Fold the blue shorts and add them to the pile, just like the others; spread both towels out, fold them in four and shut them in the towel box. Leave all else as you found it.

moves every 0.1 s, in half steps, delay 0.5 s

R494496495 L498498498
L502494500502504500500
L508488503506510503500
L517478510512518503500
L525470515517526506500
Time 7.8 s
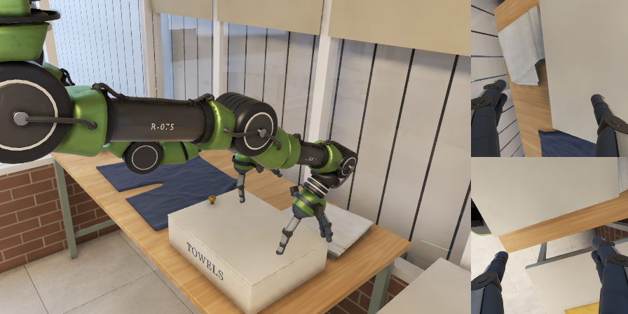C524 R550654460500600500589500546126t500425646i512574647m488574647e504560420 L526653536543588522422548460126t500575645i512426647m488426647e439606491

L530466517521532508500
L534462518523534508500
L534462518525534509500
L534462520525534507500
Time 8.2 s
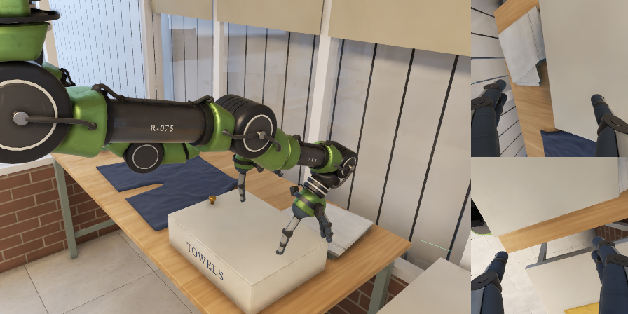C524 R550654460500600500589501546126t500425646i512574647m488574647e504561419 L526652536543588522420548464126t500575645i512426647m488426647e439605491

L530460517523534508500
L526460517521534510500
L521454512517536512500
L513452509513536515500
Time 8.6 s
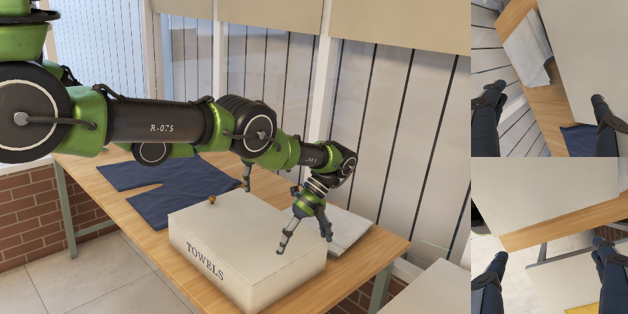C524 R550654460500600500589501546126t500425646i512574647m488574647e504561419 L533646540543587525413547488126t500575645i512426647m488426647e446599491

L507448507510536517500
L506446505508536519500
L504446502508536519500
L504446502508536519500
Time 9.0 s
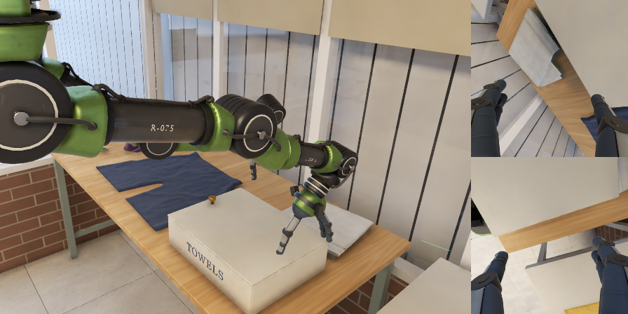C524 R550654460500600500589501546126t500425646i512574647m488574647e504561419 L538639543544586527410542513126t500575645i512426647m488426647e450594491

L504446504508536519500
L504446504508538519500
L504446504508538519500
L504446502508536519500
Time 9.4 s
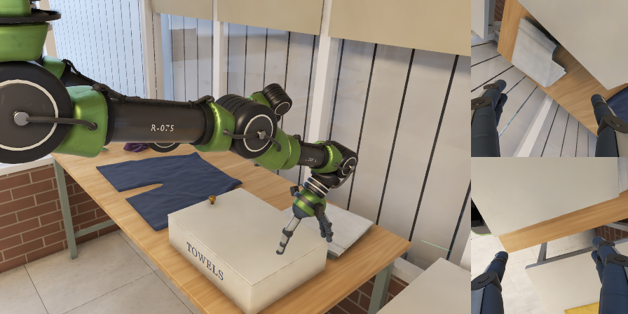C524 R550654460500600500589501546126t500425646i512574647m488574647e504561419 L540630544540589522412531535126t500575645i512426647m488426647e454588492

L504446502508536519500
L504446502510536519500
L504446502510538517500
L506446503508536517500
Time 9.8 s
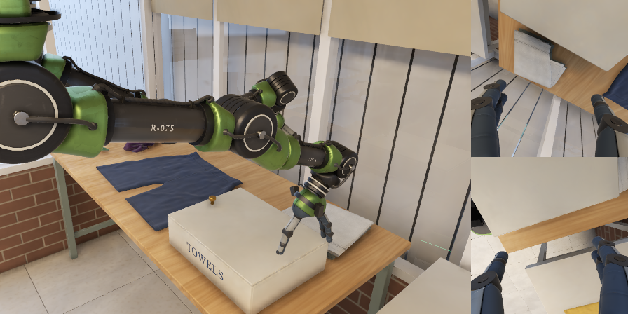C524 R550654460500600500589501546126t500425646i512574647m488574647e504561419 L541623545535592518418520553126t500575645i512426647m488426647e456585493

L504452502506532517500
L502460502507526515500
L498474500505518509500
hold
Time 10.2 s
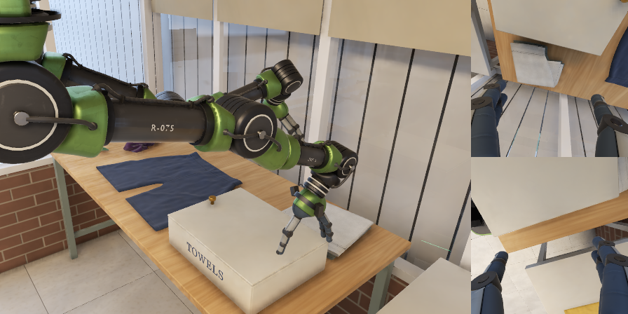C524 R550654460500600500589501546126t500425646i512574647m488574647e504561419 L542612546527595516432507573126t500575645i512426647m488426647e460578493

hold
L498498498500500500500
hold
hold
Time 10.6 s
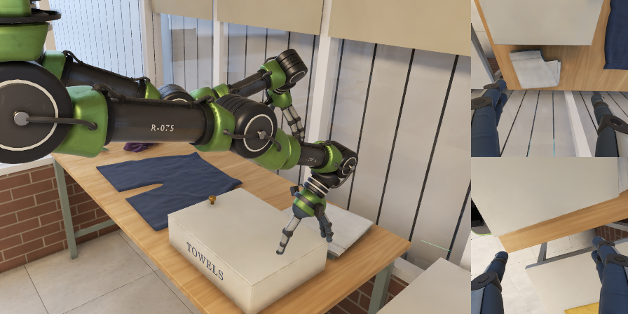C524 R550654460500600500589501546126t500425646i512574647m488574647e504561419 L543606547521597516445498584126t500575645i512426647m488426647e462574493

hold
R495496493
R505494494504496496500
R521492496509490493500
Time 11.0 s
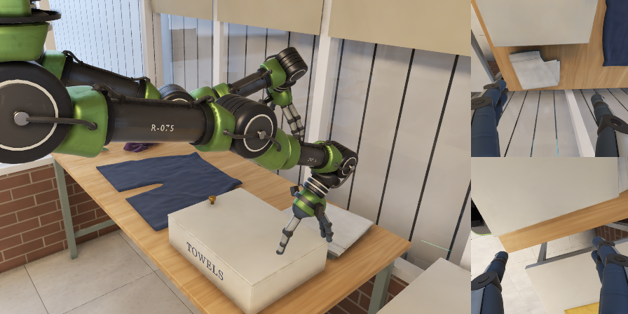C524 R550654460500600500589501546126t500425646i512574647m488574647e504561419 L543605547521597516446498584126t500575645i512426647m488426647e462574493

R540486498515480489500
R559482496518472484500
R577474492522462480500e507532475
R592464485523454474500e511532469
R601456478521446472500e508538465
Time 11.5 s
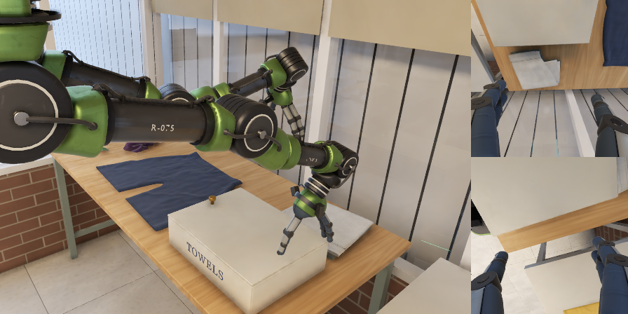C524 R551654460500600501588499547126t500425646i512574647m488574647e504561419 L543605547521597516446498584126t500575645i512426647m488426647e462574493

R606442469519440468500e512534463
R607434455514436465500e512534461
R603426440506432464500 L496496500
R596420427498430464500
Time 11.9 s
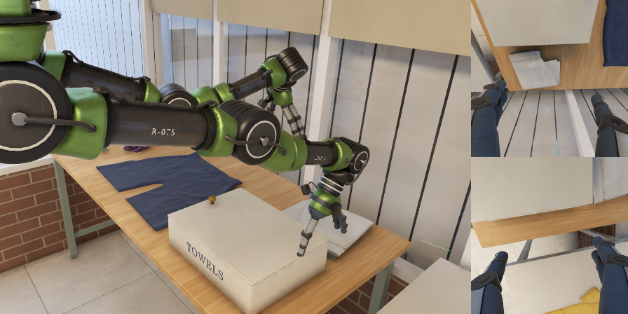C524 R564651460508599513578485561126t500425646i512574647m488574647e505562417 L543605547521597516446498584126t500575645i512426647m488426647e462574493

R587416412489430467500
R578416401481434468500
R565416392473438473500
R552422387466444476500
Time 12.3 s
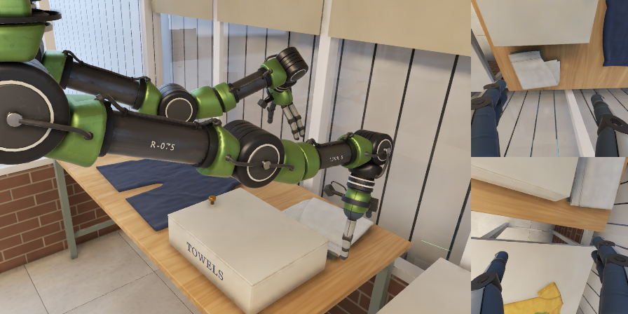C524 R586640454520593530542464584126t500425646i512574647m488574647e507572408 L543605547521597516446498584126t500575645i512426647m488426647e462574493

R540424385464452480500
R527432392463460484500
R518438401467468487500
R511448417471476491500
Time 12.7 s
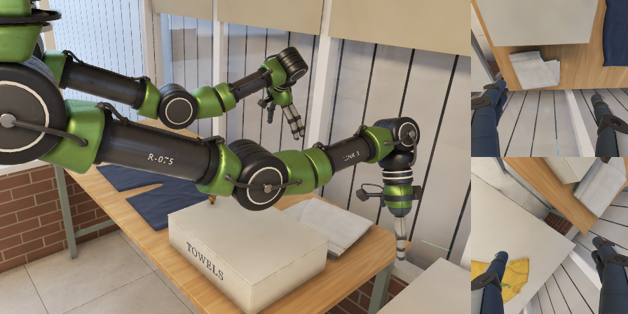C524 R599627440524592532503467594126t500425646i512574647m488574647e508577402 L543605547521597516446498584126t500575645i512426647m488426647e462574493

R505460434477484494500
R500472456484490496500
R498484476
hold
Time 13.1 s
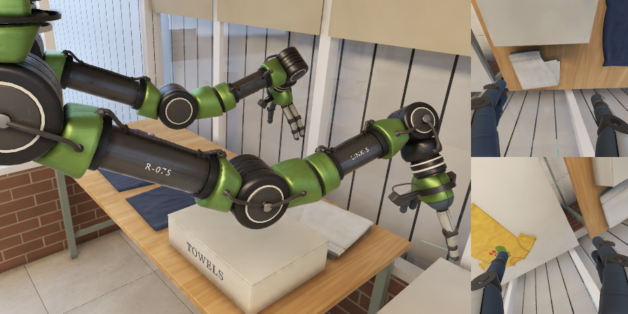C524 R607613419528594518470491595126t500425646i512574647m488574647e508582394 L543605547521597516446498584126t500575645i512426647m488426647e462574493

hold
hold
hold
hold
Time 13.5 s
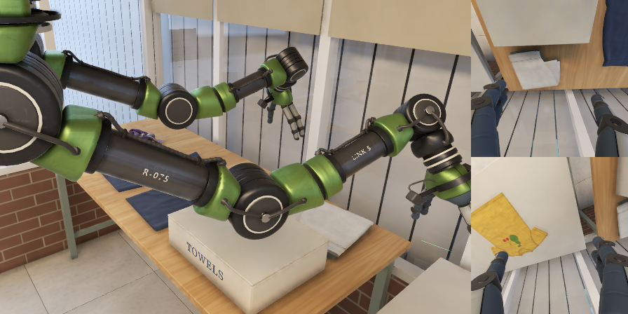C524 R608608410529595510463502593126t500425646i512574647m488574647e508584392 L543605547521597516446498584126t500575645i512426647m488426647e462574493

R494498501
hold
R494496499
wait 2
R496498500
Rt500501500i500499500m500499500 Lt500499500i500501500m500501500
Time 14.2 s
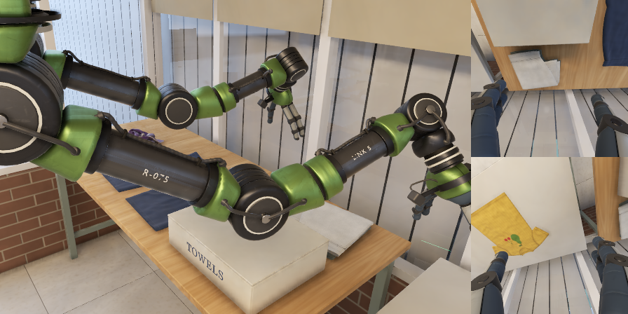C524 R608608409529595509463502593126t500425646i512574647m488574647e508584392 L543605547521597516446498584126t500575645i512426647m488426647e462574493

R486504499498496500500t500509500i500491500m500491500 L486506497500504502500t500491500i500509500m500509500
R472512497496490502500t500512500i500488500m500488500 L471516491500510502500t500488500i500512500m500512500
R448528497494480503500t500511500i500489500m500489500 L445532484499520506500t500489500i500511500m500511500
R428538495493472507500t500511499i500490499m500490499 L422544478499528506500t500489500i500511500m500511500
R412548493491466509500t500511500i500489500m500489500 L408554475499534508500t500489500i500511500m500511500
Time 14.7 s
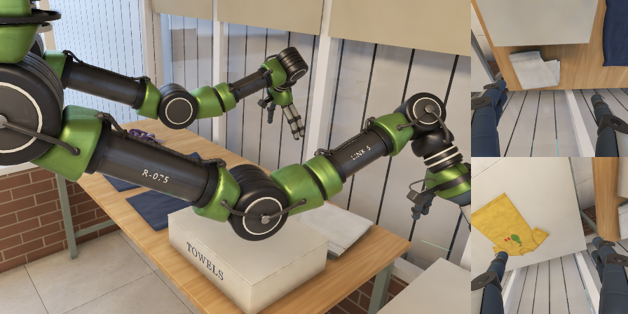C524 R608608409529595509463502593126t500425646i512574647m488574647e508584392 L543605547521597516446498584126t500575645i512426647m488426647e462574493

R406550492491464509500t500511500i500489500m500489500 L400558474499536510500t500489500i500511500m500511500
R404554494489464509500t500512500i500488500m500488500 L400560472499536510500t500489500i500511500m500511500
R406554492489464509500t500511500i500489500m500489500 L402560472499536510500t500489500i500511500m500511500
R408556493489464509500t500511500i500489500m500489500 L404560472499536510500t500489500i500511500m500511500
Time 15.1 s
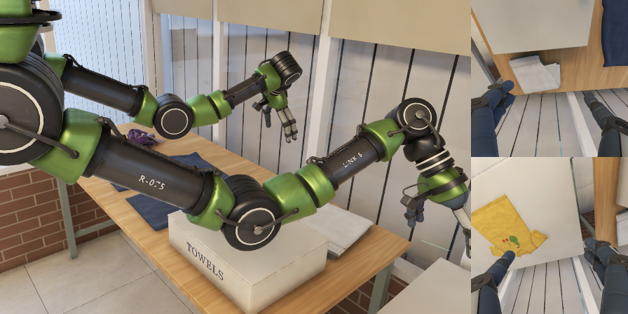C524 R601612409526596509454504589103t500439646i512559647m488559647e503592390 L536610545520597514455497589104t500561646i512440647m488440647e456586491

R408554493491464509500t500505500i500496500m500496500 L404560472501536510500t500496500i500503500m500503500
R405552488491468509500t500517497i500487498m500487498 L400558472499532510500t500484498i500512499m500512499
R402548480493476509500t500505499i500496499m500496499 L399552468499524510500t500496499i500503499m500503499
R398544472493482509500t500516497i500486498m500486498 L397546467497518510500t500484497i500513498m500513498
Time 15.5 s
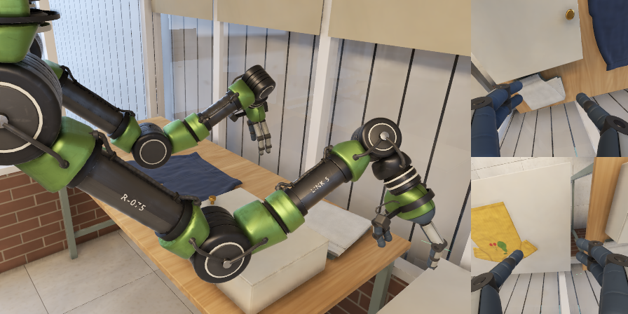C524 R585621407519598508436506576075t500454646i512545647m488545647e491606387 L519620540517598509476495597077t500547646i512454647m488454647e442604487

R397544467495486508500t500494501i500503501m500503501 L397544465497514510500t500505500i500498500m500498500
R397542465495488508500 L397542465497512510500
R397542465495490508500i500507501m500507501 L397542465497510510500
R397542465495490510500 L397542465495510508500t500503501
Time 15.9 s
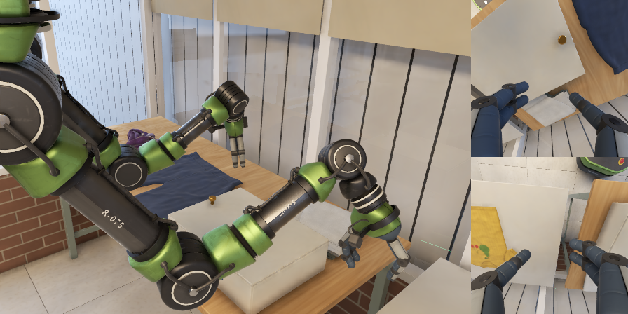C524 R568631405513599506422507562050t500467644i512535646m488535646e477617383 L502630535513599506495495600054t500535645i512464646m488464646e426617482

R397544465495490510500 L397542465495510508500
R395544463495490510500 L395542465495510508500
R397542463495490508500 L395542465497510510500
R407536466495490508500 L407536468497510508500
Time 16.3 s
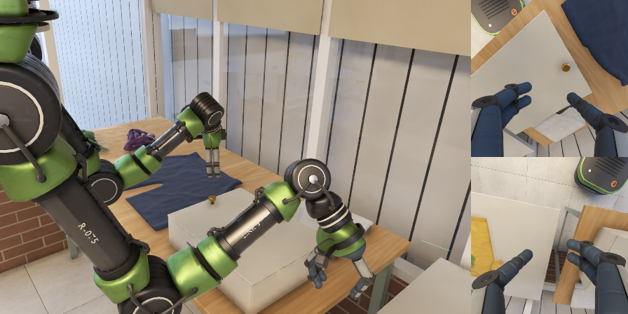C524 R553637400509600504417505556055t500463645i512536647m488536647e466623378 L486637529508600504503496600057t500537645i512464646m488464646e415623477

R424530474497492506500 L424530474497508508500
R449520483498494504500 L451520483
L475510491
hold
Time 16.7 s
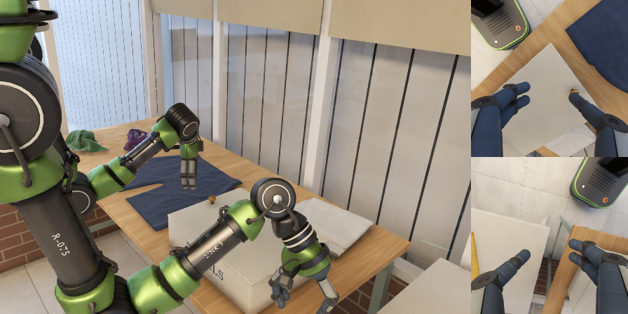C524 R535645394504600501414502551059t500461645i512537647m488537647e450629371 L468645524504600501509498600060t500539646i512462646m488462646e399629470

L498500500500502500500
hold
hold
L498498498
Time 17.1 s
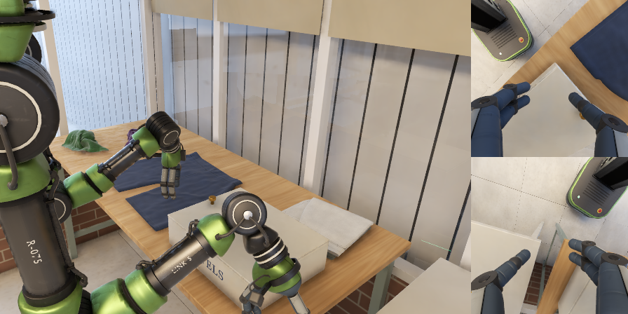C524 R522650390501600500411501546059t500461645i512538647m488538647e436631365 L456650519500600500513500599060t500539646i512462646m488462646e386631464

L498498498
hold
R500500498 L498498498
hold
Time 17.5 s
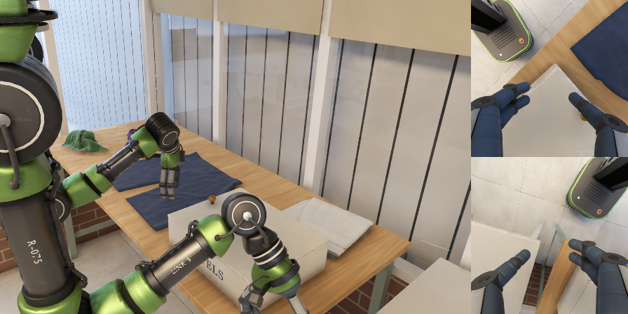C524 R522650390501600499411501546059t500461645i512538647m488538647e435631365 L456650519500600500514500599060t500539646i512462646m488462646e385631463

hold
hold
hold
R498500500 B500504500
B499510500
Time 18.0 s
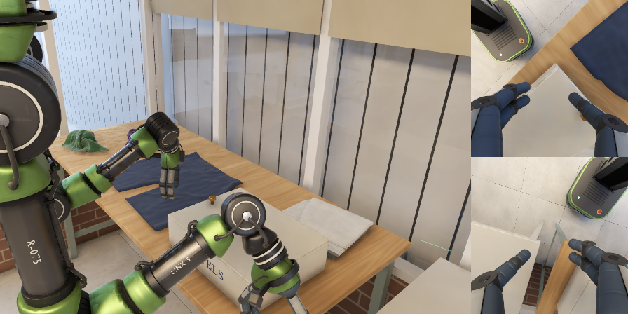C524 R522650390500600499411501546059t500461645i512538647m488538647e435631365 L456650519500600500514500599060t500539646i512462646m488462646e385631463

B498517500
B497524500
B496531500
B495537500
B495543500
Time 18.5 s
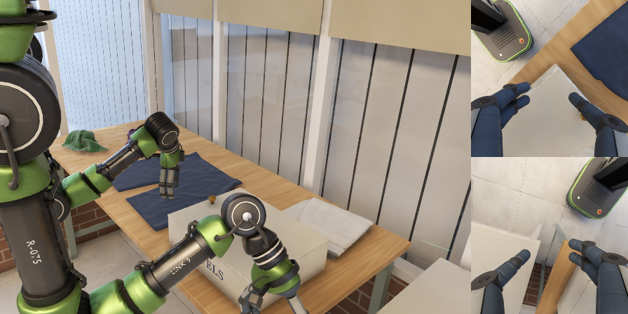C524 R522651390500600500411500546059t500461645i512538647m488538647e435631365 L455650519500600500514500599060t500539646i512462646m488462646e385631464

B495548500
B494553499
B493557499
B493562500
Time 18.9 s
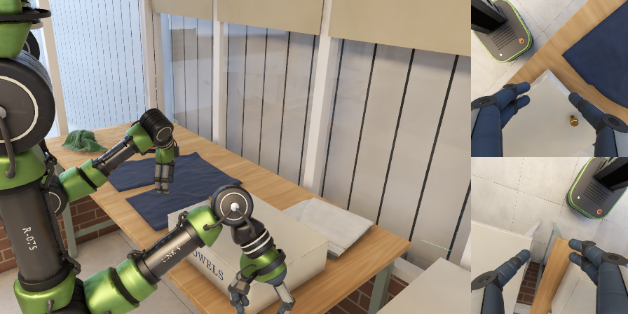C524 R516651399500600500411501546059t500461645i512538647m488538647e430631373 L449650529500600500514500599060t500539646i512462646m488462646e379631472

B493565500
B492568500
B491570500
B491572500
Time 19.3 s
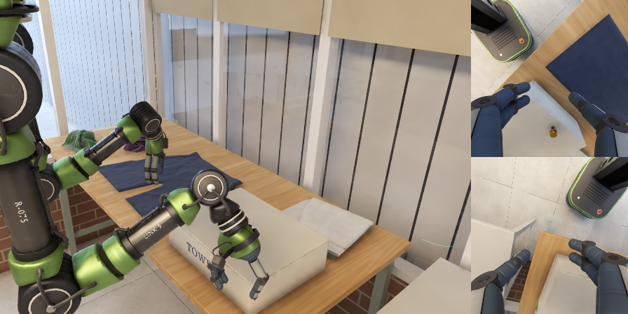C524 R503651419500600500411500546059t500461645i512538647m488538647e415631395 L436650549500600500514500599060t500539646i512462646m488462646e365631493

B492572499
B492572499
B492572500
B492571500
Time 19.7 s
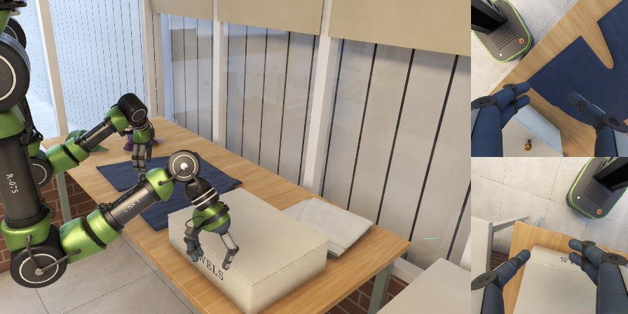C524 R486651443500600500411501546059t500461645i512538647m488538647e399631418 L420650573500600500514500599060t500539646i512462646m488462646e349631517

B492569500
B492567500
B492564500
B493560499
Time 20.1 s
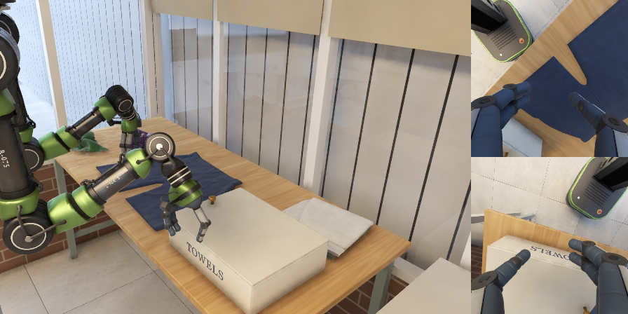C524 R471650465501600499412501547059t500461645i512538647m488538647e386631438 L405650595500600500514500599060t500539646i512462646m488462646e336631536

B493555499
B494551500
B495546500
B496540500
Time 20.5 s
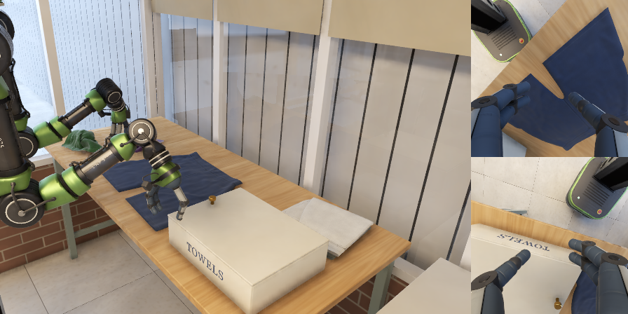C524 R455650490501600499412501547059t500461645i512538647m488538647e370631462 L389650620500600500514500599060t500539646i512462646m488462646e320631561

B496534500
B497528500
B497521500
B498514500
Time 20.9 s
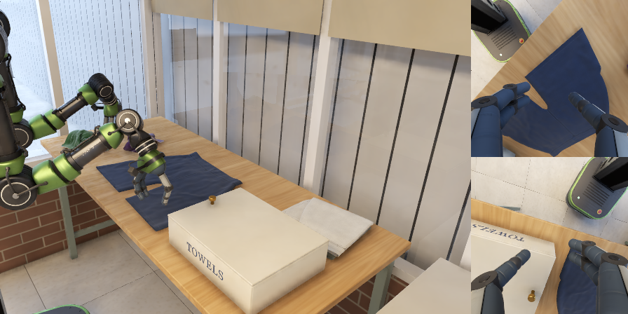C524 R442650509501600499412501547059t500461645i512538647m488538647e357631482 L376650639500600500515500599060t500539646i512462646m488462646e307631581

B499507500
hold
hold
B500500501
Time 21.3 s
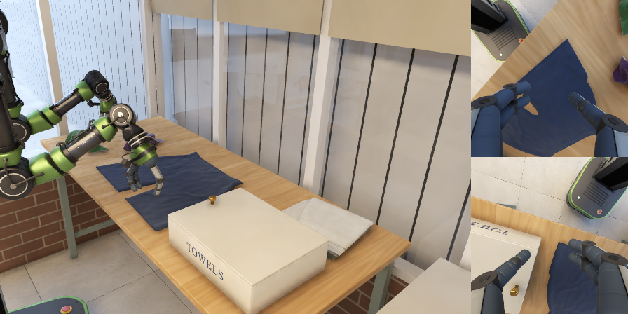C524 R434650522501600499412501547059t500461645i512538647m488538647e347631497 L368650651500600499515501599060t500539646i512462646m488462646e297631595

B501497506
B504490515
B507482526
B510475536
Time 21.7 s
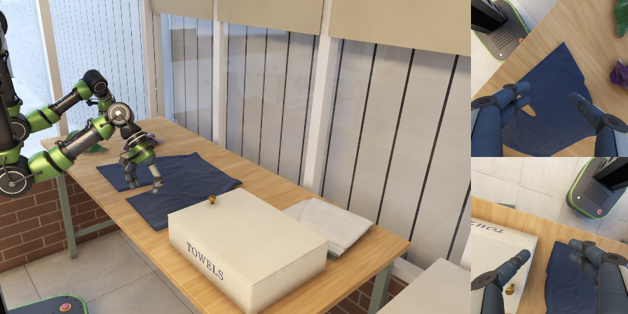C524 R433650523501600499412501547059t500461645i512538647m488538647e346631498 L367650652500600500515500599060t500539646i512462646m488462646e296631597

B513469546
B516464554
B518459562
B520455569
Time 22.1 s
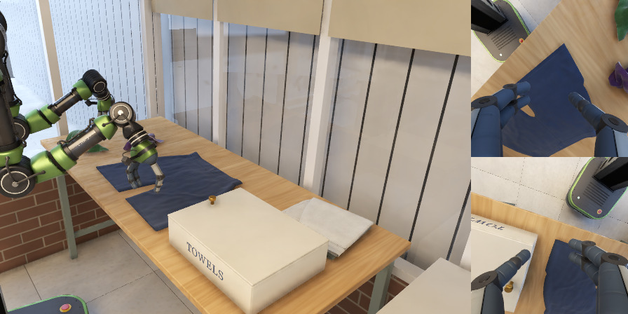C524 R436650526501600499410501543059t500461645i512538647m488538647e351631497 L364650653500600499511501599060t500539646i512462646m488462646e297631594

B521451575
B523449578
B524447581
B525446582
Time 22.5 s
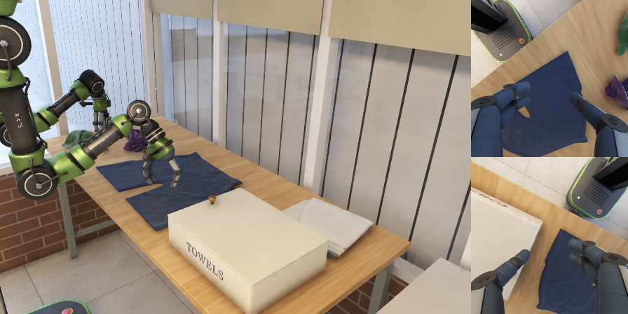C524 R448650534501600500405501531059t500461645i512538647m488538647e363631496 L361650651500600500498500600060t500539646i512462646m488462646e299631586

B525446582
B524447581
B523449579
B522451574
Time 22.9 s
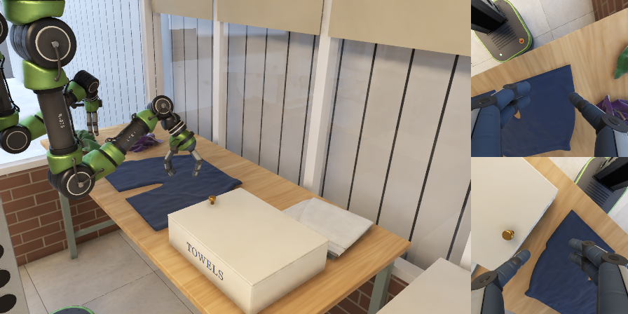C524 R464650556501600500400501506059t500461645i512538647m488538647e395631498 L351650647500600500473500596060t500539646i512462646m488462646e309631568

B520455568
B518459562
B515464555
B512470546
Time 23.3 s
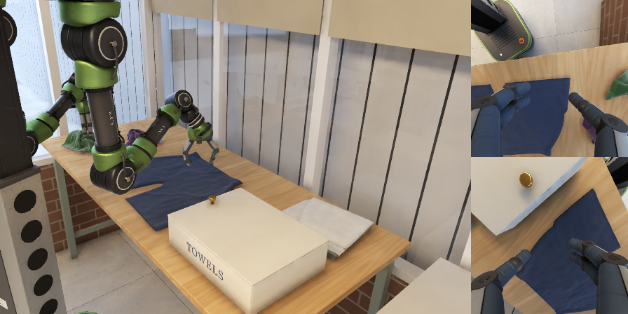C524 R475651580501600500402501483059t500461645i512538647m488538647e421631507 L344650642500600500451500587060t500539646i512462646m488462646e321631555

B509476536
B507483526
B504490515
hold
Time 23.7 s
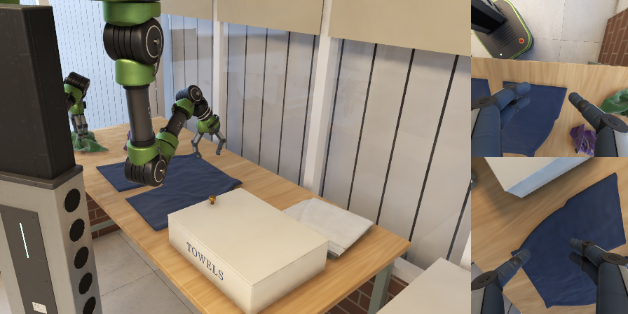C524 R480651600501600500406500465059t500461645i512538647m488538647e440631519 L339650636500600500436500576060t500539646i512462646m488462646e333631547

hold
hold
hold
hold
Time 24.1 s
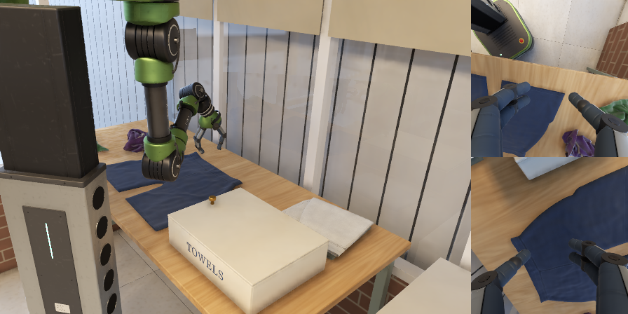C524 R480651609501600500410500457059t500461645i512538647m488538647e447631525 L337650633500600500429500571060t500539646i512462646m488462646e338631543

hold
R506504503500502500500 L518502486500504500500
R509508507500504500500 L535506469500510500500
R519514512500506500500 L560514448500518500500
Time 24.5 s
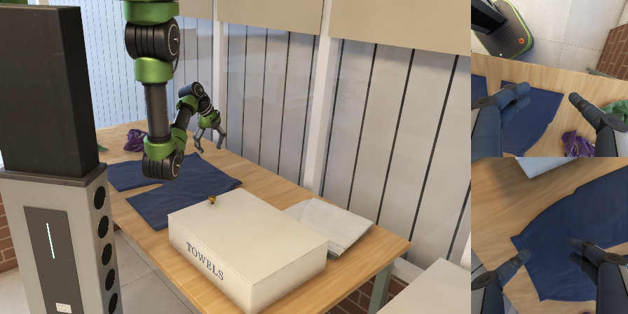C524 R480650609501600500410501457059t500461645i512538647m488538647e447631524 L336650633500600500429500571060t500539646i512462646m488462646e338631543

R524520517500508500500 L577518434500522500500
R528522521500508500500 L590520425500526500500
R530524523500508500500 L594522423500526500500
R530524523502508500500 L595522421500528498500
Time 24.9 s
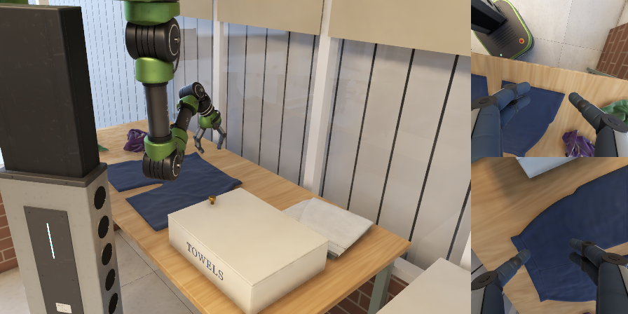C524 R481651610501600500409501458059t500461645i512538647m488538647e447631525 L339650632500600500431500572060t500539646i512462646m488462646e338631542

R530524523502510500500 L595522421500528498500
R528524523502510500500 L595522421500528498500
R528524523500510500500 L595522421498528500500
R528524523500508500500 L594522423498528500500
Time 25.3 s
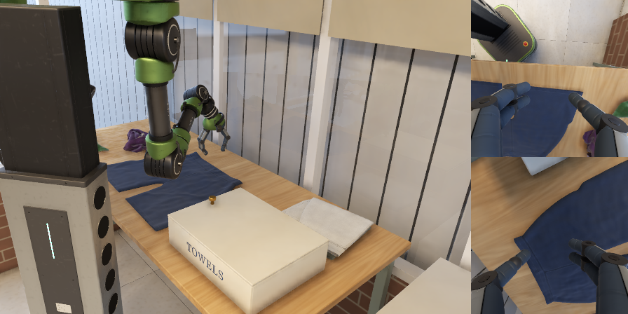C524 R484654613500600500408500462059t500461645i512538647m488538647e448630528 L351653621499600500441500580060t500539646i512462646m488462646e336631534

R530524523500508500500 L595522421498528498500
R530524523500508500500 L595522421500526498500
R528524523500510500500 L595522421498526498500
R528524523500510500500 L596522421498526498500
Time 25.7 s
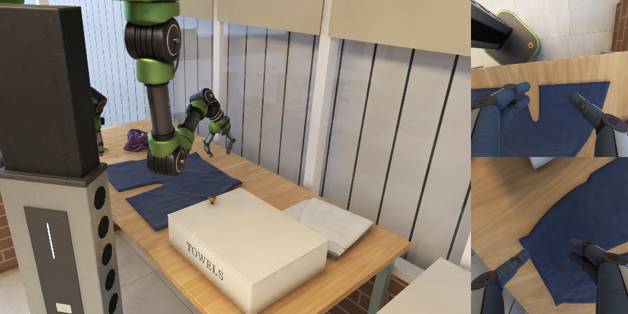C524 R490659618500600500405500468059t500461645i512538647m488538647e450630533 L370658606499600501457499590060t500539646i512462646m488462646e327629526

R528524523500510500500 L596524421498528498500
R528528523502510500500 L593528421498528498500
R526532521502510498500 L587536418498528500500
R524538519502510498500 L583542418498526500500
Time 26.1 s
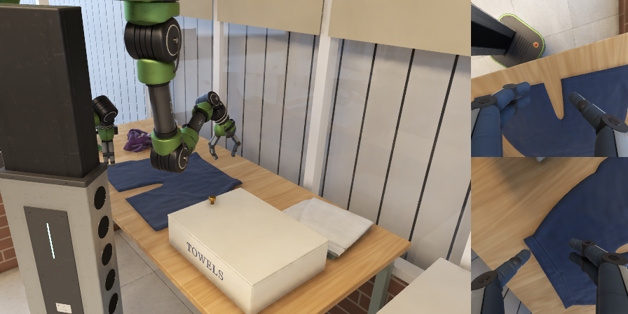C524 R495664621500600500404500472059t500461645i512538647m488538647e452629537 L384661595499600501470499595060t500539646i512462646m488462646e323629528

R524540519500510500500 L579546416498528500500
R524540519500510500500 L579548416498528498500
R524540519500510500500 L579548416498528498500
R524540519500510498500 L579548416498526498500
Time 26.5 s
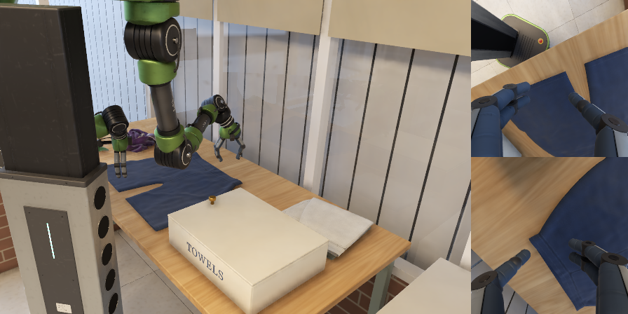C524 R500669626499600500402499479059t500461645i512538647m488538647e454628543 L403667580499600501488499599060t500539646i512462646m488462646e325630536

R524542519500510500500 L579548416500526498500
R524542519500512500500 L577548415500528498500
R522540518502512500500 L575548417498528498500
R518534516502510498500 L564540428498524500500
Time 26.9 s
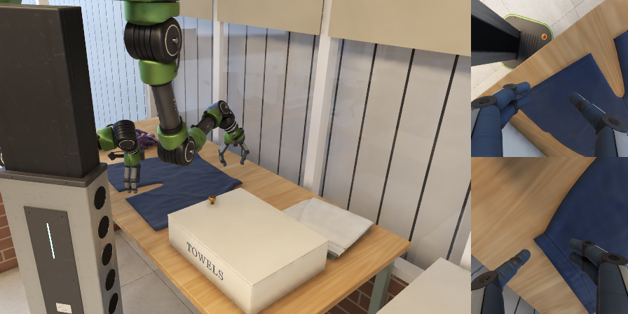C524 R505676630499600500401499485059t500461645i512538647m488538647e457627547 L416675565499600500505500600060t500539646i512462646m488462646e331630539

R513524511 L550530445498518500500
R507514507500504498500 L528516467
hold
hold
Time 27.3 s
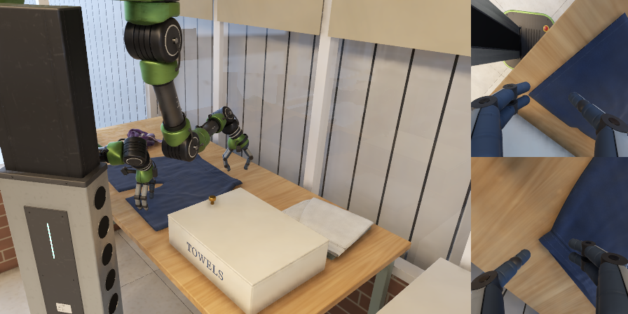C524 R510684633499600500400499491059t500461645i512538647m488538647e459624552 L430684551500600501521499598060t500539646i512462646m488462646e341631540

R496496500500500500500
hold
R498498498
hold
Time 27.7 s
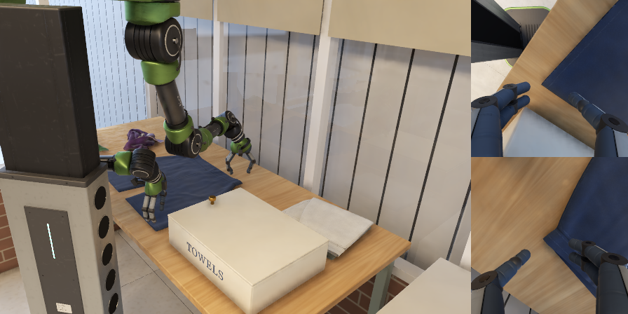C524 R512688635500600500400500495059t500461645i512538647m488538647e461623555 L437688544499600500529500596060t500539646i512462646m488462646e347630539

L498500500
L496500500
hold
hold
hold
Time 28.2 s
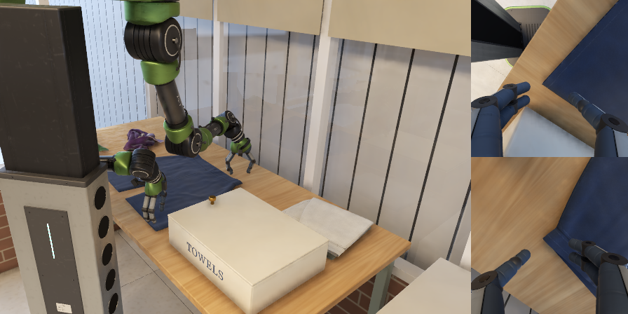C524 R512688635500600500400500495059t500461645i512538647m488538647e461623555 L437688544500600500529500596060t500539646i512462646m488462646e347630539

R494504497t500504500i500496500m500496500 L500506504t500496500i500504500m500504500
R488512497t500505500i500495500m500495500 L503514510t500495500i500505500m500505500
R480524496t500505500i500495500m500495500 L506526519t500495500
R474530497t500505500i500495500m500495500 L508534525t500495500i500505500m500505500
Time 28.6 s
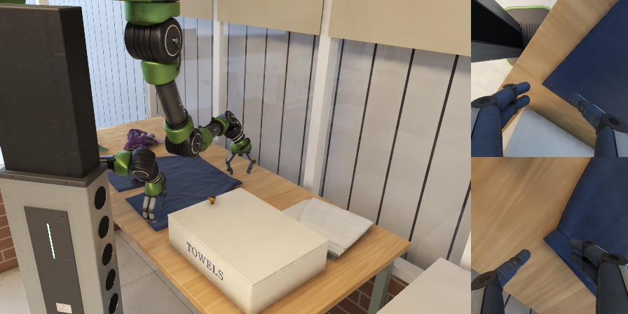C524 R512688635500600500400500495059t500461645i512538647m488538647e461623555 L437688544500600500529500596060t500539646i512462646m488462646e346630539

R470536497t500501500i500499500m500499500 L507538529t500495500i500505500m500505500
R470536495t500509498i500493499m500493499 L507538527t500496499i500503500m500503500
R478532496t500502500i500497500m500497500 L504532519t500487496i500510498m500510498
R488524497t500508499i500493499m500493499 L501526508t500496499i500503500m500503500
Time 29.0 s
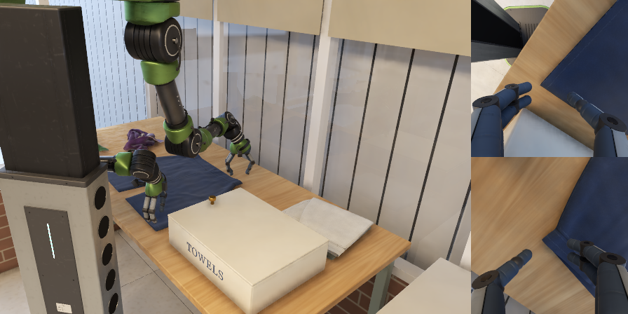C524 R510690635500600500400500495051t500465645i512534647m488534647e460623555 L437690545499600500529500596052t500535646i512466646m488466646e347630539

R496520498t500498501i500501500m500500501 L500522500t500502501i500500501m500500501
R498518498 L498520498
R498516498i500502501 L498516498
R500510500m500501500 L498512500i500499500m500499500
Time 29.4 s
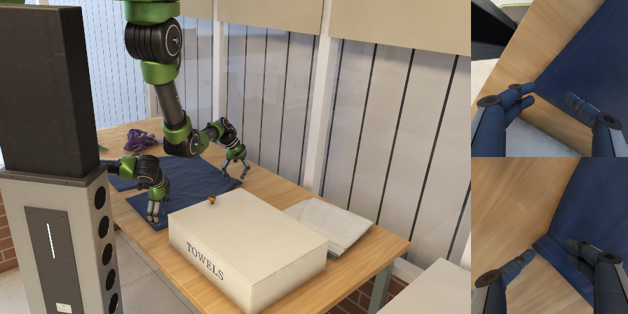C524 R506696635500600500400500495041t500471645i512529646m488529646e459624554 L439696550499600500529500596043t500530645i512470646m488470646e348630539

Lt500501500
R498500500 Li500499500
R498500498 L498502498i500499500
Rm500501500
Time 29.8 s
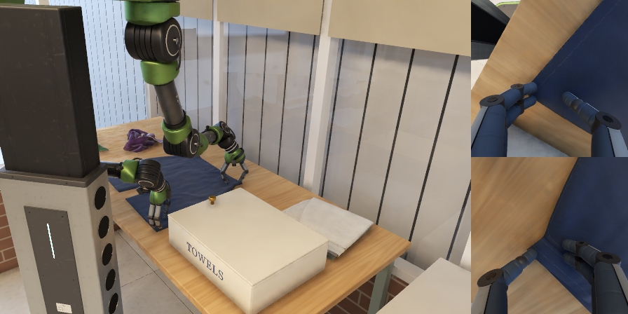C524 R505700634500600500400500495040t500471645i512528646m488528647e459624555 L439700550499600500529500596040t500529645i512472647m488472647e349630539

Lt500502500
hold
R498502500 L498504498
R498504500i500500499m500501500 L498506500i500498501
L498506500m500499500
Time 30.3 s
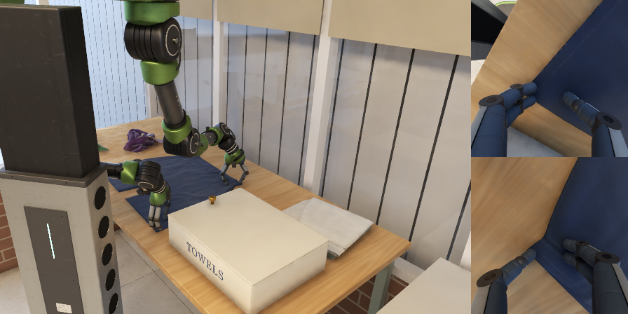C524 R505701634500600500400500495041t500470645i512529647m488529647e459623555 L439701550499600500529500596041t500530645i512472646m488472647e349630539

R498504498i500501500 Lt500502501
hold
Li500497501
Lm500499500
Rt500504500i500497500m500497500 Lt500497501i500503501m500504500
Rt500505500i500496500m500496500 Lt500496500i500504500m500505500
Ri500496500 L498504498t500495500
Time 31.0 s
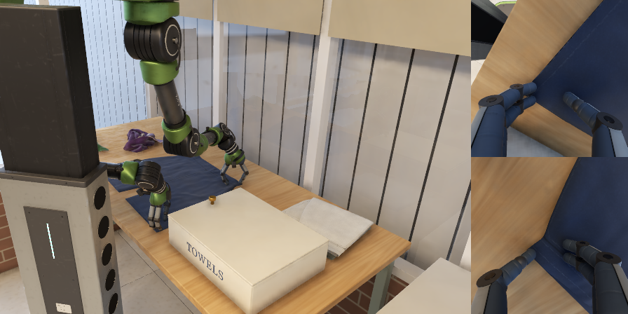C524 R505701635500600500400500495041t500470645i512529646m488528646e459623555 L439701551500600500529500596041t500529645i512472646m488471647e350630539

Rt500505500i500496500m500496500 Lt500494500i500505500m500505500
Rt500505500i500495500m500496500 Lm500505500
R500502498 Lt500497500i500504500m500505500
Rt500505500i500495500m500496500 Lt500500499i500504500m500505500
Rt500505500i500495500m500495500 Li500504500m500505500
Ri500495500 Li500504501m500505500
Rt500505500i500495500m500501500 Li500504500m500505500
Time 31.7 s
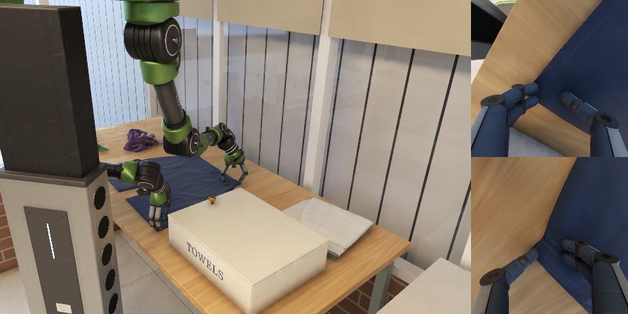C524 R505701635500600500400500495034t500475645i512526646m488526646e459623555 L439701551500600500529500596033t500526646i512475646m488477647e350630539

Rt500505500i500494500m500501500 Lt500501500i500504500m500505500
Rt500505500 Li500504500m500505500
Rt500505500i500498499 Li500504500m500505500
R500504498t500505500 Li500504501m500505500
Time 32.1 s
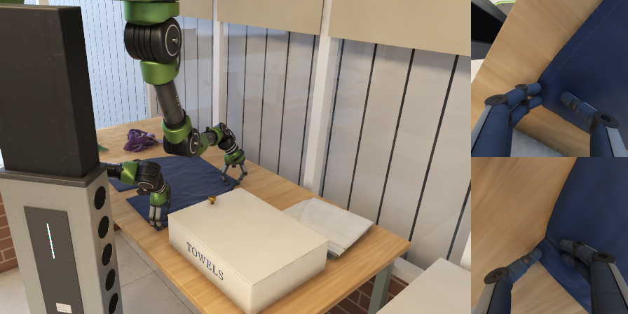C524 R505701635500600500400500495027t500480645i512523647m488526647e459623555 L439701551500600500529500596029t500526645i512479646m488482647e350630539

Rt500505500 Li500504501m500505500
Rt500505500i500499500 Li500504500m500505500
Rt500505500 Li500505500m500505500
Rt500505500 Li500504500m500505500
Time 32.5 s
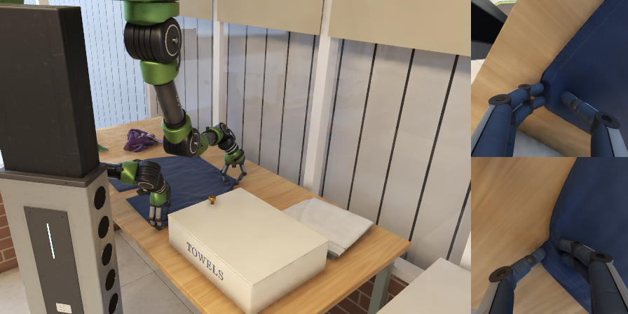C524 R505701635500600500400500495021t500485645i512522648m488525647e459623555 L439701550500600500529500596025t500527645i512483646m488487647e350630539

Rt500505500 Li500504501m500505500
Rt500505500 Li500504501m500504500
Rt500506497i500494498m500495499 Li500504501
Rt500517490i500483495m500484496 Li500505500
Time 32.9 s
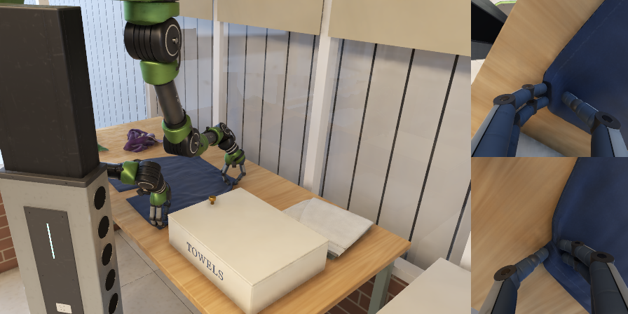C524 R505701635500600500400500495016t500491646i512523647m488526647e459623555 L439701550500600500529500596019t500527645i512488646m488494647e350630539

Rt500526482i500474490m500475492 Li500505500
Rt500524482i500474489m500475491 Lt500495499i500503499m500505498
Ri500476490 Lt500481494i500511494m500514493
Rt500520486 Lt500470487i500519488m500521487
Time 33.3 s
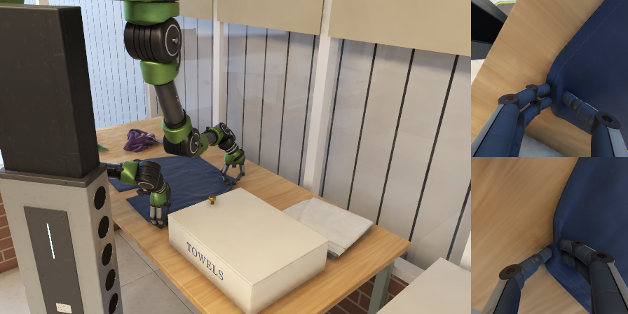C524 R505701635500600500400500495011t500496646i512523647m488526647e459623555 L439701550500600500529500596014t500527645i512494646m488499647e350630539

Lt500470485i500520487m500520486
Lt500472487m500519487
hold
Lt500473487
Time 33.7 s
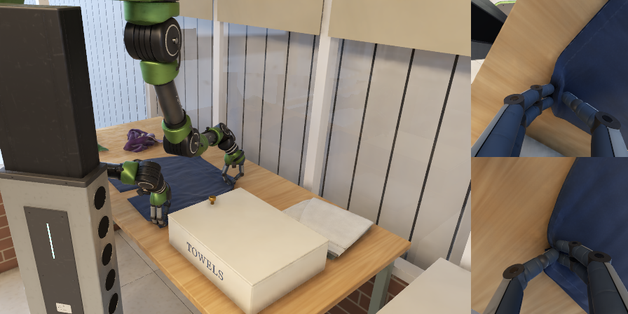C524 R505701635500600500400500495000t500505640i512517646m488518645e459623555 L439701550500600500529500596008t500526645i512499646m488502646e350630539

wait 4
R500496500 L498494500
R498490500 L496488500500498500500
R498482502i500476489 L496476502
R498476502 L496468504500496500500
R496472502 L496462504500496500500
R496470502 L493458505500494500500
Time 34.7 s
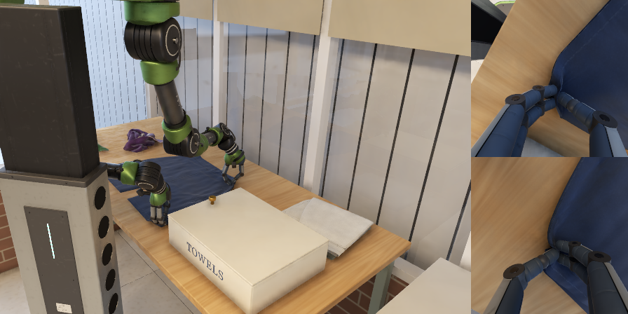C524 R505701635499600500400499495000t500505640i512518646m488518645e459623555 L439701551500600500529500596000t500520643i512503643m488505644e349630539

R493468505500498500500 L491452509500492500500
R491464507500496500500 L486446515500488500500
R489462511 L484440520500486500500
R489462511500494500500 L482438522500486500500
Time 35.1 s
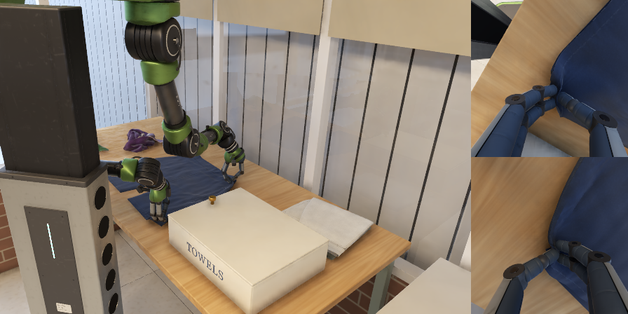C524 R505699635500600500400500495000t500505640i512517646m488518645e459624555 L439697551500600500528500596000t500520643i512503643m488505644e349630539

R487462511 L484448518500488500500
R489466509500494500500 L489468511
R491476505
hold
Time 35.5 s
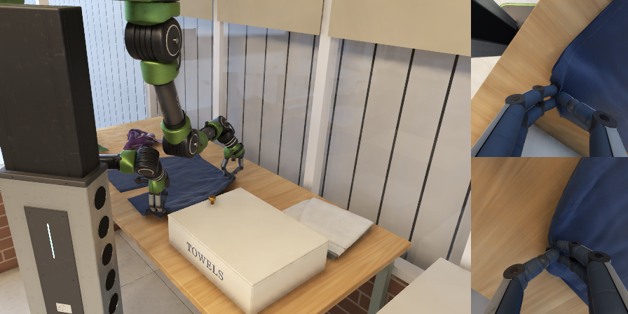C524 R504692636500600500400500493000t500505640i512517646m488518645e458624554 L437688554500600500521500598000t500520643i512503643m488505644e347630540

hold
hold
hold
hold
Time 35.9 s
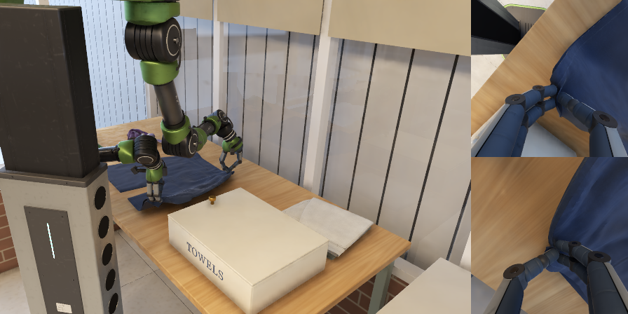C524 R502687638500600500400500490000t500505640i512517646m488518645e458624555 L435681556500600500516500599000t500520643i512503643m488505644e346630540

R498496500
hold
hold
hold
hold
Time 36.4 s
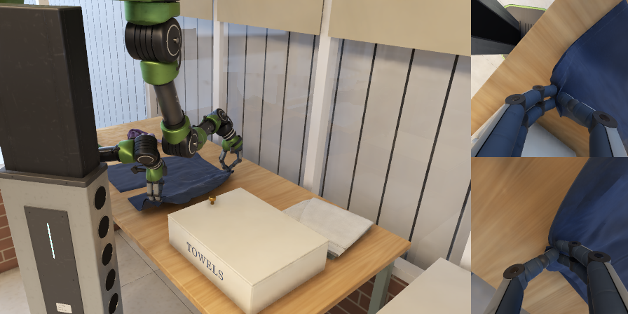C524 R502686638500600500401500490000t500505640i512517646m488518645e458624555 L435681556500600500516500599000t500520643i512503643m488505644e346630540

hold
L496498500
R496494500 L491494507500498500500
R496490502 L482490516
R494484503 L473484531502496500500
R493482505 L464478541502494500500
R491478505500498498500 L459470546502492500500
R491478505 L459464544500490500500
R491478505 L464456541500490500500
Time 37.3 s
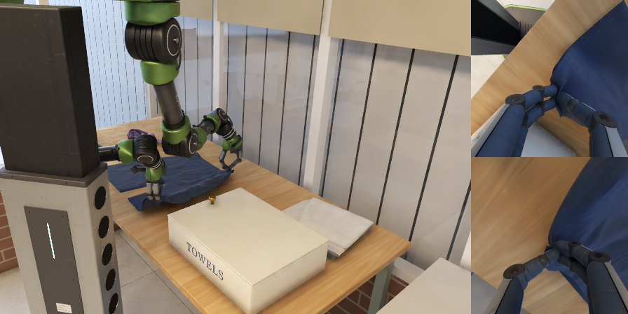C524 R502686639500600500401500490000t500505640i512517646m488518645e458624555 L434680558500600500516500599000t500520643i512503643m488505644e345630540

R491478505500496500500 L468450537500488500500
R493478507 L472444535502486500500
R493478507502496500500 L474444534502486500500
R493480505 L477452528500488500500
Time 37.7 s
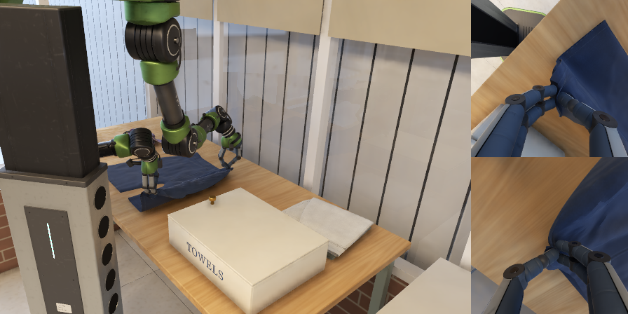C524 R501683640500600500401500489000t500505640i512517646m488518645e457624555 L428676565500600500511500599000t500520643i512502643m488505644e341631540

R494484503500498500500 L482462520500492500500
R496490500500498500500 L489478511
hold
hold
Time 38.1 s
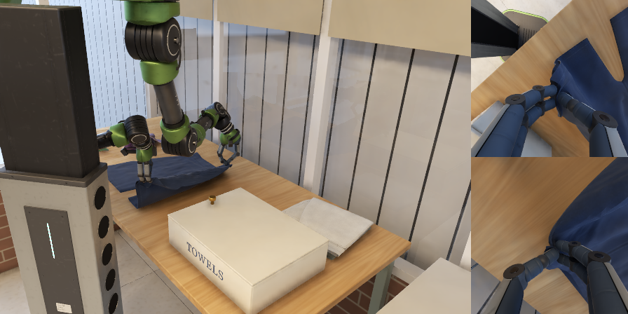C524 R500679641500600500401500487000t500505640i512517646m488518645e457623556 L423667572500600500504500600000t500520643i512502643m488505644e339631540

hold
hold
L498498498500498500500
hold
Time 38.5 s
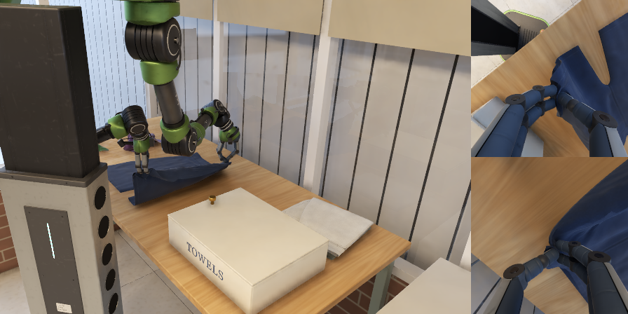C524 R499677642500600500401500486000t500505640i512517646m488518645e457623556 L421662575500600500500500600000t500520643i512502643m488505644e340631540

hold
hold
B501502500
B504506498
R498498500 B509514494
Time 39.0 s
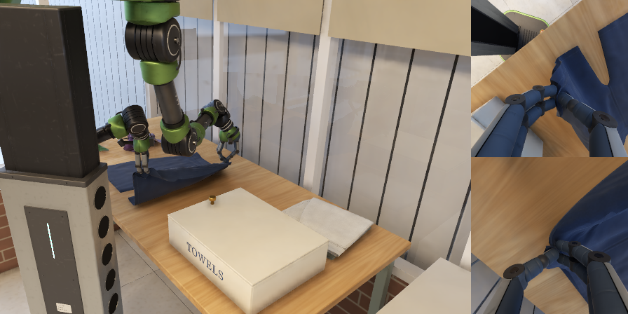C524 R499677642500600500401500486000t500505640i512517646m488518645e457623556 L421662575500600500500500600000t500520643i512502643m488505644e340631540

L494500501 B514522490
B519531488
L492500503 B524538486
B529544483
B532549480
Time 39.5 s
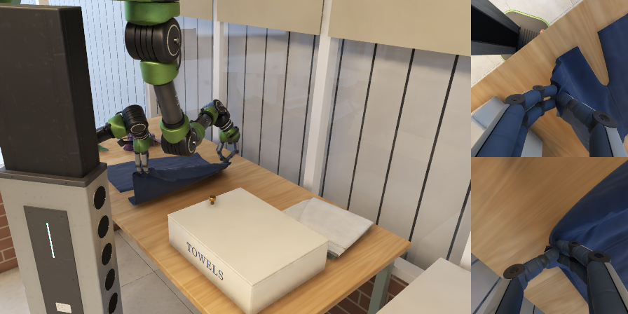C524 R499677642500600501401500487000t500505640i512517646m488518645e455623558 L420662576500600500500500600000t500520643i512502643m488505644e338631543

B535553478
B537556477
B539558476
B539559476
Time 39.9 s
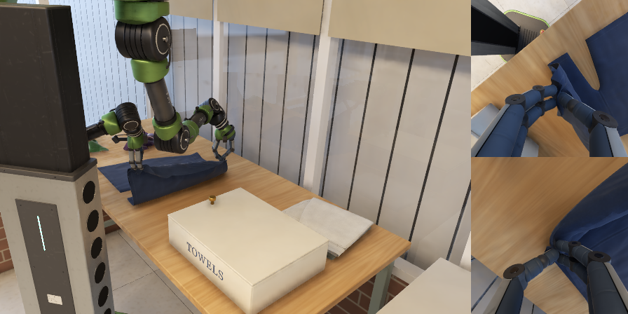C524 R491677649500600500400500490000t500505640i512517646m488518645e444623567 L410662586500600500504500600000t500520643i512502643m488505644e326631557

B539559476
B538557477
B536555478
B533551480
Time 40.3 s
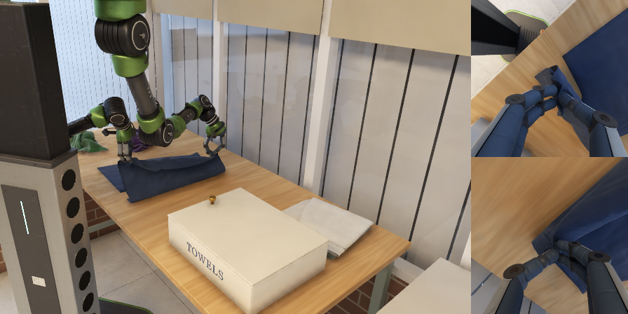C524 R481678661500600500400500497000t500505640i512517646m488518645e427623583 L396662603500600500510500599000t500520643i512502643m488505644e309631580

B529545482
B525539484
B521533486
B517526489
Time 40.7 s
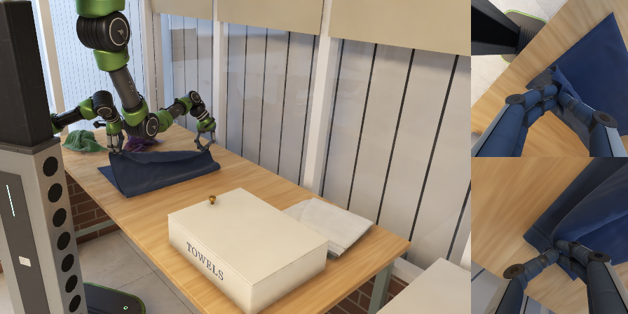C524 R471677673500600500400500503000t500505640i512517646m488518645e415623596 L382662621500600500516500599000t500520643i512502643m488505644e297631600

B511517493
B506508497
hold
hold
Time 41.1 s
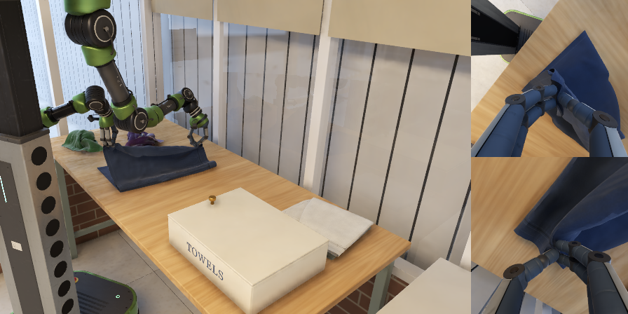C524 R462677686500600500400500509000t500505640i512517646m488518645e400623613 L370662639500600500522500598000t500520643i512502643m488505644e283631624

hold
hold
hold
hold
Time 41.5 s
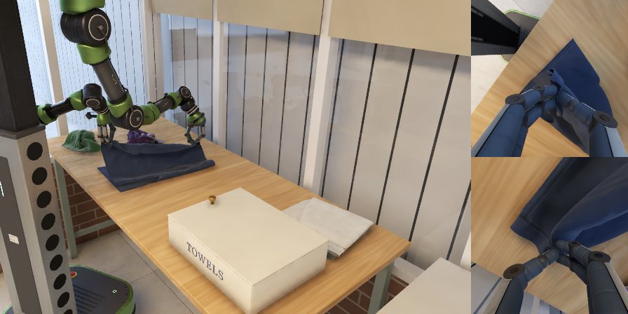C524 R459677690500600500401500511000t500505640i512517646m488518645e398623616 L367662644500600500524500597000t500520643i512502643m488505644e280631630

hold
hold
hold
hold
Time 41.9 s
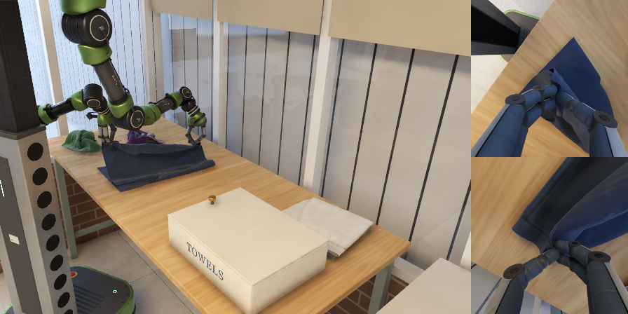C524 R460678689500600500401500511000t500505640i512517646m488518645e398623616 L368662643500600500524500597000t500520643i512502643m488505644e281631630

B500499501
L496500502 B499498502
R498498498500502500500 L496500504500502500500 B498497504
R500498496 L496498504 B498496505
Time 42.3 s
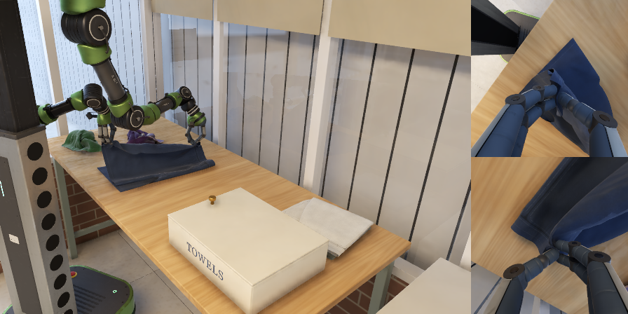C524 R460678689500600500401500511000t500505640i512517646m488518645e398623617 L367662644500600500524500597000t500520643i512502643m488505644e280631630

R501496492500504500500 L496498504500504500500 B498495506
L496498504 B497494507
R503498494500504500500 L495500508500504500500 B496493509
R501498492500504500500 L493498507500504500500 B496491510
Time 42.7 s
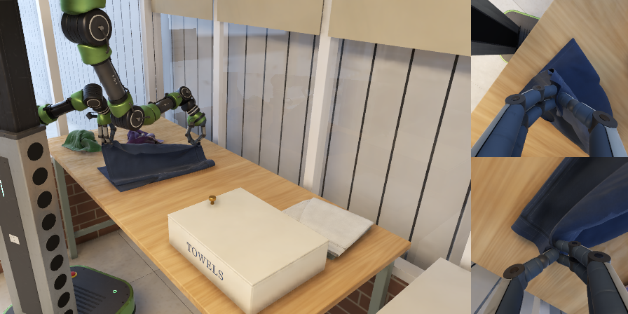C524 R460678690500600500401500510000t500505640i512517646m488518645e398623616 L368662644500600500523500597000t500520643i512502643m488505644e280631629

R501498490500506500500 L491498509500506500500 B495490511
R503498490500506500500 L491498509500506500500 B495489512
R503498490500508498500 L491500511502506500500 B495489513
R503498490500508498500 L493500511502508500500 B494488514
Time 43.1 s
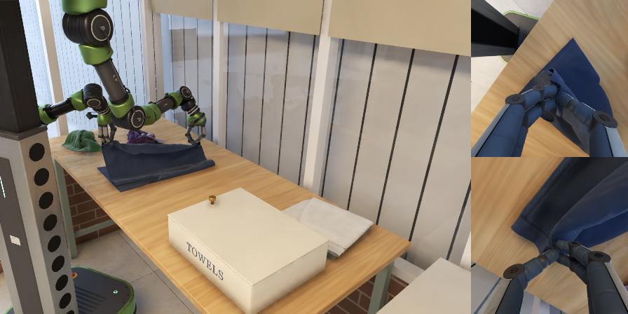C524 R460677690500600500401500510000t500505640i512517646m488518645e400623616 L368662644500600500523500597000t500520643i512502643m488505644e281631626

R501498490500508500500 L493500513500508500500 B494488515
R501498488500506500500 L491498513500508500500 B493487516
R503498488500508500500 L488498515500508500500 B493486517
R503498488500508500500 L488498515500508500500 B493485518
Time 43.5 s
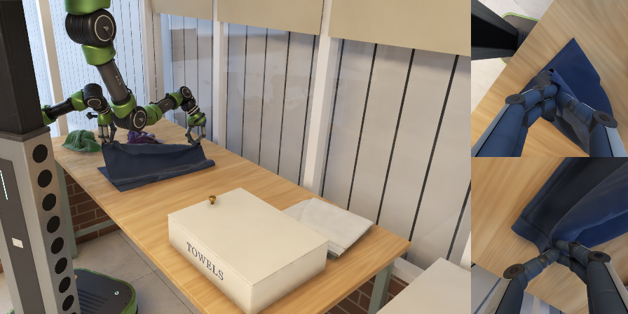C524 R460678689500600500401500510000t500505640i512517646m488518645e401623615 L368662644500600500523500597000t500520643i512502643m488505644e281631622

R505498486500510500500 L488498515500508500500 B493485518
R505498486500508500500 L490500515500508500500 B493485518
R503498486500510500500 L490500517500510500500 B493484518
R503498486500510500500 L490498517502510498500 B493484519
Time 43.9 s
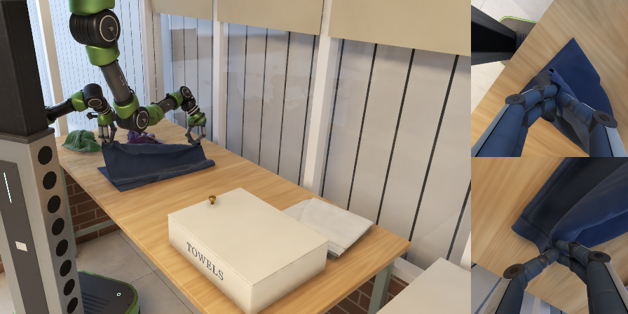C524 R460677689500600500401500510000t500505640i512517646m488518645e405624613 L368662644500600500524500597000t500520643i512502643m488505644e282631614

R503498486500510500500 L490498517502510500500 B492484519
R503498486500508500500 L488498515500508500500 B492484519
R503498486500508500500 L488500515500508500500 B492484518
R503498486500508500500 L488498515500508500500 B493485518
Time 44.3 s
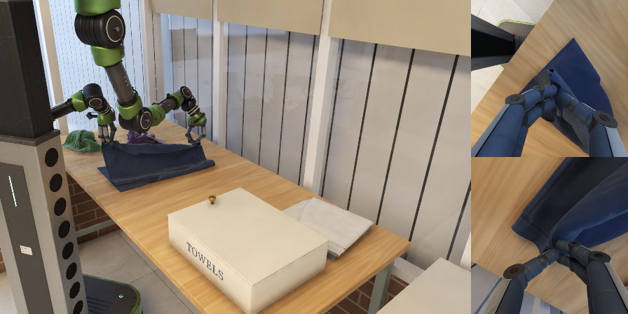C524 R460677689500600500401500510000t500505640i512517646m488518645e408624612 L368662644500600499523501597000t500520643i512502643m488505644e284631606

R503498486500510500500 L490500517500510500500 B493485518
R503498488500510498500 L488498517500510500500 B493485518
R503498488500508498500 L490498515502508500500 B493485517
R503498488500508500500 L491498513502508500500 B494486516
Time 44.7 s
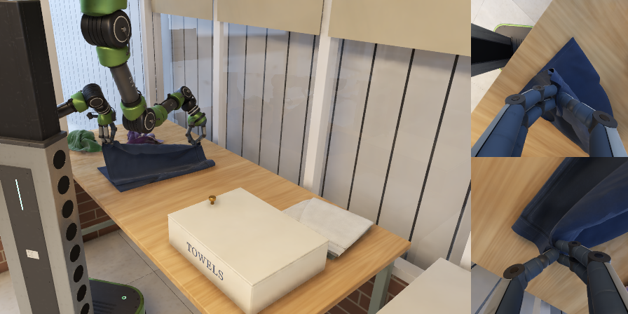C524 R460677689500600500401500511000t500505640i512517646m488518645e411624610 L368662644500600500524500597000t500520643i512502643m488505644e285631600

R503498488500508500500 L491498513502508500500 B494487515
R503498490500508500500 L491500513500508498500 B494488515
R503498490500506500500 L491498513500506498500 B494488514
R501496490500506500500 L491498511500506500500 B495489513
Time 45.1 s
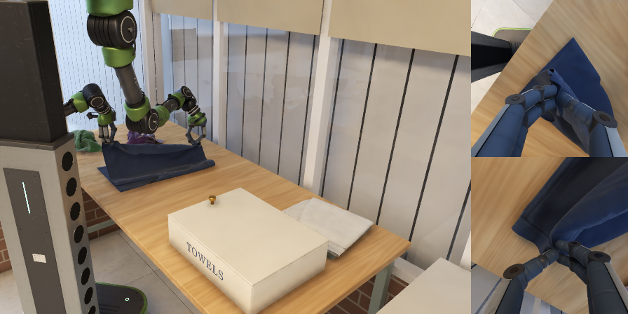C524 R460677689500600500401500511000t500505640i512517646m488518645e415624609 L368662644500600499524501597000t500520643i512502643m488505644e289631592

R503498490500506500500 L493498509500506500500 B495490512
R503498492500506500500 L493500507500506500500 B496491511
R501498492 L493500507 B496492510
R501498492500504500500 L493498507500504500500 B497493508
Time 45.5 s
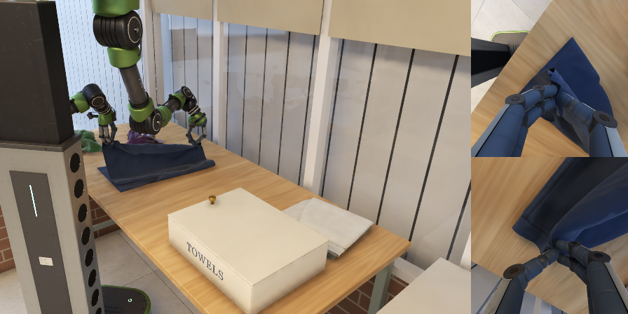C524 R460678689500600500401500511000t500505640i512517646m488518645e419625608 L368662644500600500524500597000t500520643i512502643m488505644e293630583

L495498506 B497494507
R501498494502504500500 L496498504500504500500 B498495505
L496500502 B498497504
B499498503
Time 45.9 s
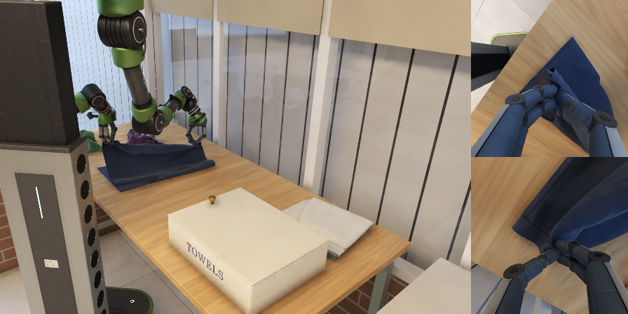C524 R461678689500600500401500511000t500505640i512517646m488518645e420625608 L368662644500600500524500597000t500520643i512502643m488505644e295630580

L496498500
L496498500
R498498498
hold
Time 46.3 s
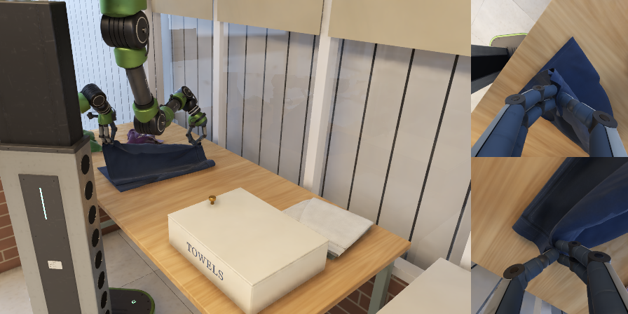C524 R461678689500600500401500511000t500505640i512517646m488518645e422625607 L368662644500600500525500597000t500520643i512502643m488505644e298630577

hold
L500498496
R505494490500498500500 L507496489500500498500
R512492483500496500500 L514492477502500496500
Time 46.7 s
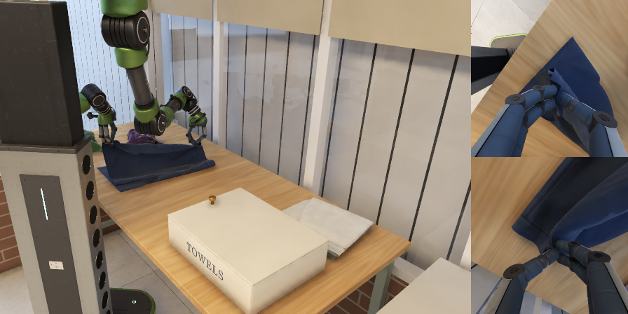C524 R461678689500600501401500511000t500505640i512517646m488518645e422625607 L368662644500600500525500597000t500520643i512502643m488505644e298630576

R521488472500492500500 L526486462503500494500
R526484464500490500500 L535482451503500492500
R530482459500488500500 L540480444503500490500
R533482457500488498500 L542480442503500488500
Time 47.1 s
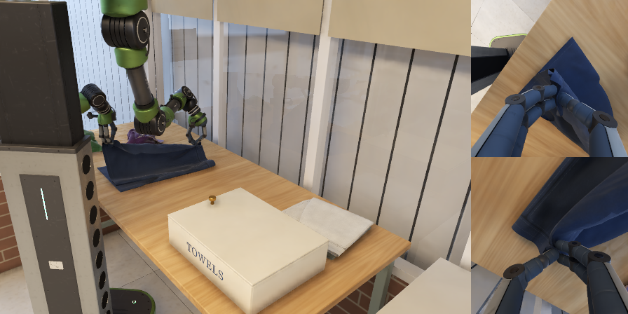C524 R461677689500600501401500511000t500505640i512517646m488518645e422625607 L368662644500600500525500597000t500520643i512502643m488505644e298630576

R535482457500486498500 L542482442503500490500
R533482457500486500500 L542480442503500490500
R532480459500488500500 L542478444503500490500
R530478459500488500500 L542474444503498488500
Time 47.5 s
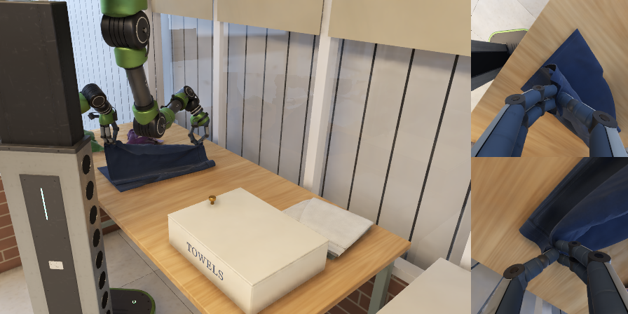C524 R465675683499600500400499506000t500505640i512517646m488518645e422627602 L374659637505600501524497597000t500520643i512502643m488505644e297630576

R528472463500488498500 L538468448503498488500
R524466466500488498500 L535460449501498488500
R521462468498488500500 L533456451501498490500
R521460470498488500500 L533452451501496490500
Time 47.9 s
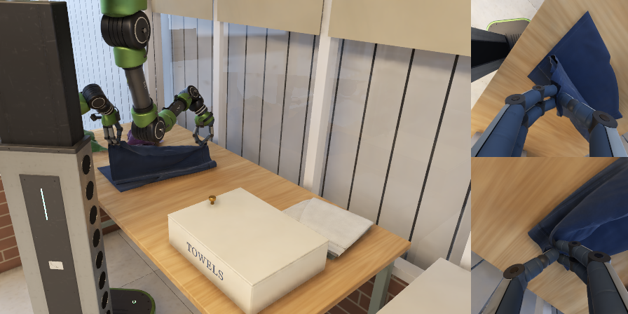C524 R471672676500600500400500498000t500505640i512517646m488518645e422628596 L382656627511599504524494597000t500520643i512502643m488505644e296630578

R521462470500488500500 L533454453503496490500
R519464470500488500500 L531454453503498490500
R517468474500490500500 L526460460503498490500
R512474479500492500500 L521468468i500518489
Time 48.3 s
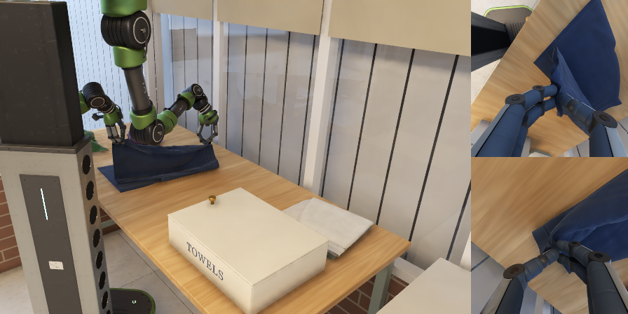C524 R476667670500600500400500490000t500505640i512517646m488518645e422629592 L389650619517598505522491597000t500520643i512503643m488505644e298631579

R505484488 L512482481500498496500
R501492494
hold
hold
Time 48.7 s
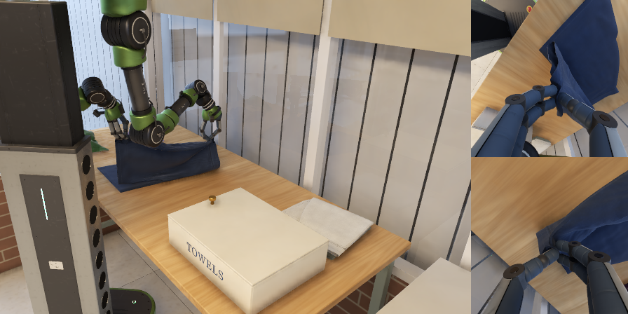C524 R480661665500600500401500483000t500505640i512517646m488518645e422629590 L395642611523597508520488597000t500520643i512503643m488505644e303631581

hold
hold
hold
hold
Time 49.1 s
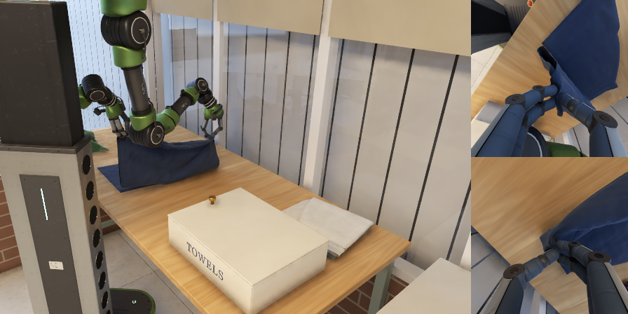C524 R480659664500600500402500481000t500505640i512517646m488518645e422629589 L396640609524597508519487597000t500520643i512503643m488505644e305631581

hold
hold
hold
hold
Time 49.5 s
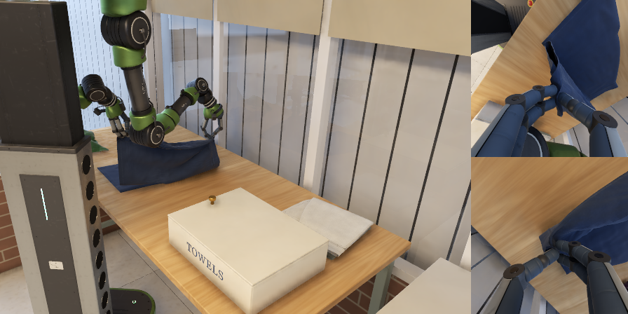C524 R480659664500600500402500481000t500505640i512517646m488518645e422629589 L396640609524597508519487597000t500520643i512503643m488505644e305631581

hold
hold
hold
R496502502 L491506505498500500500
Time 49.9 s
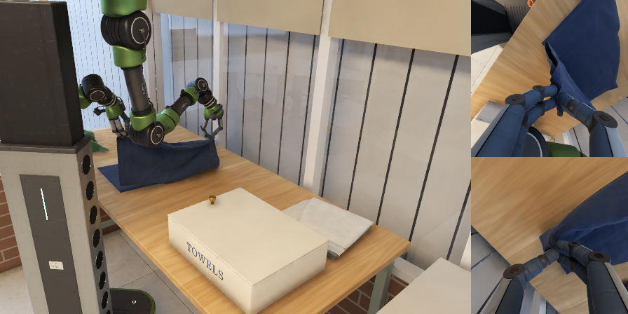C524 R480659664500600500402500481000t500505640i512517646m488518645e422629589 L396640609524597508519487597000t500520643i512503643m488505644e305631581

R491510507498500498500 L487516513494498499500
R486520515498502498500 L479530524488494501500
R482526520496504496500 L472538533486492503500
R479530524496506498500 L470546539484490502500
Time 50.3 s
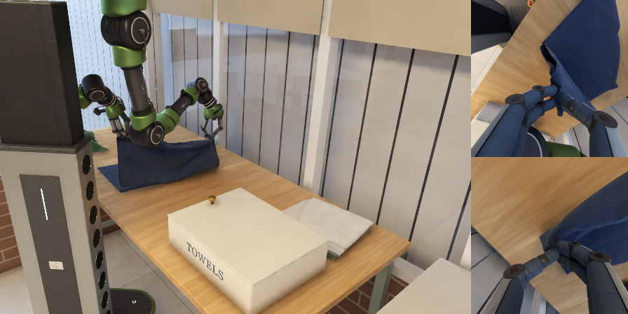C524 R480659664500600500402500481000t500505640i512517646m488518645e422629589 L396640609524597508519487597000t500520643i512503643m488505644e305631581

R477532524496506496500 L468548539482490502500
R477534524498506498500 L470548539482490502500
R479534524498506496500 L470546539482490502500
R479532524498504498500 L468546539484490502500
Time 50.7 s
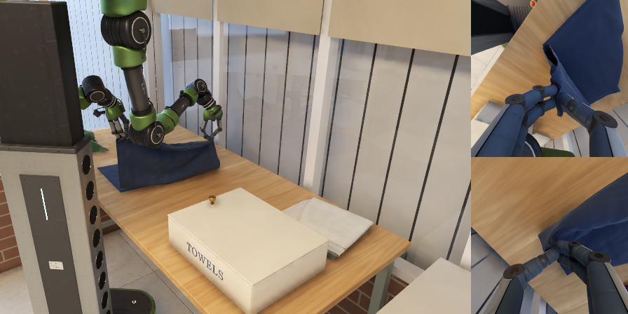C524 R479663666501600499402501483000t500505640i512517646m488518645e422629590 L394644612524597503516493598000t500520643i512503643m488505644e302631581

R479532524496504496500 L468546539484490502500
R477532524496504498500 L470548539484490502500
R479532524496506496500 L470548539482490502500
R479532524498506498500 L470548539482490502500
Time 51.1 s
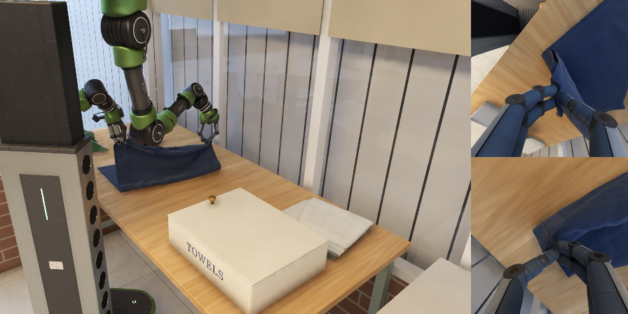C524 R475669671503600497401502486000t500505640i512517646m488518645e422629593 L389653620522597493511505599000t500520643i512503643m488505644e299631579

R479532524498506498500 L470546539482490502500
R477532524496506498500t500520485 L470546541484490502500
R477532524496506496500 L470546541484490502500
R479530524496506496500 L468546541482488500500
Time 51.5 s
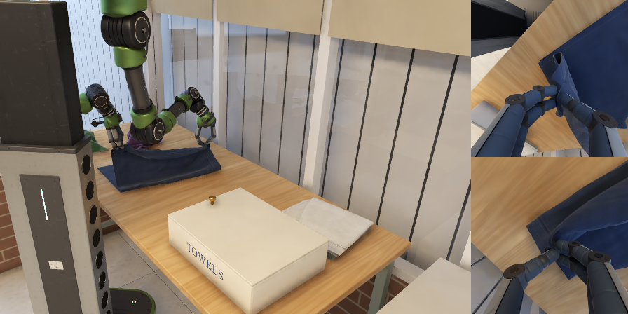C524 R472675675504600494401504489000t500505640i512517646m488518645e422628596 L384662627522596484505516599000t500520643i512503643m488505644e299631578

R479528526496508496500 L467544543480488498500
R479528524496510496500 L467544543480486496500
R477526526497510494500 L467544545480486496500
R477526526497508494500 L467544543482484496500
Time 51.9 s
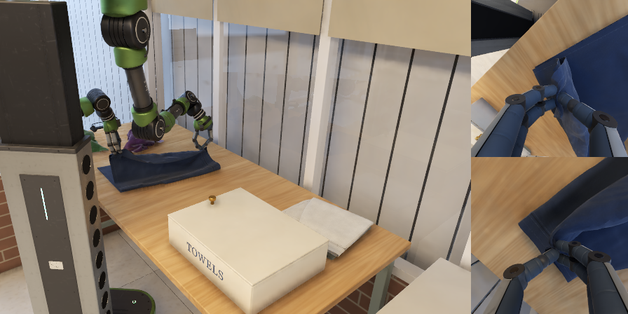C524 R469680679506600492400505492000t500505640i512517646m488518645e422627599 L379669633522594475499525597000t500520643i512502644m488505644e300631578

R477526526497508494500 L467542545482484496500
R479526526496510496500 L467544543482484496500
R479526524496510496500 L467544543480486496500
R479526526497510494500 L467544543480486496500
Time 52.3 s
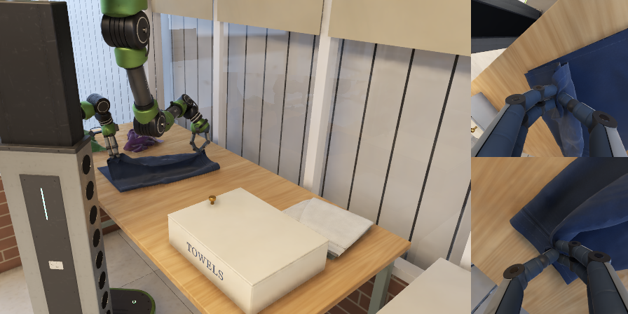C524 R466686684508599490400508497000t500505640i512517646m488518645e422626605 L374677640525590466493537593000t500520643i512502644m488505644e303631580

R479526526495508493500 L467544543480486496500
R477526526495508493500 L467544545480484496500
R479526526496508496500 L467542543482484496500
R482522520498508496500 L472536535484486496500
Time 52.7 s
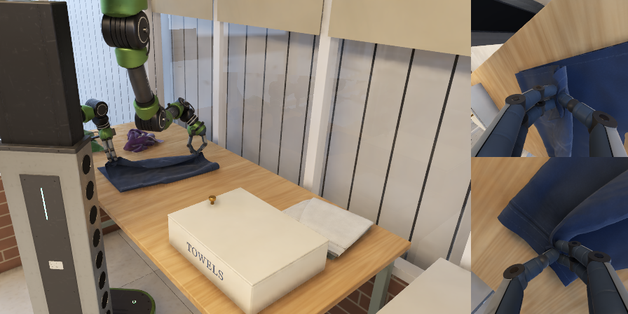C524 R462691689511599487401511502000t500505640i512517646m488518645e422623612 L369685648531585458485548586000t500520643i512502644m488505644e306631583

R486516515498506498500 L479526526488490497500
R491508507498504498500 L486514515
hold
hold
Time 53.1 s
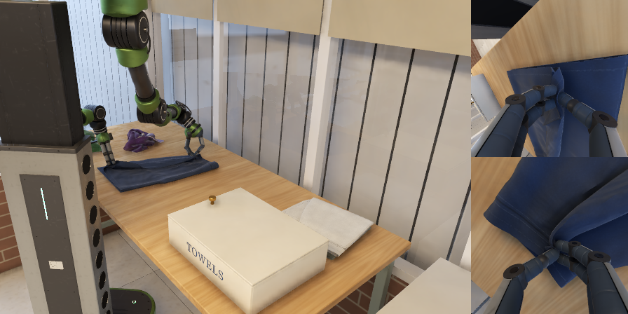C524 R458696694514597482402515508000t500505640i512517646m488518645e421617624 L363694657538577450479560577000t500520643i512502644m488505644e310630593

hold
hold
hold
hold
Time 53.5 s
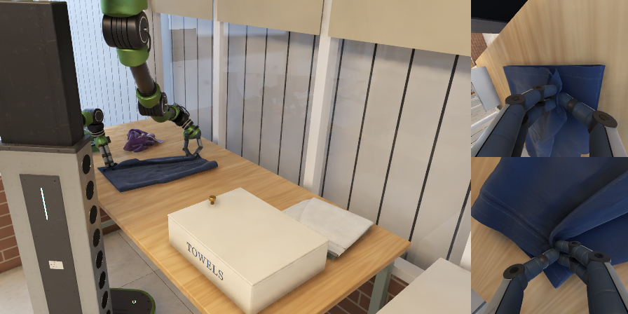C524 R456699696515597481402517511000t500505640i512517646m488518645e421613630 L360697661542574447477565572000t500520643i512502644m488505644e310629597

R498496500 L498498502496500498500
R496496502500498500500 L495496506490500495500
R493494505500496500500 L491494511485500490500
R491494509498494500500 L487494513481498488500
R489494511 L484492516479498486500
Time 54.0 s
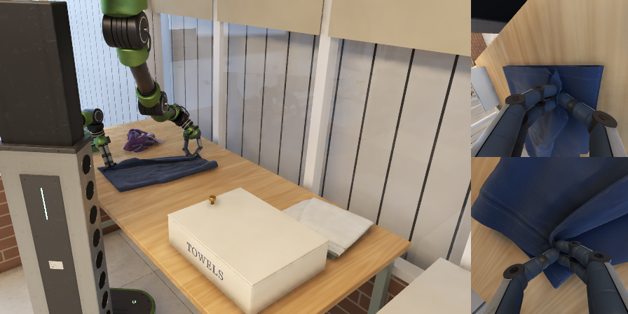C524 R456699696515597481402517511000t500505640i512517646m488518645e421613630 L360697660542574448476565573000t500520643i512502644m488505644e310629597

R489494511496494500500 L484492516477498486500
R489494511 L486492517477500486500
R489492509498494500500 L486492515477500486500
R489492509498494500500 L486492515478500484500i500519488
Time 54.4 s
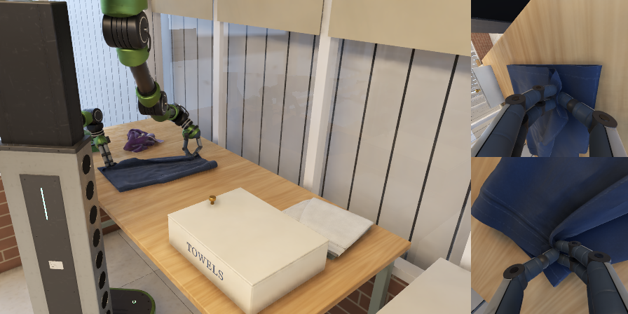C524 R456698697515597481402517509000t500505640i512517646m488518645e421612631 L359696662545568442480571567000t500520643i512502644m488505644e311628602

R491494509498494500500 L486492515478498484500
R491494509498496500500 L489492513481498486500
R493494507498496500500 L491492509487498491500
L494494503492500495500
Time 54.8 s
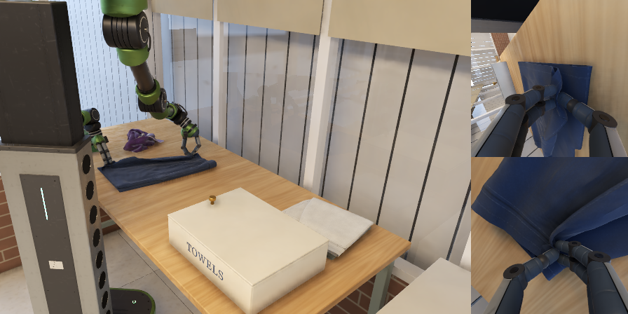C524 R454697700516597479402517505000t500505640i512517646m488518645e420610634 L357695665551555434486581557000t500520643i512502644m488505644e311626611

hold
hold
hold
hold
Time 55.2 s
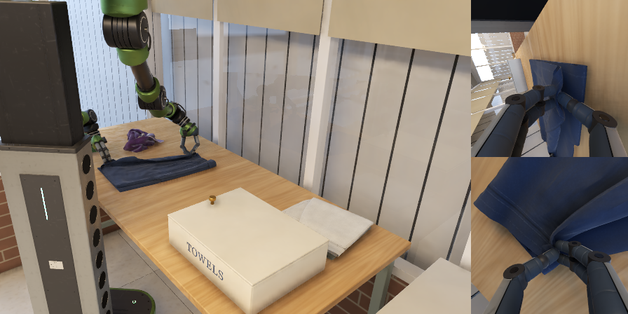C524 R452697702517596478402517502000t500505640i512517646m488518645e419608636 L355694667556542429493588546000t500520643i512502644m488505644e311622620

hold
hold
R500498496
hold
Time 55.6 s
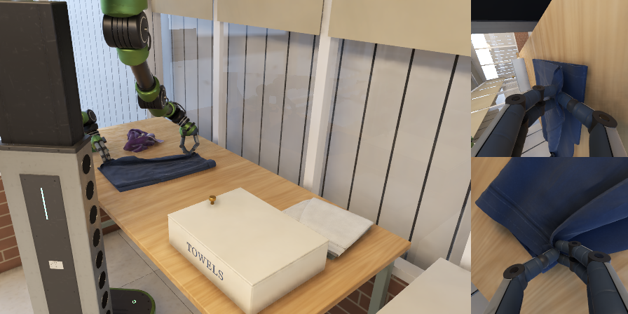C524 R452697702517596478402517501000t500505640i512517646m488518645e419608636 L355693667556540428494589545000t500520643i512502644m488505644e311622621

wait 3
L496498502
L493498505
L491498509
L489498511
L489496511
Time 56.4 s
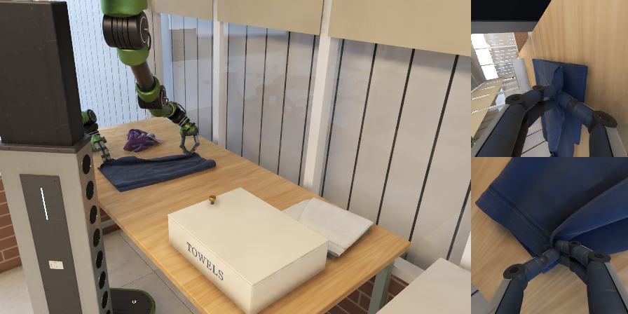C524 R452697702517596478402517501000t500505640i512517646m488518645e419608636 L355693667556541428494589545000t500520643i512502644m488505644e311622621

L489496509
hold
hold
L498498500
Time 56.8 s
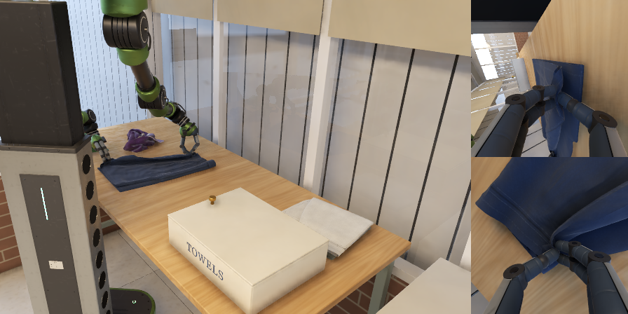C524 R452697702517596478402517501000t500505640i512517646m488518645e419608636 L354693669556540428494589545000t500520643i512502644m488505644e311621622

hold
hold
hold
Rt500519486i500476490 Li500518489m500518488
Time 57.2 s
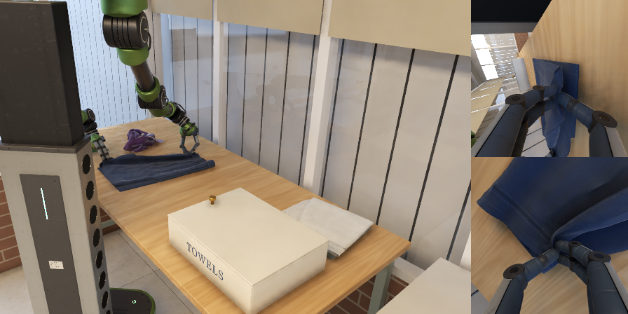C524 R452697702517596478402517502000t500505640i512517646m488518645e419608636 L353693670556541428494589545000t500520643i512502644m488505644e311620624

Rt500507494i500484494m500487495 Lt500482493i500507495m500506494
Rt500484503i500498499m500499500 Lt500496500i500487501m500485501
Rt500471505i500507500m500507501 Lt500506502i500475502m500477502
Rt500469505i500510501m500510502 Lt500509503i500473503m500472503
Rm500508502 Li500481502
Rt500492501i500504501 Li500492501m500490501
Rt500499500 Lt500501500
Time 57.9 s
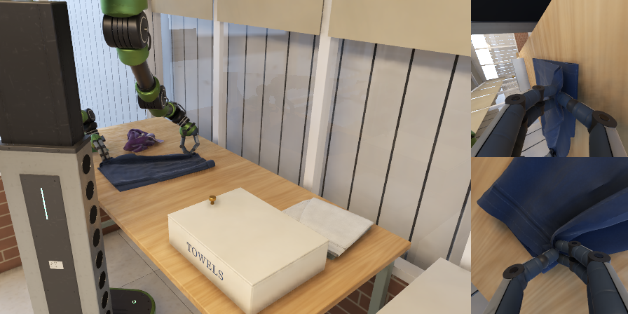C524 R452697702517596478402517502000t500504640i512517646m488517645e419608636 L353693671556541428494589545000t500519643i512501644m488503644e311620624

Li500501500
R498496498t500501500 L498496498
hold
R498496500 L498496498
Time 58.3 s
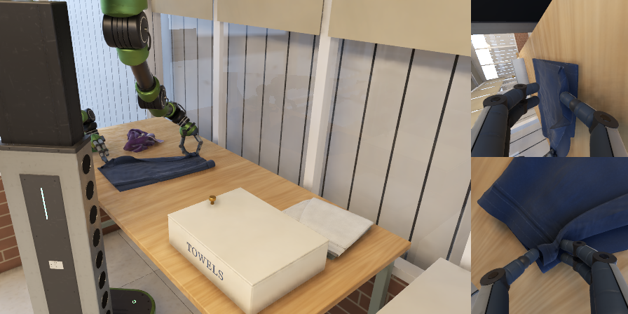C524 R452697702517596478402517501035t500473645i512525646m488525647e419608636 L353693671556541428493589545034t500526646i512474647m488475647e311620624

R498498500 L498496498
hold
R498498500 L498494500
R496496502502500500500 L496494504
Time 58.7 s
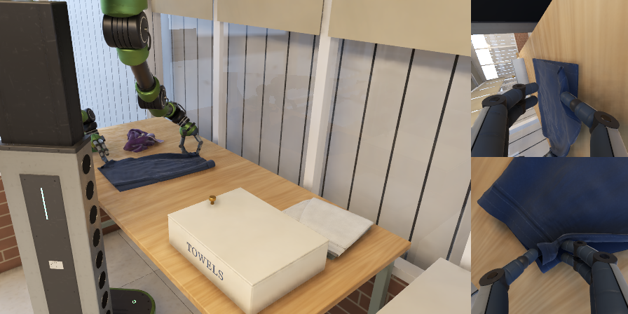C524 R452697702517596478402517501034t500474645i512525647m488525647e419608636 L353693671556541428493589545034t500526645i512475647m488475647e310620624

R493492505 L491492509502500502500
R491490507504500502500 L486492517504500502500
R491488511504500502500 L482490520504500502500
R489490511506500505500 L482490522506500503500
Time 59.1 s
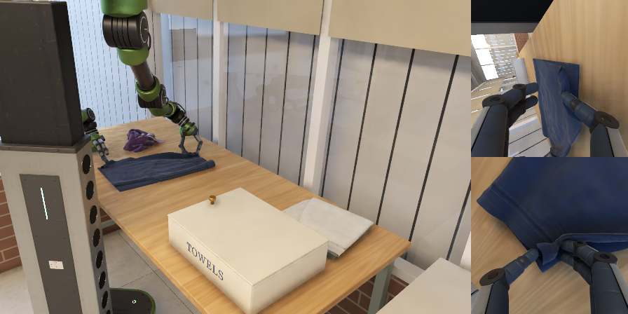C524 R452697702517596478402517501034t500474645i512525647m488525647e419608637 L352692671556541428493589545034t500526645i512475647m488475647e310620624

R489490513 L480488522506500505500
R489490511506500505500 L480488522506500505500
R491486511 L482486520506500505500
R491478507506500505500 L486478517511502507500
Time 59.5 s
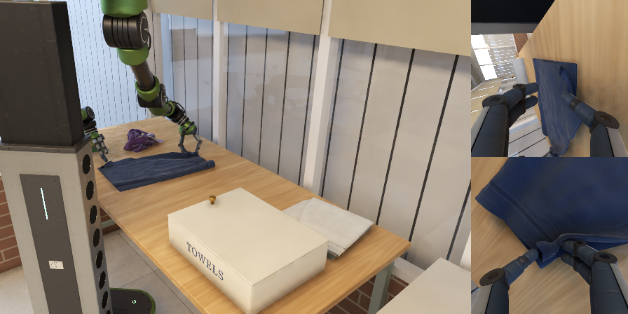C524 R451696704516597480401517502034t500474645i512525647m488525647e419607637 L351691673556542429492588546034t500526645i512475647m488475647e310619625

R494468501507498507500 L493468513521506510500
R496458496509496507500 L499456508529508513500
R499450490511494509500 L504448504535510516500
R499446488511494509500 L504444500536510518500
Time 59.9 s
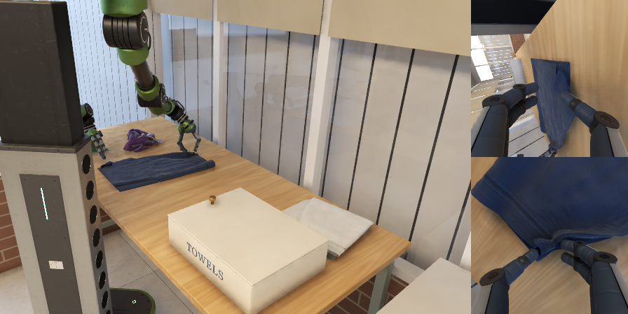C524 R449694707514598483401514502034t500474645i512525647m488525647e418607637 L347689678555546430490587549034t500526645i512475647m488475647e309619627

R499446486511494509500 L506444501538510518500
R499446488509494509500 L506444501538510518500
R499446490509494509500 L506444501536510518500
R499446490509494509500 L504444500536510518500
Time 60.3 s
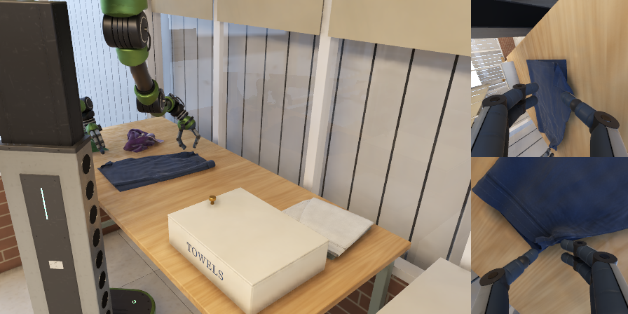C524 R448688707510599488401510501034t500474645i512525647m488525647e418613630 L346683680548560436486577562034t500526645i512475647m488475647e310622620

R499448488509496507500 L504446500537510516500
R501456490507496507500 L504454500531508513500
R501466492506498505500 L504466500523506510500
R500480496504498502500 L502480500
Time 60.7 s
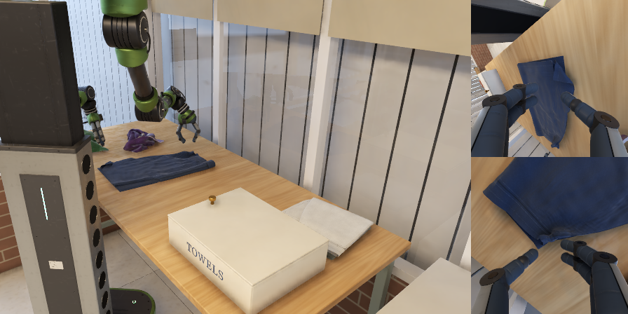C524 R448679706505600494400505498034t500474645i512525647m488525647e419618622 L347674681537578450483559579034t500526645i512475647m488475647e311626610

R498492498 L500492500506502503500
hold
hold
hold
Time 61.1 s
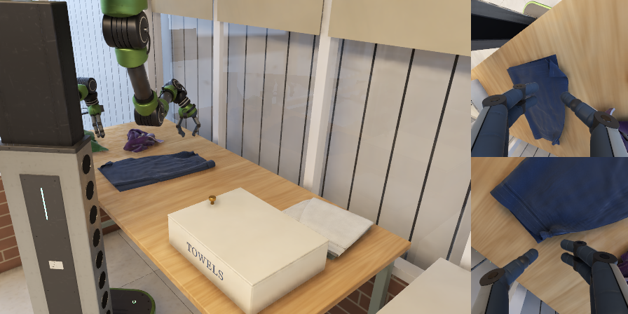C524 R448671704501600499400501495034t500474645i512525647m488525647e419620618 L347667682528589463483542589034t500526645i512475647m488475647e311627605

hold
hold
L500498496
hold
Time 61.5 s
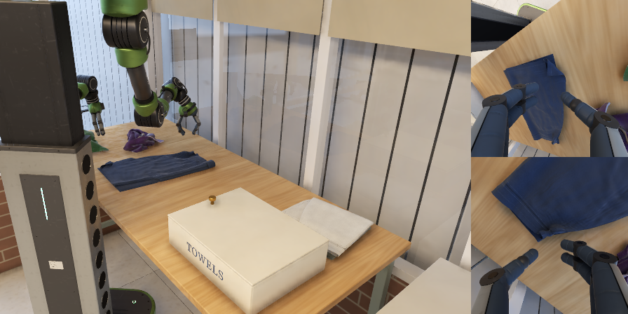C524 R448670704500600500400500495034t500474645i512525647m488525647e420621617 L348665682526591467483538591034t500526645i512475647m488475647e311628604

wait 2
L511508491504500504500t500495500i500505500m500505500
L524520482509500507500t500490500
L543534468517500512500t500495500i500505500m500506500
L556546460522500516500t500495500i500505500m500506500
L563552454524500519500t500497500i500505500m500505500
L567556455526500521500t500492497i500506498m500505498
L567556455526500519500t500498500i500503500m500502500
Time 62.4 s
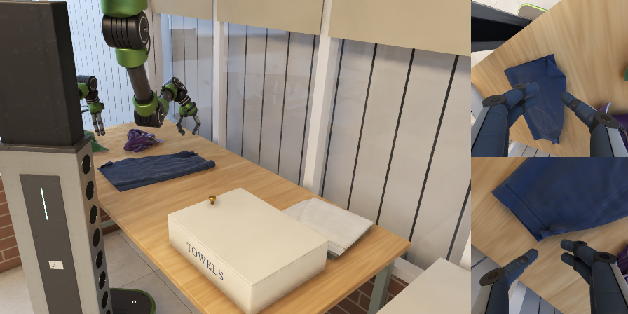C524 R448670704500600500400500495034t500474645i512525647m488525647e419621617 L349666681525591468483537591030t500524645i512477647m488477647e311628602

L567558455526500519500t500494498i500505498m500506498
L565556454526500519500t500502502i500500501m500500501
L559554458522500516500t500502501
L539550470515500512500
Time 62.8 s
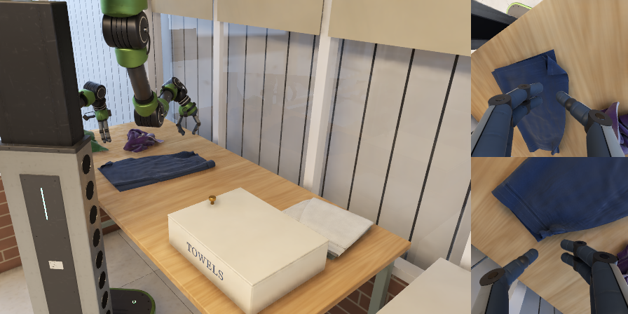C524 R448670704500600500400500495034t500474645i512525647m488525647e419621617 L357673676517596478480526595018t500518645i512482647m488483647e312629596

L520546484
L505542492t500501500
L498540496
L496540496
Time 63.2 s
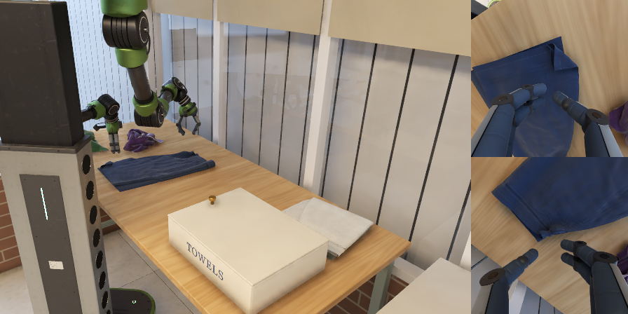C524 R448670704500600500400500495034t500474645i512525647m488525647e420621617 L370684668504600495478506597010t500514645i512486646m488487646e313630590

L496538496
L490528499
L482516502
L471506505
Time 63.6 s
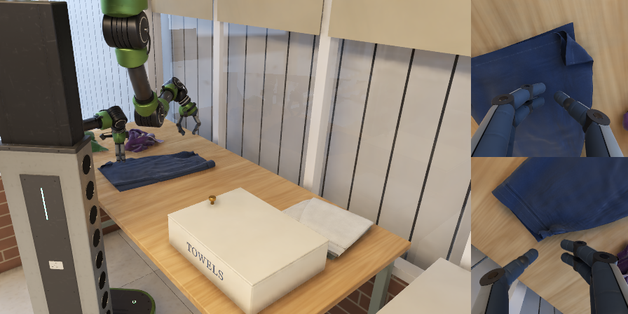C524 R448670704500600500400500495034t500474645i512525647m488525647e420621617 L373693665500600500478500597014t500516645i512485647m488485647e314630590

L467502507
L465500508
L467498509502500500500
L467498509
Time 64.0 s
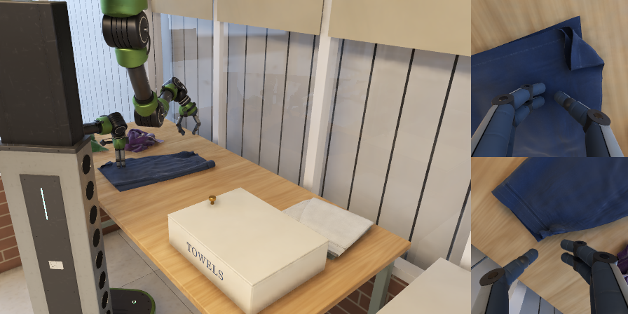C524 R448670704500600500400500495034t500474645i512525647m488525647e420621617 L373698665500600499478501597014t500516645i512485647m488485647e314630590

L467498509
L467500509
L467500509
L467500509
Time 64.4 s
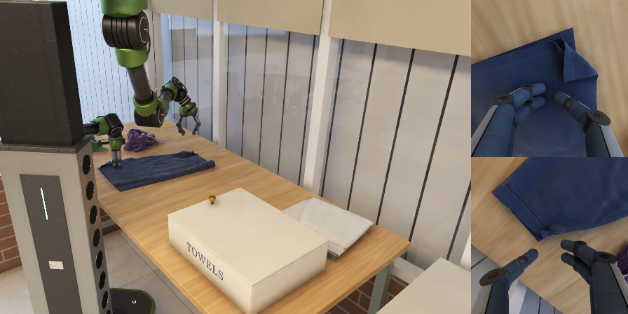C524 R448670704500600500400500495034t500474645i512525647m488525647e420621617 L368700666500600499478501597014t500516645i512485647m488485647e312630589

L467498507
L467498507
L467498507
L467498509
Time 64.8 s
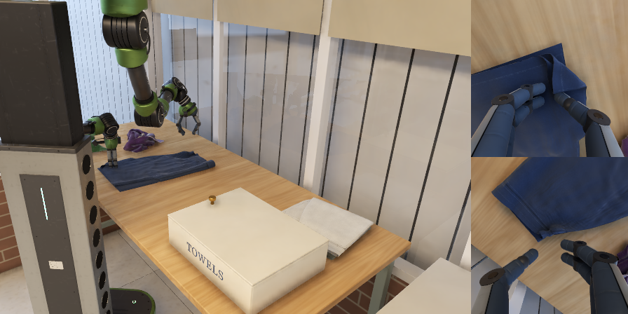C524 R448670704500600500400500495034t500474645i512525647m488525647e420621617 L362699668500600500478500597014t500516645i512485647m488485647e309630587

L467498509
L469498509
L467498507
L467498507
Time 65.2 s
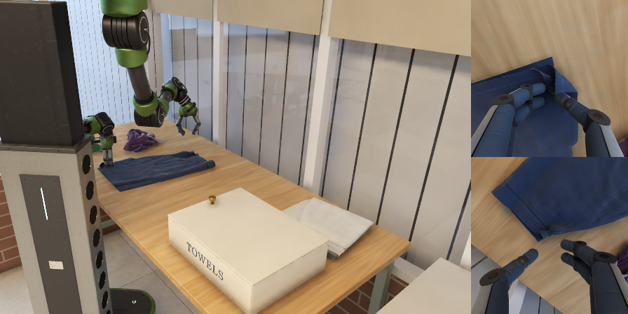C524 R448670704500600500400500495034t500474645i512525647m488525647e420621617 L357699670500600500478500597014t500516645i512485647m488485647e308631585

L467498507
L469496509
L467496509
L467496507
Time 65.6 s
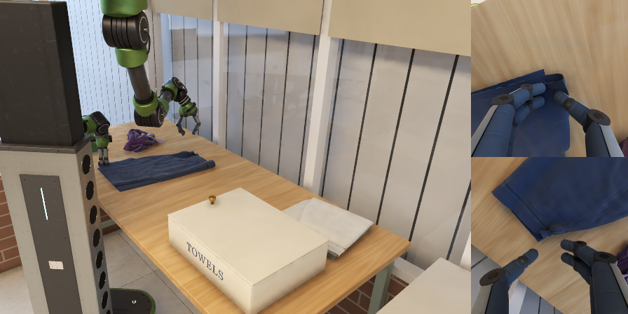C524 R448670704500600500400500495034t500474645i512525647m488525647e420621617 L351699672500600500478500597014t500516645i512485647m488485647e306631584

L467498507
L469496507
L469490507
L477468506500504500500
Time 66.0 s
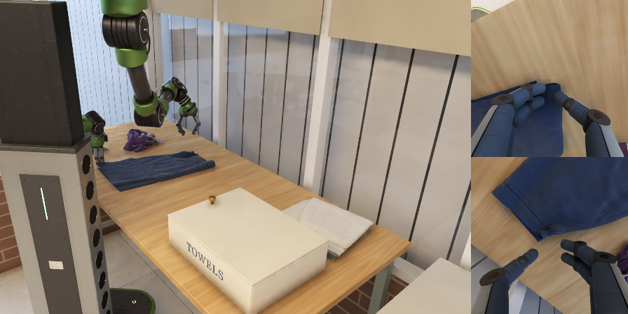C524 R448670704500600500400500495034t500474645i512525647m488525647e420621617 L345699673500600500478500597014t500516645i512485647m488485647e305631582

L483442506500508500500
L489424505500510500500
L492418503500510500500
L494430503500510500500
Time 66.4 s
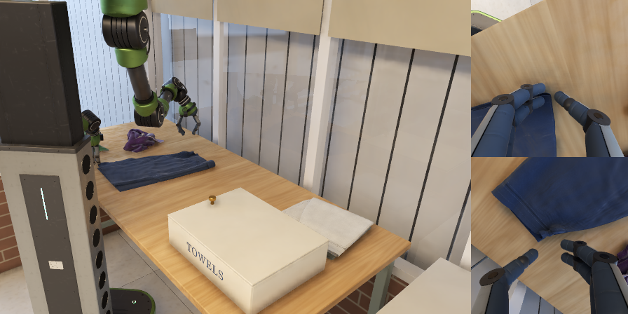C524 R448670704500600500400500495034t500474645i512525647m488525647e420621617 L340699675500600500478500597014t500516645i512485647m488485647e304631581

L496446502500508500500
L498468502
hold
hold
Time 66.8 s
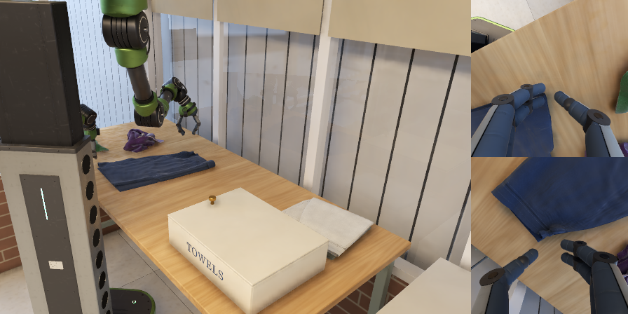C524 R448670704500600500400500495034t500474645i512525647m488525647e420621617 L336689676500600500482500598014t500516645i512485647m488485647e304631580

hold
hold
B501501495
B503504485
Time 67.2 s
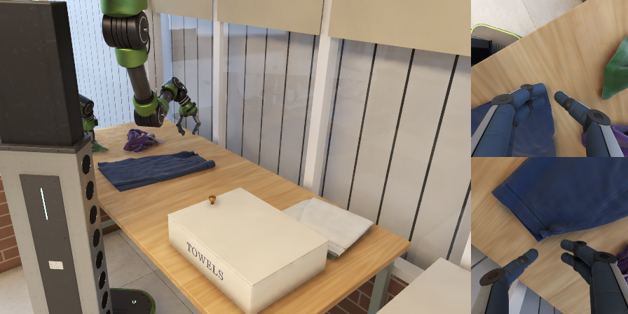C524 R448670704500600500400500495034t500474645i512525647m488525647e420621617 L336681677500600500486500599014t500516645i512485647m488485647e304631580

B505507473
B507510462
B509513452
B511515443
B512516436
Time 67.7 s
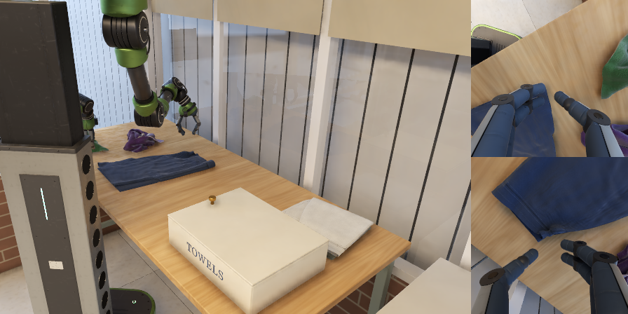C524 R449670704500600500400500496034t500474645i512525647m488525647e420621617 L337680677500600500487500599014t500516645i512485647m488485647e304631582

B514518430
B515519424
B516520420
B516520418
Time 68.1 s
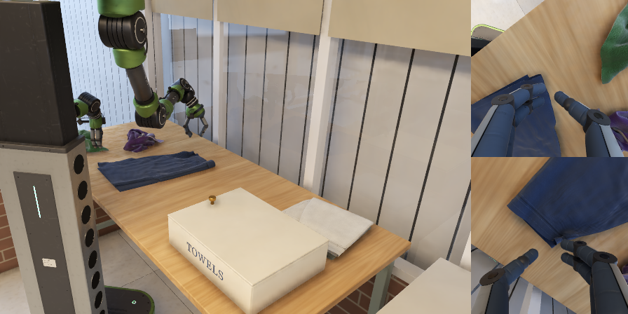C524 R461670695500600500400500508034t500474645i512525647m488525647e423620612 L347680683500600500499500600014t500516645i512485647m488485647e303631593

B516521418
B515520420
B515520423
B514519427
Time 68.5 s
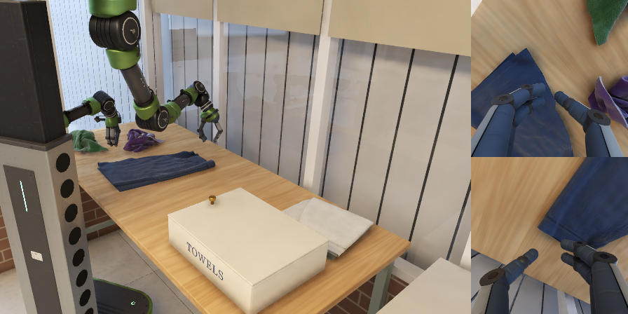C524 R481670677500600500404500529034t500474645i512525647m488525647e426620604 L366680689500600500520500598014t500516645i512485647m488485647e304631611

L498498498 B513517432
B512515439
B510513448
B508511457
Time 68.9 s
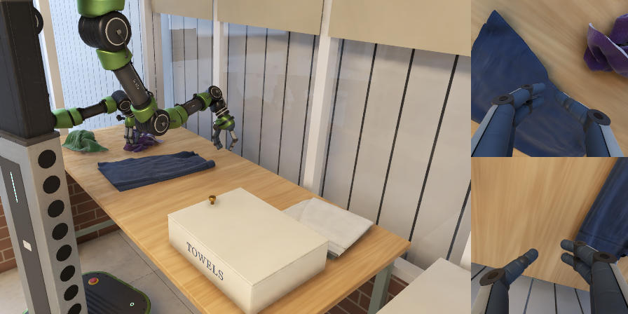C524 R497670652500600500414500550034t500474645i512525647m488525647e426621594 L389680691500600500542500591014t500516645i512485647m488485647e310631630

B506508468
B504506479
B501503490
hold
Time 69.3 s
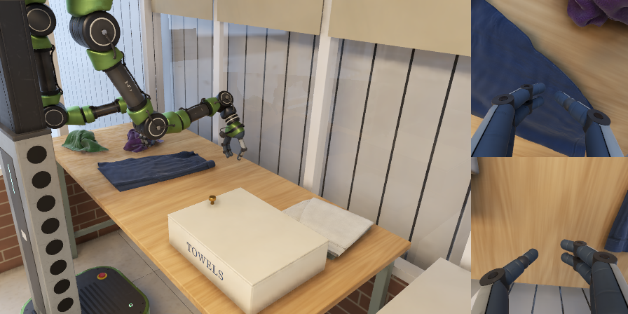C524 R506670630500600500425500566034t500474645i512525647m488525647e426621587 L407680689500600500559500581014t500516645i512485647m488485647e318631643

hold
hold
hold
hold
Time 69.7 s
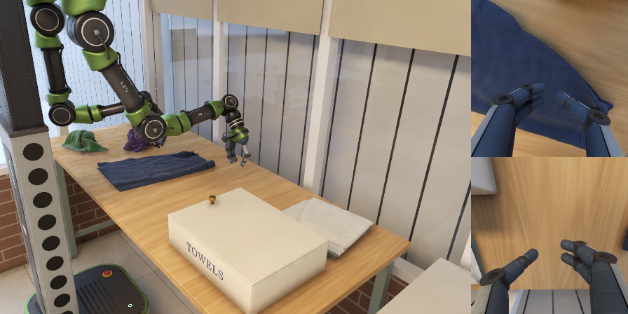C524 R509670620500600500431500572034t500474645i512525647m488525647e425621584 L415680686500600500565500576014t500516645i512485647m488485647e321631647

hold
hold
hold
R491500511502494500500t500495500i500505500m500505500 L506498505498498500500t500507500i500493500m500493500
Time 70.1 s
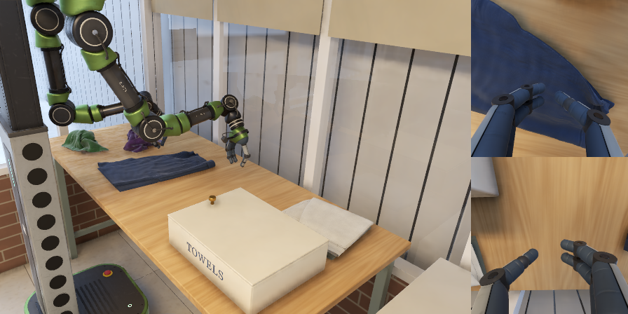C524 R509670619500600500431500572034t500474645i512525647m488525647e425621584 L415680686500600500566500575014t500516645i512485647m488485647e321631647

R483500526502484500500 L515496512498496498500t500515500i500485500m500485500
R471502545504474500500i500504500 L526492523496492498500
R464502559504466498500 L533492530494490497500
R457504568506460499500 L539490534494488497500
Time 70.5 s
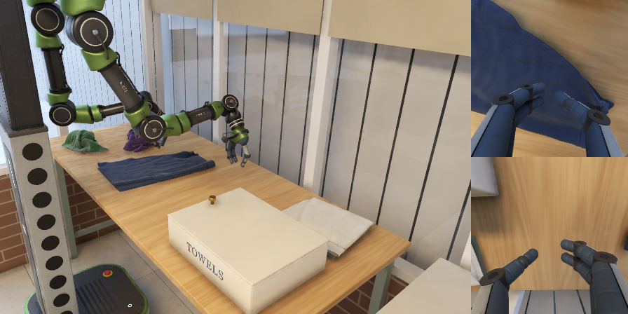C524 R509670619500600500431500572034t500474645i512525647m488525647e425621584 L415680686500600500566500575014t500516645i512485647m488485647e321631647

R454504572506458501500 L541490534494488495500
R454506572506458501500 L543490533494488495500
R456504572506458501500 L543490533492488495500
R457504570506458499500 L543488533492488495500
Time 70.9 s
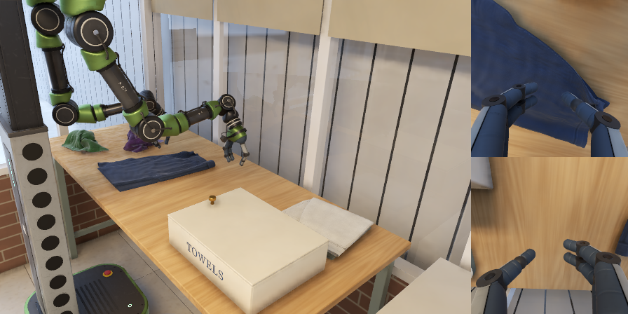C524 R505670626500600502422499563043t500469645i512530647m488530647e422621584 L419679689501600497563501578041t500530645i512472647m488472647e326631649

R456504572506458499500 L541490534494488495500
R457510570506460501500 L541496530496490498500
R456516572506460501500 L544502527496492498500
R456522572504458502500 L544508523
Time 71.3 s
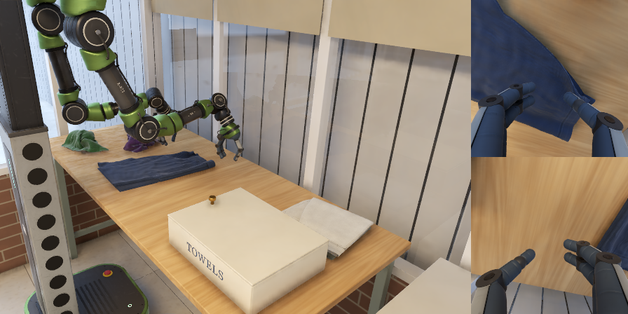C524 R498672639499600505409497541044t500469645i512530647m488530647e418623586 L427678695504600494557503582044t500531645i512470647m488470647e334630652

R456526572504458502500 L546514521
R456528572504458502500 L544518519
R457530570504458500500 L547520517
R456528572504458500500 L547518517
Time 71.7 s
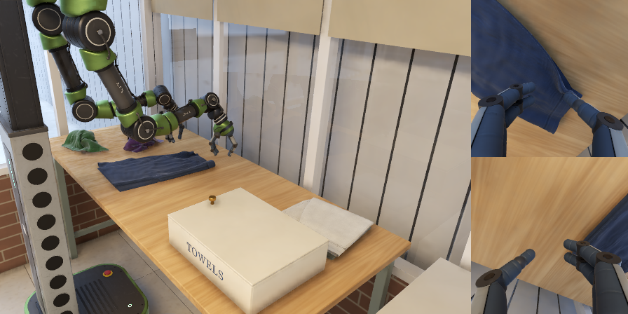C524 R490673651498600507402497517044t500469645i512530647m488530647e415623587 L434677701506599491552505585044t500531645i512470647m488470647e343628656

R459528570504460500500 L545518517
R464522561504466502500 L537514514
R471518545504474502500 L527512511
R481510526 L516506506
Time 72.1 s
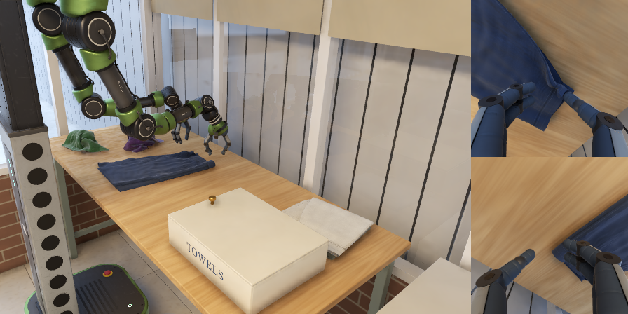C524 R484678663495600508400495494044t500469645i512530647m488530647e414622590 L442680704506599490551506586044t500531645i512470647m488470647e349626659

R491504509502494500500
hold
hold
R498504498 L503504494
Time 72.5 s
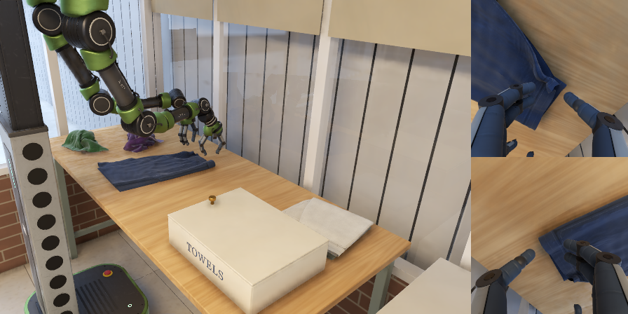C524 R477683674492599508404495472044t500469645i512530647m488530647e414621594 L449683707506599490551506586044t500531645i512470647m488470647e357623662

R498510498 L509512489
R496518498 L516524482
R494524495 L521532476
R492528495 L521536472
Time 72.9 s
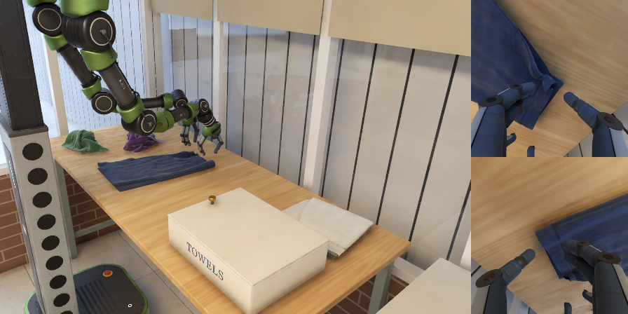C524 R476684677492599508406495467044t500469645i512530647m488530647e414620595 L451684708506599490551505586044t500531645i512470647m488470647e359622663

R492528497 L523536470
R494528497 L521534474
R494526497 L518534478
R496524498 L509528487
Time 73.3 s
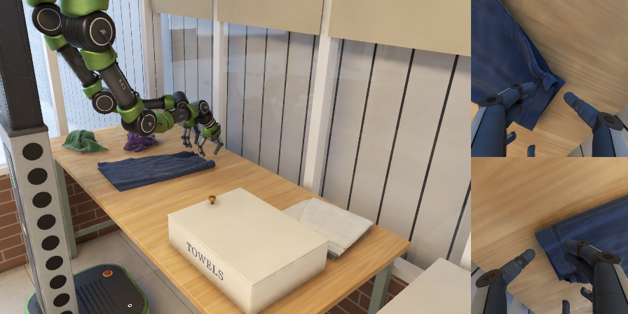C524 R475686677492599508406495467044t500469645i512530647m488530647e414620596 L453687706506599490551505586044t500531645i512470647m488470647e360621663

R496522498 L500524498
R498520498 L493520505
R498518498 L491518511
R498516500 L489512513
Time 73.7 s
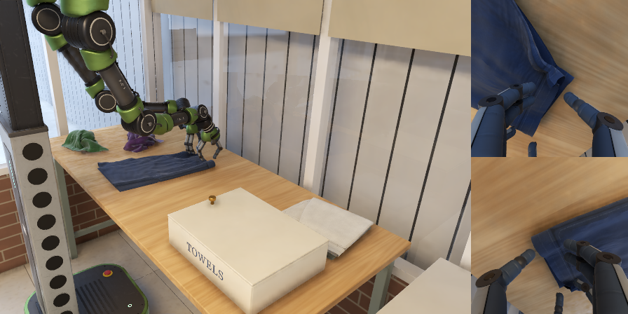C524 R475691676492599509406495467044t500469645i512530647m488530647e414620596 L457693701506599490551505586044t500531645i512470647m488470647e364619663

R498516500 L486508515
R498514500 L487504513
R498512500 L487504511
R498510498 L491504507
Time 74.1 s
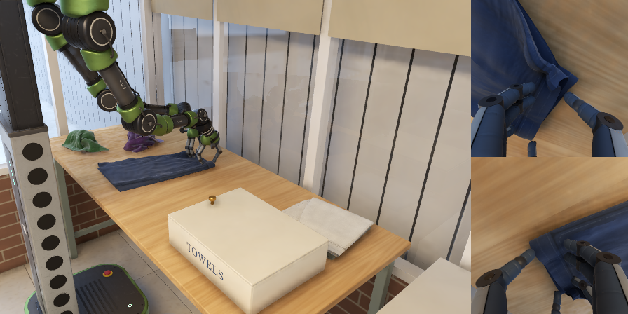C524 R474696676492599509406495467044t500469645i512530647m488530647e414620596 L457698701506599490551505586044t500531645i512470647m488470647e366618663

R498510498 L494506503
R500508498
R500504500 L498504500
hold
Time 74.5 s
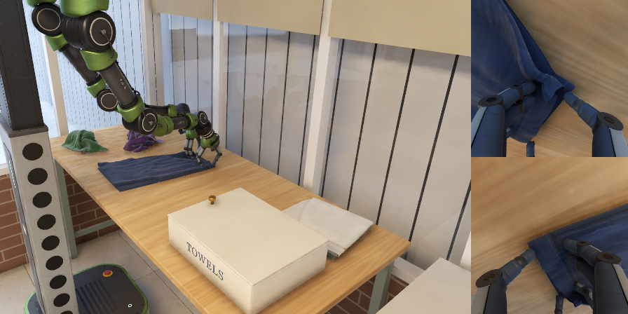C524 R474698676491599509406495467044t500469645i512530647m488530647e415620597 L455700703506599490551505586044t500531645i512470647m488470647e365618664

R498502498
hold
hold
hold
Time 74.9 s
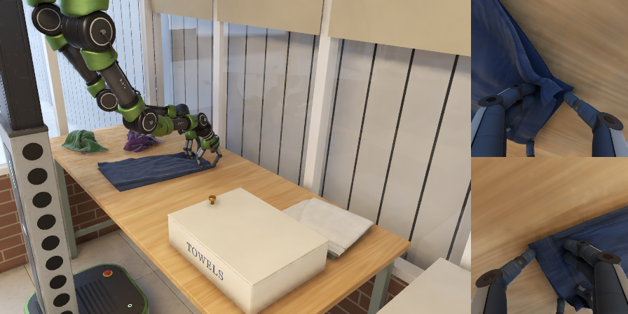C524 R474700676492599509406495467044t500469645i512530647m488530647e415619597 L455700704507599490551505586044t500531645i512470647m488470647e365618664

Rt500505500i500495500m500494500 Lt500495500i500505500m500505500
R498500498
Rt500505500 Lt500495500i500505500m500505500
Rt500505500i500495500m500494500 Lt500495500i500505500m500506500
Rt500505500i500495500m500494500 Lt500495500i500505500m500506500
Rt500505500i500495500m500494500 Lt500495500i500505500m500506500
Rt500505500i500494500m500494500 Lt500495500i500506500m500506500
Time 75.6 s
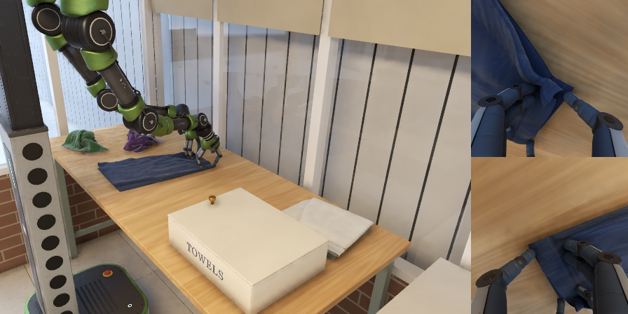C524 R474700676491599508406495467040t500471645i512529647m488528647e415619598 L455701704506599490551505586040t500529645i512471647m488472647e365618664

Rt500505500m500494500 Lt500495500i500506500m500507499
Rt500505500i500494499m500494499 Lt500495500i500506500m500507499
Rt500505500i500494499m500494499 Lt500495500i500506499m500507499
Rt500505500i500494500m500494500 Lt500494500i500507500m500506500
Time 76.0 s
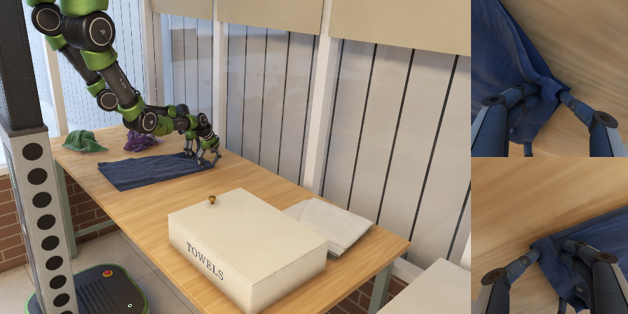C524 R474700676491599508406495467031t500476645i512527647m488522647e415619597 L455701704506599490551505586032t500524645i512474647m488476647e365618664

Rt500505500i500494500m500495500 L498502500t500494500m500506500
Rt500505500i500494500m500494500 Lt500494499i500507499m500507499
Rt500506500i500493499m500493499 Lt500493500i500502499m500508499
Rt500506499i500493499m500493499 Lm500508499
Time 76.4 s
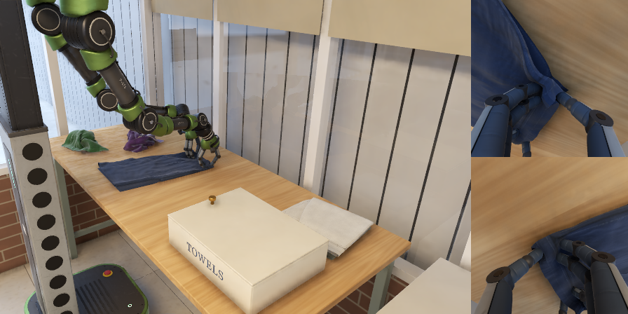C524 R474700676491599508406495467021t500482646i512524647m488516647e415619597 L455700704506599490551506586023t500519646i512478647m488480647e365618664

Rt500506499i500492499m500493499 Lt500494500m500503499
Rt500506499m500493499 Lt500493499
Rt500506500i500498499m500497499 Lt500492499
Rt500513494i500488496m500487495 Lt500492499
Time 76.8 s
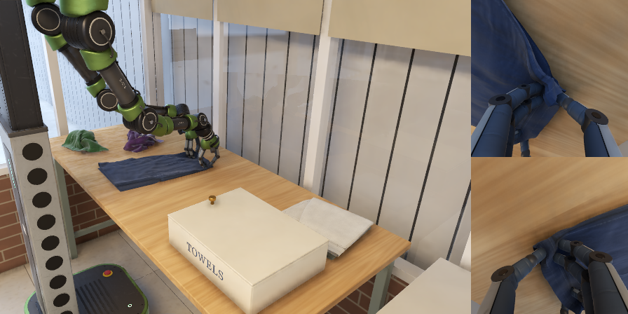C524 R474700676491599509406495467011t500487646i512521648m488511648e415619598 L455700704507599490551506586014t500513646i512481648m488484648e365618664

Rt500525485i500478490m500477488 Lt500492496i500507498m500509497
Rt500532477i500470486m500469482 Lt500481489i500518494m500520493
Rt500530479i500473487 Lt500472480i500527489m500529487
Ri500475488m500470483 Lt500472479i500526488m500529485
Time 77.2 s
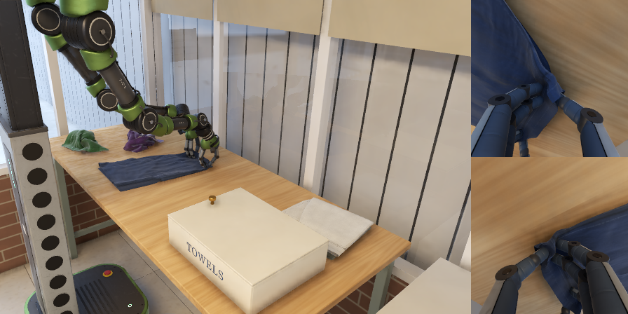C524 R474700676491599509406495467005t500491646i512518648m488509648e415619598 L455700704507599490551505586009t500508647i512480647m488484648e365618664

Lt500474481m500528486
Li500523489
hold
hold
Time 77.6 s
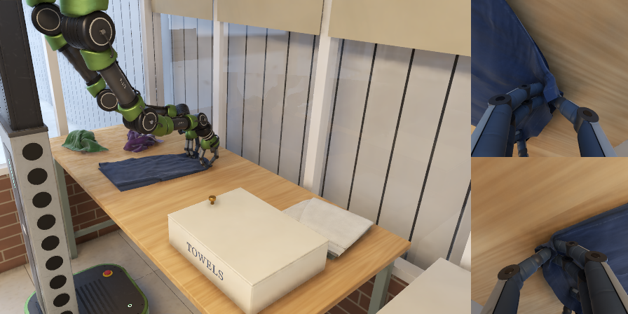C524 R474700677491599509406495467000t500495644i512513646m488509648e415619598 L455700704507599490551505586000t500501644i512485646m488486647e365618664

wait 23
R500496496 L496498500
R498492496 L494492499
R497484494 L492484499
R497476494 L492476497
R495470491 L490470495
R491466491 L489466493
R487464487 L485462490
R484458484 L481458488
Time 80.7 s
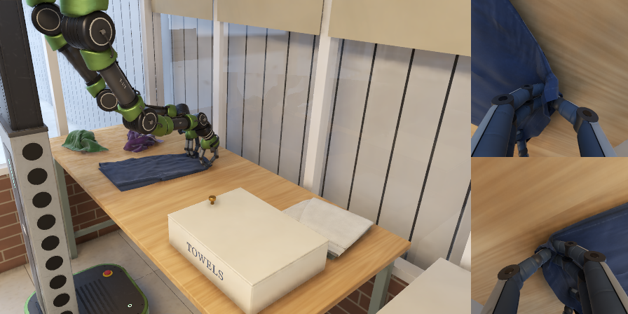C524 R474699676491599509406494468000t500495644i512512646m488509648e414620597 L455700704507599490551506586000t500500643i512486646m488487647e364619664

R482456482 L479456486
R480456480 L478456484
R480456480 L478456484
R480458480 L478456484
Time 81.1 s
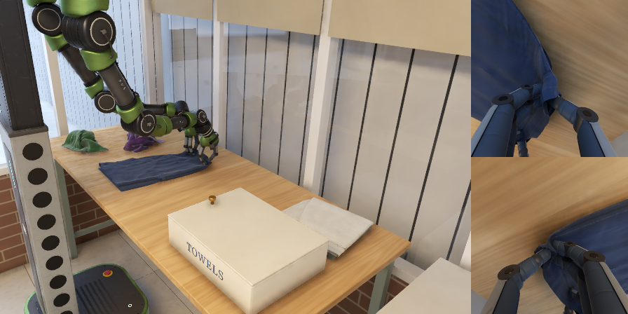C524 R473695676491599509406495467000t500495644i512511645m488509648e412621594 L454695703507599490551505586000t500500643i512486646m488487647e361621662

R484462484 L481462486
R487470487 L485470488
R493480491 L489482493
hold
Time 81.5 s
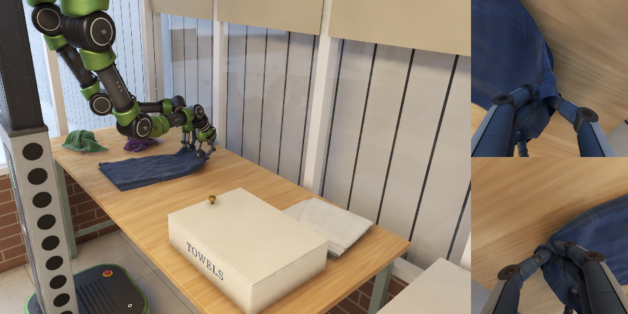C524 R469688673492599509406495467000t500495644i512511645m488509648e409624590 L450688700507599490551505586000t500500643i512486646m488488647e356623660

hold
hold
hold
R491490489500500498500 L489488493502500498500
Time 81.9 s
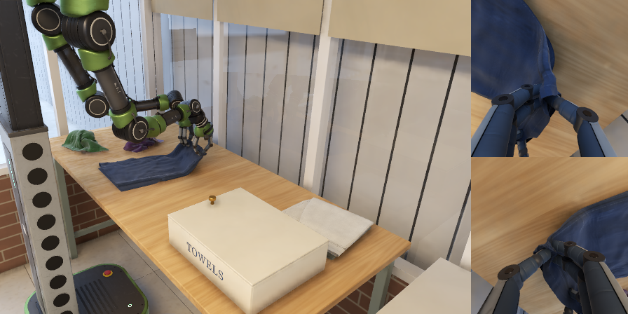C524 R467682671492599509406495467000t500495644i512511645m488509648e407625588 L448682698507599490551505586000t500500643i512486646m488488647e353625659

R482478480500500496500 L478476484504500498500
R467464468503500494500 L463460470504500496500
R456452461505500492500 L452450461507500495500
R448446455505500492500 L444444456507500493500
R447442452507500493500 L442442454507500493500
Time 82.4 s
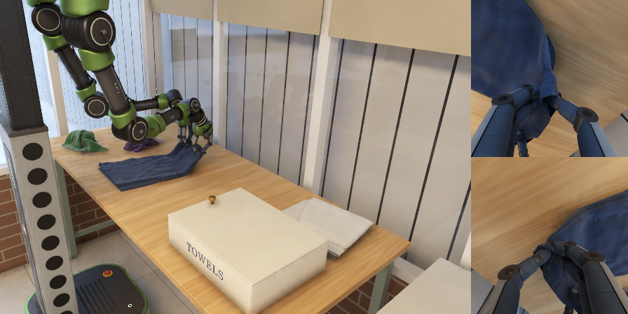C524 R467681671491599509406495467000t500495644i512511645m488509648e407625587 L447681698507599490551505586000t500500643i512486646m488488647e353625658

R447442452507500493500 L442440456507500493500
R447444452505500492500 L442442454507500493500
R447448452507500491500 L439446452507500491500
R443452450507500489500 L437450449509500491500
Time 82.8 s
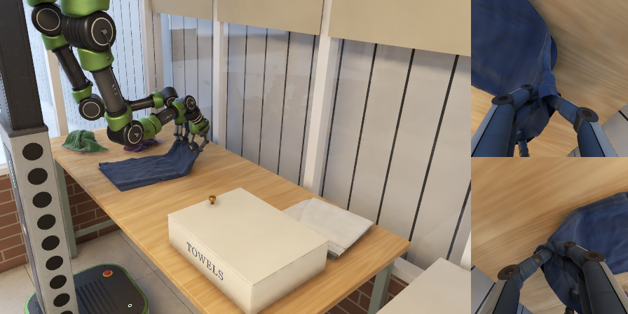C524 R461675666495599511406499467000t500495644i512511645m488509648e401628579 L441675693509599493551502586000t500500643i512486646m488488647e344628654

R441456450509500487500 L435452449509500489500
R441456448509500487500 L433454447511500489500
R441458448509500487500 L433456447511500487500
R443460450509500489500 L435456449511500489500
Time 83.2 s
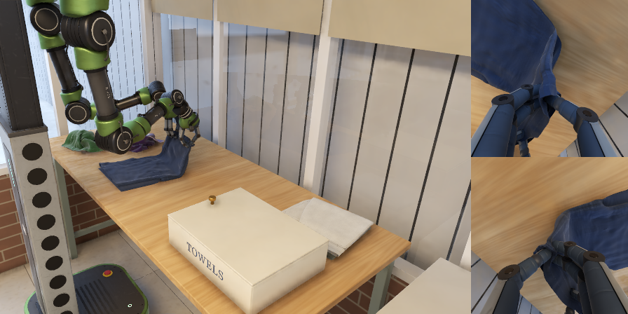C524 R453667659499599515406504467000t500495645i512511645m488509648e396630572 L433666686514599496551496586000t500500643i512486646m488488647e335630651

R450466457507500489500 L446462458509500491500
R463472466507500493500 L457470467507500493500
R478482480 L474482481
R491490489
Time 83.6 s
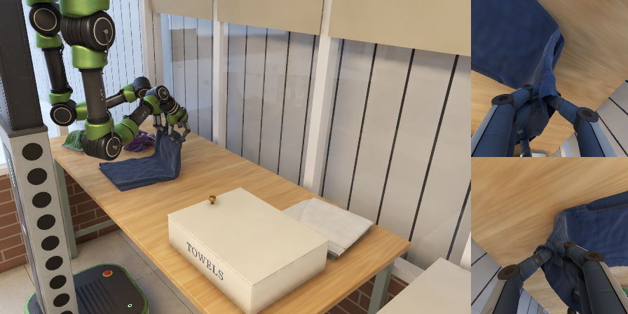C524 R442658650507598521406513468000t500495645i512511645m488509648e388631556 L421657676521598502550487586000t500500643i512486646m488488647e317631647

R498496496500500498500
R500498496
hold
hold
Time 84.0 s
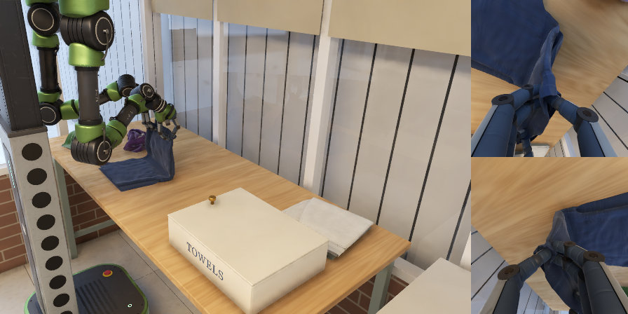C524 R434652644512596526407520468000t500495645i512511645m488509648e385630546 L413651670527596508549479585000t500500643i512487646m488488647e307630647

hold
R500498498 B499500500
R504498500 L500498502 B498500500
R506498503 L504498504 B497500500
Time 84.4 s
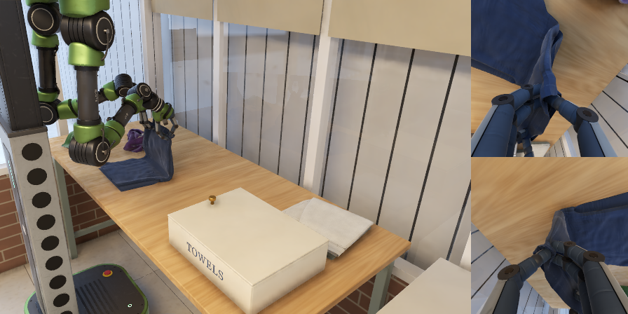C524 R433652643513596526407521468000t500495645i512511645m488509648e385629545 L412651669528596508549479585000t500500643i512487646m488488647e307630647

R508498503 L506498505 B495500500
R510498505 L507498507 B494500501
R514498505 L509498509 B492500501
R515496508 L513498511 B491500501
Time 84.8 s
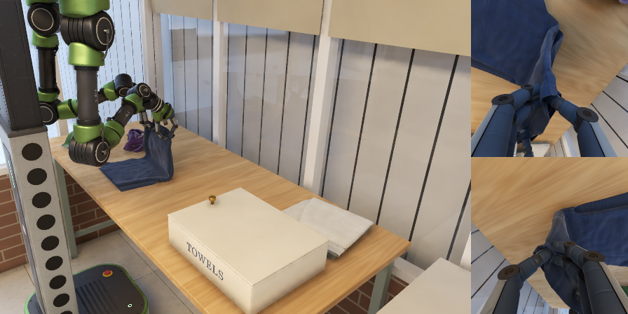C524 R433652643513596526407521468000t500495645i512511645m488509648e384629545 L412651669528596507549479585000t500500643i512487646m488488647e307630647

R519498510 L517498514 B490500500
R521498512 L519498514 B490500501
R523498512 L520498516500502500500 B488500501
R525498515498502500500 L522498516 B487500501
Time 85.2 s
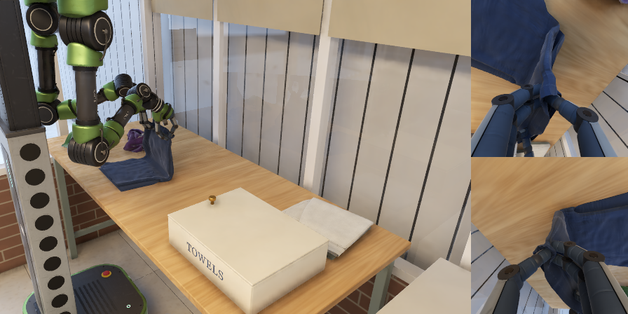C524 R433652643513596526408521468000t500495645i512511645m488509648e383630545 L412651669527596508549479585000t500500643i512487646m488488647e307630645

R527496515 L522498518 B486500501
R526496517 L524498519 B486500501
R528498517 L528498521 B485499501
R530498519 L528498523 B484499501
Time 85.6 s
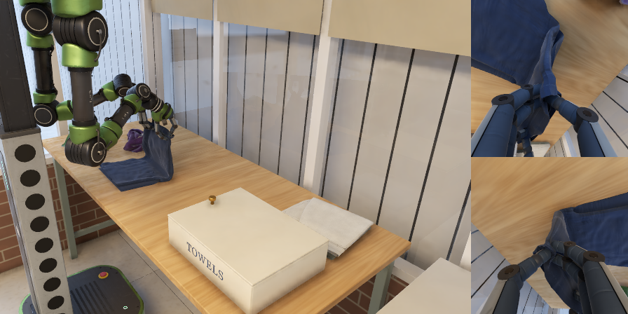C524 R433652643513596526408521468000t500495645i512511645m488509648e381630546 L412651669527596508549479585000t500500643i512487646m488488647e307630643

R532498519 L530498523 B483500501
R534496520 L530496521 B483500501
R532496519500502498500 L530496523 B483500501
R534498522 L532498523 B483500501
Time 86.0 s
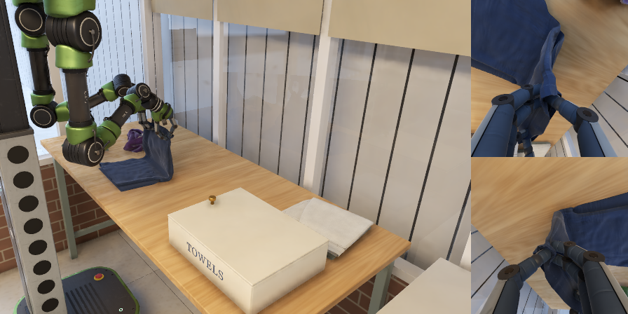C524 R433652643512596525407520468000t500495645i512511645m488509648e378631548 L411651668527596507549480584000t500500643i512487646m488488647e307631639

R534498520 L534498526502502500500 B482500501
R536498522 L532498525 B482500501
R534496520 L532496523 B483500502
R534496520 L530498521 B483500502
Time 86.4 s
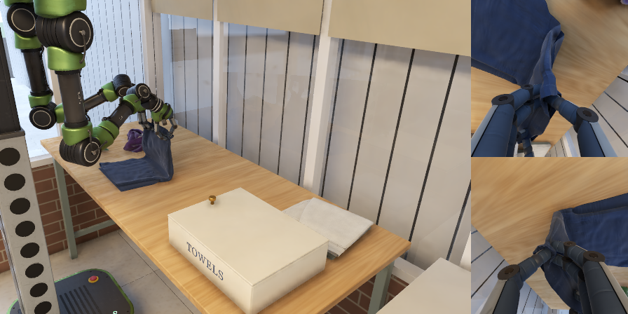C524 R432652643512596526407520468000t500495645i512511645m488509648e374631549 L411651668527596507549480585000t500500643i512487646m488488647e307631635

R532498519 L532498523 B483499501
R532498519 L530498523 B484500501
R530498517 L530496523 B485500501
R530496519500502500500 L528496523 B485500501
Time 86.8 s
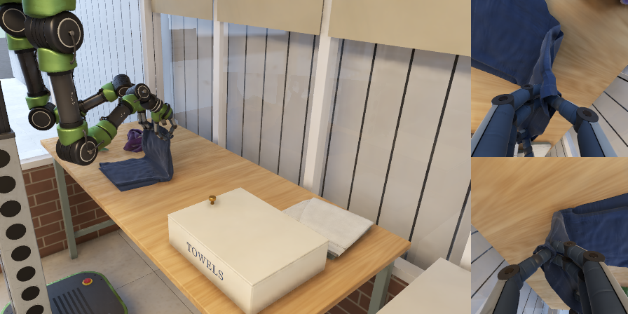C524 R432652643513596526407521468000t500495645i512511645m488509648e371630550 L411651668527596507550479584000t500500643i512487646m488488647e308630632

R528498519 L526498521 B485500501
R529496515 L524498519500502498500 B486500501
R525498513 L522498516 B487500501
R523496512 L520496516 B488500501
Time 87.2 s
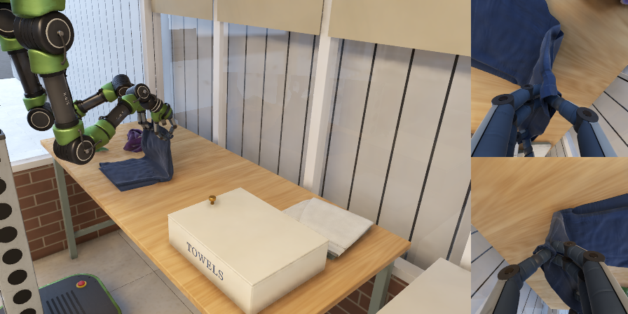C524 R432652642513596526408521468000t500495645i512511645m488509648e370630550 L411651668527596508549479584000t500500643i512487646m488488647e308630629

R521498512 L518496516 B490500501
R521498512 L517496514 B491499500
R519498510 L515498512 B492499500
R516498506 L513498509 B493500500
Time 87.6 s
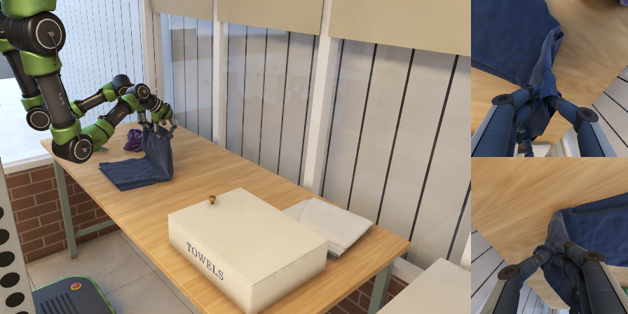C524 R432652642512596526407520468000t500495645i512511645m488509648e367629551 L411651668528596507550479584000t500500643i512487646m488488647e308629627

R512496503 L511496507 B494501501
R510496505500502498500 L505498507 B495500501
L503498506
R504496500 B499500500
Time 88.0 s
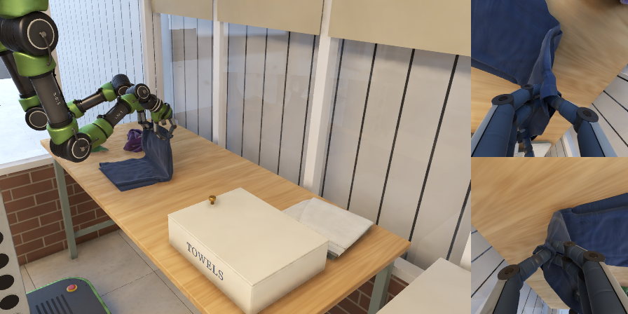C524 R432652642512596526407520468000t500495645i512511645m488509648e367628552 L411651668528596507550479584000t500500643i512487646m488488647e308628625

hold
hold
hold
hold
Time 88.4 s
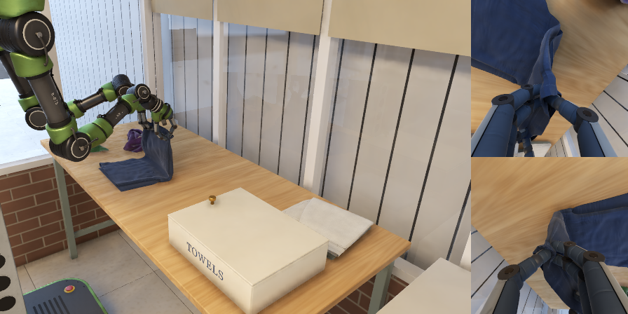C524 R432652642512596526407520468000t500495645i512511645m488509648e366628552 L411651668528596507549479584000t500500643i512487646m488488647e308627625

R498498498 L498498498
R498498498500500500500 L498498498
R498500498 L498500498
R493506493502500496500 L491506493502500496500
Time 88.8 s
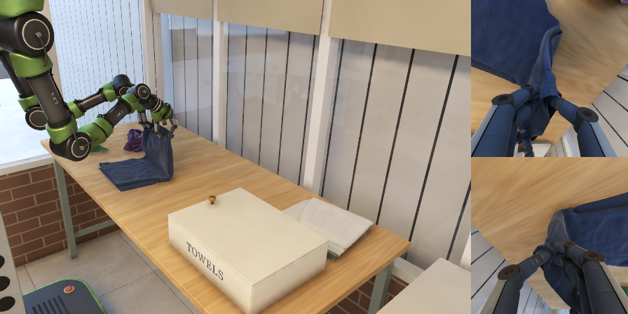C524 R433652643513596526407521469000t500495645i512511645m488509648e366628552 L412651668528596507549479584000t500500643i512487646m488488647e308627625

R485516486505500492500 L481516488505500494500
R472530475509500489500 L470530477509500489500
R465538468512500485500 L461540470512500485500
R459546464514500483500 L455548465514500483500
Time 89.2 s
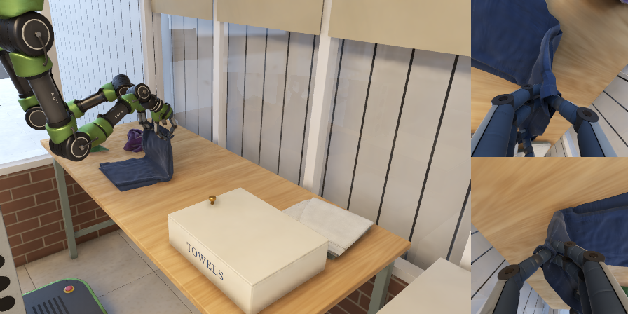C524 R432652643513596526407521469000t500495645i512511645m488509648e366628552 L411651668528596507549479584000t500500643i512487646m488488647e308627625

R457548463514500481500 L455550465514500483500
R457550463514500481500 L455550465516500484500
R459550464514500481500 L455552465516500484500
R459550464514500483500 L455552465514500483500
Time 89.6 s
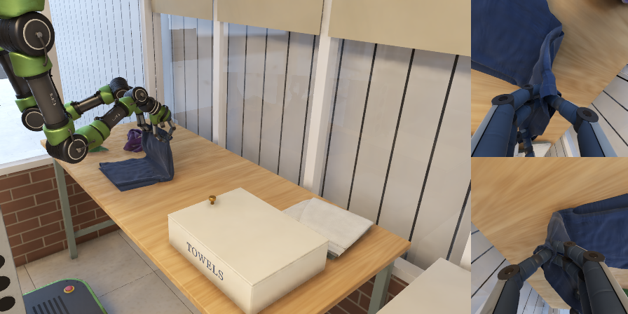C524 R431655641516595528408524469000t500495645i512511645m488509648e363629548 L409653667531595510549476584000t500500643i512487645m488488647e303629623

R459552464514500483500i500478489 L455552465514500483500
R459552464514500481500 L455552465514500483500
R457552463514500481500 L453552465516500484500
R457548463514500483500 L454550463514500483500
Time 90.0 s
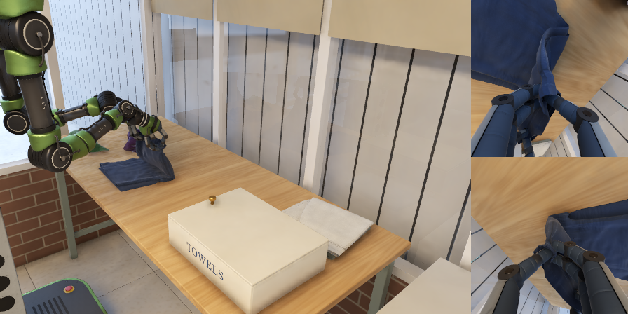C524 R424663636525590536411536472000t500495645i512511645m488509648e355631535 L402662661540590517546464581000t500500643i512487645m488488647e289631619

R456546461514500483500 L452548463514500483500
R454544459514500483500 L450546463514500483500
R452544459512500483500 L450544463514500483500
R452542459512500483500 L448544460514500483500
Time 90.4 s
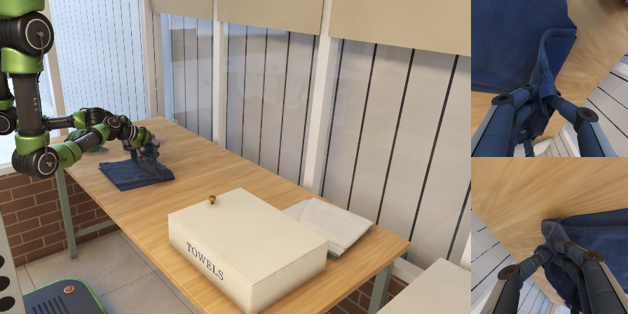C524 R416673629535583544416548476000t500495645i512510645m488509648e349630519 L394672654550583525541452578000t500500643i512487645m488488647e272630616

R454540459514500485500 L450544461514500485500
R454542459514500485500 L450542461512500485500
R454542459514500485500 L450542463512500485500
R452542459512500483500 L450544463512500485500
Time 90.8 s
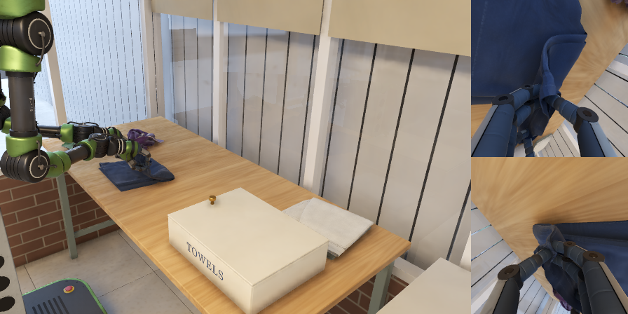C524 R410680624542576549421557479000t500495644i512510645m488509648e348628512 L388679649557576531536443574000t500500643i512487645m488488647e265629617

R454540461512500483500 L452544463514500485500
R461534466511500487500 L457538467511500487500
R471526473509500491500 L466528474509500489500
R484514482505502494500 L479516486
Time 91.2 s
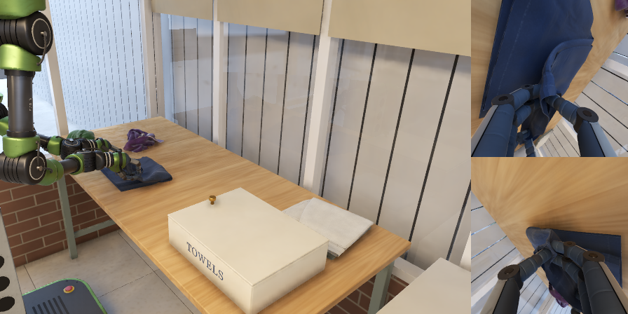C524 R401688617549567556427566484000t500495644i512510645m488508648e351627505 L379687641564567537530433568000t500500643i512487645m488488647e259627622

hold
R498502496
hold
hold
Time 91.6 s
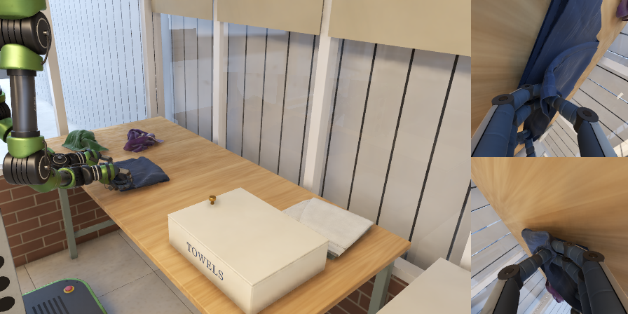C524 R393694611554558560433573489000t500495644i512510645m488508648e356626504 L371694635570558541524426563000t500500643i512487645m488488647e261627627

hold
R498500496 L494500499
R495500493502500498500 L490502497
R489500489 L487502493502498498500
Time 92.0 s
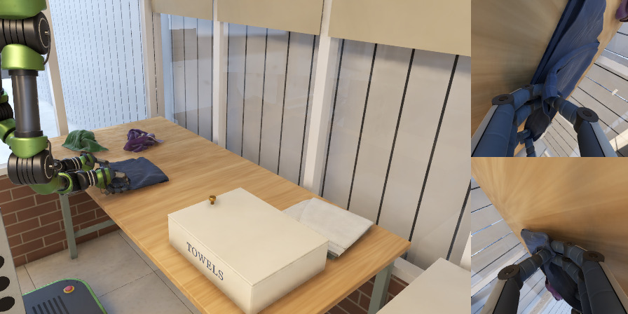C524 R392696609556557561434575490000t500495644i512510645m488508648e357627505 L370695634571556542523425562000t500500643i512487645m488488647e261627627

R485500486 L483502490
R486500484500502498500 L483500488
R484500482500502496500 L481500488502500498500
R484500482 L481500488
R484502482502500496500 L481502488502500498500
R487502487 L485502490
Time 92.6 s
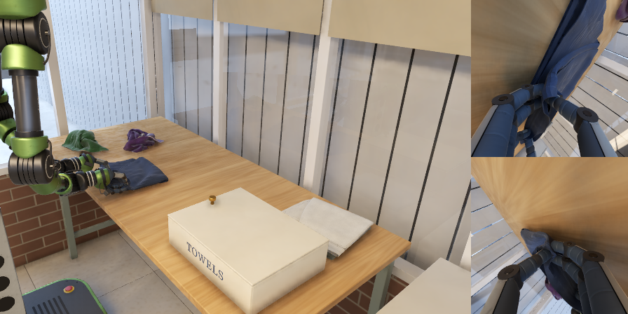C524 R391696609556556561435575491000t500495644i512510645m488508648e358627504 L369696633571556542522425562000t500500643i512487645m488488647e261627628

R489502489 L487502493502498498500
hold
hold
R500500496
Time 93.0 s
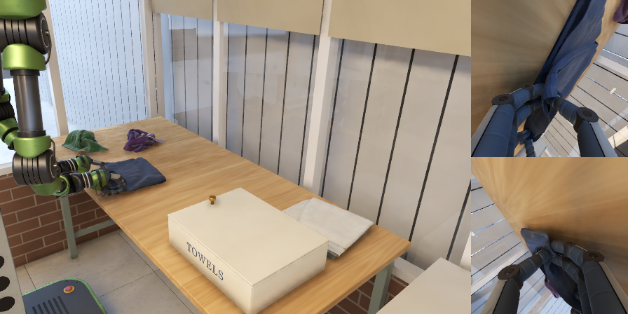C524 R388696606557555561436576491000t500495644i512510645m488508648e361626504 L366696631572555543521424561000t500500643i512487645m488488647e262627631

hold
hold
Rt500525483i500481491m500474486 Lt500478485i500519491m500523488
Rt500508493i500494496m500490493 Lt500496495i500508497m500510495
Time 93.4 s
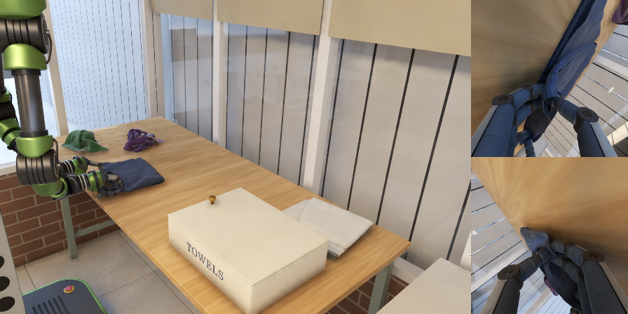C524 R386696605557554562437577492000t500495644i512510645m488508648e362626504 L364696630572553544520423561000t500500643i512487645m488488647e262627631

Rt500488499i500508500m500509498 Lt500517501i500494500m500494499
Rt500481501i500514501m500515499 Lt500524502i500489501m500488500
R500498498t500479503i500515502m500517501 L498498500t500525503i500487502m500485501
Rt500487502i500509502m500511501 Lt500514502i500492501m500490501
Rt500496501i500503501m500504501 Lt500504501m500497501
Li500499500
Rm500499500 Lt500497499i500503499m500502499
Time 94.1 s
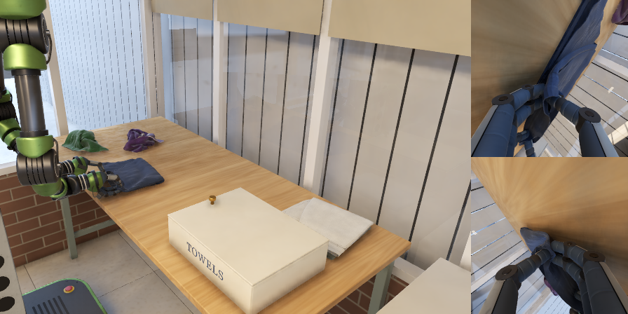C524 R386696605557554562437577492001t500493643i512511645m488509646e362626504 L364696630572553544520423560000t500504642i512487645m488488646e263627631

R498498500t500501500 Lt500494498i500506499m500506498
L498498500t500493498i500507499m500506498
R498498498 Lt500496499i500504499m500504499
R498498498 L498498498t500499500i500502500m500501500
L498498498t500501501
R498496500 L498496498i500499501m500500501
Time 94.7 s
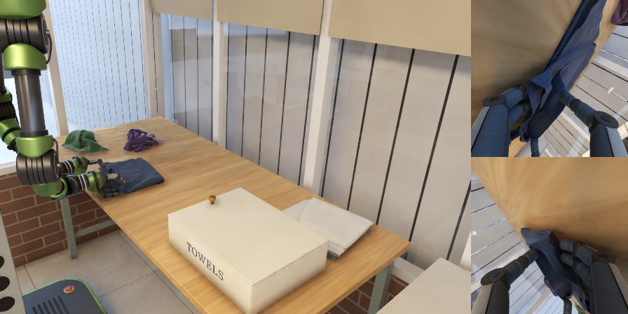C524 R386696604557554562437577492033t500474646i512524647m488524647e362626504 L364696630572553544520423560033t500525645i512476646m488476647e263627632

Lt500501501
R498496500
L500496500
R498496498 L498496498
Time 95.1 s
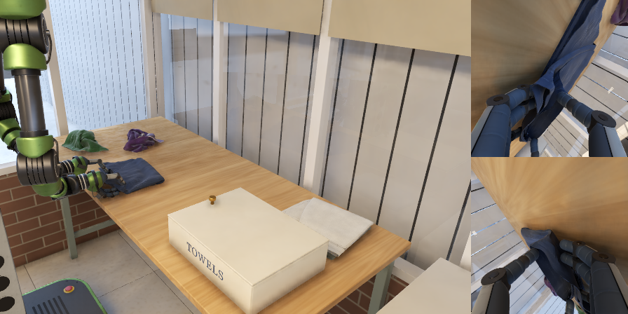C524 R386696604557554562437577492032t500475646i512524647m488524647e363626504 L364696629572553544520423560022t500520644i512482645m488481645e262627632

R496496496 L496496496
R491494491 L491496493
R483494486 L483494488
R478494482 L478492484
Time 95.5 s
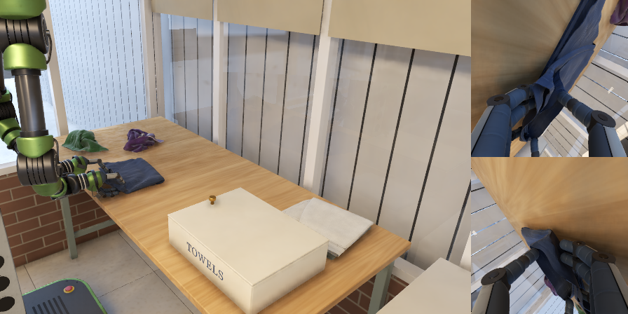C524 R386695604557554562437577492032t500475646i512524647m488524647e363626503 L363695629572553544520423560024t500521645i512481646m488480646e262627632

R476494477 L474492481
R478492478 L474492481498500502500t500504500i500495500m500496500
R480488478498500502500 L474490483
R487478485493500509500 L479480492493500509500
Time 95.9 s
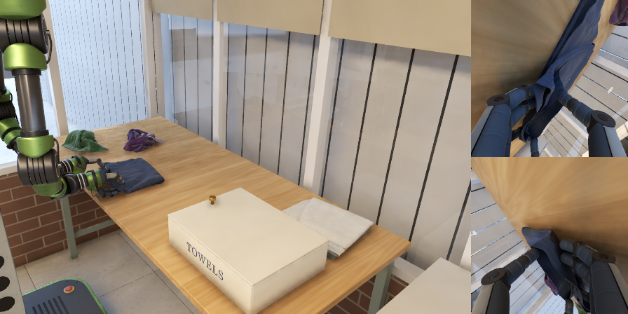C524 R385695604557554562437577492032t500475646i512524647m488524647e363626503 L363695629572553544520423560024t500521645i512481646m488480646e262627633

R497464490484500520500 L485464507484500518500
R509450495477502528500 L492450517477500528500
R512442497473500531500 L496442524472500533500
R512438497472500533500 L496438524472500533500
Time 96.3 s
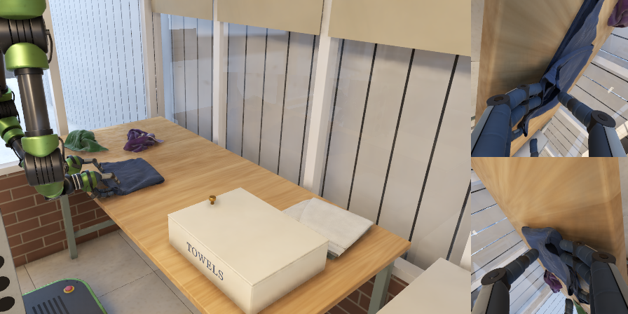C524 R381693600557554562437577492032t500475646i512524647m488524647e369625502 L358693626572554544520423561027t500523645i512479646m488479646e262626638

R512438497472500533500 L496438524472500533500
R514438497474500534500 L496438524472500533500
R516440498474500534500 L498440524472500533500
R516440500474500534500 L500440524473500531500
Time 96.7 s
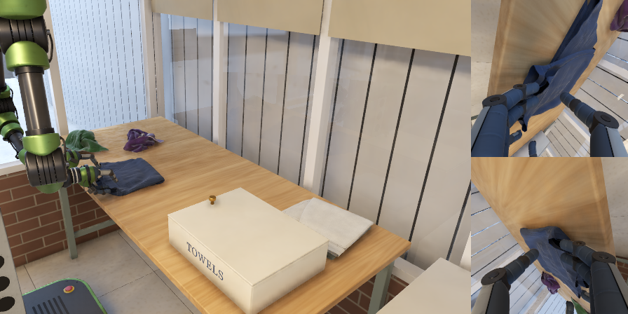C524 R381687598550566556428567485032t500475646i512524647m488524647e369621493 L356687627565566538529433568032t500525645i512476646m488476646e253622641

R516440500472500533500 L500440524475500532500
R514446501475500530500 L498446524477500530500
R512456499479498524500 L498456520479502526500
R508472501486498517500 L499470512486502517500
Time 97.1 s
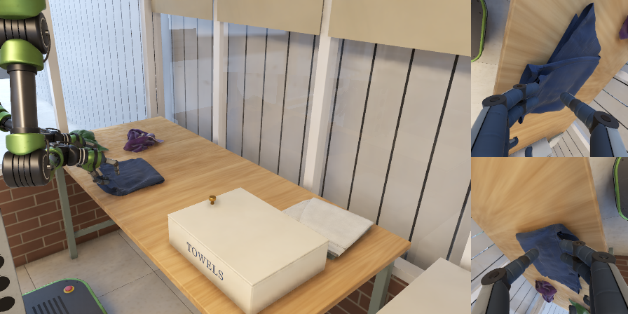C524 R383677597535583543416548475032t500475646i512524647m488524647e359619486 L355677631548584525541453578032t500525645i512476646m488476646e242619633

R504484498 L499484506493502509500
hold
hold
hold
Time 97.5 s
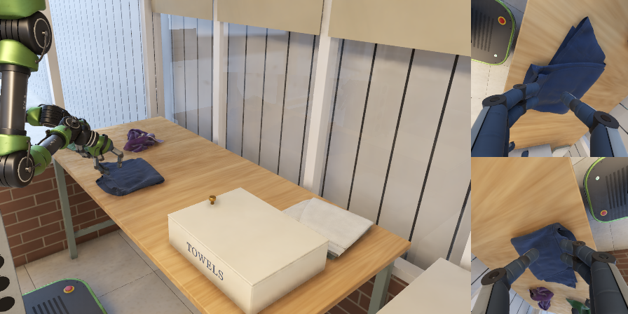C524 R385669597519593530409528471032t500475646i512524647m488524647e350620489 L354669634534593513547472583032t500525645i512476646m488476646e242621623

hold
hold
R500502500
L502502500
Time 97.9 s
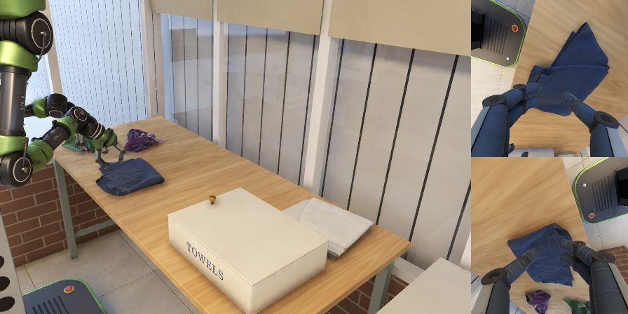C524 R386665597512596525407520468032t500475646i512524647m488524647e346622493 L354665635526596506550481584032t500525645i512476646m488476646e245622618

R500502500
hold
hold
R500500500
hold
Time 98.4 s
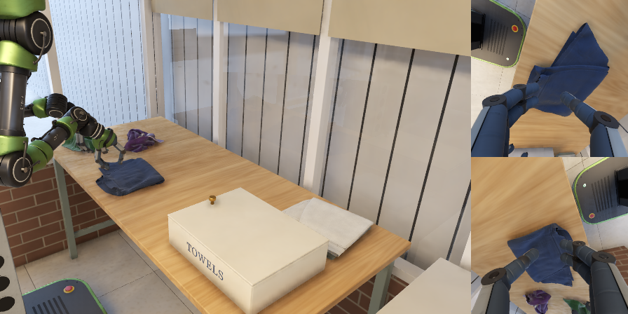C524 R386665597512596525407520468032t500475646i512524647m488524647e346622493 L354665636526596507550481584032t500525645i512476646m488476646e245622618

R505502507498500502500t500492500i500508500m500508500 L505502507498500502500t500509500i500491500m500490500
R516508520495502506500t500489500i500511500m500511500 L516508522497500506500t500511500i500489500m500489500
R532516539493506509500 L534516542495500510500
R548524559489508513500 L554524562493502513500
R561530573486510515500 L566528577490502517500m500498500
R566530579484512514500 L574530586490504519500
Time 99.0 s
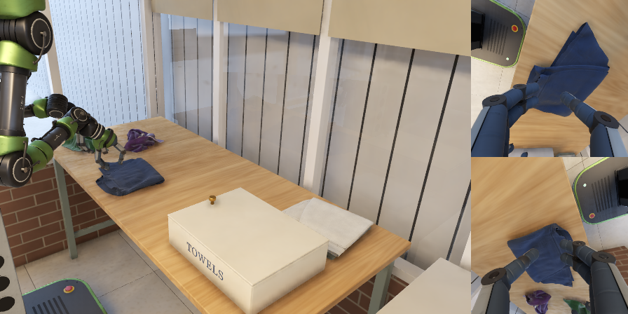C524 R386665597512596525407520468034t500474646i512525647m488525647e346622493 L354665636526596506550481584035t500527645i512474646m488475646e245622618

R568532579484512516500 L574532586490504519500
R566530579486512517500 L572532586490504519500
R565530577486512517500 L570530584490502519500
R565530577486510515500 L570530584490502517500
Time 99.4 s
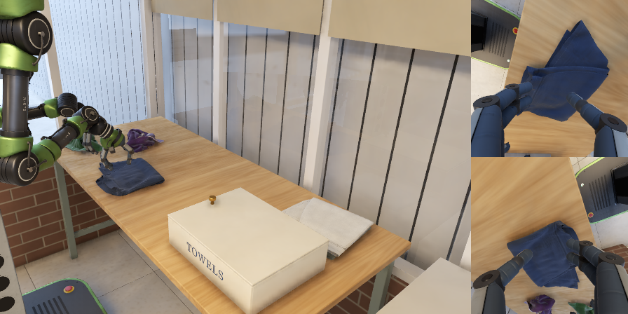C524 R393669605506598519405511471053t500464646i512535647m488534647e346628509 L362669645519598502552488585053t500536645i512465646m488466646e258627613

R565530577486510515500 L570530582490502517500
R565530577486510515500 L570530584490502519500
R557526570487510513500 L565526575492502517500
R548522557489510511500 L552522562495502514500
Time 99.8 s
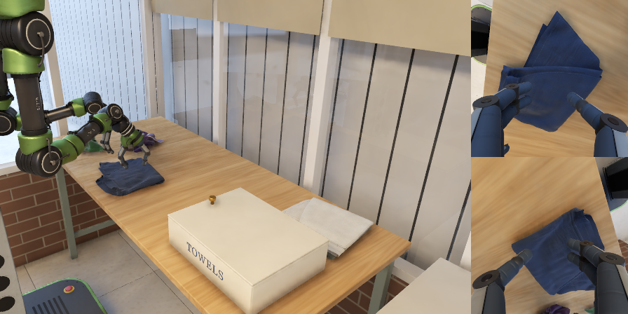C524 R405675619497600509403499478053t500464646i512535647m488535647e354631532 L375675660507600495554500584054t500536645i512465646m488465646e281631617

R532514537493506507500 L534514540497502508500
R514506518
L504498504
L498496498500500500500
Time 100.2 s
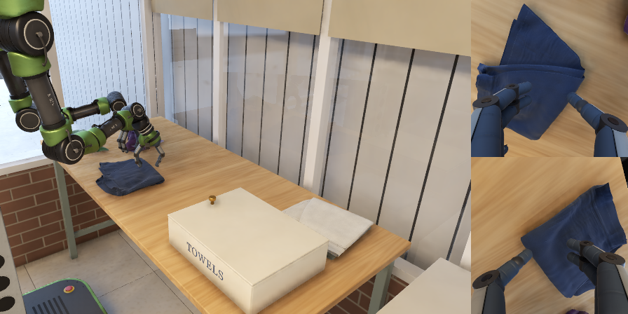C524 R416681633488599501402488484053t500464646i512535647m488535647e365628553 L387681674495599489555512583054t500536645i512465646m488465646e303628627

hold
L500500500
hold
hold
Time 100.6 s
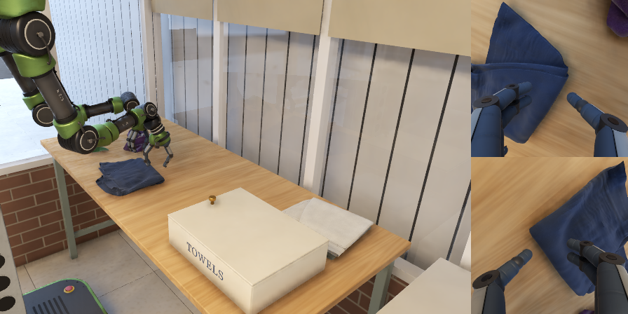C524 R420683638484599498402484487053t500464646i512535647m488535647e369625560 L391683680491599487555516582054t500536645i512465646m488465646e310626631

R500506498 L500508498
R498516498 L500516496
R500530498 L503530494
R500540498 L503540492
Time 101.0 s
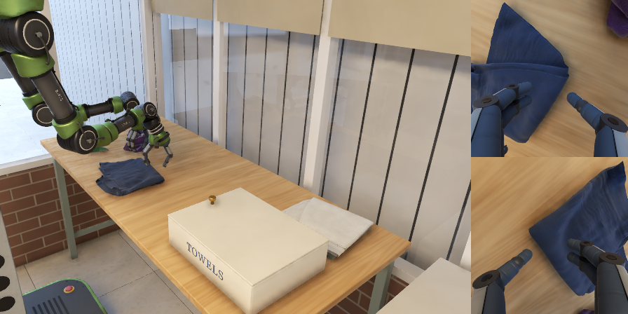C524 R420683638485599498402484487053t500464646i512535647m488535647e369625560 L391683680491599487555516582054t500536645i512465646m488465646e310626631

R502546498 L505548492
R502548498 L505550492
R502544500 L505546494
R500538498 L505538494
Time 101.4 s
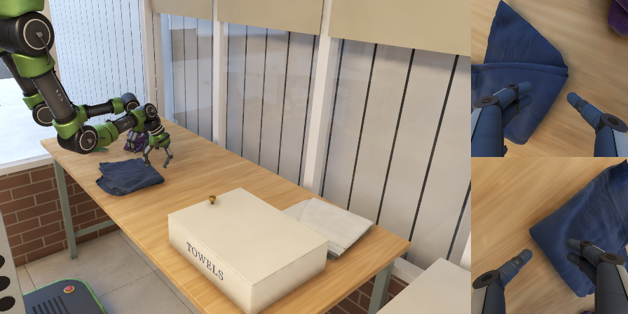C524 R420685638485599498402485487053t500464646i512535647m488535647e369625560 L392684679491599487555516582054t500536645i512465646m488465646e310626632

R500530498 L502528496
R500522498 L500522498
R500518500 L498518498
R498516500 L498516498
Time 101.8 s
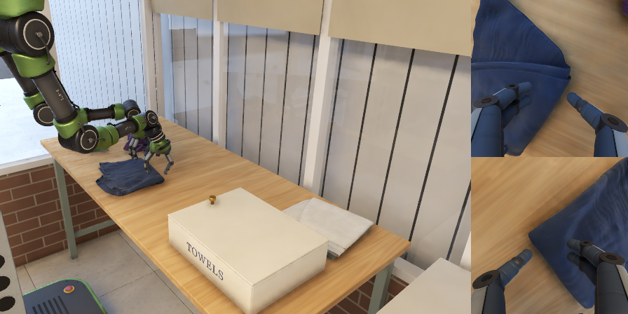C524 R421694638484599498402484487053t500464646i512535647m488535647e370625561 L393694678491599487555516582054t500536645i512465646m488465646e312625632

R498514498 L498512498
R498510498 L500510498
hold
L498504498t500501501
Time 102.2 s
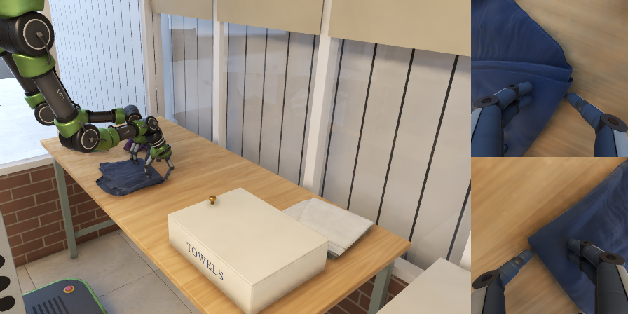C524 R421698638484599498402484487053t500464646i512535647m488535647e370624562 L393698678491599487555516582054t500536645i512465646m488465646e312625632

hold
hold
Rt500505500i500495500m500495500 Lt500495500i500505500m500505500
hold
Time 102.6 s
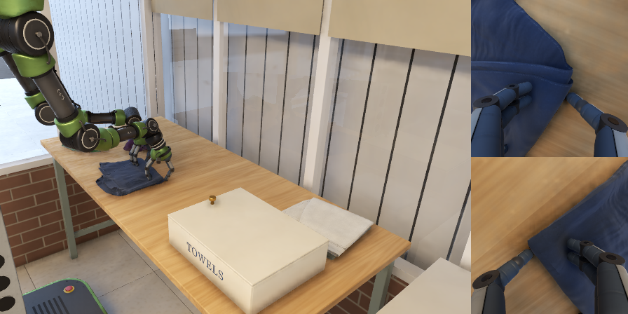C524 R421700638485599499402485487053t500465645i512535647m488535647e371624562 L393700678491599487555515582053t500535645i512465646m488465646e313625632

Rt500505500i500494500m500495500
Rt500505500i500494500m500495500 Lt500495500i500505500m500505500
Rt500505500i500494500m500494500 Li500505500m500505500
Rt500505500i500494500 Lt500496500m500505500
Rt500505500i500494499m500494499 Lt500496500i500505500m500505500
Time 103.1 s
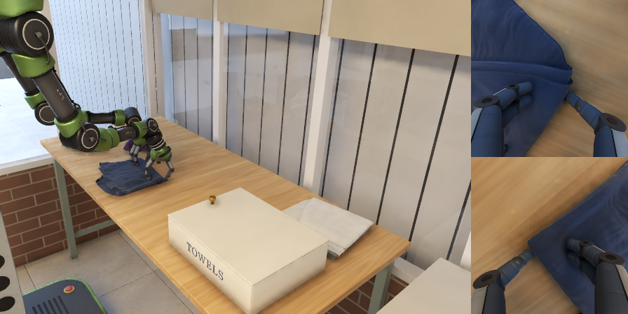C524 R421700638485599499402485487048t500467645i512533647m488533647e371624563 L393700678492599487555515582048t500533645i512467646m488467647e313625632

Rt500505500i500494499m500494499 Lt500496500i500505500m500505500
Rt500505500i500494499 Lt500496500i500505500m500505500
Rt500505500i500494500m500495500 Lt500496501i500506500m500506500
Rt500505500m500495500 Lt500496501
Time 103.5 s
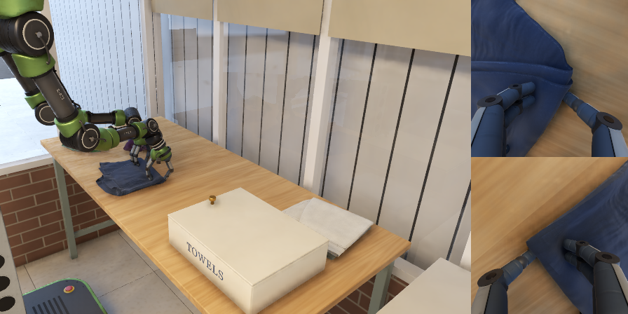C524 R421700638485599499402485487039t500473645i512528647m488530647e371624563 L393700678492599487555515582041t500529645i512470647m488471647e313625632

Rt500505500i500494500m500494500 Lt500495500i500506499m500506499
Rt500505500i500493499 Lt500494499i500507499m500507499
Rt500505500i500493499m500493499 Lt500494499
Rt500506500i500493499m500493499 Lt500495500
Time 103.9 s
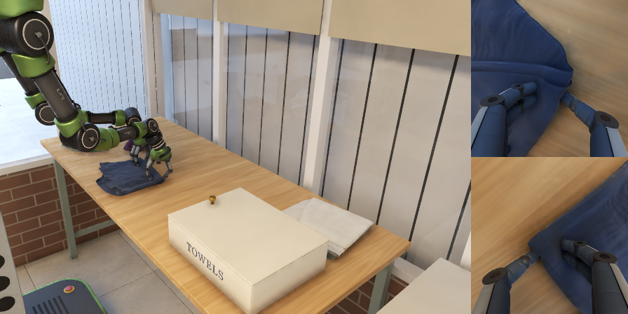C524 R421700638484599499402484487031t500478645i512525647m488528647e371624563 L393700678491599487555516582034t500524645i512473647m488473647e313625632

Rt500506499i500493499 Lt500495500i500506499m500506499
Rt500506499i500498499m500494499 Lt500495500i500506500
Rt500506499m500494499 Lt500495500m500506500
Lt500494500i500506500
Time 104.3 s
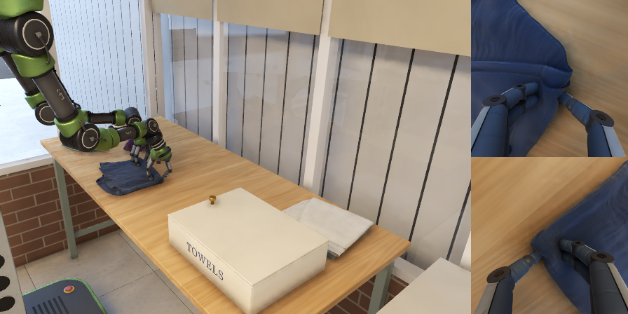C524 R421700638484599499402484487024t500482646i512523647m488525647e371624563 L393700678491599486555516582026t500519645i512476647m488476647e313625632

Rt500505500m500498500 Lt500494500i500503499m500506500
Rt500505500i500499500 Lt500494500m500502499
Rt500506500 Lt500494500i500502499
Rt500507499m500498499 Lt500493499
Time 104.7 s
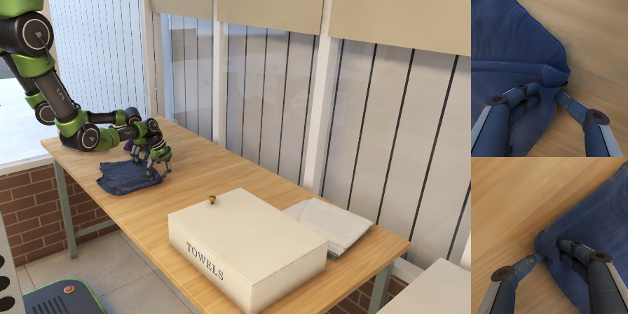C524 R421700638484599499402484487018t500487646i512522647m488523647e371624563 L393700678491599486555516582021t500515646i512477647m488478647e313625632

Rt500507497i500494498m500493498 Lt500493499
Rt500518489i500483494m500482494 Lt500493497i500507498m500507498
Rt500528481i500474490m500473490 Lt500482490i500518494m500517494
Rt500528480i500473489m500472488 Lt500473481i500527489m500527489
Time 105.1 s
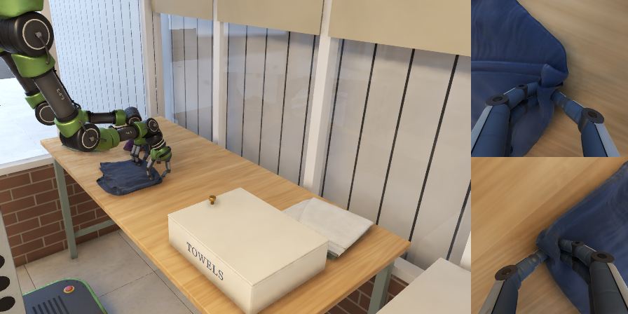C524 R421700638484599499402484487015t500491646i512523647m488524648e371624563 L394700678491599486555516582015t500509646i512477648m488477648e313625632

Rt500524483m500474489 Lt500473479i500528488m500528488
Ri500476490 Lt500474481m500527489
Lt500475482
hold
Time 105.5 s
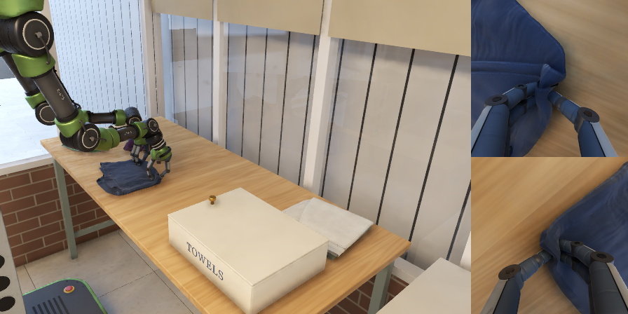C524 R421700638484599499402484487003t500499642i512519646m488520646e371624563 L394700678491599486555516582007t500502644i512478647m488479647e313625632

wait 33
R499498494 L496498502
R497492494 L494490499
R497480492 L492478497
R495470491 L490468497
R493464489m500475490 L490462495
R491460489 L488458495
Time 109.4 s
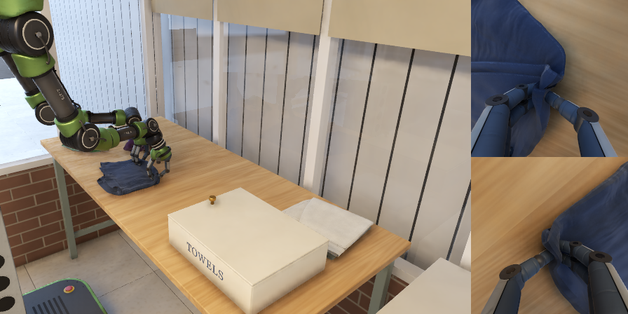C524 R421700638484599499402484487002t500500642i512519646m488520646e371624563 L393700678491599486555516582004t500500643i512478646m488479646e313625632

R487450485500498498500 L483450488502498498500
R484440482500498496500 L476440483504496496500
R480432480503496494500 L470432477504496496500
R478430478503496494500 L466430476504496496500
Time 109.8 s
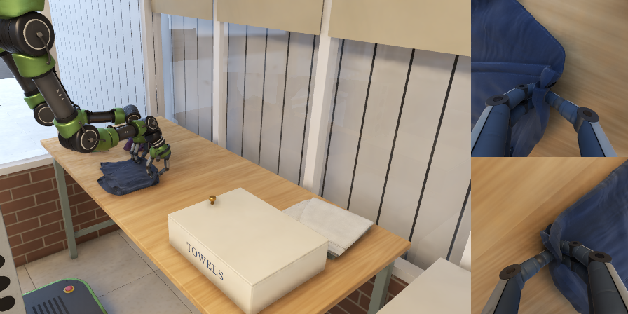C524 R420697638484599499402484487002t500500642i512518646m488519646e370625561 L393697677491599486555516582004t500500643i512479646m488480646e312626632

R476430477503494494500 L466428476504496496500
R476430477502494496500 L466430476504494496500
R478430478502494496500 L466430476504494496500
R480430478503494494500 L468430477505494494500
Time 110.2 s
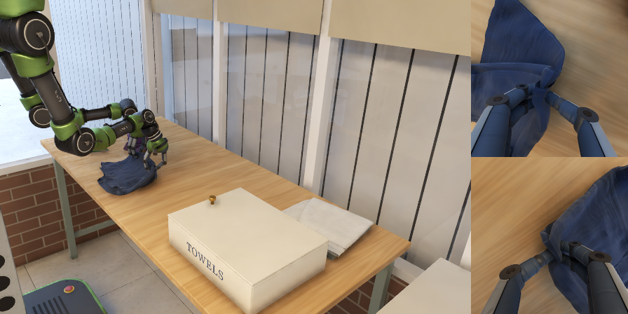C524 R417687635486599500402486486002t500500642i512518646m488519646e367627557 L390687675493599488554514583004t500500643i512479646m488480646e306628628

R482428480503494494500 L470428477505494494500
R486426482503492494500 L472426479503494494500
R491424489503490494500 L478424484503492494500
R498422496503488492500 L481422486503490494500
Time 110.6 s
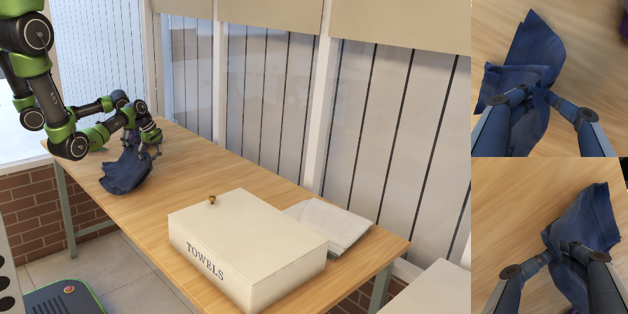C524 R413675632489599501402489482002t500500642i512518646m488519646e364628552 L384675671497599490551510585004t500500643i512479646m488480646e300629625

R502422500503488492500 L483422488505488494500
R506420501503488492500 L485420488505486494500
R506420501503488492500 L485420488505486494500
R504420500503488492500 L485420488505486492500
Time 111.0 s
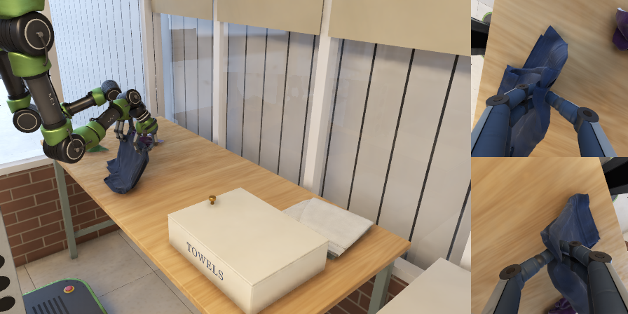C524 R411663630492600503403493478001t500500642i512518646m488519646e362629549 L380662667501600492548506587004t500500643i512479646m488480646e295630622

R504420500503486492500 L485420488505488492500
R504422500503486492500 L485422488503488492500
R504432500503488492500 L487434491503488494500
R502448498503492494500 L489448493
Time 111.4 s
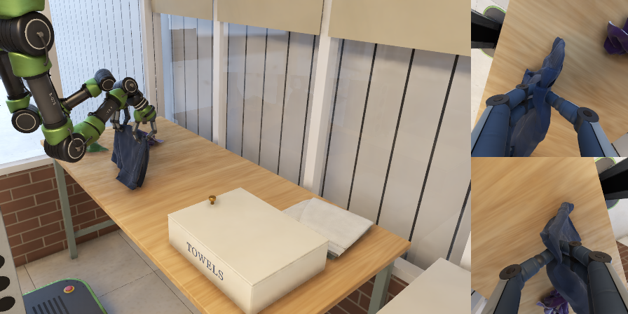C524 R412649631496600505404498471001t500500642i512518646m488519646e363628551 L378649665505600495542503591004t500500643i512479646m488480646e295630622

R502468498 L492468495502494498500
R502484496500498498500 L494482497
hold
R500496496
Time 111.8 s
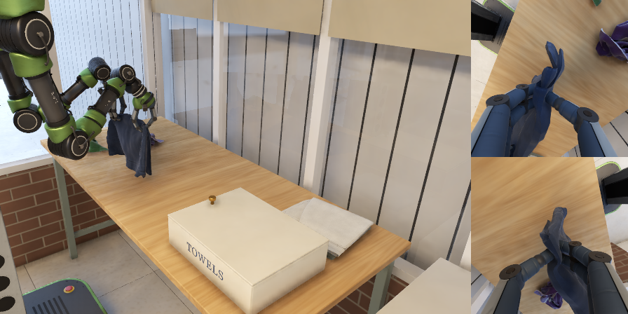C524 R412637631500600507407503464001t500500642i512518646m488519646e364627555 L376637663511599497535499594004t500500643i512480646m488480646e298630623

hold
hold
hold
hold
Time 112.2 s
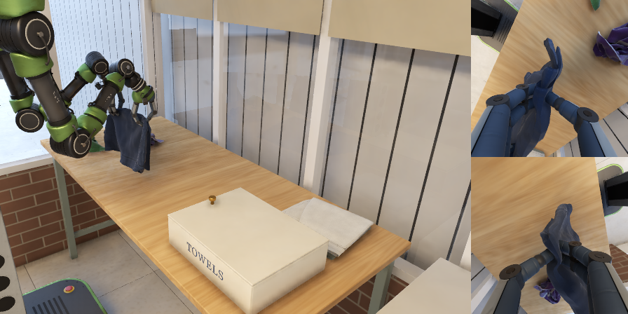C524 R413633631501600508408504462001t500500642i512518646m488519646e365627556 L376633663512599498533498594004t500500643i512480646m488480646e299629623

hold
hold
hold
hold
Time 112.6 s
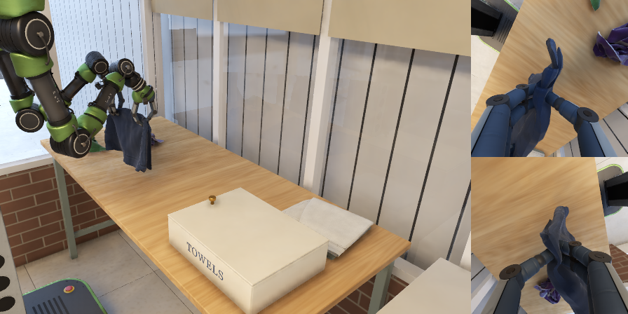C524 R413633632501600508408504462001t500500642i512518646m488519646e365627556 L376633663512599498533498594004t500500643i512480646m488480646e299629623

hold
hold
hold
hold
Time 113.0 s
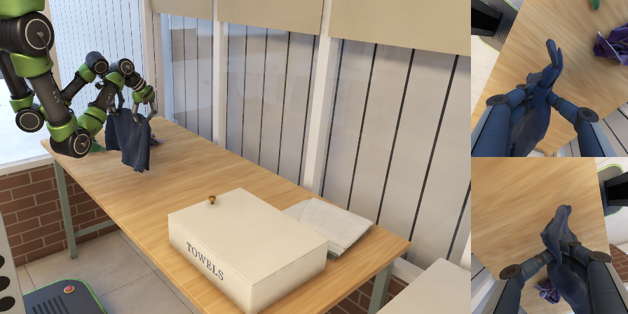C524 R413633632501600508408504462001t500500642i512518646m488519646e365627556 L376633663512599498533498594004t500500643i512480646m488480646e299629623

hold
hold
hold
hold
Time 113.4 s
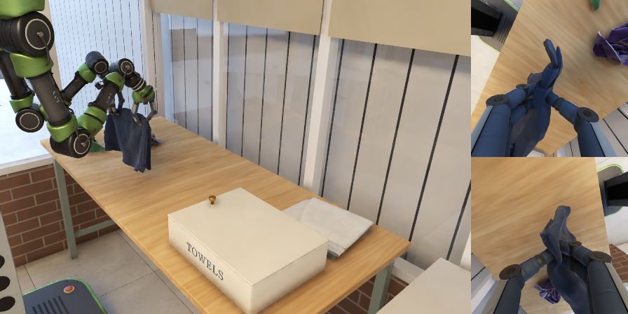C524 R413633632501600508408504462001t500500642i512518646m488519646e365627556 L376633663512599498533498594004t500500643i512480646m488480646e299629623

hold
hold
hold
hold
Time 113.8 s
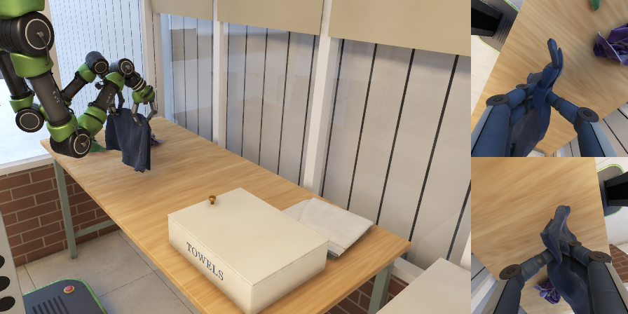C524 R413633632501600508408504462001t500500642i512518646m488519646e365627556 L376633663512599498533498594004t500500643i512480646m488480646e299629623

hold
hold
hold
hold
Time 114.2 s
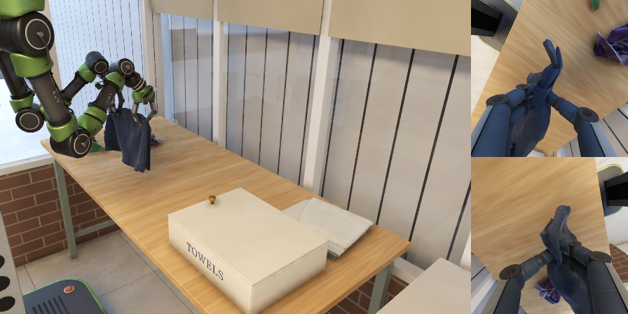C524 R413633632501600508408504462001t500500642i512518646m488519646e365627556 L376633663512599498533498594004t500500643i512480646m488480646e299629623

hold
hold
hold
hold
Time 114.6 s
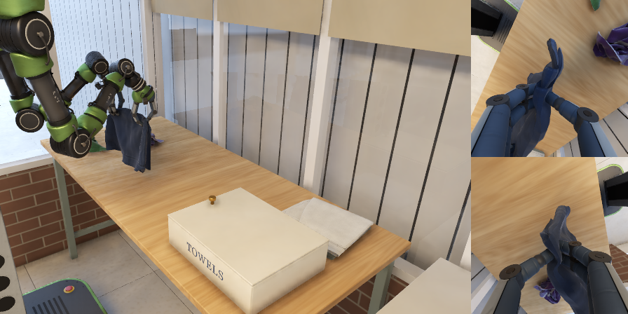C524 R413633632501600508408504462001t500500642i512518646m488519646e365627556 L376633663512599498533498594004t500500643i512480646m488480646e299629623

hold
hold
hold
hold
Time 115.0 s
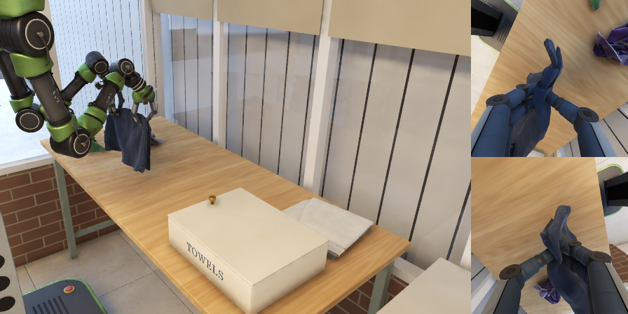C524 R413633632501600508408504462001t500500642i512518646m488519646e365627556 L376633663512599498533498594004t500500643i512480646m488480646e299629623

B504496500
B511490500
B519483501
B527477501
B533470501
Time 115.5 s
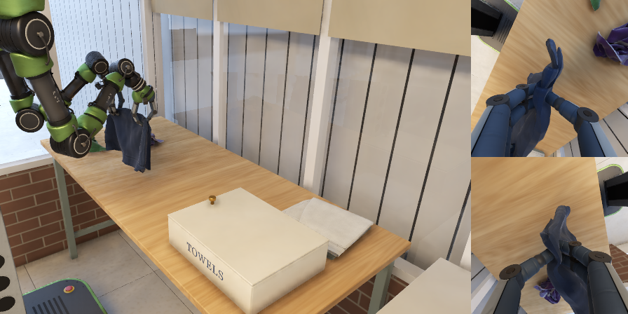C524 R413633632501600508408504462001t500500642i512518646m488519646e365627556 L376633663512599498533498594004t500500643i512480646m488480646e299629623

B539465500
B544461501
B548458501
B550455501
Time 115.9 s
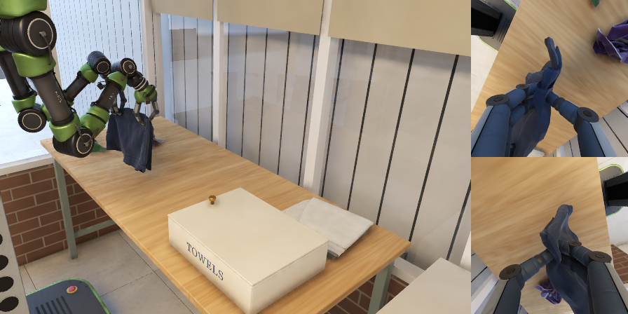C524 R419632632502600508408505462001t500500642i512518646m488519646e375627556 L382632663512599498533498595004t500500643i512480646m488480646e308629623

B552453501
B553453501
B552454501
B550455501
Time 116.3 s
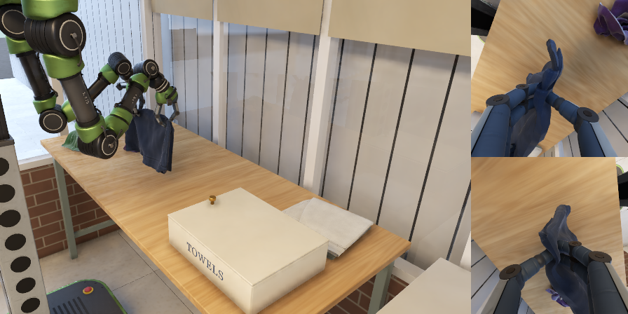C524 R442633631501600508408504462001t500500642i512518646m488519646e399627555 L406633662512599498532498595004t500500643i512480646m488480646e332629622

B548457501
B544461501
B539465501
B534470501
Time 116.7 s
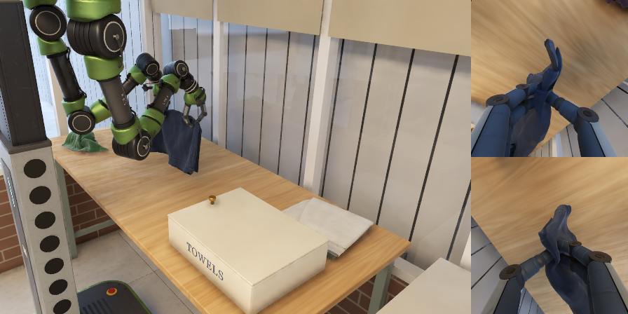C524 R472633630501600508408504461001t500500642i512518646m488519646e428627554 L435633661512599498532498595004t500500643i512480646m488480646e362629620

B528476501
B520482501
B512488500
hold
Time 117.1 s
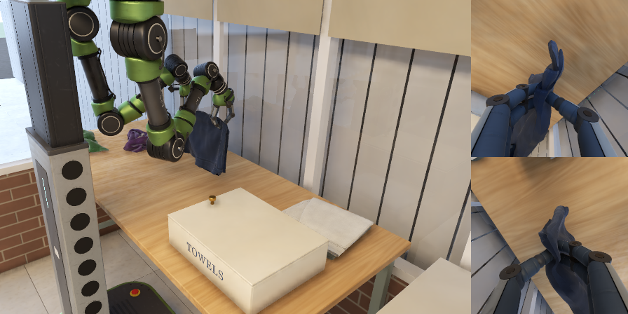C524 R498633629501600508408504461001t500500642i512518646m488519646e453627553 L461633660511599498532498595004t500500643i512480646m488480646e386629619

B502494499
B501486497
R500498496 B503473495
B503463492
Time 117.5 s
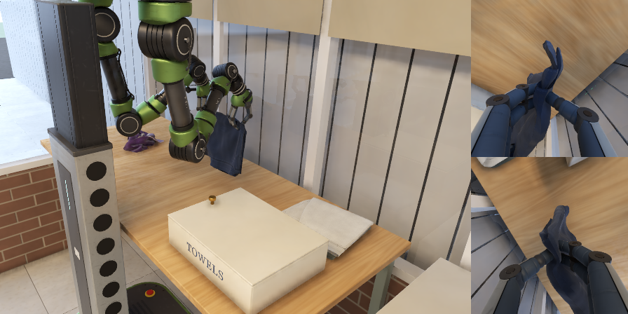C524 R513633629501600508408504461001t500500642i512518646m488519646e466627553 L476633660511599498532498595004t500500643i512480646m488480646e399629619

B505453490
B505445488
B506439488
B506436487
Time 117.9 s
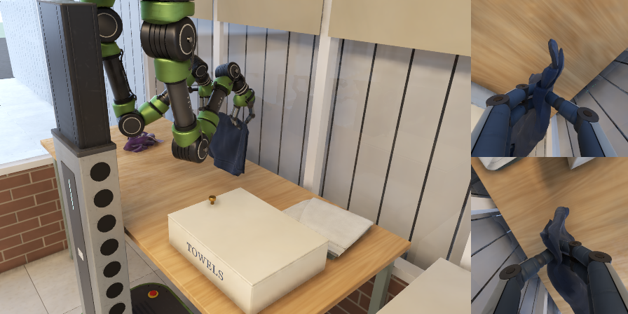C524 R514633626502600507408505461001t500500642i512518646m488519646e470627548 L477633658512599498532498595004t500500643i512480646m488480646e403629615

B506434486
B506434486
B506435486
B505438487
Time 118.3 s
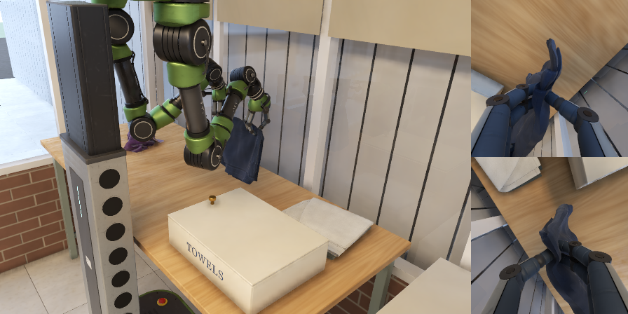C524 R533633607501600508407504464001t500500642i512518646m488519646e485627530 L497633640511599498535498594004t500500643i512480646m488480646e421629599

B505443488
B505450490
B504459491
B503469493
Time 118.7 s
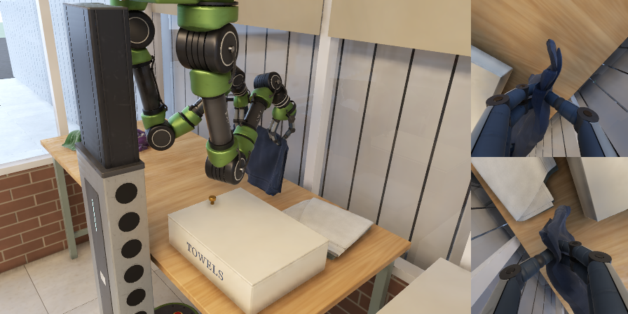C524 R551633586502600508406504467001t500500642i512518646m488519646e499627513 L516633619511599497538498592004t500500643i512480646m488480646e437629584

B502480496
B501491498
hold
hold
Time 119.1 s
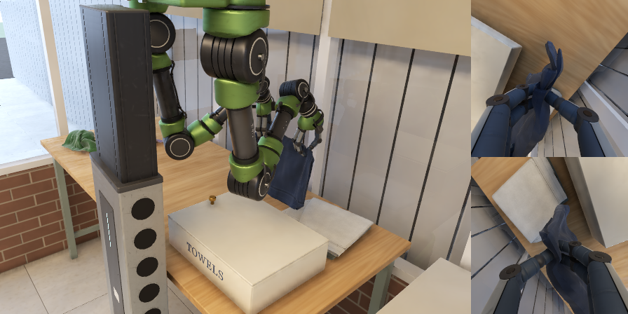C524 R572633560502600508404504471001t500500642i512518646m488519646e517627489 L538633595511599497542498591004t500500643i512480646m488480646e458629562

hold
hold
hold
R501500494 L501498494
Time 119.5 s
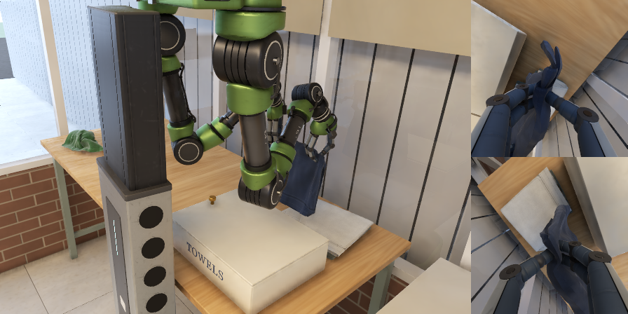C524 R577633553502600508404504472001t500500642i512518646m488519646e521627484 L544633588511599497543498590004t500500643i512480646m488480646e462629558

R498498498500500500500
hold
L496498502
R498498498
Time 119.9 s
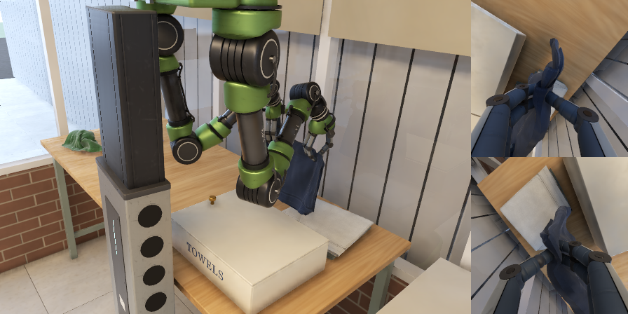C524 R576633554502600507404504472001t500500642i512518646m488519646e521627484 L543633590511599497543498590004t500500643i512480646m488480646e462629558

hold
hold
hold
hold
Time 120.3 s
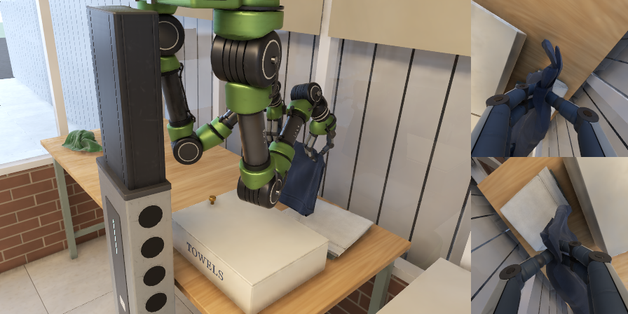C524 R576633554502600508404504472001t500500642i512518646m488519646e521627484 L543633589511599497543498590004t500500643i512480646m488480646e462629558

hold
hold
hold
hold
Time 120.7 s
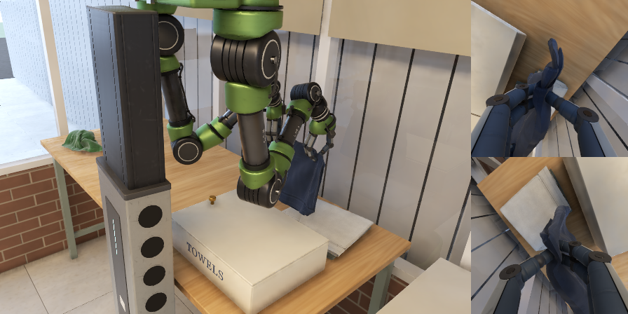C524 R576633554502600508404504472001t500500642i512518646m488519646e521627484 L543633589511599497543498590004t500500643i512480646m488480646e462629558

hold
hold
hold
hold
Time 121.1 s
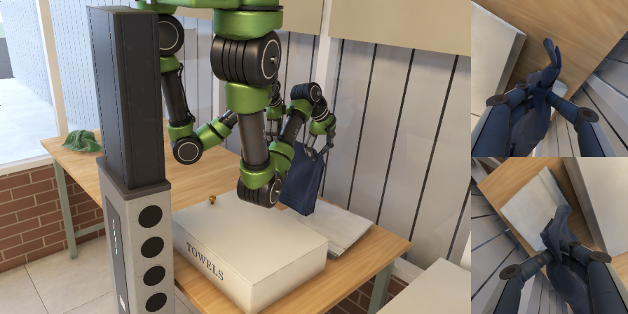C524 R576633554502600508404504472001t500500642i512518646m488519646e521627484 L543633589511599497543498590004t500500643i512480646m488480646e462629558

hold
hold
R503498488 L501498490
R508500479 L506500481
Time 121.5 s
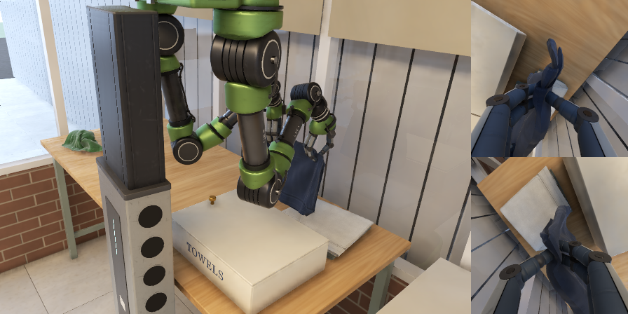C524 R576633554502600508404504472001t500500642i512518646m488519646e521627484 L543633589511599497543498590004t500500643i512480646m488480646e462629558

R514502465 L513502467
R519504456 L518504458
R521504450 L521504450
R523506448502500500500 L521504448502500500500
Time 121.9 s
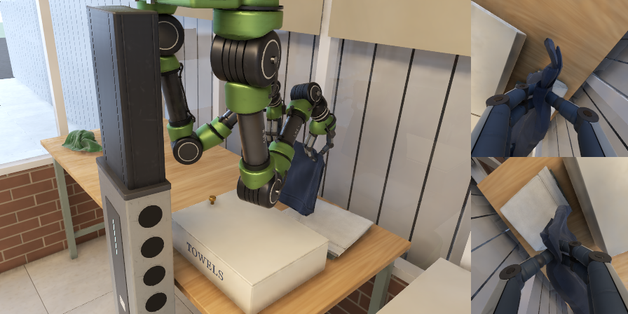C524 R576633554502600508404504472001t500500642i512518646m488519646e521627484 L543633589511599497543498590004t500500643i512480646m488480646e462629558

R523504448 L523504448
R523504448 L523506448
R521504448 L523504448500500502500
R521504448 L521504450
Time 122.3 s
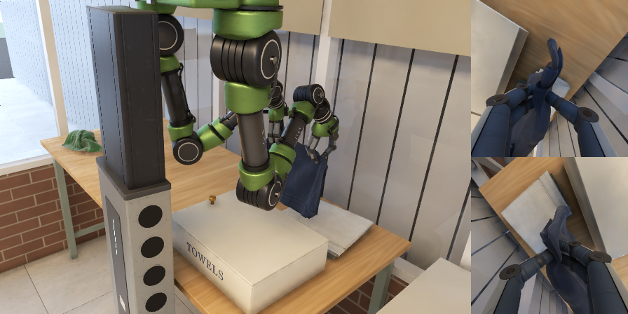C524 R578634550502600508404504472001t500500642i512518646m488519646e520628481 L545634585511599497543498590004t500500643i512480646m488480646e463629557

R521506448 L521504450
R523506450500500500500 L521506450502500500500
R523504450 L521506448
R521504450 L521506448
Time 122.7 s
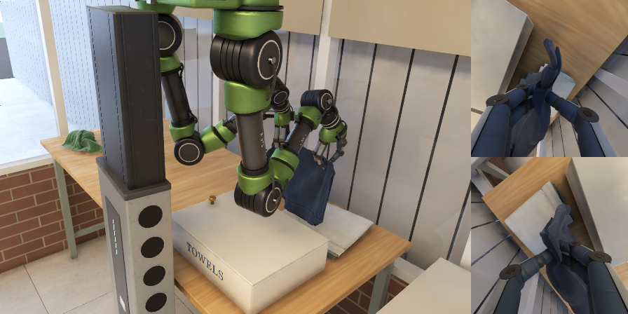C524 R582635541502600509404504472001t500500642i512518646m488519646e519629476 L550635576511599498543497590004t500500643i512480646m488480646e465629556

R521504450500500500500 L523504450
R521506452 L523506452
R520512462 L520512462
R519520476 L519520476502500502500
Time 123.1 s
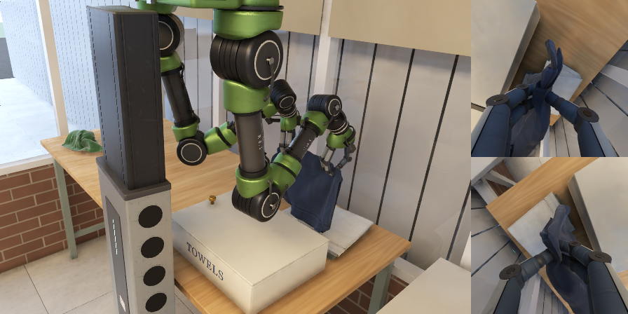C524 R587636531501600509404504472001t500500642i512518646m488519646e517630471 L554636566510599498543497590004t500500643i512480646m488480646e469628553

R517530494 L515528493
R513536507 L513536507500500500500
R513542515 L513542515
R512542517 L512544517
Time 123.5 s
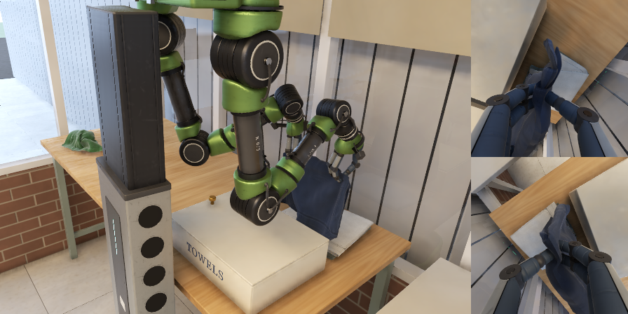C524 R591637523501600509404503472001t500500642i512518646m488519646e516630469 L559638558510600499543497590004t500500643i512480646m488480646e472627551

R516542520500500500500 L516544522
R520540522 L518542524500500500500
R522540524 L521540526
R521540526498500500500 L521540526500500502500
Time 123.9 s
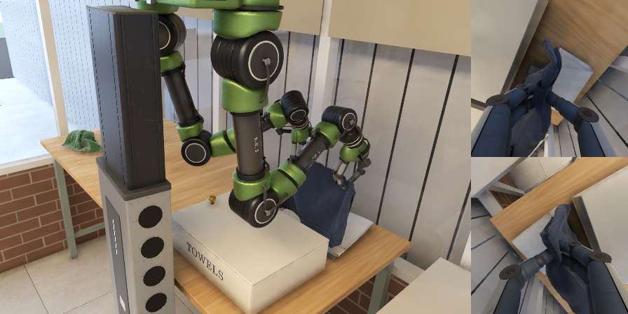C524 R594642521501600509404503472001t500500642i512518646m488519646e516630468 L562642556509600500543497590004t500500643i512480646m488480646e473627551

R521542526 L521540528
R521540526 L521542528
R521540526500500502500 L521542528498500500500
R522540524 L521542526
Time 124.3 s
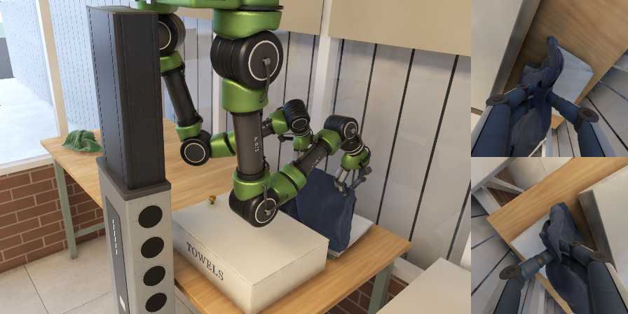C524 R598651525500600509404503472001t500500642i512518645m488519646e517630469 L565651560509600499543497590004t500500643i512480646m488480646e473627552

R522540524 L521540526
R521540526 L521540526500500502500
R521540526498500500500 L521540526
R523540527 L521540528
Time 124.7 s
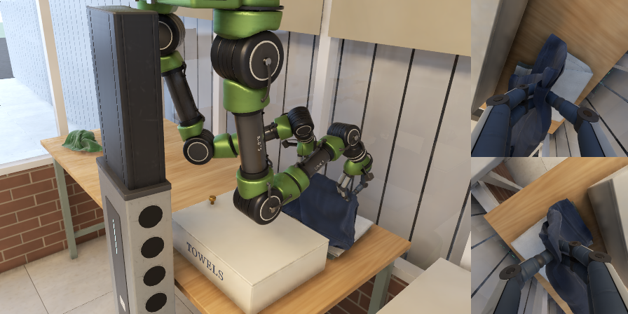C524 R601657529500600508404502472001t500500642i512518645m488519646e519630471 L569657565508600499543498590004t500500643i512480646m488480646e474627553

R524538525 L521540528498500500500
R522538524500500500500 L521538526
R522536524500500500500 L519536526
R520536524 L519536526500500500500
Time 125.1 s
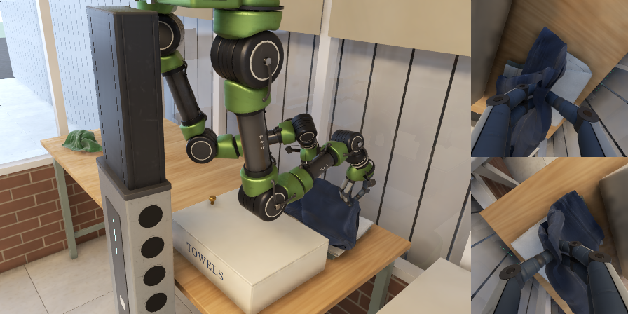C524 R606666535499600508404501472001t500500642i512518645m488519646e523628474 L574666570507600498543499590003t500500643i512480646m488480646e478626554

R522534524498500502500 L519534526500500502500
R520534524 L519534526
R522532524 L519534526
R522534524 L521536526
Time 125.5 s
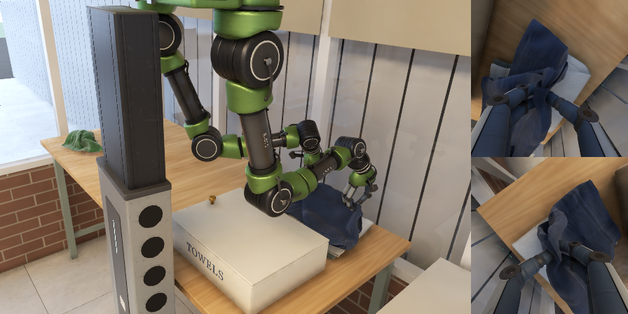C524 R610673539498600507404500472001t500500642i512518645m488519646e527627478 L578673574506600496543501590003t500500643i512480646m488480646e481624556

R522534524500500500500 L519536526500500500500
R520534524 L519534526
R520534524 L519534526500500502500
R522534524500500500500 L521534526
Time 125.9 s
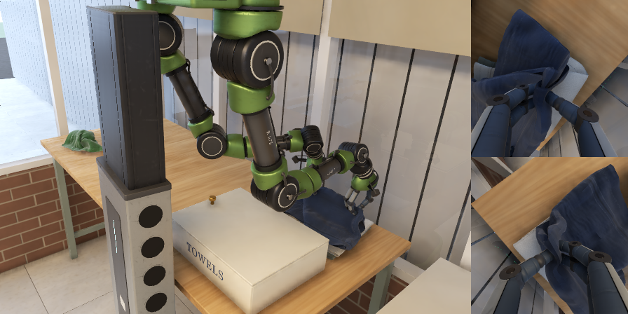C524 R614679544497600506404499472001t500500642i512518645m488519646e532625482 L582679579505600496543501590003t500500643i512480646m488480646e485622558

R522536524 L519536526
R520534522 L519534526498500500500
R516528520498500500500 L516530522
R513522515 L511522515
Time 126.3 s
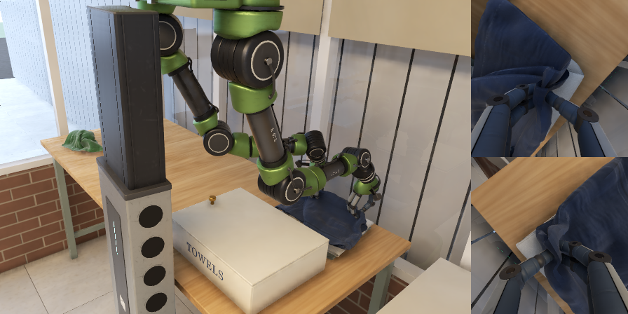C524 R618685547496600505404498472001t500500642i512518645m488519646e536623485 L585685582505600496543502590003t500500643i512480646m488480646e489621559

L505514511
hold
hold
hold
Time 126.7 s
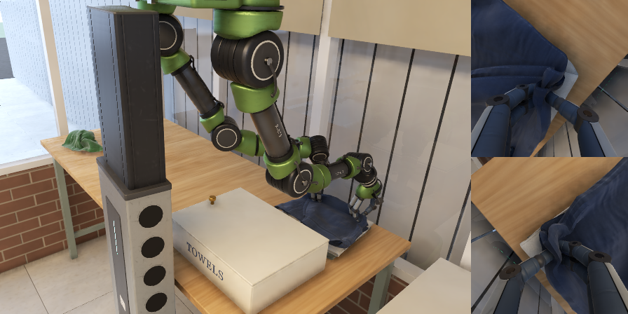C524 R622692552496600505404497472001t500500642i512518645m488519646e542619491 L590692587504600495543503590004t500500643i512479646m488480646e497616562

hold
hold
R498502500500500500500
hold
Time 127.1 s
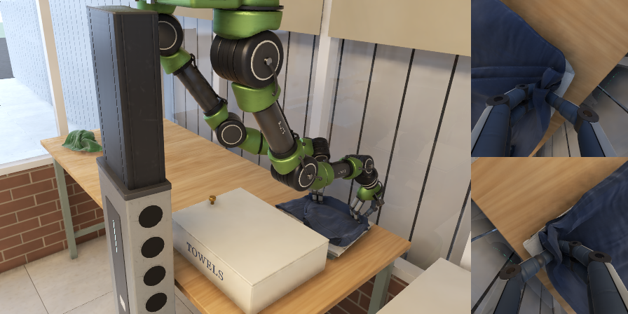C524 R624694554496600504404497472001t500500642i512518645m488519646e544617493 L591694589504600494543503590004t500500643i512479646m488480646e499614563

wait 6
Rt500522485i500478491m500477491 Lt500477484i500525490m500525490
Rt500507494i500488495m500487495 Lt500492493i500515495m500515495
Rt500483502i500504500m500503500 Lt500516501i500499499m500499499
Rt500470504i500513501m500512501 Lt500530503i500490501m500490501
Rt500469503i500515501m500514501 Lt500531503i500487501m500487501
R498498500t500477501i500515501m500513501 L498500500i500487501m500487501
Rt500492500i500511501m500510501 Lt500508500i500490500m500490500
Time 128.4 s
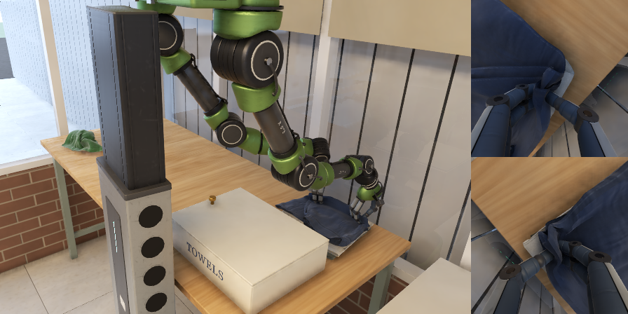C524 R624694554495600504404497472001t500500642i512518645m488519646e545617493 L591694589504600494543503590004t500500643i512479646m488480646e499615563

Rt500500501i500508501 Lt500501500i500493500m500493500
Rt500503500 Lt500498500
Rt500502500i500503501 L498498500
R498498500i500501501m500501500 L500498500i500499500m500499500
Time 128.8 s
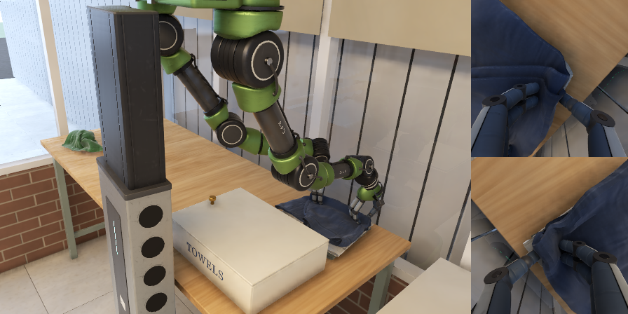C524 R624694554495600504404497472034t500474645i512526646m488526646e545617493 L591694589504600494543503590035t500526645i512474646m488474646e499615563

L500496500m500500501
R500496500i500499500m500499500 Li500500501m500501501
Ri500499500 L498496500i500501501m500501501
R500496500i500498500m500498500 L498496500i500502501m500502500
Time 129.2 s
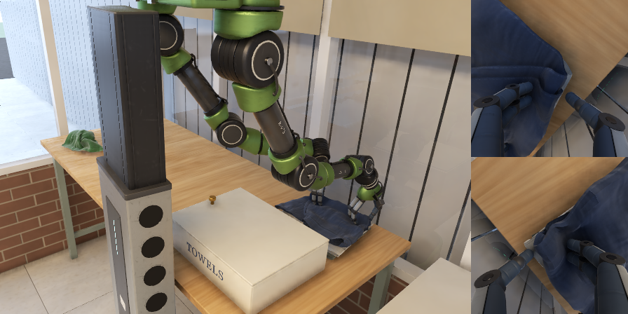C524 R624694554496600504404497472050t500468645i512535647m488535647e545617493 L591694589504600495543503590050t500533646i512465646m488465646e499615563

R500496500
Ri500498500m500498500 L500496500i500502500m500502500
R500496500i500498499
R500496500m500498500 L500496502
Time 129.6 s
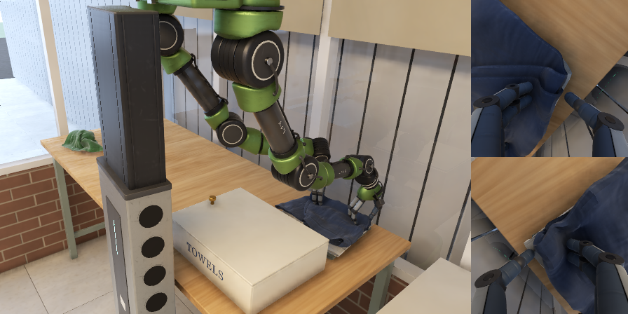C524 R624694554495600504404497472049t500468645i512534647m488534647e545617493 L592694589504600495543503590049t500532646i512466647m488466647e499614563

R500496502i500498499 Lm500501500
R500492502i500499500 L500492502i500501500
R500482502 L502484502
R502472502 L504474502
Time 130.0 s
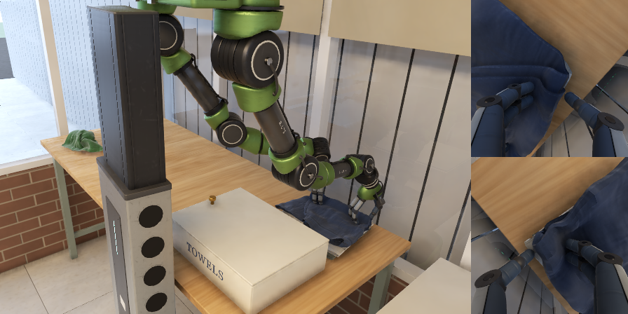C524 R624694554495600504404497472047t500468645i512532647m488532647e545617493 L592693589504600495543503590047t500532646i512468647m488468647e499614563

R504466504 L504466504
R504464504 L502464504
R504462504i500501500 L504462504
R502462502 L502462504
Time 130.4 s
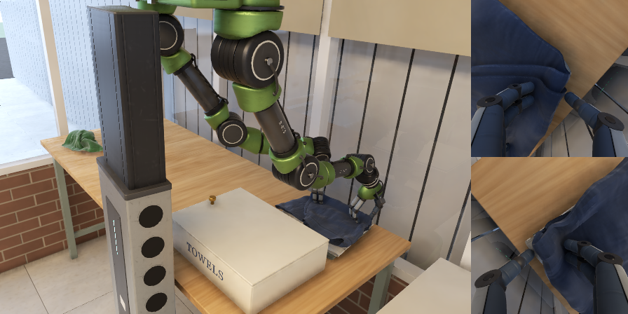C524 R625692555496600504404497472046t500468645i512531646m488531647e545617493 L592692590504600495543503590047t500532646i512469647m488469647e499614563

R498458496500502500500 L496458502500498502500
R491454485500506500500 L482454500500494502500
R481444468498512500500 L460444496502490502500
R469438453496516502500 L443436492502486504500
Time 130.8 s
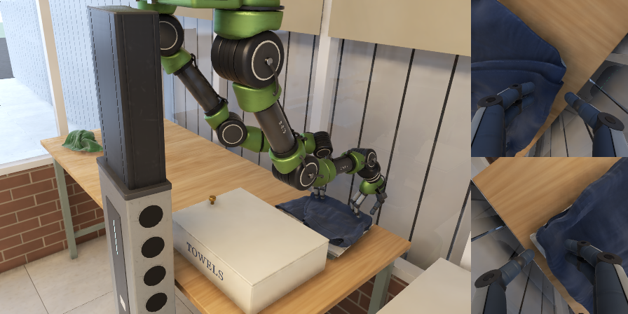C524 R626688555496600505404497472046t500468645i512530646m488531647e545617493 L593687590504600495543503590046t500532646i512469647m488469647e499614563

R462432444496520502500 L431432489502482504500
R460430440496520502500 L429432489500482504500
R462430440496520502500 L429432489500482504500
R464430440496520502500 L429432491499482506500
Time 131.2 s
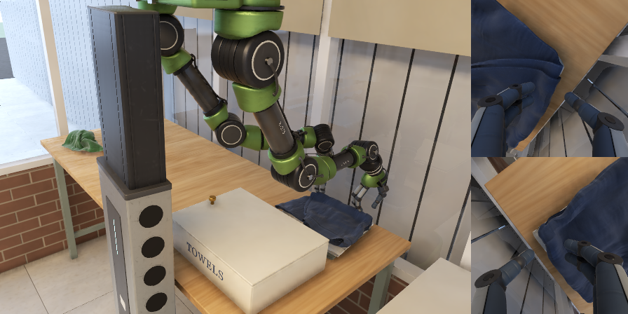C524 R625679553496600505403497475046t500468645i512531646m488531647e543618491 L591679591504600495540503591046t500532646i512469647m488469647e496616563

R462432442496520502500 L431432491499482506500
R464436444496518502500 L433436491499482506500
R469446453496516502500 L443444492499486506500
R477458466496512502500 L456458494500490504500
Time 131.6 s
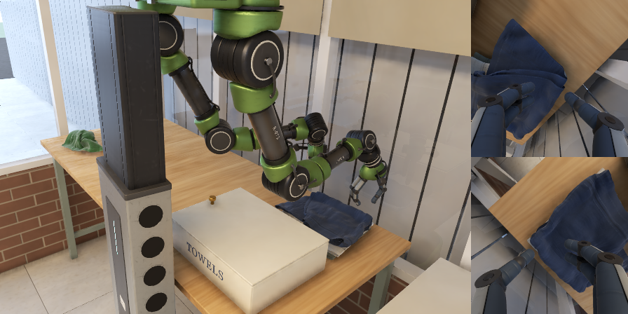C524 R619667543496600503401496487046t500468645i512531646m488531647e537623485 L579667589502600496530503595046t500532646i512469647m488469647e488621561

R486476480 L476476498
hold
hold
hold
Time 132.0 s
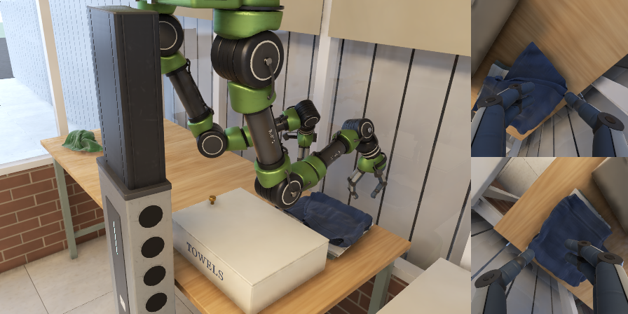C524 R613657535496600502400496497046t500468645i512531646m488531647e533625482 L569657588500600496521504598046t500532646i512469647m488469647e483623560

hold
hold
hold
R496498500 L496498500
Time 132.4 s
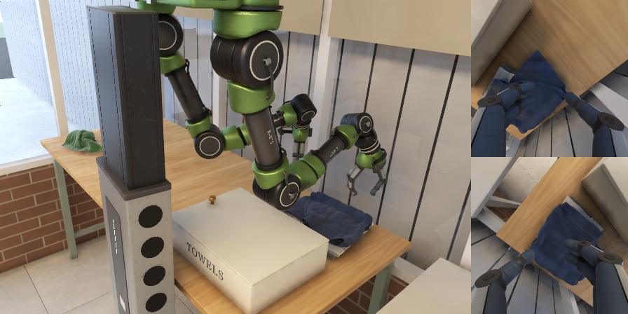C524 R611653531495600501400495501046t500468645i512531646m488531647e532625481 L565653587499600495518505598046t500532646i512469647m488469647e481624559

R496498502 L496498500
hold
R496498500
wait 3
B496500500
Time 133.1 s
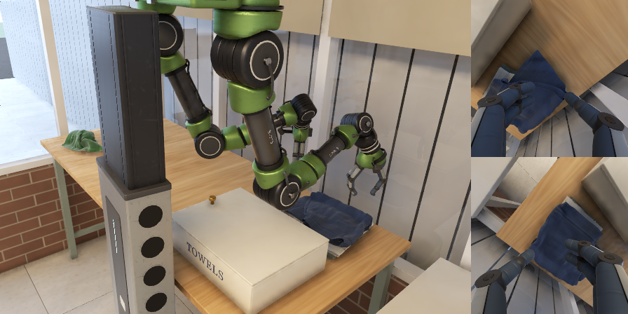C524 R611653531495600500400495501046t500468645i512531646m488531647e532625481 L565653587499600495518505598046t500532646i512469647m488469647e481624560

R498498500 B488500499
B477499498
B466497497
B456496496
B448496495
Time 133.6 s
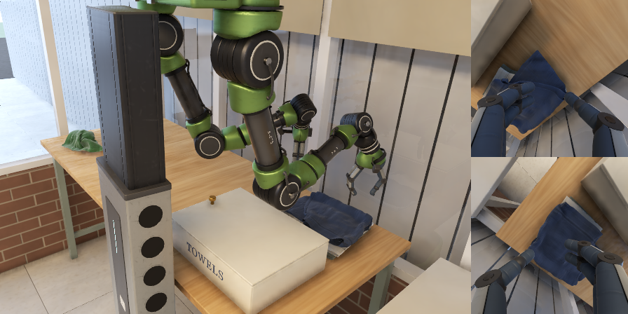C524 R611653531495600500400495501046t500468645i512531646m488531647e531625481 L565653587499600495518505598046t500532646i512469647m488469647e481624559

B441496495
B436495495
B433495494
B431495494
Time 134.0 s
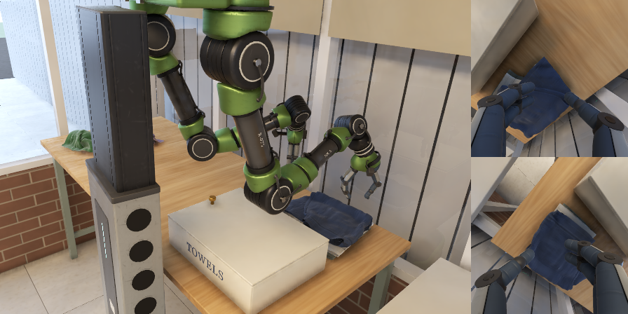C524 R600653522495600500400495502046t500468645i512531646m488531647e520625472 L555653579499600495519505598046t500532646i512469647m488469647e470624551

L498498500 B432495494
B434495494
B438495495
B444495495
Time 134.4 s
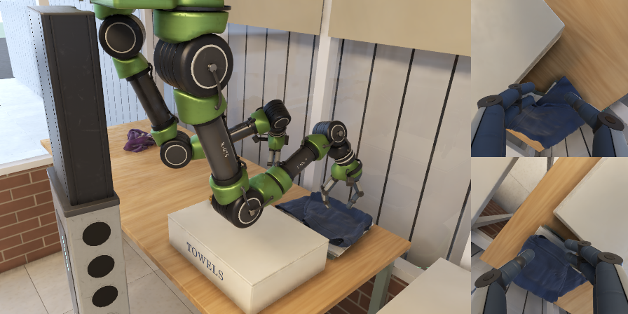C524 R579653504495600501400495503046t500468645i512531646m488531647e499625455 L535653561499600495521505598046t500532646i512469647m488469647e450624535

B452496496
B461497496
B471498498
B482499498
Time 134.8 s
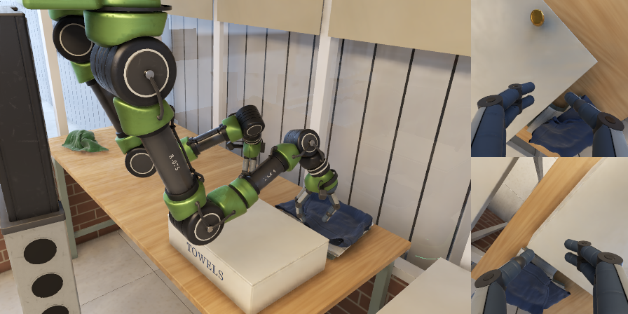C524 R557653485495600501400495505046t500468645i512531646m488531647e476625438 L513653542499600496522505597046t500532646i512469647m488469647e429624518

B492500499
hold
hold
hold
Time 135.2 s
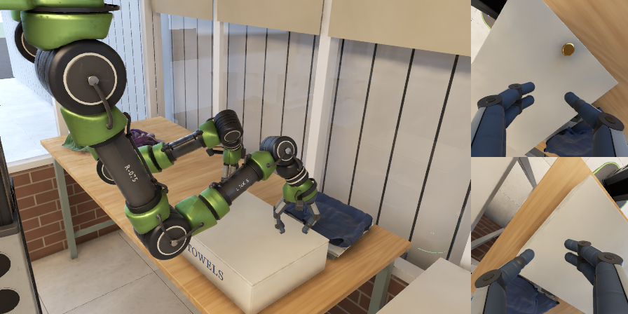C524 R543653473495600501400495506046t500468645i512531646m488531647e462625427 L500653531499600496523504597046t500532646i512469647m488469647e415624508

hold
hold
hold
hold
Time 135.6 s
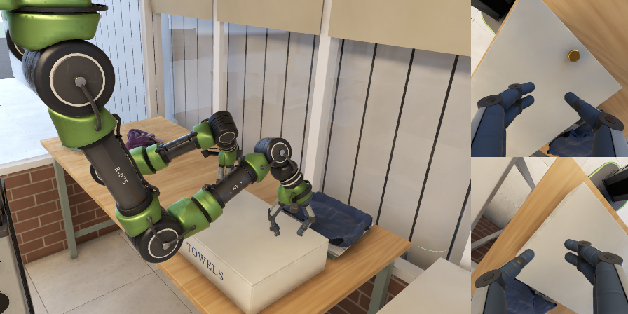C524 R542653472495600501400495506046t500468645i512531646m488531647e460625426 L499653530499600495523505597046t500532646i512469647m488469647e414624507

hold
hold
hold
hold
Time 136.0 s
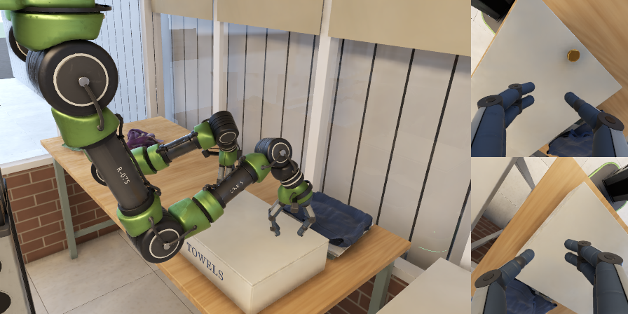C524 R541653472495600501400495506046t500468645i512531646m488531647e460625426 L498653530499600496523505597046t500532646i512469647m488469647e413624507

hold
R484498514500498498500 L483498512500498500500
R471496531500494498500 L465496529502494500500
R450496555502490496500 L440496552502490500500
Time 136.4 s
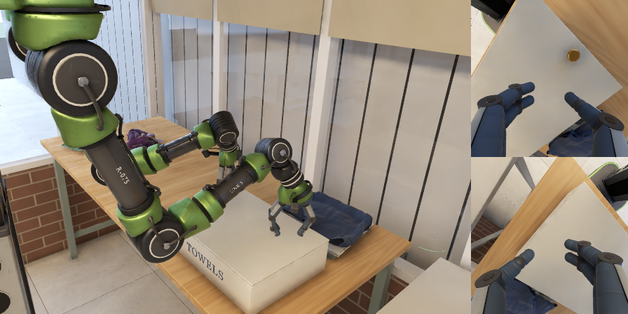C524 R542653472495600501400495506046t500468645i512531646m488531647e460625426 L499653530499600495523505597046t500532646i512469647m488469647e414624507

R436494572503488494500 L421494566502488498500
R425494581503486492500 L408494575502486498500
R421494584503486492500 L405492579504486500500
R421494584503486492500 L405492579504486500500
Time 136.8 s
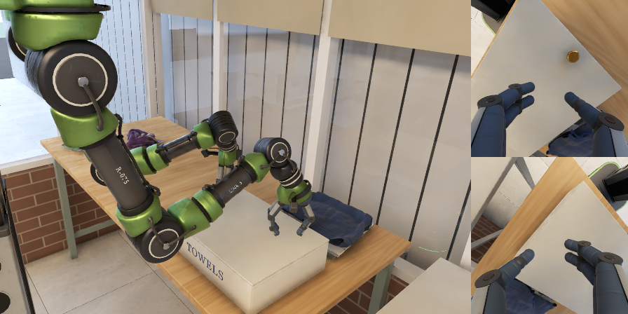C524 R540653474495600501400495505046t500468645i512531646m488531647e459625426 L497653532499600496522504597046t500532646i512469647m488469647e412625508

R423496585503486494500 L407492579504486500500
R425496585503486494500 L408492577504486500500
R425496583503486494500 L410492577504486500500
R425498585503484494500 L408494577504486500500
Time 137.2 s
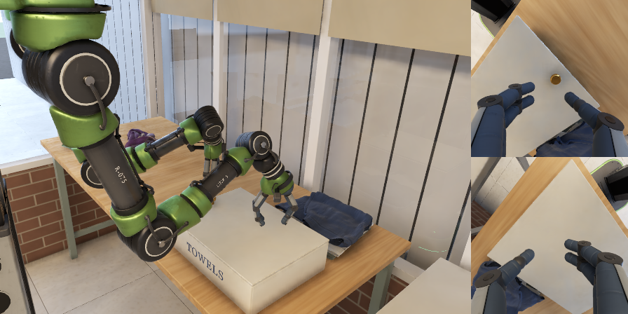C524 R530652486499600502400499498046t500468645i512531646m488531647e455626428 L484652543500600497516503599046t500532646i512469647m488469647e405627509

R425500585503484494500 L408496575502486500500
R425508589503482494500 L408496573502488500500
R425514589503480494500 L408496571502490500500
R426520591505478494500 L410498571502492502500
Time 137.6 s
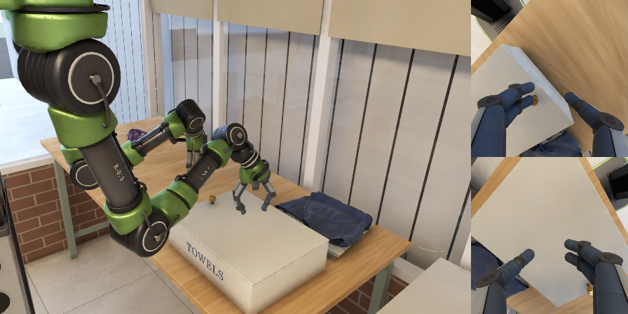C524 R515652503503600503401504489046t500468645i512531646m488531647e450626432 L467650559500600499506501600046t500532646i512469647m488469647e393630510

R426522591505478494500 L410498571502492502500
R426522591505476494500 L410498571
R429520589503478494500 L411498567502494500500
R438518574503480494500 L424498557502494500500
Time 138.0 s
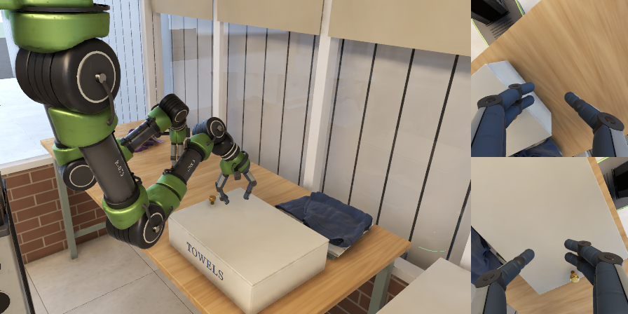C524 R504652516506600504402507480046t500468645i512531646m488531647e448625436 L453650570501600499499501600046t500532646i512469647m488469647e388630509

R452512557502486496500 L441498542502494500500
R471506531502490498500 L465498525
hold
R498500500
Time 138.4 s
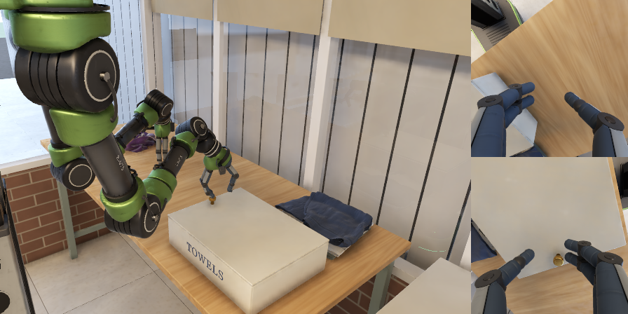C524 R490657535510599507407512465046t500468645i512531646m488531647e444623444 L435650585500600500495500600046t500532646i512469647m488469647e384630509

hold
L500498496500500500500
hold
hold
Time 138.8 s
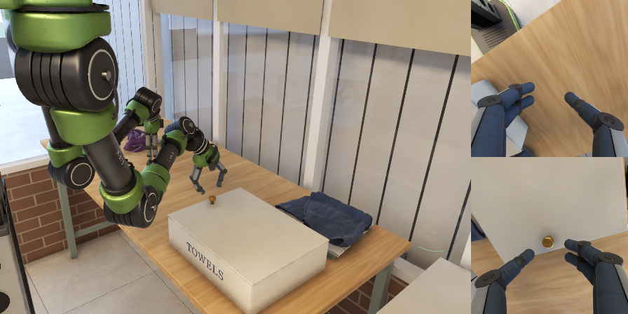C524 R484659543511599508410514459046t500468645i512531646m488531647e443622447 L427650591500600500492500600046t500532646i512469647m488469647e383630509

R500498496 L500498496
R503498494
L503498494
hold
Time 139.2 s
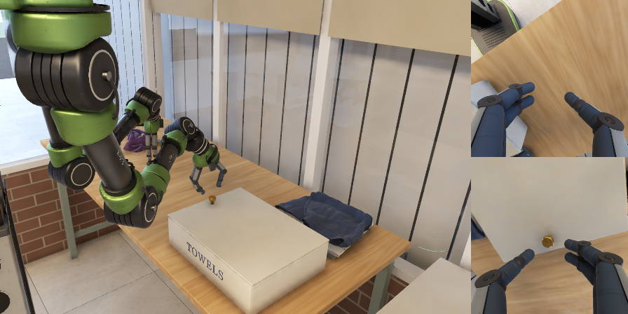C524 R484659543511599509410514459046t500468645i512531646m488531647e443622447 L427650591500600500492500600046t500532646i512469647m488469647e383630509

hold
hold
R500506498500500502500 L498498498
R502514498498500504500t500505499i500496500m500496499
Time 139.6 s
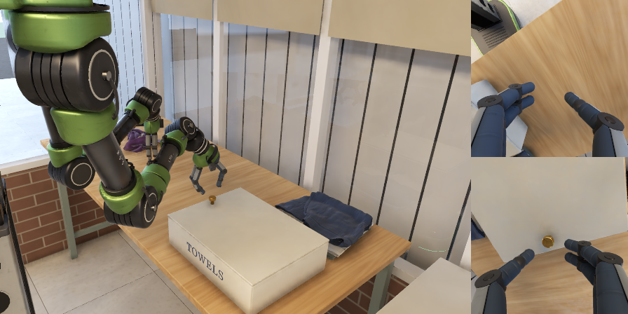C524 R484659542511599509410514459046t500468645i512531646m488531647e443622447 L428650591500600500492500600046t500532646i512469647m488469647e383630509

R506526499495500506500t500502500i500498500m500498500
R506532501493500507500t500507499i500495499m500494499
R508536501493500507500t500499500i500500501m500500501
R508536503495500508500i500500501m500501500
R506532501497500506500
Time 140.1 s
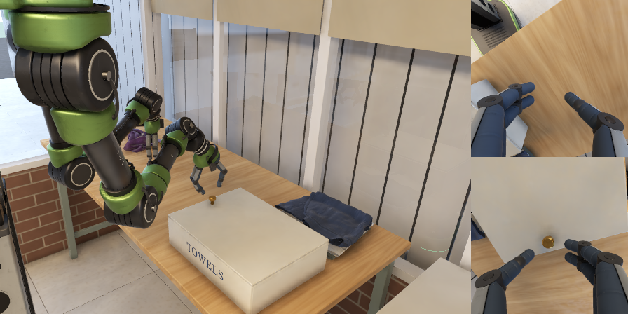C524 R484659542510599509410513459046t500468645i512531646m488531647e443621447 L428650591500600500492500600046t500532646i512469647m488469647e383630509

R502528498
R500522498
R500520498
R500518498
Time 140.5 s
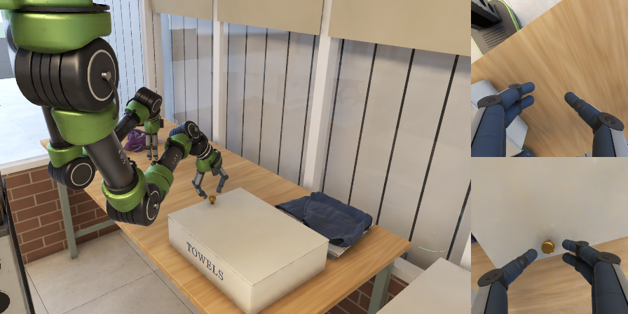C524 R485664543507600505409508458037t500473645i512528646m488527646e444621449 L428650591500600500492500600046t500532646i512469647m488469647e383630509

R500514498
hold
hold
hold
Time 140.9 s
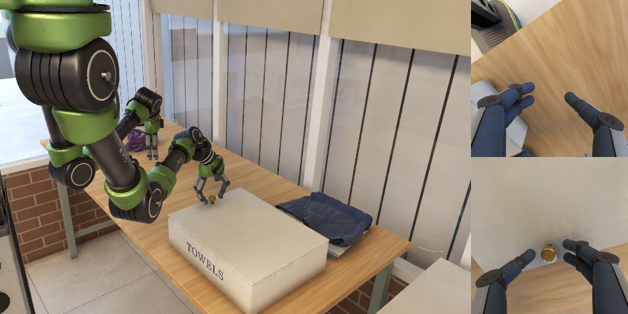C524 R486670543504600503409505458042t500470645i512529647m488529646e445620450 L428650591500600500492500600046t500532646i512469647m488469647e383630509

Rt500504501i500494500m500495500
hold
Rt500504500m500495500
Rt500505500i500494500m500495500
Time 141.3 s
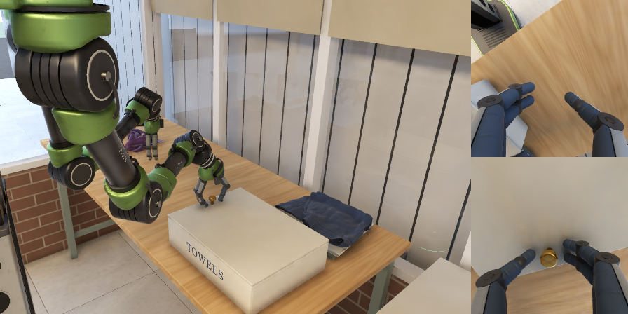C524 R486672543504600504409505458042t500470645i512529647m488529646e445620450 L428650591500600500492500600046t500532646i512469647m488469647e383630509

Rt500506500i500494500m500495500
Rm500495500
Rt500505500i500494500m500495500
Rt500505500i500495500m500495500
Rt500505500i500495500m500495500
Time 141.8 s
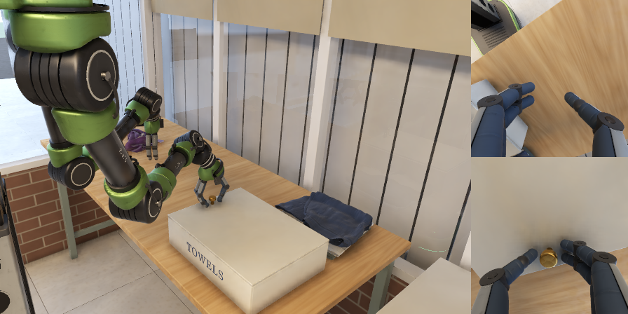C524 R486673543504600503409505458034t500473646i512524647m488525646e445620450 L428650591500600500492500600046t500532646i512469647m488469647e383630509

Rt500501500i500495500m500495500
Ri500495500m500495500
Ri500495500m500495500
Ri500495500m500495500
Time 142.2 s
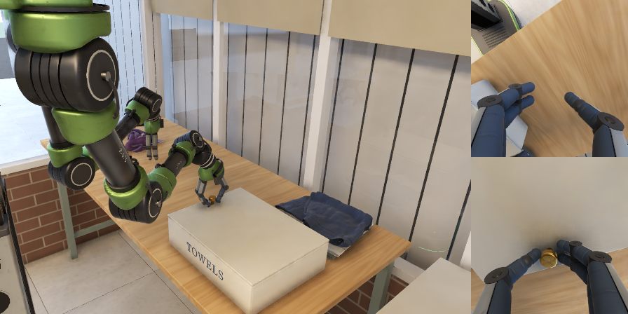C524 R486673543504600504409505458021t500480646i512518647m488518646e445620450 L428650591500600500492500600046t500532646i512469647m488469647e383630509

Ri500495500m500495500
Ri500495500m500499500
Rt500507497i500496498m500495498
Rt500519492i500488494m500486494
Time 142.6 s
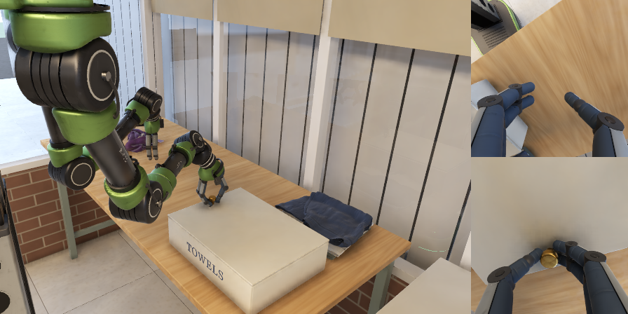C524 R486673543504600504409505458014t500481646i512513647m488513647e445620450 L428650591500600500492500600046t500532646i512469647m488469647e383630509

Rt500529484i500481488m500478488
Rt500531482i500480488m500476486
Rt500529483i500483490
Ri500485492m500476487
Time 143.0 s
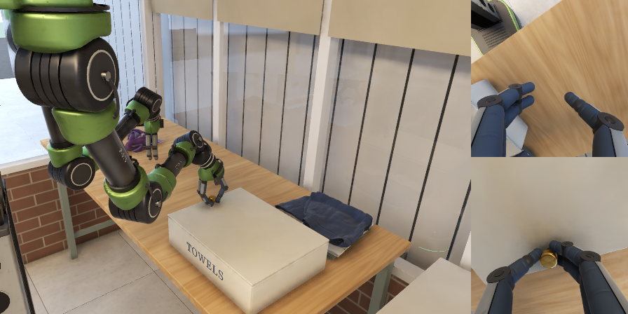C524 R486673543504600504409505458010t500481646i512507647m488510647e445620450 L428650591500600500492500600046t500532646i512469647m488469647e383630509

Rt500528484
hold
hold
hold
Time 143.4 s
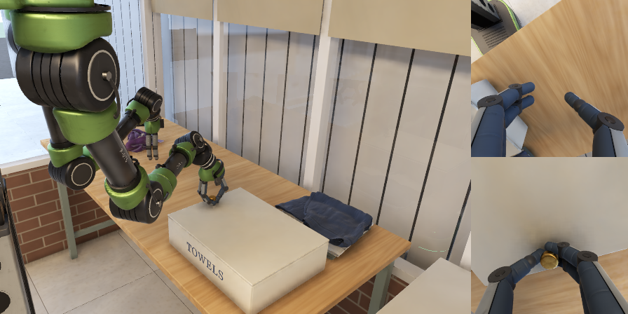C524 R486673543503600504409504458001t500486644i512501643m488508645e446620450 L428650591500600500492500600046t500532646i512469647m488469647e383631509

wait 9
R496492496
R496490496500500498500
R498486496502500498500i500487492m500475486
R498482496504500500500
R498476496504500500500
R499472494504500500500
R501468494506500501500
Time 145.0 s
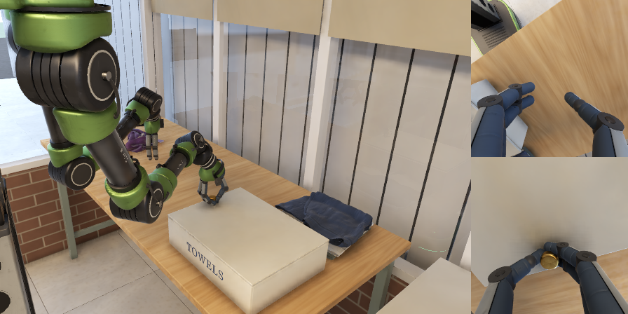C524 R486673543503600504409504458001t500486644i512500643m488508645e446620450 L428650591500600500492500600046t500532646i512469647m488469647e383630509

R501466492508500503500
R501462492508500503500
R503458492508500505500
R503454490510500505500
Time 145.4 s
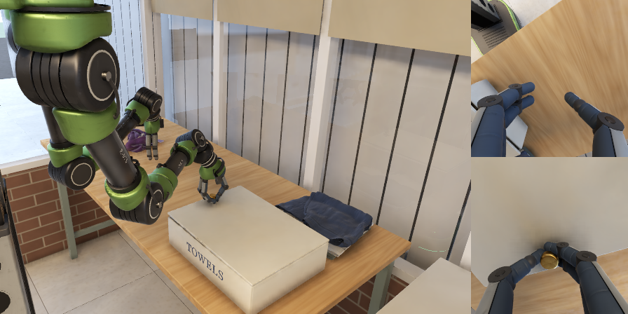C524 R486670543501600506409503458001t500486644i512500643m488508645e446620449 L428650591500600500492500600046t500532646i512469647m488469647e383630509

R505452488512500505500
R505456488510502503500
R503466490506502503500
R501478492504500500500i500487493
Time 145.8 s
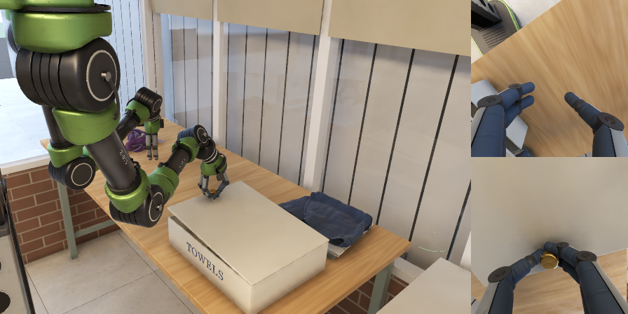C524 R487665543498599510409502458001t500486644i512500643m488508645e446621447 L428650591500600500492500600046t500532646i512469647m488469647e383630509

hold
hold
hold
R501482492502502500500
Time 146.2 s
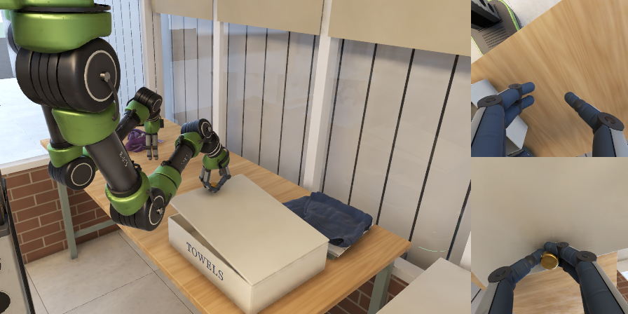C524 R487659542493599515409500459001t500486644i512500643m488508645e447622446 L428650591500600500492500600046t500532646i512469647m488469647e383630509

R505466488506502503500
R510444483511500507500
R514428477517500510500
R519420472519500512500
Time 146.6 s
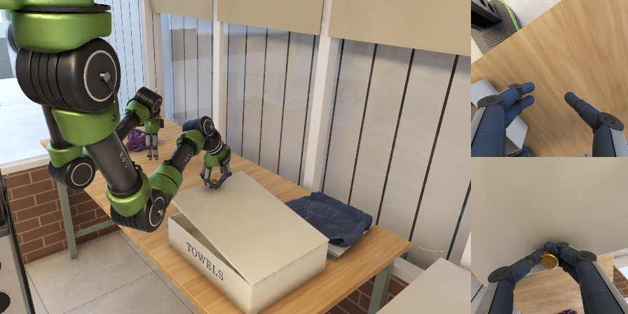C524 R488656541492598517409499458001t500486644i512500643m488508645e447622445 L428650591500600500492500600046t500532646i512469647m488469647e383630509

R521418470519502512500
R524420466519502514500
R524420464519500514500
R526422462519500512500
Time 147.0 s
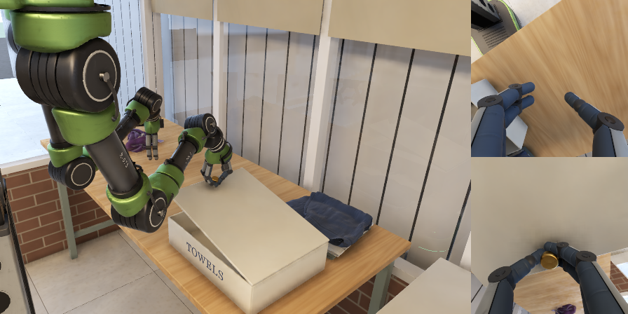C524 R488652541489597520409498459001t500486644i512500644m488508645e448622444 L428650591500600500492500600046t500532646i512469647m488469647e383630509

R528424461519500512500i500488493m500474485
R531426457521502512500
R533428455521502514500
R535430453519502514500
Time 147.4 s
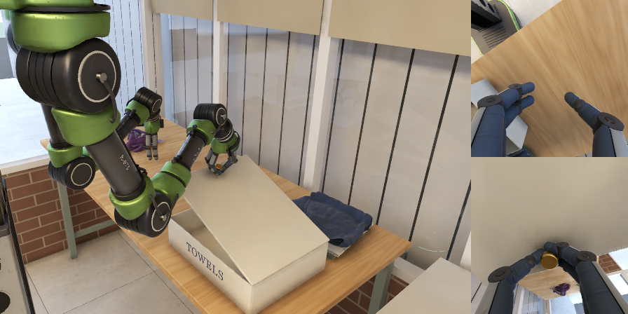C524 R492637536478592533409494458001t500486644i512500644m488508645e452623441 L428650591500600500492500600046t500532646i512469647m488469647e383630509

R535432451519500514500
R538434448519502512500
R540436446519502514500
R540440444519502514500
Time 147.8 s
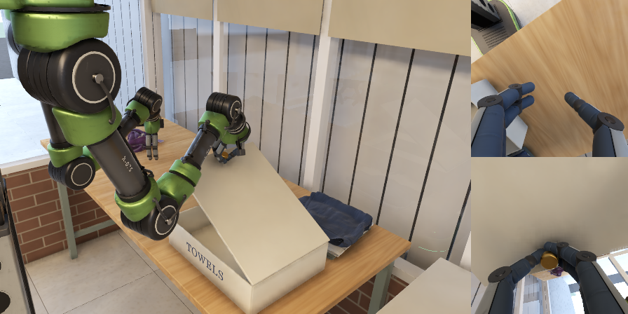C524 R496626531471586542410491457001t500486644i512500644m488508645e456623440 L428650591500600500492500600046t500532646i512469647m488469647e383630509

R540444444519502514500
R535454449515502510500
R528464459511502507500
R517478474
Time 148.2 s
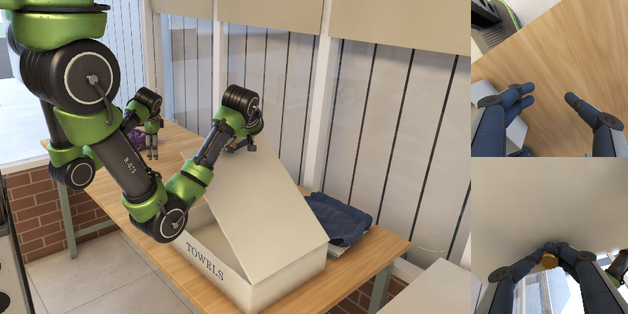C524 R502614524463577552411487456001t500486644i512500644m488508645e461622437 L428650591500600500492500600046t500532646i512469647m488469647e383630509

hold
R501496492500502498500
hold
hold
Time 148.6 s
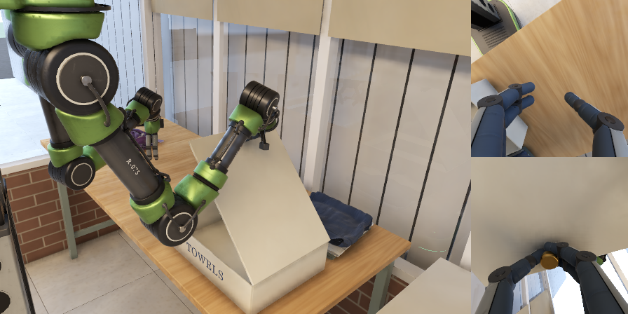C524 R509603515456566561413483454001t500486644i512500643m488508645e468621433 L428650591500600500492500600046t500532646i512469647m488469647e383630509

R508492485502502500500
R517482474506502503500
R529470457511502507500
R538462446515502512500
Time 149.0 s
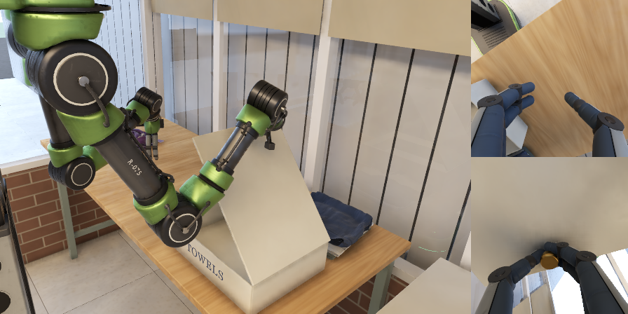C524 R511601513454563562413483454001t500486644i512500643m488508645e469620433 L428650591500600500492500600046t500532646i512469647m488469647e383630509

R545460438519502514500
R549460435519502514500i500489494m500473484
R549464433519502514500
R551466431519502514500
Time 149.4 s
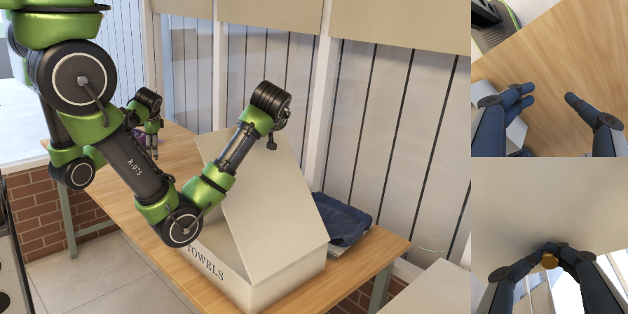C524 R512599511453561564413482453001t500486644i512500643m488508645e470620432 L428650591500600500492500600046t500532646i512469647m488469647e383630509

R551470431519502514500
R551472431519502514500
R553476429519502514500
R553480429519502514500
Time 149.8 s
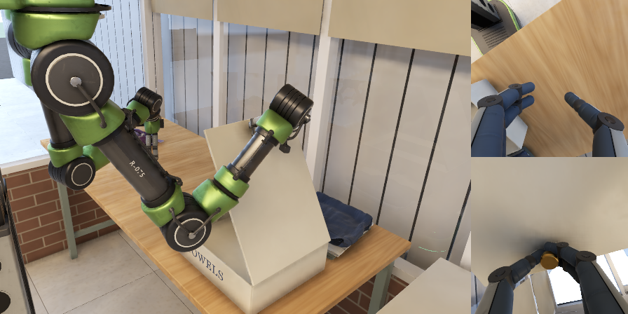C524 R520592502448549570415480451001t500486644i512500643m488508645e475619428 L428650591500600500492500600046t500532646i512469647m488469647e383630509

R553484429519504514500
R553486429517504514500
R553490429517502514500
R553494429516502516500
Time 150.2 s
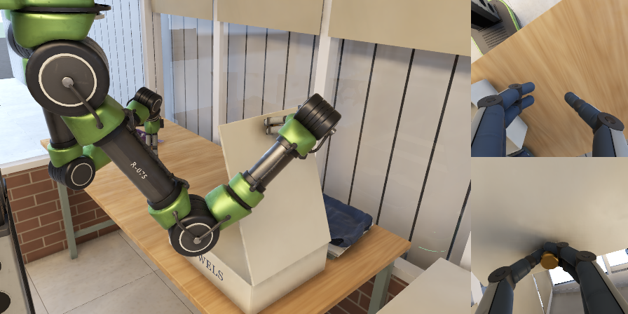C524 R530586490443533575418477448001t500486644i512500643m488508645e482617421 L428650591500600500492500600046t500532646i512469647m488469647e383630509

R555498429518502516500
R553500429519504514500
R547502438515504512500
R535504453511504509500
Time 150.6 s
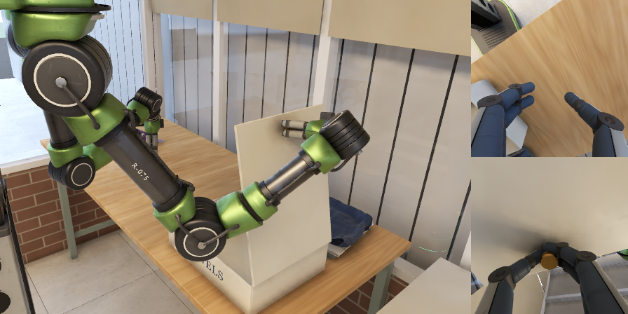C524 R538583480441520578420476446001t500486644i512500643m488508645e485616416 L428650591500600500492500600046t500532646i512469647m488469647e383630509

R519502472
R507502487
hold
hold
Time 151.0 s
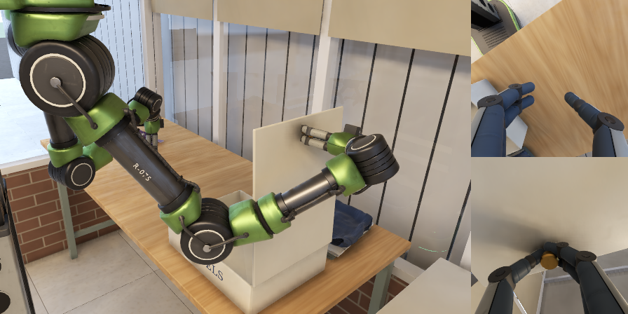C524 R549582467440503580422475442001t500486644i512500644m488508645e490612410 L428650591500600500492500600046t500532646i512469647m488469647e383630509

R503502490500502500500
R510502485502502502500
R514504479504502504500
R516504478
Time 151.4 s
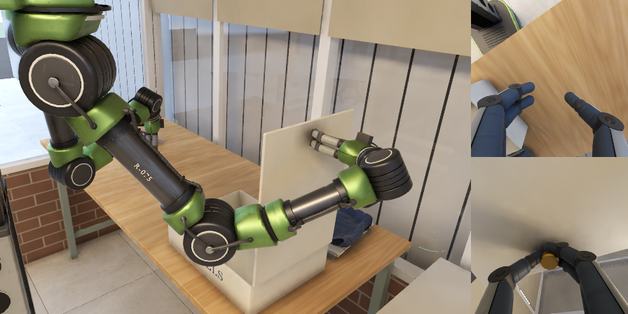C524 R551582464440499580423474442001t500486644i512500644m488508645e491611408 L428650591500600500492500600046t500532646i512469647m488469647e383630509

R516504478504502502500
R514504479504502502500
R508504485
hold
hold
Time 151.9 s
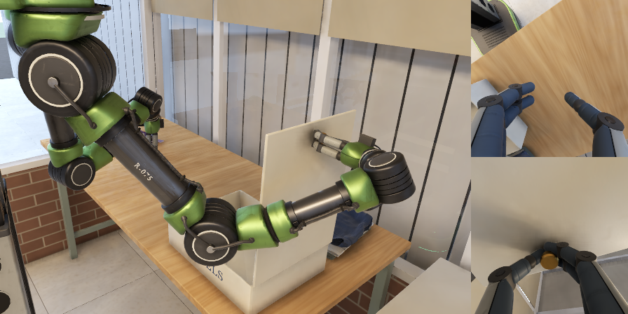C524 R553583462439496579424474441001t500486644i512500644m488508645e492610407 L428650591500600500492500600046t500532646i512469647m488469647e383630509

R498500498
hold
hold
R503502492498504500500
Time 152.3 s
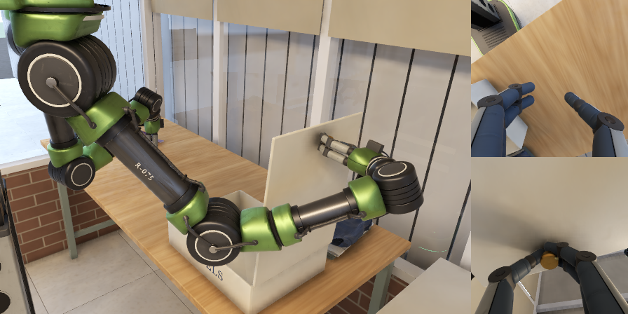C524 R555583459439492579424474440001t500486644i512500644m488508645e494610406 L428650590500600500492500600046t500532646i512469647m488469647e383630509

R505502488500504502500
R510504485502504502500
R510504485502502502500
hold
R503502492
hold
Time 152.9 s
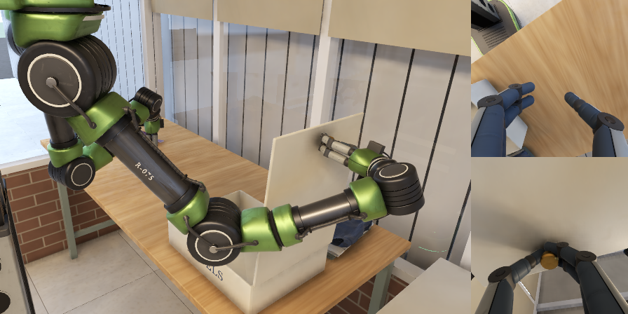C524 R556583458440491579424474440001t500486644i512500644m488508645e494609406 L428650591500600500492500600046t500532646i512469647m488469647e383630509

Rt500527485i500490495
R496500500
hold
R501502494500502500500
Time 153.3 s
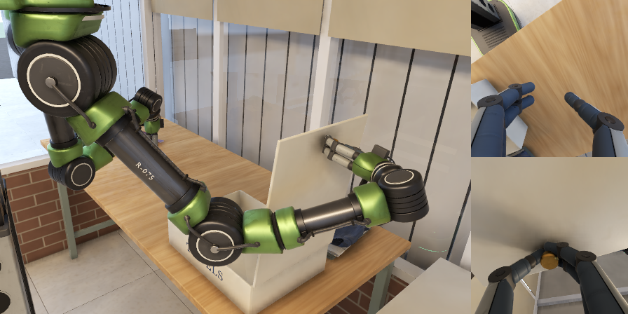C524 R558584456440489579425474439001t500486644i512500644m488508645e495609405 L428650590500600500492500600046t500532646i512469647m488469647e383630509

R505502490
R508504485502502502500
R510504485502504502500m500472483
hold
hold
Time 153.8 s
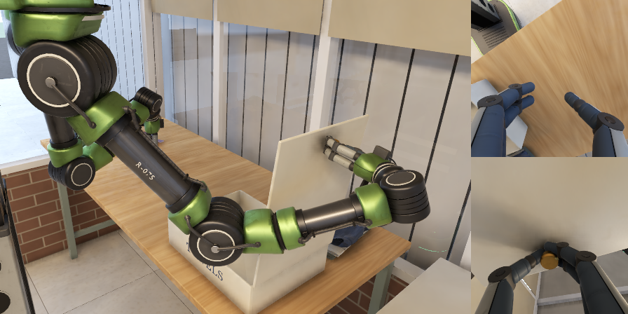C524 R558584456440488579425474439001t500486644i512501644m488508645e495609405 L428650590500600500492500600046t500532646i512469647m488469647e383630509

hold
R498500498
hold
hold
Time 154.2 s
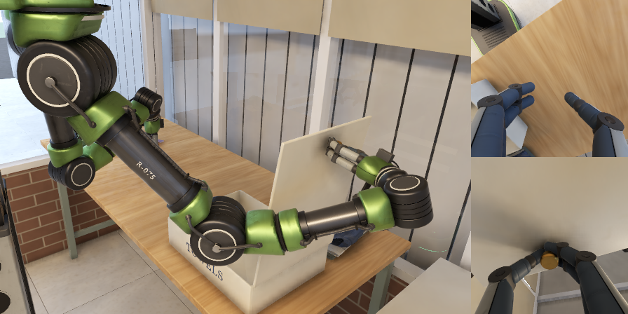C524 R560584454440485579426474439001t500486644i512501644m488508645e496608404 L428650591500600500492500600046t500532646i512469647m488469647e383630509

R501502494500502500500
R505504488
R510504485502502502500
R510504485502502502500
R505504488
hold
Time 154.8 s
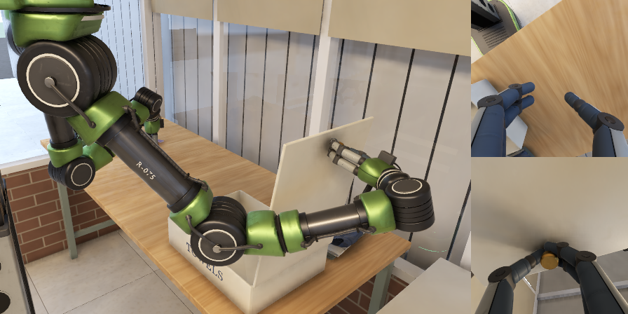C524 R560584454440485579425474439001t500486644i512501644m488508645e496608404 L428650591500600500492500600046t500532646i512469647m488469647e383630509

hold
hold
hold
Rt500514494i500494498m500484493
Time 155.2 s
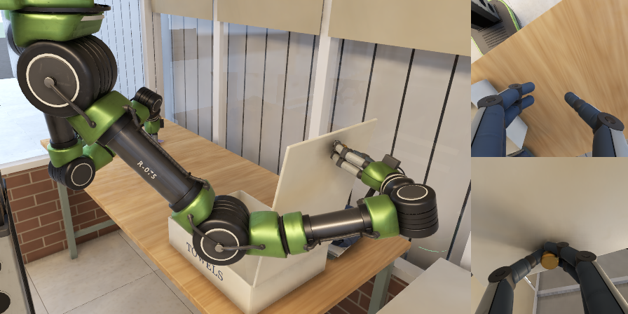C524 R561585452440482578426474438001t500486643i512501644m488508645e497607403 L428650591500600500492500600046t500532646i512469647m488469647e383630509

Rt500499500i500499500m500499500
Rt500499500i500501500m500501500
Rt500498500i500502499m500503500
Rt500497499i500503499m500504499
Rt500492500i500513500m500510500
Rt500481501i500525501m500521500
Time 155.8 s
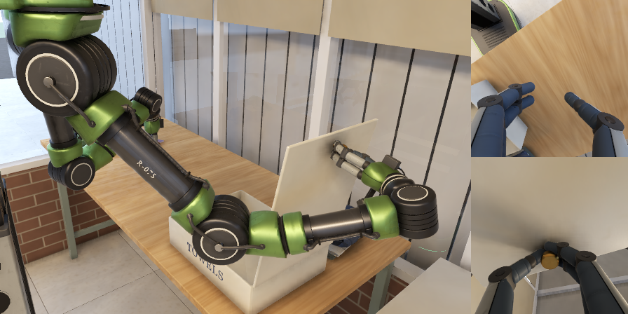C524 R562585452441482578426474438002t500485644i512502645m488508646e497606403 L428650591500600500492500600046t500532646i512469647m488469647e383630509

Rt500482501i500531500m500523499
Rt500491501i500519501m500513500
Rt500500501i500507501m500503501
Ri500499501m500498501
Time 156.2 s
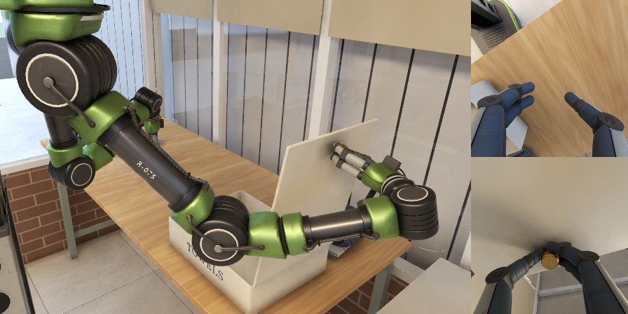C524 R562585451441483579426474439010t500482644i512505645m488513646e497607403 L428650591500600500492500600046t500532646i512469647m488469647e383631509

Rt500502500
hold
hold
R496498502
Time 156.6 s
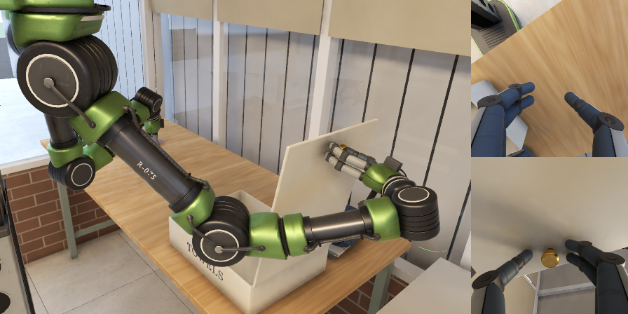C524 R562585451441483579425474439050t500466645i512533646m488533646e497607403 L428650590500600500492500600046t500532646i512469647m488469647e383630509

hold
hold
hold
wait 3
R496498502
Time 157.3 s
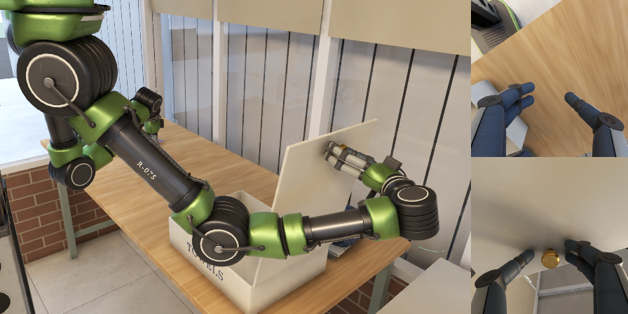C524 R562585451441483579425474439046t500468645i512531646m488531647e497607403 L428650590500600500492500600046t500532646i512469647m488469647e383630509

R500498496
R507500487
R517504474
R524506464
R529506457
R529508455
R521510454496502498500
R509514453488504497500
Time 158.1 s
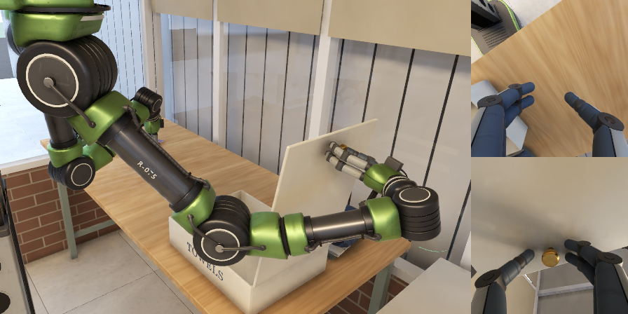C524 R563586450441482579426474439046t500468645i512531646m488531647e497606402 L428650590500600500492500600046t500532646i512469647m488469647e383630509

R487522448478508496500
R467528444471510493500
R452534441463512490500
R446534438459512490500
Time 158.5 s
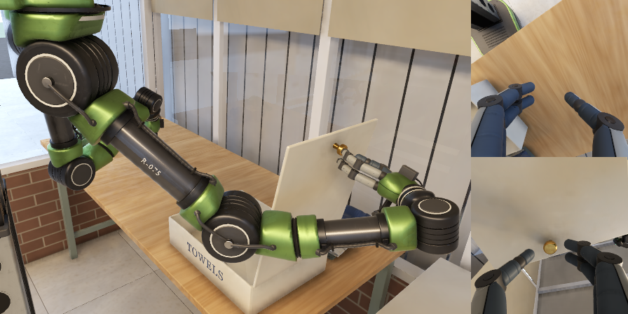C524 R568587443441482579426474439046t500468645i512531646m488531647e502602399 L428650590500600500492500600046t500532646i512469647m488469647e383630509

R446534440459514490500
R448534440459514490500
R446536442459514490500
R446536442459512490500
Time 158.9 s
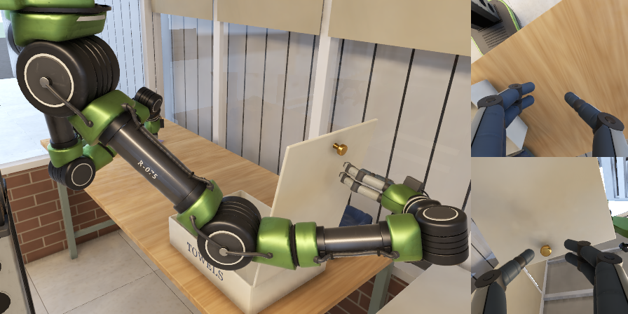C524 R566592434445495583422468446046t500468645i512531646m488531647e500602395 L428650590500600500492500600046t500532646i512469647m488469647e383630509

R446536442459512490500
R446536440459512490500
R447536444459514492500
R449538451459514492500
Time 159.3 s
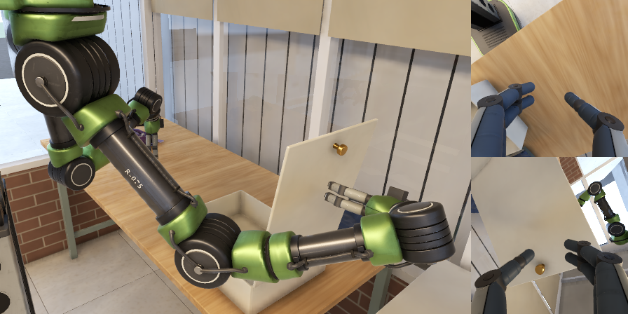C524 R558599423453519586416462462046t500468645i512531646m488531647e492609391 L428650590500600500492500600046t500532646i512469647m488469647e383630509

R452540463459514492500
R454542479459514492500
R459544490459516492500
R460546498459516492500
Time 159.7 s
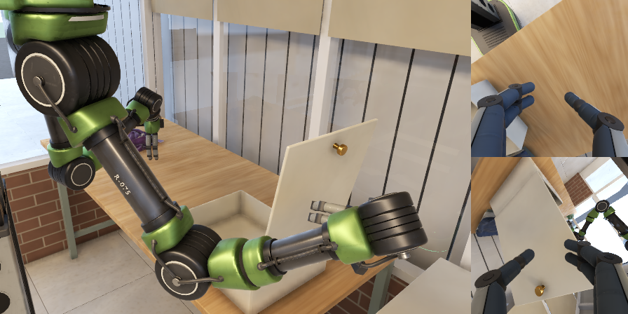C524 R548607411463546581410460482046t500468645i512531646m488531647e482616390 L428650590500600500492500600046t500532646i512469647m488469647e383630509

R460546498459516492500
R460546498459516492500
R460548498459516492500
R460548498459516492500
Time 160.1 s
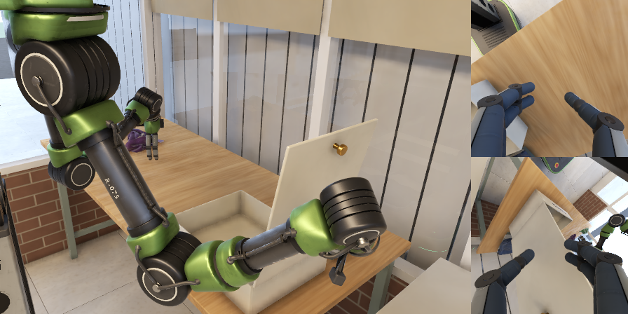C524 R540615406473566570408462500046t500468645i512531646m488531647e473621393 L428650590500600500492500600046t500532646i512469647m488469647e383630509

R460548498458518494500
R460548498458518494500
R460548498461518492500
R460548498461516492500
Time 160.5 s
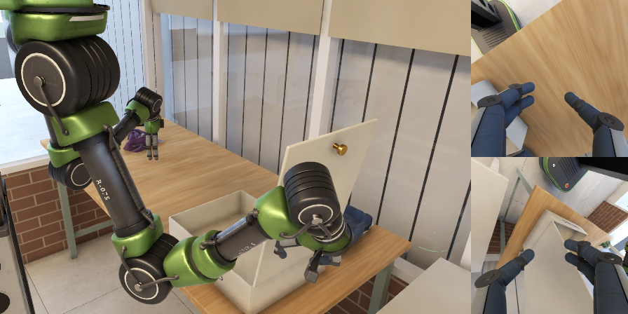C524 R534624405483583553407469518046t500468645i512531646m488531647e463626399 L428650590500600500492500600046t500532646i512469647m488469647e383630509

R460548498459516492500
R462550498459516492500
R466546499463516492500
R470536497470512495500
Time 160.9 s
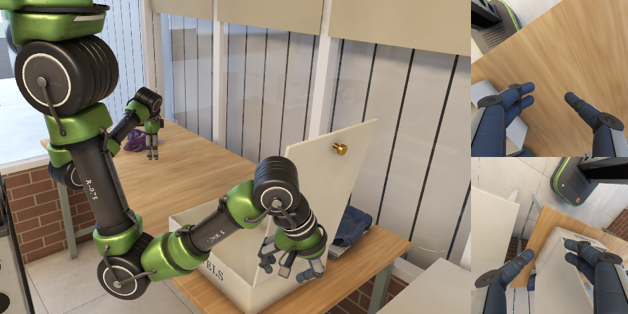C524 R528633405491594533409480535046t500468645i512531646m488531647e449629405 L428650590500600500492500600046t500532646i512469647m488469647e383630509

R480524496478508496500
R488512497
hold
hold
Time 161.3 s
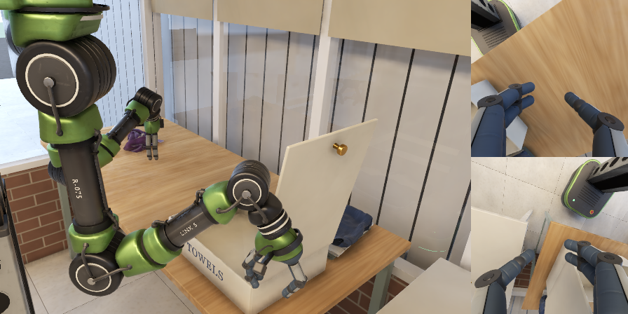C524 R522641404498599512411492546046t500468645i512531646m488531647e437631408 L428650591500600500492500600046t500532646i512469647m488469647e383630509

hold
B500501500
B499505501
B498512502
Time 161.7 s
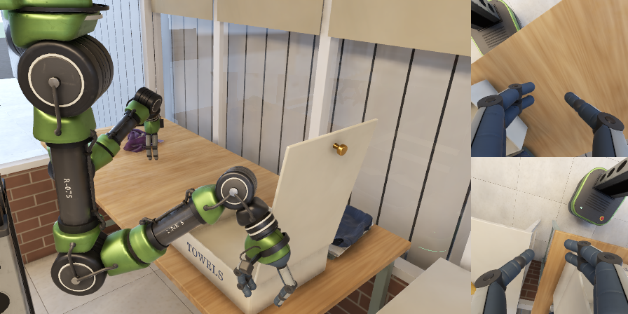C524 R519645403500600500414500550046t500468645i512531646m488531647e428631407 L428650591500600500492500600046t500532646i512469647m488469647e383630509

B497519503
B496525503
B495531504
R496498504 B494536506
B493541507
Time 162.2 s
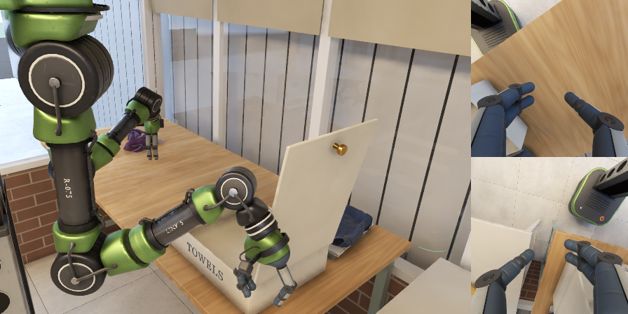C524 R519645404500600500414500550046t500468645i512531646m488531647e428631408 L428650591500600500492500600046t500532646i512469647m488469647e383630510

B492546507
B492552507
B491556508
B490559509
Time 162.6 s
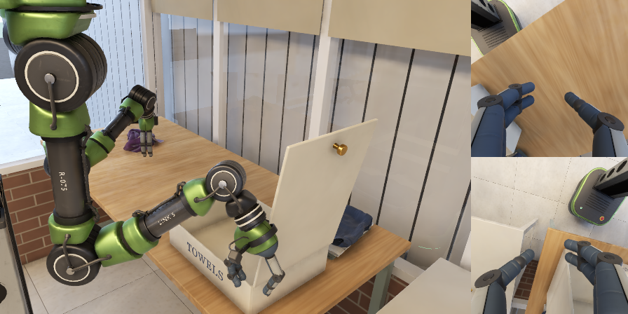C524 R513645413500600500413500550046t500468645i512531646m488531647e422631416 L420650599500600500491500600046t500532646i512469647m488469647e376630518

B489563510
B489566510
B489568510
B488570510
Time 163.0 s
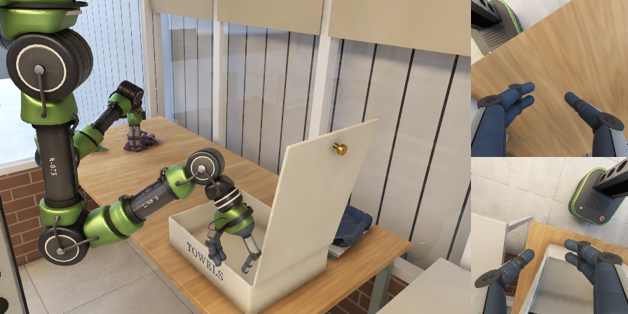C524 R500645433500600500412500547046t500468645i512531646m488531647e406631437 L402650617500600500489500599046t500532646i512469647m488469647e358630537

B488572511
B488573511
B488572511
B487572511
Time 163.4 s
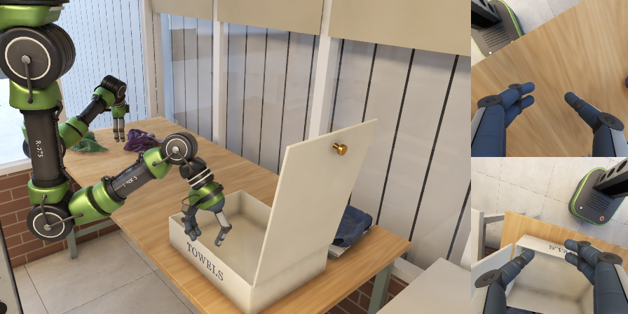C524 R482645457500600500411500545046t500468645i512531646m488531647e389631459 L379650638500600500486500599046t500532646i512469647m488469647e337630557

B488571511
B488570511
B489568510
B489565510
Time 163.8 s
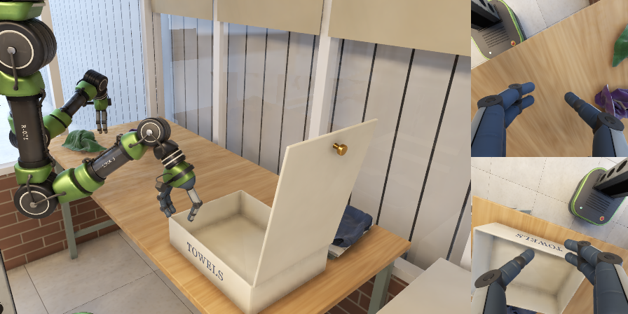C524 R462645484500600500409500542046t500468645i512531646m488531647e369631482 L354650662500600500483500599046t500532646i512469647m488469647e314630579

B490562509
B490559509
B491555508
B491550508
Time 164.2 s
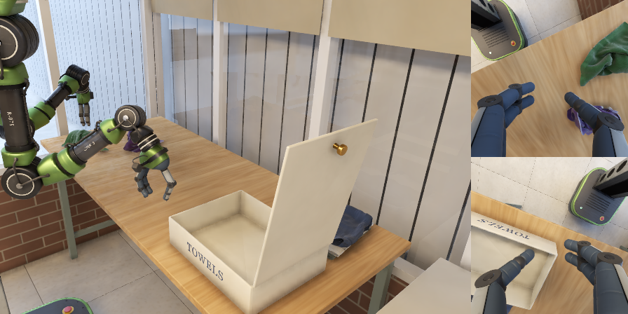C524 R441645510500600500408500539046t500468645i512531646m488531647e348631505 L327650684500600500480500598046t500532646i512469647m488469647e291630600

B492545507
B493540506
B495535505
B496529504
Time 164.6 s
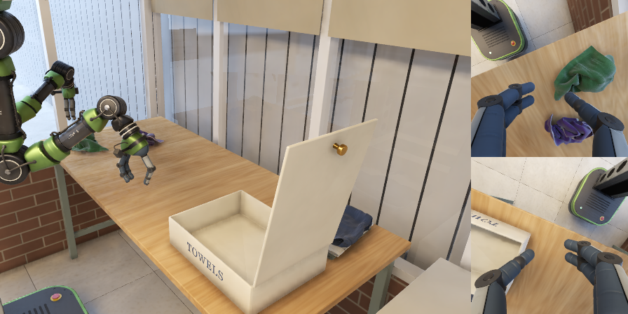C524 R425645529500600500407500537046t500468645i512531646m488531647e335631519 L307650700500600500477500597046t500532646i512469647m488469647e275630613

B496523503
B497517502
B498510502
hold
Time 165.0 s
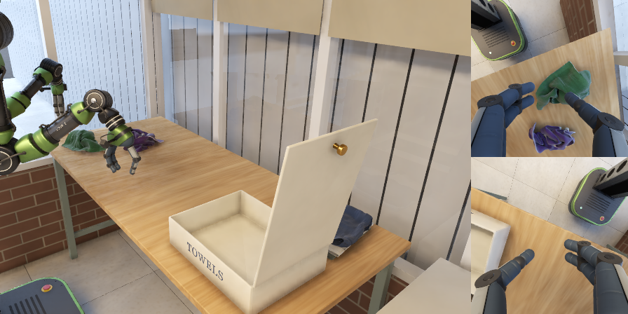C524 R410645545500600500406500535046t500468645i512531646m488531647e320631533 L288650714500600500475500597046t500532646i512469647m488469647e259630626

hold
hold
hold
hold
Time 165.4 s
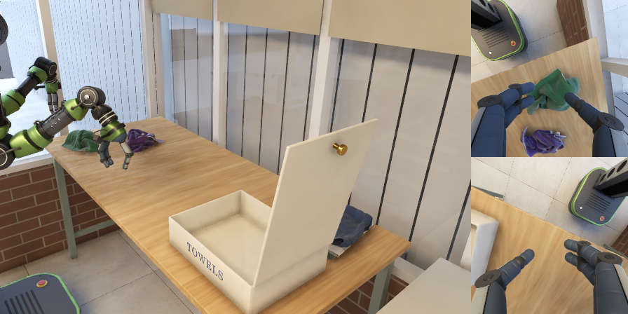C524 R402645554500600500406500534046t500468645i512531646m488531647e312631541 L279650721500600500474500597046t500532646i512469647m488469647e250630633

hold
hold
hold
hold
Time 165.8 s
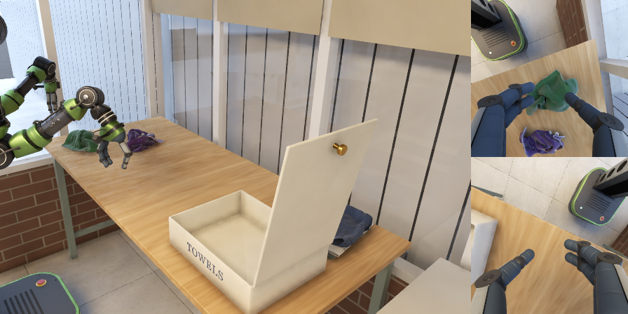C524 R402645554500600500406500534046t500468645i512531646m488531647e312631541 L279650721500600500474500597046t500532646i512469647m488469647e250630633

hold
L500498496 B501500501
L502498496500502500500 B502500504
L507500495 B503500506
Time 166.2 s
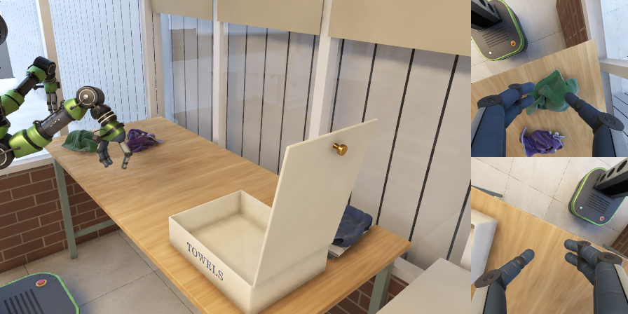C524 R402645554500600500406500534046t500468645i512531646m488531647e312631541 L278650721500600500474500597046t500532646i512469647m488469647e250630633

L511500491500504500500 B504499509
L515500489500506500500 B506499511
L518498486500506500500 B507499514
L520498484500508500500 B509499515
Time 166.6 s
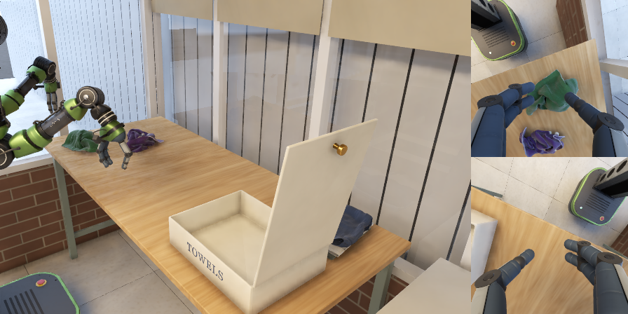C524 R402645554500600500406500534046t500468645i512531646m488531647e313631542 L279650721500600500474500597046t500532646i512469647m488469647e249630633

L522500482500508500500 B509499517
L524500480500510500500 B510499519
L526500479500510498500 B511499521
L529498477500510498500 B512499522
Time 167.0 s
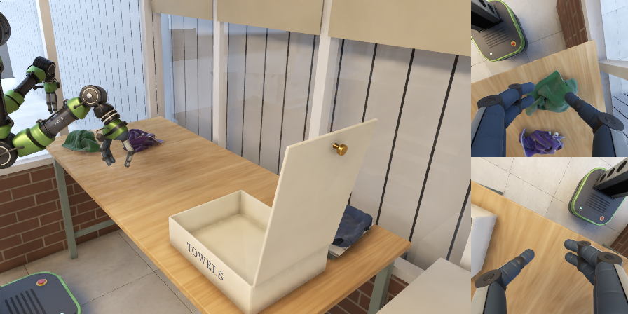C524 R405645559500600500405500531046t500468645i512531646m488531647e315631544 L278650721500600500474500597046t500532646i512469647m488469647e249631633

L530498477500510500500 B512499523
L532498477500512500500 B512499524
L531498475500512500500 B513499524
L533500475500512498500 B513499524
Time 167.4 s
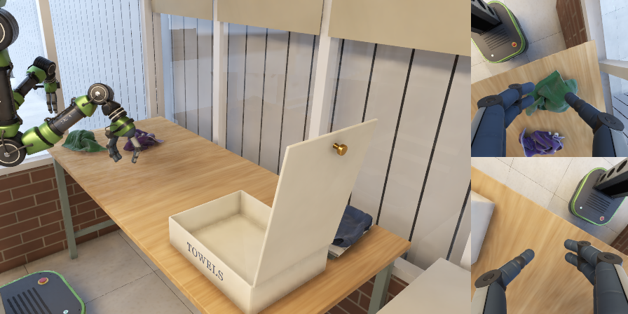C524 R408645569500600500403500526046t500468645i512531646m488531647e320631549 L278650721500600500474500597046t500532646i512469647m488469647e249631633

L531500475500512500500 B513499524
L532500477500512500500 B512498524
L530498477500510500500 B512498523
L530498477500510498500 B512499522
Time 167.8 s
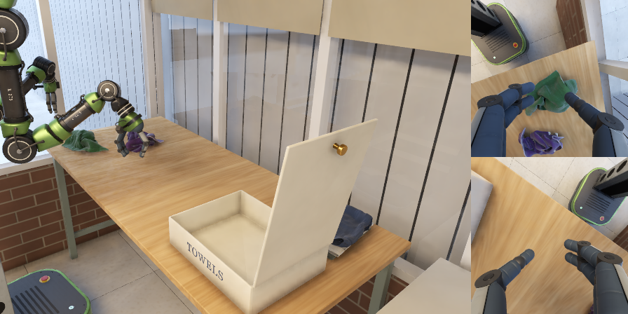C524 R413645581500600500402500519046t500468645i512531646m488531647e326631556 L278650721500600500474500596046t500532646i512469647m488469647e249631633

L529498477500510498500 B511499521
L524500480498510500500 B510499519
L522500482498508500500 B509499518
L520498482500508500500 B509500516
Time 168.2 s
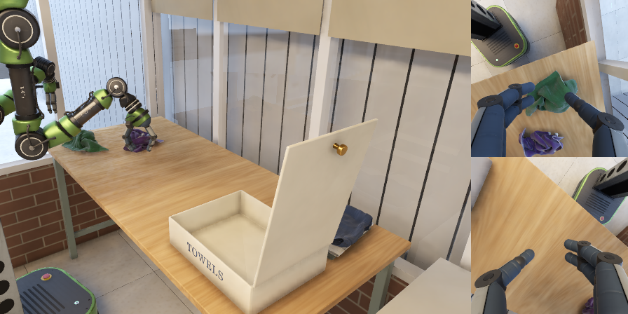C524 R416645593500600500401500513046t500468645i512531646m488531647e330631562 L278650721500600500474499597046t500532646i512469647m488469647e248631633

L518498484 B507499514
L515500487500506500500 B506499511
L513500489 B505499509
L509498491500504500500 B504500507
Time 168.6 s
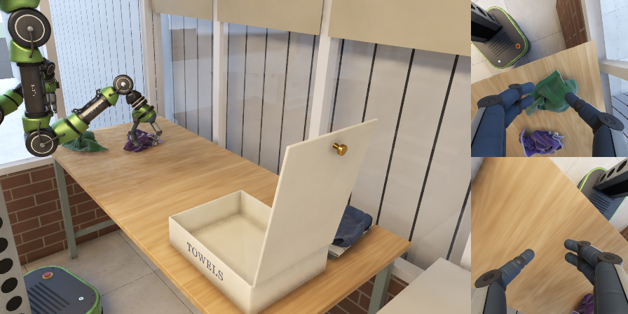C524 R418645605500600500400500507046t500468645i512531646m488531647e334631568 L278650721500600500474500596046t500532646i512469647m488469647e248631633

L505498494
hold
hold
hold
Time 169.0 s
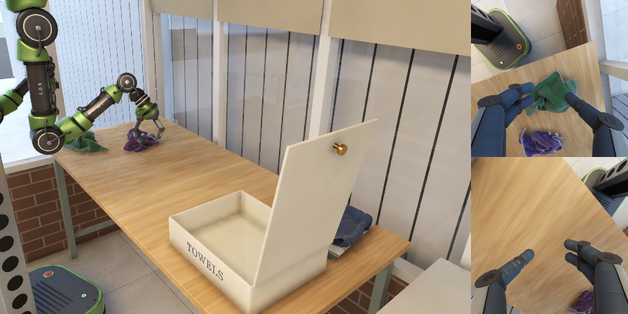C524 R419645614500600500400500503046t500468645i512531646m488531647e337631574 L278650721500600500474500596046t500532646i512469647m488469647e248631633

hold
hold
R490504517500498500500t500501500m500499500 L500502500500498500500t500499500i500502500m500501500
R478510536500494502500t500504499i500497499m500497499 L500506502500494500500i500501500
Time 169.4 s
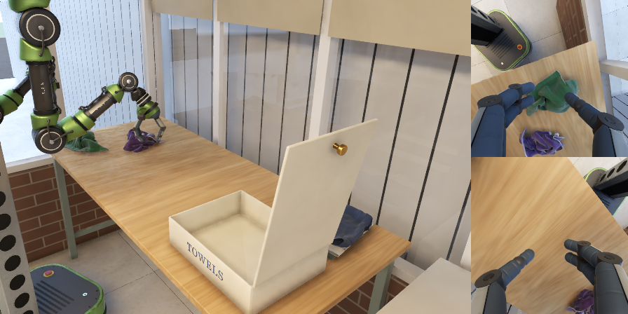C524 R419645616500600500400500502046t500468645i512531646m488531647e338631574 L278650721500600500474500597046t500532646i512469647m488469647e248631633

R463518563500490502500t500501500i500500501m500499500 L502512502498490500500
R453522582500486502500i500500501 L502518504498486498500
R446526595500484502500 L503520506498486498500
R444528599500482504500 L503520508498484498500
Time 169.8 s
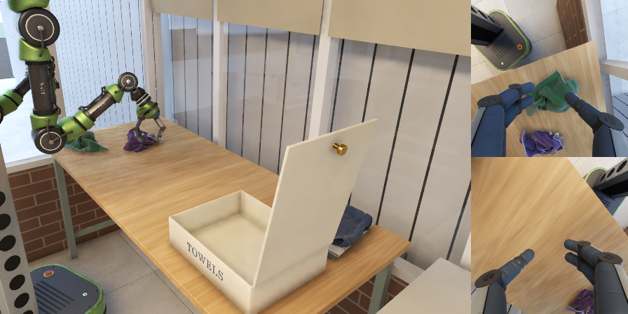C524 R419645615500600500400500502046t500468645i512531646m488531647e338631574 L278650720500600500474500597046t500532646i512469647m488469647e248631633

R443528601502484504500 L505520507498484500500
R443528601502484504500 L503520506498484500500
R444528599502484504500 L504520504498484500500
R444528599500484504500 L503520506498484498500
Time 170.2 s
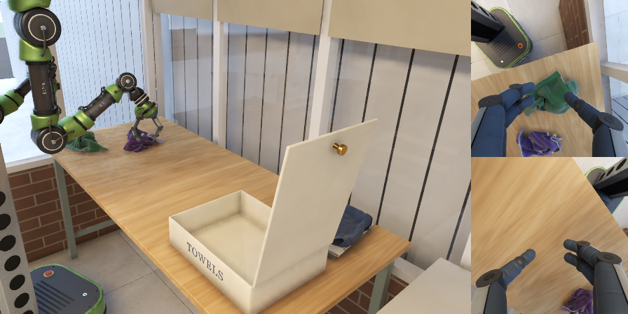C524 R413648627499600499400499495044t500469645i512531647m488530646e339631574 L278652721500600499468501595045t500532646i512470647m488470647e248631634

R444528599500484504500 L503520506498484498500
R444528599502484504500 L503520506498486498500
R444528599502482504500 L503520506498486500500
R444526599502484504500 L503520506498484500500
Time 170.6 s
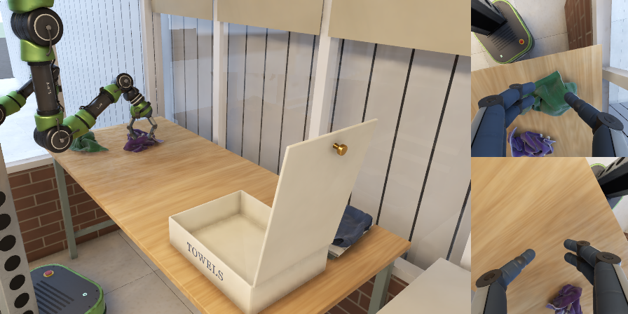C524 R403654645497600499401497485044t500469645i512530647m488530647e343631578 L279656723501600498459502591045t500531646i512470647m488470647e249631636

R438526594502486504500 L503520506498482500500
R433528590502490504500 L503522506498480498500
R423528583 L504526504498480498500
R418528578500498502500 L502528504498478498500
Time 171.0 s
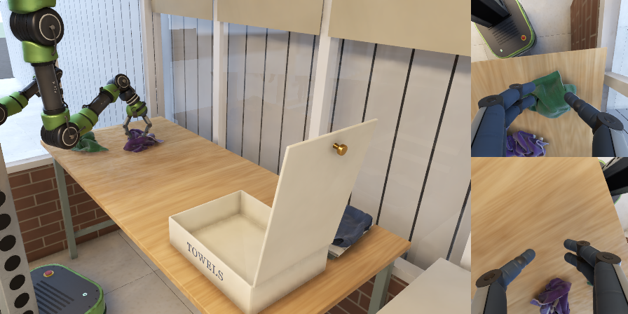C524 R395658660496600498403495477044t500469645i512530647m488530647e346631583 L280659724502600497452504587045t500531646i512470647m488470647e250631637

R414528574500500502500 L502528504498478498500
R414528574 L502528504498476498500
R414528574 L502530504498476498500
R416528574502500502500 L502530504498476498500
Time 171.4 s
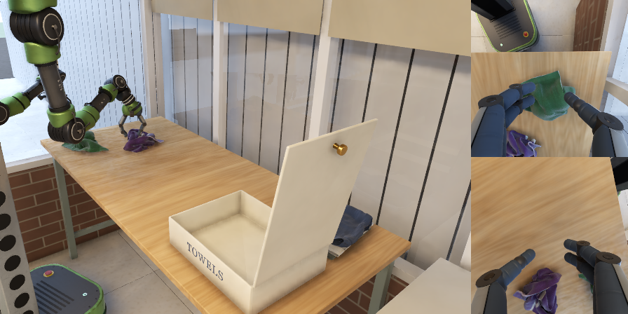C524 R384663677494600498405493469044t500469645i512530647m488530647e347629593 L281663725503600496443505582045t500531646i512470647m488470647e251631640

R414530574 L502530504498476498500
R414530574500500504500 L502528504498476498500
R414528574 L502528504498478498500
R416526572 L502528504498478498500
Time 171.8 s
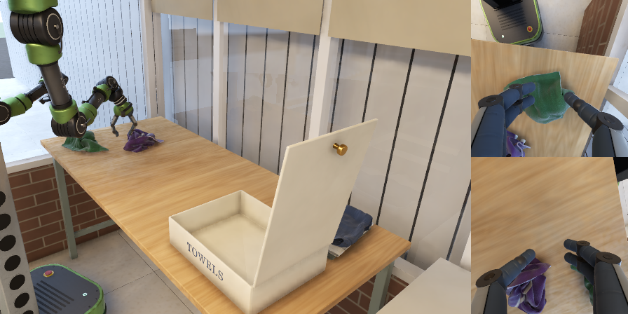C524 R370668691493600497406492468044t500469645i512530647m488530647e346627603 L281668726505600495433507574045t500531646i512470647m488470647e252630641

R429522561 L502522502498480498500
R445516545502500502500 L502516502500484498500
R469508525 L502508500
L502504498500496500500
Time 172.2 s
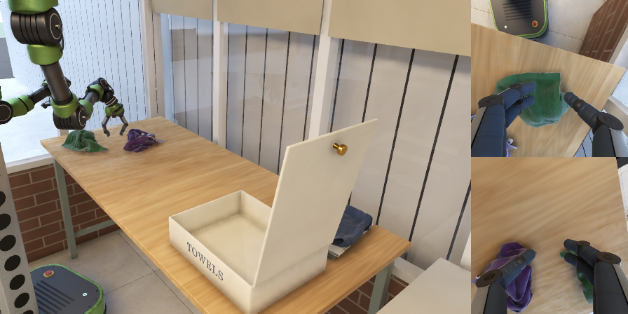C524 R353675706491600496406491468044t500469645i512530647m488530647e342622618 L282674728507600495421509561045t500531646i512470647m488470647e253630644

R498500500
hold
hold
R498506498500498500500 L500506496
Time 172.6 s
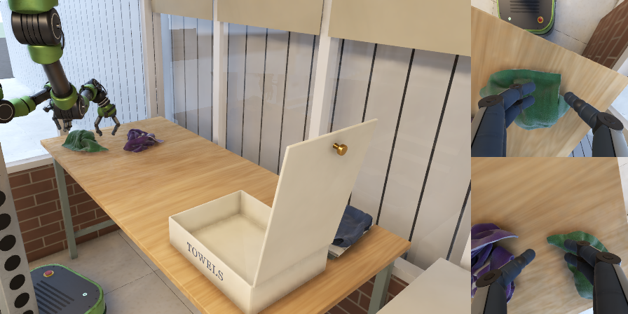C524 R341679717491600496406490468044t500469645i512530647m488530647e338617627 L282679729509599495415510552045t500531646i512470647m488470647e253630645

R494518497500496500500 L502518496502496502500
R488532495500494502500 L505532494502492504500
R486542495500494502500 L507542495504488504500
R484548494500492502500 L509548495503488506500
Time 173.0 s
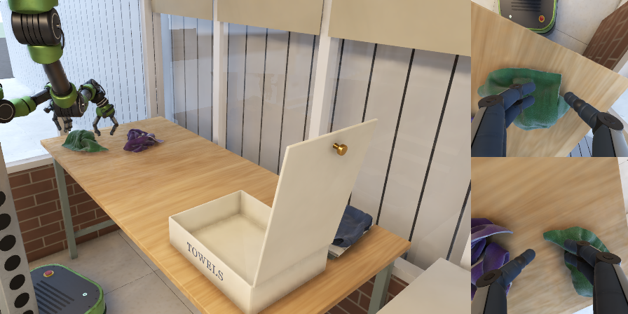C524 R340679717490599497406490468044t500469645i512530647m488530647e338616627 L282679729509599495415510551045t500531646i512470647m488470647e254630646

R483550494500492502500 L509552495503488506500
R483550494500492502500 L509552495503488506500
R483548494500492502500 L507550495504488504500
R488540495 L504540496
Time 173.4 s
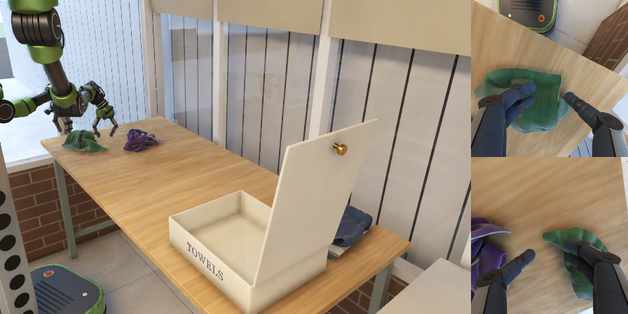C524 R339683717490599496407489466044t500469645i512530647m488530647e337616628 L283683728508600495413509549045t500531646i512470647m488470647e254630646

R494530495 L504530496502494502500
R498522498 L502522498
R500518498 L502518498
R500518498 L500518498
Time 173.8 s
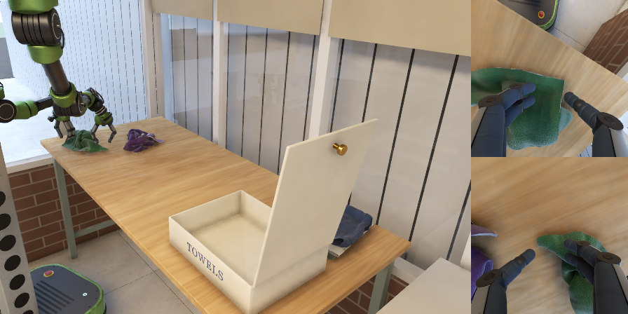C524 R336692717489599495409488461044t500469645i512530647m488530647e336615629 L284692728504600497409505542045t500531646i512470647m488470647e255630647

R500518496 L500518498
R500516496 L500516496
R500510498 L500510498
R500506498 L500506496
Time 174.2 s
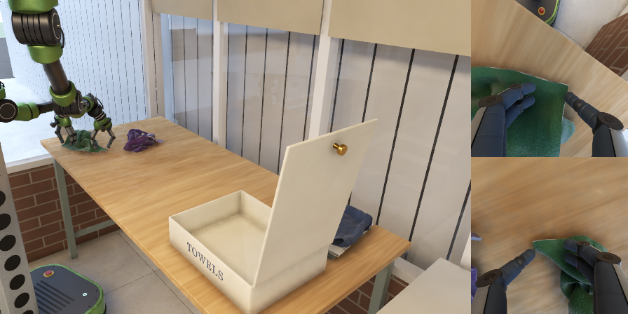C524 R334697716489599495409488460044t500469645i512530647m488530647e336614630 L284698728503600499408503539045t500531646i512470647m488470647e256629648

hold
Li500500499
hold
hold
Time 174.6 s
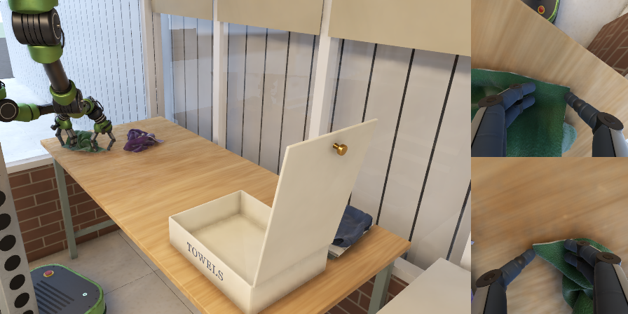C524 R334701716489599495409488460044t500469645i512530647m488530647e335614631 L284701728503600499408503539044t500531645i512470647m488470647e256629648

Rt500504500i500494499m500495500 Lt500495500i500504500m500505500
L500502498
Ri500494499m500495500 Lm500505500
Rt500504500i500495500m500495500 Lt500495500i500504500m500505500
Ri500496500m500495500 Lt500495500i500504500m500505500
Rt500504500i500496500m500495500 Li500504500m500505500
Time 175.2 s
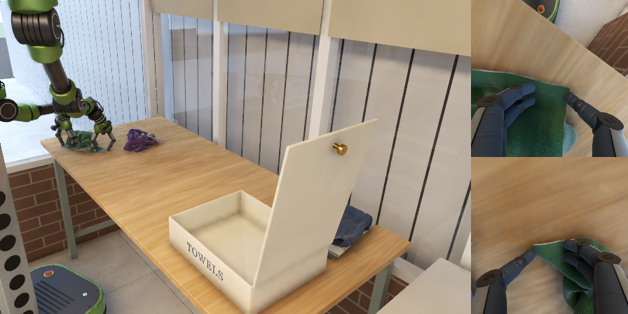C524 R335701716489599495409488460043t500470645i512530647m488530647e335613632 L284701728503600499408503539044t500531645i512470646m488470647e256629648

R500502496t500504500i500496500m500495500 Lt500495500i500504500m500505500
Ri500496501m500495500 Lt500496500i500504500m500505500
Rt500504501i500496501m500495500 Lt500496500i500504500m500505500
Ri500495500m500494500 Lt500496500i500504500m500505500
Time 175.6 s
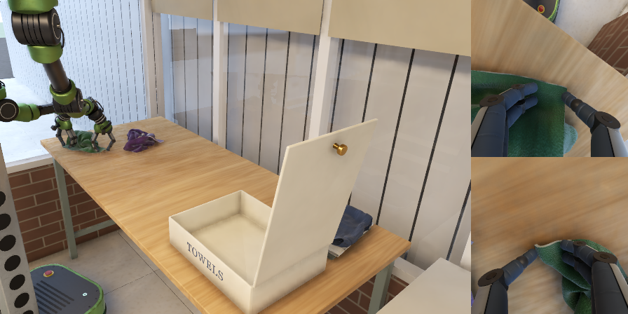C524 R335701717489599495409488460033t500474645i512523646m488525647e335613632 L285701728503600499408503539034t500526645i512474646m488475647e256629648

Rt500504501i500494500m500494500 Lt500496500i500504500m500505500
Rt500505500i500494500m500494500 Lt500496500i500504500m500505500
Rt500506500i500494500m500494500 Lt500496500i500505500m500505500
Rt500506499i500493499m500493499 Lt500496500m500505500
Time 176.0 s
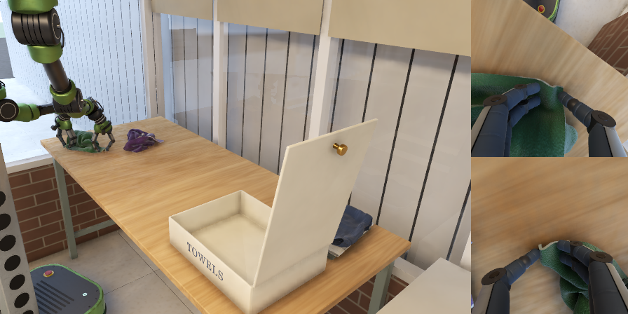C524 R335701717489599495409488460025t500477645i512519647m488522647e335613632 L285701728503600499408503539025t500521645i512478646m488480647e256629648

Rt500506500i500493499m500493499 Lt500496500i500505500m500505500
Rt500506500i500493499m500493499 Lt500496500i500505500m500505500
Ri500493499m500498499 Lt500496501i500506500m500506500
Rt500502499i500492499 Lt500496500i500506499m500506499
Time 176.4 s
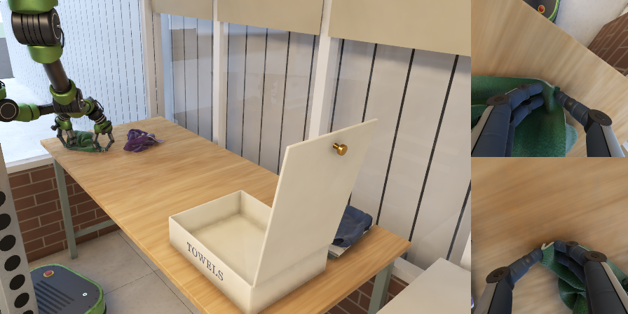C524 R335701717489599495409488460016t500482646i512514647m488517647e336613632 L285701728503600499408503539016t500516645i512481646m488485647e256629648

Rt500508497i500492497m500493498 Lt500495500i500507499m500507499
Rt500520490i500483491m500483494 Lt500493499i500503499m500507499
Rt500530482i500474485m500475488 Lt500492496i500508497m500507497
Rt500530481i500472484m500474487 Lt500479489i500519492m500518492
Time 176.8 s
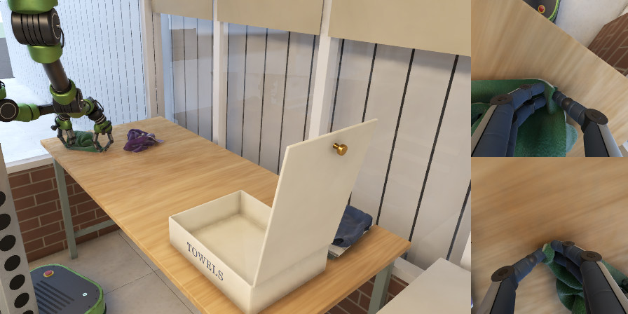C524 R334701717488599495409487460008t500487646i512510648m488514647e336613632 L285701728503600499408503539009t500512645i512484647m488489647e256629648

Rt500528481 Lt500470480i500528486m500526485
Rt500527482m500477488 Lt500469479i500529485m500528484
hold
Li500528486
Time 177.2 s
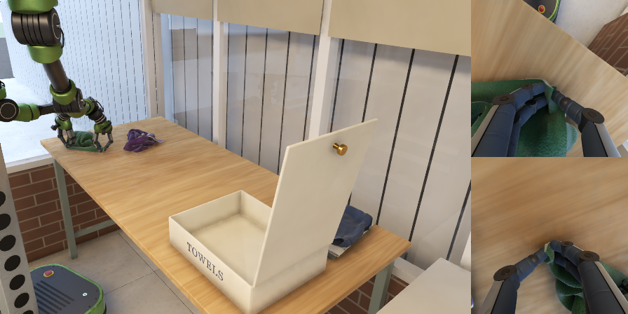C524 R334701716488599495409487460002t500491645i512509648m488512646e336613632 L285701728503600499408504539006t500511647i512485648m488491648e256629648

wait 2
R502496496 L496498498
R502488496 L496490498
R504478496 L496478498
R504468496 L496468498
R505462494 L496462498m500527485
R505460494 L498458498500502500500
R509450493504508498500 L500448498504508498500
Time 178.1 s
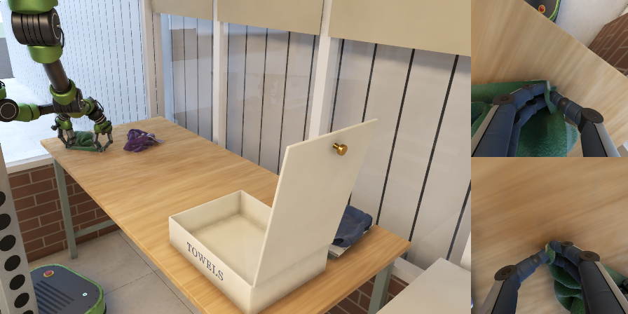C524 R334701716488599495409487460000t500493643i512508647m488509645e336613632 L285701728503600499408504539001t500507644i512486647m488492647e256629648

R513440491510516499500 L504438500507514495500
R515430487514524497500 L506430501511520493500
R516424486514526497500 L508424503511522491500
R516422486514526497500 L508422501513524491500
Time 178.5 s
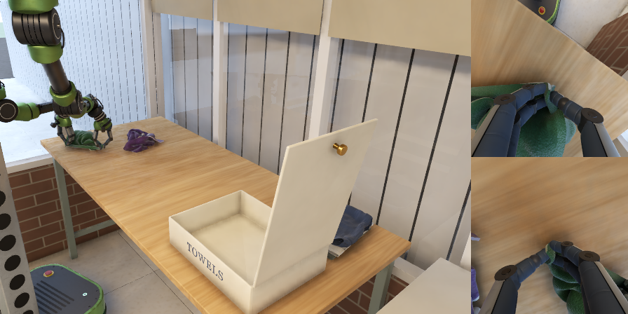C524 R335695716488599495409487460000t500493643i512508647m488509645e336615629 L284696728503600499408504539001t500507644i512487647m488492647e255630647

R518424484514526499500 L508422503513524491500
R518424486516528500500 L508424503513524491500
R520424486516528498500 L508422503513524491500
R519420488519524496500 L510420503515520491500
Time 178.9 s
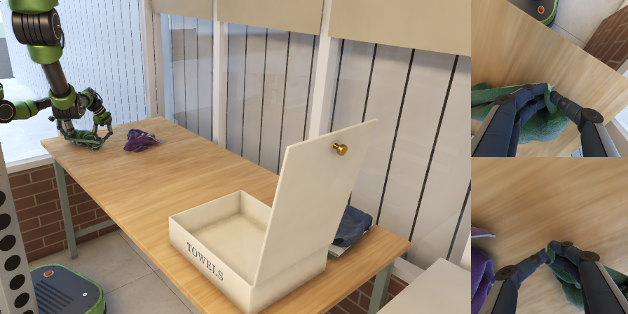C524 R336685716489599502406490468000t500493643i512508647m488509645e337619622 L285685729507600502412505547001t500507644i512487647m488492647e253630643

R522420486521518496500 L512418501519516492500
R524416486523512494500 L514416501521510490500t500471481
R526416487525510492500 L518416502523508488500
R527414489525508492500 L518414502525504489500
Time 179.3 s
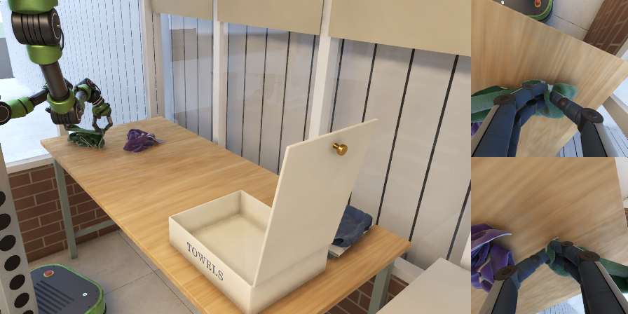C524 R338672714490599513402493483000t500493643i512508647m488509645e338622617 L288672729514599508420506559000t500507644i512487647m488492647e251630640

R527414489527506493500 L518414502525504489500
R529414489527506491500 L518414502525504489500
R529414489527506491500 L518414502525504489500
R529414489527506491500 L518414502527504491500
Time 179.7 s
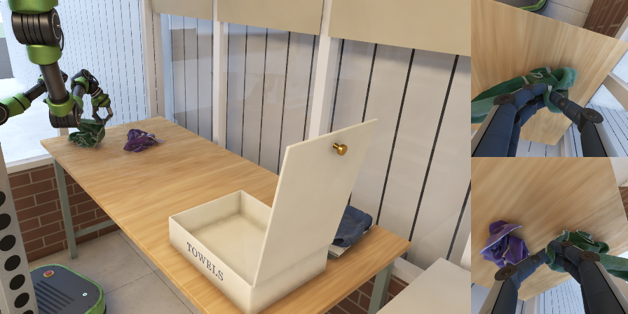C524 R341659713494596526400496492000t500494643i512508647m488509645e338624612 L290658730521596517426504567000t500506644i512487647m488492647e250631638

R527414489527506493500 L518414502527502491500
R527416487527508491500 L518414502527502489500
R527418487525508491500 L516416502525502489500
R525428489521506492500 L512428503521502490500
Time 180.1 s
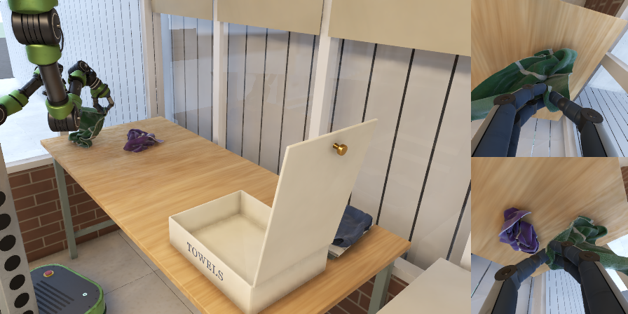C524 R346644712500591541400502495000t500494643i512508647m488509645e339626608 L294644731529591530428500569000t500506644i512487647m488492647e249631636

R521444492517504494500 L508442503517502494500
R515466493510504497500m500477488 L504464502
L498482500506500501500
hold
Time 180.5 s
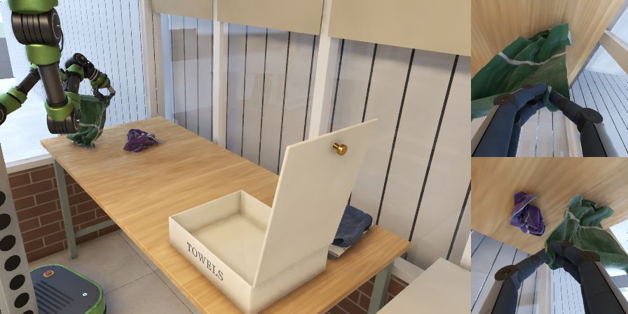C524 R350629711505583555400507499000t500494643i512508647m488509645e339627605 L299630732535583543429494570000t500506644i512487647m488492647e250631636

hold
hold
hold
hold
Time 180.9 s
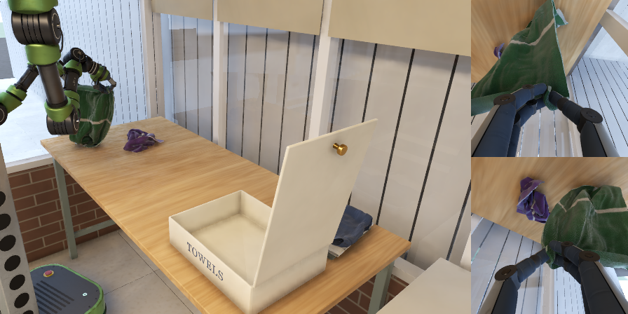C524 R352621711508578562400509501000t500494643i512508647m488510646e339627605 L301621733540578549429492570000t500506644i512487647m488492647e250631637

hold
hold
hold
hold
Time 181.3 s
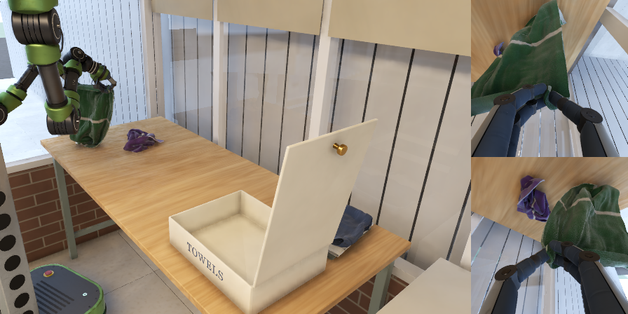C524 R352621711508577563400509502000t500494643i512508647m488510646e339627605 L301620733540577549430491571000t500506644i512487647m488492647e250631637

hold
hold
hold
hold
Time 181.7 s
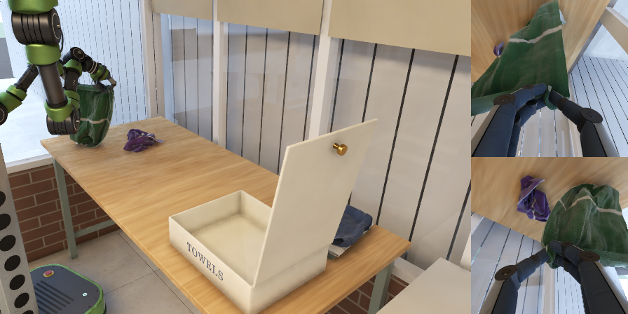C524 R352621711508577563400509502000t500494643i512508647m488510646e339627605 L301620733540577549430491571000t500506644i512487647m488492647e250631637

hold
hold
hold
hold
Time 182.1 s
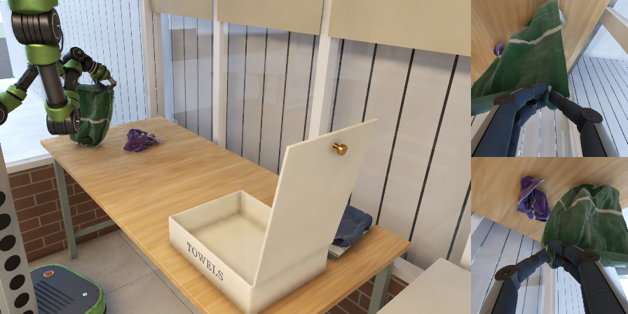C524 R352621711508577563400509502000t500494643i512508647m488510646e339627605 L301620733540577549430491571000t500506644i512487647m488492647e250631637

hold
hold
hold
hold
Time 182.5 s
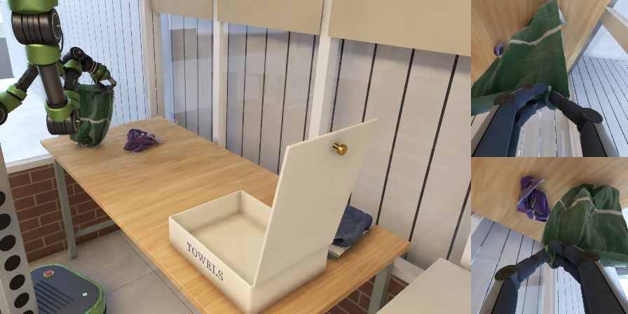C524 R352621711508577563400509502000t500494643i512508647m488510646e339627605 L301620733540577549430491571000t500506644i512487647m488492647e250631637

hold
hold
hold
hold
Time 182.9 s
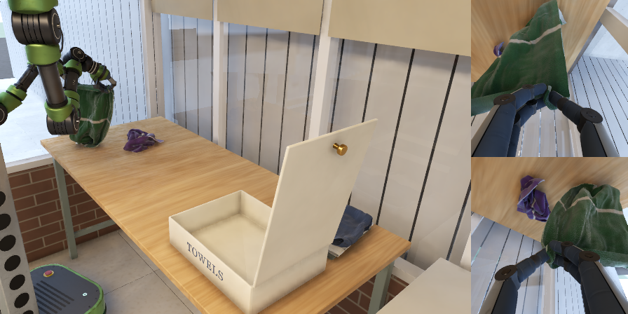C524 R352621711508577563400509502000t500494643i512508647m488510646e339627605 L301620733540577549430491571000t500506644i512487647m488492647e250631637

hold
R507488493504502496500 L498488496504498500500
R509476489506502497500 L503478490506498499500
R510462485511502495500 L510462485510498497500
R510452483513502493500 L516452482515498495500
R508454485513500493500 L516454482515500495500
R505462488511500495500 L514462485512500497500
R503476492506500497500 L507476491
L503486494
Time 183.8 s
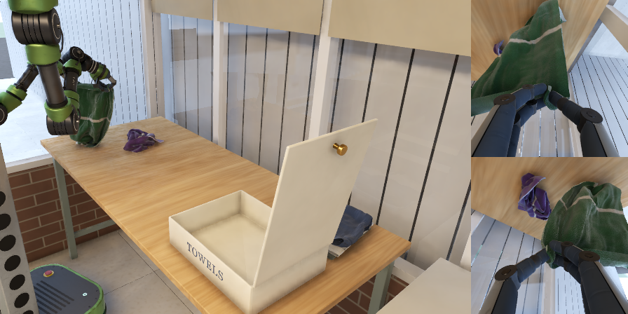C524 R353617710509575565401510503000t500494643i512508647m488510646e339627604 L302617732540575552429490570000t500506644i512487647m488492647e250631637

hold
hold
hold
hold
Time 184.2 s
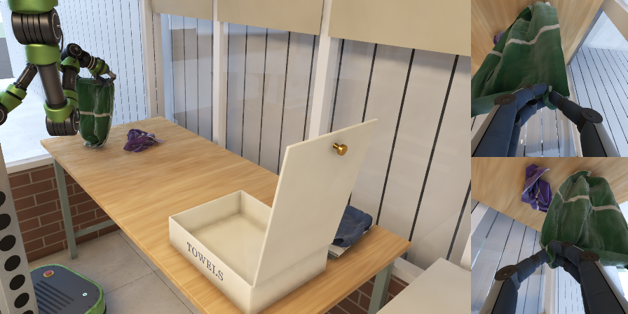C524 R354611709511571570401513503000t500494643i512508647m488509646e339627603 L305611730542571557429487569000t500506644i512488646m488492647e251631637

B499497501
B498492503
B496484506
B494477509
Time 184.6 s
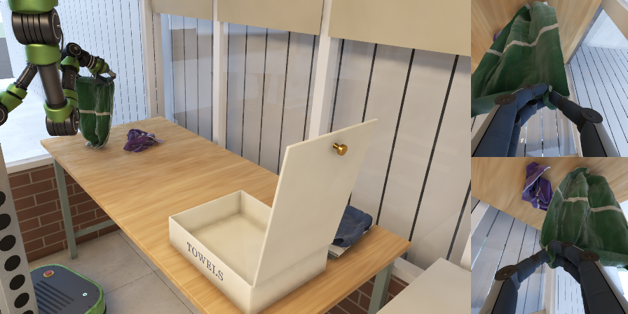C524 R354610709512570570401513503000t500494643i512508647m488509646e339627603 L305610730542571557429486569000t500506644i512488646m488492647e251631637

B492470511
B490463513
B489457516
B488451518
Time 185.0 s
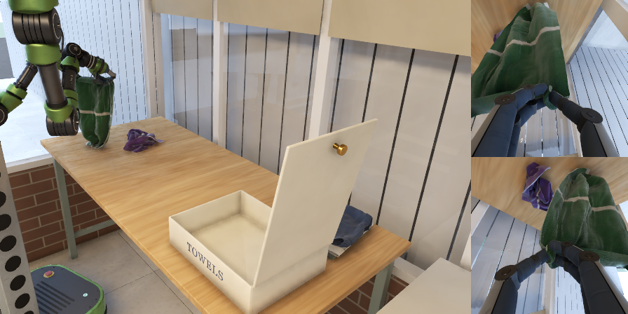C524 R354610708512570570401514503000t500494643i512508647m488509646e340627602 L305611729542571557429487569000t500506644i512488646m488492647e252631636

B487446520
B485441522
B484438524
B484434524
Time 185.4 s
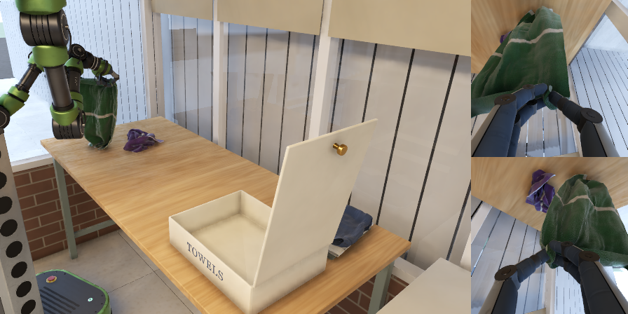C524 R361610699509570570401513499000t500494643i512508647m488509646e352627592 L311610717539571559426486566000t500506644i512488646m488492647e262631623

B483431525
B483429526
B483428527
B483428527
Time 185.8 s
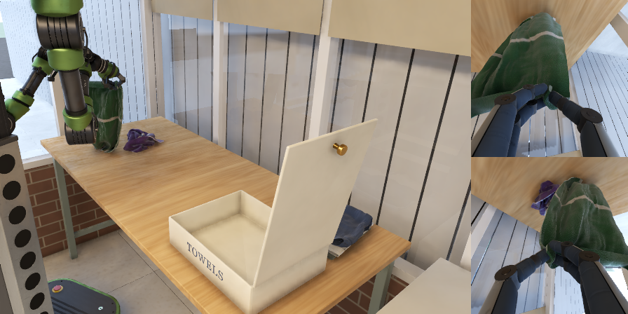C524 R372610686504570571401513493000t500494643i512508647m488509646e369627579 L321610701536571561422487561000t500506644i512488646m488492647e278631604

B482428527
B482429526
B483430526
B484433525
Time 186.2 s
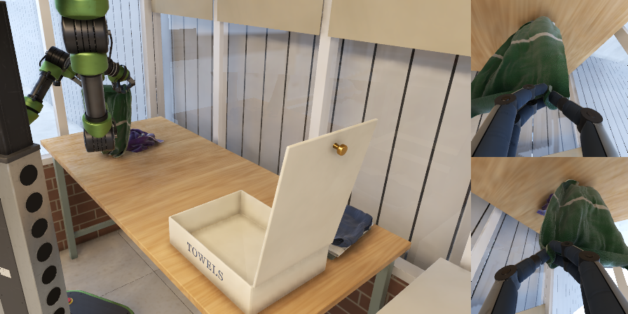C524 R384610673500570571402513486000t500494643i512508647m488509646e386627568 L333610685531571564418486556000t500506644i512489646m488492647e293631587

B484436524
B485441522
B486445520
B488450518
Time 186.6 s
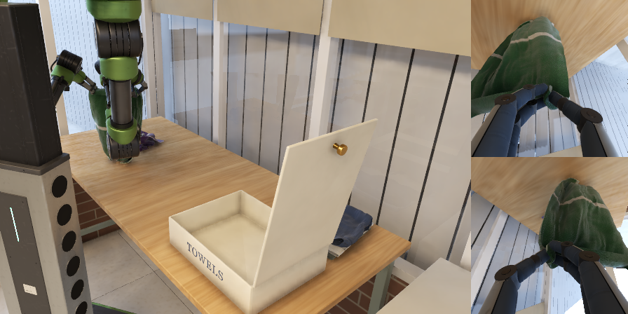C524 R400610659494570571403513478000t500494643i512508647m488509646e410627555 L348610667526571566414486549000t500506644i512489646m488492647e316631566

B489456517
B490462515
B491468512
B493475509
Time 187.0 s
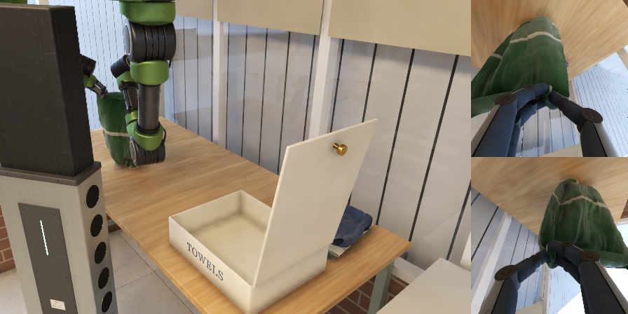C524 R415610648489570570405513472000t500494643i512508647m488509646e432627544 L362610652522571568411486543000t500506644i512489646m488492647e338631549

B496482506
B498489504
hold
hold
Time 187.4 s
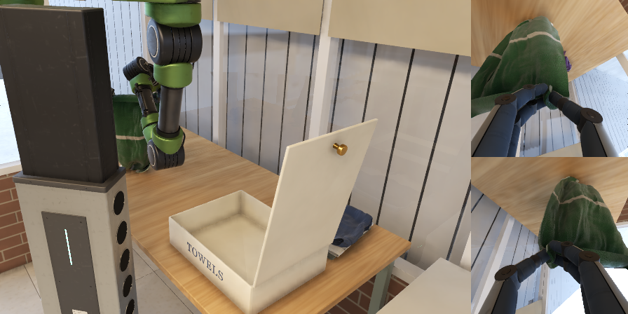C524 R425610641486570570406513467000t500494643i512508647m488509646e448627538 L373610642518571568409486539000t500506644i512489646m488492647e353631538

R496498498
hold
hold
hold
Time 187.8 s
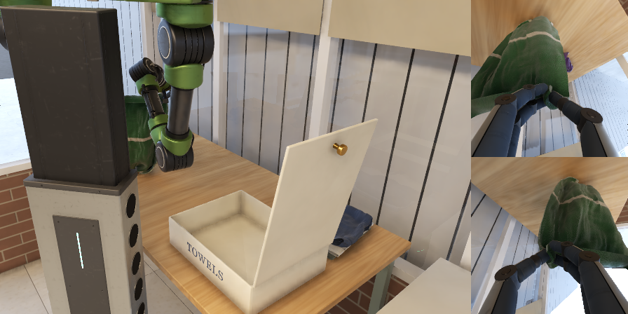C524 R430610638484570569407513466000t500494643i512508647m488509646e455627535 L377610639517571569408486537000t500506644i512489646m488492647e361631534

hold
hold
hold
hold
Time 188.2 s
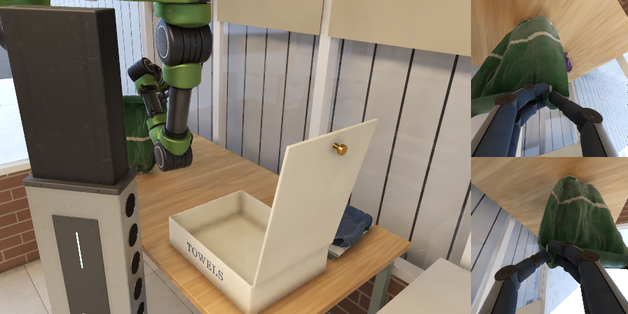C524 R429610638485570569407514466000t500494643i512508647m488509646e455627535 L376610639517571569408487537000t500506644i512489646m488492647e361631534

hold
hold
hold
hold
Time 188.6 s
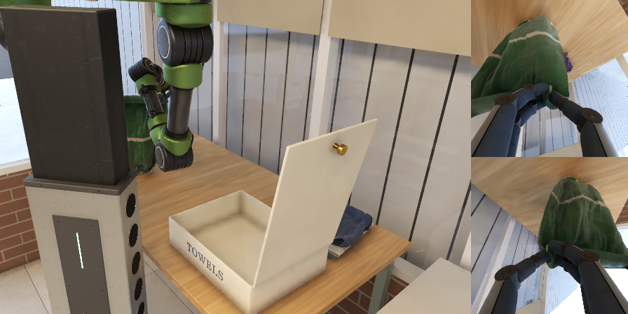C524 R429610638485570569407513466000t500494643i512508647m488509646e455627535 L376610639517571569408486537000t500506644i512489646m488492647e361631533

R508492505 L508492505
R515486514 L514486516500502500500
R526476525500502500500 L525474529
R533470532500504500500 L532468539
R537462536 L536464544500502500500
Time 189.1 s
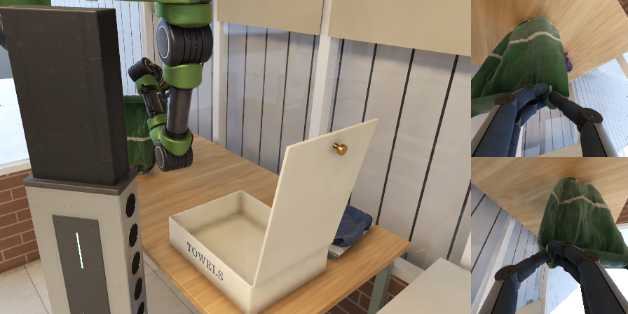C524 R429610638485570569407513466000t500494643i512508647m488509646e455627535 L376610639517571569408486537000t500506644i512489646m488492647e361631533

R538460538500504500500 L538462544500504500500
R538460538500504500500 L538462544
R538462538 L538460544502504500500
R538462538502504500500 L536460544
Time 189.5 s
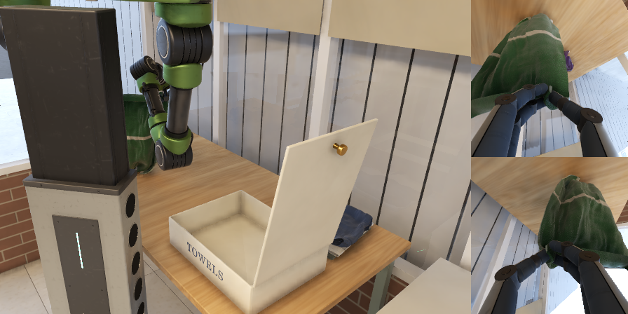C524 R431609640485570569407513466000t500494643i512508647m488509646e455626537 L378608642518571569408487538000t500506644i512489646m488492647e362630538

R536460538502504500500 L536462544500504500500
R538462538 L538462544500504500500
R538462538500504500500 L538462544
R538462538500504500500 L538460544502504500500
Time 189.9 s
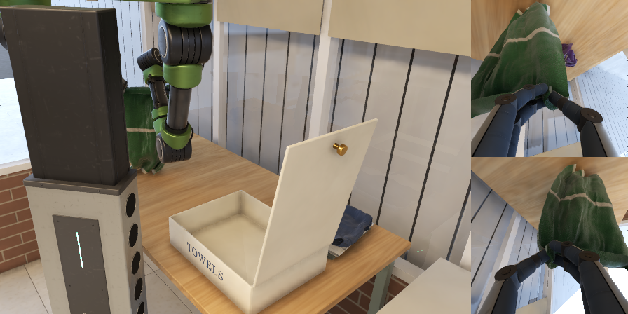C524 R438601648486571569406513468000t500494643i512508647m488509646e454623547 L385602651519571568409487540000t500506644i512489646m488492647e369627553

R538460538 L536460544
R537460536500504498500 L536462544500504500500
R537460536502504498500 L536462544
R536462538502506500500 L538462544500504500500
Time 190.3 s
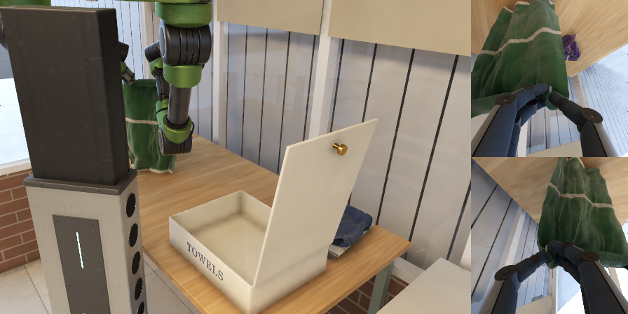C524 R444595656488570570405513470000t500494643i512508647m488509646e454619555 L392595659521571568410487542000t500506644i512489646m488492647e374623564

R538462538 L538460544
R538462538500504500500 L538460544502504500500
R538460538 L536460546
R538460538500504500500 L536462546
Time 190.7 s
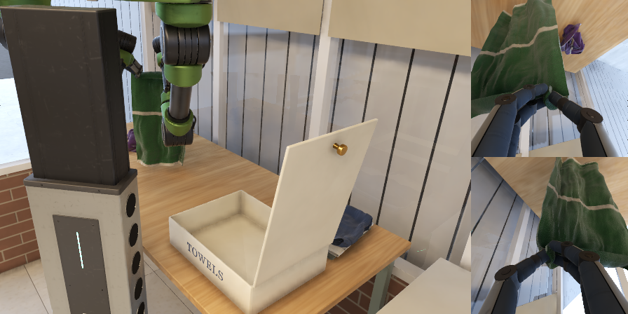C524 R450589662489571570405513472000t500494643i512508647m488509646e455616562 L397590666522571567411486543000t500506644i512489646m488492647e378619571

R537462536 L534462544500502500500
R531468529500504500500 L531468535500504500500
R524474523 L523474527
R513484511 L513484513
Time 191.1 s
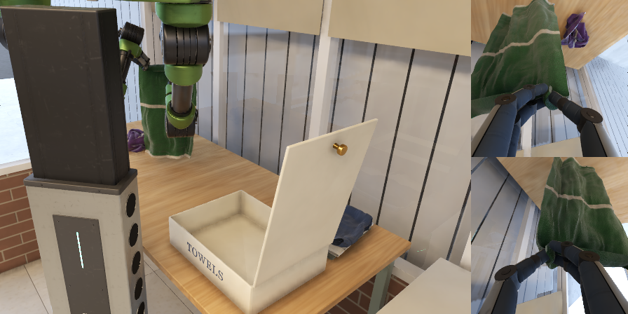C524 R457582670491570570404513475000t500494643i512508647m488509646e457609571 L405582676524571567412486546000t500506644i512489646m488492647e384611582

hold
hold
hold
hold
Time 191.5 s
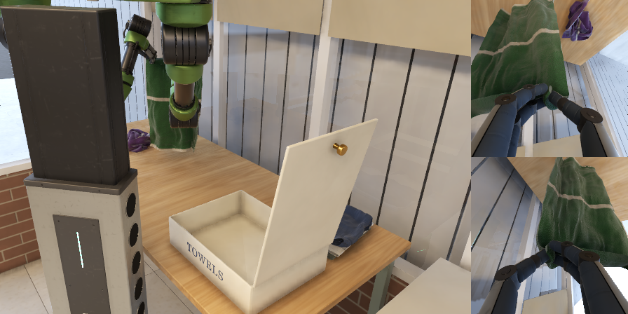C524 R463577676492571570404513476000t500494643i512508647m488509646e459605577 L410577683524571566413487547000t500506644i512489646m488492647e388605587

R500498498
hold
hold
hold
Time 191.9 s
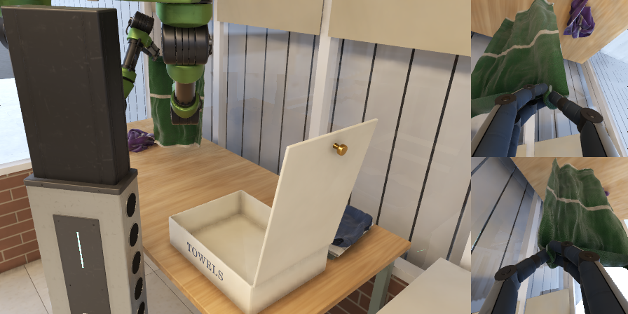C524 R465575678492571570404513477000t500494643i512508647m488509646e459603579 L412575685525571566413487548000t500506644i512489646m488492647e389603589

hold
hold
hold
hold
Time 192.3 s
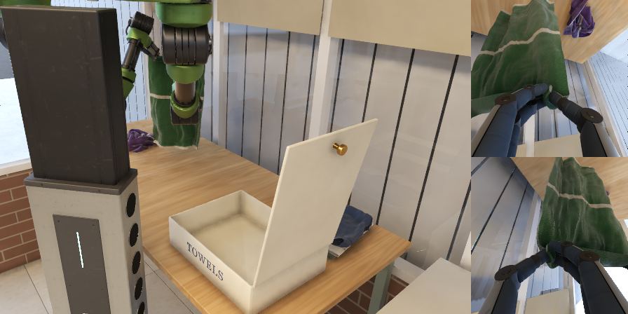C524 R465575678492571570404513477000t500494643i512508647m488509646e459603579 L412575685525571566413487548000t500506644i512489646m488492647e389604589

hold
hold
hold
hold
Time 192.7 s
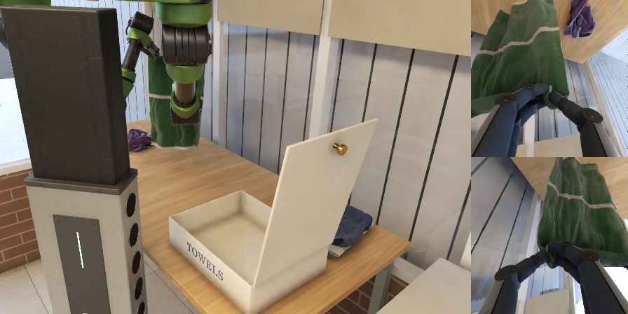C524 R465575678492571570404513477000t500494643i512508647m488509646e459603579 L412575685525571566413487548000t500506644i512489646m488492647e389604589

hold
hold
hold
hold
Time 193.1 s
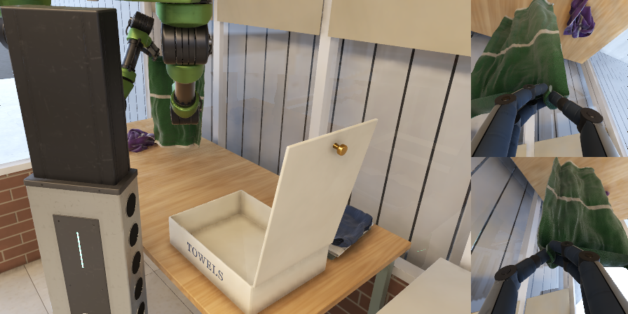C524 R465575678492571570404513477000t500494643i512508647m488509646e459603579 L412575685525571566413487548000t500506644i512489646m488492647e389604589

hold
hold
hold
hold
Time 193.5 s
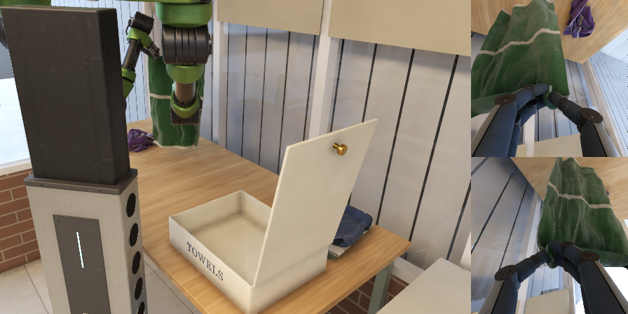C524 R465575678492571570404513477000t500494643i512508647m488509646e459603579 L412575685525571566413487548000t500506644i512489646m488492647e389604589

hold
hold
hold
hold
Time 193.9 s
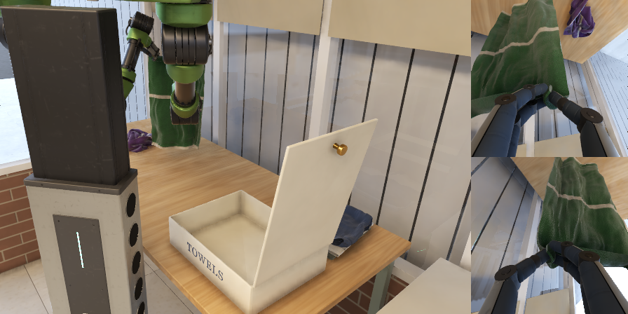C524 R465575678492571570404513477000t500494643i512508647m488509646e459603579 L412575685525571566413487547000t500506644i512489646m488492647e389604589

hold
hold
hold
hold
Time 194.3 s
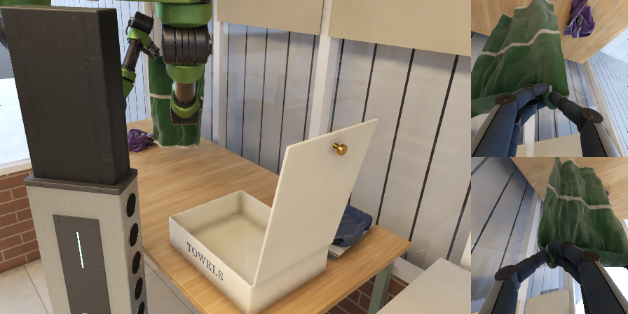C524 R465575678492571570404513477000t500494643i512508647m488509646e459603579 L412575685525571566413487547000t500506644i512489646m488492647e389604589

hold
hold
hold
hold
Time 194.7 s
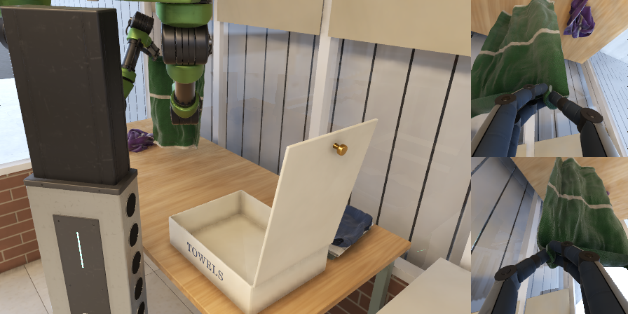C524 R465575678492571570404513477000t500494643i512508647m488509646e459603579 L412575685525571566413487547000t500506644i512489646m488492647e389604589

hold
hold
hold
hold
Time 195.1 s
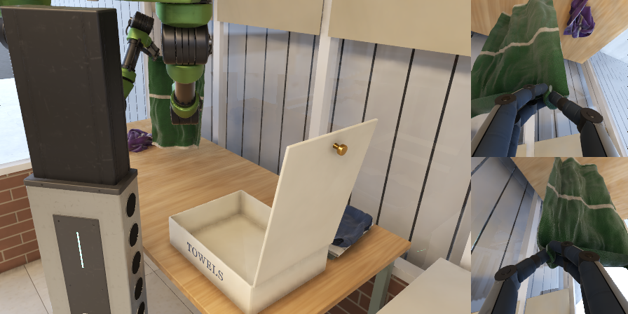C524 R465575678492571570404513477000t500494643i512508647m488509646e459603579 L412575685525571566413487547000t500506644i512489646m488492647e389604589

hold
R500496502496498498500 L498496504496502502500
R501494510490496497500 L499494510491506505500
R500490520482492496500 L498492520485510509500
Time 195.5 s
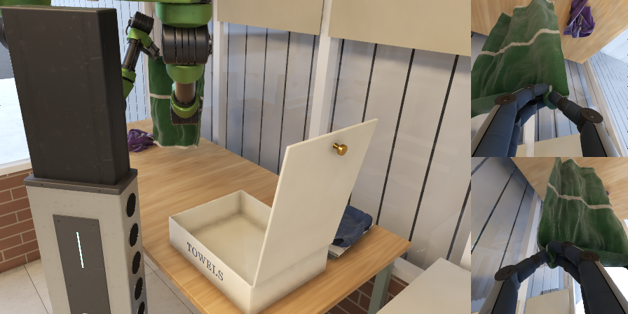C524 R465575678492571570404513477000t500494643i512508647m488509646e459603579 L412575685525571566413487548000t500506644i512489646m488492647e389604589

R501490528476488496500 L499490528479512512500
R499488532473486493500 L499488534474514513500
R499488534471484493500 L499488534472514515500
R499488532471484493500 L499488532472516515500
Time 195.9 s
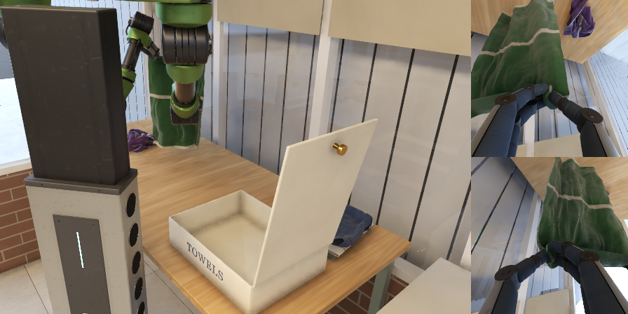C524 R464575678492572569404513476000t500494643i512508647m488509646e459602580 L412575685525572565413487548000t500506644i512489646m488492647e389602590

R501486530471484493500 L497486530474514513500
R499486530471484493500 L497486532474516513500
R499486532471486493500 L499488532474514513500
R499488532473486493500 L499488532472516515500
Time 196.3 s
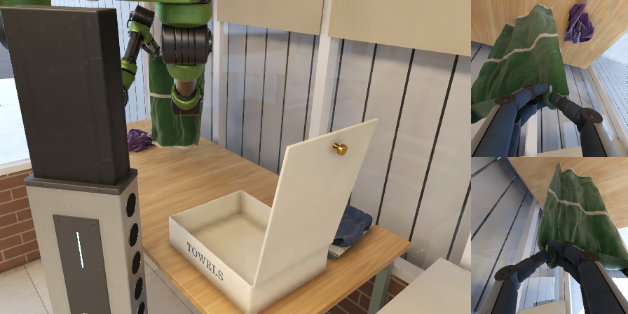C524 R464574684490581558406512467000t500494643i512508647m488509645e460593588 L412574691524581553418488556000t500506644i512489646m488492647e390593598

R499488532473484493500 L499488532474516515500
R499488532473484493500 L499488534474516513500i500525487
R499488532473484493500 L499488532474514513500
R499490526477488494500 L499490526479512512500
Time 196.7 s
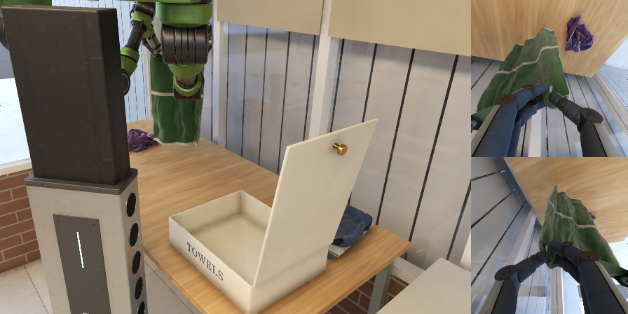C524 R464573689489589543410510458000t500494643i512508647m488509645e460584594 L412573696522589540424490564000t500506644i512489646m488492647e390585604

R500492518480490496500 L498492518483510510500
R501494508 L497494508
hold
hold
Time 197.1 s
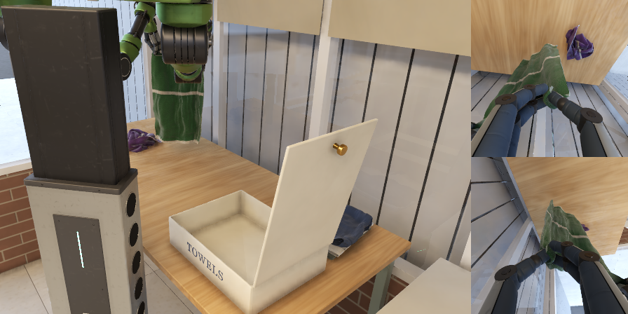C524 R464571695490597524415504448000t500494643i512508647m488508645e460565602 L412571702516597520432496573000t500505644i512489646m488492647e391567613

hold
hold
hold
hold
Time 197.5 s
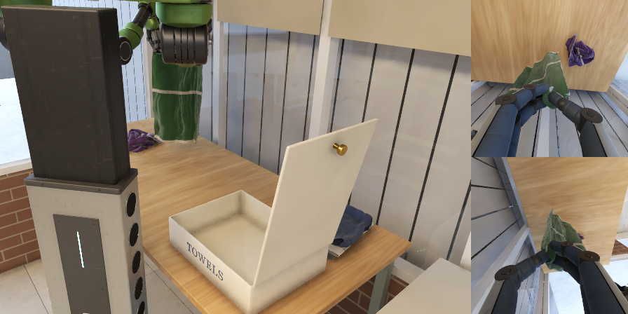C524 R464570699491599513418500443000t500494643i512508647m488508645e461556605 L412570706512599510436500577000t500505644i512490646m488492647e391558615

hold
hold
hold
hold
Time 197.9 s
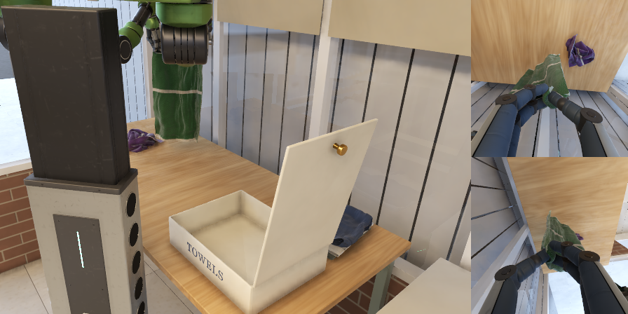C524 R464570699491599513418500443000t500494643i512508647m488508645e461556605 L412570706512599510436500577000t500505644i512490646m488492647e391558615

hold
hold
hold
hold
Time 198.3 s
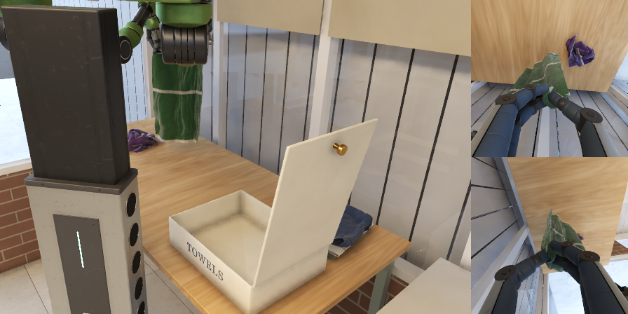C524 R464570699491599513418500443000t500494643i512508647m488508645e461556605 L412570706512599510436500577000t500505644i512490646m488492647e391558615

hold
hold
hold
hold
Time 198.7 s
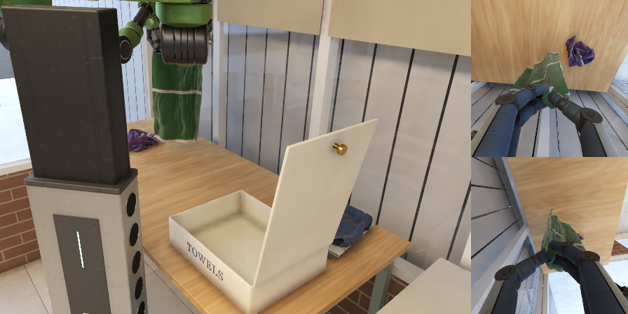C524 R464570699491599513418500443000t500494643i512508647m488508645e461556605 L412570706512599510436500577000t500505644i512490646m488492647e391558615

hold
hold
hold
hold
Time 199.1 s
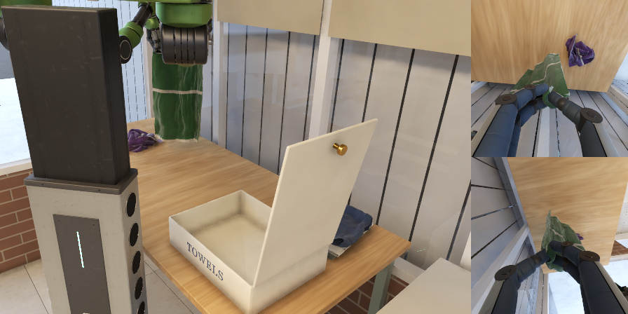C524 R464570699491599513418500443000t500494643i512508647m488508645e461556605 L412570706512599510436500577000t500505644i512490646m488492647e391558615

hold
hold
hold
hold
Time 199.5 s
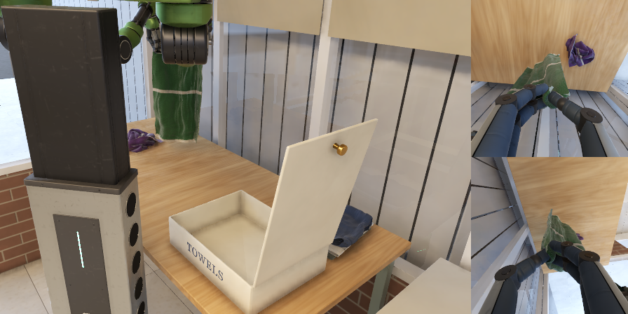C524 R464570699491599513418500443000t500494643i512508647m488508645e461556605 L412570706512599510436500577000t500505644i512490646m488492647e391558615

hold
hold
hold
hold
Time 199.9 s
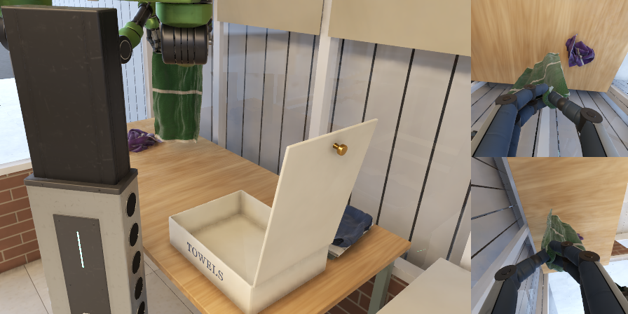C524 R464570699491599513418500443000t500494643i512508647m488508645e461556605 L412570706512599510436500577000t500505644i512490646m488492647e391558615

hold
hold
hold
hold
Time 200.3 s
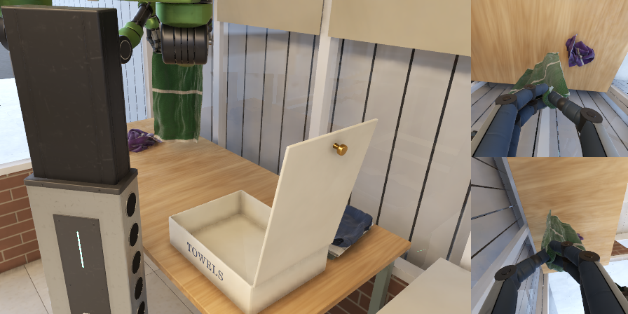C524 R464570699491599513418500443000t500494643i512508647m488508645e461556605 L412570706512599510436500577000t500505644i512490646m488492647e391558615

hold
hold
hold
hold
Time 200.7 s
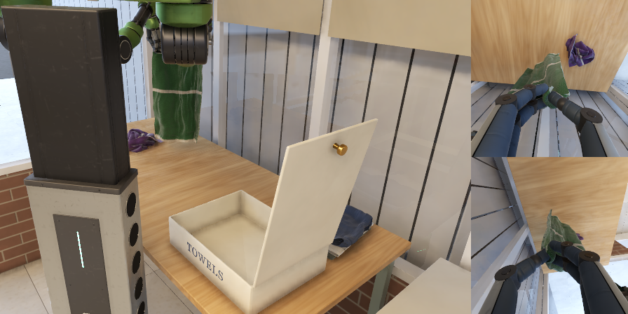C524 R464570699491599513418500443000t500494643i512508647m488508645e461556605 L412570706512599510436500577000t500505644i512490646m488492647e391558615

R501510494 L498510496
R501522492502500498500 L499524492502498500500
R499542490504502498500 L499542490504498498500
R499556488506504499500 L499556488506498499500
R497564488508504499500 L497564488508496499500
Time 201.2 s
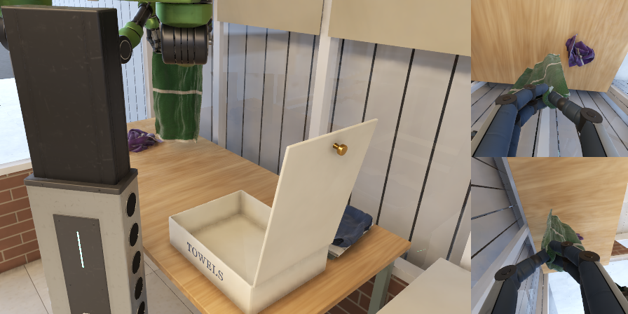C524 R464570699491599513418500443000t500494643i512508647m488508645e461556605 L412570706512599510436500577000t500505644i512490646m488492647e391558615

R497566486508504499500 L497566486508496499500
R498566482508504501500 L498566482508496499500
R497566474508504501500 L497564474508496497500
R496564459510506501500 L494564459508494497500
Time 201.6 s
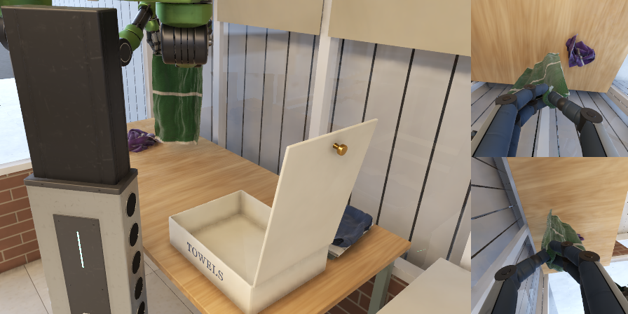C524 R464573698491599514418501443000t500494643i512508647m488508645e460559604 L412574705512599511435499576000t500505644i512490646m488492647e391562615

R493562447510506501500 L493560447511492495500
R492560439510508501500 L492560439511492495500
R492558437510508503500 L490558437509492495500
R493558435510508503500 L490558437509492495500
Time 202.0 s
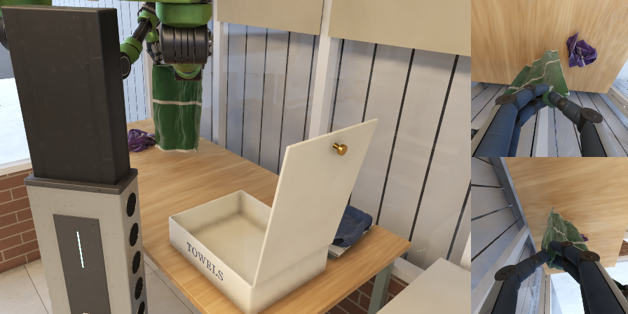C524 R463586696492598519416503445000t500494643i512508647m488508645e460575599 L412586703513598516434497575000t500505644i512490646m488492647e390577609

R492558437510508503500 L490558437508492497500
R492560437510508503500 L492560437509492495500
R492560439510508503500 L492560437509492495500
R492560437510508503500 L490558437509492495500
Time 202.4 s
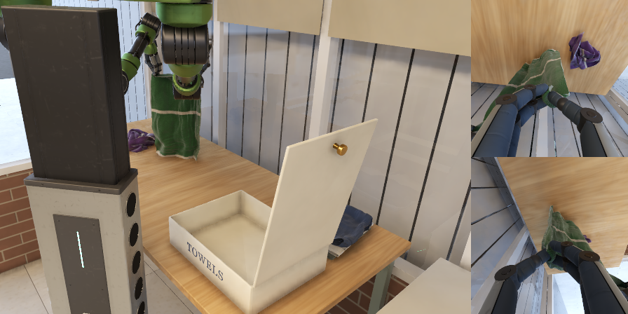C524 R462597688492596525414506449000t500494643i512508647m488508645e460591589 L411597695515596523430494571000t500505644i512490646m488492647e388593600

R492558437510508501500 L490558437509492495500
R492558437510508501500 L490558437509492495500
R492558437510508503500 L492560439509492495500
R492560437510508503500 L492558439511492495500
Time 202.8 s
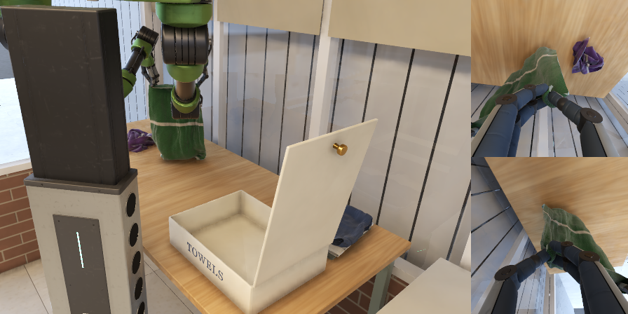C524 R461606679491595531412507453000t500494643i512508647m488508645e459601581 L410606686516595528427493568000t500505644i512490646m488492647e385603591

R492560437510508503500 L492560439509492495500
R492558439508508503500 L490558437506492497500
R492558437506508503500 L490558437504492496500
R492558439504506504500 L492558437500494496500
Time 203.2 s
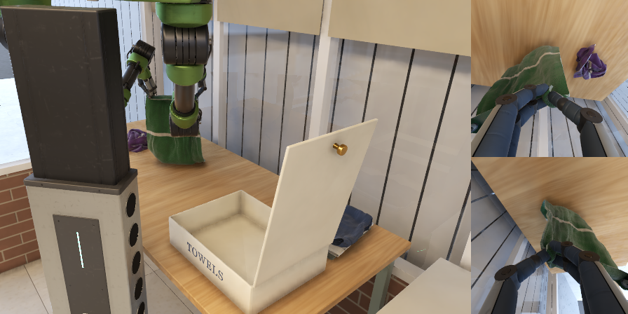C524 R459618667492592538409509459000t500494643i512508647m488508645e460615564 L408618674518592534423492563000t500505644i512490646m488492647e381616575

R492558439500506504500 L492558439498494496500
R492558439500506504500 L492558439498494496500
R492558437498506504500 L490558439498494496500
R492558437497506506500 L490558439498494496500
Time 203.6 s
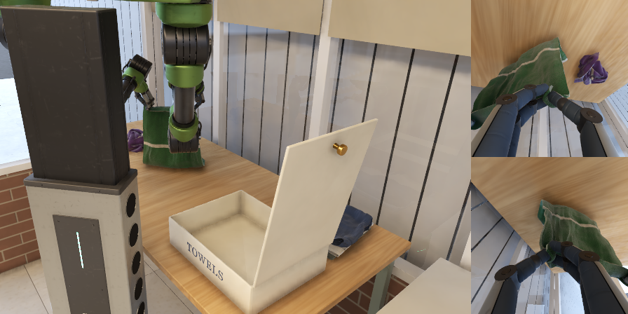C524 R458628657492590543407509464000t500494643i512508647m488508645e461623550 L406629663519590540420491559000t500505644i512490646m488492647e376624562

R492556437497506506500 L490556437496492496500
R492556439500508504500 L492558437496492496500
R494558439500508504500 L492556437496494496500
R492558439500506504500 L490558439496494498500
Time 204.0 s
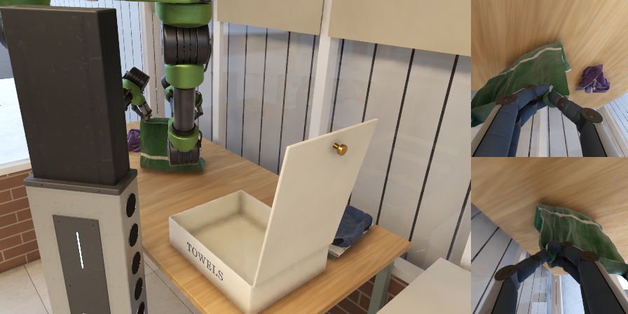C524 R457639646491589544406507467000t500494643i512508647m488508645e463627538 L405639653520589540418493556000t500505644i512491646m488492647e371628550

R492558437497506506500 L490558439498494498500
R492558437497506506500 L490558439498494496500
R492558437498506504500 L490558439498494496500
R494558439500506504500 L490556439496492496500
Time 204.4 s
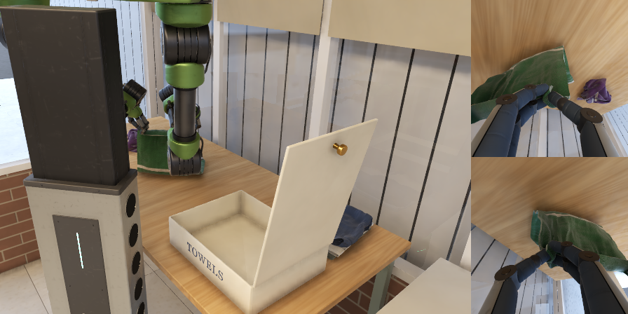C524 R455648637491589544405504470000t500494643i512508647m488508645e464629529 L404648644521589540415496553000t500505644i512491646m488492647e367630542

R494556439498506504500 L492556439496494496500
R494552443498506504500 L492552443496494496500
R494548445496506504500 L492548445496494498500
R493544447496506504500 L493544449494494497500
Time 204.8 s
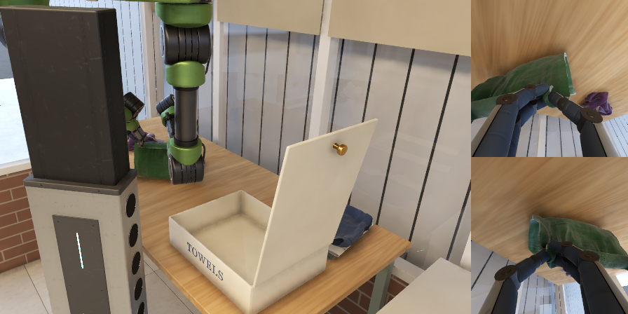C524 R454659625490589543403501475000t500494643i512508647m488508645e468631515 L402660632521589540413498550000t500505644i512491646m488492647e359631529

R493542449495506506500 L493544449494494497500
R495544449495506506500 L493544449494494497500
R495544449496506504500 L491544447494494497500
R495544447496506504500 L491542447494494497500
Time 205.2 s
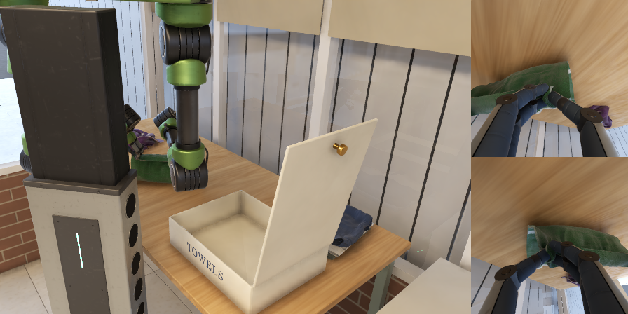C524 R453669615489590543402499478000t500494643i512508647m488509645e471630506 L401669622522590539412502547000t500505644i512491646m488492647e354630522

R493544447496506504500 L491542449494496497500
R493544447496504504500 L491544449494496497500
R493544447496504504500 L491544449494496497500
R495542449496504504500 L493544449494494497500
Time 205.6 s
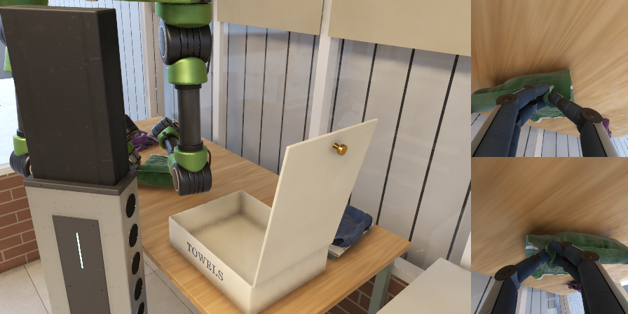C524 R452677606488591541402495481000t500494643i512508647m488509645e474630500 L400677613522590537410504543000t500505644i512491646m488492647e349629517

R495544449496506504500 L493544449496494498500
R495544449496506504500 L493544449496494498500
R495542449496506504500 L491542451494494497500
R496536457496504504500 L492536457
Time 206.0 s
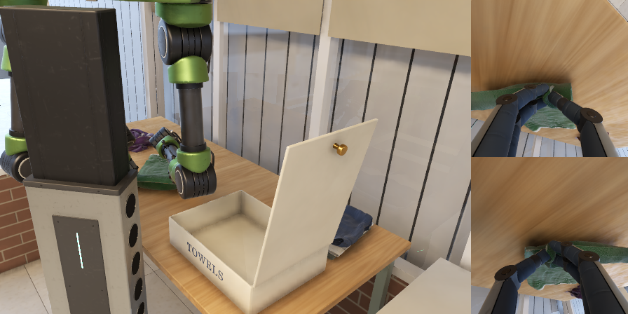C524 R450685597488591539401493485000t500494643i512508647m488509645e477628494 L398685604522591534409507541000t500505644i512491646m488492647e344628513

R497528468498504504500i500474485 L493528467496496498500
R498516480 L496516479
hold
hold
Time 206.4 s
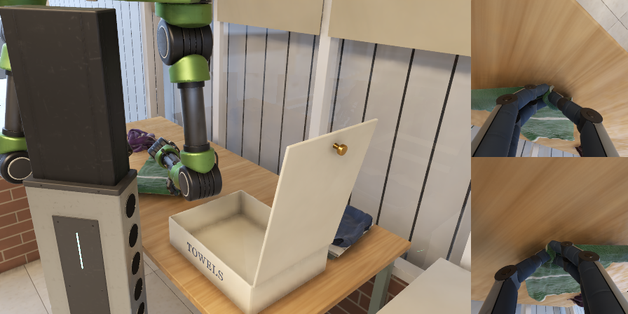C524 R449693588487592537401491488000t500494643i512507647m488509645e481627491 L397693595523592533408509538000t500505644i512491646m488492647e340627510

hold
hold
Rt500525484i500475486m500478489 Lt500473482i500522488m500526486
Rt500513492i500486492m500489494 Lt500485490i500512493m500515491
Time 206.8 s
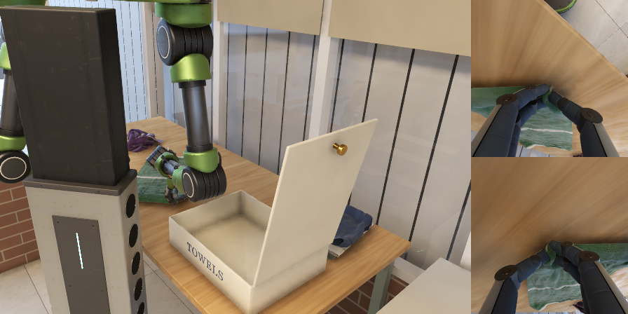C524 R449697583486592536401489490000t500494643i512507647m488509645e483627489 L396697590523592531407511536000t500505644i512491646m488492647e337626510

Rt500492500i500506498m500507499 L500500498t500508499i500494499m500494498
Rt500478503i500519500m500518501 Lt500522502i500482501m500481500
Rt500476503i500520500m500519501 Lt500525503i500480502m500479501
Rt500481502i500517500 Lt500519502m500483501
Rt500493501i500507500m500506501 Lt500507500i500494500m500493500
Rt500499500 Lt500501500m500499500
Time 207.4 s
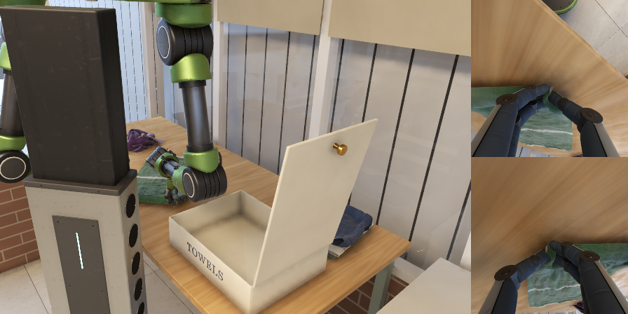C524 R449697583486592536401489490000t500493642i512509647m488510645e483627489 L396697590523592531407511535000t500507643i512490645m488491646e338626510

Ri500499500
Rt500501500
Rt500501500
hold
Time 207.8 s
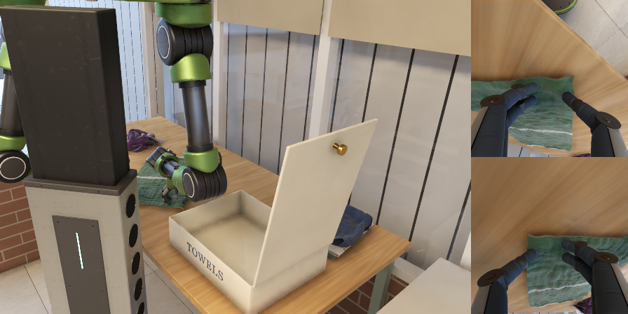C524 R449697583486592536401489490042t500469645i512529646m488528646e483627489 L396698590523592531407511535042t500530645i512471647m488471647e337626510

R500500498 L498498498
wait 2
R500498498
hold
R500498498
R500498496 L498498498
R507496495498500500500 L492496497
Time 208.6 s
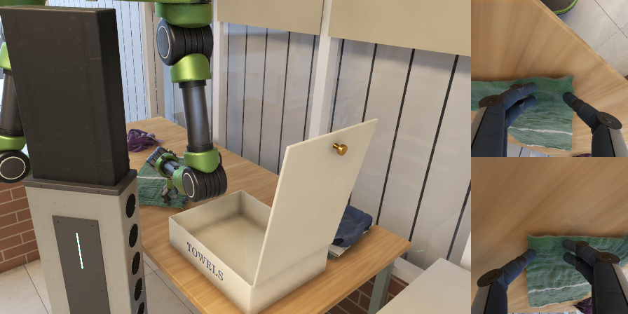C524 R449697583486592536401489490040t500471645i512528646m488528647e483627489 L396697590523592531407511535041t500529645i512472646m488472647e337626509

R513494491 L486492495498500502500
R519490490496500500500 L481490494496500502500
R521488488 L477490494
R523488488496500502500 L475490493496500500500
R521484490496498500500 L476484496496502502500
R518472498494494497500 L479470504495506506500
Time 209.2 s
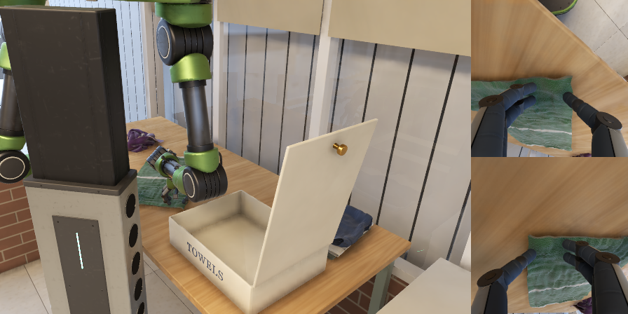C524 R449697582486592536401489490040t500471645i512528646m488528647e483626489 L395697590523592531407511535041t500529645i512472646m488472647e337626509

R516458506493488493500 L485456511495512510500
R513446511491484491500 L488446515493516511500
R513442515489482489500 L492442517493516511500
R512438517489482489500 L494440521493518513500
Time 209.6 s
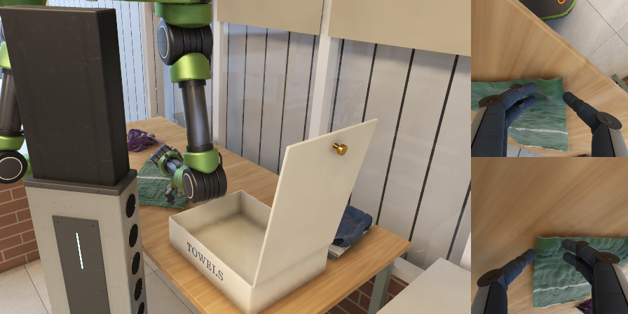C524 R454695580486593533401488490040t500471645i512528646m488528647e483625485 L391695588523593528407512535041t500529645i512472646m488472647e336625505

R513436526489482489500 L497436528493520513500
R514430544491478489500 L499430546493524513500
R514426562491474489500 L503424565493526511500
R514420576491470491500 L504420577495528512500
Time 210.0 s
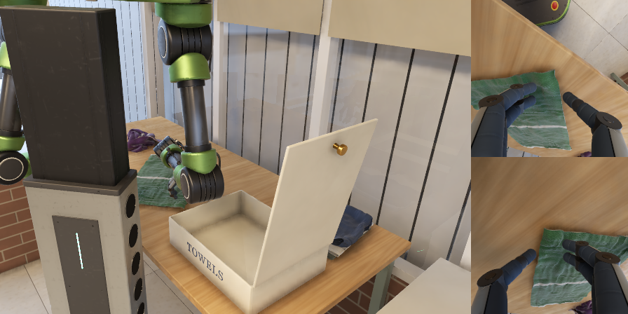C524 R456688581487595528402491484040t500471645i512528646m488528647e482625484 L389688590520595524409509541041t500529645i512472646m488472647e338625505

R516420580489470491500 L504420581495528512500
R518418580489470491500 L504420581493530513500
R516418580491470489500 L506420579493530513500
R516418578491472489500 L506420579493530511500
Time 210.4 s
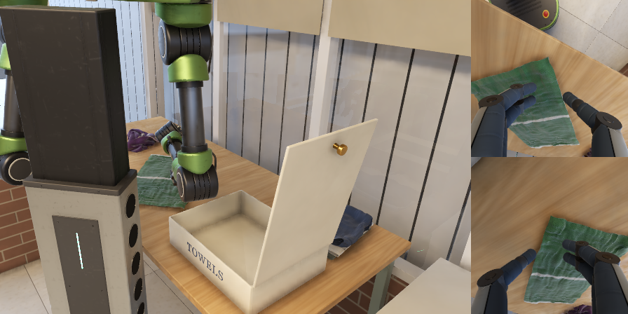C524 R458677587490597521404496472040t500471645i512528646m488528647e478627489 L388676596515597517415504552041t500529645i512472646m488472647e342627507

R515422574491472491500 L504422575493528511500
R514434562493476493500 L503432565495524510500
R509450545495482493500 L503448547497518508500
R506470525496490496500 L501470526
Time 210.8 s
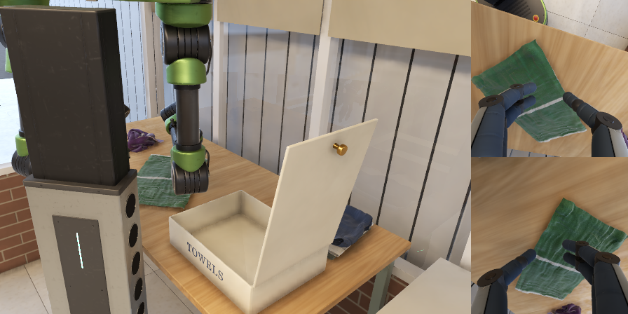C524 R461663600492599513410499455040t500471645i512528646m488528647e471630503 L389663610510599511425501566041t500529645i512472646m488472647e353630519

L499486508500504502500
hold
hold
hold
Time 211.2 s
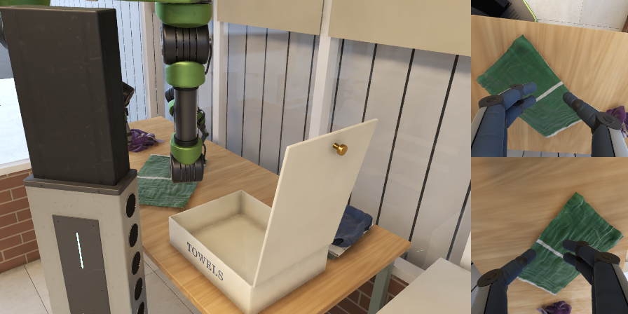C524 R464650613496600506419500442040t500471645i512528646m488528647e467630520 L390650623505600505437500578041t500529645i512472646m488472647e362631535

hold
hold
R498500500 L500500500
hold
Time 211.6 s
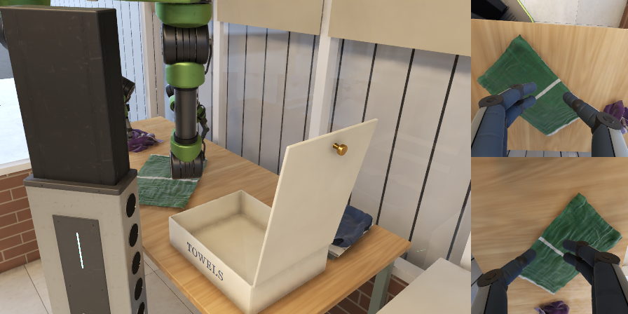C524 R464647615497600505421501439040t500471645i512528646m488528647e466630526 L390647625504600504439499579041t500529645i512472646m488472647e364630539

hold
hold
B501501499
B506507495
B516517489
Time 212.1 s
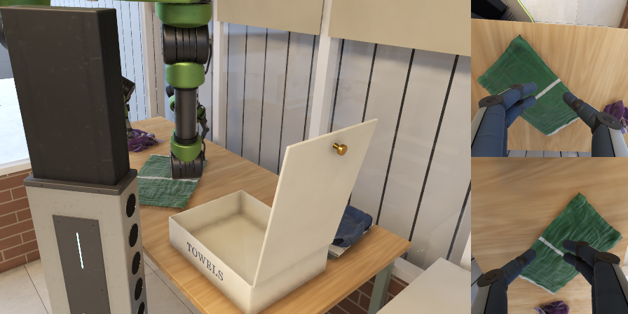C524 R464648615497600505421501439040t500471645i512528646m488528647e466630525 L390648625504600504439499579041t500529645i512472646m488472647e364630539

B528528481
B537536475
B541541472
B542542472
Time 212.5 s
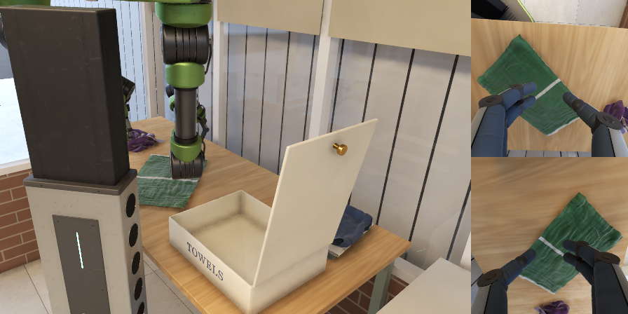C524 R464648616497600505420501439040t500471645i512528646m488528647e466630526 L390648626504600505439499579041t500529645i512472646m488472647e364630539

B539539473
B532532477
B523523483
B512512491
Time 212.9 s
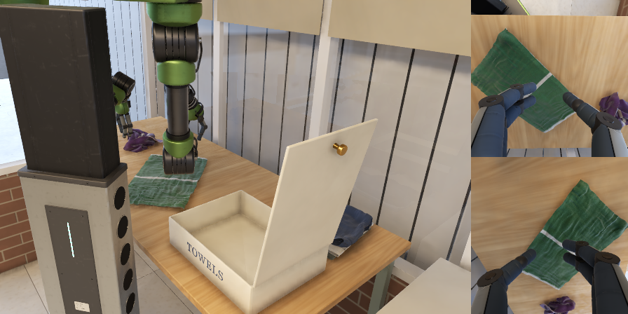C524 R461647626497600506417501444040t500471645i512528646m488528647e459630535 L387647640504600505444499583041t500529645i512472646m488472647e357630553

hold
hold
hold
hold
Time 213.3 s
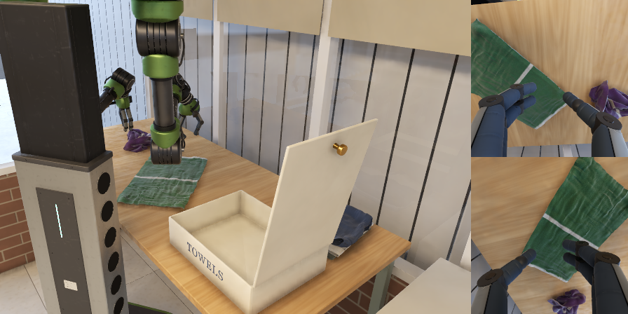C524 R456648641498600505413501450040t500471645i512528646m488528647e448630549 L384648661505600503450500587041t500529645i512472646m488472647e348630576

hold
hold
hold
hold
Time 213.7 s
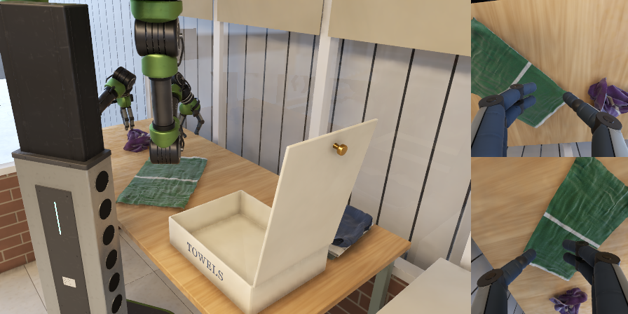C524 R457647640498600506413501451040t500471645i512528646m488528647e446630552 L385647661505600504451499587041t500529645i512472646m488472647e347630580

hold
hold
hold
hold
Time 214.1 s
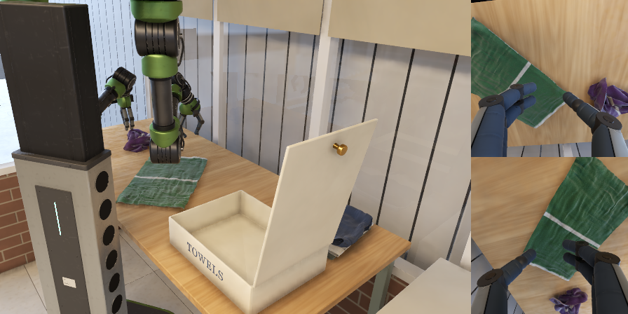C524 R457648642498600505413501451040t500471645i512528646m488528647e446630552 L384648663505600504451499587041t500529645i512472646m488472647e347630580

R502512516500494500500t500501500m500498499 L505512513500502500500t500499500m500501500
R505524535498488500500t500504499i500497500m500496499 L513524526500506500500t500495499i500503499m500504499
R508544561498480500500t500501500i500500501m500499500 L526544545498510502500t500499500i500500501m500501500
R512558584498474498500i500499500 L534558560498512502500i500501500
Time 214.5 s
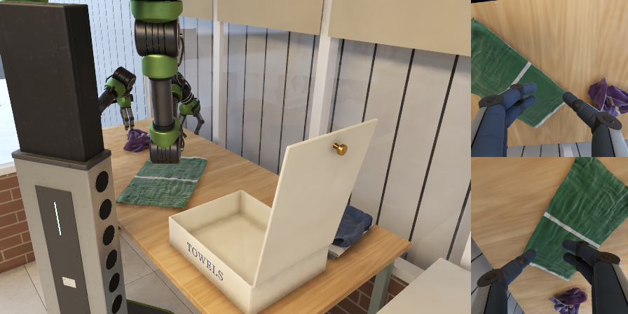C524 R457648641498600506413501451040t500471645i512528646m488528647e446630552 L384648662505600504451499587041t500529645i512472646m488472647e347630580

R514568596498468498500 L537568570498514502500
R514570600498466498500 L539570574498514502500
R512570600498466500500 L539570572498516502500
R512570598498468500500 L539568570500516502500
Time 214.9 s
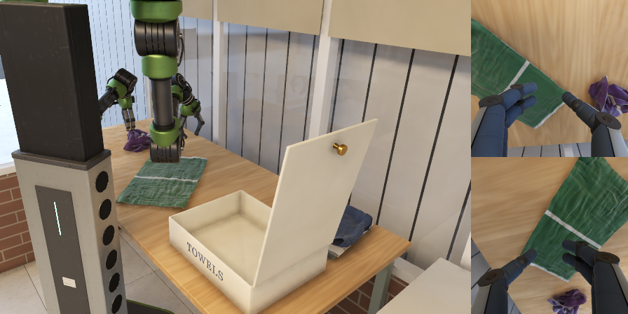C524 R457651647498600504416500446036t500473645i512527647m488526646e446629555 L386651666505600503454499589036t500527645i512473646m488474646e348630582

R512568598498468500500 L539568570500516502500
R514568598500468498500 L541568573500514502500
R514570600500466498500 L541570573498514502500
R514568598500466498500 L539568570498514502500
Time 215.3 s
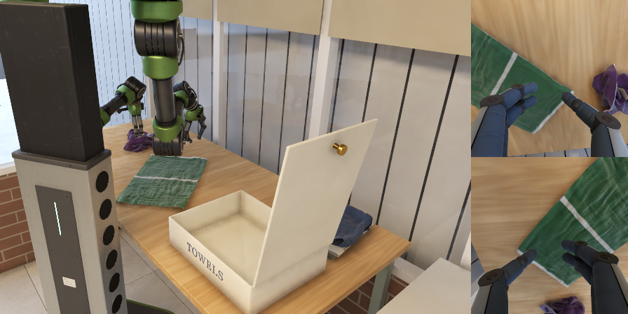C524 R459662662498600502426500433037t500472645i512527647m488527647e446628563 L392662677503600501460501592038t500528645i512473646m488473647e352628589

R510558583500472500500 L532558560500512500500
R508542563500478500500 L524542545500510500500
R505524535 L513524526
hold
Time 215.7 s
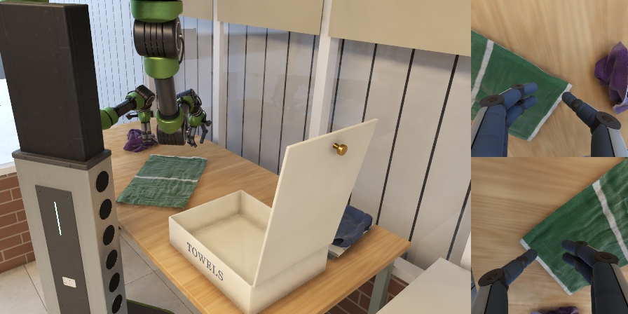C524 R462674679498600499440499420037t500472645i512527646m488527647e448623577 L399674690501600499469501595038t500528645i512473646m488473647e358625599

hold
hold
hold
hold
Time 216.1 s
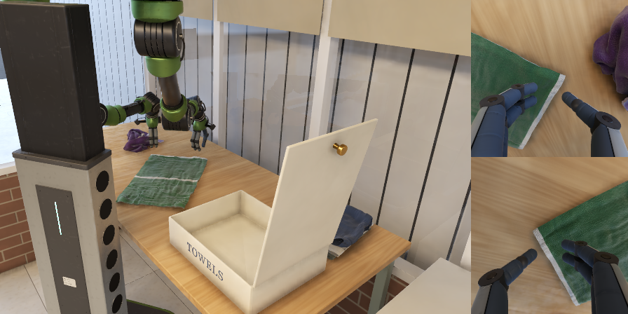C524 R464685694499600498455497411037t500472645i512527646m488527647e450613594 L405685701500600497476503597038t500528645i512473646m488473647e365619611

hold
R500508498 L498508498
R501518494 L498518496
R501534490 L499534494
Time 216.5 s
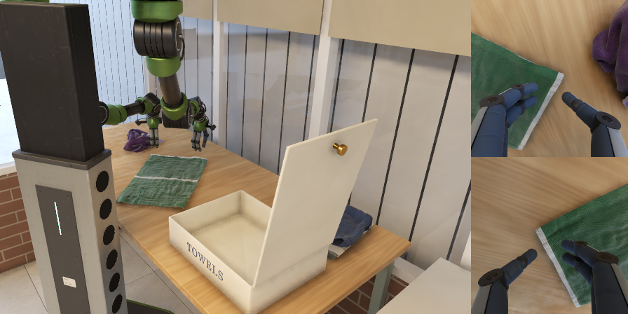C524 R464685694499600498455498411037t500472645i512527646m488527647e450613594 L405685701501600498476502597038t500528645i512473646m488473647e365619611

R501544488 L501544494
R501550488 L501550494
R501548490 L500548496
R501540492 L500538496
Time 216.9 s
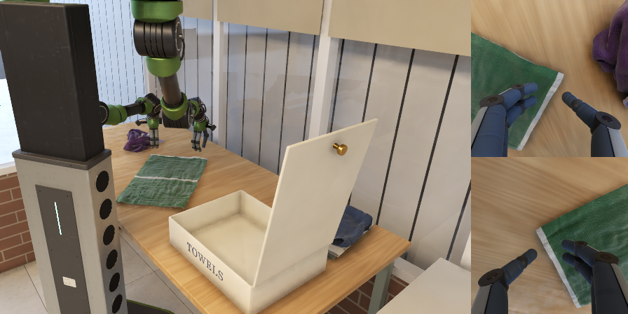C524 R464687694499600498455498411037t500472645i512527646m488527647e450613594 L405687701501600498476502597038t500528645i512473646m488473647e365618611

R501528494 L500528498
R500520496 L500520498
R500516498 L498518498
R498514498 L498514498
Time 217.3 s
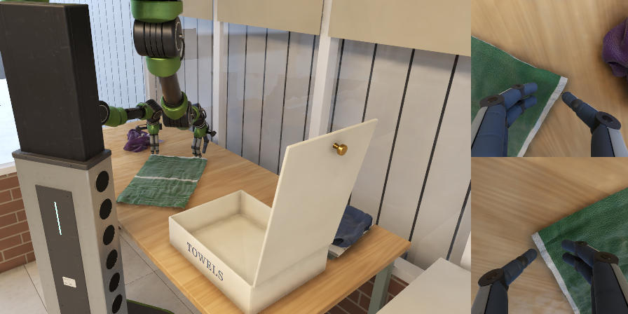C524 R464695693499600498455498411037t500472645i512527646m488527647e451612595 L405695700500600498476502597038t500528645i512473646m488473647e366618612

R498510498 L498510498
R498506496 L498506498
hold
Ri500501500
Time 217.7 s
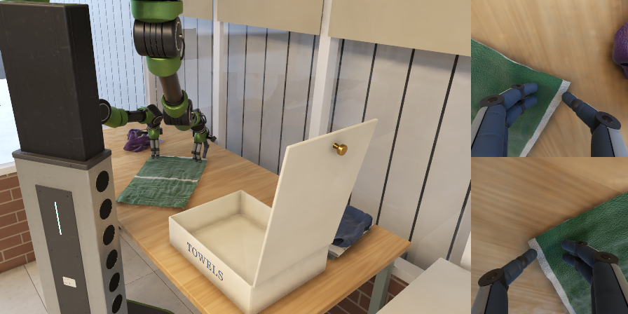C524 R464699692499600498455498411037t500472645i512527646m488527647e451611597 L406699700501600498476502597038t500528645i512473646m488473647e366617613

Li500500501
hold
Rt500503501i500497501m500496500 Lt500496500i500503500m500504500
Rt500504500i500496500m500495500 Lt500495500i500505500m500505500
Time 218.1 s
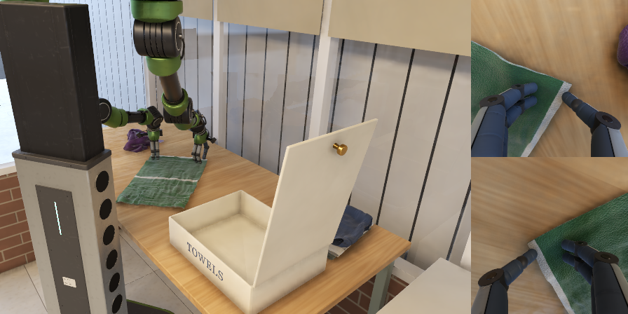C524 R464701692499600499455498411037t500472645i512526646m488527647e451610598 L406701700501600498476502597038t500528645i512473646m488473647e367616614

Rt500505500i500495500m500495500
Rt500505500i500495500m500495500 Lt500495500i500505500m500505500
Rt500505500i500495500m500495500 Lt500495500i500505500m500505500
Rt500505500i500495500m500494500 Li500505500
Rt500505500i500495500m500494500 Lt500495500i500505500m500505500
Rt500505500i500495500m500494500 Lt500495500i500505500m500505500
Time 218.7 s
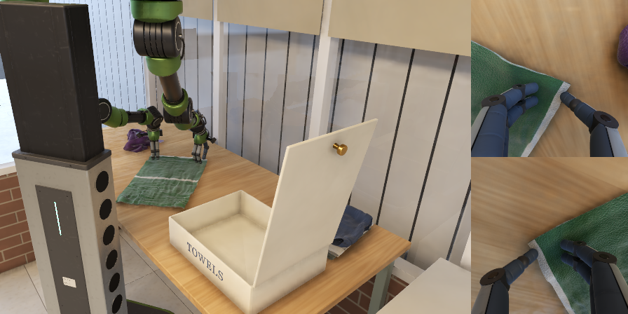C524 R464701693499600499455499411031t500475645i512524647m488524647e451610598 L406701700501600498476502597031t500524645i512476647m488476646e367616614

Rt500505500i500495500m500494499 Li500505500
Rt500505500i500495500m500494499 Lt500495500i500505500m500505500
Rt500505500i500495500m500494499 Lt500495500i500505500m500505500
Rt500504500i500495500m500495500 Lt500495500i500505500m500505500
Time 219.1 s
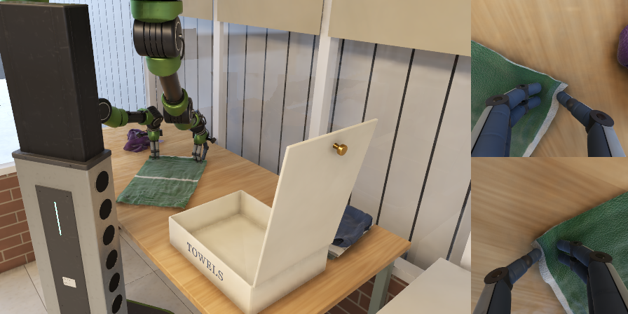C524 R464701693499600499455499411022t500480645i512519647m488519647e451610598 L406701700501600498476502597023t500520645i512479647m488480646e367616614

Rt500504500i500495500m500495500 Lt500495500i500505500m500505500
Rt500504500i500494500m500495500 Lt500495500i500506500m500505500
Rt500505500i500494499m500494499 Lt500495500i500506500m500506500
Rt500505500i500493499m500493499 Lt500494499i500507499m500506499
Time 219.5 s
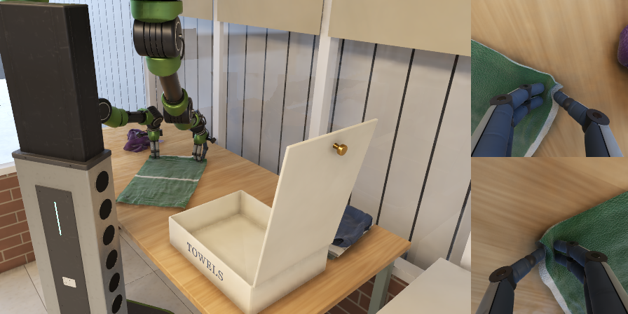C524 R464701693499600499455498411010t500486645i512514647m488514647e451610598 L406701700501600498476502597012t500513645i512484647m488484647e367616614

Rt500501499i500498499m500493499 Lt500493499i500502499m500507499
Rt500503499i500497499m500497499 Lt500498499m500507499
Rt500515493i500488495m500488495 Lt500492496i500508497m500506498
Rt500526486i500479490m500479489 Lt500480489i500518493m500515493
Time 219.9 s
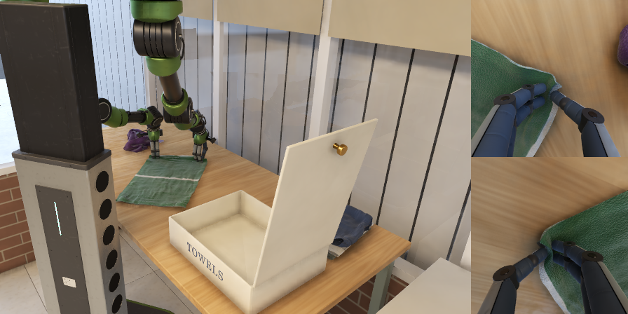C524 R464701692499600499455498411005t500489646i512511647m488511647e451610598 L406701700501600498476502597005t500509646i512487648m488487647e367616614

Rt500534478i500472485m500473485 Lt500470480i500526487m500523487
Lt500468478i500528485m500525486
Li500526486
Lt500471480
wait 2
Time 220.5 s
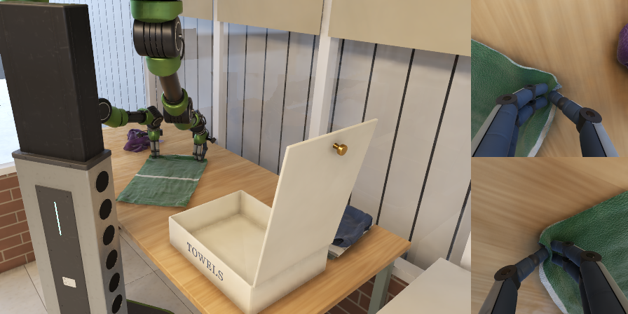C524 R464701693499600499455498411001t500490645i512509647m488509647e451610599 L406701701501600498476502597000t500505645i512491646m488491646e367616614

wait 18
R501500494 L496498496
R501494494 L496494496
R501488494 L497488494
R501482492 L497480494
R501476490 L497476492
R499472488t500532479 L497472490
R498466484502500498500 L496468483502500500500
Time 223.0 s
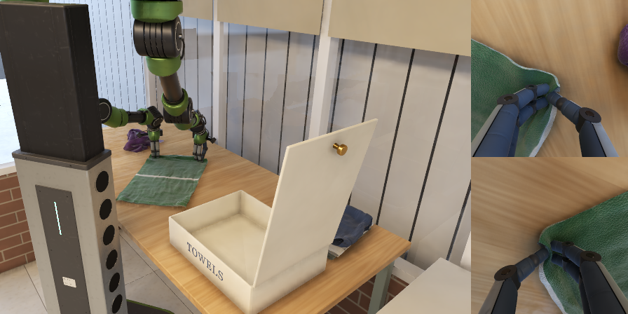C524 R464701693499600499455498411001t500490645i512509647m488509647e451610598 L406701700501600498476502597000t500504644i512492646m488492645e367616614

R496462476 L496462478504500500500
R497458472504500498500 L495460471504500500500
R497458470504500498500 L497458470504500500500
R497458470504500498500 L497458470504500500500
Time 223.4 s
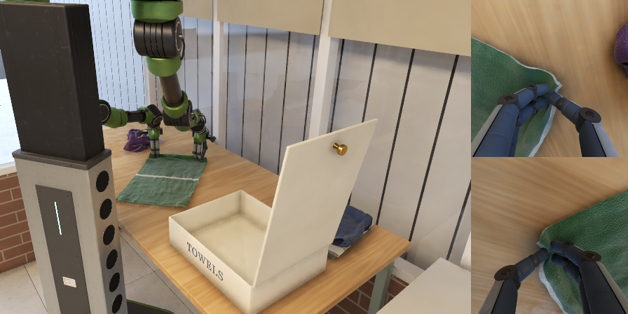C524 R464699692499600499455498410001t500490645i512508646m488509647e451612596 L406698700501600498476502597000t500504644i512492646m488492645e366618612

R497460470504500498500 L497460472506500501500
R497466474504500500500 L496466476
R496474479 L498474480
R497484488502500500500 L499484488
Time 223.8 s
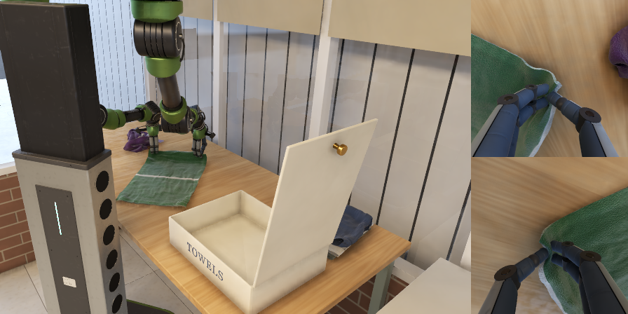C524 R463692688499600500455500410001t500490645i512508646m488509647e450618586 L406692696501600500476500597000t500504644i512492646m488492645e363621606

hold
hold
hold
hold
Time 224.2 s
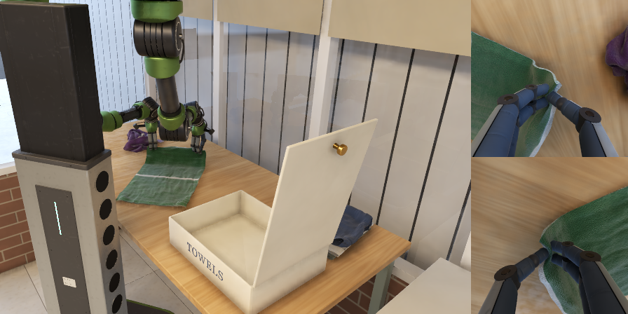C524 R463685684500600503456503410001t500490645i512508646m488509647e449622580 L405685692501600503476497597000t500504644i512492646m488492645e360624601

R499488488 L497488488502500498500
R498476478502500500500 L496478476504500498500
R496462459504500498500 L494462459506500499500
R495452447506500499500 L493450447506500501500
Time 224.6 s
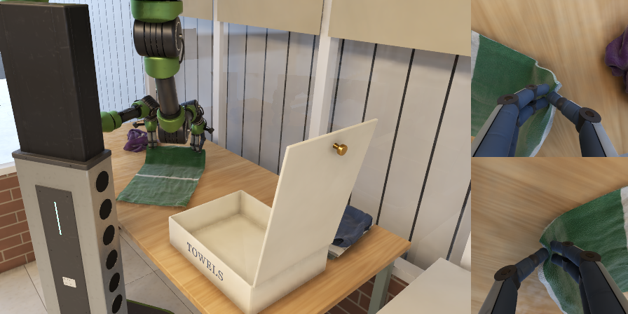C524 R462684683500600504456503410001t500490645i512508646m488509647e449622579 L405684691501600503476497597000t500504644i512492646m488492645e360624600

R494444441508500499500 L492444439506500501500
R492442439508500499500 L492442437506500499500
R492442439506500499500 L492444437506500499500
R492444439506500499500 L490444439508500499500
R494444439506500499500 L492446437508500501500
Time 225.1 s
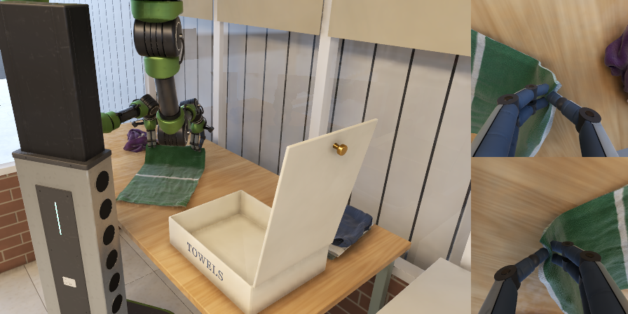C524 R462680679500600505456504411001t500490645i512508646m488509647e448625572 L405680686502600505476495597000t500504644i512492646m488492645e357626594

R493446435508500499500 L491446435508500501500
R493450433510500499500 L493450433508500499500
R491452429510500499500 L491452429510500499500
R491454429510500499500 L491454429510500499500
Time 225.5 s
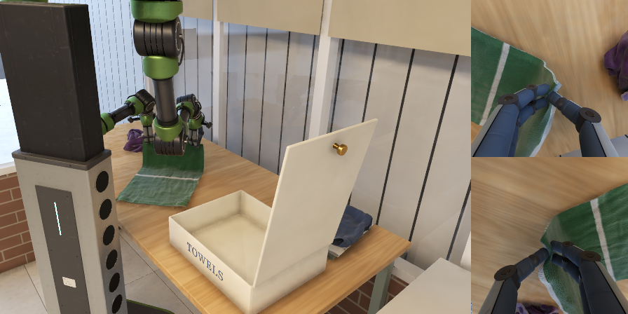C524 R461670668501600510456509411001t500490645i512508646m488508647e448628560 L404670676502600510476491597000t500504644i512492646m488492645e352629586

R491454429510500499500 L491454429510500499500
R493456429510500499500 L491456429510500499500
R493456431510500499500 L491456431510500499500m500523488
R494462439510500499500 L492462441510500499500
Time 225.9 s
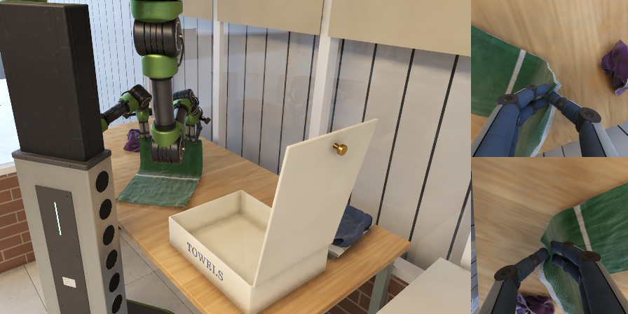C524 R460662659501599514456513411001t500490645i512508646m488508647e447630552 L403662666502599514476487596000t500504644i512492646m488492645e348630580

R495470453508500499500 L495470453
R497482472 L497484472504500500500
hold
hold
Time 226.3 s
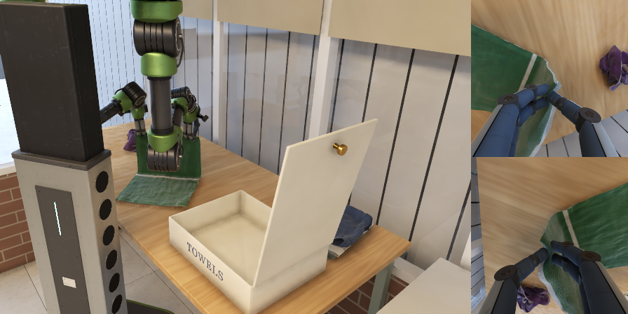C524 R458653645502598522456520412001t500490645i512508646m488508646e446631535 L401653653503598522476480595000t500504644i512492646m488492645e340631571

hold
hold
hold
hold
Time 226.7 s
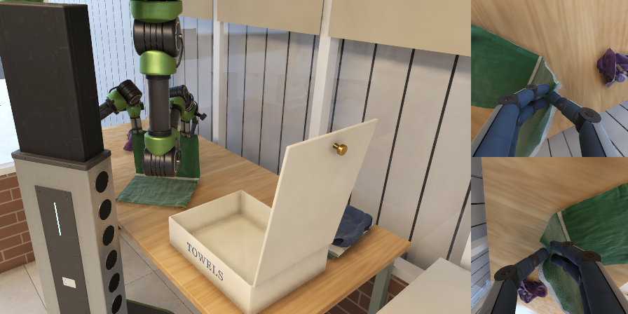C524 R458648638502597526456524413001t500490645i512508646m488508646e446630528 L400648645504597526476476594000t500504644i512492646m488492645e337631569

L498498498
R498498496 L496498498
hold
hold
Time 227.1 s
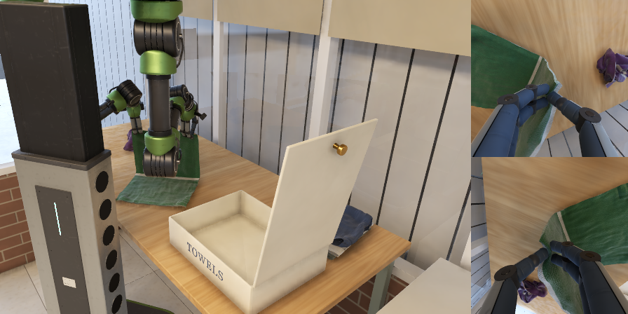C524 R458648638502597526456524413001t500490645i512508646m488508646e446630528 L400648645504597526476476594000t500504644i512492646m488492645e337631569

R500498498 L498498496
hold
hold
L500498500
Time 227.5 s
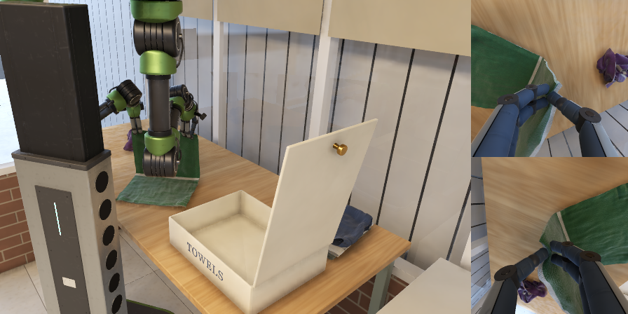C524 R458648638502597526456524413001t500490645i512508646m488508646e446630528 L400648645504597526476476594000t500504644i512492646m488492645e337631569

R500500502 L500500502 B499500500
R500498504 L498500504 B498499500
R499498506 L497498506 B496498501
R499498508 L497498510 B495497501
R499498510 L499498512 B494497501
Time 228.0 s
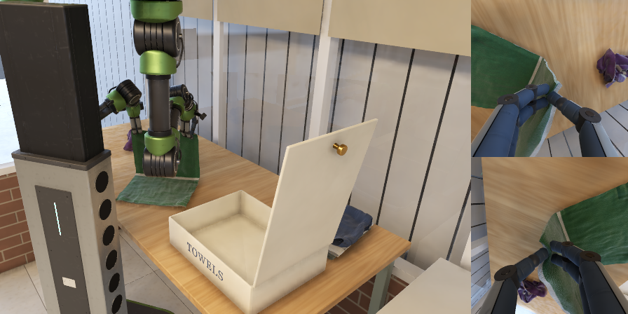C524 R458648638502597526456524413001t500490645i512508646m488508646e446630528 L400648645504597526476476594000t500504644i512492646m488492645e337631569

R499498514 L498498516 B493497501
R498498518500502500500 L498498520500502500500 B492496501
R498498522 L498498522 B491496501
R498498524 L498498524 B490495501
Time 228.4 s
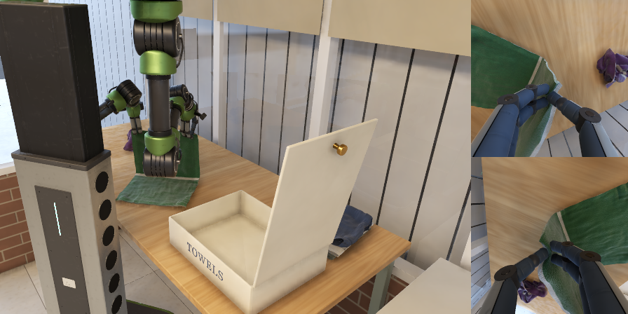C524 R457648638502597525456524413001t500490645i512508646m488508646e446630528 L400648645504597526476476594000t500504644i512492646m488492645e337631567

R497498526 L497500526 B489495502
R497500526 L495500528 B488494502
R497498528 L497498530 B488494502
R497498530502502500500 L497496534 B487494502
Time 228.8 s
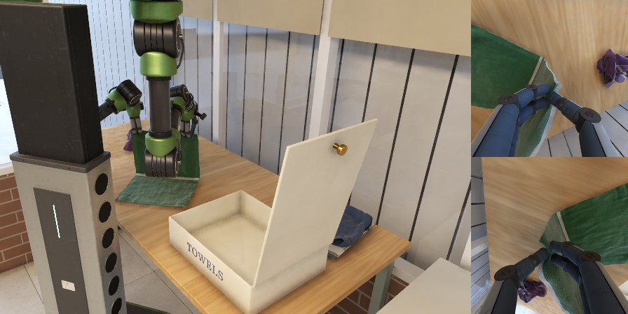C524 R458648638502597525456524413001t500490645i512508646m488508646e447631528 L400648645504597525476476594000t500504644i512492646m488492645e339631565

R497498534 L496498536 B486494502
R496498536 L496500538500502500500 B485493502
R496498536 L496498538 B485492502
R498498536 L496498538 B485492502
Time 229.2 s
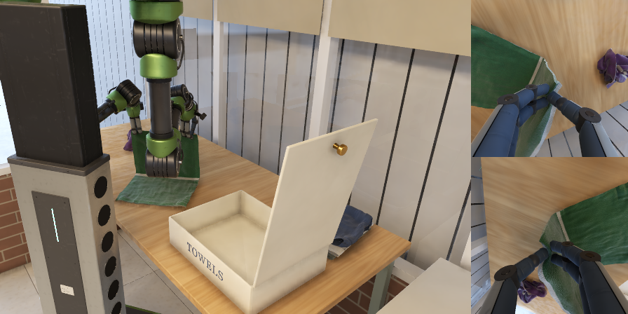C524 R457648638502597525456524413001t500490645i512508646m488508646e448631528 L400648645504597525476476594000t500504644i512492646m488492645e342631561

R498500536500502498500 L498498538 B485493502
R498498538 L498498540 B485493502
R496498538 L496500540502502500500 B484493502
R496498538 L494498540 B484492502
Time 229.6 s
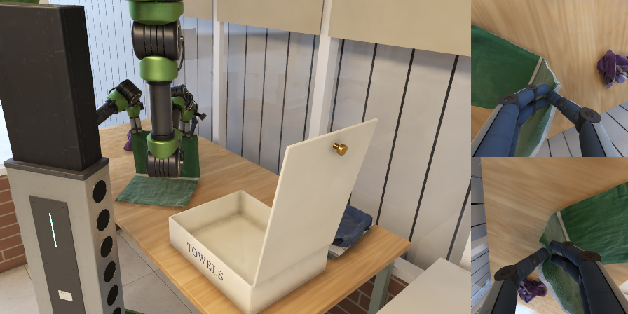C524 R457648638502597526456524413001t500490645i512508646m488508646e449631528 L400648645504597525476476594000t500504644i512492646m488492645e345631558

R496498538 L494498540 B484492503
R498498536502502500500 L496498540 B485492503
R498498538 L498498540 B485493502
R498498538 L498500538 B485493502
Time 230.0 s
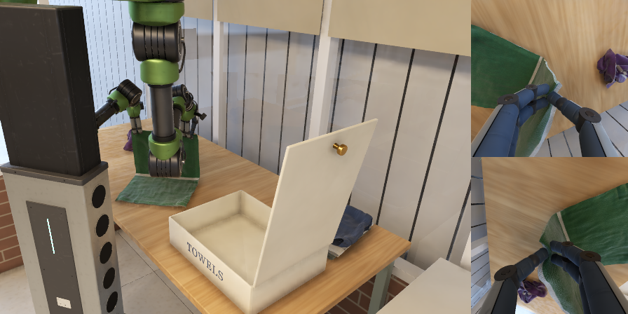C524 R457648638502597526456524413001t500490645i512508646m488508646e450630528 L400648645504597525476476594000t500504644i512492646m488492645e350630554

R496498536 L496498538 B486493502
R497498532 L495498534500502500500 B486493502
R497498530500502500500 L497498534 B487494502
R497498530 L497498532 B487494502
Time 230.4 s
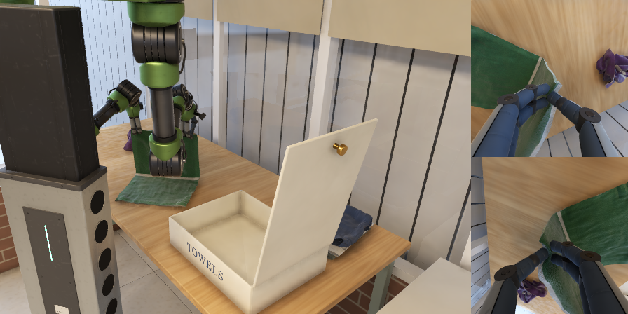C524 R457648638502597526456524413001t500490645i512508646m488508646e451629528 L400648645504597526476476594000t500504644i512492646m488492645e354630550

R497498528 L497498530 B488494501
R497498528 L497498528 B489495501
R500498524 L498498524 B491496502
R498498522 L498498522 B491496502
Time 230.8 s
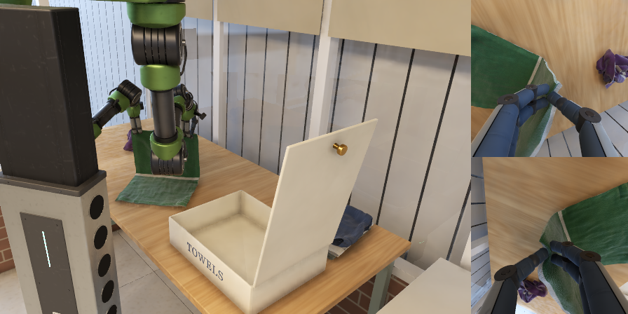C524 R457648639502597526456524413001t500490645i512508646m488508646e452628528 L400648646503597525476476594000t500504644i512492646m488492645e356629548

R498498520 L496498522 B492496501
R498498516 L498498518 B493496501
R499498512 L499498514 B494497501
R499498510 L499498512 B495498500
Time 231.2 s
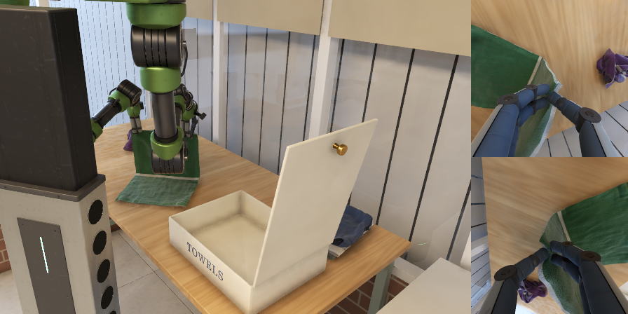C524 R457648639502597526456524413001t500490645i512508646m488508646e452627528 L400648646504597525476476594000t500504644i512492646m488492645e359628547

R499498506 L497498508 B497499500
R498498504 L498500504500502500500 B498499500
R500500502 L498500502
hold
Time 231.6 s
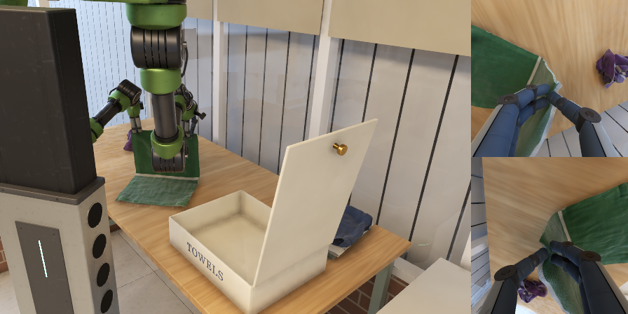C524 R457648639502597526456524413001t500490645i512508646m488508646e452625528 L400648646504597525475476594000t500504644i512492646m488492645e360627545

hold
hold
hold
hold
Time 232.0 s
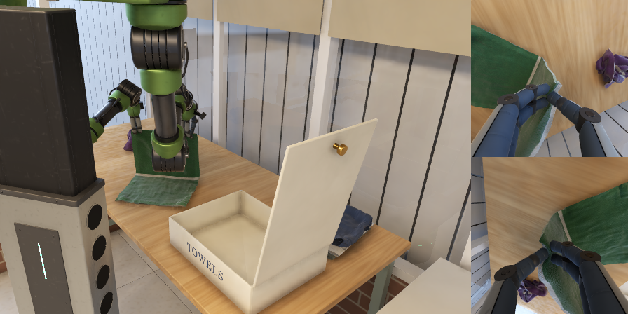C524 R457648639502597526457524413001t500490645i512508646m488508646e453625527 L400648647504597525476476594000t500504644i512492646m488492645e361627545

R499506488504500500500 L499506490504500500500
R498516478508500499500 L498516478508500499500
R498530462512500499500 L496528461512500499500
R497536451516500498500 L495536451516500498500
R496542445518502498500 L494542445520500498500
R496544443520502498500 L494546443520500498500
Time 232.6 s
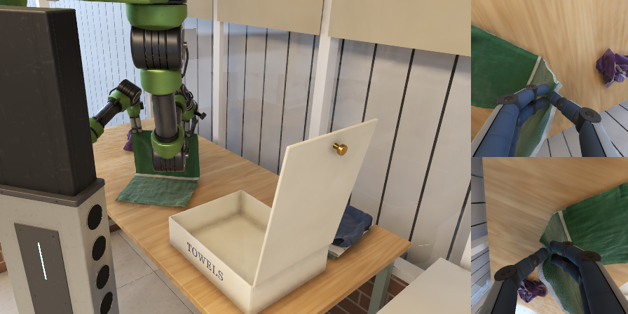C524 R457648639502597526457524413001t500490645i512508646m488508646e453625527 L400648647504597525476476594000t500504644i512492646m488492645e361627545

R496546443520502498500 L494546443520500498500
R496546443521500496500 L496546445520500498500
R496546445521500496500i500475486 L496546445520500498500
R496546445520500498500 L494546445520500498500
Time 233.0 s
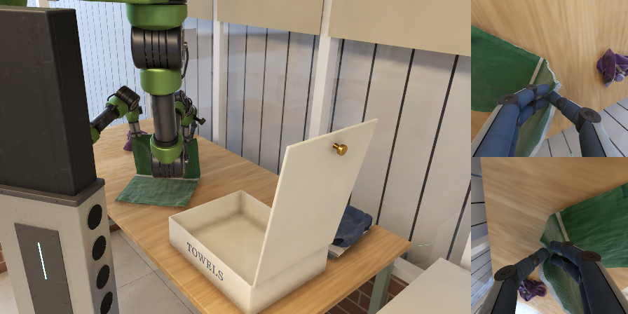C524 R457652635502595531457529415001t500490645i512508646m488508646e453628519 L399652642504595531476471593000t500504644i512492646m488492645e357629537

R496546443520500498500 L494546443520502498500
R496546443520500498500 L494548443520502498500
R496548443520502498500 L494548445520500498500
R496548443520502498500 L494548445518500498500
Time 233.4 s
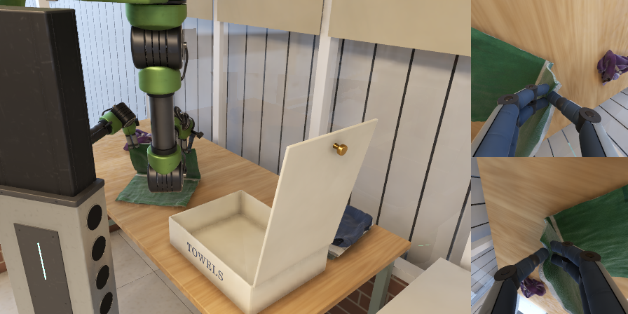C524 R456660625504590542456540419001t500490645i512508646m488508646e454630502 L399660632506590543476460588000t500504644i512492646m488492645e349631524

R496546443520500498500 L494546445518500498500
R496546443520500498500 L494546445518500498500
R496546443518500498500 L492546445518500498500
R496546443518500498500 L492546445518498498500
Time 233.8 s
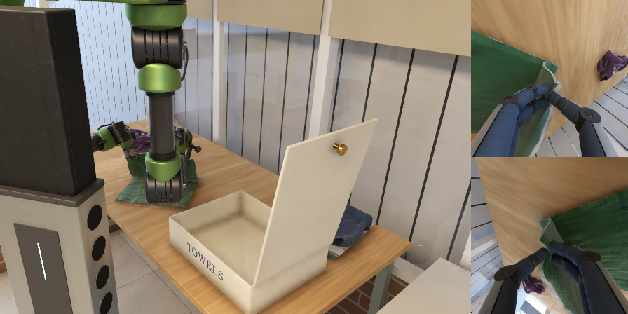C524 R455669615506584554457551426001t500490646i512508646m488508646e456630484 L398669622507583555476448582000t500504644i512492646m488492645e339630513

R494546445518500498500 L492546445518500498500i500524487
R496546445520500498500 L492546445518500498500
R494544445520500498500 L492548445518500498500
R496544445520500498500 L492548445518498498500
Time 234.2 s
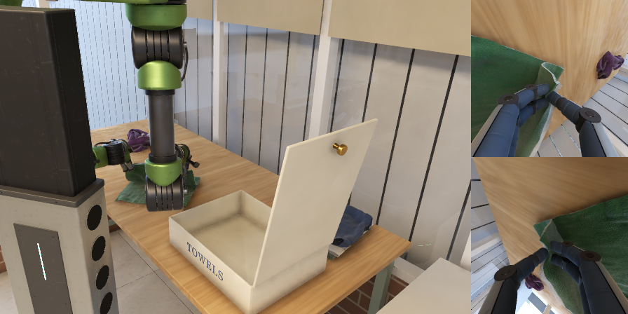C524 R455676607506578563457559431001t500490646i512507646m488508646e458629476 L397676614508578563475441577000t500504644i512492646m488492645e333629509

R494546445518502498500 L491546447518498498500
R495544447518502498500 L491544449518498498500
R497538455516502498500 L493538455514500497500
R499528466514500497500 L494530465510500499500
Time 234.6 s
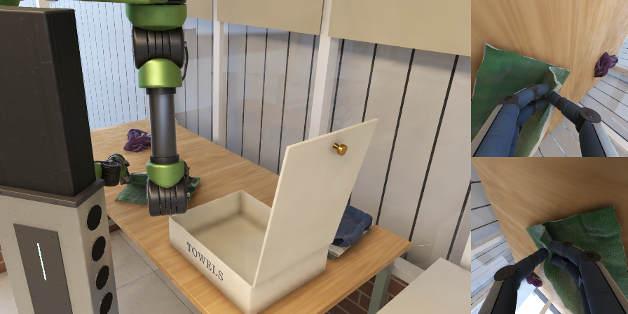C524 R454685597507570571458566438001t500490646i512507646m488508646e461627468 L396684605509570571474433570000t500504644i512492646m488492645e327628509

R500516480 L496518479
L497508492502498500500
hold
hold
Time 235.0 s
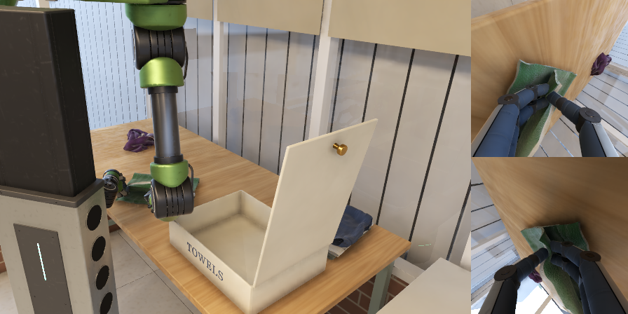C524 R452693588508562578459573446001t500490646i512507646m488508646e465626466 L395692596510561578473426561000t500504644i512492646m488492645e325628513

hold
hold
hold
hold
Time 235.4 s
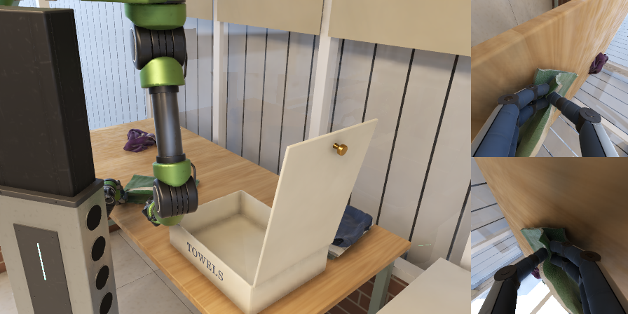C524 R451696584508557582460577450001t500490646i512507646m488507646e466625466 L394696591511557581472423558000t500504644i512492646m488492645e326628516

hold
Ri500476487m500476487
Rt500523486i500485492m500485492 Lt500482488i500515492m500514493
R502498498502502500500t500502496i500503499m500502499 L500500498502500500500t500503498i500498499m500497499
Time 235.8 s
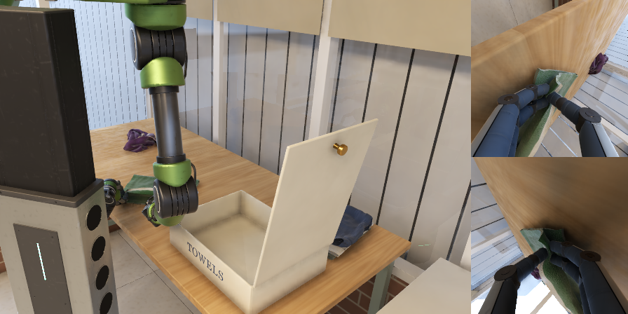C524 R452696583508557582460577450001t500490646i512507646m488507646e466626466 L394696591511557581472423558000t500504644i512492646m488492645e326628516

Rt500487500i500515501m500515501 L500498498t500519501i500485501m500486501
R502498498t500485500i500517501m500517501 Lt500521502i500483501m500483501
R502496500502500500500t500485501i500515501m500516501 L500498500502498500500t500519502i500485501m500485501
Rt500494500i500507500m500507500 L500498498t500508501i500493501m500494501
R500496498504500498500t500499500i500502500m500501500 L500498498504500500500t500501500i500498500
Rm500499500 L500496498
R500498498t500506499i500495499m500495499 Lt500495499i500504499m500503499
R500498498502500500500t500511497i500491498m500492498 L500496498502500500500t500492498i500506499m500506499
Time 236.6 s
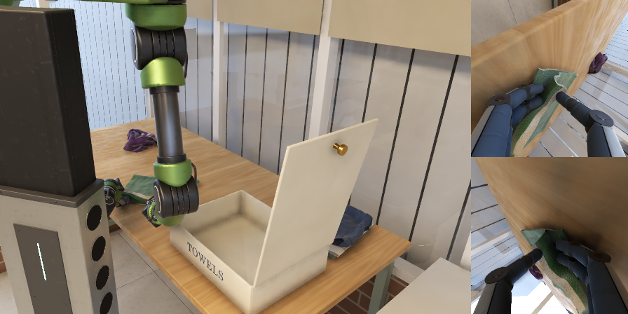C524 R452696583509557582460577451026t500478645i512520646m488521646e467626466 L394696591511557582472423557025t500522645i512479646m488479646e326628516

R500496496t500512497i500490498m500491498 L500498496
R499494488t500506498i500494499m500494499 L497496488t500497499m500503499
R498494478t500501500i500498500m500498500 L496494478m500501500
R497492470t500498502i500500501m500500501 L495492469t500501501
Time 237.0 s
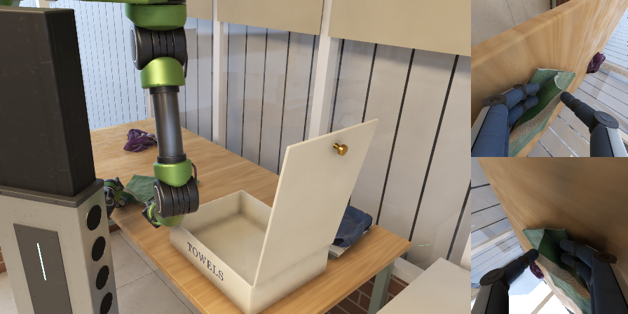C524 R452696583509555583460579452031t500476645i512524646m488524646e467626466 L394695591511555583472422556031t500525645i512476646m488476647e326628516

R495492467t500497502i500501501m500501501 L495492467
R495492467t500490503i500509502m500508502 L495492467t500506502i500495501m500495501
R497492470 L495492469
R501486474496500502500t500493501m500506501 L495486473496498500500i500495501
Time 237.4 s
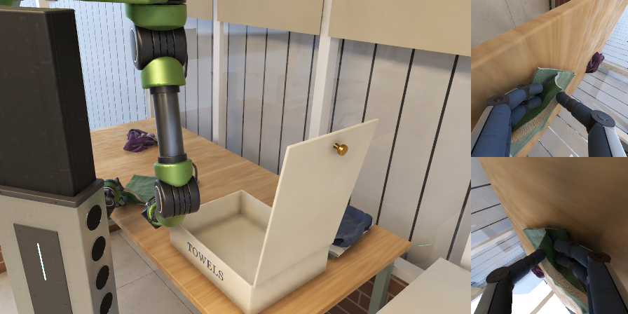C524 R452695582509554583460579453013t500485642i512515644m488516645e468625465 L394695589510554583472421555021t500519644i512481646m488481646e325628517

R504480478490502503500i500503500 L494480479490498499500t500502500
R509464489479506506500 L491464491478496500500
R514452499469508509500 L486450503468494499500
R517440508461508510500 L483440510460492500500
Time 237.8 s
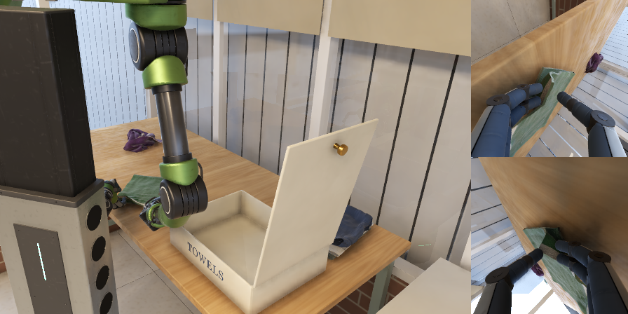C524 R451693576509554583460579453027t500477646i512521646m488522646e473623463 L393693584511554583472421555028t500523645i512479646m488478647e322627519

R517436512459508510500 L482436514458492498500
R517434514461508510500 L482436514458492498500
R519436514461508510500 L484436516458492498500
R521436514459506512500 L484438514458492500500
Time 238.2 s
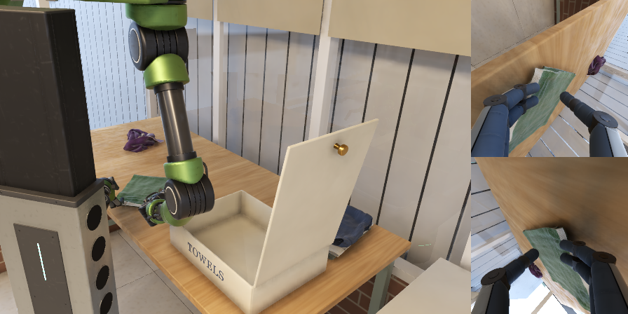C524 R453690573510561579457574448032t500475646i512524646m488524647e476621459 L391690581509561579471426561032t500525646i512476647m488476647e318626520

R519438514459506512500 L484438516458492500500
R519438514459506512500 L484438516458492500500
R517442512459506510500 L484440516460492500500
R513450509463506508500 L487448513466494499500
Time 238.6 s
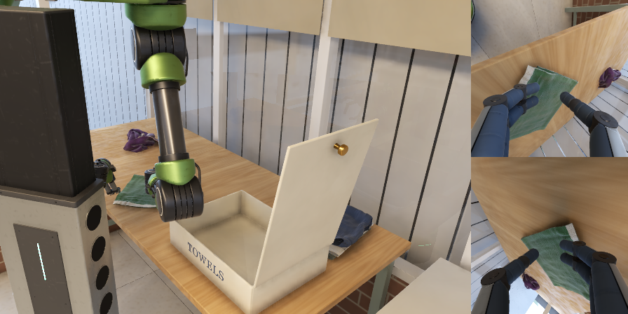C524 R456679575509579561450556434032t500475646i512524646m488524647e471619452 L388679583506579561467444576032t500525646i512476647m488476647e312623512

R509462507471504507500 L489460509474496499500
R506478503 L493476505484498500500
R502488500492500501500
R500496498
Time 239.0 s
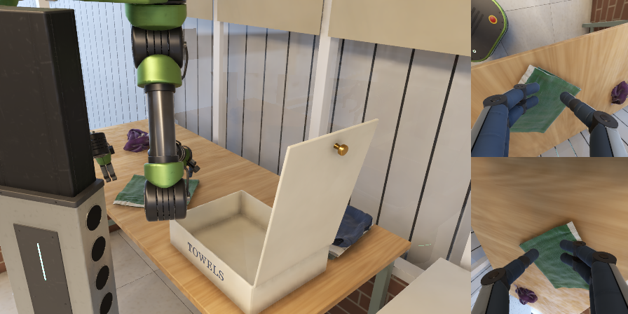C524 R460667577504593537443533425032t500475646i512524646m488524647e460623458 L385668586504593536462468587032t500525646i512476647m488476647e318624502

hold
hold
hold
hold
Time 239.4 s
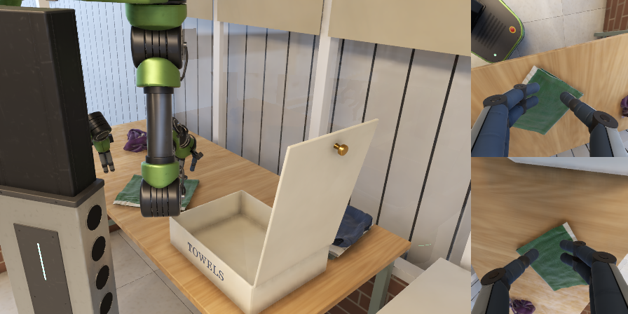C524 R461663578502597525441521422032t500475646i512524646m488524647e457626466 L384663587504597524461479590032t500525646i512476647m488476647e324626502

R500500500 L500500500
R500502502
L500500500
R500500500
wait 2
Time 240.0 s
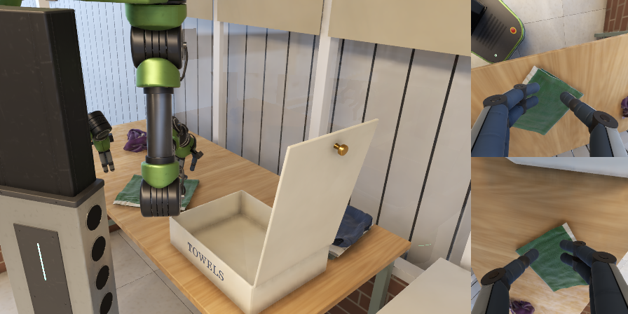C524 R461663578502597524441521422032t500475646i512524646m488524647e457626466 L384663587504597524461479589032t500525646i512476647m488476647e324626502

B500501498
B500505494
B500512487
B501519479
B502525471
B502531465
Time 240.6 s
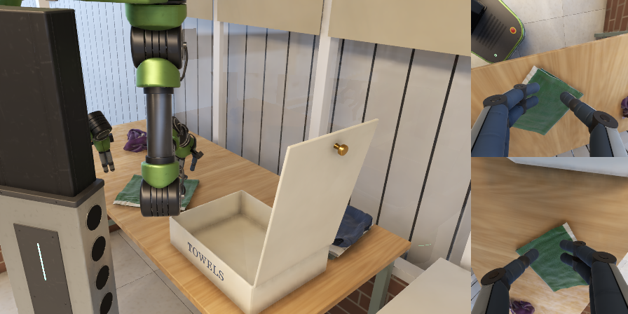C524 R461663578502597524441521422032t500475646i512524646m488524647e457626466 L384663587504597524461479589032t500525646i512476647m488476647e324626502

B502536458
B503541452
B504546446
B504552441
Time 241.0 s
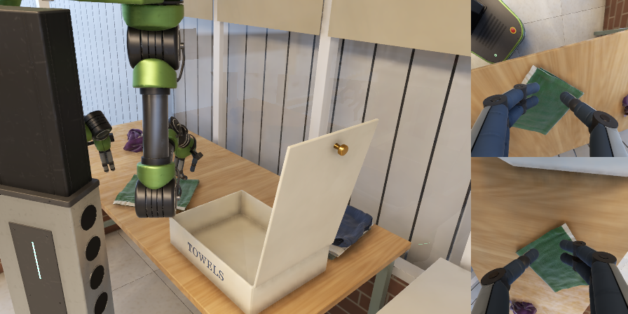C524 R460663576503597524437521425032t500475646i512524646m488524647e449626465 L384662589505597524465479591032t500525646i512476647m488476647e318626508

B504556435
B505560430
B506563427
B507566424
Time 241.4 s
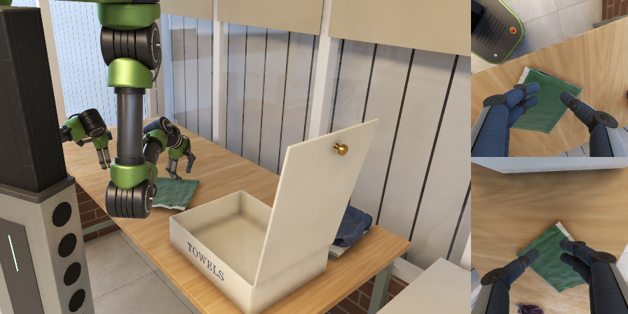C524 R456663574506597524430521432032t500475646i512524646m488524647e435626464 L381663594507597523475479594032t500525646i512476647m488476647e309626520

B507568420
B507570417
B507572416
B508573416
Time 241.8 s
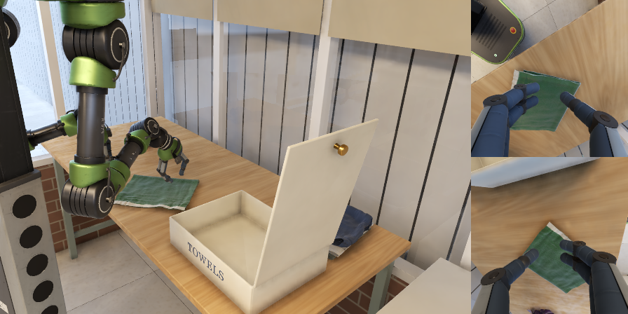C524 R449663569510597522418521447032t500475646i512524646m488524647e408626465 L380663603512597522493479598032t500525646i512476647m488476647e295626544

B508573416
B508572416
B507572416
B507570418
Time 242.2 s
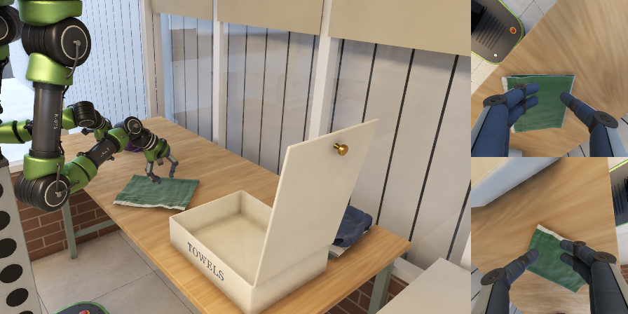C524 R438663565516597519407521470032t500475646i512524646m488524647e367626478 L380663617517597518518479596032t500525646i512476647m488476647e282626586

B507568420
B507566423
B506563427
B505560431
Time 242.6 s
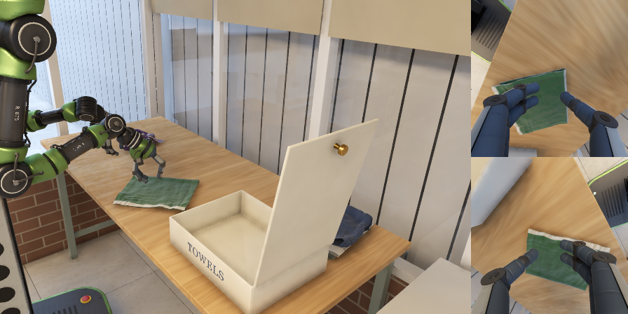C524 R429662565520597515403521490032t500475646i512524646m488524647e344626492 L383663628520597514539479590032t500525646i512476647m488476647e281626614

B505556435
B504551440
B504546446
B503541452
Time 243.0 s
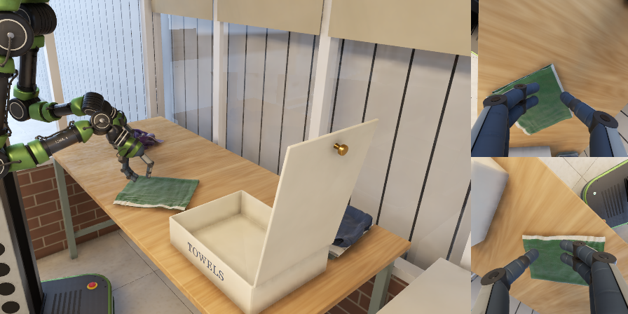C524 R419662567522597510403521514032t500475646i512524646m488524647e319626515 L389663638523597509559479578032t500525646i512476647m488476647e286626648

B502536459
B502530465
B501524472
B501518479
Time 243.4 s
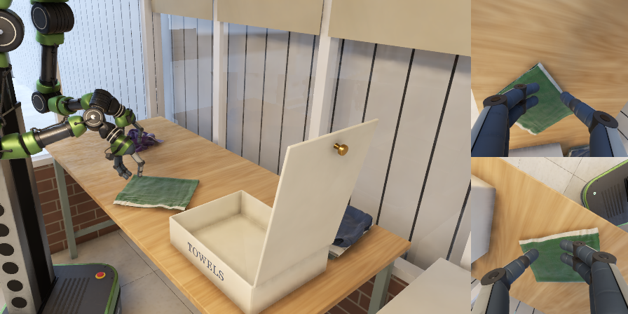C524 R410663570524597505408521534032t500475646i512524646m488524647e301626543 L396663646524597503574479564032t500525646i512476647m488476647e299626680

B500512487
B500506493
hold
hold
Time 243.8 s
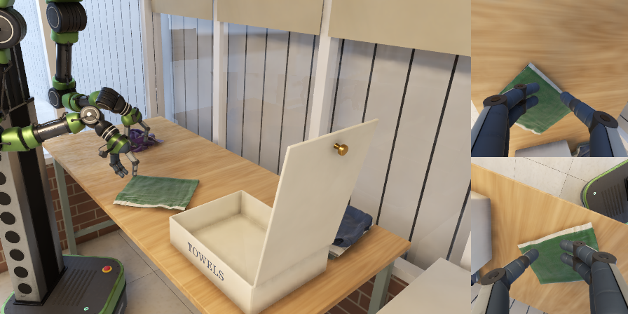C524 R406663573524597502413521544032t500475646i512524646m488524647e295626557 L401663650524597501581479555032t500525646i512476647m488476647e308626694

hold
hold
hold
R515506508500500502500t500498500i500502500m500503500 L516506498500502502500t500502500i500497500m500498500
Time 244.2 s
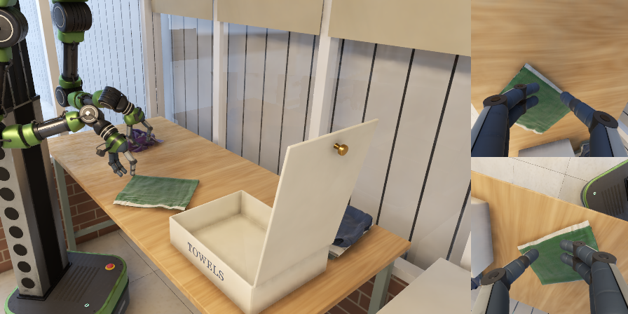C524 R405663574524597501414521547032t500475646i512524646m488524647e294626561 L403663651524597500583479552032t500525646i512476647m488476647e310626697

R533514513501498506500t500494500i500506500m500506500 L537514492499506506500t500506500i500494500m500494500
R558524522501498510500 L566524485499510510500
R578532528503496512500 L587534479499514512500
R589538533503496514500 L601538476499516514500
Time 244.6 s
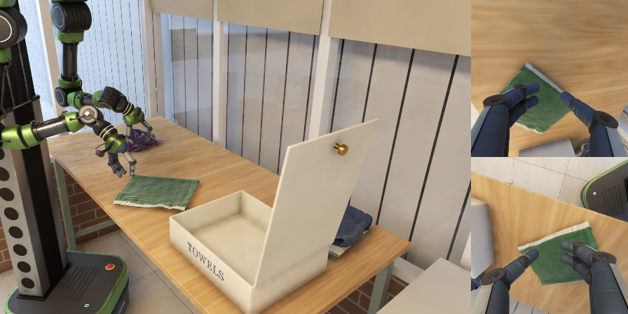C524 R405663573524597501414521547032t500475646i512524646m488524647e294626561 L403663650524597500583479552032t500525646i512476647m488476647e310626697

R593538536503496514500 L605540477499516514500
R591538537503498514500 L603538478497516514500
R589536537503498512500 L601538478497516514500
R589536537503496512500 L601536476497516514500
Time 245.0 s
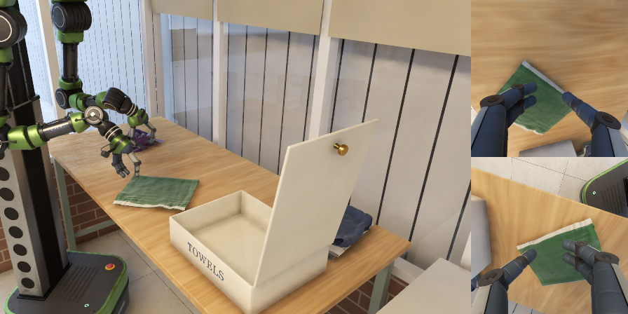C524 R411666576521598502413517547042t500469646i512529647m488529647e304629563 L410665649521598499586483549042t500530646i512471647m488471647e316628689

R589536535503496514500 L601536476499516514500
R589538535503496514500 L601538476499516514500
R587536535503496514500 L599536478499514512500
R573530530503498510500 L584530480497512510500
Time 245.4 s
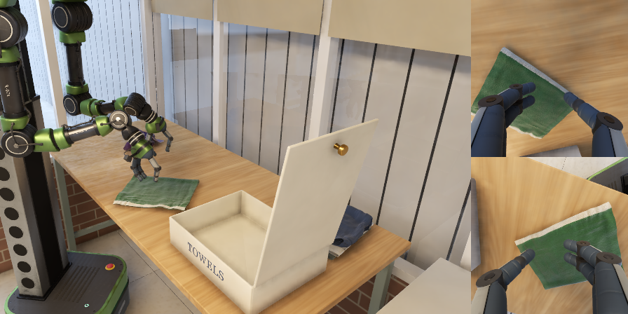C524 R425672581513599504411510545044t500469646i512530647m488530647e320631567 L426672645512599497590490541044t500531646i512470647m488470647e327631680

R556522524503498508500 L564522486497510508500
R531512513 L535512492
hold
hold
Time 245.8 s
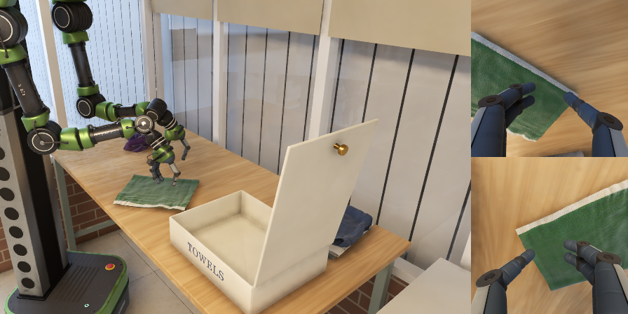C524 R443680588502600505410500543044t500469646i512530647m488530647e344628573 L446680640501600494595501531044t500531646i512470647m488470647e351629670

hold
hold
R500508496 L503508494
R503516492500502500500 L505516488500502502500
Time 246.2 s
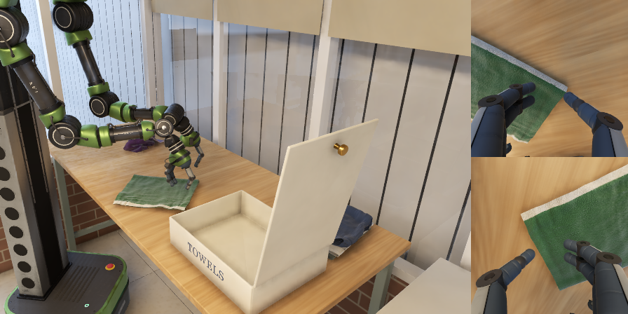C524 R453684592497600507409494542044t500469646i512530647m488530647e354625575 L456684638496600493596506526044t500531646i512470647m488470647e360626667

R503528486502504502500 L508528481500504502500
R504536482502506502500 L510536477500506504500
R504544480502506504500 L513542473500506504500
R502544478502506504500 L513542471500506504500
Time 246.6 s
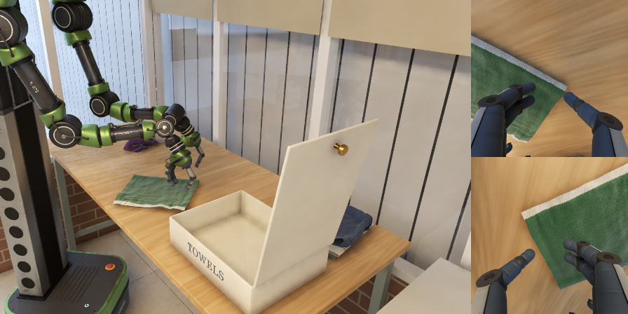C524 R452684592497600507409495542044t500469646i512530647m488530647e354625575 L456684638496600493596505526044t500531646i512470647m488470647e360626667

R502540482 L510540477
R501534488 L508534483
R501526494500502500500 L503526492498502500500
R498522498 L498522496
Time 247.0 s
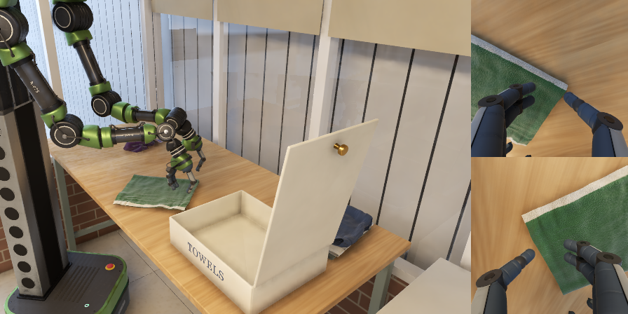C524 R453689590496600508411493544044t500469646i512530647m488530647e356624575 L458689635494600493597507524044t500531646i512470647m488470647e364625665

R498518500 L498520500
R498518500 L498520502
R498516500 L498514500
R498512500 L498512500
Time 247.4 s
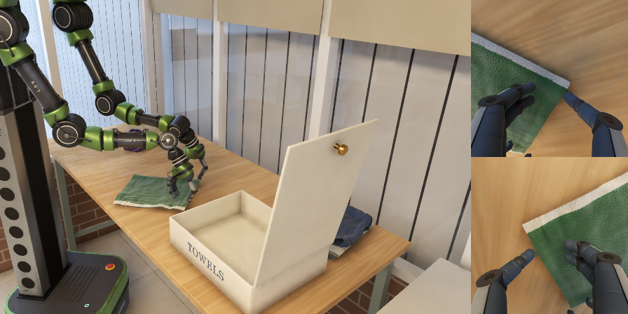C524 R454696587495599509412491546044t500469646i512530647m488530647e358623574 L460696631493599493597509521044t500531646i512470647m488470647e368623663

R498506500
hold
hold
Rt500505500i500496500m500496500 Lt500496500i500504500m500505500
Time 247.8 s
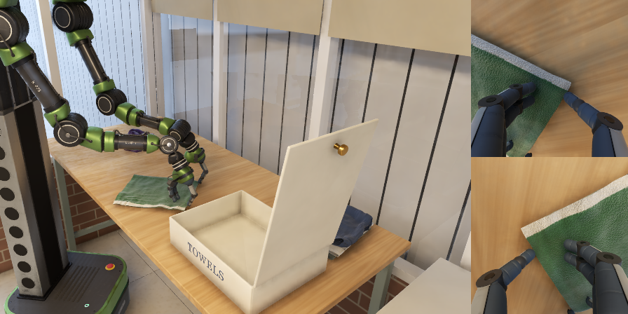C524 R454700587495599508412491547044t500469646i512530647m488530647e359623575 L460700631493599492597509521044t500531646i512470647m488470647e369622663

Rm500495500 Lt500495500i500505500
Rt500505500i500495500m500495500 Lm500505500
Rt500505500i500495500m500495500 Lt500495500i500505500m500506500
Rt500505500m500494500 Lt500495500i500505500
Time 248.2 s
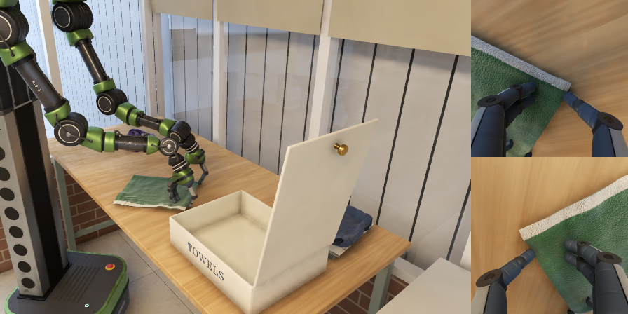C524 R454701587495599509412491547044t500469646i512530646m488530647e359622575 L460701630493599492597509521044t500531645i512470647m488470647e370622662

Rt500505500i500495500 Li500505500m500506500
Rt500505500i500495500m500494500 Lt500496500i500505500m500506499
Rt500505500i500495500m500494499 Lt500496500i500505500m500507499
Rt500505500i500495500m500493499 Lt500496500i500505500
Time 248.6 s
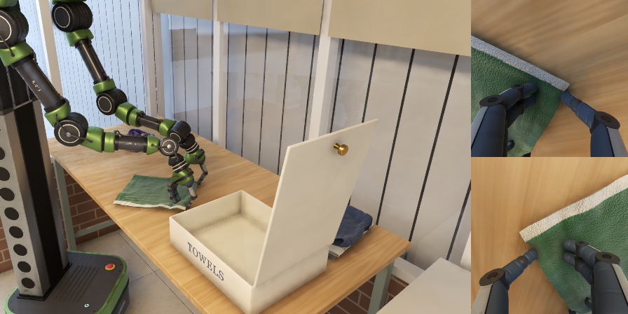C524 R454701587495599509412491547036t500473646i512528646m488527647e359622575 L460701630493599492597509521036t500526645i512473647m488473647e370622662

Rt500505500i500495500 Lt500496500i500505500m500506500
Rt500506500i500495500m500494500 Lt500496500i500506500m500506500
Rt500506500i500494500m500495500 Lt500496500
Rt500506500m500494500 Lt500495500i500506499m500507499
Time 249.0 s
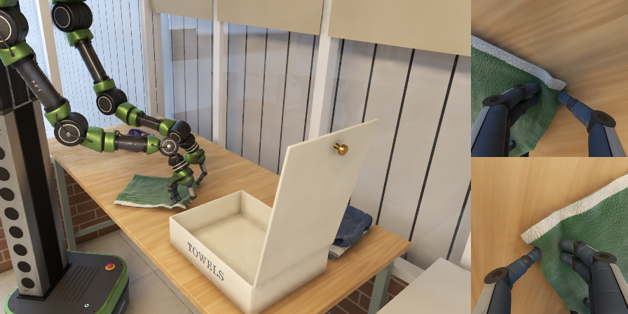C524 R454701587494599509412491547026t500480646i512524647m488522647e359622575 L460701630492599492597509521027t500521645i512476647m488477647e370622662

Rt500506499i500494499m500493499 Lt500495500i500506499m500507499
Rt500506499i500493499m500493499 Lt500495500i500506499m500507499
Rt500506499m500492499 Lt500495500i500501500m500507499
Rt500506500i500499500m500498499 Lt500495500m500502499
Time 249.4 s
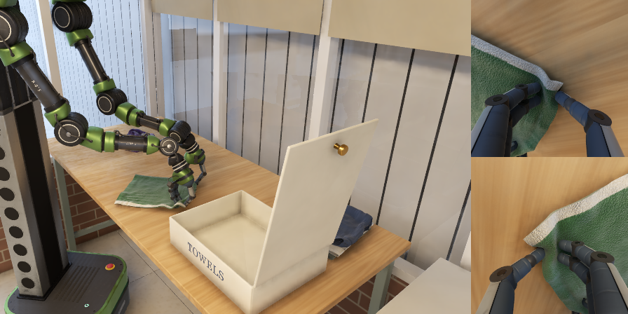C524 R454701587494599509412491547017t500486646i512522647m488518647e359622575 L460701630492599492597509521020t500516645i512478647m488480647e370622662

Rt500502499i500498499m500496498 Lt500494500
Rt500514493i500488496m500486495 Lt500493499
Rt500525485i500477492m500476490 Lt500493499
Rt500531478i500471487m500470485 Lt500492496i500507498m500508498
Rt500530479i500473488m500471486 Lt500481489i500517494m500518493
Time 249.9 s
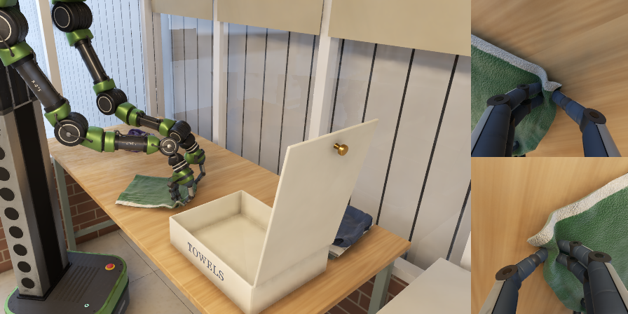C524 R454700587494599509412491547010t500491646i512520647m488516648e360622575 L460700630492599492597509521013t500511646i512479647m488483648e370622662

Lt500471480i500526489m500527488
Lt500471480i500527489m500528487
hold
hold
Li500523490
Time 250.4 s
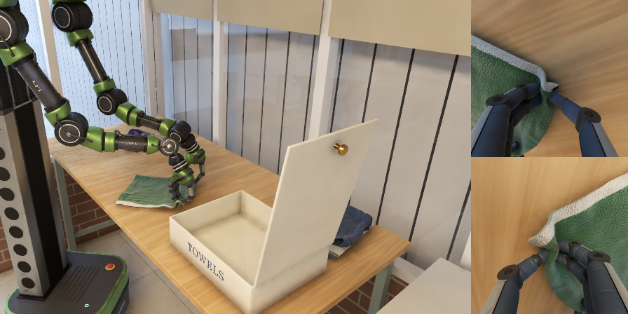C524 R454701587495599509412491547004t500494644i512517646m488514647e359622575 L460701630492599492597509521007t500505645i512480646m488482647e370622662

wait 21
R496498496 L498498504
R494492497 L495492506
R492482497 L493482505
R488474499 L489474505
R480466500498500496500 L481466506502500496500
R472460503499500494500 L471460507501500494500
R463456504499500490500 L465454508501500490500
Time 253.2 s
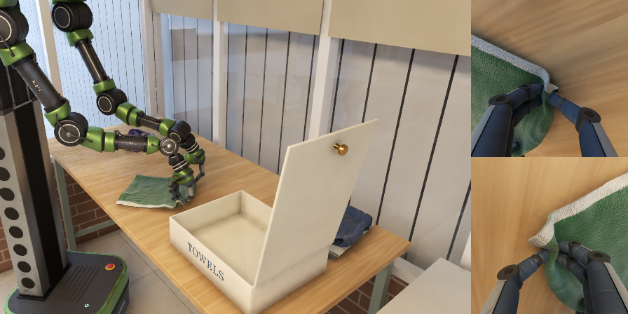C524 R454700587495599509412491547004t500494644i512517646m488514647e359623575 L460700630492599492597509521003t500503644i512484645m488483646e369622662

R459454504497500490500 L459452508499500490500
R457454504497500490500 L459452508499500488500
R457452504497500490500 L457454508499500490500
R455454503497500488500 L457456508499500488500
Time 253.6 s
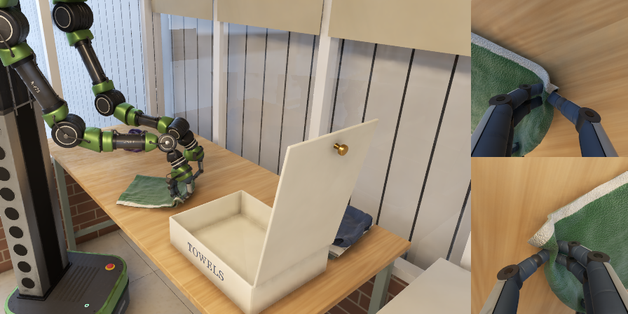C524 R452695587496600509412493547004t500494644i512517646m488514647e354625574 L458695631494600492598508521003t500504644i512484645m488483646e365624664

R453456505497500486500 L453458509499500486500
R447462507498500484500 L449460509498500484500
R443464506498500482500 L443464510498500482500
R439466506496500479500 L439466510498500480500
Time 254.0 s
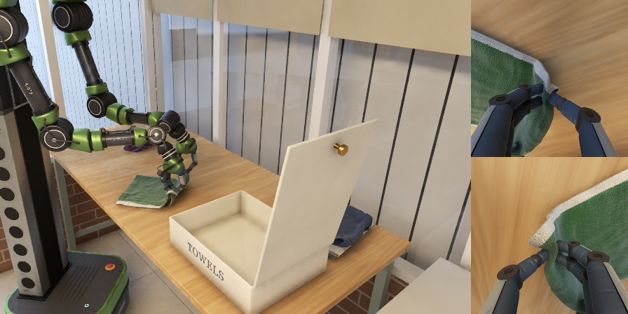C524 R445687588503600508412499547004t500494645i512516646m488514647e344628573 L451687632501600491598501521003t500504644i512484645m488483646e355628668

R437468506496500479500 L436468512498500478500
R437468506496500479500 L438466512498500478500
R439470506496500478500m500473487 L441470510496500478500
R443484506496500476500 L443484510496500476500
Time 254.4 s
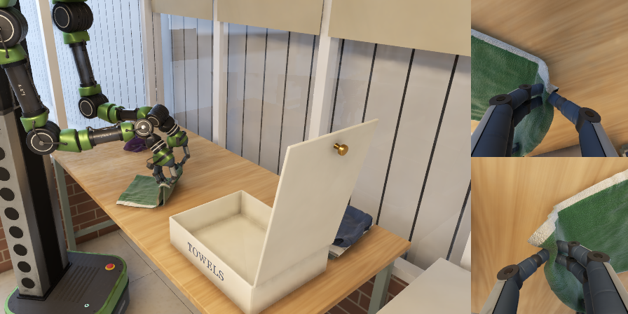C524 R439681589511599507412506547004t500494645i512516645m488514647e335630571 L445681632508599490598494521003t500504644i512484645m488483646e346630671

R447502505495500471500i500476490 L447502509497500474500
R449518505495500469500 L451518509497500470500
R451528503495500467500 L453528509497500468500
R451532503495500467500 L453532509495500467500
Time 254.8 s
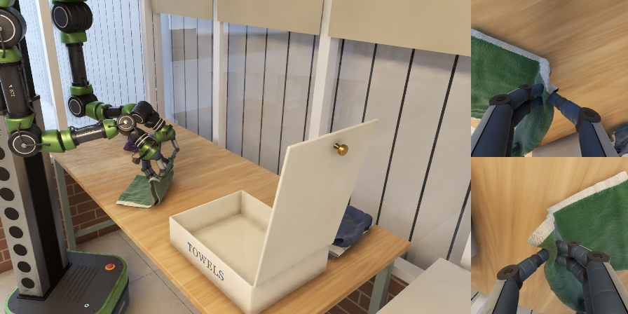C524 R427675591524597505414520546003t500494645i512516645m488514646e318631566 L433675634522597489596480521003t500504644i512485645m488484646e329631679

R453534503495500467500 L453532509495500467500
R453534505495500467500 L453534509495500465500
R453534505495500467500 L453534507495500465500
R453536503495500467500 L455536507495500467500
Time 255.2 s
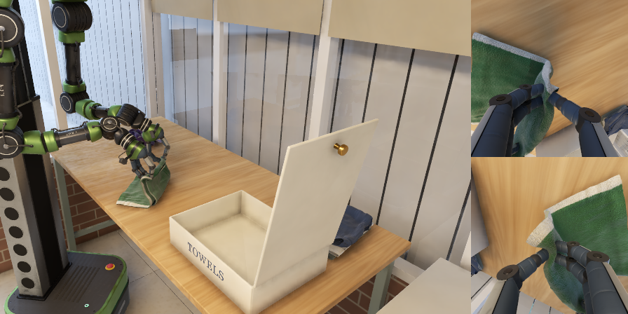C524 R420676592539592502418533546003t500493645i512515645m488513646e308630561 L426676635536592487592467522003t500504644i512485645m488484646e320629686

R455536503495500467500 L457536508495500467500
R457538504495500467500 L457538508497500468500
R457540504495500469500 L457540508497500468500
R457540504495500469500 L457540508497500470500
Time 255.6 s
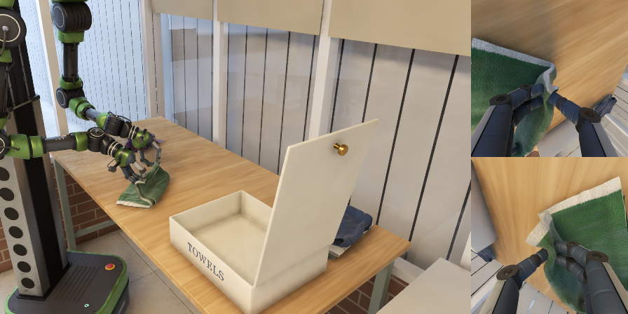C524 R412683593557582500427551545003t500493645i512514645m488513646e299627551 L418683636555582484583449523003t500504644i512485645m488484646e311626698

R459538504495500469500 L459538508495500469500
R466532503495500473500 L465532508497500474500
R472524501496500479500 L473524507496500479500
R482514500 L483514504499500488500
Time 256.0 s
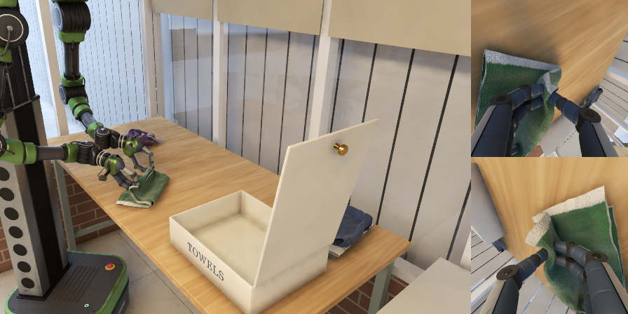C524 R406688594570571498436564544003t500493645i512513645m488512645e300626546 L412688637568571483573436524003t500504644i512485645m488485646e311624703

R490506499499500494500 L492506503
hold
hold
hold
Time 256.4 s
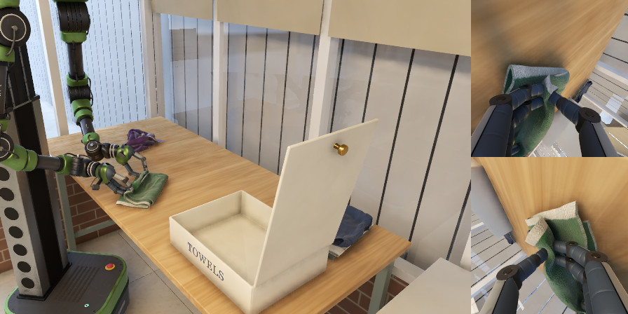C524 R399695595582557496449575541003t500492645i512513644m488512645e307627544 L405695638580557481561425526003t500505644i512485645m488485646e318625706

Rt500528481i500482492m500478490 Lt500475483i500518492m500522490
Rt500510492i500494497m500492496 Lt500493493i500507497m500510496
Rt500489499i500508502m500508501 Lt500514500i500494501m500495500
Rt500482500i500514502m500514501 Lt500521501i500489502m500489501
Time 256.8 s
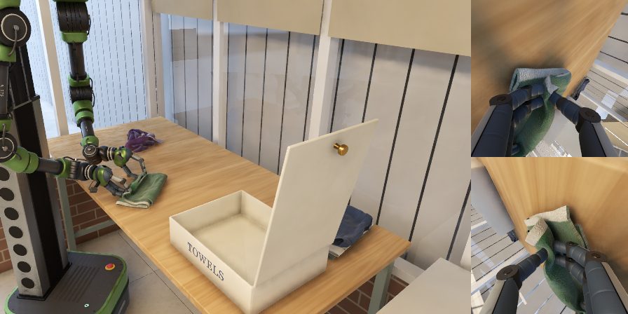C524 R398695595583555497451577541003t500492645i512513644m488512645e308627545 L404695638581556480559424526003t500505644i512485645m488485646e319625706

Rt500481501i500515503m500516502 Lt500522502i500487502m500487501
Rt500487501i500513502m500511501 Li500488502m500491501
Rt500496500i500511501m500504500 Lt500505500i500489501m500497500
Ri500510501 Lt500499500i500489501
R498500500i500510501m500499500 Lm500501500
Rt500501500i500510501 L498500500i500499501m500501500
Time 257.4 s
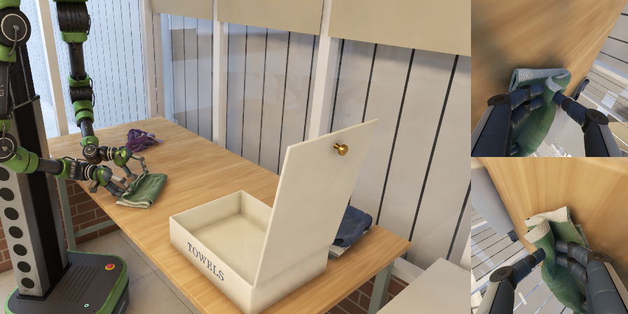C524 R398695595583555496451577541023t500480645i512520646m488520646e308627545 L404695638581556481559423526023t500520645i512481645m488479646e319625706

R496500500i500510501 L496500502t500495499i500504500m500504500
Ri500510501 Lt500493498i500505499m500506499
R496500500 Lt500495499i500503500
L498498500m500503500
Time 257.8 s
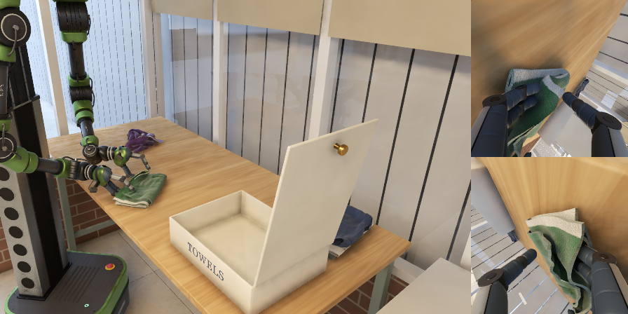C524 R398695595583555496451577541036t500472645i512524646m488527646e308627544 L404695638581555481559423526036t500529645i512477646m488474646e319625706

R496500502 Lt500500501
L496498500m500500501
R496500502 L496498500
R494500501 L494496499
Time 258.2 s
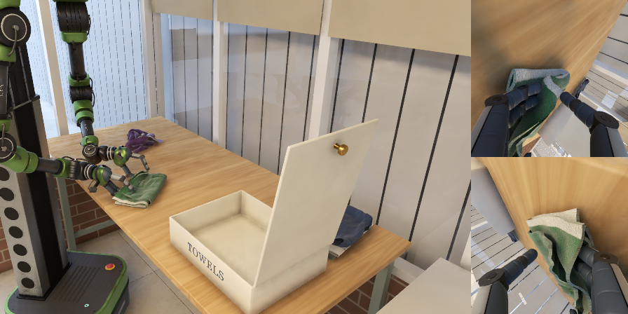C524 R398695595583555496451577541036t500473645i512526646m488527646e308627544 L404695639581556481559423526028t500524645i512480646m488477646e319625707

R488498501 L490496501i500500501
R480496502i500507501 L482494502
R474494503 L474492503
R469492505i500505501 L469492505
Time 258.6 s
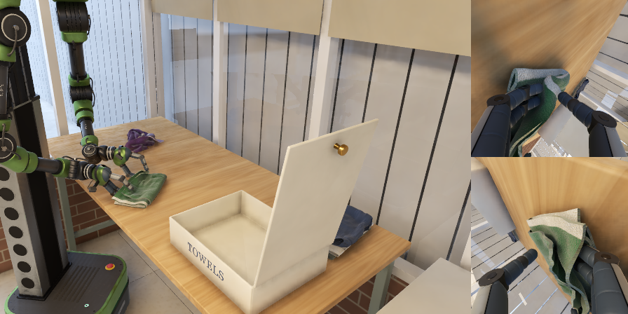C524 R398695595583555496451577541037t500473645i512527646m488527646e308627544 L403695639581556481559423526025t500522645i512482646m488479646e320625707

R467492505 L467492507
R468492503i500502501 L469492505
R470492503i500500501 L469490505
R472490501502500502500i500499500 L471490505500500502500
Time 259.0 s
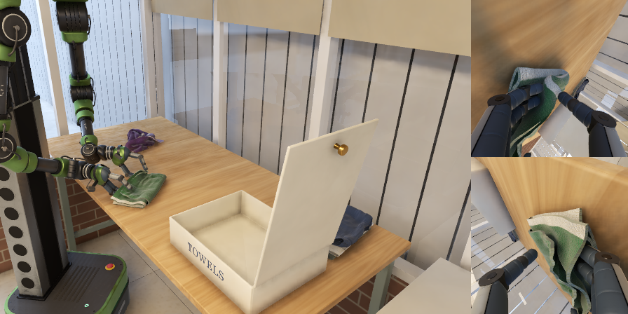C524 R395694595583555496451577541038t500473645i512529647m488527646e309626542 L401694639581555481559423526025t500522645i512482647m488479646e321624709

R482482498503500512500i500496499 L483482506501498510500
R497468492504502524500i500495499 L501468506502498524500t500505500i500492500m500495500
R512454485506502535500 L515456508504498537500
R518448484508502541500 L521448510504498541500
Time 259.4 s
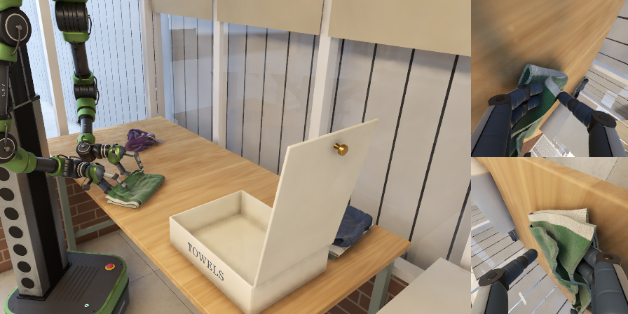C524 R391693596583555496451577541039t500473645i512532648m488527646e311626539 L397693640581555481559423526025t500522645i512482647m488479647e324624712

R518446482508502541500 L521446508504498543500
R520446482508502541500 L523446508504498543500
R520446482506500541500 L523446508504500543500
R522446482508500541500 L525446509504500541500
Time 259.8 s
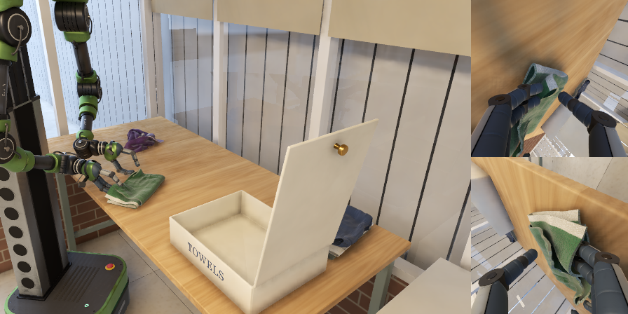C524 R388689595578562497445572542037t500473645i512528647m488527646e308623533 L394689641576563482565429526030t500524645i512478647m488477647e322621718

R522448482508500541500 L527446507504500541500
R524448482508502541500 L527446507504498541500
R522452484506502537500 L523452506504500539500
R517460488505500531500 L519462506505500533500
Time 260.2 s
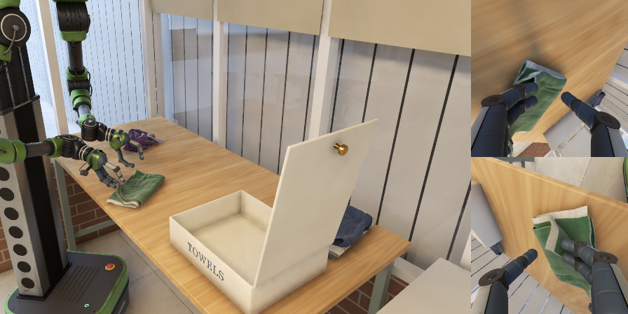C524 R390681592559580499429553546037t500473645i512527647m488527647e296621534 L397681643557581485581447526036t500527645i512474647m488474647e308619716

R511474491502500520500 L512476503504502522500
R504486496501500512500 L506488503
hold
hold
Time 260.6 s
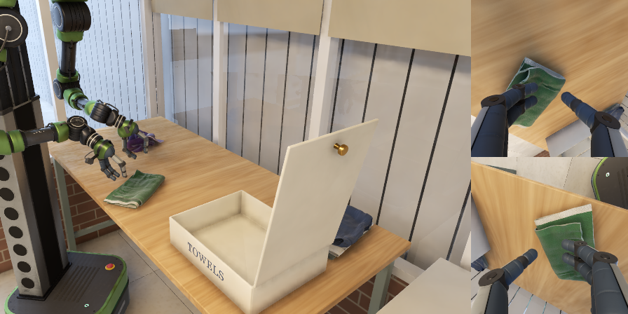C524 R394672589538593503419532549037t500473645i512527647m488527646e290623545 L402672644536592487591468526036t500527645i512474647m488474647e303622704

R498500500 L498498500
hold
R506506501502500502500t500492500i500507499m500508500 L507504495500500504500t500508500i500492500m500492500
R516516504503500510500 L519516488501502510500
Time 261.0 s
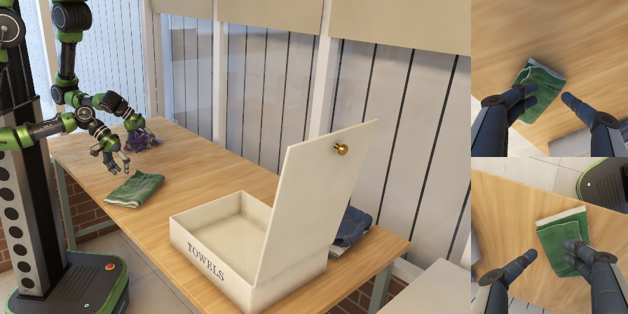C524 R396668588526596505416520549037t500473645i512527647m488526646e292625550 L404668645523596488595480524036t500527645i512474647m488474647e305624698

R533532507504502521500m500506500 L537532476502506520500
R549548511505504531500i500503500 L556550465505510531500
R563560514508504537500 L571560457504512537500
R567566515510504539500 L577564454506512541500
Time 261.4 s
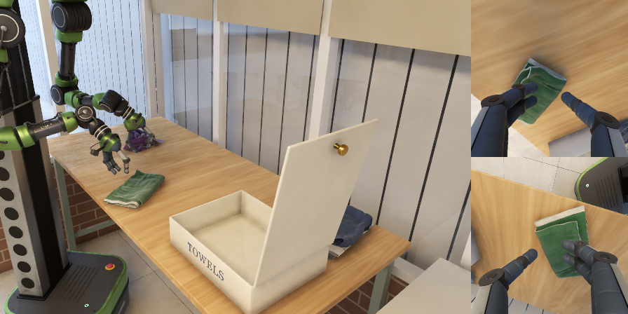C524 R395667588526597504416520550037t500473645i512527647m488526646e292625550 L403668645524596488595480524036t500527645i512474647m488474647e305624698

R561558514508504535500 L569558455504512537500
R549546511507504529500 L556546464503510530500
R531530509504502521500 L535530475502506520500
R514514503503500510500 L515514487
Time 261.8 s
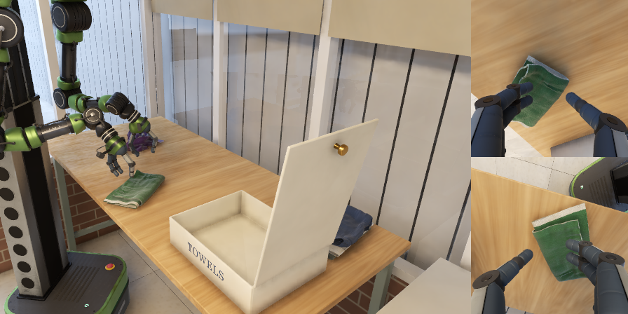C524 R401674589513599507414508551051t500465645i512533646m488533647e303629559 L410674640510599489598492520051t500535645i512466647m488466647e317629687

hold
hold
hold
hold
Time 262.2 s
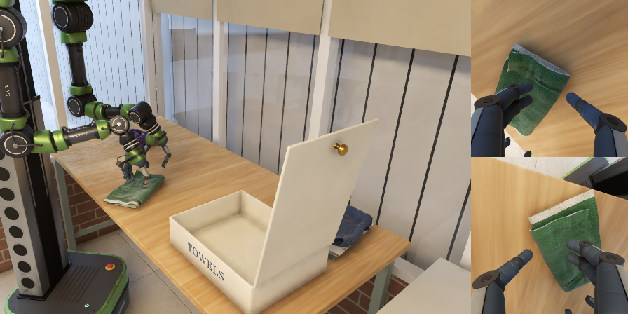C524 R411684591493599512416487553051t500465645i512534646m488533647e320631567 L421684633488599492598513514051t500535645i512466647m488466647e336631676

R500510500 L500508500
R498520502 L498520500
R496536502 L496536500
R496546502 L494546499
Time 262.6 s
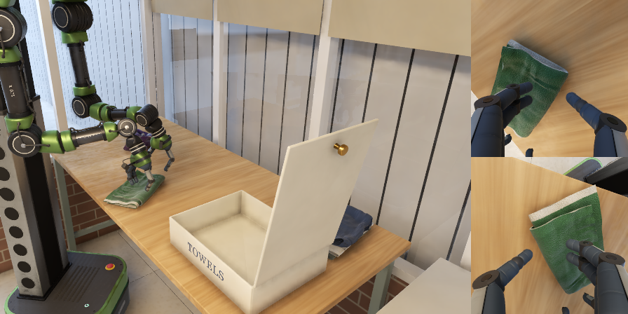C524 R412685592490599513416484553051t500465645i512534646m488533647e321631567 L422685632485599493598516513051t500535645i512466647m488466647e337631675

R496548500 L494548499
R498544500 L494544499
R498534500 L496536500
R498526500 L498526498
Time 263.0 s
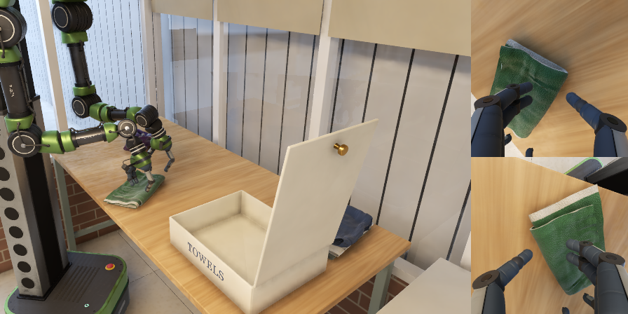C524 R412687592490599513416484553051t500465645i512534646m488533647e321631567 L423687632485599492598515513052t500535645i512466647m488466647e337631675

R498520500 L498520500
R498518500 L498518500
R498516500 L498516500
R498512500 L498512500
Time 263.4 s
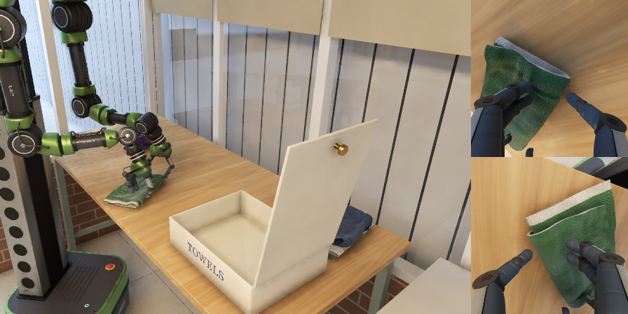C524 R412694592490599513416484553051t500465645i512534646m488533647e321631567 L422695632485599493598516513052t500535645i512466647m488466647e337631675

R498508500m500501500
hold
hold
Rt500504500i500496500m500496500 Lt500496500i500504500m500504500
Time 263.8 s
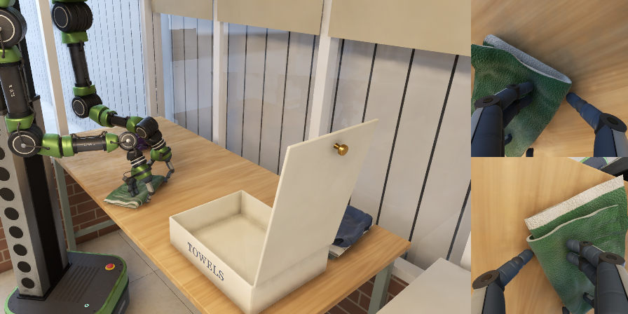C524 R412699592490599513416484553051t500465645i512534646m488533646e321631567 L422699632485599493598516513051t500535645i512466647m488466647e337631675

Rt500505500i500495500 Li500505500m500505500
Rm500495500 Lt500496500
Rt500505500 Lt500496500i500505500m500505500
Rt500505500i500495500m500495500 Lt500496500m500505500
Lt500496500i500505500
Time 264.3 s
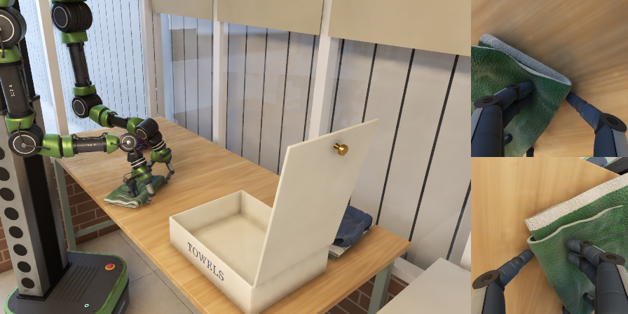C524 R412700592490599513416484553051t500465645i512534646m488534646e322631568 L422700632485599492598516513051t500535645i512466646m488466646e338631675

Rt500505500i500501500m500495500 Lt500496500i500500501m500505500
Rt500505500i500501500 Lt500496500m500505500
Rm500499500 Lt500496500
Rt500504500 Lt500496501m500506500
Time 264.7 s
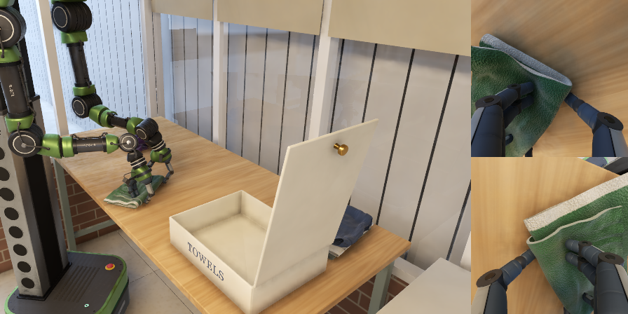C524 R412700592489599513416484553044t500471645i512532646m488532646e322631568 L422700631485599492598516513044t500530645i512468646m488469647e338631675

Rt500504501m500499500 Lt500496501
Rt500504500m500499500 Lt500495500m500501499
Rt500505500 Lt500494500
Rt500506500m500499500 Lt500494500
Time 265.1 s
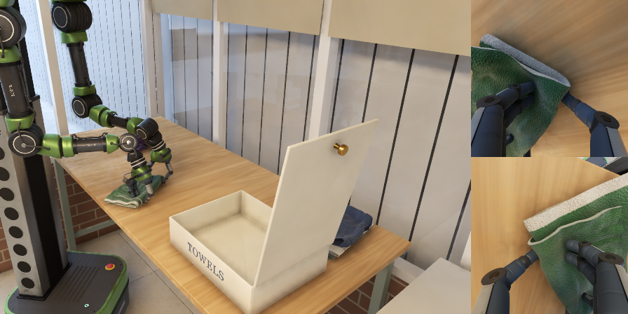C524 R412700592489599513416484553037t500477645i512532646m488531647e322631568 L422700631485599492598516513039t500525645i512468647m488469647e338631675

Lt500494500m500501500
Rt500505500i500500501m500499500 Lt500494499i500500499m500500501
Rt500506500 Lt500494499
Rt500506500m500499500 Lt500494500i500501500
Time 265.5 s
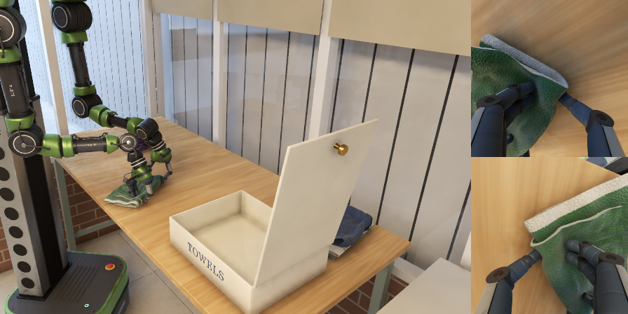C524 R412700592490599513416484553033t500482646i512533646m488532647e322631568 L422700631485599492598516513034t500519646i512468647m488469647e338631674

Rt500506500 Lt500495500i500500501m500501499
Rt500506499m500499500 Lt500495500
Rt500506499 Lt500494500m500501500
Rt500506500 Lt500494500m500500501
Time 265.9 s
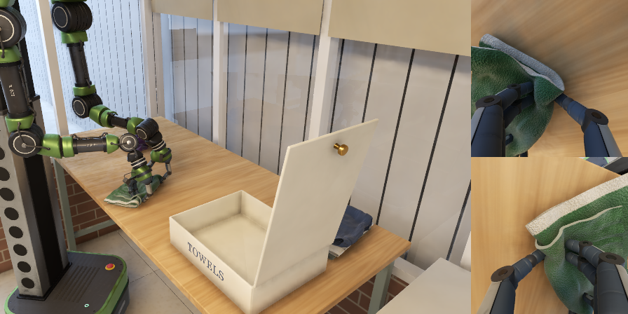C524 R412700592490599513416484553029t500487646i512533646m488532647e322631568 L422700631485599492598516513029t500514646i512467646m488468647e338631674

Rt500506497i500495499m500495499 Lt500494500
Rt500517490i500484496m500484496 Lt500493496i500507499m500506499
Rt500526482i500474493m500474493 Lt500482489i500518496m500517496
Rt500524482i500473492m500473492 Lt500473480i500527492m500527492
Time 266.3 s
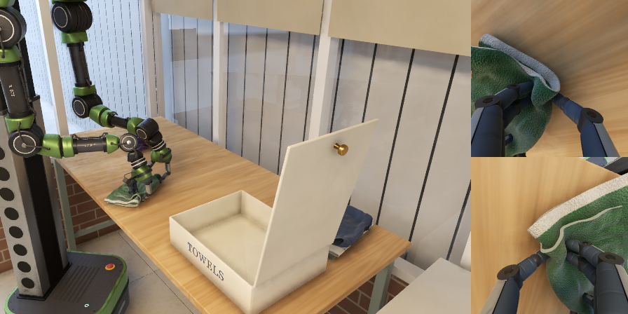C524 R412700592489599513416484553022t500493646i512533647m488532647e322631568 L422700631485599492598516513024t500508646i512467647m488468646e338631674

Lt500474481i500527492m500527492
Rt500522484 Lt500478483
Lt500478484
hold
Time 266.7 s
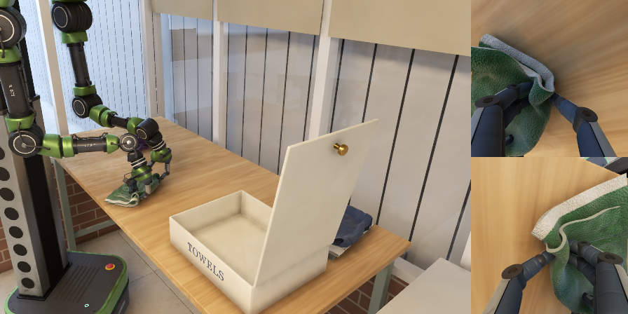C524 R412700592489599513416484553009t500503642i512529645m488529646e322631568 L422700631485599492598516513017t500501645i512467647m488468647e338631674

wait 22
R496498500 L500498502
R496492500 L498492502
R494482499 L496482502
R492476501 L494474503m500525492
R490468501 L494468503i500523493
R488464503m500476492 L490462503
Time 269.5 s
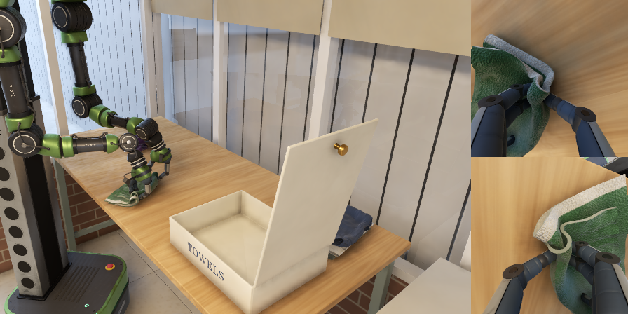C524 R412700592490599513416484553006t500504641i512526645m488527645e322631568 L422700631485599492598516513007t500496641i512473645m488472646e338631674

R483454504498500496500 L483454504498502496500
R477446506497500492500 L477446506499502492500
R473440507497500490500 L473440507497500490500
R471438507497500490500 L473438507497500490500
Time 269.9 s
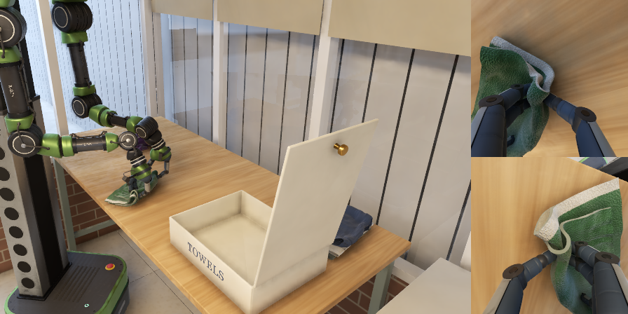C524 R411697592490599513417484553005t500504641i512526645m488527645e321631567 L421697631485599492598516513006t500496641i512474645m488473646e337631675

R473438507497500490500 L473438507497500490500
R473438505497500490500 L473440507499500490500
R473440505497500490500i500478493 L473440507499500490500
R475438506497500490500t500523483 L477438506497500490500
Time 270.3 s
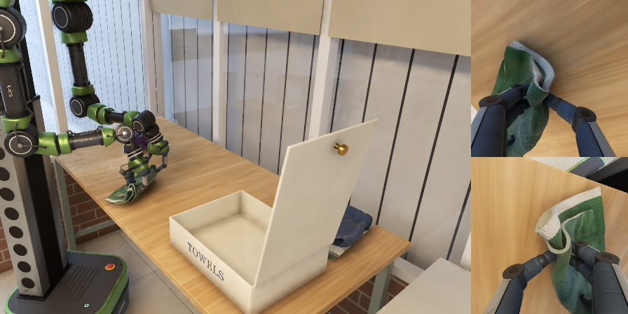C524 R409690593492599512416486553005t500503641i512525645m488527645e318631566 L419690632487599492598514513006t500496641i512474645m488473646e334631677

R492436503497498492500 L487434505497498492500t500477483
R510430501499494492500 L502430500499494492500
R526428497499492494500 L514428499499492494500
R533426495499492494500 L520426498499492494500
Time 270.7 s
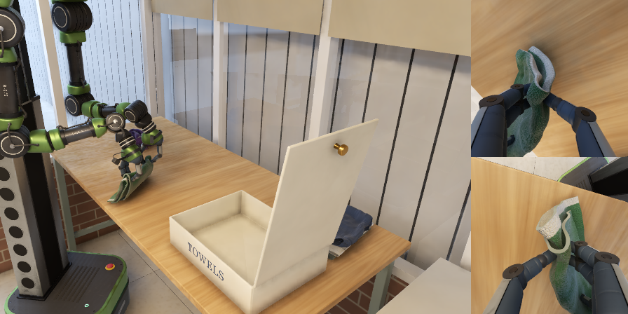C524 R405679594498599510416493553005t500503642i512525645m488526645e312630563 L415680633494599490599508513006t500496641i512474645m488473646e327630681

R535426494499492494500 L522426496499492494500
R535426495499490494500 L522424496501490494500
R533424495499490494500 L522424498501490494500
R533424495499490494500 L520424498499490494500
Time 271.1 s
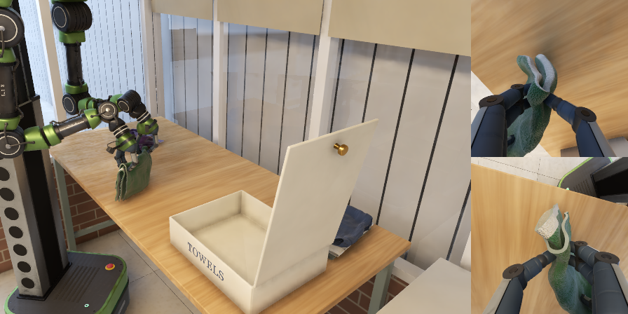C524 R403668595504600509415499552005t500503642i512525645m488526645e310630562 L413668634499599489599502514006t500497641i512474645m488473646e324630683

R533424493499492494500 L520426498499492494500
R533428495499492494500 L520428498499492494500i500523493
R529438495499492494500 L518438498501492494500
R521452496499494494500 L512452497
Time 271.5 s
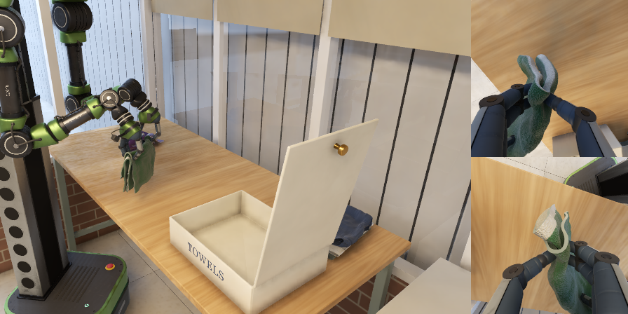C524 R410654594507599509412502547005t500503642i512525645m488526645e318631566 L417654633504599488598498520006t500497641i512474645m488473646e331631679

R510470497 L506472499500496496500
hold
hold
hold
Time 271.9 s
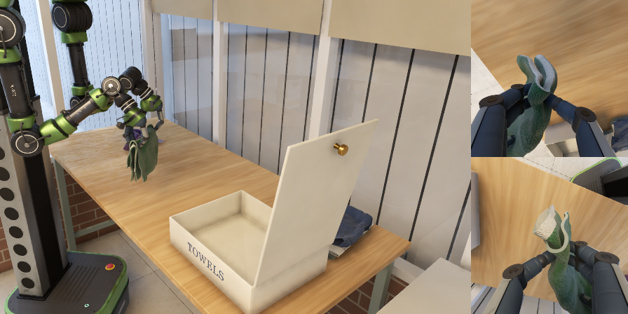C524 R416641593510599509410506543005t500503642i512525645m488526645e326631569 L421641633508599488597495525006t500497642i512474645m488473646e337631674

L498498502
hold
hold
L498498500
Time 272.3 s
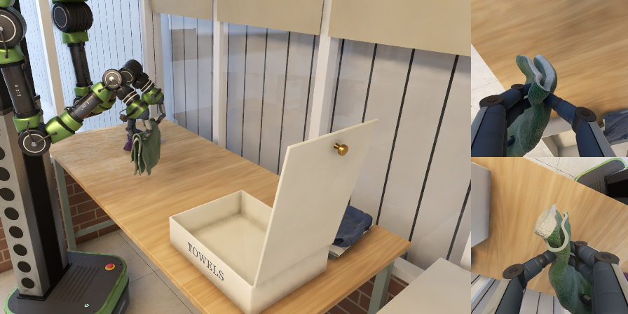C524 R419636592512599509409508541005t500503642i512525645m488526645e328630570 L423636632510599488596493527006t500497642i512474645m488473646e339630673

hold
hold
hold
hold
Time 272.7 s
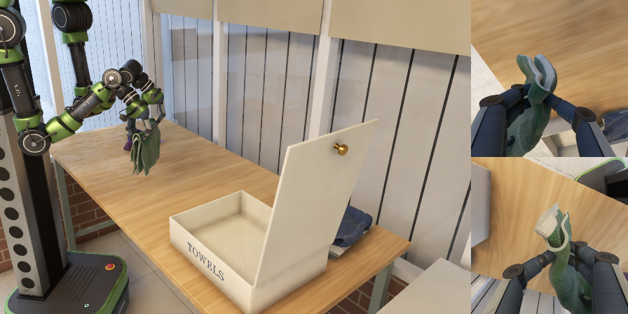C524 R419636592512599509409508541005t500503642i512525645m488526645e328630570 L423636633511599488596493527006t500497642i512474645m488473646e339630673

hold
hold
hold
hold
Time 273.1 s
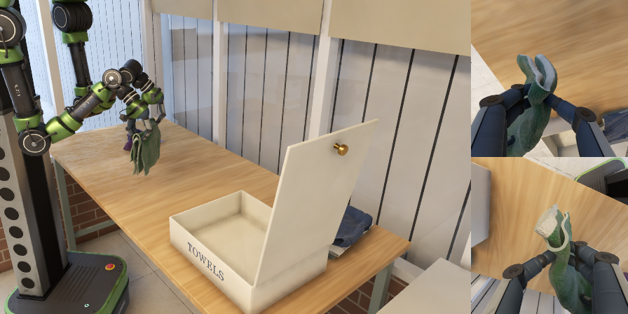C524 R419636592512599509409508541005t500503642i512525645m488526645e328630570 L423636633511599488596493527006t500497642i512474645m488473646e340630673

hold
hold
hold
hold
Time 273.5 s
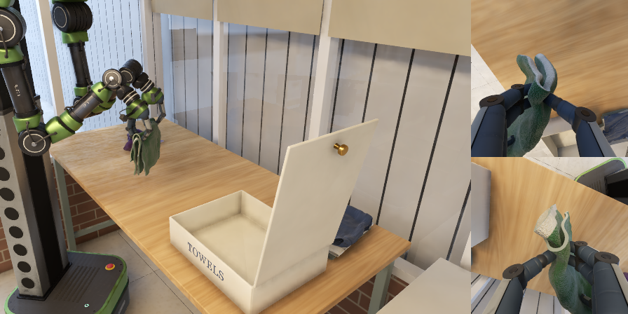C524 R419636592512599509409508541005t500503642i512525645m488526645e328630570 L423636632511599488596493527006t500497642i512474645m488473646e340630673

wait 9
B501497501
B502493504
B503487507
B504481510
B505476513
B506471516
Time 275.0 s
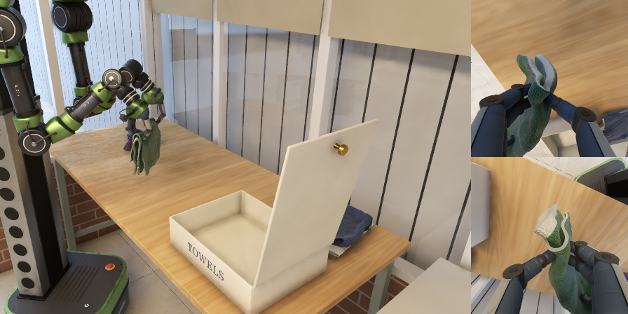C524 R419636592512599509409508541005t500503642i512525645m488526645e328630570 L423636632511599488596493527006t500497642i512474645m488473646e340630673

B507466519
B509461522
B510457524
B511453526
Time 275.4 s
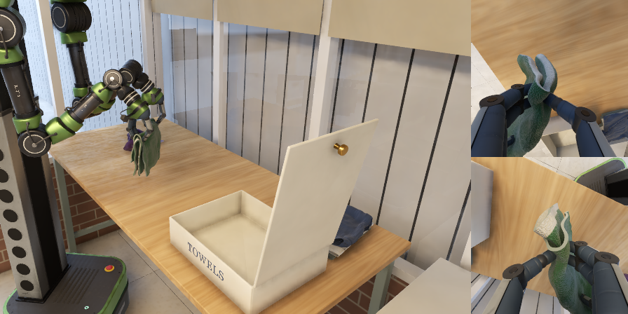C524 R420636590512599508408508539005t500503642i512525645m488526645e330630566 L423636630511599488596493529006t500497642i512474645m488473646e339630669

B512449528
B514445531
B515441533
B515438534
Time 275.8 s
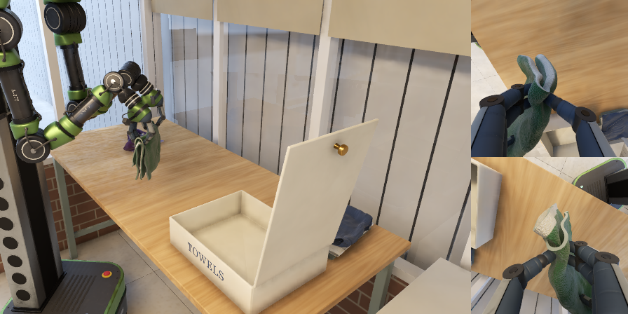C524 R424636581512599509406508533005t500503642i512525645m488526645e337630548 L425636621512599489594493535006t500497642i512474645m488473646e338630652

B515436535
B516433537
B518431539
B518429540
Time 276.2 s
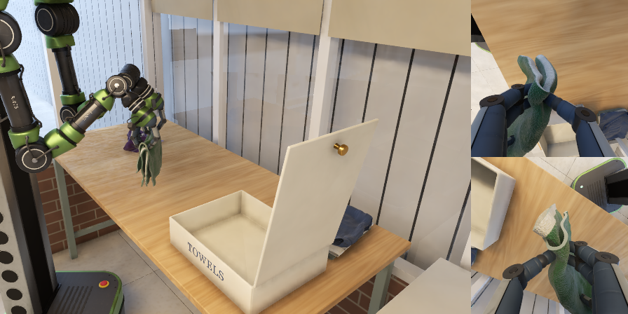C524 R430636568511599510404508525005t500503642i512525645m488526645e347630528 L428636609512599490590493542006t500497642i512474645m488473646e339630631

B518428540
B518427541
B519427541
B519427541
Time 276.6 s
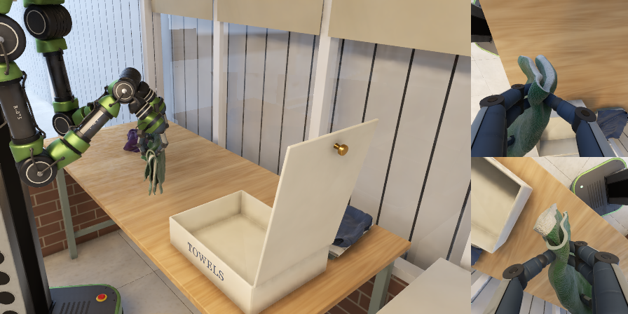C524 R440636553510599511401508515005t500503642i512525645m488526645e361630504 L433636593513599491585493552006t500496641i512474645m488473646e343630606

B518427541
B518427541
B518428540
B517429539
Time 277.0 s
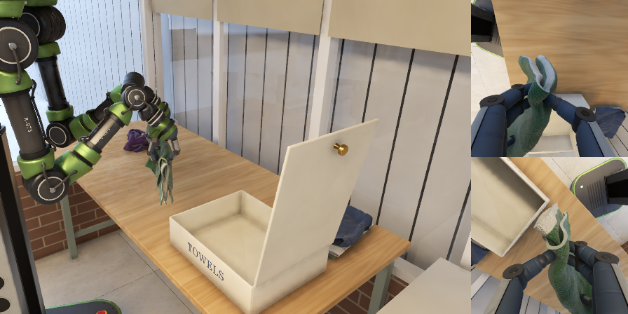C524 R451636540508599512400508504005t500503641i512525645m488526645e375630486 L440636579514599493579493560006t500496641i512474645m488473646e348630586

B517432538
B516434537
B516437535
B515439533
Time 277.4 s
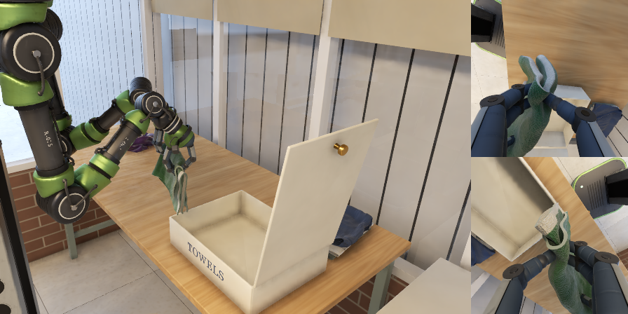C524 R465636527507599513401508492005t500504641i512525645m488526645e397630464 L450636564515599495572493569006t500496641i512474645m488473646e357630560

B514442532
B513446530
B512450528
B511454525
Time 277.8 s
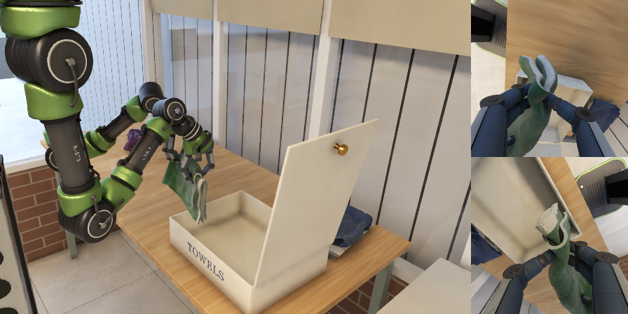C524 R482636514505599514402508480005t500504641i512525645m488526645e424630442 L462636549515599497562493578006t500496641i512474645m488473646e372630531

B509459523
B508464521
B507468518
B506473515
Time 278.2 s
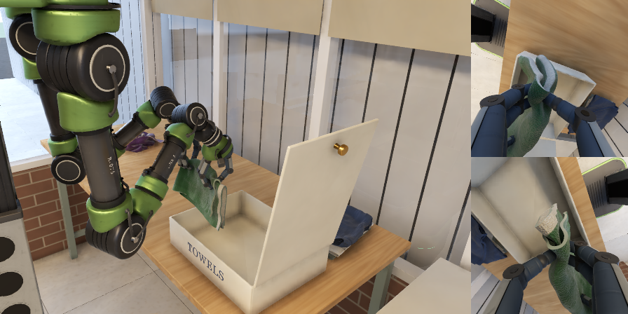C524 R495636506504599515405508471005t500504641i512525645m488526645e444630429 L472636540516599498555493583006t500496641i512474646m488473646e384630514

B505478512
B504483509
B503489506
B501494503
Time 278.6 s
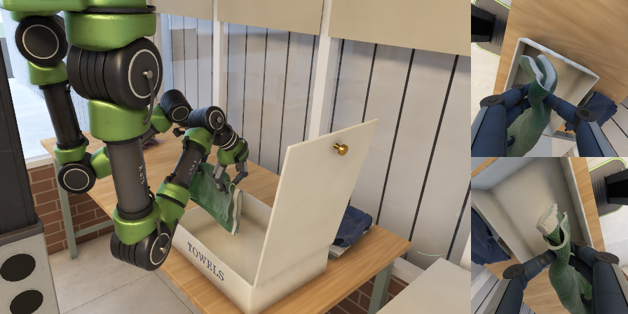C524 R504636502503599515406508465005t500504641i512525645m488526645e455630423 L479636534516599499550493586005t500496641i512474646m488473646e390630505

hold
hold
R496498500
hold
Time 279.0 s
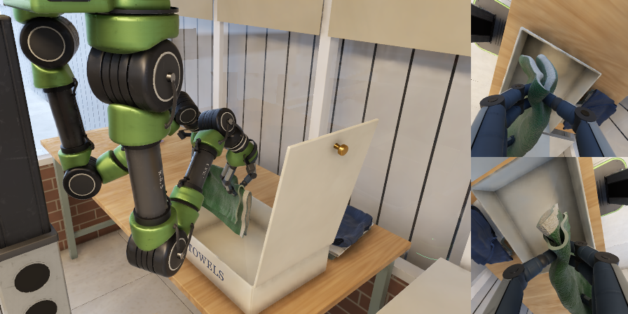C524 R510636500502599515408508462005t500504641i512525645m488526645e464630419 L484636530516599500546493588005t500496641i512474646m488473646e397630497

hold
hold
hold
hold
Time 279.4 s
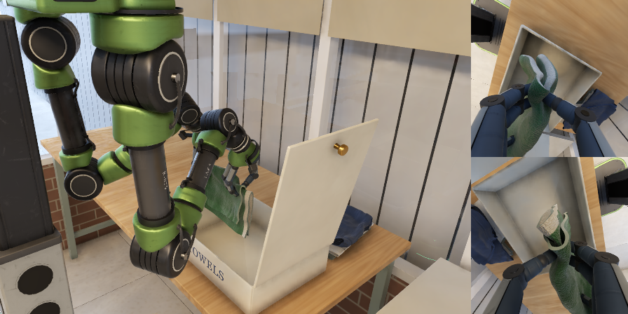C524 R510636500502599515408508462005t500504641i512525645m488526645e465630418 L483636530516599500546493588005t500496641i512474646m488473646e397630497

hold
hold
hold
hold
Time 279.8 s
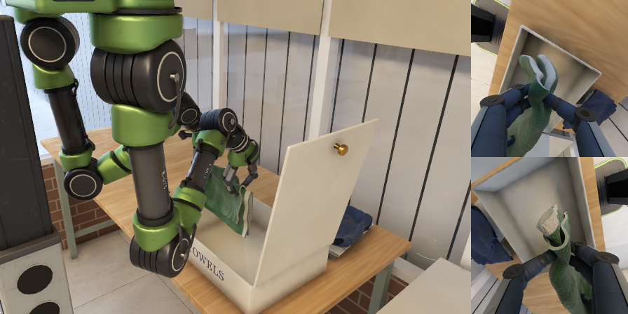C524 R510636500502599515408508462005t500504641i512525645m488526645e465630419 L484636530516599500546493588005t500496641i512474646m488473646e397630497

hold
hold
R501508494500500500500 L501508494500500500500
R501520486 L503520486
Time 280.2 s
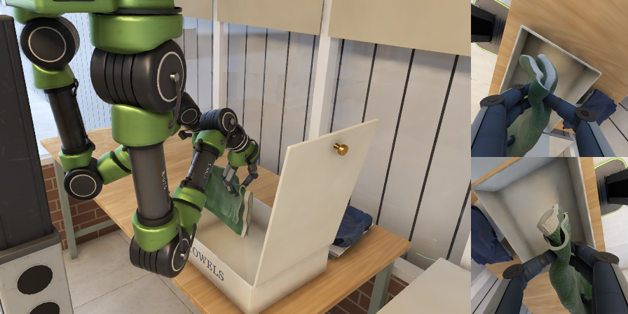C524 R510636500502599515408508462005t500504641i512525645m488526645e465630418 L484636530516599500546493588005t500496641i512474646m488473646e397630497

R504536476500502502500 L506536479500502502500
R505548468498502502500 L507548473
R508554465 L507554469498502502500
R508556465 L509556467
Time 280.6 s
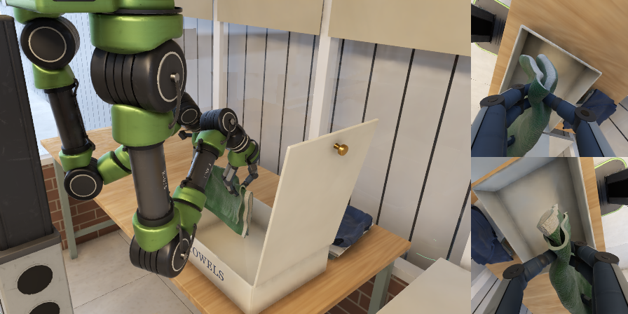C524 R510636500502599515408508462005t500504641i512525645m488526645e465630418 L484636530516599500546493588005t500496641i512474646m488473646e397630497

R508556465498500502500 L509556467
R508556465498502502500 L509556467498502500500
R508558465 L509556469498502502500
R509558467 L511556471498502502500
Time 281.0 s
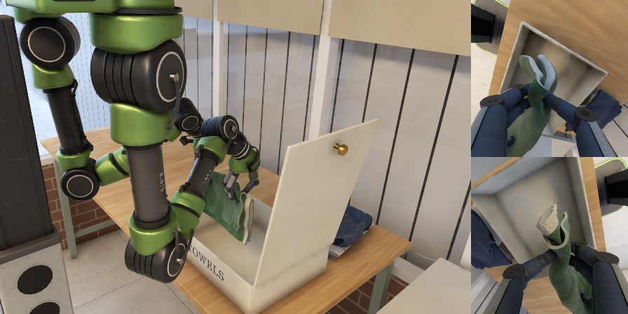C524 R511642497501599515408507463005t500504641i512525645m488526645e463631414 L485642527515599499547493588005t500496641i512474646m488473646e395631496

R510552477498500502500 L512554479498500502500
R513548487498500504500 L513550487496500504500
R516544500495500506500 L516544502496500504500
R519542510495500506500 L519540512493500505500
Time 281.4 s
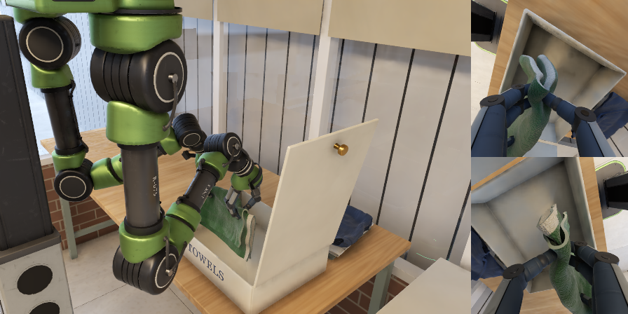C524 R512652491500599513407505463005t500504641i512525645m488526645e459631406 L487652522514599498548495588005t500496641i512474646m488473646e391631495

R520540516495500506500t500522484 L520538516495500506500
R520538518495500506500 L520538516495500508500
R522536516495500506500 L520536518495500506500
R524534519495500506500 L522534520495500506500
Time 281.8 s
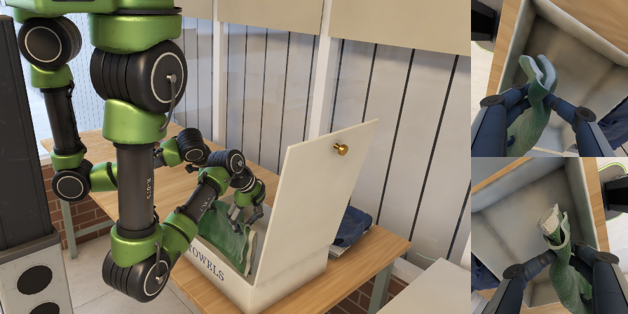C524 R514661486499599512407503464004t500504641i512525645m488526645e456630402 L489662518513599497549497587005t500496641i512474646m488473646e391631495

R524534519496500504500m500476492 L524534521496500504500
R524532521496500504500 L526532521496498504500
R524532521496500504500 L526532521496498504500t500478484
R526532521495500506500 L526532521496500504500
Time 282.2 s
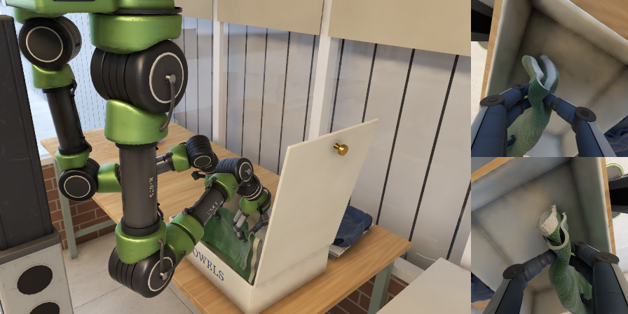C524 R518670489495599509407498464004t500504641i512526645m488526645e459631407 L493670520508599493549502587005t500496641i512474646m488473646e397630496

R526534521 L524534521498500504500
R526532521498498504500i500477492 L524532523498500504500
R524532521498498504500 L522532520498500504500
R522530516496500504500 L522530518498500504500
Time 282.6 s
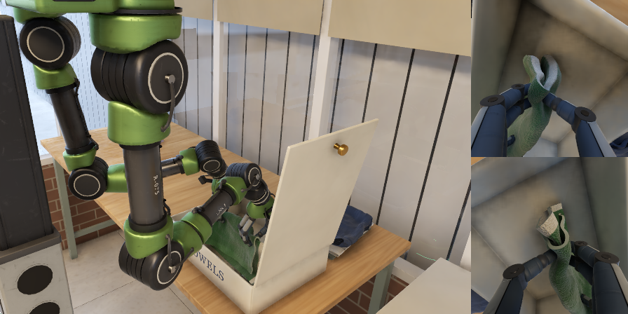C524 R523676493492599506407494464004t500504641i512526645m488526645e463631413 L498676524505599490549506587005t500496641i512474646m488473646e403630498

R519528514 L518528516498498504500
R515524514498500502500 L517526514
R513524511 L513524511498500502500
R513524511498498502500 L513524511498500502500
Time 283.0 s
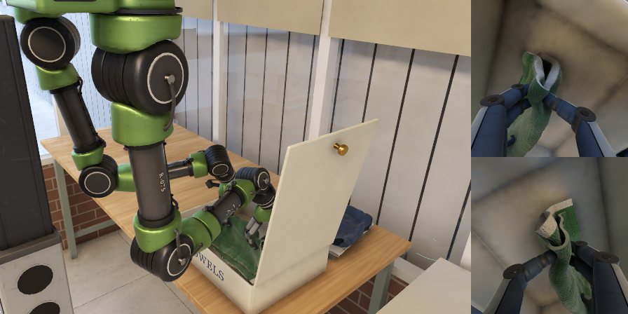C524 R527681496489599504407491465004t500504641i512526645m488526645e466630418 L502681527503599488549509587005t500496641i512474646m488473646e407629499

R515524512 L513522511
R515524512498500502500 L515522514
R515524512500500502500 L513524513498500502500
R515524512500500502500 L513524513
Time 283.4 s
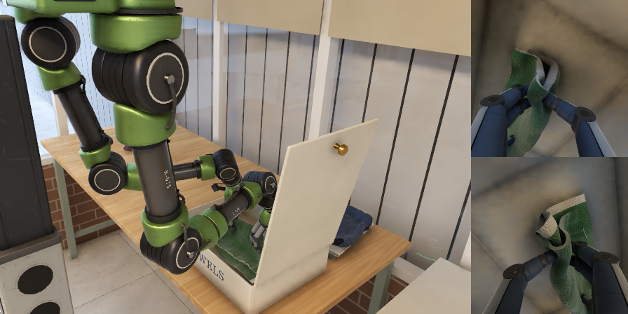C524 R531687499487599502407488465004t500504641i512526645m488527645e470630422 L506687530500599486548512587005t500495641i512474646m488473646e413628501

R513524511498500502500 L515524512498500502500
R515522512498500502500 L513524509
R511520509 L511520509500498502500
R509514507 L507516507
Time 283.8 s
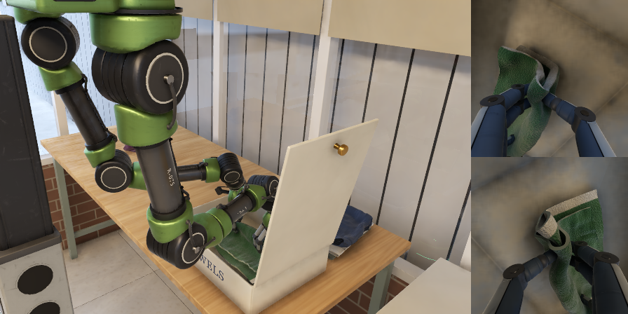C524 R534692501486599501407487465004t500504641i512526645m488527645e473629427 L509692533499599485549513586005t500495641i512474646m488473646e418626503

hold
R502504500 L502504502500500500500
hold
hold
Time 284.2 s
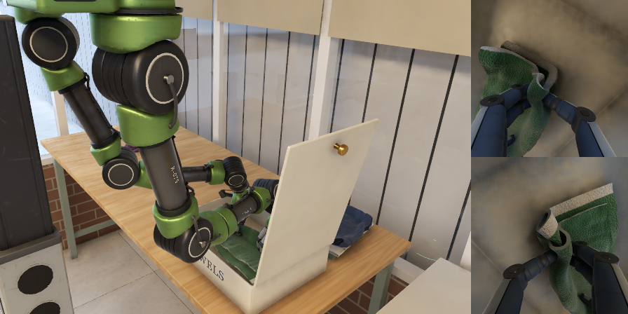C524 R537696503484599500408485465004t500504641i512526645m488527645e476628430 L511696535498599484549515586005t500495641i512474646m488473646e422624505

L498502500
Rm500476492 Lt500479485
Rt500509493i500484495m500482495 Lt500491493i500517495m500518495
R498500500t500484502i500496499m500494499 Lt500516503i500505499m500506499
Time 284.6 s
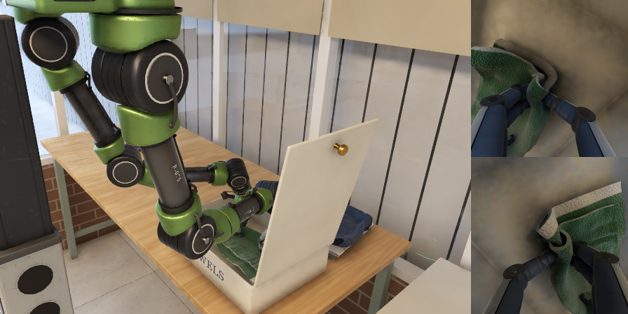C524 R538697504484599500408485465004t500504641i512526645m488527645e477627431 L512697535497599484548516586005t500495641i512474646m488473646e424624505

Rt500468505i500504501m500503501 Lt500532504i500497500m500497500
Rt500467504i500506501m500506501 Lt500533504i500495501m500495501
Rt500471502i500508502m500507502 L498500500t500531501i500493501m500494501
Rt500488500i500507501m500506501 Lt500513500i500494501m500495501
Rt500497500i500506501m500505501 Lt500502500i500495501
Rt500502500 Lm500497500
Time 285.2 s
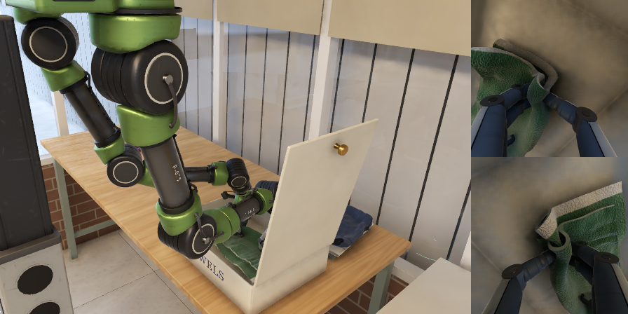C524 R538697504484599500408485465008t500501641i512525645m488526646e477627431 L512697536497599484548516586009t500499641i512474646m488473646e424624505

R496498498t500503500i500498500m500497500 Lt500495499i500504499m500504499
Rt500507499i500493499m500492499 L498498498t500490498i500511498m500511498
R498498498t500502500i500498500m500497500 Lt500487497i500513498m500514498
R500496500500500500500t500506499i500495500m500495499 L500496500t500491499i500510499m500510499
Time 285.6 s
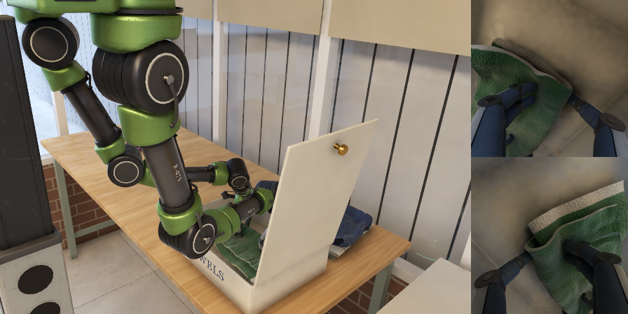C524 R538697505484599500408485465048t500465645i512531646m488531647e477627431 L513697536497599484548516586050t500536645i512469646m488469647e424624505

Rt500506499i500495500m500495499 L500496500t500497500
R500496500t500504499i500496499m500496499 L500494502t500500501m500503500
R500496500t500502500i500498500m500497500 Lt500501501i500502500
R500494500 L500496500t500502501i500501501m500501501
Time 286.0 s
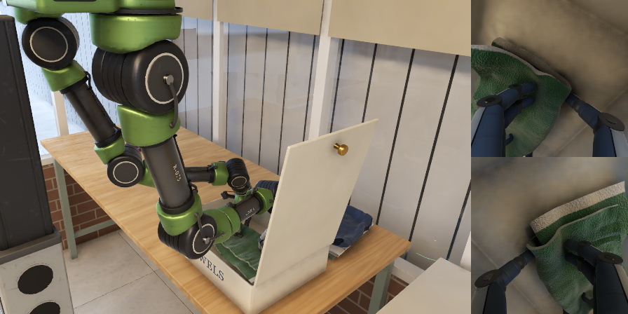C524 R538697504484599500408485465041t500470645i512529646m488529647e477627431 L512697536497599484548516586037t500528644i512474646m488473646e424624505

R500492500t500499501 L500494500
R500488500 L500488500
R500480502 L500480502
R502472502 L502472502
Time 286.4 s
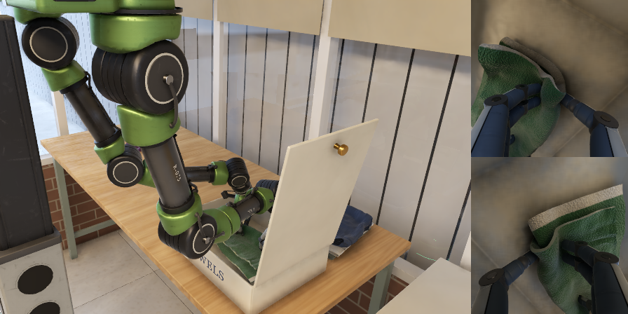C524 R538697504483599499408484465033t500475644i512526646m488526646e477627431 L513697536497599484548516586025t500522644i512480645m488480645e424624505

R502466502 L502464504t500501501
R504462502t500494500i500505500m500507500 L502462504
R504462502 L502462504
R504462502i500505500 L502462502
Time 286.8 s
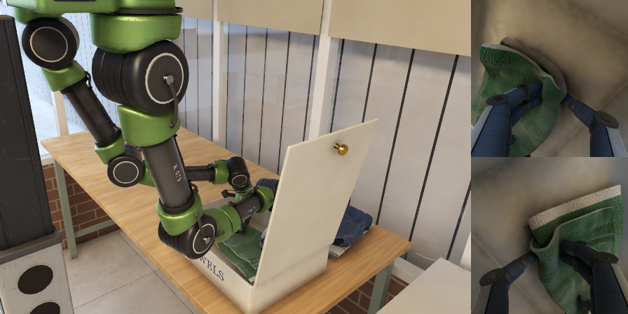C524 R538695505484599500408485465033t500474645i512526646m488524646e477627431 L513695536497599484548515586027t500524645i512480646m488480646e424624505

R500460500 L500460502t500502500i500494500m500494500
R496456498 L496456500t500507500i500489500m500488500
R491448493502500498500 L488448497502500498500
R485440490502500496500 L481440494502500496500
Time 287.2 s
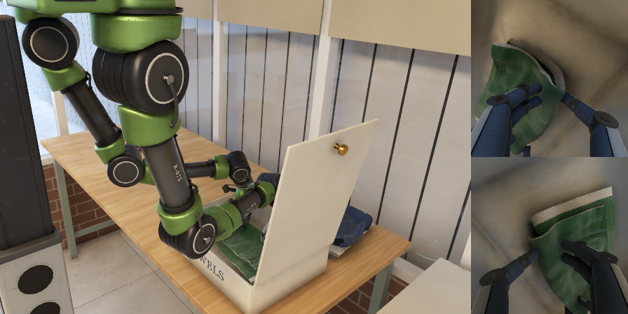C524 R539690505484599500408485465038t500471645i512527646m488527646e478627432 L513690537497599484548515586028t500525645i512480646m488481646e424624505

R479434488502500496500 L477434492502500496500
R477432486502500496500 L475432489502500496500
R478434484502500496500 L473434489502500496500
R478436482502502496500 L471436491504498496500
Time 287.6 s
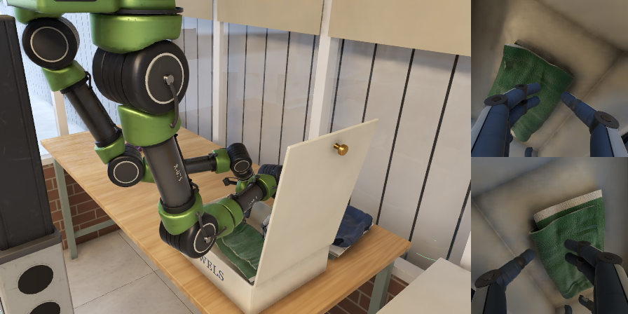C524 R539683505484599500408485465045t500468645i512531646m488531646e477627431 L514683537497599484548515586038t500529646i512474646m488473646e423624505

R472440475505514494500 L459440492507490495500
R465446466505524492500 L444446492509480495500
R460448460505532490500 L432450493509474493500
R458450456505534488500 L428450493509470493500
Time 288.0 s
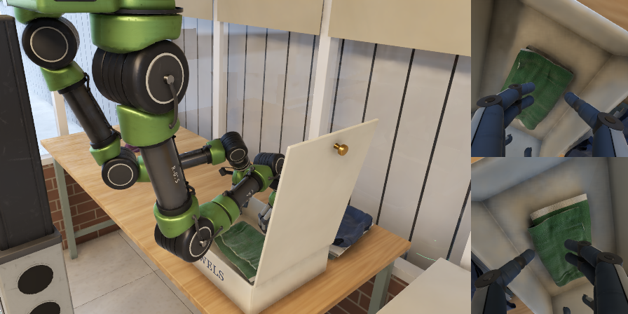C524 R537673504486599501407487465046t500468645i512531646m488531646e475628429 L510673536500599485548513587046t500532646i512470646m488469646e420625504

R458450456505536488500 L426452492509470493500
R460454458505536490500 L430454495509470495500
R465460464503530492500 L442460496506476497500
R475470473503522494500 L456468498506482497500
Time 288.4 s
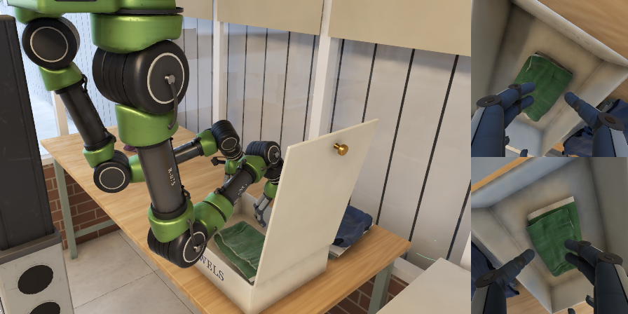C524 R532661499491599505404492473046t500468645i512531646m488531646e470630423 L503661535504599490542507590046t500532646i512470646m488469646e411628501

R484482484502514496500 L474482497504490498500
hold
R496498498500502500500
hold
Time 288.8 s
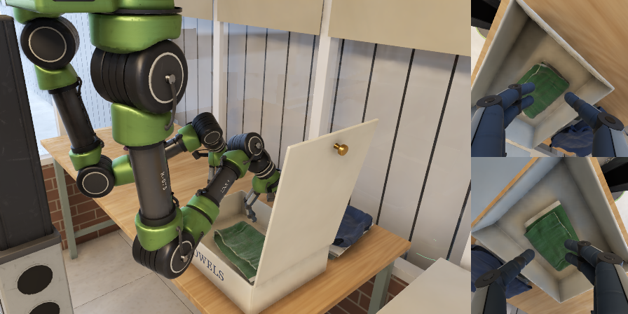C524 R525653491499599510400499494046t500468645i512531646m488531646e465631417 L490653534510599497526501597046t500532646i512470646m488469646e402630498

hold
hold
hold
R498498498 L496498498
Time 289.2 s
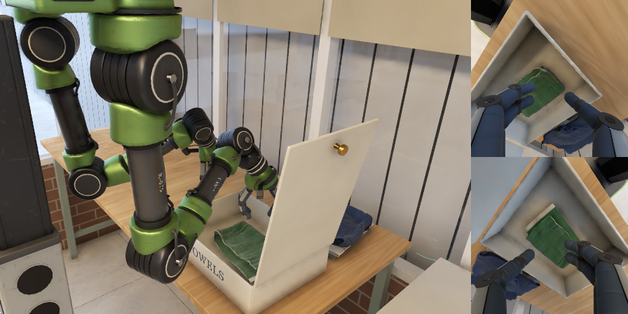C524 R522650489502599511400502502046t500468645i512531646m488531646e464631415 L486650534511599499520498598046t500532646i512470646m488469646e400630498

hold
R498498498 L496498498
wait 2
B501501501
R498498500 B503505503
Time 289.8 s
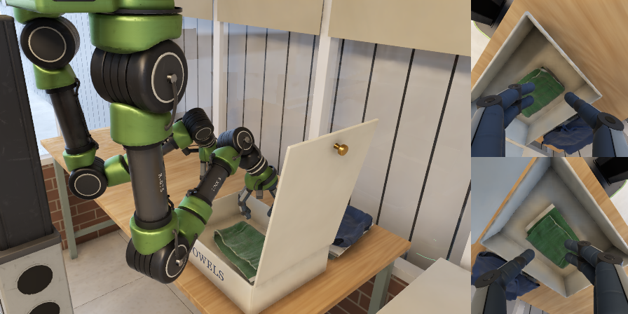C524 R522650489502599511400502502046t500468645i512531646m488531646e464631415 L486650534511599499520498598046t500532646i512470646m488469646e400630498

B507510506
B511515509
B515520513
B518526517
B521531520
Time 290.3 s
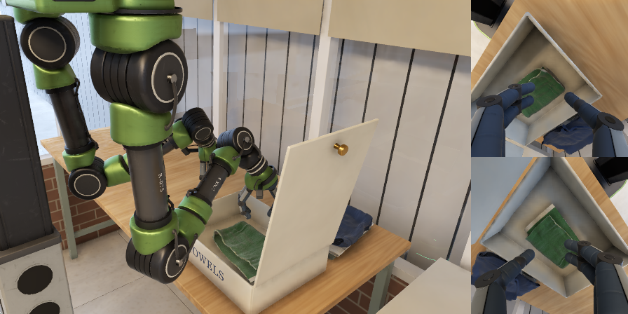C524 R522650489502599511400501502046t500468645i512531646m488531646e464631416 L486650534511599499519498598046t500532646i512470646m488469646e399630498

B524535522
B527539525
B530543527
B532547530
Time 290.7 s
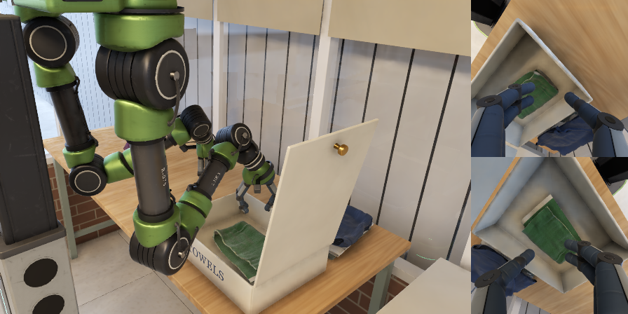C524 R520650498501599511400501499046t500468645i512531646m488531646e464631424 L483650542511599500517498599046t500532646i512470646m488469646e398630505

B535551532
B537554534
B538557536
B539559537
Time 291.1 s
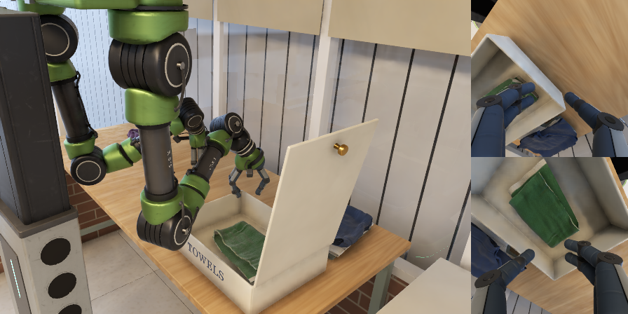C524 R513650527500599511400501492046t500468645i512531646m488531646e462631452 L473650568511599501510498600046t500532646i512470646m488469646e389630526

B540560538
B541561539
B542563540
B543563540
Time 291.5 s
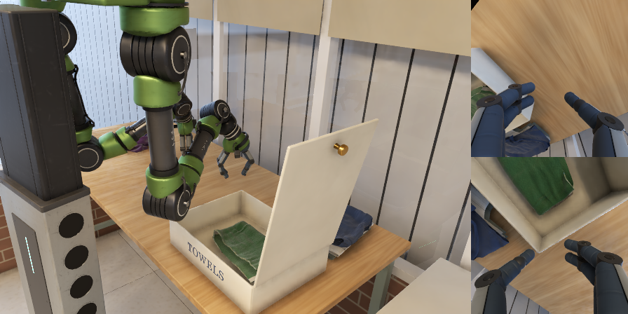C524 R503650558500599511401501484046t500468645i512531646m488531646e459631475 L459650595511599501501498600046t500532646i512470646m488469646e381630544

B542563540
B542562539
B541561538
B540559538
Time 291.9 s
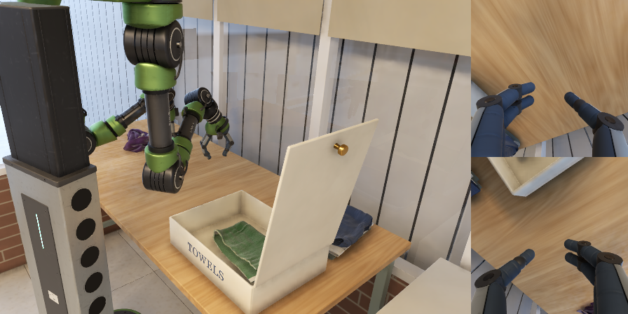C524 R485650597498599511404501473046t500468645i512531646m488531646e450631510 L437650630511599503490498600046t500532646i512470646m488469646e365630570

B538558537
B537555535
B536552533
B534549531
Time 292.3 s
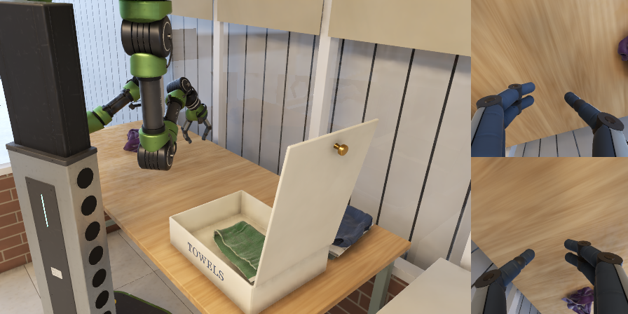C524 R461650637497599511408501462046t500468645i512531646m488531646e437631546 L410650663510599504479499598046t500532646i512470646m488469646e346630596

B531546529
B528541526
B525537524
B523532521
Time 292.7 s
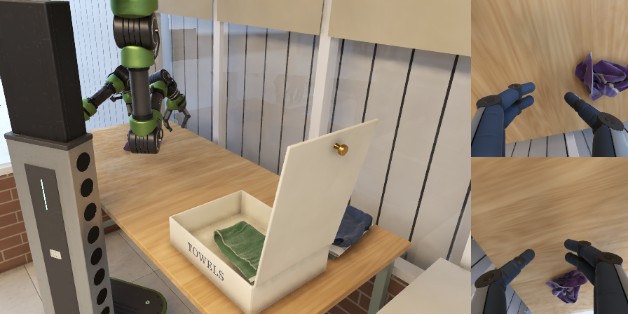C524 R432650674496599510413502451046t500468645i512531646m488531646e418631584 L378650694510599505467499594046t500532646i512470646m488469646e320630621

B519528518
B516523514
B512518511
B509512508
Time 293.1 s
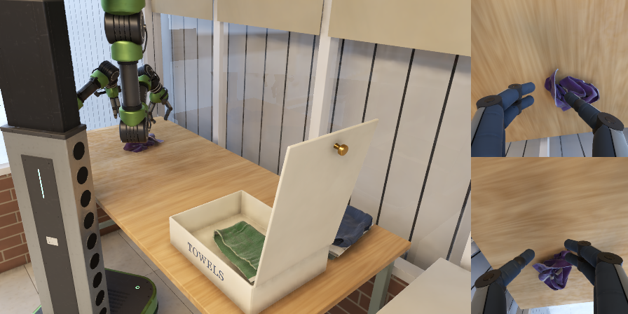C524 R412650695495599510417502445046t500468645i512531646m488531646e407631601 L357650711510599506460499592046t500532646i512470646m488469646e307630632

B505507505
hold
hold
hold
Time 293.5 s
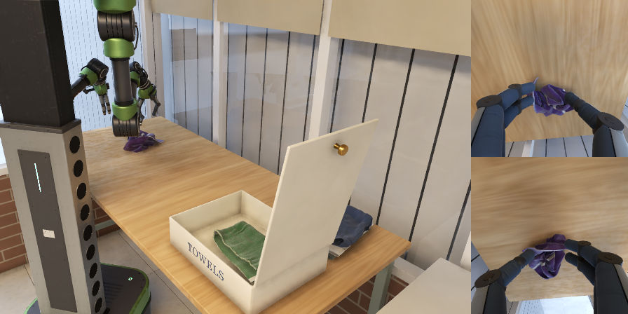C524 R397650710495599510420502440046t500468645i512531646m488531646e396631615 L341650723509599506455499589046t500532646i512470646m488469646e295630641

hold
hold
hold
R503510514498502500500t500501500i500499500m500499500 L506512497500504498500t500499500
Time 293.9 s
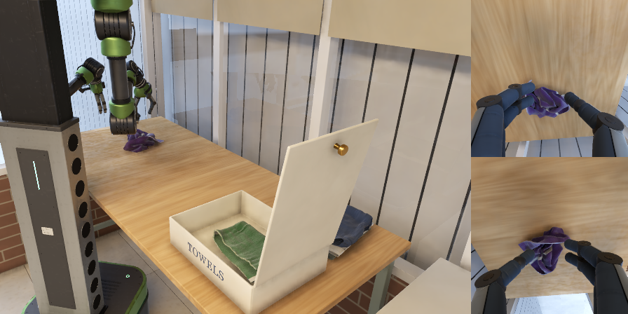C524 R392650714495599510421502439046t500468645i512531646m488531646e393631619 L336650726509599506454499589046t500532646i512470646m488469646e291630643

R507522531498504500500t500505499i500496499m500496499 L519524492498508498500t500495499i500503500m500503500
R514540556496506498500t500502500i500498500m500498500 L535544488498514496500t500498499i500501500m500501500
R519554574494508497500t500499500i500500501m500500501 L545558489497518494500t500501500
R521562587494510497500t500498501i500501501m500501501 L552570487497520492500t500502500i500499500
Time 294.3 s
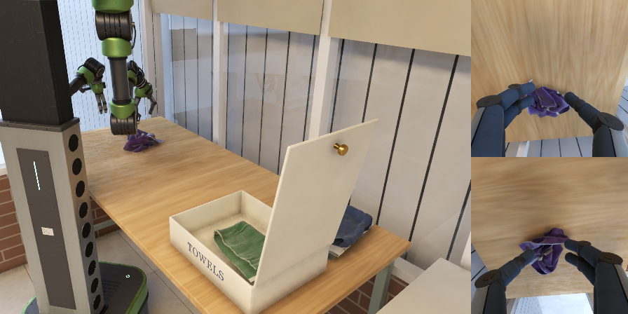C524 R392650713494599510421501439046t500468645i512531646m488531646e393631620 L336650725509599506454498589046t500532646i512470646m488469646e292630644

R521564589494512497500 L554572487497522490500
R523564589494512497500 L552570485497522490500
R523564589494510497500 L552570485497522492500
R523564589494510497500 L554570483497522492500
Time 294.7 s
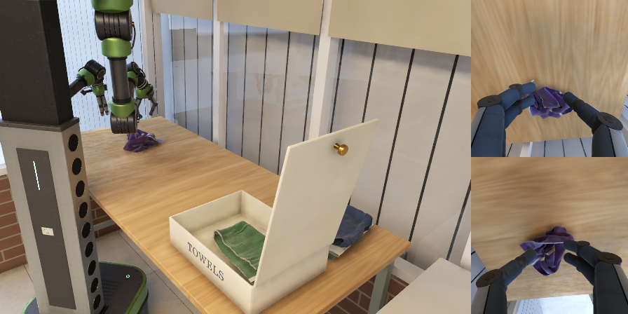C524 R393653718495600508420501440040t500471645i512529646m488529646e393630624 L339654725510599505457500591042t500529645i512471646m488470646e291630643

R521562587494510497500 L552568485499520492500
R519552572496510498500 L543558488499518492500
R512538556496508498500 L533544491499514494500
R507522531 L519524494
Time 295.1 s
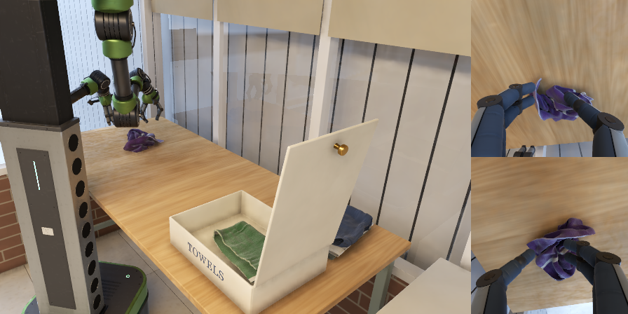C524 R398666736497600503416499446044t500469646i512530647m488530647e392627642 L349668722516599501471504596044t500531645i512470646m488470646e290630641

R503508512 L509510495
hold
L500498496500500498500
hold
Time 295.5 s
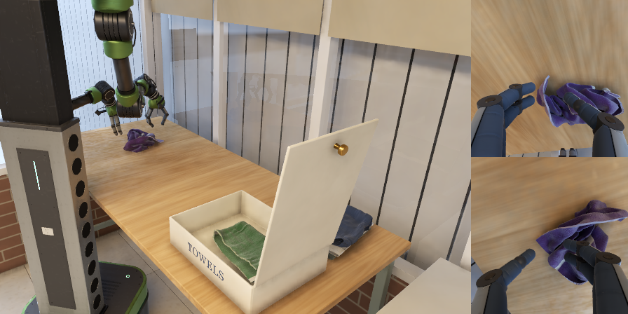C524 R402677750498600499413498452044t500469646i512530647m488530647e392621657 L358679720520598497483506598044t500531645i512470646m488470646e291630641

hold
R498510500500496500500 L502506498502502500500t500497500i500504500m500504500
R498522500500494500500 L506516497502506500500i500503500m500503500
R498538500500488500500 L511528495504510500500t500486497i500511498m500511498
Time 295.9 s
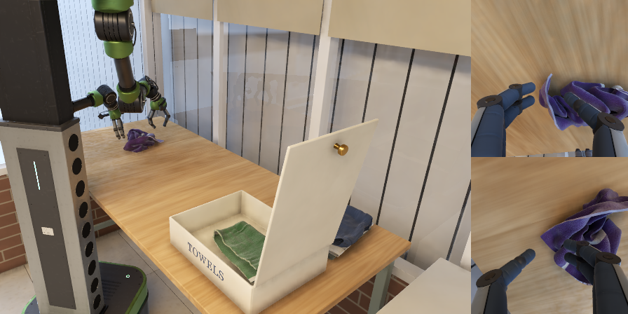C524 R402679753499600499412498453044t500469646i512530647m488530647e392620659 L360682720521598496485507599044t500531645i512470646m488470646e291630642

R498548498500486500500 L515534493504512500500t500497500i500502500m500502500
R498554498500486500500 L515538493504510500500t500487497i500510498m500511498
R498552498502490500500 L515540493504508500500t500505502i500497501m500497501
R498548498502494500500 L512540497
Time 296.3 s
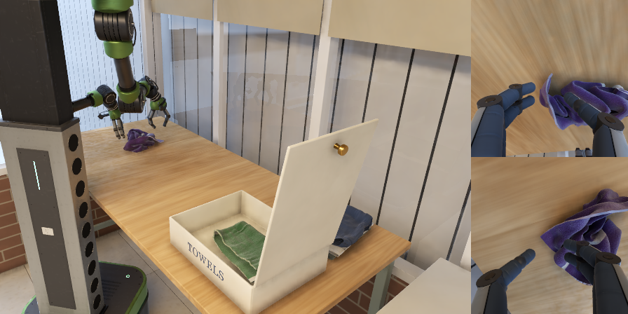C524 R402680753499600499412498452044t500469646i512530647m488530647e392620659 L360682720522598497486507599041t500530645i512472646m488471646e291630641

R498546498 L510540497
R496544498 L510540499
R496540498 L510538497
R498534498 L508532497
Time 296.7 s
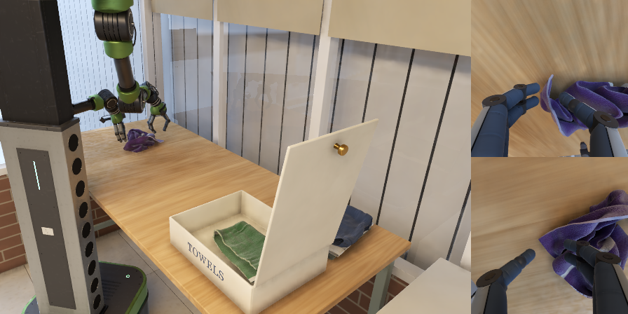C524 R402688753499600498416498445044t500469646i512530647m488530647e392620659 L363688719521598497492505600023t500520643i512479645m488479645e292630642

R498526498 L506524497
L502514498
hold
R500506496
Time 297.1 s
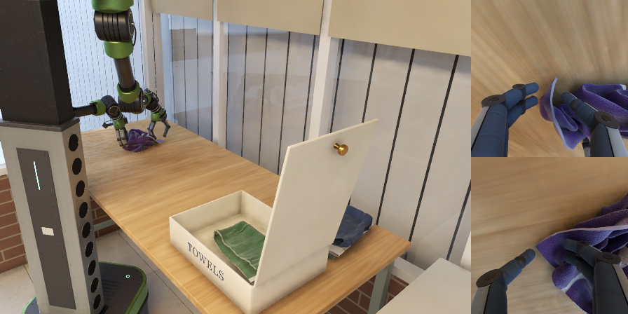C524 R402697753499600499417498444044t500469646i512530647m488530647e392619660 L365695719521598498494504600035t500527646i512475646m488475646e293630643

hold
hold
hold
Rt500505500i500496500m500496500 L500500498t500496500i500503500m500504500
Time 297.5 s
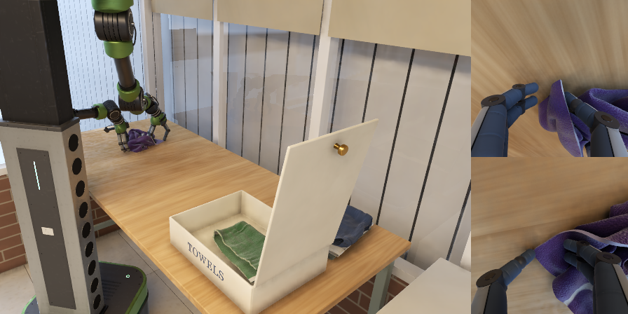C524 R401700753499600499418498443043t500469646i512530647m488530646e392619661 L366700718521598498494504600035t500527646i512475646m488474646e294630643

Ri500495500m500495500 L500502498t500495500i500504500
Rt500505500i500495500 Lt500495500i500504500m500504500
Rt500505500i500495500 L500502500t500495500i500504500m500504500
Rt500505500i500495500m500496500 Lt500495500i500504500m500504500
Rt500505500i500495500m500496500 Lt500495500i500504500m500504500
Rt500505500i500495500 Lt500495500i500504500m500504500
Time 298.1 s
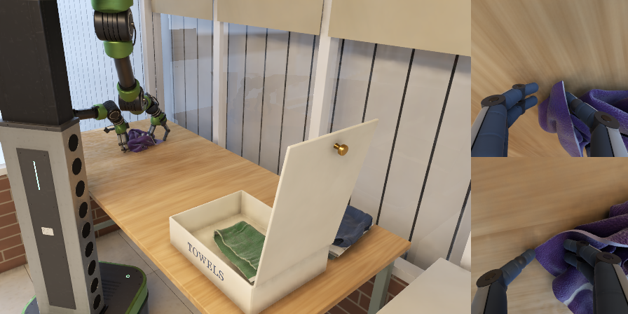C524 R401700753498600499418498444042t500470646i512529647m488530646e392619661 L366700719521598498494504600034t500526646i512475646m488475646e294630643

Rt500505500i500495500m500496501 Lt500495500i500504500m500504500
Rt500505500i500495500 Lt500495500i500504500m500504500
Rt500505500i500495500m500496501 Lt500495500i500504500m500504500
Rt500506500i500495500m500495500 Lt500495500i500504500m500504500
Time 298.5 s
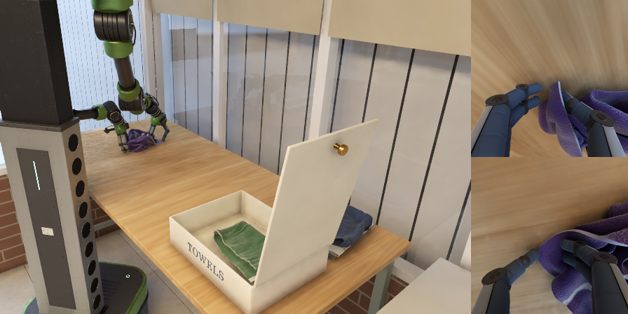C524 R401700753498600499418498444031t500477646i512524647m488527646e392619661 L366700719521598498494504600021t500519646i512481646m488481646e294630643

Rt500506500i500494500m500494500 Lt500495500i500504500m500504500
Rt500506500i500494500 Lt500495500i500504500m500504500
Rt500506500i500494500m500495500 Lt500495500i500504500m500504500
Rt500506500i500494500m500495500 Lt500494500i500505500m500505500
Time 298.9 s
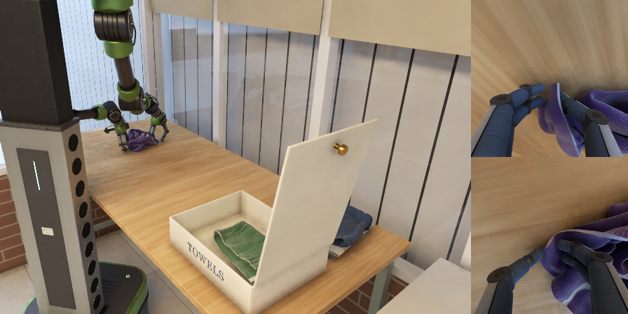C524 R401700753498600499418498444022t500483646i512519647m488525647e392619661 L366700719521598498494504600011t500513646i512485646m488485646e294630643

Rt500506499i500493499m500495500 Lt500493499i500505500m500506500
Rt500506499i500492499 Lt500498498i500506499m500507499
Rt500504499i500497498m500495500 Lt500498498i500508499m500504498
Rt500508497i500492497m500496499 Li500508499
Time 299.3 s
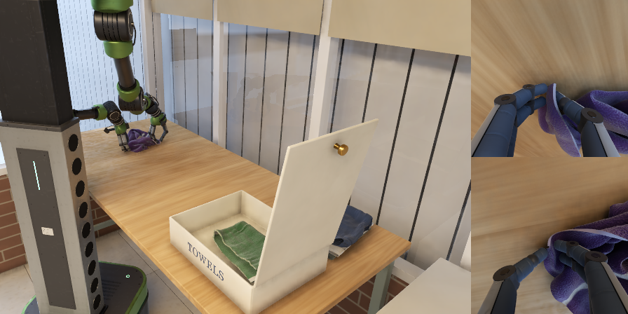C524 R401700753498600499418498444010t500490646i512514647m488521646e392619661 L366700719521598498494504600003t500508646i512489647m488488647e294630643

Rt500520489i500482492m500486495 Li500508499
Rt500530480i500473486m500477490 Lt500490496i500507497m500507498
Rt500532477i500470484m500475489 Lt500478488i500516491m500517492
Rt500530478m500478490 Lt500468479i500524485m500526487
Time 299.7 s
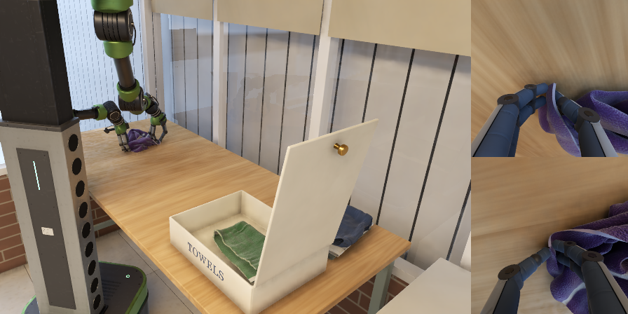C524 R401700753498600499417498444005t500493647i512512648m488519647e392619661 L366700719521598498494504600002t500509647i512491648m488490648e294630643

Lt500465476i500527483m500528484
Li500527484
hold
hold
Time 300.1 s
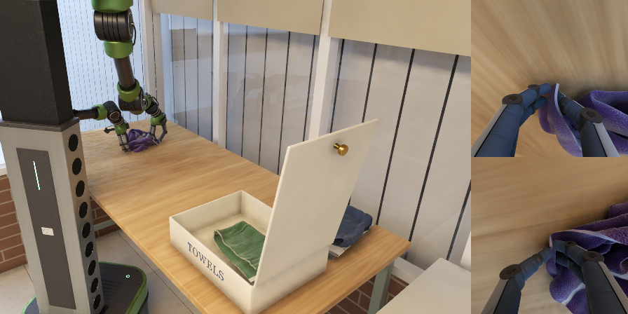C524 R401700753498600499417498444001t500496645i512513648m488515645e392619661 L366700719521598498494504600002t500510647i512494648m488489647e294630643

R503488492500502500500 L498484502
R503470488 L495468506500496502500
R506446483500506500500 L493444511498492502500
R508424481500508502500 L490428515496488504500
R508412477498508502500 L488416517496486504500
R506408479498508502500 L486414519496484504500
R503414486502506502500 L481418526500484504500
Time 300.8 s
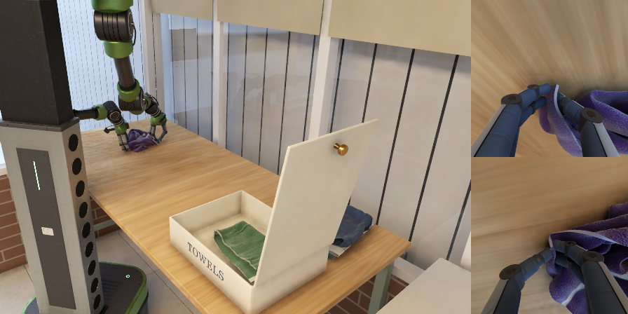C524 R402700753498600499417498444000t500497644i512512647m488514645e392620660 L366699719521598498493504600000t500509646i512494647m488490647e294630643

R500420498508506503500 L476422538502482504500
R498426504512504503500 L473426546506482505500
R495428508512504503500 L471428549508482505500
R493428507512502503500 L469430551510482503500
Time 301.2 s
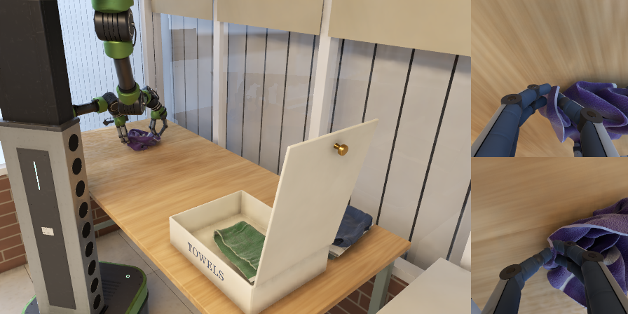C524 R403689750498600499415497447000t500497644i512512647m488514644e392622656 L364689721520598497487505599000t500509646i512494647m488490647e294630644

R493428509514502501500 L469428551510482503500
R493430509514502501500 L469430551510482503500
R495430512514502503500 L469430551510482505500
R495430512514502503500i500471485 L469430551508482505500m500528485
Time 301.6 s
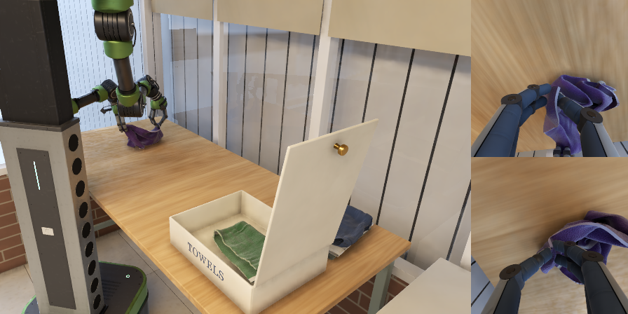C524 R403675749496600503413498450000t500497644i512512647m488514644e393623653 L361675727518598500477505597000t500509646i512494647m488490647e296629647

R495430512514502503500 L471432549508482503500
R495442508512502501500 L476440542508486503500
R495454506508502501500 L481454530508488503500
R498474502 L488472517i500526485
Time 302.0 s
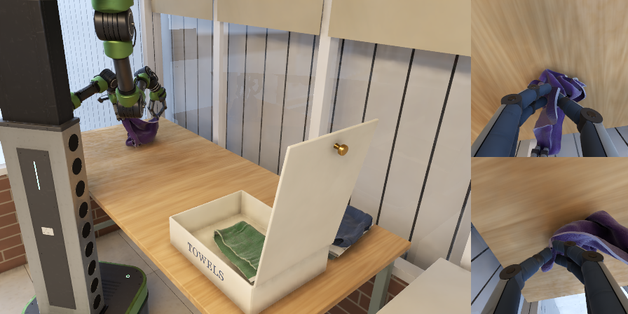C524 R402663751495599511413501451000t500497644i512512647m488513644e392623652 L355663737516599507467499594000t500509646i512494647m488490647e299628652

R498486500
hold
hold
hold
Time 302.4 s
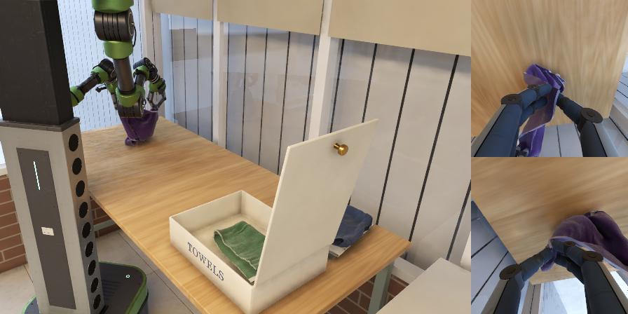C524 R401651754493598519412503452000t500497644i512511647m488513644e392623652 L350651746513598513457494590000t500509646i512494647m488490647e302626658

hold
R500498498502500500500
L498498498
hold
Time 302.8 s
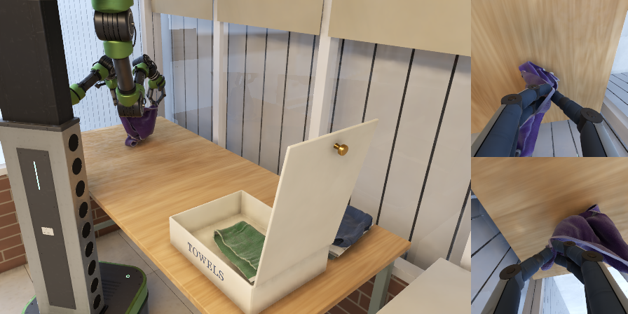C524 R401648754493598520412504453000t500497644i512511647m488513644e392623653 L349648748511598515455492589000t500509646i512494647m488490647e303626659

hold
hold
hold
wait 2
R498486504 L497486508500498500500
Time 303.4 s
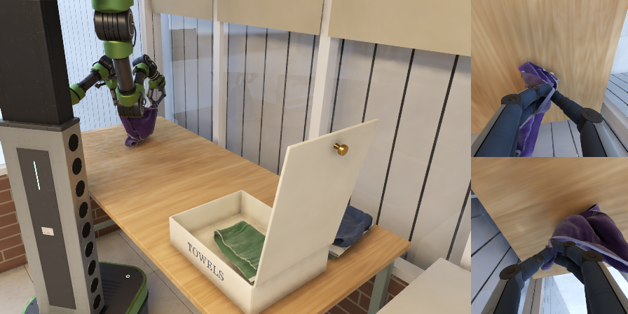C524 R401648754493598521412504453000t500497644i512511647m488513644e392623653 L349648748511598515455492589000t500509646i512494647m488490647e303626659

R497472510500498500500 L496472520500496498500
R494452521500496500500 L492452535500492498500
R493438527502494500500 L491438549502490496500
R495428534502494498500 L490428555502488498500
R495424534502494498500 L490424557502488496500
R495424534502494498500 L490424557502488498500
R493424533502494498500 L490424557502488496500
R493424533502494498500 L490424557502488498500
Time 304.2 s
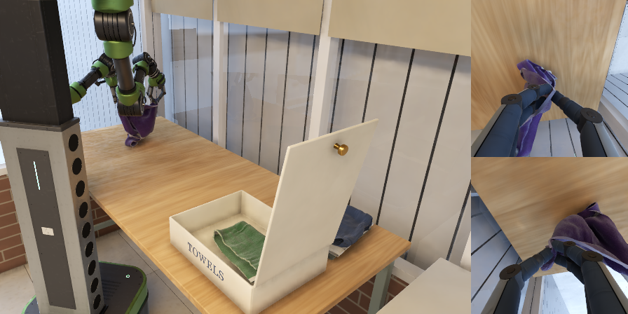C524 R401642757493598521413504452000t500497644i512511647m488513644e392621657 L348643753512598515452492587000t500509646i512494647m488490647e305624665

R493424533502494498500 L490424557502488496500
R495424534502494498500 L490424557502488498500
R495424534502494498500 L490424557502490496500
R494424536 L490424557500490498500
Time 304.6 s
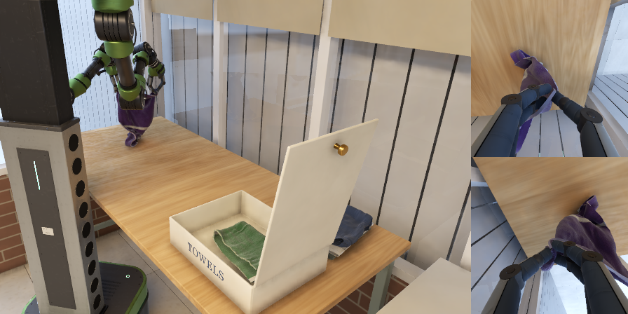C524 R400630763493597522415505448000t500497644i512511647m488513644e392616666 L347630763512598517446492584000t500509646i512494647m488490647e310618676

R496424538500496500500 L492424557500492498500
R498422542498498500500 L494422556498496500500
R501422544496500502500 L498422554498500500500
R503420549496502502500 L500420554496502500500
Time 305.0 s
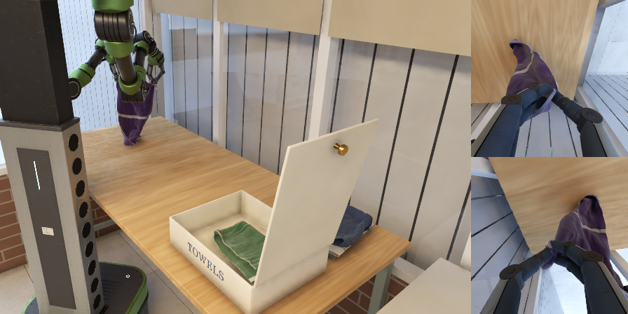C524 R399618769493597522416507446000t500497644i512511647m488513644e391611673 L345619772513597519440492580000t500509646i512495647m488490647e313612684

R503420549496504502500 L500420556496502500500
R503420549496504500500 L500420556494502499500
R503420549496504500500 L500422554494502501500
R503420549494502499500 L500420554496504502500
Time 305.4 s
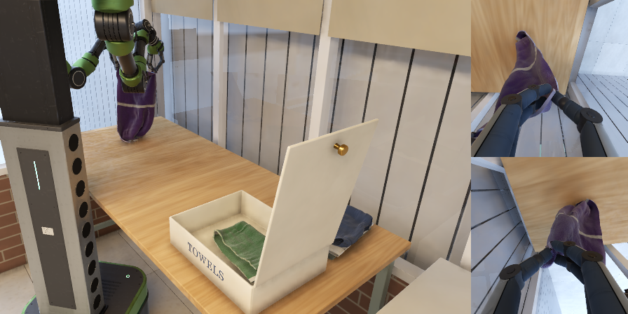C524 R398604777493597521418506443000t500497644i512511647m488513644e391599686 L344604784513597519437493577000t500509646i512495647m488490647e317599698

R503422549494502501500 L500420554496504502500
R503422547496502502500 L500420554496504500500
R503424545496504502500 L501424552496502500500
R502434538 L500434544496502500500
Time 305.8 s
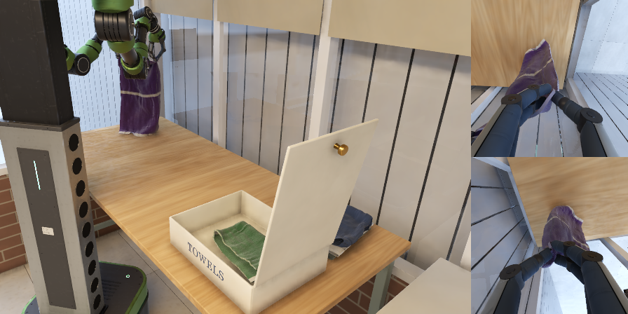C524 R399590786493598519417504445000t500497644i512511647m488513644e391585696 L344590794513598515438496578000t500509646i512495647m488490647e319585709

R503448528498502500500 L501448532
R501468514 L498468516
hold
R500494498
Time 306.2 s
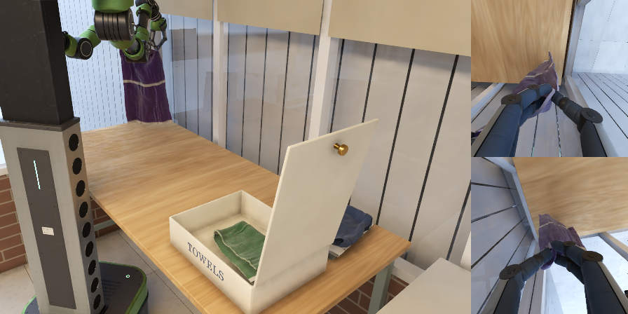C524 R399579794492599515416502446000t500497644i512511647m488513644e391571703 L345579803512599512439498579000t500509646i512495647m488490647e320571716

R500498496500500500500
hold
hold
hold
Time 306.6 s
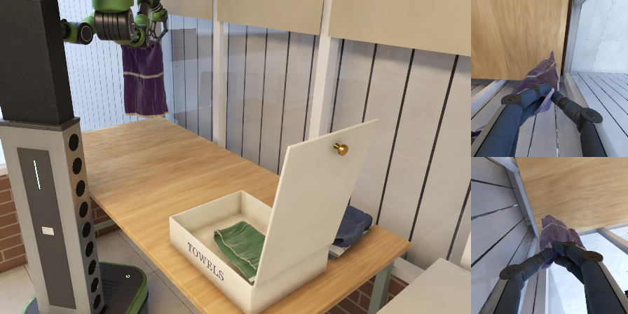C524 R400569800492599513415500447000t500497644i512511647m488513644e391556707 L345569810513599509440500580000t500509646i512495647m488490647e320556720

hold
hold
hold
hold
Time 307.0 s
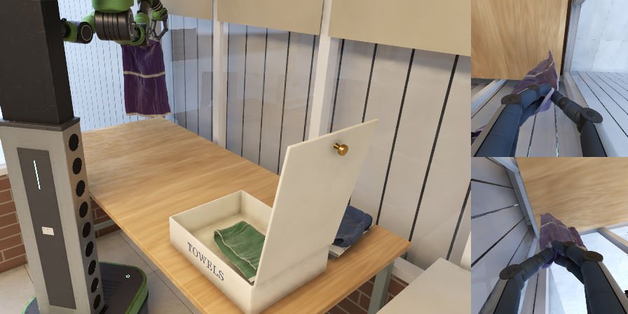C524 R400569800492599513415500447000t500497644i512511647m488513644e391556707 L345569810513599510440500580000t500509646i512495647m488490647e320557720

hold
hold
hold
hold
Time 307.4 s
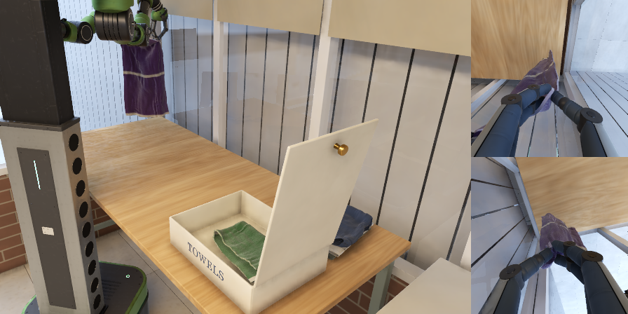C524 R400569800492599513415500447000t500497644i512511647m488513644e391556707 L345569810513599510440500580000t500509646i512495647m488490647e320557720

hold
hold
hold
hold
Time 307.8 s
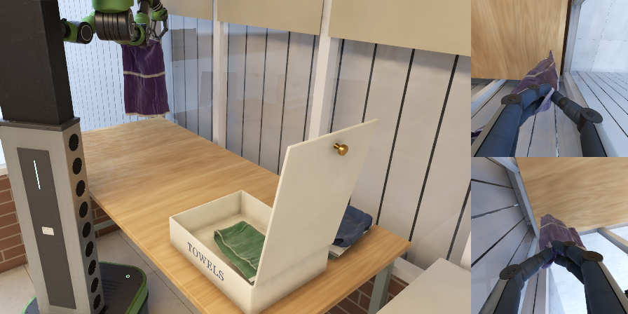C524 R400569800492599513415500447000t500497644i512511647m488513644e391556707 L345569810513599510440500580000t500509646i512495647m488490647e320557720

B499499500
B497497500
R503498494 B492491500
B485485500
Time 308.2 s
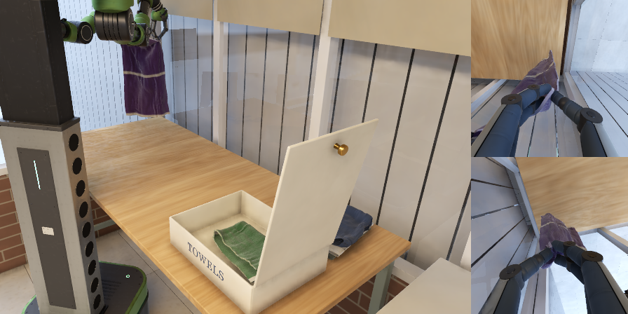C524 R400569800492599513415500447000t500497644i512511647m488513644e391556707 L345569810513599510440500580000t500509646i512495647m488490647e320557720

L505494490 B479478501
B473472501
B468466501
L505496492500500502500 B463461501
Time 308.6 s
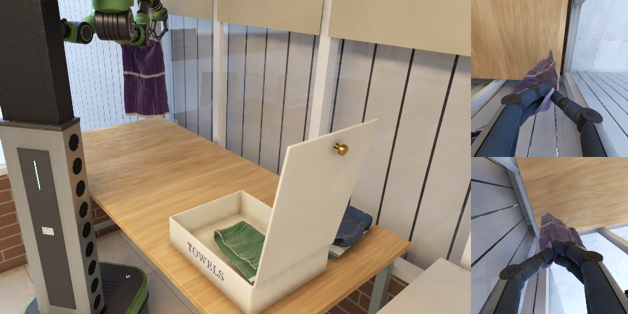C524 R400569800492599513415500447000t500497644i512511647m488513644e392556706 L345569810513599510440500580000t500509646i512495647m488490647e321557719

B460457501
B456454501
B454451501
B452449502
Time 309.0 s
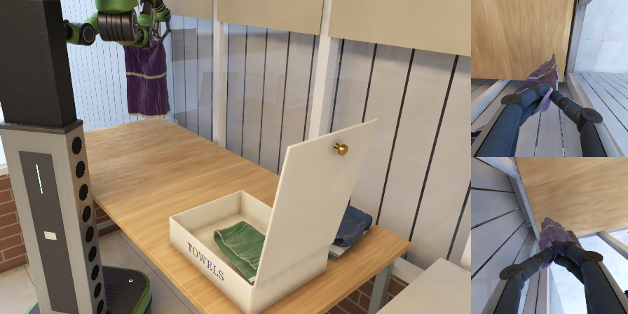C524 R408569788492599513415500447000t500497644i512511647m488513644e401557693 L353569799513599510440500580000t500509646i512495647m488490647e330557706

B451448502
B450448501
B450448501
L498498496 B451449501
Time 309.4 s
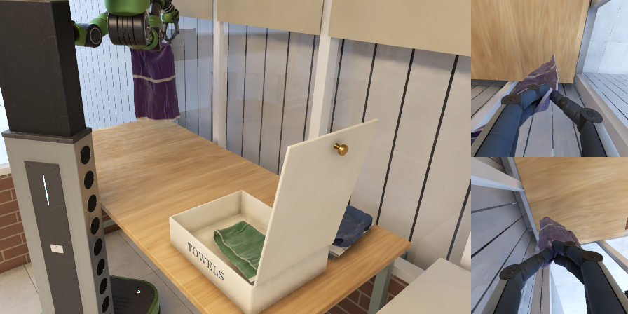C524 R423569768492599513415500447000t500497644i512511647m488513644e417556672 L367569778512599509440500580000t500509646i512495647m488490647e345556685

R498498498 B454451502
B457455501
B461459501
B465463501
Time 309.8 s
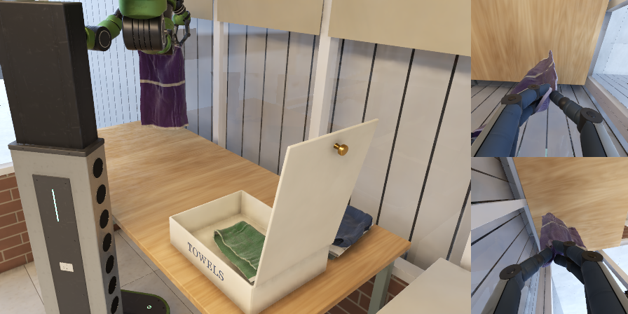C524 R438569747492599513416500446000t500497644i512511647m488513644e430556654 L382569757512599510439500580000t500509646i512495647m488490647e359556667

B470468501
B475473501
B480479501
B486486501
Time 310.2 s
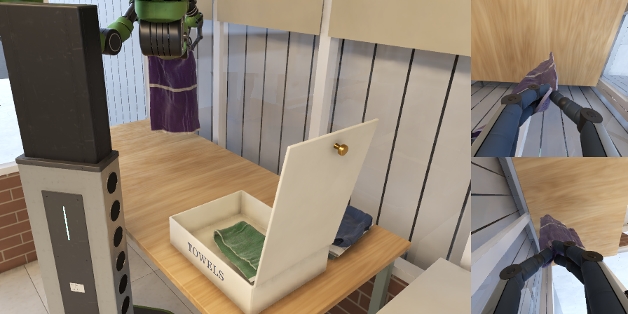C524 R456569721492599513416500446000t500497644i512511647m488513644e450556627 L401569731512599510439499579000t500509646i512495647m488490647e379556639

B493493500
hold
hold
hold
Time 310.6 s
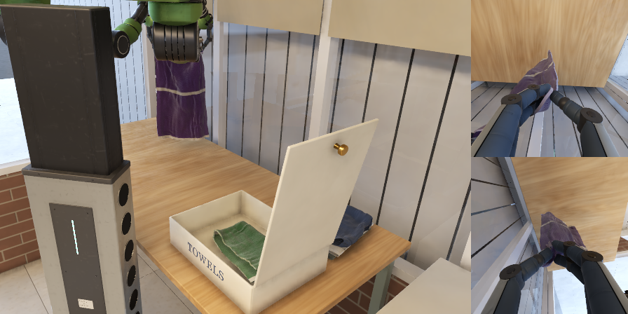C524 R466569709492599513416500446000t500497644i512511647m488513644e458556616 L410569718512599510439499579000t500509646i512495647m488490647e386556628

hold
hold
hold
hold
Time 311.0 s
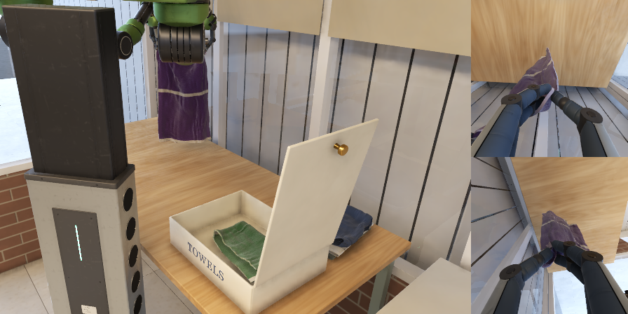C524 R468569705492599513416500446000t500497644i512511647m488513644e461556612 L413569714512599510439499579000t500509646i512495647m488490647e389556624

hold
hold
hold
hold
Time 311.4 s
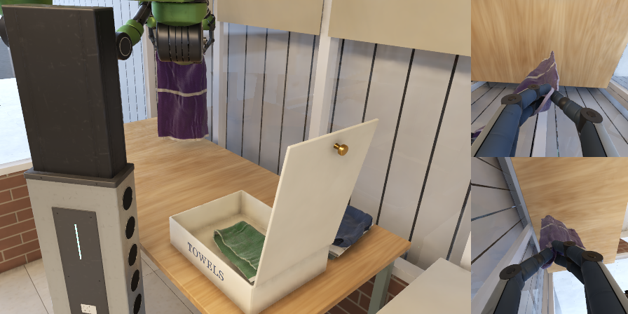C524 R468569705492599513416500446000t500497644i512511647m488513644e461556612 L412569714512599510439500579000t500509646i512495647m488490647e389556624

hold
hold
hold
hold
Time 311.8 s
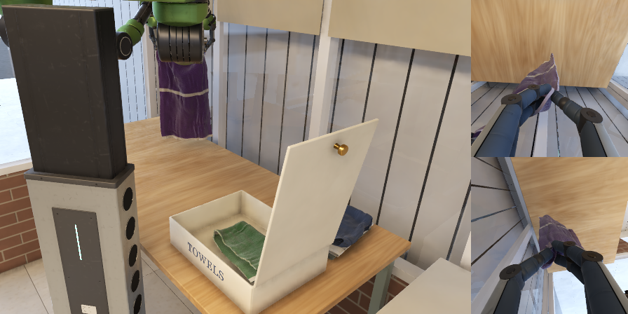C524 R468569705492599513416500446000t500497644i512511647m488513644e461556612 L413569714512599510439500579000t500509646i512495647m488490647e390556624

hold
hold
hold
hold
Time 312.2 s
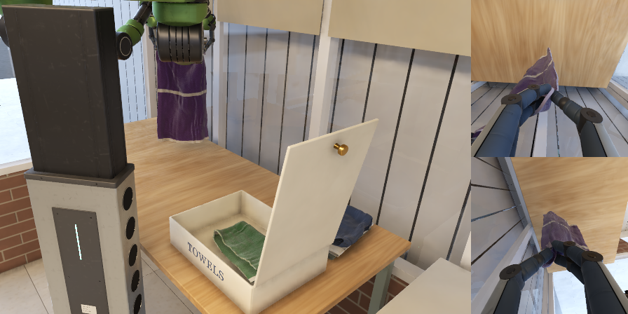C524 R468569705492599513416500446000t500497644i512511647m488513644e461556612 L413569714512599510439500579000t500509646i512495647m488490647e389556624

hold
hold
hold
hold
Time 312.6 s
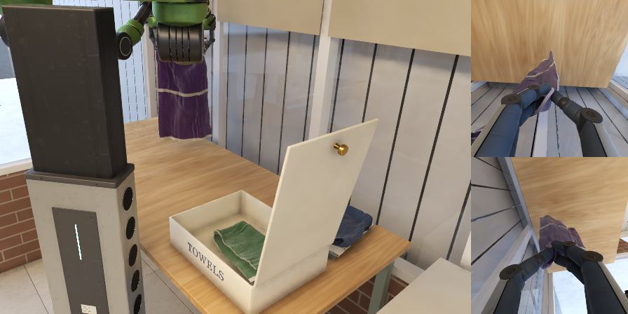C524 R468569705492599513416500446000t500497644i512511647m488513644e461556612 L413569714512599510439500579000t500509646i512495647m488490647e389556624

hold
hold
hold
hold
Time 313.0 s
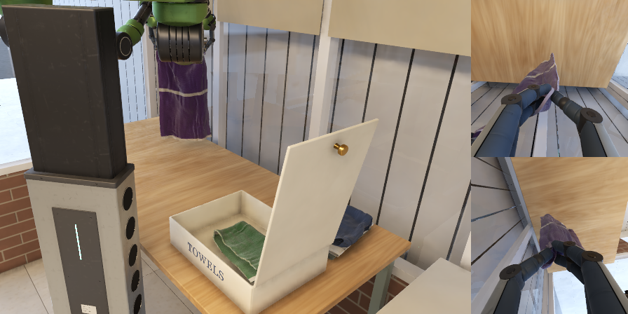C524 R468569705492599513416500446000t500497644i512511647m488513644e461556612 L413569714512599510439500579000t500509646i512495647m488490647e389556624

hold
hold
hold
hold
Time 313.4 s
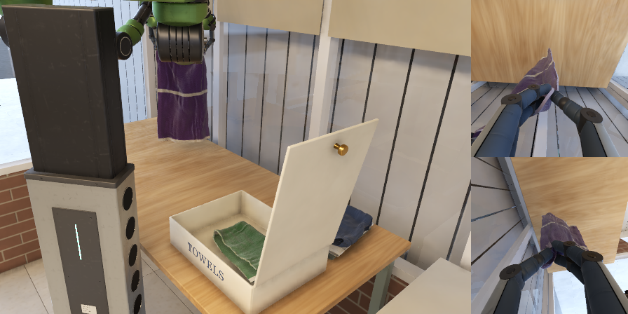C524 R468569705492599513416500446000t500497644i512511647m488513644e461556612 L413569714512599510439500579000t500509646i512495647m488490647e389556624

hold
hold
hold
hold
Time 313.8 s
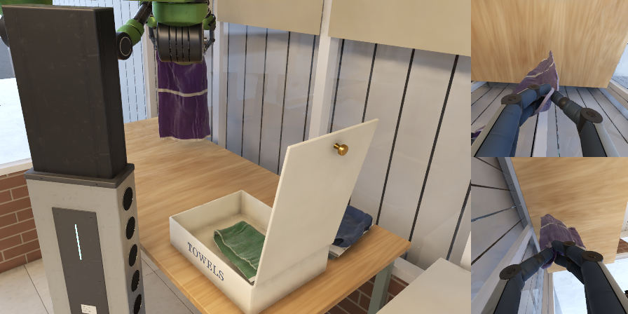C524 R468569705492599513416500446000t500497644i512511647m488513644e461556612 L413569714512599510439500579000t500509646i512495647m488490647e389556624

hold
hold
hold
hold
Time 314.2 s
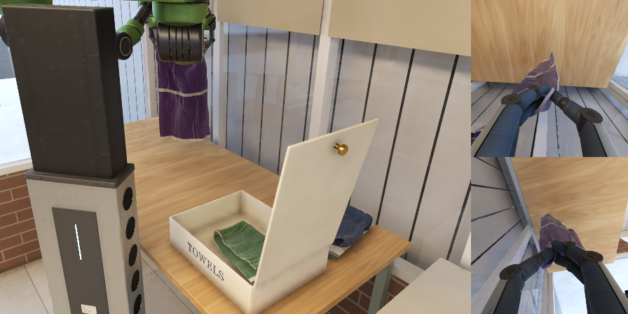C524 R468569705492599513416500446000t500497644i512511647m488513644e461556612 L413569714512599510439500579000t500509646i512495647m488490647e389556624

hold
hold
hold
hold
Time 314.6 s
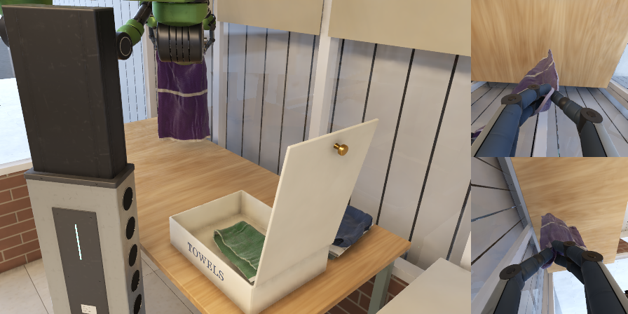C524 R468569705492599513416500446000t500497644i512511647m488513644e461556612 L413569714512599510439500579000t500509646i512495647m488490647e389556624

hold
hold
hold
R499512494 L497510494
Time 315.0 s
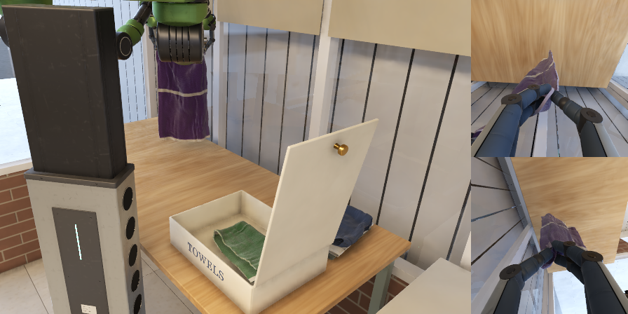C524 R468569705492599513416500446000t500497644i512511647m488513644e461556612 L413569714512599510439500579000t500509646i512495647m488490647e389556624

R497526492502500500500 L495526491502500500500
R493548489504502500500 L491548487504502498500
R491560489506502499500 L489562487506502499500
R491570487508502499500 L487570485508502499500
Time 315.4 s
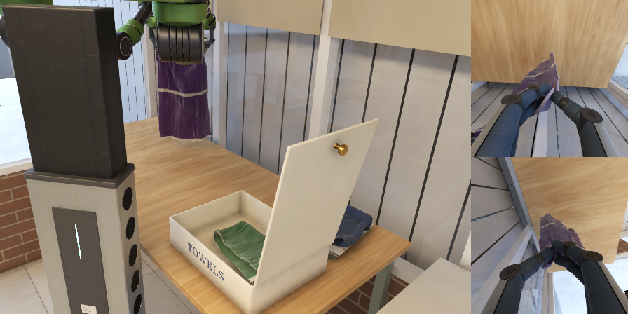C524 R468569705492599513416500446000t500497644i512511647m488513644e461556612 L413569714512599510439500579000t500509646i512495647m488490647e389556624

R491572485508502499500 L487572485508502501500
R492572481508502501500 L488572481508502501500
R492570477508502501500 L489570475508502501500
R494564465508504501500 L490564463508504499500
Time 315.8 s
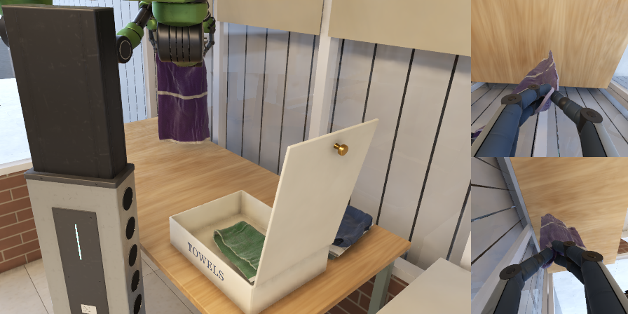C524 R467574704492599514416501446000t500497644i512511647m488513644e460563610 L412574713512599511439499579000t500509646i512495647m488490647e388564622

R493558453508506501500 L491556453508504501500
R492554445508506501500 L492552445508506501500
R492552441508506501500 L492552443508506501500
R492552441508508501500 L490552443508506501500
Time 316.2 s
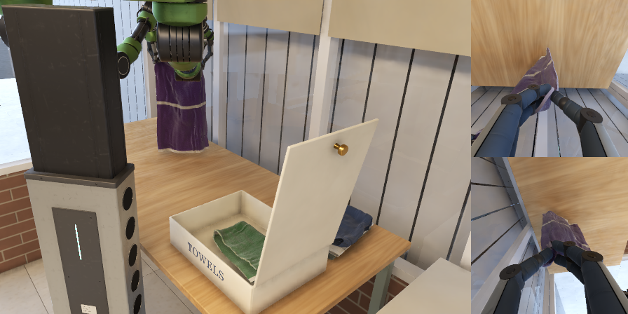C524 R466585703492598519415503447000t500497644i512511647m488513644e460573607 L410586711512598515440495580000t500509646i512495647m488490647e387575618

R492552441508508501500 L490552443508506501500
R492552443508508501500 L490552443508506501500
R492552443508506503500 L490552443508506501500
R492552443508506503500 L492552443508506503500
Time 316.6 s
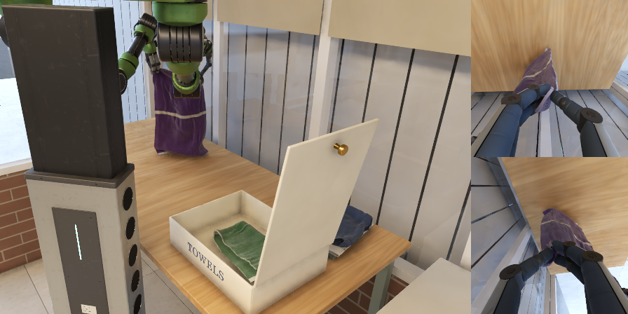C524 R464598695492597524414506450000t500497644i512511647m488513644e459591597 L408597703512597520442491581000t500509646i512495647m488490647e384593608

R494552443508506501500 L492552443508506503500
R494554443508508501500 L492554443508508503500
R492552443508508501500 L490552443508508501500
R490552441508508503500 L490552443508506501500
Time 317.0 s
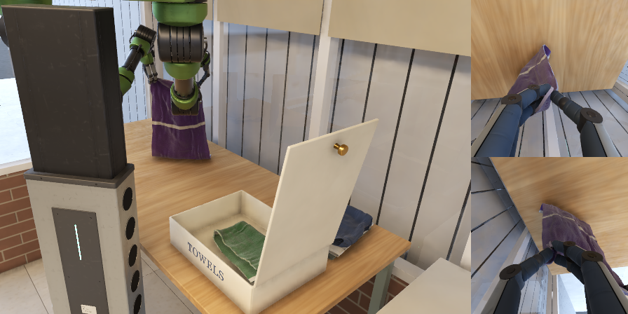C524 R463606686493595529412508454000t500497644i512511647m488513644e458600589 L407606695513596524445487583000t500509646i512495647m488490647e382602600

R492552441508506501500 L490552443508506501500
R492554443508506501500 L492552443510506501500
R492554443508506501500 L492554443508506501500
R492554443506508503500 L492552443506506503500
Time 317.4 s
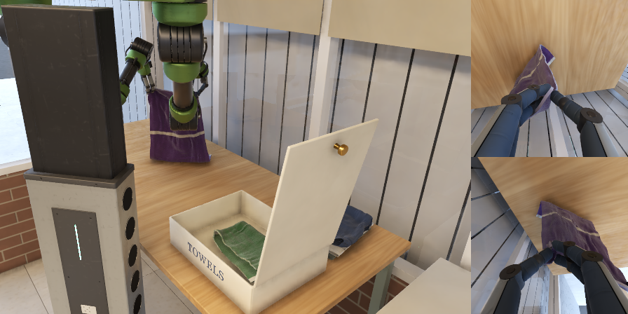C524 R462615677493594534410509458000t500497644i512511647m488513644e458611578 L405615686513595528449482584000t500509646i512495647m488490647e378613589

R494552443504508502500 L492552443504508502500
R494552445502508504500 L490552445504508504500
R492552445502508504500 L490554445502508504500
R492552443500508504500 L490552445502508504500
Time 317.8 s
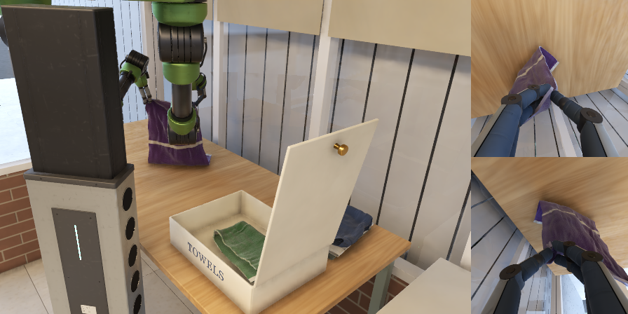C524 R460626666494592540408510463000t500497644i512511647m488513644e458621562 L404626675513593533453477585000t500509646i512495647m488490647e372623572

R492552443500506504500 L492552443500508504500
R492552443500506504500 L492552443500508502500
R492552443502508504500 L492552443500506502500
R492552443502508504500 L492552445502506504500
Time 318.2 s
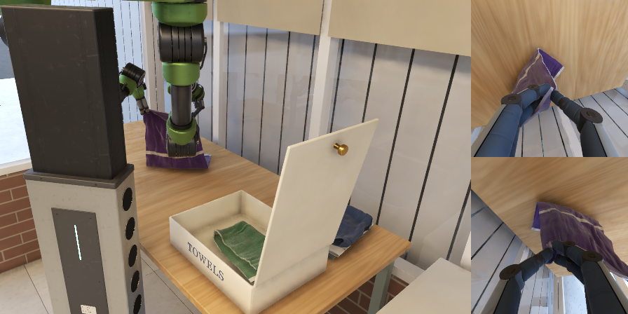C524 R459634658494591542406509467000t500497644i512511647m488513644e459625553 L402634667513593535456474586000t500509646i512495647m488490647e368627563

R492552443502508504500 L492552445502508504500
R494552445500508504500 L492552443500508504500
R494552445500508504500 L490552443500508504500
R492552445500508504500 L492552445500508504500
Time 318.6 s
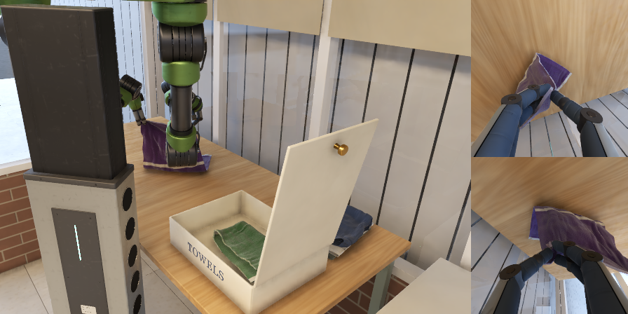C524 R457644647494590543405507471000t500497644i512511647m488513644e461629539 L401645656513593535461473588000t500509646i512495647m488490647e362630549

R492554443 L492554445502508504500
R492552443502506504500 L492552445502508504500
R494552443502506504500 L490550445
R495542453502508504500 L493542453500506502500
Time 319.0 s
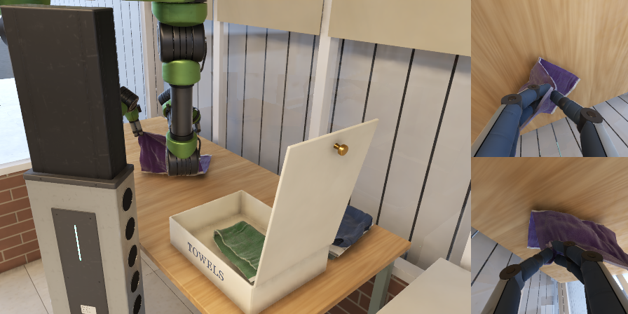C524 R456654637493590543403505476000t500497644i512511647m488513644e463630528 L399654646512593534466471590000t500509646i512495647m488490647e356631538

R496534463 L494534463500504502500
R496518479 L496520478
R499510490
hold
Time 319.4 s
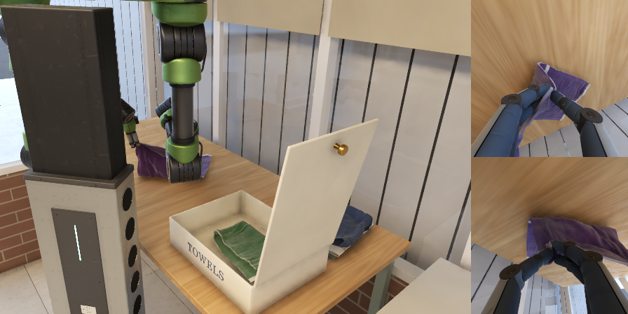C524 R455662629493590544402503479000t500497644i512511647m488513644e465631520 L398662638511593534470470591000t500509646i512495647m488490647e351630531

hold
hold
L500498498
hold
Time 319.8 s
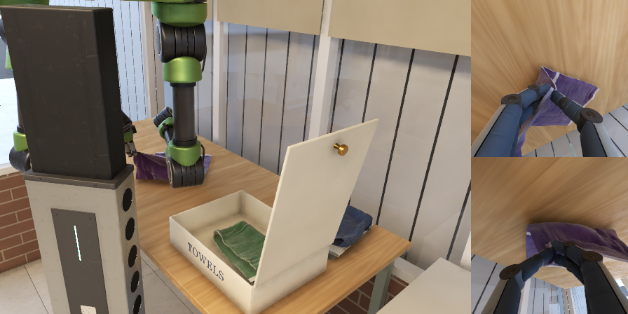C524 R454668622493589545402501482000t500497644i512511647m488513644e467630513 L397669631511593534473470591000t500509646i512495647m488490647e347629525

L500498500
hold
R500498500
hold
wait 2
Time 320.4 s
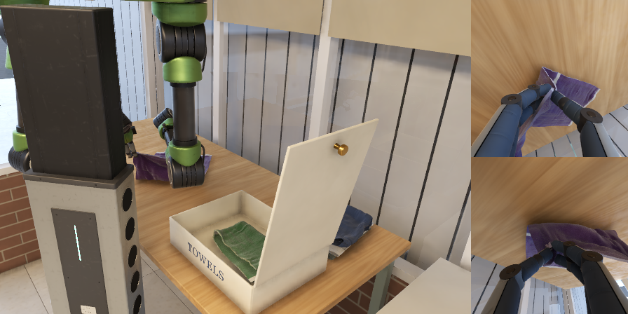C524 R454669622493589544402501482000t500497644i512511647m488513644e467630513 L397669631511593534473470591000t500509646i512495647m488490647e347629525

R499506490500502500500 L501506490500502500500
R500514482 L500514482500504502500
R501526472498502502500 L499526470500506504500
R502534464498502502500 L498534462500506504500
R500538458498504504500 L497540455500506504500
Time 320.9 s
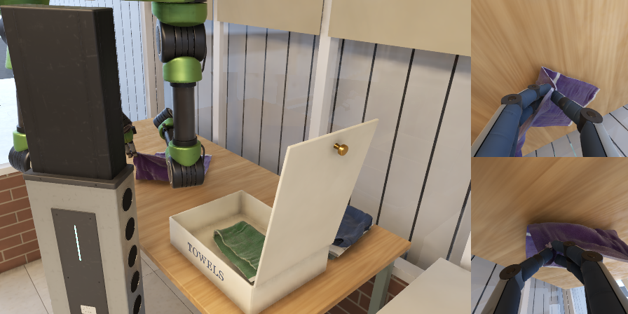C524 R454669623493589544402501482000t500497644i512511647m488513644e467630513 L397669631511593534473470591000t500509646i512495647m488490647e347629525

R500540456 L499540454500506504500
R500540456498504504500 L499540454498506504500
R502540458498504504500 L499540454498508504500
R502540458498504504500 L497540455497508506500
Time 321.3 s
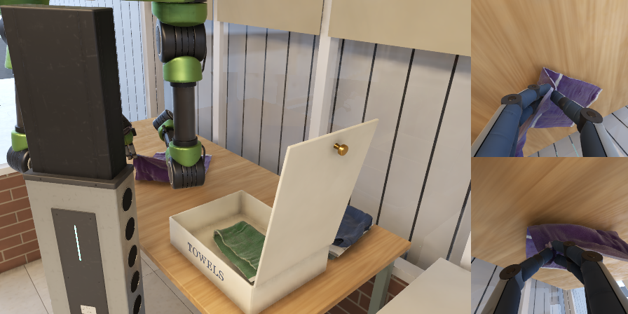C524 R454671620493589544401501483000t500497644i512511647m488513644e468630511 L397671629511594534475470592000t500509646i512495647m488490647e346629523

R502542458498504504500 L497540455497508506500
R500540456498506504500 L497540455497508506500
R500540456496506504500 L497540453496508504500
R501540454496508504500 L497540453496508504500
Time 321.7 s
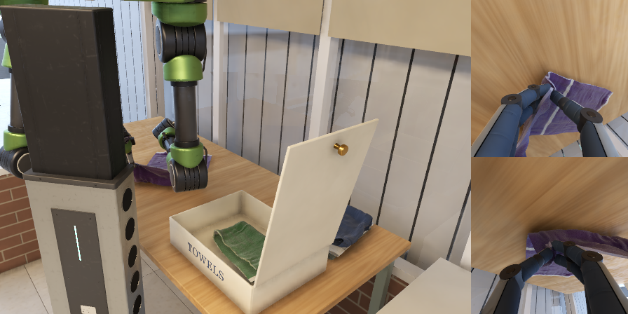C524 R454678613493590543401499485000t500497644i512511647m488513644e470629506 L396678621509594533479470593000t500509646i512495647m488490647e341628519

R501540454494508503500 L497540453493510505500
R501540452494508503500 L497540455493510505500
R500538456493508505500 L497538455493510505500
R500532462494506503500 L498532462494508503500
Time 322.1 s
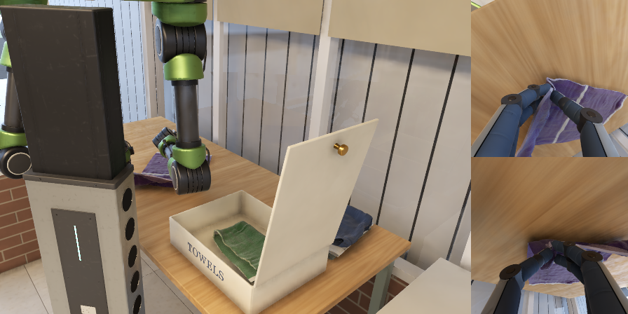C524 R454685606492590542401496488000t500497644i512511647m488513644e473628500 L396685614508595531484471594000t500509646i512495647m488490647e337626517

R501524470496506504500 L497524470496506504500
R500514482 L498514482
hold
hold
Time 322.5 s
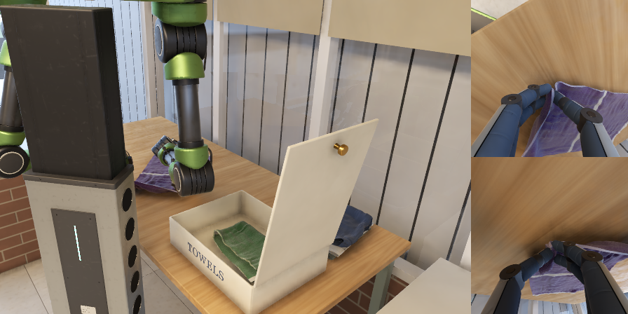C524 R454693597492592539400494493000t500497644i512511647m488513644e476627496 L395693605506596527491474596000t500509646i512495647m488490647e332625516

hold
hold
hold
hold
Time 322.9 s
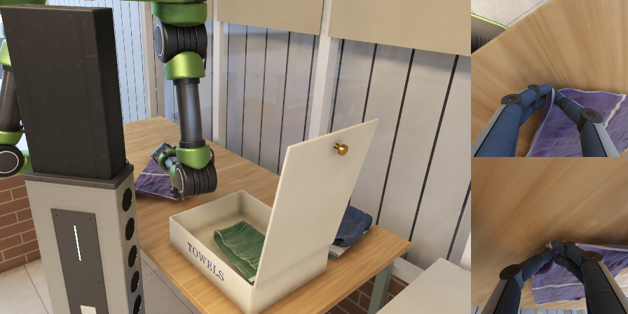C524 R454697592491592537400492496000t500497644i512511647m488513644e477626494 L395698600505597525495476597000t500509646i512495647m488490647e330624516

R500500500
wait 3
R502500498 L500500498498500500500
R504500498498500500500t500521485i500478489m500485494 L498500496496500500500t500473483i500519489m500522489
R506500497496500500500t500500496i500496496m500499499 L499498494494500499500t500494494i500499497m500503496
R508500497t500478501i500514499m500513502 L497498494494500501500t500516499i500480500m500485499
R510500497496500502500t500473502i500519500m500517503 L497498492492500501500t500522500i500476501m500480500
R510500497496500502500t500473502i500519500m500517502 L497498492492500501500t500524501i500477501m500478501
R510498497496500502500t500487501i500510501m500509501 L499498492492500501500t500512500i500488500m500489500
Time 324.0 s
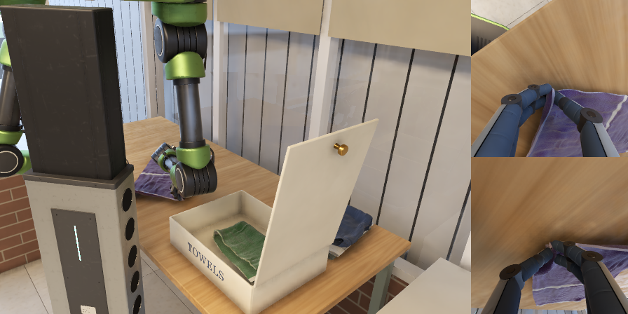C524 R454698592491592537400492496000t500497644i512511647m488513644e476626494 L395698600505597524495476597000t500509646i512495647m488490647e330624516

R509498495496500500500t500496500i500503500m500503500 L499498492492500501500i500496500m500496500
R509500495494500499500t500501500 L497500492492500501500t500499500
R508500497 L497500492492500501500m500501500
R510500497496500502500 L497500492492500501500
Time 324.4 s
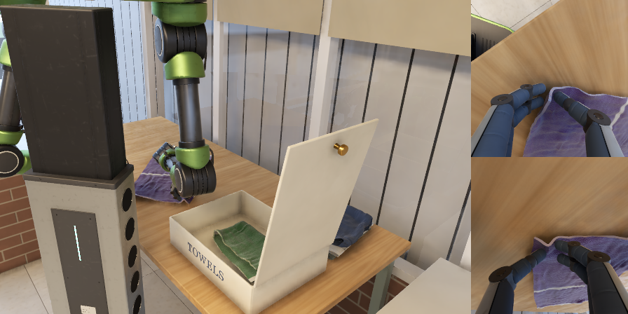C524 R456698592491593535400491496031t500476645i512524647m488525647e475626494 L394698599505598520495481598031t500524645i512477647m488476646e330624515

R510500497496500502500 L497498492492500501500
R513500493494498501500 L495498487490500501500
R517498492494498499500 L496498483490500501500
R523498488492496499500 L492498477490500501500
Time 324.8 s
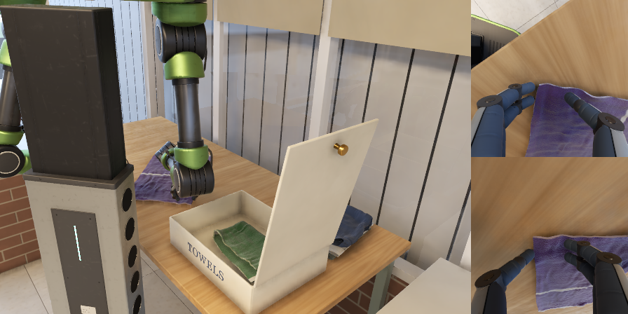C524 R457698591490594532400491497045t500468645i512530647m488530647e475627494 L394698597504599515495485599045t500531645i512469647m488469646e331624515

R527498487490496499500 L491498473490500501500
R532500485490494499500 L489498469490500501500
R532496485490494499500 L489496471492500501500
R527482487494490497500 L490482477496498500500
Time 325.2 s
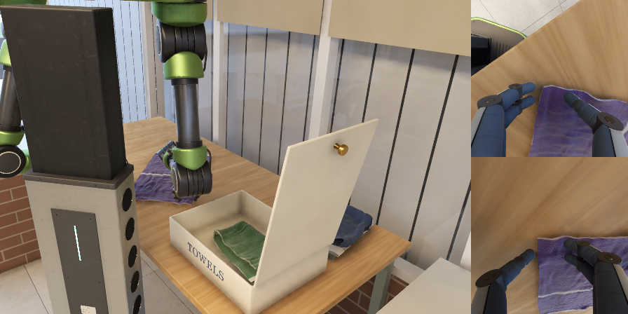C524 R459698591489595529401490496044t500469645i512530647m488530647e473626493 L393697596503600509495491599044t500531645i512470647m488470646e331624515

R521460490496488498500 L492464483500494500500
R515440493500484496500 L493442491504490498500
R510426499503480494500 L496428500506488497500
R505422511503474492500 L496424518506486497500
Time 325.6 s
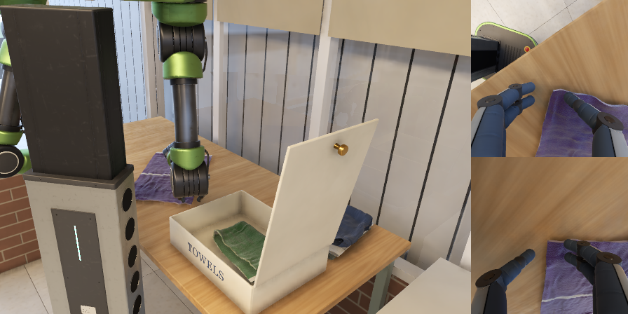C524 R464698588489597523401490494044t500469645i512530647m488530647e471626491 L392697591503600503495497600044t500531645i512470647m488470646e330624513

R501420528503470492500 L500424536506486497500
R499422548501466492500 L504424561504484496500
R498424562501464492500 L508426579504484496500
R497426570499460490500 L509426591502484496500
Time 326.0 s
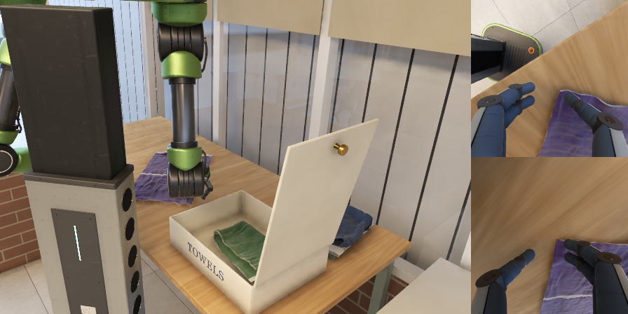C524 R468692587489597521401491488044t500469645i512530647m488530647e470625489 L390692588503600503492497600044t500531645i512470647m488470646e327622512

R497428572499460490500 L509426593502484496500
R497426572499460490500 L509426591502484496500
R497426570499460490500 L509426589502484496500
R497426570499460490500 L509426589502482496500
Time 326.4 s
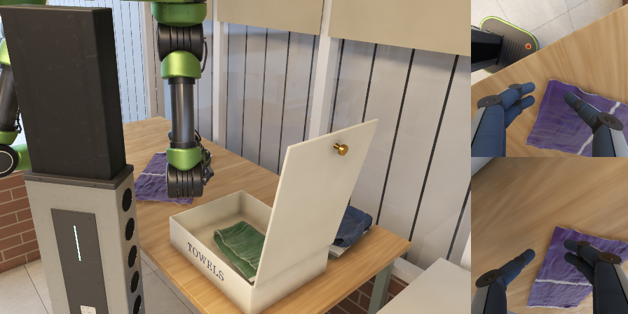C524 R468678590490597520404496471044t500469645i512530647m488530647e469625489 L390679593505600507484494598044t500531645i512470647m488470646e329623512

R497428568499460490500 L507428587502484496500
R496438558499466492500 L506438575502486496500
R498452544501474494500 L504452557502490498500
R498472524500484496500 L503470532
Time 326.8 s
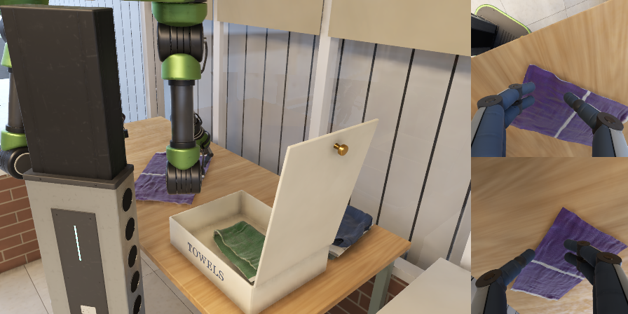C524 R468664604491598517415501447044t500469645i512530647m488530647e467629504 L392664612507599509473493596044t500531645i512470647m488470646e345629523

hold
L500494500500498500500
hold
hold
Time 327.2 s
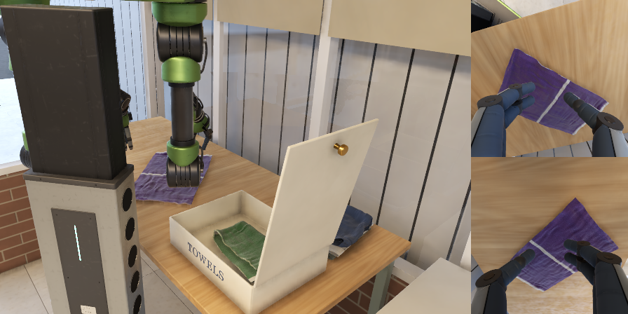C524 R467654615493599514428505430044t500469645i512530647m488530647e465631515 L393654625508599511465493593044t500531645i512470647m488470646e353631533

B501501500
B506506497
B515515491
B526525484
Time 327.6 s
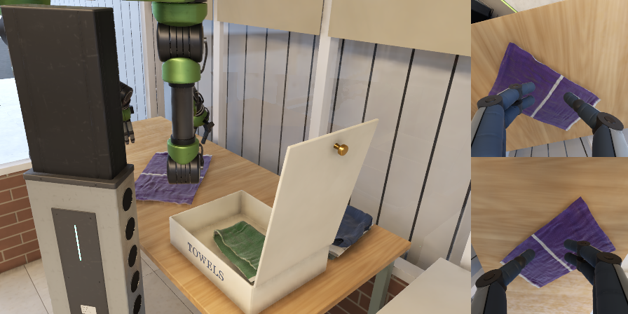C524 R467650618494599514434506426044t500469645i512530647m488530647e465631519 L394650629508599512462493592044t500531645i512470647m488470646e356631538

B536534479
B542539476
B544541475
R500500502 B542539475
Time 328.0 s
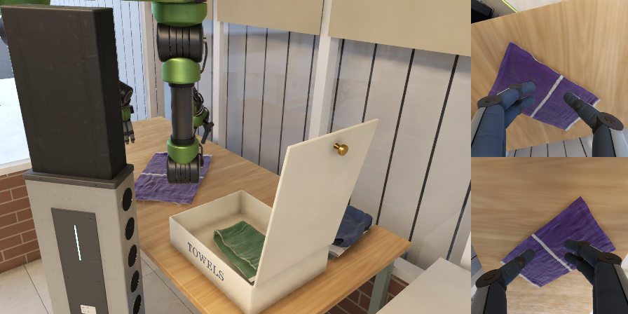C524 R467650619494599514433506426044t500469645i512530647m488530647e464631519 L394650630508599512462492592044t500531645i512470647m488470646e356631539

B537535478
L505496490 B528527483
B518517489
hold
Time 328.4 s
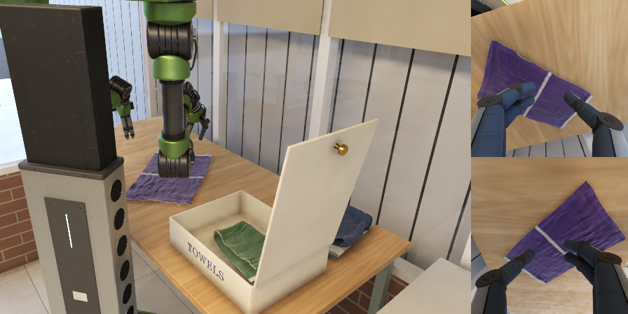C524 R461650633495599514429506430044t500469645i512530647m488530647e451631536 L389650649509599511468493594044t500531645i512470647m488470646e344631564

hold
hold
hold
hold
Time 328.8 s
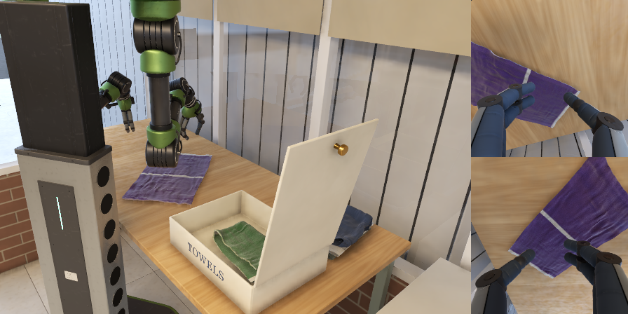C524 R457650646496599514425506434044t500469645i512530647m488530647e444631547 L386651666510599510473493596044t500531645i512470647m488470646e338631580

hold
hold
hold
hold
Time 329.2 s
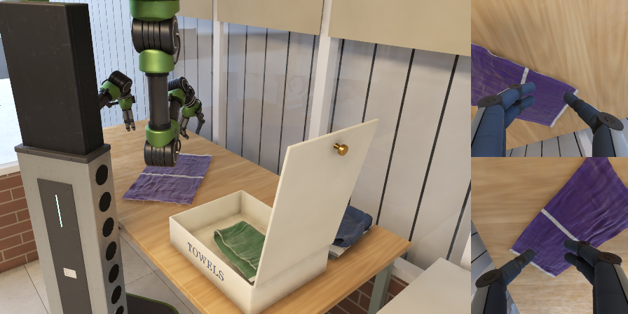C524 R458650646496599515424506435044t500469645i512530647m488530647e443631548 L387650667510599510474492596044t500531645i512470647m488470646e337631582

hold
hold
hold
R500500502 L500502502
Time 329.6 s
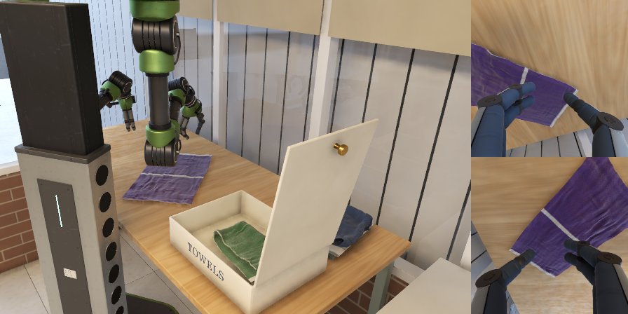C524 R458650647496599514424506435044t500469645i512530647m488530647e443631549 L387650668510599510474493596044t500531645i512470647m488470646e338631582

R503508514498498500500 L505510511
R507520531498494500500 L514520522498500502500
R512536556496490498500 L526534539496500504500
R517548574494488497500 L535546554496502504500
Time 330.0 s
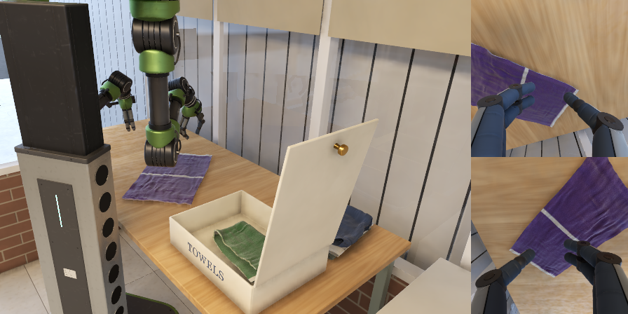C524 R458650647496599514424506435044t500469645i512530647m488530647e443631548 L387650667510599510474493596044t500531645i512470647m488470646e338631582

R519554586494486497500 L540554562496502504500
R519556590494486497500 L540558564496502504500
R517558590494484497500 L540558564496502504500
R517556588494484497500 L540556562496502504500
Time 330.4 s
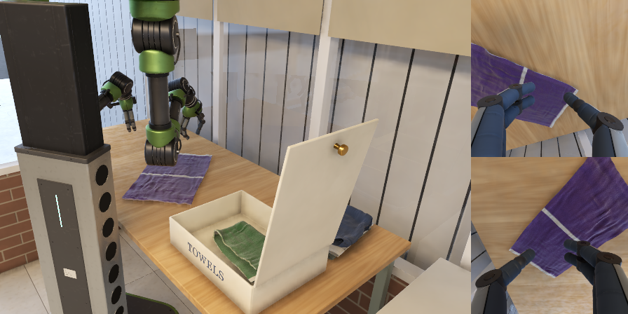C524 R458652650495599513426506433044t500469645i512530647m488530647e443631553 L388652670509599509474493596044t500531645i512470647m488470646e340631585

R519556588494484497500 L540556562496500504500
R519556588494486497500 L540556564496500504500
R519556590494486497500 L540556564496502504500
R519558590496486498500 L542556565496502504500
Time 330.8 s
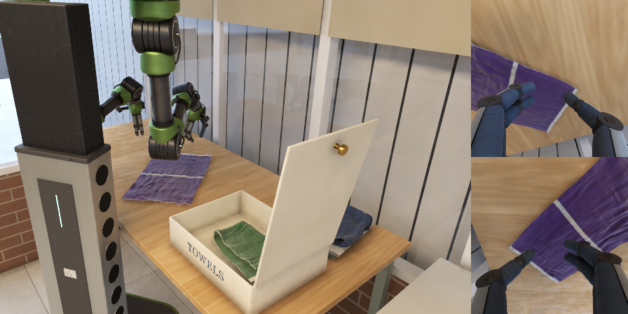C524 R462662665496600508432503427044t500469645i512530647m488530647e445629566 L395662681507600506475496597044t500531645i512470647m488470646e347629595

R519556590496484496500 L542556565496502504500
R517554586496486496500 L540554562498500504500
R515544572496488498500 L533546552498500504500
R512534556496490498500 L524534539
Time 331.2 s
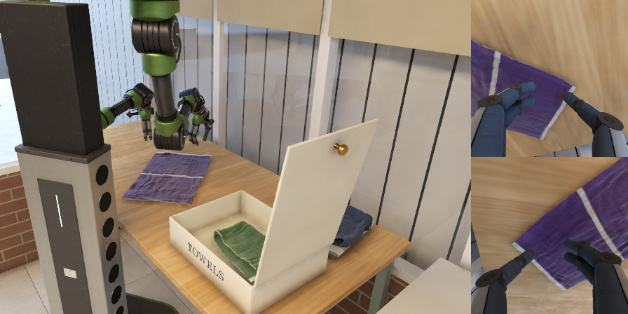C524 R465671679497600504438501422044t500469645i512530647m488530647e446626578 L401671691504600503476498597044t500531645i512470647m488470646e353627603

R507520531 L514520522
L505508509500502500500
hold
L498498496500500500500
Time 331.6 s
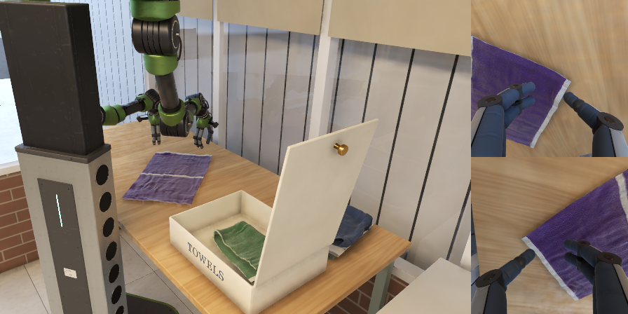C524 R469683697499600500446499416044t500469645i512530647m488530647e449617599 L410683704501600499477501597044t500531645i512470647m488470646e363620618

hold
hold
R500506500 L498506500
R500514498 L498514500
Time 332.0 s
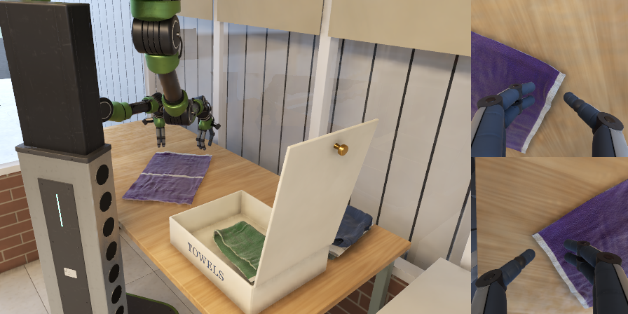C524 R470687703499600498449498414044t500469645i512530647m488530647e450613604 L412686708500600499477502597044t500531645i512470647m488470646e366617622

R498524498 L498524498
R496532498 L498532498
R496538498500498502500 L498538496
R496542496 L498540498
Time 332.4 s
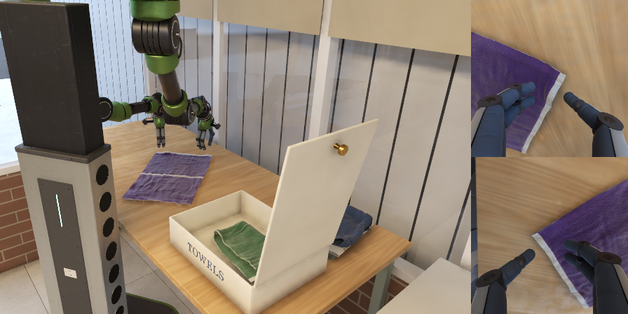C524 R470686703499600498449498414044t500469645i512530647m488530647e450613604 L412686708500600498477502597044t500531645i512470647m488470646e366617622

R498540496 L498542498498500500500
R496538498500498500500 L498540498
R496532498 L498534498
R496524498 L498524498
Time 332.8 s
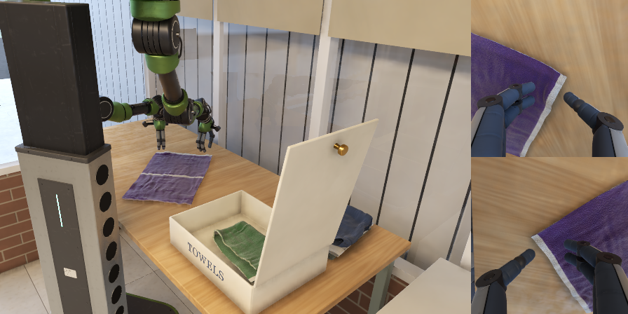C524 R470691703499600498449498414044t500469645i512530647m488530647e450612606 L412691708500600498477502597044t500531645i512470647m488470646e367616623

R498514496 L498514498
hold
hold
hold
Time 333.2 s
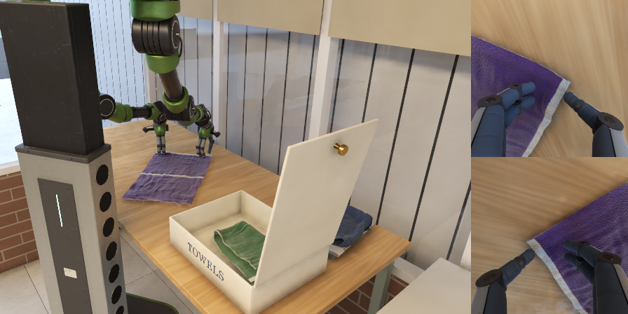C524 R469699703499600498450497413044t500469645i512530647m488530647e451609609 L412699708500600497477503597044t500531645i512470647m488470646e368614625

hold
Rt500505500i500495500m500495500 Lt500496500i500505500m500504500
hold
Lt500496500m500504500
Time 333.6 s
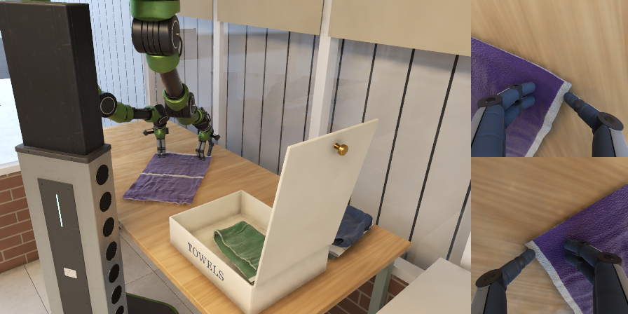C524 R469701703499600498450498413044t500469645i512530646m488530647e451608611 L412701708501600497477503597044t500531645i512470647m488470646e369613626

Rt500505500i500495500m500495500 Lt500496500i500505500m500504500
Rm500495500 Lt500496500i500505500m500504500
Rt500504500i500495500m500495500 Lt500496500i500505500m500504500
Rt500504500i500495500m500495500 Lt500496500i500505500m500504500
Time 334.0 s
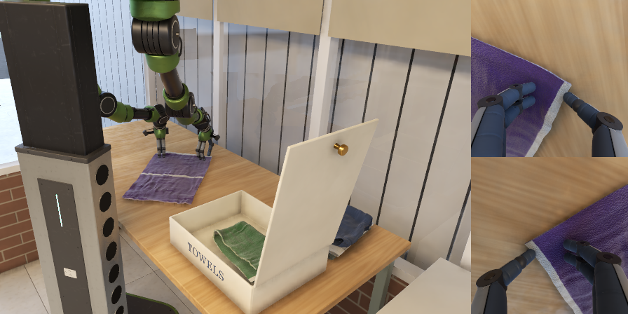C524 R469701703499600498450498413038t500472645i512528646m488527647e451608611 L412701708501600497477503597039t500528645i512472647m488472646e369613626

Rt500504500i500495500m500495500 Lt500496500i500505500m500504500
Rt500504500i500495500m500495500 Lt500496500i500505500m500504500
Rt500504500i500495500m500495500 Lt500496500i500505500m500504500
Rt500504500i500495500m500495500 Lt500496500i500505500m500504500
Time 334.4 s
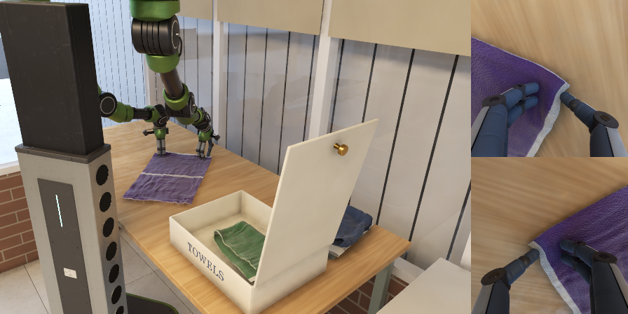C524 R469701703499600498450498413030t500476645i512524646m488524647e451608611 L412701708501600497477503597032t500524645i512475646m488475646e369613626

Rt500504500i500495500m500495500 Lt500496500i500505500m500504500
Rt500504500i500495500m500494500 Lt500496500i500505500m500504500
Rt500504501i500494500m500494500 Lt500496500i500505500m500504500
Rt500504501i500494500m500494500 Lt500496500i500505500m500504500
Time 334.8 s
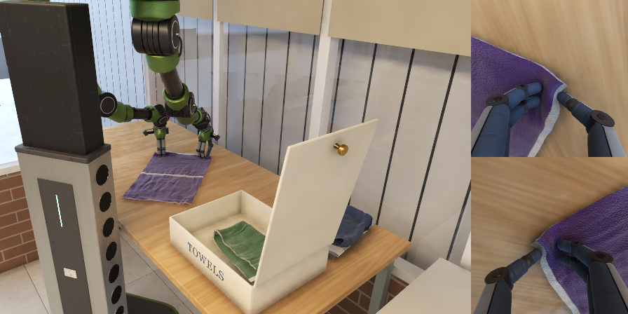C524 R469701703499600498450497413021t500481645i512520647m488519647e451608611 L412701708501600497477503597023t500519645i512480647m488479646e369613626

Rt500505500i500494499m500493499 L496502498t500496500i500506499m500504500
Rt500506499i500493499m500493499 Lt500496500m500504500
Rt500507499i500493499m500493499 Lt500496500i500506499m500505500
Ri500498500 Lt500495500i500505500m500505500
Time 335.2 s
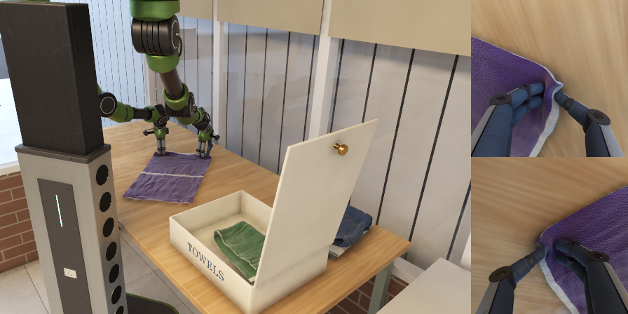C524 R469701703498600498450497413013t500486645i512517647m488516647e451608611 L412701708501600497477503597015t500514645i512483647m488482646e369613626

Rt500506499i500499499m500499499 Lt500495500i500505500m500505500
Rt500508496i500492497m500493497 Lt500494500i500501500m500506500
Rt500519489i500482493m500483492 Lt500495499m500506499
Rt500528481i500474488m500474487 Lt500496498i500503499m500503499
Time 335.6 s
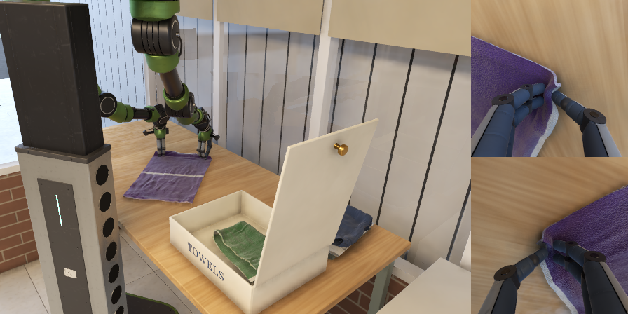C524 R469701703498600498450497413004t500490646i512513647m488511647e451608611 L412701708501600497477503597007t500510646i512486647m488486647e369613626

Rt500529480i500474487m500472486 Lt500485492i500514495m500513495
Lt500474484i500523490m500522490
Lt500467477i500529486m500528485
Li500527486
Lt500468478
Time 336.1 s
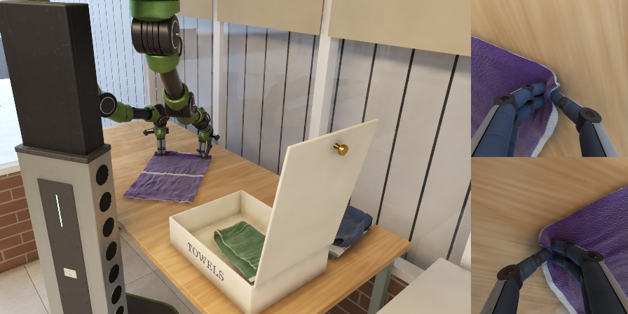C524 R469701703498600498450497413000t500494645i512510646m488511647e451608611 L412701708501600497477503597005t500509647i512486647m488487648e369613626

Lm500527486
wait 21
R501490488 L493492489502500500500
R500478478502500498500 L492480479
R500460462504502498500 L492462463504500500500
R497444449506502499500 L491446451506500499500
R496436441506502501500 L490436443506500499500
R494434439506500501500 L490434441506500499500
R496434443506500501500 L490434443506500499500
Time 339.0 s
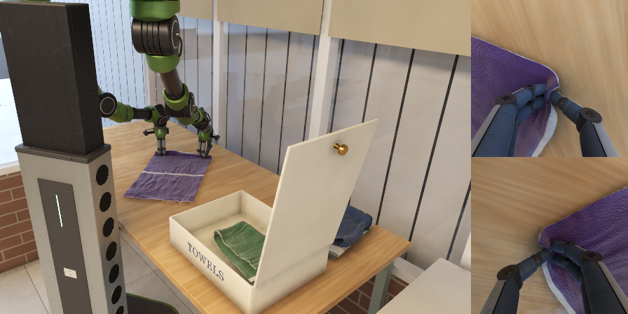C524 R469701703498600498450497413000t500494644i512510646m488510646e451608610 L412701708501600498477503597001t500507645i512489646m488488647e369614626

R496434443506502501500 L492436443506500501500
R496434443506502501500 L490436443506500501500
R496436443506502501500 L490436443506500499500
R494436441506502501500 L490436441
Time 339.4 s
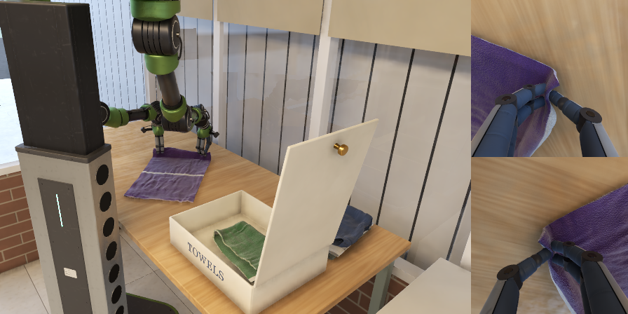C524 R468692695498600502450501414000t500494644i512510646m488510647e449621592 L411691700502600501477499597001t500507645i512489646m488488647e361622612

R494436439506500499500 L490438439504500498500
R494438437506500501500 L490440437504500500500
R495440435 L488444436504500500500
R495442435504502500500 L490442437504500498500
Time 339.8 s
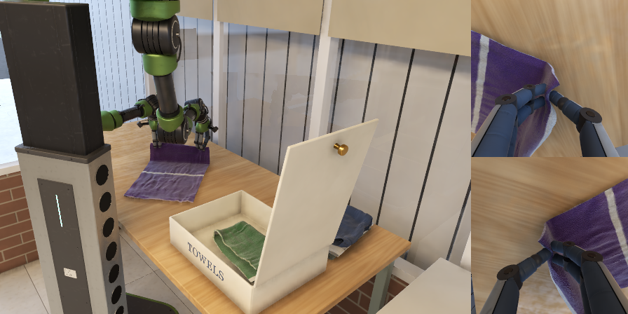C524 R467681685498600506449504414000t500494644i512510646m488510647e447626580 L410680690503600505477495597001t500507645i512489646m488488647e356626603

R495442435504502500500 L490444437504500498500
R495442435504502500500 L491444435504500498500
R495442435504500502500 L489444435504500498500
R495442433504500500500 L489442435504500498500
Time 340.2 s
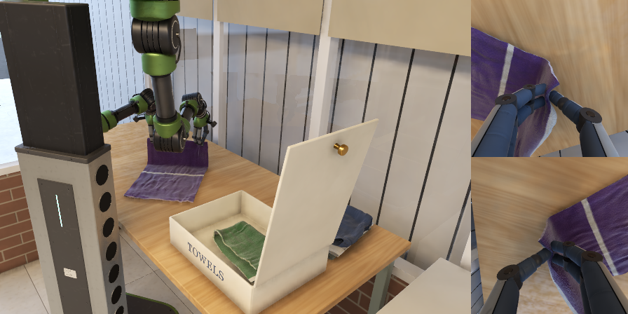C524 R466670675498599510449507414000t500494644i512510646m488510647e446629569 L409670680504600509477493597001t500507645i512489646m488488647e351629596

R495444435506500501500 L488444436504500498500
R496452445 L492452445
R496462457 L492464457502500500500
R499476474502502500500 L495478473
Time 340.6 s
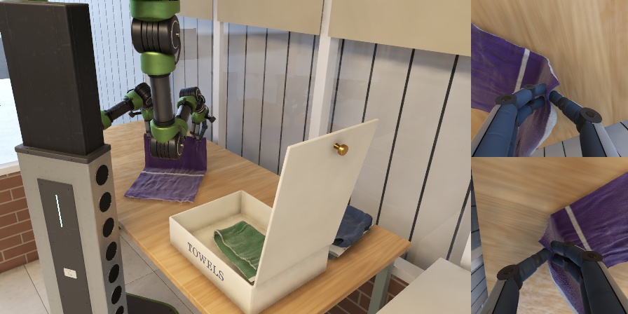C524 R465660665497599512448509415000t500494644i512510646m488510647e444630559 L408661670505599511477490597001t500507645i512489646m488488647e346630590

hold
hold
hold
R500498496
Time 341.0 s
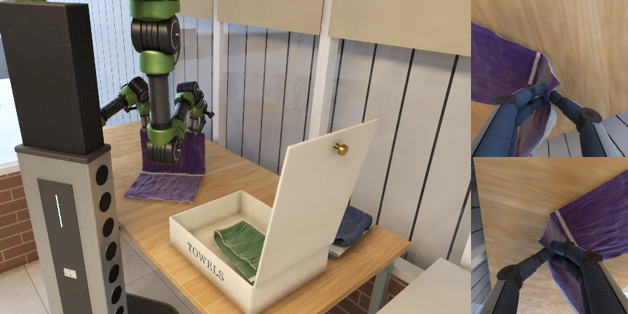C524 R464652655496599516448511415000t500494644i512509646m488510647e443631552 L407652660507599514477488597001t500507645i512489646m488488647e343630586

hold
hold
hold
hold
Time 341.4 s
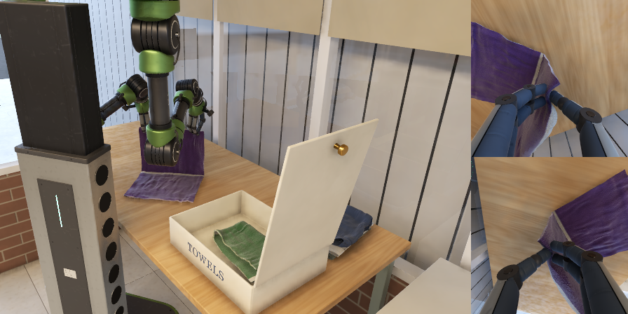C524 R463650653496599516448512416000t500494644i512509646m488510647e443631551 L407650658507599514477488597001t500507645i512489646m488488647e343630586

L496498498
hold
R500498496500500500500
hold
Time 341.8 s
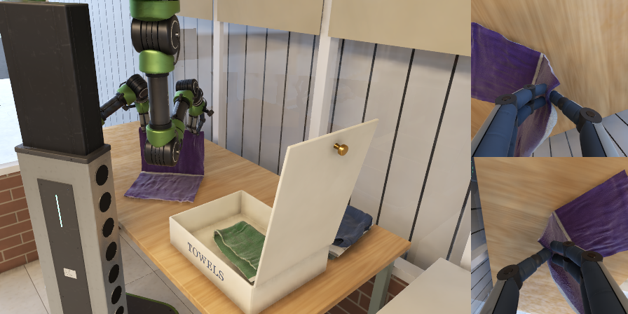C524 R463650653496599516448512416000t500494644i512509646m488510647e443631550 L407650658507599514477488597001t500507645i512489646m488488647e343630586

hold
hold
R500498498
R500498500
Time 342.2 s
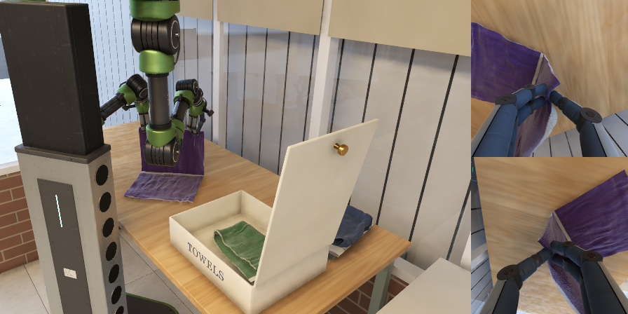C524 R463650653496599516448512415000t500494644i512509646m488510647e443631550 L407650658507599514477488597001t500507645i512489646m488488647e343630586

L496498500 B499499500
R498498504 L494498503 B498498500
R497496506 L493498505 B497497500
R497496508 L493498507 B496497501
R497496510 L493498511 B494496501
R495498514 L490498515 B493495500
R492498515 L488498517 B493494500
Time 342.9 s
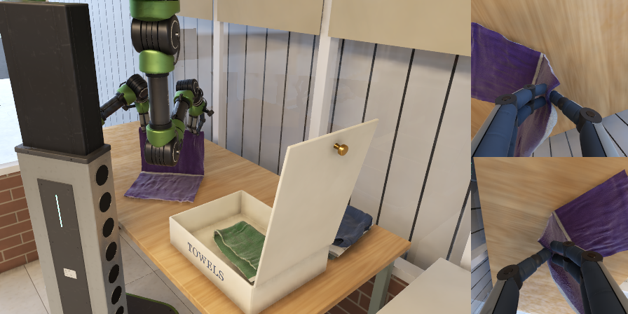C524 R463650653496599516448511415000t500494644i512509646m488510647e443631551 L407650658507599514477488597001t500507645i512489646m488488647e343630586

R492498517 L488498519 B493494501
R492498521 L490498523 B492494501
R491496525 L487498525 B490493501
R491496525 L487498527 B490492501
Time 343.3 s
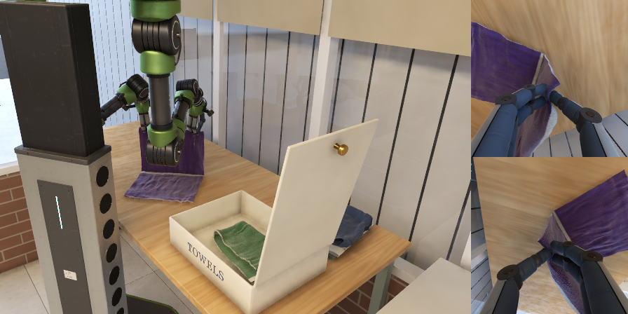C524 R463650652496599516448511415000t500494644i512509646m488510647e445631550 L407650657507599514477488597001t500507645i512489646m488488647e345630583

R489496525500502500500 L485498527500502500500 B489491501
R489496527 L485498529 B489491501
R489498531 L485498531 B488491501
R489498531 L485498533 B488490501
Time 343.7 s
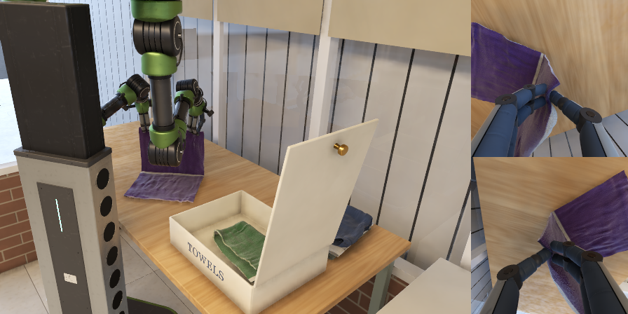C524 R463650653496599516448511415000t500494644i512509646m488510647e446631550 L407650657507599514477488597001t500507645i512489646m488488647e346630581

R489498533 L484498535 B487490501
R489498533 L484498535 B487490501
R486496535 L482498536 B486490501
R484496535 L482498536 B486489501
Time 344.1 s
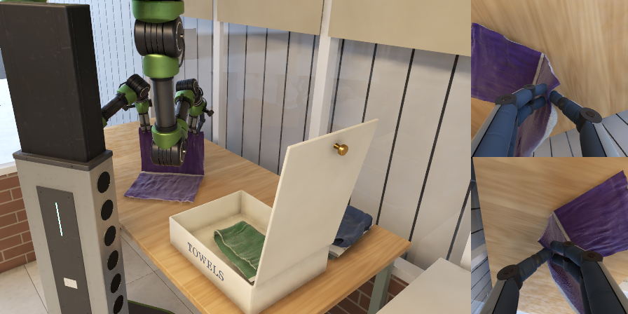C524 R463650652496599516448511415000t500494644i512509646m488510647e448630549 L407650657507599514477488597001t500507645i512489646m488488647e349630577

R486496537 L482498538 B486489501
R486498535 L482496536 B487489501
R488498537 L482498538 B486489501
R486498537500502498500 L482498536 B486489502
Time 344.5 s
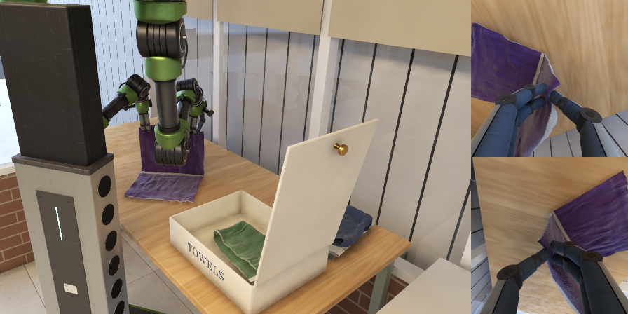C524 R463650652496599516448511415000t500494644i512509646m488510647e451629549 L407650657507599514477488597001t500507645i512489646m488488647e353630574

R486496537 L484498537502502500500 B486489502
R487496533 L482498534 B487489501
R487498533 L482498534 B487490501
R489498533 L484498535 B488490501
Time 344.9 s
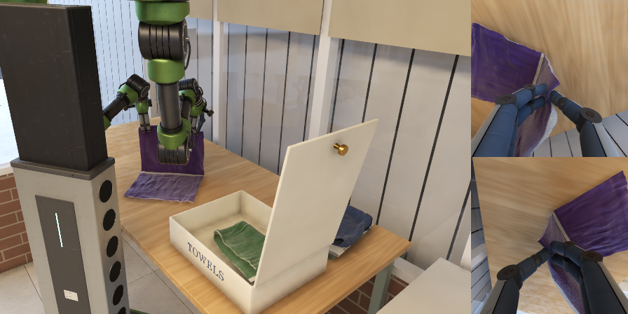C524 R463650652495599516448511415000t500494644i512509646m488510647e454628548 L406650657507599513477488597001t500507645i512489646m488488647e358629569

R489498533 L484498535 B488490501
R489498531 L485498533 B488491501
R491498529 L487498531 B489492501
R489496525 L485496529 B490492501
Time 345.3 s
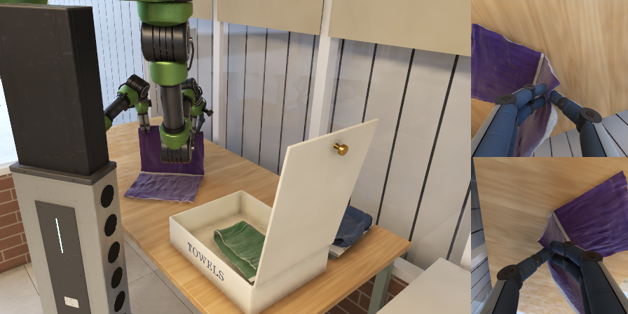C524 R463650652496599515448511415000t500494644i512509646m488510647e456626547 L406650657507599514477488597001t500507645i512489646m488488647e361628565

R489496525502502500500 L485498527 B490492501
R492498523 L487498525 B491493501
R494496521 L490498521 B492493500
R494496519 L490496519 B493494500
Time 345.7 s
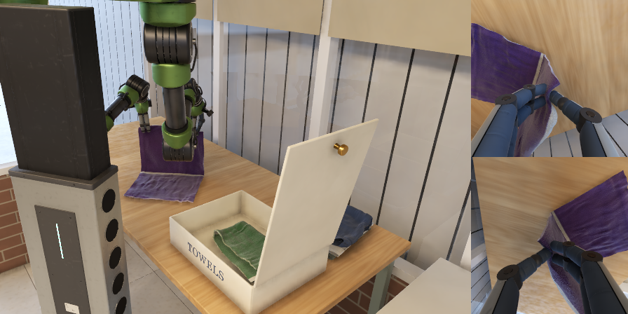C524 R463650652496599515448511415000t500494644i512509646m488510647e457625547 L406650657507599514477488597001t500507645i512489646m488488647e364628563

R494498516 L490498517 B493495501
R495498514 L490498515 B494496501
R495498512 L491498511 B495496500
R497496508 L491498509 B496497500
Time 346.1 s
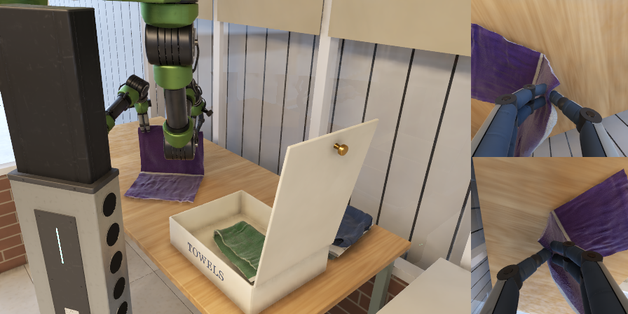C524 R463650653496599516448512415000t500494644i512509646m488510647e459623546 L406650657507599514477488597001t500507645i512489646m488488647e367627561

R499498506 L493498505 B497498500
L496498504
hold
R500496500
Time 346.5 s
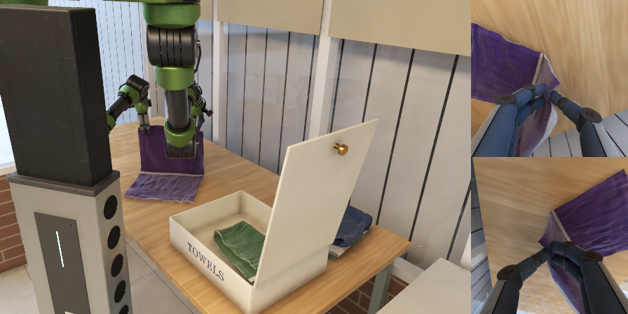C524 R462650653496599516448512415000t500494644i512509646m488510647e460621546 L406650657507599514477488596001t500507645i512489646m488488647e369626560

hold
hold
hold
R500498496 L500498496
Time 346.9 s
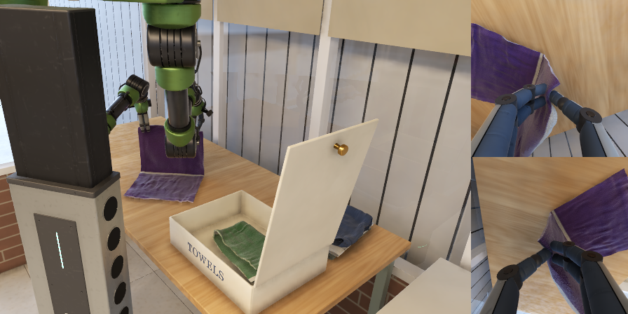C524 R462650653496599516448512415000t500494644i512509646m488510647e460621546 L406650658507599514477488596001t500507645i512489646m488488647e369626560

hold
R499506490504500500500 L499506490504500500500
R500514480506500499500 L496514479508500499500
R498528464512498497500 L494528463512500499500
R497538449517498496500 L493536449516500498500
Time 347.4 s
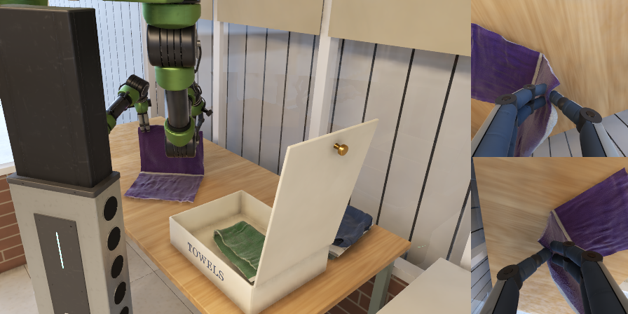C524 R462650653496599516448512415000t500494644i512509646m488510647e460621546 L406650658507599514477488596001t500507645i512489646m488488647e369626560

R496544441521498496500 L492544443520500498500
R496546441521498496500 L492546441520500498500
R496546441521498496500 L492548441520500498500
R496548443521496496500 L492548441520500498500
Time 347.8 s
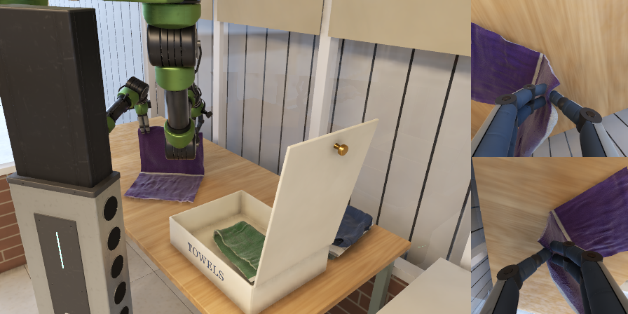C524 R462652651496598519448515416000t500494644i512509646m488510647e460623541 L406652656507598518477484596001t500507645i512489646m488488647e367627556

R496550443521496496500 L490550441522502498500
R496548443521498496500 L490548441522502498500
R496548441521498496500 L490548441522500498500
R496548441522498496500 L492548441520500498500
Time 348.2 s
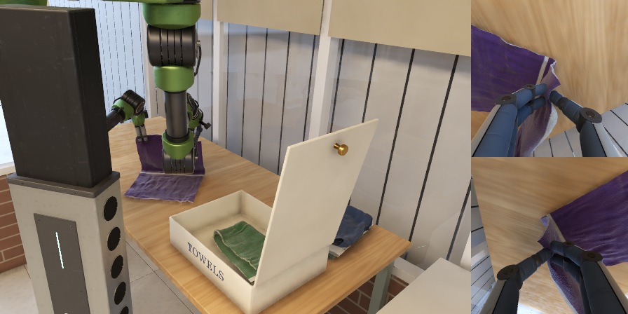C524 R461660641498595531450526417000t500494644i512509646m488510647e460628525 L404660646508595529476474594001t500507645i512489646m488488646e360630541

R496550441522498496500 L492550441520500498500
R496550441522498496500 L492548441520500498500i500525487
R494550441521498496500 L490550441522500498500
R494550441521498496500 L490550443522500498500
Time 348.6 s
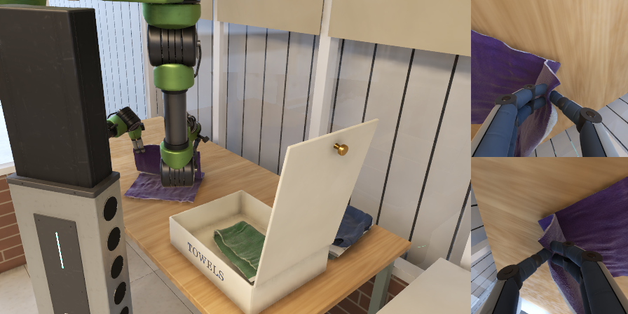C524 R460667633499591540452535420000t500494644i512509646m488510647e461630513 L403667638510591539477464590001t500507645i512489646m488488646e353631531

R496550441521500494500 L490550443522500496500
R496550441521500494500 L490548443521500496500
R494550441521498496500 L490550441521500496500
R494550441521498496500 L490550441522500498500
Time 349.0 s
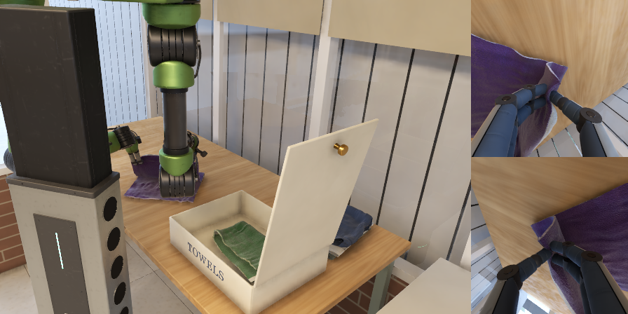C524 R459677623501585553454548425000t500494644i512509646m488510647e463630495 L402677627511585552476452584001t500507645i512489646m488488646e343629520

R494550441522498496500 L490550443522500498500
R496548443522500496500 L490550443520498498500
R495542451521498496500i500477488 L491542451518498498500
R496532461516498498500 L492534461514500499500
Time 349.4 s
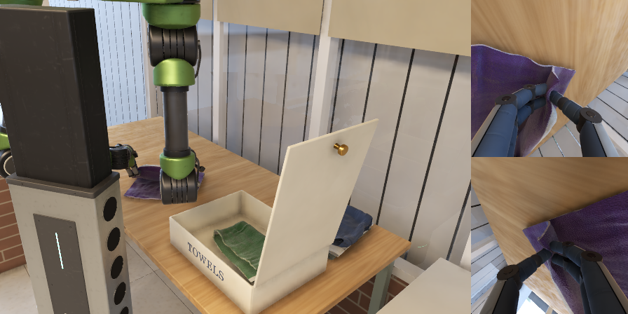C524 R458684614503579562456557430000t500494644i512509646m488510646e465629487 L401684619513578561476443579001t500507645i512489646m488489646e337627517

R498520476 L494520477510500499500
hold
hold
hold
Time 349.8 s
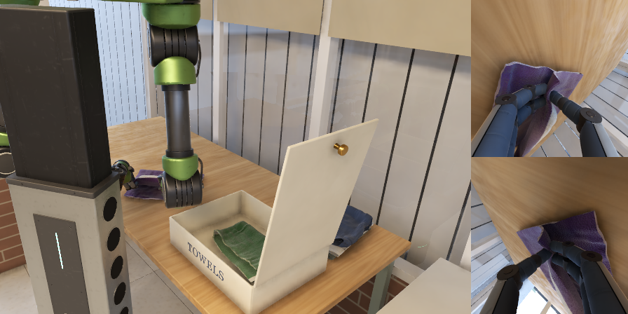C524 R457694604504569572458567438000t500494644i512509645m488510646e469627479 L400694608513569571474433570001t500507645i512490646m488489646e330626520

R502498498m500474486 L496498498m500526487
Rt500520487i500484492m500482491 L496498498498498500500t500477485i500518492m500519491
R502496498498502500500t500500496i500500498m500499497 L496496496t500498496i500501498m500502498
R500494496t500484501i500513501m500512500 L496496496498500502500t500515499i500489500m500489500
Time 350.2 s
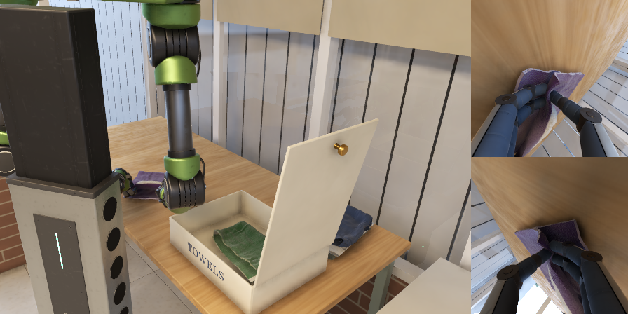C524 R457696601503566575459569441000t500494644i512509645m488509646e470627479 L400696606514566574474430567001t500507645i512490646m488489646e330626522

R500492496t500481502i500517502m500515501 L496494496498500502500t500518500i500485501m500487501
R500492496498500500500t500481503i500515502m500515502 L498494496t500518501i500485501m500486501
R500492498t500492501i500507501m500507501 L500492498498498500500t500508501i500493501m500494501
R500494498498500500500m500502500 L500492498498500500500t500501500i500499500m500498500
R500494496t500501500 L500492498498500500500
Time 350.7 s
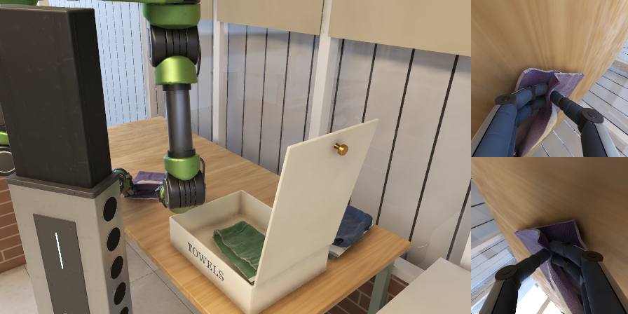C524 R457696601504567574459569440003t500490643i512511645m488512645e470627478 L399696605514567573474431568007t500511644i512487645m488487645e329626522

R498494496498500500500 L500494496498500500500t500499500i500501500m500501500
R499492490496500502500 L499492490496500500500
R498490484 L498490482
R497486472494500501500 L495486471494500501500
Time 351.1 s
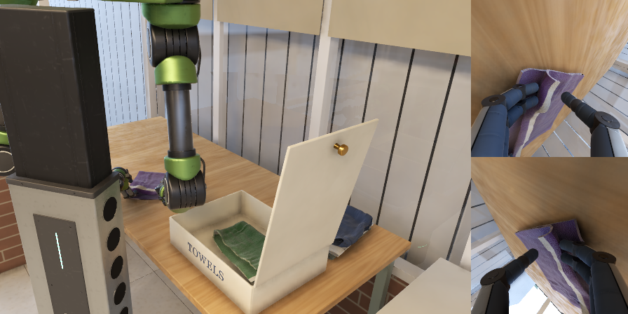C524 R457695600504567574459568440033t500474646i512524647m488524647e471626477 L399695605513567573474432568035t500527645i512475646m488475647e328626522

R494482461494500499500 L494482461494500501500
R495480455492500499500 L495480455492500501500
R495478453492500501500 L495478453492500501500
R496470457488500503500 L496470457488500501500
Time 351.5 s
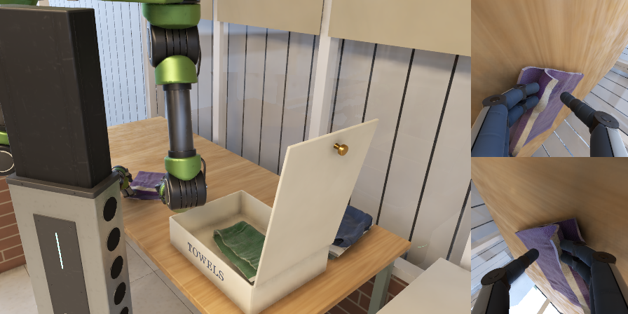C524 R457694599504569572459567438032t500475646i512524647m488524647e471626477 L399694604514569571474433570033t500525645i512476646m488476647e327626521

R497458466484500502500 L497458466484500502500
R498440478476502504500 L496440478474500503500
R499422490468502503500 L499424490467500505500
R499412508463504506500 L497414506463498504500
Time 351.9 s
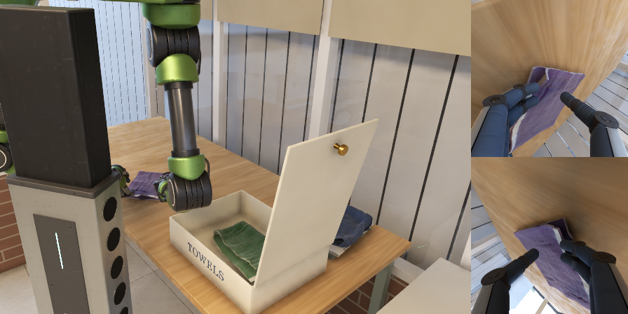C524 R456691593504572570459565436032t500475646i512524647m488524647e475624472 L398691597513572569475436572033t500525645i512476646m488476647e322624523

R502414524463506508500 L496414524464496502500
R505422551465512512500 L491420549464492500500
R509428573466518515500 L487424573466490499500
R511430588468524517500 L485428587468488497500
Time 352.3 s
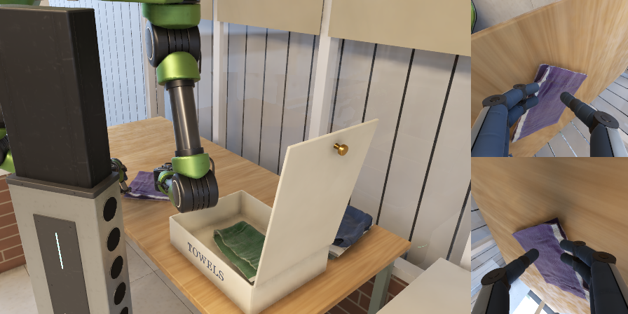C524 R455683587503579561457556429032t500475646i512524647m488524647e478621466 L397683591512579560475444579032t500525645i512476646m488476647e317622524

R513432594468526517500 L482432593468488499500
R513432594468526517500 L482432593468488499500
R513434592470526515500 L483434589470488499500
R510442577475522511500 L486442575474488499500
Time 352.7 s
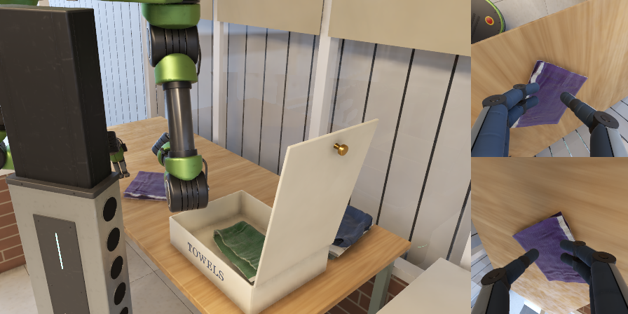C524 R456667594500591541448535422032t500475646i512524647m488524647e470626474 L396667597509592538472465590032t500525645i512476646m488476647e324623513

R508456559481516510500 L488456555480492500500
R505472533487510505500 L493472531488494499500
L495486510494498499500
R500494498
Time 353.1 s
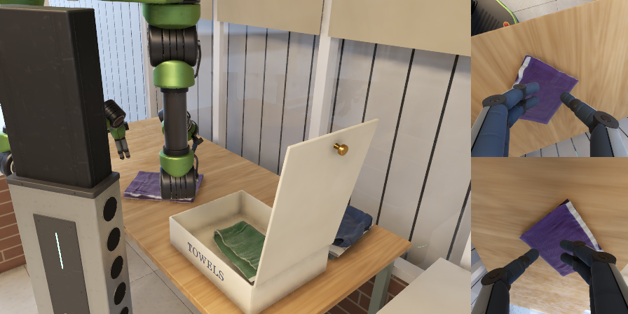C524 R459656610496597523434515427032t500475646i512524647m488524647e462631503 L393656613509598520465484592032t500525645i512476646m488476647e345629520

hold
hold
L502500500
hold
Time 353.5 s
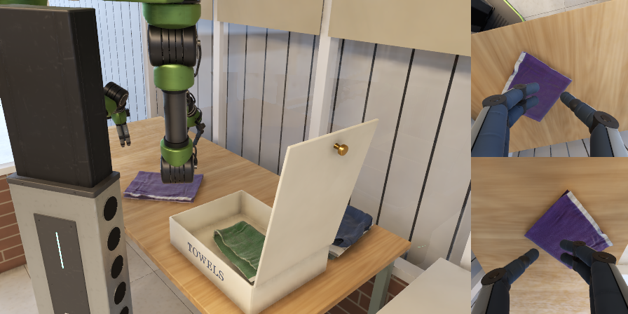C524 R459650618493599515428505431032t500475646i512524647m488524647e460630517 L392650621509599512461493592032t500525645i512476646m488476647e353631529

R500500500 L502500500
R500500498 L502502500
R500500498
hold
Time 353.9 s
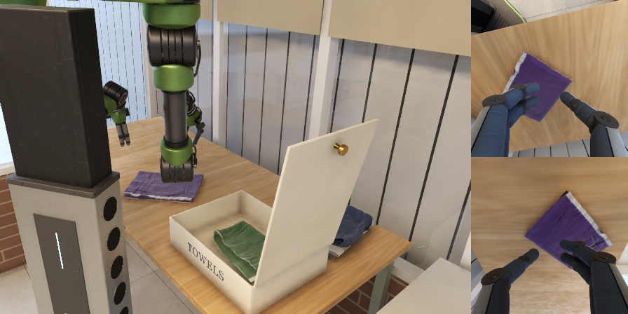C524 R459650617493599515428505431032t500475646i512524647m488524647e460630518 L392650621509599511461493592032t500525645i512476646m488476647e353631530

hold
hold
B500501499
B500505494
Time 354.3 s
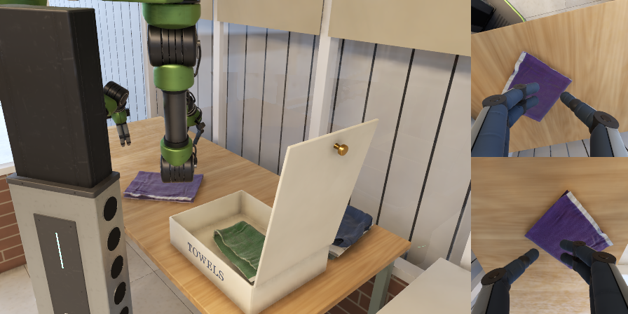C524 R460650618493599515428505431032t500475646i512524647m488524647e460630518 L392650621508599511461493592032t500525645i512476646m488476647e354631530

B500511488
B500518481
R494498499500500500500 B499524475
B499529468
B500534462
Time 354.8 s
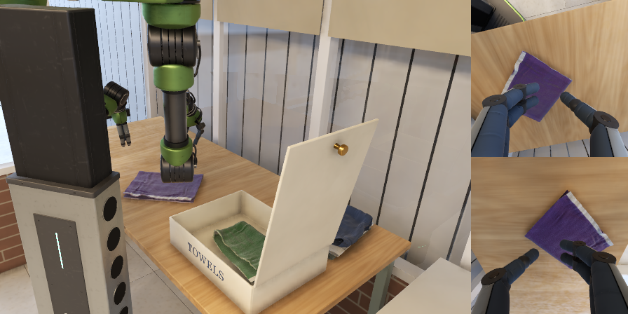C524 R460650618493599515427505431032t500475646i512524647m488524647e460630518 L392650621508599511462493592032t500525645i512476646m488476647e353631531

B500540457
B500545451
B501549446
B501553441
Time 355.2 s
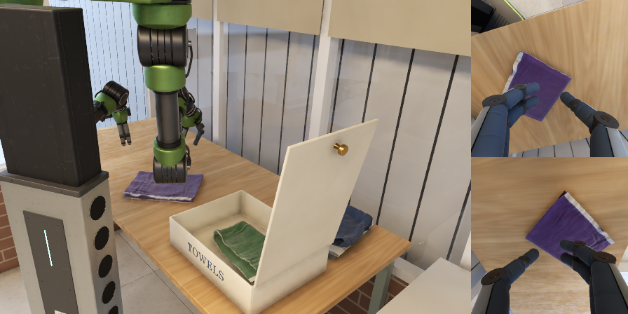C524 R459650616494599515424505436032t500475646i512524647m488524647e454630517 L392650624509599511467493594032t500525645i512476646m488476647e349631535

B501557437
B501561433
B502564430
B502567427
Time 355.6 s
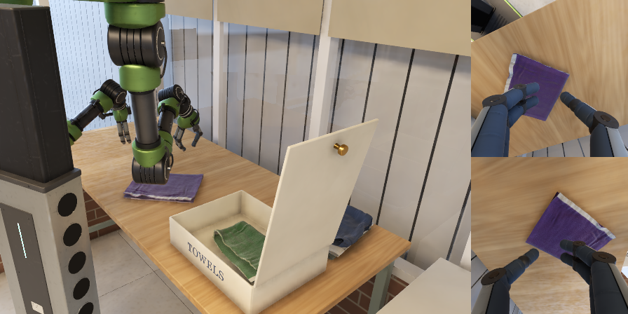C524 R457650612496599516415505448032t500475646i512524647m488524647e436630515 L392650630511599509482493598032t500525645i512476646m488476647e335631550

B502569425
B502571423
B503572421
B503572420
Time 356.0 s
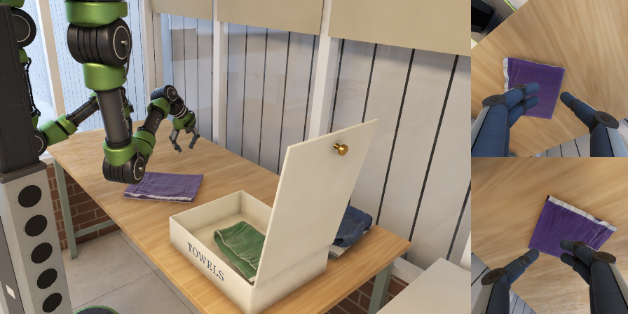C524 R454650608499599516406505466032t500475646i512524647m488524647e415630517 L393650638512599507501493600032t500525645i512476646m488476647e322631571

B503572420
B502572421
B502572422
B502570423
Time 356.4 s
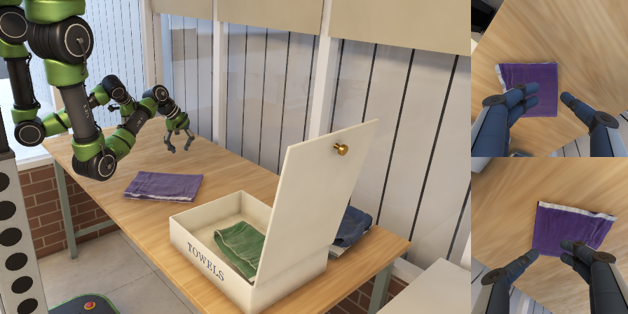C524 R450650604502599516401505485032t500475646i512524647m488524647e396630522 L396650646513599504521493598032t500525645i512476646m488476647e314631590

B503568425
B502566428
B502563431
B501560434
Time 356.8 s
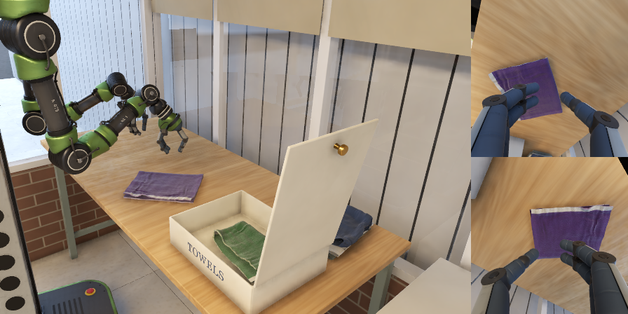C524 R444650601506599515400505508032t500475646i512524647m488524647e373630533 L402650654514599501543493590032t500525645i512476646m488476647e309631619

B501556438
B501552443
B501547448
B500543453
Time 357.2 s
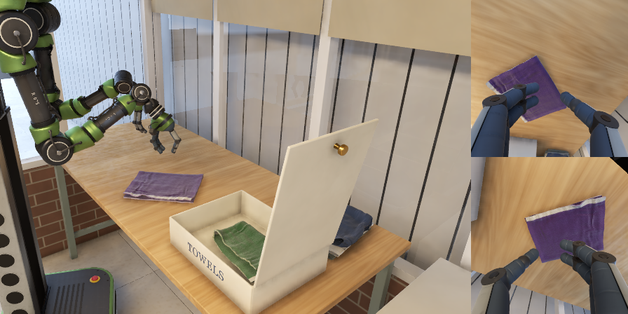C524 R438650600510599513405505532032t500475646i512524647m488524647e350630553 L409650661514599498563493577032t500525645i512476646m488476647e311631653

B500538458
B500533464
B500527470
B499521477
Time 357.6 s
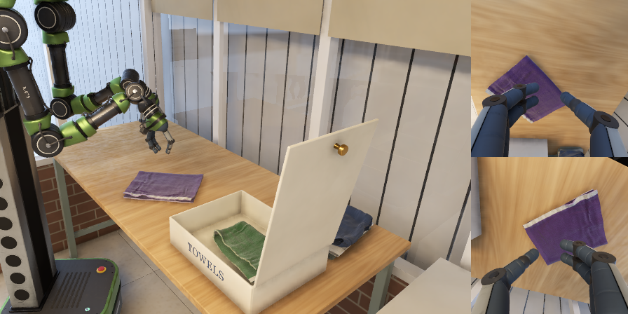C524 R434650600512599511411505546032t500475646i512524647m488524647e341630565 L415650665513599495574493566032t500525645i512476646m488476647e316631669

B499515483
B500509490
hold
hold
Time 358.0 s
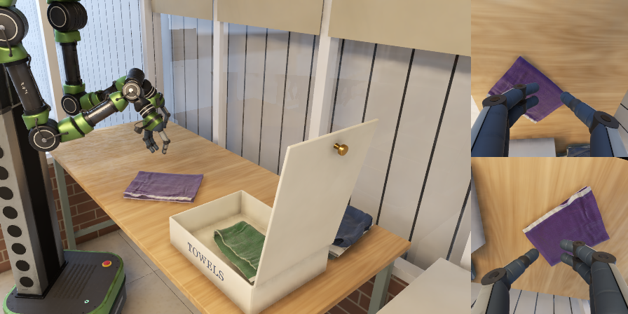C524 R430650600513599510418505557032t500475646i512524647m488524647e333630579 L420650667513599494582493556032t500525645i512476646m488476647e323631686

L500500496t500501500i500499500m500498500
R506508499500498502500t500493500i500507500m500507500 L509508493500502502500t500507500i500493500m500493500
R514520499500496502500 L524520486500506502500
R528536499500494504500 L542534478500510504500t500505500
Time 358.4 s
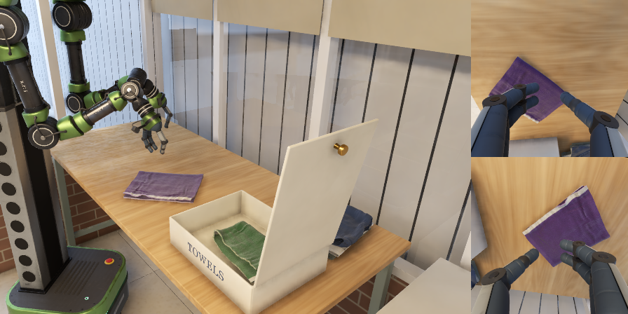C524 R429650600513599509420505560032t500475646i512524647m488524647e331630582 L421650667512599493584493554032t500525645i512476646m488476647e325631689

R538548498499492506500 L559546470499512506500
R545554497499492508500 L568552463501514508500
R547556495499492508500 L570556461501514508500
R547556495499492508500 L570556461501514508500
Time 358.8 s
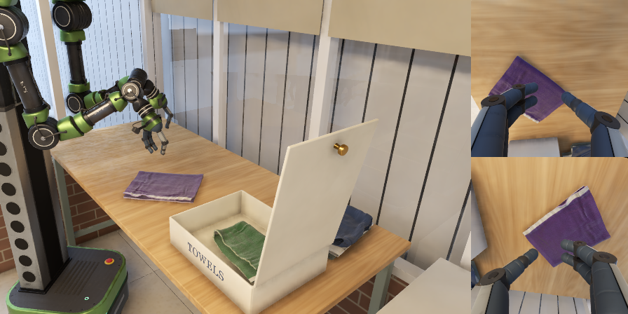C524 R430651599513599510419504559038t500472646i512527647m488527647e332630582 L422651666512599493585493553039t500529645i512473647m488473647e326631689

R545554497499490506500 L570556461499514506500
R545554497499490506500 L568554463499514506500
R545556497499490506500 L568554463499516506500
R547556497499492508500 L570554463499516508500
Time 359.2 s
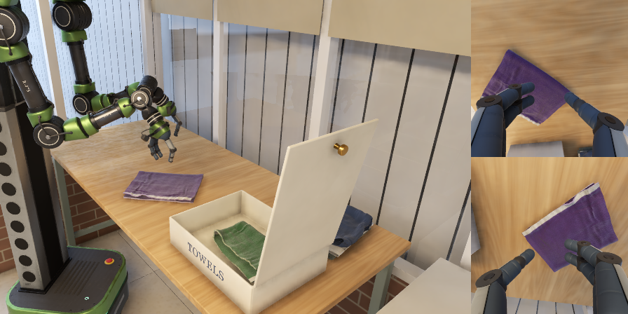C524 R437659599508599510417501555046t500468646i512531647m488531647e336629583 L432659661507600493588497547046t500532645i512469646m488469647e334631686

R547556497499492508500 L570556461499514508500
R547556497499492506500 L570556461499514506500
R545554497499490506500 L568554463499514506500
R537544496499492506500 L558544468500512504500
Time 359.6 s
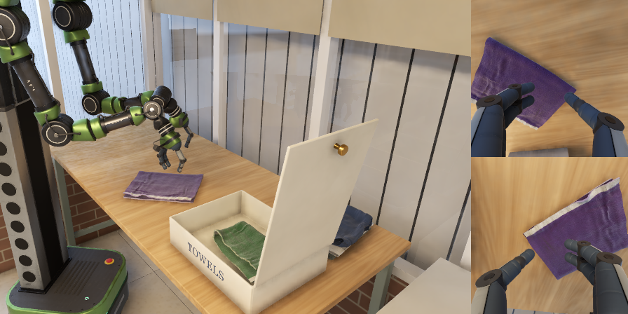C524 R445669598503600510414497551046t500468646i512531647m488531647e344627584 L445670654501600493592501539046t500532645i512469646m488469647e346629681

R526534497500494504500 L543532476500510504500
R514518499 L524518486
hold
hold
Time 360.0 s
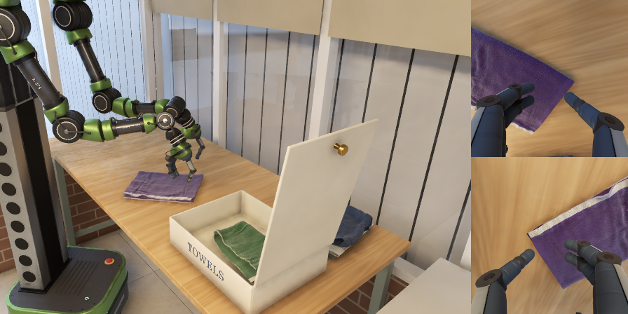C524 R453680598497600509411493546046t500468646i512531647m488531647e353624585 L457680647496600493595506530046t500532645i512469646m488469647e360625676

hold
R498500500
hold
hold
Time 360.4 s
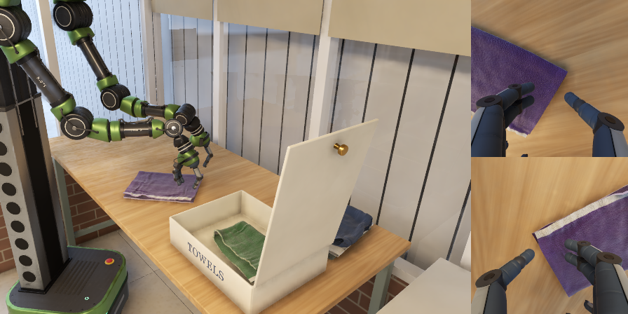C524 R458686597494599509410491543046t500468646i512531647m488531647e360620586 L465686643492599493596509525046t500532645i512469646m488469647e371619672

hold
hold
R496496500 L496498502
R496494502 L494496501
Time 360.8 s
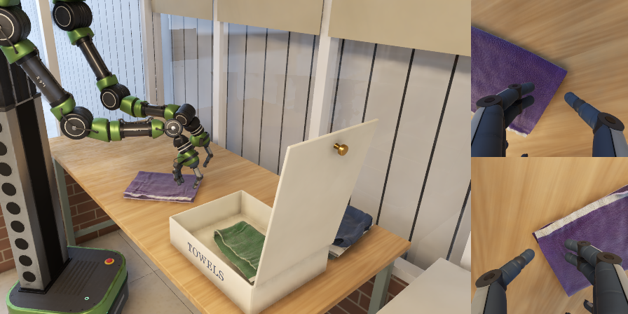C524 R458686597494599509410491543046t500468646i512531647m488531647e360620586 L465686643493600493596509525046t500532645i512469646m488469647e371619672

R496496502
hold
hold
R498498500
hold
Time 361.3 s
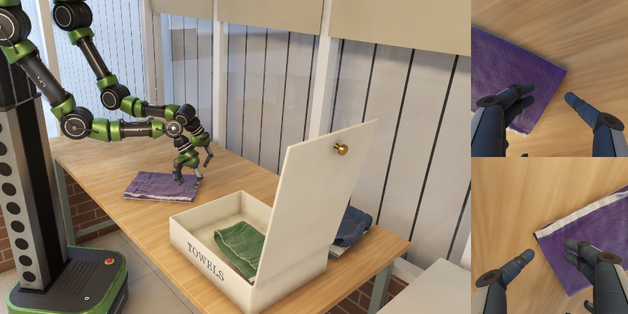C524 R458686597495599509410491543046t500468646i512531647m488531647e360620586 L465686643493600493596509525046t500532645i512469646m488469647e370620672

R498502500 L498502502
R498508500 L498510502
R498518502 L498520502
R500530504 L498530502
R500538504 L498538502
R500542504 L498542504
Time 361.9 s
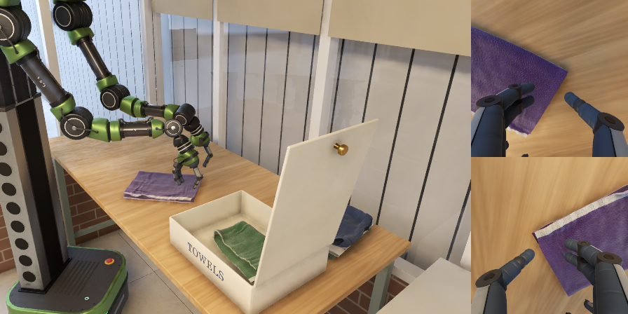C524 R458685598495599509410491543046t500468646i512531647m488531647e360620586 L464685643493600493596509525046t500532645i512469646m488469647e370620673

R500542504 L498542504
R500542504 L496542504
R500538504 L496538502
R500532504 L496532502
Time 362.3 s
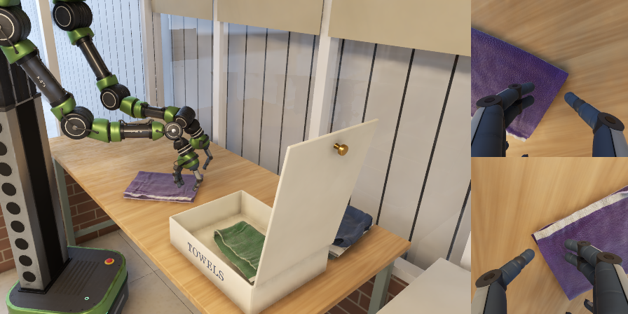C524 R458690598494599509410491543046t500468646i512531647m488531647e361620586 L464690644493600493596509525046t500532645i512469646m488469647e371619672

R500522502 L496522502
hold
R498504500
Ri500499500 L498502500
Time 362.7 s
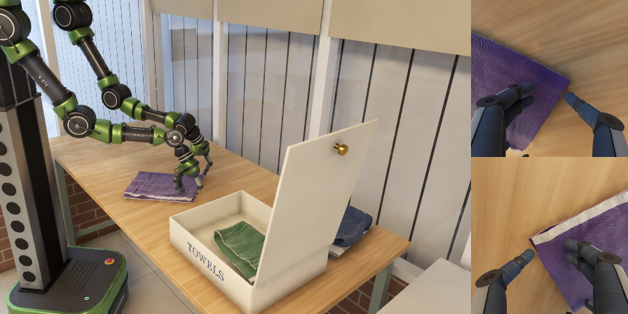C524 R459697599494599509410491543046t500468646i512531647m488531647e363619586 L464697644493600493596509525046t500532645i512469646m488469647e372619672

hold
hold
hold
Rt500505500i500495500m500495500 Lt500495500i500504500m500505500
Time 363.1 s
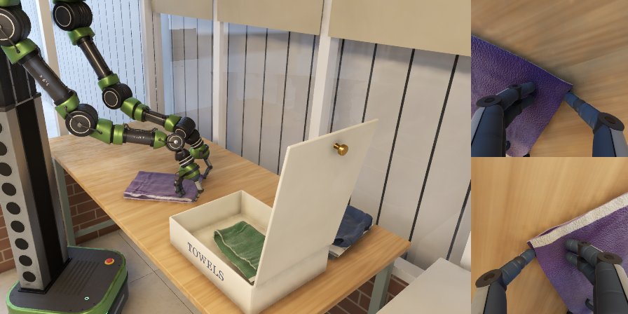C524 R459701599494599509410491543046t500468646i512532647m488531647e365618587 L464701644493600493596509525046t500532645i512469646m488469647e373618672

hold
Rt500505500i500495500m500495500 Li500504500
Rt500505500i500495500m500494500 Lt500495500i500504500m500505500
Rt500505500i500495500 Li500504500m500505500
Rt500505500i500495500m500494500 Lt500496500i500504500m500505500
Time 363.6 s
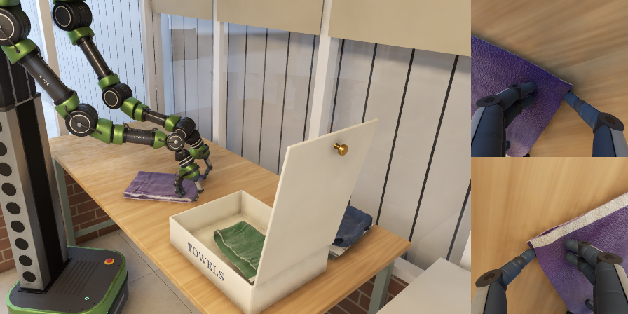C524 R459701599494599509410491543045t500469646i512531647m488531647e365618587 L464701644493600493596509525045t500531645i512469646m488470647e373618672

Rt500505500i500495500m500494500 Lt500496500i500504500m500506499
Rt500505500i500495500m500494500 Lt500496500i500504500
Rt500505500i500494500m500493499 Lt500496500i500504500m500506499
Rt500506500m500493499 Lt500496500i500499500m500505500
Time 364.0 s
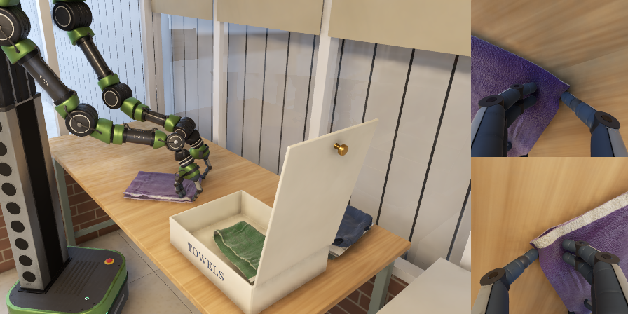C524 R459701599494599509410491543034t500475646i512527647m488526647e365618587 L464701644493599493596509525035t500525645i512472646m488473647e373618672

Rt500506500i500494500m500493499 Lt500496500
Rt500506500i500494500m500493500 Lt500496500m500505500
Rt500506500i500494500 Lt500496500
Rt500506499i500493499m500493499 Lt500496500m500506499
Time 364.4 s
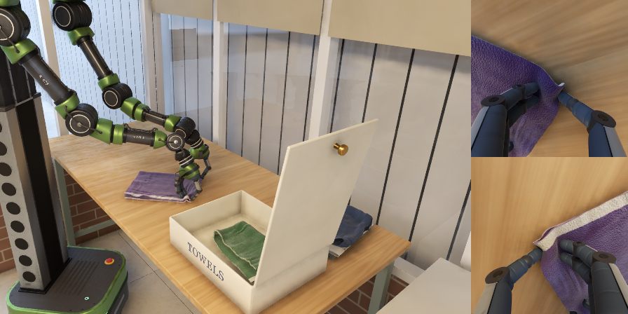C524 R459701599494599509410491543025t500481646i512524647m488522647e365618587 L464701644493599493596509525028t500521645i512475646m488477646e373618672

Rt500507499i500493499m500492498 Lt500495500m500506499
Rt500507499i500498499m500496498 Lt500495500
Rt500502499i500498499 Lt500495500m500506499
Rt500512494i500489497m500487496 Lt500495500m500506500
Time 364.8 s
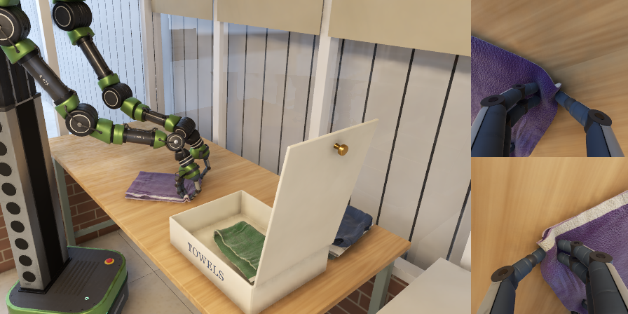C524 R459700599494599509410491543015t500487646i512521647m488519648e365618587 L464701644493599493596509525023t500516645i512474646m488479647e373618672

R496502498t500523486i500479492m500477491 Lt500495500m500501500
Rt500531479i500471488m500470486 Lt500495500
Ri500474488 Lt500495500
Lt500494499
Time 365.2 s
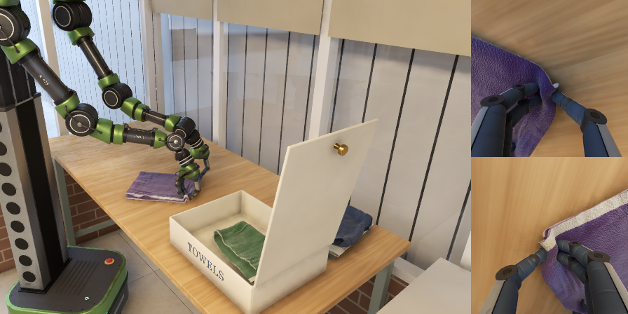C524 R459700599494599509410491543011t500490646i512519647m488518648e365618587 L464701644493599493596509525017t500512645i512474646m488481647e373618672

Lt500495497i500503500m500506498
Rt500528481 Lt500483490i500514497m500517494
Lt500474482i500523492m500526489
Lt500472480i500525491m500528488
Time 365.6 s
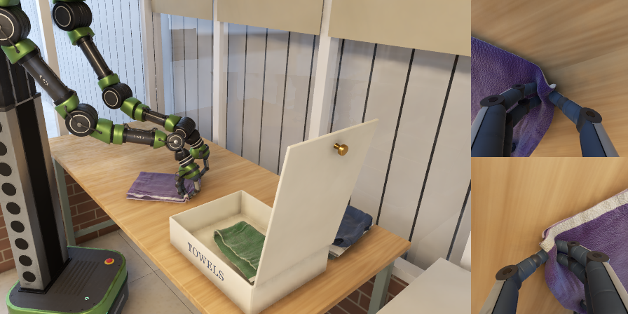C524 R459700599494599509410491543005t500494644i512516646m488516647e365618587 L464701644493599493596509525012t500506646i512474646m488480647e373618672

Lt500474481
Lt500475482i500521492
hold
hold
hold
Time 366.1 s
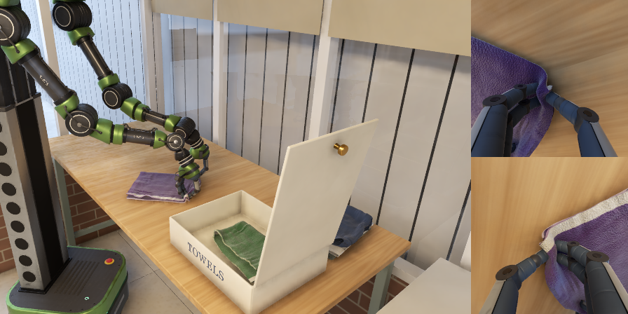C524 R459700599494599509410491543005t500494644i512515646m488516647e365618587 L464701644493599493596509525003t500500643i512479645m488482646e373618672

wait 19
R492494497 L492494503500500498500
R482486498498500496500 L483484504500500496500
R470472499499500494500 L469472505499500492500
R458462502499500490500 L457460506499500490500
R453452503501500490500 L451454507499500490500
R449452503501500490500 L451450507499500490500
R454452501501500490500 L453452507499502492500
R456454501499500490500 L455454505497502490500
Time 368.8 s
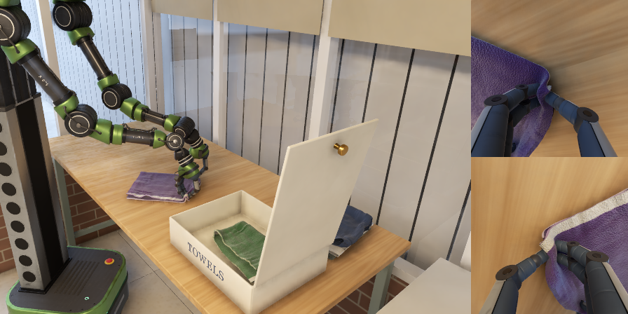C524 R458700599495599509410492543005t500494644i512515646m488516647e363619587 L463700644493600493596508525002t500500643i512480645m488482646e371619672

R453454503497500488500 L453456505499500488500
R451456503497500486500 L451456505499500486500
R447456503498500484500 L449456505500500484500
R449456503498500484500 L449456505500500482500
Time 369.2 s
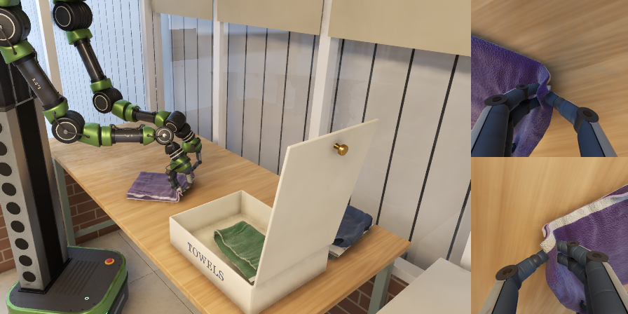C524 R450691600502600509410497543005t500494644i512515646m488516647e347626585 L455691645500600492597502525002t500500643i512480645m488483646e356626677

R449456505498500482500 L449458505500500482500
R451458503498500484500 L451460505500500484500
R457466504497500486500 L457466506499500486500
R468474501497500490500 L467472505499500488500
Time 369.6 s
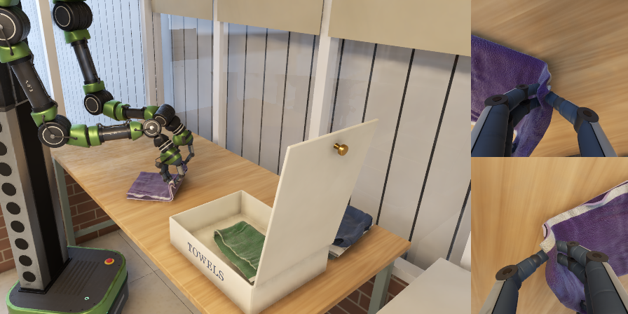C524 R442684601509599508410505543005t500493644i512515645m488516647e335629583 L447684646507599491597495525002t500501643i512480645m488483646e345629681

R480484500 L482484502
R492492499498500496500 L492492501
hold
hold
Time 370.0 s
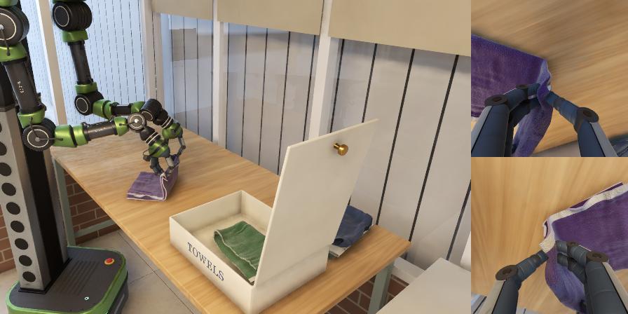C524 R434676601519598507411515543004t500493644i512515645m488516646e324631580 L439676646518598490596485525002t500501643i512480645m488483646e333631686

hold
R492504499498500496500 L492506501501500494500
R484510500499500490500 L482512500501500490500
R472520499498502482500 L470520501500500482500
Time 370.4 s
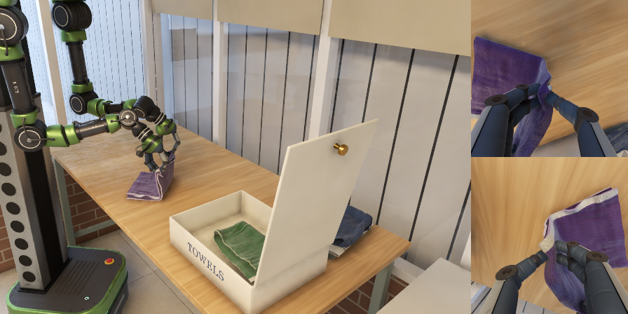C524 R431674602523597506411519542004t500493644i512514645m488515646e320631579 L436674647522597490595481525002t500501643i512480645m488483646e330631687

R464526500496502476500 L462524502500500476500
R460528500495502471500 L456528501499500472500
R460530500495500471500i500477490m500473488 L454530501499500472500
R460530500495500471500 L454532501499500472500
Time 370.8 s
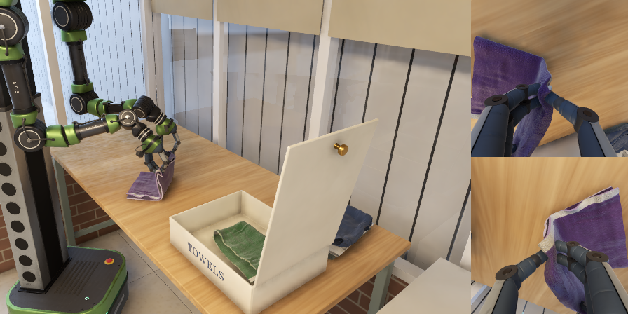C524 R431674602524597506411519542004t500493644i512514645m488515646e320631579 L436674647522597490595481525002t500501643i512481645m488483646e330631687

R460532500495500471500 L454534501499500472500t500474481
R460532500495500471500 L454534501499500470500
R458534500497500472500 L454534501499500470500
R458534502497500472500 L454534501499500472500
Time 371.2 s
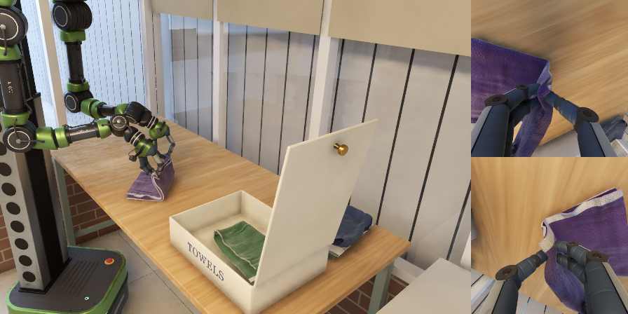C524 R425678602538592504416533543004t500493644i512514645m488515646e308630574 L429678647536593489591467525002t500501643i512481644m488483646e318630695

R458534502497500470500 L454534501497500472500
R460534502497500470500 L456534501497500472500
R460534500497500470500t500530480 L456536501497500470500
R460534500497500472500 L458536502497502470500
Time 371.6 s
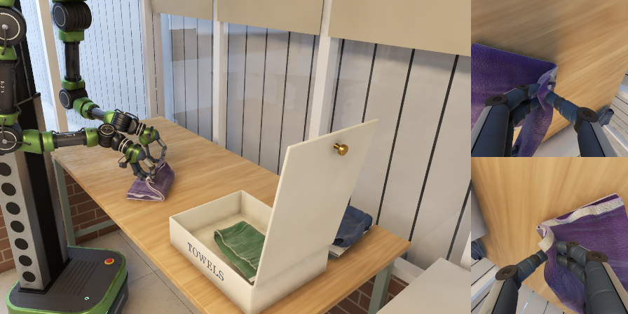C524 R419683602553585501422547542004t500492644i512514645m488515646e300629568 L422683647552585489584452526002t500501643i512481644m488483646e311628702

R460534500497498472500 L458534502499502472500
R466528501496498476500 L464530502498502476500
R474522499498500480500 L470522501498500482500
R484512500499500488500 L482514502
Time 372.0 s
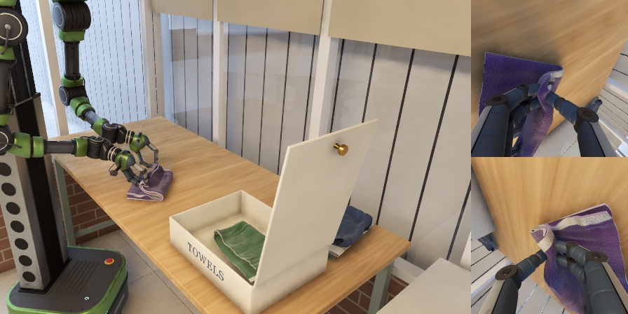C524 R412689602567575500432561541004t500492645i512513645m488514646e297627563 L415688647565575488575439527002t500501643i512481644m488484646e310627709

hold
R498502500
hold
hold
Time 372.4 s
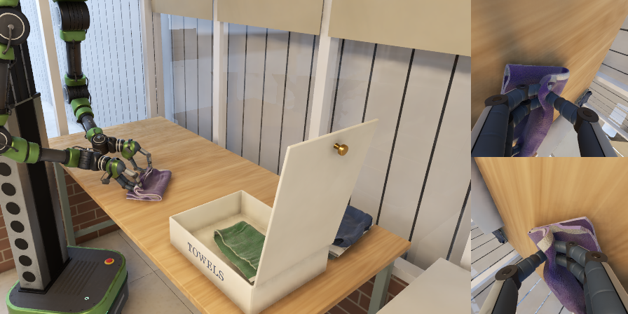C524 R406693602576564499441570540004t500492645i512513645m488514645e297627560 L409693647575564486565429527001t500501643i512481644m488484646e313626711

hold
hold
hold
hold
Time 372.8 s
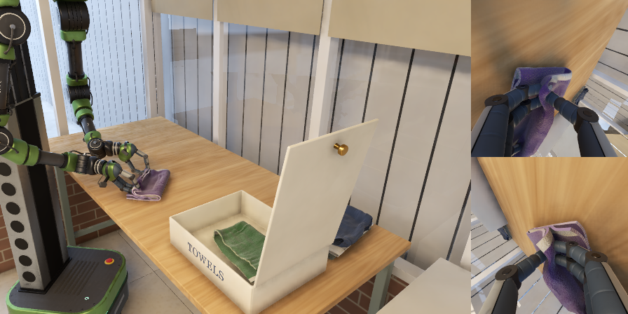C524 R405694602580560499445573540004t500492645i512513645m488513645e298627559 L407694647578561486562427528001t500501643i512481644m488484646e314626712

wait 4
R498498498500500502500t500524484i500483492m500480491 L498500502t500480486i500515495m500521491
R498496498500500504500t500506494i500496498m500494497 L498496502502500504500t500500497i500506499m500508497
R498494500499500506500t500487500i500509502m500508501 L498494502t500520502i500496502m500495500
R498492500499500506500t500483501i500513502m500512502 L498494502501500506500t500524502i500493502m500491501
R498492500499500506500t500483501i500513502m500513502 L498494500501500506500t500524502i500492502m500489501
R498490500501500506500t500490501i500507501m500508501 L498492500501500508500t500512501i500495501m500493501
R498490500501502506500t500497500i500502500m500502500 L498490498501500506500t500503500i500499500m500498500
R496490500501500508500t500501500 L496490500501500508500
R492490501499500508500t500501500i500499500 L492488499501500508500t500497499i500502499m500502499
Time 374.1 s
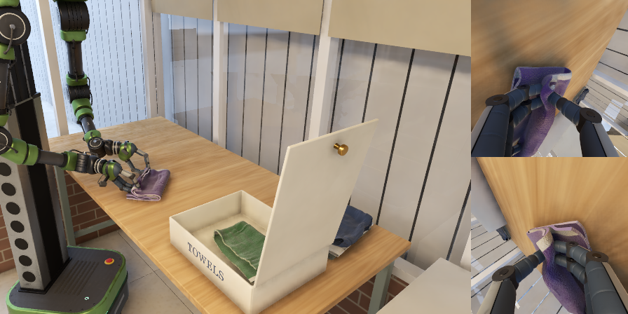C524 R405694602578562499443572540015t500485644i512517645m488517645e297627559 L407693648577562486563428528013t500512644i512480645m488483646e313626713

R484486502499500510500t500504499i500496499m500496499 L484486502501500510500t500493498i500505499m500505499
R474482503501500510500t500508498i500494499m500493498 L474484503501500510500t500491498i500507499m500507499
R468480503503500512500 L466482503501500512500m500506499
R464482502503500512500t500504499 L464480502501500512500t500497500
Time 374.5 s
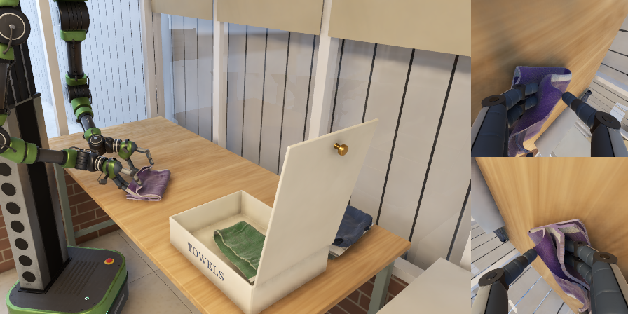C524 R404692602576565499440570540036t500472645i512526647m488526647e296626558 L406692648575565486566430527036t500528646i512475646m488475647e312626714

R465480505501500514500t500495502i500504501m500505501 L464478502501500514500m500502500
R468476503500500516500t500494502 L470474503502500516500t500508502i500493501m500494501
R480460502502500524500 L482462502504498524500
R492444499503500534500 L494446501505498533500t500506501m500494501
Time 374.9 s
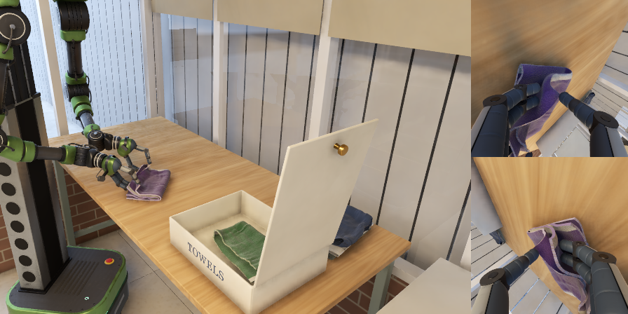C524 R401690602572570500436566540026t500478644i512521646m488521646e294625555 L403690648570570487570434527024t500520644i512480645m488479646e312624717

R502432500504500541500 L502432500504500541500
R510430499506500543500 L508430499504500543500
R526448501506498543500 L526446497501500544500
R546468501506498543500 L547466493501500544500
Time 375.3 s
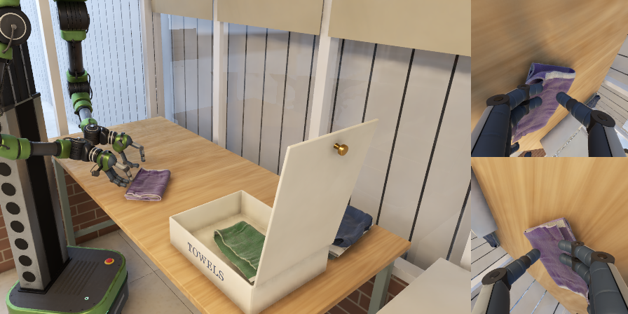C524 R396687603566575500432561541029t500476645i512523646m488523646e293623551 L398687648565575487575439527022t500520644i512481645m488481646e312623721

R560482500506496543500 L563482492500498544500
R568488501506496543500 L571488491500498542500
R568490501506494543500 L573490491500498542500
R566490501506494543500 L569490491500498542500
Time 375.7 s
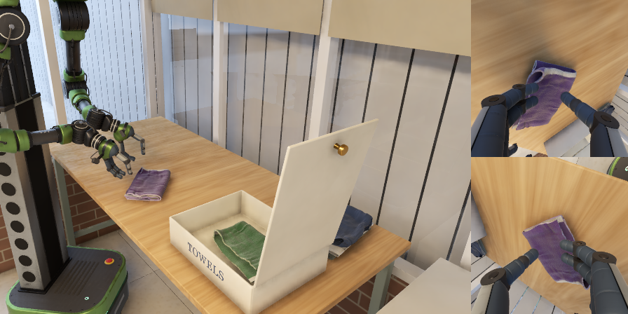C524 R395675603545589502419540542033t500474646i512524647m488525646e290624557 L397676648544589490588460526034t500526645i512475646m488475646e306623717

R554490500506496537500 L557492494500500536500
R540492500505496529500 L543492496499500528500
R522494500502498516500 L522494498500500516500
L508496499
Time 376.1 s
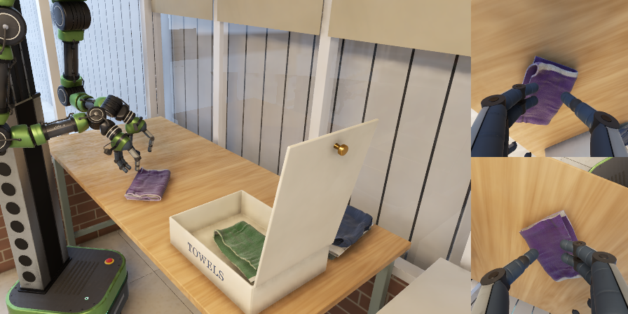C524 R403672603524597506411520542033t500474646i512524647m488525646e298628568 L406673647522597490594481527034t500526645i512475646m488475646e311628703

hold
hold
hold
hold
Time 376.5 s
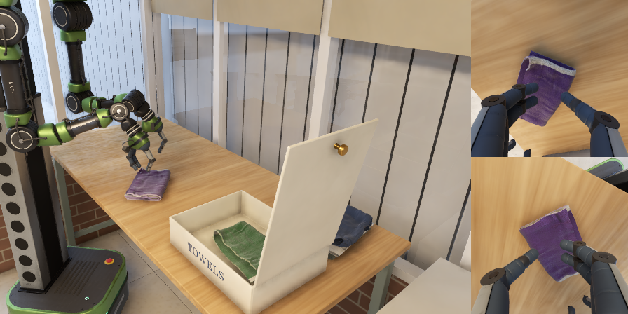C524 R413671603501599510408497540033t500474646i512524647m488525646e316631577 L416671646500599490596503528034t500526645i512475646m488475646e326631690

hold
R500500500
L498500500
R498500500
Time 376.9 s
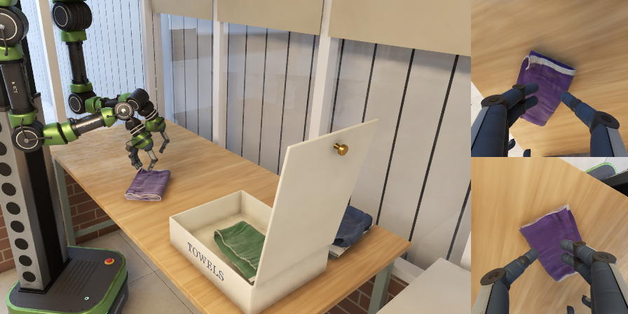C524 R414671603498599510408494539033t500474646i512524647m488525646e319631578 L417671646497599490596506528034t500526645i512475646m488475646e328631688

hold
hold
R504506500500500502500t500491500i500509500m500508500 L504506498500500502500t500509500i500491500m500491500
R512514499i500510500m500509500 L510512499500500504500
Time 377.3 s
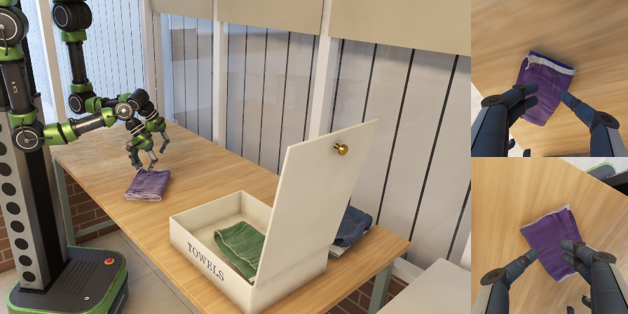C524 R415671603498599510408494539033t500474646i512524647m488525646e319631578 L418671646497599490596506528034t500526645i512475646m488475646e328631688

R522524498502500504500t500492500i500508500 L521524496499500506500
R528532499501500506500 L526532497501500506500
R532536499501500508500 L529536495501500508500
R532538499501500508500 L529536495501500508500
R534536497501500508500 L529538495501500508500
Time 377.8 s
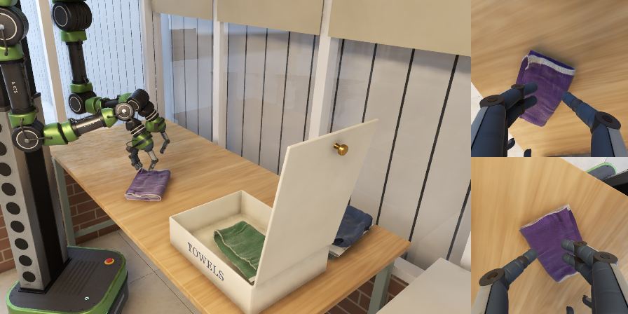C524 R415672603497599510408494539045t500468646i512530647m488530646e320631579 L418672646496599490596507528046t500532645i512469646m488470647e329631688

R532536497501500508500 L529536495501500506500
R526530499 L525530494499500506500
R520524500500500504500 L519524496500500504500
R512512499500500502500
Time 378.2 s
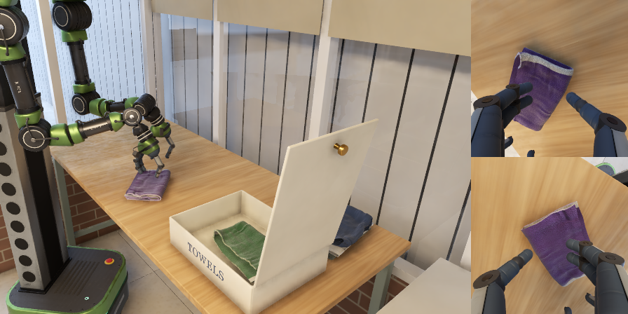C524 R420678603493599511409490539051t500465646i512534647m488534646e324630580 L423677645492599490595511528051t500535645i512466646m488466646e333631686

L502506500
L500500500500500500500
hold
hold
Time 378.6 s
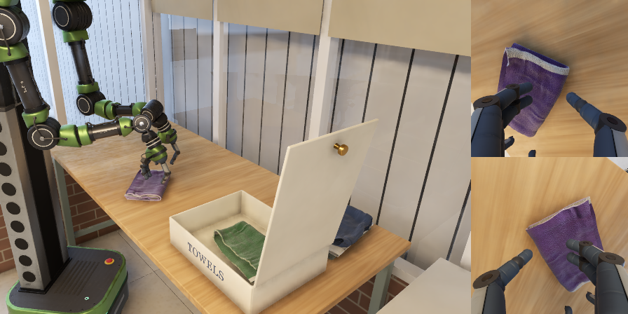C524 R426684603488599511409485539052t500465646i512534647m488534646e333629582 L428684644487599491595515528052t500535645i512466646m488466646e341630682

R498506500 L498506500
R498516500 L498514500
R498528500 L496526500
R498536500 L496536500
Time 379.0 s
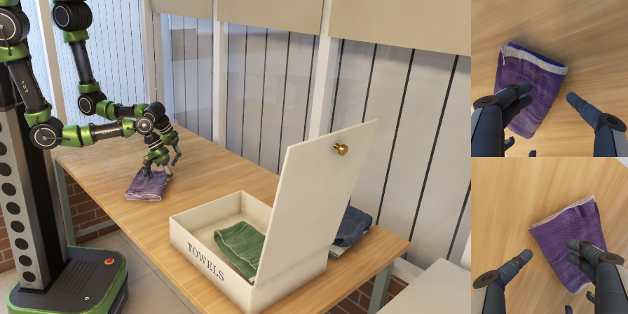C524 R427685602488599511409484539052t500465646i512534647m488534646e334629582 L429685644487599491595515528052t500535645i512466646m488466646e341630682

R498540500 L496542500
R498542500 L496544500
R498542500 L498542498
R498542500 L498540498
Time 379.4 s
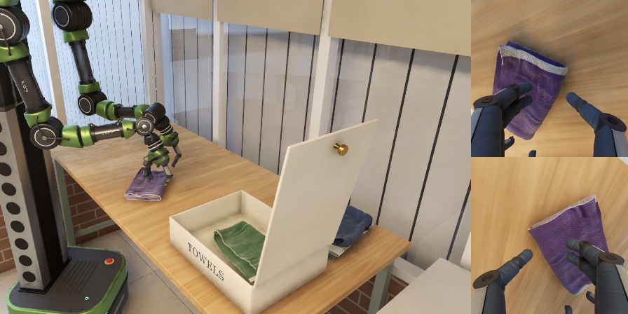C524 R427687602488599511409484539052t500465646i512534647m488534646e334629582 L429687644486599491595516528052t500535645i512466646m488466646e342630682

R498536500 L498534500
R498528500 L496526500
L496516500
hold
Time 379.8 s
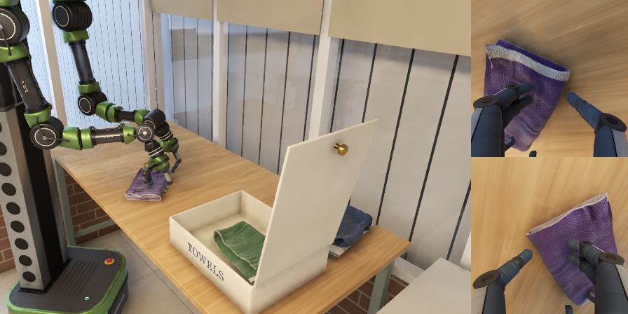C524 R427694602488599511409484539052t500465646i512534647m488534646e334629582 L428694644486599491595516528052t500535645i512466646m488466646e341630682

Li500500501
R498504500 Li500499501m500499500
Rm500500501
Rt500504500i500496500m500496501 Lt500496501i500503501m500503501
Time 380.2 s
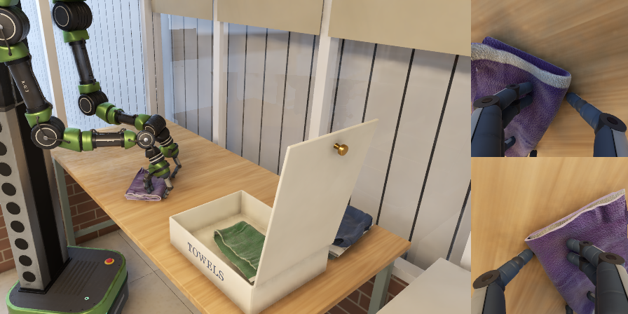C524 R427700602488599511409484539052t500465646i512534647m488534646e335629582 L428700643486599491595516528051t500535645i512466646m488467646e342630681

Rt500505500i500495500m500495500 Lt500495500i500504500m500504500
Rt500505500m500495500 Lt500495500i500505500m500504500
Rt500505500i500495500m500494500 Lt500495500i500505500m500505500
Rt500505500i500495500 Lt500495500i500505500
Rt500505500m500494500 Lt500495500m500505500
Rt500505500i500501500m500494500 Lt500495500i500505500m500505500
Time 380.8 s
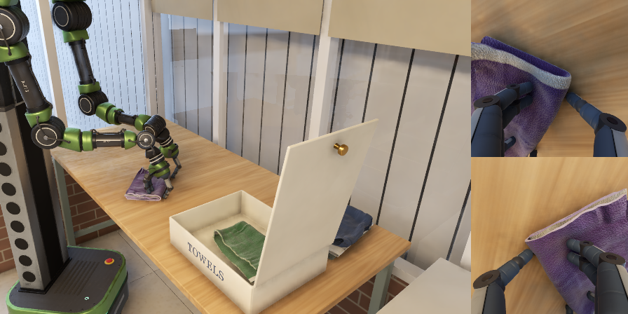C524 R427700602488599511409484539051t500466646i512534646m488534647e335629582 L428700643486599491595516528050t500534645i512467646m488467646e342629681

Rt500505500i500501500m500494499 Lt500495500m500505500
Rt500505500m500494499 Lt500495500i500505500m500505500
Rt500505500m500493499 Lt500495500i500499500m500506500
Rt500505500 Lt500495500i500499500
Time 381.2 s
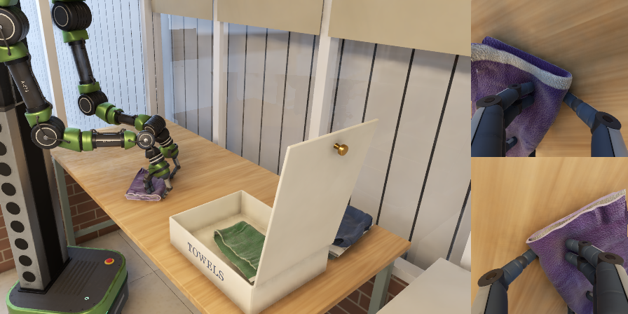C524 R427700602488599511409484539042t500472646i512532647m488531647e335629582 L428700643486599491595516528042t500528646i512469647m488469647e342629681

Rt500505500 Lt500495500m500506500
Rt500505500m500499500 Lt500495500m500503499
Rt500505500 Lt500495500m500502499
Rt500505500 Lt500495500
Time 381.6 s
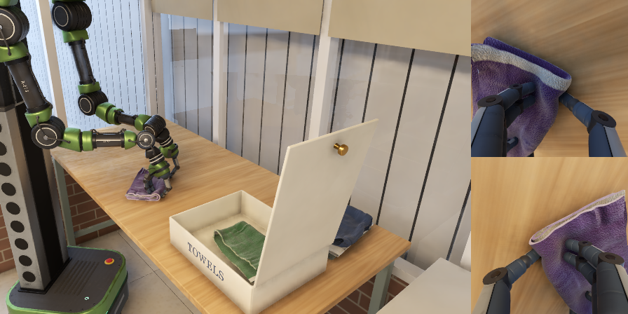C524 R427700602488599512409484539035t500479646i512533646m488529647e335629582 L428700643486599491595516528034t500521646i512470647m488471647e342629681

Rt500506500 Lt500494500m500502500
Rt500506500 Lt500494500m500501500
Rt500506499 Lt500494500
Rt500506499 Lt500494499
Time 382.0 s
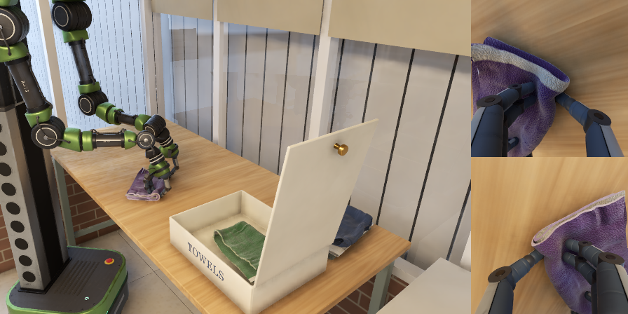C524 R427700602488599512409484539029t500484646i512533646m488528647e335629582 L428700643486599491595516528029t500517646i512469646m488472648e342629681

Rt500506499 Lt500494499
Rt500505500 Lt500494499
Rt500505500 Lt500495498i500504500m500506499
Rt500511494i500490499m500488497 Lt500484491i500515497m500516496
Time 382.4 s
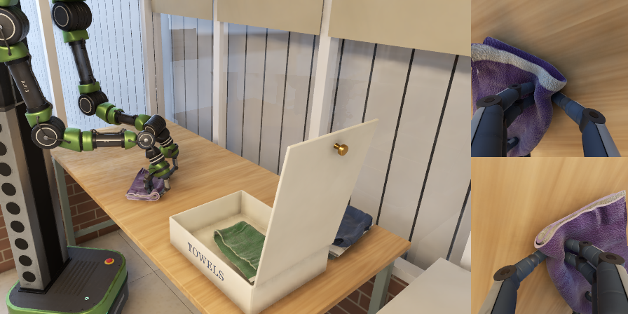C524 R427700602488599512409484539024t500490646i512533646m488529647e335629582 L428700643486599491595516528023t500510646i512469646m488471647e342629681

Rt500522485i500479495m500478493 Lt500474482i500525493m500526492
Rt500529478i500471492m500470489 Lt500474480i500527491m500527490
Rt500524482 Lt500477483i500525492m500525491
Ri500477493m500475491 L500504504
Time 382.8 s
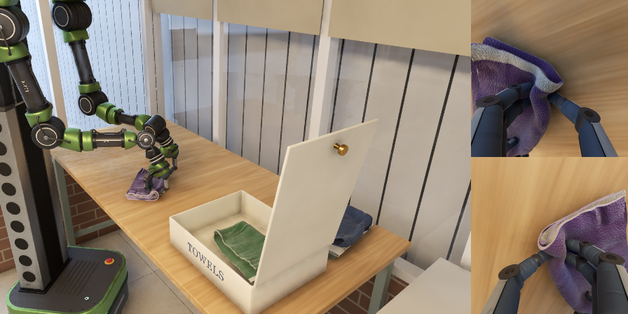C524 R427700602488599511409484539019t500495646i512533646m488529647e335629582 L428700643486599491595516528018t500505646i512468646m488470647e342629681

Lt500479485
hold
hold
hold
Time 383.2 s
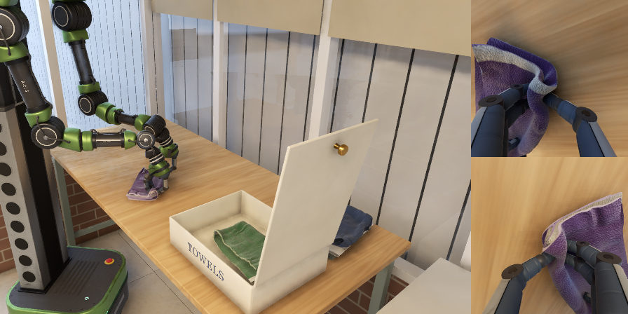C524 R427700603488599512409484539007t500502642i512528645m488525645e335629582 L428700643486599490595516528006t500497641i512473645m488475646e342629681

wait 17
R492494497 L496494504
R488482499498500498500 L491484505502500498500
R482466498498498496500 L485468505500498496500
R478454500499498494500m500475491 L479454506501498494500
R476444500499496494500 L477444506501498494500
R474442501 L475442506501498494500
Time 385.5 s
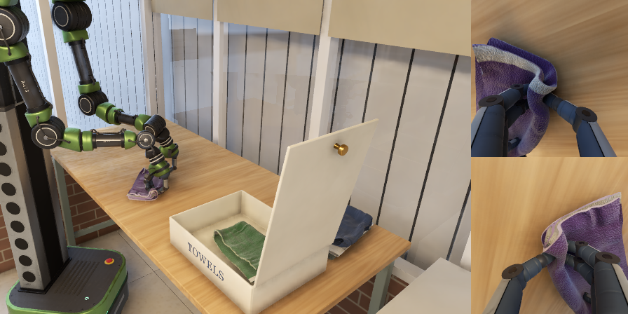C524 R427700603488599512409484539006t500502642i512527645m488524645e335629582 L428700643486599490595516528005t500497641i512473645m488476645e343629681

R474442501498498496500 L478442504501498494500
R474442499498498496500 L478442504501498494500
R476442500499498494500 L479442504501498494500
R476438500499498494500 L479440504501498494500
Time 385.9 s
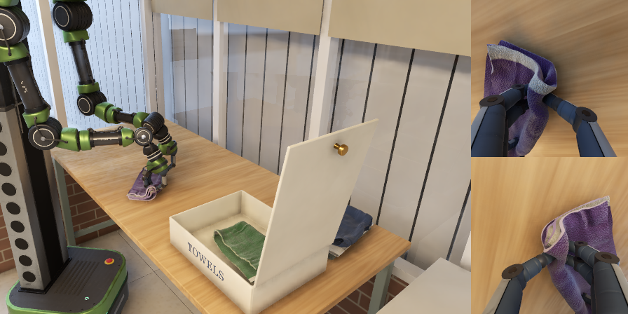C524 R424694603490599511409486539005t500503641i512526645m488524645e330630581 L426694643488599490595514529005t500497641i512475645m488476645e338630683

R480430500499498492500 L481430504501498494500
R482420498499500492500 L486420503499500492500
R488414499499500492500 L490412503499502490500
R488410499499502490500 L492410503501502490500t500478484
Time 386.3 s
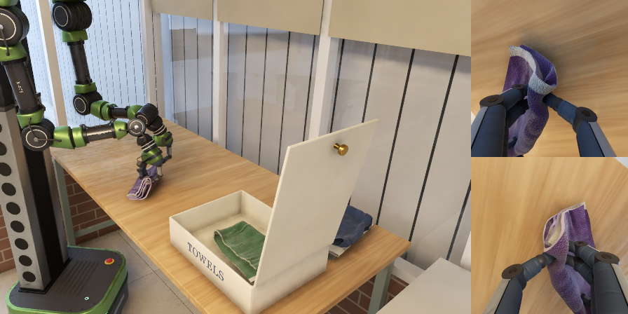C524 R420684603493599511408489537005t500503641i512526645m488524645e325630580 L423684644492599490595511530005t500497641i512475645m488476645e334631685

R488410501499502490500 L492410503501502490500
R486410499499502490500 L492410503501502490500
R488410499497502490500 L492410503499502490500
R488410499497502490500 L492410501499502490500
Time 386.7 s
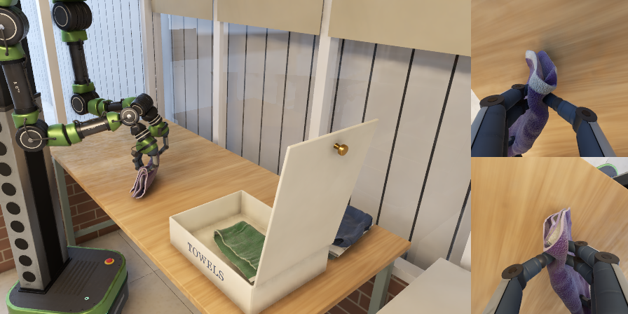C524 R418674603497599511407493537005t500502642i512526645m488524645e322631579 L420674644496599489595507531005t500497641i512475645m488476645e332631686

R488410499497502490500 L492410501499502490500
R488412499499502492500 L492412503501502490500
R488424499499502492500 L492424503501502492500
R490440499 L492440503501502494500
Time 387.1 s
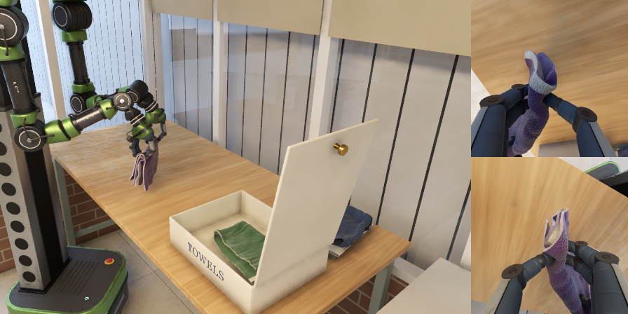C524 R416659604503599511407499538005t500502642i512526645m488524645e321631579 L420659644502599489595502530005t500497641i512475645m488476645e331631687

R492464499 L494464501
L496482502
hold
hold
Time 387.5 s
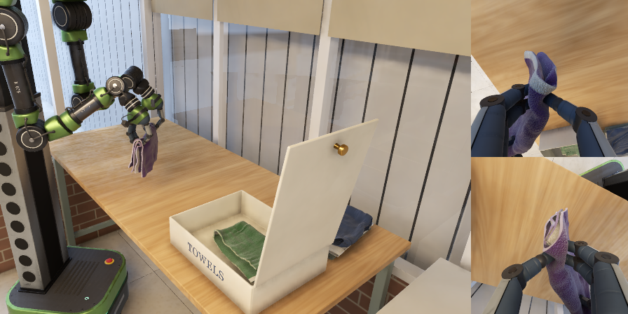C524 R415644604509599509408505539005t500502642i512525645m488524645e322631580 L419644644508599488596496529005t500497641i512475645m488476645e333631685

hold
L498498502500500498500
hold
hold
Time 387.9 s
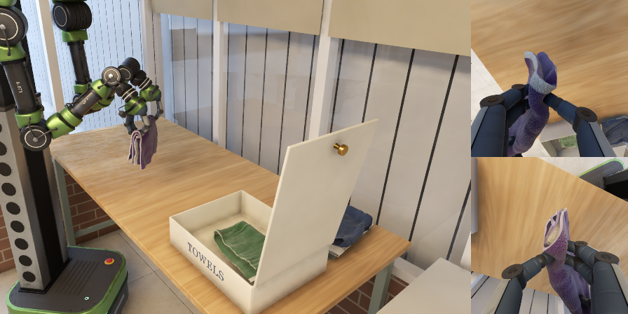C524 R414636604511599509408507539005t500502642i512525645m488524645e325630581 L418636644510599488596493528005t500497641i512475645m488476645e335630684

L496498502
hold
hold
hold
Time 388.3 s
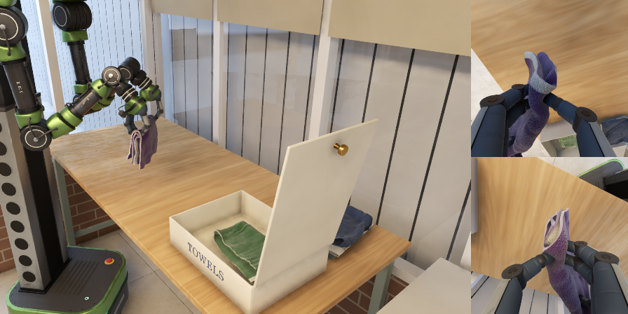C524 R414636604511599509408507539005t500502642i512525645m488524645e325630581 L418636644510599488596493528005t500497641i512475645m488476645e335630684

hold
hold
hold
hold
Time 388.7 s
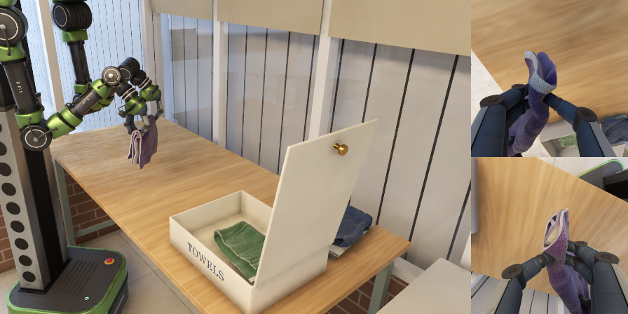C524 R414636604511599509408507539005t500502642i512525645m488524645e325630581 L418636644511599488596493528005t500497641i512475645m488476645e335630684

hold
hold
hold
hold
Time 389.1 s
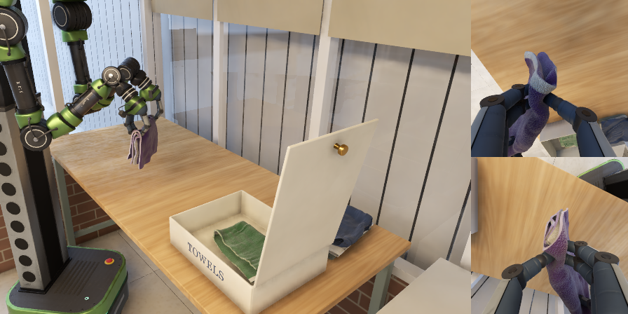C524 R414636604511599509408507539005t500502642i512525645m488524645e325630581 L418636644511599488596493528005t500497641i512475645m488476645e335630684

hold
hold
hold
hold
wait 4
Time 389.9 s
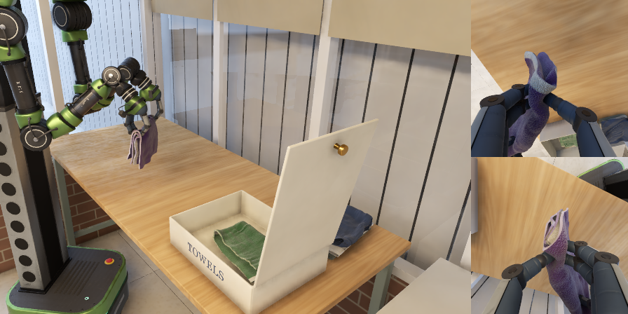C524 R414636604511599509408507539005t500502642i512525645m488524645e325630581 L418636644511599488596493528005t500497641i512475645m488476645e335630684

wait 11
B500499500
B501496502
B502490504
R498498496500500498500 B503484507
B504479509
B506475512
B507470514
B508465516
B509461518
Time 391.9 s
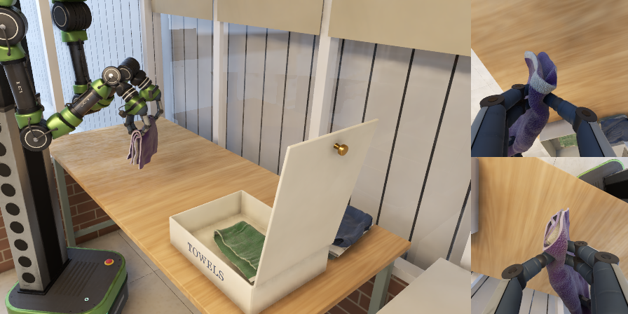C524 R415636603511599509408507539005t500502642i512525645m488524645e325630579 L418636643511599488596493529005t500497641i512475645m488476645e335630683

B510457520
B510452521
B511448523
B513445525
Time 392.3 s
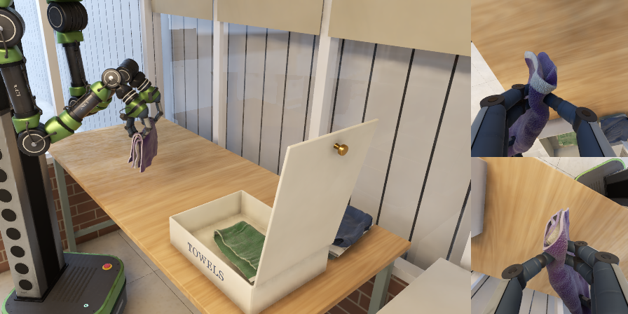C524 R417636595511599510407507535005t500502642i512525645m488524645e328630569 L419636635511599489594493532004t500497641i512475645m488476645e334630673

B514442527
B514439528
Lm500524492 B515436529
B516433531
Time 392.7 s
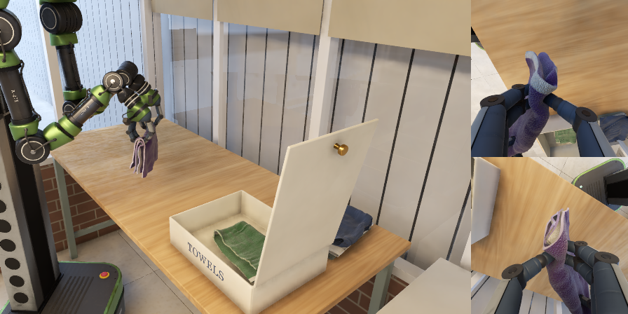C524 R423636581511599510404507529005t500502642i512525645m488524645e336630547 L422636621512599489592493538004t500497641i512475645m488476645e335630651

B516431532
B516430532
B517428532
B517427533
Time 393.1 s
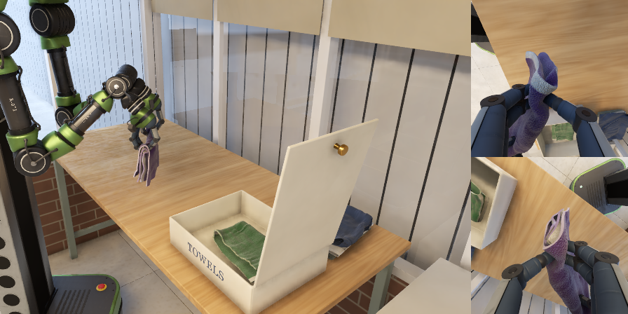C524 R429636567510599511403507522005t500502642i512525645m488524645e344630530 L426636607513599490589493545004t500497641i512475645m488476645e336630634

B517426534
B518426534
Lm500524491 B518426534
B518427534
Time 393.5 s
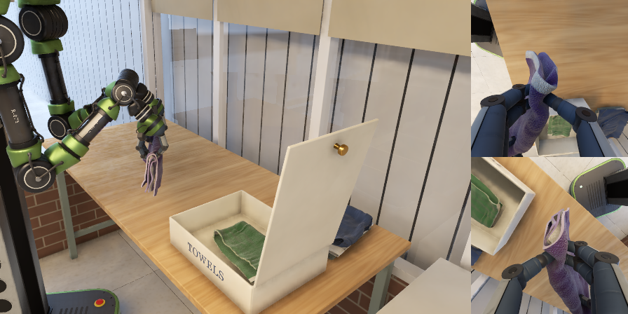C524 R441636547509599512401507512005t500502642i512525645m488524645e361630499 L433636586514599492584493554004t500497641i512476645m488477646e342630601

B517427534
B517428533
B516430532
B516431531
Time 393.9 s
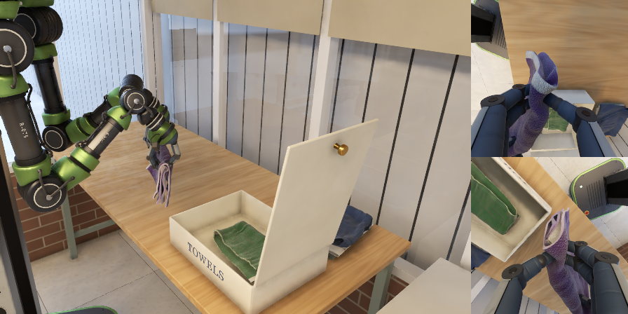C524 R452636531508599513400507503005t500503642i512525645m488524645e375630480 L441636570514599493579493561004t500497641i512476645m488477646e348630580

B516433531
B515436530
B514439528
B513441526
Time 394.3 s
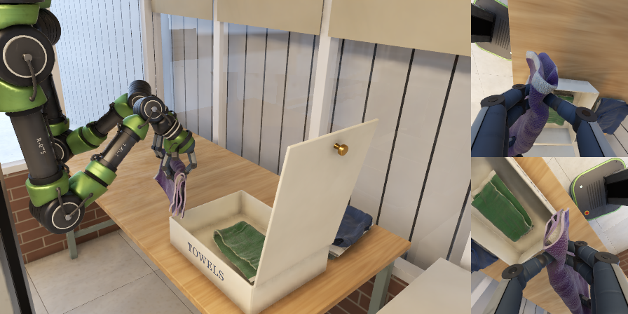C524 R468636513506599514401507492005t500503641i512525645m488524645e400630451 L453636551515599495572493569004t500497641i512476645m488477646e360630547

B513444525
B512448524
B511453522
B510457520
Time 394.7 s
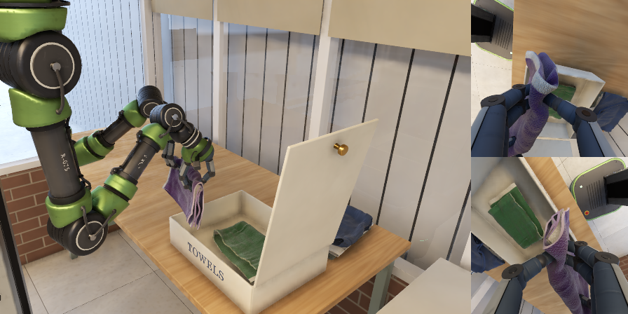C524 R482636500505599514402507483005t500503641i512525645m488524645e419630432 L464636536515599496566493575004t500497641i512476645m488477646e372630525

B509461518
B508465516
B506469514
B505474512
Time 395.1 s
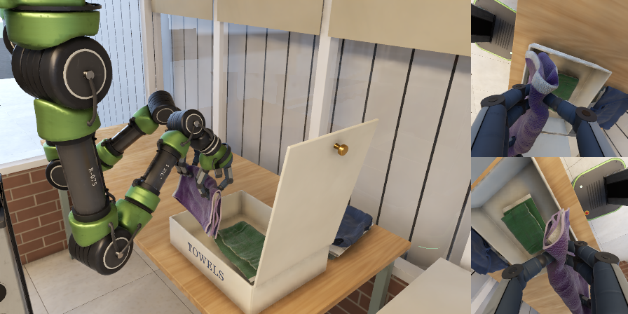C524 R495636490504599515403507476005t500503641i512525645m488524645e436630418 L474636525516599497560493580004t500497641i512476645m488477646e382630507

L494498501 B504479510
B504484507
B502489505
hold
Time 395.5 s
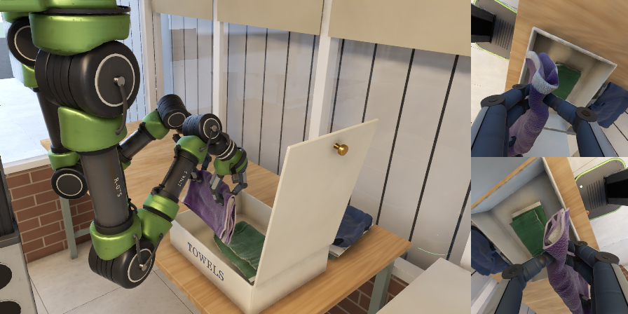C524 R503636485503599515404507472005t500503641i512526645m488524645e449630410 L481636518516599498556493582004t500497641i512476645m488477646e390630496

hold
hold
hold
hold
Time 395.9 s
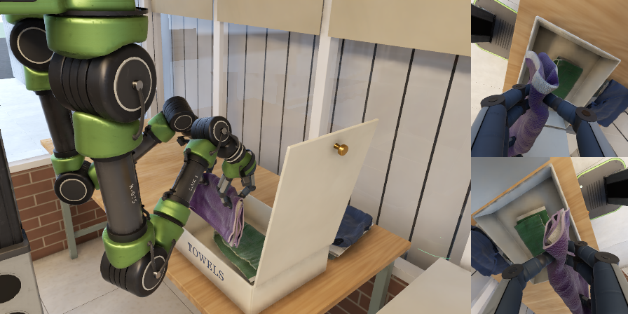C524 R508636482503599515405507470005t500503641i512526645m488524645e455630406 L484636515516599498554493584004t500497641i512476645m488477646e394630490

hold
R500500498 L500498498500500500500
L498498498
hold
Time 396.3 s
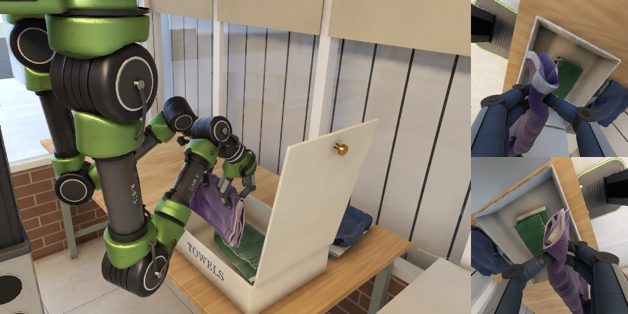C524 R507636482503599515405507469005t500503641i512526645m488524645e455630405 L483636515516599498554493584004t500497641i512476645m488477646e394630490

hold
hold
hold
hold
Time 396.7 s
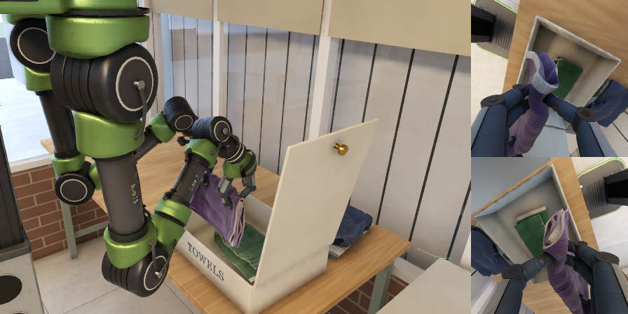C524 R507637482503599515405507470004t500503641i512526645m488524645e455630406 L484636515516599498554493584004t500497641i512476645m488477646e394630490

hold
hold
R504508500 L502508502
R510518503500498502500 L506520503500498502500
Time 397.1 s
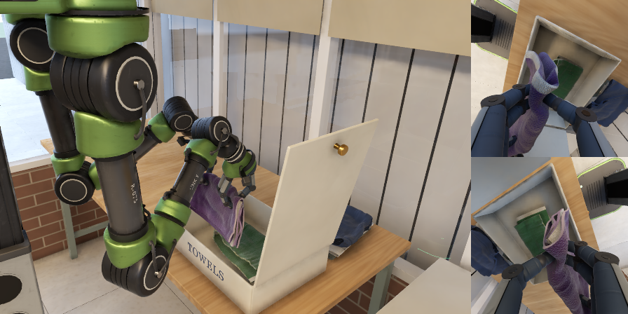C524 R507636482503599515405507470004t500503641i512526645m488524645e455630406 L484636515516599498554493584004t500497641i512476645m488477646e394630490

R517534506498498502500 L514536505498496502500
R523546508498496502500 L519546508498496502500
R527554511498496502500 L523554510498494502500
R529556511498496502500 L523556510498494504500
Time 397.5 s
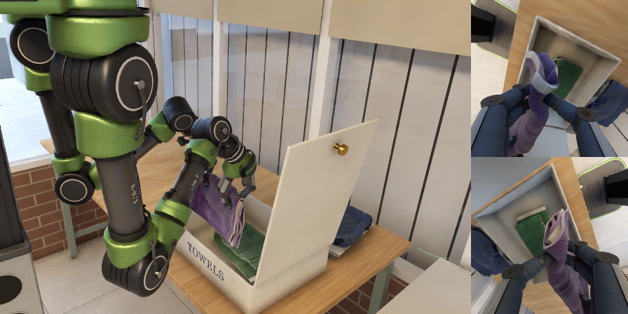C524 R507637482503599515405507470004t500503641i512526645m488524645e455630406 L484637515516599498554493584004t500497641i512476645m488477646e394630490

R529556511498496502500 L521556510498494504500
R529556511498494502500 L521554510498496504500
R527554511498496504500 L521552512498496502500
R525552511496496504500 L521550514498496504500
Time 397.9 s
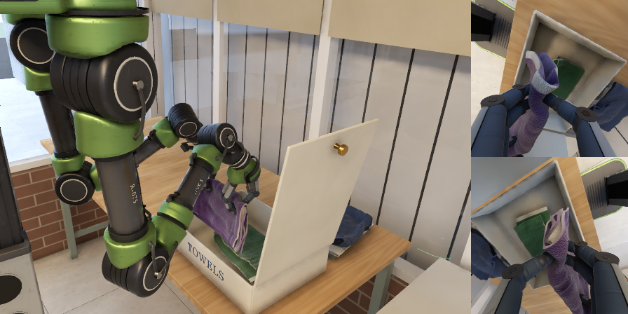C524 R510643484501599514405506468004t500503641i512526645m488524645e455630405 L486643516515599497553495584004t500497641i512476645m488477646e394630490

R521548512496498504500 L519548514
R519544512496498504500 L517546514498498504500
R519542514 L514544516498500504500
R519542514498500504500 L516542516498500504500
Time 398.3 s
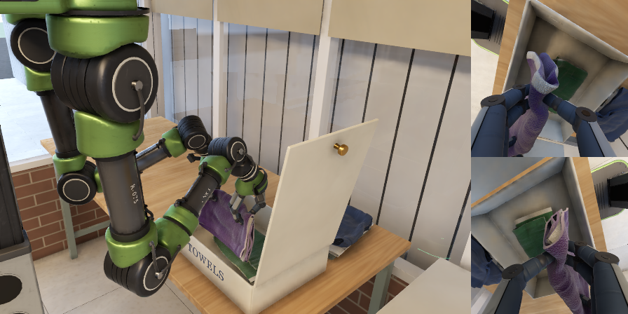C524 R516654486499599512406503466004t500503641i512526645m488524645e456630406 L491654518512599496551498586004t500497641i512476645m488477646e396630491

R519540514498500504500 L516538518497498506500
R519538514496500504500 L518536518495498506500
R520534516496498504500t500522484 L518534518
R522532516496498504500 L520532520498500504500
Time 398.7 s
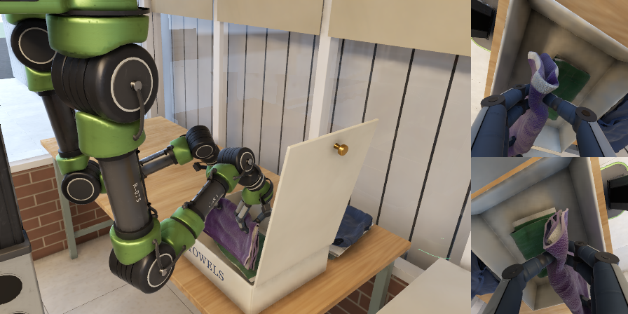C524 R519661488496599510406500465004t500503641i512526645m488524645e457630408 L494661520510599494550500587004t500497641i512476645m488477646e398630491

R522532516496500504500 L520532520498500504500
R522532516496500504500 L520532520497500506500
R522532516496500504500 L520532518495500506500i500522492
R522532516497500506500 L520532518
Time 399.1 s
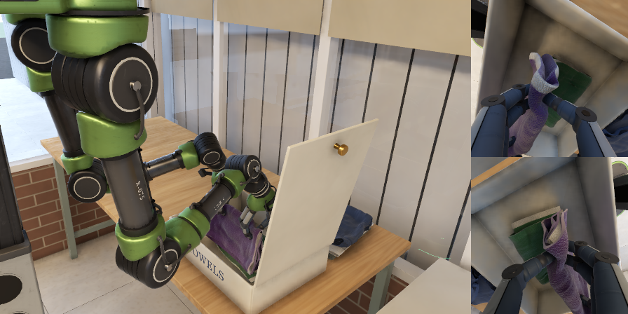C524 R523669491493599508406496465004t500503641i512526645m488524645e461629412 L498669523506599491550504587003t500497641i512476645m488476646e403629493

R522532516497500506500 L520530520498498504500
R522530516498498504500 L520530520498498504500
R520530516496498504500 L520530520498498504500
R518530516 L518532518498500504500
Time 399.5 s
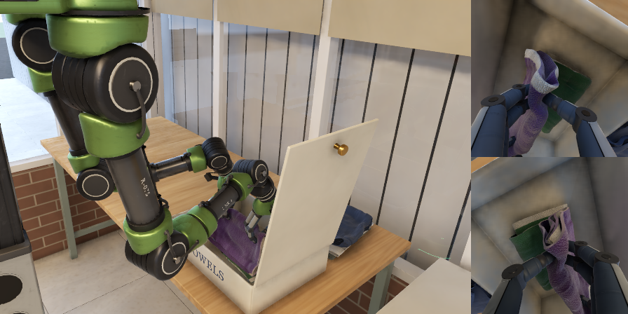C524 R527675495491599505406493465004t500503641i512526646m488524645e464628417 L502675526503599489550508586003t500496641i512476645m488476646e408628495

R519532514498500502500 L518530518498500504500
R519532514498500502500 L516530518
R521530514498500502500 L516530518498500502500
R521530514498500502500 L516532516498500502500
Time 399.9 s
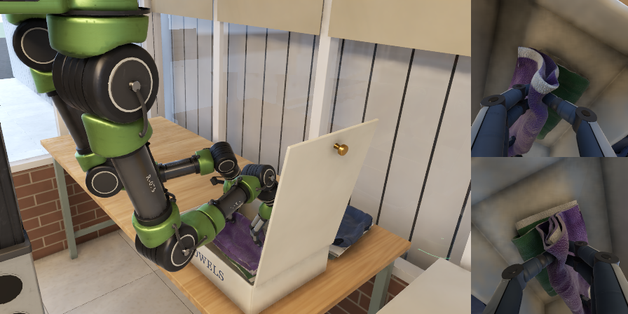C524 R530680497488599503407490465004t500503641i512526646m488524645e467627420 L505680529501599488549510586003t500496641i512476645m488476646e412627496

R519530514498500502500 L518530516498500502500
R519530514498500504500 L516530516498498504500
R515526512 L514524516
R513520509 L511520511
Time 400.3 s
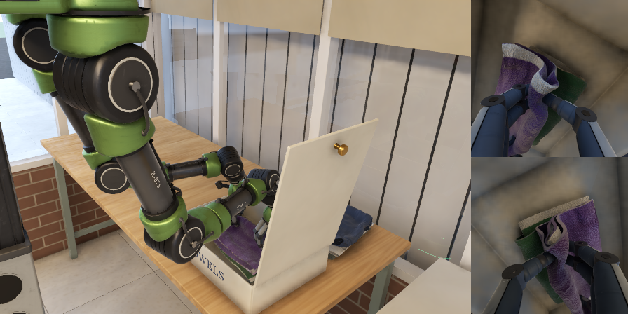C524 R534686500486599502407487465004t500503641i512526646m488524645e471625425 L508686532499599486549513586003t500496641i512476645m488476646e417626498

hold
hold
R500502498
hold
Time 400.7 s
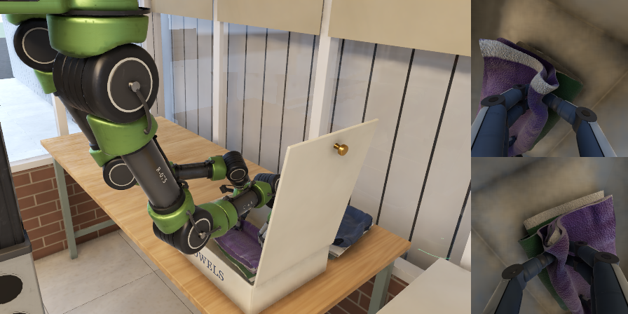C524 R537691503484599500407485466004t500503641i512526646m488524645e475623429 L512691535497599484549515586003t500496641i512475645m488476646e422623501

hold
hold
hold
hold
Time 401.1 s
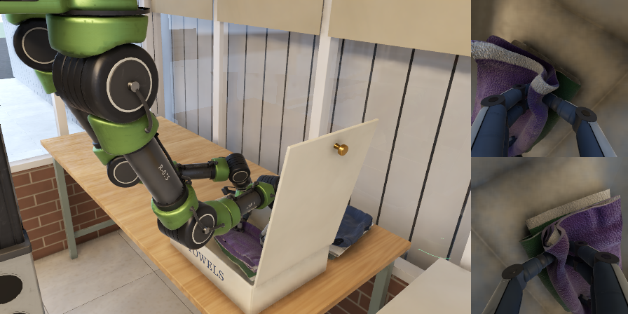C524 R538693504483599500407484466004t500503641i512526646m488524645e477621432 L513693536497599484549516586003t500496641i512475645m488476646e425622502

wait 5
Rt500520486i500479493m500476492 L500500502t500480486i500521493m500523492
R502498500t500505495i500487496m500485496 L500498504t500495495i500513496m500515495
R502496500t500480503i500498500m500499500 Lt500520504i500501500m500501500
R502496500t500467504i500505501m500506501 L500496504t500530505i500494501m500493501
R502496500t500467503i500506501m500509501 L500494502t500534504i500493501m500491501
R500494500t500473501i500506501m500509501 L500492500t500528501i500492501m500491501
R500492500t500490501i500505501m500507501 L500492500t500512500i500494501m500493501
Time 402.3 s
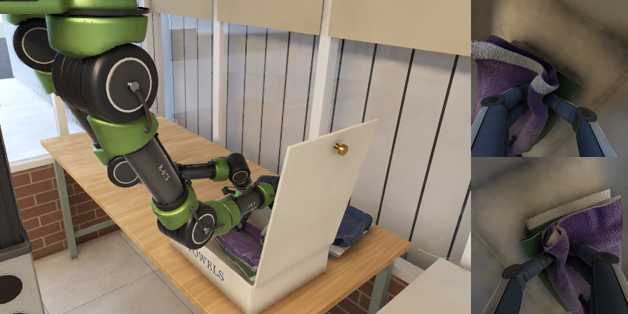C524 R538693504483599500407484466005t500503641i512526646m488524645e477621432 L513693536497599484549516586004t500496641i512475645m488476646e425622502

R498492500t500500501m500505501 Lt500501500
R498492500t500504500 L500494500t500496500
R500494500m500501500 L500494500
R500494500t500502500m500498500 L500492500m500501500
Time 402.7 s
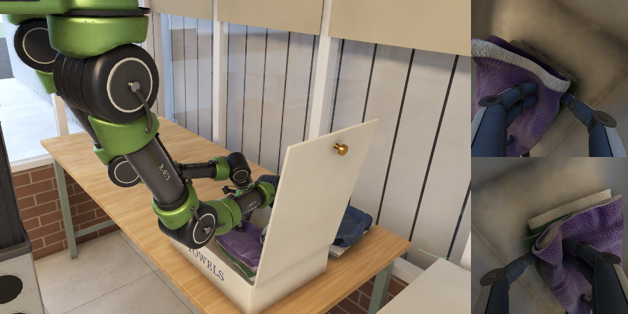C524 R539692504483599500407484466045t500467645i512530646m488530646e478621432 L513692537497599484548515586045t500532646i512470646m488470646e425622502

R500490500 L500490500m500502500
R498472500i500499500 L500472498i500501500m500503500
R498454498m500498500 L498454498i500502500
R496440498i500498500 L496438498
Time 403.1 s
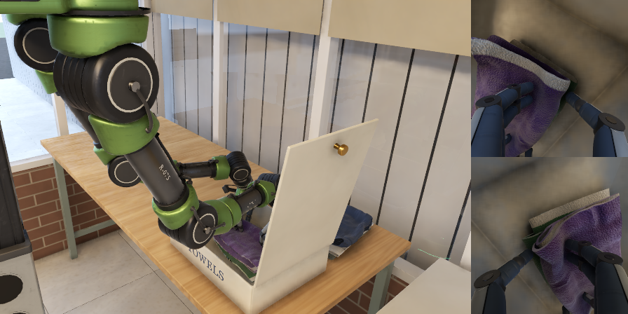C524 R539691505484599500407485466049t500467646i512532647m488534647e478621432 L513691537497599484548515586050t500533646i512467647m488466647e425622502

R496434498 L496434498
R496432498 L496432498
R494432495 L496432496
R485430488500500498500 L487430489502502498500
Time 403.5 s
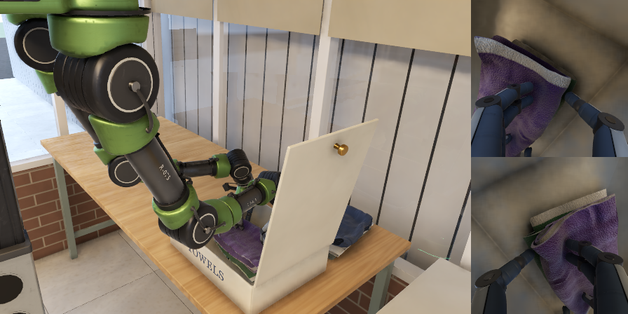C524 R539689505484599500407485466047t500468646i512533647m488532647e478621432 L514689537497599484548515586048t500533646i512467647m488468647e425622502

R474428479503500494500 L474428477505502494500
R463424470507500491500 L463426468507500493500
R457422465509500491500 L457422463507500491500
R456422463509500491500 L456422463509500489500
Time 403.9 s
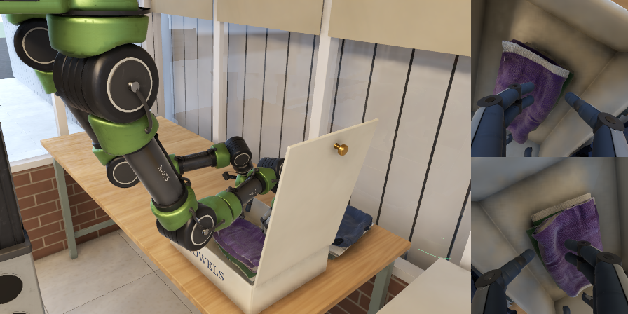C524 R539677504484599500407485466046t500468646i512531647m488531647e477621431 L513677537497599484549515586047t500533646i512468647m488469647e424622502

R459424464507500491500 L457424465509500491500
R467436470505500490500 L465436470507500493500
R474452477505500492500 L474450477505500494500
R483472486 L483472486
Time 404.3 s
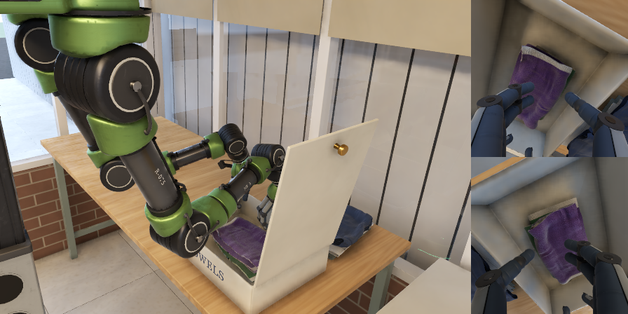C524 R534663500488599504407490465046t500468646i512531647m488531647e471625425 L508663532501599488549510586047t500533646i512469647m488469647e418625499

hold
hold
hold
hold
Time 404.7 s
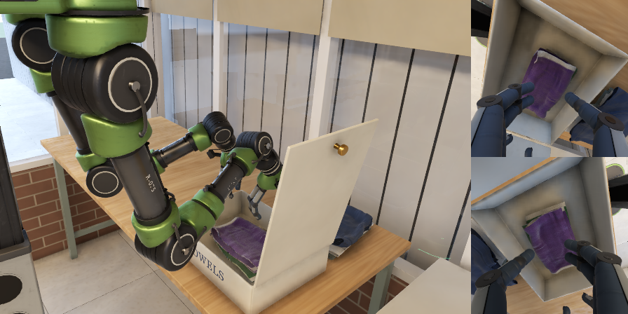C524 R528652495494600508406497465046t500468646i512531647m488531647e467627421 L503652527507599492550504587047t500533646i512469647m488469647e413627496

hold
hold
R496498498 L496498498
hold
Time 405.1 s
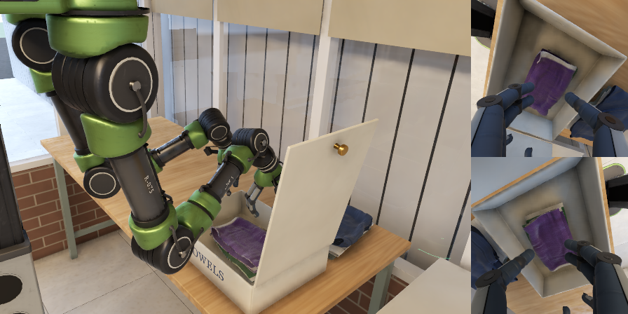C524 R527650494495599509406498465046t500468646i512531647m488531647e466627419 L501650526508599493550503587047t500533646i512469647m488469647e411628495

hold
R498498500
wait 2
R487500487502502504500 L487498509500498500500
R473502473503504510500 L476498520500494500500
R452504455506510517500 L458498536502490500500
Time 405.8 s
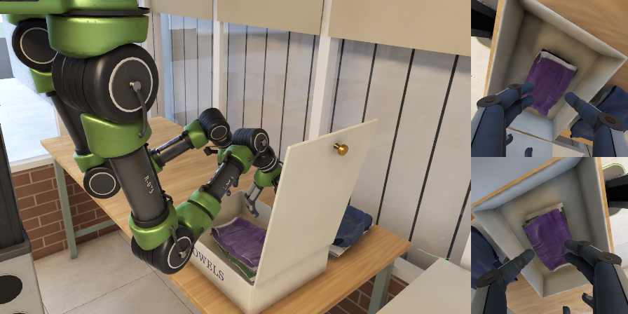C524 R527650494495599508406498465046t500468646i512531647m488531647e466627419 L501650526507599493550503587047t500533646i512469647m488469647e411628495

R437506443506512523500 L445498547502486502500
R428506436507514527500 L434498554502484502500
R424506436505512529500 L432500557502484502500
R422508438505512531500 L432498559502484502500
R422510440503512530500 L434500560502484504500
R422516442501512528500 L434498560502484504500
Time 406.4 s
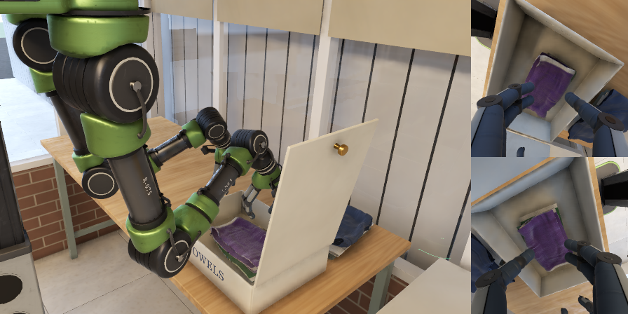C524 R522651490489599511405493468046t500468646i512531647m488531647e462629413 L497650530508599493546502589047t500533646i512469647m488469647e408628496

R421520444499510528500 L434500558502484504500
R421526446497508528500 L432498555502482502500
R423532448495508528500 L434498556502484502500
R427540448493508525500 L436498554504484502500
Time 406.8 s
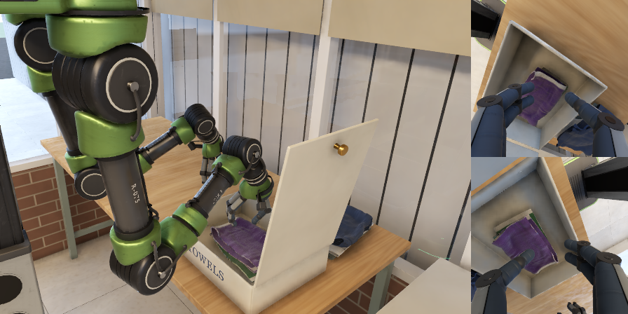C524 R510652480475596516406480474046t500468646i512531647m488531647e457630406 L487650539507600494539502592047t500533646i512469647m488469647e403629496

R429548450494508523500 L440500554504486504500
R431552451494506521500 L443500550502486504500
R433556451492506521500 L443498550502486502500
R437560451490506521500 L443498548502486502500
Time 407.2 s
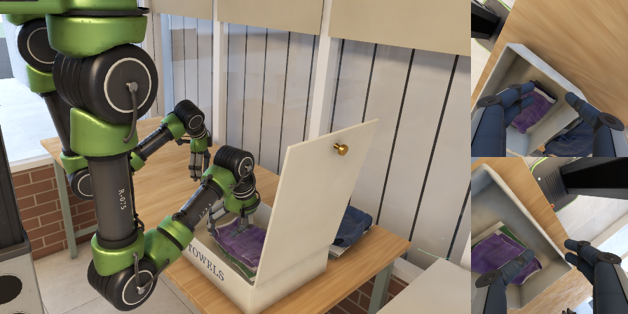C524 R494656469458589518410462481046t500468646i512531647m488531647e447631394 L474650551506600496528503596047t500533646i512469647m488469647e398630496

R441562450490506521500 L443498548502486502500
R443564448490506519500 L443498548502486502500
R447564446490508519500 L443498550502486502500
R451564445490510519500 L438498554504484504500
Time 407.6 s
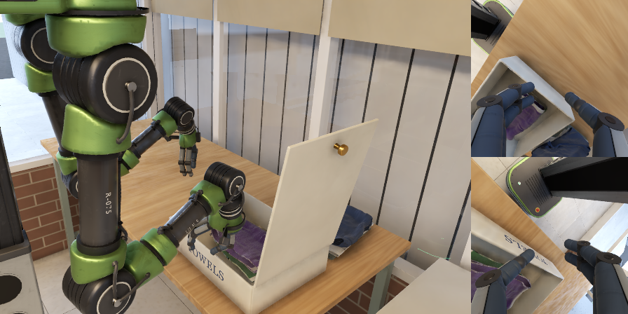C524 R482664461447583517415449487046t500468646i512531647m488531647e439629386 L463650560504600497520502598047t500533646i512469647m488469647e396630496

R458564441492512521500 L434500558504484504500
R469560445494514521500 L429500561502482504500
R485552448496518522500 L427500563502482502500
R508536457502520522500 L427498563502482502500
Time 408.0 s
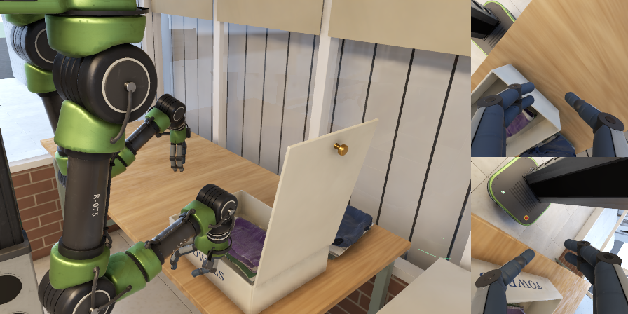C524 R471675452438577514422438493046t500468646i512531647m488531647e433627379 L454650569504600498511502599047t500533646i512469647m488469647e395630497

R532522465506522519500 L432498559502482504500
R561506472513524515500 L452498541
R579494474517524512500 L476498520502494502500
R591484471521522508500
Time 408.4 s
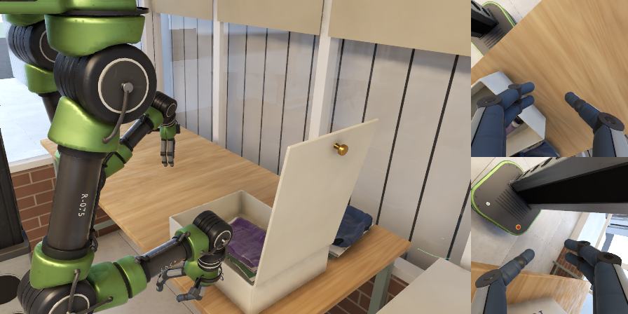C524 R465684444430570515429429501046t500468646i512531647m488531647e427625378 L444650578502600499502501600047t500533646i512469647m488469647e395630499

R592478469522518504500
R590474467520516498500
R588470467521516496500
R586468465521514494500
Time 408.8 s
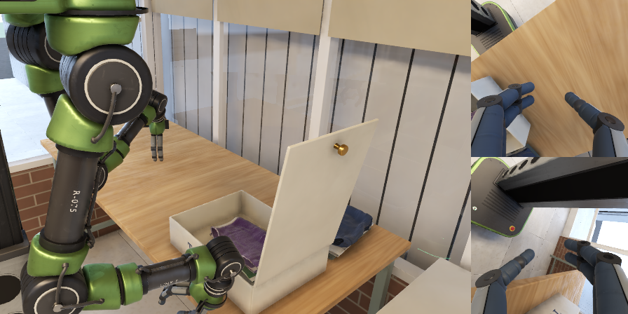C524 R470689437425559529440420508046t500468646i512531647m488531647e425627389 L432650589500600499492501600047t500533646i512469647m488469647e395629503

R586466465521514494500
R584466462521512490500
R582464462521512490500
R580460462521510488500
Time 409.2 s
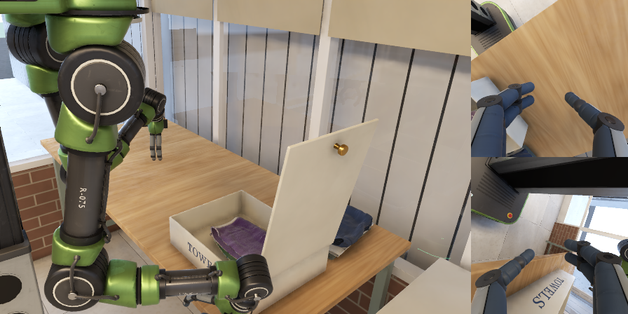C524 R485686433427553543443418504046t500468646i512531647m488531647e431629396 L431650589500600500491500600047t500533646i512469647m488469647e395629503

R580456464519510488500
R580452468520510486500
R579450470522508486500
R577448476524508486500
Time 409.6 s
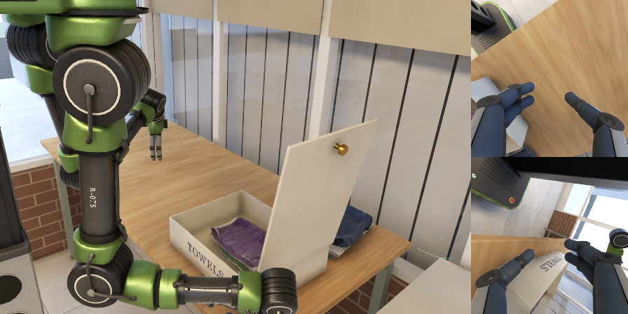C524 R502679427434549557439420498046t500468646i512531647m488531647e444630400 L431650589500600500491500600047t500533646i512469647m488469647e395629503

R576444480524506486500
R574440485522506484500
R573436489524504484500
R571434497524504486500
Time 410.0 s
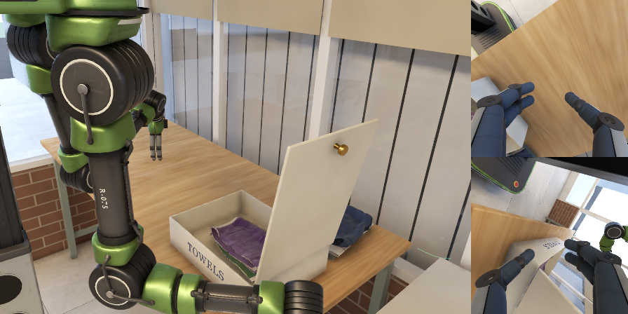C524 R517671421442546567433426493046t500468646i512531647m488531647e454631399 L431650589500600500491500600047t500533646i512469647m488469647e395629503

R568432501525504489500
R566430507525502489500
R561426510525502489500
R559424514525500489500
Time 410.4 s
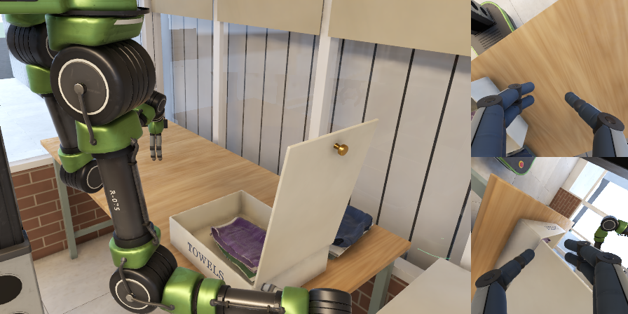C524 R529663418447541574428432487046t500468646i512531647m488531647e462630396 L432650589500600500491500600047t500533646i512469647m488469647e395629503

R554422518525500491500
R552420521525500492500
R550420523525498492500
R546418527525498494500
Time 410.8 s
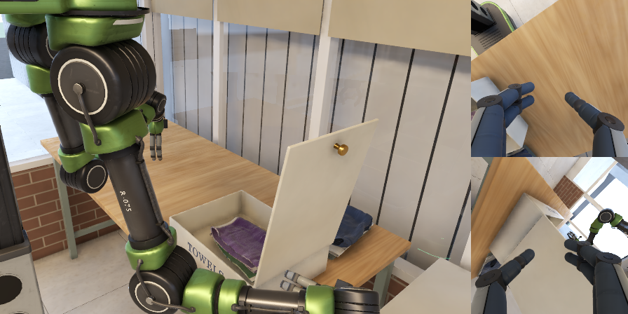C524 R541651418452534581422441479046t500468646i512531647m488531647e472628393 L432650589500600500491500600047t500533646i512469647m488469647e395629503

R542416526527496495500
R537414528526496497500
R535414530526494497500
R531414531526494499500
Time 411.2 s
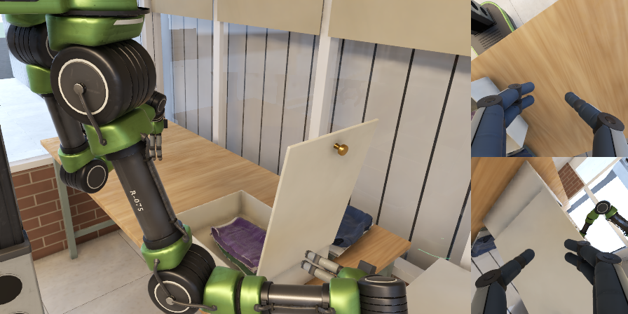C524 R553636422453523585419450469046t500468646i512531647m488531647e483625391 L432650589500600500491500600047t500533646i512469647m488469647e395629503

R529412531526494499500
R527410529526492501500
R525410529526492501500
R523410529524492500500
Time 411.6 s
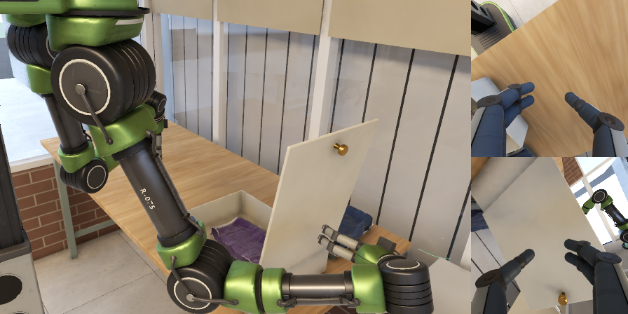C524 R560621426452511587418458460046t500468646i512531647m488531647e491621390 L432650589500600500491500600047t500533646i512469647m488469647e395629503

R519412528524492502500
R514422524522492502500
R508440517518492502500
R505462511
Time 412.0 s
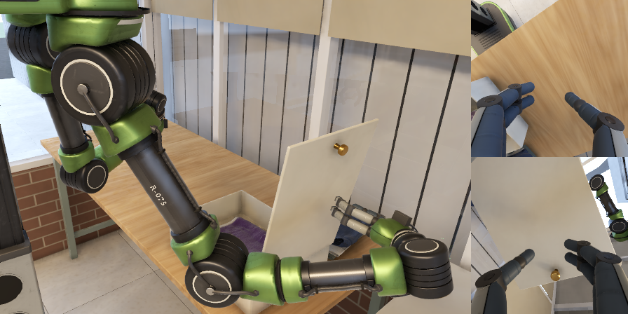C524 R566606432448498585420465450046t500468646i512531647m488531647e499617391 L432650589500600500491500600047t500533646i512469647m488469647e395629503

hold
hold
hold
R493496505
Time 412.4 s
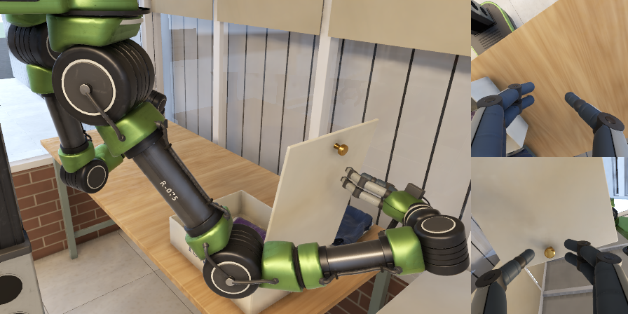C524 R569593436444487582423471443046t500468646i512531647m488531647e504615392 L432650589500600500491500600047t500533646i512469647m488469647e395630503

R491492513
R486486523
R483482528
R483482532498498500500
R483482532
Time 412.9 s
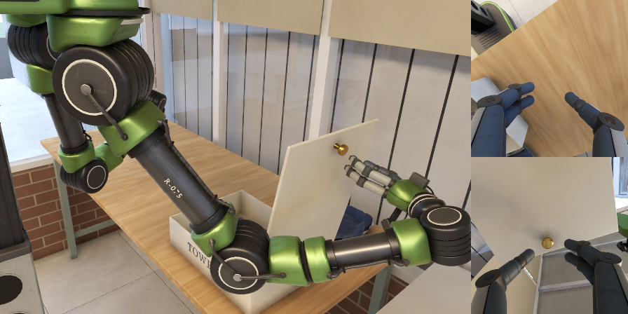C524 R570588437442483580424474440046t500468646i512531647m488531647e506613392 L432650589500600500491500600047t500533646i512469647m488469647e395630503

R481486530
R479490526
R479494524
R482494520
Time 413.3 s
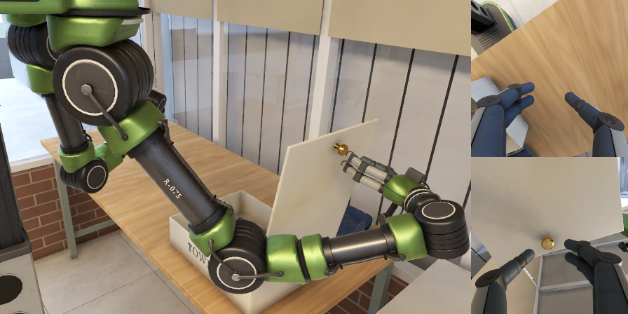C524 R568586441442484580424474440046t500468646i512531647m488531647e504614394 L432650589500600500491500600047t500533646i512469647m488469647e395630503

R484494518
R486496515
hold
hold
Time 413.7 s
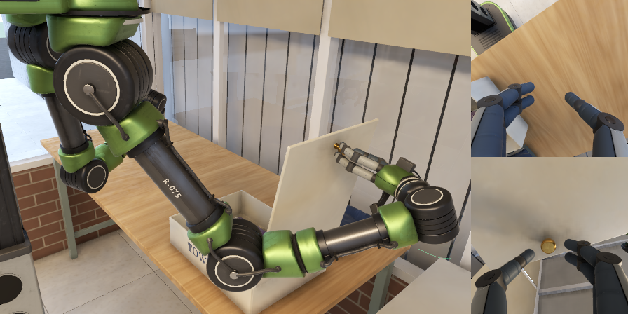C524 R566584447442484580425473440046t500468646i512531647m488531647e503615396 L432650589500600500491500600047t500533646i512469647m488469647e395630503

hold
hold
R496500500500500498500t500505500i500494500m500494500
R494502501
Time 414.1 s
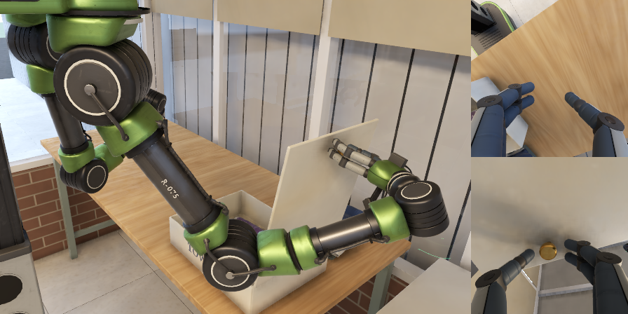C524 R563583450442484580425473440046t500468646i512531647m488531647e501616397 L432650589500600500491500600047t500533646i512469647m488469647e395630503

R492504501t500505500i500494500m500494500
R494504501t500505500i500494500m500494500
Rt500505500i500494500m500494500
R496500500t500505500i500494500m500494500
Rt500505500i500494500m500494500
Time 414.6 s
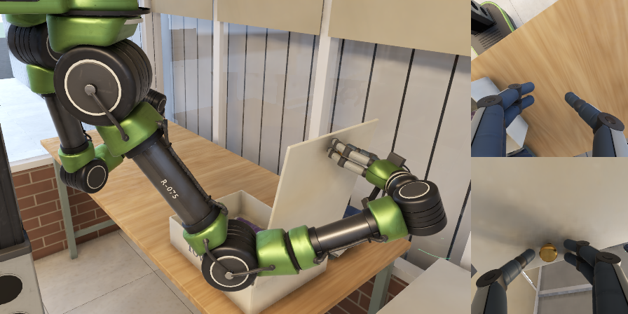C524 R563583450442484580425474440039t500471646i512527647m488527647e501617397 L432650589500600500491500600047t500533646i512469647m488469647e395630503

Rt500505500i500494500m500494500
Rt500505500i500494500m500494500
Rt500500499i500494500m500494500
Rt500499499i500494499m500494499
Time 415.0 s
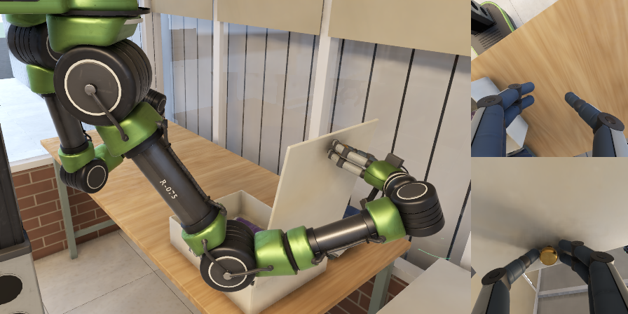C524 R562584450442485580425474440026t500477646i512521647m488521647e500617398 L432650589500600500491500600047t500533646i512469647m488469647e395630503

Ri500494499m500494499
Ri500494500m500494500
Ri500495500m500495500
Ri500495500m500500499
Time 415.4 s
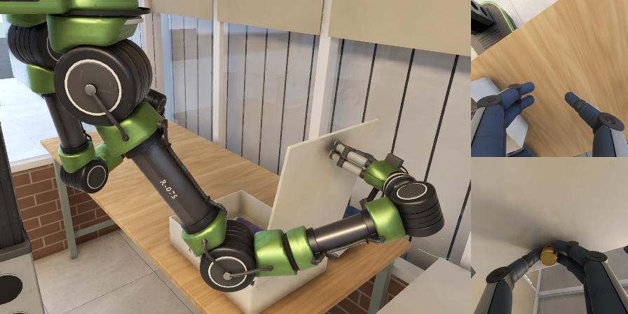C524 R562584450442485580425474440017t500480646i512515647m488515647e500617398 L432650589500600500491500600047t500533646i512469647m488469647e395630503

Rt500512496i500492496m500492496
Rt500524489i500484491m500483491
Rt500531483i500479486m500476486
Rt500528485i500480488m500478488
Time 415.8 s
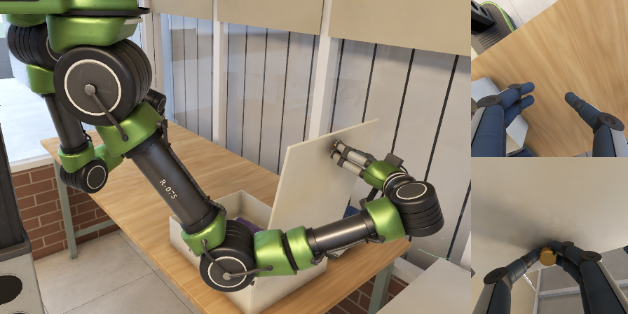C524 R562584450441485580425474440012t500478645i512508647m488508647e500617398 L431650589500600500491500600047t500533646i512469647m488469647e395630503

Ri500482489m500480489
Ri500483491m500483491
hold
hold
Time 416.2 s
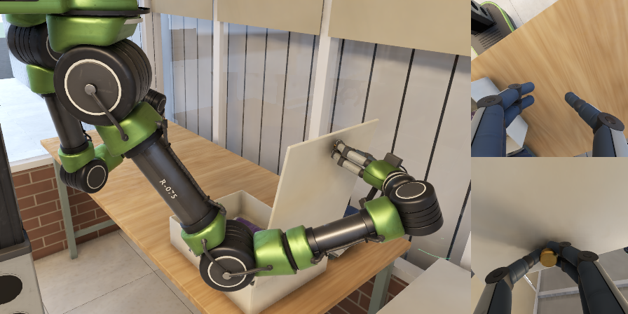C524 R562584451441485580425474440002t500484643i512503645m488504645e500617398 L431650589500600500491500600047t500533646i512469647m488469647e395630503

hold
R494498501498498498500
R485494511494498495500 L498498498
R473490525491496491500
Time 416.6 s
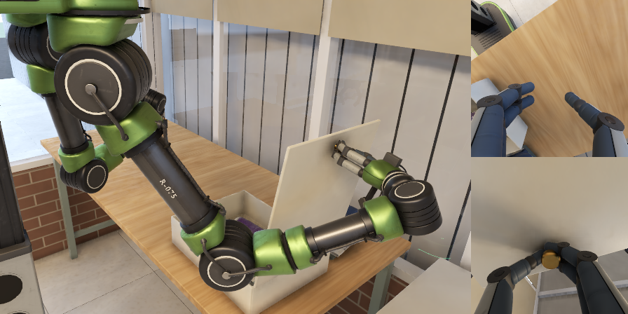C524 R562584451442485580424474440000t500488641i512501643m488501642e500617398 L431650589500600500491500600047t500533646i512469647m488469647e395630503

R460488542487496489500
R448486555483496486500
R441488564480496484500
R437490568480496484500
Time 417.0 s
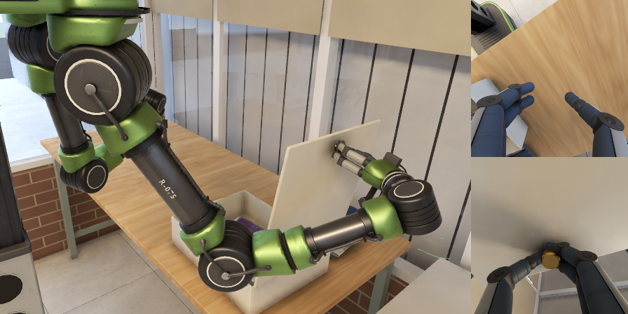C524 R562584452443486581424474441000t500488641i512501643m488500642e499618398 L432650589500600500491500600047t500533646i512469647m488469647e395630503

R437494568480496482500
R437498566480496482500
R437502564480496482500
R435506564480496484500
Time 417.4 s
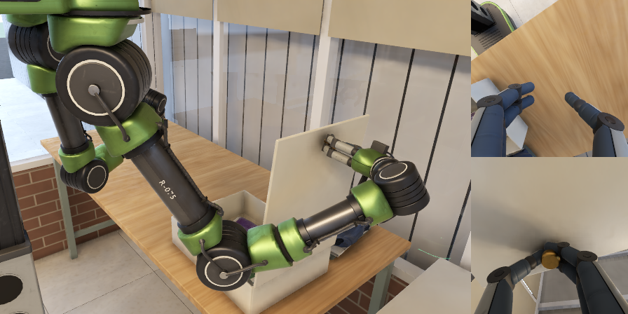C524 R555582460442497581422474443000t500488641i512501643m488500642e497619401 L432650589500600500491500600047t500533646i512469647m488469647e395630503

R435510564480496484500
R435514564480496484500
R437518564480496484500
R437522562480496484500
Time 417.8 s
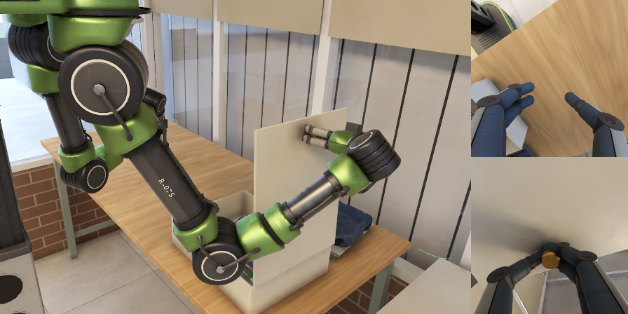C524 R547582471442512581420475446000t500488641i512501643m488500642e495620405 L431650589500600500491500600047t500533646i512469647m488469647e395630503

R439524562480496484500
R440528560480496484500
R440532558480496484500
R440534556480496484500
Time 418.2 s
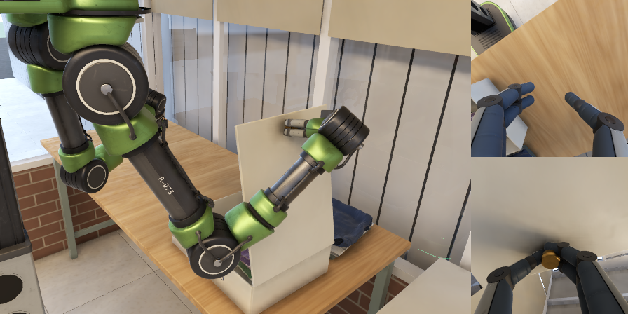C524 R536584484445529578417477449000t500488641i512501643m488500642e490621412 L431650590500600500491500600047t500533646i512469647m488469647e395630503

R440538556480496484500
R442542554479496486500
R444544553480498484500
R447546551480498484500
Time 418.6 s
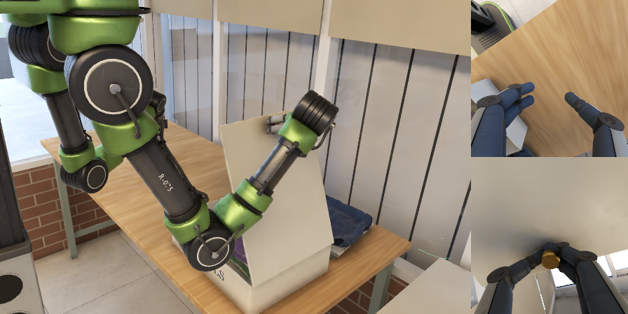C524 R528588494448542574415479452000t500488641i512501643m488500642e488622416 L431650590500600500491500600047t500533646i512469647m488469647e395630503

R449550551480498484500
R449552549480498484500
R451554547480498484500
R453558545480498484500
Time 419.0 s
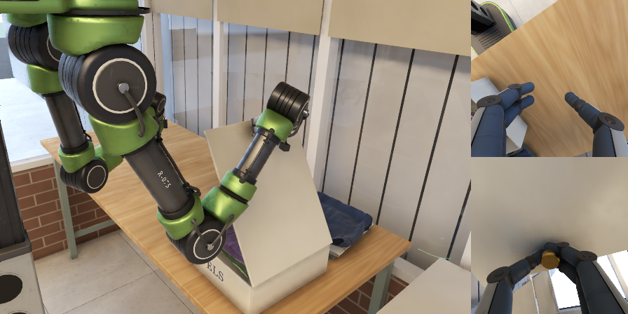C524 R517595506453557567413482454000t500488641i512501643m488500642e481623423 L431650590500600500491500600047t500533646i512469647m488469647e395630503

R453560543479498486500
R456564542479498486500
R458566540480498484500
R460568538480498484500
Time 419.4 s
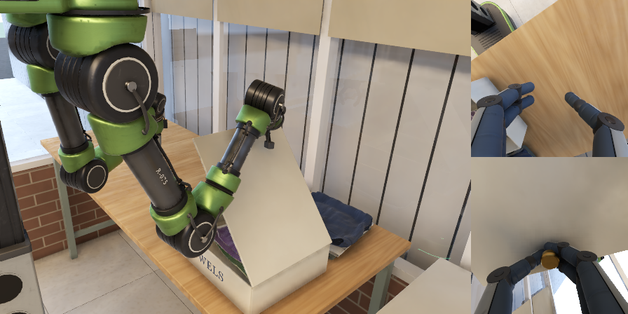C524 R509604516459569559411486456000t500488641i512500643m488500642e476623428 L431650590500600500491500600047t500533646i512469647m488469647e395630503

R460570536480500484500
R463572532480500484500
R465572531480498484500
R467574529480498484500
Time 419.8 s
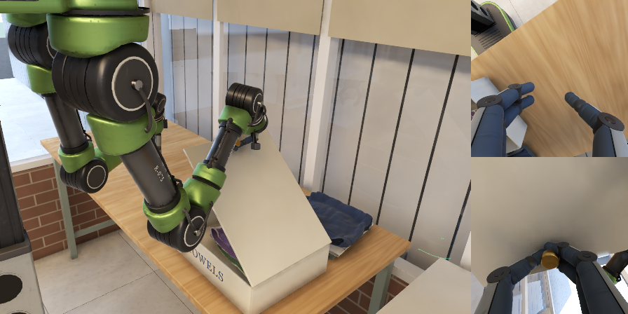C524 R502615525466580550410489457000t500488641i512501643m488500642e471623431 L431650590500600500491500600047t500533646i512469647m488469647e395630503

R469576527479500486500
R471578525479500486500
R473580523480500484500
R476582520482498484500
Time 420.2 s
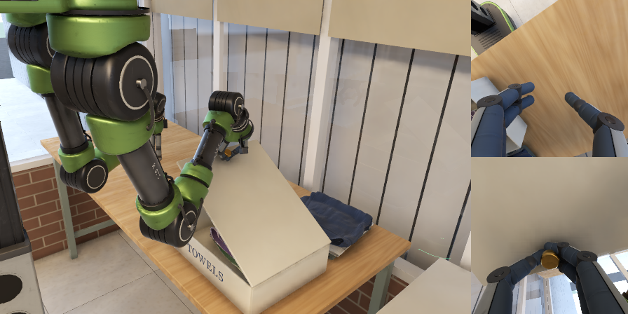C524 R497626531474587541409493459000t500488641i512500643m488500642e467623433 L431650590500600500491500600047t500533646i512469647m488469647e395630503

R478582518482500484500
R480580514481500486500
R483576512481500486500
R487570509483498488500
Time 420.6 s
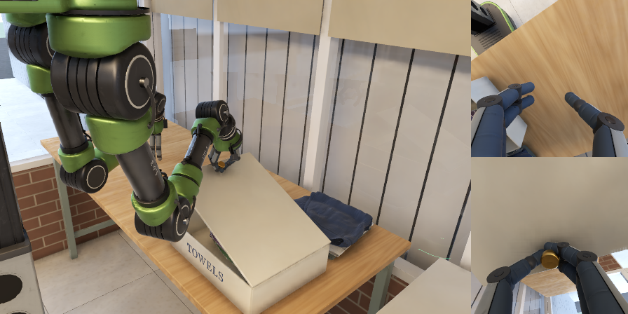C524 R492639536482594530409496459000t500488641i512501643m488500642e463622437 L431650590500600500491500600047t500533646i512469647m488469647e395630503

R489562505485498488500
R492552503489500491500
R492542501491500493500
R494526497494500495500
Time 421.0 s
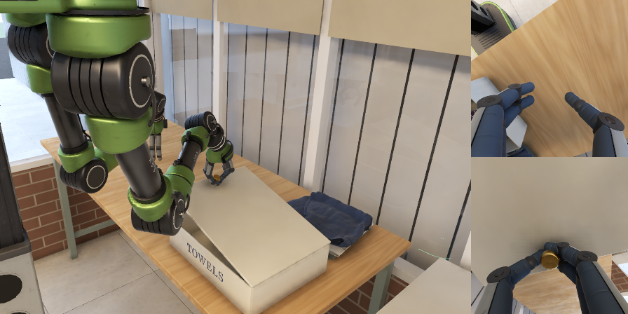C524 R489655541493598518409501459000t500488641i512500642m488500642e460621441 L431650590500600500491500600047t500533646i512469647m488469647e395630503

hold
hold
hold
hold
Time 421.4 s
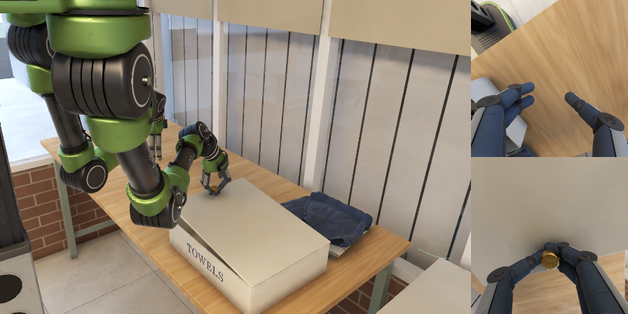C524 R488665542500600510409504459000t500488641i512500642m488500642e458619444 L431650590500600500491500600047t500533646i512469647m488469647e395630503

R498504496498500500500
R496510496
R496516498496500498500
R496520498496500498500
R496520498494500497500
R496518498496500498500
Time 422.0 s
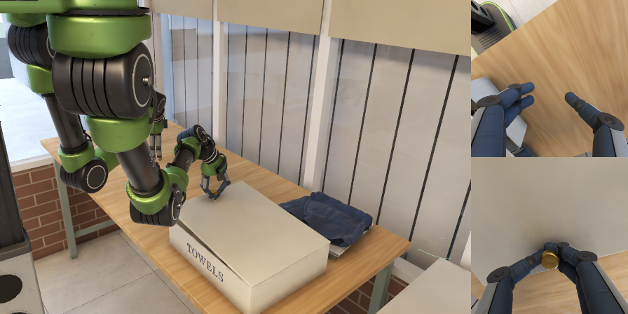C524 R488667542501600508409504459000t500488641i512500642m488500642e458619445 L431650590500600500491500600047t500533646i512469647m488469647e395630503

R496514496496500498500
R496512496
R498508496498500500500
R498506496498500500500
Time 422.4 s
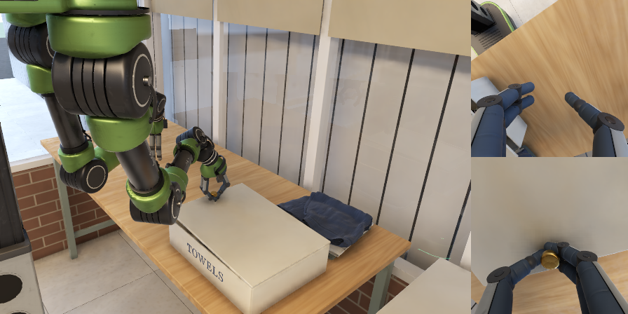C524 R487669543502600506409505459000t500488641i512500642m488500642e458618446 L431650590500600500491500600047t500533646i512469647m488469647e395630503

hold
R498500496
hold
hold
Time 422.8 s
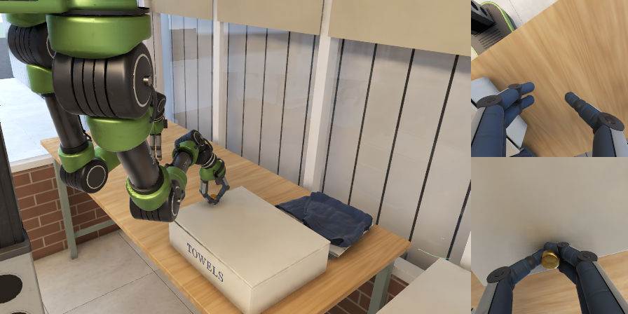C524 R487672543505600504409506459000t500488641i512500642m488500642e457617447 L431650590500600500491500600047t500533646i512469647m488469647e395630503

R498500496t500512495i500491496m500491496
Rt500499500i500499500m500499500
Rt500498500i500501500m500501500
Rt500497500i500503500m500503500
Rt500497501i500504501m500504501
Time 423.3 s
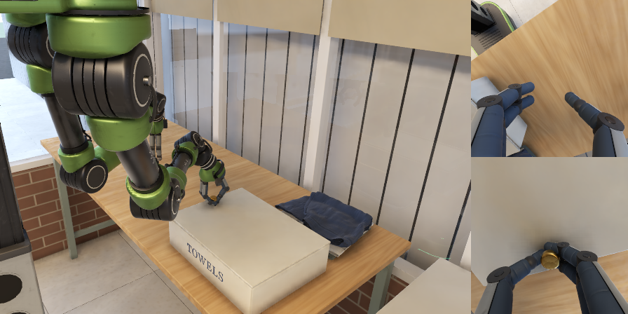C524 R487674543505600503409506459000t500488641i512500642m488500642e457617448 L431650590500600500491500600047t500533646i512469647m488469647e395630503

R498496496t500490503i500516503m500516503
Rt500475504i500531504m500527504
R497494494t500467504i500536504m500539504
Rt500467502i500541502m500541502
R495496493t500489501i500534500m500535500
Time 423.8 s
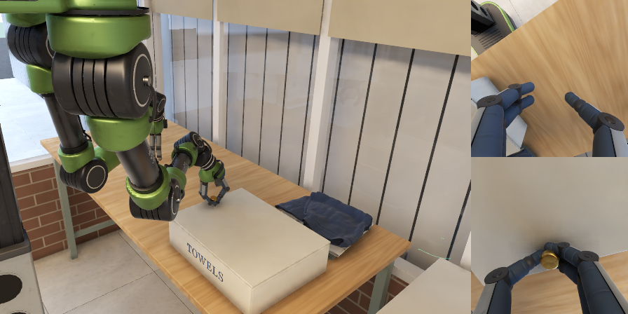C524 R487674543506600503409506459000t500486641i512501642m488501642e457617448 L431650590500600500491500600047t500533646i512469647m488469647e395630503

Rt500505500i500524498m500523498
R500500498t500513500i500513499m500512499
R502498500i500503500m500503500
R500494498i500496502m500496502
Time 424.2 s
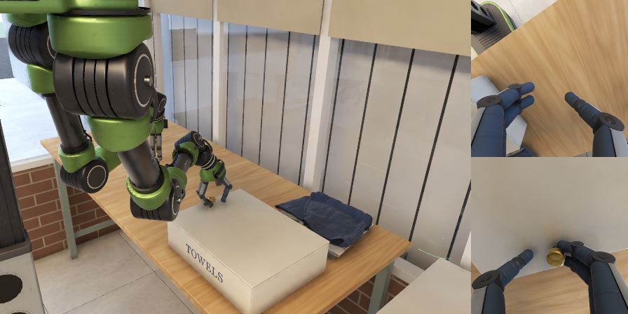C524 R487673543505600503409506459059t500456645i512532645m488532645e457617448 L431650589500600500491500600047t500533646i512469647m488469647e395629503

R498484498i500491502m500492502
R498472496i500485502m500485502
R498454498i500485501m500485501
R500442496
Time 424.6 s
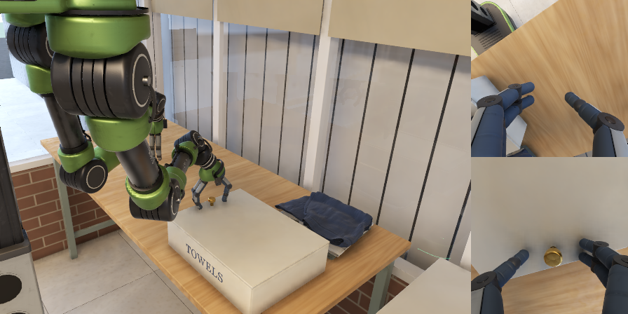C524 R487673542505600503409505459075t500461645i512553644m488553644e457617448 L431650590500600500491500600047t500533646i512469647m488469647e395630503

R500432498i500494500m500494500
R501432494m500497500
R507436475502504500500
R515444449502508498500
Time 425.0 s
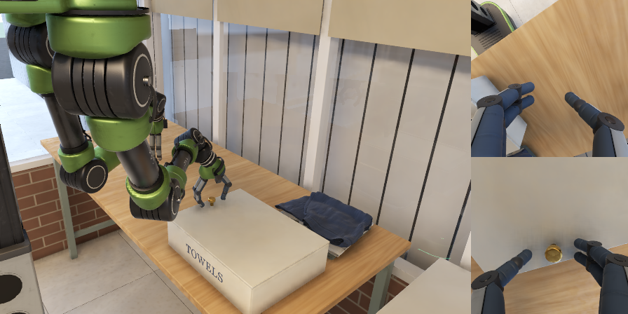C524 R487669542505600503409505459059t500464645i512540646m488540646e457617448 L431650589500600500491500600047t500533646i512469647m488469647e395630503

R526452422504512498500
R529456409504514496500
R532458403504516496500
R532460403504516496500
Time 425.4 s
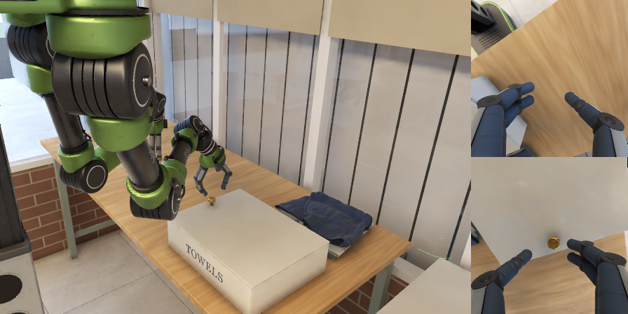C524 R487658542505600503409506459053t500464645i512535646m488535647e457617448 L431650590500600500491500600047t500533646i512469647m488469647e395630503

R532460403504516496500
R532460403504516498500
R532458403504516498500
R532460405502516496500
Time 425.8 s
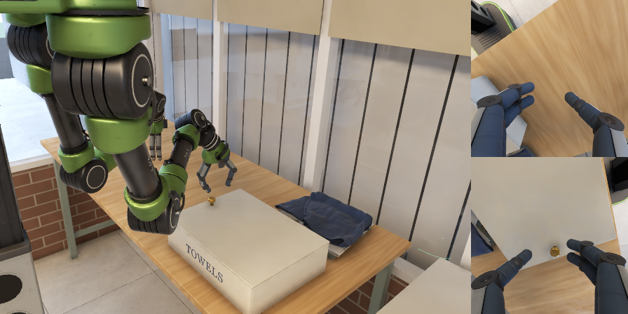C524 R492650528507600506406508467053t500464645i512535646m488534647e458622437 L431650589500600500491500600047t500533646i512469647m488469647e395630503

R526466418502514496500
R521474436502510498500
R512484461
hold
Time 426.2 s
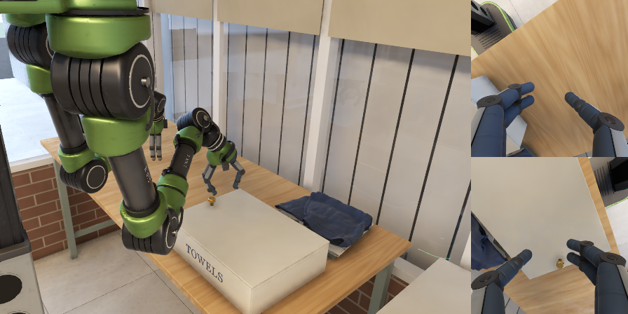C524 R497643513508599508404510475053t500464645i512535646m488534647e458626429 L431650590500600500491500600047t500533646i512469647m488469647e395629503

hold
hold
hold
hold
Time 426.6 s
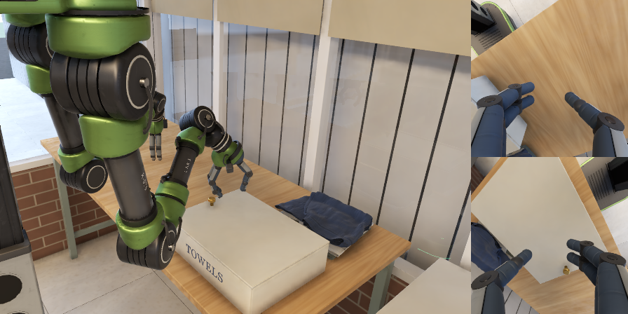C524 R502638500510599509402512483053t500464645i512535646m488534647e457628421 L431650589500600500491500600047t500533646i512469647m488469647e395629503

hold
hold
hold
hold
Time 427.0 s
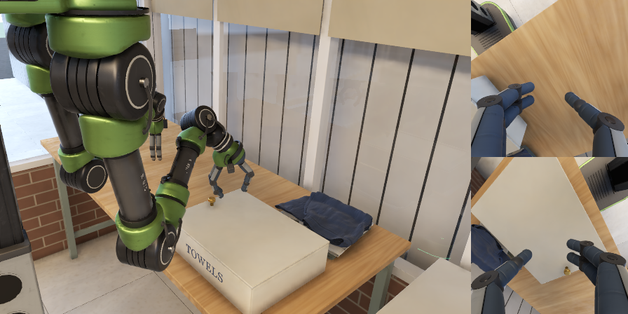C524 R502637499510599509402512483053t500464645i512535646m488534647e457628420 L431650590500600500491500600047t500533646i512469647m488469647e395629503

hold
hold
hold
hold
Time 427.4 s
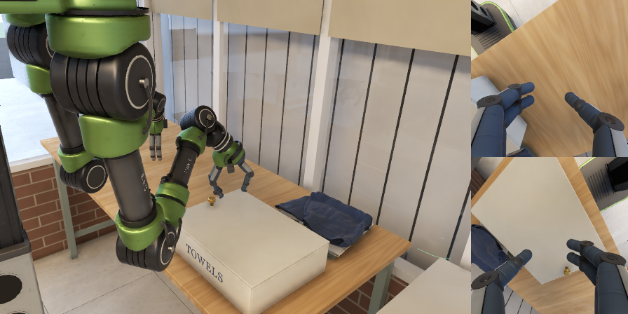C524 R502637499510599509402512483053t500464645i512535646m488534647e457628420 L431650589500600500491500600047t500533646i512469647m488469647e395629503

hold
hold
hold
hold
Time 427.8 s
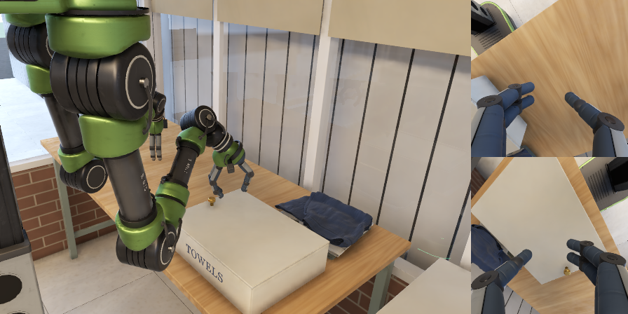C524 R502637499510599509402512483053t500464645i512535646m488534647e457628420 L431650589500600500491500600047t500533646i512469647m488469647e395629503

done
